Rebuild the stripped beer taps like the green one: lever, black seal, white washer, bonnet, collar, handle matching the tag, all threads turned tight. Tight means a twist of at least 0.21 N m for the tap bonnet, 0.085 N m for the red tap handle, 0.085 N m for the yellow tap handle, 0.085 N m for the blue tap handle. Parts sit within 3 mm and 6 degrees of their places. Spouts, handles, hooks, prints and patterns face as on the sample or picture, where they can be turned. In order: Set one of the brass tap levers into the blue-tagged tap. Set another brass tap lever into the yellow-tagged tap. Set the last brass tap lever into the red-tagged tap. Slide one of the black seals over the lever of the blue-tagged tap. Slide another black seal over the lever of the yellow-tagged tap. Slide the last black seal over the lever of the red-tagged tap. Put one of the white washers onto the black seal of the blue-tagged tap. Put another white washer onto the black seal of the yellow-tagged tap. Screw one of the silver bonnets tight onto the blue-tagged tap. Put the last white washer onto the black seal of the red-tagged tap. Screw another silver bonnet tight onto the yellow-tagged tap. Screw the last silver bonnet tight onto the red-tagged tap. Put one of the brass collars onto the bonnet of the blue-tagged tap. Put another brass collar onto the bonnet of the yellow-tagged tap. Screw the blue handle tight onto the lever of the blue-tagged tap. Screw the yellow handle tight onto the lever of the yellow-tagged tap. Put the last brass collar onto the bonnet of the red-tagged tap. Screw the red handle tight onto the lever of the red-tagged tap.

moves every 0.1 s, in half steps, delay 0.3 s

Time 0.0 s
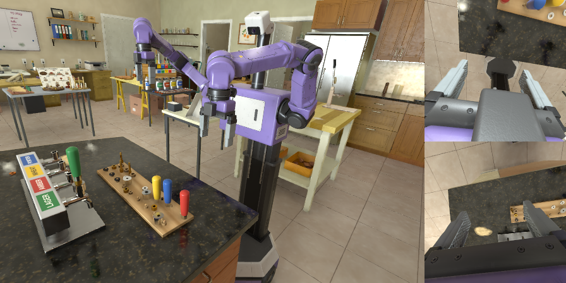C523 R427542521500600500573500431094e457519592 L508568416500600500427500569094e581503456

hold
R500494500 L500494500
R500480500e500482500 L500480500e500482500
R500462500e500462500 L500462500e500464500
R502446500e502448500 L500446500e500450500
R502440502e504444497 L502442502e500448502
R502444502e502448498 L502444502e500450502
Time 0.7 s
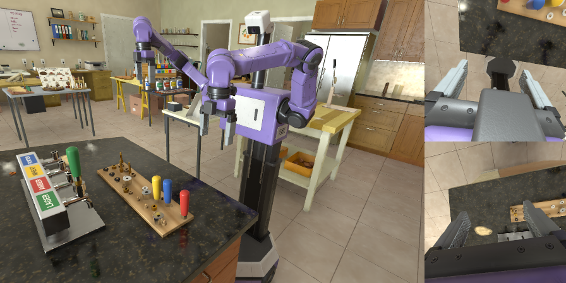C523 R427539521500600500573500431094e457519592 L507566416500600500427500569094e581503456

R500456500e498454502 L500454500e500452500
R500472500e495466505 L500472500e500460498
hold
hold
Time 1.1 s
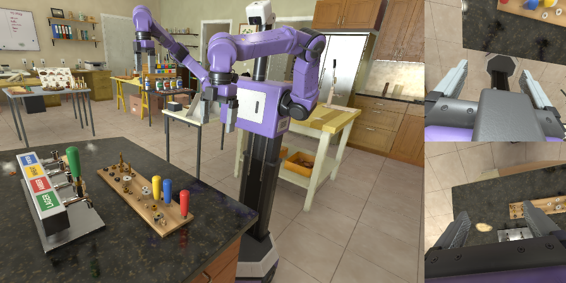C523 R427529521500600500573500431094e458509591 L508556416500600500427500569094e581493456

hold
hold
hold
B500500499
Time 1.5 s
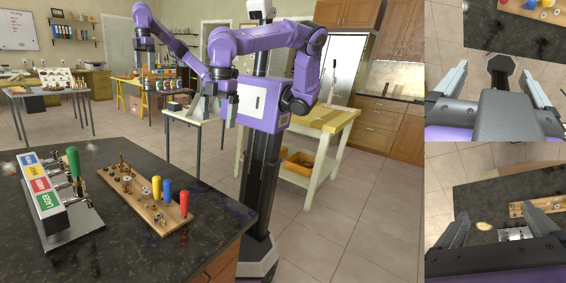C523 R427527521500600500573500431094e457505592 L508554416500600500427500569094e581488456

R500500500 B500500493
B500500481
R498500502 L498500500 B500500468
L496498503 B500500456
L495498505 B500500446
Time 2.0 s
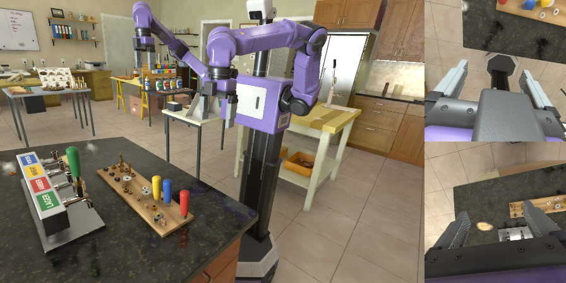C523 R427527522500600500572500430094e457505593 L506554417500600500428500570094e581488456

R499500504 B500500438
R501500504 B500500431
B500500426
B500500423
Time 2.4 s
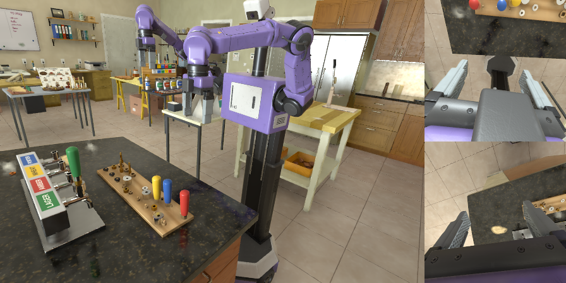C523 R425527543500600500561500421094e464505606 L488554427500600500439500579094e569488455

L500500502 B500500423
B500500424
B500500428
B500500434
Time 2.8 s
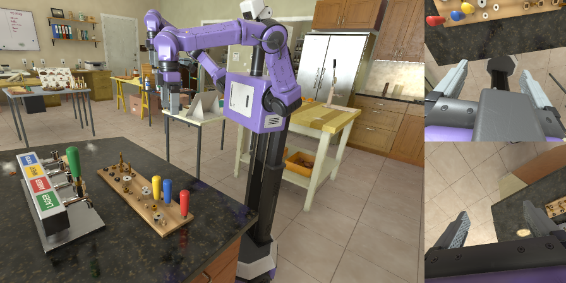C523 R428527575500600500542500409094e479505628 L464554448500600500458500591094e549489457

B500500441
B500500450
L501498496 B500500461
R499498496 B500500474
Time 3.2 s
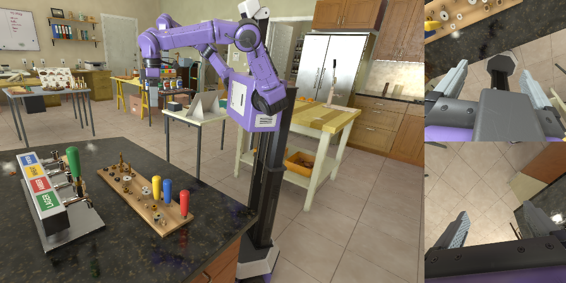C523 R437527605500600500522500403094e499505645 L446554473500600500478500597094e531489464

L501500496 B500500486
R499498494 L501500494 B503500496
R499500494 B513500499
B527500499
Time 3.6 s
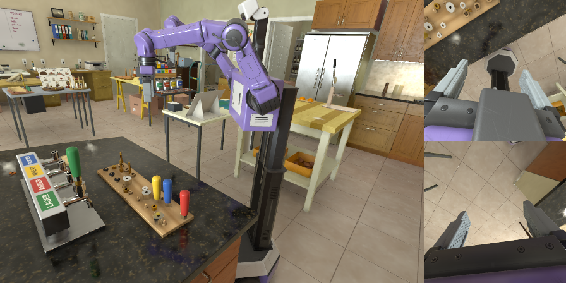C523 R444527618500600500512500401094e512505653 L439553486500600500488500599094e521488469

L492506499 B540500497
B551500495
B558500494
B561500494
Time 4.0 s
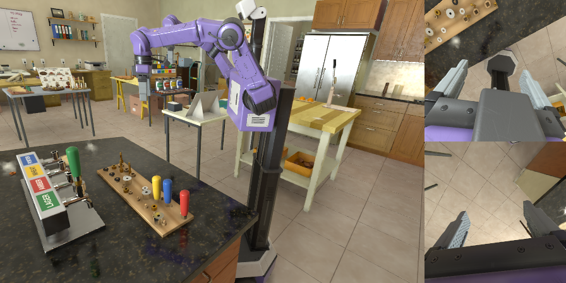C523 R439526617499600500511500401094e507505653 L433552485499600500489500599094e515488469

B560500494
B556500494
B548500495
B537500497
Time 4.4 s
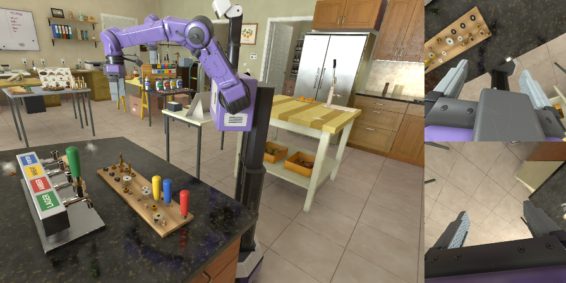C523 R412527617500600500510500400094e485505651 L405554485500600500490500600094e490488467

B524500498
hold
B501500503
B499500511
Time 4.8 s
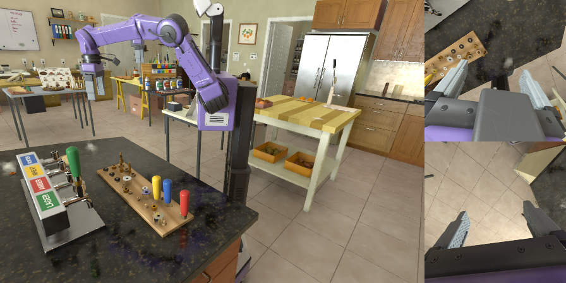C523 R393527616501600500509500400094e466505650 L384554485501600500491500600094e468488466

B500500520
B500500527
B500500533
L497502494 B500500540
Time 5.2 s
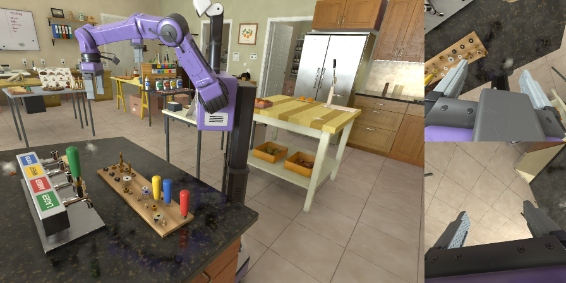C523 R394526615500600500510500401094e462505649 L387553483500600500490500599094e466488465

R504498497 B500500547
R506496497 B500500553
B500500558
B500500563
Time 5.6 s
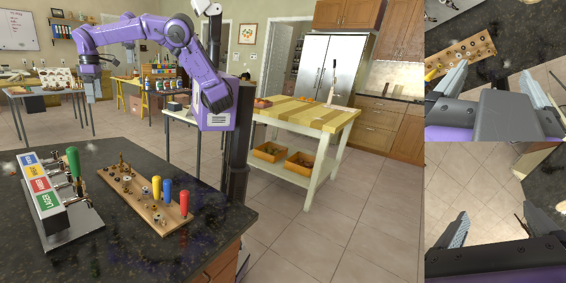C523 R384527601500600500521500402094e452505643 L392554469500600500479500598094e474488461

B500500567
B500500572
B500500576
L504498499 B500500579
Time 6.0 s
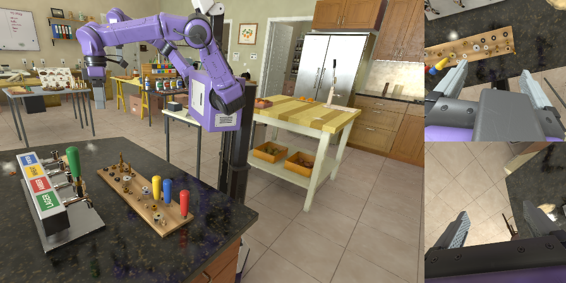C523 R376527576500600500538500407094e435505630 L407553447500600500462500593094e488488454

R504498497 B500500581
B500500583
B500500585
L502500500 B500500585
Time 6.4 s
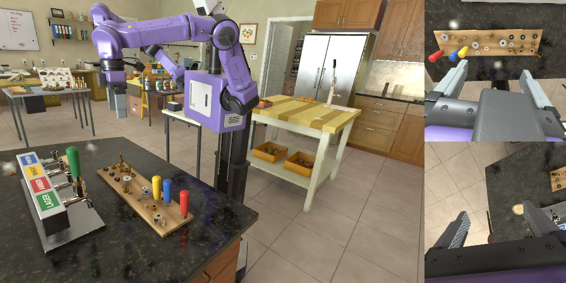C523 R372527543500600500558500419094e417505610 L432553425500600500442500581094e508488450

B500500585
B500500584
B499500583
B499500581
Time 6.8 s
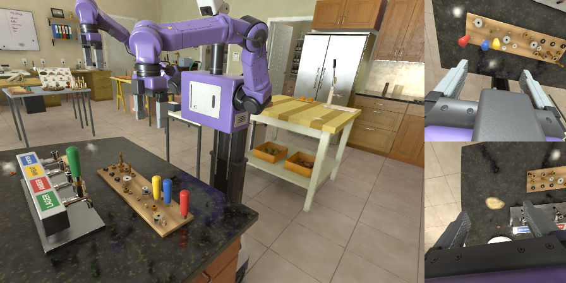C523 R376527506500600500577500436094e403505582 L463554407500600500423500564094e531488450

B500500578
B500500574
B500500569
L498500500 B500500565
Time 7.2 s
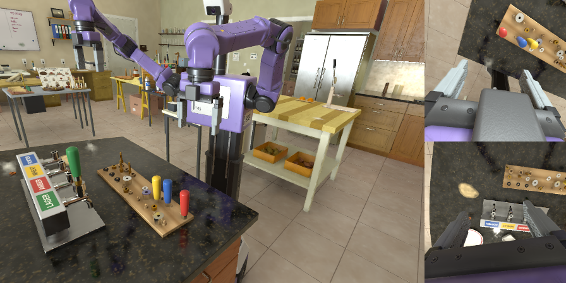C523 R389527473500600500590500456094e396505553 L498554398500600500410500544094e553488457

R498500502 B500500560
B500500555
B500500548
B500500542
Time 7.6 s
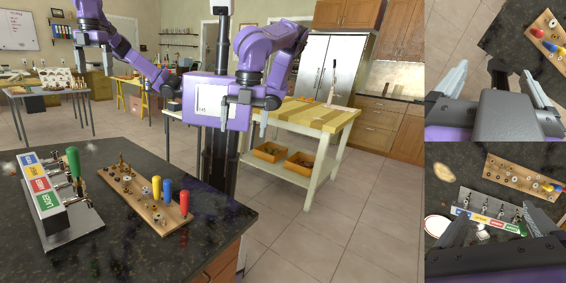C523 R406527448500600500597500476094e397505527 L528554397500600500403500524094e570488466

R498500502 B500500535
B500500528
L496498501 B500500521
B500500514
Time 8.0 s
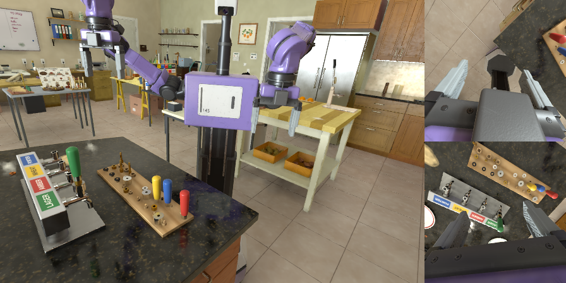C523 R420527433500600500599500490094e400505510 L548554400500600500401500510094e581488475

R496500503
L498500500
hold
hold
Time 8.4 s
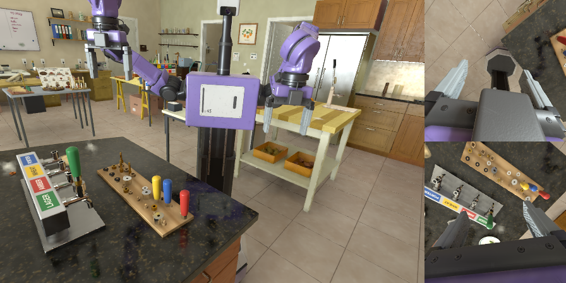C523 R426527428500600500600500495094e402505502 L555553402500600500400500505094e585488479

hold
hold
R499510506500492500460
R494524515500482500460
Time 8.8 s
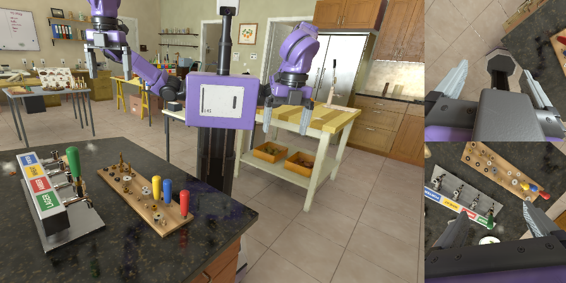C523 R425527428500600500600500495094e402505502 L555553402500600500400500505094e585488479

R489548530500464500460
R482568543500448500466
R478588556500434500500
R475598563500426500500
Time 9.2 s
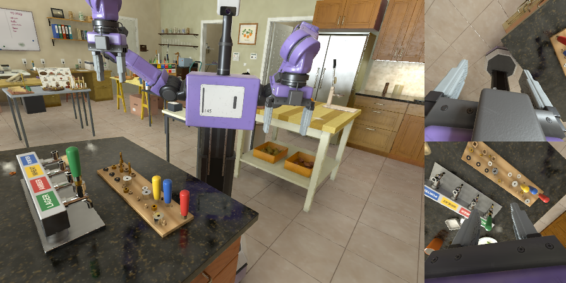C523 R425530430500600500600500502054e401506503 L555553401500600500400500505094e585488479

R474604565500422500500e443600551
R476606567502420500500e449616549
R476608567502420500500e459628547
R476608567502420500500
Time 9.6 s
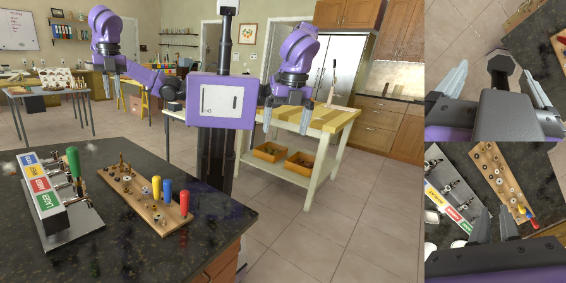C523 R421546440500600499591500542020e391517511 L555553402500600500400500505094e585488479

R476608567502420500500
R476606567500420502500e496618565
R474606567500420502500e506604580
R472606569500420502500
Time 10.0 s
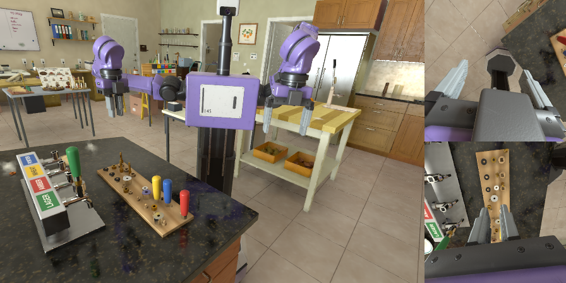C523 R417565452500600500559500581020e383539520 L555553401500600500400500505094e585489479

R472606569502420502500
R474604567502420502500
R477600560502426502500
R480592554500436500500
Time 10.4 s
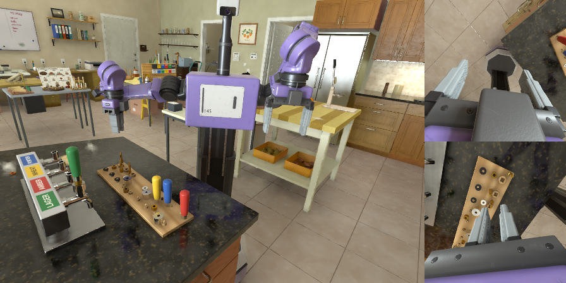C523 R412585464500600499512501599020e384560534 L555553401500600500400500505094e585489479

R486574539500452500500
R490554528500468500500
R496532513500482500500
R499516504
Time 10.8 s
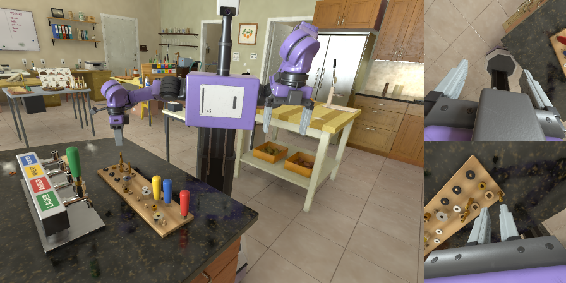C523 R408603475500600500468500595020e390570552 L555553402500600500400500505094e585489479

hold
hold
hold
R500502500
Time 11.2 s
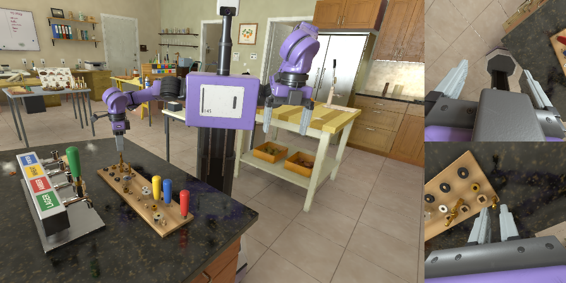C523 R407608477500600500458500591020e394572558 L555553402500600500400500505094e585489479

R500506500500500502500
R500514498
R500520498
R500526498
R500530500
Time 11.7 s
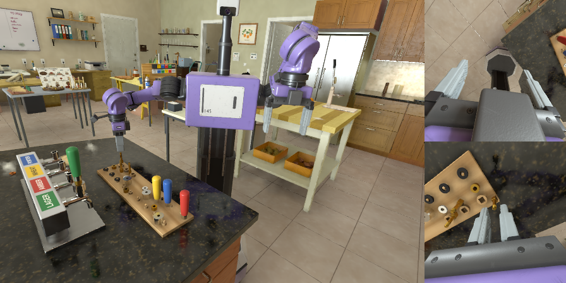C523 R407609477500600500458500591020e394572558 L555553402500600500400500505094e585488479

R500528500
R500522500
R500514500
hold
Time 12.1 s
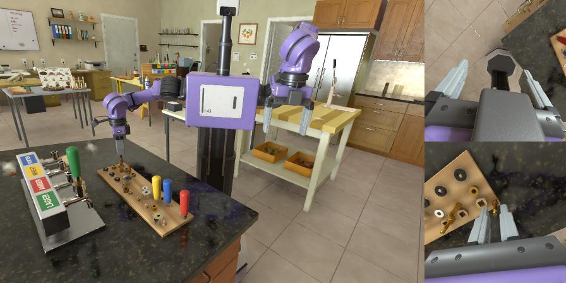C523 R407614477500600500458500591020e394573558 L555553402500600500400500505094e585488479

R500502500
hold
R500500500500500500480
hold
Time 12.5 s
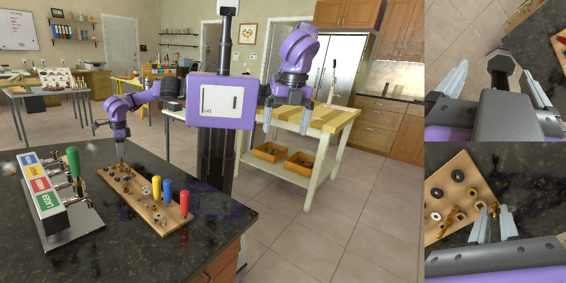C523 R407617477499600500458500591020e395574559 L555553401500600500400500505094e585488479

hold
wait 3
R500492500
R500482500
R495466497
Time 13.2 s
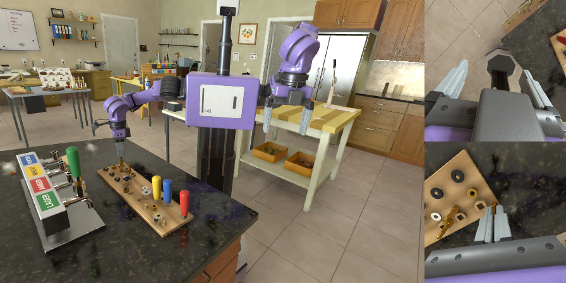C523 R407617477500600500458500591007e395574559 L555553402500600500400500505094e585489479

R489454492
R473444480
R457440468
R436440455
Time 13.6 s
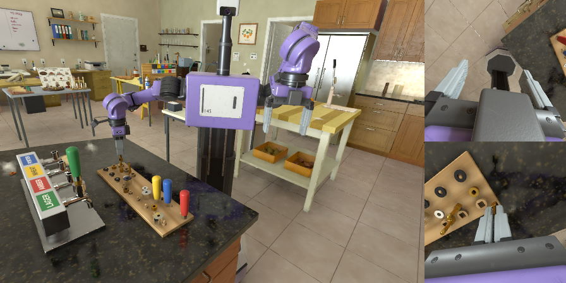C523 R407613476499600500458500591007e395573558 L555553402500600500400500505094e585489479

R421444446500502500500
R411448439
R409450437500504500500
R407450436
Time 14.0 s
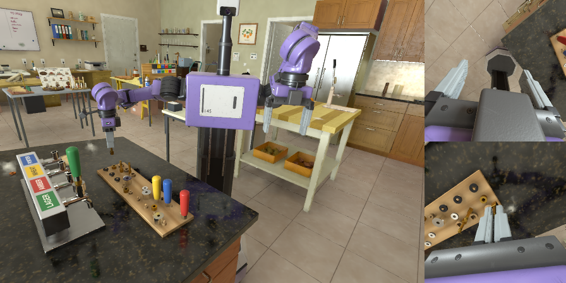C523 R398602470500600500458500591007e390568552 L555553402500600500400500505094e585488479

R407448436
R407450436498502502500
R409452437
R416462442498502502500
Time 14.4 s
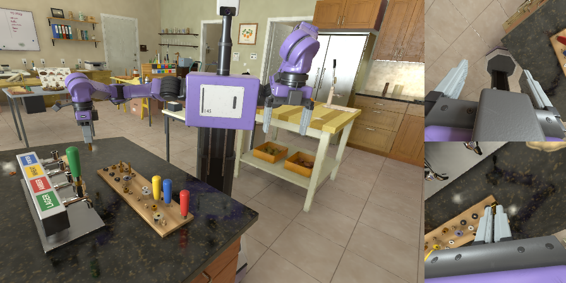C523 R381593459501600501460500592007e385561541 L555553402500600500400500505094e585488479

R425470451
R446484464
R462494478498502502500
R480502489
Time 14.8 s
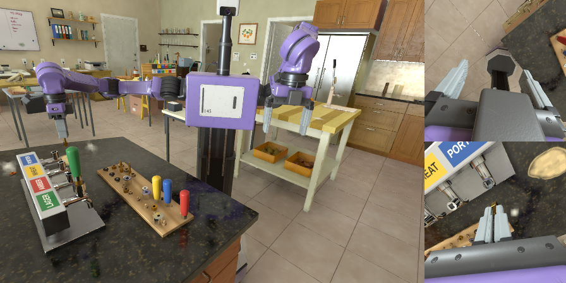C523 R365585448501600500461500592007e382551529 L555553401500600500400500505094e585488479

R491504495
hold
hold
hold
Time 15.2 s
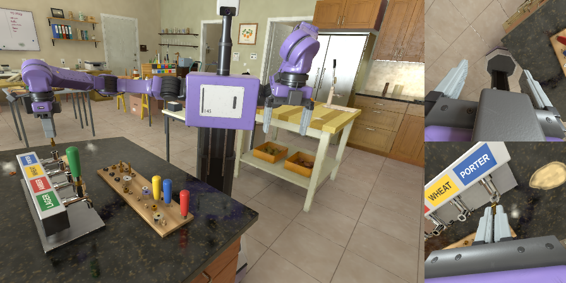C523 R359584444500600500461500592007e382547523 L555553401500600500400500505094e585488479

hold
R500504500
R500508500
R500512500502500500500
R500512500
R500512500
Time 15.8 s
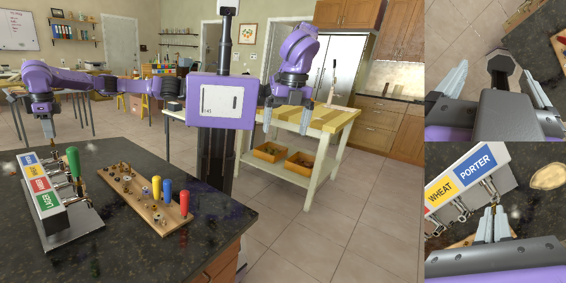C523 R359584444500600500461500592007e382547523 L555553402500600500400500505094e585489479

R502512500
R502512500
R500512500
R500512500
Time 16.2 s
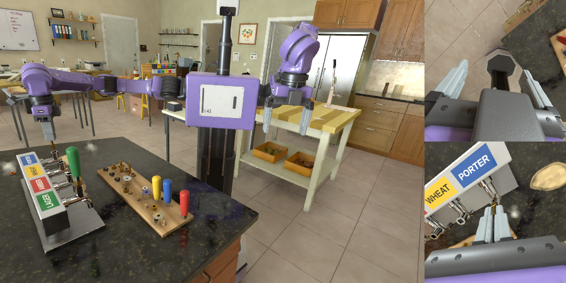C523 R359587444500600500461500592007e382547523 L555553401500600500400500505094e585489479

R500512500
R500512502
R500512502
R500512500
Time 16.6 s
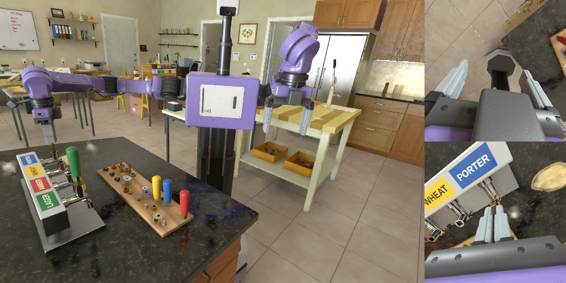C523 R359589444500600501461499592007e382547523 L555553402500600500400500505094e585488479

R500512500
R500510500
R500512500
R502512500
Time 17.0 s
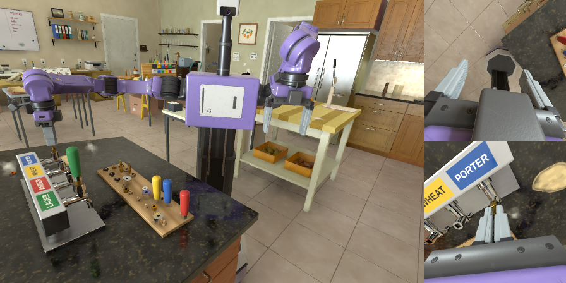C523 R359591444500600500461500592007e382548523 L555553402500600500400500505094e585489479

R502512502
hold
hold
hold
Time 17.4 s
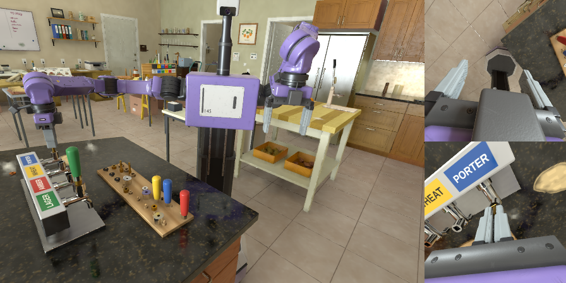C523 R359594444500600500461500592007e382548523 L555553401500600500400500505094e585489479

R500502500500500500514
hold
hold
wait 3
R500494500
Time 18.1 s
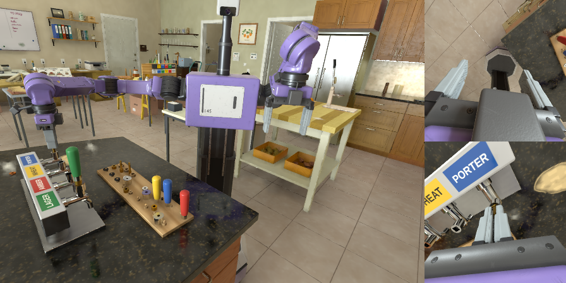C523 R359594444500600500462500592007e382549524 L555553402500600500400500505094e585488479

R500486500
R504472501
R509462503
R521460505500498500500
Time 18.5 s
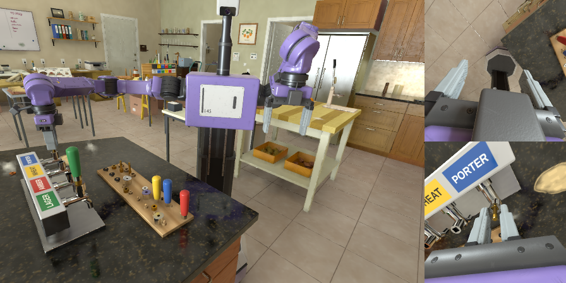C523 R359594444500600500462500592021e382549524 L555553401500600500400500505094e585489479

R538468510500496500500
R563488516500492500500
R585510523500490500500
R601530527500488500500
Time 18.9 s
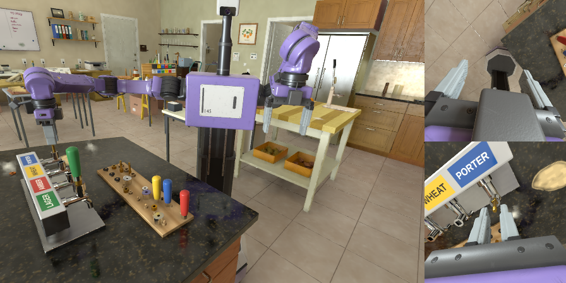C523 R360589444500600500461500592021e382548524 L555553401500600500400500505094e585489479

R610542529502488498500
R614548529502488498500
R614552529502488498500
R614552529500486498500
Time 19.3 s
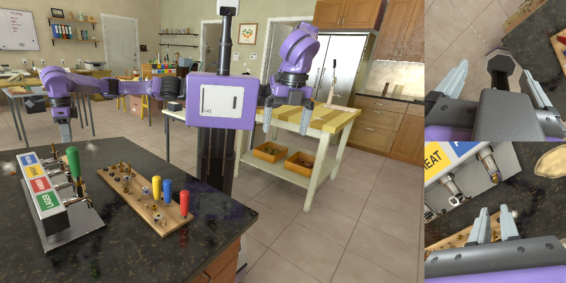C523 R374589448499600500456500590021e382552529 L555553402500600500400500505094e585489479

R612552531500486498500
R604552528500488498500
R591550524500490498500
R570546517500492498500
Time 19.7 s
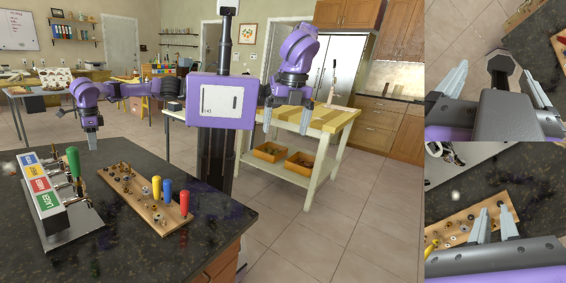C523 R394598452499600500449499586021e383557534 L555553401500600500400500505094e585489479

R544538511
R523526506
R510516502
hold
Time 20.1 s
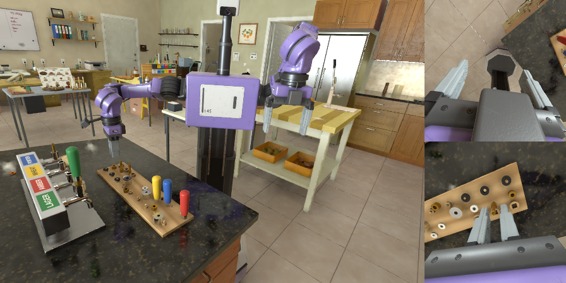C523 R411607457499600500444500583021e384559536 L555553402500600500400500505094e585489479

hold
R500500500
hold
hold
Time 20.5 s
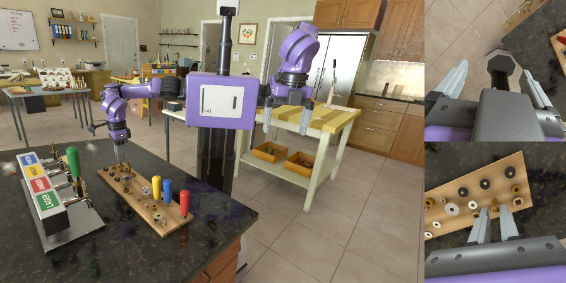C523 R414611458500600500443500582021e384559536 L555553402500600500400500505094e585488479

R500502500
R500504500
R500510500
R500516500
R500522500
R500522500
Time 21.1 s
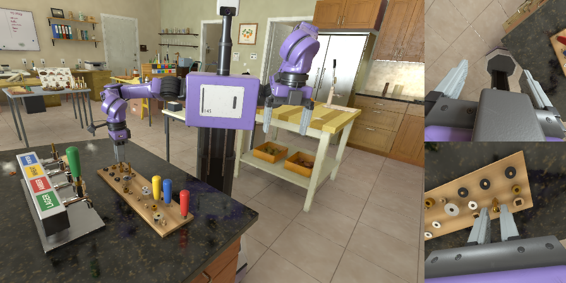C523 R414611458500600500443500582021e384559536 L555553402500600500400500505094e585489479

R500520500
R500516502
hold
R500504500
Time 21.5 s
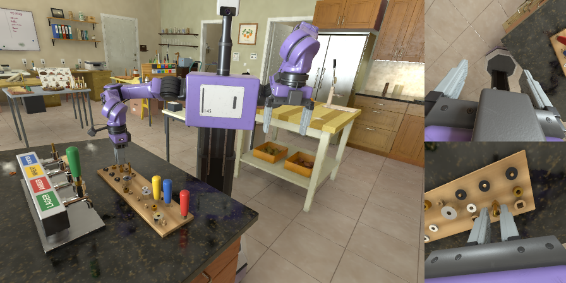C523 R414615457500600500443500582021e384559536 L555553401500600500400500505094e585488479

hold
hold
hold
R500500500500500500479
hold
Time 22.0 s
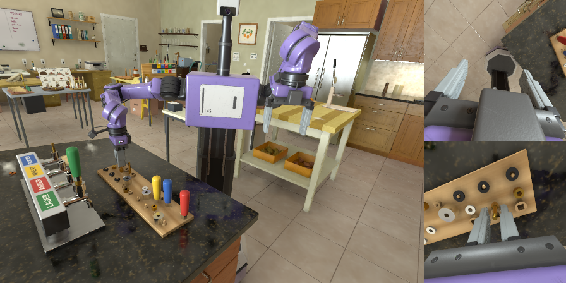C523 R414617458500600500443500582021e384559536 L555553402500600500400500505094e585488479

hold
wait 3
R500492500
R500480500
R495464495500502500500
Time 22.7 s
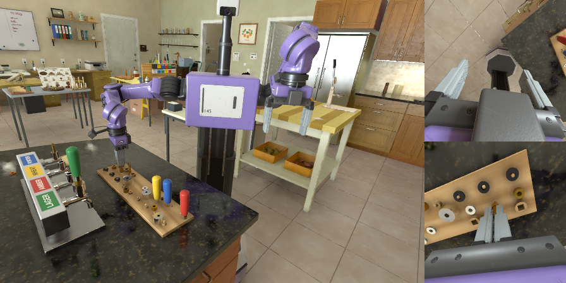C523 R414617458500600500443500582007e384559536 L555553402500600500400500505094e585489479

R488450488500504500500
R470440474500510500500
R453434461500518500500
R437434445502524500500
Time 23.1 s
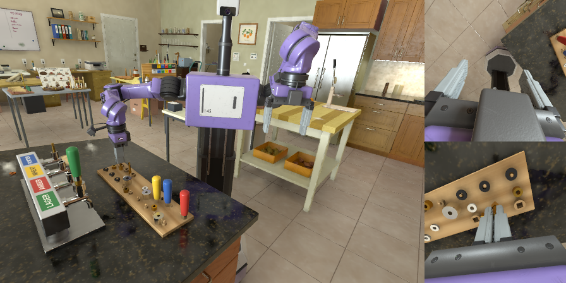C523 R413613457500600500443500582007e384559536 L555553402500600500400500505094e585489479

R425436435500528502500
R418438430500530502500
R416440428500530502500
R416440428500530500500
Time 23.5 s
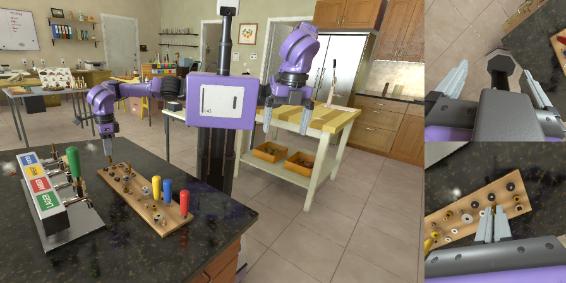C523 R404601450501600500453500588007e383556531 L555553402500600500400500505094e585488479

R418444428498530500500
R423450433498530502500
R432462440498526502500
R448478455498520502500
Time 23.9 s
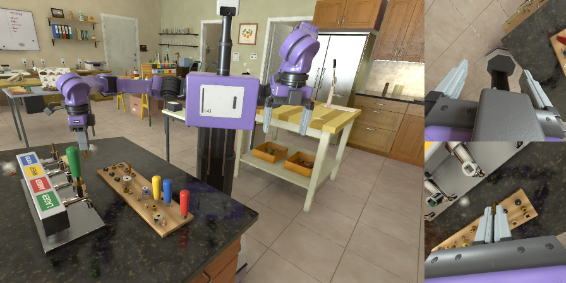C523 R389590437501600501471499596007e382546521 L555553402500600500400500505094e585488479

R465492471498512502500
R482500487
R491502495500502500500
R498502498500502500500
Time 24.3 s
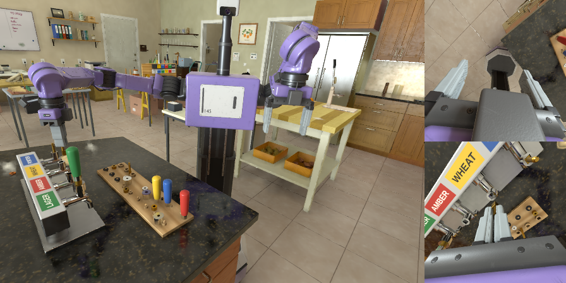C523 R378584427500600500486500599007e385538511 L555553401500600500400500505094e585488479

hold
hold
hold
R500500502
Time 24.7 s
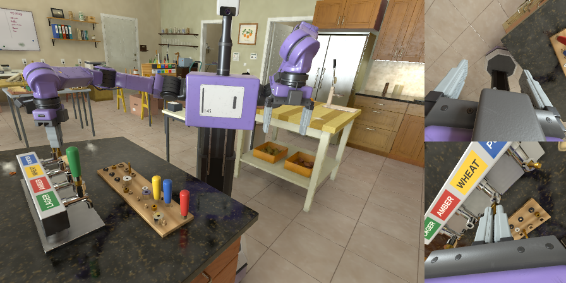C523 R376584426500600500487500599007e385537509 L555553402500600500400500505094e585488479

hold
hold
hold
R500504500
R500508500
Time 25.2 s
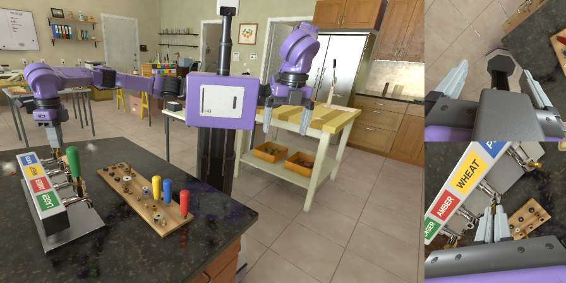C523 R376584426500600500488500599007e385537509 L555553402500600500400500505094e585489479

R502512500
R502512500
R500512500
R500512500
R500512502
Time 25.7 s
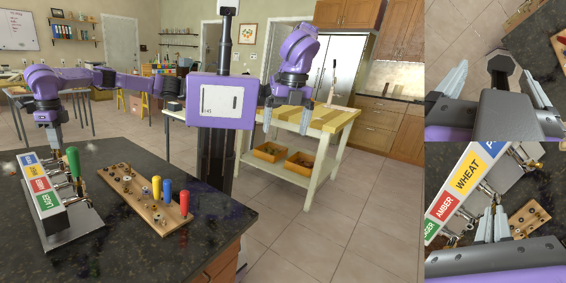C523 R376585426500600500488500599007e385537509 L555553401500600500400500505094e585489479

R500512502
R500512500
R500512500
R500510500
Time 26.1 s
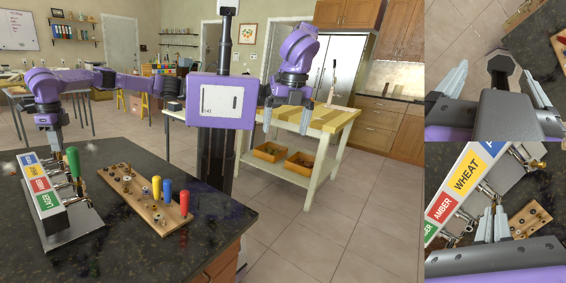C523 R376588426500600500487500599007e385538509 L555553401500600500400500505094e585488479

R500512500
R500512500
R500512500
R500512500
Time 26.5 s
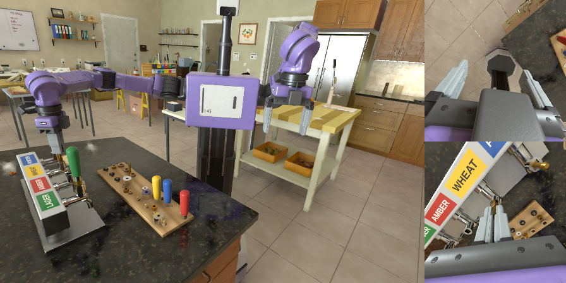C523 R376590426500600500488500599007e385538509 L555553401500600500400500505094e585488479

R500512500
R500512500
R500510500
hold
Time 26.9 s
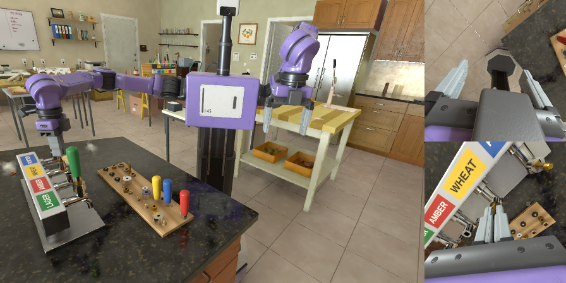C523 R376592426500600500488500599007e385539509 L555553402500600500400500505094e585488479

hold
hold
R500502500500500500514
hold
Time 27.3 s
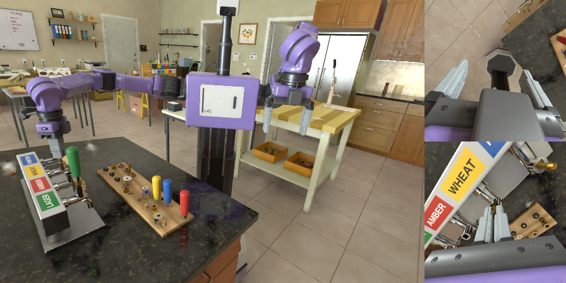C523 R376594426500600500488500599007e385539509 L555553402500600500400500505094e585488479

hold
hold
R502494502
R502486502
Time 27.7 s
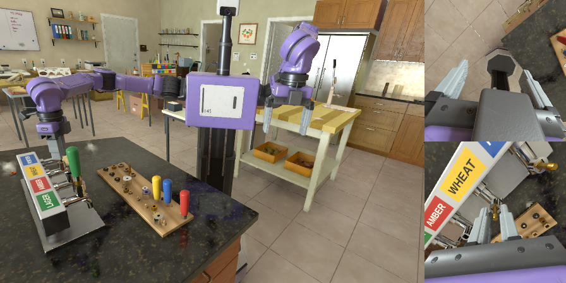C523 R376594426500600500488500599021e385539509 L555553402500600500400500505094e585489479

R502474502
R507462503500498500500
R518460509500496500500
R534468521500494500500
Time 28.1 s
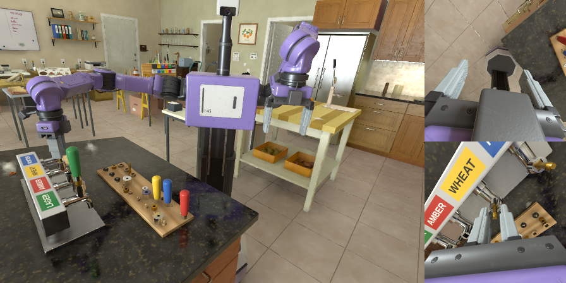C523 R376593426500600500488500599021e385539509 L555553401500600500400500505094e585489479

R554486534500490500500
R572510545500486500500
R588530555502484500500
R594544560502482500500
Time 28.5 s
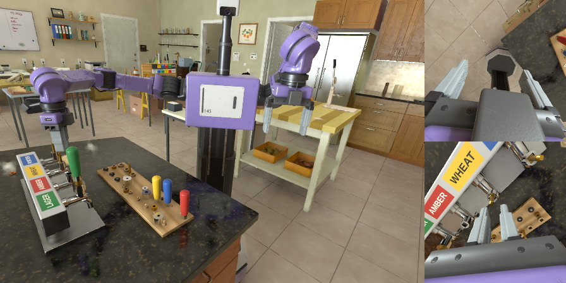C523 R380587428500600500485500599021e384539511 L555553401500600500400500505094e585489479

R599548561502482498500
R599550561500482498500
R599552561500482498500
R597552562502482500500
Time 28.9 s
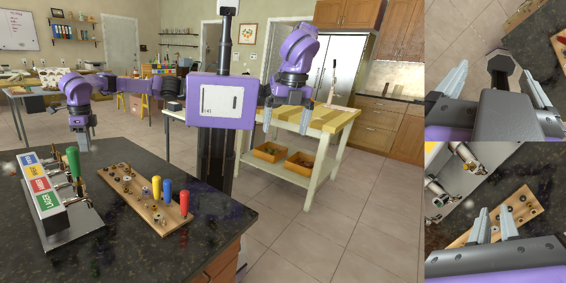C523 R395592437499600500475500597021e383544519 L555553402500600500400500505094e585489479

R590552557502482500500
R578552548502484500500
R560546535500488498500
R538538524
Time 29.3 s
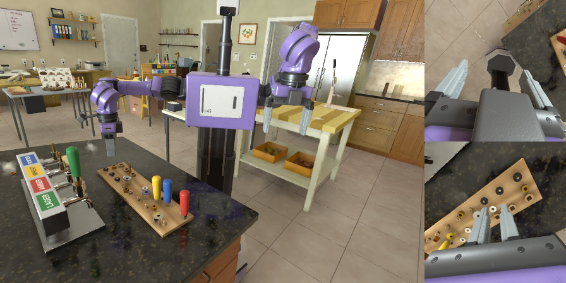C523 R413601448499600500464500593021e382551526 L555553402500600500400500505094e585489479

R520526513
R507516505
R502508502
R500502500502498500500
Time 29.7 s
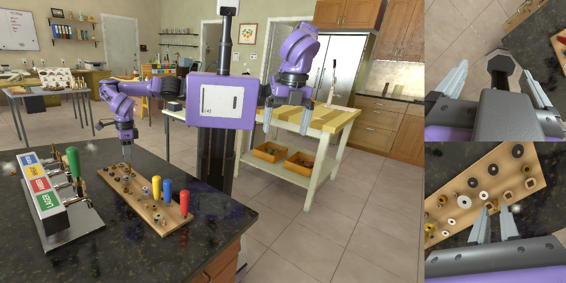C523 R423609454499600500458500591021e382553528 L555553401500600500400500505094e585489479

hold
hold
hold
R500502500
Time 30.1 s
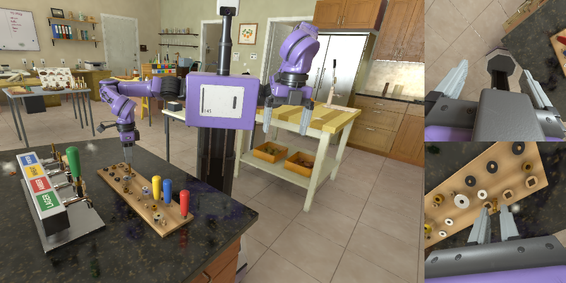C523 R423611455500600500458500591021e382553528 L555553402500600500400500505094e585488479

R500506500
R502512500
R502516500
R502520500
R500522500
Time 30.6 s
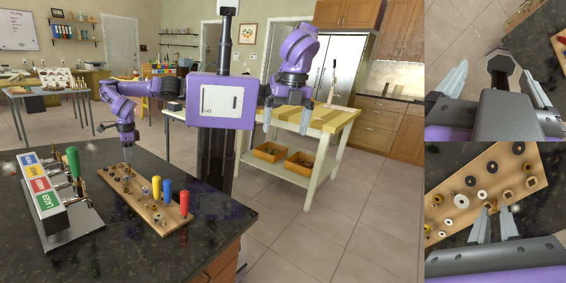C523 R423611455500600501457499590021e382553527 L555553402500600500400500505094e585488479

R500520500
R500516500
hold
R500504500498500500500
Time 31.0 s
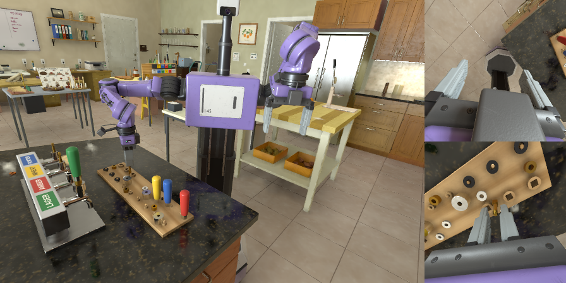C523 R424614454500600501457499590021e382553527 L555553401500600500400500505094e585489479

hold
hold
hold
R500500502500500500479
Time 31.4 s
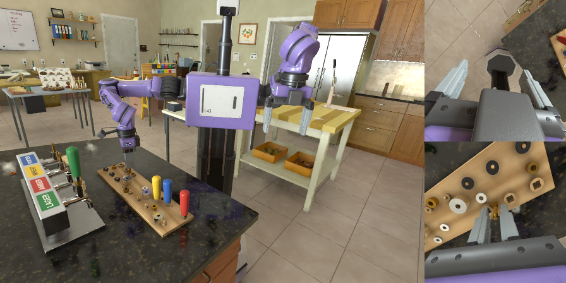C523 R424616454500600500457499590021e382553527 L555553401500600500400500505094e585488479

hold
hold
R500500500
hold
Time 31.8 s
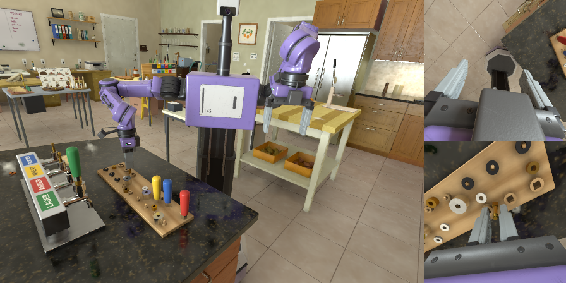C523 R424617454500600500457500590007e382553527 L555553401500600500400500505094e585489479

hold
R500492500
R500484498
R497468494
R492454487500498500500
R481444471500494500500
R471442454502488500500
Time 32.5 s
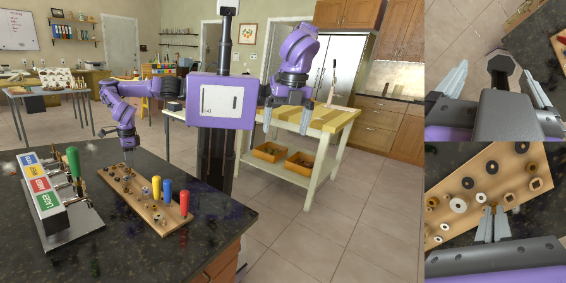C523 R424615454500600500457500590007e382553527 L555553401500600500400500505094e585489479

R459442434500484500500
R451446421500482500500
R446448411500480500500
R443448410500478500500
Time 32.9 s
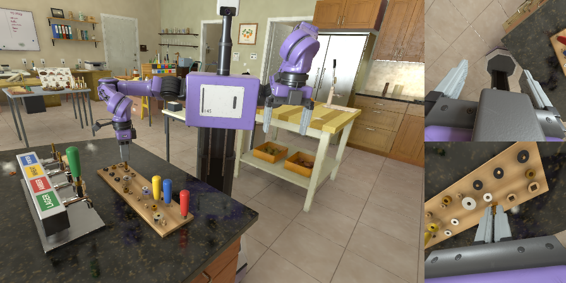C523 R421606450500600500454500589007e382550524 L555553402500600500400500505094e585489479

R441448408498478500500e517454439
R441448408498478500500
R441450408498478500500
R443454410498478502500
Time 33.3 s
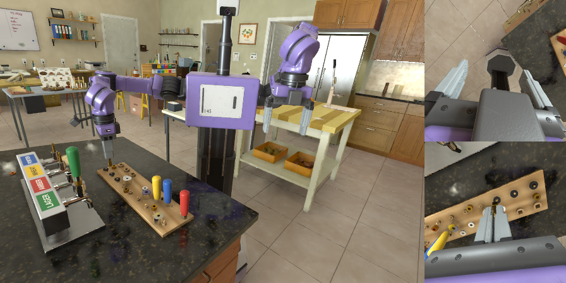C523 R411597435500600501444499583007e384541514 L555553401500600500400500505094e585488479

R449462419498482502500
R457470432498484502500
R468482450498488500500
R479492469498492500500
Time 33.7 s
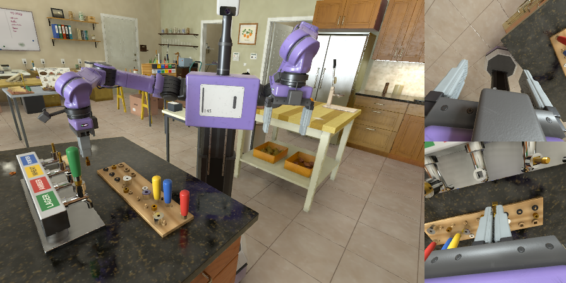C523 R400588418501600501433500574007e388533501 L555553402500600500400500505094e585488479

R487500484
hold
hold
hold
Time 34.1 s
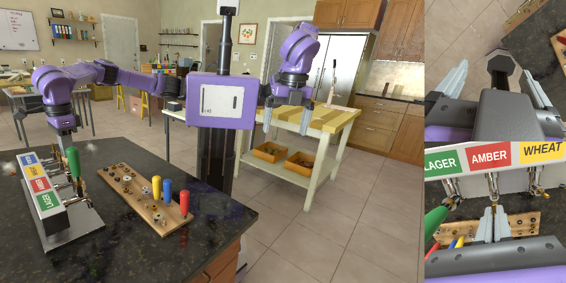C523 R394584408500600500427500568007e394529492 L555553401500600500400500505094e585488479

hold
R500504502
R500508502
R500512500
R500512500
R500512500
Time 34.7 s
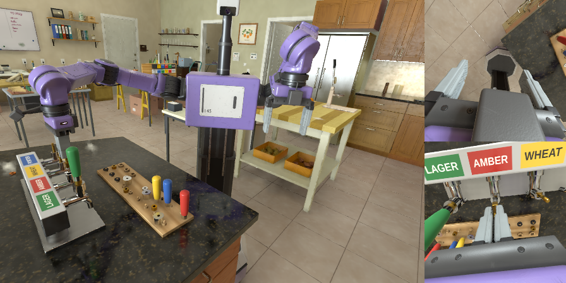C523 R393584407500600500427500568007e394529491 L555553401500600500400500505094e585488479

R500512500
R502512500
R502512500
R500512502
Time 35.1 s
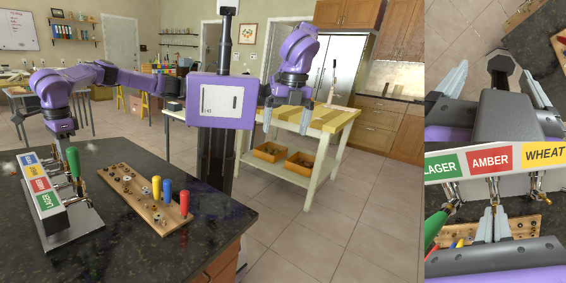C523 R393586407500600500427500568007e394530491 L555553401500600500400500505094e585488479

R500512502
R500512500
R500512500
R500512500
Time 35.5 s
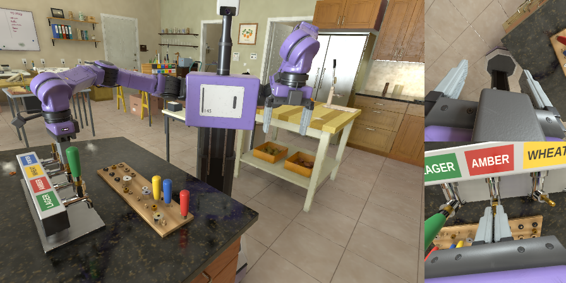C523 R393589407500600500427500568007e393531491 L555553401500600500400500505094e585488479

R500512500
R500512500
R500512500
R500512502
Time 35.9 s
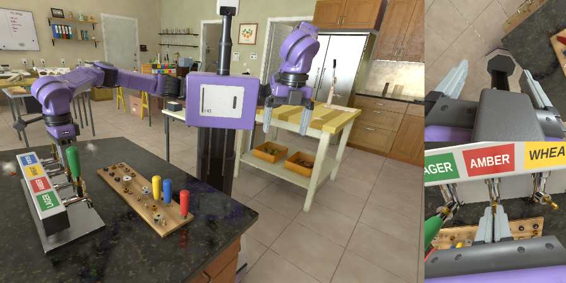C523 R393591407500600500427500568007e393532491 L555553401500600500400500505094e585488479

R500512502
R500508500
R500504500
hold
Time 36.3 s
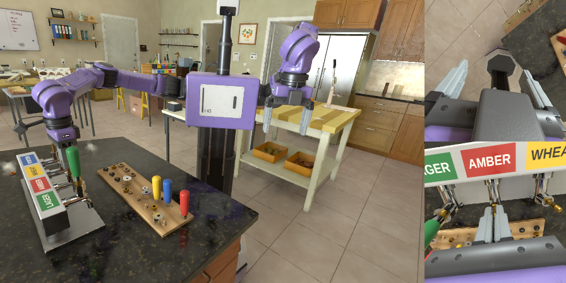C523 R393593407500600500427500568007e393533491 L555553401500600500400500505094e585488479

hold
R500504500500500500524
hold
hold
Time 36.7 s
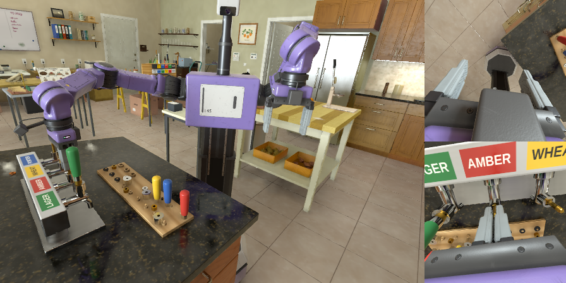C523 R393594408500600500427500568007e393533491 L555553402500600500400500505094e585488479

hold
R500496500
R500490500
R500482500
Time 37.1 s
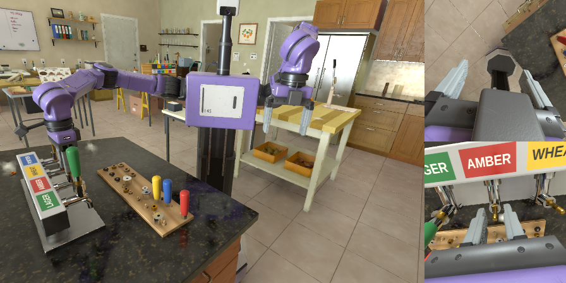C523 R393595407500600500427500568031e393533491 L555553401500600500400500505094e585488479

R501470504
R502460512
R504462528
R505474546
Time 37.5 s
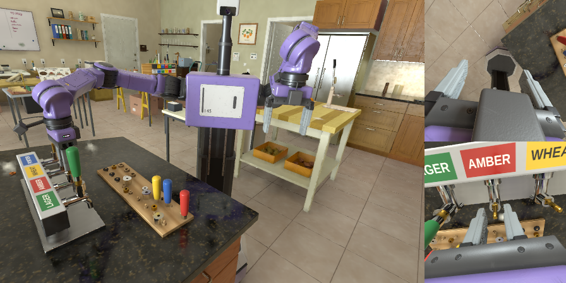C523 R393593407500600500427500568031e393533491 L555553401500600500400500505094e585488479

R505502568
R505528586502502500500
R507550596
R508562600502502500500
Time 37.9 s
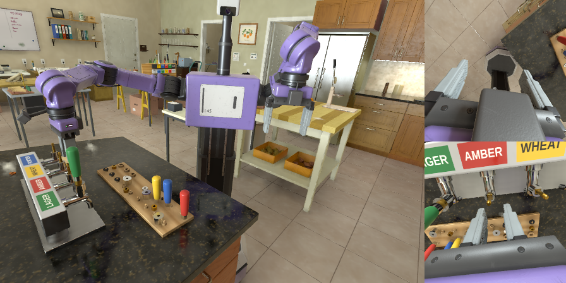C523 R394587413500600499427500568031e391531496 L555553401500600500400500505094e585488479

R508570602502502500500
R510572602
R510572600500502500500
R509572598500504500500
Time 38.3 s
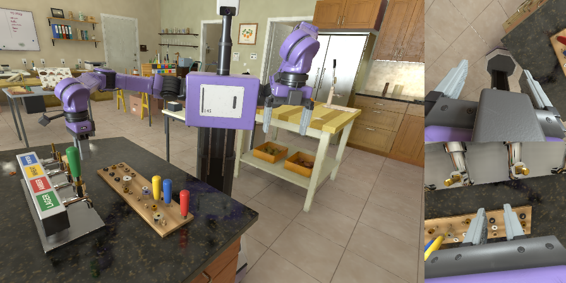C523 R395596430500600500427500569031e384539511 L555553402500600500400500505094e585488479

R508568588
R506562576
R505550556e513532555
R504538536
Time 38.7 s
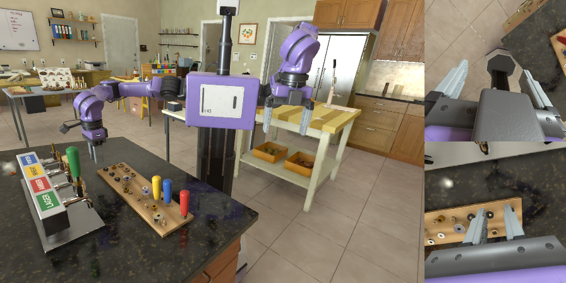C523 R397609448500600499429500570031e382554529 L555553402500600500400500505094e585488479

R501522518
R501512508
hold
hold
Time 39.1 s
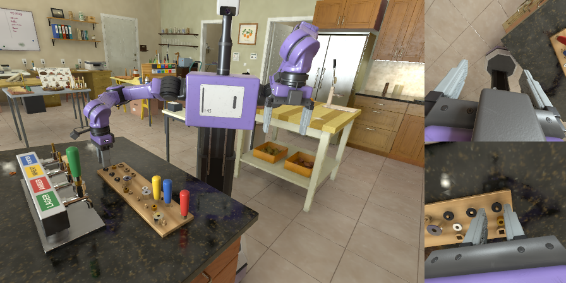C523 R397617457500600500429500570031e385562540 L555553402500600500400500505094e585488479

hold
R500502500
R500508500
R500514500
R500520500
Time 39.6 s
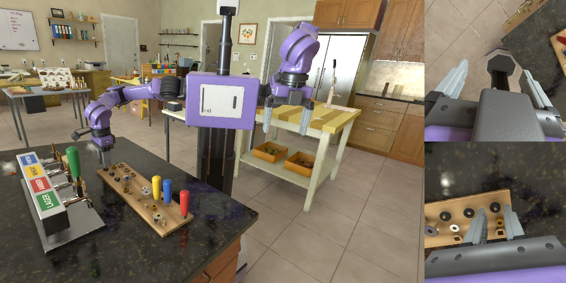C523 R398618458500600500429500570031e385562541 L555553402500600500400500505094e585488479

R500522500
R500522500
R500514500
R500508500
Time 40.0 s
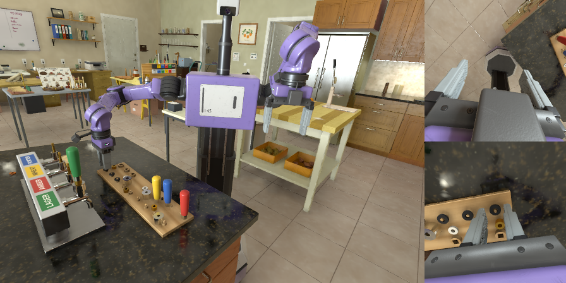C523 R398621458500600500429500570031e385563541 L555553402500600500400500505094e585488479

hold
hold
R500500500500500500469
hold
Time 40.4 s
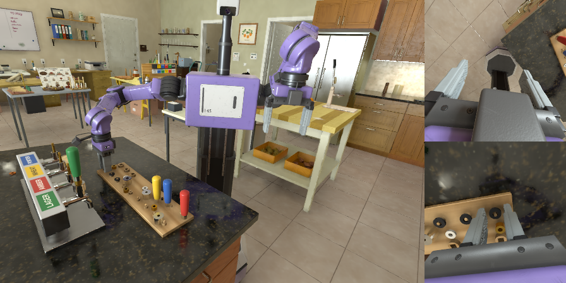C523 R398624458500600500429500570031e385563541 L555553401500600500400500505094e585488479

hold
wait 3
R500492500
R498482500500502500500
R491464497500506500500
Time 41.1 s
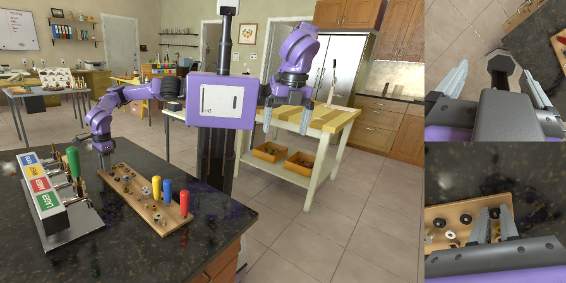C523 R397624458500600500429500570020e385563541 L555553402500600500400500505094e585488479

R483448495500510500500
R468434487500520500500
R451426481502530500500
R433420474502538500500
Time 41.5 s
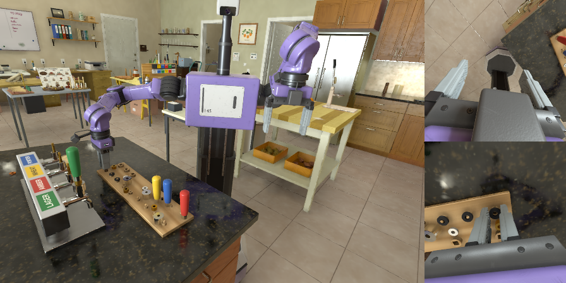C523 R397620458500600500430500572020e385563541 L555553402500600500400500505094e585488479

R422418470500544500500
R416418467500548500500
R416418469500550500500
R414422467500552502500
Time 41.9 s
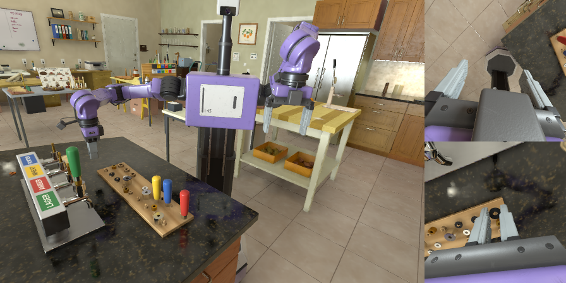C523 R387606454500600500445500584020e384560538 L555553402500600500400500505094e585488479

R416432469500550502500
R422452470500546502500
R433470474500540502500
R451490481500530502500
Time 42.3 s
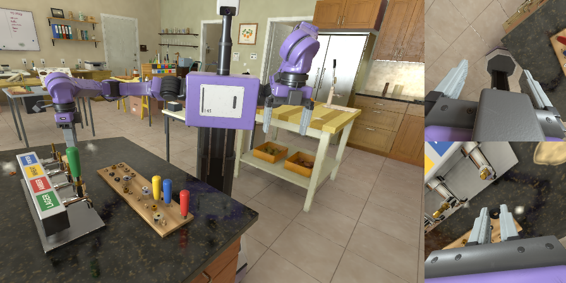C523 R371592448501600500474500597020e383554531 L555553402500600500400500505094e585488479

R468504489498518502500
R485508494498508500500
R494506499
R498502500500502500500
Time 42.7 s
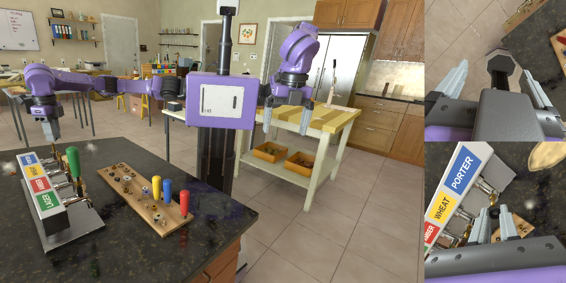C523 R360587444500600501497499600020e382548524 L555553401500600500400500505094e585488479

hold
hold
hold
R500502500
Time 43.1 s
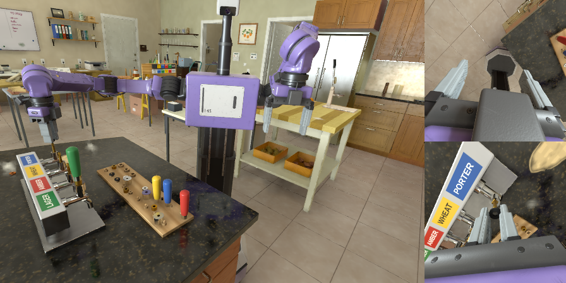C523 R359588444500600500500500600020e382547523 L555553402500600500400500505094e585488479

R500506500
R500508502
R502510502
R502510500
R500510500
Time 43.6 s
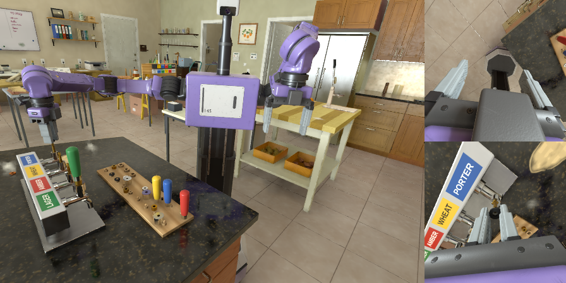C523 R359588444500600500500500600020e382547523 L555553402500600500400500505094e585488479

R500510500
R500510500
R500510500500476500500
R500512500500434500500
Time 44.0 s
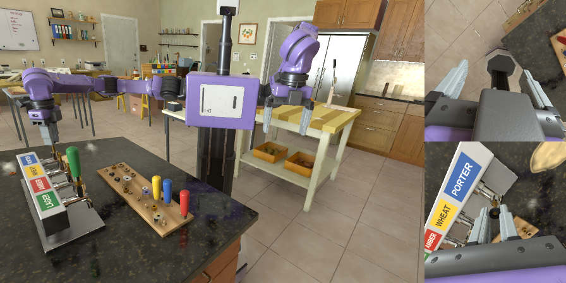C523 R359590444500600500500500600020e382548523 L555553402500600500400500505094e585488479

R500510502500396500500
R500506502500378500500
R500502502500372500500
R500504500500372500500
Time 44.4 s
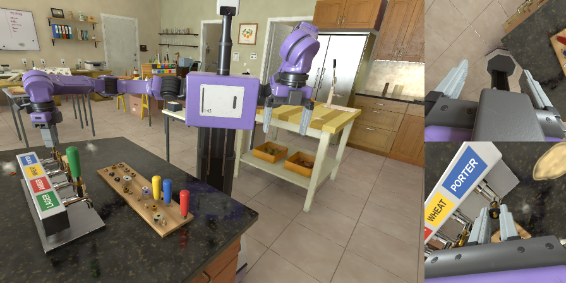C523 R359592444500600500476500597020e382548523 L555553402500600500400500505094e585488479

R500502500500372500500
R500500500500372500500
R500502500500396500500
R502504500500438500500
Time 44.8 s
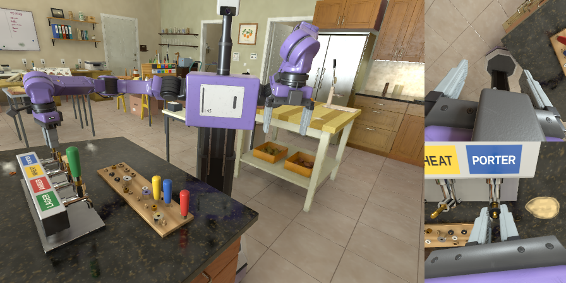C523 R359593444500600500414500551020e382548524 L555553402500600500400500505094e585488479

R502508500
R500510500
R500512500
R500512500
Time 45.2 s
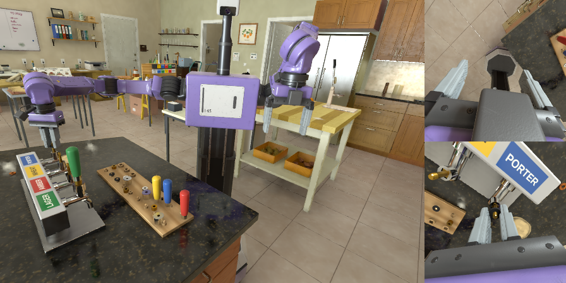C523 R359594444500600500400500497020e382548524 L555553402500600500400500505094e585488479

R500510500
R500510502
R500510500
R500510500
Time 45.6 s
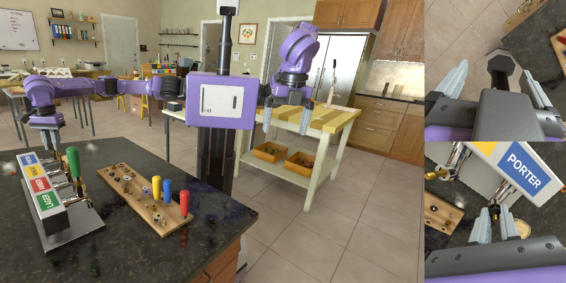C523 R359596444500600501400500497020e382549524 L555553401500600500400500505094e585488479

R500510500
R500510500
R500510500
hold
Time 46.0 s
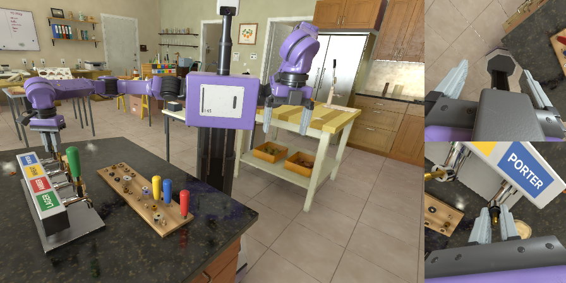C523 R359598444500600500400500497020e382549524 L555553402500600500400500505094e585488479

hold
hold
R502502502500500500511
hold
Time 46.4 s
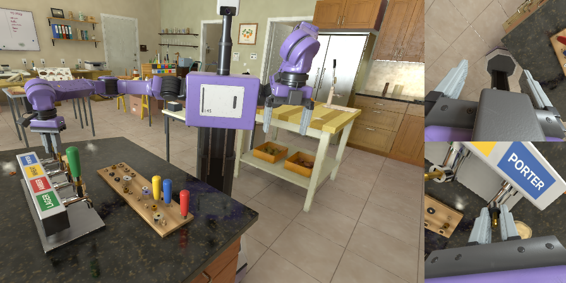C523 R359599444500600500400500497020e382549524 L555553402500600500400500505094e585488479

R500502500
hold
R500498500
R502490500
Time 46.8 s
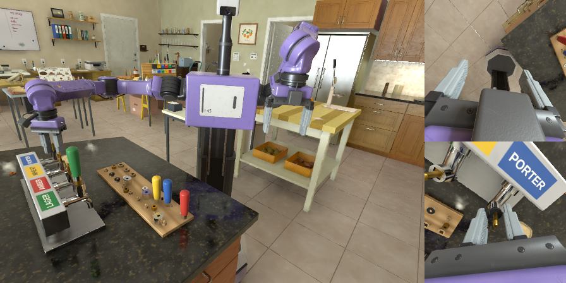C523 R359599444500600500400500497031e382549524 L555553401500600500400500505094e585488479

R502480500
R500462500
R502448502
R512440502
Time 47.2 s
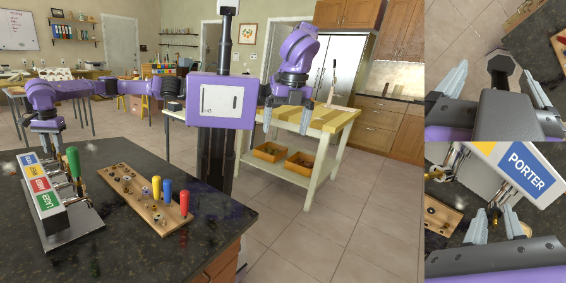C523 R359598444500600500400500497031e382549524 L555553401500600500400500505094e585488479

R529446504
R552468506500498500500
R572498509
R589530510
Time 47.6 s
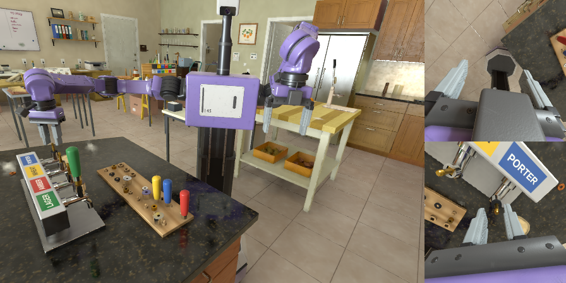C523 R360589444500600500400500497031e382548524 L555553402500600500400500505094e585488479

R599552511500498498500
R603568512500496498500
R603576512
R603580512502496498500
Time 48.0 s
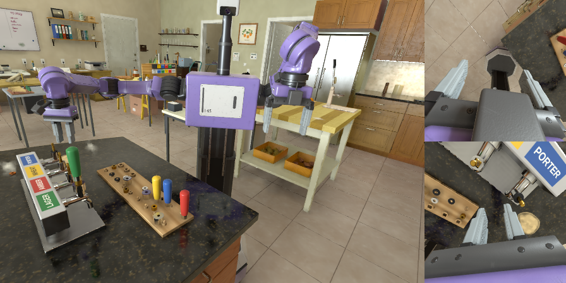C523 R373590445499600500400499496031e382551527 L555553402500600500400500505094e585488479

R601582512
R593578512500496498500
R583572511
R562558508
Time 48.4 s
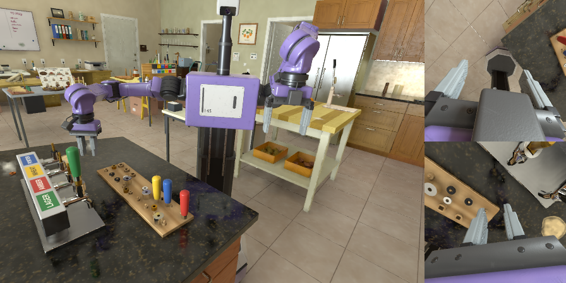C523 R394605448500600500400500493031e383555530 L555553402500600500400500505094e585488479

R543546505
R523528503500500500500
R510514500
hold
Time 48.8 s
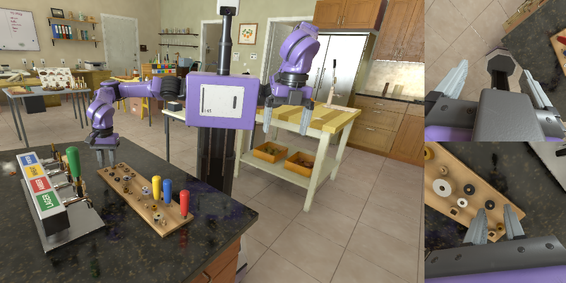C523 R405615449500600500400500492031e383555530 L555553402500600500400500505094e585488479

R500502500
hold
hold
R500502500
R500506500
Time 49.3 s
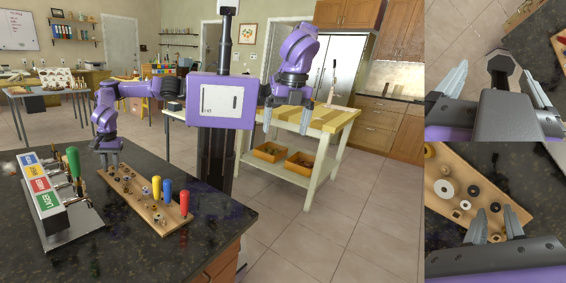C523 R407618449500600500400500492031e382554529 L555553402500600500400500505094e585488479

R500516500
R500522500
R500524500
R500520500
R500514500
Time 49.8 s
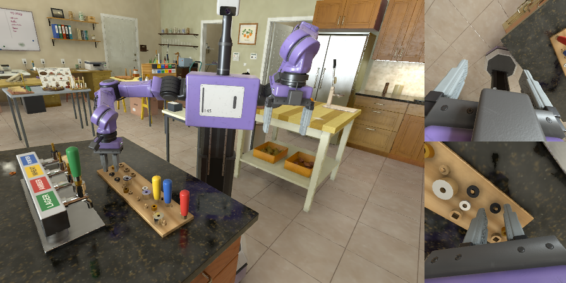C523 R407619449500600500400500492031e382554528 L555553402500600500400500505094e585488479

R500508500
hold
hold
R500500500500500500469
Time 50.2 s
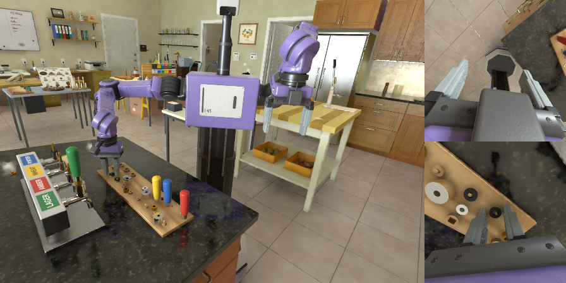C523 R407623449500600500400500492031e382554528 L555553401500600500400500505094e585488479

hold
hold
hold
hold
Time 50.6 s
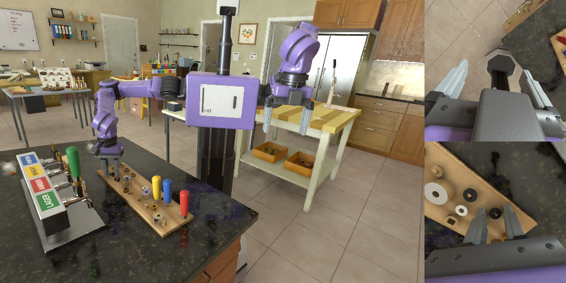C523 R407624449500600500400500492026e382554528 L555553402500600500400500505094e585488479

hold
R500492500
R500482500
R495464497
R488448490
R475432480
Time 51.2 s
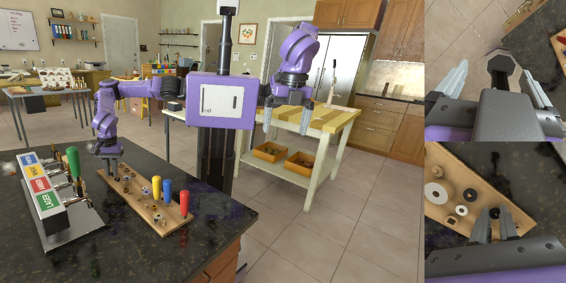C523 R407623449500600500400500492019e382554528 L555553401500600500400500505094e585488479

R461422470
R447414460
R438412453
R433412450
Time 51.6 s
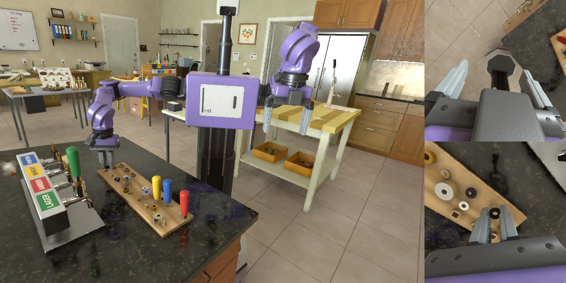C523 R404613447500600500400500492019e382554528 L555553402500600500400500505094e585488479

R433414448
R431422448
R431434446
R433456450
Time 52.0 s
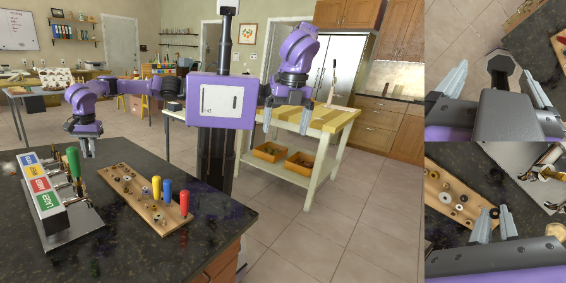C523 R393598438500600500400500492019e382548523 L555553401500600500400500505094e585488479

R441478457e511474456
R457498468
R473508480
R488510490
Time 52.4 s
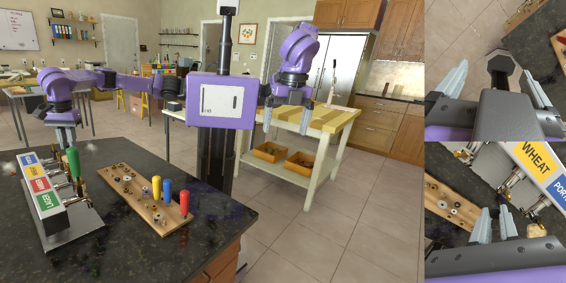C523 R381587429500600501400500492019e384539514 L555553402500600500400500505094e585488479

R495506497
hold
hold
hold
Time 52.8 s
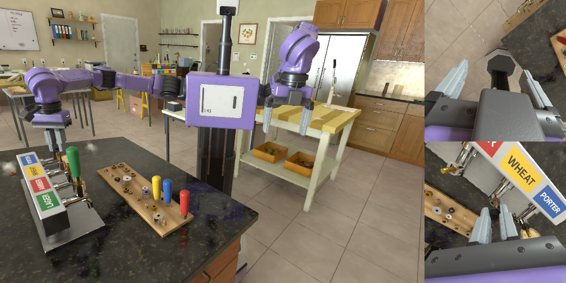C523 R376588425500600500400500492019e385537509 L555553401500600500400500505094e585488479

R500502500
R500504500
R500508502
R500510502
R500510500
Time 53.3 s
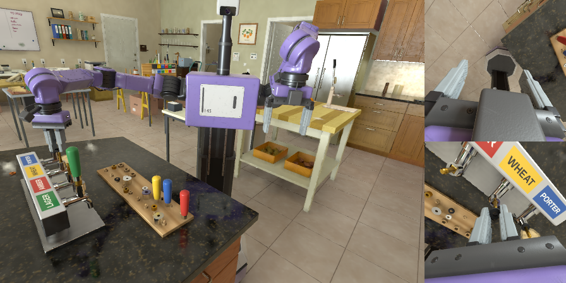C523 R376588425500600500400500492019e385537509 L555553401500600500400500505094e585488479

R500510500
R500510500
R500510500
R500510500500506500500
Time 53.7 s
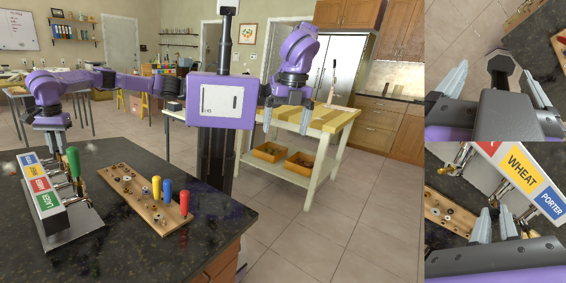C523 R376590426500600500400500492019e385538509 L555553402500600500400500505094e585488479

R500510500500544500500
R500510500500586500500
R502508500500616500500
R502504500500626500500
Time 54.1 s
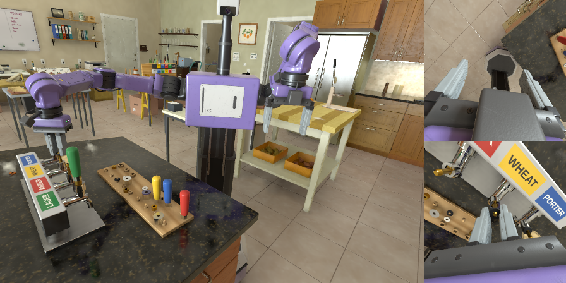C523 R376592426500600500400500495019e385538509 L555553402500600500400500505094e585488479

R500500500500628500500
R500500502500628500500
R500502502500628500500
R500502500500620500500
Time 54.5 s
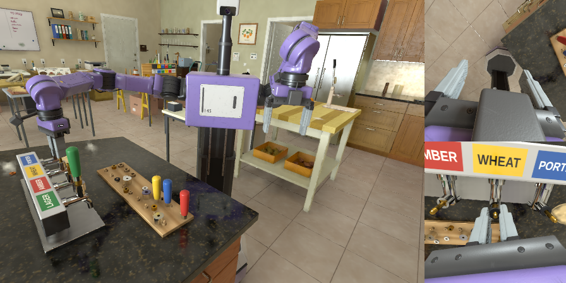C523 R376593425500600500420500560019e385539509 L555553401500600500400500505094e585488479

R500504500500582500500
R500506500500540500500
R502510500500512500500
R502510500
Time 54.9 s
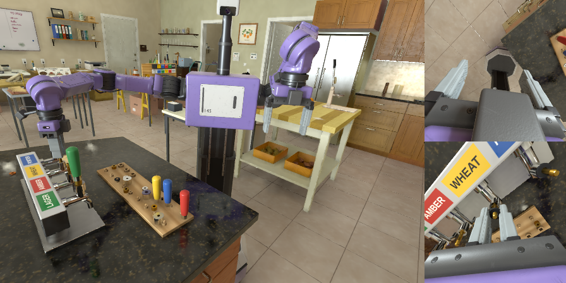C523 R376593426500600500484500599019e385540509 L555553402500600500400500505094e585488479

R500512500
R500510500
R500510500
R500510500
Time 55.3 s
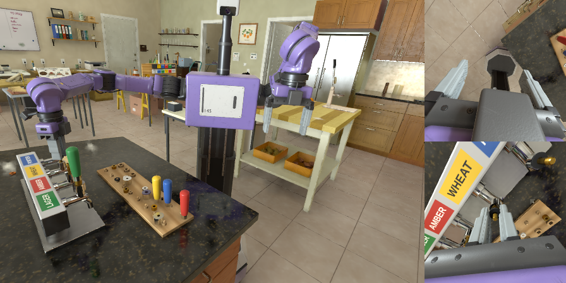C523 R376595426500600500495500600019e385540509 L555553402500600500400500505094e585488479

R500512502
R500512502
R500510500
R500510500
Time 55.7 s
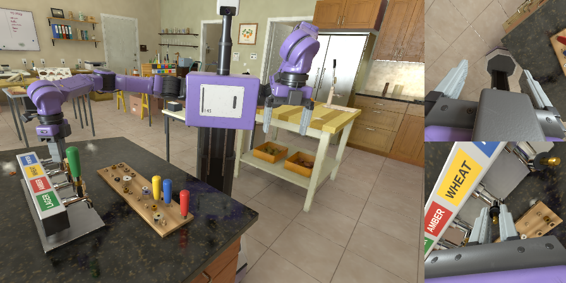C523 R376597425500600500494500600019e385540509 L555553401500600500400500505094e585488479

hold
hold
hold
R502502500500500500512
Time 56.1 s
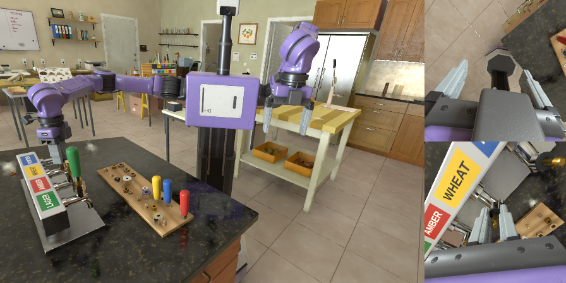C523 R376599426500600500494500600019e385541509 L555553402500600500400500505094e585488479

hold
hold
hold
R500494500
R500486500
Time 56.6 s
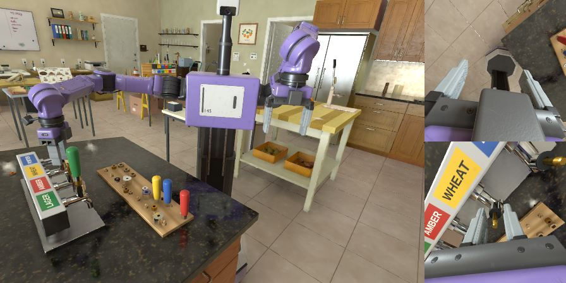C523 R376599426500600500494500600031e385541509 L555553401500600500400500505094e585488479

R500472500
R500458502
R507448503
R515444506500498500500
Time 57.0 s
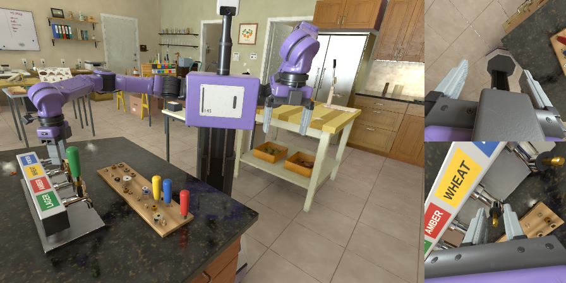C523 R376598425500600500494500600031e385541509 L555553402500600500400500505094e585488479

R530458511500496500500
R547484519500492500500
R567516526500490500500
R582544530502488500500
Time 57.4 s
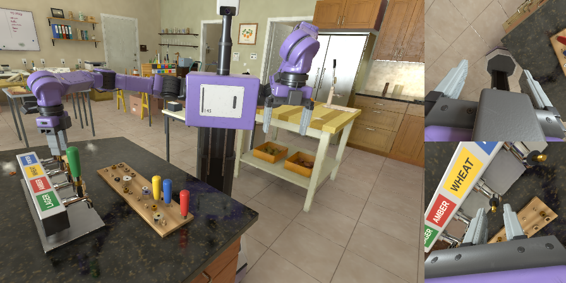C523 R377589426500600500494500600031e385539510 L555553402500600500400500505094e585488479

R588562533502486500500
R590574534500486500500
R590578534500486498500
R590578532500488498500
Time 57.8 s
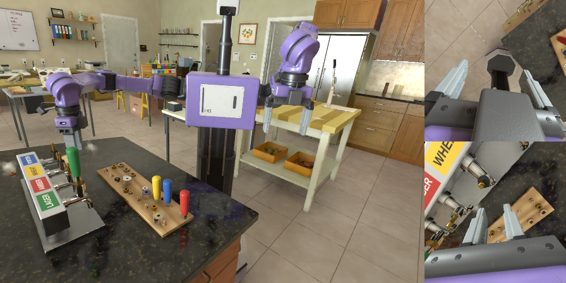C523 R390592431500600500487500599031e384541514 L555553402500600500400500505094e585488479

R584576531500488498500
R573572527500490500500
R556562522500492500500
R537548514500494500500
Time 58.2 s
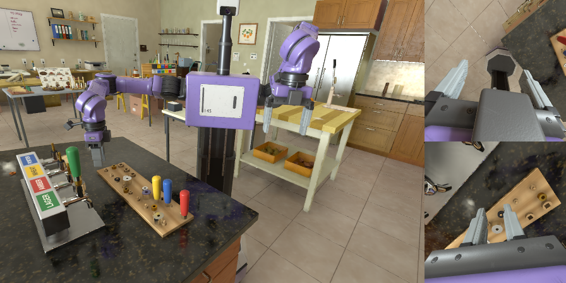C523 R406606436500600500479500598031e383545517 L555553402500600500400500505094e585488479

R519532507500496498500
R509518503
hold
hold
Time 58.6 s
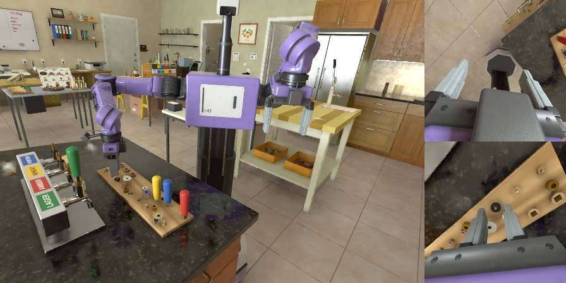C523 R415617440499600500474500597031e383546516 L555553401500600500400500505094e585488479

hold
R500504500
R500508500
R500516502
R500520502
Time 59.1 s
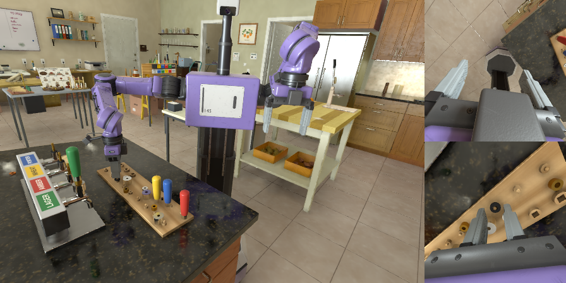C523 R416618440500600500474500596031e383546515 L555553402500600500400500505094e585488479

R500522500
R500520500
R500516500
hold
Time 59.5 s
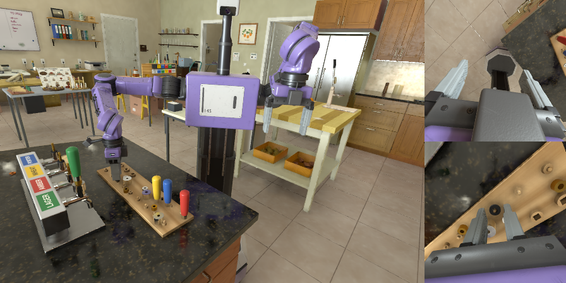C523 R416621440500600500474500596031e383546515 L555553402500600500400500505094e585488479

hold
hold
R500500500500500500469
hold
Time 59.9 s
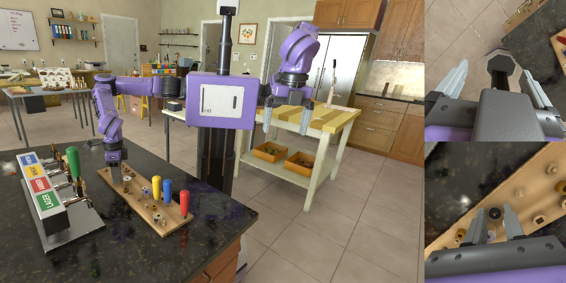C523 R416624440500600500474500597031e383546514 L555553401500600500400500505094e585488479

hold
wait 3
R500492500
R500480498
R497462496
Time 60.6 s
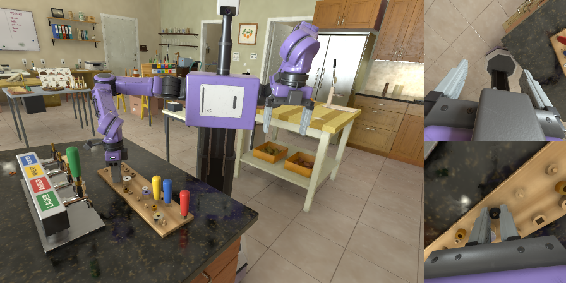C523 R416624440500600500474500597020e383546514 L555553402500600500400500505094e585488479

R494448491500502500500
R486432478500506500500
R476422465500508500500
R464416449500512500500
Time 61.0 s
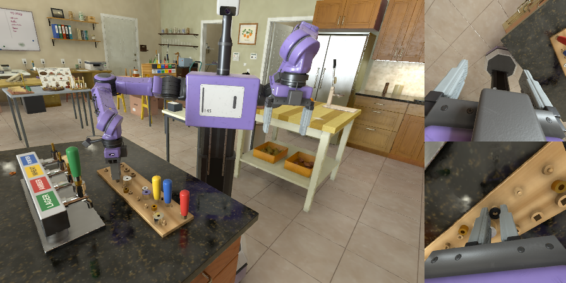C523 R416620440500600500474500597020e383546515 L555553401500600500400500505094e585488479

R456414436500514500500
R452414429500516500500e515464453
R450416425500518502500e520466444
R449422423500518502500
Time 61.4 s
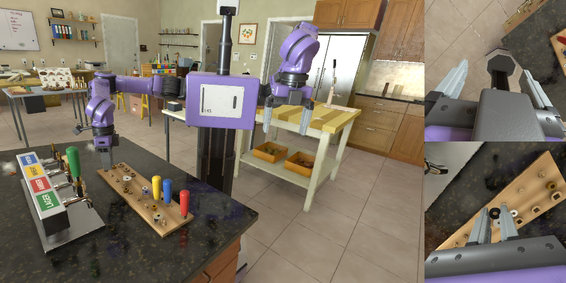C523 R411606433501600500479500598020e384543513 L555553402500600500400500505094e585488479

R447434423500518502500
R450454427500516500500
R456476436498514500500
R468496452498510500500
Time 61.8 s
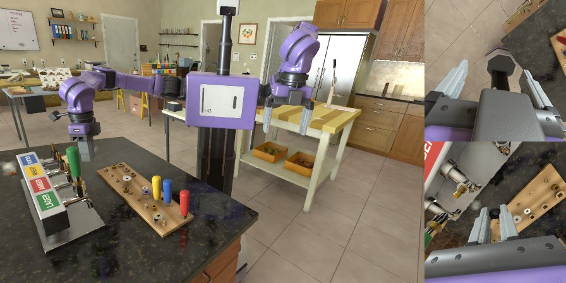C523 R400589418500600501492499600020e388535500 L555553402500600500400500505094e585488479

R479508471498508502500
R490510485
R495508495
hold
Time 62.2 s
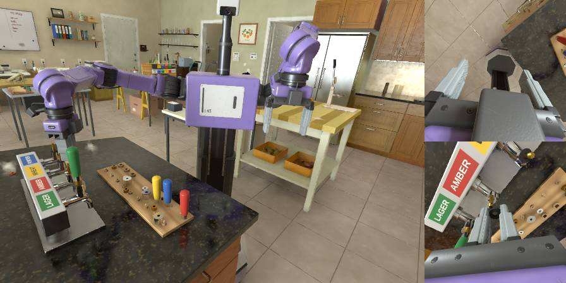C523 R394587409501600500498500600020e392532493 L555553401500600500400500505094e585488479

hold
hold
R500502500
R500504502
R500508502
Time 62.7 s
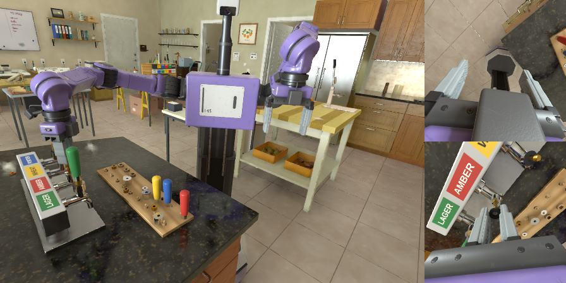C523 R393588407500600500500500600020e393533491 L555553402500600500400500505094e585488479

R500510502
R500510500
R500510500
R500510500
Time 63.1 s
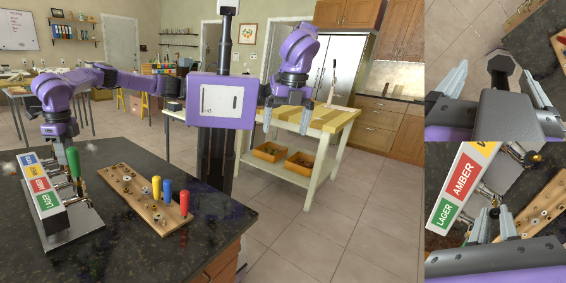C523 R393589408500600500500500600020e393533492 L555553401500600500400500505094e585488479

R500510500
R500510500500476500500
R500510500500434500500
R500510500500396500500
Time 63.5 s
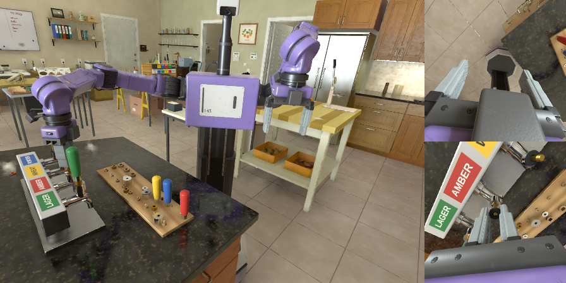C523 R393591407500600500500500600020e393534492 L555553401500600500400500505094e585488479

R500506500500378500500
R500502502500374500500
R502500502500372500500
R500500502500372500500
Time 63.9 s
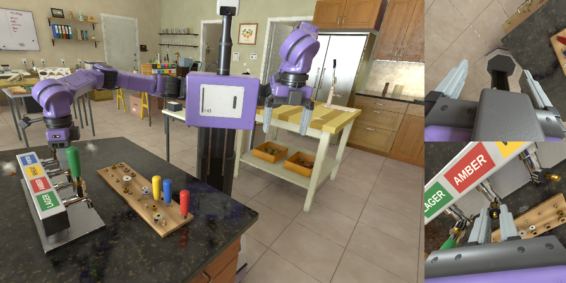C523 R393593407500600500458500591020e393534491 L555553401500600500400500505094e585488479

R500500500500372500500
R500502500500396500500
R500506500500438500500
R500510500
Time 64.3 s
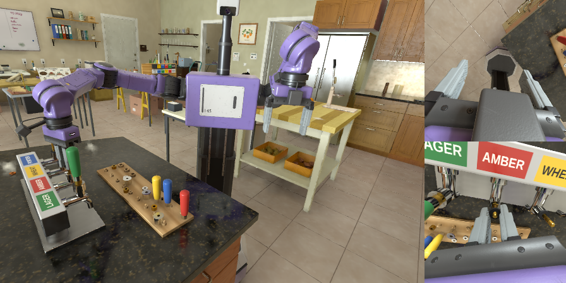C523 R393593408500600500406500533020e393533492 L555553402500600500400500505094e585488479

R500510500
R500512500
R500510500
R500510500
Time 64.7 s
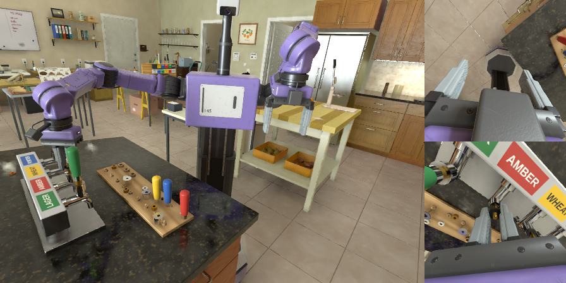C523 R393594408500600500400500497020e393532491 L555553401500600500400500505094e585488479

R500510500
R500512500
R500512500
R500510500
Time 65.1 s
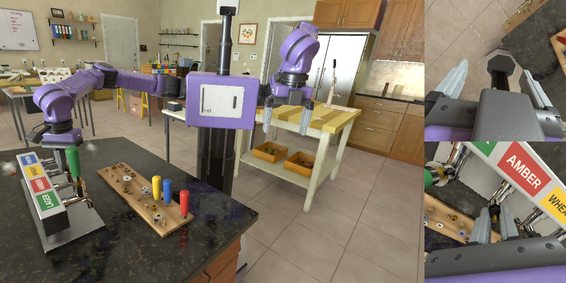C523 R393596408500600500400500497020e393533491 L555553401500600500400500505094e585488479

R500510502
R500508502
hold
hold
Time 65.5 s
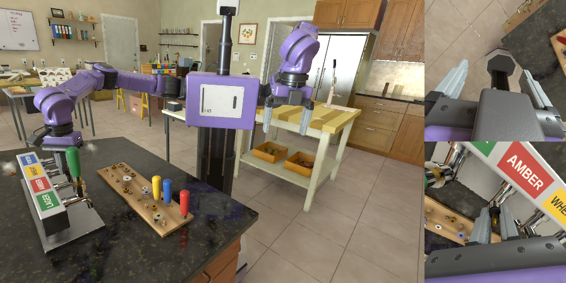C523 R393598407500600500400500497020e393534491 L555553401500600500400500505094e585488479

R502502500
hold
hold
R502502500500500500511
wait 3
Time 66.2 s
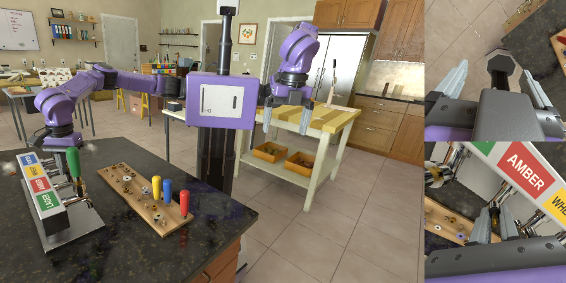C523 R393599408500600500400500497020e393534491 L555553402500600500400500505094e585488479

R500494500
R500486500
R500472500
R500456502
R507444503
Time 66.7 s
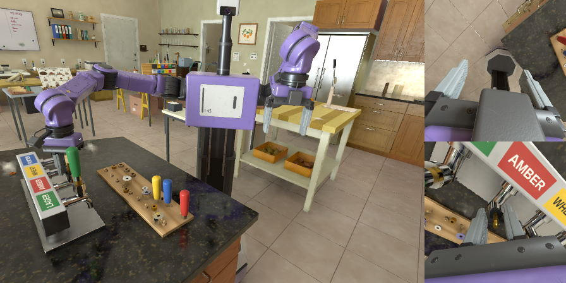C523 R393599408500600500400500497031e393534491 L555553401500600500400500505094e585488479

R515440508
R535452515502498500500
R559472525
R582496534
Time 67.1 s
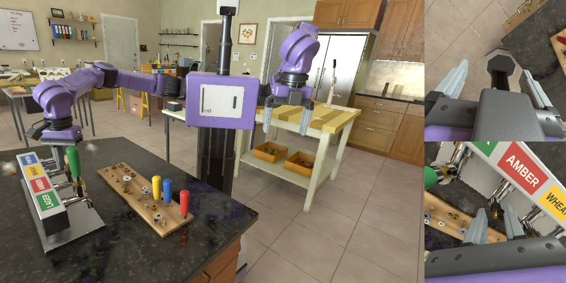C523 R393592408500600500400500497031e393532492 L555553401500600500400500505094e585488479

R598514543500498500500
R606528546500496500500
R608538546
R604550544500496498500
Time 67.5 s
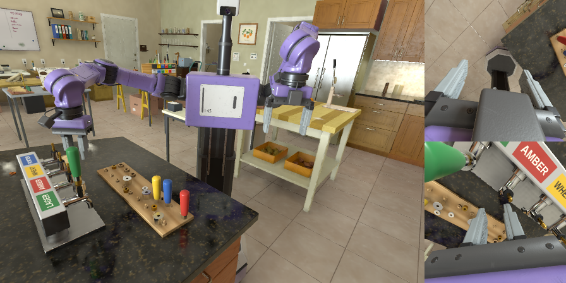C523 R403586411500600500400500496031e392529495 L555553402500600500400500505094e585488479

R596566542
R589578537e500524488
R583588536502498498500e505526479
R576590533e506530475
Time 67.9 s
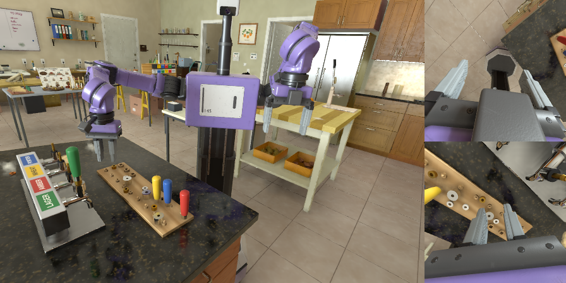C523 R422592419499600500400499494031e391531497 L555553402500600500400500505094e585488479

R569588530500496500500e510524472
R554576524
R539558516
R522538511500500498500
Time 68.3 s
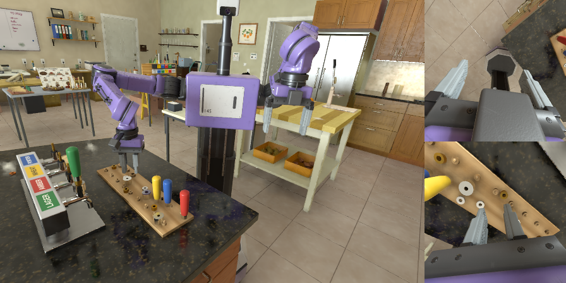C523 R437607426500600500400500492031e391536494 L555553402500600500400500505094e585488479

R511520504
R502510502
hold
R500500500
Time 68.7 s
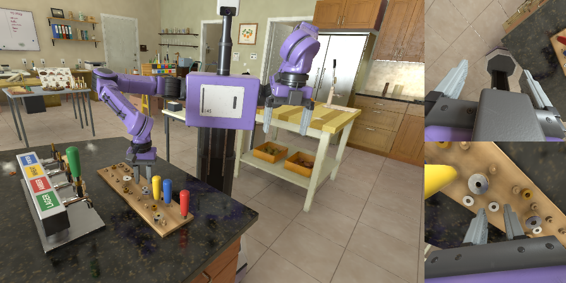C523 R445619429499600500400499491031e393538490 L555553401500600500400500505094e585488479

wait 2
R500502500
R500508500
R500516500
R500522500
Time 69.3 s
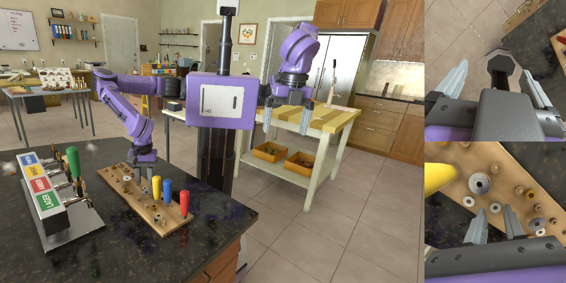C523 R445620429500600500400500491031e393539489 L555553401500600500400500505094e585488479

R500524500
R500522500
R500514500
hold
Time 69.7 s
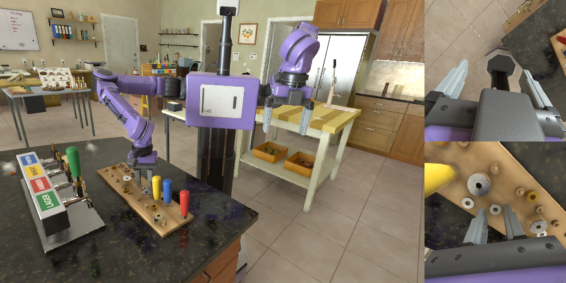C523 R445622429500600500400500491031e393540489 L555553402500600500400500505094e585488479

hold
hold
R500500500500500500469
hold
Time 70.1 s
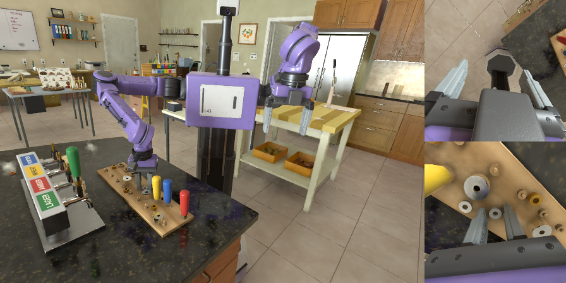C523 R445625429500600500400500491031e393541488 L555553401500600500400500505094e585488479

hold
hold
hold
hold
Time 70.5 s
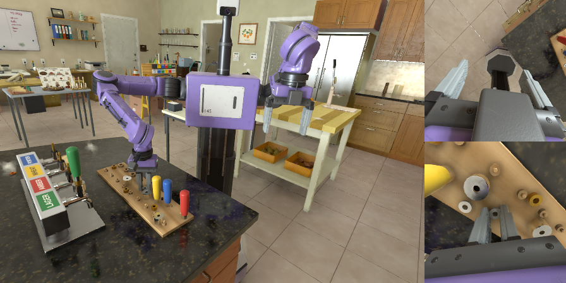C523 R445626429500600500400500491020e393541488 L555553401500600500400500505094e585488479

R496492503
R490482504500498500500
R474466504500494500500
R457452507500492500500
R431442511500488500500
R411440516500486500500
R398442518500482500500
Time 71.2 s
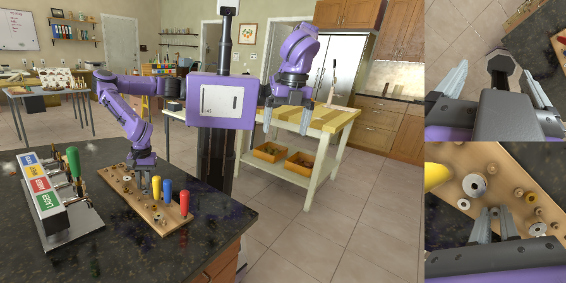C523 R444623430500600500401500490020e392540490 L555553401500600500400500505094e585488479

R391446517500480502500
R385450518502480502500
R385452518502480502500
R384452520502480502500
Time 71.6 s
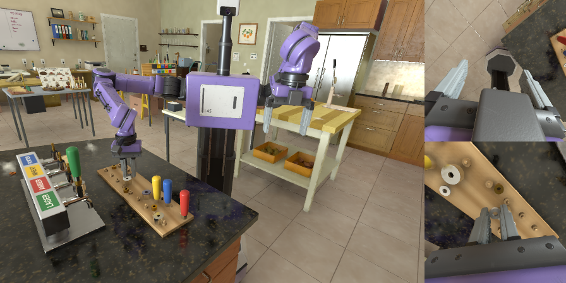C523 R429612432501600499402501481020e387539503 L555553402500600500400500505094e585488479

R384452520500480502500
R383450518500480502500
R383452518502480502500
R383450518502480502500
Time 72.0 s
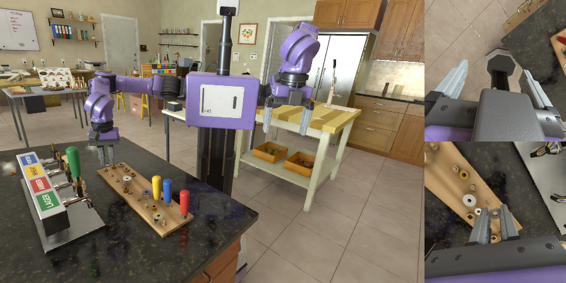C523 R409603435501600500405500469020e383543516 L555553401500600500400500505094e585488479

R383452518500480502500
R383454518500480502500
R385460518500482502500
R397470516502484502500
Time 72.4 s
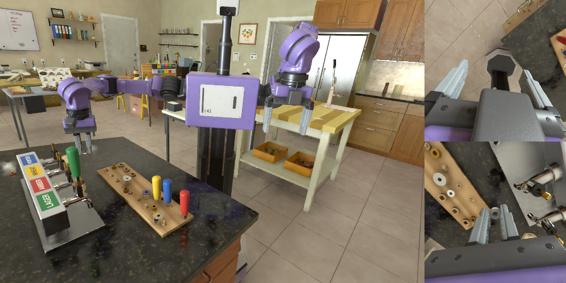C523 R385593439501600500410500456020e382548523 L555553402500600500400500505094e585488479

R413482514502486502500
R437496510500488502500
R459504507
R480508503
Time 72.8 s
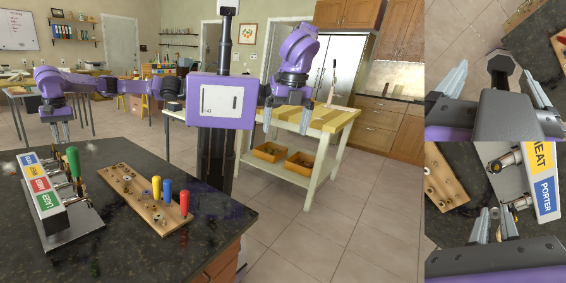C523 R368587442501600500415500447020e382548524 L555553402500600500400500505094e585488479

R492506501
hold
hold
hold
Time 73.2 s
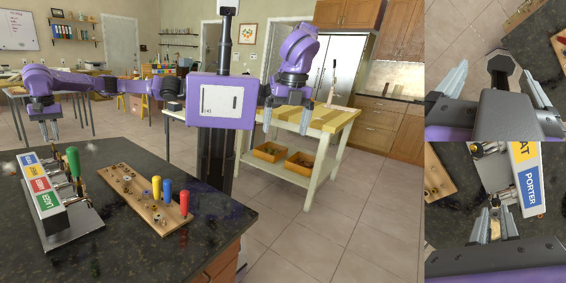C523 R359587444500600500418500443020e382548523 L555553401500600500400500505094e585488479

R500502500
R500504502
R500508502
R500510500
R500510500
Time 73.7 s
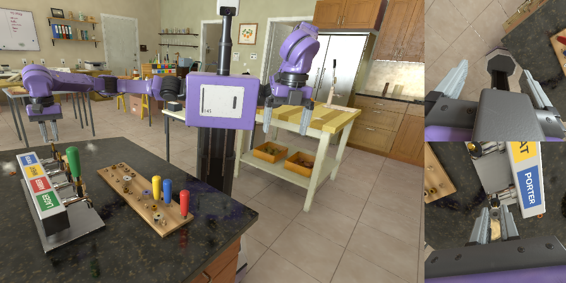C523 R359588444500600500418500443020e382548523 L555553401500600500400500505094e585488479

R502510500
R502510500
R502510500
R500510500500522500500
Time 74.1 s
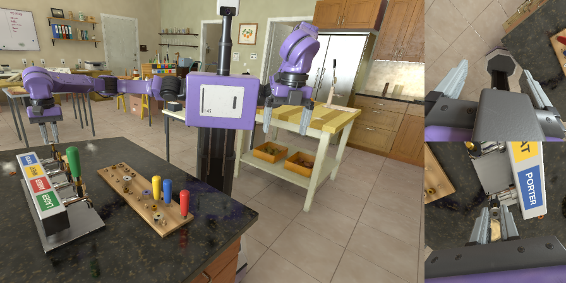C523 R359589444500600500418500443020e382548523 L555553402500600500400500505094e585488479

R500510500500566500500
R500510500500604500500
R500506500500622500500
R500502500500626500500
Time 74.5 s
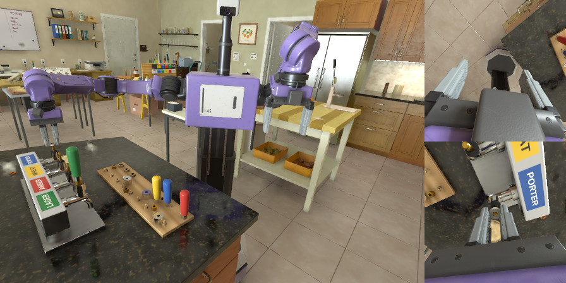C523 R359591444500600500414500449020e382548524 L555553402500600500400500505094e585488479

R500500502500626500500
R500500502500628500500
R502500500500628500500
R502502500500604500500
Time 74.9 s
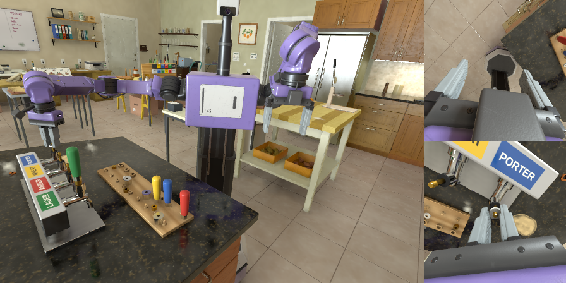C523 R359593444500600500402500521020e382549524 L555553401500600500400500505094e585488479

R500506500500560500500
R500510500500524500500
R500510500
R500510500
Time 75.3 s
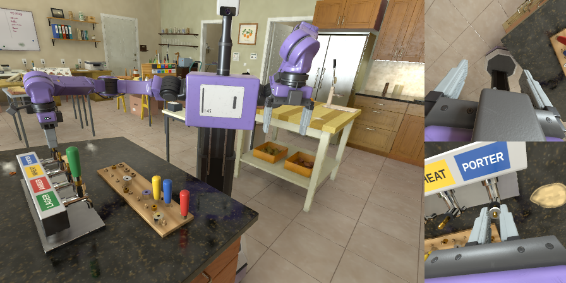C523 R359593444500600500440500580020e382549524 L555553402500600500400500505094e585488479

R500512500
R500512500
R500512500
R502510500
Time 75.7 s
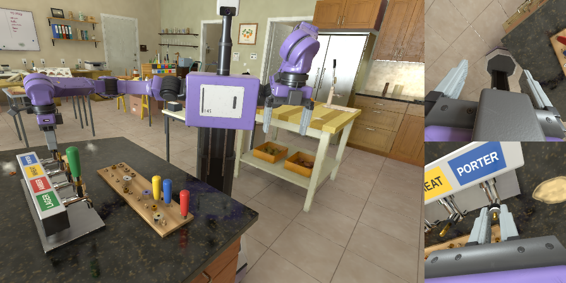C523 R359595444500600500445500583020e382549524 L555553402500600500400500505094e585488479

R502510500
R500508500
R500504502
hold
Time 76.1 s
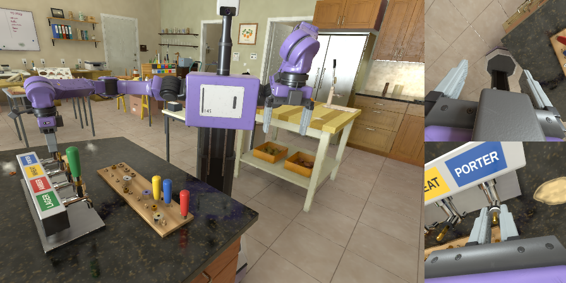C523 R359597444500600500445500583020e382549524 L555553402500600500400500505094e585488479

hold
hold
R500502500500500500511
hold
hold
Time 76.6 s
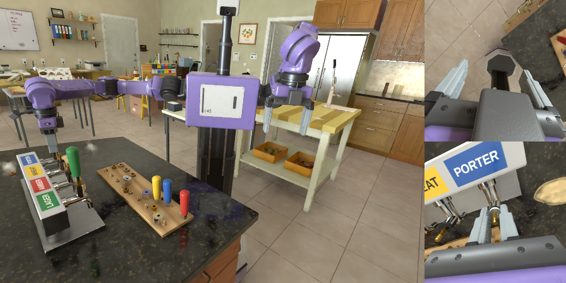C523 R359598444500600500445500583020e382550524 L555553402500600500400500505094e585488479

hold
R500496500
R500490500
R500480500
R502464500
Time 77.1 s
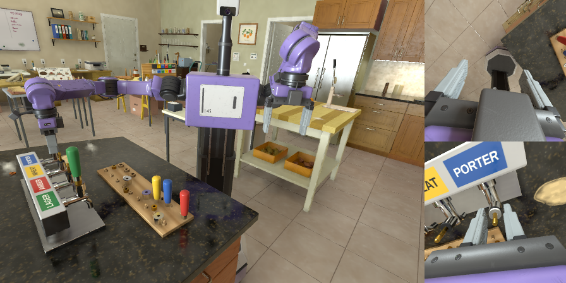C523 R359598444500600500445500583031e382550524 L555553401500600500400500505094e585488479

R506450499
R518446497500496500500
R534452495500490500500
R561472488500484500500
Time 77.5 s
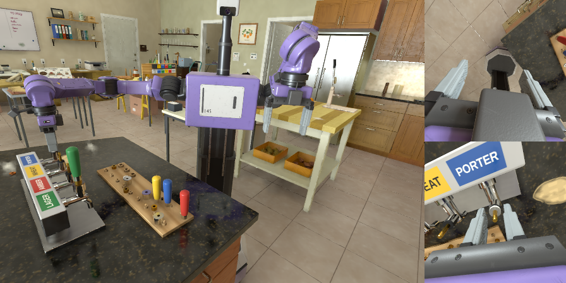C523 R359595444500600500445500583031e382549524 L555553401500600500400500505094e585488479

R583496485502478500500
R604518480500474500500
R614532478500470500500
R620538479500468500500
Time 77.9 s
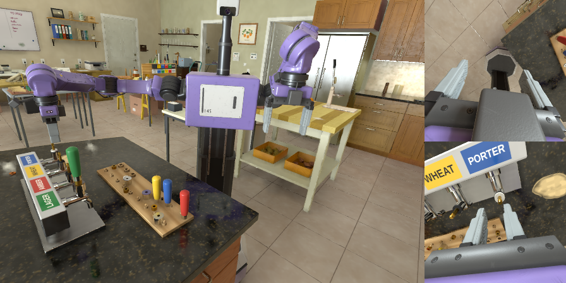C523 R364586443500600500441500580031e382548523 L555553402500600500400500505094e585488479

R622540479500468498500
R622540479500468498500
R622540479500468498500
R622540479500468498500e508476450
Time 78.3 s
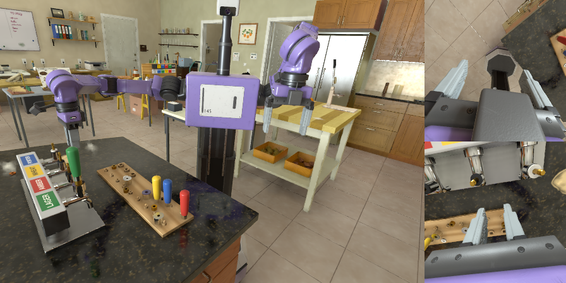C523 R384591439499600500427499569031e382547522 L555553401500600500400500505094e585488479

R624540478500468498500e513474441
R624540478500468498500
R624540477500468498500
R622540477500468498500
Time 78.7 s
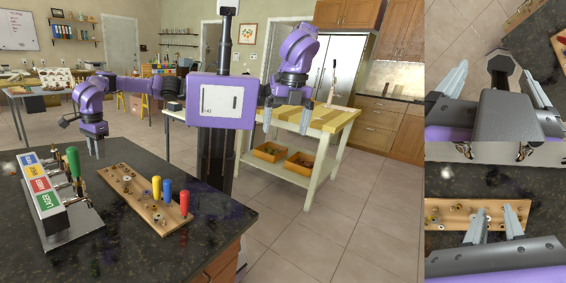C523 R406598435499600500415499553031e383542515 L555553402500600500400500505094e585488479

R622540477500468498500
R622540477498468498500
R618540477498470498500
R606542479498472498500
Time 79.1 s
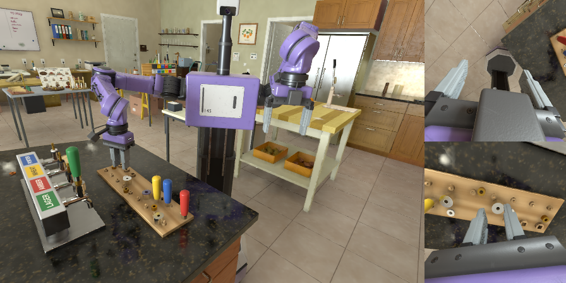C523 R428605431499600501406499535031e387537502 L555553402500600500400500505094e585488479

R591542484500478498500
R563536488500484498500
R539530492500490498500
R517520495
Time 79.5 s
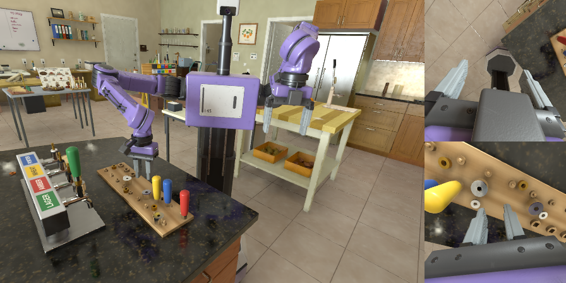C523 R448612427499600500401499516031e395534487 L555553401500600500400500505094e585488479

R506512499
hold
hold
hold
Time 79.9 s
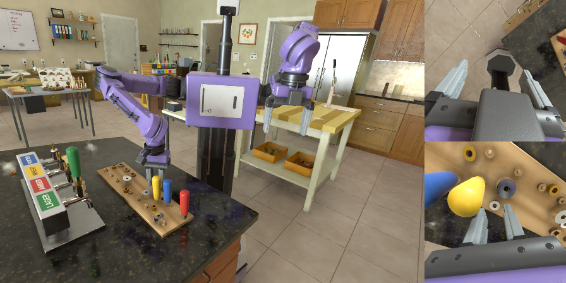C523 R457618425499600501400499508031e400535480 L555553401500600500400500505094e585488479

R500504500500502500500
R500508500500504500500
R500516500498506500500
R500520500498508500500
R500524500500508500500
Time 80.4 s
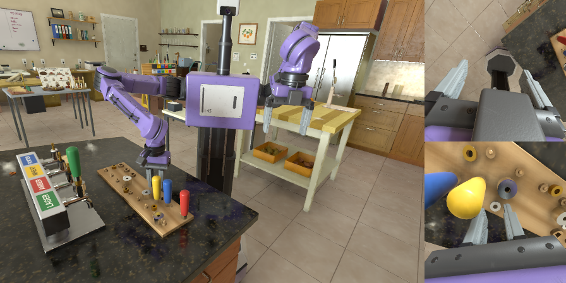C523 R457619425500600500400500509031e400536480 L555553401500600500400500505094e585488479

R500524500500506500500
R500520500500504500500
R500516500
R500508500
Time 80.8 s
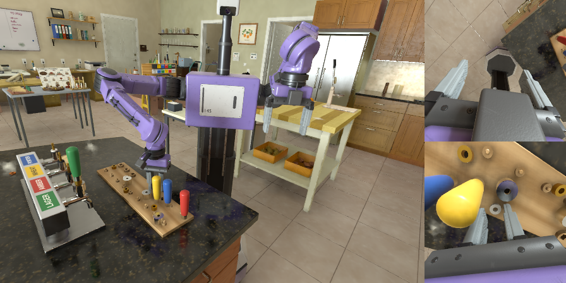C523 R457622425500600500401500513031e401537479 L555553402500600500400500505094e585488479

R500504500
hold
R500500502500500500469
hold
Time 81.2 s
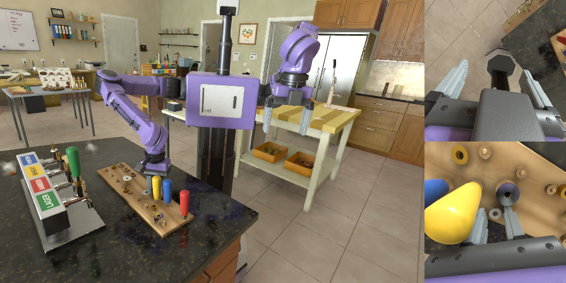C523 R457625425500600500401500515031e401539478 L555553401500600500400500505094e585488479

R500500500
hold
hold
hold
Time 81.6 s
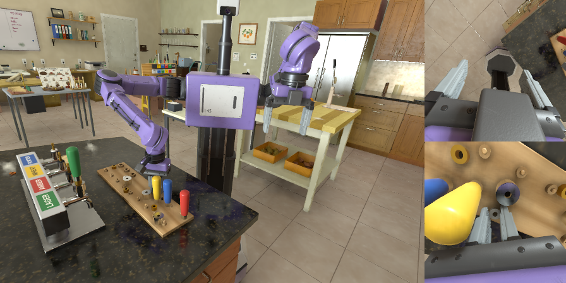C523 R457626425500600500401500515020e401539478 L555553401500600500400500505094e585488479

R500492502
R500480502
R496462501
R490448500
R474438500
R451436500
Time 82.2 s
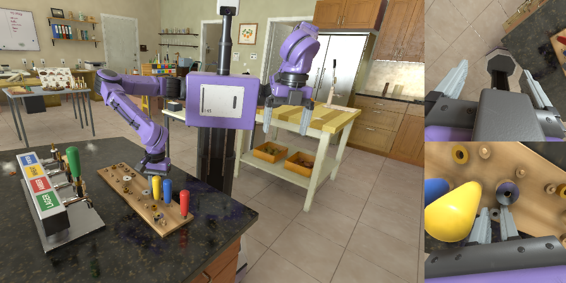C523 R457624425500600500401500515020e401538479 L555553401500600500400500505094e585488479

R425440500
R403446501
R389452501
R383454500
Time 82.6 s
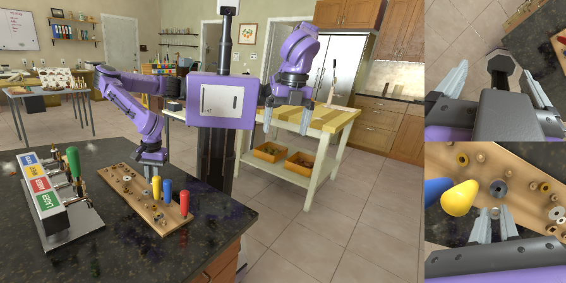C523 R453614425500600500401500515020e398534483 L555553401500600500400500505094e585488479

R381454501
R379454501
R379454501
R377454501
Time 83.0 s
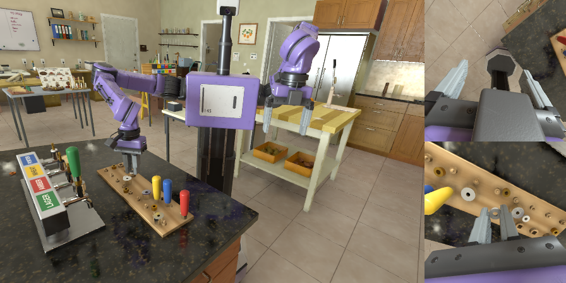C523 R434605425500600500401500515020e391533495 L555553402500600500400500505094e585488479

R376454499
R376454499
R378456499
R381460501
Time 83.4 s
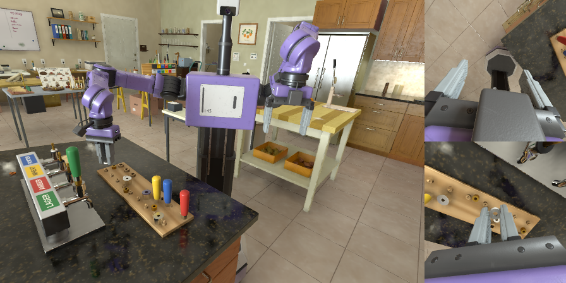C523 R413596425501600500401501515020e387535505 L555553402500600500400500505094e585488479

R391470501
R405482501
R431496499
R455504499
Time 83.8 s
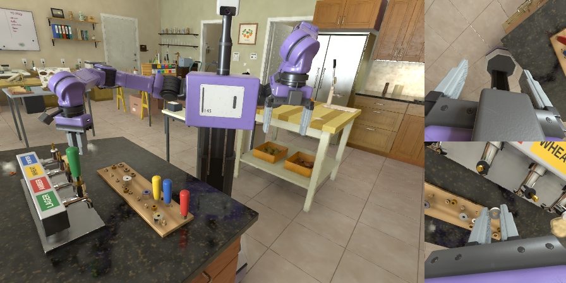C523 R391588425501600500401501515020e385535509 L555553402500600500400500505094e585488479

R480508499
R492506499
R498504500
hold
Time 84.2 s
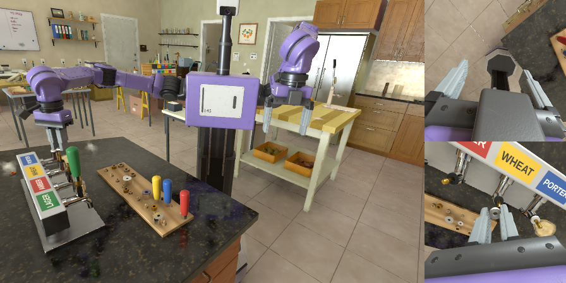C523 R377587426500600500401500515020e386535509 L555553402500600500400500505094e585488479

hold
hold
hold
R500502500
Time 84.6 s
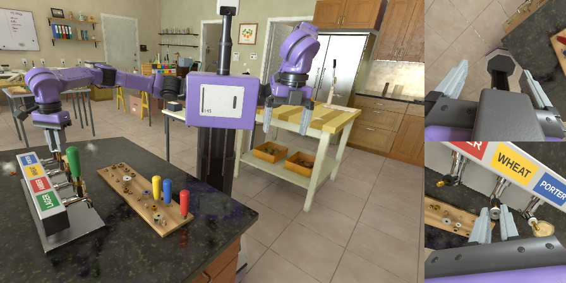C523 R376588426500600500401500515020e386535509 L555553402500600500400500505094e585488479

R500506500
R500510500
R500510500
R500510500
R500510500
R502510500
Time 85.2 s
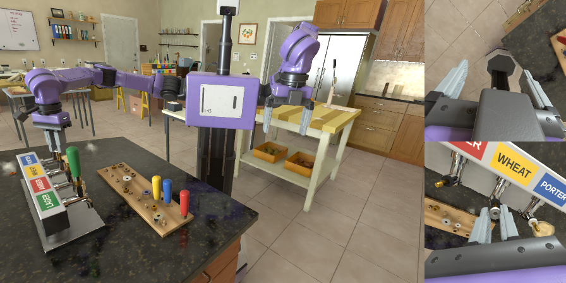C523 R376589426500600500401500515020e385535509 L555553402500600500400500505094e585488479

R502510500500508500500
R500510500500544500500
R500510500500586500500
R500508500500616500500e498514500
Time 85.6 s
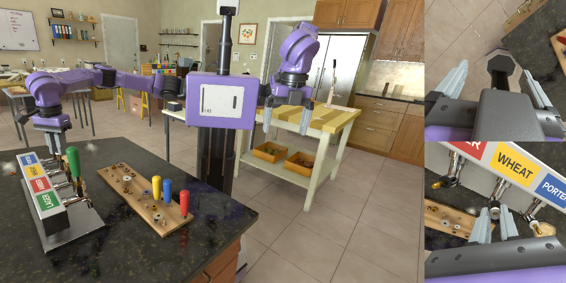C523 R376590425500600500401500515020e385536509 L555553401500600500400500505094e585488479

R500504500500626500500
R500502502500628500500
R500502502500628500500
R500502500500628500500
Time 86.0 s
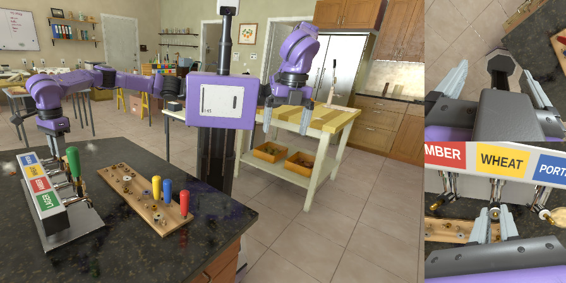C523 R376592425500600500422500563020e385538509 L555553402500600500400500505094e585488479

R500502500500620500500
R500506500500582500500
R500510500500540500500
R500514500500512500500
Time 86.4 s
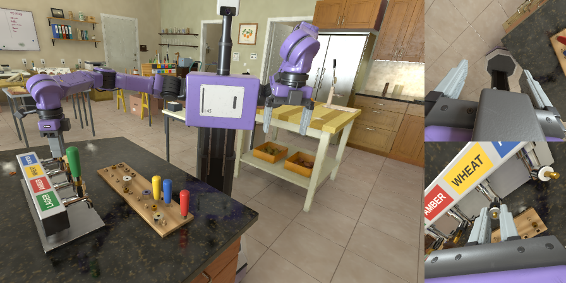C523 R376592426500600500481500598020e385538509 L555553402500600500400500505094e585488479

R498514500
R500510500
R500510500
R502510500
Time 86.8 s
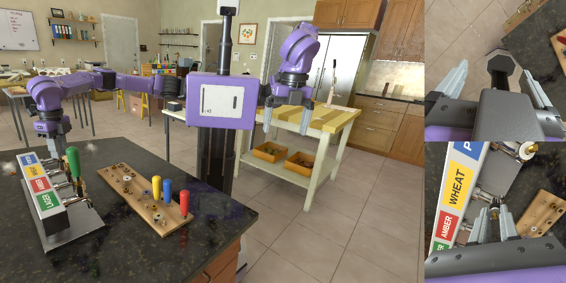C523 R376594426500600500518500598020e385539509 L555553402500600500400500505094e585488479

R500510500
R500510500
R500510500
hold
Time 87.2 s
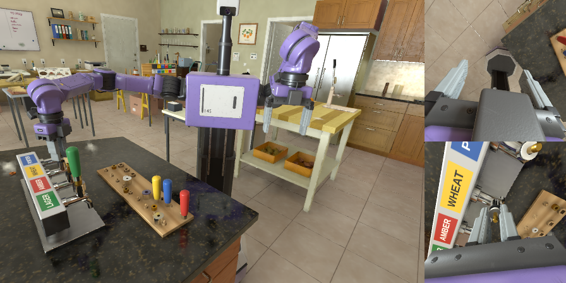C523 R376596426500600500518500598020e385539509 L555553402500600500400500505094e585488479

hold
hold
hold
hold
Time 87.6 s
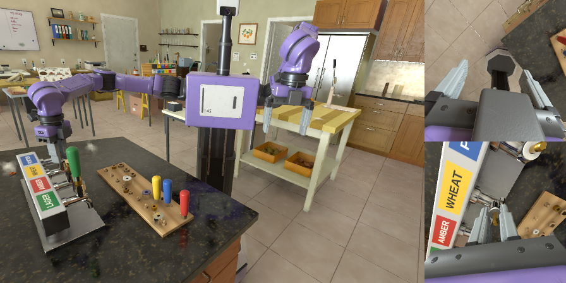C523 R376598425500600500518500598020e385540509 L555553401500600500400500505094e585488479

R500500500500500500522
hold
hold
hold
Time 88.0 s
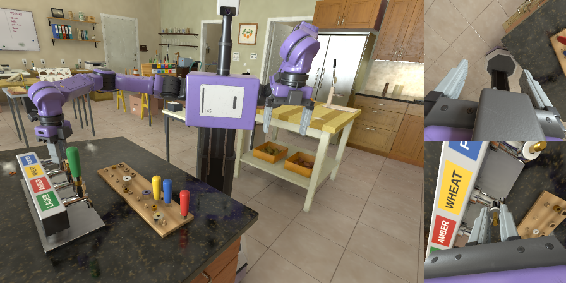C523 R376598425500600500518500598021e385540509 L555553402500600500400500505094e585488479

R500498500
R500490502
R502480502500498500500
R509464503500494500500
R517456503500484500500
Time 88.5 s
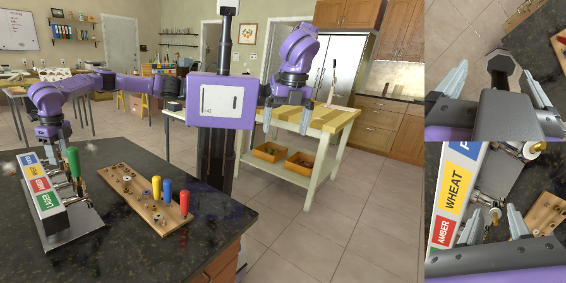C523 R376598425500600500518500598042e385540509 L555553401500600500400500505094e585488479

R536460509500468500500
R553474514500450500500
R572502519500432500500
R584528521502420500500
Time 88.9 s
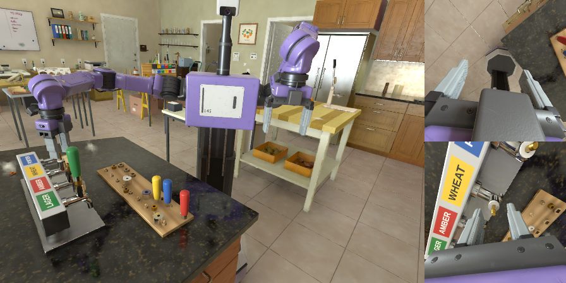C523 R378591426500600500512500599042e385539510 L555553401500600500400500505094e585488479

R594548522502412500500
R599558523500408500500
R599562525500406498500
R599562527500406498500
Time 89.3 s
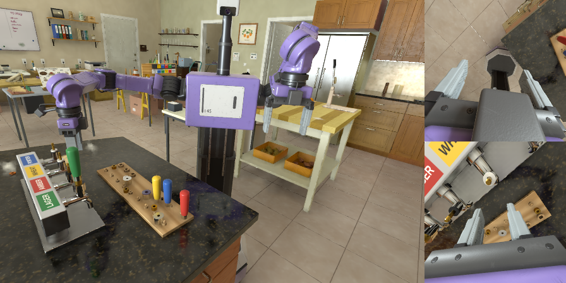C523 R391592429499600500469500595042e384540513 L555553402500600500400500505094e585488479

R599562525500408498500
R597560523500412498500
R586560521500420500500
R572554519500432500500
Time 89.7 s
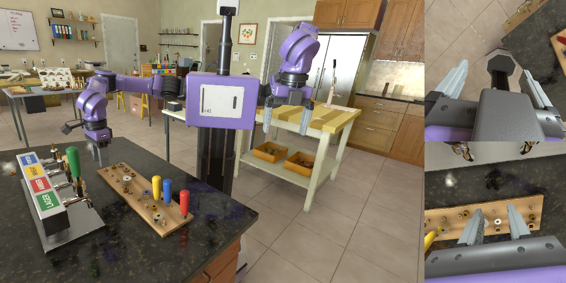C523 R409603433500600500421500562042e384542513 L555553402500600500400500505094e585488479

R552544512500452498500
R532530509500470498500
R515518504500484498500
hold
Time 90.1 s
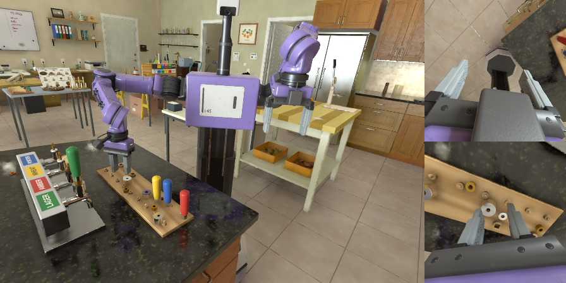C523 R424614437499600500402499518042e385541509 L555553401500600500400500505094e585488479

hold
R502500500
hold
hold
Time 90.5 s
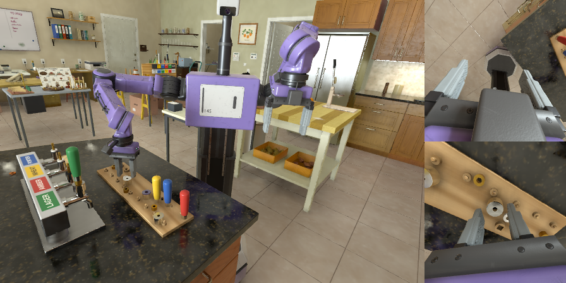C523 R427617438500600500400500508042e385541508 L555553402500600500400500505094e585488479

hold
R500502500
R500506500
R500512500
R500516500
R500520500
R500524500
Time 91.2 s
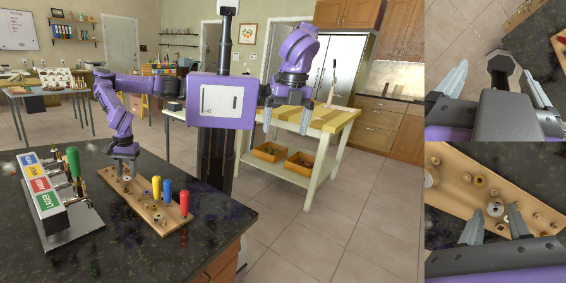C523 R427618438500600500400500508042e385541507 L555553402500600500400500505094e585488479

R500522500
R500516500
R500510500
hold
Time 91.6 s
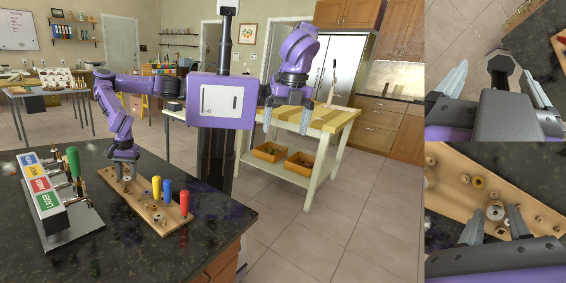C523 R427621437500600500400500508042e385541506 L555553402500600500400500505094e585488479

hold
hold
R500500500500500500460
R500500500500500500460
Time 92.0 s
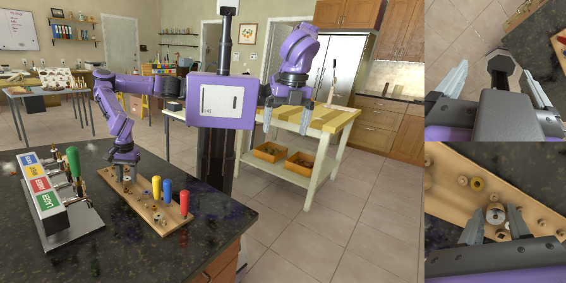C523 R427623437500600500400500508042e386541506 L555553401500600500400500505094e585488479

R500500500500500500463
hold
hold
hold
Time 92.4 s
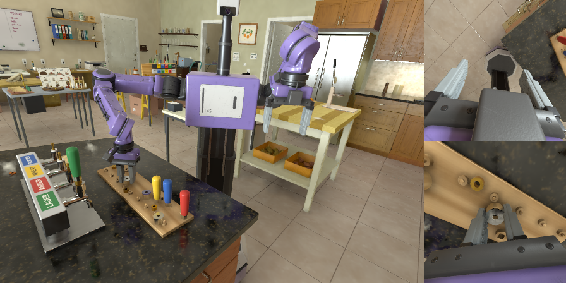C523 R427624437500600500400500508030e386541506 L555553402500600500400500505094e585488479

R500490500
R498480500
R494464501
R486452502
R466440503
R444436505
R420436506
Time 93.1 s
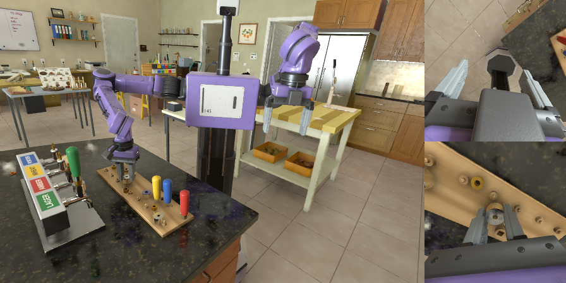C523 R426621437500600500400500508030e385541507 L555553401500600500400500505094e585488479

R402440509
R392444511
R388444509
R386444510
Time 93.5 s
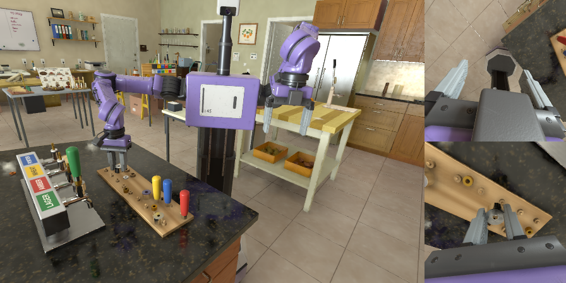C523 R418609438501600499400501508030e383543515 L555553401500600500400500505094e585488479

R384444508
R384444510
R386444510
R386446510
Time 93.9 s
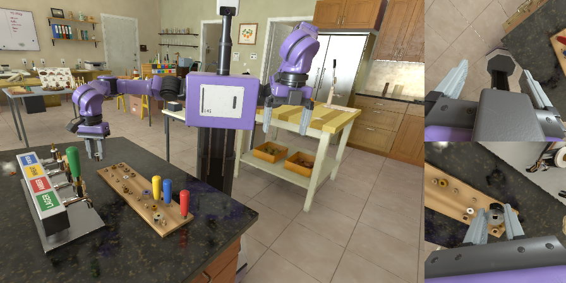C523 R398599440501600499400501508030e382549523 L555553402500600500400500505094e585488479

R388450509
R398462508
R412476506
R438492504
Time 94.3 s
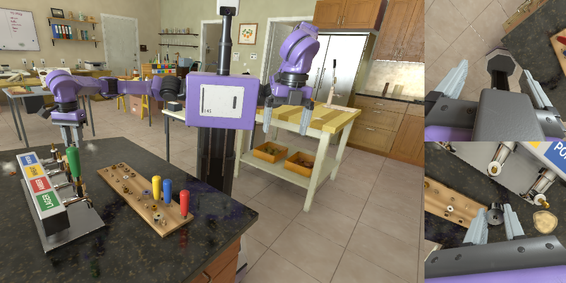C523 R377589442501600500400501508030e382550525 L555553402500600500400500505094e585488479

R460502502
R480506501
R492504501500500502500
hold
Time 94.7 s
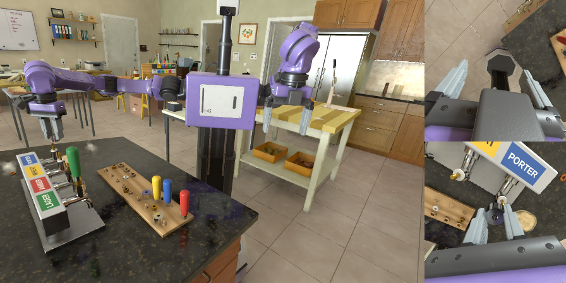C523 R361584443501600500400501508030e382547523 L555553402500600500400500505094e585488479

hold
hold
R500502500
R500506500
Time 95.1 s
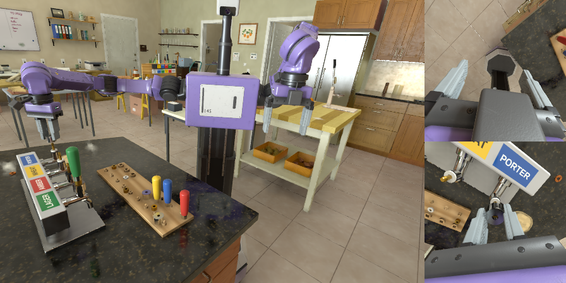C523 R359585444500600500400500508030e382547523 L555553401500600500400500505094e585488479

R500510500
R500512502
R500512502
R500512502
R500512500
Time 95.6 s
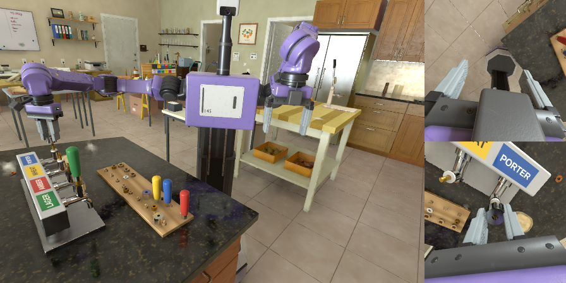C523 R359586444500600500400500508030e382547523 L555553401500600500400500505094e585488479

R500512500
R500512500
R502512500
R502512500
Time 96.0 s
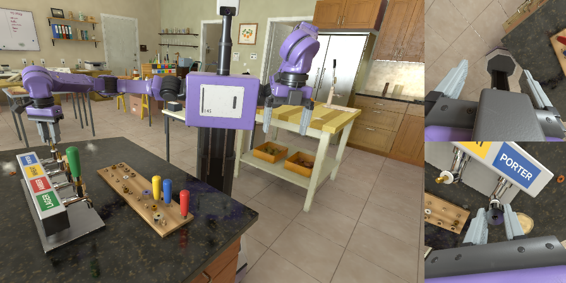C523 R359589444500600500400500508030e382548523 L555553402500600500400500505094e585488479

R500512500
R500512502
R500512500
R500512500500476500500
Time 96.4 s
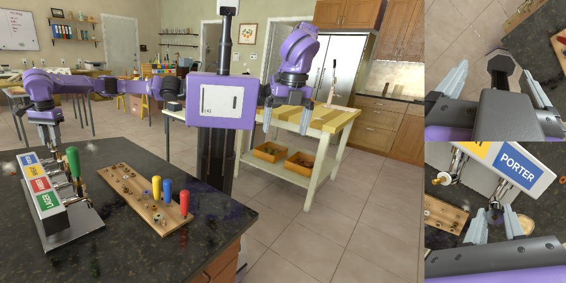C523 R359591444500600500400500508030e382548523 L555553401500600500400500505094e585488479

R502510500500434500500
R502508500500396500500
R502506500500378500500
R500502500500374500500
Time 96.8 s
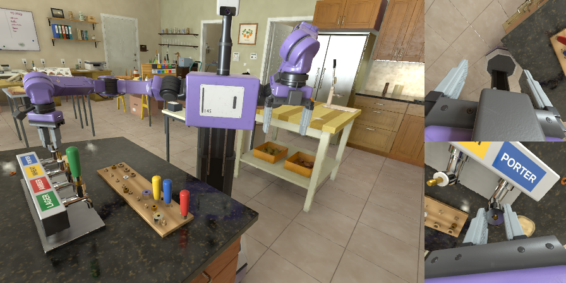C523 R359594444500600500400500505030e382549524 L555553402500600500400500505094e585488479

R500500502500374500500
R500500502500374500500
R500500502500372500500
R500502500500396500500
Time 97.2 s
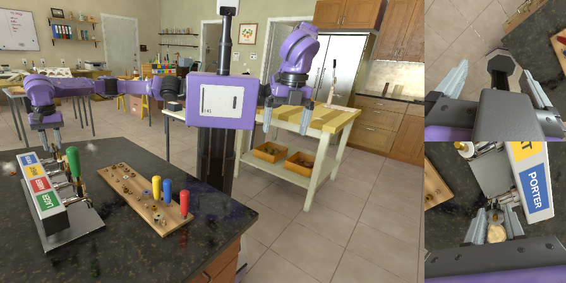C523 R359595444500600500420500440030e382549524 L555553401500600500400500505094e585488479

R500504500500438500500
R502506500
R502508500
R500508500
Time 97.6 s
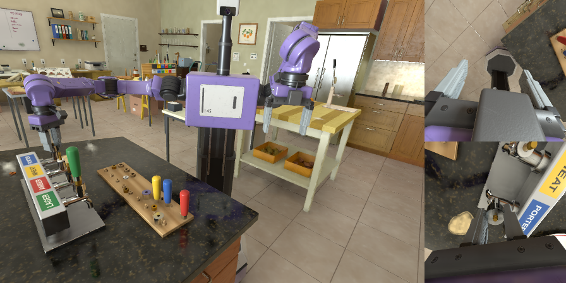C523 R359595444500600500484500401030e382549524 L555553402500600500400500505094e585488479

R500508500500500500500
R500506500
hold
hold
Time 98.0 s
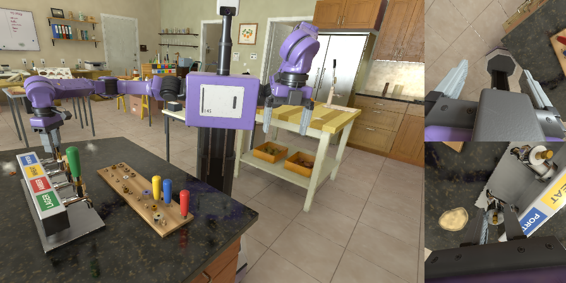C523 R359597444500600500494500400030e382549524 L555553401500600500400500505094e585488479

hold
R500502502500524500500
R500504502500566500500
R500504500500602500500
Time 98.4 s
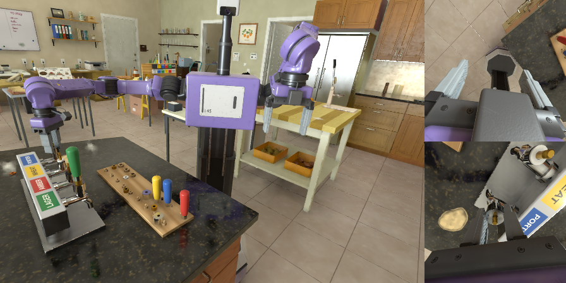C523 R359597444500600500495500400030e382549524 L555553402500600500400500505094e585488479

R500502500500620500500
R500504500500626500500
R500504502500626500500
R500504502500626500500
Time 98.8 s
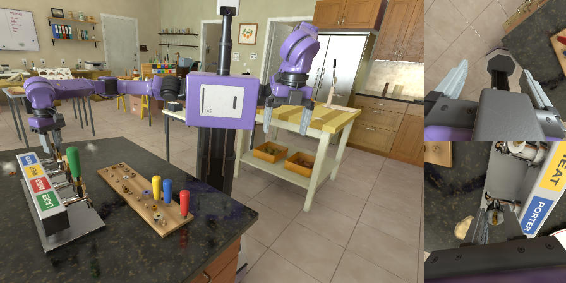C523 R359597444500600500455500411030e382549524 L555553402500600500400500505094e585488479

R500504502500626500500
R500502502500626500500
R500504502500626500500
R500504500500626500500
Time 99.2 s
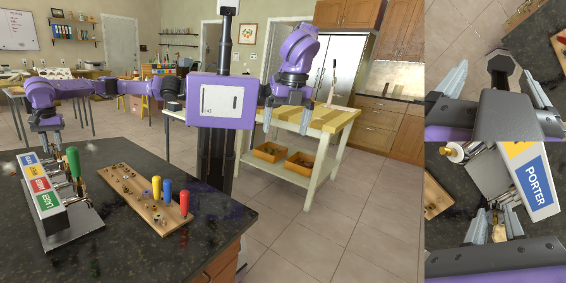C523 R359597444500600500405500469030e382549524 L555553401500600500400500505094e585488479

R500504500500626500500
R500504500500626500500
R500504502500626500500
R500504502500626500500
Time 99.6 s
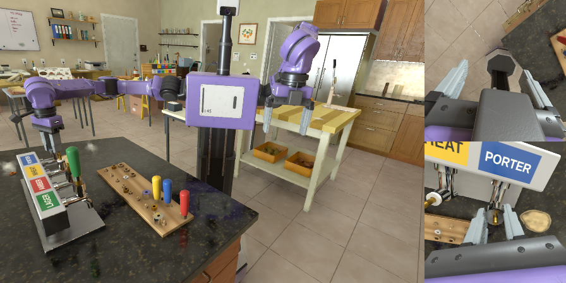C523 R359597444500600500411500545030e382549524 L555553402500600500400500505094e585488479

R500504502500626500500
R500504502500626500500
R500502502500628500500
R500502500500628500500
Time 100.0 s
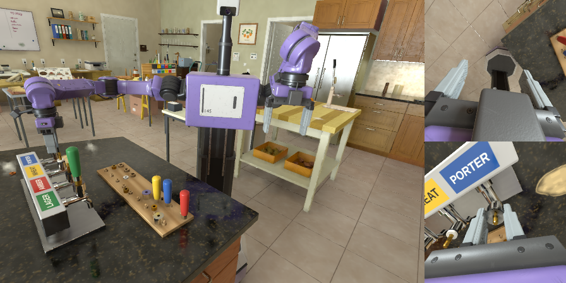C523 R359597444500600500469500595030e382550524 L555553401500600500400500505094e585488479

R500504500500626500500
R500504500500624500500
R500504502500626500500
R500504502500626500500
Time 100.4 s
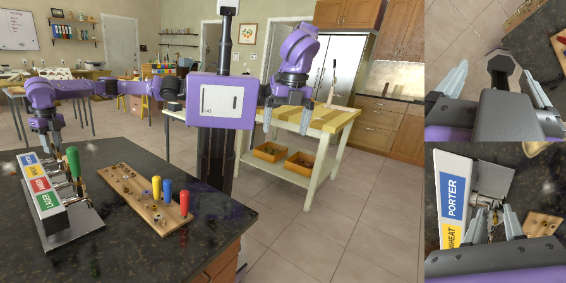C523 R359597444500600500546500589030e382550524 L555553402500600500400500505094e585488479

R500504502500626500500
R500504500500626500500
R500504500500626500500
R500504500500602500500
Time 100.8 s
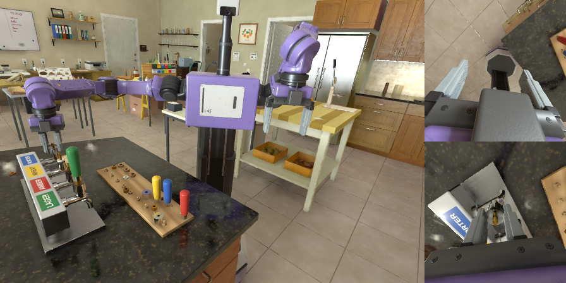C523 R359597444500600500595500531030e382550524 L555553401500600500400500505094e585488479

R500504502500560500500
hold
hold
hold
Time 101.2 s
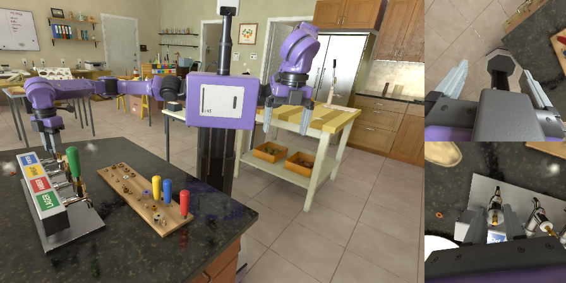C523 R359597444500600500593500462030e382550524 L555553402500600500400500505094e585488479

R500500500500500500500
hold
hold
hold
R500500500500500500510
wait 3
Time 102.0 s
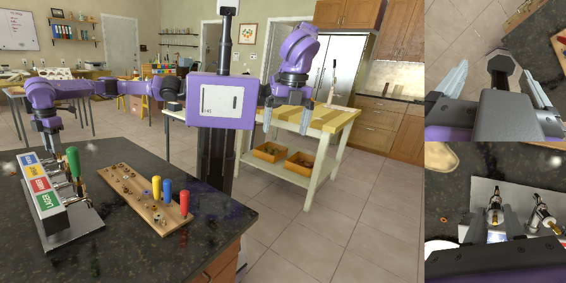C523 R359597444500600500590500457030e382550524 L555553402500600500400500505094e585488479

R500498500500496500500
R500500500500464500500
R502502500500424500500
R502504500500392500500
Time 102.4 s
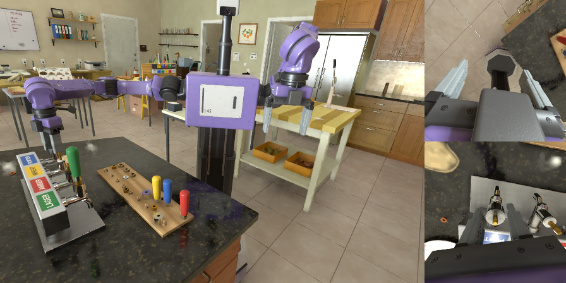C523 R359597444500600500590500457040e382550524 L555553402500600500400500505094e585488479

R502502502500380500500
R500500502500378500500
R500500502500376500500
R500500500500376500500
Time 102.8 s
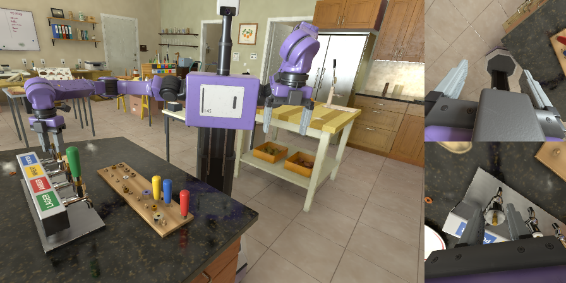C523 R359598444500600500600500503040e382550524 L555553402500600500400500505094e585488479

R500500500500376500500
R500500500500378500500
R500500500500378500500
R500500500500378500500
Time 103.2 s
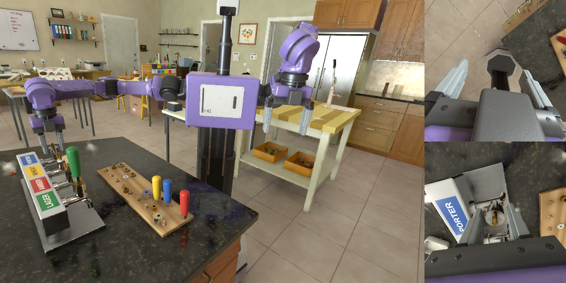C523 R359598444500600500569500572040e382550524 L555553402500600500400500505094e585488479

R500498500500376500500
R500498500500376500500
R502498500500376500500
R502500500500378500500
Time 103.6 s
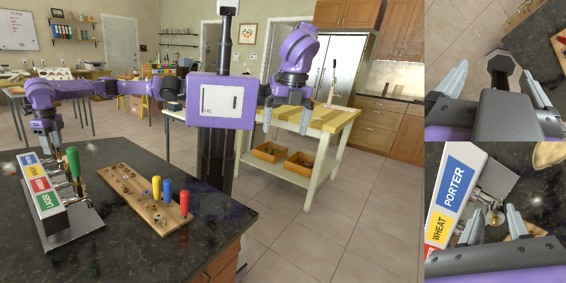C523 R359598444500600500500500600040e382550524 L555553402500600500400500505094e585488479

R500500500500378500500
R500500500500376500500
R500500500500376500500
R500500500500376500500
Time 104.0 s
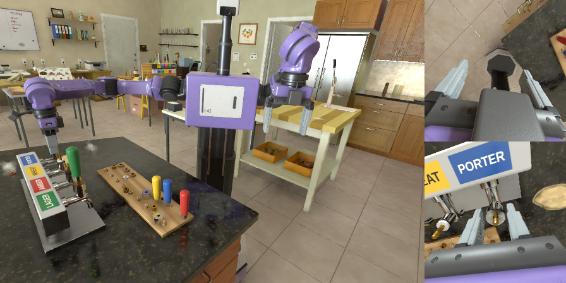C523 R359598444500600500430500572040e382550524 L555553402500600500400500505094e585488479

R500500500498378500500
R500500500500378500500
R500500502500376500500
R500498502500376500500
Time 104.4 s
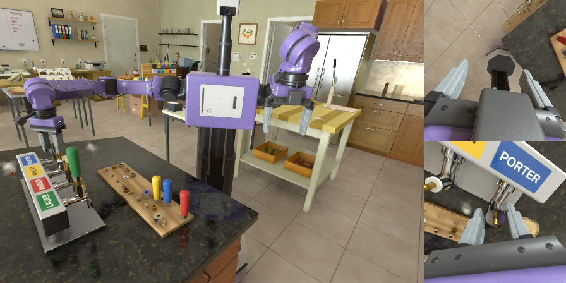C523 R359598444500600500400500502040e382549524 L555553402500600500400500505094e585488479

R500498500500376500500
R502500500500378500500
R502500500500378500500
R500500500500378500500
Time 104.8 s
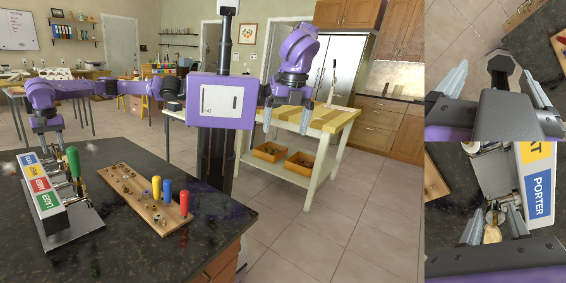C523 R359598444500600500427500432040e382550524 L555553401500600500400500505094e585488479

R500500500500380500500
R500500500502410500500
hold
R500500500500484500500
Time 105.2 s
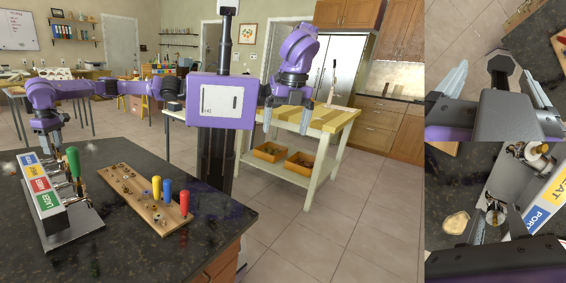C523 R359598444500600500494500400040e382550524 L555553401500600500400500505094e585488479

R500500502500498500460
hold
hold
hold
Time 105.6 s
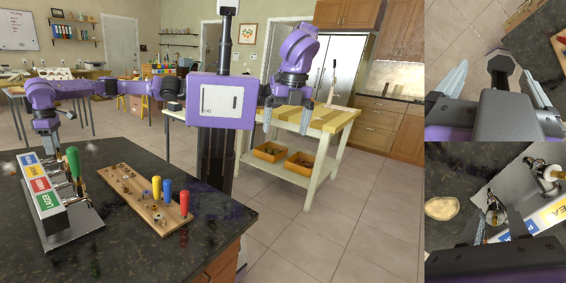C523 R359598444500600500525500403040e382549524 L555553401500600500400500505094e585488479

R500498500500502500500
R500498500500534500500
R500498500500576500500
R500498500500608500500
R500498500500620500500
R500498500500624500500
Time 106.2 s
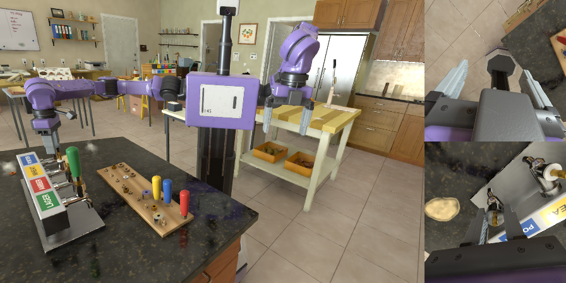C523 R359598444500600500519500402030e382550524 L555553401500600500400500505094e585488479

R500498500500624500500
R500498500500624500500
R500498502500622500500
R500498502500622500500
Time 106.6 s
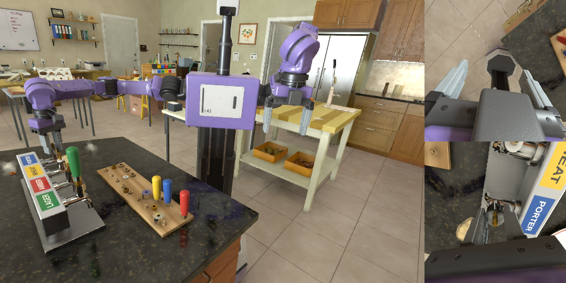C523 R359598444500600500451500413030e382550524 L555553401500600500400500505094e585488479

R500498502500624500500
R500498502500624500500
R500498502500624500500
R500498502500624500500
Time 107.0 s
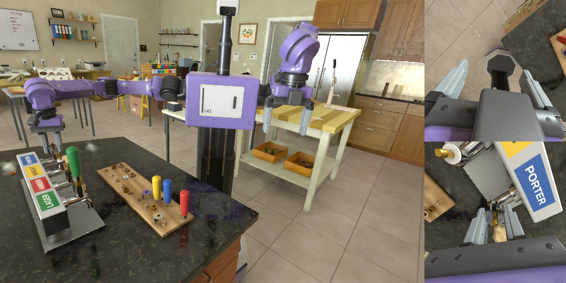C523 R359598444500600500404500472030e382550524 L555553401500600500400500505094e585488479

R502498500500624500500
R502498500500622500500
R502498500500622500500
R502498502500624500500
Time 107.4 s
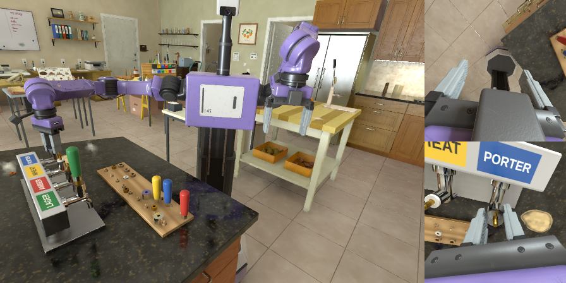C523 R359598444500600500412500547030e382550524 L555553401500600500400500505094e585488479

R502498502500624500500
R500498502500624500500
R502498502500622500500
R502498502500622500500
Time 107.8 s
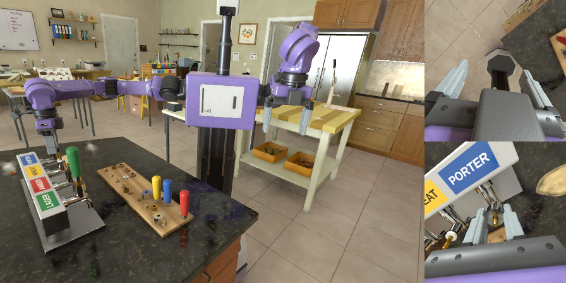C523 R359598444500600500469500595030e382550524 L555553401500600500400500505094e585488479

R502498500500624500500
R502498500500624500500
R502498500500624500500
R502498500500622500500
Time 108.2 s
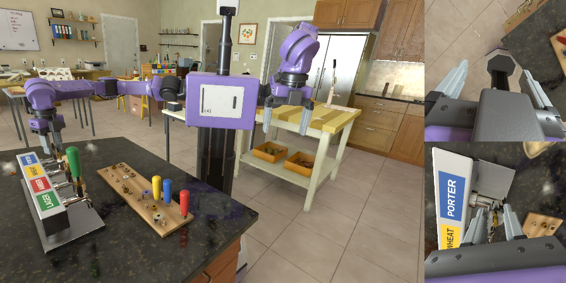C523 R359598444500600500544500590030e382550524 L555553401500600500400500505094e585488479

R500498500500624500500
R500498500500624500500
R500498500500620500500
R500498500500588500500
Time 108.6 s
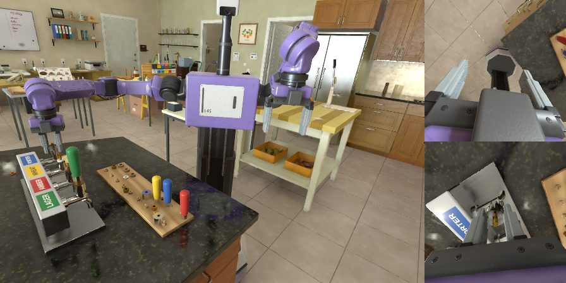C523 R359598444500600500594500533030e382550524 L555553402500600500400500505094e585488479

R500498500500548500500
hold
hold
hold
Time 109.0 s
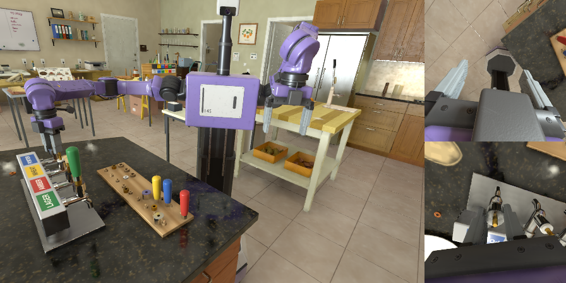C523 R359598444500600500592500460030e382550524 L555553402500600500400500505094e585488479

R500498500500500500510
hold
R502500500500496500500
R502500500500464500500
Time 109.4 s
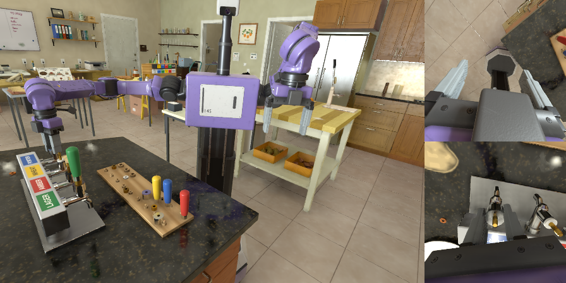C523 R359598444500600500590500457030e382550524 L555553402500600500400500505094e585488479

R500500502500424500500
R500500502500392500500
R500500500500380500500
R500500500500376500500
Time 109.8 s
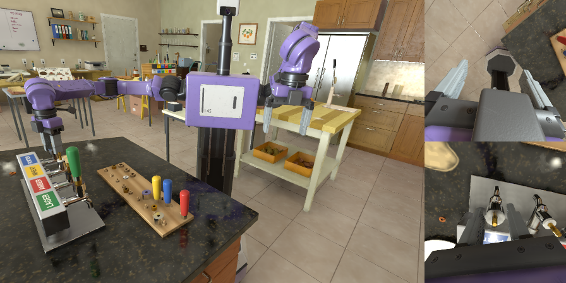C523 R359598444500600500593500462040e382550524 L555553402500600500400500505094e585488479

R500500500500376500500
R500500500500378500500
R500500500500378500500
R500500500500378500500
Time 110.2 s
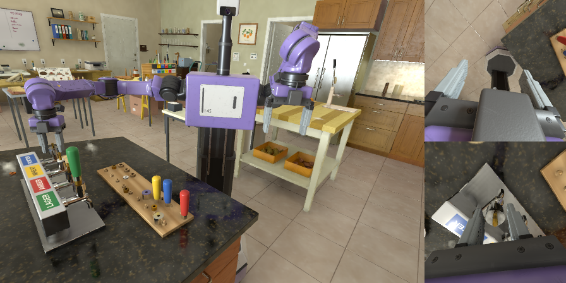C523 R359598444500600500591500541040e382550524 L555553402500600500400500505094e585488479

R502500500500376500500
R502498500500376500500
R500498500500376500500
R500498500500376500500
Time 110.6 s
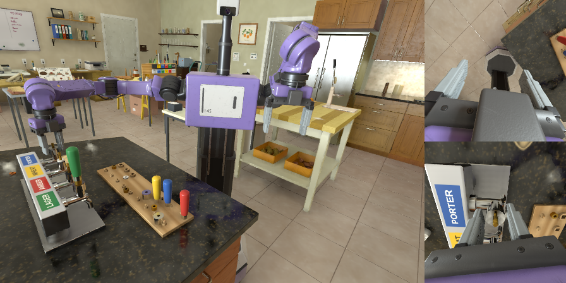C523 R359598444500600500546500589040e382550524 L555553402500600500400500505094e585488479

R500500500498378500500
R500500500498378500500
R500500502500378500500
R500500502500376500500
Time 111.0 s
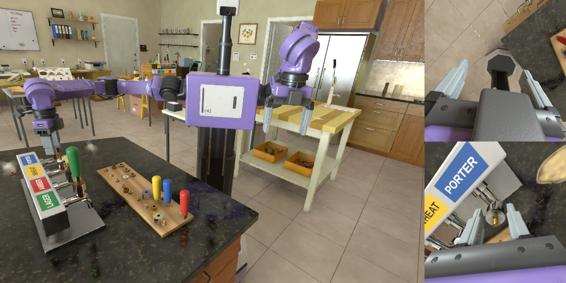C523 R359598444500600500471500596040e382550524 L555553401500600500400500505094e585488479

R500500500500376500500
R500500500500376500500
R500498500500376500500
R500498500500378500500
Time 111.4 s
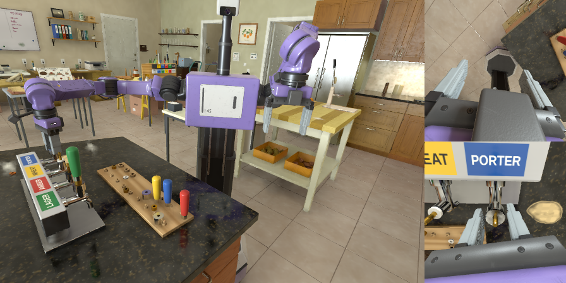C523 R359598444500600500413500549040e382550524 L555553402500600500400500505094e585488479

R502500500500378500500
R502500500500378500500
R500500500500376500500
R500500500500376500500
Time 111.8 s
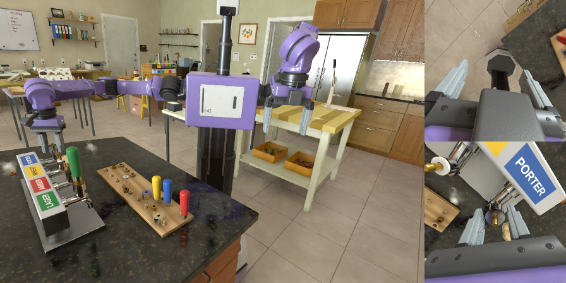C523 R359598444500600500406500465040e382550524 L555553402500600500400500505094e585488479

R500500502500376500500
R500500502500376500500
R500500500500380500500
R500500500500412500500
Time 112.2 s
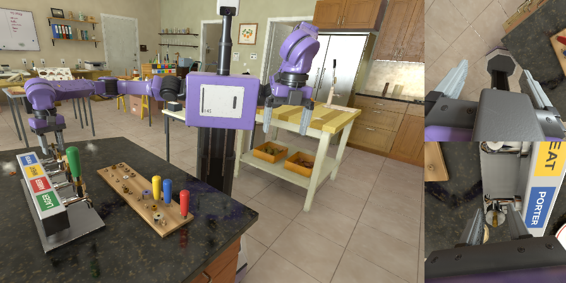C523 R359598444500600500449500414040e382550524 L555553401500600500400500505094e585488479

R500498500500454500500
hold
R500498500500498500460
hold
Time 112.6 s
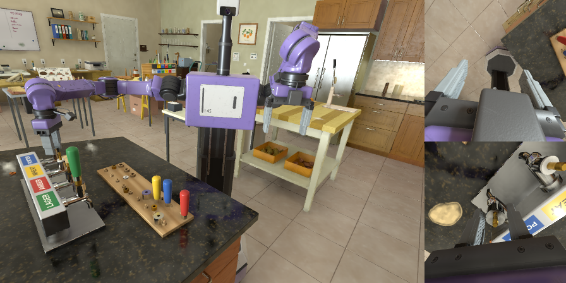C523 R359598444500600500518500402040e382550524 L555553402500600500400500505094e585488479

R502500500
hold
R502500500500502500500
R500500500500534500500
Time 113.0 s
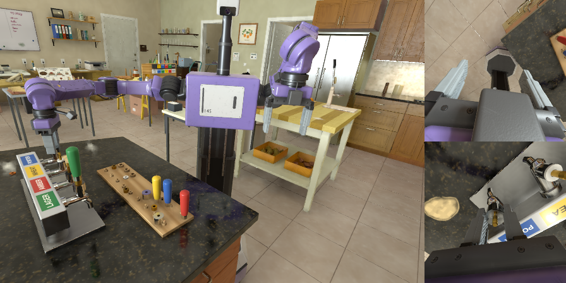C523 R359598444500600500524500403030e382550524 L555553401500600500400500505094e585488479

R500500500500576500500
R500500500500608500500
R500500500500620500500
R500500500500622500500
R500500500500624500500
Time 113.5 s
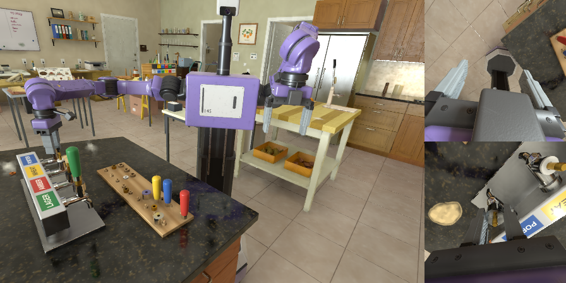C523 R359598444500600500505500400030e382550524 L555553402500600500400500505094e585488479

R500500500500624500500
R500500500500624500500
R500500500500624500500
R500500500500624500500
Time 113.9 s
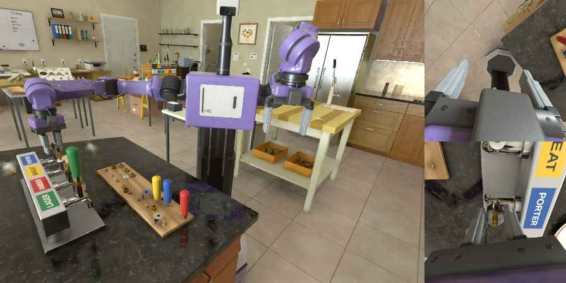C523 R359598444500600500435500424030e382550524 L555553402500600500400500505094e585488479

R500500500500622500500
R500500500500622500500
R500500500500624500500
R500500500500624500500
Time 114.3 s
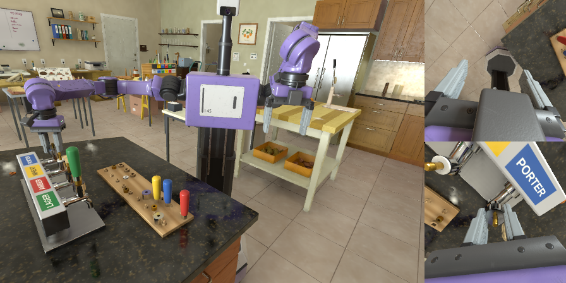C523 R359598444500600500400500491030e382550524 L555553402500600500400500505094e585488479

R500500500500624500500
R500500500500622500500
R500500500500622500500
R500500500500624500500
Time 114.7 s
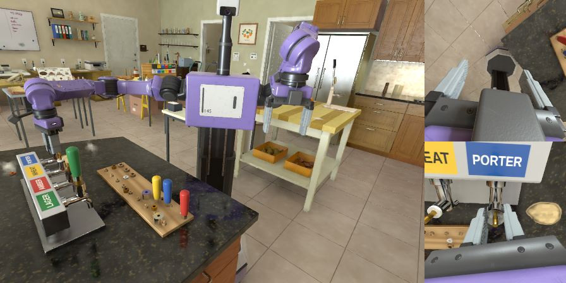C523 R359598444500600500422500563030e382550524 L555553402500600500400500505094e585488479

R500500500500624500500
R500500500500624500500
R500500500500622500500
R500500500500624500500
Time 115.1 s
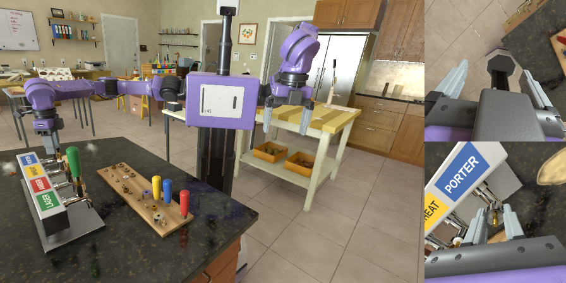C523 R359598444500600500488500599030e382550524 L555553402500600500400500505094e585488479

R500500500500624500500
R500500500500624500500
R500500500500622500500
R500500500500622500500
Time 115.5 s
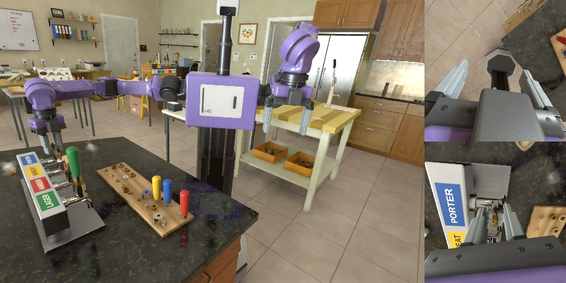C523 R359598444500600500568500573030e382550524 L555553402500600500400500505094e585488479

R500500500500624500500
R500500500500622500500
R500500500500588500500
R500500500500546500500
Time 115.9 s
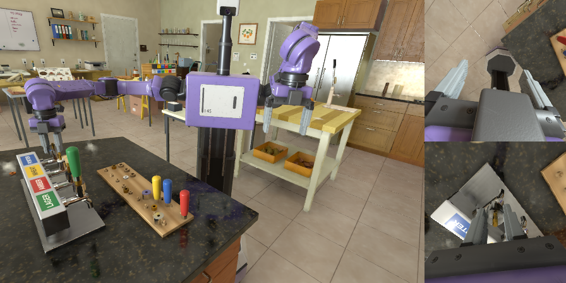C523 R359598444500600500599500515030e382550524 L555553402500600500400500505094e585488479

hold
hold
hold
R500500500500500500511
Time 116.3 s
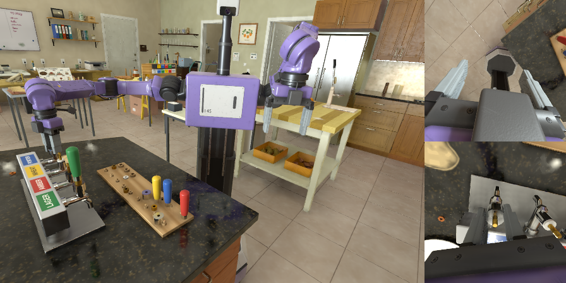C523 R359598444500600500591500459030e382550524 L555553402500600500400500505094e585488479

hold
hold
hold
R502500502500484500500
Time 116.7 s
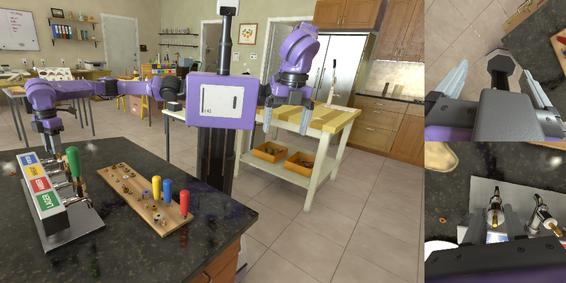C523 R359598444500600500590500457041e382550524 L555553402500600500400500505094e585488479

R502500502500444500500
R500500500500408500500
R500500500500384500500
R500500500500378500500
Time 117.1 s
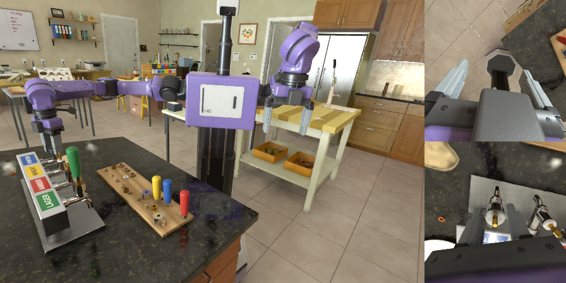C523 R359599444500600500593500463041e382550524 L555553401500600500400500505094e585488479

R500500500500376500500
R500498500500378500500
R500498500500378500500
R502498500500378502500
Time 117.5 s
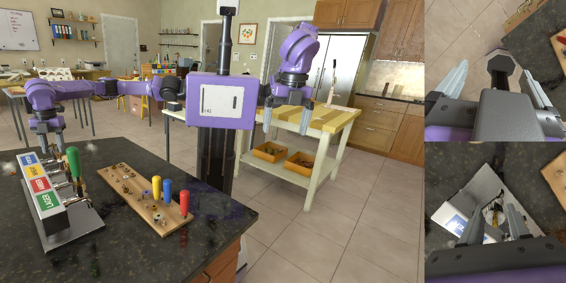C523 R359599444500600500595500532041e382550524 L555553401500600500400500505094e585488479

R500500500500376502500
R500500500500376500500
R500500502500376500500
R500500500500376500500
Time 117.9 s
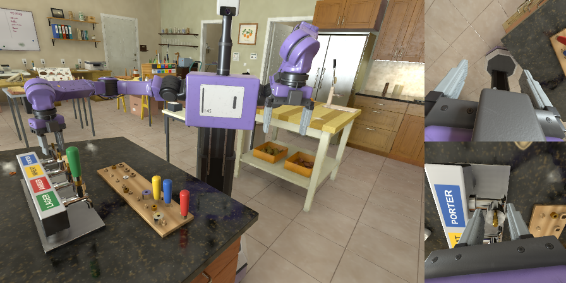C523 R359598444500600500538500593041e382550524 L555553402500600500400500505094e585488479

R500500500500378500500
R500500500500378500500
R502498500500378500500
R502498500500376500500
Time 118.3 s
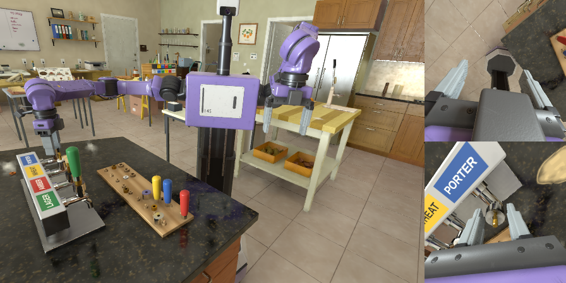C523 R359599444500600500471500596041e382550524 L555553402500600500400500505094e585488479

R500500500500376500500
R500500500500376500500
R500500500500376500500
R500500500500376500500
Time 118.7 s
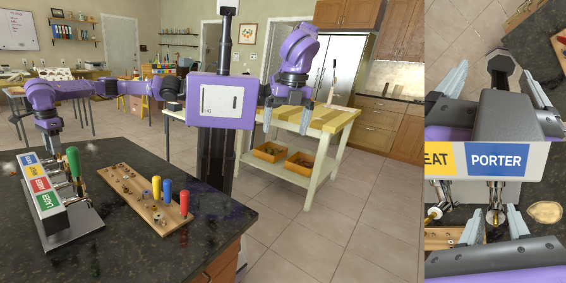C523 R359598444500600500413500549041e382550524 L555553402500600500400500505094e585488479

R500500500500378500500
R500500502500378500500
R500498502500378500500
R500498500500376498500
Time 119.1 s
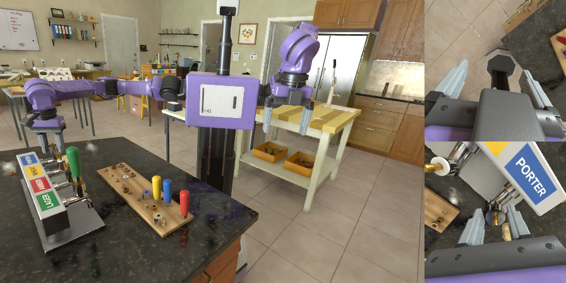C523 R359599444500600500404500474041e382550524 L555553402500600500400500505094e585488479

R500500500500376498500
R500500500500376500500
R500500500500378500500
R502500500500394500500
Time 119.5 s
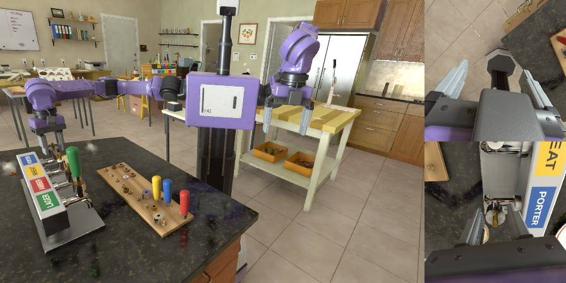C523 R359598444500600500449500414041e382550524 L555553402500600500400500505094e585488479

R502500500500432500500
hold
hold
R500498500500500500460
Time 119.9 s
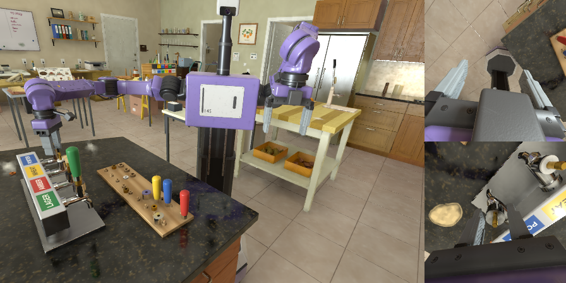C523 R359599444500600500517500402041e382550524 L555553402500600500400500505094e585488479

hold
hold
R500500500
R500500500500516500500
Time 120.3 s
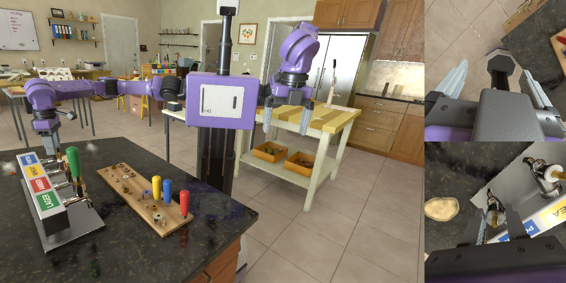C523 R359599444500600500524500403031e382550524 L555553402500600500400500505094e585488479

R500500500500556500500
R500500500500594500500
R500500500500616500500
R500500500500622500500
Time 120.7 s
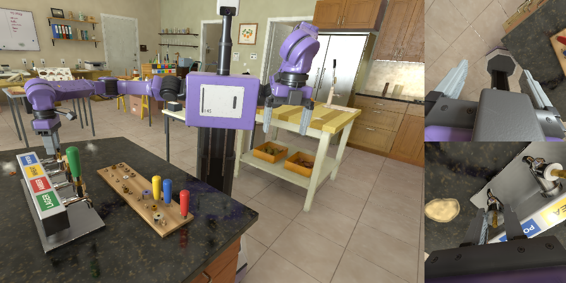C523 R359599444500600500519500402031e382550524 L555553402500600500400500505094e585488479

R500500500500622500500
R500500500500622500500
R500500502500624500500
R500500502500624500500
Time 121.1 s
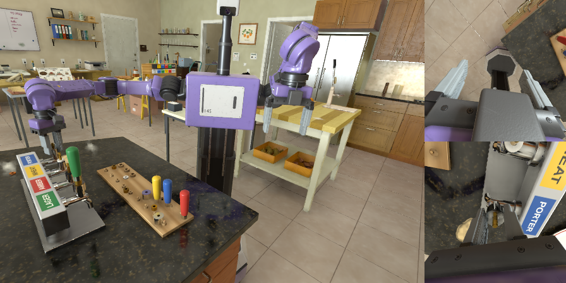C523 R359599444500600500451500413031e382550524 L555553402500600500400500505094e585488479

R500500502500624500500
R500500502500622500500
R500500502500624500500
R500500502500624500500
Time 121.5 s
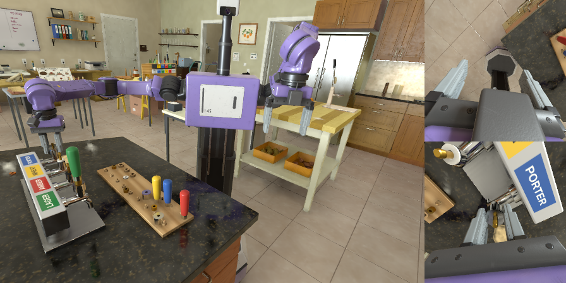C523 R359599444500600500404500472031e382550524 L555553401500600500400500505094e585488479

R502500502500624500500
R502500502500622500500
R502500502500622500500
R502500502500624500500
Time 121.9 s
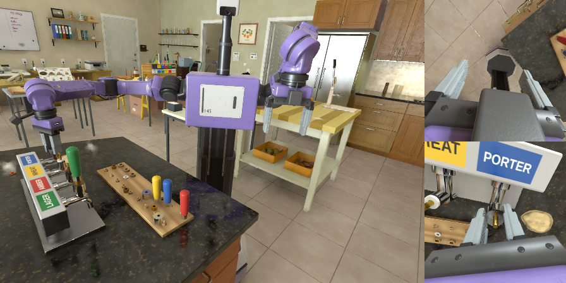C523 R359599444500600500412500547031e382550524 L555553401500600500400500505094e585488479

R502500502500624500500
R502500502500624500500
R502500502500622500500
R502500502500624500500
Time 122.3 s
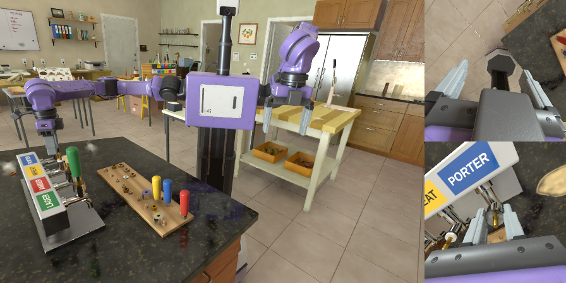C523 R359599444500600500469500595031e382550524 L555553401500600500400500505094e585488479

R502500500500624500500
R502500500500624500500
R502500500500622500500
R502500500500622500500
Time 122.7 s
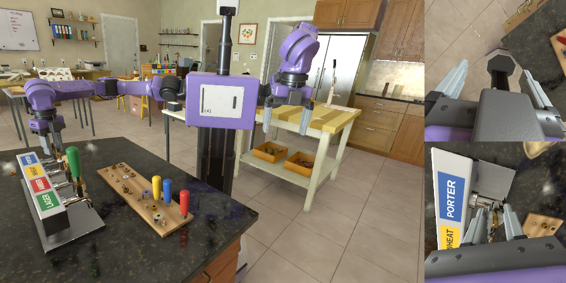C523 R359599444500600500544500590031e382550524 L555553401500600500400500505094e585488479

R502500500500624500500
R502500500500624500500
R502500500500624500500
R500500500500606500500
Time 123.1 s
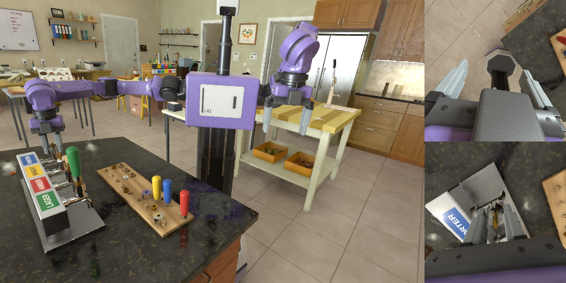C523 R359599444500600500594500534031e382550524 L555553402500600500400500505094e585488479

R500500500500568500500
hold
hold
hold
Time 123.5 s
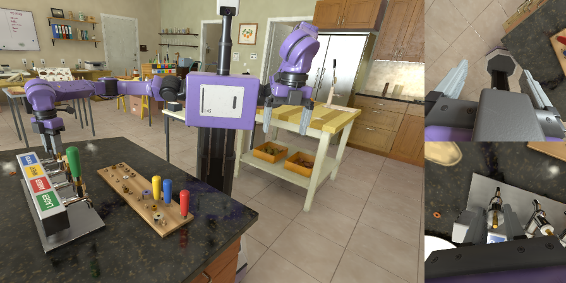C523 R359599444500600500592500460031e382550524 L555553402500600500400500505094e585488479

R500500500500500500510
hold
hold
hold
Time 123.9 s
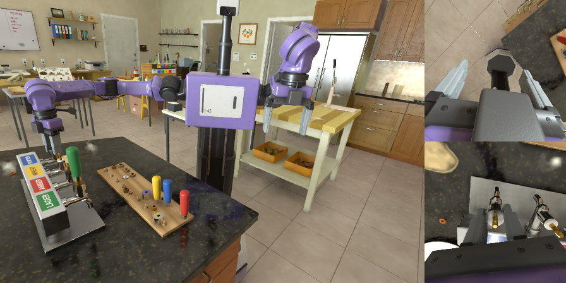C523 R359599444500600500590500457031e382550524 L555553402500600500400500505094e585488479

R502498500500496500500
R502498500500464500500
R500498500500422500500
R500500500500390500500
R500500500500378500500
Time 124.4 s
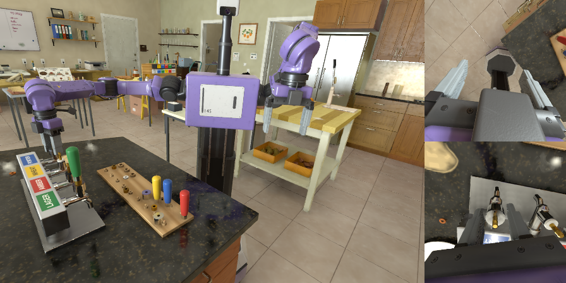C523 R359599444500600500591500458041e382550524 L555553401500600500400500505094e585488479

R500500500500374500500
R500500500500374500500
R500500500500374500500
R500500500500374500500
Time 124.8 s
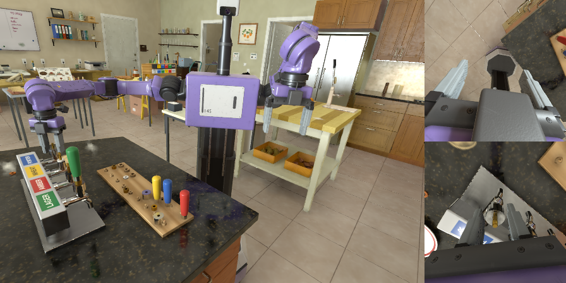C523 R359599444500600500599500514041e382550524 L555553401500600500400500505094e585488479

R500500500500374500500
R500498500500372500500
R500498500498372500500
R500498500498374500500
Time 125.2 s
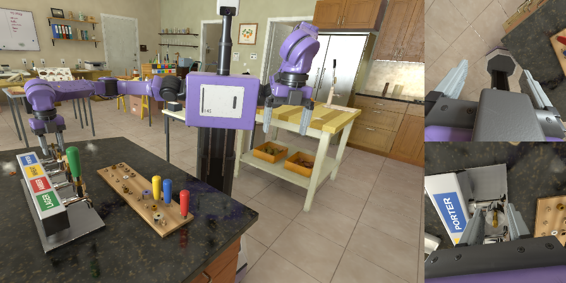C523 R359599444500600500560500580041e382550524 L555553402500600500400500505094e585488479

R500500502500374500500
R502500502500374500500
R502500500500374500500
R500500500500374500500
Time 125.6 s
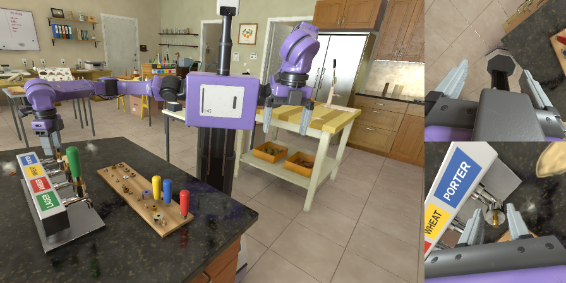C523 R359599444500600500485500599041e382550524 L555553401500600500400500505094e585488479

R500500500500374500500
R500500500500374500500
R500500500500374500500
R500500500500374500500
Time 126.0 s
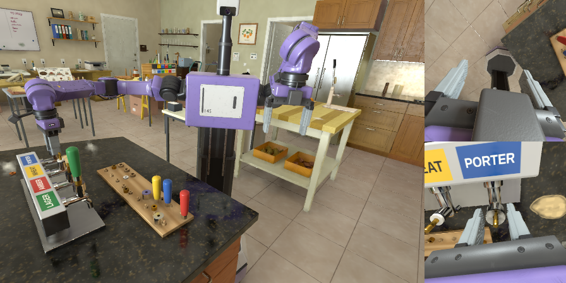C523 R359599444500600500419500559041e382550524 L555553401500600500400500505094e585488479

R500500500500374500500
R500498500500374500500
R500498500500374500500
R500500500500374500500
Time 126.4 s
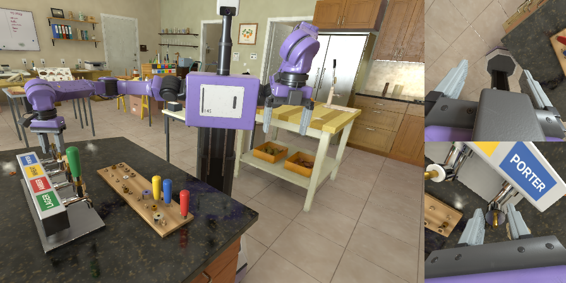C523 R359599444500600500401500484041e382550524 L555553402500600500400500505094e585488479

R500500500500374500500
R502500500500376500500
R502500502500408500500
R500500502500450500500
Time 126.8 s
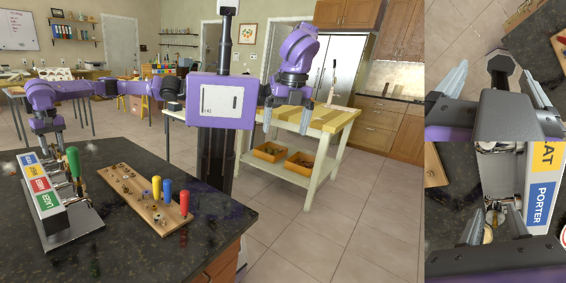C523 R359599444500600500442500419041e382550524 L555553402500600500400500505094e585488479

hold
R500500500500498500460
hold
hold
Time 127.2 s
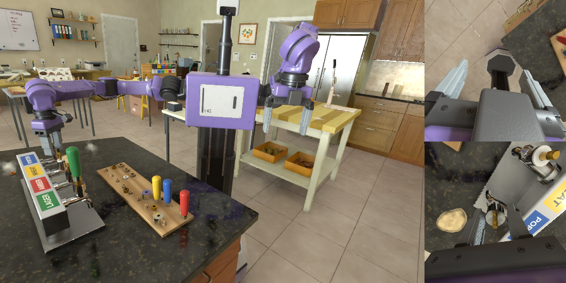C523 R359599444500600500498500400041e382550524 L555553401500600500400500505094e585488479

hold
R500500500500504500500
R500500500500534500500
R500500500500574500500
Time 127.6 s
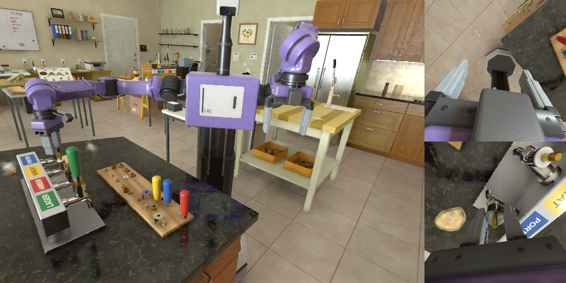C523 R359599444500600500499500400030e382550524 L555553402500600500400500505094e585488479

R500500500500606500500
R500500500500618500500
R500500500500620500500
R500500500500620500500
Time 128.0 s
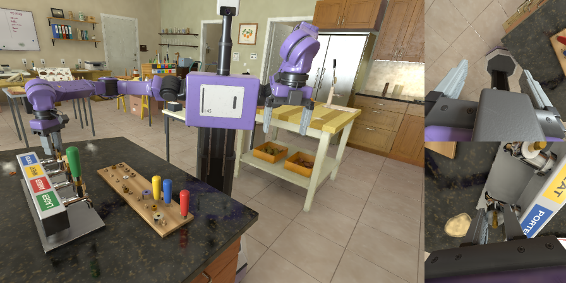C523 R359599444500600500471500404030e382550524 L555553402500600500400500505094e585488479

R500500500500620500500
R500500500500622500500
R500500500500622500500
R500500500500622500500
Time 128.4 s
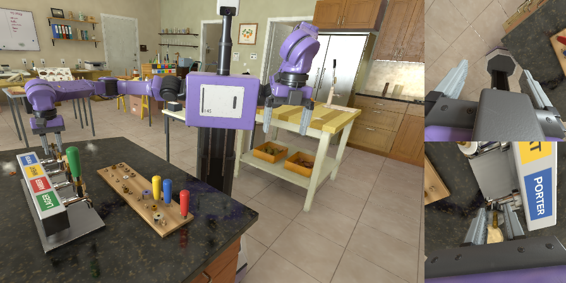C523 R359599444500600500414500449030e382550524 L555553402500600500400500505094e585488479

R500500500500620500500
R500500500500620500500
R500500500500620500500
R500500500500622500500
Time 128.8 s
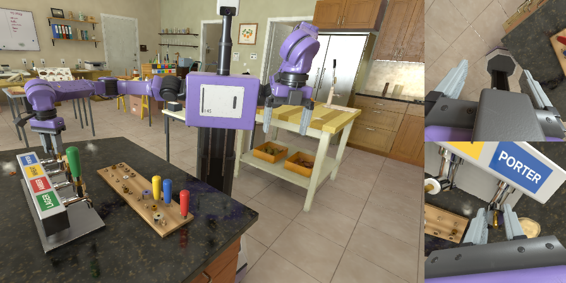C523 R359599444500600500403500523030e382550524 L555553402500600500400500505094e585488479

R502500500500622500500
R502500500500620500500
R502500500500620500500
R502500500500620500500
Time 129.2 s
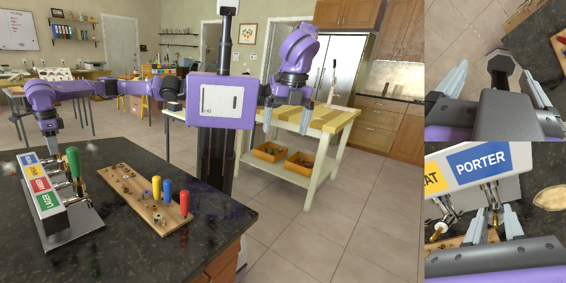C523 R359599444500600500445500583030e382550524 L555553402500600500400500505094e585488479

R500500500500622500500
R500500500500620500500
R500500500500594500500
R500500500500560500500
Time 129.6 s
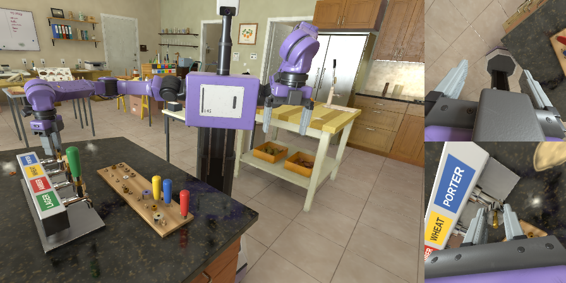C523 R359599444500600500517500599030e382550524 L555553402500600500400500505094e585488479

R502500500500534500500
R502500500500526500500
R502500500500524500500
R500500500500524500500
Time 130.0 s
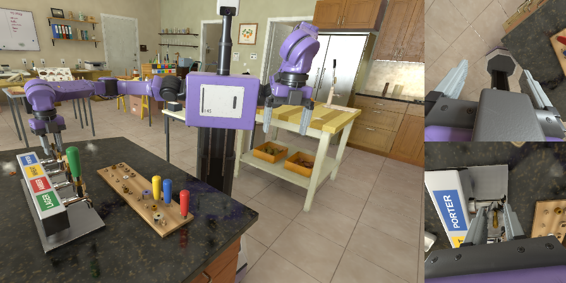C523 R359599444500600500564500577030e382550524 L555553402500600500400500505094e585488479

R500500500500524500500
R500500500500526500500
R500500502500522500500
R500500502500518500500
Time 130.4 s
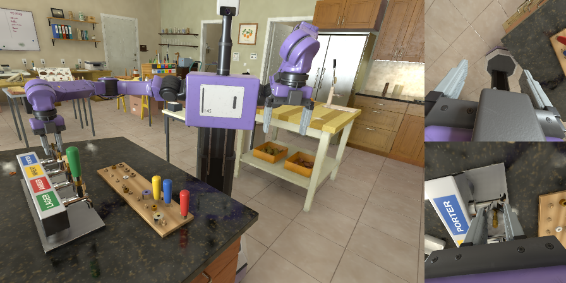C523 R359599444500600500574500568030e382550524 L555553402500600500400500505094e585488479

R500500502500514500500
R500500502500512500500
R500500502500512500500
R500500502500512500500
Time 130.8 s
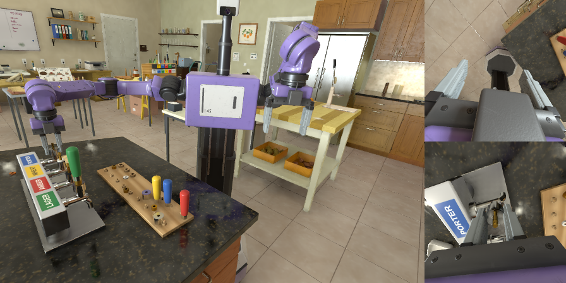C523 R359599444500600500580500560030e382550524 L555553401500600500400500505094e585488479

R500500502500512500500
hold
hold
hold
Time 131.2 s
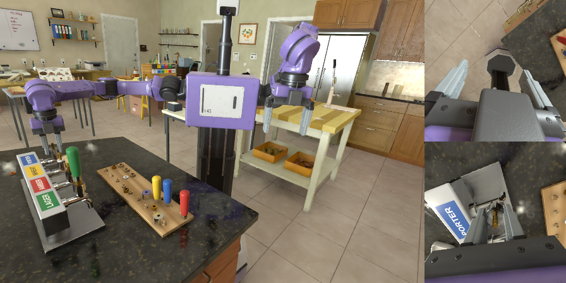C523 R359599444500600500582500557030e382550524 L555553401500600500400500505094e585488479

R500500502500506500513
hold
hold
R500498500
R500496498
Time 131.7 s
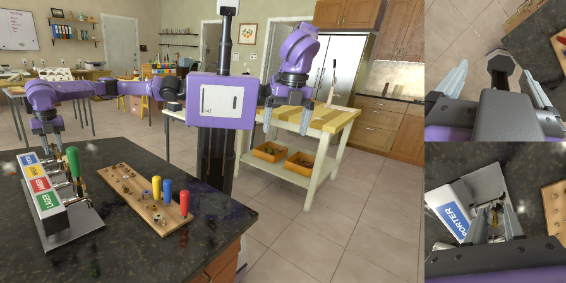C523 R359599444500600500583500555032e382550524 L555553401500600500400500505094e585488479

R500488498
R502476500
R506460501500496500500
R516450501500488500488
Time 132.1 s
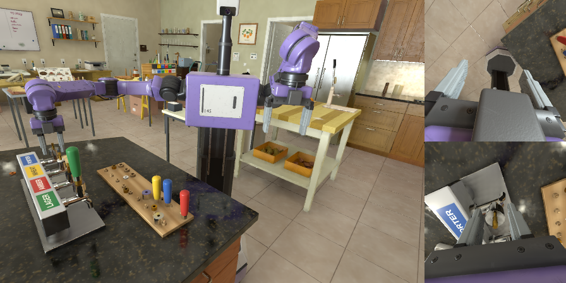C523 R359599444500600500584500554043e382550524 L555553402500600500400500505094e585488479

R535446503500474500500
R555458503500460500500
R578482504500444500500
R592510506502432500500
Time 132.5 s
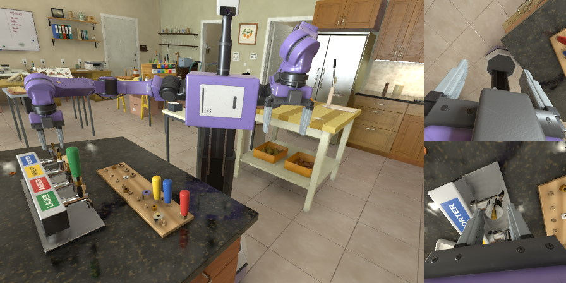C523 R360592444500600500582500557031e382550524 L555553402500600500400500505094e585488479

R602534506502426500500
R604552508500422500500
R606560508500422500500
R606564508500422498500
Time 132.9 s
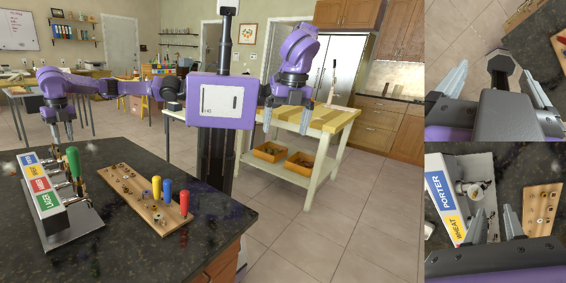C523 R372589444500600500562500579031e382552526 L555553402500600500400500505094e585488479

R608566507500422498500
R608566505500422498500
R606566506500422498500
R600564507500426498500
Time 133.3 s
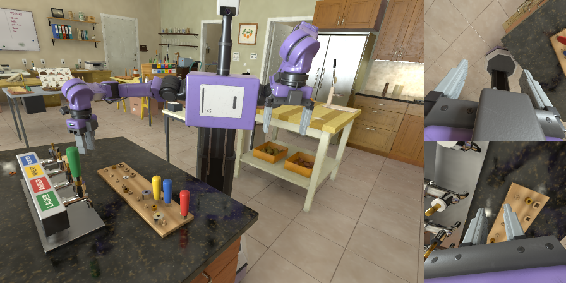C523 R393600445499600500511500599031e383556528 L555553402500600500400500505094e585488479

R592562506500434498500
R578554504500444498500
R555544503500460498500
R533532501500476498500
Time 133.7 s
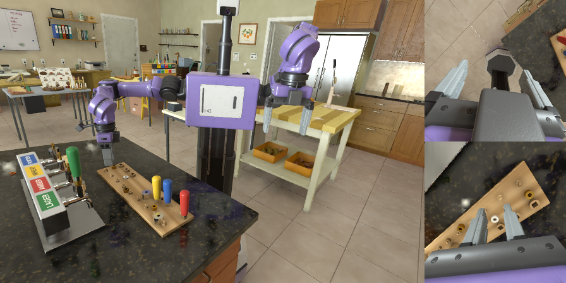C523 R410610446499600500469500595031e382553525 L555553402500600500400500505094e585488479

R516520501500488498500
R506510499
hold
hold
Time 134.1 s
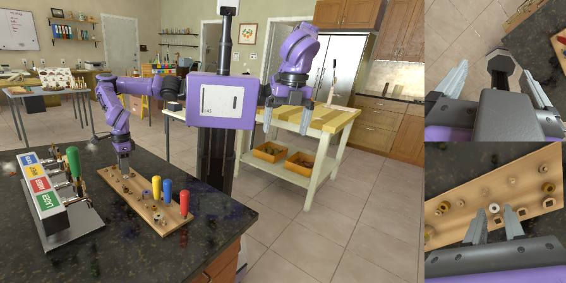C523 R421619447500600500444500583031e383546519 L555553401500600500400500505094e585488479

hold
R500502500
R500508500
R500516502
R500520500
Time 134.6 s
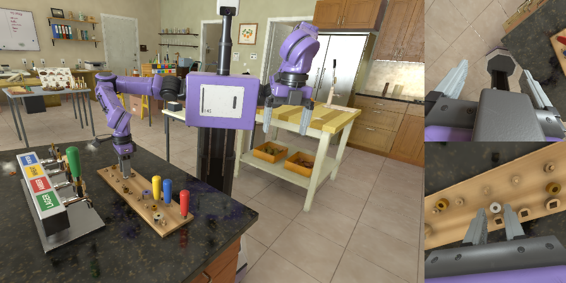C523 R422620447500600500442500582031e383545518 L555553402500600500400500505094e585488479

R500522500e499504494
R500520500
R500514500
R500508500
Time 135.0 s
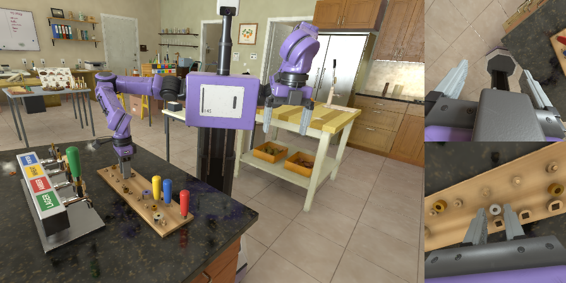C523 R422623447500600500442500582031e383545517 L555553402500600500400500505094e585488479

hold
hold
hold
R500500500498500502469
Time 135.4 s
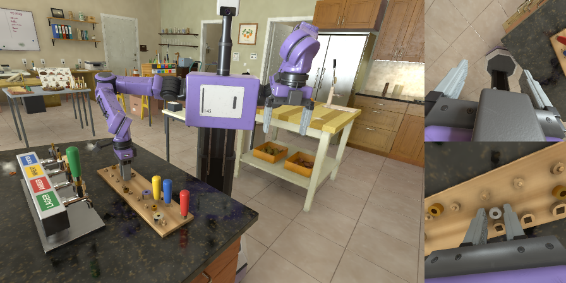C523 R422625447500600500442500582031e383545517 L555553401500600500400500505094e585489479

hold
R500500500500500500500
hold
hold
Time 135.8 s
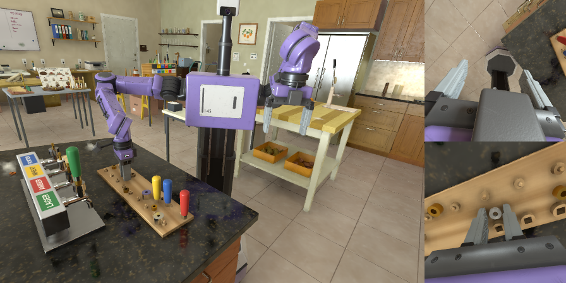C523 R422626447500600500442500582019e383545517 L555553401500600500400500505094e585489479

hold
R500492500
R500482500
R497464496500502500500
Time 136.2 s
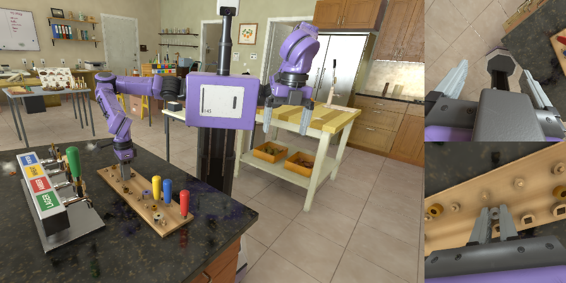C523 R422626447500600500442500582018e383545517 L555553401500600500400500505094e585489479

R492452489500504500500
R484438476500510500500
R474430462500514500500
R461424445500520500500
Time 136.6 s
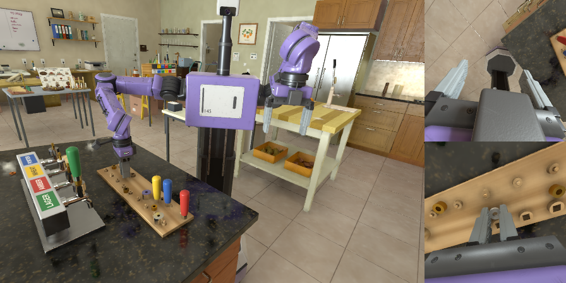C523 R421622446500600500443500582018e383546518 L555553401500600500400500505094e585489479

R453424434500524502500
R448424427500528502500
R448424425500528500500
R445424424500530500500
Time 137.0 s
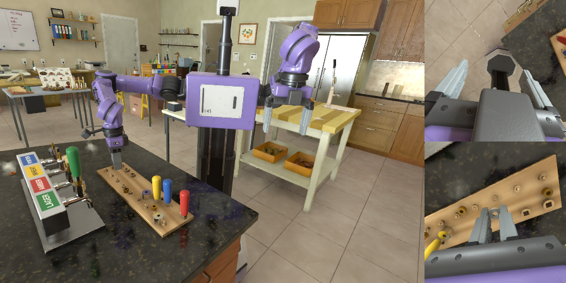C523 R416609439500600500451500587018e383543516 L555553402500600500400500505094e585489479

R445426424500530500500
R445434422498530502500
R445446424498528502500
R451466431498526500500
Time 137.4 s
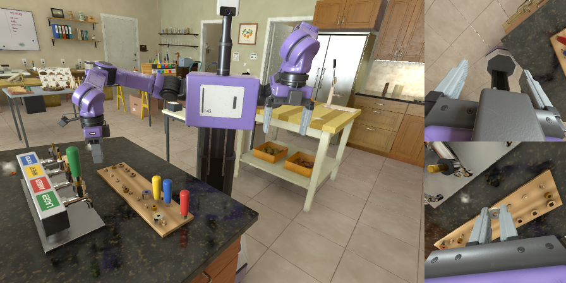C523 R406595426500600500468500595018e386533508 L555553402500600500400500505094e585489479

R456482440498522500500
R469500456498516500500
R480508473500510502500
R490510487
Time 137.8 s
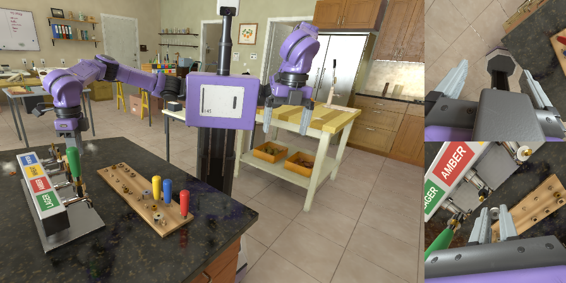C523 R397586412500600500485500599018e392526497 L555553401500600500400500505094e585488479

R495506497500502500500
hold
hold
hold
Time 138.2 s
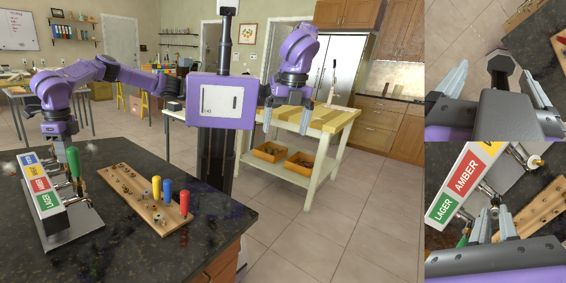C523 R393587407500600500491500600018e396526491 L555553401500600500400500505094e585489479

hold
R500502500
R500504500
R500508502
R500510502
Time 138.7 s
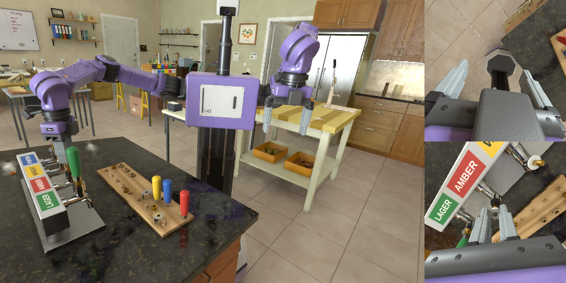C523 R393588407500600500491500600018e395526491 L555553402500600500400500505094e585489479

R500510500
R500510500
R500510500
R500510500
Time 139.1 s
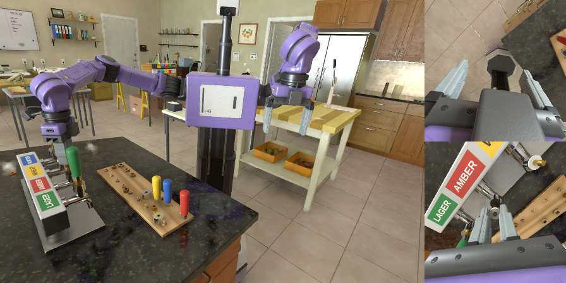C523 R393589408500600500491500600018e395526491 L555553401500600500400500505094e585489479

R500510500498476500500
R500510500498434500500
R500510500500396500500
R500506500500378500500
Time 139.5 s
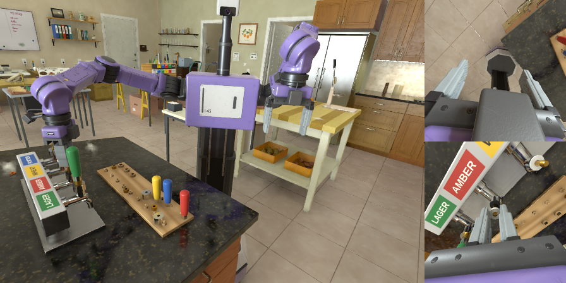C523 R393591407500600500491500600018e395527491 L555553401500600500400500505094e585489479

R502504500500374500500
R502502500500374500500
R500502500500374500500
R500500500500372500500
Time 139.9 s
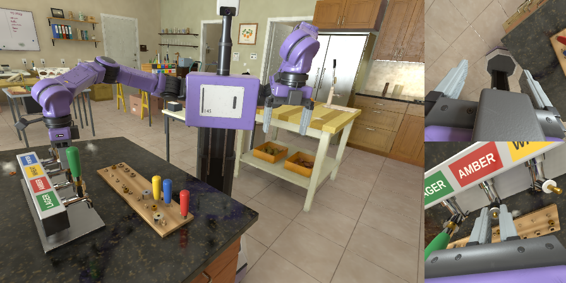C523 R393592407500600500442500581018e395527491 L555553402500600500400500505094e585489479

R500500500498396500500
R500504502498438500500
R500508502
R500510500
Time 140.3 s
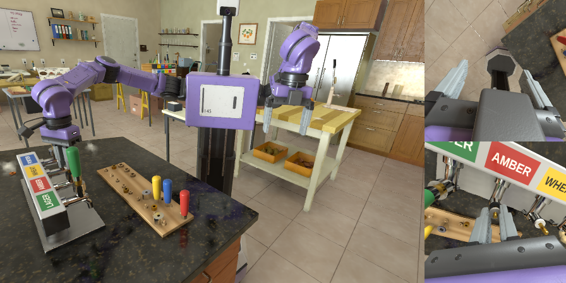C523 R393593407500600500401500516018e395527491 L555553401500600500400500505094e585489479

R500512500
R500512500
R500512500
R502510500
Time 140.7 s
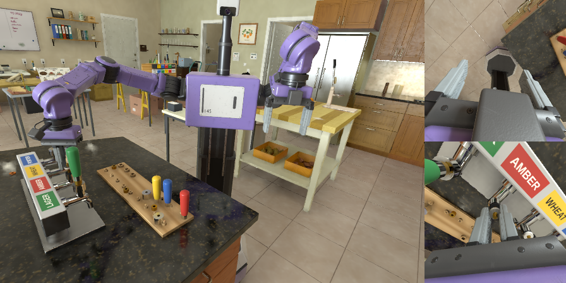C523 R393594408500600499401500488018e395527491 L555553402500600500400500505094e585489479

R502510500
R502510500
R500508500
hold
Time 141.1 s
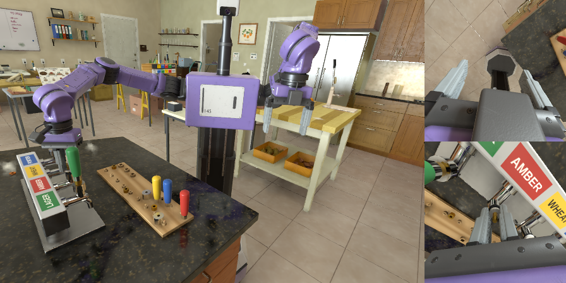C523 R393596407500600499401500489018e395528491 L555553401500600500400500505094e585489479

hold
hold
hold
hold
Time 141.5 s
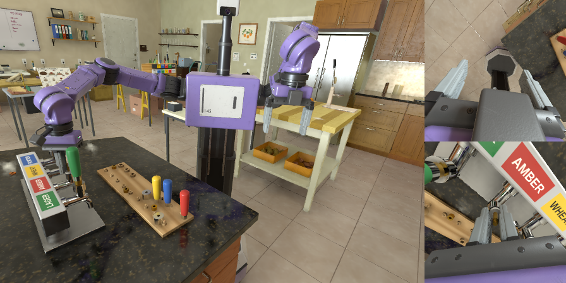C523 R393598407500600499401500489018e395529491 L555553401500600500400500505094e585489479

R500500500502500500523
hold
hold
hold
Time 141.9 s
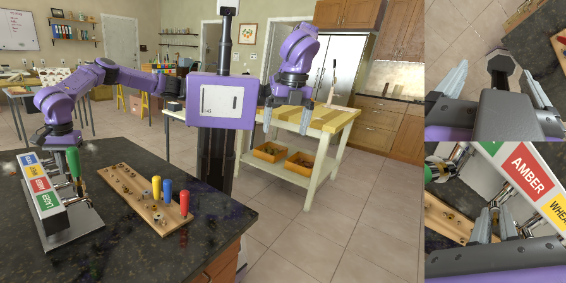C523 R393598407500600499401500489018e395529491 L555553401500600500400500505094e585489479

hold
R500492502
R502482502
R506464499498498500500
R514446496500496500500
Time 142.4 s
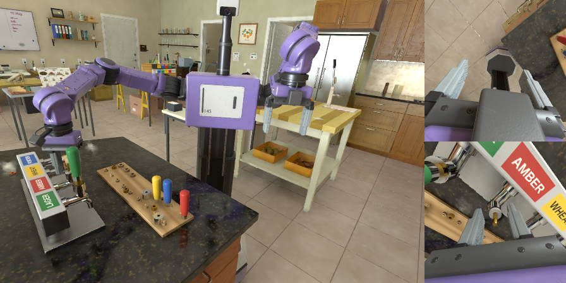C523 R393598407500600500401500489041e395529490 L555553401500600500400500505094e585489479

R529428491500492500500
R543416489500488500500
R558408485500484500500
R570406483500482500500
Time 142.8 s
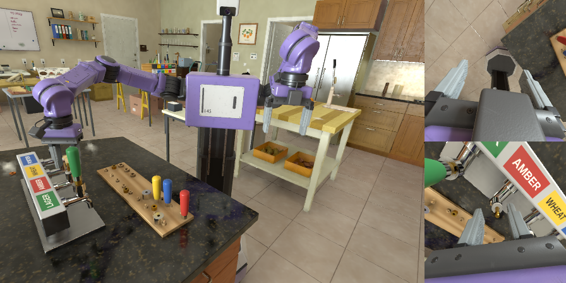C523 R394591407500600500401500487041e395527491 L555553402500600500400500505094e585489479

R578412480500480500500
R584424479500480500500
R586450478500478500500
R590482478500478500500
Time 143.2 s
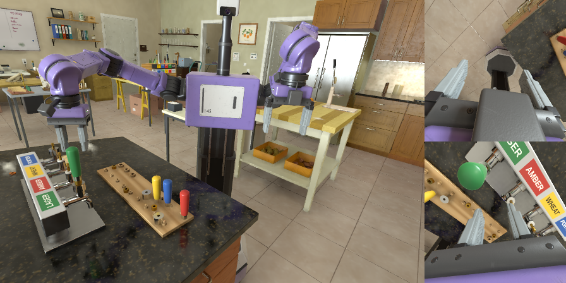C523 R405574404500600500403500477041e400520489 L555553402500600500400500505094e585489479

R588522478500476500500
R587552476500476500500
R583576477500478500500
R584586479500478500500
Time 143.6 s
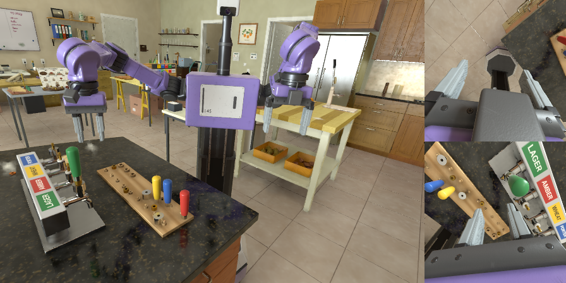C523 R421567400500600500407500464041e407514484 L555553402500600500400500505094e585489479

R582592479500480498500
R582592479500480498500
R582592479500480498500
R582592479500478500500
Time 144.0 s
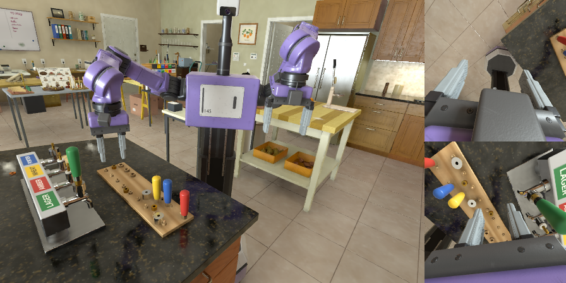C523 R436580396500600500413500451041e411517477 L555553401500600500400500505094e585489479

R580592479498478500500
R580592479498480500500
R572588481498482498500
R564580482498484498500
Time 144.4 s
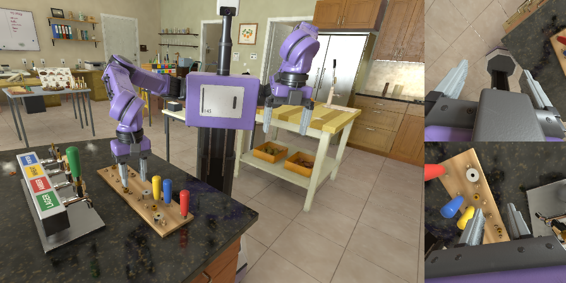C523 R451596392500600501420500440041e418524468 L555553402500600500400500505094e585489479

R546564487498488498500
R531548491500492500500
R515528496
R506514499
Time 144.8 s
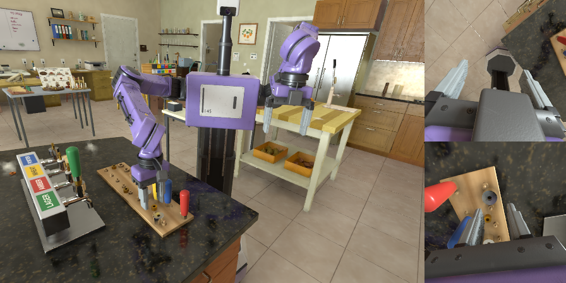C523 R464612388500600500427500431041e426533461 L555553401500600500400500505094e585489479

hold
hold
hold
R500500498
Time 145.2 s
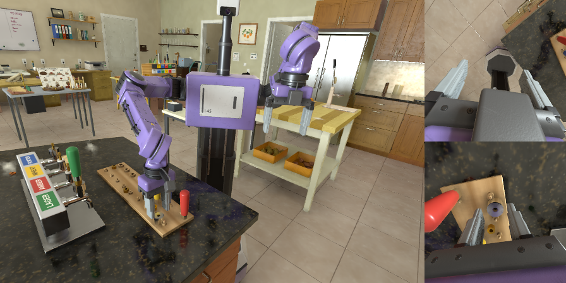C523 R467617388500600501429500430041e430537459 L555553401500600500400500505094e585489479

hold
hold
R500502502
R500506502
R500512502
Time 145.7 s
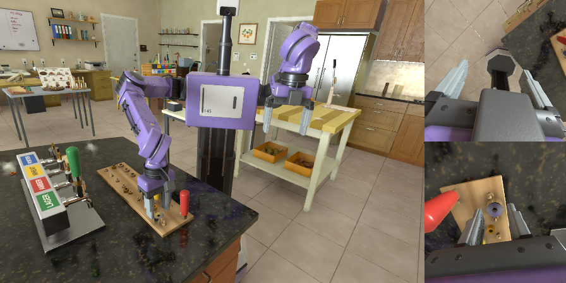C523 R467617387500600500429500430041e430537459 L555553401500600500400500505094e585489479

R500516502
R500522502
R500524502
R500520500
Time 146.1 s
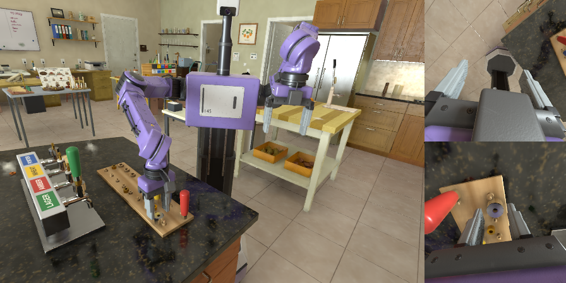C523 R467618388500600500429500430041e430537459 L555553402500600500400500505094e585489479

R500516500
R500510500
hold
hold
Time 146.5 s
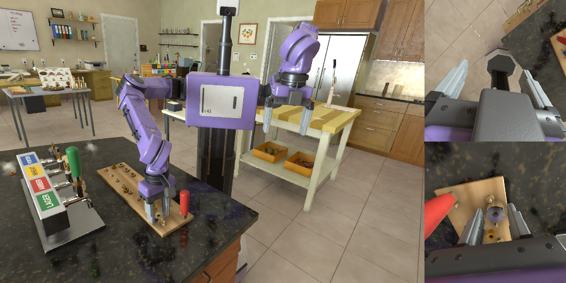C523 R467622388500600500429500430041e431539458 L555553401500600500400500505094e585489479

R500500500498500500460
R500500500498500500460
R500500500500500500460
hold
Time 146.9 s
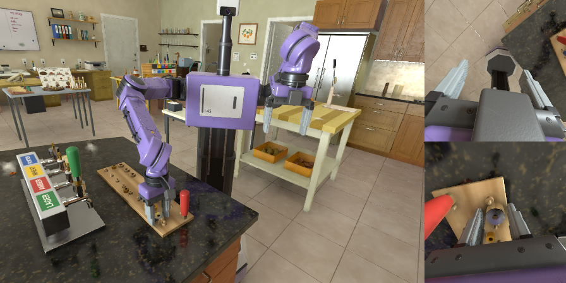C523 R467623388500600500429500430041e431540458 L555553401500600500400500505094e585489479

hold
hold
R500492500
R500480502
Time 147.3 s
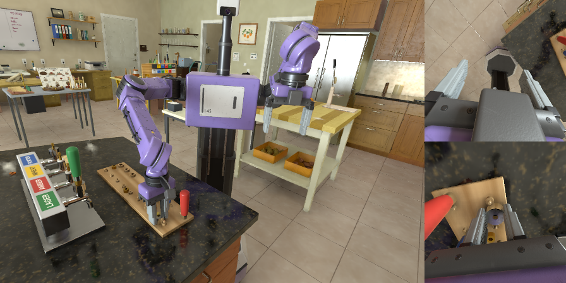C523 R467624388500600500429500430030e431540458 L555553402500600500400500505094e585489479

R494464503
R487450506
R472438513500504500500
R454432519500508500500
R434432529500512500500
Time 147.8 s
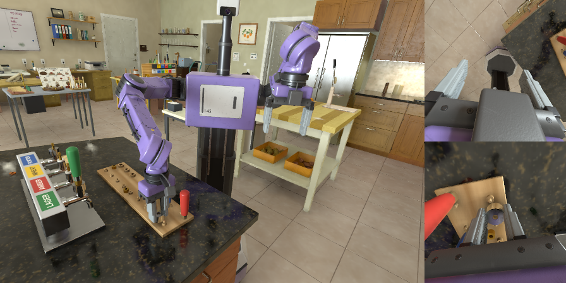C523 R467621388500600500429500430031e430538459 L555553401500600500400500505094e585489479

R416434535500514500500
R405434539502516500500
R401434540502516500500
R401436540502516500500
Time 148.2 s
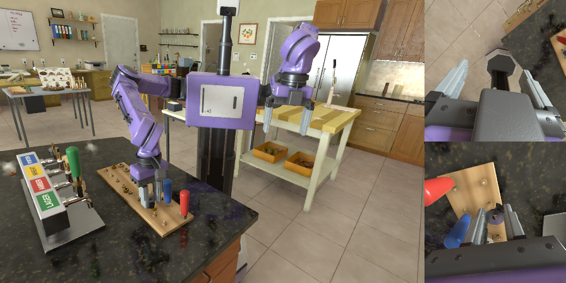C523 R459609391500600499426500433031e423531463 L555553401500600500400500505094e585489479

R401436540502516500500
R401438542502516502500
R399442542500518502500
R395452543500518502500
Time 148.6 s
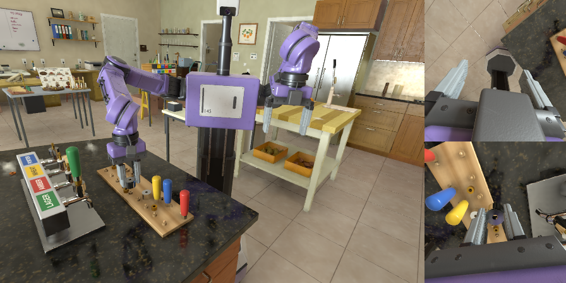C523 R442597398501600499420500440031e410525474 L555553401500600500400500505094e585489479

R393460543500518500500
R390474546502518500500
R386484546502518502500
R384492547502518502500
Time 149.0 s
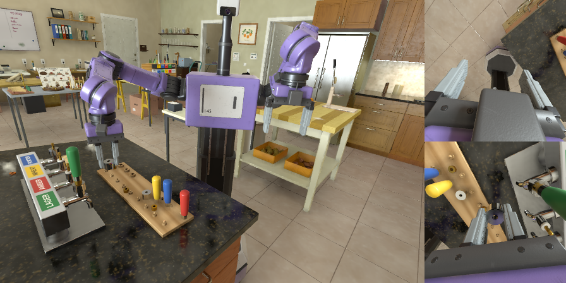C523 R424587405500600499414500449031e400522486 L555553401500600500400500505094e585489479

R384494547502520502500
R384496547500520502500
R388498546500518502500
R401504542500516500500
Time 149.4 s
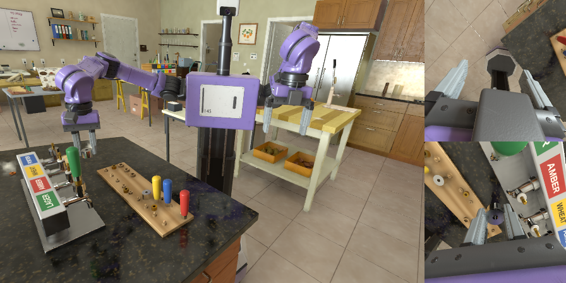C523 R404583414501600499409500459031e393524497 L555553401500600500400500505094e585489479

R416508533502514500500
R441512523502510502500
R462514514
R483512507500504502500
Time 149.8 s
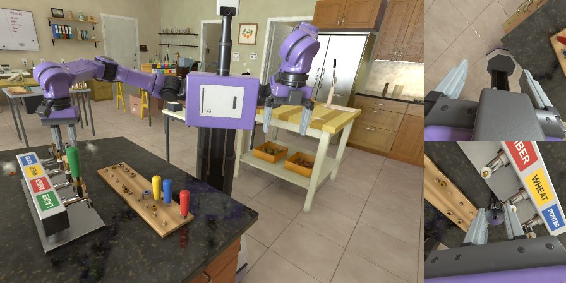C523 R385583422501600499405500469031e388528506 L555553402500600500400500505094e585489479

R492506503
hold
hold
hold
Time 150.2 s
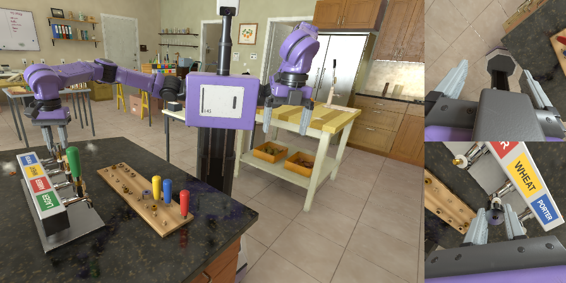C523 R376585425500600500403500474031e387530509 L555553401500600500400500505094e585489479

hold
R502502500
R502506500
R500510500
R500512500
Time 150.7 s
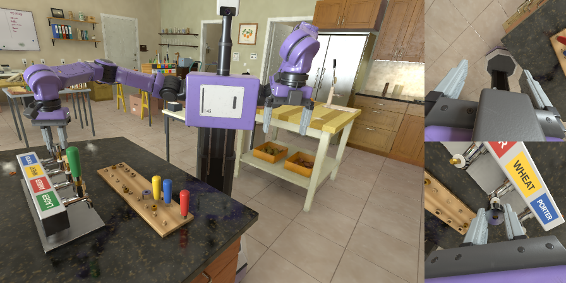C523 R376585426500600500403500475031e387530509 L555553401500600500400500505094e585489479

R500512500
R500512500
R500510500
R500512500
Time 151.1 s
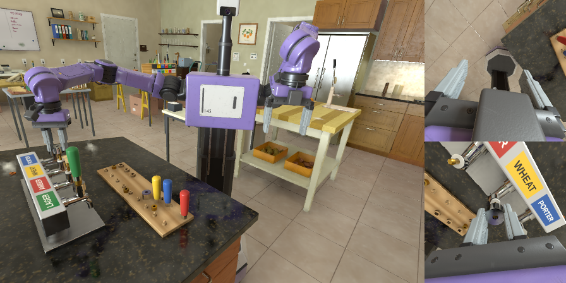C523 R376587425500600500403500475031e386531509 L555553401500600500400500505094e585489479

R502512500
R502512502
R500512502
R500512502
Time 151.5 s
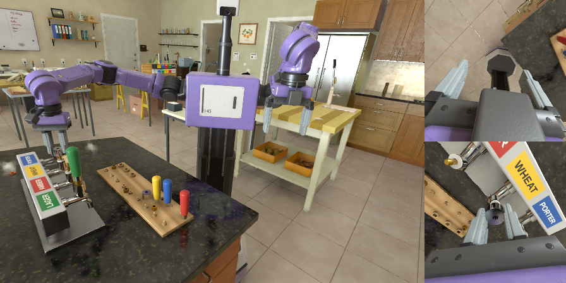C523 R376590425500600500403500475031e386532509 L555553401500600500400500505094e585489479

R500512500
R502510500
R500510500500476500500
R500512500500432500500
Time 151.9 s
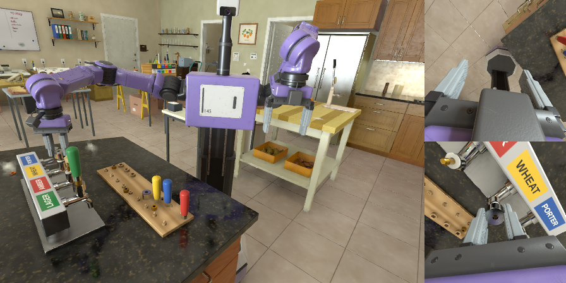C523 R376592426500600500403500475031e386532509 L555553401500600500400500505094e585489479

R500510500500396500500
R502506500500378500500
R502502502500374500500
R502500502500372500500
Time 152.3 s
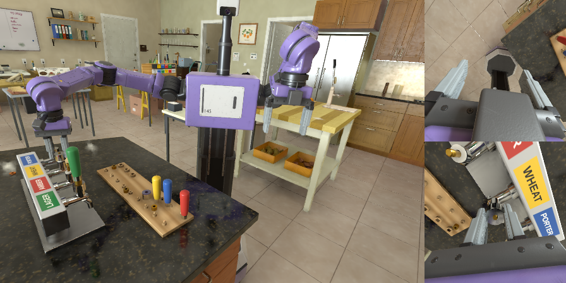C523 R376594425500600500412500452031e386533509 L555553401500600500400500505094e585489479

R500498502500372500500
R500500500500372500500
R500502500500398500500
R500504500500440500500
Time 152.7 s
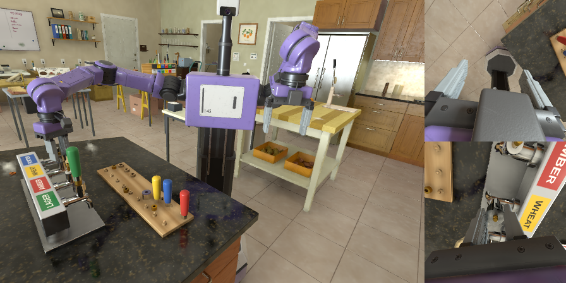C523 R376595426500600500472500404031e386532509 L555553401500600500400500505094e585489479

R500506500
R500508500
R500508502
R500508502500500500500
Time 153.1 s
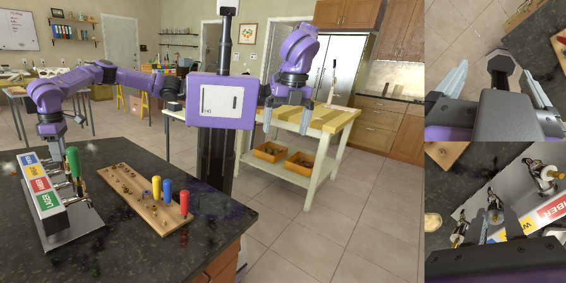C523 R376595426500600500527500404031e386531508 L555553401500600500400500505094e585489479

R500508502
R500504500
hold
hold
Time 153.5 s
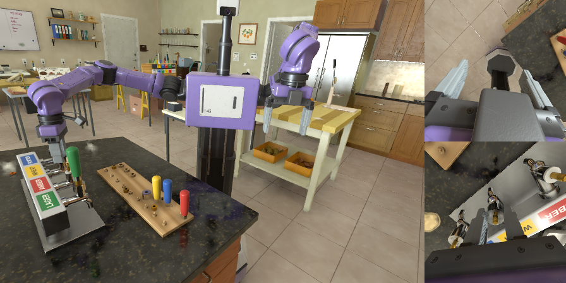C523 R376597426500600500528500404031e386532508 L555553401500600500400500505094e585489479

R500502500500506500500
R500504500500542500500
R500504500500584500500
R500504500500614500500
R500502500500626500500
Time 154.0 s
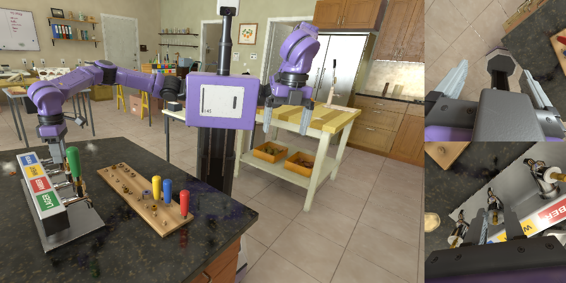C523 R376597426500600500527500404031e386532508 L555553402500600500400500505094e585489479

R500504500500628500500
R500502500500628500500
R500504500500626500500
R500504500500626500500
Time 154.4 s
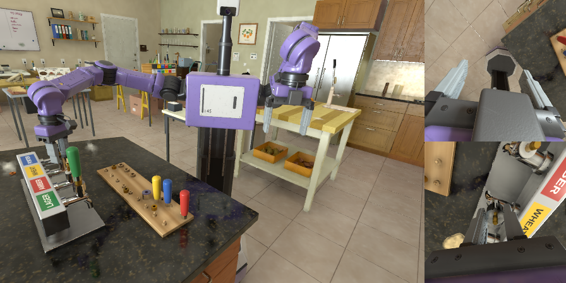C523 R376597426500600500468500405031e386532508 L555553402500600500400500505094e585489479

R500502502500626500500
R500502502500626500500
R500504502500628500500
R500504500500628500500
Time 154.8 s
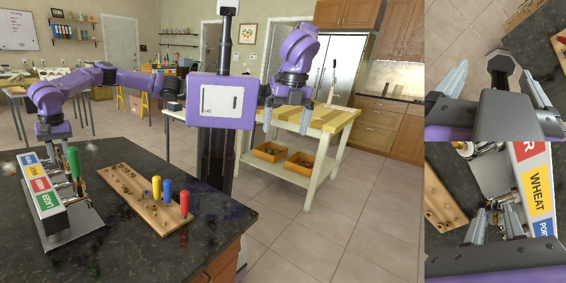C523 R376597425500600500411500455031e386533508 L555553402500600500400500505094e585489479

R500504500500628500500
R500502500500626500500
R500502502500626500500
R502504500500626500500
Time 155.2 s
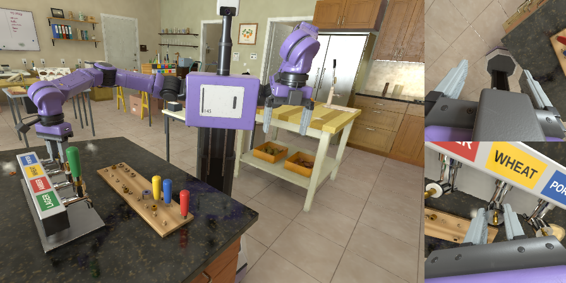C523 R376597425500600500405500532031e386534509 L555553402500600500400500505094e585489479

R502504500500626500500
R502504500500626500500
R502502502500626500500
R502502500500626500500
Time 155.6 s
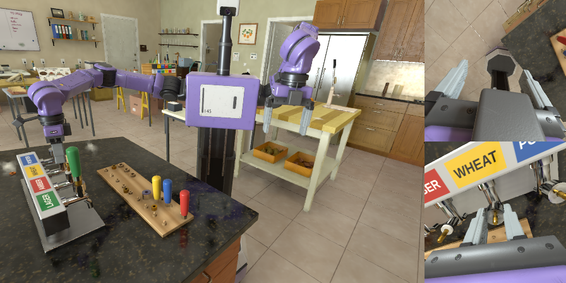C523 R376597426500600500455500589031e386535509 L555553401500600500400500505094e585489479

R502502500500626500500
R502502500500626500500
R500502500500626500500
R500504500500626500500
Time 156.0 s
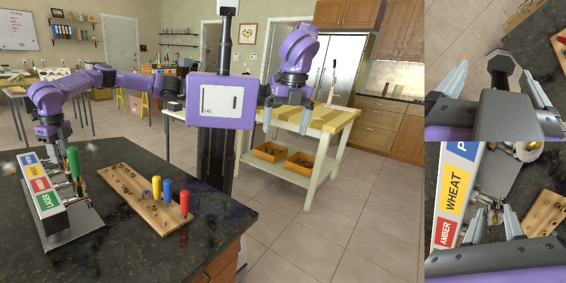C523 R376597426500600500541500591031e385536509 L555553402500600500400500505094e585489479

R500502500500626500500
R500502500500618500500
R500502500500582500500
R500502500500540500500
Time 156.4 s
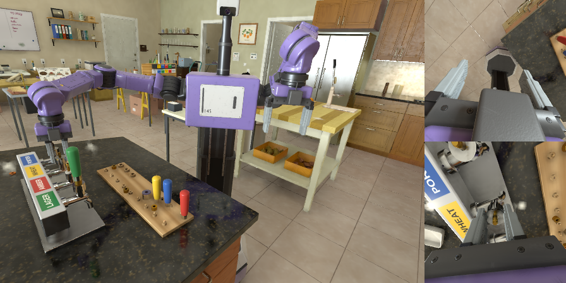C523 R376597426500600500590500545031e385536509 L555553402500600500400500505094e585489479

R502502500500512500500
hold
hold
R500500500500500500500
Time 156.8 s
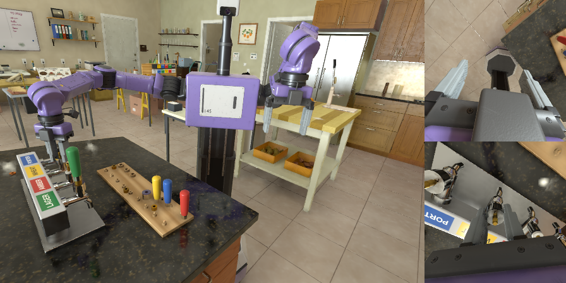C523 R376597426500600500600500491031e385537509 L555553402500600500400500505094e585489479

hold
hold
hold
R500500500500500500510
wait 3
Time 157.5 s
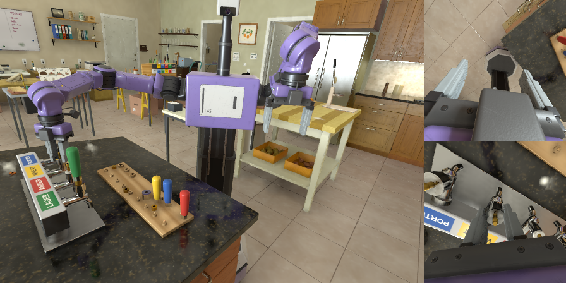C523 R376597426500600500599500489031e385537509 L555553402500600500400500505094e585489479

R500500500500496500500
R500500500500464500500
R502502500500422500500
R502502500500392500500
R502500500500380500500
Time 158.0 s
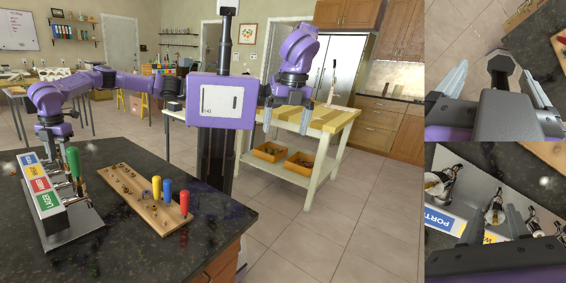C523 R376597426500600500599500490041e385537509 L555553401500600500400500505094e585489479

R500500502500378500500
R500500502500376500500
R500500500500376500500
R500500500500376500500
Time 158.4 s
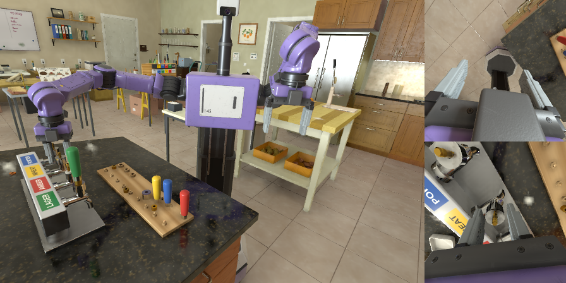C523 R376598425500600500589500545041e385536509 L555553401500600500400500505094e585489479

R500500500500378500500
R500500500500378500500
R500500500500376500500
R500498500498376500500
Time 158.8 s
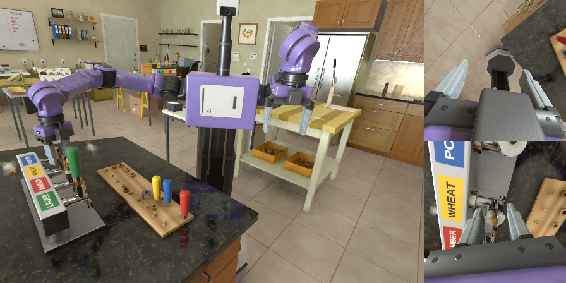C523 R376598426500600500532500595041e386536509 L555553402500600500400500505094e585489479

R500498500500376500500
R500500500500378500500
R500500500500378500500
R500500500500378500500
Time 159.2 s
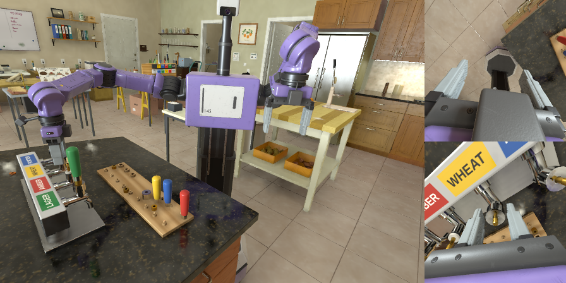C523 R376598426500600500457500590041e386535509 L555553401500600500400500505094e585489479

R500500500500376500500
R500498500500376500500
R500500500500376500500
R500500502500378500500
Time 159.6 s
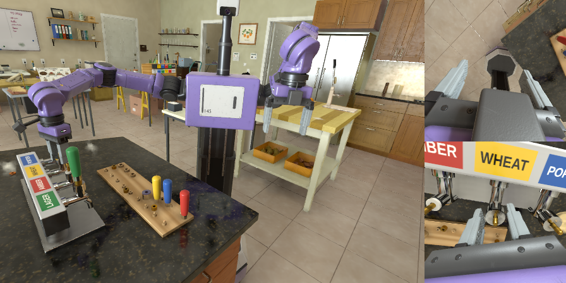C523 R376598426500600500406500535041e386534509 L555553401500600500400500505094e585489479

R502500502500378500500
R502498500500376500500
R500500500500376500500
R500500500500376500500
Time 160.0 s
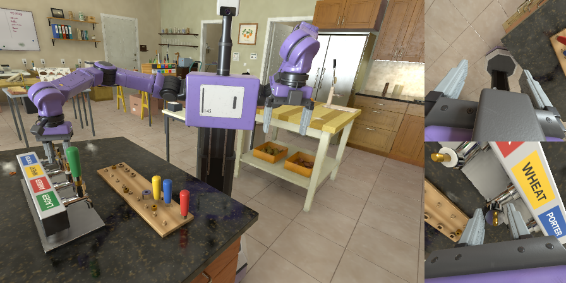C523 R376598426500600500408500460041e386533508 L555553402500600500400500505094e585489479

R500500500500378500500
R500498500500378500500
R500498500500378500500
R500500500500380500500
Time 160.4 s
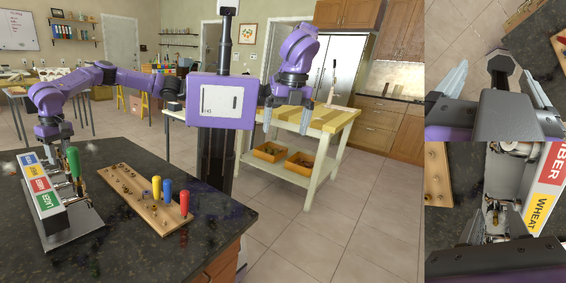C523 R376598426500600500463500407041e386532508 L555553401500600500400500505094e585489479

R500500502502410500500
R500500502502452500500
hold
R500500500500498500460
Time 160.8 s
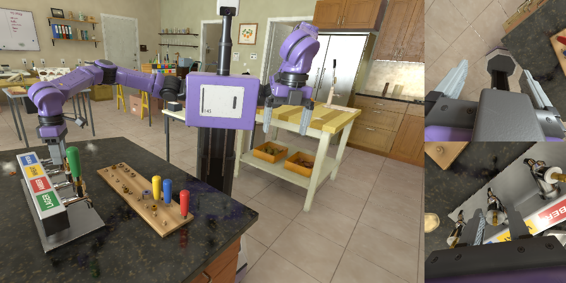C523 R376598426500600500537500407041e387531508 L555553402500600500400500505094e585489479

hold
hold
hold
R500500500500504500500
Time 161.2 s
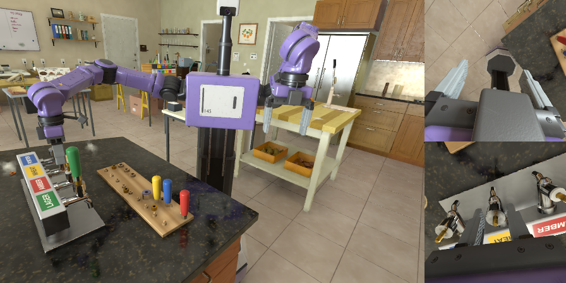C523 R376598426500600501556500417041e387531508 L555553401500600500400500505094e585489479

R500500500500534500500
R500500500500576500500
R500500500500608500500
R500500500500620500500
R500500500500622500500
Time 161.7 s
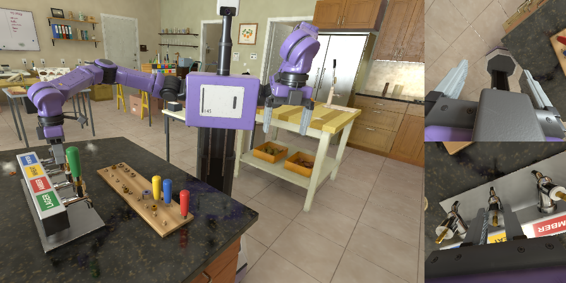C523 R376598426500600500551500414030e387531508 L555553402500600500400500505094e585489479

R500500500500624500500
R500500500500624500500
R500500500500624500500
R500500502500622500500
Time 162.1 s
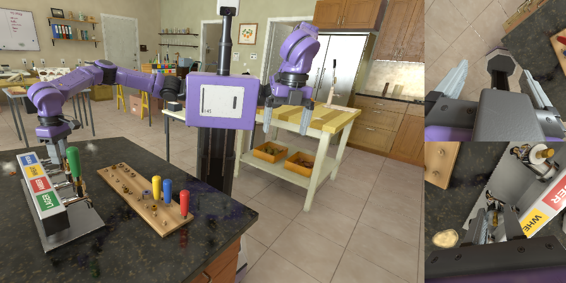C523 R376598426500600500483500401030e387532508 L555553401500600500400500505094e585489479

R500500502500622500500
R500500502500624500500
R500500502500624500500
R500500502500624500500
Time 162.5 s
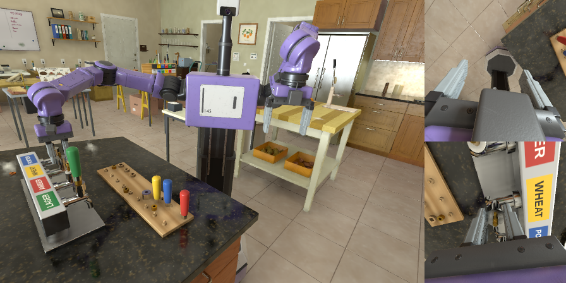C523 R376598425500600500419500441030e386533508 L555553401500600500400500505094e585489479

R500500502500624500500
R500500502500624500500
R500500502500624500500
R502500502500622500500
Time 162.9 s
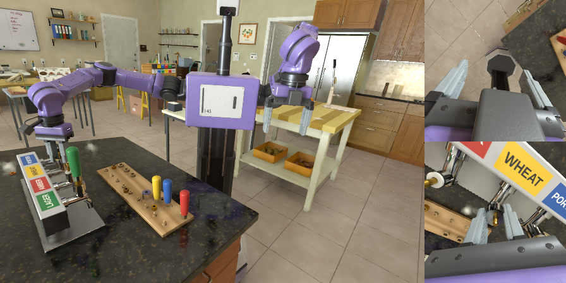C523 R376598425500600499401500514030e386534509 L555553401500600500400500505094e585489479

R502500502500622500500
R502500502500622500500
R502500502500624500500
R502500502500624500500
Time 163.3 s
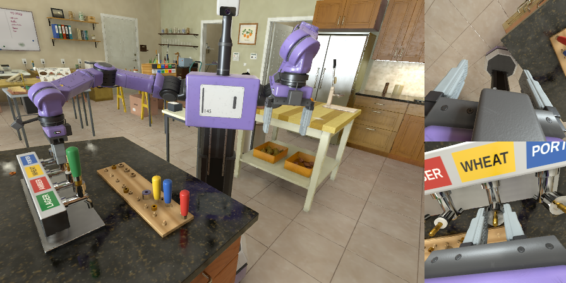C523 R376598425500600499439500579030e386534509 L555553401500600500400500505094e585489479

R502500502500624500500
R502500502500624500500
R502500500500624500500
R502500500500624500500
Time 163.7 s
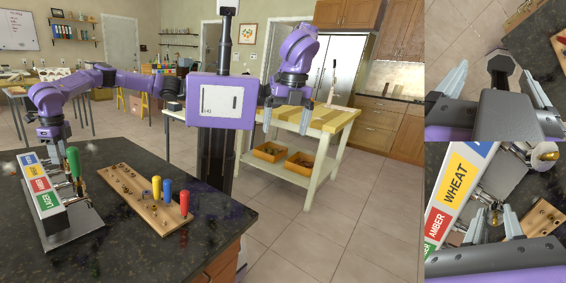C523 R376598426499600500512500599030e386535509 L555553401500600500400500505094e585489479

R502500500500622500500
R502500500500622500500
R500500500500620500500
R500500500500590500500
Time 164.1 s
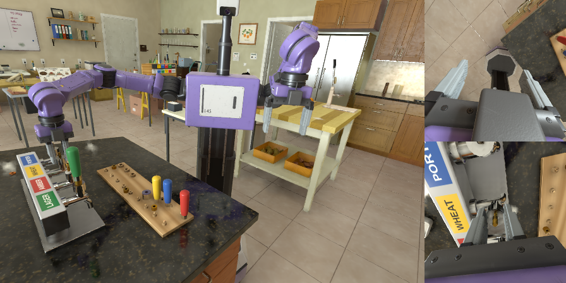C523 R376598426499600500578500563030e385536509 L555553402500600500400500505094e585489479

hold
hold
R500500500500502500500
hold
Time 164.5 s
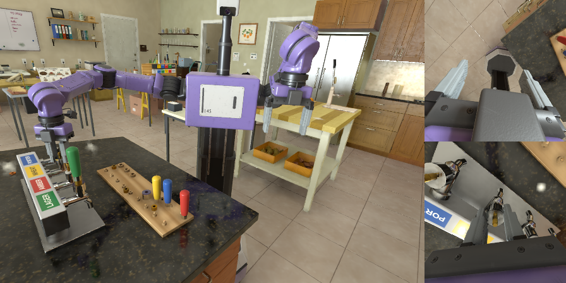C523 R376598426500600501600500497030e385536509 L555553402500600500400500505094e585489479

R500500500500500500511
hold
R500500500500498500500
R502500500500466500500
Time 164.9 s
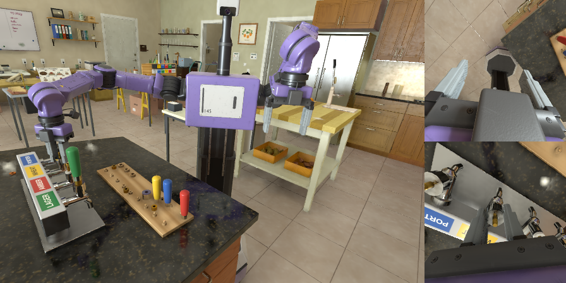C523 R376598426500600501600500490030e385536509 L555553402500600500400500505094e585489479

R502498500500424500500
R502498500500392500500
R500500500500380500500
R500500500500378500500
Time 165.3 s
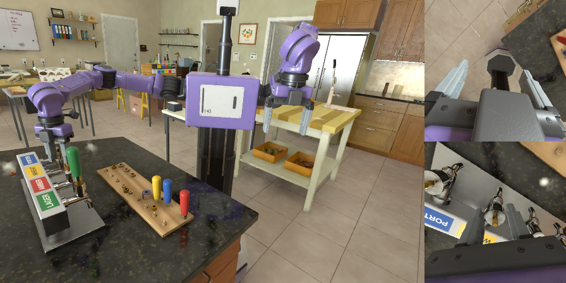C523 R376598426500600501600500496041e385536509 L555553401500600500400500505094e585489479

R500500500500376500500
R500498500500376500500
R500500502500376500500
R500500500500378500500
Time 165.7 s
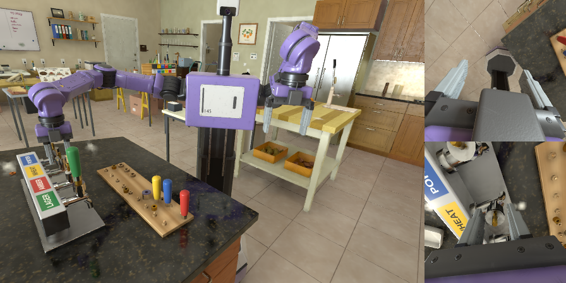C523 R376598426500600500579500561041e386536509 L555553401500600500400500505094e585489479

R500500500500378500500
R500500500500378500500
R500498500500376500500
R500498500500376500500
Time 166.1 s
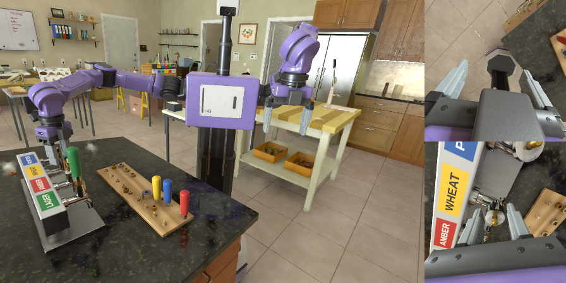C523 R376598426500600500514500599041e386535509 L555553401500600500400500505094e585489479

R500500500500376500500
R500500500500376500500
R500500500500378500500
R500500500500378500500
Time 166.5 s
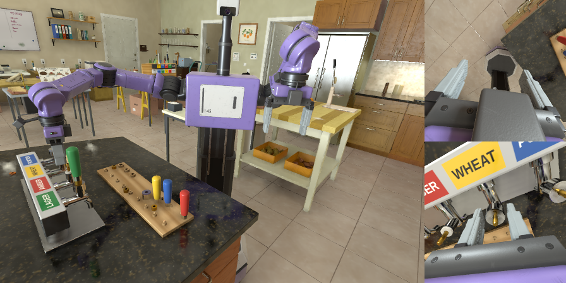C523 R376598426500600500441500580041e386534509 L555553401500600500400500505094e585489479

R500500500500378500500
R502498500500376500500
R500498502500376500500
R500500502500376500500
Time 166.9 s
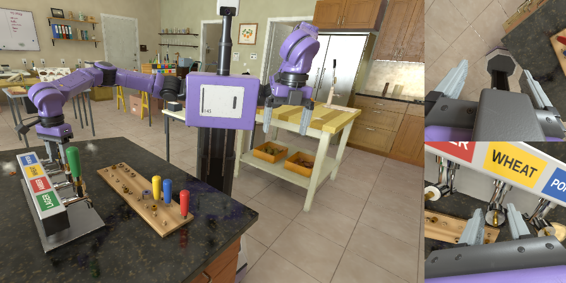C523 R376598426500600500401500517041e386533508 L555553401500600500400500505094e585489479

R500500500500376500500
R502500500500378500500
R500500500500378500500
R500500500500378500500
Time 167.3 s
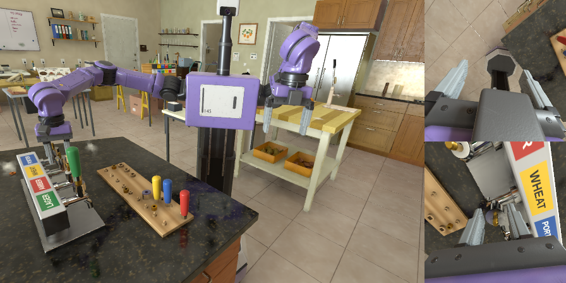C523 R376598426500600500418500443041e386532508 L555553401500600500400500505094e585489479

R500498500500376500500
R500500500500376500500
R500500500500380500500
R500500500500412500500
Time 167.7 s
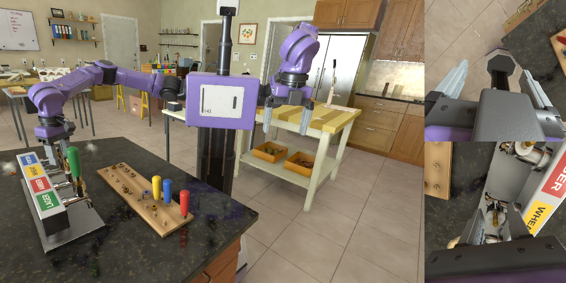C523 R376598426500600500481500402041e386532508 L555553401500600500400500505094e585489479

R500498500500452500500
hold
R500500502502498500460
hold
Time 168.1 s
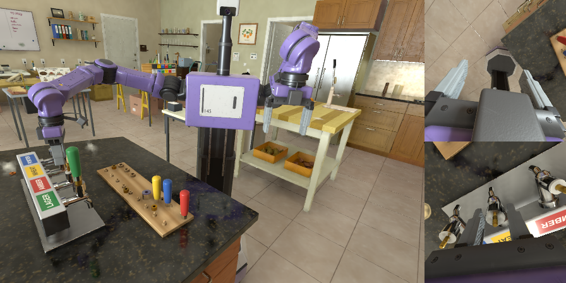C523 R376598426500600500550500413041e387531508 L555553402500600500400500505094e585489479

hold
hold
R502500500500502500500
R502500500500534500500
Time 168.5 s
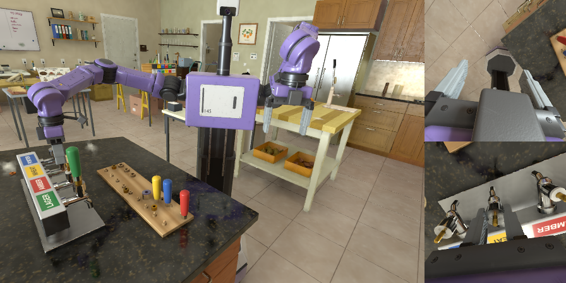C523 R376598426500600500556500417030e387531508 L555553401500600500400500505094e585489479

R502500500500576500500
R500500502500608500500
R500500502500620500500
R500500500500624500500
R502500500500624500500
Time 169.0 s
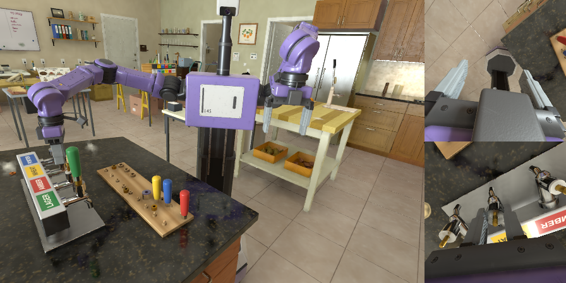C523 R376598426500600500538500408030e387531508 L555553402500600500400500505094e585489479

R502500500500624500500e498510498
R502500500500622500500
R500500500500622500500
R500500500500624500500
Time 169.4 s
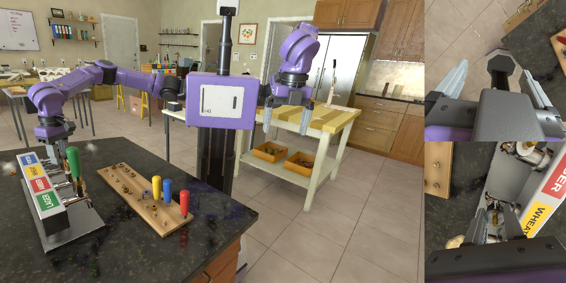C523 R376598426500600500464500407030e386532508 L555553402500600500400500505094e585489479

R500500500500624500500
R500500500500624500500
R500500500500624500500
R500500500500624500500
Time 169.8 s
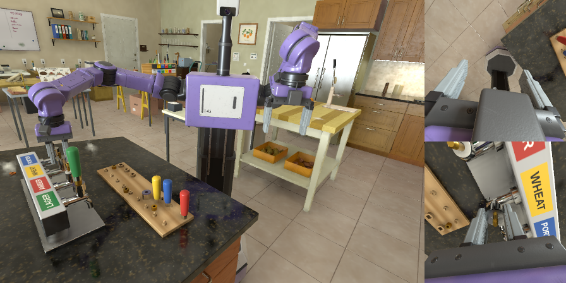C523 R376598426500600500409500458030e386533509 L555553402500600500400500505094e585489479

R500500500500622500500
R500500500500622500500
R500500500500624500500
R500500500500624500500
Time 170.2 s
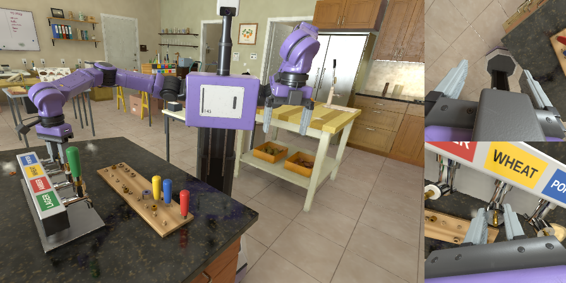C523 R376598426500600500406500533030e386534509 L555553402500600500400500505094e585489479

R500500500500624500500
R500500500500622500500
R500500500500622500500
R500500500500624500500
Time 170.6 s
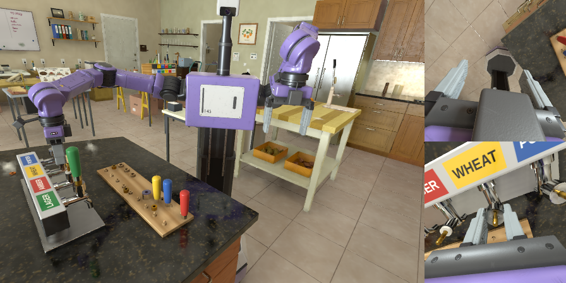C523 R376598426500600500455500590030e386535508 L555553402500600500400500505094e585489479

R500500500500624500500
R500500500500624500500
R500500500500622500500
R500500500500624500500
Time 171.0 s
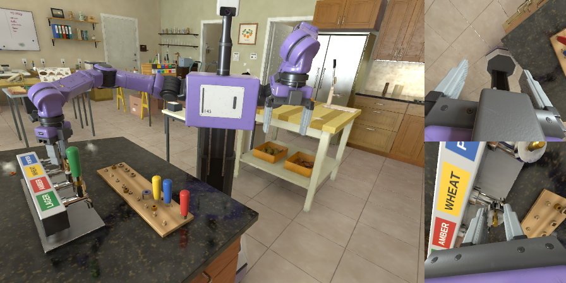C523 R376598426500600500530500595030e386535508 L555553402500600500400500505094e585489479

R500500500500624500500
R500500502500620500500
R500500502500588500500
R500500502500548500500
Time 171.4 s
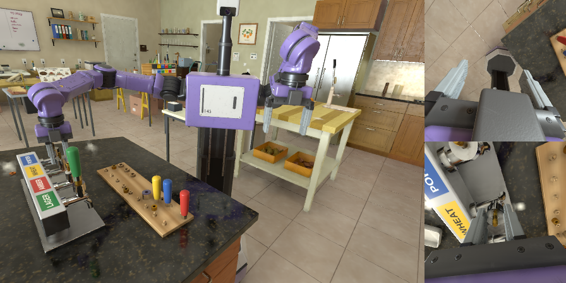C523 R376598426500600500588500547030e385536508 L555553402500600500400500505094e585489479

hold
hold
hold
R500500500500500500510
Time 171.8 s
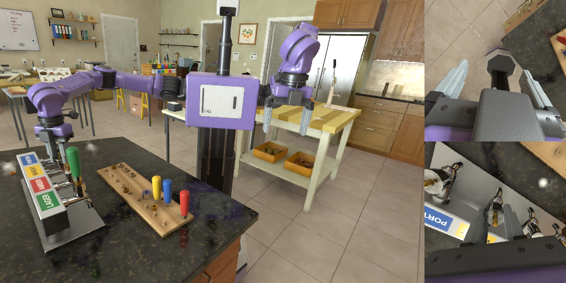C523 R376598426500600500600500491030e385537509 L555553401500600500400500505094e585489479

hold
hold
hold
R502500500500496500500
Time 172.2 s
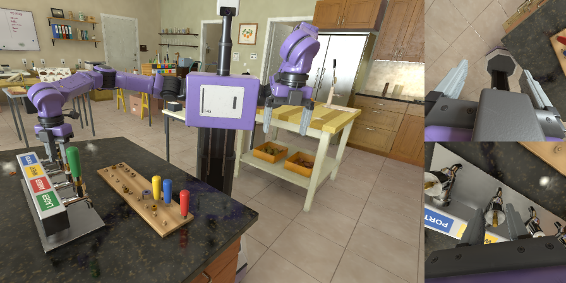C523 R376598426500600500599500490040e385537509 L555553401500600500400500505094e585489479

R502500500500464500500
R500500502500424500500
R500498502500392500500
R500498500500380500500
R500500500500376500500
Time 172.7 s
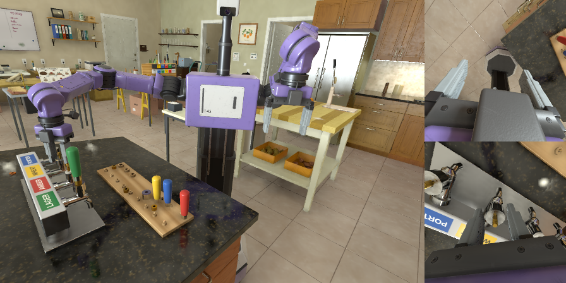C523 R376599426500600500600500496040e385537509 L555553401500600500400500505094e585489479

R500500500500376500500
R500500500498376500500
R500500500498378500500
R500500500500378500500
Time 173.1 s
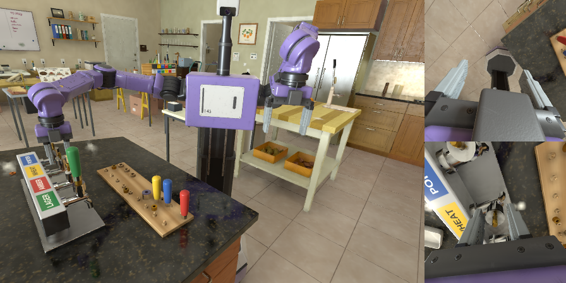C523 R376598426500600501579500562040e386536508 L555553402500600500400500505094e585489479

R500498500500378500500
R502498500500376500500
R502500500500376500500
R500500500500376500500
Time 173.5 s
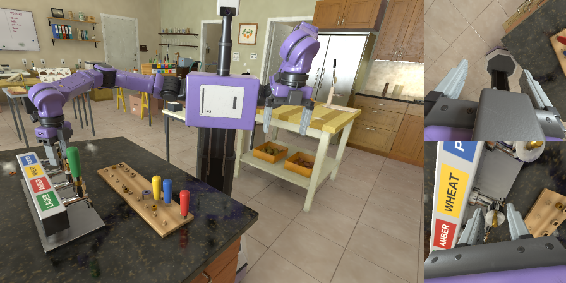C523 R376599426500600500514500599040e386535509 L555553402500600500400500505094e585489479

R500500500498378500500
R500500500498378500500
R500500500500378500500
R500498500500376500500
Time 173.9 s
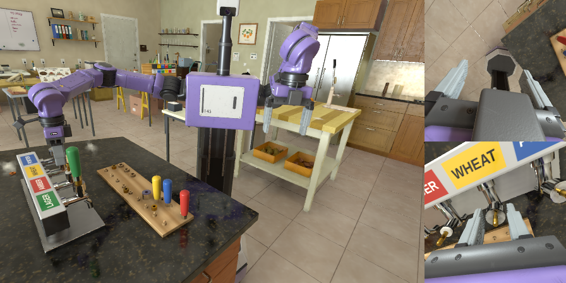C523 R376598426500600500440500580040e386534508 L555553401500600500400500505094e585489479

R500498500500376500500
R500500500500376500500
R500500500500378500500
R500500502500378500500
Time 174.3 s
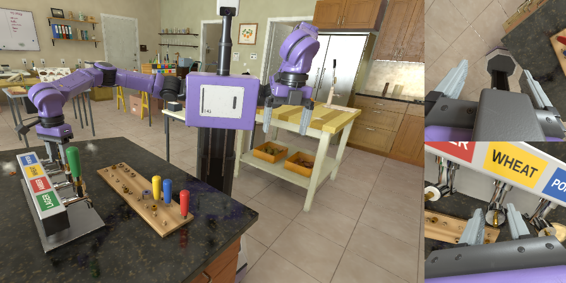C523 R376598426500600500401500517040e386534508 L555553402500600500400500505094e585489479

R500500502500376500500
R502500500500376500500
R500498500500376500500
R500498500500378500500
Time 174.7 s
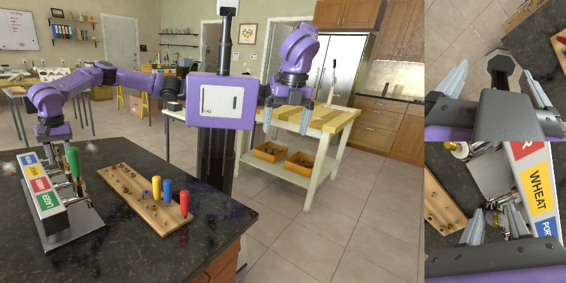C523 R376598426500600500418500443040e386533508 L555553401500600500400500505094e585489479

R500500500500378500500
R500500500500378500500
R500500500500380500500
R500500500500410500500
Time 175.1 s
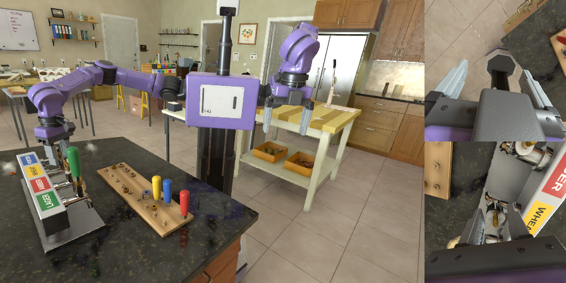C523 R376598426500600500481500402040e387532508 L555553401500600500400500505094e585489479

R500500500500452500500
hold
R500498500500498500460
hold
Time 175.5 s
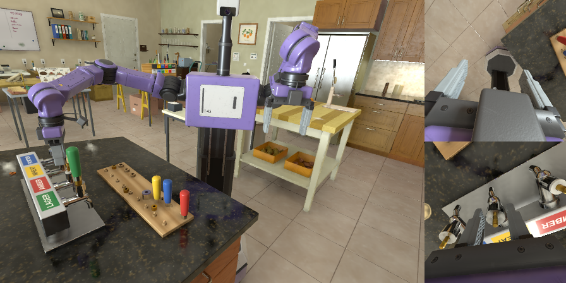C523 R376598426500600500550500413040e387531508 L555553402500600500400500505094e585489479

hold
hold
R502500502500504500500
R502500502500534500500
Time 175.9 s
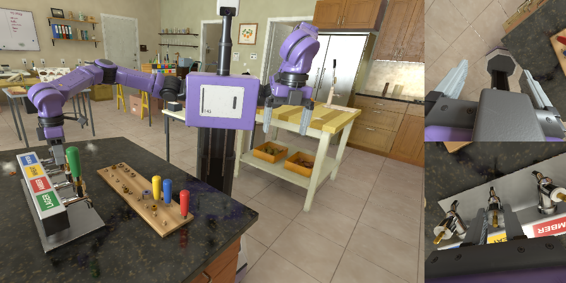C523 R376598426500600500556500417030e387531508 L555553401500600500400500505094e585489479

R502500502500576500500
R502500502500608500500
R502500500500620500500
R502500500500624500500
R502500500500624500500
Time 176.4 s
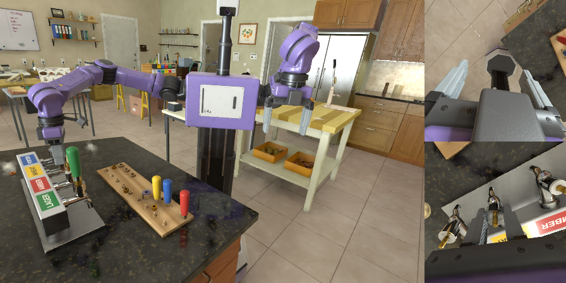C523 R376598426500600500538500408030e387531508 L555553401500600500400500505094e585489479

R502500500500624500500
R502500500500622500500
R500500500500622500500
R500500500500624500500
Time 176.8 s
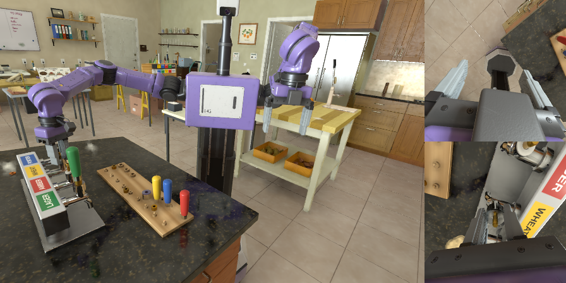C523 R376599426500600500464500407030e386532508 L555553402500600500400500505094e585489479

R500500500500624500500
R500500500500624500500
R500500500500622500500
R500500500500624500500
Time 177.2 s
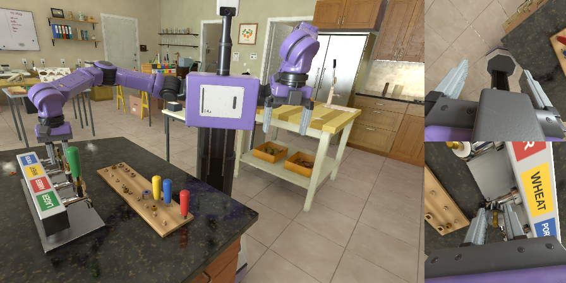C523 R376599426500600500406500467030e386533508 L555553402500600500400500505094e585489479

R500500500500624500500
R500500500500624500500
R500500500500622500500
R500500500500622500500
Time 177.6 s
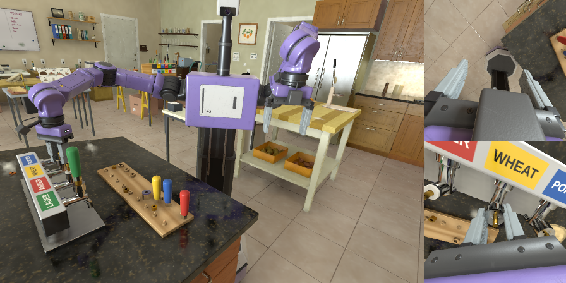C523 R376599426500600500406500533030e386534508 L555553402500600500400500505094e585489479

R500500500500624500500
R500500500500624500500
R500500500500624500500
R500500500500624500500
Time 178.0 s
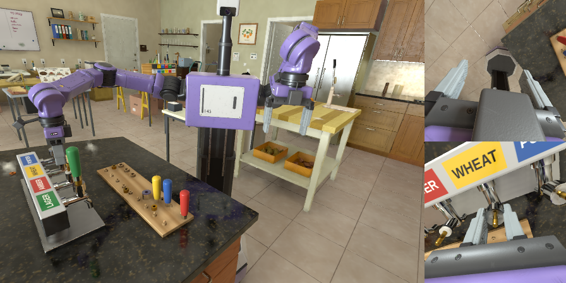C523 R376599426500600500455500589030e386534508 L555553402500600500400500505094e585489479

R500500500500624500500
R500500500500622500500
R500500500500622500500
R500500500500624500500
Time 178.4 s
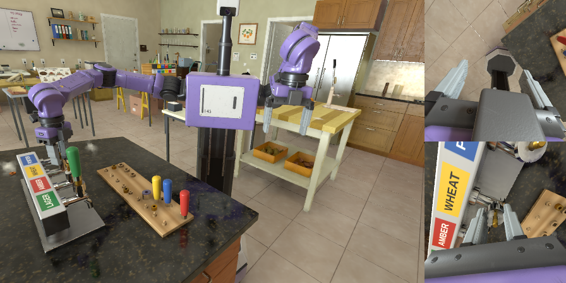C523 R376599426500600500531500595030e386535508 L555553402500600500400500505094e585489479

R500500502500624500500
R500500502500620500500
R500500502500588500500
R500500502500548500500
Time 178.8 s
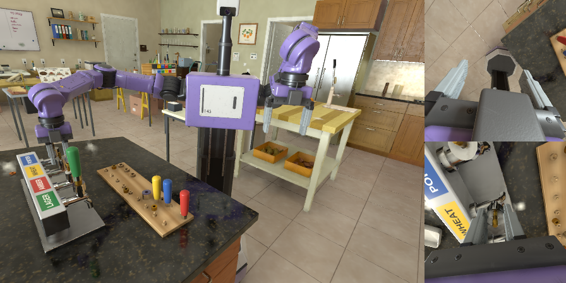C523 R376599426500600500588500547030e386536508 L555553402500600500400500505094e585489479

hold
hold
hold
R500500502500498500510
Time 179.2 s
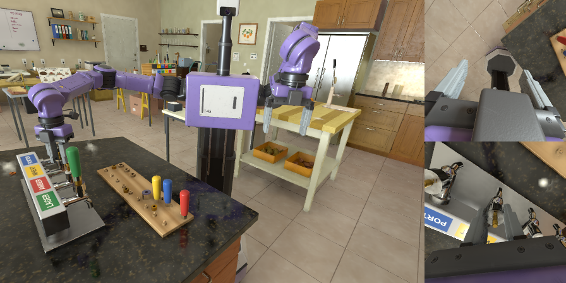C523 R376599426500600500600500491030e385537509 L555553401500600500400500505094e585489479

hold
R500498500500496500500
R502498500500466500500
R502498498500424500500
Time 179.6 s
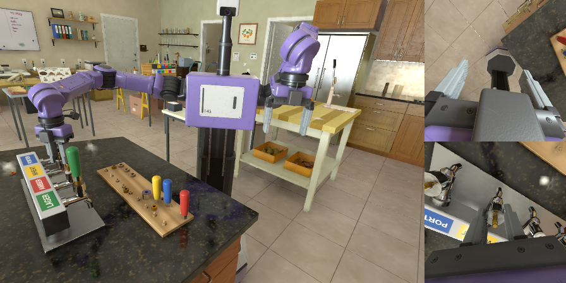C523 R376599426500600500599500490040e385537509 L555553401500600500400500505094e585489479

R502500500500392500500
R500500500500380500500
R500500500500378500500
R500500500500378500500
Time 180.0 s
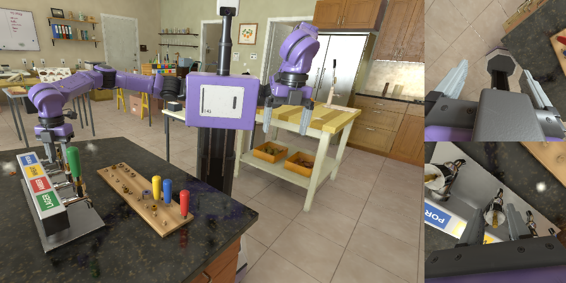C523 R376599426500600500600500510040e385536509 L555553402500600500400500505094e585489479

R500500500500376500500
R500498500500376500500
R500498500500376500500
R500500500498378500500
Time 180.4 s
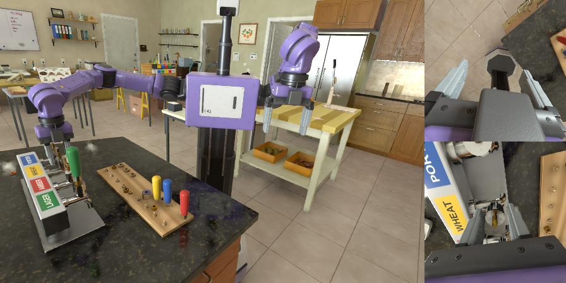C523 R376599426500600500566500575040e386536508 L555553402500600500400500505094e585489479

R500500500498378500500
R500500500500376500500
R500498500500376500500
R500498500500376500500
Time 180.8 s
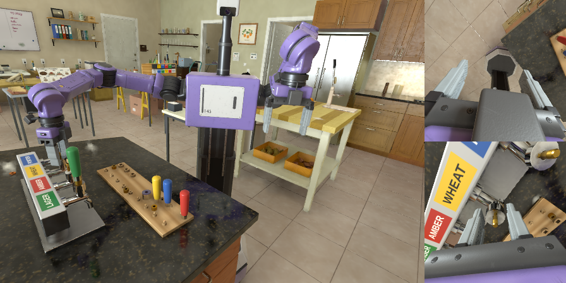C523 R376599426500600500494500600040e386535508 L555553401500600500400500505094e585489479

R500500500500378500500
R500500502500378500500
R500500502500378500500
R500500500500376500500
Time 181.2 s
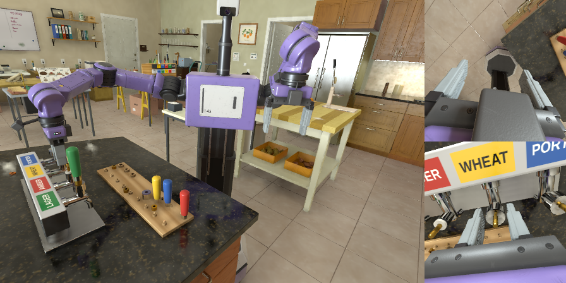C523 R376599425500600500426500567040e386534508 L555553401500600500400500505094e585489479

R500500500500376500500
R500500500500376500500
R502498500500378500500
R502500500500378500500
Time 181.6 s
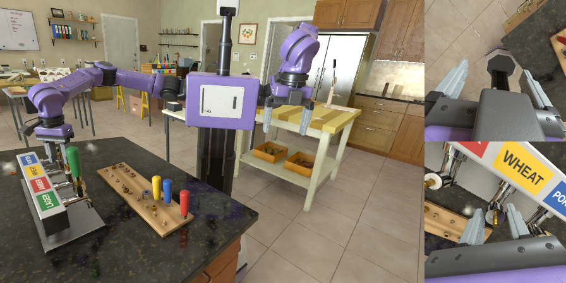C523 R376599426500600500401500488040e386533508 L555553402500600500400500505094e585489479

R500500500500376500500
R500500500500376500500
R500498500500376500500
R500500502500378500500
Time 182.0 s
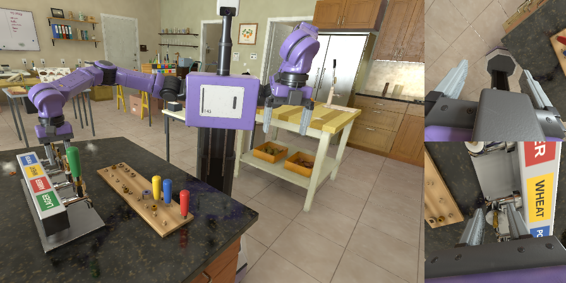C523 R376599426500600500430500428040e386532508 L555553401500600500400500505094e585489479

R500500502500378500500
R500500500500380500500e500500498
R500498500500410500500
hold
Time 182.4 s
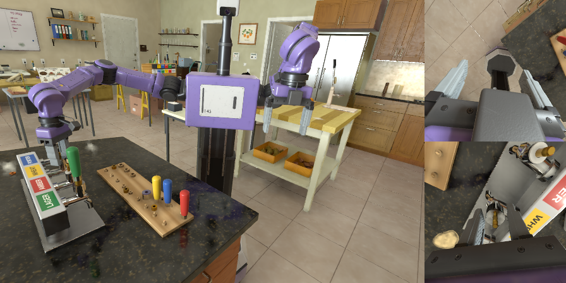C523 R376599426500600500500500400040e387531508 L555553401500600500400500505094e585489479

hold
R500500500500498500460
hold
hold
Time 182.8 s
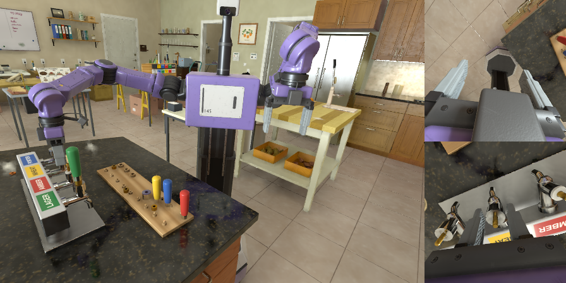C523 R376599426500600500555500416040e387531508 L555553401500600500400500505094e585488479

hold
R500500500500502500500
R500500500500534500500
R500500500500574500500
R500500500500606500500
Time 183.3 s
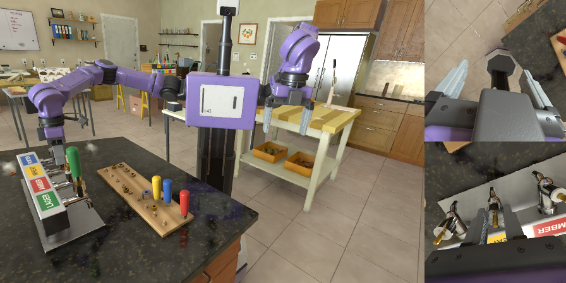C523 R376599426500600500556500417030e387531508 L555553402500600500400500505094e585488479

R500500500500618500500
R500500500500620500500
R500500500500622500500
R500500500500622498500
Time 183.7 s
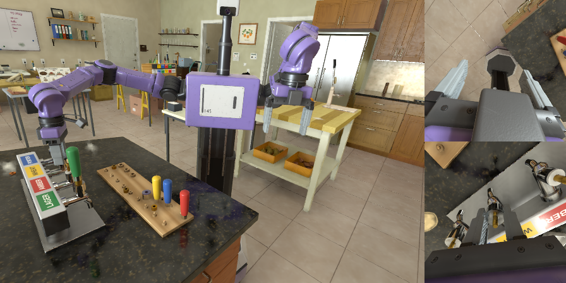C523 R376599426500600500522500402030e386532508 L555553402500600500400500505094e585488479

R500500500500622498500
R500500500500620498500
R500500500500620498500
R500500500500620498500
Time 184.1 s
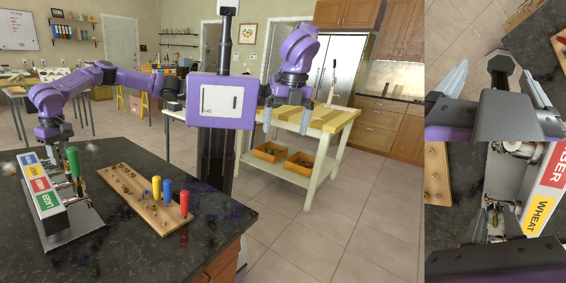C523 R376599426500600500449500414030e386532508 L555553402500600500400500505094e585488479

R500500502500622500500
R500500502500622500500
R500500502500620500500
R500500502500620500500
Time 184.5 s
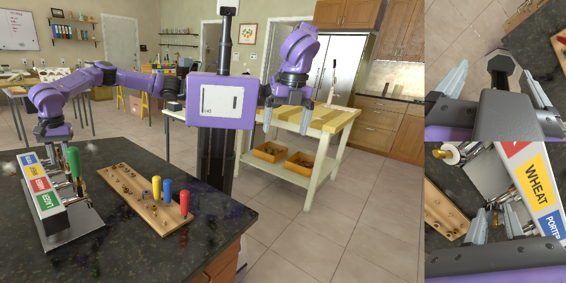C523 R376599425500600500404500472030e386533508 L555553402500600500400500505094e585488479

R500500502498620500500
R502500502498622500500
R502500500498622500500
R502500500498622500500
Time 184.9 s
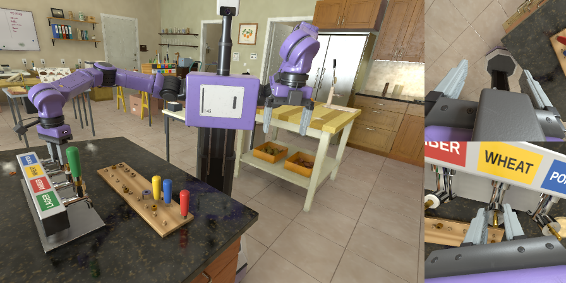C523 R376599425500600500411500546030e386534508 L555553401500600500400500505094e585488479

R502500500498618500500
R502500500500592500500
R502500500500560500500
R500500500500534500500
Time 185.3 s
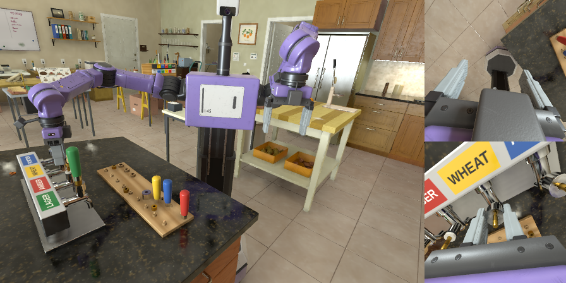C523 R376599426500600500476500597030e386535508 L555553402500600500400500505094e585488479

R500500500500526500500
R500500500500524500500
R502500500500524500500
R502500500500522500500
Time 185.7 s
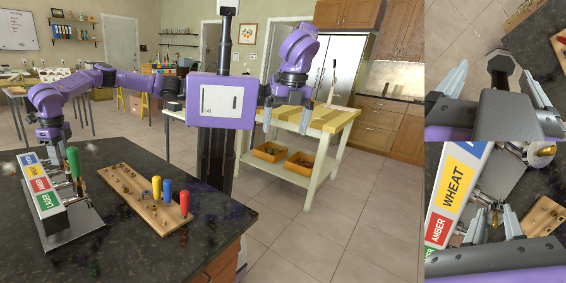C523 R376599426500600500511500599030e386535508 L555553402500600500400500505094e585488479

R502500500500518500500
R502500500500514500500
R502500500500512500500
R502500500500512500500
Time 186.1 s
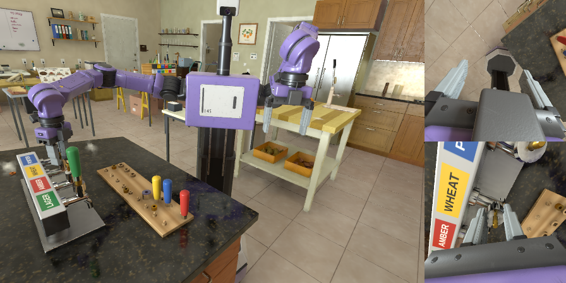C523 R376599426500600500523500597030e386535508 L555553402500600500400500505094e585488479

R502500500500512500500
R502500500500512500500
R502500500500514500500
R502500500500514500500
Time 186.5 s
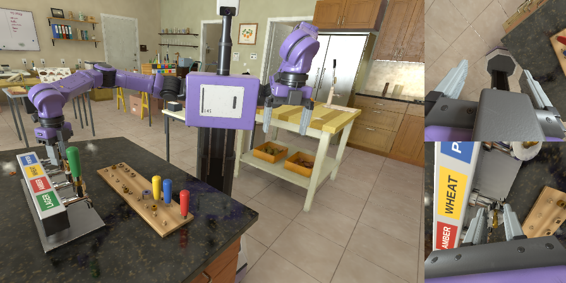C523 R376599426500600500528500596030e386535508 L555553402500600500400500505094e585488479

R502500500500514500500
R502500500500514500500
R502500500500514500500
R502500500500498500500
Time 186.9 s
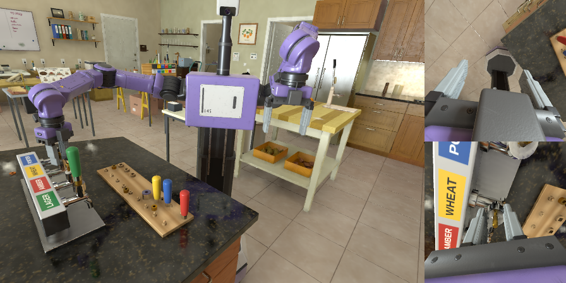C523 R376599426500600500532500595030e386535508 L555553402500600500400500505094e585488479

hold
hold
hold
hold
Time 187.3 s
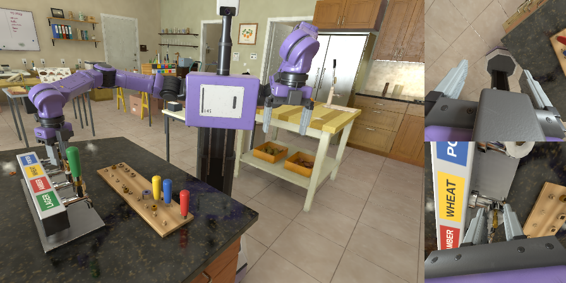C523 R376599426499600500535500594030e386535508 L555553402500600500400500505094e585488479

R500500500500500500500
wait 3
R502500500500498500512
R502498500500496498500
R502490500
R502480500
R506466499500494500500
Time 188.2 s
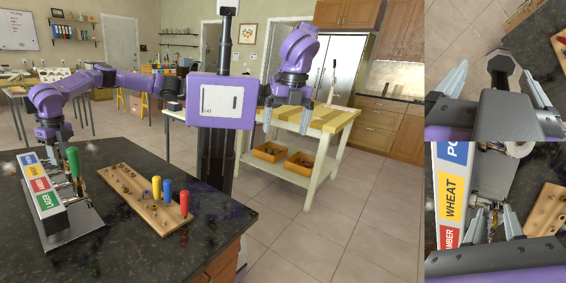C523 R376599426499600500535500594035e386535508 L555553402500600500400500505094e585488479

R514456498500486500500
R534458497500468500500
R554466494500448500500
R574480492500428500500
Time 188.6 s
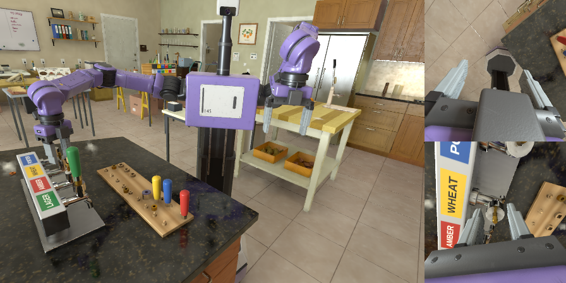C523 R376596425500600500532500595042e386535509 L555553401500600500400500505094e585488479

R588492490500414500500
R598500491500404500500
R602502490500400500500
R604504490500400500500
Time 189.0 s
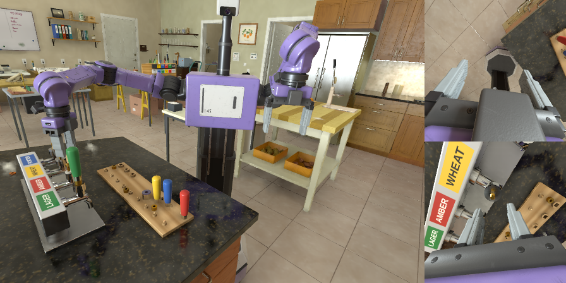C523 R385590424500600500504500600042e386532508 L555553402500600500400500505094e585488479

R603504488500400500500
R604504490500400498500
R604504490500400498500
R602506490500400498500
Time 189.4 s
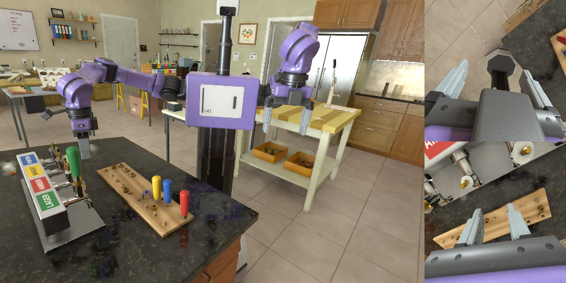C523 R403590422499600500446500584042e388528505 L555553402500600500400500505094e585488479

R601510488500400498500
R603514488500400498500
R603518488500400500500
R597524489500404500500
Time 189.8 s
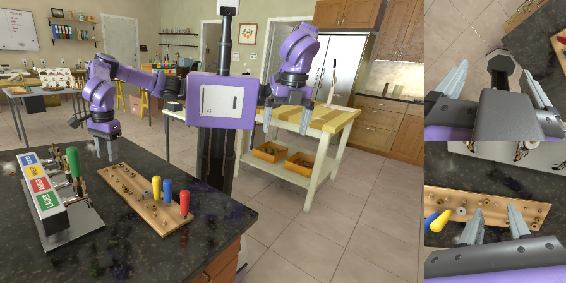C523 R421591420499600500407499536042e392524498 L555553402500600500400500505094e585488479

R588530490500414498500
R570540493500432498500
R550550494500452498500
R528558496500472498500
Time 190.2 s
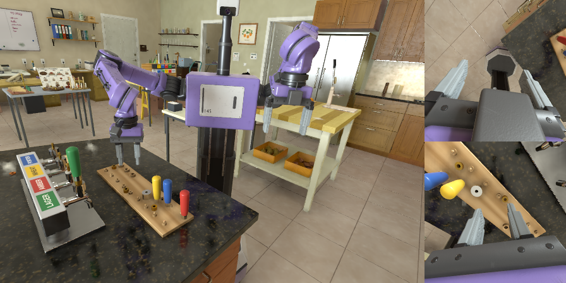C523 R440594418499600500403499474042e399521489 L555553401500600500400500505094e585488479

R512564498500486498500
R502566500
R500564500
R500552500
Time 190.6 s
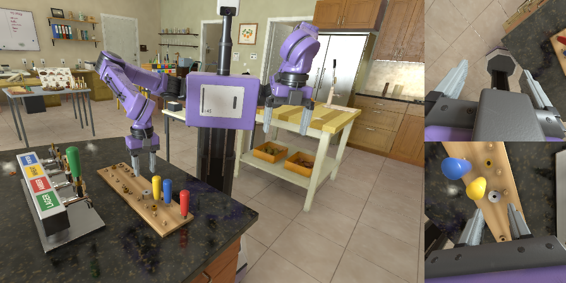C523 R450602417500600501418500443042e404522482 L555553402500600500400500505094e585488479

R500540500
R500524500
R500512500498500500500
hold
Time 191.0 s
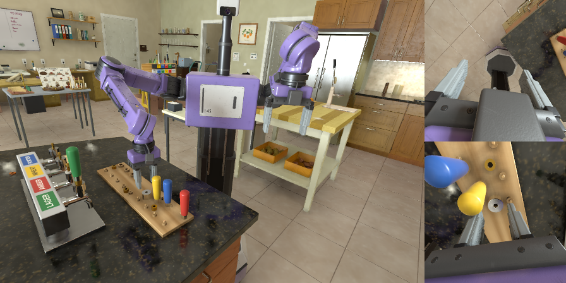C523 R450614417500600501419500441042e404527479 L555553401500600500400500505094e585488479

R500502502
hold
R500500500
hold
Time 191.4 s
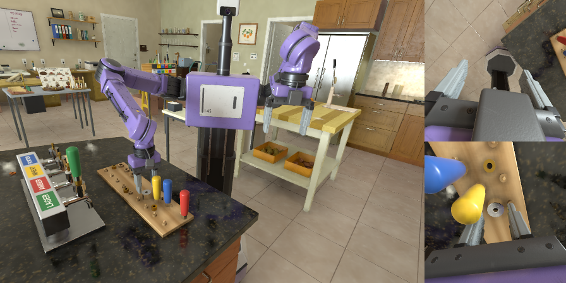C523 R450617417500600500419500441042e404528478 L555553401500600500400500505094e585488479

hold
R500502500
R498506500
R498514500
R498520500
R500522500
R500518502
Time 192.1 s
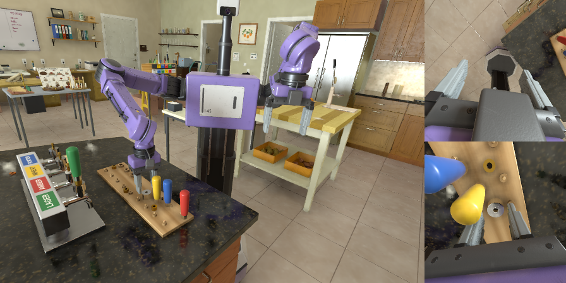C523 R450618417500600500419500441042e404529478 L555553402500600500400500505094e585488479

R500512502
hold
R500502500
hold
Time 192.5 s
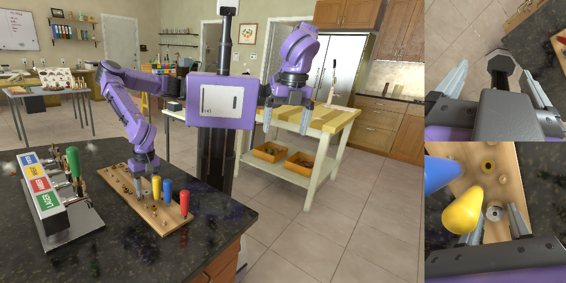C523 R450621417500600500419500441042e404530477 L555553401500600500400500505094e585488479

R500500500500500500460
R500500500500500500460
R500500500500500500469
hold
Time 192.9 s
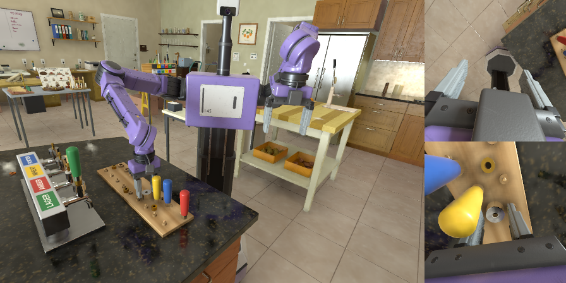C523 R450622417500600500419500441042e404530477 L555553402500600500400500505094e585488479

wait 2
R500492500
R500480500
R500460500
R500444502
R500428502
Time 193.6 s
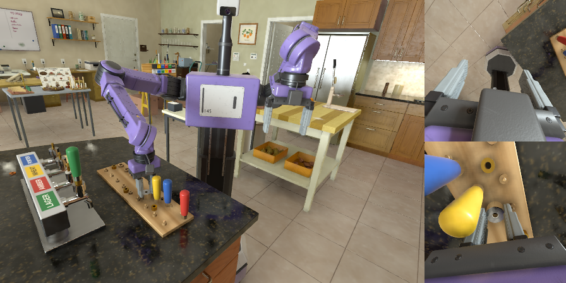C523 R450621417500600500419500441031e404530477 L555553401500600500400500505094e585488479

R500420500
R500416500
R496416499
R486422498500502500500
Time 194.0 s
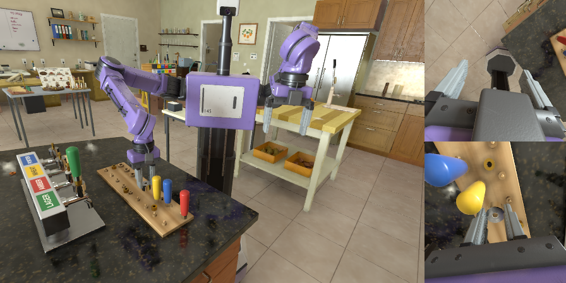C523 R450611417500600500419500441031e403527480 L555553401500600500400500505094e585488479

R467430495500506500500
R440444491502508500500
R415454485502512500500
R396464482500514500500
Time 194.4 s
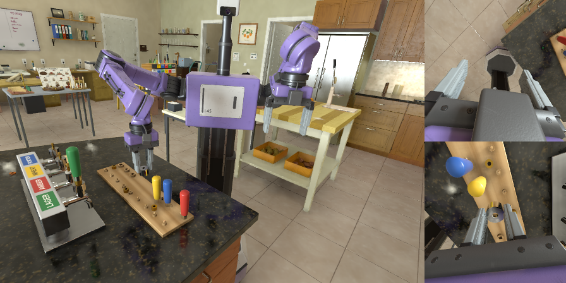C523 R448596417500600500419500441031e403521484 L555553401500600500400500505094e585488479

R383472480500516502500
R377474479500516502500
R375474477500516502500
R375476477500516502500
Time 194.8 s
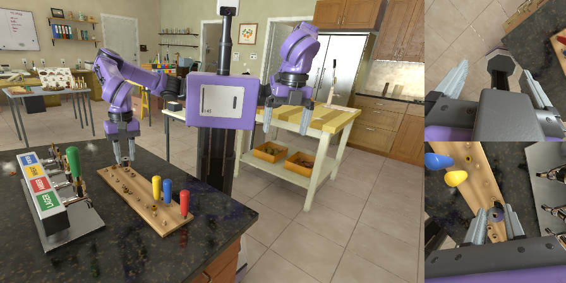C523 R433588414501600500415501448031e399520489 L555553401500600500400500505094e585488479

R379478478500516502500
R390486481500514502500
R406492484500512502500
R433502488500510502500
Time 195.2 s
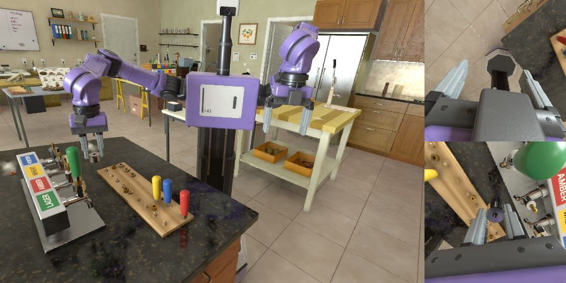C523 R411584410501600500410501457031e397521492 L555553402500600500400500505094e585488479

R458510492
R479510495
R492506499
hold
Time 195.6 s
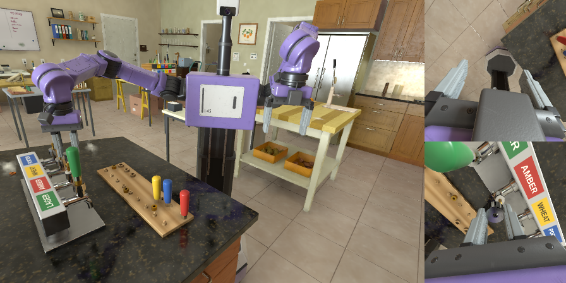C523 R395583408500600501407501463031e397522491 L555553401500600500400500505094e585488479

hold
hold
R502502500
R502506500
R502510500
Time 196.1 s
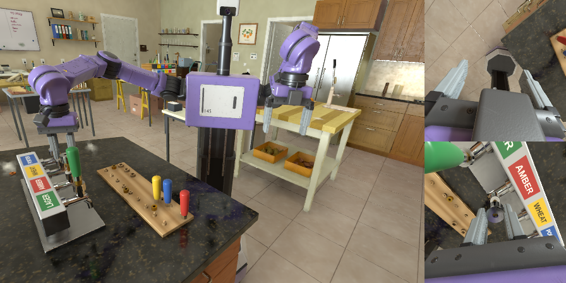C523 R393584407500600500407500464031e397522491 L555553402500600500400500505094e585488479

R500512500498500498500
R500512500
R500512502
R500512502
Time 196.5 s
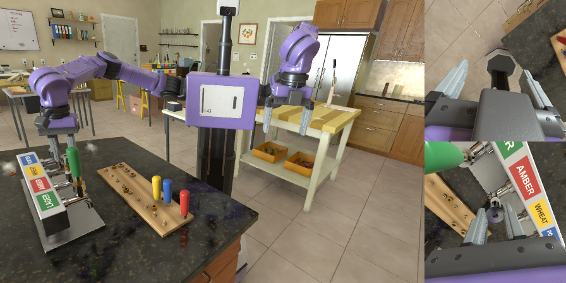C523 R393585407500600500407500464031e397523491 L555553401500600500400500505094e585488479

R502512502
R502512500
R502512500
R500512500
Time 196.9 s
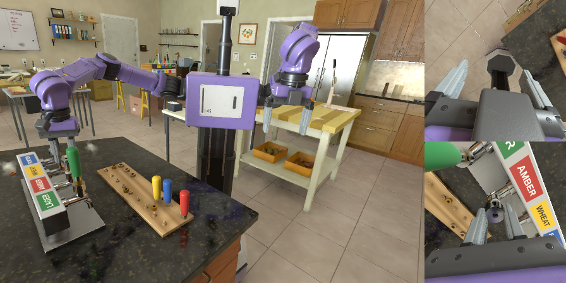C523 R393588407500600499407500464031e396524491 L555553402500600500400500505094e585488479

R500512500
R500512500
R500512500
R500512500500524500500
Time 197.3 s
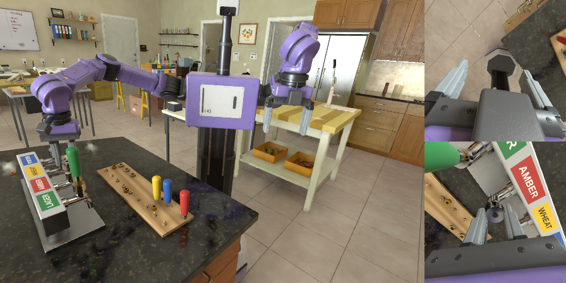C523 R393590407500600500407500464031e396525491 L555553401500600500400500505094e585488479

R500512500500568500500
R500510502500604500500
R500506502500622500500
R500502502500626500500
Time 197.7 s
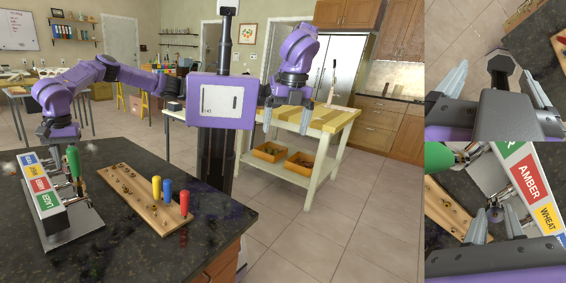C523 R393592407500600500404500472031e396526491 L555553401500600500400500505094e585488479

R500502500500628500500
R500500500500628500500
R500500500500628500500
R500500502500604500500
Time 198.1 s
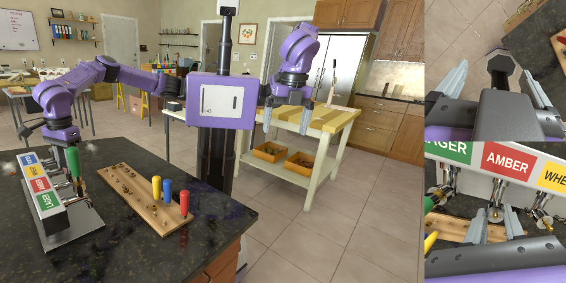C523 R393593407500600499410500544031e395526491 L555553402500600500400500505094e585488479

R500504502500560500500
R500506500
R500508500
R500508500500502500500
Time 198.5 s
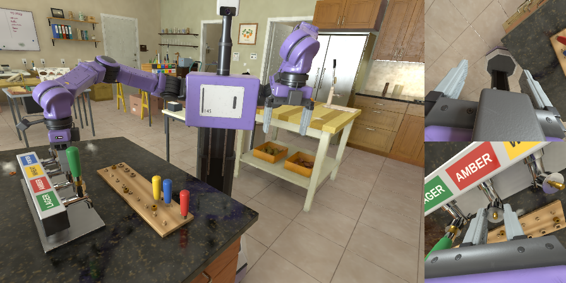C523 R393594407500600500462500592031e395527491 L555553401500600500400500505094e585488479

R500508500
R500506500
R500504500
R500502500
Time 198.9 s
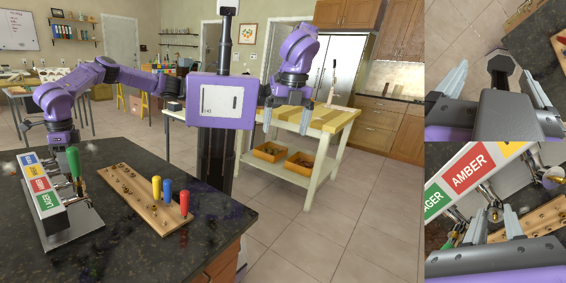C523 R393595407500600500467500594031e395527491 L555553401500600500400500505094e585488479

hold
hold
R500502500500522500500
R500504500500564500500
R500504500500602500500
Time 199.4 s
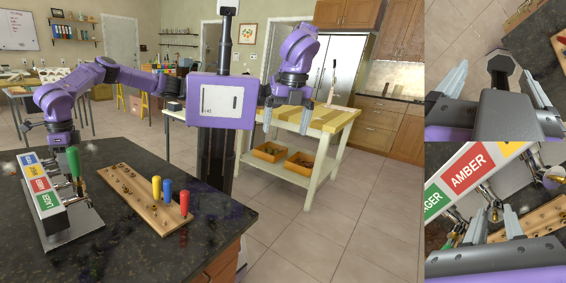C523 R393596407500600500467500594031e395528490 L555553402500600500400500505094e585488479

R500504500500620500500
R500504500500624500500
R500502500500626500500
R500502500500626500500
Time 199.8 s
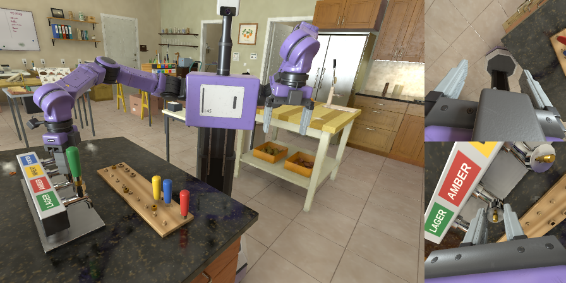C523 R393596407500600500508500600031e395528490 L555553402500600500400500505094e585488479

R500504500500626500500
R500504500500626500500
R500502500500626500500
R500502500500602500500
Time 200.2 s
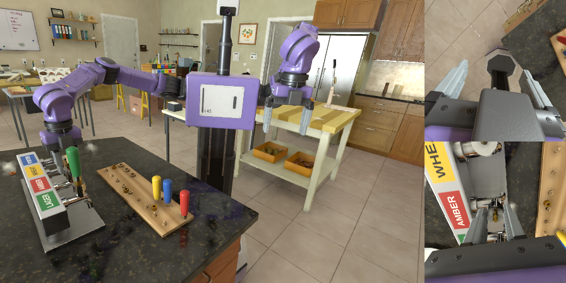C523 R393596407500600500575500566031e395528490 L555553402500600500400500505094e585488479

R500502500500560500500
R500502500500524500500
hold
hold
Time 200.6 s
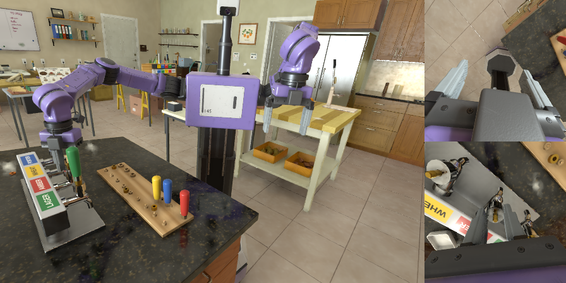C523 R393596407500600500600500499031e395529490 L555553402500600500400500505094e585488479

hold
R500502500500500500510
hold
hold
hold
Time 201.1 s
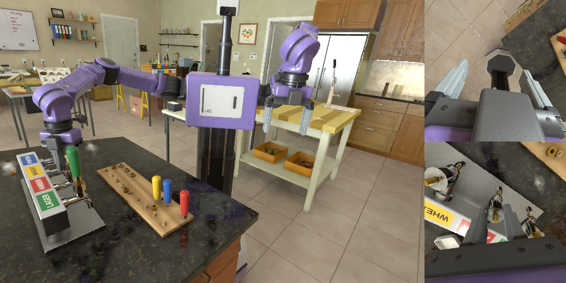C523 R393596407500600500600500496031e395529490 L555553402500600500400500505094e585488479

R500500500500476500500
R500500500500434500500
R500500500500396500500
R500498500500378500500
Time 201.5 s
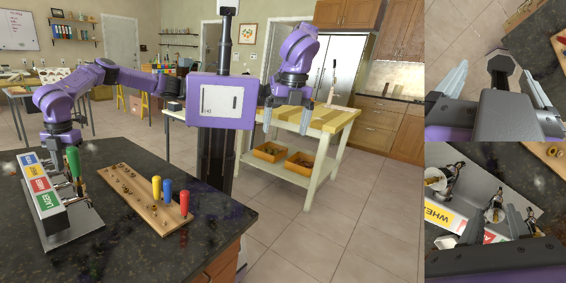C523 R393596407500600501600500496041e395529490 L555553401500600500400500505094e585488479

R500498500500372500500
R500500500500372500500
R500500500500372500500
R500500500500372500500
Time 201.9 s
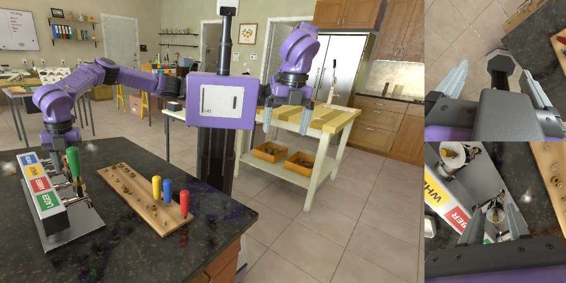C523 R393596407500600500588500547041e395528490 L555553401500600500400500505094e585488479

R500500500500372500500
R500500500500372500500
R502500502500372500500
R502498502500372500500
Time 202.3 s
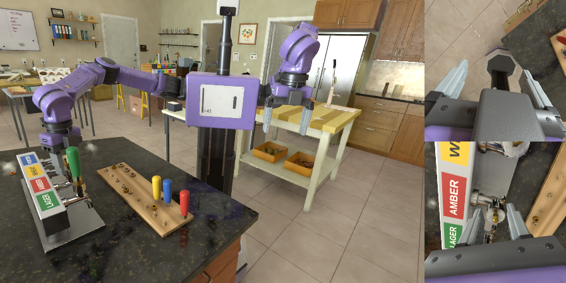C523 R393596407500600500528500596041e395528490 L555553402500600500400500505094e585488479

R500498500500372500500
R500500500500372500500
R500500500500372500500
R500500500500372500500
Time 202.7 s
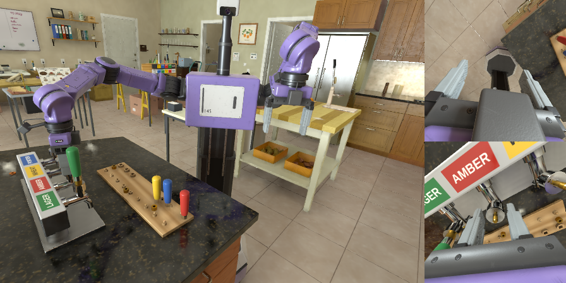C523 R393596407500600500450500587041e395528490 L555553401500600500400500505094e585488479

R500500500500374500500
R500500500500374500500
R500500500500396500500
R500500500500438498500
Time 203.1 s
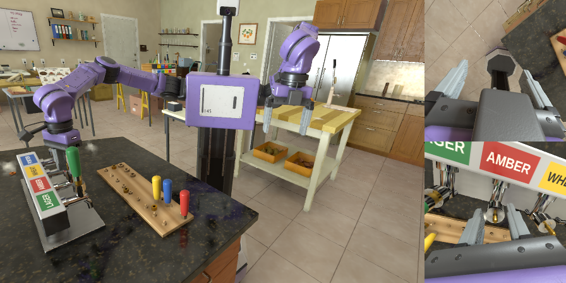C523 R393596407500600500403500525041e395527490 L555553401500600500400500505094e585488479

hold
hold
R500498500500500500460
hold
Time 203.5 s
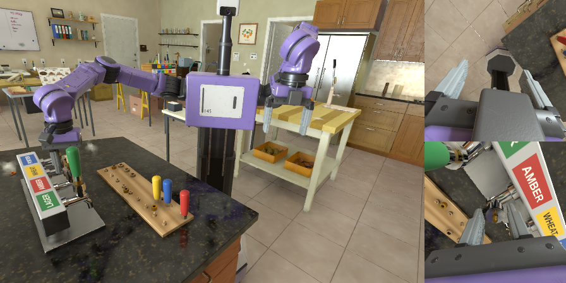C523 R393596407500600500408500461041e395527490 L555553402500600500400500505094e585488479

hold
R500500500
R500500500500524500500
R500500500500566500500
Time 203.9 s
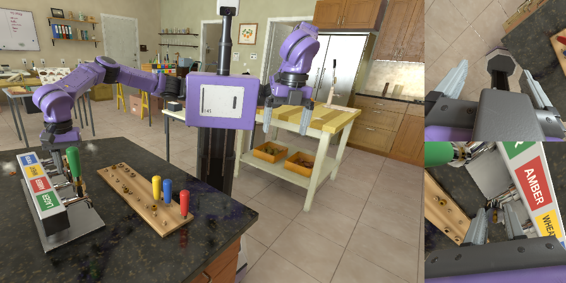C523 R393596407500600500409500459030e395527490 L555553402500600500400500505094e585488479

R500500500500604500500
R500500500500622500500
R500500500500626500500
R500500500500628500500
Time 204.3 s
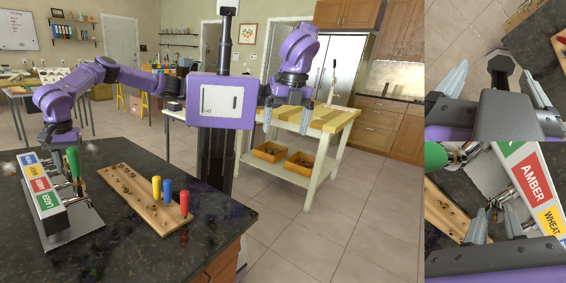C523 R393596407501600500403500474030e395527490 L555553402500600500400500505094e585488479

R500500500500628500500
R500500500500628500500
R500500500500628500500
R500500500500628500500
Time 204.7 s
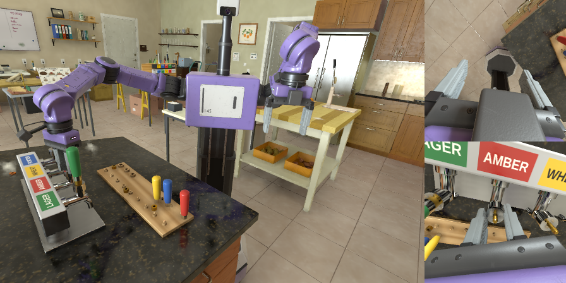C523 R393596407500600500413500549030e395528491 L555553402500600500400500505094e585488479

R500500500500628500500
R500500500500628500500
R500500500500628500500
R500500500500628500500
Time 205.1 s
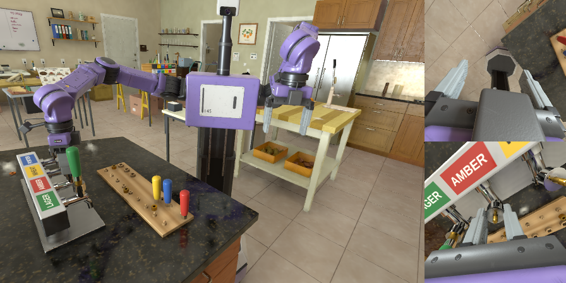C523 R393596407500600500474500597030e395528491 L555553402500600500400500505094e585488479

R500500500500628500500
R500500500500628500500
R500500500500628500500
R500500500500628500500
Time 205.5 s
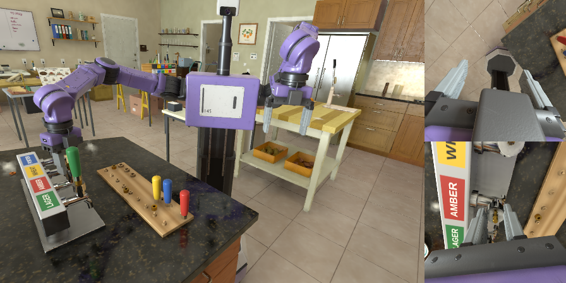C523 R393596407499600500551500586030e395528490 L555553402500600500400500505094e585488479

R500500500500604500500
R500500500500562500500
hold
hold
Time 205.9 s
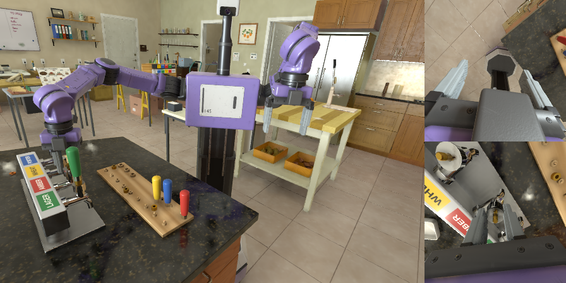C523 R393596407500600500597500523030e395529490 L555553402500600500400500505094e585488479

hold
R500500500500500500510
hold
hold
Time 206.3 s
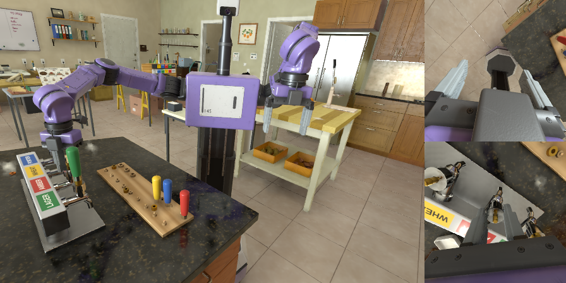C523 R393596407500600501600500496030e395529490 L555553402500600500400500505094e585488479

hold
R500498500500492500500
R500498500500456500500
R500498500500414500500
R500500500500384500500
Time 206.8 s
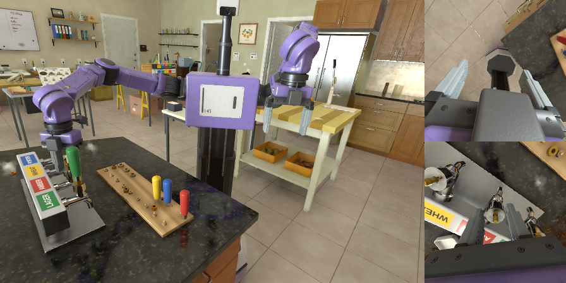C523 R393596407500600501600500496040e395529490 L555553401500600500400500505094e585488479

R500500500500374500500
R502500500500372500500
R502500502500372500500
R500500502500372500500
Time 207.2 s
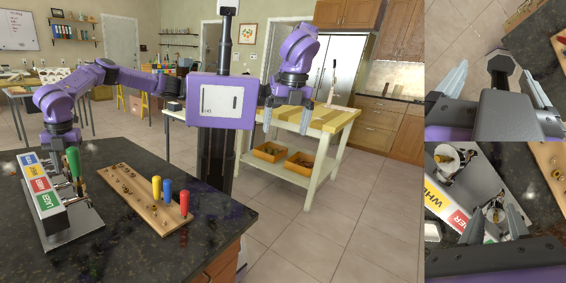C523 R393596407500600500593500538040e395529490 L555553401500600500400500505094e585488479

R500500502500372500500
R500500500500372500500
R500500500500372500500
R500500500500372500500
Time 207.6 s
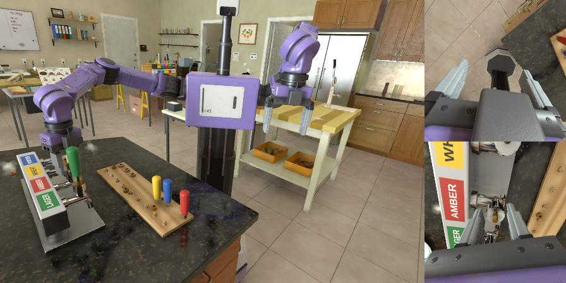C523 R393596407500600500537500593040e395528490 L555553401500600500400500505094e585488479

R500498500500372500500
R500498500500372500500
R500498500500372500500
R500500500500372500500
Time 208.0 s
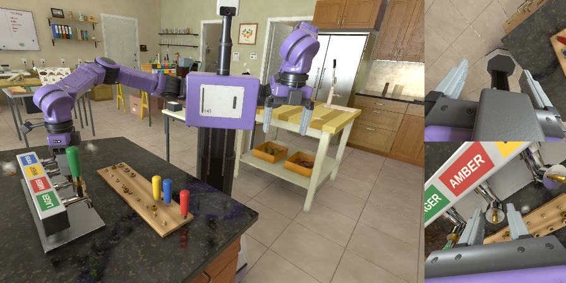C523 R393596407500600500459500591040e395528491 L555553401500600500400500505094e585488479

R500500500500372500500
R500500500500374500500
R500500500500380500500
R500500500500416500500
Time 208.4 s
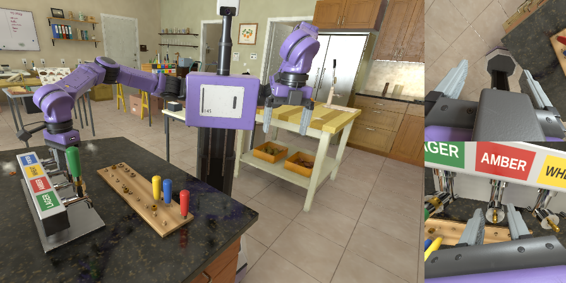C523 R393596407500600500406500534040e395528490 L555553402500600500400500505094e585488479

hold
hold
R500500500500498500460
hold
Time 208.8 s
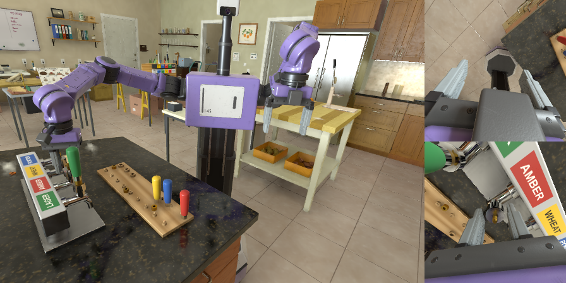C523 R393596407500600500407500464040e395527490 L555553401500600500400500505094e585488479

hold
hold
R500500500500508500500
R500500500500546500500
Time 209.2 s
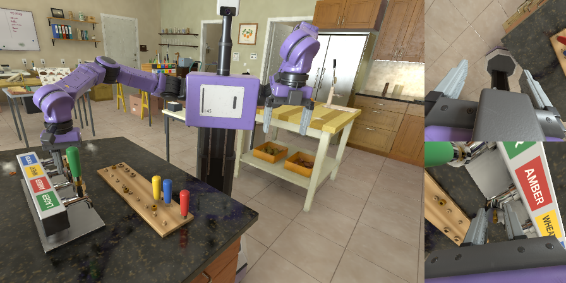C523 R393596407500600500409500459030e395527490 L555553402500600500400500505094e585488479

R500500500500588500500
R500500500500616500500
R500500500500624500500
R500500500500626500500
R500500500500628500500
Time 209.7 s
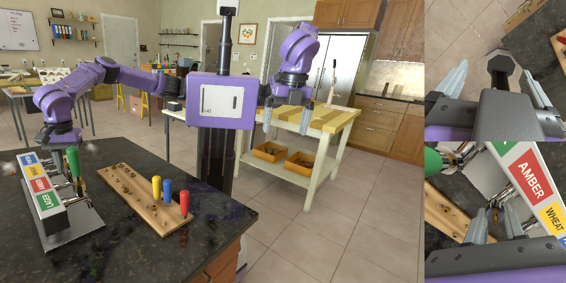C523 R393596407500600500402500483030e395528490 L555553402500600500400500505094e585488479

R500500500500628500500
R500500500500628500500
R500500500500628500500
R500500500500628500500
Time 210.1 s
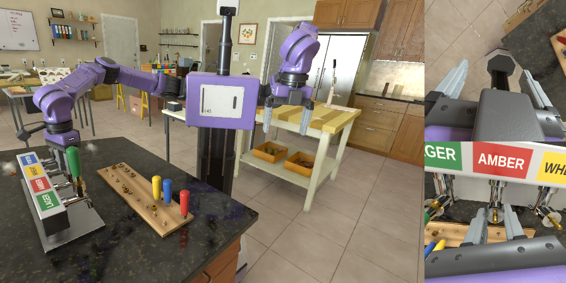C523 R393596407500600500418500557030e395528490 L555553402500600500400500505094e585488479

R500500500500628500500
R500500500500628500500
R500500500500628500500
R500500500500628500500
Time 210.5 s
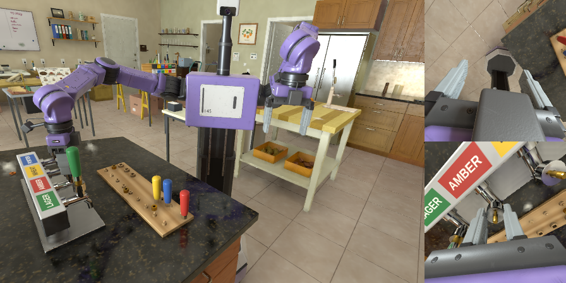C523 R393596407500600500484500599030e395528490 L555553402500600500400500505094e585488479

R500500500500628500500
R500500500500628500500
R500500500500628500500
R500500500500622500500
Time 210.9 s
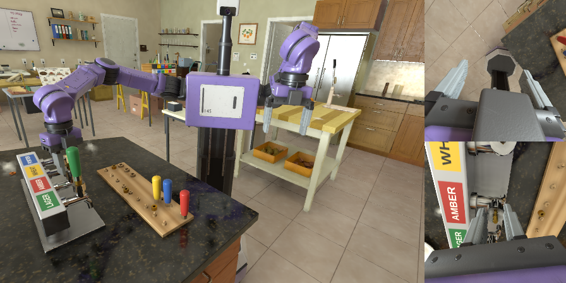C523 R393596407500600500560500580030e395529490 L555553402500600500400500505094e585488479

R500500500500584500500
hold
R500500500500512500500
hold
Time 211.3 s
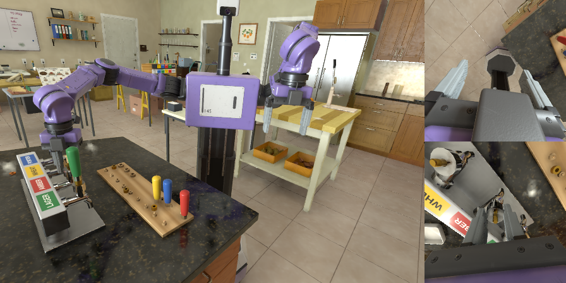C523 R393596407500600500599500514030e395529490 L555553402500600500400500505094e585488479

hold
R500500500500500500510
hold
hold
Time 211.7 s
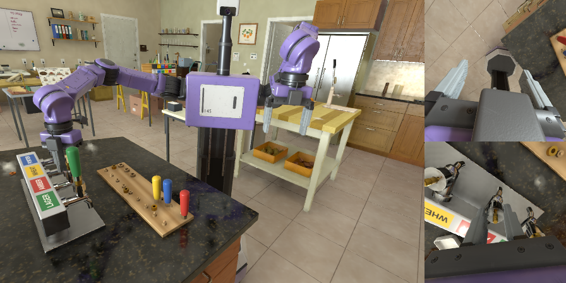C523 R393596407500600500600500496030e394529490 L555553402500600500400500505094e585488479

hold
R500498500500492500500
R500498500500454500500
R500500500500412500500
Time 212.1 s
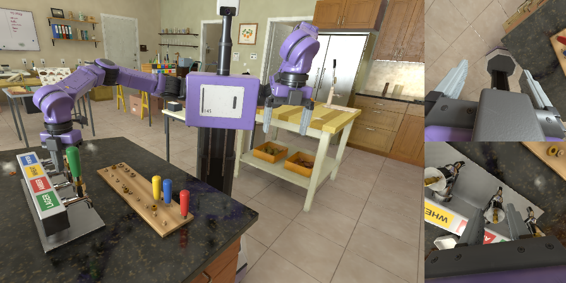C523 R393597407500600500600500496040e394529490 L555553401500600500400500505094e585488479

R500500500500384500500
R500500500500376500500
R500498500500374500500
R502498502500372500500
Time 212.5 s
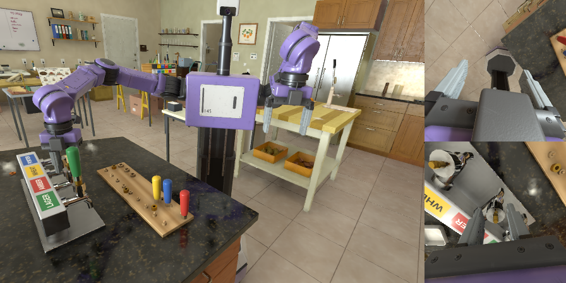C523 R393597407500600500596500529040e395529490 L555553402500600500400500505094e585488479

R502500502500372500500
R500500500500372500500
R500500500500372500500
R500500500500372500500
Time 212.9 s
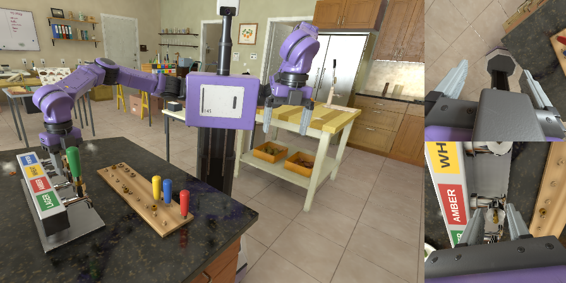C523 R393596407500600500546500589040e395529490 L555553401500600500400500505094e585488479

R500500500500372500500
R500500500500372500500
R500498500498372500500
R500500500498372500500
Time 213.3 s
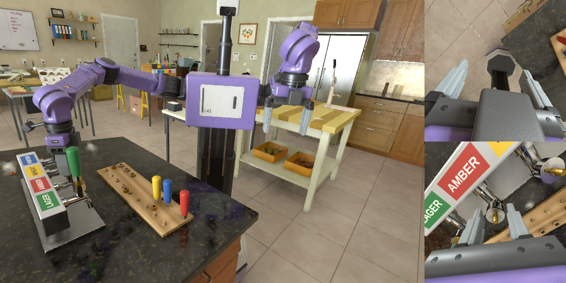C523 R393596407500600500469500595040e395528490 L555553401500600500400500505094e585488479

R500500500500372500500
R500500500500372500500
R500500500500372500500
R500500500500380500500
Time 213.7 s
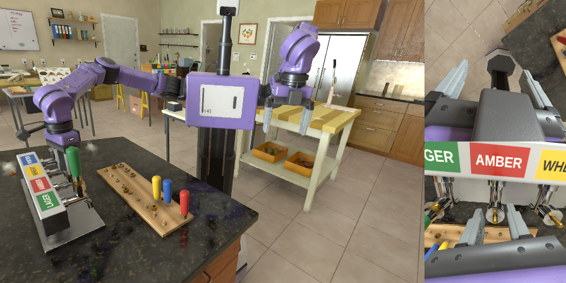C523 R393596407500600500410500544040e395528490 L555553401500600500400500505094e585488479

R500500502500418500500
R500498500500460500500
R500498500500488500500
R500498500500498500460
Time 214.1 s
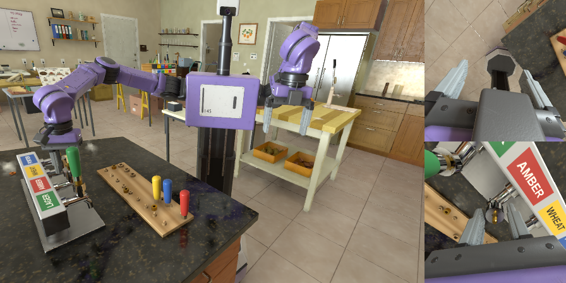C523 R393597407500600500405500469040e395528490 L555553401500600500400500505094e585488479

hold
hold
R500500500
R500500500500508500500
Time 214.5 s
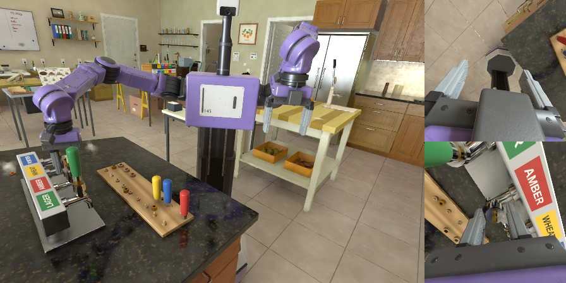C523 R393596407500600500409500459030e395528490 L555553402500600500400500505094e585488479

R500500500500544500500
R500500500500586500500
R500500500500616500500
R500500500500626500500
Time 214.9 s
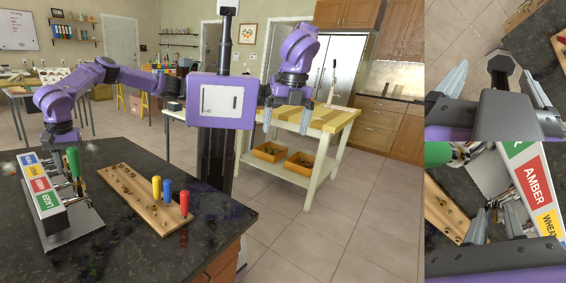C523 R393596407500600500407500462031e395528490 L555553402500600500400500505094e585488479

R500500500500628500500
R500500500500628500500
R500500500500628500500
R500500500500628500500
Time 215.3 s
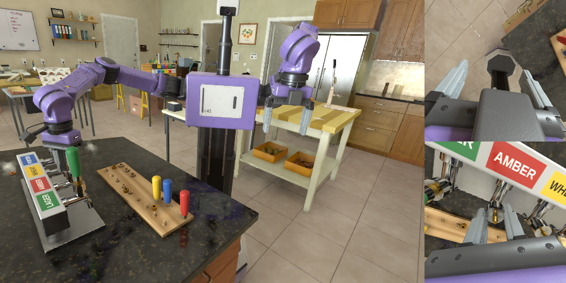C523 R393596407500600500405500531031e395528490 L555553402500600500400500505094e585488479

R500500500500628500500
R500500500500628500500
R500500500500628500500
R500500500500628500500
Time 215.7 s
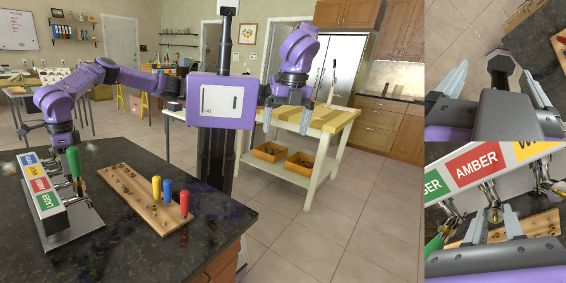C523 R393596407500600500456500590031e395528490 L555553402500600500400500505094e585488479

R500500500500628500500
R500500500500628500500
R500500500500628500500
R500500500500628500500
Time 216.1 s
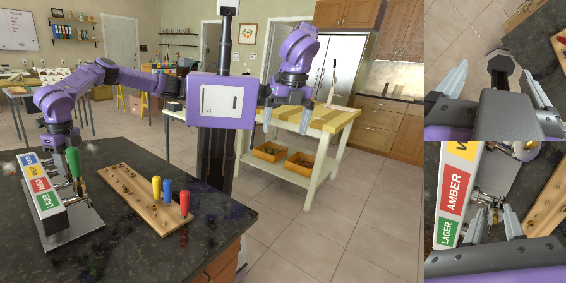C523 R393597407500600500534500594031e395529490 L555553402500600500400500505094e585488479

R500500500500628500500
R500500500500620500500
R500500500500582500500
R500500500500542500500
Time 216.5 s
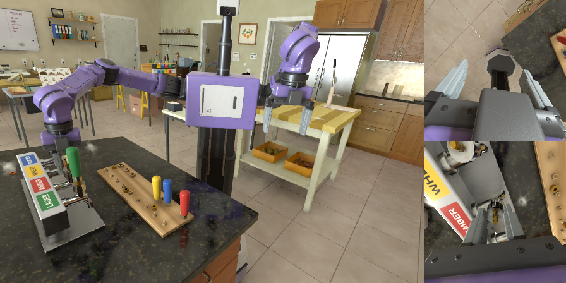C523 R393597407500600500591500541031e395529490 L555553402500600500400500505094e585488479

hold
hold
hold
R500500500500498500510
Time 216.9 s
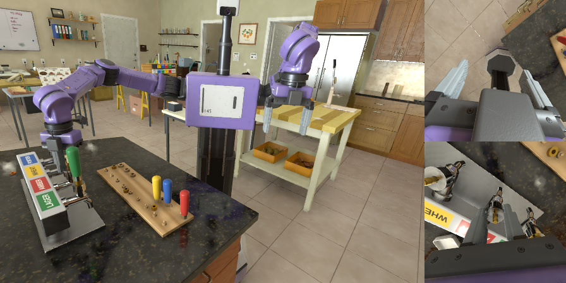C523 R393597407500600500600500496031e394530490 L555553402500600500400500505094e585488479

hold
hold
R500500500500500500500
R500500500500494500500
R500500500500456500500
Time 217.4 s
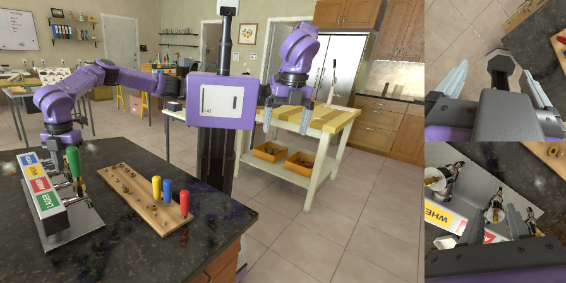C523 R393597407500600500600500496041e394530490 L555553402500600500400500505094e585488479

R500500500500414500500
R500500500500384500500
R500500500500374500500
R500498502500372500500
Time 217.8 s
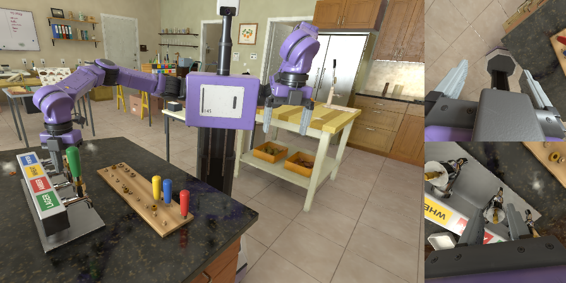C523 R393597407500600500599500511041e394530490 L555553402500600500400500505094e585488479

R502498502500372500500
R502498500500372500500
R500500500500372500500
R500500500500372500500
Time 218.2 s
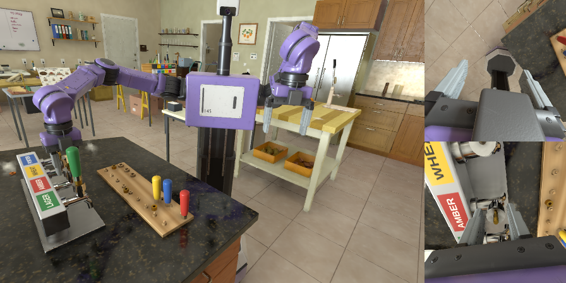C523 R393597407500600500563500578041e395529490 L555553401500600500400500505094e585488479

R500500500500372500500
R500500500500372500500
R500500500500372500500
R500500500500372500500
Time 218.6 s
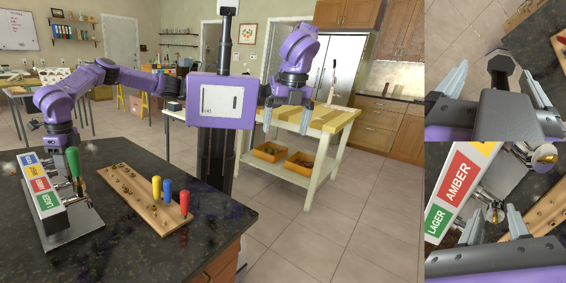C523 R393597407500600500488500599041e395529490 L555553401500600500400500505094e585488479

R500500500500372500500
R500498500500374500500
R500498500500374500500
R500500500500372500500
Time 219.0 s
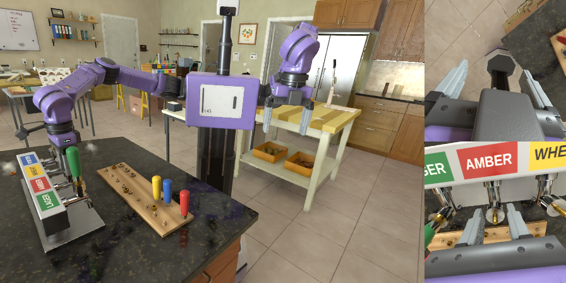C523 R393597407500600500420500560041e395528490 L555553402500600500400500505094e585488479

R500500500500378500500
R500500500500416498500
hold
R500500502500490500500
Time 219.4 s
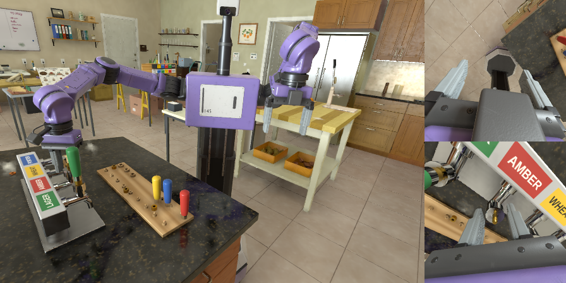C523 R393597407500600500401500485041e395528490 L555553402500600500400500505094e585488479

R500500502500498500460
hold
hold
hold
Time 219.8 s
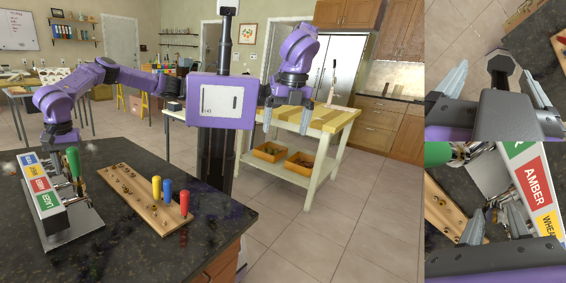C523 R393597407500600500409500459041e395528490 L555553401500600500400500505094e585488479

R500498500500508500500
R500498500500546500500
R500500500500586500500
R500500500500616500500
R500500500500626500500
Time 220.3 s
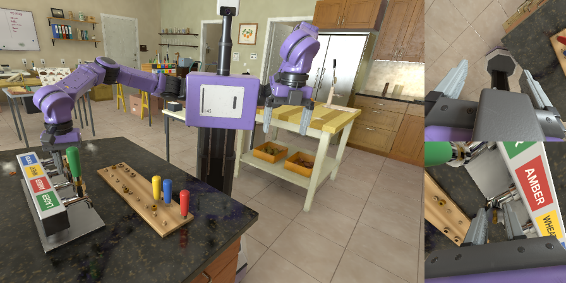C523 R393597407500600500408500460030e395528490 L555553401500600500400500505094e585488479

R500500500500628500500
R500500500500628500500
R500500500500628500500
R500500500500628500500
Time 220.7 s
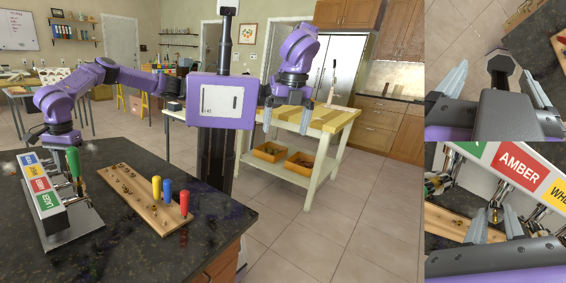C523 R393597407500600500402500521030e395528490 L555553402500600500400500505094e585488479

R500500500500628500500
R500500500500628500500
R500500500500628500500
R500500500500628500500
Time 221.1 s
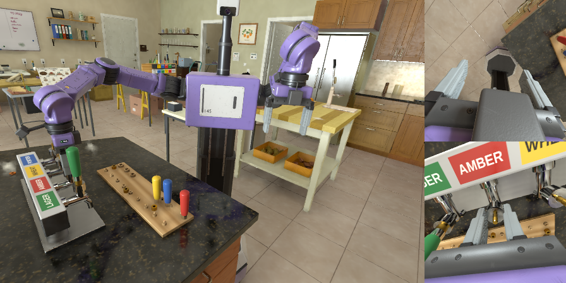C523 R393597407500600500447500585030e395529490 L555553402500600500400500505094e585488479

R500500500500628500500
R500500500500628500500
R500500500500628500500
R500500500500628500500
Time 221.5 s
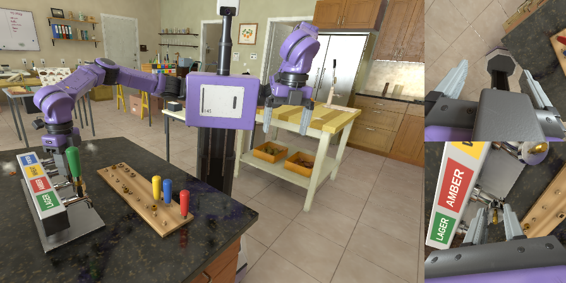C523 R393597407500600500524500597030e395529490 L555553402500600500400500505094e585488479

R500500500500628500500
R500500500500620500500
R500500500500582500500
R500500502500540500500
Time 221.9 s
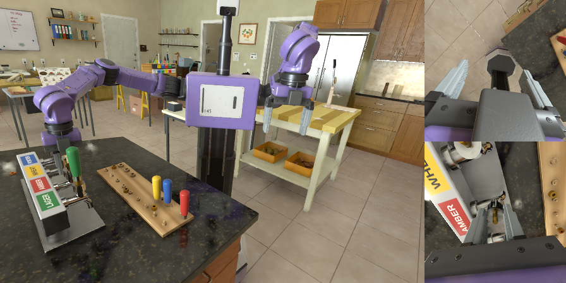C523 R393597407500600500586500550030e395529490 L555553402500600500400500505094e585488479

R500498502500512500500
hold
hold
hold
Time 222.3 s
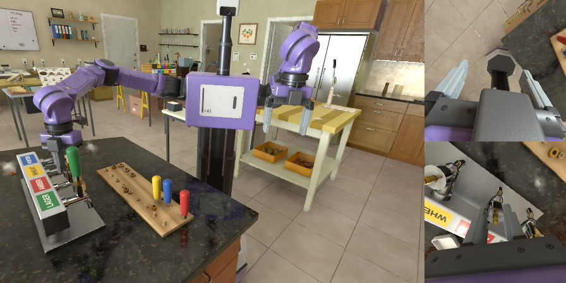C523 R393597407500600500600500497030e394530490 L555553401500600500400500505094e585488479

hold
R500498500500500500511
hold
hold
hold
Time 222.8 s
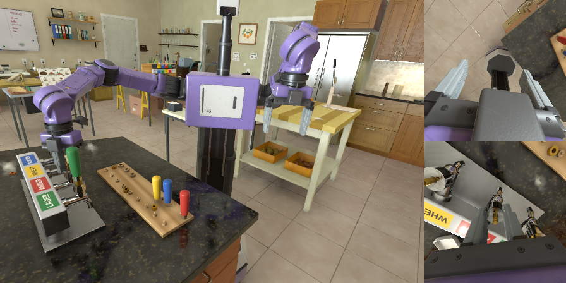C523 R393597407500600500600500496032e394530491 L555553401500600500400500505094e585488479

R500502500500476500500
R500500500500434500500
R500500502500396500500
R500498502500378500500
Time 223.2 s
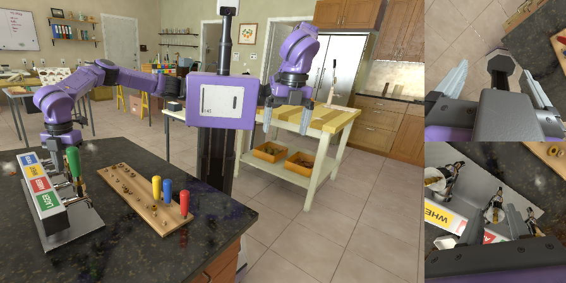C523 R393597407500600500600500496041e394530490 L555553402500600500400500505094e585488479

R500500500500372500500
R500500500500372500500
R500500500500372500500
R500500500500372500500
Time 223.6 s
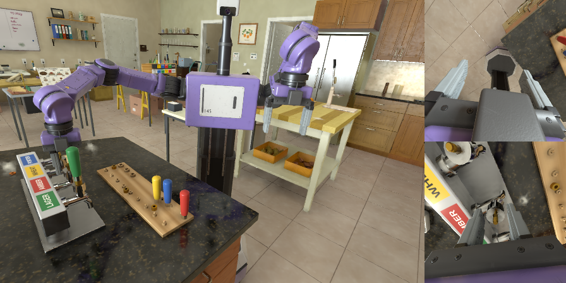C523 R393597408500600500583500555041e394530491 L555553402500600500400500505094e585488479

R502498500500372500500
R500498500500372500500
R500498500500372500500
R500500500500372500500
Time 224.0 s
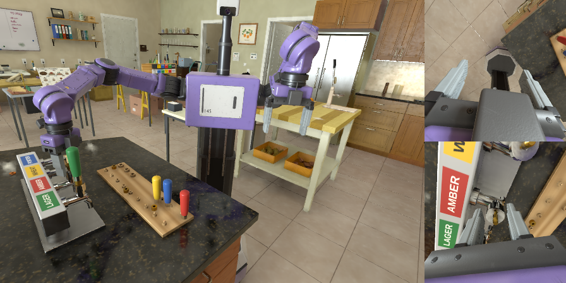C523 R393597407500600500518500598041e395529490 L555553401500600500400500505094e585488479

R500500500500372500500
R500500500498372500500
R500500500498372500500
R500500500500374500500
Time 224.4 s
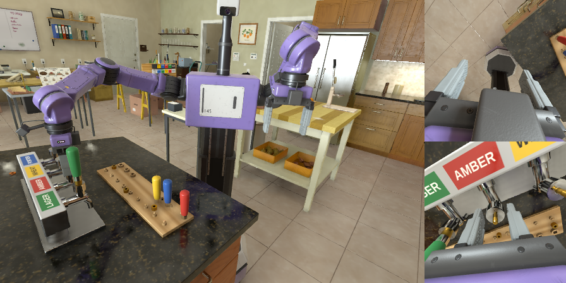C523 R393597407500600500442500581041e395529490 L555553401500600500400500505094e585488479

R502500500500374500500
R502500500500372500500
R500500500500396500500
R500500502500438500500
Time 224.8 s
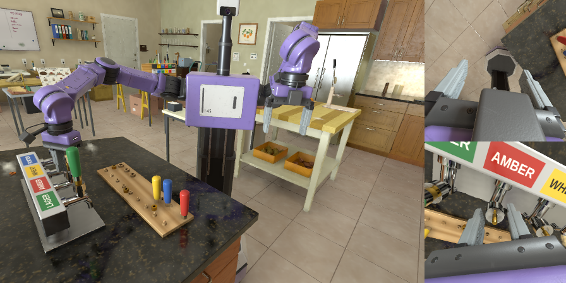C523 R393597407500600500401500515041e395528490 L555553402500600500400500505094e585488479

hold
hold
R500498500500500500460
hold
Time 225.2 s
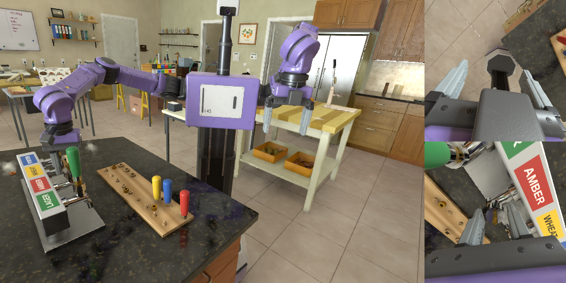C523 R393597407500600500408500460041e395528490 L555553401500600500400500505094e585488479

hold
hold
R500498500500524500500
R500498500500566500500
R500500500500604500500
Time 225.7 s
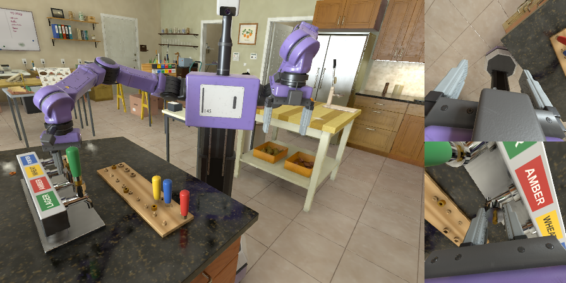C523 R393597407500600500409500459030e395528490 L555553401500600500400500505094e585488479

R500500500500622500500
R500500500500626500500
R500500500500628500500
R500500500500628500500
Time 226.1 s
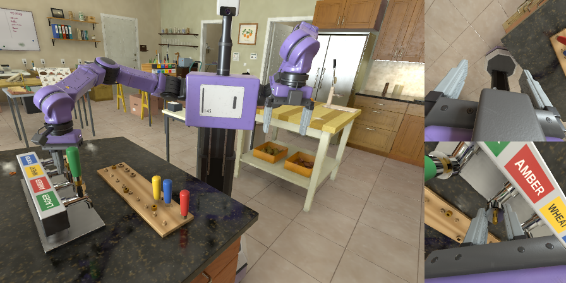C523 R393597407500600500400500492030e395528490 L555553401500600500400500505094e585488479

R500500500500628500500
R500500500500628500500
R500500500500628500500
R500500500500628500500
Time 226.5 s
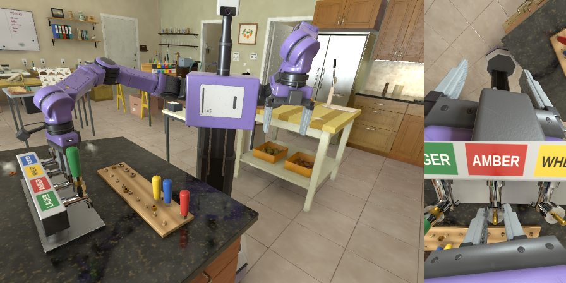C523 R393597407500600500424500565030e395528490 L555553402500600500400500505094e585488479

R500500500500628500500
R500500500500628500500
R500500500500628500500
R500500500500628500500
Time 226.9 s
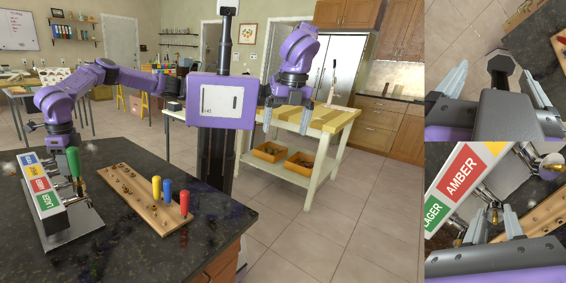C523 R393597407500600500494500600030e395529490 L555553402500600500400500505094e585488479

R500500500500628500500
R500500500500628500500
R500500500500628500500e502496500
R500500500500604500500
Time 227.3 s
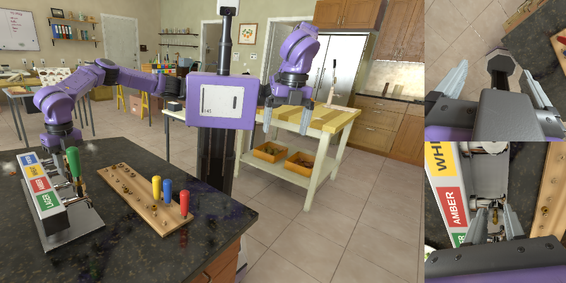C523 R393597407500600500567500574030e395529490 L555553402500600500400500505094e585488479

R500500500500562500500
hold
hold
hold
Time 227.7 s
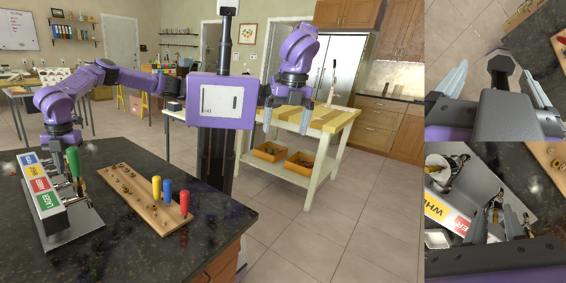C523 R393597407500600500600500507030e395529490 L555553402500600500400500505094e585489479

R500498500500500500510
hold
hold
hold
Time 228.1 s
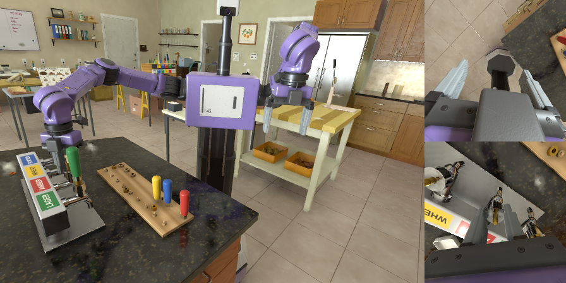C523 R393597407500600500600500496030e395529490 L555553402500600500400500505094e585489479

R500500502500492500500
R500500502500456500500
R500500500500414500500
R500500500500384500500
R500500500500374500500
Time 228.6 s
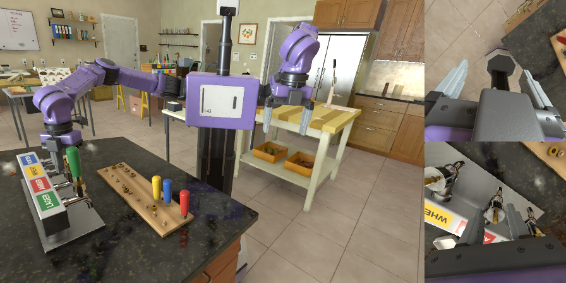C523 R393597407500600500600500497040e395529490 L555553401500600500400500505094e585489479

R500500500500372500500
R500500500500372500500
R500500500500372500500
R500500500500372500500
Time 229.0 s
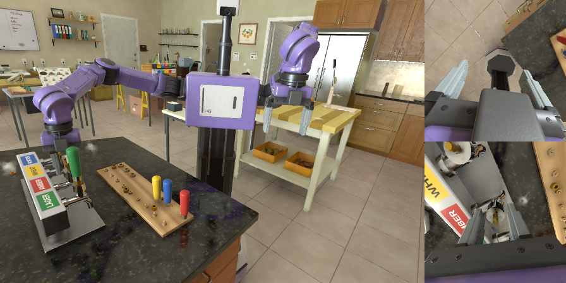C523 R393597407500600500583500555040e395529490 L555553401500600500400500505094e585489479

R500500500500372500500
R500500500500372500500
R500500500500372500500
R500500500500372500500
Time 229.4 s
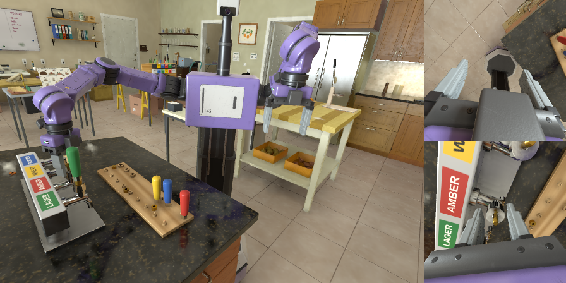C523 R393597407500600500518500598040e395528490 L555553401500600500400500505094e585489479

R500498500500372500500
R500498500500372500500
R500498502500372500500
R500500502500374500500
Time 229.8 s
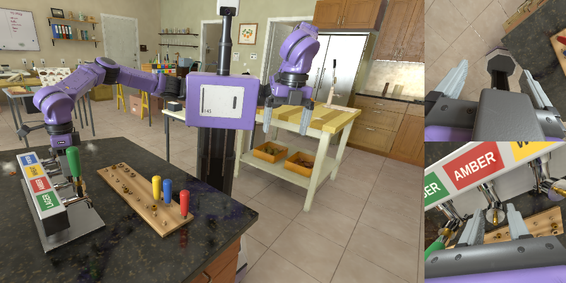C523 R393597407500600500442500581040e395528490 L555553401500600500400500505094e585489479

R500500500500374498500
R502500500500380498500
R502500500500416500500
R500500500500458500500
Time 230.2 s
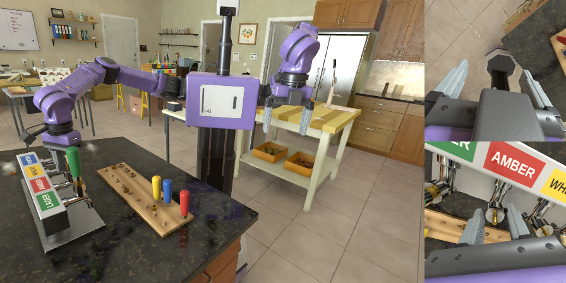C523 R393597407500600500401499515040e395528490 L555553401500600500400500505094e585489479

hold
R500500500500498500460
hold
hold
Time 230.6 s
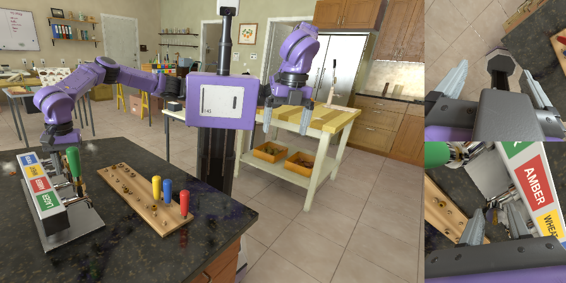C523 R393597407500600500408500460040e395528490 L555553401500600500400500505094e585489479

hold
R500498500500508500500
R500498500500544500500
R500500500500586500500
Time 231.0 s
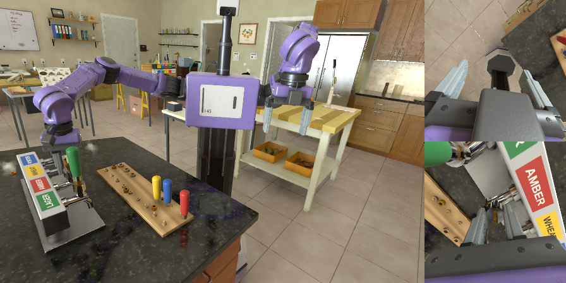C523 R393597407500600500409500459030e395528490 L555553402500600500400500505094e585489479

R500500500500614500500
R500500500500624500500
R500500500500624500500
R500500500500624500500
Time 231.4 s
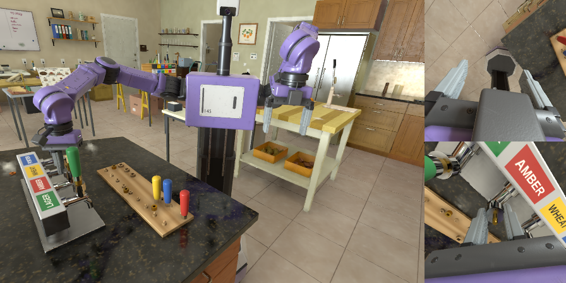C523 R393597407500600500400500501030e395528490 L555553402500600500400500505094e585489479

R500500500500626500500
R500500500500626500500
R500500500500626500500
R500500500500626500500
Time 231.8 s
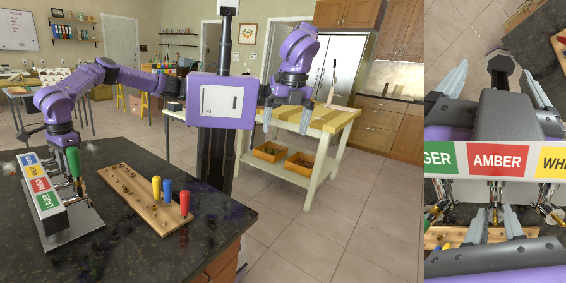C523 R393597407500600500423500563030e395528490 L555553402500600500400500505094e585489479

R500500500500626500500
R500500500500626500500
R500500500500624500500
R500500500500624500500
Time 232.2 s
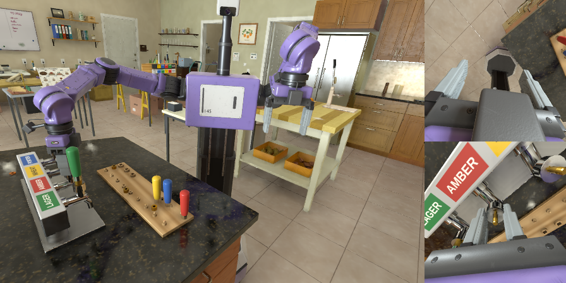C523 R393597407500600500491500600030e395529490 L555553402500600500400500505094e585489479

R500500500500626500500
R500500500500626500500
R500500500500626500500
R500500500500618500500
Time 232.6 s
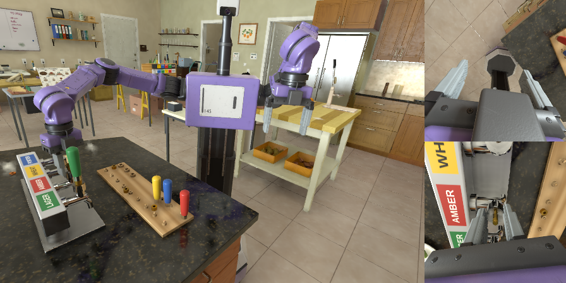C523 R393597407500600500563500577030e395529490 L555553402500600500400500505094e585489479

R500498500500582500500
hold
R500498500500512500500
hold
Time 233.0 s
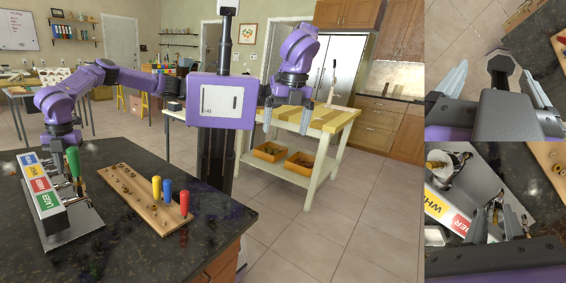C523 R393597407500600500599500513030e395529490 L555553402500600500400500505094e585489479

hold
R500498500500500500511
hold
hold
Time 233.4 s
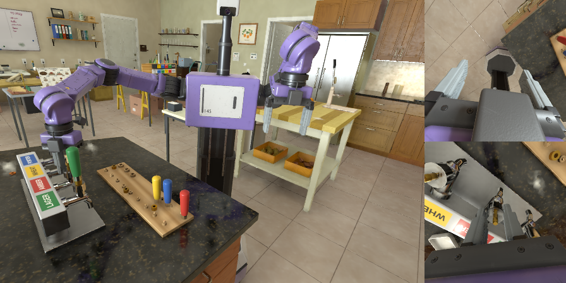C523 R393597407500600500600500502030e394529490 L555553401500600500400500505094e585489479

hold
R500500500500492500500
R500500500500458500500
R500500500500420500500
R500500500500394500500
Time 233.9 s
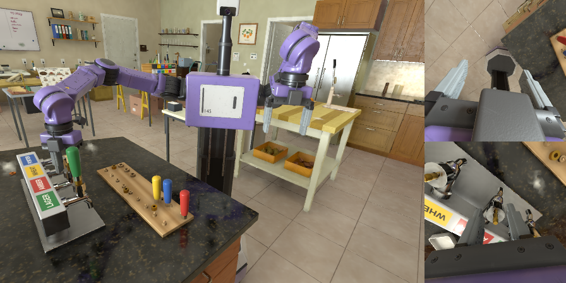C523 R393597407500600500600500502041e395529490 L555553402500600500400500505094e585489479

R500500502500384500500
R500500502500382500500
R500500500500382500500
R500500500500384500500
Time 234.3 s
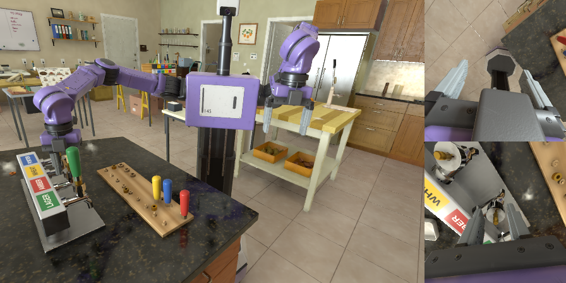C523 R393597407500600500591500541041e395529490 L555553401500600500400500505094e585489479

R500500500500384502500
R500500500500382502500
R500500500500382500500
R500500500500382500500
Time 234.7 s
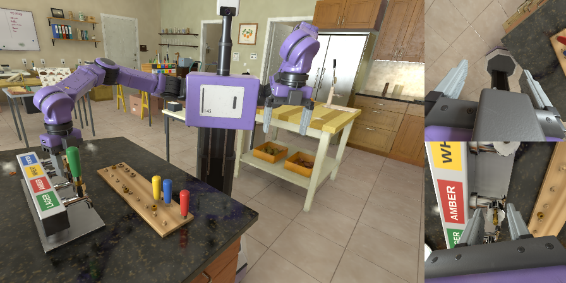C523 R393597407500600500540500592041e395529490 L555553402500600500400500505094e585489479

R500500500500390500500
R502500500500424500500
R502498500500462500500
hold
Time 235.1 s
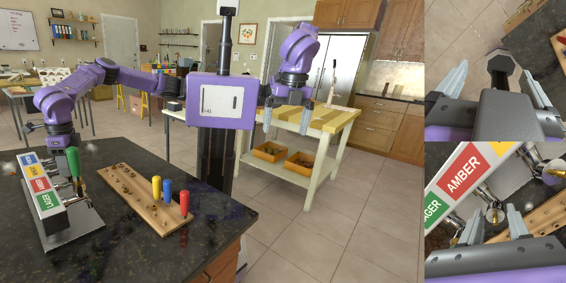C523 R393597407500600500460500592041e395528490 L555553401500600500400500505094e585489479

R500500502500498500460
hold
R500500500
hold
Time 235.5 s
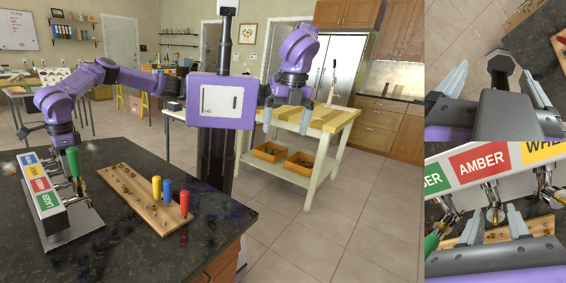C523 R393597407500600500438500579041e395528490 L555553401500600500400500505094e585489479

R500500500500508500500
R500500500500542500500
R500500500500584500500
R500500500500612500500
R500500500500620500500
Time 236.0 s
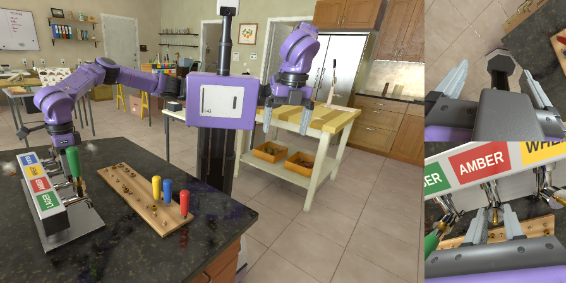C523 R393597407500600500439500579030e395528490 L555553402500600500400500505094e585489479

R500500500500622500500
R500500500500622500500
R500500500500622500500
R500500500500616500500
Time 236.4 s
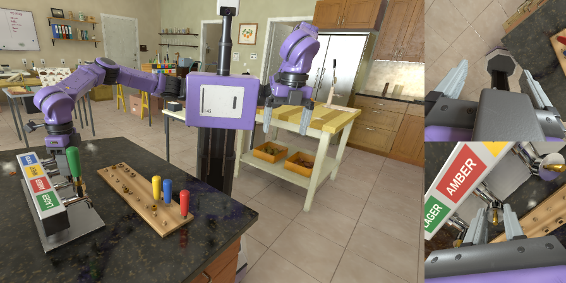C523 R393597407500600500494500600030e395529490 L555553402500600500400500505094e585489479

R500500500500588500500
R500500500500554500500
R500500500500532500500
R500500500500524500500
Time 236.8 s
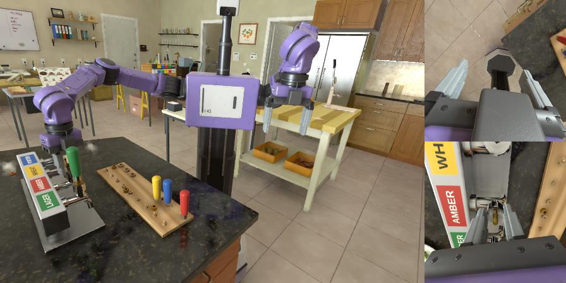C523 R393597407500600500564500577030e395529490 L555553402500600500400500505094e585489479

R500500500500524500500
R500500500500524500500
R500500500500526500500
R500500500500524500500
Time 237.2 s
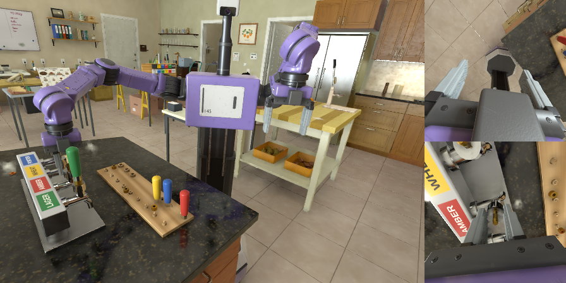C523 R393597407500600500582500557030e395529490 L555553402500600500400500505094e585489479

R500500500500520500500
R500500500500516500500
R500500500500514500500
R500500500500512500500
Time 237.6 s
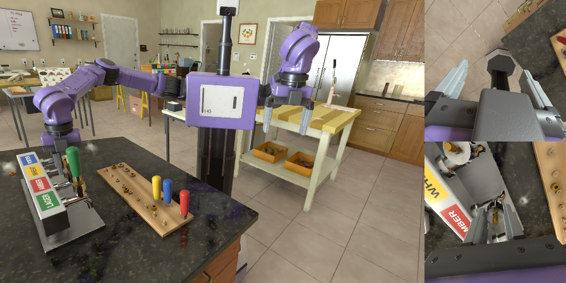C523 R393597408500600500589500545030e395529490 L555553402500600500400500505094e585489479

R500500500500512500500
R500500500500512500500
hold
hold
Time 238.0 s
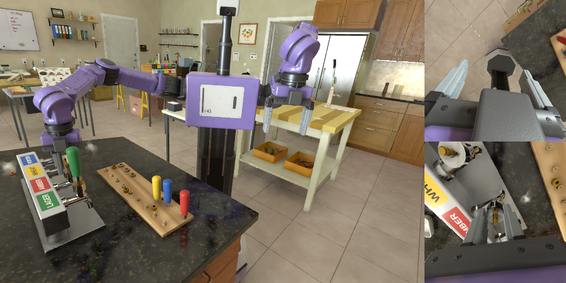C523 R393597408500600500592500540030e395529490 L555553402500600500400500505094e585489479

hold
R500500500500504500513
hold
hold
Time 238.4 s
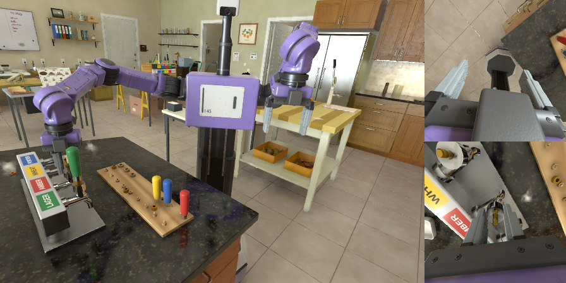C523 R393597407500600500593500537030e395529490 L555553402500600500400500505094e585489479

hold
R500496500
R502488500
R504472501500498500500
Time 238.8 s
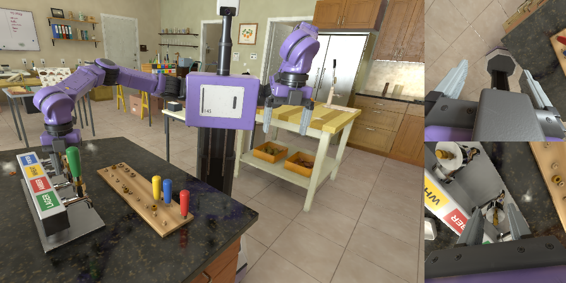C523 R393597408500600501594500535043e395529490 L555553401500600500400500505094e585489479

R511456504500496500500
R524452510500486500486
R542456520500474500500
R559480529500464500500
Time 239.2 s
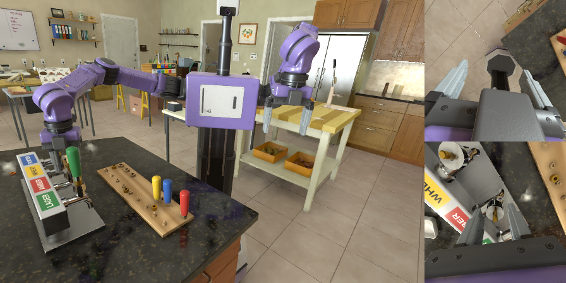C523 R393594408500600500593500536043e395529490 L555553401500600500400500505094e585489479

R574508535500454500500
R583542538500450500500
R583566538500450500500
R581582538502452500500
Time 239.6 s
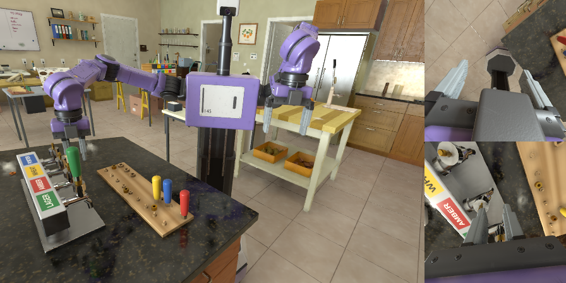C523 R401588411500600500586500551029e394525494 L555553402500600500400500505094e585489479

R579588536502452498500
R574588535500454498500
R568584532500458498500
R555570526500468500500
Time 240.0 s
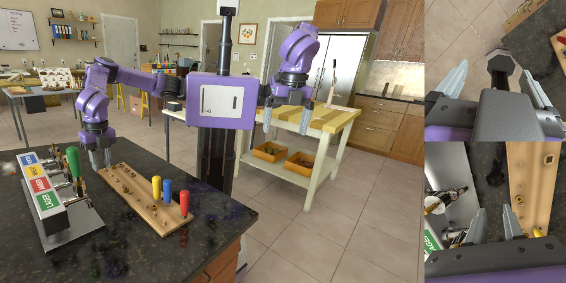C523 R416600418499600500566500575029e392528496 L555553402500600500400500505094e585489479

R539554518500478500500
R524536510500486498500
R511520504
R502508502
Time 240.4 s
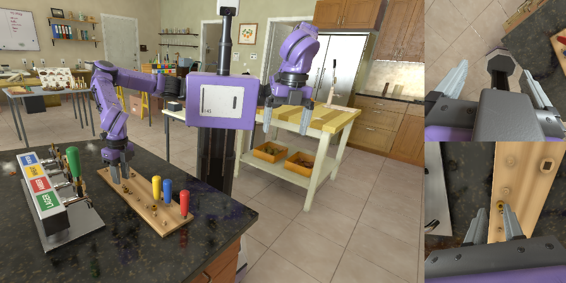C523 R428614423499600500546500589029e392531494 L555553402500600500400500505094e585489479

hold
hold
hold
hold
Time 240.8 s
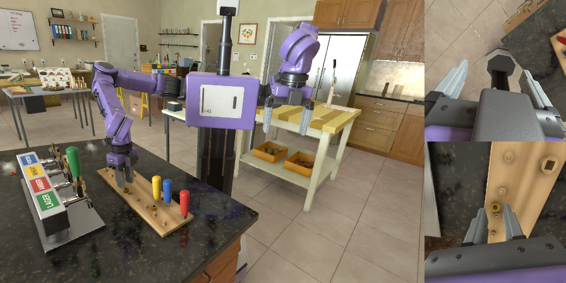C523 R430618424500600500542500591029e392533492 L555553401500600500400500505094e585489479

R500502500500502502500
R500506500
R500512500500504500500
R500518500500504500500
R500522500498504500500
R500524500498504500500
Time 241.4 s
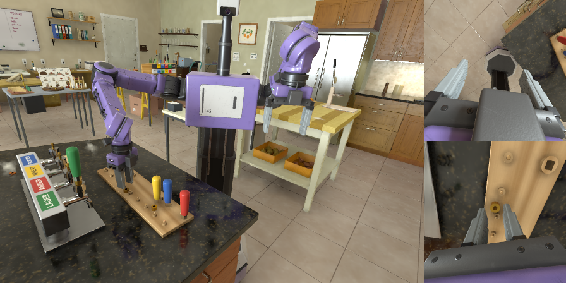C523 R430619424500600500543500590029e393533492 L555553402500600500400500505094e585489479

R500522500
R500518500
R500510500
R500506500
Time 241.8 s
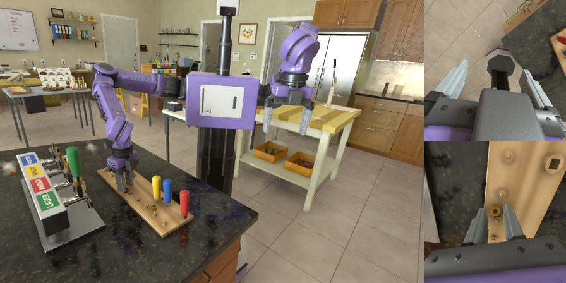C523 R430622424499600500545500589029e393534491 L555553401500600500400500505094e585489479

hold
hold
hold
R500500500500500500471
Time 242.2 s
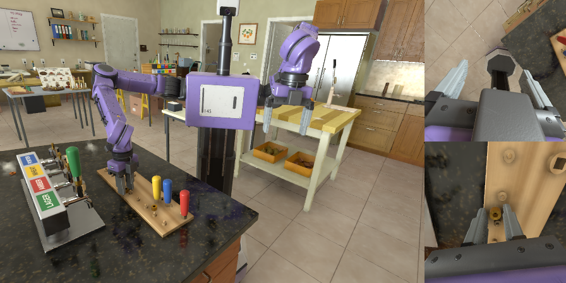C523 R430625424500600500546501589029e393535491 L555553401500600500400500505094e585489479

hold
hold
hold
hold
hold
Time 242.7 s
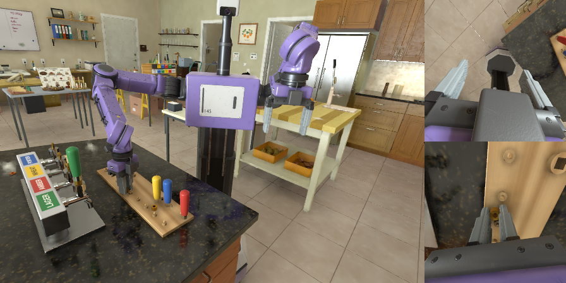C523 R430625424500600500546501589018e393535491 L555553402500600500400500505094e585489479

R500490502
R500480502
R494462503
R483448505
R461438510502504500500
R440436516502508500500
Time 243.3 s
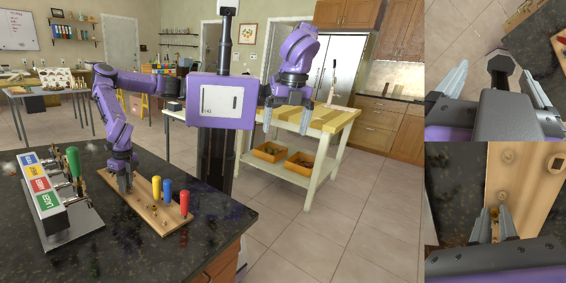C523 R430623424500600499546501589018e393535491 L555553401500600500400500505094e585489479

R415438524500510500500
R399440528500510502500
R388442532500512502500
R386444532502512502500
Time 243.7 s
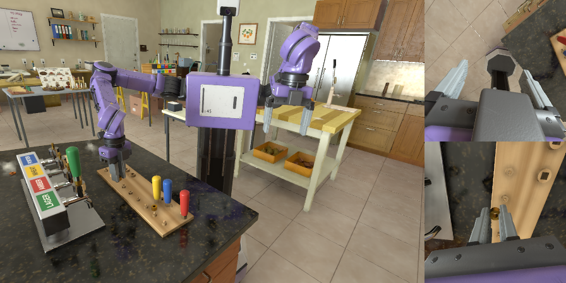C523 R422612426500600500548500588018e390533498 L555553401500600500400500505094e585489479

R384446532502512502500
R384446532502512502500
R383446530502512502500
R384446532502514502500
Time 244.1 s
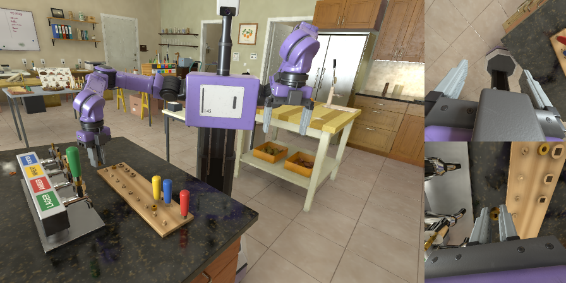C523 R402601432500600499554501584018e384537512 L555553402500600500400500505094e585489479

R382448533500514502500
R384452532500512502500
R393464529502512502500
R407478527502510502500
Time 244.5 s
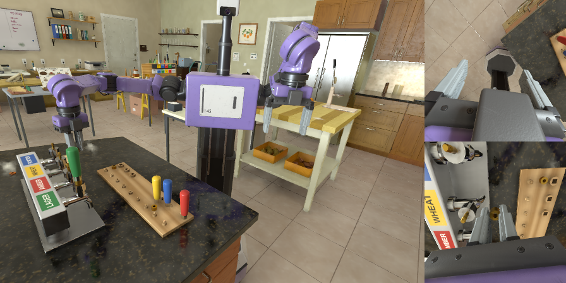C523 R382592437500600500561500580018e383544520 L555553402500600500400500505094e585489479

R430492519500508502500
R454502513
R477506506
R490506502
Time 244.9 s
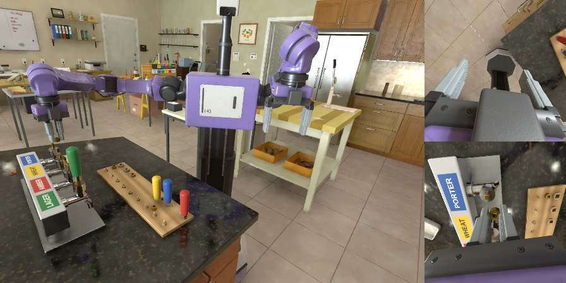C523 R362586443500600500566500575018e382548523 L555553402500600500400500505094e585489479

R498504500
hold
hold
hold
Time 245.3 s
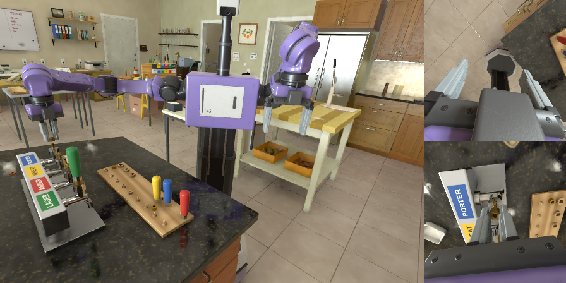C523 R359587444500600500567500574018e382548523 L555553402500600500400500505094e585489479

R500500500
R500504500
R500508502
R500510502
R500510500
R500510500
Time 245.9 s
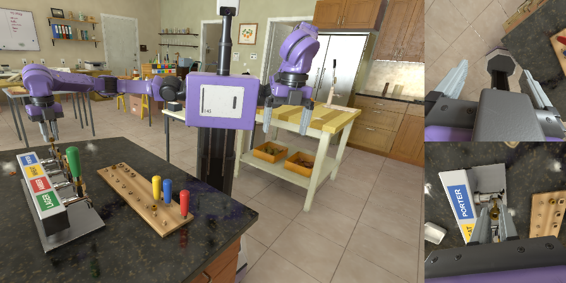C523 R359587444499600500567501574018e382548523 L555553402500600500400500505094e585489479

R500510500
R500510500
R500510500500476500500
R502510500500434500500
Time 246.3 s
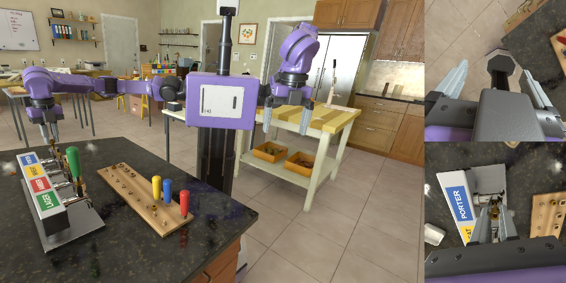C523 R359589444499600500567500574018e382549523 L555553402500600500400500505094e585489479

R500508500500398500500
R500506500500378500500
R500502500500374500500
R500500500500372500500
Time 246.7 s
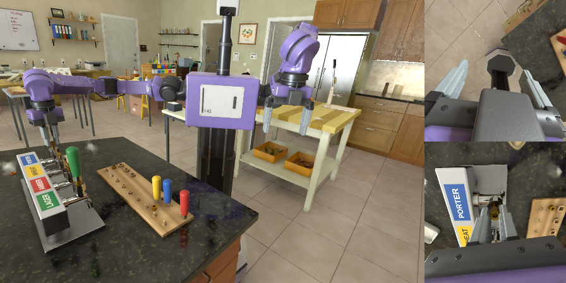C523 R359591444500600500555500584018e382549523 L555553401500600500400500505094e585489479

R500500502500372500500
R500500502500372500500
R500502502500396500500
R500504500500440500500
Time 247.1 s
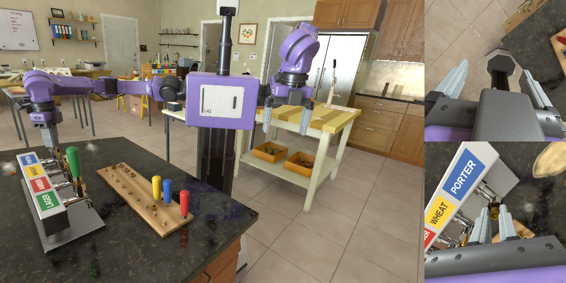C523 R359592444500600500481500598018e382550524 L555553401500600500400500505094e585489479

R500508500
R502508500
R502510500
R500508500
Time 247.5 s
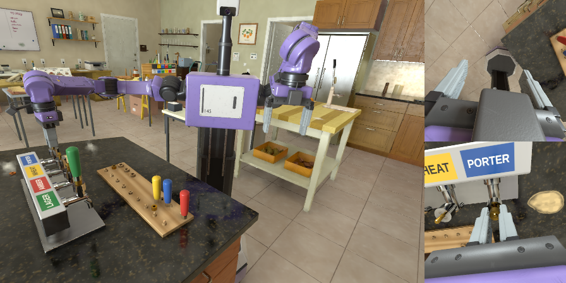C523 R359592444500600500425500567018e382550524 L555553402500600500400500505094e585489479

R500508500500498500500
hold
hold
R500502500500500500523
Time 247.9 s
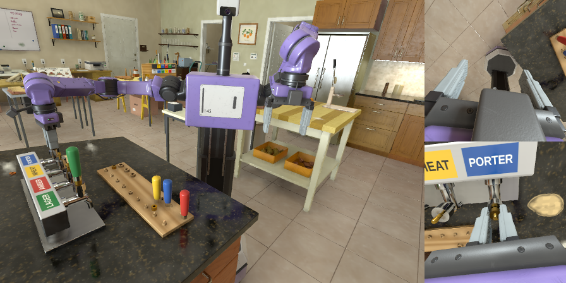C523 R359594444500600500424500565018e382550524 L555553401500600500400500505094e585489479

hold
hold
hold
R500498502500502500500
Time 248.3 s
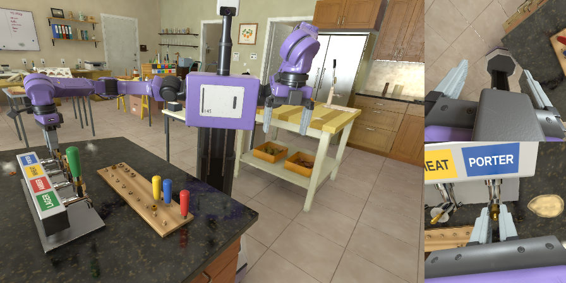C523 R359595444500600500424500565026e382550524 L555553402500600500400500505094e585489479

R502498502500508500500
R502500500500516500500
R500506500500528500500
R500514500500538500500
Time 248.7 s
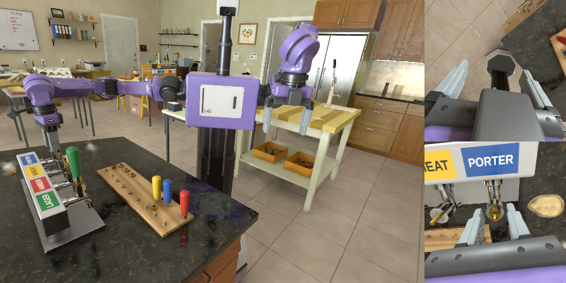C523 R359595444500600500425500566041e382550524 L555553402500600500400500505094e585489479

R500520500500542500500
R500520500500542500500
R500514500500528500500
R500506500500514500500
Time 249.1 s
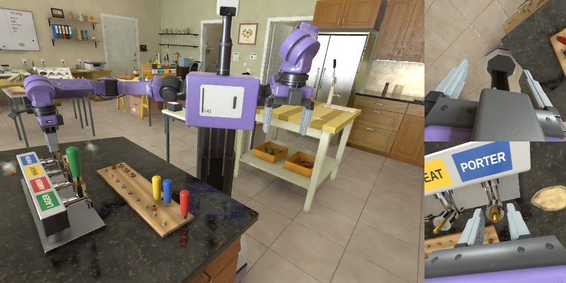C523 R359596444500600500437500578041e382551524 L555553401500600500400500505094e585489479

hold
R500498500500500500460
hold
hold
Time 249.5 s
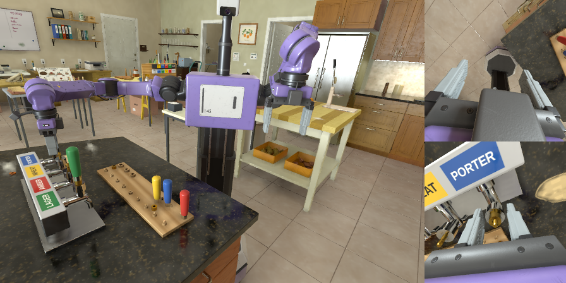C523 R359599444500600500451500587041e382551524 L555553402500600500400500505094e585489479

hold
R500500500500502502500
R500500500500506502500
R500500500500514502500
R500500500500520500500
R500500500500522500500
R500500500500516500500
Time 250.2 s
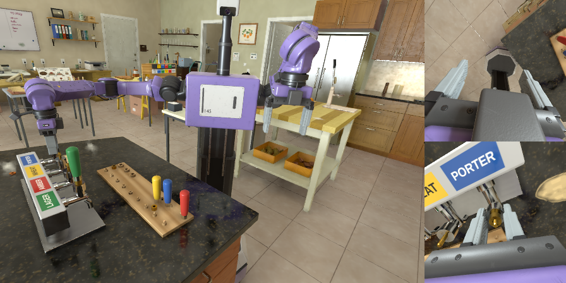C523 R359599444500600500451500587030e382551524 L555553402500600500400500505094e585489479

hold
hold
R500500500500506500500
hold
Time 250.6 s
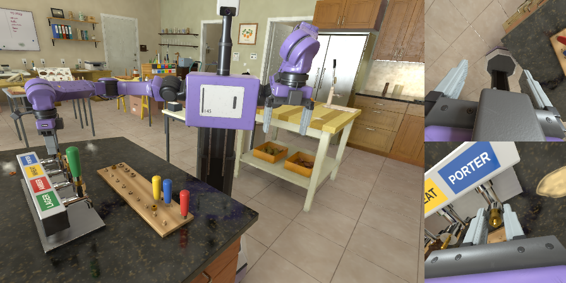C523 R359599444500600500459500591030e382551524 L555553402500600500400500505094e585489479

hold
R500500500500504500512
hold
hold
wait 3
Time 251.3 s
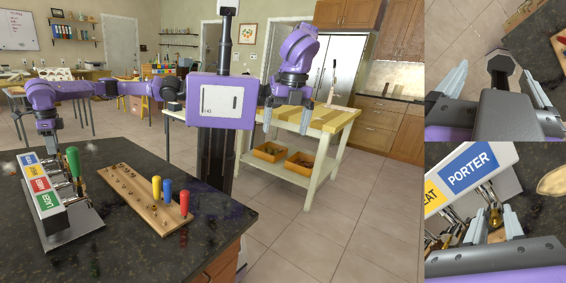C523 R359599444500600500460500592030e382551524 L555553402500600500400500505094e585489479

R500498500
R500490502
R502480502
R502468502
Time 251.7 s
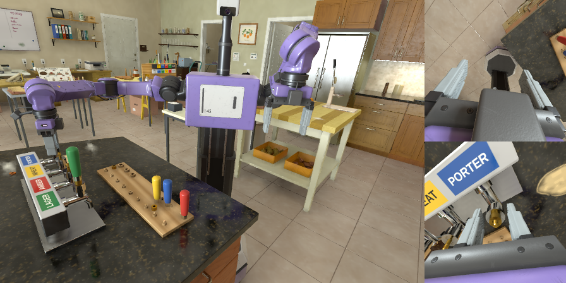C523 R359599444500600500461500592042e382551524 L555553401500600500400500505094e585489479

R506458501
R515458508500496500500
R530468513500492500487
R550494524500488500500
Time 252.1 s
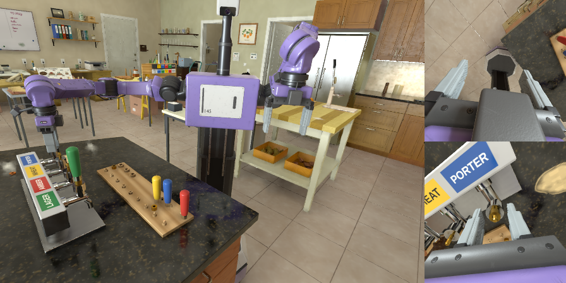C523 R359594444500600500461500592042e382550524 L555553402500600500400500505094e585489479

R568520534500484500500
R581544542502480500500
R590556545502478500500
R594562544502476500500
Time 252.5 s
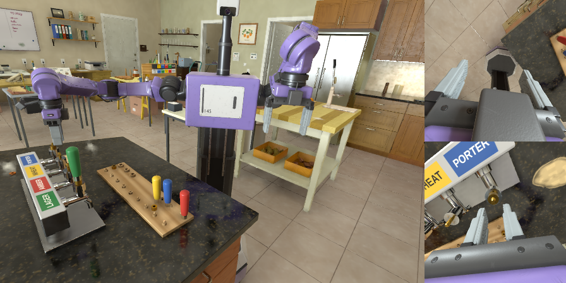C523 R367591448500600499455500589029e383557528 L555553401500600500400500505094e585489479

R594564546500476500500
R594564546500476498500
R592564546500478498500
R583562542502480498500
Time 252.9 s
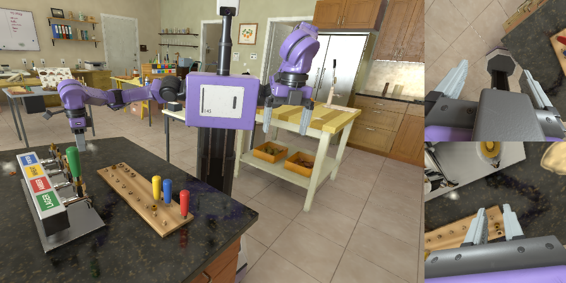C523 R383602455499600500443500582029e386569537 L555553401500600500400500505094e585489479

R572558535502482500500
R552546524500486500500
R535534515500490498500
R517520507
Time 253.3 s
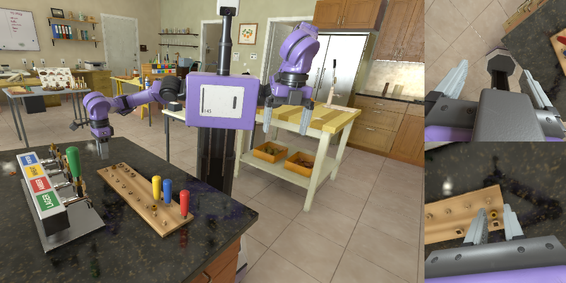C523 R397612462500600500434500575029e389575543 L555553402500600500400500505094e585489479

R507512505
hold
hold
hold
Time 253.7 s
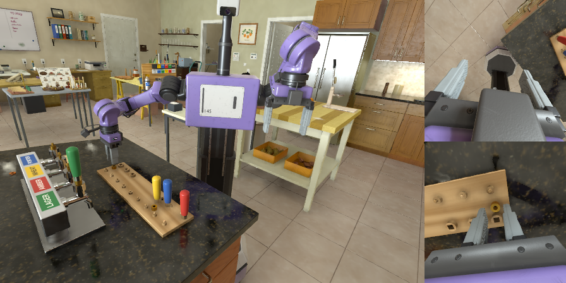C523 R403618465500600500429500571029e392579547 L555553402500600500400500505094e585489479

R500502500
R500504500
R502512500
R502518500
R500524500
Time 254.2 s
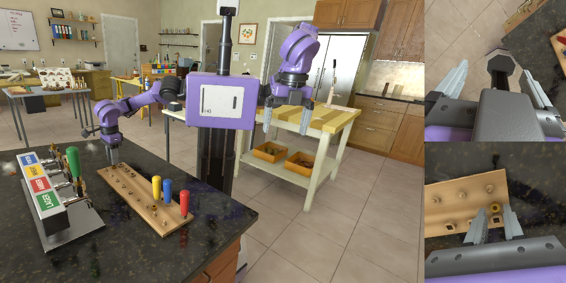C523 R403618465500600500429500571029e392579547 L555553402500600500400500505094e585489479

R500524500
R500522500500500502500
R500516500
R500510500
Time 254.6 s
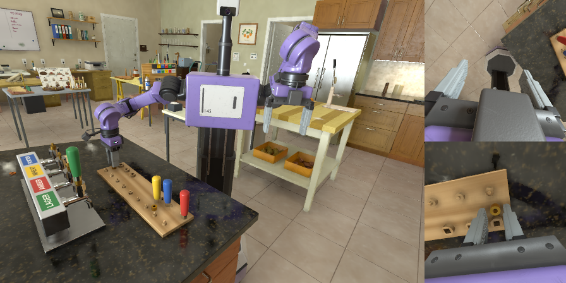C523 R403622465500600500429500571029e393580547 L555553402500600500400500505094e585489479

R500506500
hold
hold
hold
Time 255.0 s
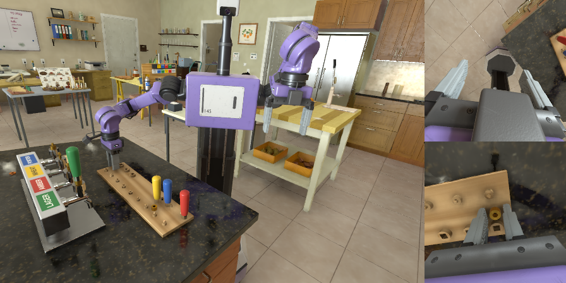C523 R403625465499600500429500571029e393581547 L555553401500600500400500505094e585489479

R500498500500500500471
hold
hold
hold
hold
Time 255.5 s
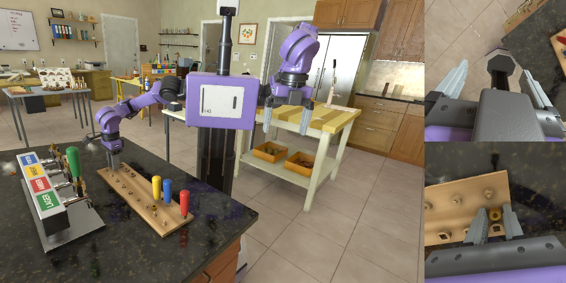C523 R403625465499600500429500571018e393581547 L555553402500600500400500505094e585489479

hold
R502492500
R500484498
R497466494500496500500
R492452489500492500500
R484438478500482500500
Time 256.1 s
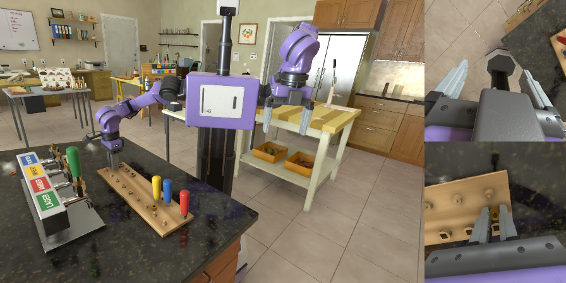C523 R403624465499600500429500571018e393581547 L555553402500600500400500505094e585489479

R476430463500472500500
R463426447500460500500
R455424434500450500500
R450424427500446500500
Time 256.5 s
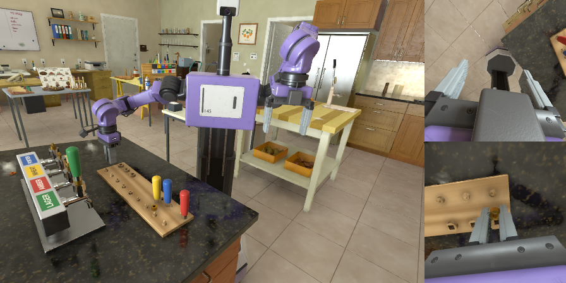C523 R401615462499600500425500566018e391577545 L555553402500600500400500505094e585489479

R449424423500442500500
R449426423498442500500
R447426423498442500500
R447434421498442500500
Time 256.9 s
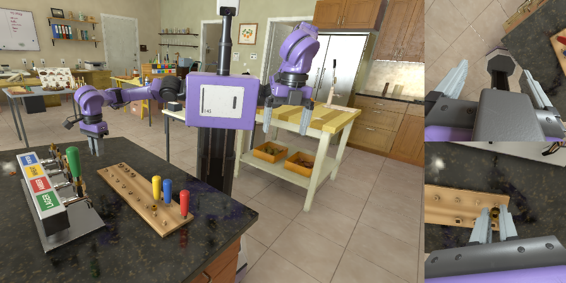C523 R393602451500600501408500540018e384564534 L555553401500600500400500505094e585489479

R447444423498442500500
R453464430498446500500
R458480440498454500500
R469498456500466500500
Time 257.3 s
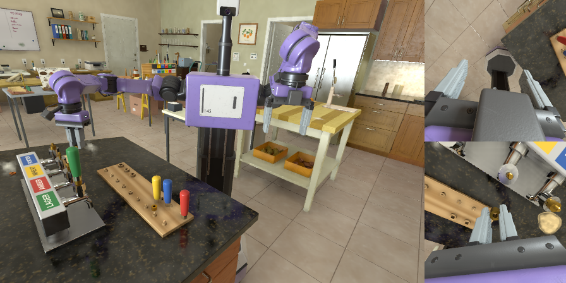C523 R384589437500600500400500504018e382546521 L555553402500600500400500505094e585489479

R482508473500480500500
R490510489500490500500
hold
R498502502
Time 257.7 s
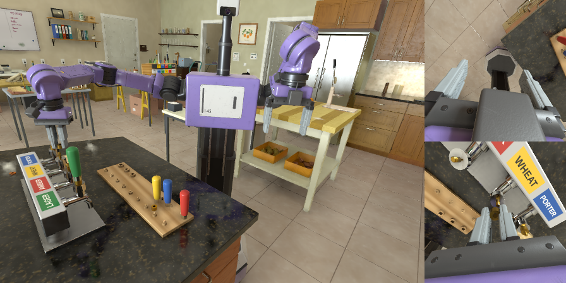C523 R377586426500600500403500477018e386533510 L555553401500600500400500505094e585489479

R500502502
hold
hold
hold
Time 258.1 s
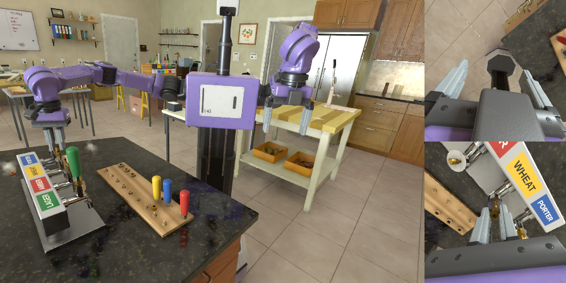C523 R376587426500600500403500474018e386533509 L555553402500600500400500505094e585489479

R500502500
R500504500
R500508500
R502510500
R502512500
R500510500
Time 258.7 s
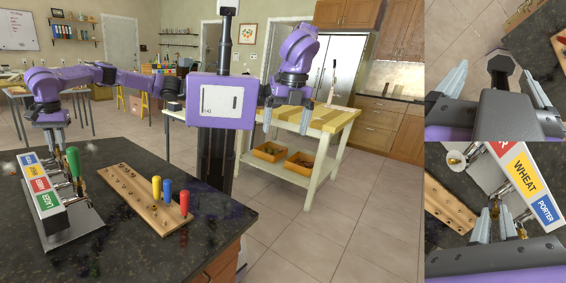C523 R376587425500600500403500474018e386533509 L555553402500600500400500505094e585489479

R500510500
R500510500
R500510500498524500500
R500510500498566500500
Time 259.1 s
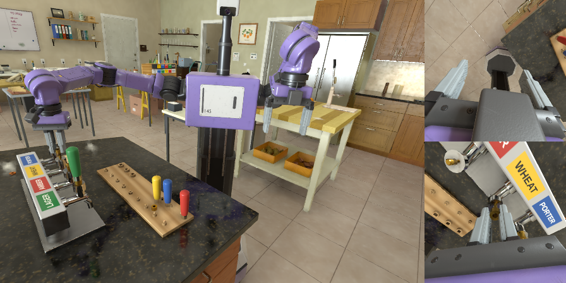C523 R376589425500600500403500474018e386534509 L555553401500600500400500505094e585489479

R500508502500604500500
R500506502500622500500
R500504502500626500500
R500502500500628502500
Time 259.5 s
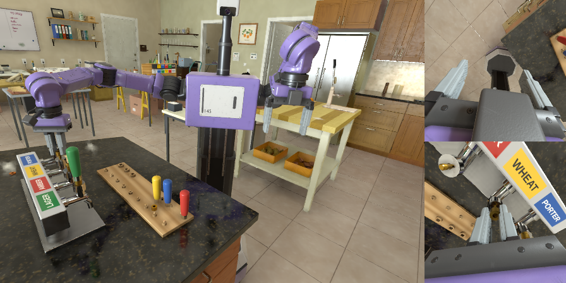C523 R376591425500600499401500489018e386535509 L555553401500600500400500505094e585489479

R500500500500628500500
R500500500500628500500
R500502500500604500500
R500506502502560500500
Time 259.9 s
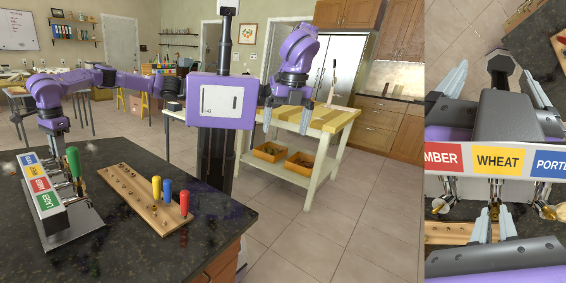C523 R376592426500600500422500562018e385536509 L555553402500600500400500505094e585489479

R500508500
R502508500500504500500
R502508500
R500508500
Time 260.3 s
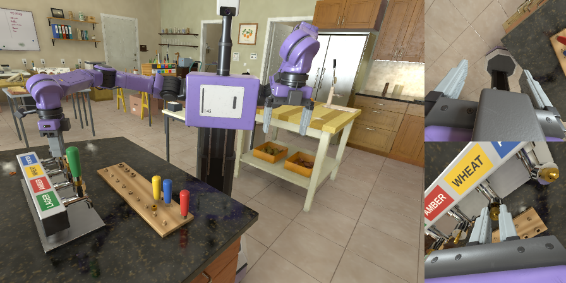C523 R376592426500600500475500597018e385536509 L555553401500600500400500505094e585489479

R500508502
hold
R500502500500502500500
R500500500
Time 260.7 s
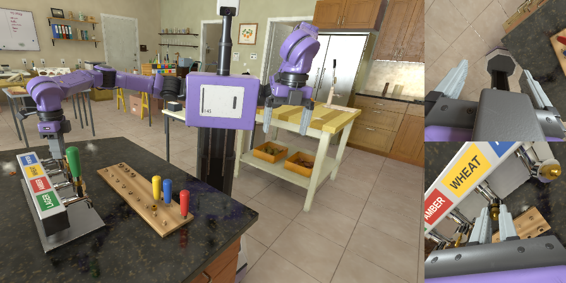C523 R376594425500600500477500597018e385537509 L555553401500600500400500505094e585489479

hold
hold
R500500500500500500523
hold
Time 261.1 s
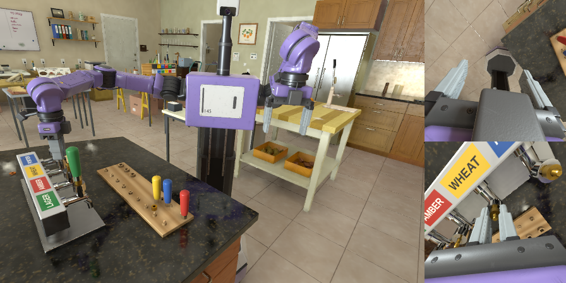C523 R376595426500600500477500597018e385537509 L555553402500600500400500505094e585489479

hold
hold
R500498500500498500500
R500500500500494500500
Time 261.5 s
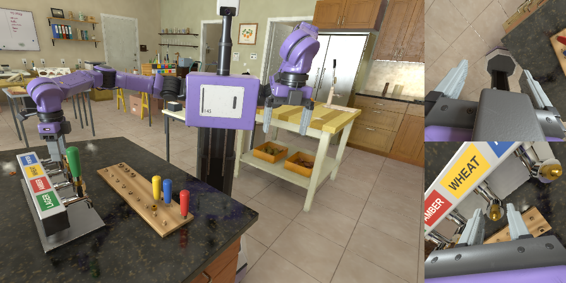C523 R376595426500600500478500597041e385537509 L555553402500600500400500505094e585489479

R502504500500484500500
R502512500500472500500
R502518500500462500500
R500520500500456500500
R500516500500464500500
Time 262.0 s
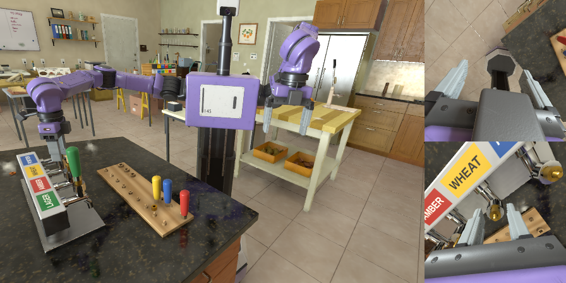C523 R376595426500600500474500596041e385537509 L555553402500600500400500505094e585489479

R500510502500478500500
hold
hold
R500500500500500500460
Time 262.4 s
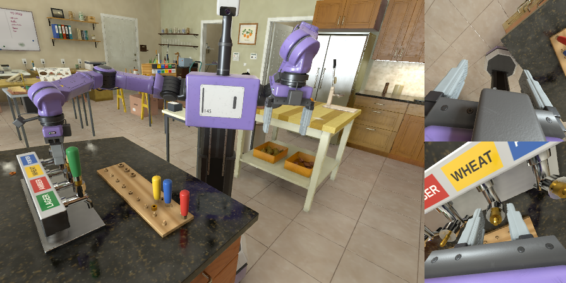C523 R376598425500600500451500587041e385537509 L555553401500600500400500505094e585489479

hold
hold
hold
R500500500500504500500
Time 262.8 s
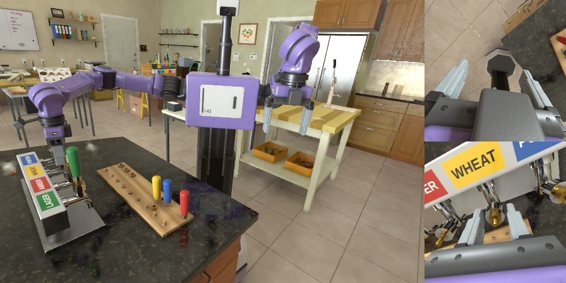C523 R376599426500600500448500585041e385537509 L555553402500600500400500505094e585489479

R500500500500512500500
R500500500500520500500
R500500500500526500500
R500500500500524500500
R500500500500520500500
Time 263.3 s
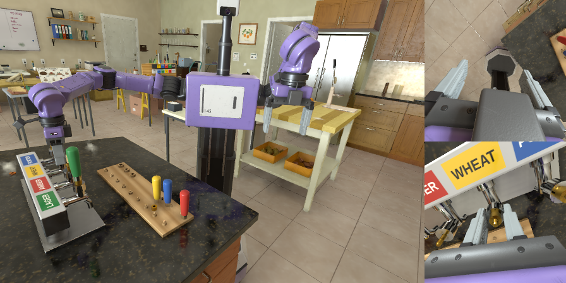C523 R376599426500600500450500587030e385537509 L555553402500600500400500505094e585489479

R500500500500516500500
R500500500500514500500
R500500500500512500500
R500500500500512500500
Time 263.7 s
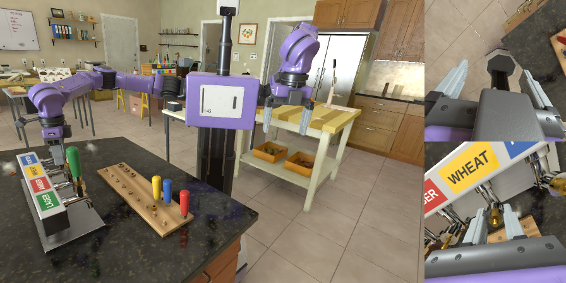C523 R376599426500600500460500592031e385537509 L555553402500600500400500505094e585489479

R500500500500512500500
R500500500500512500500
R500500500500512500500
R500500500500512500500
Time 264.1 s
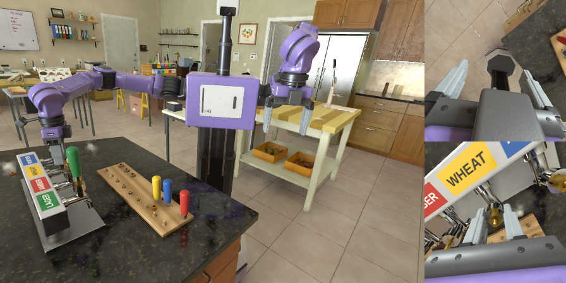C523 R376599426500600500464500593031e385537509 L555553402500600500400500505094e585489479

R500500500500512500500
R500500500500512500500
R500500500500514500500
R500500500500520500500
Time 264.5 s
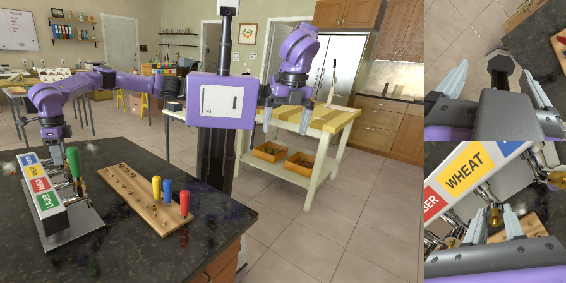C523 R376599426500600500469500595031e385537509 L555553402500600500400500505094e585489479

R500500500500520500500
hold
hold
hold
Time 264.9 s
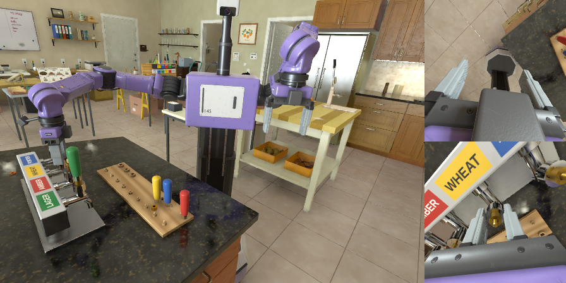C523 R376599426500600500476500597031e385538509 L555553402500600500400500505094e585489479

R500500500500506500511
hold
R502498500
R502490500
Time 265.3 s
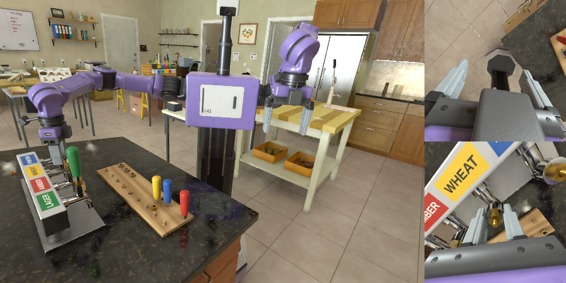C523 R376599426500600500479500598036e385538509 L555553402500600500400500505094e585489479

R502478500
R504462499500498500500
R508450499500494500500
R526446496500484500500
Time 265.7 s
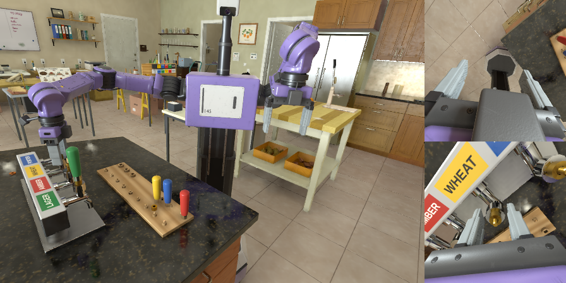C523 R376598426500600500481500598042e385538509 L555553401500600500400500505094e585489479

R545452493500472500500
R575468486500456500500
R598484483500442500500
R616500480500432500500
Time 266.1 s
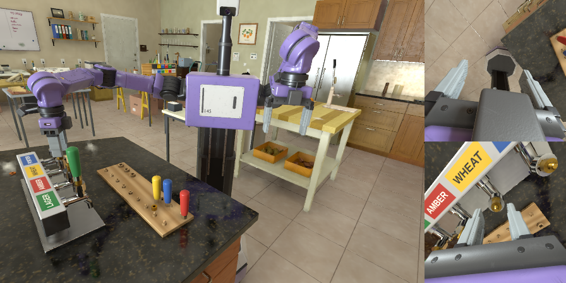C523 R379589425500600500475500597042e386535509 L555553402500600500400500505094e585489479

R622508479500426500500
R626514478500424500500
R628514476500422500500
R628514476500422498500e528484447
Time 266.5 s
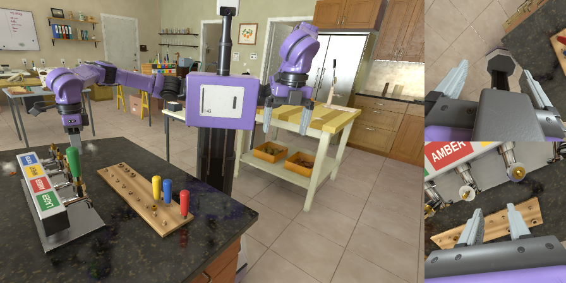C523 R396587422499600500442500581042e387532506 L555553402500600500400500505094e585489479

R628516478500424498500e531488442
R628516478500424498500
R628516476500424498500
R628516476500422498500
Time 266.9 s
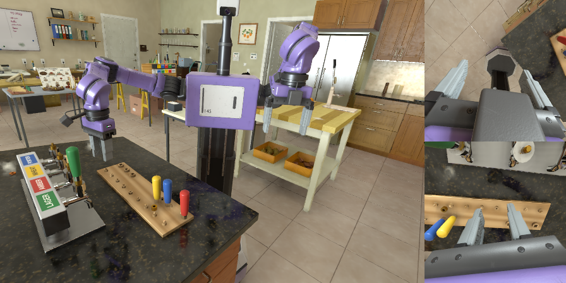C523 R419589417499600500411499545042e391528498 L555553402500600500400500505094e585489479

R630516478500422498500
R628516478500424498500
R624516477498426498500
R610520479498434498500
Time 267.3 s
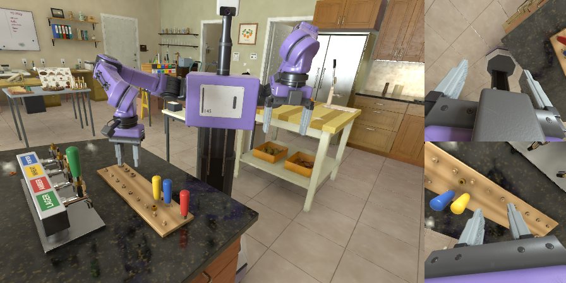C523 R442592413499600500400499499042e399525486 L555553402500600500400500505094e585488479

R593524483500444498500
R565524488500462498500
R539522492500476498500
R519516495
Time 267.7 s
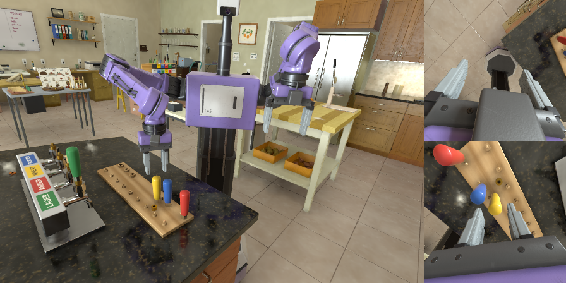C523 R463595409499600500410499456042e410524474 L555553401500600500400500505094e585488479

R508510499
hold
hold
hold
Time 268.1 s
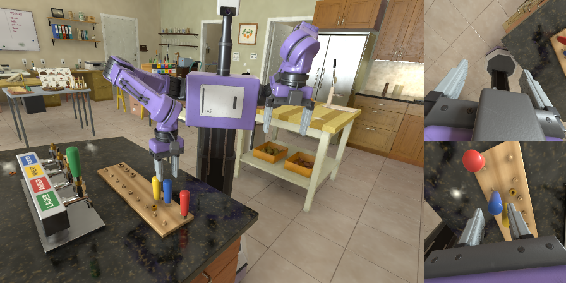C523 R470599408500600500418500443042e416525469 L555553401500600500400500505094e585488479

R500504500
R500508498
R498516498
R500524498
R500534500
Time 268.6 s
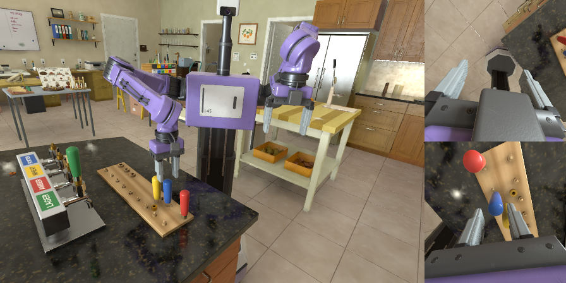C523 R471600408500600500418500443042e416525469 L555553401500600500400500505094e585489479

R500540500
R500542500
R500540500
R500534502
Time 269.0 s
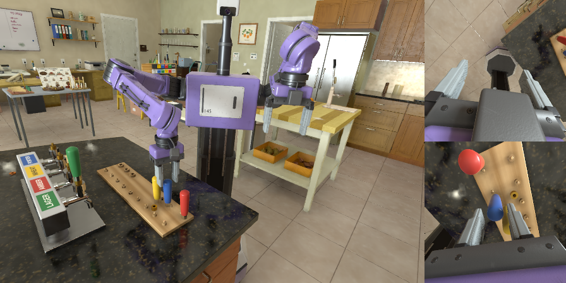C523 R470605407500600500418500443042e416528468 L555553401500600500400500505094e585489479

R500526500
R500516502
R500508500
hold
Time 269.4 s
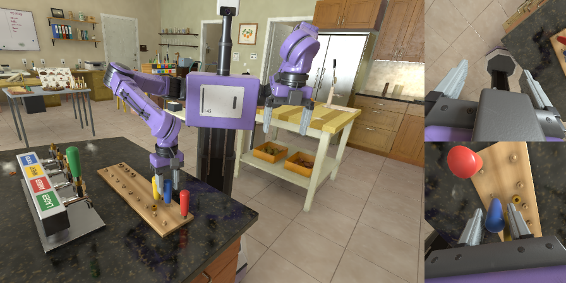C523 R470612407500600500418500443042e417531467 L555553401500600500400500505094e585489479

hold
R500500500500500502460
R500498500500500502460
R500498500500500500472
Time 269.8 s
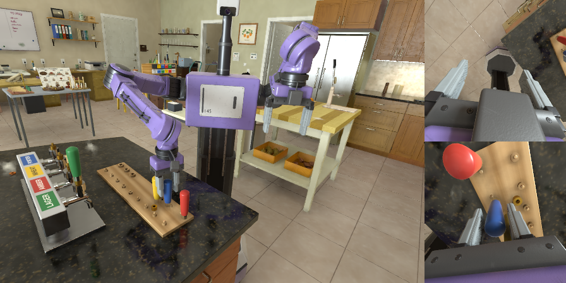C523 R470613407500600500418500443042e417532467 L555553401500600500400500505094e585489479

hold
hold
hold
R500492500
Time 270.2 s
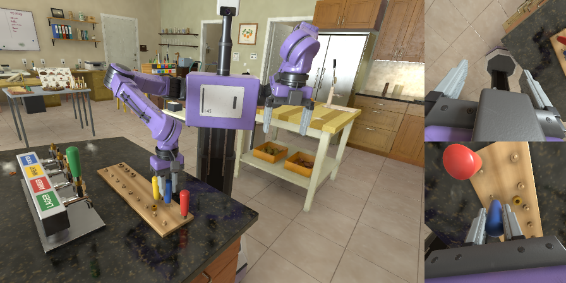C523 R470613407500600500418500443027e417531466 L555553401500600500400500505094e585489479

R500480500
R500460500
R500444502
R500428502
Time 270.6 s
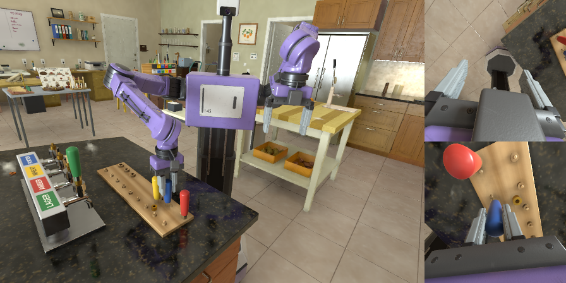C523 R470612407500600500418500443027e417531467 L555553401500600500400500505094e585489479

R500418502
R500414500
R498416500
R488422504
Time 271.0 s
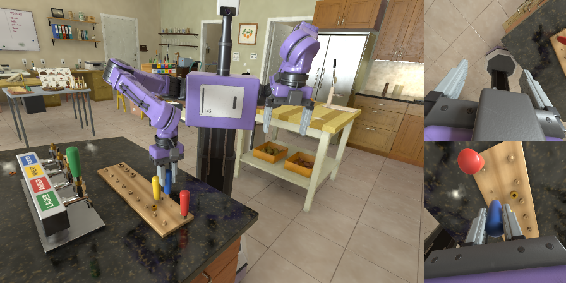C523 R470602407500600500418500443027e416527468 L555553401500600500400500505094e585489479

R473430508
R446446517
R419460525
R396474535
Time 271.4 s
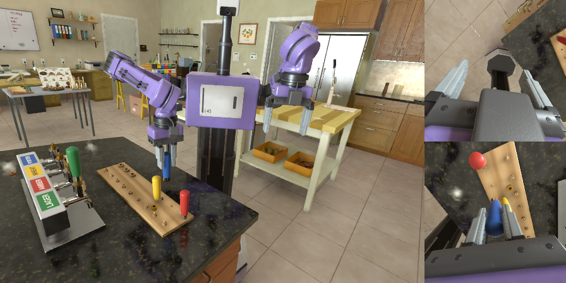C523 R469587408500600500418500443027e416521471 L555553401500600500400500505094e585489479

R385482538
R379488539
R377490540
R377490540
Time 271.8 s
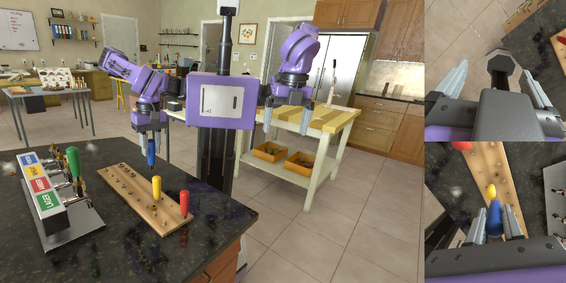C523 R455580412501600499418500443027e408518480 L555553401500600500400500505094e585489479

R375490540
R375490540
R375490540
R375490540
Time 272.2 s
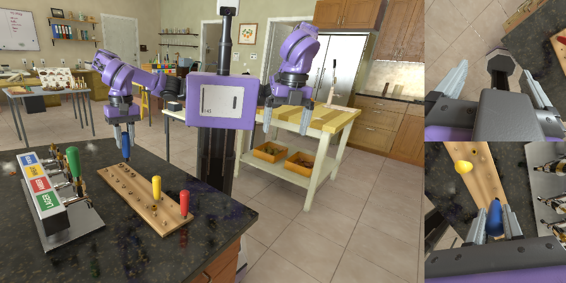C523 R432578420501600499418500443027e396521494 L555553401500600500400500505094e585489479

R375490540
R375490540
R375490540
R375490540e482550539
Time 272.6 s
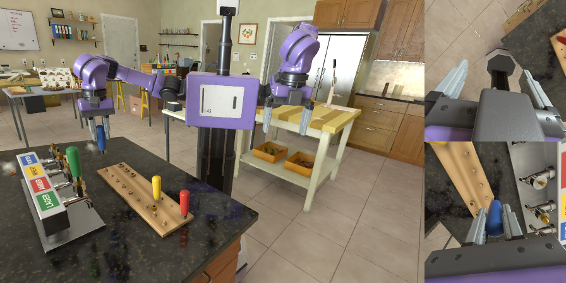C523 R410576427501600499418500443027e388526507 L555553402500600500400500505094e585489479

R375490540e485556533
R375490540e490548524
R377492540e493536517
R388496536e496524511
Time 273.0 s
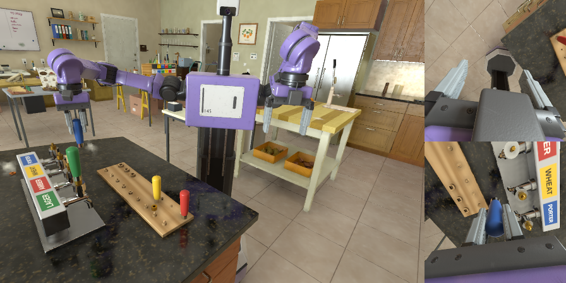C523 R388574434501600499418500443027e384534516 L555553402500600500400500505094e585489479

R404502531e499512508
R431508523
R455512513
R477510506
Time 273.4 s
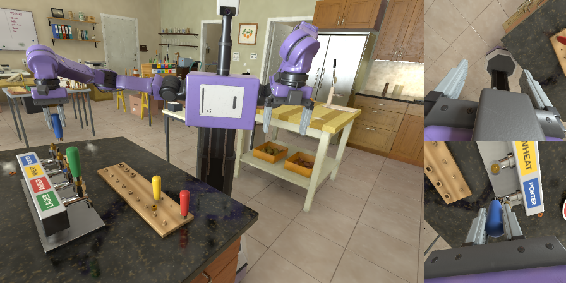C523 R367573441501600500418501443027e383542520 L555553402500600500400500505094e585488479

R490508502
hold
hold
hold
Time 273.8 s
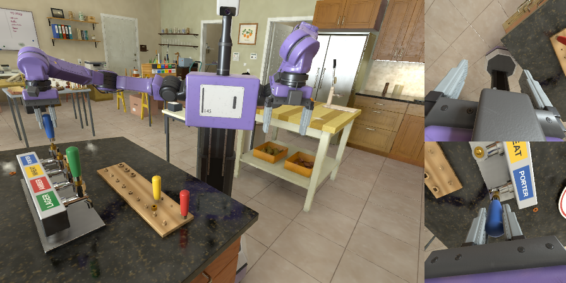C523 R359574444500600500418500443027e383543521 L555553402500600500400500505094e585489479

hold
R500504500
R500508500
R500512500
R500512500
R500512502
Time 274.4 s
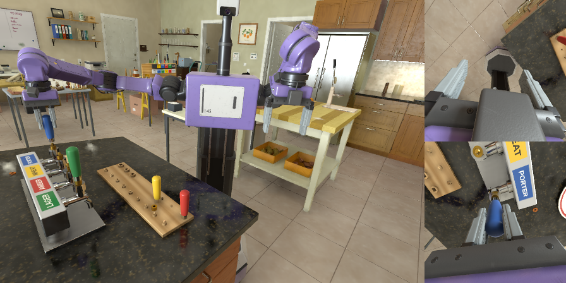C523 R359575444500600500418500443027e383543521 L555553402500600500400500505094e585489479

R500510502
hold
R502502500
hold
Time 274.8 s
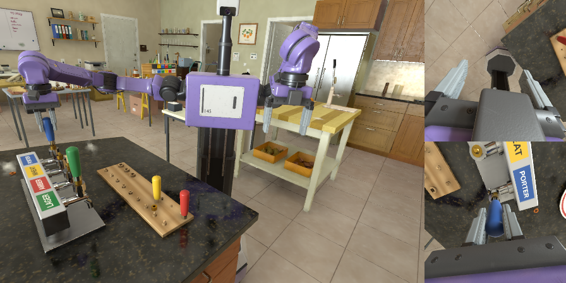C523 R359578444500600500418500443027e383544521 L555553401500600500400500505094e585489479

hold
R500502500
R500502500500506500500
R500502500500542500500
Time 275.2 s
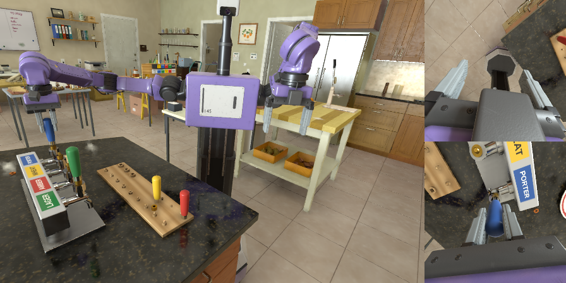C523 R359578444500600500418500443027e382544521 L555553402500600500400500505094e585489479

R500504500500586500500
R500504500500616500500
R500504500500626500500
R500502500500626500500
R500504500500628500500
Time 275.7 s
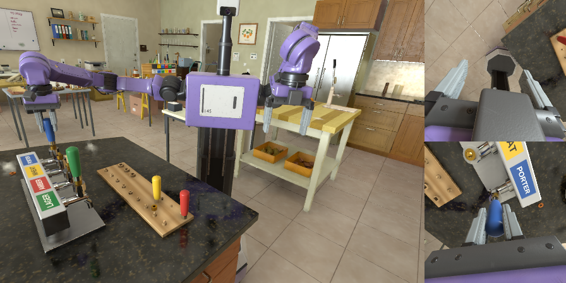C523 R359578444500600500407500463027e382544521 L555553402500600500400500505094e585489479

R500504500500628500500
R500504500500628498500
R500502500500628498500
R500502500500628498500
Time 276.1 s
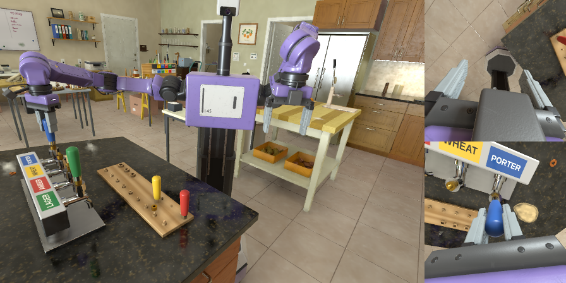C523 R359578444499600500408499539027e382544521 L555553402500600500400500505094e585489479

R502504500500628500500
R502504500500628500500
R502504500500628500500
R500502500500628498500
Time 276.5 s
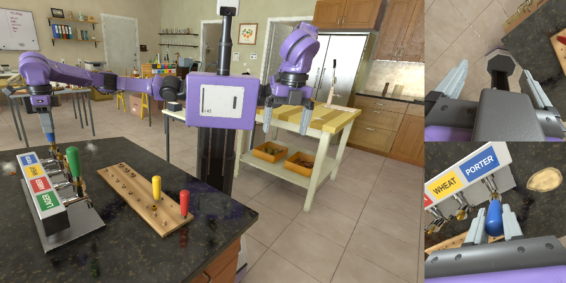C523 R359578444500600500463499593027e383544521 L555553402500600500400500505094e585489479

R500504500500628498500
R500504500500628498500
R502504500500626500500
R502504498498626500500
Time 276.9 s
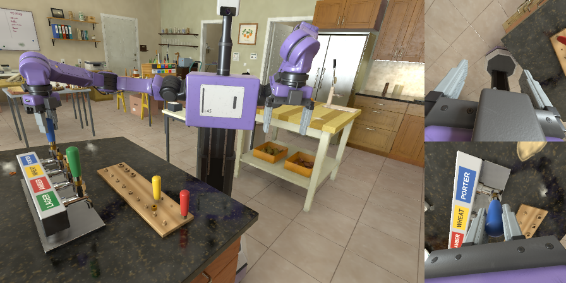C523 R359578444499600501540500591027e383544521 L555553402500600500400500505094e585489479

R502504498498628500500
R500502498498628498500
R500502498498628498500
R500504498500620498500
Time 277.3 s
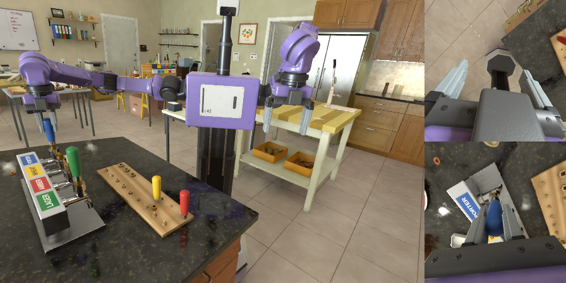C523 R359578444499600501593500536027e383544521 L555553402500600500400500505094e585489479

R500504498500584500500
hold
hold
hold
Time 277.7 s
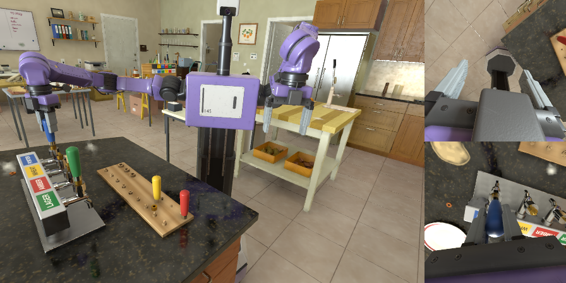C523 R359578444500600500591500460027e383544521 L555553402500600500400500505094e585489479

hold
R500500498500500500500
hold
hold
hold
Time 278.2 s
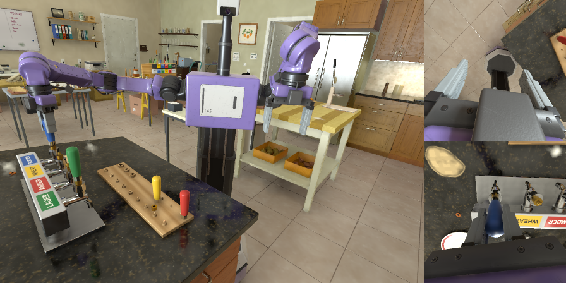C523 R359578444500600501583500444027e383544521 L555553402500600500400500505094e585489479

R500500500500500500500
hold
hold
hold
R500500500500500500511
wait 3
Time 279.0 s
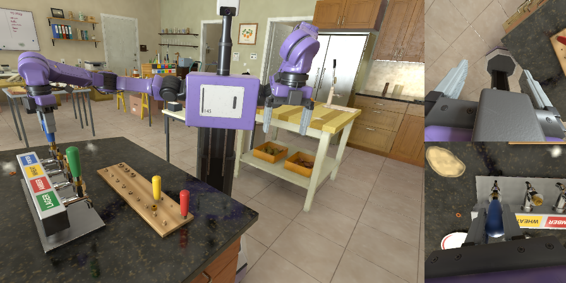C523 R359578444500600501583501444027e383544521 L555553402500600500400500505094e585489479

R502500500498490500500
R502502500498454498500
R500502502498414498500
R500502502498388498500
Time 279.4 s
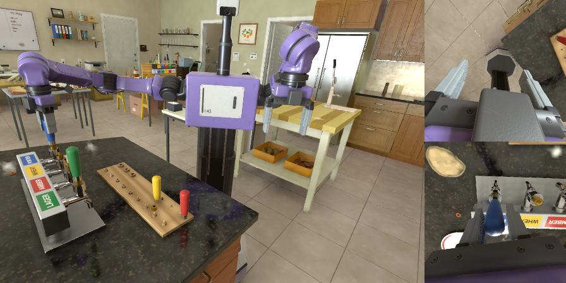C523 R359578443500600501583501444038e383544521 L555553401500600500400500505094e585489479

R500500500500380500500
R500500500500376500500
R500498500500376500500
R500500500500376500500
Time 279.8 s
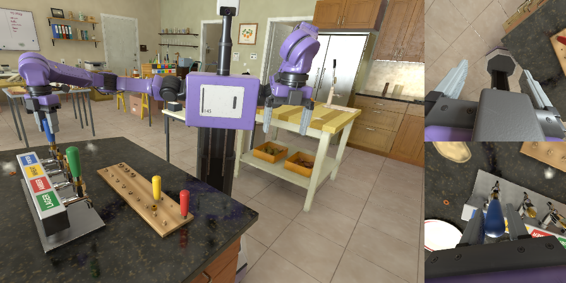C523 R359579444501600500599499483038e382545521 L555553402500600500400500505094e585489479

R500500500500378500500
R500500500500378500500
R500500500498376500500
R500500500498376500500
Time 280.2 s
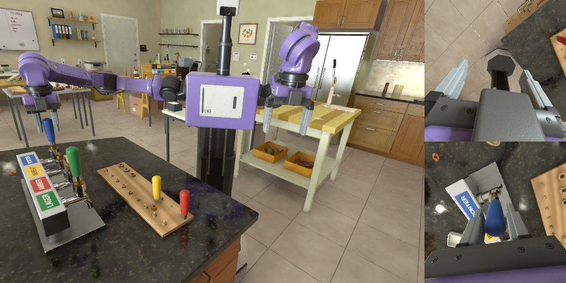C523 R359578444501600500582499557038e382544521 L555553401500600500400500505094e585489479

R500500500500376500500
R500498500500378500500
R500498500500378500500
R500500500500376500500
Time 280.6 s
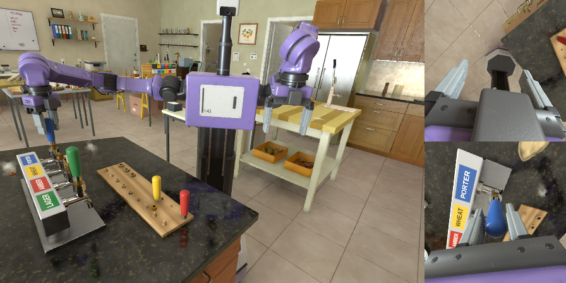C523 R359579444500600500519500598038e382545521 L555553401500600500400500505094e585489479

R500500502500376500500
R500500500498376500500
R500500500498378500500
R500500500500378500500
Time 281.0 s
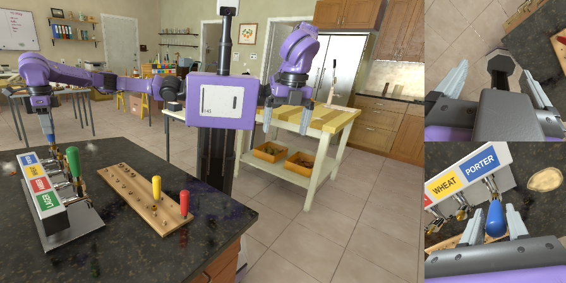C523 R359579444500600501446500584038e383544521 L555553401500600500400500505094e585489479

R500500500500378500500
R502498500500376500500
R502498500500376500500
R500498502500376500500
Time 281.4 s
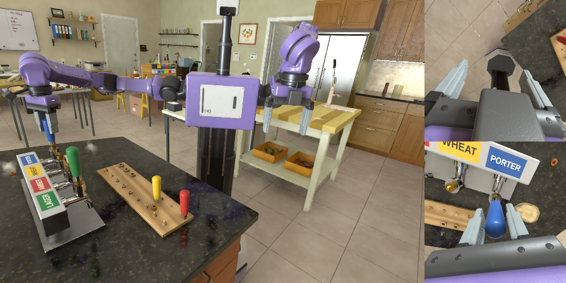C523 R359579444500600500403500522038e382545521 L555553402500600500400500505094e585489479

R500500502500378500500
R500500500500378500500
R500500500500376500500
R500500500500376500500
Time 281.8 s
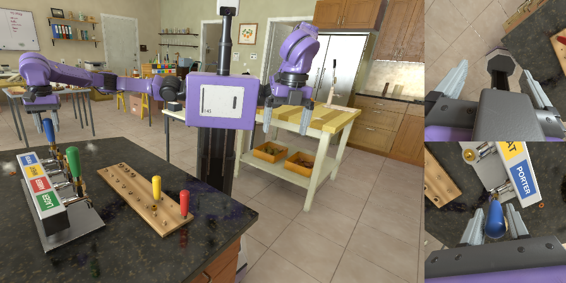C523 R359578444500600500415500448038e382544521 L555553401500600500400500505094e585489479

R500500500500386500500
R502500500500424500500
R500498500500464500500
hold
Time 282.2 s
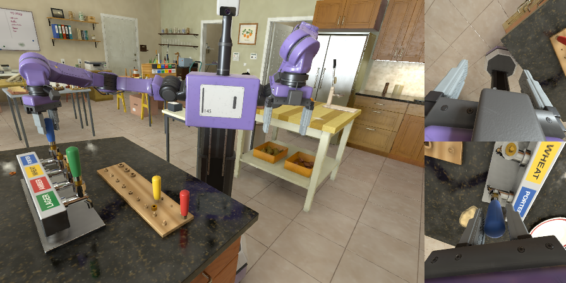C523 R359579444500600500475500403038e382545522 L555553401500600500400500505094e585489479

R500500500500500500462
hold
hold
hold
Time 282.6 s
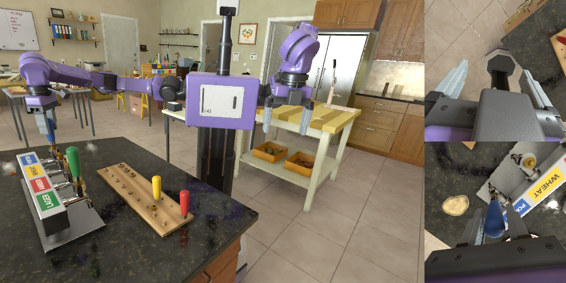C523 R359578444500600500509500400038e382544522 L555553402500600500400500505094e585489479

R500500502500510500500
R500500502500546500500
R500500500500586500500
R500500500500612498500
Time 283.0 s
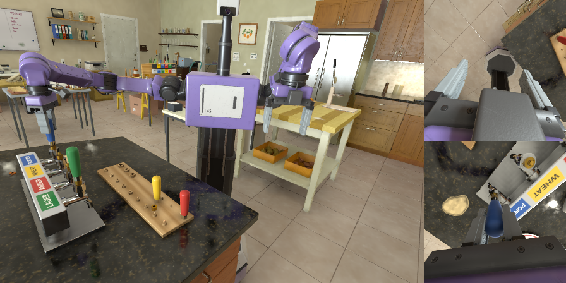C523 R359578443500600500508500400027e382544522 L555553402500600500400500505094e585489479

R502500500500622498500
R502500500500624498500
R502500500500624500500
R502500500500622500500
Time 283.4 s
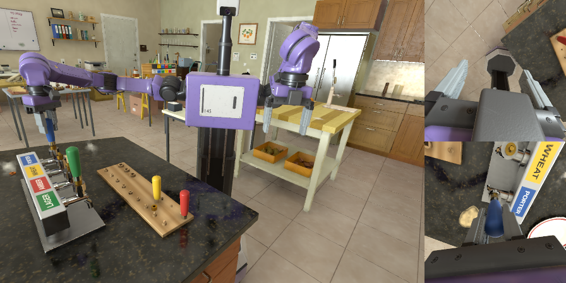C523 R359578444500600499457499410027e382545522 L555553402500600500400500505094e585489479

R502500500500622498500
R502500500500622498500
R502500500500624498500
R502500500500624500500
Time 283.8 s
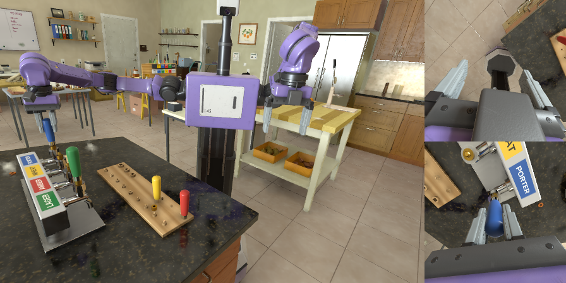C523 R359579444499600500406499465027e382545522 L555553402500600500400500505094e585489479

R502500500498624500500
R502500500498622500500
R502500500498622498500
R502500498498624498500
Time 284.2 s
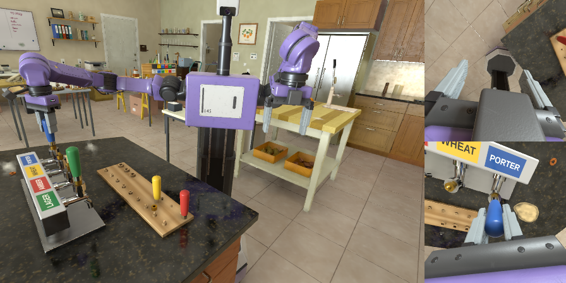C523 R359579444499600501409499540027e382544521 L555553402500600500400500505094e585489479

R502500498498624498500
R502500498500624500500
R502500498498622500500
R500500498498622500500
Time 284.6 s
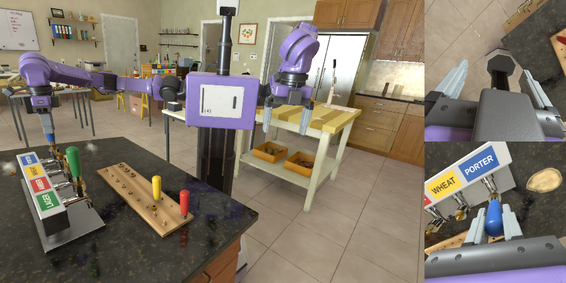C523 R359579444499600501463499593027e382544521 L555553402500600500400500505094e585489479

R500500498498624500500
R500500498498624500500
R500500498498624500500
R500500498498622500500
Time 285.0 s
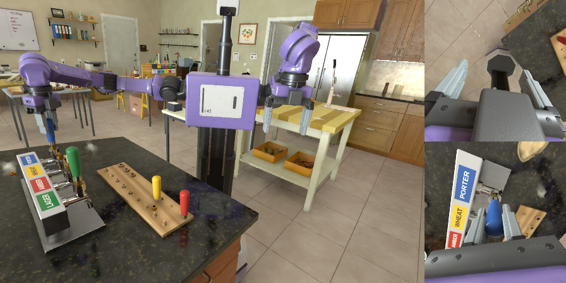C523 R359579444500600501537499593027e382544521 L555553402500600500400500505094e585489479

R500500498498622500500
R500500498500624500500
R500500498500624500500
R500500500500624500500
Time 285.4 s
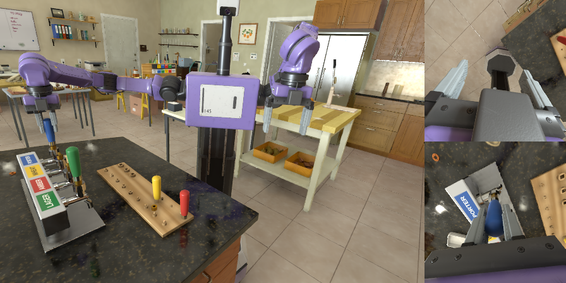C523 R359579444501600501592499540027e382544521 L555553402500600500400500505094e585489479

R500500500500614502500
R500500500500576502500
R500500500500536500500
hold
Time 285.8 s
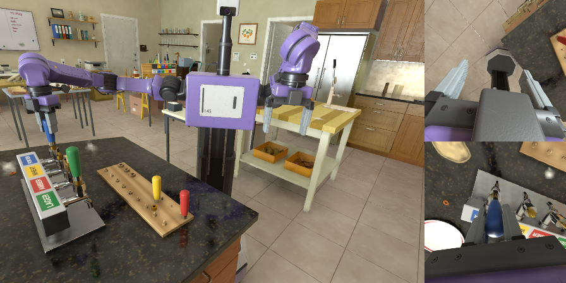C523 R359579444501600500594499465027e382544521 L555553401500600500400500505094e585489479

hold
R500500500500500500511
hold
hold
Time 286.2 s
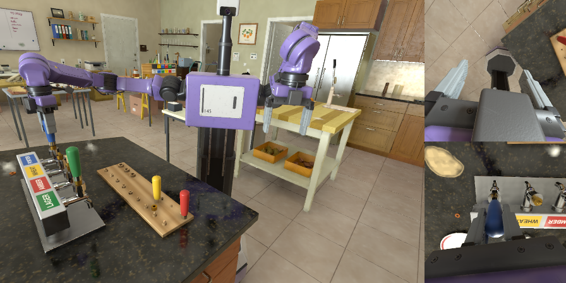C523 R359579444501600500582499443027e382545521 L555553402500600500400500505094e585489479

R500500500500472500500
R500500500500432500500
R500500500500396500500
R500498500500382500500
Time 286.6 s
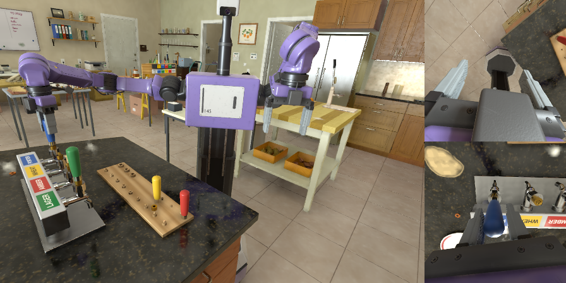C523 R359579444501600500583499444038e382545521 L555553401500600500400500505094e585489479

R500498500500378500500
R500498502500376500500
R500500502500376500500
R500500502500376500500
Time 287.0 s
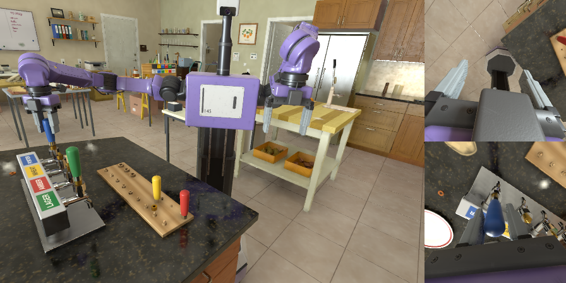C523 R359579444501600500600499502038e382544521 L555553401500600500400500505094e585489479

R500500500498378500500
R502500500498378500500
R502500500500376500500
R500500500500376502500
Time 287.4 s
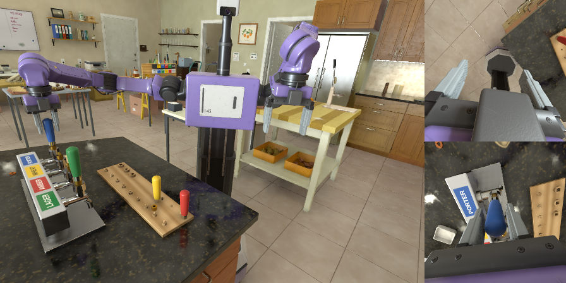C523 R359579444501600501570499572038e382544521 L555553402500600500400500505094e585489479

R500500500500376500500
R500500500500378500500
R500500500500378500500
R500498500498376500500
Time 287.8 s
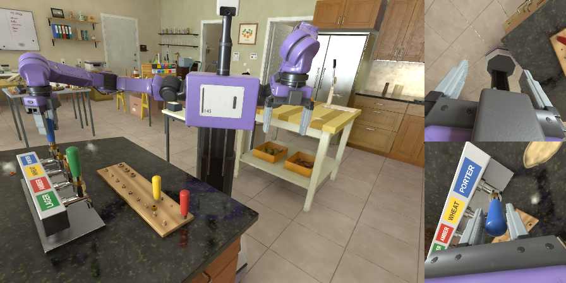C523 R359579444500600501500499600038e382544521 L555553402500600500400500505094e585489479

R500498500500376500500
R500498500500376500500
R500500500500378500500
R500500500500378500500
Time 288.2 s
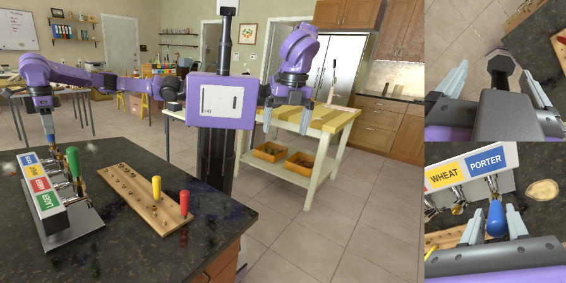C523 R359579444500600500430500572038e382544521 L555553401500600500400500505094e585489479

R500500500500378500500
R500500500500376500500
R500500500500376500500
R502500502500376500500
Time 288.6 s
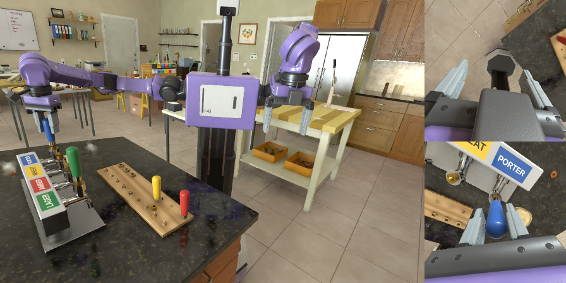C523 R359579444500600500400500503038e382544521 L555553401500600500400500505094e585489479

R502500502500378500500
R500500500500378500500
R500500500500376500500
R500498500500376500500
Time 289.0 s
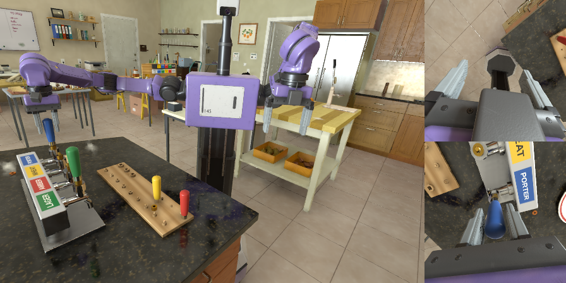C523 R359579444500600500426499432038e382545522 L555553401500600500400500505094e585489479

R500498500500404500500
R500498500500446500500
hold
R502500500500496500462
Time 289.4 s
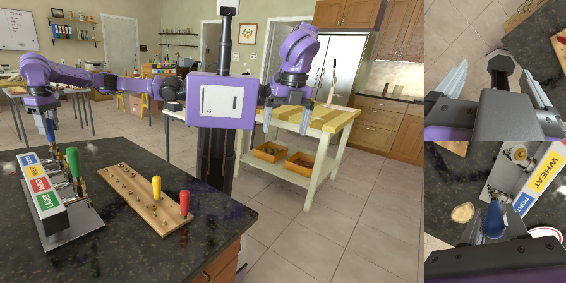C523 R359579444500600499494499400038e382545522 L555553401500600500400500505094e585489479

hold
hold
R500500502
hold
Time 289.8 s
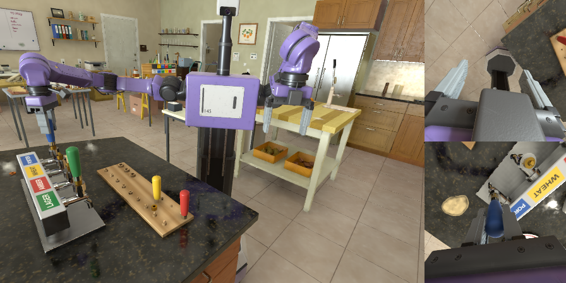C523 R359579443500600499509499400027e382545522 L555553402500600500400500505094e585489479

R500500502502528500500
R500500500502568500500
R500500500502604500500
R500500502500618500500
R500500502500622498500
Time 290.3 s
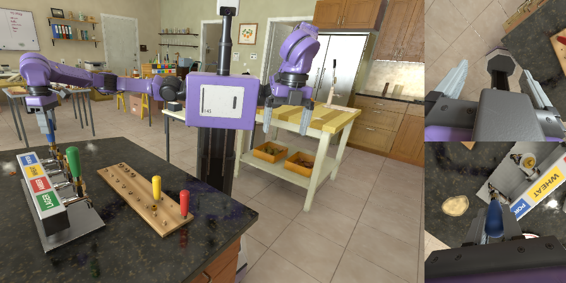C523 R359579444500600499505499400027e382545522 L555553401500600500400500505094e585489479

R502500502500622498500
R502500502500624498500
R502500500500624500500
R502500500500624498500
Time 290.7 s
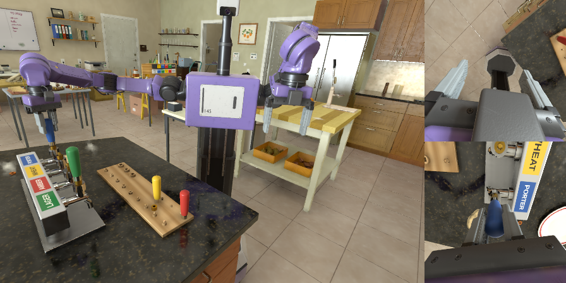C523 R359579444499600499441499419027e382545522 L555553401500600500400500505094e585489479

R502500500500622498500
R502500500500622498500
R502500500500622498500
R502500500500624498500
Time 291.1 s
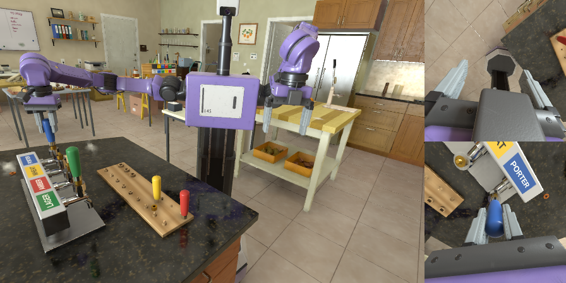C523 R358579444499600500401499484027e382545522 L555553402500600500400500505094e585489479

R502500500500624500500
R502500500500624500500
R502500498498622500500
R502500498498622500500
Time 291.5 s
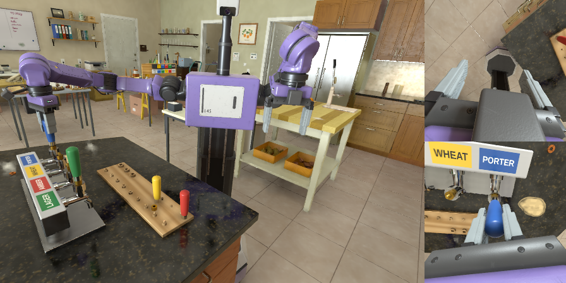C523 R358579444499600500418499557027e382544521 L555553402500600500400500505094e585489479

R502500498498624500500
R500500498498624500500
R500500498498624500500
R500500498498622500500
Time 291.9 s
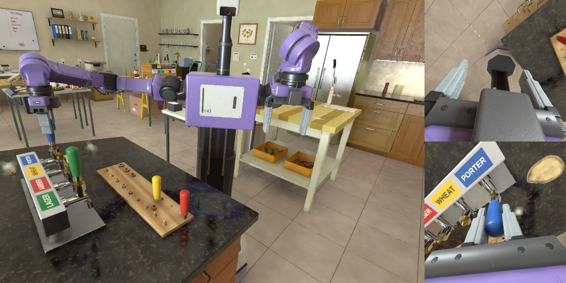C523 R359579444499600501481499598027e382544521 L555553402500600500400500505094e585489479

R500500498498622500500
R500500498498624500500
R500500498498624500500
R500500498500624500500
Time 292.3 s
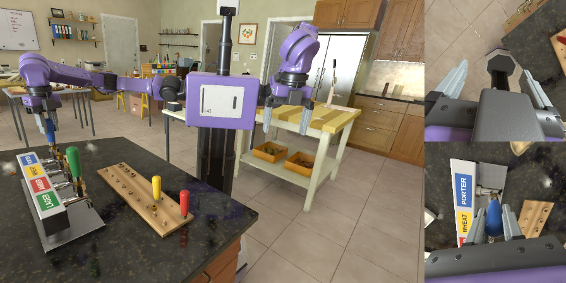C523 R359579444500600501555499584027e383544521 L555553402500600500400500505094e585489479

R500500498500622502500
R500500498500622502500
R500500500500622502500
R498500500498598500500
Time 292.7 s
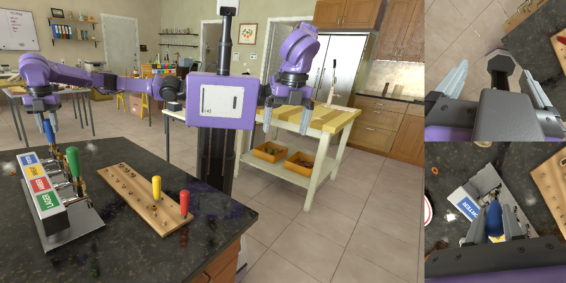C523 R359579444501600500598499522027e382544521 L555553402500600500400500505094e585489479

R498500500500556500500
hold
hold
R500500500500500502500
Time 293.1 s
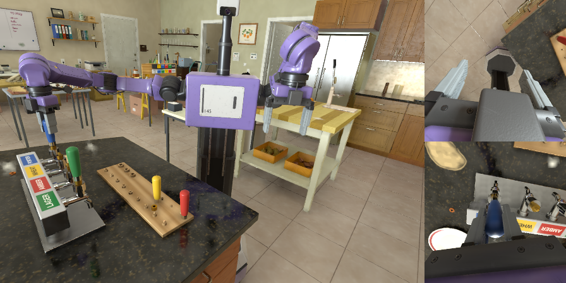C523 R359579444501600500587500451027e382545521 L555553401500600500400500505094e585489479

hold
hold
R498500500500500500511
hold
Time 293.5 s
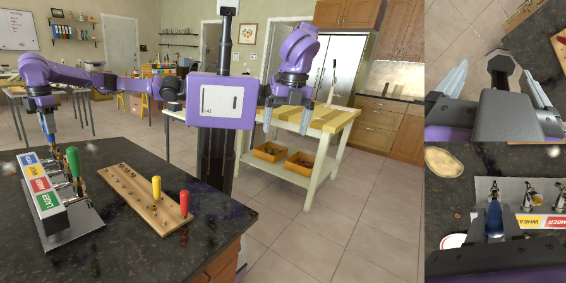C523 R359579444501600500582499443027e382545521 L555553401500600500400500505094e585489479

R500500500
R502500500500472502500
R502500502500432500500
R500500502500396500500
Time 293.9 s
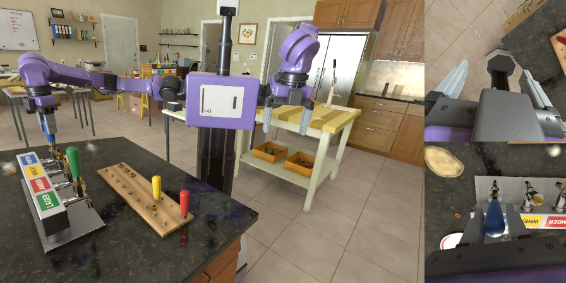C523 R359579444501600500582499443038e382545521 L555553402500600500400500505094e585489479

R500500500500382500500
R500500500500378500500
R500498500500378500500
R500498500500376500500
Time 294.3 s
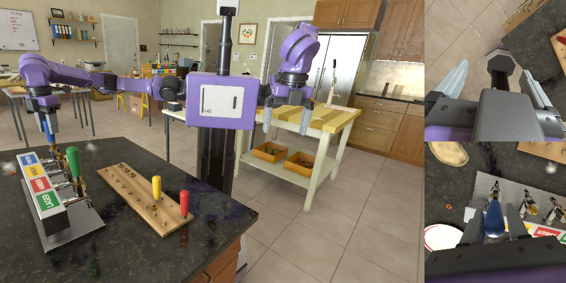C523 R359579444501600500597499474038e382545521 L555553401500600500400500505094e585489479

R500498500500376500500
R502500500500376500500
R500500500500378500500
R500500500500378500500
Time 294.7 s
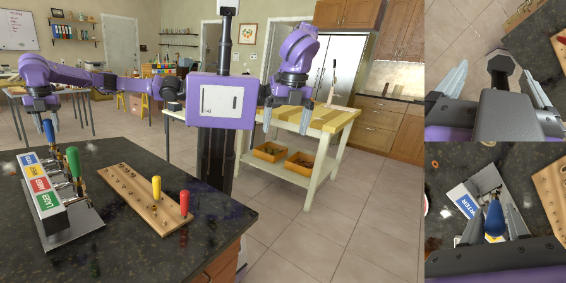C523 R359579444500600501587499548038e382544521 L555553401500600500400500505094e585489479

R500500500500376500500
R500500500498376500500
R500500500498376500500
R500500502500378500500
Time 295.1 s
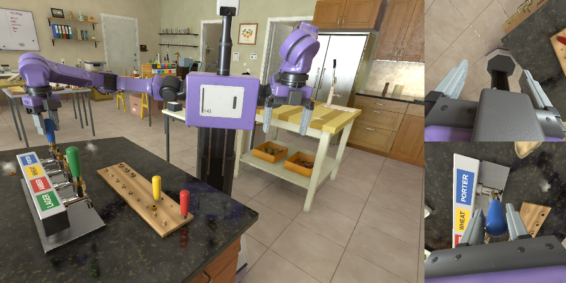C523 R359579444500600501529499596038e383544521 L555553402500600500400500505094e585489479

R500500502500378500500
R500500500500378500500
R500500500500376500500
R500498500500376500500
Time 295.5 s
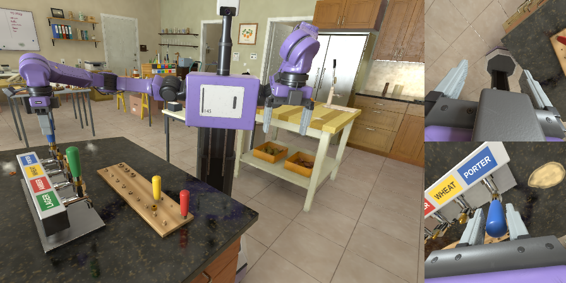C523 R359579444500600500454500589038e382545522 L555553402500600500400500505094e585489479

R502498500500376500500
R502498500500378500500
R500500500500378500500
R500500500500376500500
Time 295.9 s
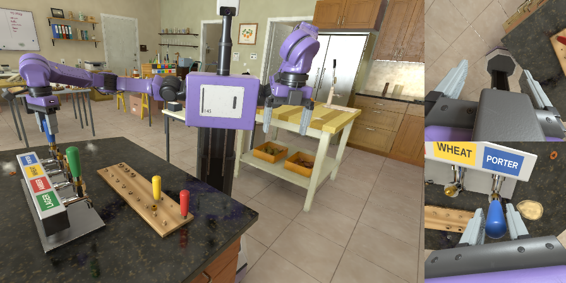C523 R359579444500600500405500531038e382545522 L555553401500600500400500505094e585489479

R500500500500376500500
R500500500500376500500
R500500500500378500500
R500500502500378500500
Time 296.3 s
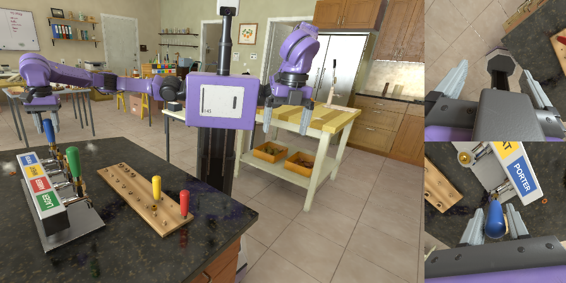C523 R359579444500600500410500456038e382545522 L555553402500600500400500505094e585489479

R502498502500378500500
R502500502500404500500
R500500500500444500500
hold
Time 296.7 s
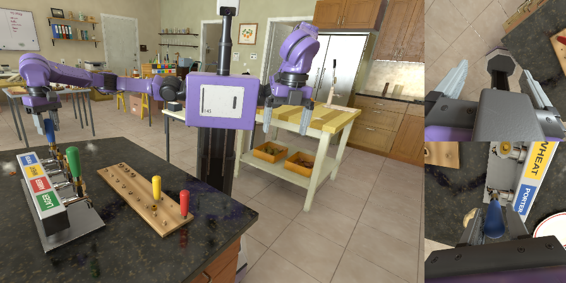C523 R359579444500600500466499406038e382545522 L555553402500600500400500505094e585489479

R500500500500496500462
hold
hold
hold
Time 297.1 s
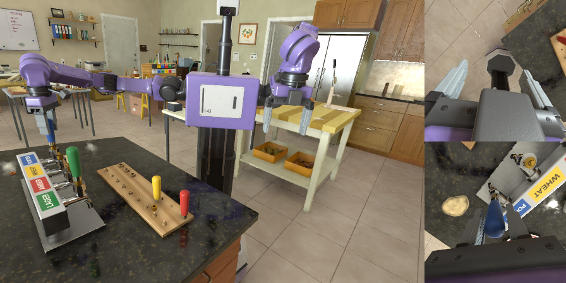C523 R359579444500600499509499400038e382545522 L555553402500600500400500505094e585489479

hold
R500500500500528500500
R500500500500572500500
R500500500500610500500
R500500500500626498500
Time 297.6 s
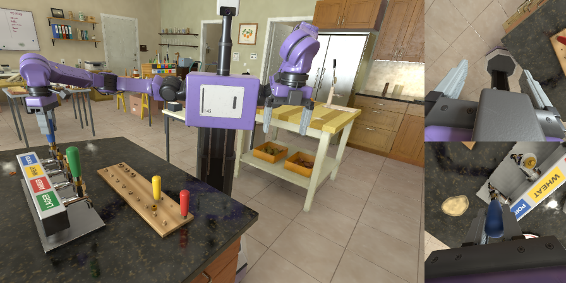C523 R359579444500600499509499400027e382545522 L555553402500600500400500505094e585489479

R502500500500630498500
R502500500500630498500
R502500500500630500500
R502500500500630500500
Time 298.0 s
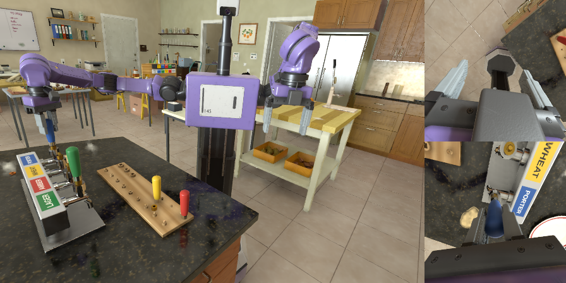C523 R359579444500600499454499411027e382545522 L555553402500600500400500505094e585489479

R502500500500630498500
R502500500500632498500
R502500500500632498500
R502500500500632500500
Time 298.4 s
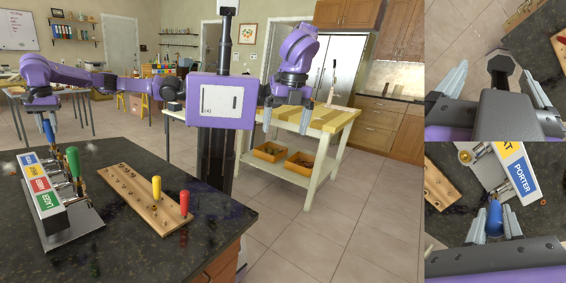C523 R359579444499600500404499472027e382545522 L555553402500600500400500505094e585489479

R502500500500630500500
R502500500498630500500
R502500500498630500500
R500500498498630500500
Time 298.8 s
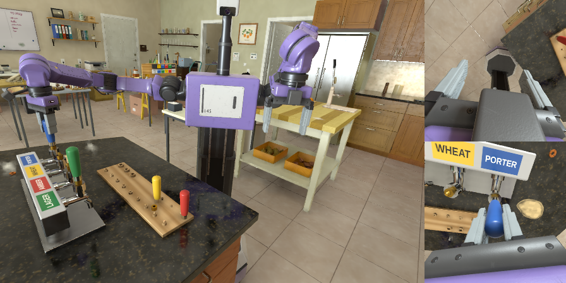C523 R359579444499600501414499552027e382544521 L555553402500600500400500505094e585489479

R500500498498630498500
R500500498498630500500
R500500498500632500500
R500500498500632500500
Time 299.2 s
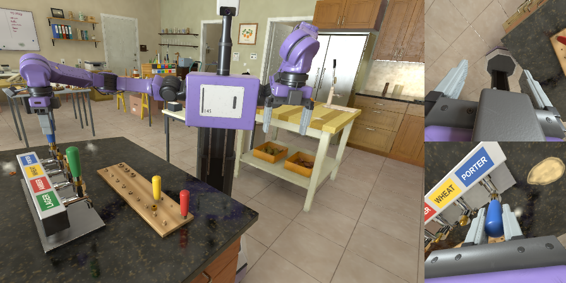C523 R359579444499600501479499598027e382545521 L555553402500600500400500505094e585489479

R500500498498630500500
R500500498498630502500
R500500498498630502500
R500500498500632500500
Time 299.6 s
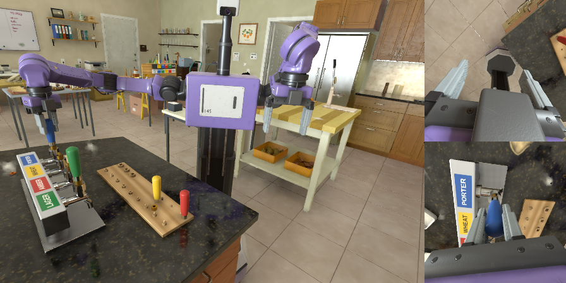C523 R359579444501600501557499582027e383544521 L555553402500600500400500505094e585489479

R500500498500630500500
R500500500500630500500
R500500500500602502500
R500500500500560500500
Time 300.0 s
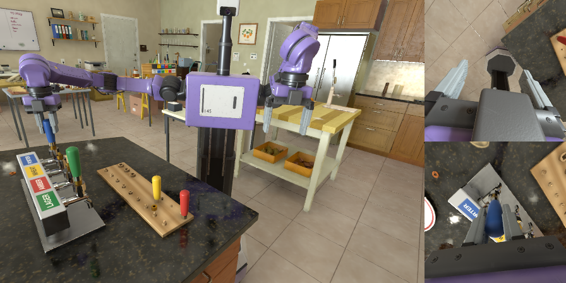C523 R359579444501600500599499515027e382545521 L555553402500600500400500505094e585489479

R500500500500522500500
hold
hold
R500500500500500500511
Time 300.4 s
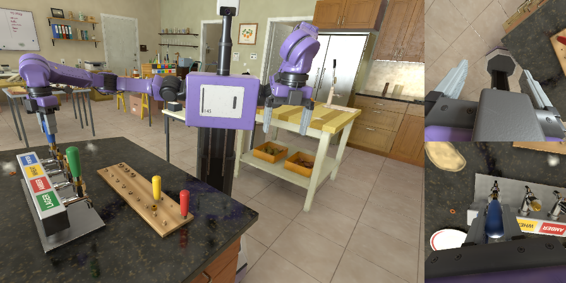C523 R359579444501600500588500452027e382545521 L555553401500600500400500505094e585489479

hold
hold
hold
R500498500500490500500
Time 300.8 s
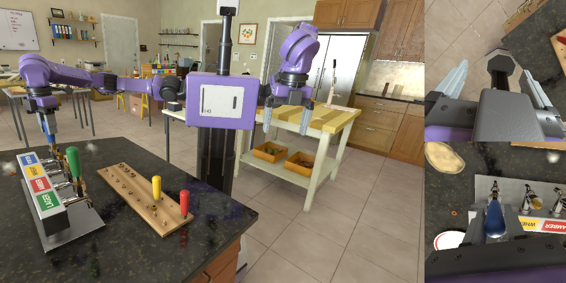C523 R359579444501600500587499450038e382545521 L555553402500600500400500505094e585489479

R500498500500450500500
R500498500500408500500
R500500502500382500500
R500500502500374500500
R500500502500372500500
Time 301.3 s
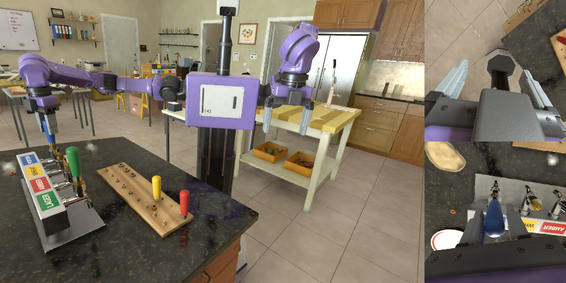C523 R359579444501600500594499466038e382544521 L555553402500600500400500505094e585489479

R500500500500370500500
R500500500498370500500
R502500500498372500500
R502500500500372500500
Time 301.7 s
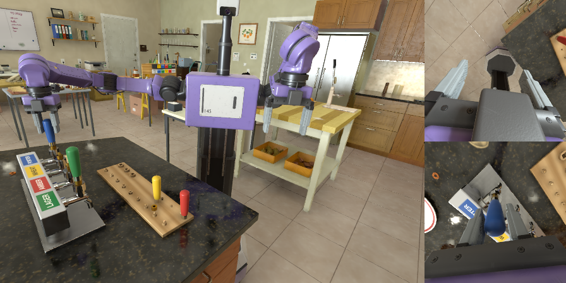C523 R359579444501600501594499533038e382545521 L555553402500600500400500505094e585489479

R500500500500372502500
R500500500500372500500
R500500500500372500500
R500498500500372500500
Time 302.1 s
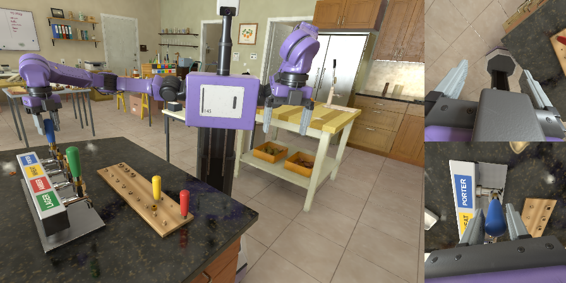C523 R359579444500600500542500591038e382545522 L555553402500600500400500505094e585489479

R500498500500370500500
R500498500500370500500
R500500500500372500500
R500500500500372500500
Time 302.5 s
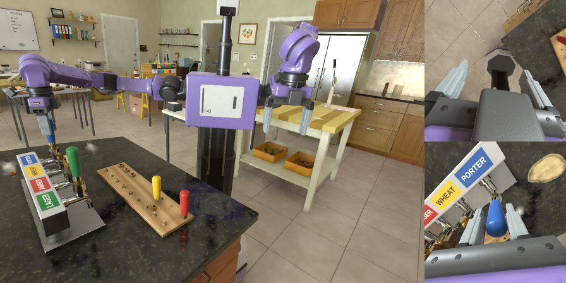C523 R359579444500600501463499593038e382544521 L555553401500600500400500505094e585489479

R500500500500372500500
R500500500500372500500
R500500500500372498500
R502500502500372498500
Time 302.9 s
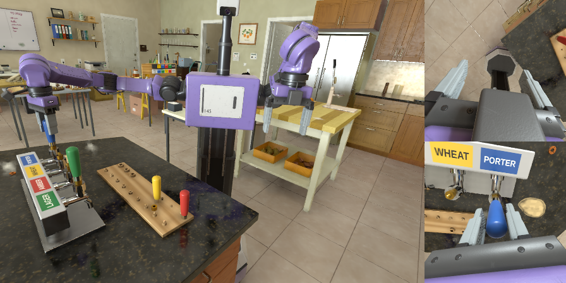C523 R359579444499600500407499538038e382544521 L555553402500600500400500505094e585489479

R502498500500370500500
R500500500500370500500
R500500500500372500500
R500500502500372500500
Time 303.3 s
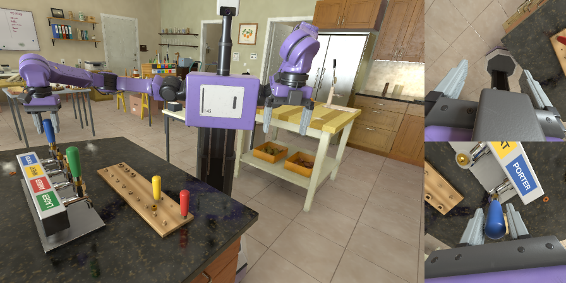C523 R359579444500600500408500460038e382544522 L555553402500600500400500505094e585489479

R500500500500382500500
R500500500500420500500
R500498500500462500500
hold
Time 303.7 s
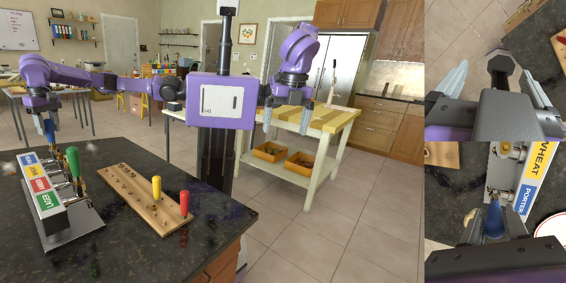C523 R359579444500600500466500406038e382545522 L555553401500600500400500505094e585489479

R502500500500498500462
R502500500
hold
R500500502
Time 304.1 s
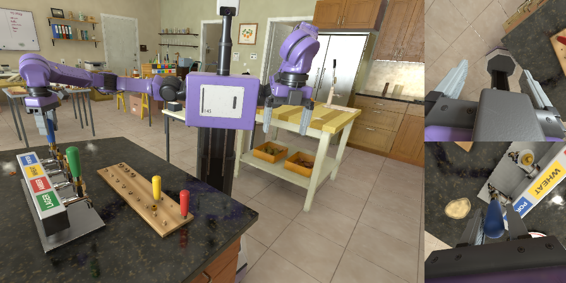C523 R359579444500600500501500400038e382545522 L555553401500600500400500505094e585489479

R500500502500510500500
R500500502500548500500
R500500502500586500500
R500500500500612500500
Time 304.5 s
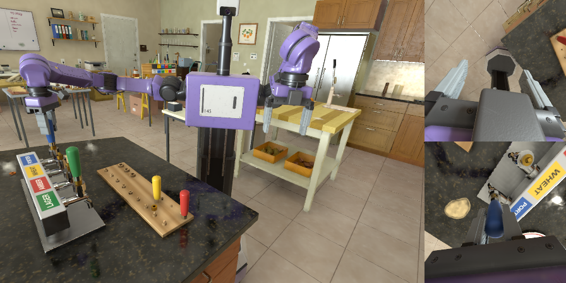C523 R359579443500600500501500400027e382545522 L555553401500600500400500505094e585489479

R500500500500620498500
R500500500500622498500
R502500502500622498500
R502500502500622500500
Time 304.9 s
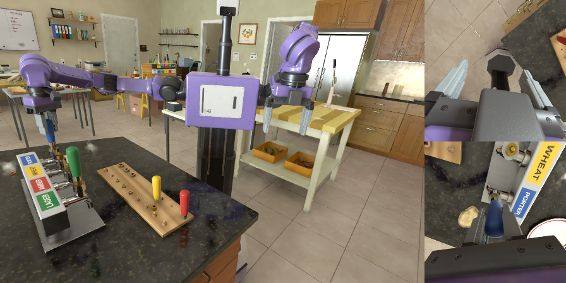C523 R359579444499600499459499409027e382545522 L555553401500600500400500505094e585489479

R502500502500620500500
R502500500500620498500
R502500500500622498500
R502500500500622498500
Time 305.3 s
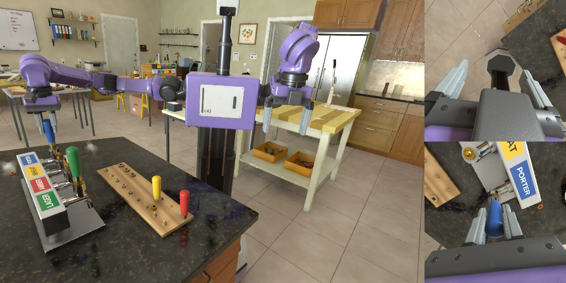C523 R359579444499600499407499463027e382545522 L555553401500600500400500505094e585489479

R502500500500622498500
R502500500500622498500
R502500500500622498500
R502500500500622500500
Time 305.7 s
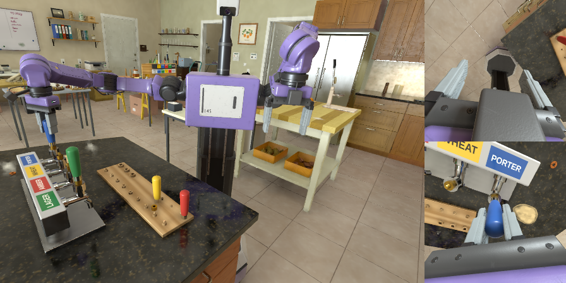C523 R359579444499600500407499537027e382545522 L555553402500600500400500505094e585489479

R502500498498620500500
R502500498498620500500
R502500498498622500500
R500500498498622500500
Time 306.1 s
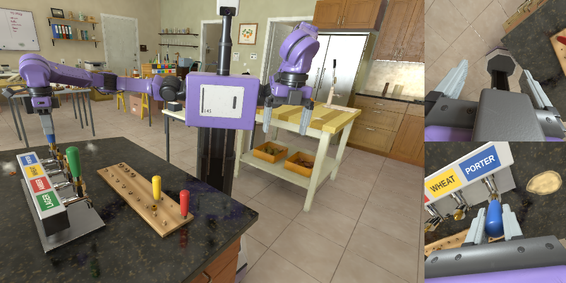C523 R359579444500600501458499591027e382544521 L555553402500600500400500505094e585489479

R500500498498622500500
R500500498498622500500
R500500498498622500500
R500500498498620500500
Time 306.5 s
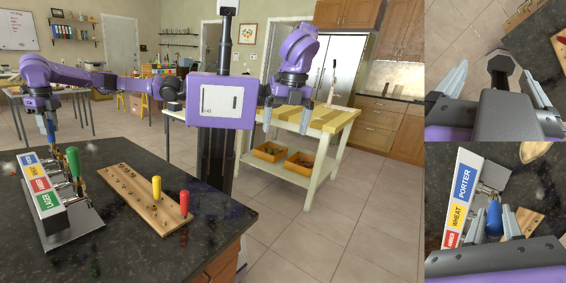C523 R359579444500600501532499595027e382544521 L555553402500600500400500505094e585489479

R500500498498612500500
R500500498500584500500
R500500498500552500500
R498500498500530500500
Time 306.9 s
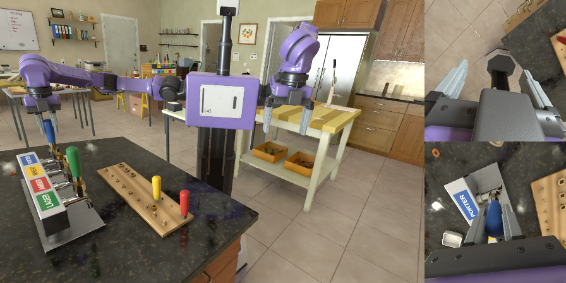C523 R359579444500600501592499538027e382545521 L555553402500600500400500505094e585489479

R500500498498524502500
R500500500498522502500
R500500500500522502500
R498500498500522500500
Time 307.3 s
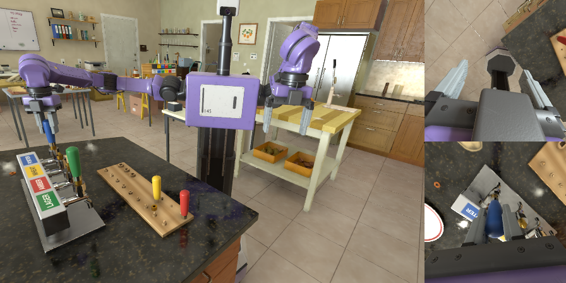C523 R359580444501600501600499507027e382544521 L555553402500600500400500505094e585489479

R498500498500522500500
R498500500500522500500
R500500500500522502500
hold
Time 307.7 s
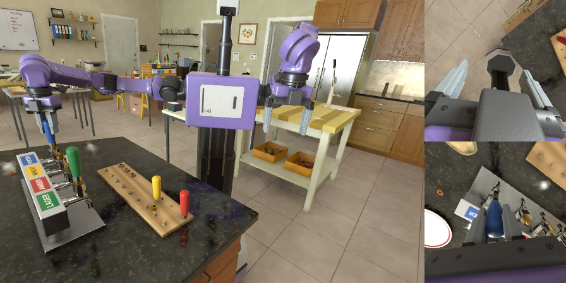C523 R359580444501600500600499493027e382545521 L555553402500600500400500505094e585489479

hold
hold
R498500500500500500500
R498500500500484500500
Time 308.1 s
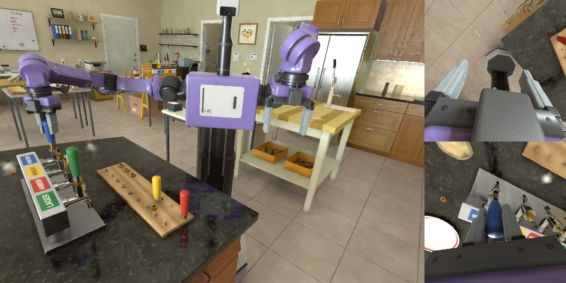C523 R359580444501600500598499482027e382545521 L555553402500600500400500505094e585489479

R498500500500470502500
R500500500500472502500
R500500500500486502515
hold
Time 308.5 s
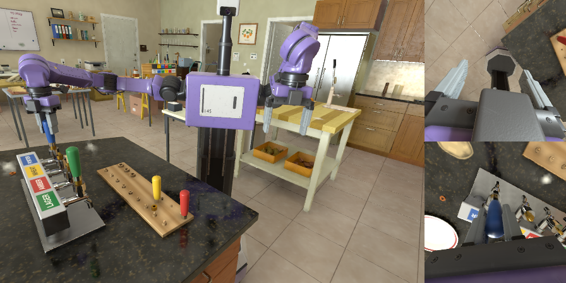C523 R359580444501600500599499487027e382545521 L555553402500600500400500505094e585489479

hold
hold
R500498500
R500490500
R500480500
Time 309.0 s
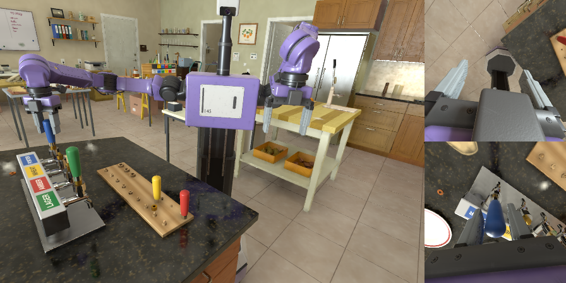C523 R359580444500600500600500496042e382545521 L555553401500600500400500505094e585489479

R500460500
R502444500500498500500
R506432499500494500500
R515432496500488500500
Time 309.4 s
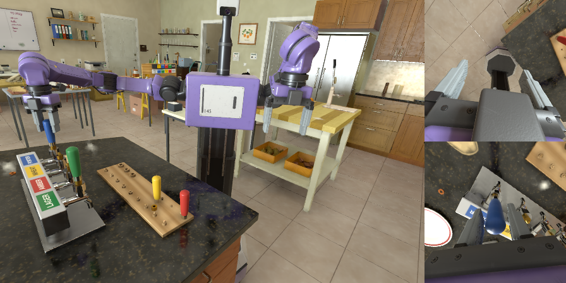C523 R359577444500600500600500496042e382544521 L555553401500600500400500505094e585489479

R535446490500472500500
R558466483500454500500e502488490
R583492475500434500500e502494488
R601512470500418500500
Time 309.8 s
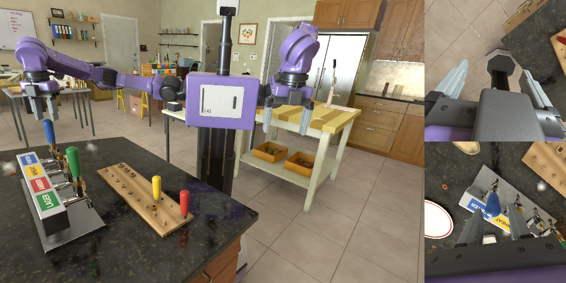C523 R360566443500600500600500501042e383539519 L555553402500600500400500505094e585489479

R612528466500408500500
R618534465500404500500
R620540465500402498500
R620542465500402498500
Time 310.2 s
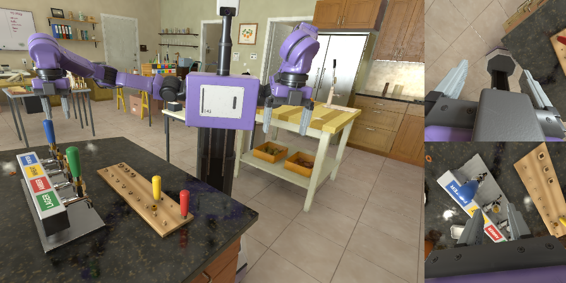C523 R375565438500600500591500542042e384537517 L555553402500600500400500505094e585489479

R620544465500402498500
R620544465500402498500
R620544463500402498500
R620544463500402498500
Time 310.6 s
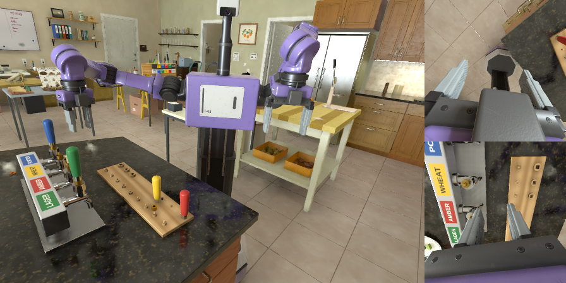C523 R396572432499600501550500586042e385534514 L555553402500600500400500505094e585489480

R620544463498402498500
R620544465498402498500
R620544465500402498500
R620542465500402498500
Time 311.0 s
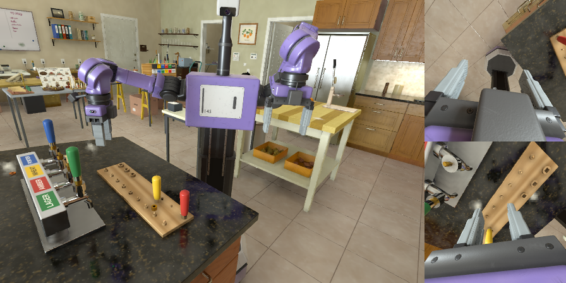C523 R418580425499600501491499600042e388529504 L555553402500600500400500505094e585489480

R620544463500404498500
R616544464499406496500
R604546467500416498500
R587544474498428498500
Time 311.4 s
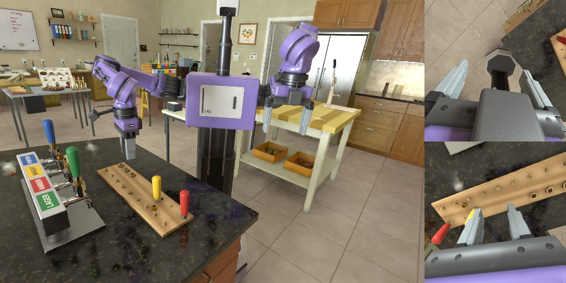C523 R439587419499600501435498576042e395525492 L555553402500600500400500505094e585489480

R562540480498448498500
R537532488498468498500
R517520493
R506510497
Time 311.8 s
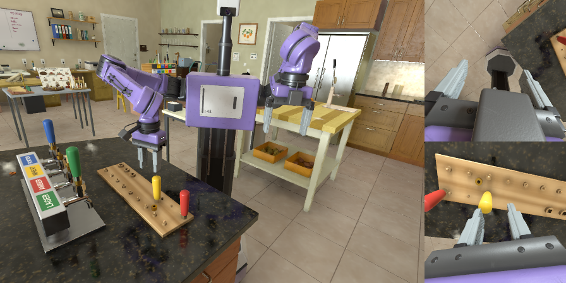C523 R457596413499600501406498535042e406525479 L555553401500600500400500505094e585489480

R502504500500498498500
hold
R500500500
hold
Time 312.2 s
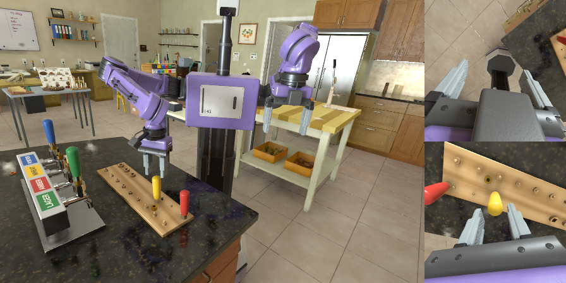C523 R460599412499600500403499526042e408526475 L555553401500600500400500505094e585489479

hold
R500502500
R500508500
R500516500
R500524500
R498534500
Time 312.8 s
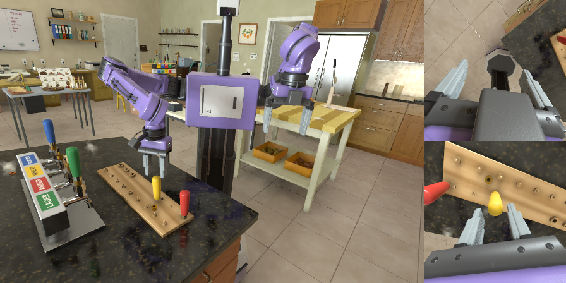C523 R460599412500600500403500525042e408526475 L555553401500600500400500505094e585489479

R498540500
R500542500
R500540500
R500534500
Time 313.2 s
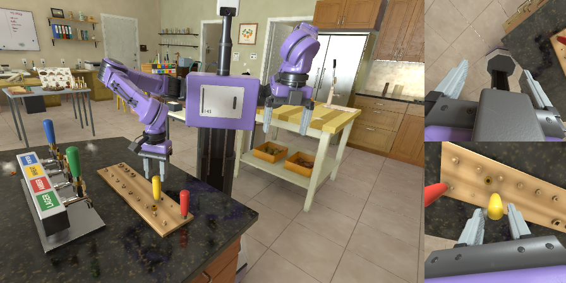C523 R460604412500600500403500525042e408529474 L555553402500600500400500505094e585489479

R500524500
R500514500
R500508500
hold
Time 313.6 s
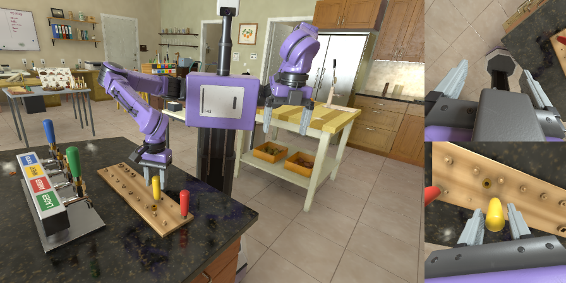C523 R460611412500600500403500525042e408531473 L555553401500600500400500505094e585489479

hold
hold
R500498502500500500460
R500498502500500500460
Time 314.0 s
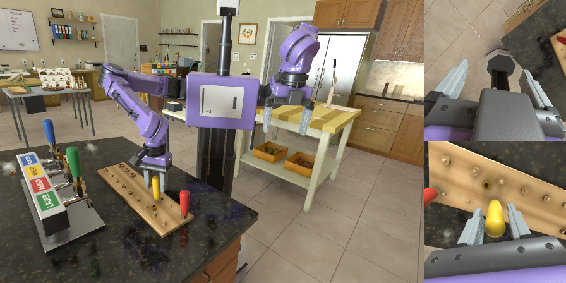C523 R460613412500600500403500525042e409532473 L555553401500600500400500505094e585489479

R500498500500500500472
R500500500
hold
hold
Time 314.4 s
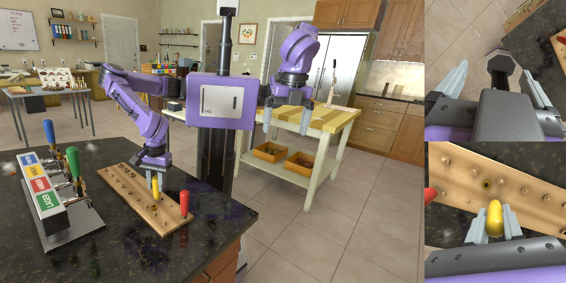C523 R460613412500600500403500525027e408532473 L555553401500600500400500505094e585489479

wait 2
R500490500
R498480500
R490464502500492500500
R476452504500484500500
R453444507500466500500
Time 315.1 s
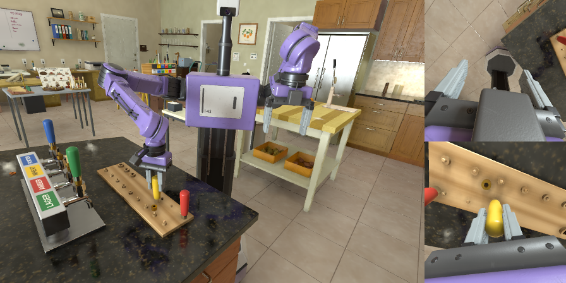C523 R460612412500600500403500525027e409532473 L555553401500600500400500505094e585489479

R429442513500450500500
R407446515500434500500
R393448517500424500500
R385450518500418502500
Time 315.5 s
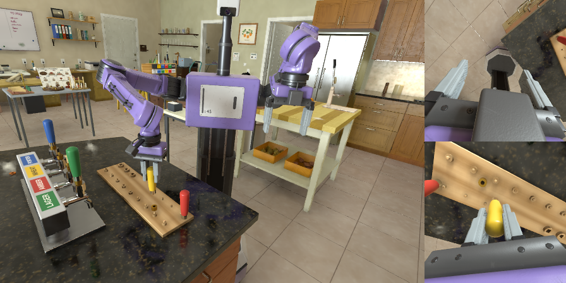C523 R455603413500600500401500512027e406529476 L555553401500600500400500505094e585489479

R381450519500416502500
R381452519500416502500
R381452519500416502500
R379452519500416502500
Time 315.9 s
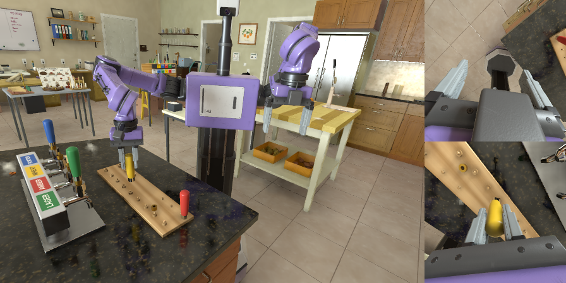C523 R436594416500600499406500465027e397526488 L555553401500600500400500505094e585489479

R379450519502416502500
R379450519502414502500
R381450519502414502500
R381454519500416502500
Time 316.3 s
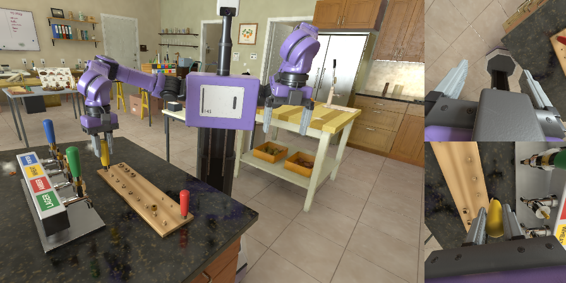C523 R414585419500600499436499423027e391526499 L555553402500600500400500505094e585489479

R383458518500418502500
R393468517500424502500
R407480515500434502500
R433496511500452502500
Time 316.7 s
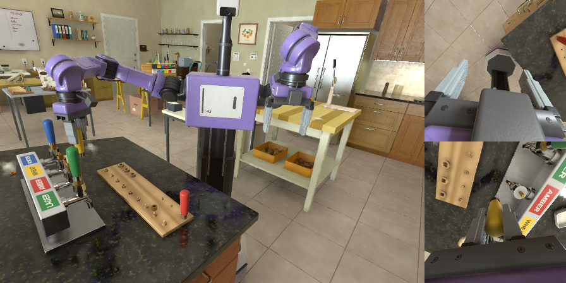C523 R393577423501600499484499401027e389526506 L555553401500600500400500505094e585489479

R457506507500470502500
R478508503
R492504499500494500500
R498502500
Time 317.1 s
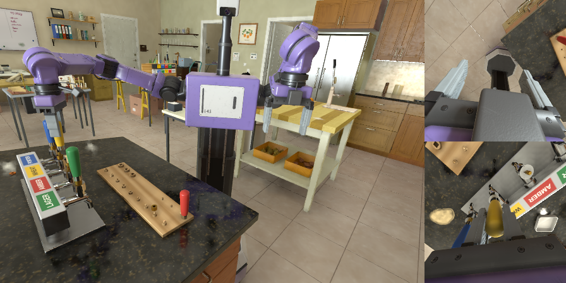C523 R378574426501600499522499402027e388526509 L555553402500600500400500505094e585489479

hold
hold
R500502500
R500506500
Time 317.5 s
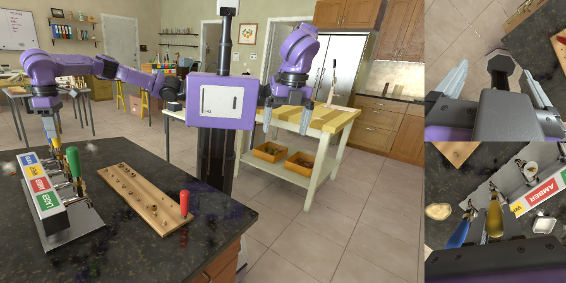C523 R376575426501600500526499404027e388526509 L555553401500600500400500505094e585489479

R500510500500500502500
R502512500
R502512500
R500512500
R500510500
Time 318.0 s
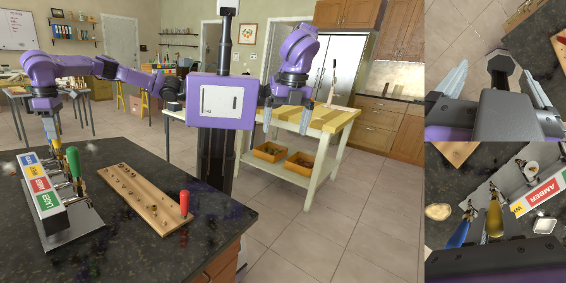C523 R376576426500600500526500403027e388526509 L555553401500600500400500505094e585489479

hold
hold
hold
hold
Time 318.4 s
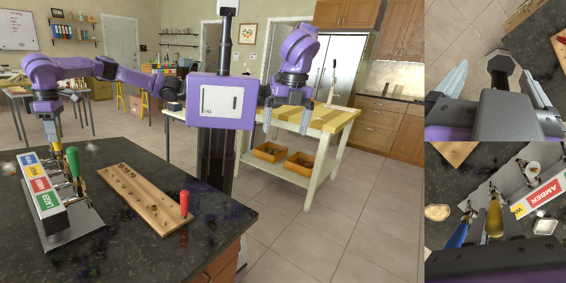C523 R376578426500600500526500404027e388527509 L555553401500600500400500505094e585489479

R498504502502524498500
R498504502502568498500
R500504502502606500500
R500504502502624500500
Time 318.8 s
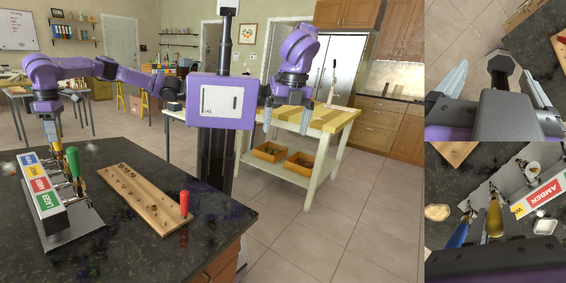C523 R376578426500600499526500403027e388527509 L555553402500600500400500505094e585489479

R500504502502628500500
R500504502500630498500
R500504502500630498500
R500504502500632498500
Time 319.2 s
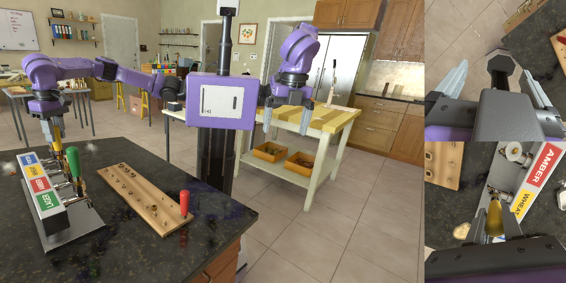C523 R376578426500600499464499407027e387528509 L555553401500600500400500505094e585489479

R500504500502632498500
R500504500502630498500
R502504500502630498500
R502504502500630500500
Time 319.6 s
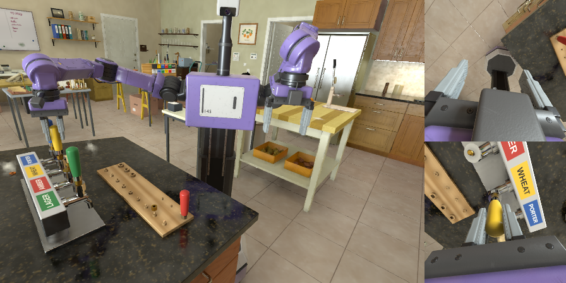C523 R376578426500600499408499461027e387529509 L555553402500600500400500505094e585489479

R502504502500630500500
R500504502500630498500
R500504500500630498500
R500504500500632498500
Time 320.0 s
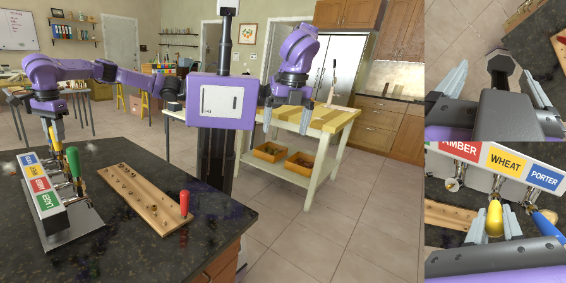C523 R376578426499600500408499540027e387530509 L555553402500600500400500505094e585489479

R502504500500632498500
R500506500500630498500
R500504500500630498500
R500504500500630498500
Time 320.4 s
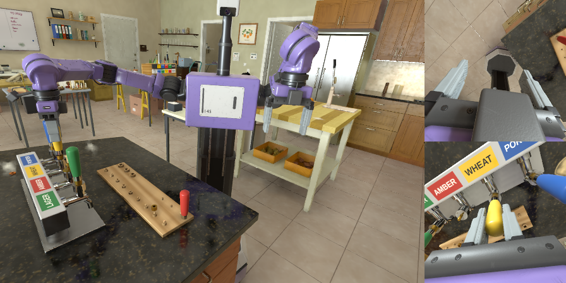C523 R376578426499600500465500594027e387531509 L555553402500600500400500505094e585489479

R500504498500632500500
R500504498500630500500
R500506498500630500500
R500506500500630500500
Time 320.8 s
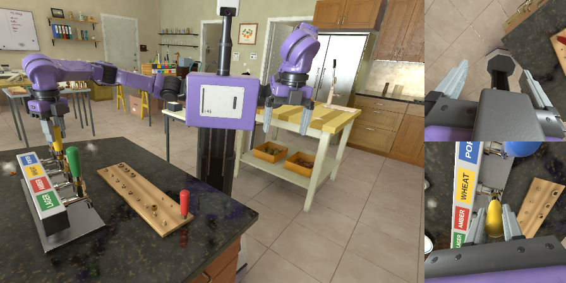C523 R376578426500600500544500590027e386532509 L555553402500600500400500505094e585489479

R498504500500630500500
R498504500500630500500
R498504500500608500500
R498504500500564500500
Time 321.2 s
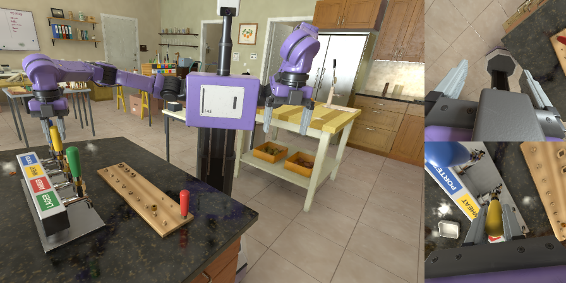C523 R376578426500600500595500531027e386533508 L555553402500600500400500505094e585489479

R498504500500526500500
hold
hold
hold
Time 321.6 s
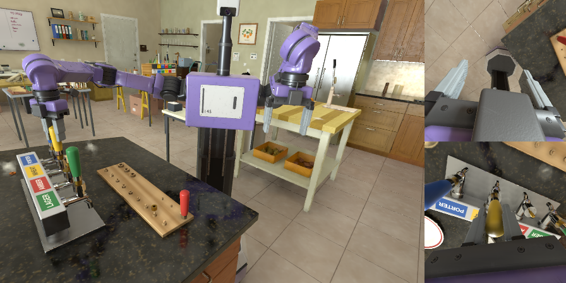C523 R376578426500600500597500474027e386534508 L555553402500600500400500505094e585489479

R498504500502500500511
hold
R500504500
hold
R502500500500478500500
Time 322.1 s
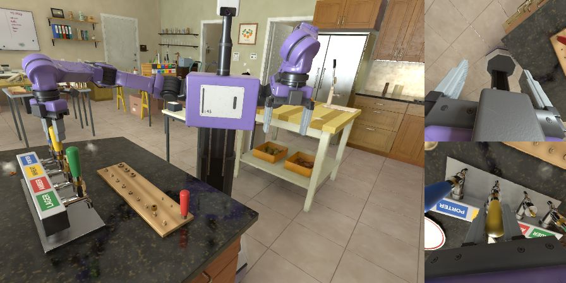C523 R376578426500600500596500473035e386534508 L555553402500600500400500505094e585489479

R500498500498436500500
R500498500498400500500
R500500502500382500500
R500500500500378500500
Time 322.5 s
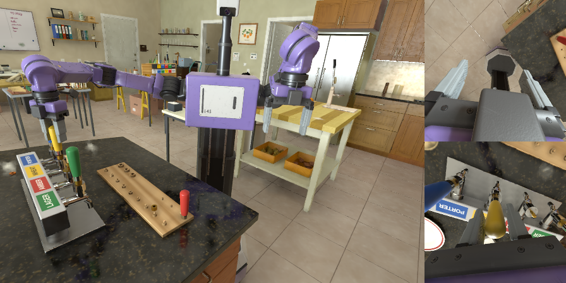C523 R376579426500600500597500476038e386534508 L555553401500600500400500505094e585489479

R500500500500378500500
R500500500500378500500
R500500500500378502500
R500500500500378500500
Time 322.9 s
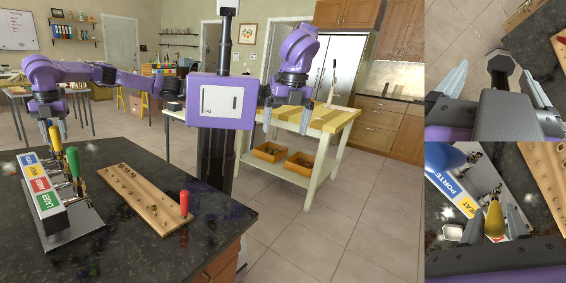C523 R376579426500600500591500542038e386533509 L555553402500600500400500505094e585489479

R500500500500376500500
R500498500500376500500
R500498500498378500500
R502500502500378500500
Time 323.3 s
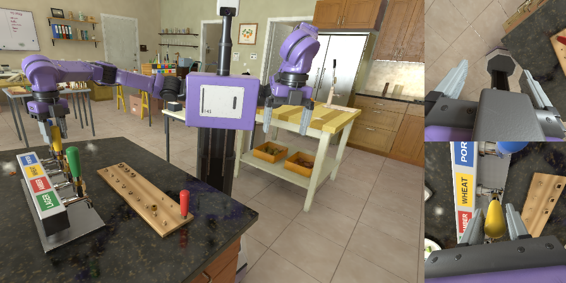C523 R376579426500600500528499596038e386532508 L555553402500600500400500505094e585489479

R502500502500378500500
R500500500500376500500
R500500500500376500500
R500500500500378500500
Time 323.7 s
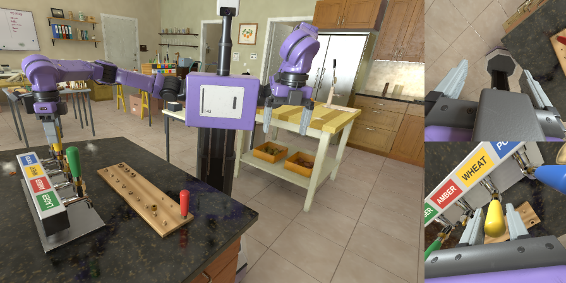C523 R376579426500600500462500592038e387531509 L555553401500600500400500505094e585489479

R500500500500378500500
R500500500500378500500
R500498500500378500500
R500498500500378500500
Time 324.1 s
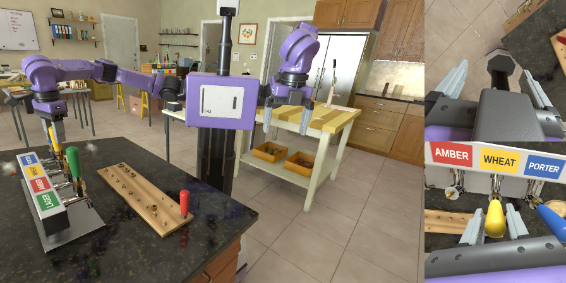C523 R376579426500600500408500539038e387530509 L555553401500600500400500505094e585489479

R500500500500376500500
R500500500500376500500
R502500500500376500500
R500500502500378500500
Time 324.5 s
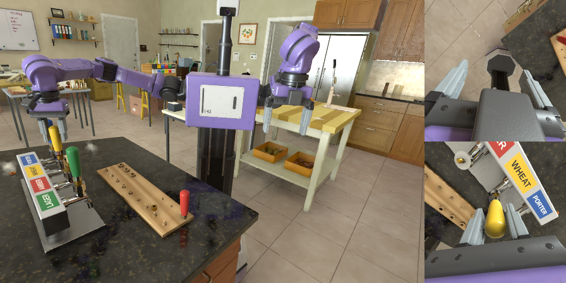C523 R376579426500600500406500465038e387529509 L555553402500600500400500505094e585489479

R500500502500378500500
R500498500500378500500
R500498500500378500500
R500500500500400500500
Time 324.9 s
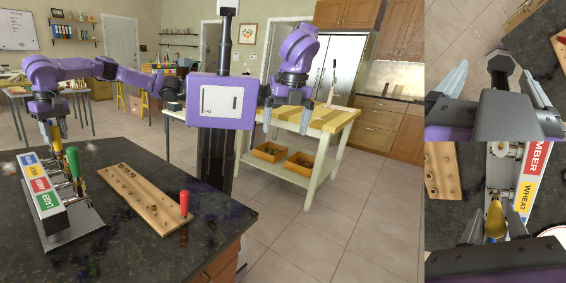C523 R376579426500600500458500409038e388527509 L555553401500600500400500505094e585489479

R500500500502440500500
hold
hold
R500500500500500500462
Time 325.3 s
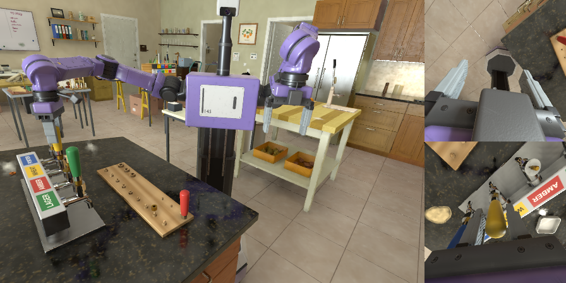C523 R376579426500600500529500404038e388526509 L555553401500600500400500505094e585489479

hold
hold
hold
R500500502500526500500
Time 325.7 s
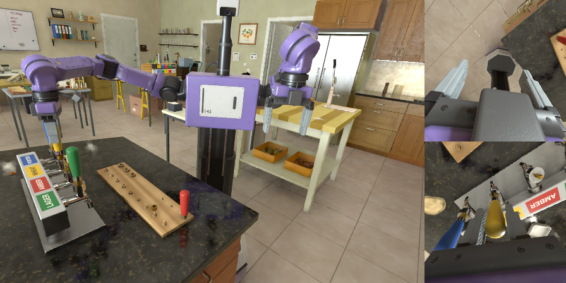C523 R376579426500600500539500408027e388526509 L555553401500600500400500505094e585489479

R500500502500568500500
R500500500500604500500
R500500500500622500500
R500500500500628500500
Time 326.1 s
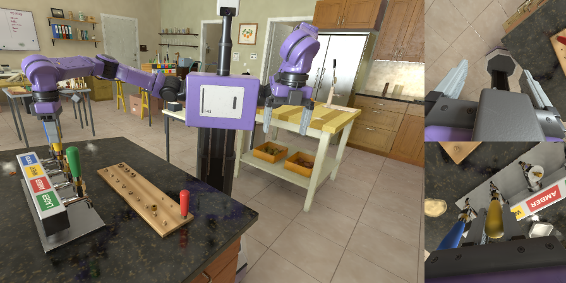C523 R376579426500600500531500405027e388526509 L555553401500600500400500505094e585489479

R500500502500628500500
R500500500500628500500
R500500500500628500500
R500500500500630500500
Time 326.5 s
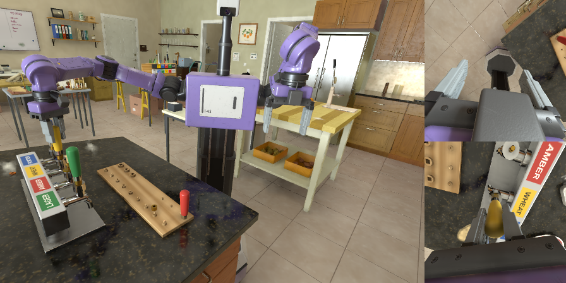C523 R376579426500600500449500414027e388527509 L555553401500600500400500505094e585489479

R500500502500630500500
R500500502500628500500
R500500502500628500500
R500500500502628500500
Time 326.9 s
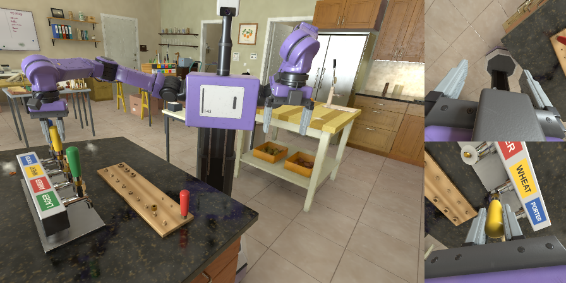C523 R376579426500600500405500468027e387528509 L555553402500600500400500505094e585489479

R500500500502628500500
R500500500502628500500
R500500502500630500500
R500500502500630500500
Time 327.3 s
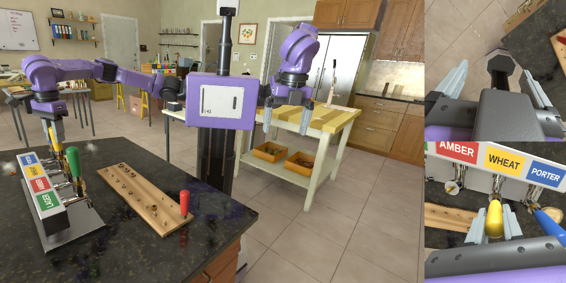C523 R376579426500600500411501546027e387529509 L555553401500600500400500505094e585489479

R500500502500628500500
R500500502502628500500
R502500500502628500500
R500500500502630500500
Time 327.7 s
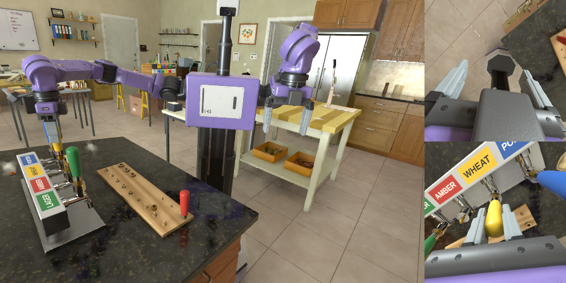C523 R376579426500600499472501596027e387531509 L555553401500600500400500505094e585489479

R500500502502630500500
R500500502500628500500
R500500502500628500500
R500500502500628500500
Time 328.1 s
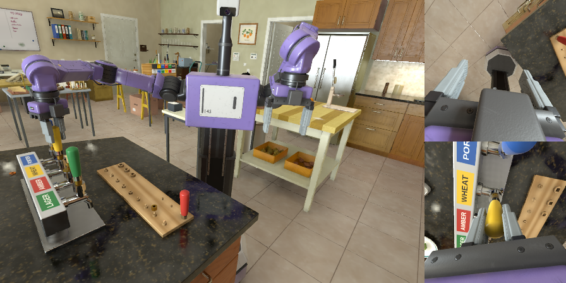C523 R376579426500600500549500587027e387531509 L555553401500600500400500505094e585489479

R500500500500628500500
R500500500502604500500
R500500500502562500500
hold
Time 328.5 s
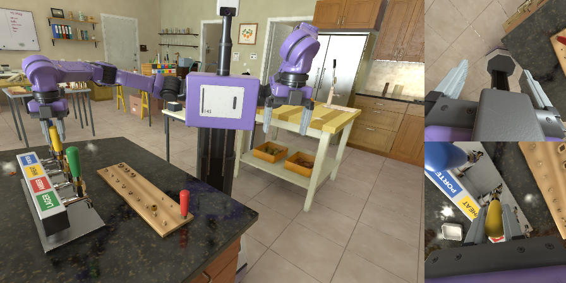C523 R376579426500600500597500525027e386533509 L555553401500600500400500505094e585489479

R500500502500506500500
hold
hold
hold
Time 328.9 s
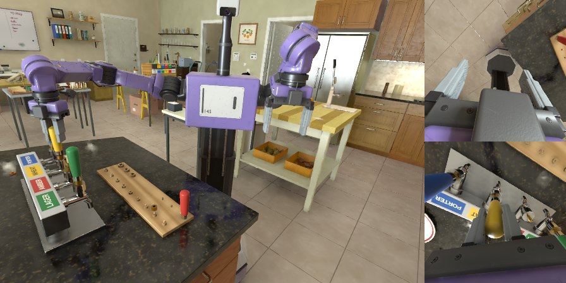C523 R376579426500600500599500488027e386533508 L555553401500600500400500505094e585489479

R500500500500500500511
hold
hold
hold
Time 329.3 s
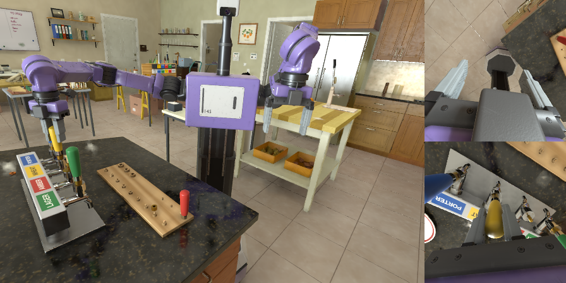C523 R376579426500600500599500488028e386533509 L555553401500600500400500505094e585489479

R502500500500476500500
R502500500500434500500
R500500500500396500500
R500498502500378500500e500498498
R500498502500374500500
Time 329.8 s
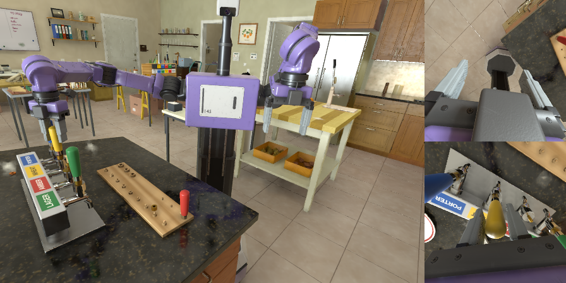C523 R376579426500600500600500491038e386533509 L555553402500600500400500505094e585489479

R500500502500374500500
R500500500500374500500
R502500500500372500500
R500498500500372500500
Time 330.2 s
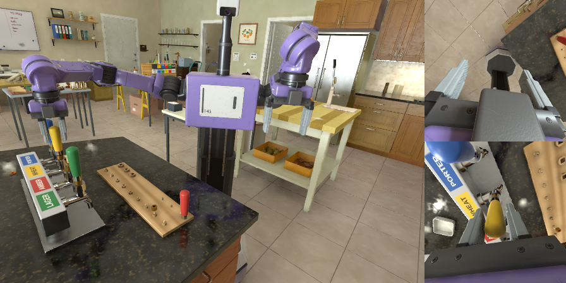C523 R376579426500600500582500557038e386533509 L555553401500600500400500505094e585489479

R500500500500372502500
R500500500498374500500
R500500500500374500500
R500500500500374500500
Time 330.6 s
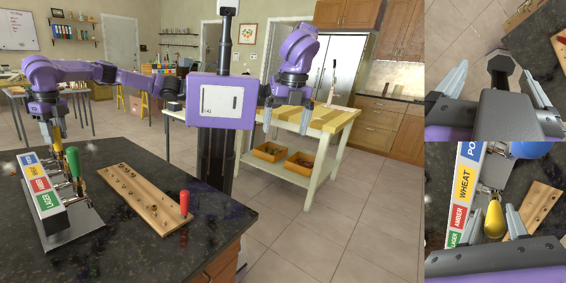C523 R376579426500600500517500598038e386532509 L555553401500600500400500505094e585489479

R500500500500372500500
R502498500500372500500
R500498500500372500500
R500500500500374500500
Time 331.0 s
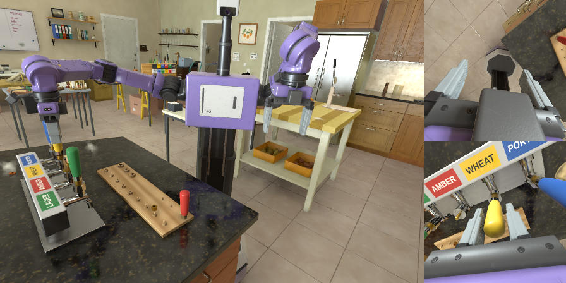C523 R376579426500600500442500582038e387530509 L555553402500600500400500505094e585489479

R500500500500374500500
R500500500500374500500
R500500500500372500500
R500500500500372500500
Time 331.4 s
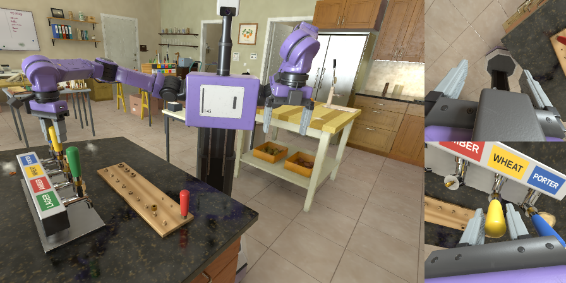C523 R376579426500600500401500515038e387529509 L555553401500600500400500505094e585489479

R502498500500374498500
R500498502500374500500
R500498500500374500500
R500500500500372500500
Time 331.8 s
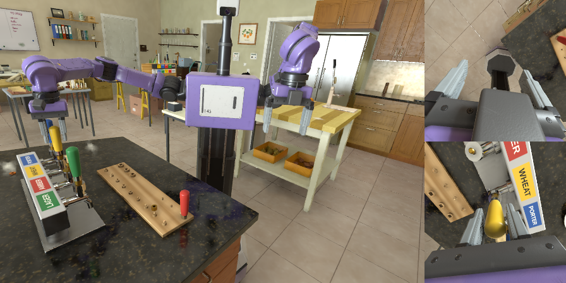C523 R376579426500600500420500440038e387528509 L555553401500600500400500505094e585489479

R500500500500372500500
R500500502500396500500
R500500502500440500500
hold
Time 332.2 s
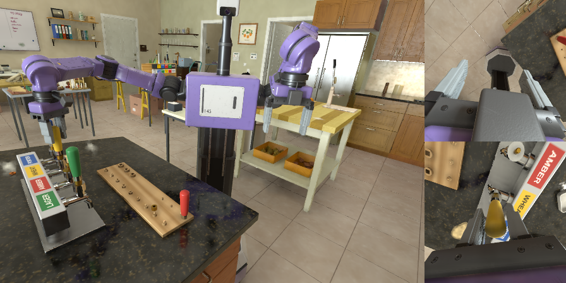C523 R376579426500600500486500401038e388526509 L555553402500600500400500505094e585489479

hold
R502500500500500500462
hold
hold
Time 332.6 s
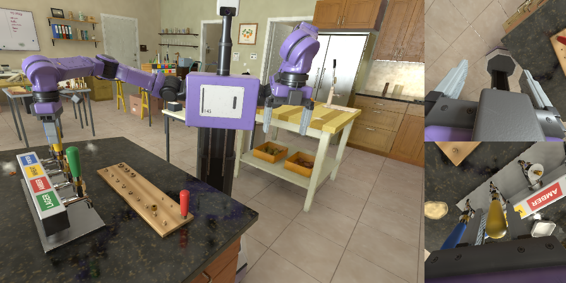C523 R376579426500600500532500405038e388526509 L555553402500600500400500505094e585489479

hold
R500500500500524500500e498506498
R500500500500566500500
R500500500500602498500
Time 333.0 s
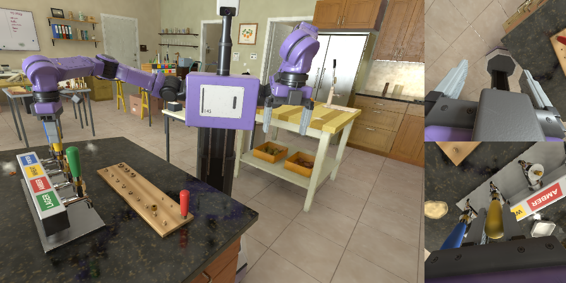C523 R376579426500600500532500405027e388526509 L555553402500600500400500505094e585489479

R500500500500620500500
R500500500500626500500
R500500500500628500500
R500500500498628500500
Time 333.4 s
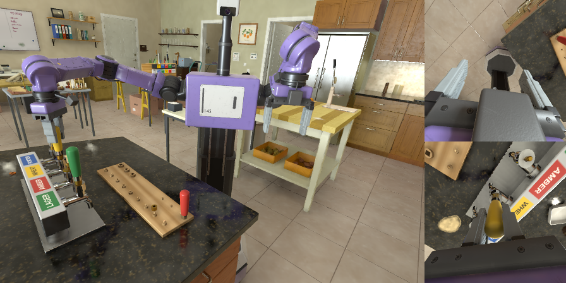C523 R376579426500600500490500400027e388527509 L555553401500600500400500505094e585489479

R500500500500626500500
R500500500500626500500
R500500500500628500500
R500500500500628502500
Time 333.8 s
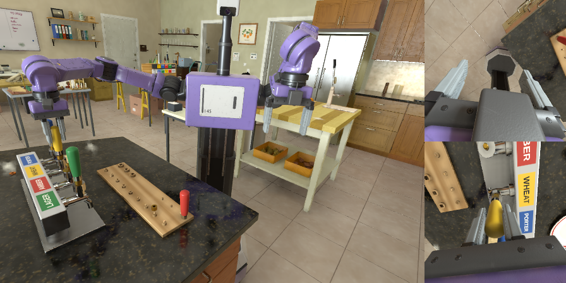C523 R376579426500600500422500437027e387528509 L555553401500600500400500505094e585489479

R500500500500628502500
R500500500500626502500
R498500502500626500500
R498500502500626500500
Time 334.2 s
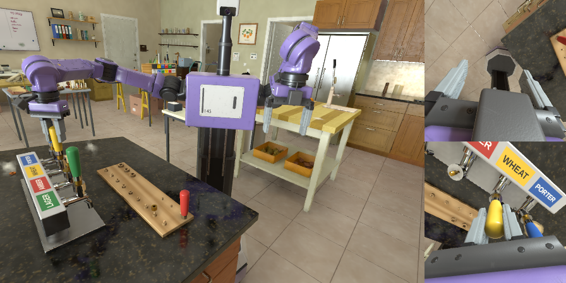C523 R376579426500600500401500512027e387529509 L555553401500600500400500505094e585489479

R498500502502628500500
R500500502502628500500
R500500502502628500500
R500500502502626500500
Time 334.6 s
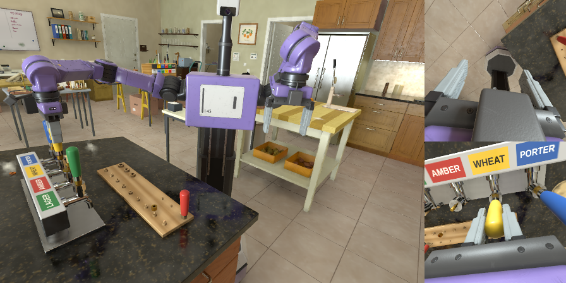C523 R376579426500600499438501579027e387531509 L555553401500600500400500505094e585489479

R500500502502626500500
R500500502502626500500
R502500502502628500500
R502500502502628500500
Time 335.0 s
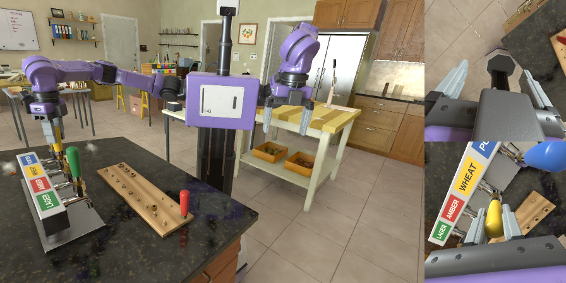C523 R376579426500600499513501599027e386532509 L555553401500600500400500505094e585489479

R502500502502628500500
R500500502500626498500
R500500502500626498500
R502500502500602498500
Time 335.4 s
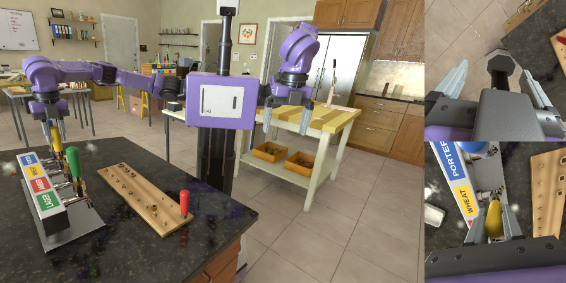C523 R376579426500600500580501560027e386532509 L555553401500600500400500505094e585489479

R502500500502562500500
hold
hold
hold
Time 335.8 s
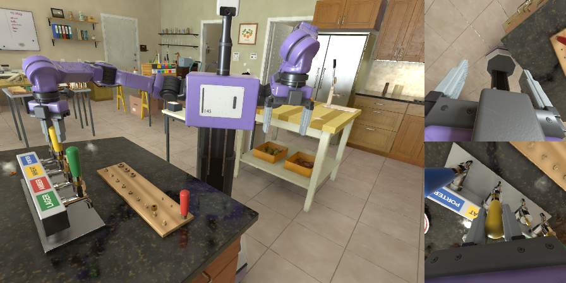C523 R376579426500600500600500493027e386534509 L555553402500600500400500505094e585489479

hold
R500500502500500498511
hold
hold
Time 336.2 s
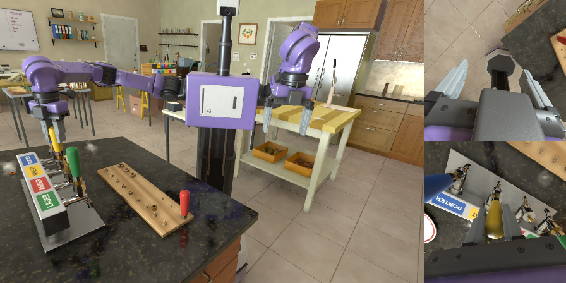C523 R376579426499600500599501487027e386533508 L555553401500600500400500505094e585489479

hold
R500498500500476500500
R502498500500434500500
R502498500500398500500
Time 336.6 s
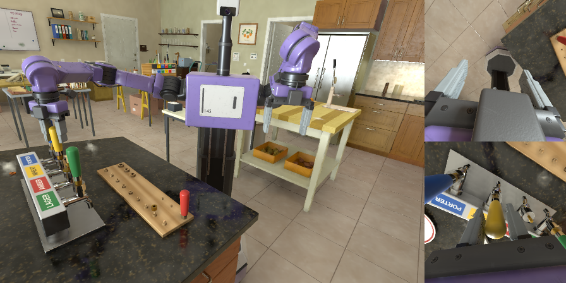C523 R376579426500600500599500487038e386533509 L555553402500600500400500505094e585489479

R500500500500380500500
R500500500500376500500
R500500500500376500500
R500500500500376500500
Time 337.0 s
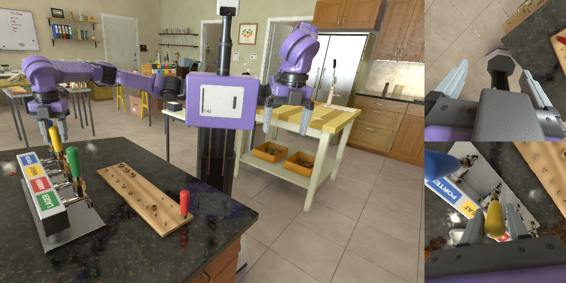C523 R376579426500600500596500529038e386533509 L555553402500600500400500505094e585489479

R500500500498376500500
R500500500500376500500
R500500500500376500500e500500502
R500498500500376500500
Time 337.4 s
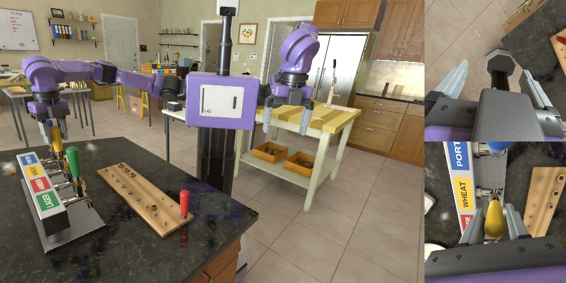C523 R376579426500600500548500588038e386532508 L555553401500600500400500505094e585489479

R500498500500376500500
R500500500500376500500
R500500500500376500500
R500500502500376500500
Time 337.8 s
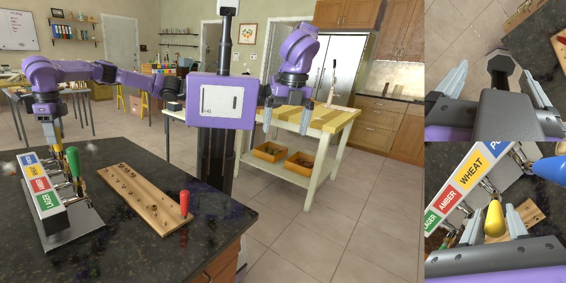C523 R376579426500600500472500596038e387531509 L555553401500600500400500505094e585489479

R500498500500374500500
R500498500500374500500
R500500500500376500500
R502500502500376498500
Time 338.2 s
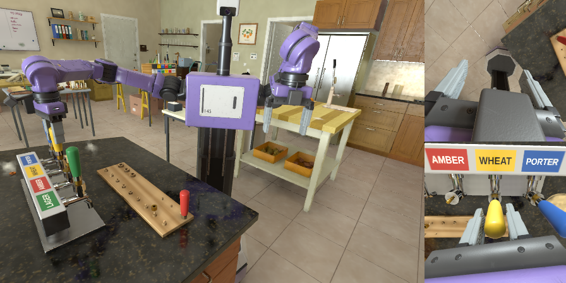C523 R376579426500600500413500549038e387530509 L555553401500600500400500505094e585489479

R502500500500376498500
R500500500500376500500
R500500500500376500500
R500498500500376500500
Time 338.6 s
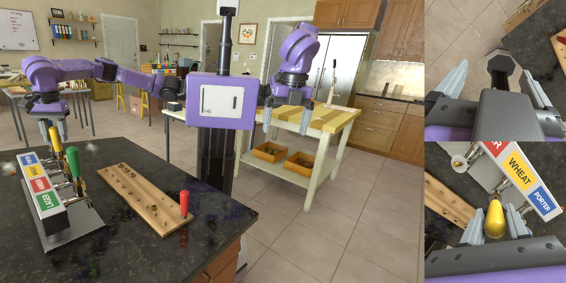C523 R376579426500600500404500473038e387529509 L555553401500600500400500505094e585489479

R500498500500376500500
R500500500500376500500
R500500502500374500500
R500500502500398500500
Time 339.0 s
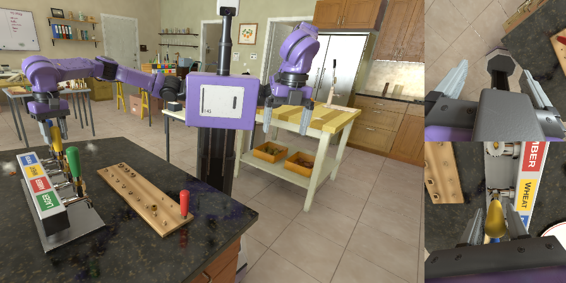C523 R376579426500600500450500413038e388528509 L555553401500600500400500505094e585489479

R500500500500440500500
hold
hold
R502498500500500500462
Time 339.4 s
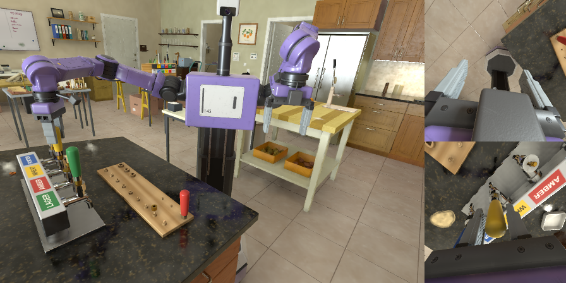C523 R376579426500600500518500402038e388526509 L555553402500600500400500505094e585489479

hold
hold
hold
R500500502500524500500
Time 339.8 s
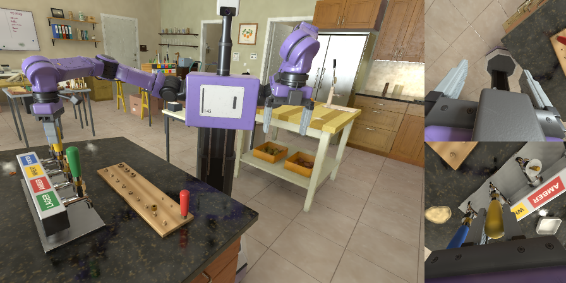C523 R376579426500600500523500403027e388526509 L555553401500600500400500505094e585489479

R500500502500564500500
R500500500500600498500
R500500500500618498500
R500500500500624500500
R502498500500626500500
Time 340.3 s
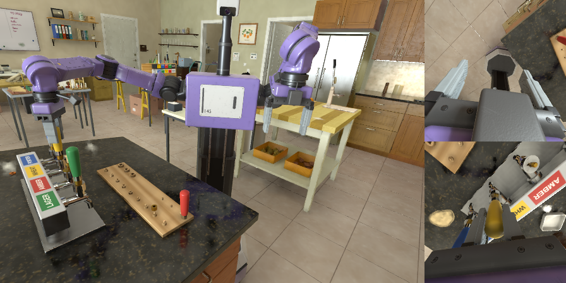C523 R376579426500600500508500400027e388526509 L555553401500600500400500505094e585489479

R502498500500624500500
R500500500500624500500
R500500502500624500500
R500500502500626500500
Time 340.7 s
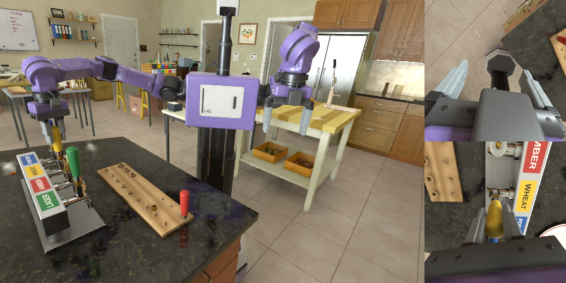C523 R376579426500600500437500422027e388527509 L555553401500600500400500505094e585489479

R500500500500624500500
R500500500500624500500
R500500500500624500500e496514501
R500498500500624502500
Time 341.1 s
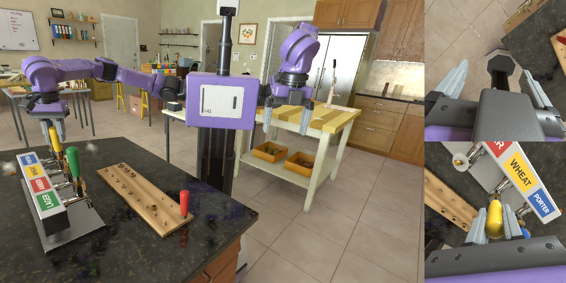C523 R376580426500600500401500488027e387529509 L555553401500600500400500505094e585489479

R500498500500624502500
R500500500500626500500
R500500502500626500500
R500500502500624500500
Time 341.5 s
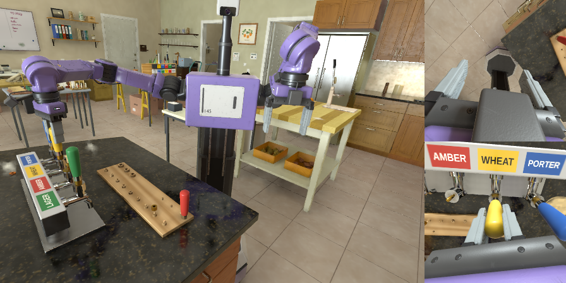C523 R376580426500600500421500561027e387531509 L555553402500600500400500505094e585488479

R500500502500624500500
R500500500502624500500
R500500500502624500500
R500500502502624500500
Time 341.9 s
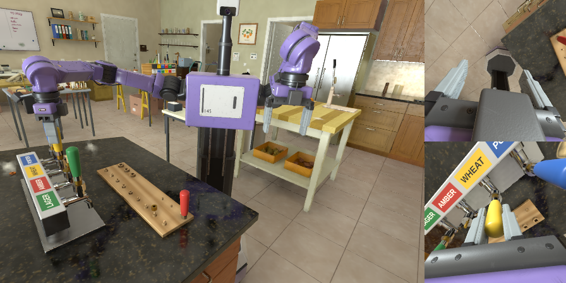C523 R376580426500600500487500599027e386532509 L555553401500600500400500505094e585488479

R500500502500624500500
R500500502500626500500
R500498502502626500500
R500498502502624500500
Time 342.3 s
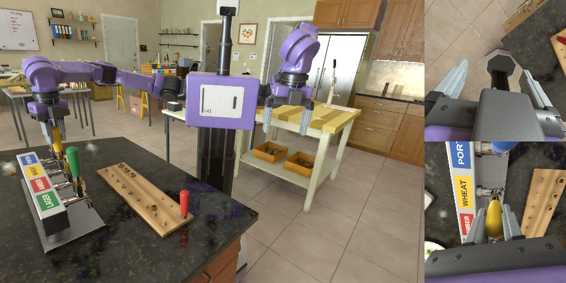C523 R376580426500600500560500580027e386533509 L555553401500600500400500505094e585488479

R500500502502600500500
R502500502500560500500
hold
hold
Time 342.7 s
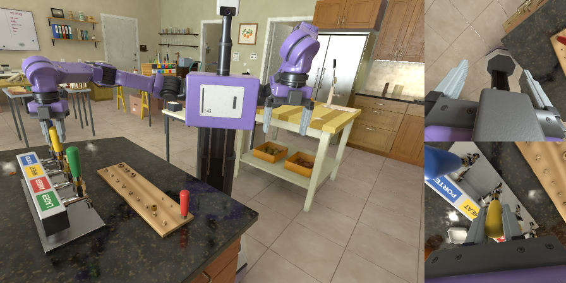C523 R376580426500600500599500514027e386534509 L555553401500600500400500505094e585488479

hold
hold
hold
hold
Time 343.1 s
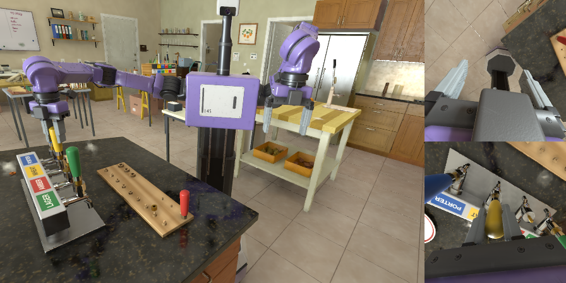C523 R376580426500600499599500487027e386534509 L555553402500600500400500505094e585488479

R502498502
hold
hold
R502498502502500500511
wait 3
R500500500500476500500
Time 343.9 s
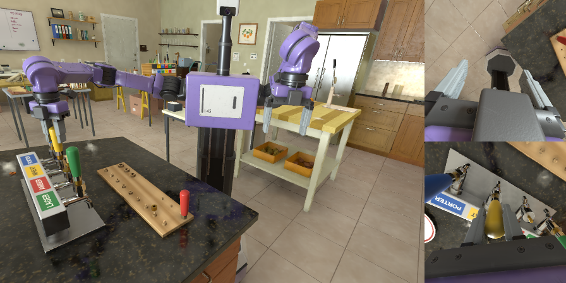C523 R376580426500600500599500488038e386534509 L555553401500600500400500505094e585488479

R500500500500432500500
R500500500500394500500
R500500500500374500500
R500500500500370500500
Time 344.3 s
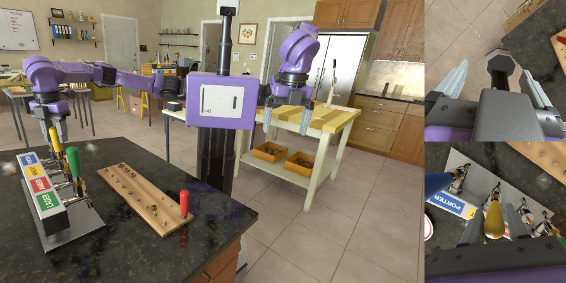C523 R376580426500600500600500496038e386534509 L555553401500600500400500505094e585488479

R500500500500370500500
R500498500500370500500
R500500500500368500500
R500498500500368500500
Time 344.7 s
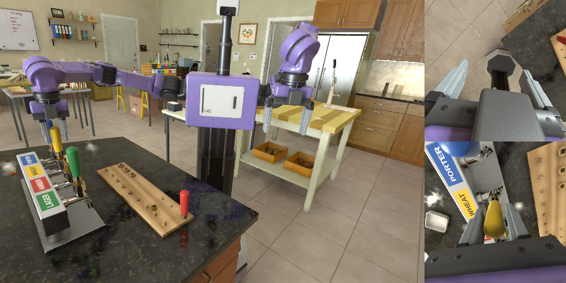C523 R376580426500600500575500566038e386533509 L555553402500600500400500505094e585488479

R500500500500370500500
R500500500500370500500
R500500500500370500500
R500498500500368500500
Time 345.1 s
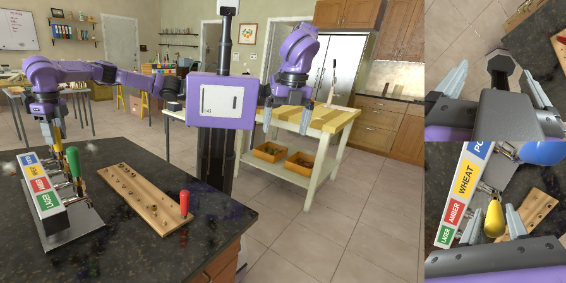C523 R376580426500600500502500600038e386532509 L555553401500600500400500505094e585488479

R500500502500368500500
R502498500500368500500
R502500500500370500500
R500500500500370500500
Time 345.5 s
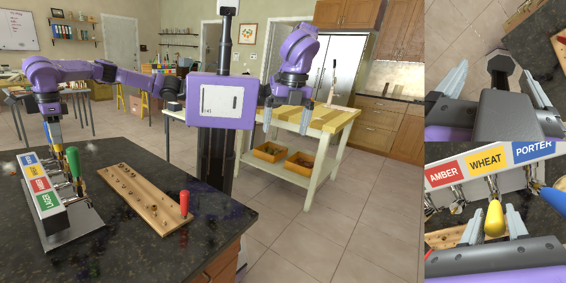C523 R376580426500600500429500570038e387530509 L555553401500600500400500505094e585488479

R500500500500370500500
R500498500500370500500
R500500500500368500500
R500500502500368500500
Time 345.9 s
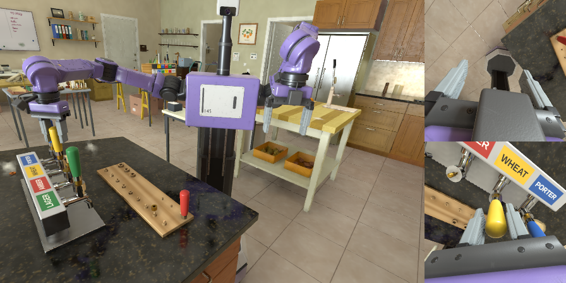C523 R376580426500600500400500496038e387529509 L555553401500600500400500505094e585488479

R500500500500368500500
R500498500500370500500
R500498500500370500500
R502500502500394500500
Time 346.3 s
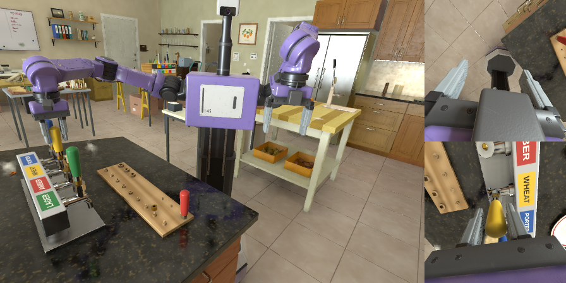C523 R376580426500600500435500424038e387528509 L555553401500600500400500505094e585488479

R502500502500436500500
hold
R500500500
R500500500500500500462
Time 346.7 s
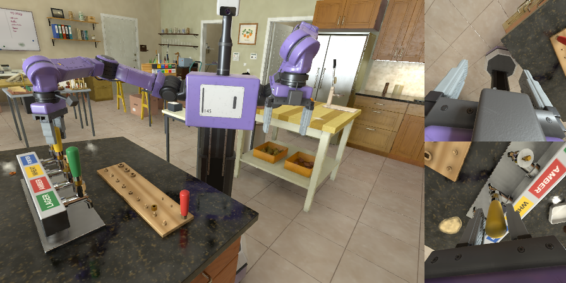C523 R376579426500600500506500400038e388527509 L555553401500600500400500505094e585488479

hold
R500500500
hold
R500500500500524500500
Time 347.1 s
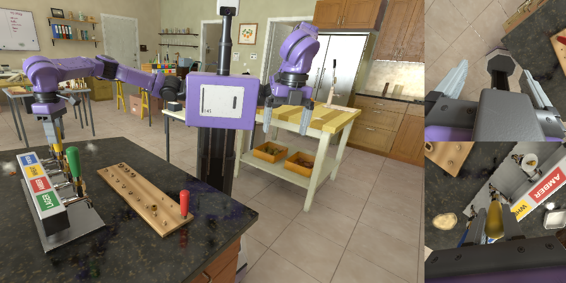C523 R376580426500600500509500400027e388526509 L555553401500600500400500505094e585488479

R500500500500566500500
R500500500500602500500
R500500500500620500500
R500500500500624500500e496514499
R500500502500626500500
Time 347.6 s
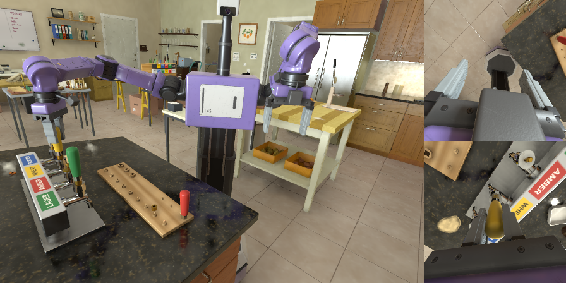C523 R376580426500600500493500400027e388527509 L555553402500600500400500505094e585488479

R500500502500626500500
R500500502500626500500
R500500502500626500500
R500500502502626500500
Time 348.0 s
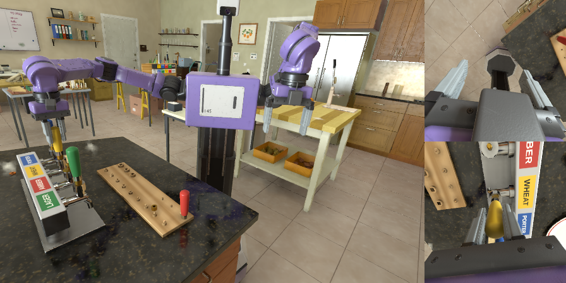C523 R376580426500600500426500433027e387529509 L555553401500600500400500505094e585488479

R500500502502624500500
R500500502502624498500
R500500502500626500500
R500500502500626500500
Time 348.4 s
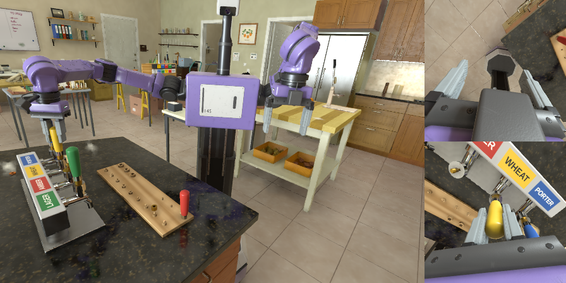C523 R376580426500600499400500505027e387530509 L555553401500600500400500505094e585488479

R502500502502626500500
R502500502502624498500
R502500502502626498500
R502500502500626498500
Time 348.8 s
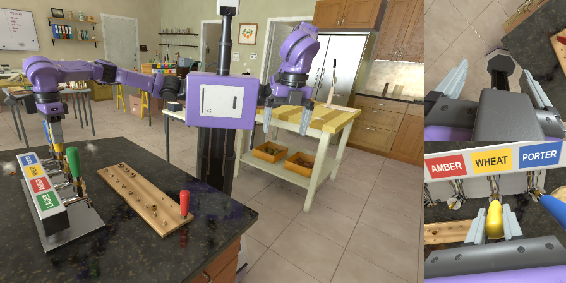C523 R376580426499600499433500574027e386531509 L555553401500600500400500505094e585488479

R502500502500626500500
R502500502502624500500
R502500502502624498500
R502500502502626498500
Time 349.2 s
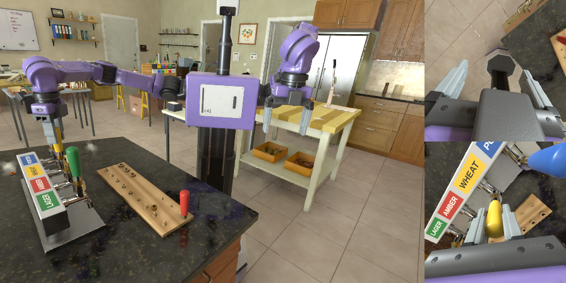C523 R376580426500600500505500600027e386532509 L555553401500600500400500505094e585488479

R502500502500606498500
R502500502500572498500
R502500502500542498500
R502500502502526498500
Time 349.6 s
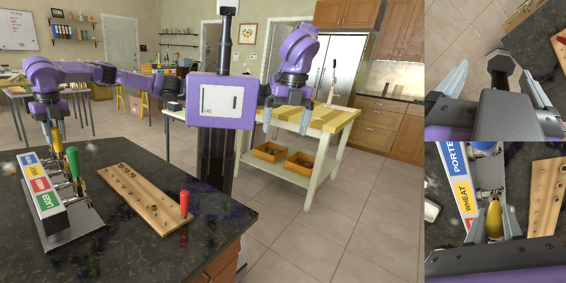C523 R376580426499600500574501568027e386533509 L555553401500600500400500505094e585488479

R502500502502522498500
R502500502502522498500
R502500502502522498500
R502500502500522500500
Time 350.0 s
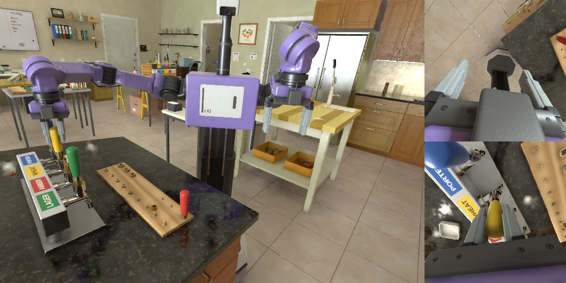C523 R376580426499600500593501537027e386533509 L555553402500600500400500505094e585488479

R502500502500522500500
R502500502502524498500
R502500500502520498500
hold
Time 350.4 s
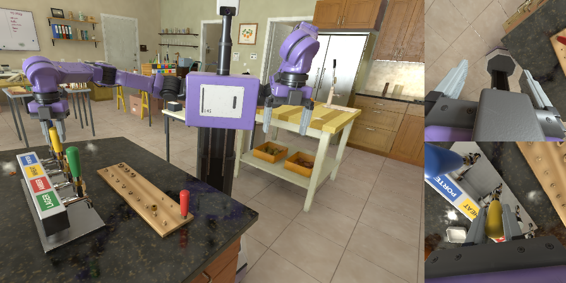C523 R376580426500600500597501524027e386534509 L555553401500600500400500505094e585488479

hold
hold
R502500502500480498500
R502500502500460498500
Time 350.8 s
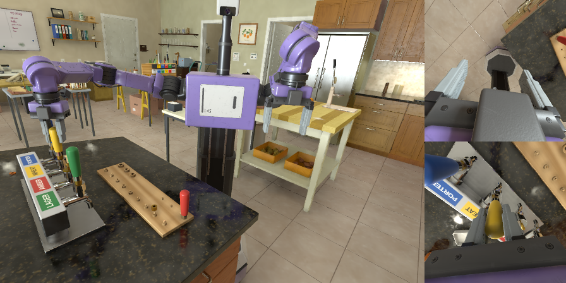C523 R376580426500600500599500515027e386534509 L555553402500600500400500505094e585488479

R502500502500462500500
R502500500502478500513
hold
hold
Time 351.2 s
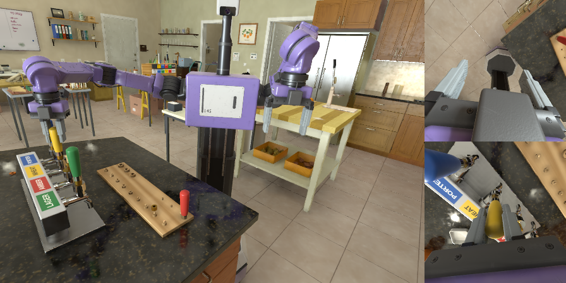C523 R376580426500600500597500525027e386534509 L555553401500600500400500505094e585488479

hold
R500498500
R500490502
R500478502
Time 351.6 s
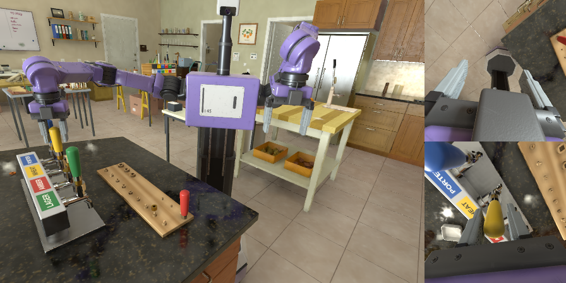C523 R376580426500600500594500534040e386533508 L555553401500600500400500505094e585488479

R500460500
R502444500
R506432497
R515430496500498500489
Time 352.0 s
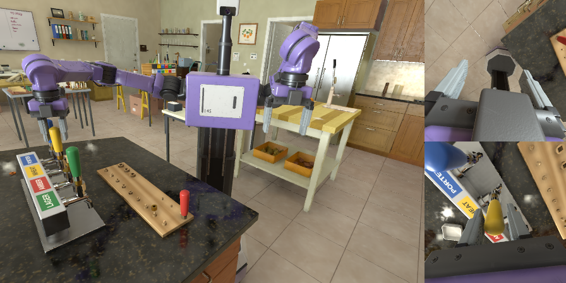C523 R376578426500600501594500534040e386533509 L555553402500600500400500505094e585488479

R537444490500494500500
R560466484500492500500
R584500479500488500500
R599526472500486500500
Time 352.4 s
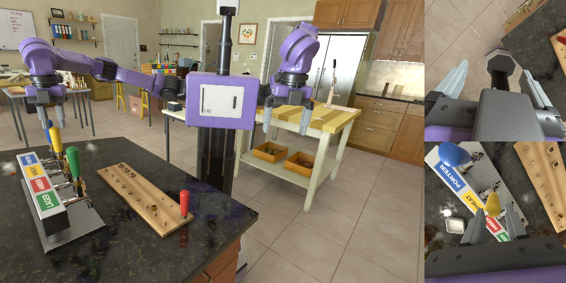C523 R378566425500600500594500535029e388528507 L555553402500600500400500505094e585488479

R605548471500484500500
R607562471500484498500
R605572471500484498500
R605578471500484498500
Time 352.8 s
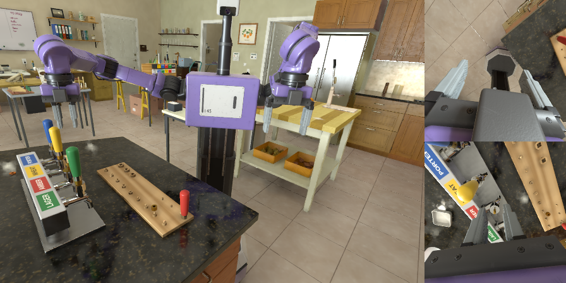C523 R393566421500600500591500542029e389526504 L555553402500600500400500505094e585488479

R605578471498484498500
R605580471498484498500
R605578471498484498500
R605578471500484498500
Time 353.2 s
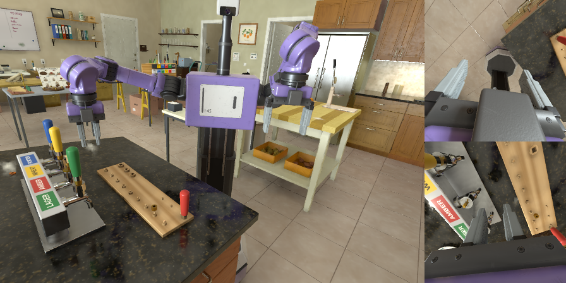C523 R411579416499600501586500550029e391527498 L555553402500600500400500505094e585488479

R605578471500484500500
R605580471500486500500
R605580471498486498500
R603578472498484498500
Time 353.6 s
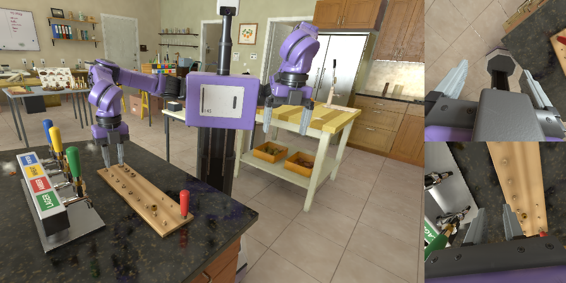C523 R430593410500600501581500559029e396529488 L555553402500600500400500505094e585488479

R595574473498486498500
R585570476498486498500
R566560480498490498500
R545546487
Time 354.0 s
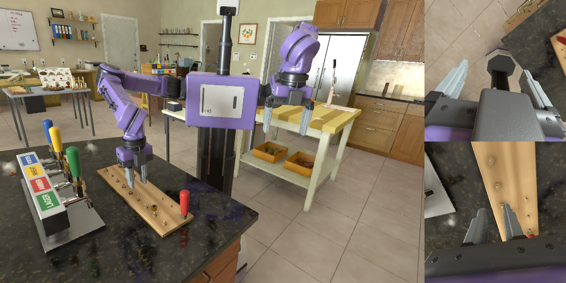C523 R449607405499600501575500566029e405533476 L555553401500600500400500505094e585488479

R523528492
R508514497
R502506500500498500500
hold
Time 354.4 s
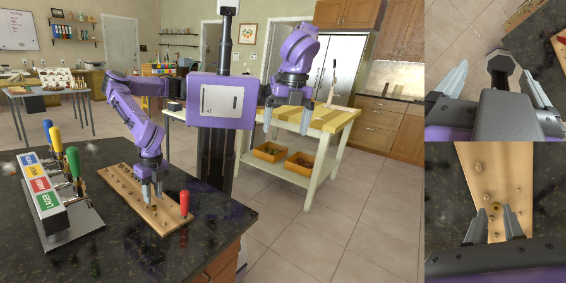C523 R460617402500600500571500570029e413538468 L555553401500600500400500505094e585488479

hold
hold
hold
hold
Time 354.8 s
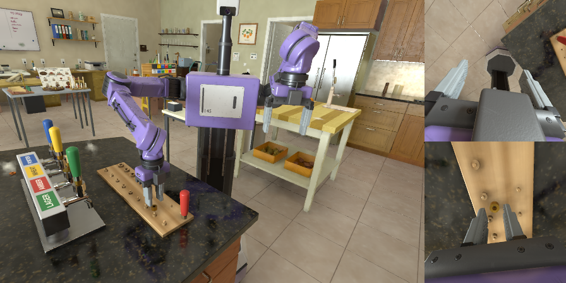C523 R460618402500600500571500571029e414539467 L555553402500600500400500505094e585488479

R498498500
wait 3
R500502500
R498506500500496500500
R498512500500494500500
R500518500500494500500
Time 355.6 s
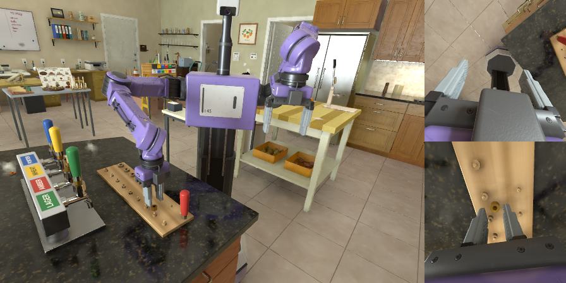C523 R460618402500600500571500571029e414538467 L555553401500600500400500505094e585488479

R500524500500494500500
R500526500
R500524500
R500518500
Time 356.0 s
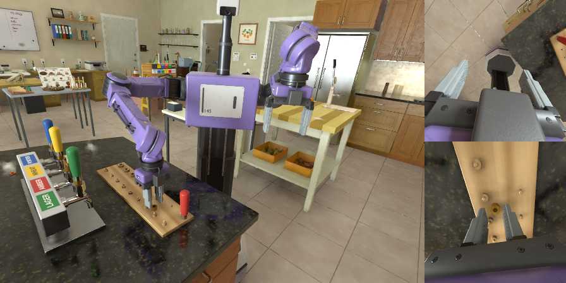C523 R460621402500600500568500573029e414540467 L555553402500600500400500505094e585488479

R500510500
hold
hold
R500500500500498500471
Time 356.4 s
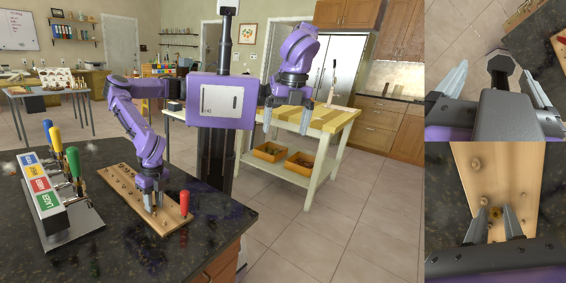C523 R460625402500600500567500574029e414541466 L555553401500600500400500505094e585488479

hold
hold
hold
hold
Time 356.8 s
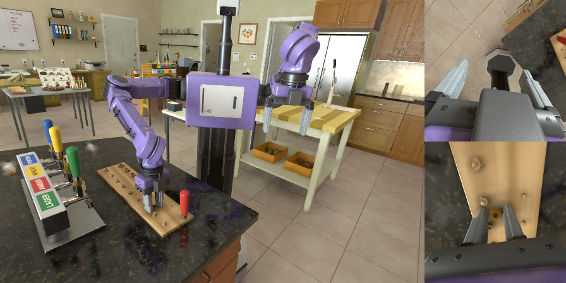C523 R460625402500600500567500574018e415542466 L555553402500600500400500505094e585488479

hold
R500492500
R498480500
R494460501500498500500
R484444502500496500500
R466430503500488500500
R446422504500482500500
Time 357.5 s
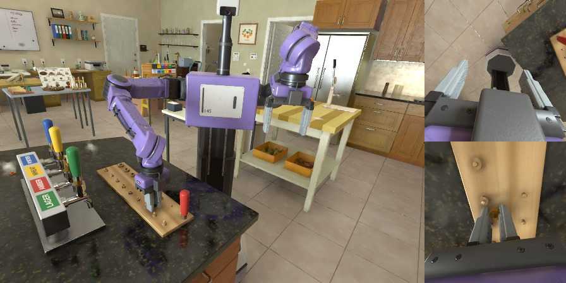C523 R460624401500600500567500575018e414541466 L555553401500600500400500505094e585488479

R426416508500476500500
R412414508500472500500
R406414509500468500500
R402416507502468500500
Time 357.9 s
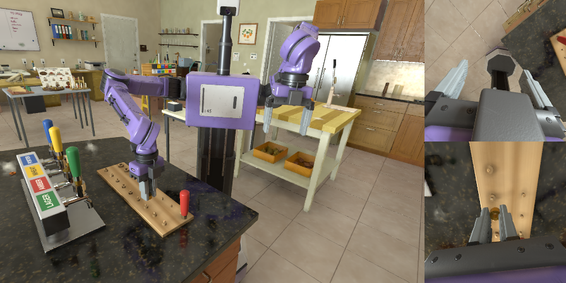C523 R455612402500600500562500579018e410535470 L555553401500600500400500505094e585488479

R400420508502466500500
R398426508500466502500
R392440509500464502500
R386456510500462502500
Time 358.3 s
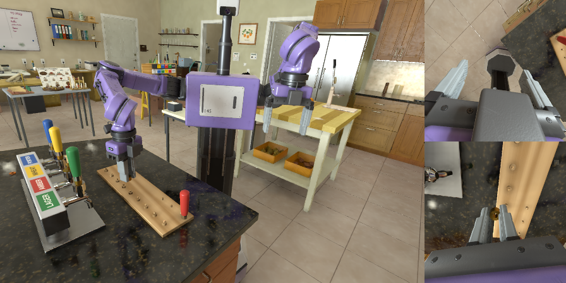C523 R438597404501600500546500589018e403529479 L555553402500600500400500505094e585488479

R380474509500460500500
R378490509500460500500
R388500509500462502500
R404508509500468502500
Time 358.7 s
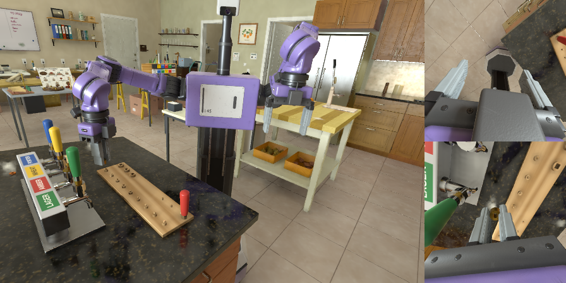C523 R419585405500600500525500597018e398526487 L555553402500600500400500505094e585488479

R430514507500476502500
R456514503500484502500
R478512501
R492508499
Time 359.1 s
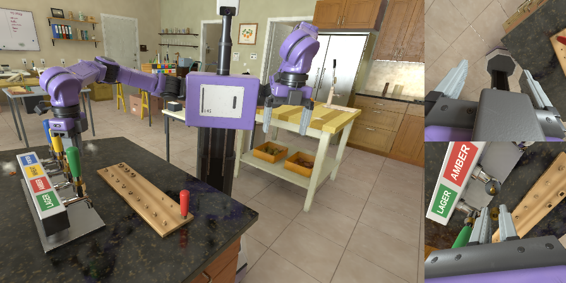C523 R399585407501600500502500600018e395527491 L555553402500600500400500505094e585488479

hold
hold
hold
R502500502
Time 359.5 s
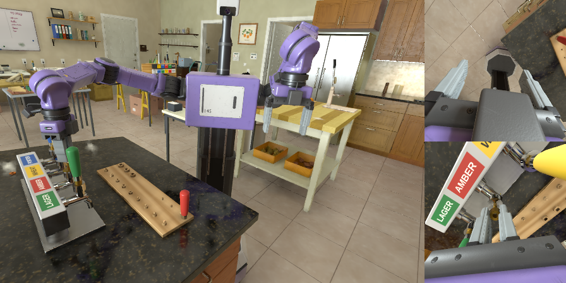C523 R393587407500600500495500600018e394528491 L555553401500600500400500505094e585488479

R502504502
R502506502
R500508500
R500510500
R500510500
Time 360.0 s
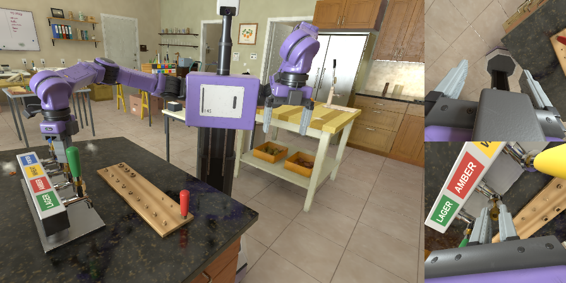C523 R393587408500600500495500600018e394528491 L555553401500600500400500505094e585488479

R500510500
R500510500
R500510500500492498500
R502510502500456498500
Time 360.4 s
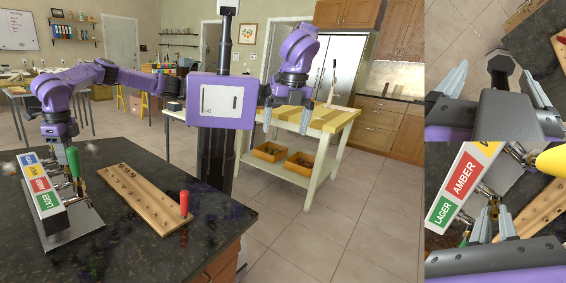C523 R393589408500600500495500600018e394529491 L555553401500600500400500505094e585488479

R502510502500414500500
R500508500498384500500
R500504500498374500500
R500502500500372500500
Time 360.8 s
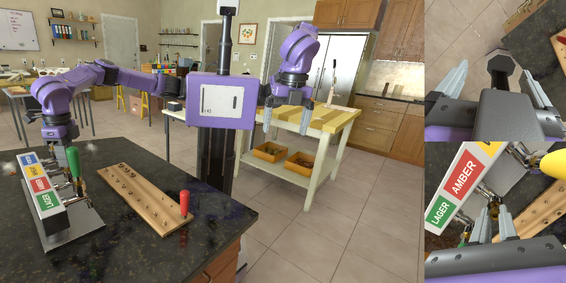C523 R393591408501600500487500599018e394530491 L555553401500600500400500505094e585488479

R500502500500372500500
R500504500500374500500
R500504500500380500500
R500506500500416500500
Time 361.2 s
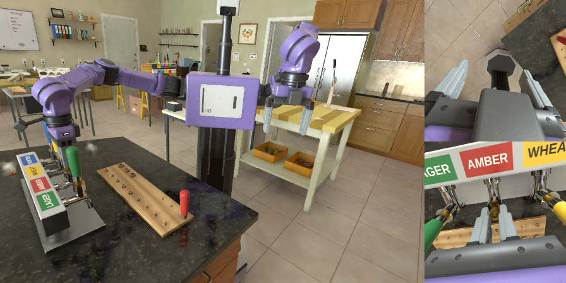C523 R393592408500600500423500564018e394529491 L555553402500600500400500505094e585488479

R500510500
R500510500
R500510500
R500508502500500500500
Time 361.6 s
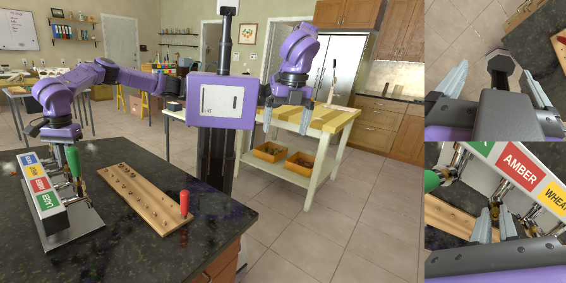C523 R393592408500600500400500497018e394529491 L555553402500600500400500505094e585488479

R500508502
hold
R500502500
hold
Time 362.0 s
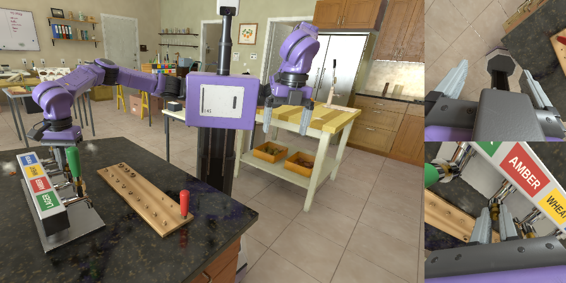C523 R393594408500600500400500492018e394529491 L555553401500600500400500505094e585488479

hold
R500502500500500500523
hold
hold
hold
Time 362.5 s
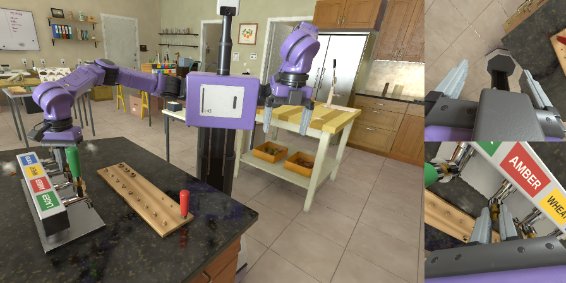C523 R393594408500600500400500492018e394529491 L555553402500600500400500505094e585488479

R500504500500496500500
R500510500500488500500
R500516500500482500500
R500520500500478500500
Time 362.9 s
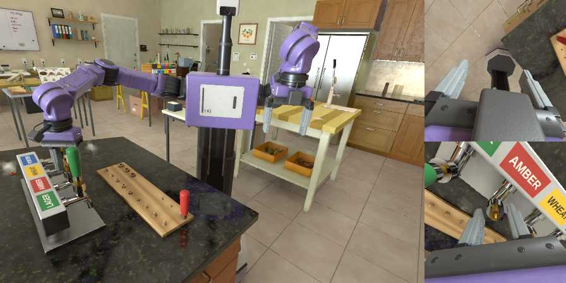C523 R393595408500600500400500492041e394530491 L555553401500600500400500505094e585488479

R500518502500482500500
hold
hold
hold
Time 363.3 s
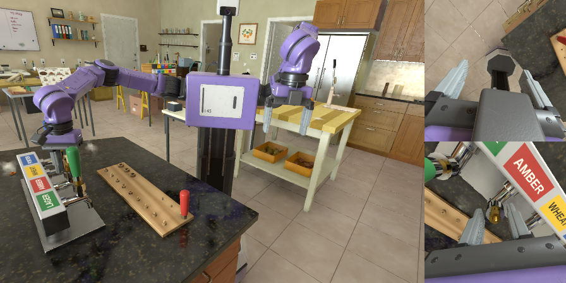C523 R393597408500600500402500483041e394530491 L555553402500600500400500505094e585488479

R502500500500500500460
hold
hold
hold
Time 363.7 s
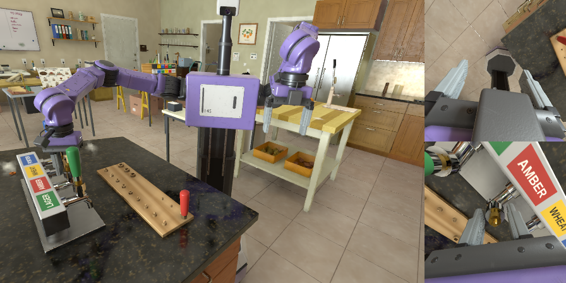C523 R393599408500600500402500478041e394531491 L555553402500600500400500505094e585488479

R502500500500504500500
R502500500500512500500
R502500500500520500500
R502500500500526500500
R502500500500524500500
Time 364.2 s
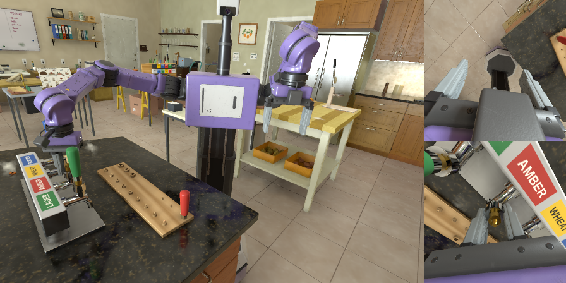C523 R393599408500600500402500478031e394531491 L555553402500600500400500505094e585488479

R502500500500520500500
R502500500500516500500
R502500500500514500500
R502500500500512500500
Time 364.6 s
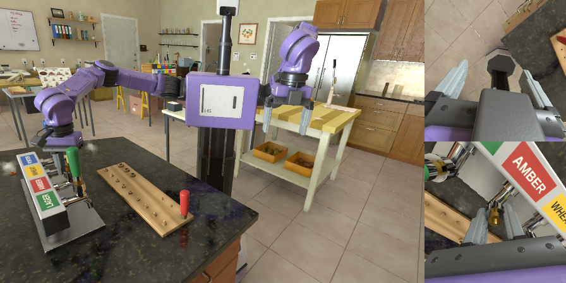C523 R393599408500600500401500489031e394531491 L555553402500600500400500505094e585488479

R502500500500512500500
R502500500500514500500
R500500500500514500500
R500500500500514500500
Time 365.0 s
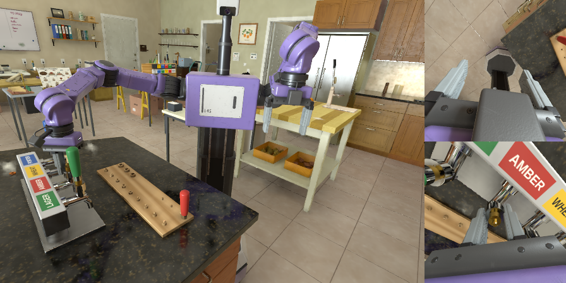C523 R393599408500600500400500495031e394531491 L555553402500600500400500505094e585488479

R500500500500512500500
R500500500500514500500
R500500500500514500500
hold
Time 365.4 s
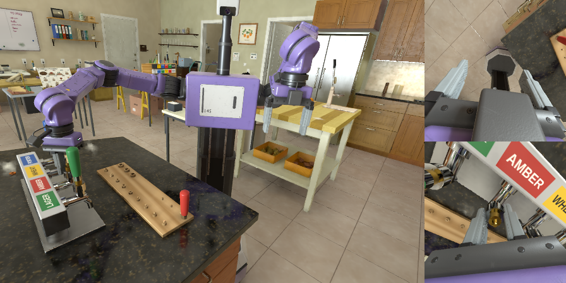C523 R393599408500600500400500500031e394531491 L555553401500600500400500505094e585488479

hold
hold
R500500500500506500511 L504496501500506500500
R500498502 L510492502500512500500
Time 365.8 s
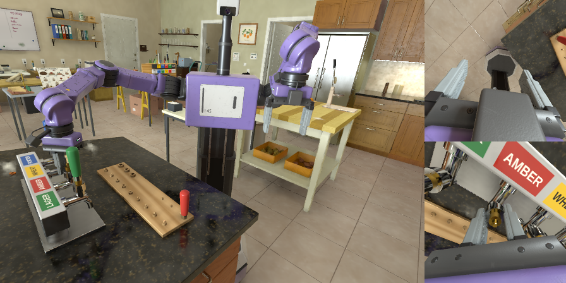C523 R393599408500600500400500505031e394531491 L555553402500600500400500505094e585488479

R500490500 L524490508500530500500
R502480500 L538492512500548500500
R504464499 L557496517500568500500
R510450500500500500500 L570500521500582500500
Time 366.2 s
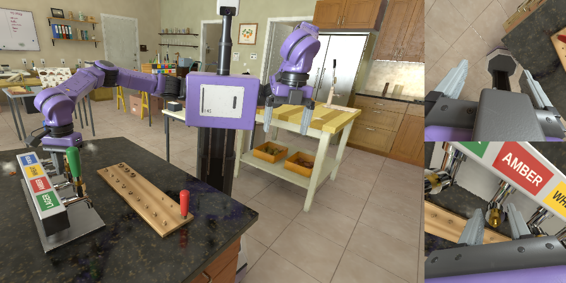C523 R393599408500600500400500507042e394531491 L555553402500600500400500508094e585488480

R526444498500498500500 L576504522500592500500
R546448495 L579506524500598500500e594530516
R571466489500496500500 L579508524500598500500e594538516
R595482485500496500500 L578508522500598500500e592542518
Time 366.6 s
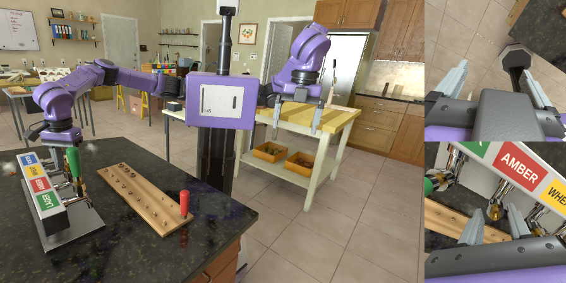C523 R393593408500600500400500508042e394529491 L564552404500600500410500544094e595489482

R613498482500494500500 L578508522500598500500e584544519
R623506483500494500500 L578508522502598500500e578548520
R625514484500494500500 L579508524502598498500e574552521
R625514484500494498500e534502456 L577508524500598498500
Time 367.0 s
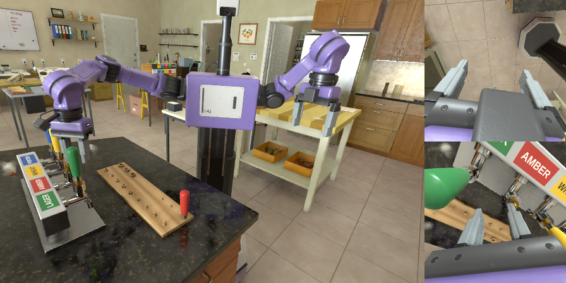C523 R405586406500600500400500506042e397526489 L578553408500600499452500588094e612495485

R625516482500492498500 L577508524500598500500
R625516482 L576510522500596500500
R627514482500494500500 L570512521500590500500
R627514482500494500500 L562514519500580498500
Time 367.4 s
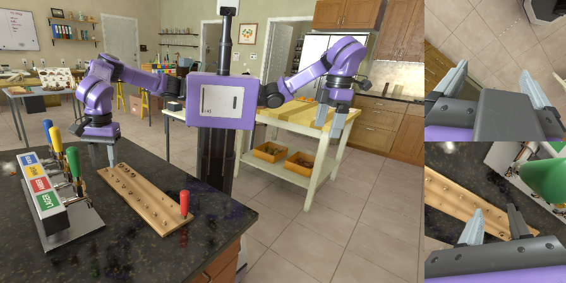C523 R427588403499600500400499502042e402524482 L593554412500600500512500599094e627504489

R625516482500492498500 L547514515500560498500
R625516482500494498500 L530514509502540500500
R621516483500494498500 L515510504502520500500
R619518483500494500500 L504506501
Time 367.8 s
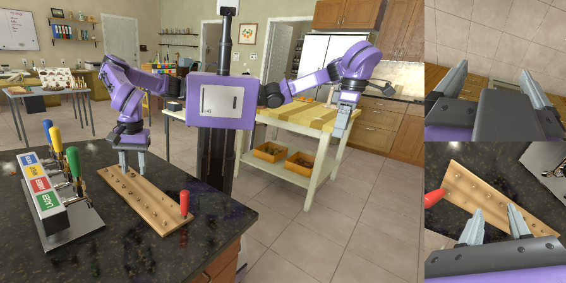C523 R450591399499600500400499498042e412524473 L606557416499600499564501577094e636514494

R605522486500494500500
R589524488 L500502502
R562524492498496498500
R536522494
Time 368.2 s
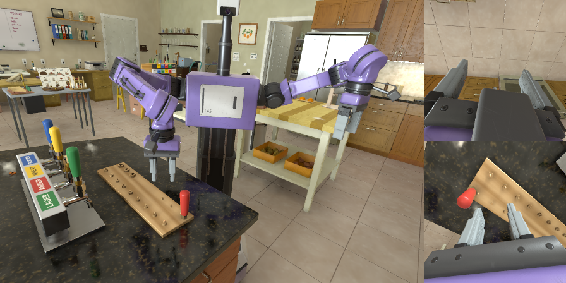C523 R472594396500600501400500494042e425526464 L610559417500600500577500564094e639518495

R516514498
R504508499
hold
hold
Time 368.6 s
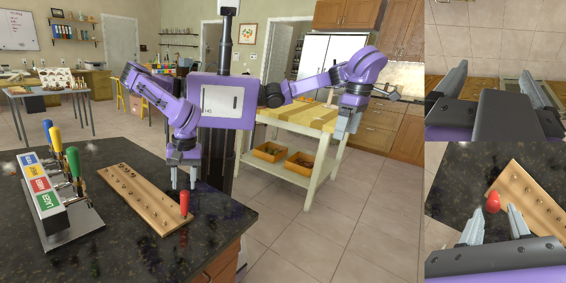C523 R485598394500600500400500491042e435529459 L610559417500600500577500564094e639518495

R500500500
hold
hold
R498504500
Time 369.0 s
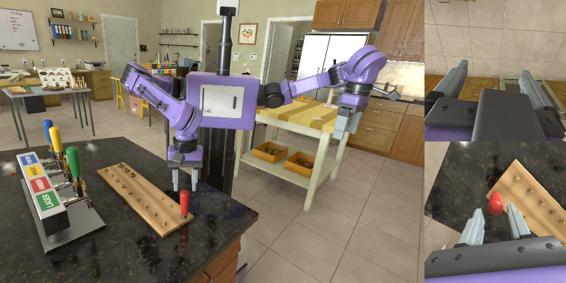C523 R486599394500600500400500491042e435529459 L610559418500600500577500564094e639518495

R498508498
R500516498
R500522498
R500532498
R500540498
R500544500
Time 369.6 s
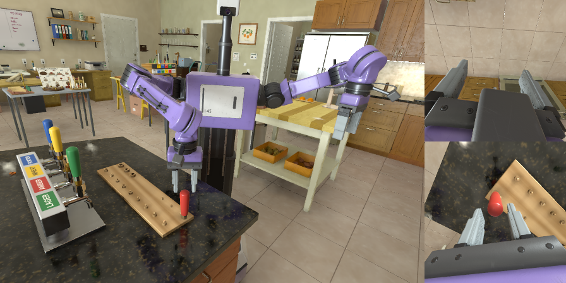C523 R486600393500600500400500491042e435530459 L610559418500600500577500564094e639518495

R500542500
R500534500
R500526500
R500514500
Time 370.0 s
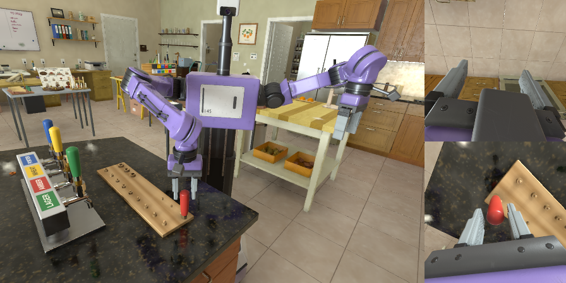C523 R486607393500600500400500491042e435533458 L610559418500600500577500564094e639518495

R498508502
hold
hold
R500500500
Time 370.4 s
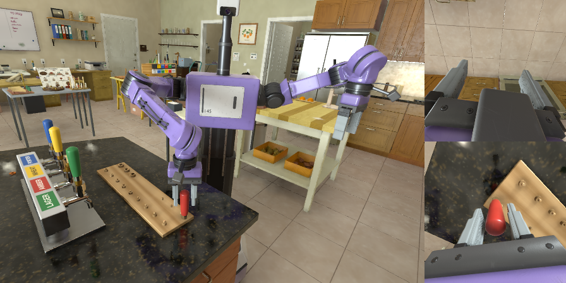C523 R486612393500600500400500491042e436536457 L610559417500600500577500564094e639518495

R500500500500500500460
R500500500500500500460
R500500500500500500472
hold
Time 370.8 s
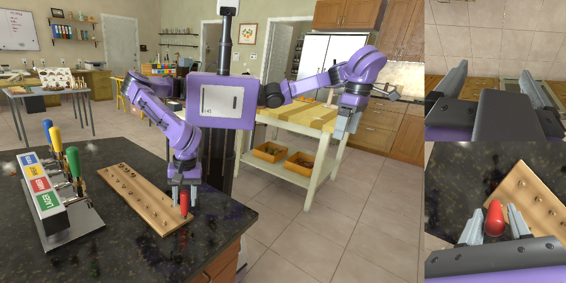C523 R486613393500600500400500491042e435536457 L610559418500600500577500564094e639518495

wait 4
R500492500
R498482500
R490466502500494500500
R478454503500488500500
R457446507500476500500
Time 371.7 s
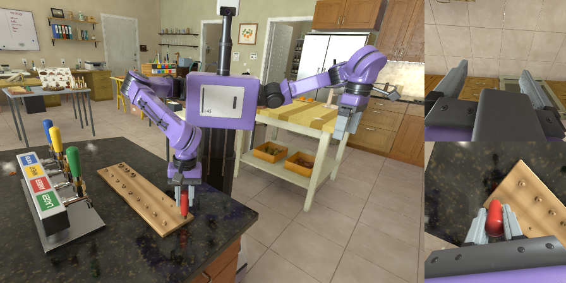C523 R486612393500600500400500491027e435536457 L610559417500600500577500564094e639518495

R433444511500462500500
R409448514502450500500
R393452515502442500500
R385454516502436502500
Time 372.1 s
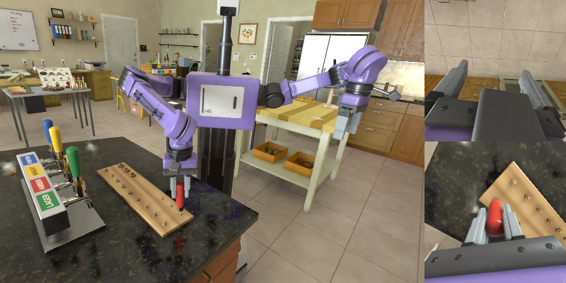C523 R481604394500600499402500481027e432532459 L610559417500600500577500564094e639518495

R383454518500434502500
R383456518500434502500
R383456518500434500500
R381456519502434500500
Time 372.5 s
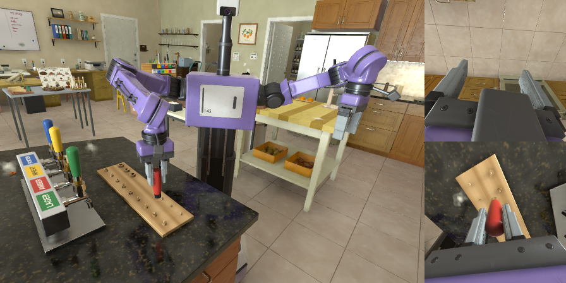C523 R462595397500600500415500447027e420527466 L610559417500600500577500564094e639518495

R381456517500432500500
R381456517500434502500
R381456517500434502500
R383456516500434502500
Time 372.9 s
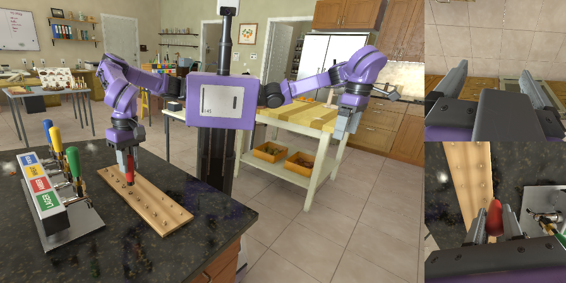C523 R441587400501600500444500417027e409523476 L610559418500600500577500564094e639518495

R383456516500434502500
R383460516500434502500
R385464516502436502500
R397474514502442502500
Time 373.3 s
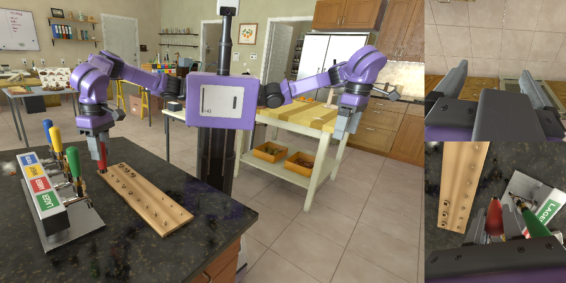C523 R420579403500600500482500402027e402521485 L610559418500600500577500564094e639518495

R413486512500450502500
R437500510500464502500
R460506506500478500500
R480506503500488500500
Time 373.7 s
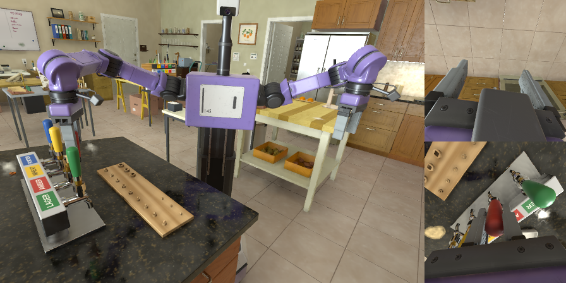C523 R400574406500600500520500402027e398520490 L610559418500600500577500564094e639518495

R492506501
hold
hold
hold
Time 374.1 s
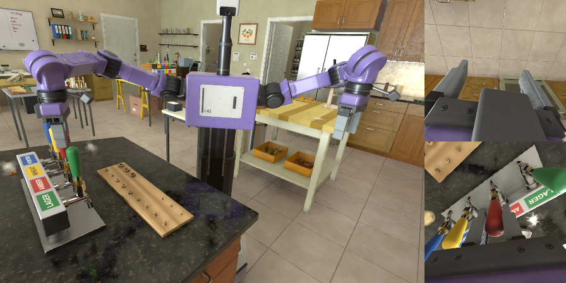C523 R393574407500600500534500406027e397521491 L610559418500600500577500564094e639518495

R500500500
R500504500
R502508500
R502512502
R500512502
R500512500
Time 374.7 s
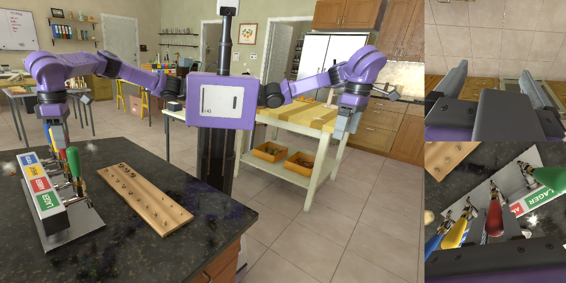C523 R393575407500600500534500406027e397522491 L610559418500600500577500564094e639518495

R500510500
R500508500
hold
hold
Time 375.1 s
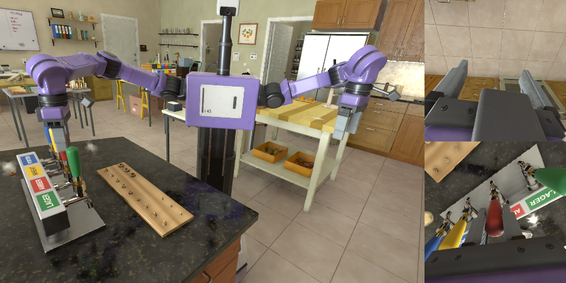C523 R393577408500600500534500406027e397522491 L610559418500600500577500564094e639518495

hold
hold
R500504500500524500500
R500504500500568500500
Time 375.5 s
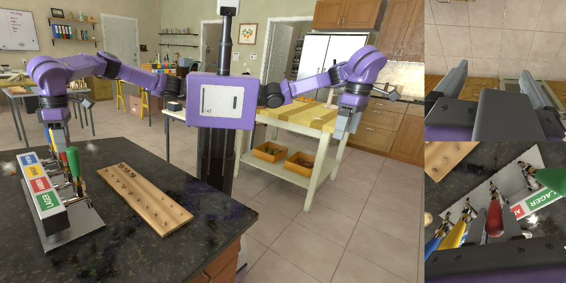C523 R393578408500600500534500406027e396523492 L610559418500600500577500564094e639518495

R500504500500606500500
R500504500502624500500
R500504500502628500500
R500504500500630500500
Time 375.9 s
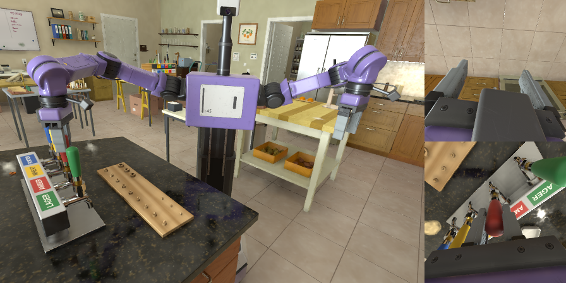C523 R393578408500600500511500401027e396523492 L610559418500600500577500564094e639518495

R500504500500630500500
R500504502500630500500
R500504500500630498500
R500504500500630498500
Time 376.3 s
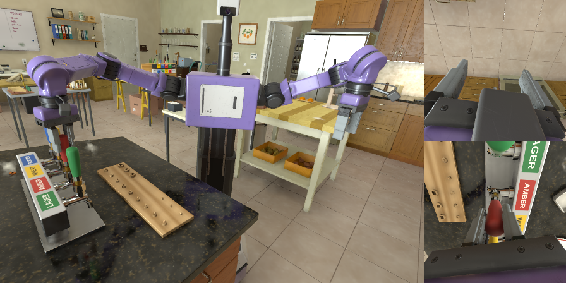C523 R393578407500600500437500423027e396523491 L610559418500600500577500564094e639518495

R500504500500614500500
R500504500502586500500
R500504500502562500500
R500504500500548498500
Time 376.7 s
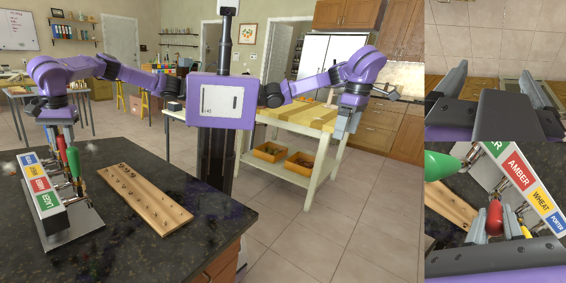C523 R393578407500600500400500491027e396524491 L610559418500600500577500564094e639518495

R500504500500544500500
R500504500500544500500
R500504500500560500500
R500504500500588498500 L500500498
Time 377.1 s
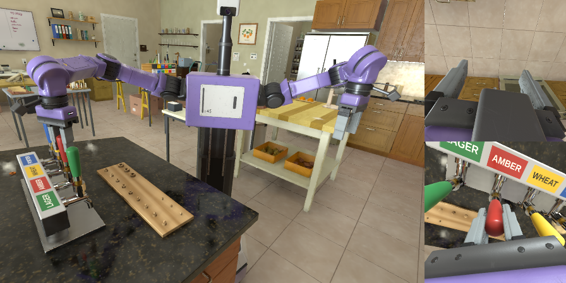C523 R393578407500600500405500530027e396524491 L610559418500600500577500564094e639518495

R500504500500614498500
R500504500500626498500
R500504500500630500500
R500504500500630500500
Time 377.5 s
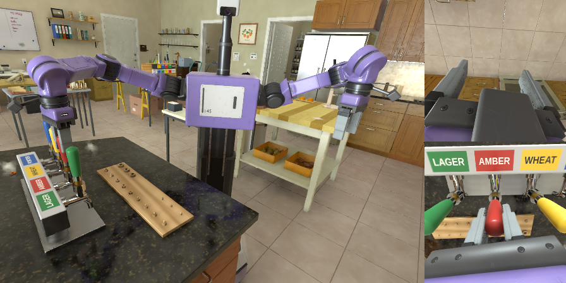C523 R393578407500600500426500567027e396525491 L610559418500600500577500564094e639518495

R500504500500630500500
R500506500500630498500
R500504500500630498500
R500504500500630498500
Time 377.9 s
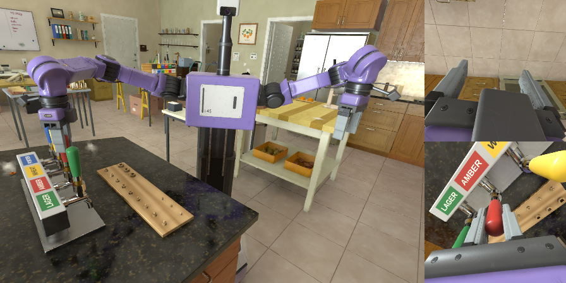C523 R393578408500600500497500600027e395526491 L610559418500600500577500564094e639518495

R500504498500632500500
R500506498500632500500
R500506500500614500500
R498504500500586500500
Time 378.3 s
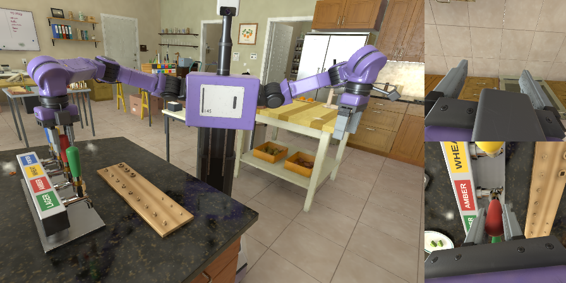C523 R393578408500600499570500572027e395527492 L610559418500600500577500564094e639518495

R498504500500560498500
R498504498500548498500
R498506500500544500500
R500506500500544500500
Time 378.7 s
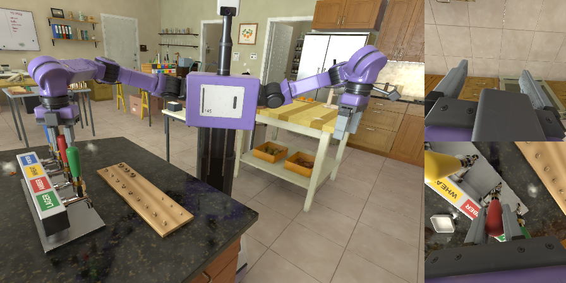C523 R393578408500600500599501515027e394528492 L610559418500600500577500564094e639518495

R500504500500536500500
hold
hold
hold
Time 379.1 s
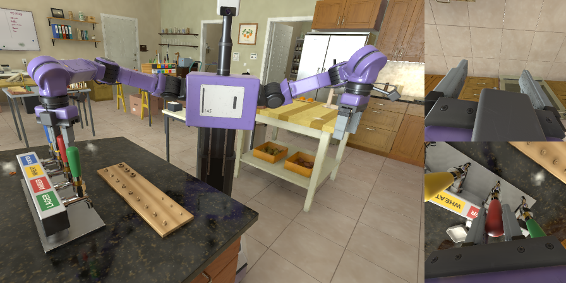C523 R393578408500600499599500487027e394528492 L610559418500600500577500564094e639518495

hold
R500500500
hold
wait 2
R500500500500500500511
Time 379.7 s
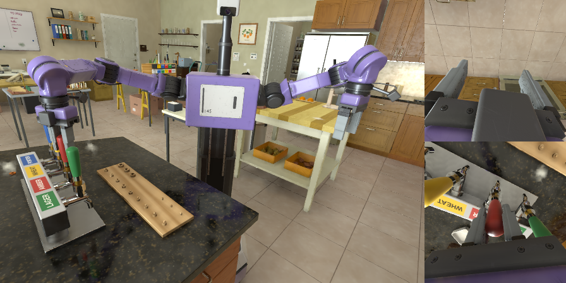C523 R393578408500600499598500482027e394528492 L610559418500600500577500564094e639518495

hold
hold
hold
R500502500500484500500
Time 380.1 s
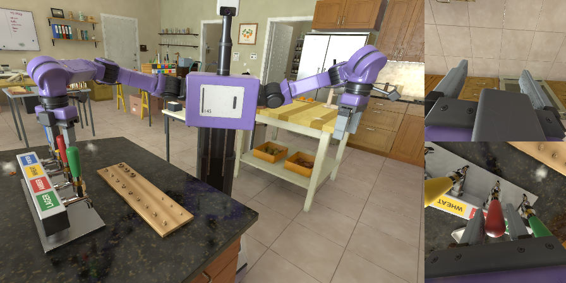C523 R393578408500600500598500482038e394528492 L610559417500600500577500564094e639518495

R500502500500446500500
R500504500500408500500
R500502500500386500500
R500502500500378500500
R500500500500378500500
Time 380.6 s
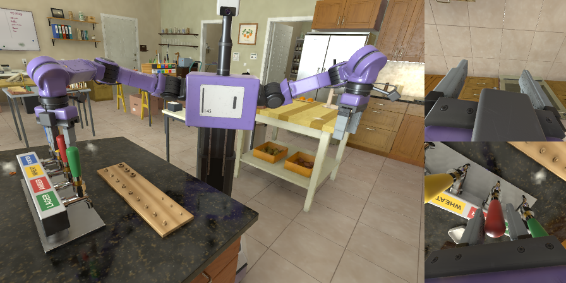C523 R393578407500600500600500493038e394528492 L610559417500600500577500564094e639518495

R498500500500378500500
R500498500500378500500
R500500500500376500500
R500500500498376500500
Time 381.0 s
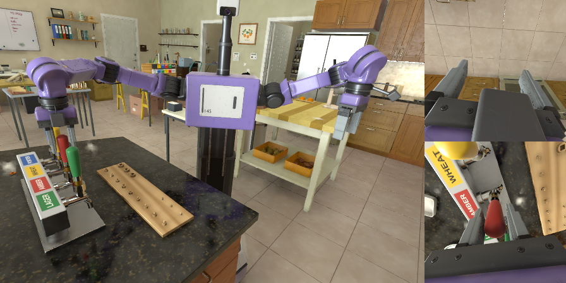C523 R393579407501600500579500562038e395527491 L610559417500600500577500564094e639518495

R500500500498376500500
R500500502500378500500
R500500502500378500500
R500498500500378500500
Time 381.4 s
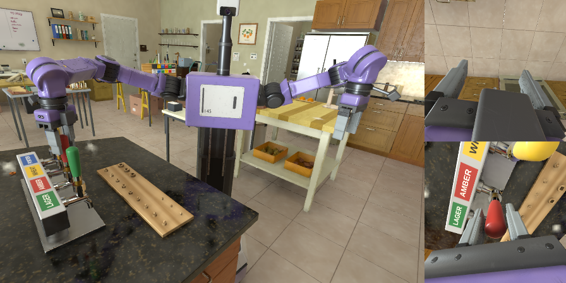C523 R393579407500600500513500599038e395526491 L610559417500600500577500564094e639518495

R500500500500376500500
R500500500500376500500
R500500500500378500500
R500500500498378500500
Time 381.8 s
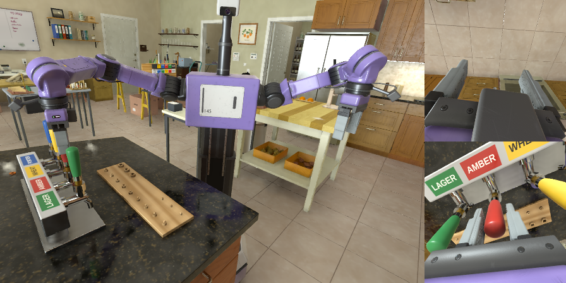C523 R393579408501600500441500581038e396525491 L610559417500600500577500564094e639518495

R500500500498378500500
R500500500500378500500
R500500500500378500500
R500500500500376500500
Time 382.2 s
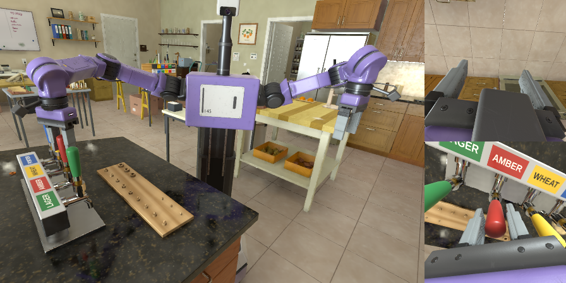C523 R393579407500600500401500517038e396524491 L610559417500600500577500564094e639518495

R500500500500376500500
R500498500500376500500
R500498500500378500500
R500498500500378500500
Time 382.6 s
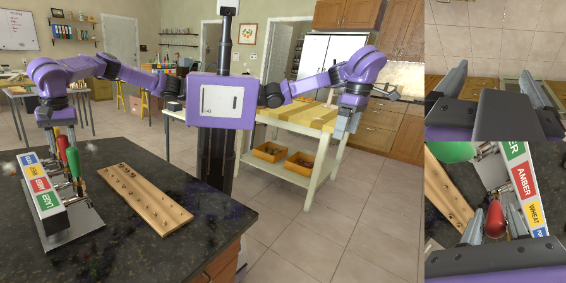C523 R393579407500600500417500444038e396523491 L610559417500600500577500564094e639518495

R500500502500378500500
R500500502500378500500
R500500500500394500500
R500500500500432500500
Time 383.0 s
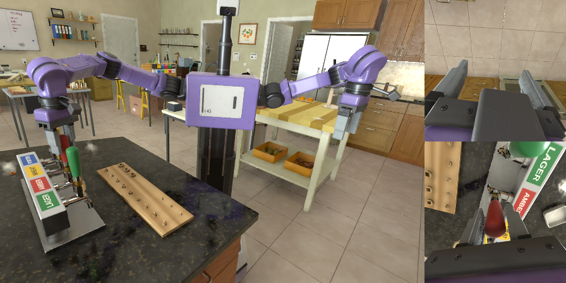C523 R393579407500600500480500402038e396523491 L610559417500600500577500564094e639518495

hold
hold
R500500500500500500462
hold
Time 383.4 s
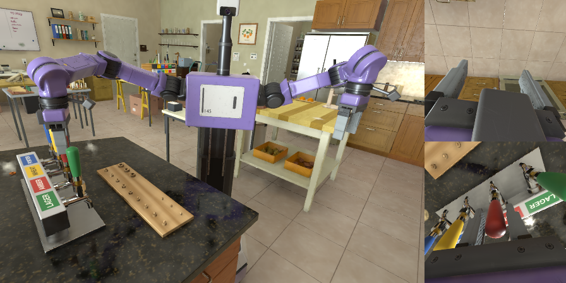C523 R393579407500600500543500410038e397522492 L610559417500600500577500564094e639518495

hold
hold
R500500500500516500500
R500500500500558500500
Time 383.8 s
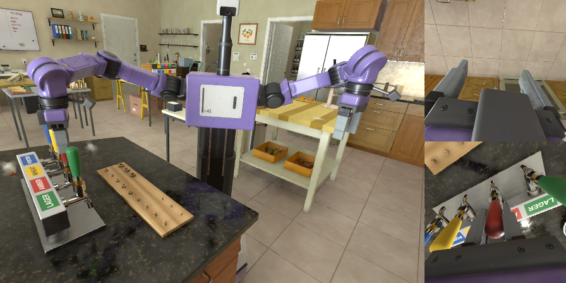C523 R393579407500600500546500411027e397522492 L610559417500600500577500564094e639518495

R500500500500598500500
R500500500500620500500
R500500500500626500500
R500500500500628500500
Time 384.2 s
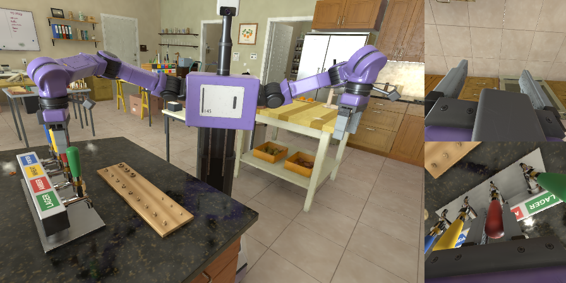C523 R393579407500600500535500406027e397522491 L610559417500600500577500564094e639518495

R500500500500630500500
R500500502500630500500
R500500502500628500500
R500500502500628500500
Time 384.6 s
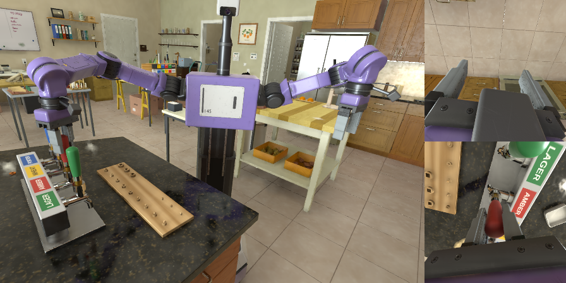C523 R393579407500600500460500408027e397523491 L610559417500600500577500564094e639518495

R500500500500628500500
R500500500500628500500
R500500500500628500500
R500500502500630500500
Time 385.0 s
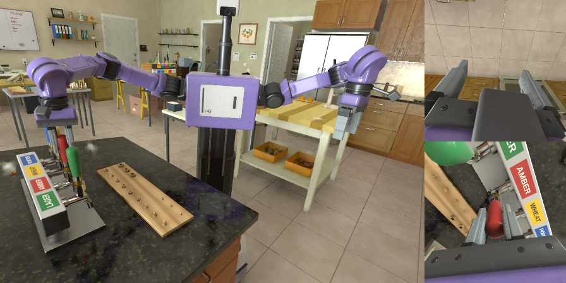C523 R393579407500600500406500465027e396523491 L610559417500600500577500564094e639518495

R500500502500618500500
R500500500500590500500
R500500500500564500500
R500500500500548500500
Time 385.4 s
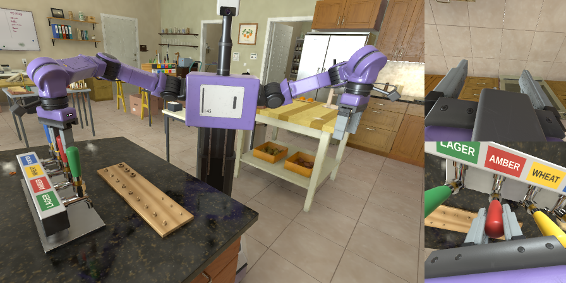C523 R393579407500600500410500544027e396524491 L610559417500600500577500564094e639518495

R500500500500544500500
R500500500500542500500
R500500500500554500500
R500500500500580500500
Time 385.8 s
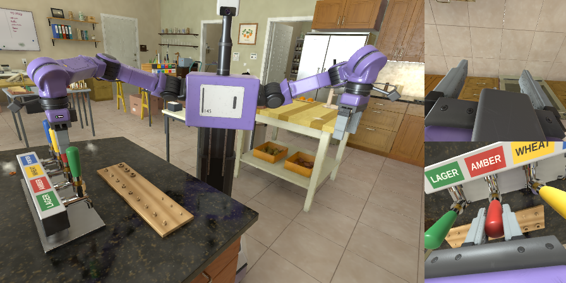C523 R393579407500600500440500580027e396524491 L610559417500600500577500564094e639518495

R500500500500606500500
R500500500500622500500
R500500500500628500500
R500500500500630500500e494516501
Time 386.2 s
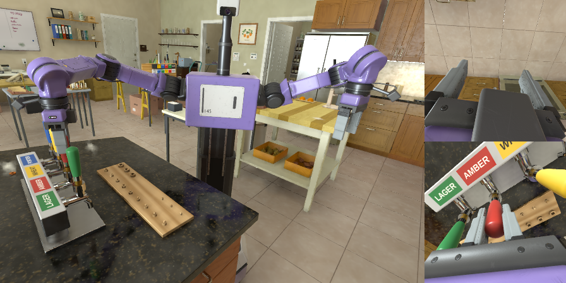C523 R393579407500600500472500596027e396525491 L610559417500600500577500564094e639518495

R500500500500628500500
R500500500500628500500
R500500500498628500500
R500500500498630500500
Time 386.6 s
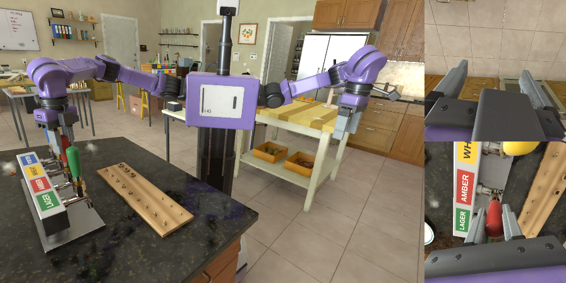C523 R393579407500600500547500588027e395526491 L610559417500600500577500564094e639518495

R500500500500612500500
R500500500500570500500
R500500500500530500500
hold
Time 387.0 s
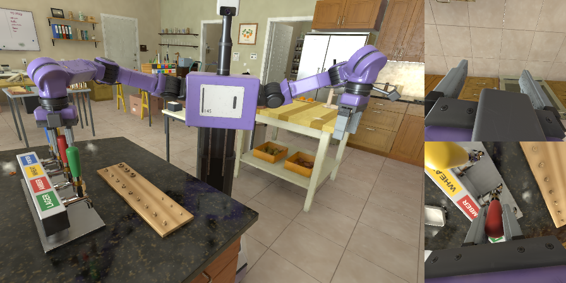C523 R393579407500600500596500527027e394528491 L610559417500600500577500564094e639518495

hold
hold
R500500500500500500511
hold
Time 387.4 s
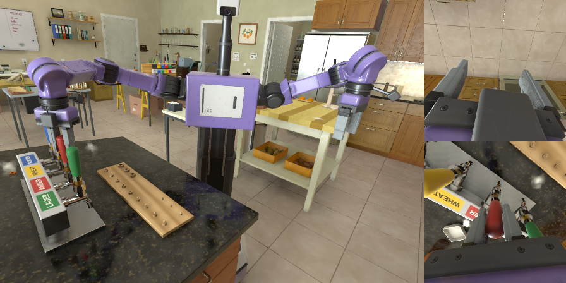C523 R393579407500600500600500496027e394528491 L610559417500600500577500564094e639518495

hold
hold
R500500500500484500500
R500500500500444500500
R500500500500404500500
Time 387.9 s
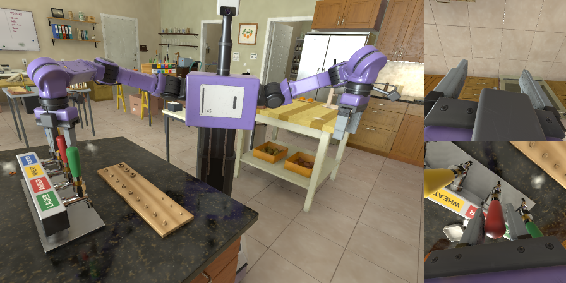C523 R393579407500600500600500496038e394528491 L610559417500600500577500564094e639518495

R500500500500380500500
R500500502500374500500
R500500502500372500500
R500500500500374500500
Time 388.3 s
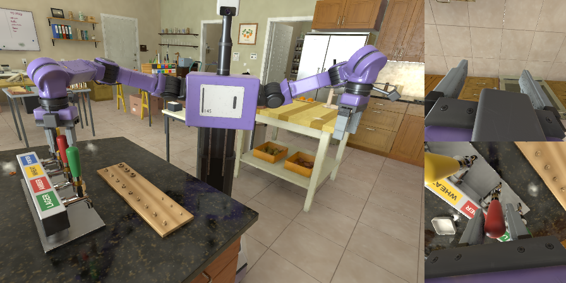C523 R393579407500600500597500525038e394528491 L610559417500600500577500564094e639518495

R500498500500374500500
R500498500500374500500
R500500500500372500500
R500500500500372500500
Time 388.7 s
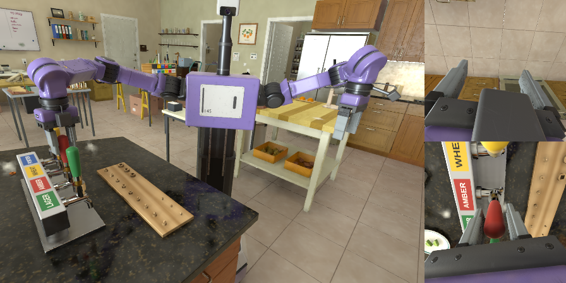C523 R393579408500600500550500586038e395527491 L610559417500600500577500564094e639518495

R500500500500372500500
R500500500500374500500
R500500500500374500500
R500500500500374500500
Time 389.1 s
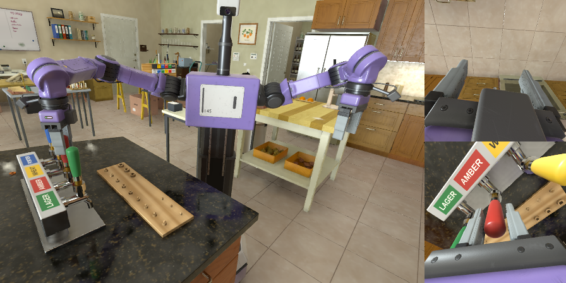C523 R393579407500600500474500596038e395526491 L610559417500600500577500564094e639518495

R500500500500372500500
R500498500500372500500
R500498500500372500500
R498500502500374500500
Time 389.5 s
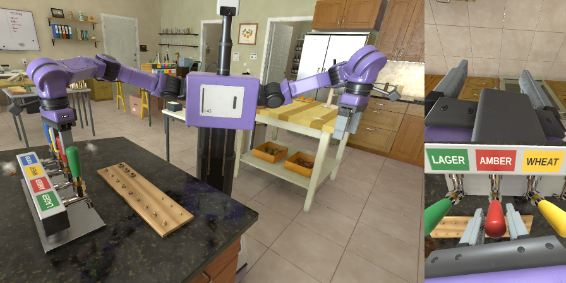C523 R393579407500600500413500549038e396525491 L610559417500600500577500564094e639518495

R500500502500374500500
R500500500500374500500
R500500500500372500500
R500500500500372500500
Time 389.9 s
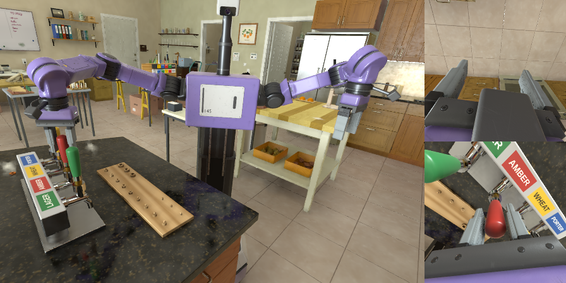C523 R393579407500600500404500472038e396524491 L610559417500600500577500564094e639518495

R500500500500374500500
R500498500500374500500
R500498500500374500500
R500500500500390500500
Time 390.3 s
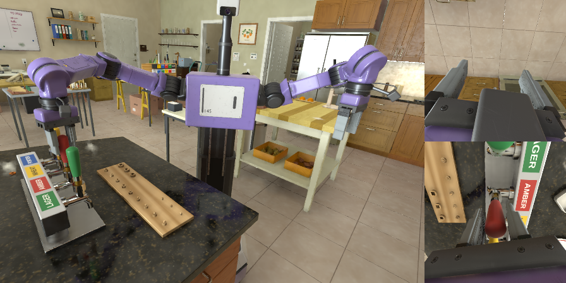C523 R393579408500600500453500412038e396523492 L610559417500600500577500564094e639518495

R500500500502430500500
hold
R500500500500492500500
R500500500500500500462
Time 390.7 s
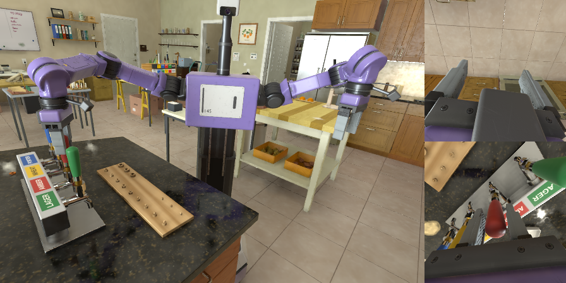C523 R393579407500600499527500404038e396523492 L610559417500600500577500564094e639518495

R500500500500500500500
hold
hold
R500500502500516500500
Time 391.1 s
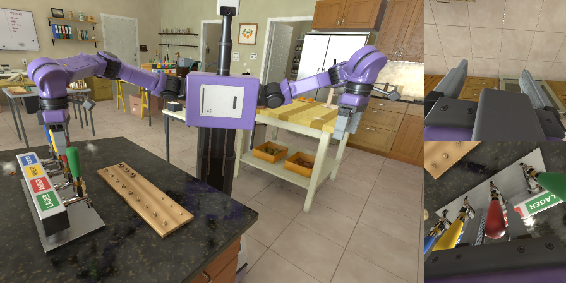C523 R393579407500600500540500409033e397522491 L610559417500600500577500564094e639518495

R500500502500558500500
R500500502500596500500
R500500500500620500500
R500500500500626500500
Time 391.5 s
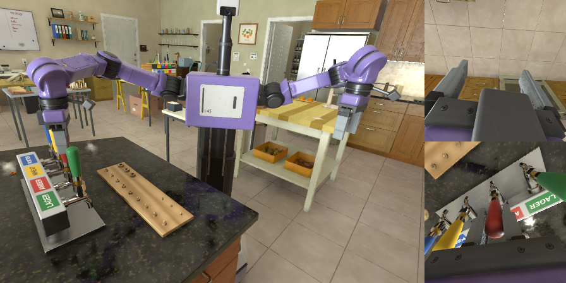C523 R393579407500600500538500408027e397522491 L610559417500600500577500564094e639518495

R500500500500628500500
R500500502500626500500
R500500502500626500500
R500500502500626500500
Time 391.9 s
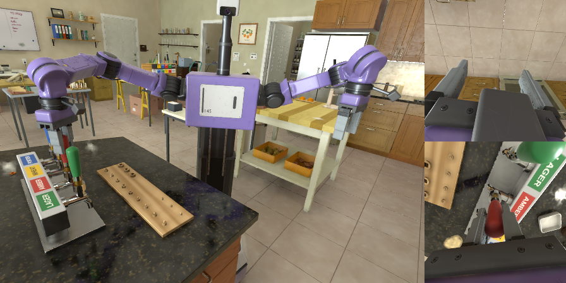C523 R393579407500600500464500407027e396523491 L610559417500600500577500564094e639518495

R500500500500628500500
R500500500500628500500
R500500500500628500500
R500500500500626500500
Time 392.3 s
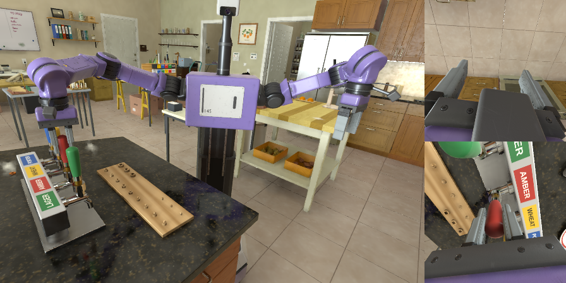C523 R393579407500600500413500451027e396523491 L610559417500600500577500564094e639518495

R500500500500626500500
R500500500500626500500
R500500500500628500500
R500500500500628500500
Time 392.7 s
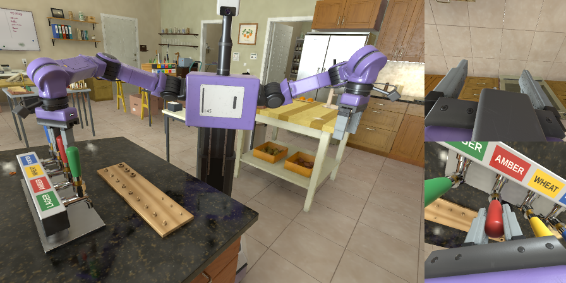C523 R393579407500600500404500529027e396524491 L610559417500600500577500564094e639518495

R500500500500628500500
R500500500500626500500
R500500500500626500500
R500500500500626500500
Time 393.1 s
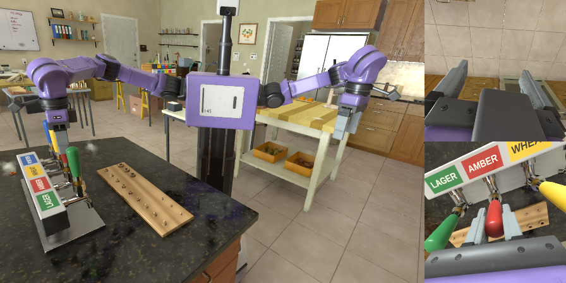C523 R393579407500600500453500588027e396525491 L610559417500600500577500564094e639518495

R500500500500628500500
R500500500500628500500
R500500500500628500500
R500500500500626500500
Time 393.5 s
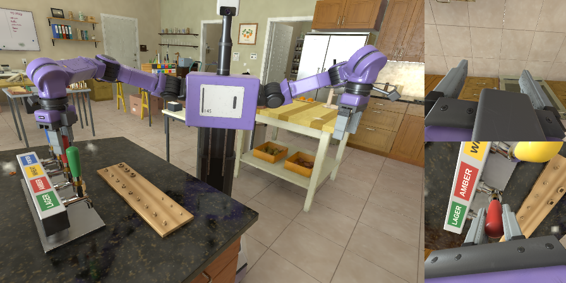C523 R393579407500600500530500595027e395526491 L610559417500600500577500564094e639518495

R500500500500626500500
R500500500500610500500
R500500500500570500500
hold
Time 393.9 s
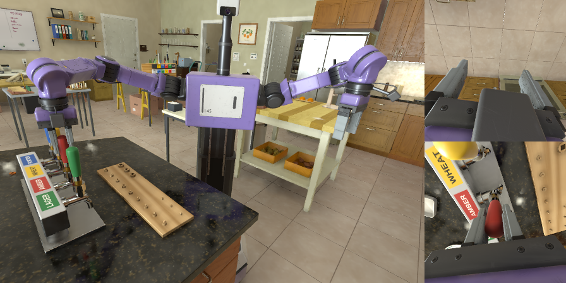C523 R393579407500600500589500545027e395527491 L610559417500600500577500564094e639518495

hold
hold
R500500500500500500511
hold
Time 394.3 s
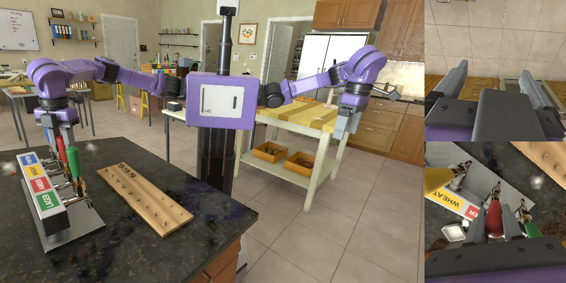C523 R393579407500600500600500497027e395527491 L610559417500600500577500564094e639518495

R500500500500498500500
R500500502500466500500
R500500502500424500500
R500498500500390500500
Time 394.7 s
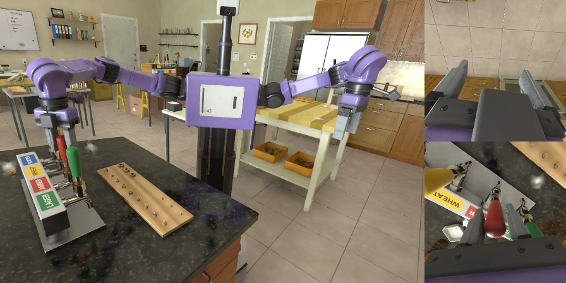C523 R393579407500600500600500496038e395527491 L610559417500600500577500564094e639518495

R500498500500378500500
R500500500500376500500
R500500500498376500500
R500500500498376500500
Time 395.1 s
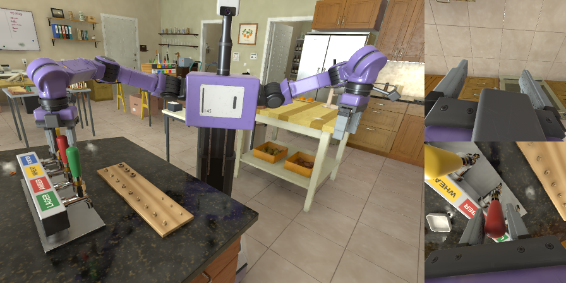C523 R393579407500600500594500533038e395527491 L610559417500600500577500564094e639518495

R500500500500376500500
R500500500500376500500
R500500500500374500500
R500500500500374500500
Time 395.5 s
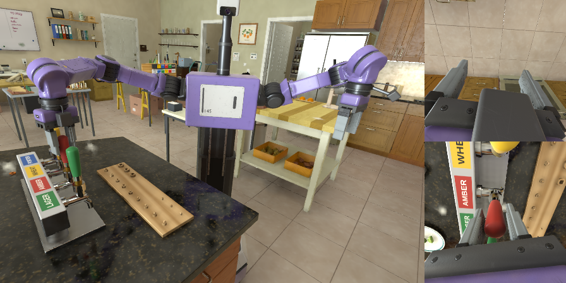C523 R393579407500600500544500590038e395526492 L610559417500600500577500564094e639518495

R500500502500376500500
R500498500500376500500
R500500500500376500500
R500500500498376500500
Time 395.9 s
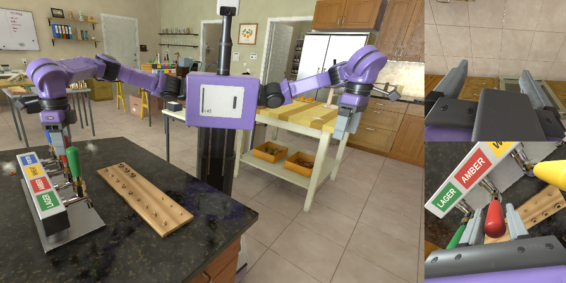C523 R393579407500600500467500595038e396525491 L610559417500600500577500564094e639518495

R500500500498376500500
R500500500500376500500
R500500502500376500500
R500500500500376500500
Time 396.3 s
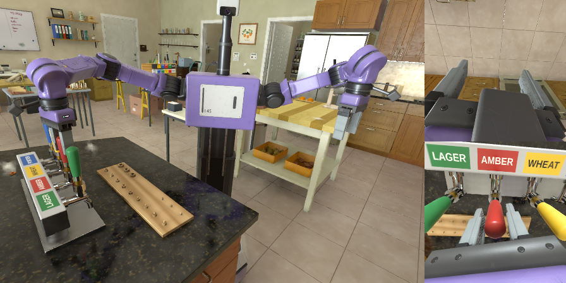C523 R393579407500600500411500545038e396524491 L610559417500600500577500564094e639518495

R500498500500374500500
R500498500500374500500
R500498500500376500500
R500500500500376500500
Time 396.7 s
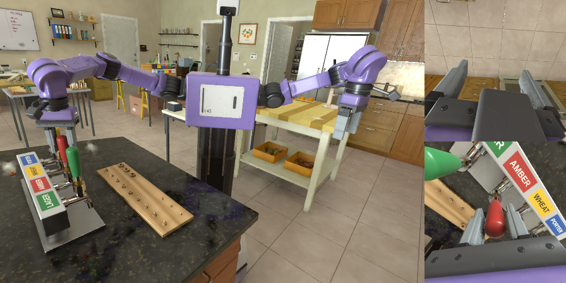C523 R393579408500600500405500469038e396523491 L610559417500600500577500564094e639518495

R500500500500376500500
R500500500500376500500
R500500500500378500500
R500500500500410500500
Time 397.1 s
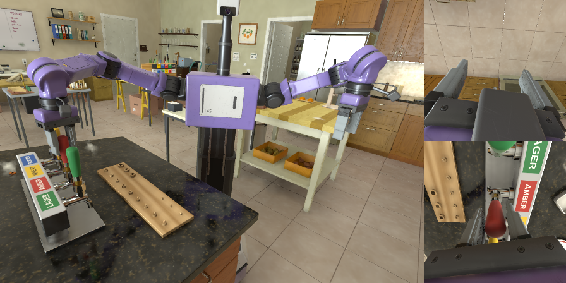C523 R393579407500600500454500411038e397523491 L610559417500600500577500564094e639518495

R500500502500452500500
hold
R500500502500498500462
R500500500
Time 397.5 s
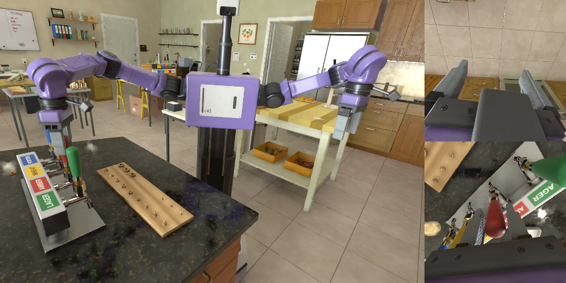C523 R393579407500600500525500403038e397522491 L610559417500600500577500564094e639518495

hold
hold
R500500500500504500500
R500500500500536500500
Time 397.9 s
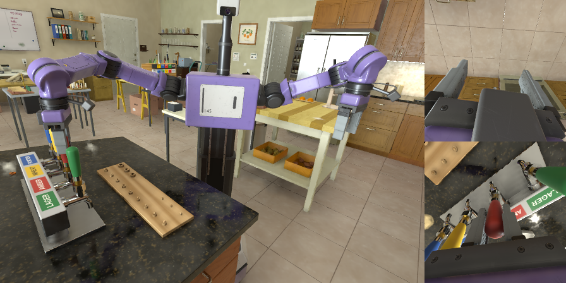C523 R393579408500600500531500405027e397522492 L610559417500600500577500564094e639518495

R500500500500576500500
R500500500500608500500
R500500500500620500500
R500500500500624500500
R500500500500624500500
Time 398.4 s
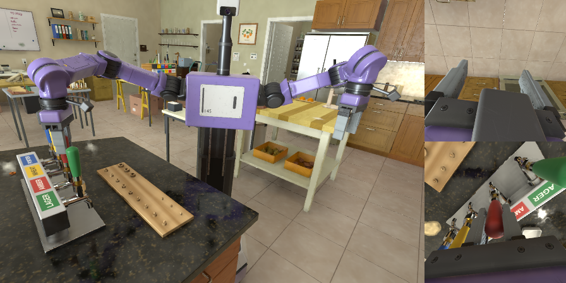C523 R393579408500600500511500401027e397522491 L610559417500600500577500564094e639518495

R500500500500624500500e496510501
R500500500500624500500
R498500500500626500500
R500500502500626500500
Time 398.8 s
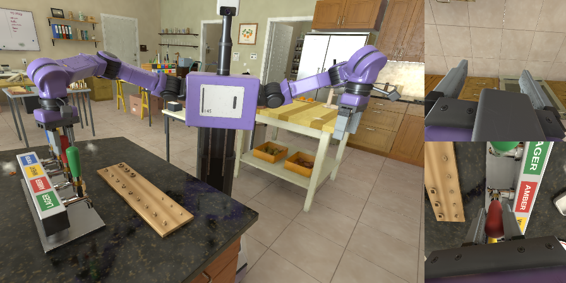C523 R393579407500600500440500420027e397523491 L610559417500600500577500564094e639518495

R500500502500624500500
R500500502500624502500
R500500500500624500500
R500500500500626500500
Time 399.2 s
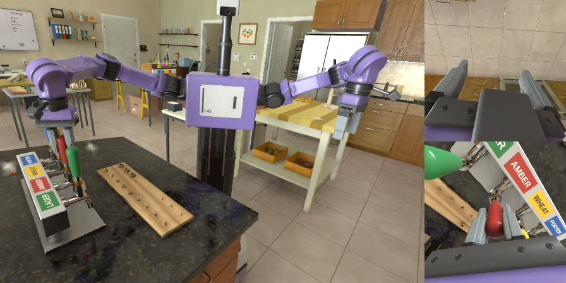C523 R393579407500600500401501486027e396524491 L610559417500600500577500564094e639518495

R500500500500624500500
R500500502500624500500
R500500502500624500500
R500500500502626500500
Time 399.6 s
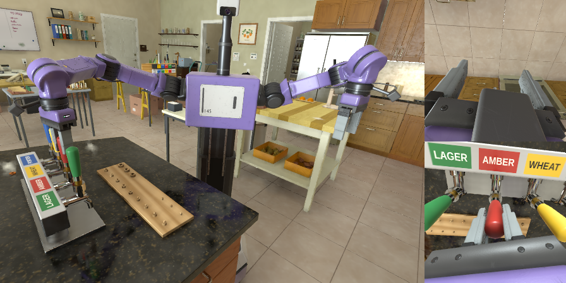C523 R393579407500600500420500559027e396525492 L610559417500600500577500564094e639518495

R500500500502626500500
R500500500502624500500
R500500502500624500500
R500500502500624500500
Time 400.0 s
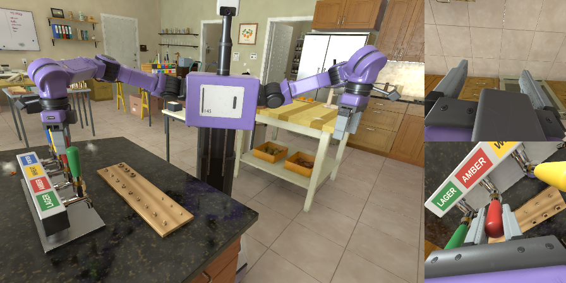C523 R393579407500600500485500599027e395526492 L610559417500600500577500564094e639518495

R500500502500624500500
R500500500500624500500
R500500500500624500500
R500500500500622500500
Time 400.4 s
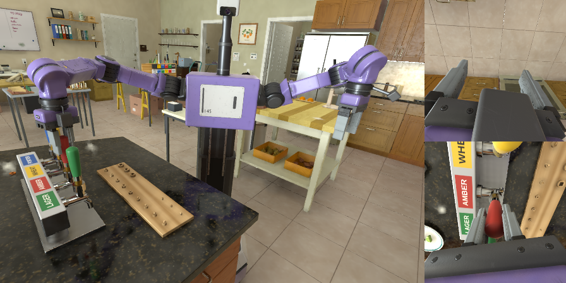C523 R393579407500600500559500581027e395526492 L610559417500600500577500564094e639518495

R500500500500590498500
R500500500500548498500
hold
hold
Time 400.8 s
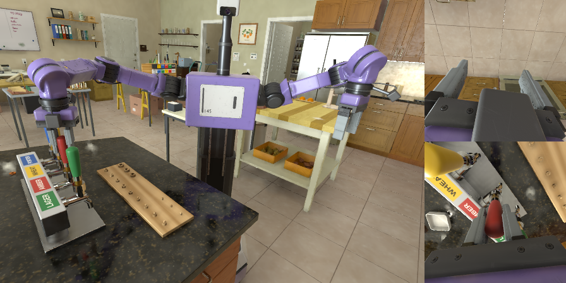C523 R393580407499600500599501517027e395527491 L610559417500600500577500564094e639518495

hold
hold
R500500500500500500511
hold
hold
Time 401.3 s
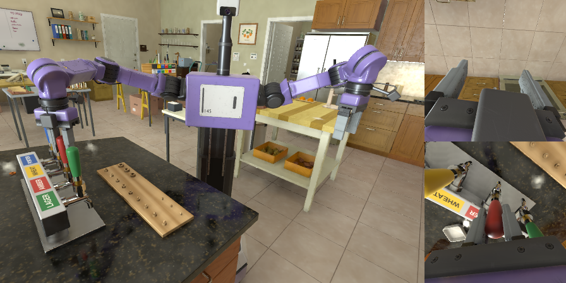C523 R393580407500600500600500496027e395528491 L610559417500600500577500564094e639518495

hold
R500500500500498500500
R500500502500464500500
R500500502500418500500
R500500500500384500500
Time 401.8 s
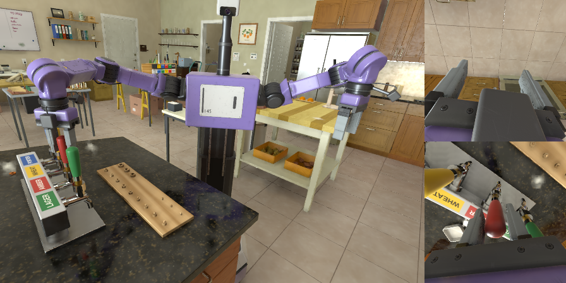C523 R393580407500600500600500496038e395528491 L610559417500600500577500564094e639518495

R500498500500372500500
R502498500500370500500
R502500500500370500500
R500500500500370500500
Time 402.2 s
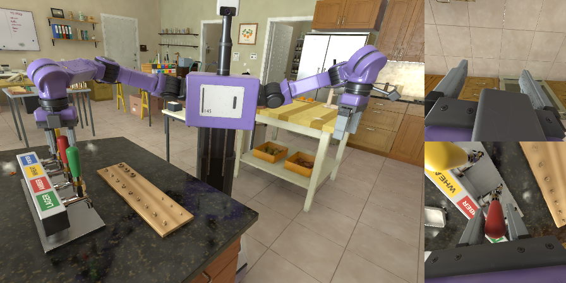C523 R393580407500600500589500545038e395527491 L610559417500600500577500564094e639518495

R500500500500368500500
R500500500500368500500
R500500500500368500500
R500500500500370500500
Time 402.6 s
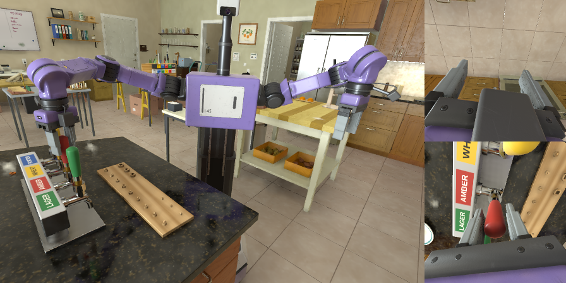C523 R393580408500600500529500596038e395526491 L610559417500600500577500564094e639518495

R500500500500370500500
R500498500500370500500
R500498500500370500500
R500500500500368500500
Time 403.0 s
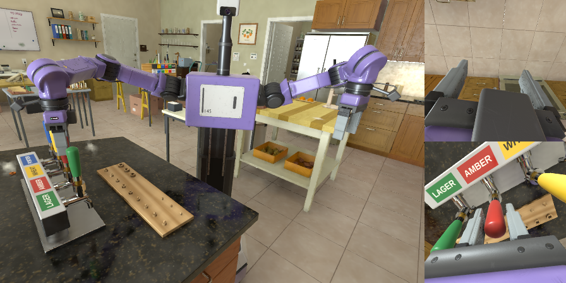C523 R393580407500600500449500586038e396525491 L610559417500600500577500564094e639518495

R500500500500368500500
R500500502500368500500
R500500502500370500500
R500500500500370500500
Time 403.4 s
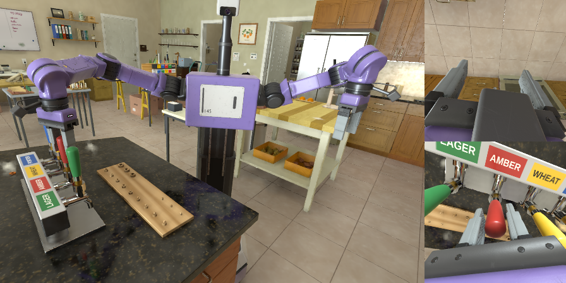C523 R393580407500600500402500522038e396524491 L610559417500600500577500564094e639518495

R500498500500370500500
R500498500500370500500
R500500500500368500500
R500500500500368500500
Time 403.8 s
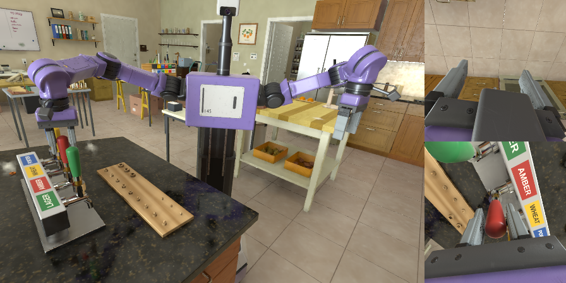C523 R393580408499600500417500444038e396523491 L610559417500600500577500564094e639518495

R500500500502372500500
R500500500502406500500
R500500500500450500500
hold
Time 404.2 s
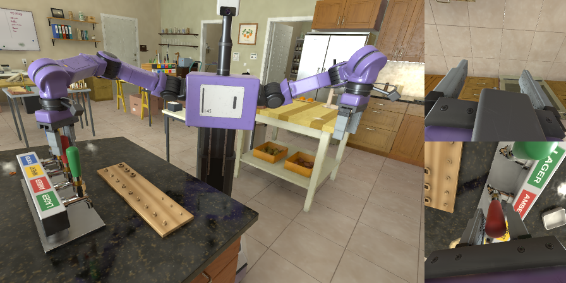C523 R393580407500600500485500401038e396523492 L610559417500600500577500564094e639518495

R498500502500498500462
hold
hold
R500500500
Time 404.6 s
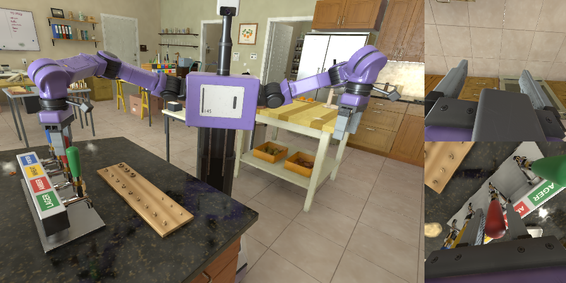C523 R393580407500600500517500401036e397522492 L610559417500600500577500564094e639518495

R500500500500504500500
R500500500500536500500
R500500500500576500500
R500500500500608500500
R500500500500622500500
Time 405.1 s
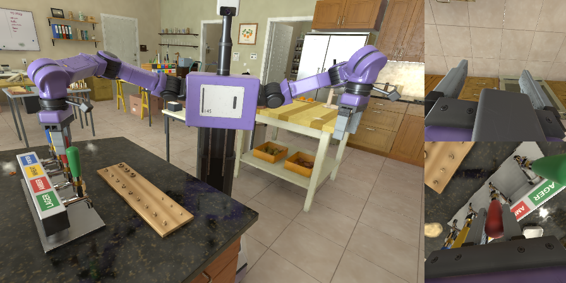C523 R393580408500600500516500401027e397522491 L610559417500600500577500564094e639518495

R500500500500626500500
R500500500500626500500
R500500500500624500500
R500500500500624500500
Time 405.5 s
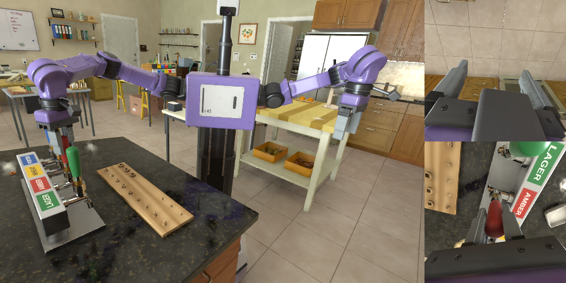C523 R393580407500600500460500408027e397523491 L610559417500600500577500564094e639518495

R500500500500626500500
R500500500500626500500
R500500500500626500500e494512503
R500500500500626500500
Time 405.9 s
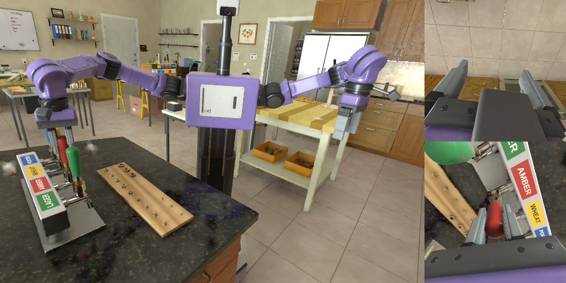C523 R393580407500600500407500463027e396523491 L610559417500600500577500564094e639518495

R500500502500626500500
R500500502500624500500
R500500500500624500500
R500500500502626500500
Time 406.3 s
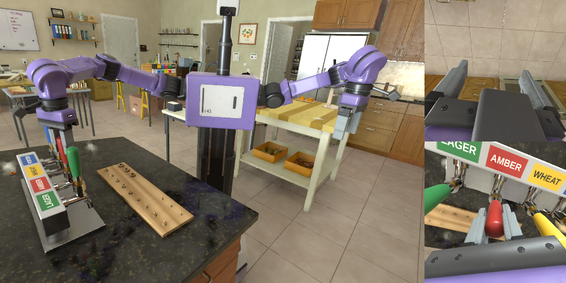C523 R393580407500600500408500540027e396525491 L610559417500600500577500564094e639518495

R500500500502626500500
R500500500500626500500
R500500502500626500500
R500500502500626500500
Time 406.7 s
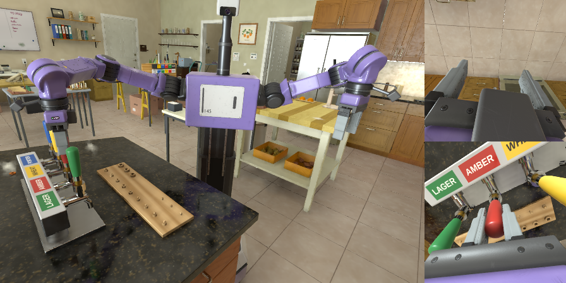C523 R393580407501600500463500593027e395526491 L610559417500600500577500564094e639518495

R500500500500624500500
R500500500502622500500
R500500500502596500500
R500500500500562500500
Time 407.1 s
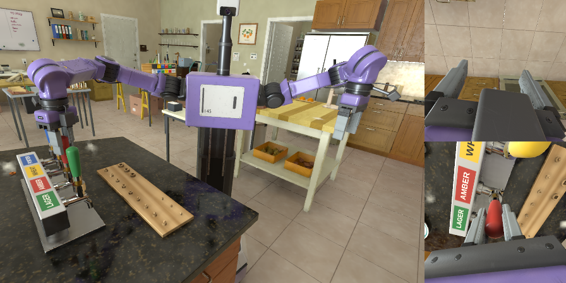C523 R393580407500600499540501592027e395527492 L610559417500600500577500564094e639518495

R500500502500536500500
R500500502500526500500
R500500500500522500500
R500500500500522500500
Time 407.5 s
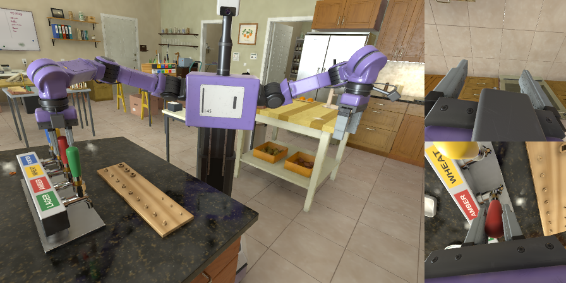C523 R393580407500600500586500551027e395527491 L610559417500600500577500564094e639518495

R500500500500522500500
R500500500500522500500
R500500500500522500500
R500500500500522500500
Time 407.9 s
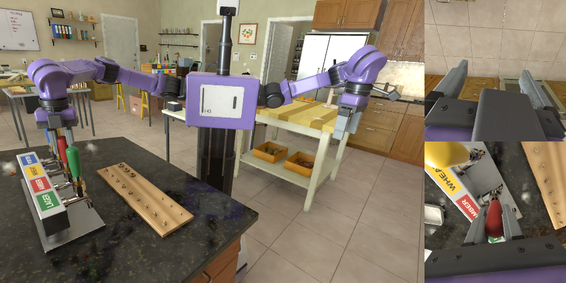C523 R393580407500600500593500538027e395527491 L610559417500600500577500564094e639518495

R500500500500518500500
hold
hold
R500500500500500500500
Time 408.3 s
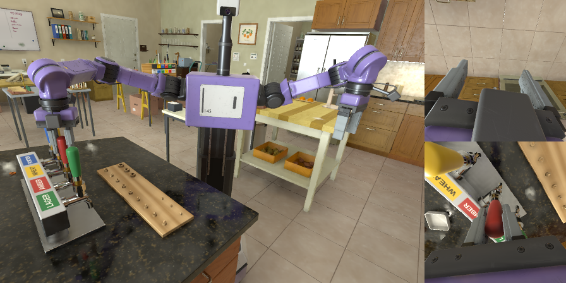C523 R393580407500600500597500526027e395527491 L610559417500600500577500564094e639518495

hold
hold
hold
hold
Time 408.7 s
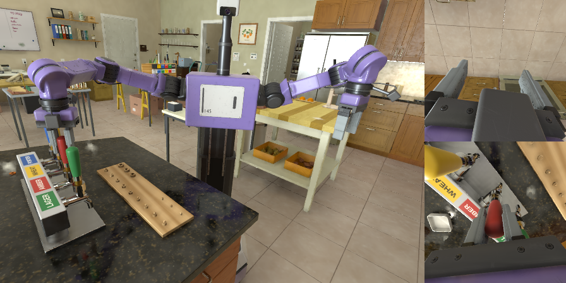C523 R393580407500600500597500524027e395528491 L610559417500600500577500564094e639518495

R500500500500480500500
R500500500500460500500
R500500500500462500500
R500500500500480500513
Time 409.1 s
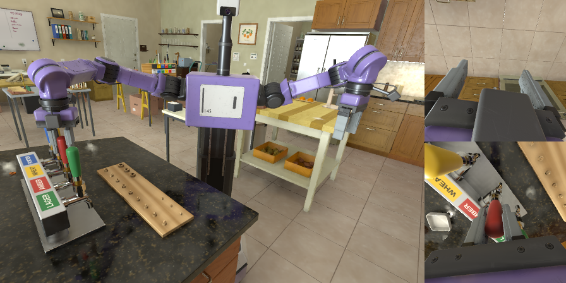C523 R393580407500600500597500526027e395528491 L610559417500600500577500564094e639518495

hold
hold
hold
R500498500
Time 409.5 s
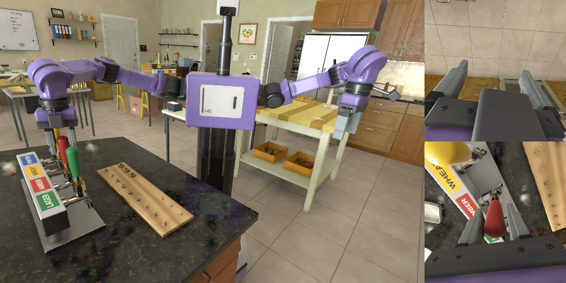C523 R393580407500600500590500543040e395527492 L610559417500600500577500564094e639518495

R500492500
R502480502
R503462504
R503446508
R509430517
R515422528500498500520
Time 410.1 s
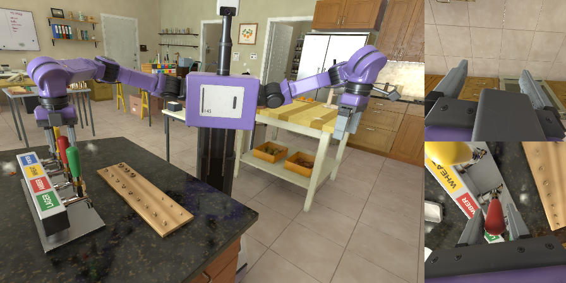C523 R393578407500600500590500543040e395527492 L610559417500600500577500564094e639518495

R526426547
R533436566
R541448581
R544458586
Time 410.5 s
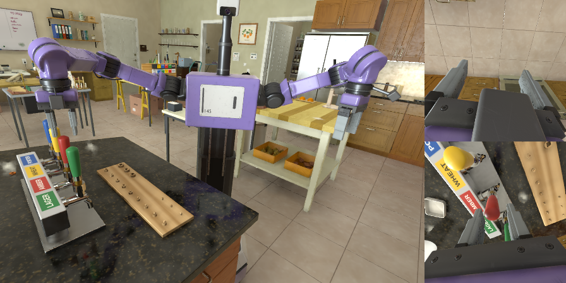C523 R395565411500600499590501544055e395523494 L610559417500600500577500564094e639518495

R541468583
R535480571
R526492551
R517500532
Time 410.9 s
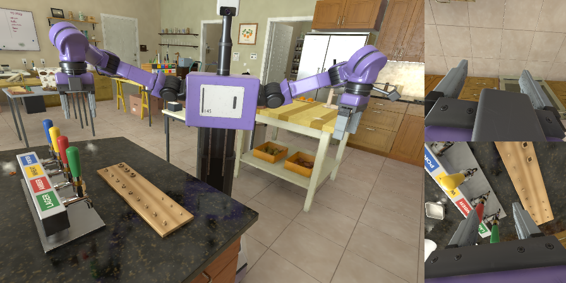C523 R402556425499600499590501544060e391521504 L610559418500600500577500564094e639518495

R509502517
R503504508
hold
hold
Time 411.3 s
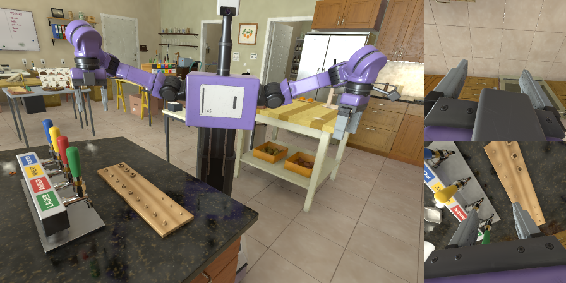C523 R407554433500600499590501544060e388524512 L610559418500600500577500564094e639518495

hold
hold
hold
hold
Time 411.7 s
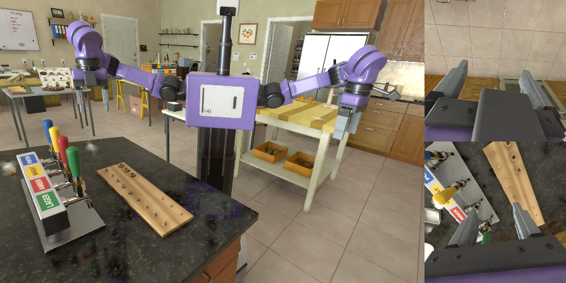C523 R407555434500600500590500544060e388525512 L610559417500600500577500564094e639518495

hold
hold
hold
hold
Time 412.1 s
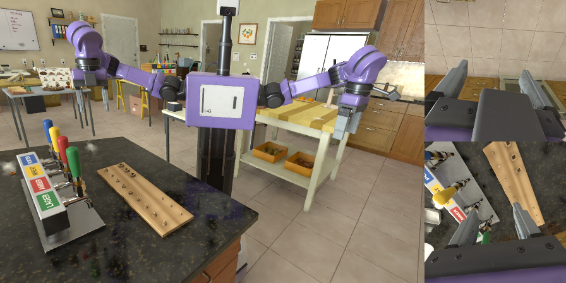C523 R407555434500600500590500544060e388524512 L610559417500600500577500564094e639518495

hold
hold
hold
hold
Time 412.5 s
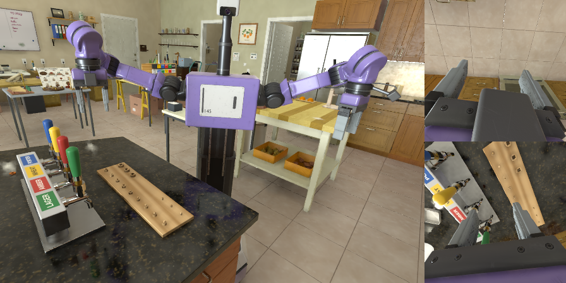C523 R407555434500600500590500544060e388524512 L610559417500600500577500564094e639518495

done
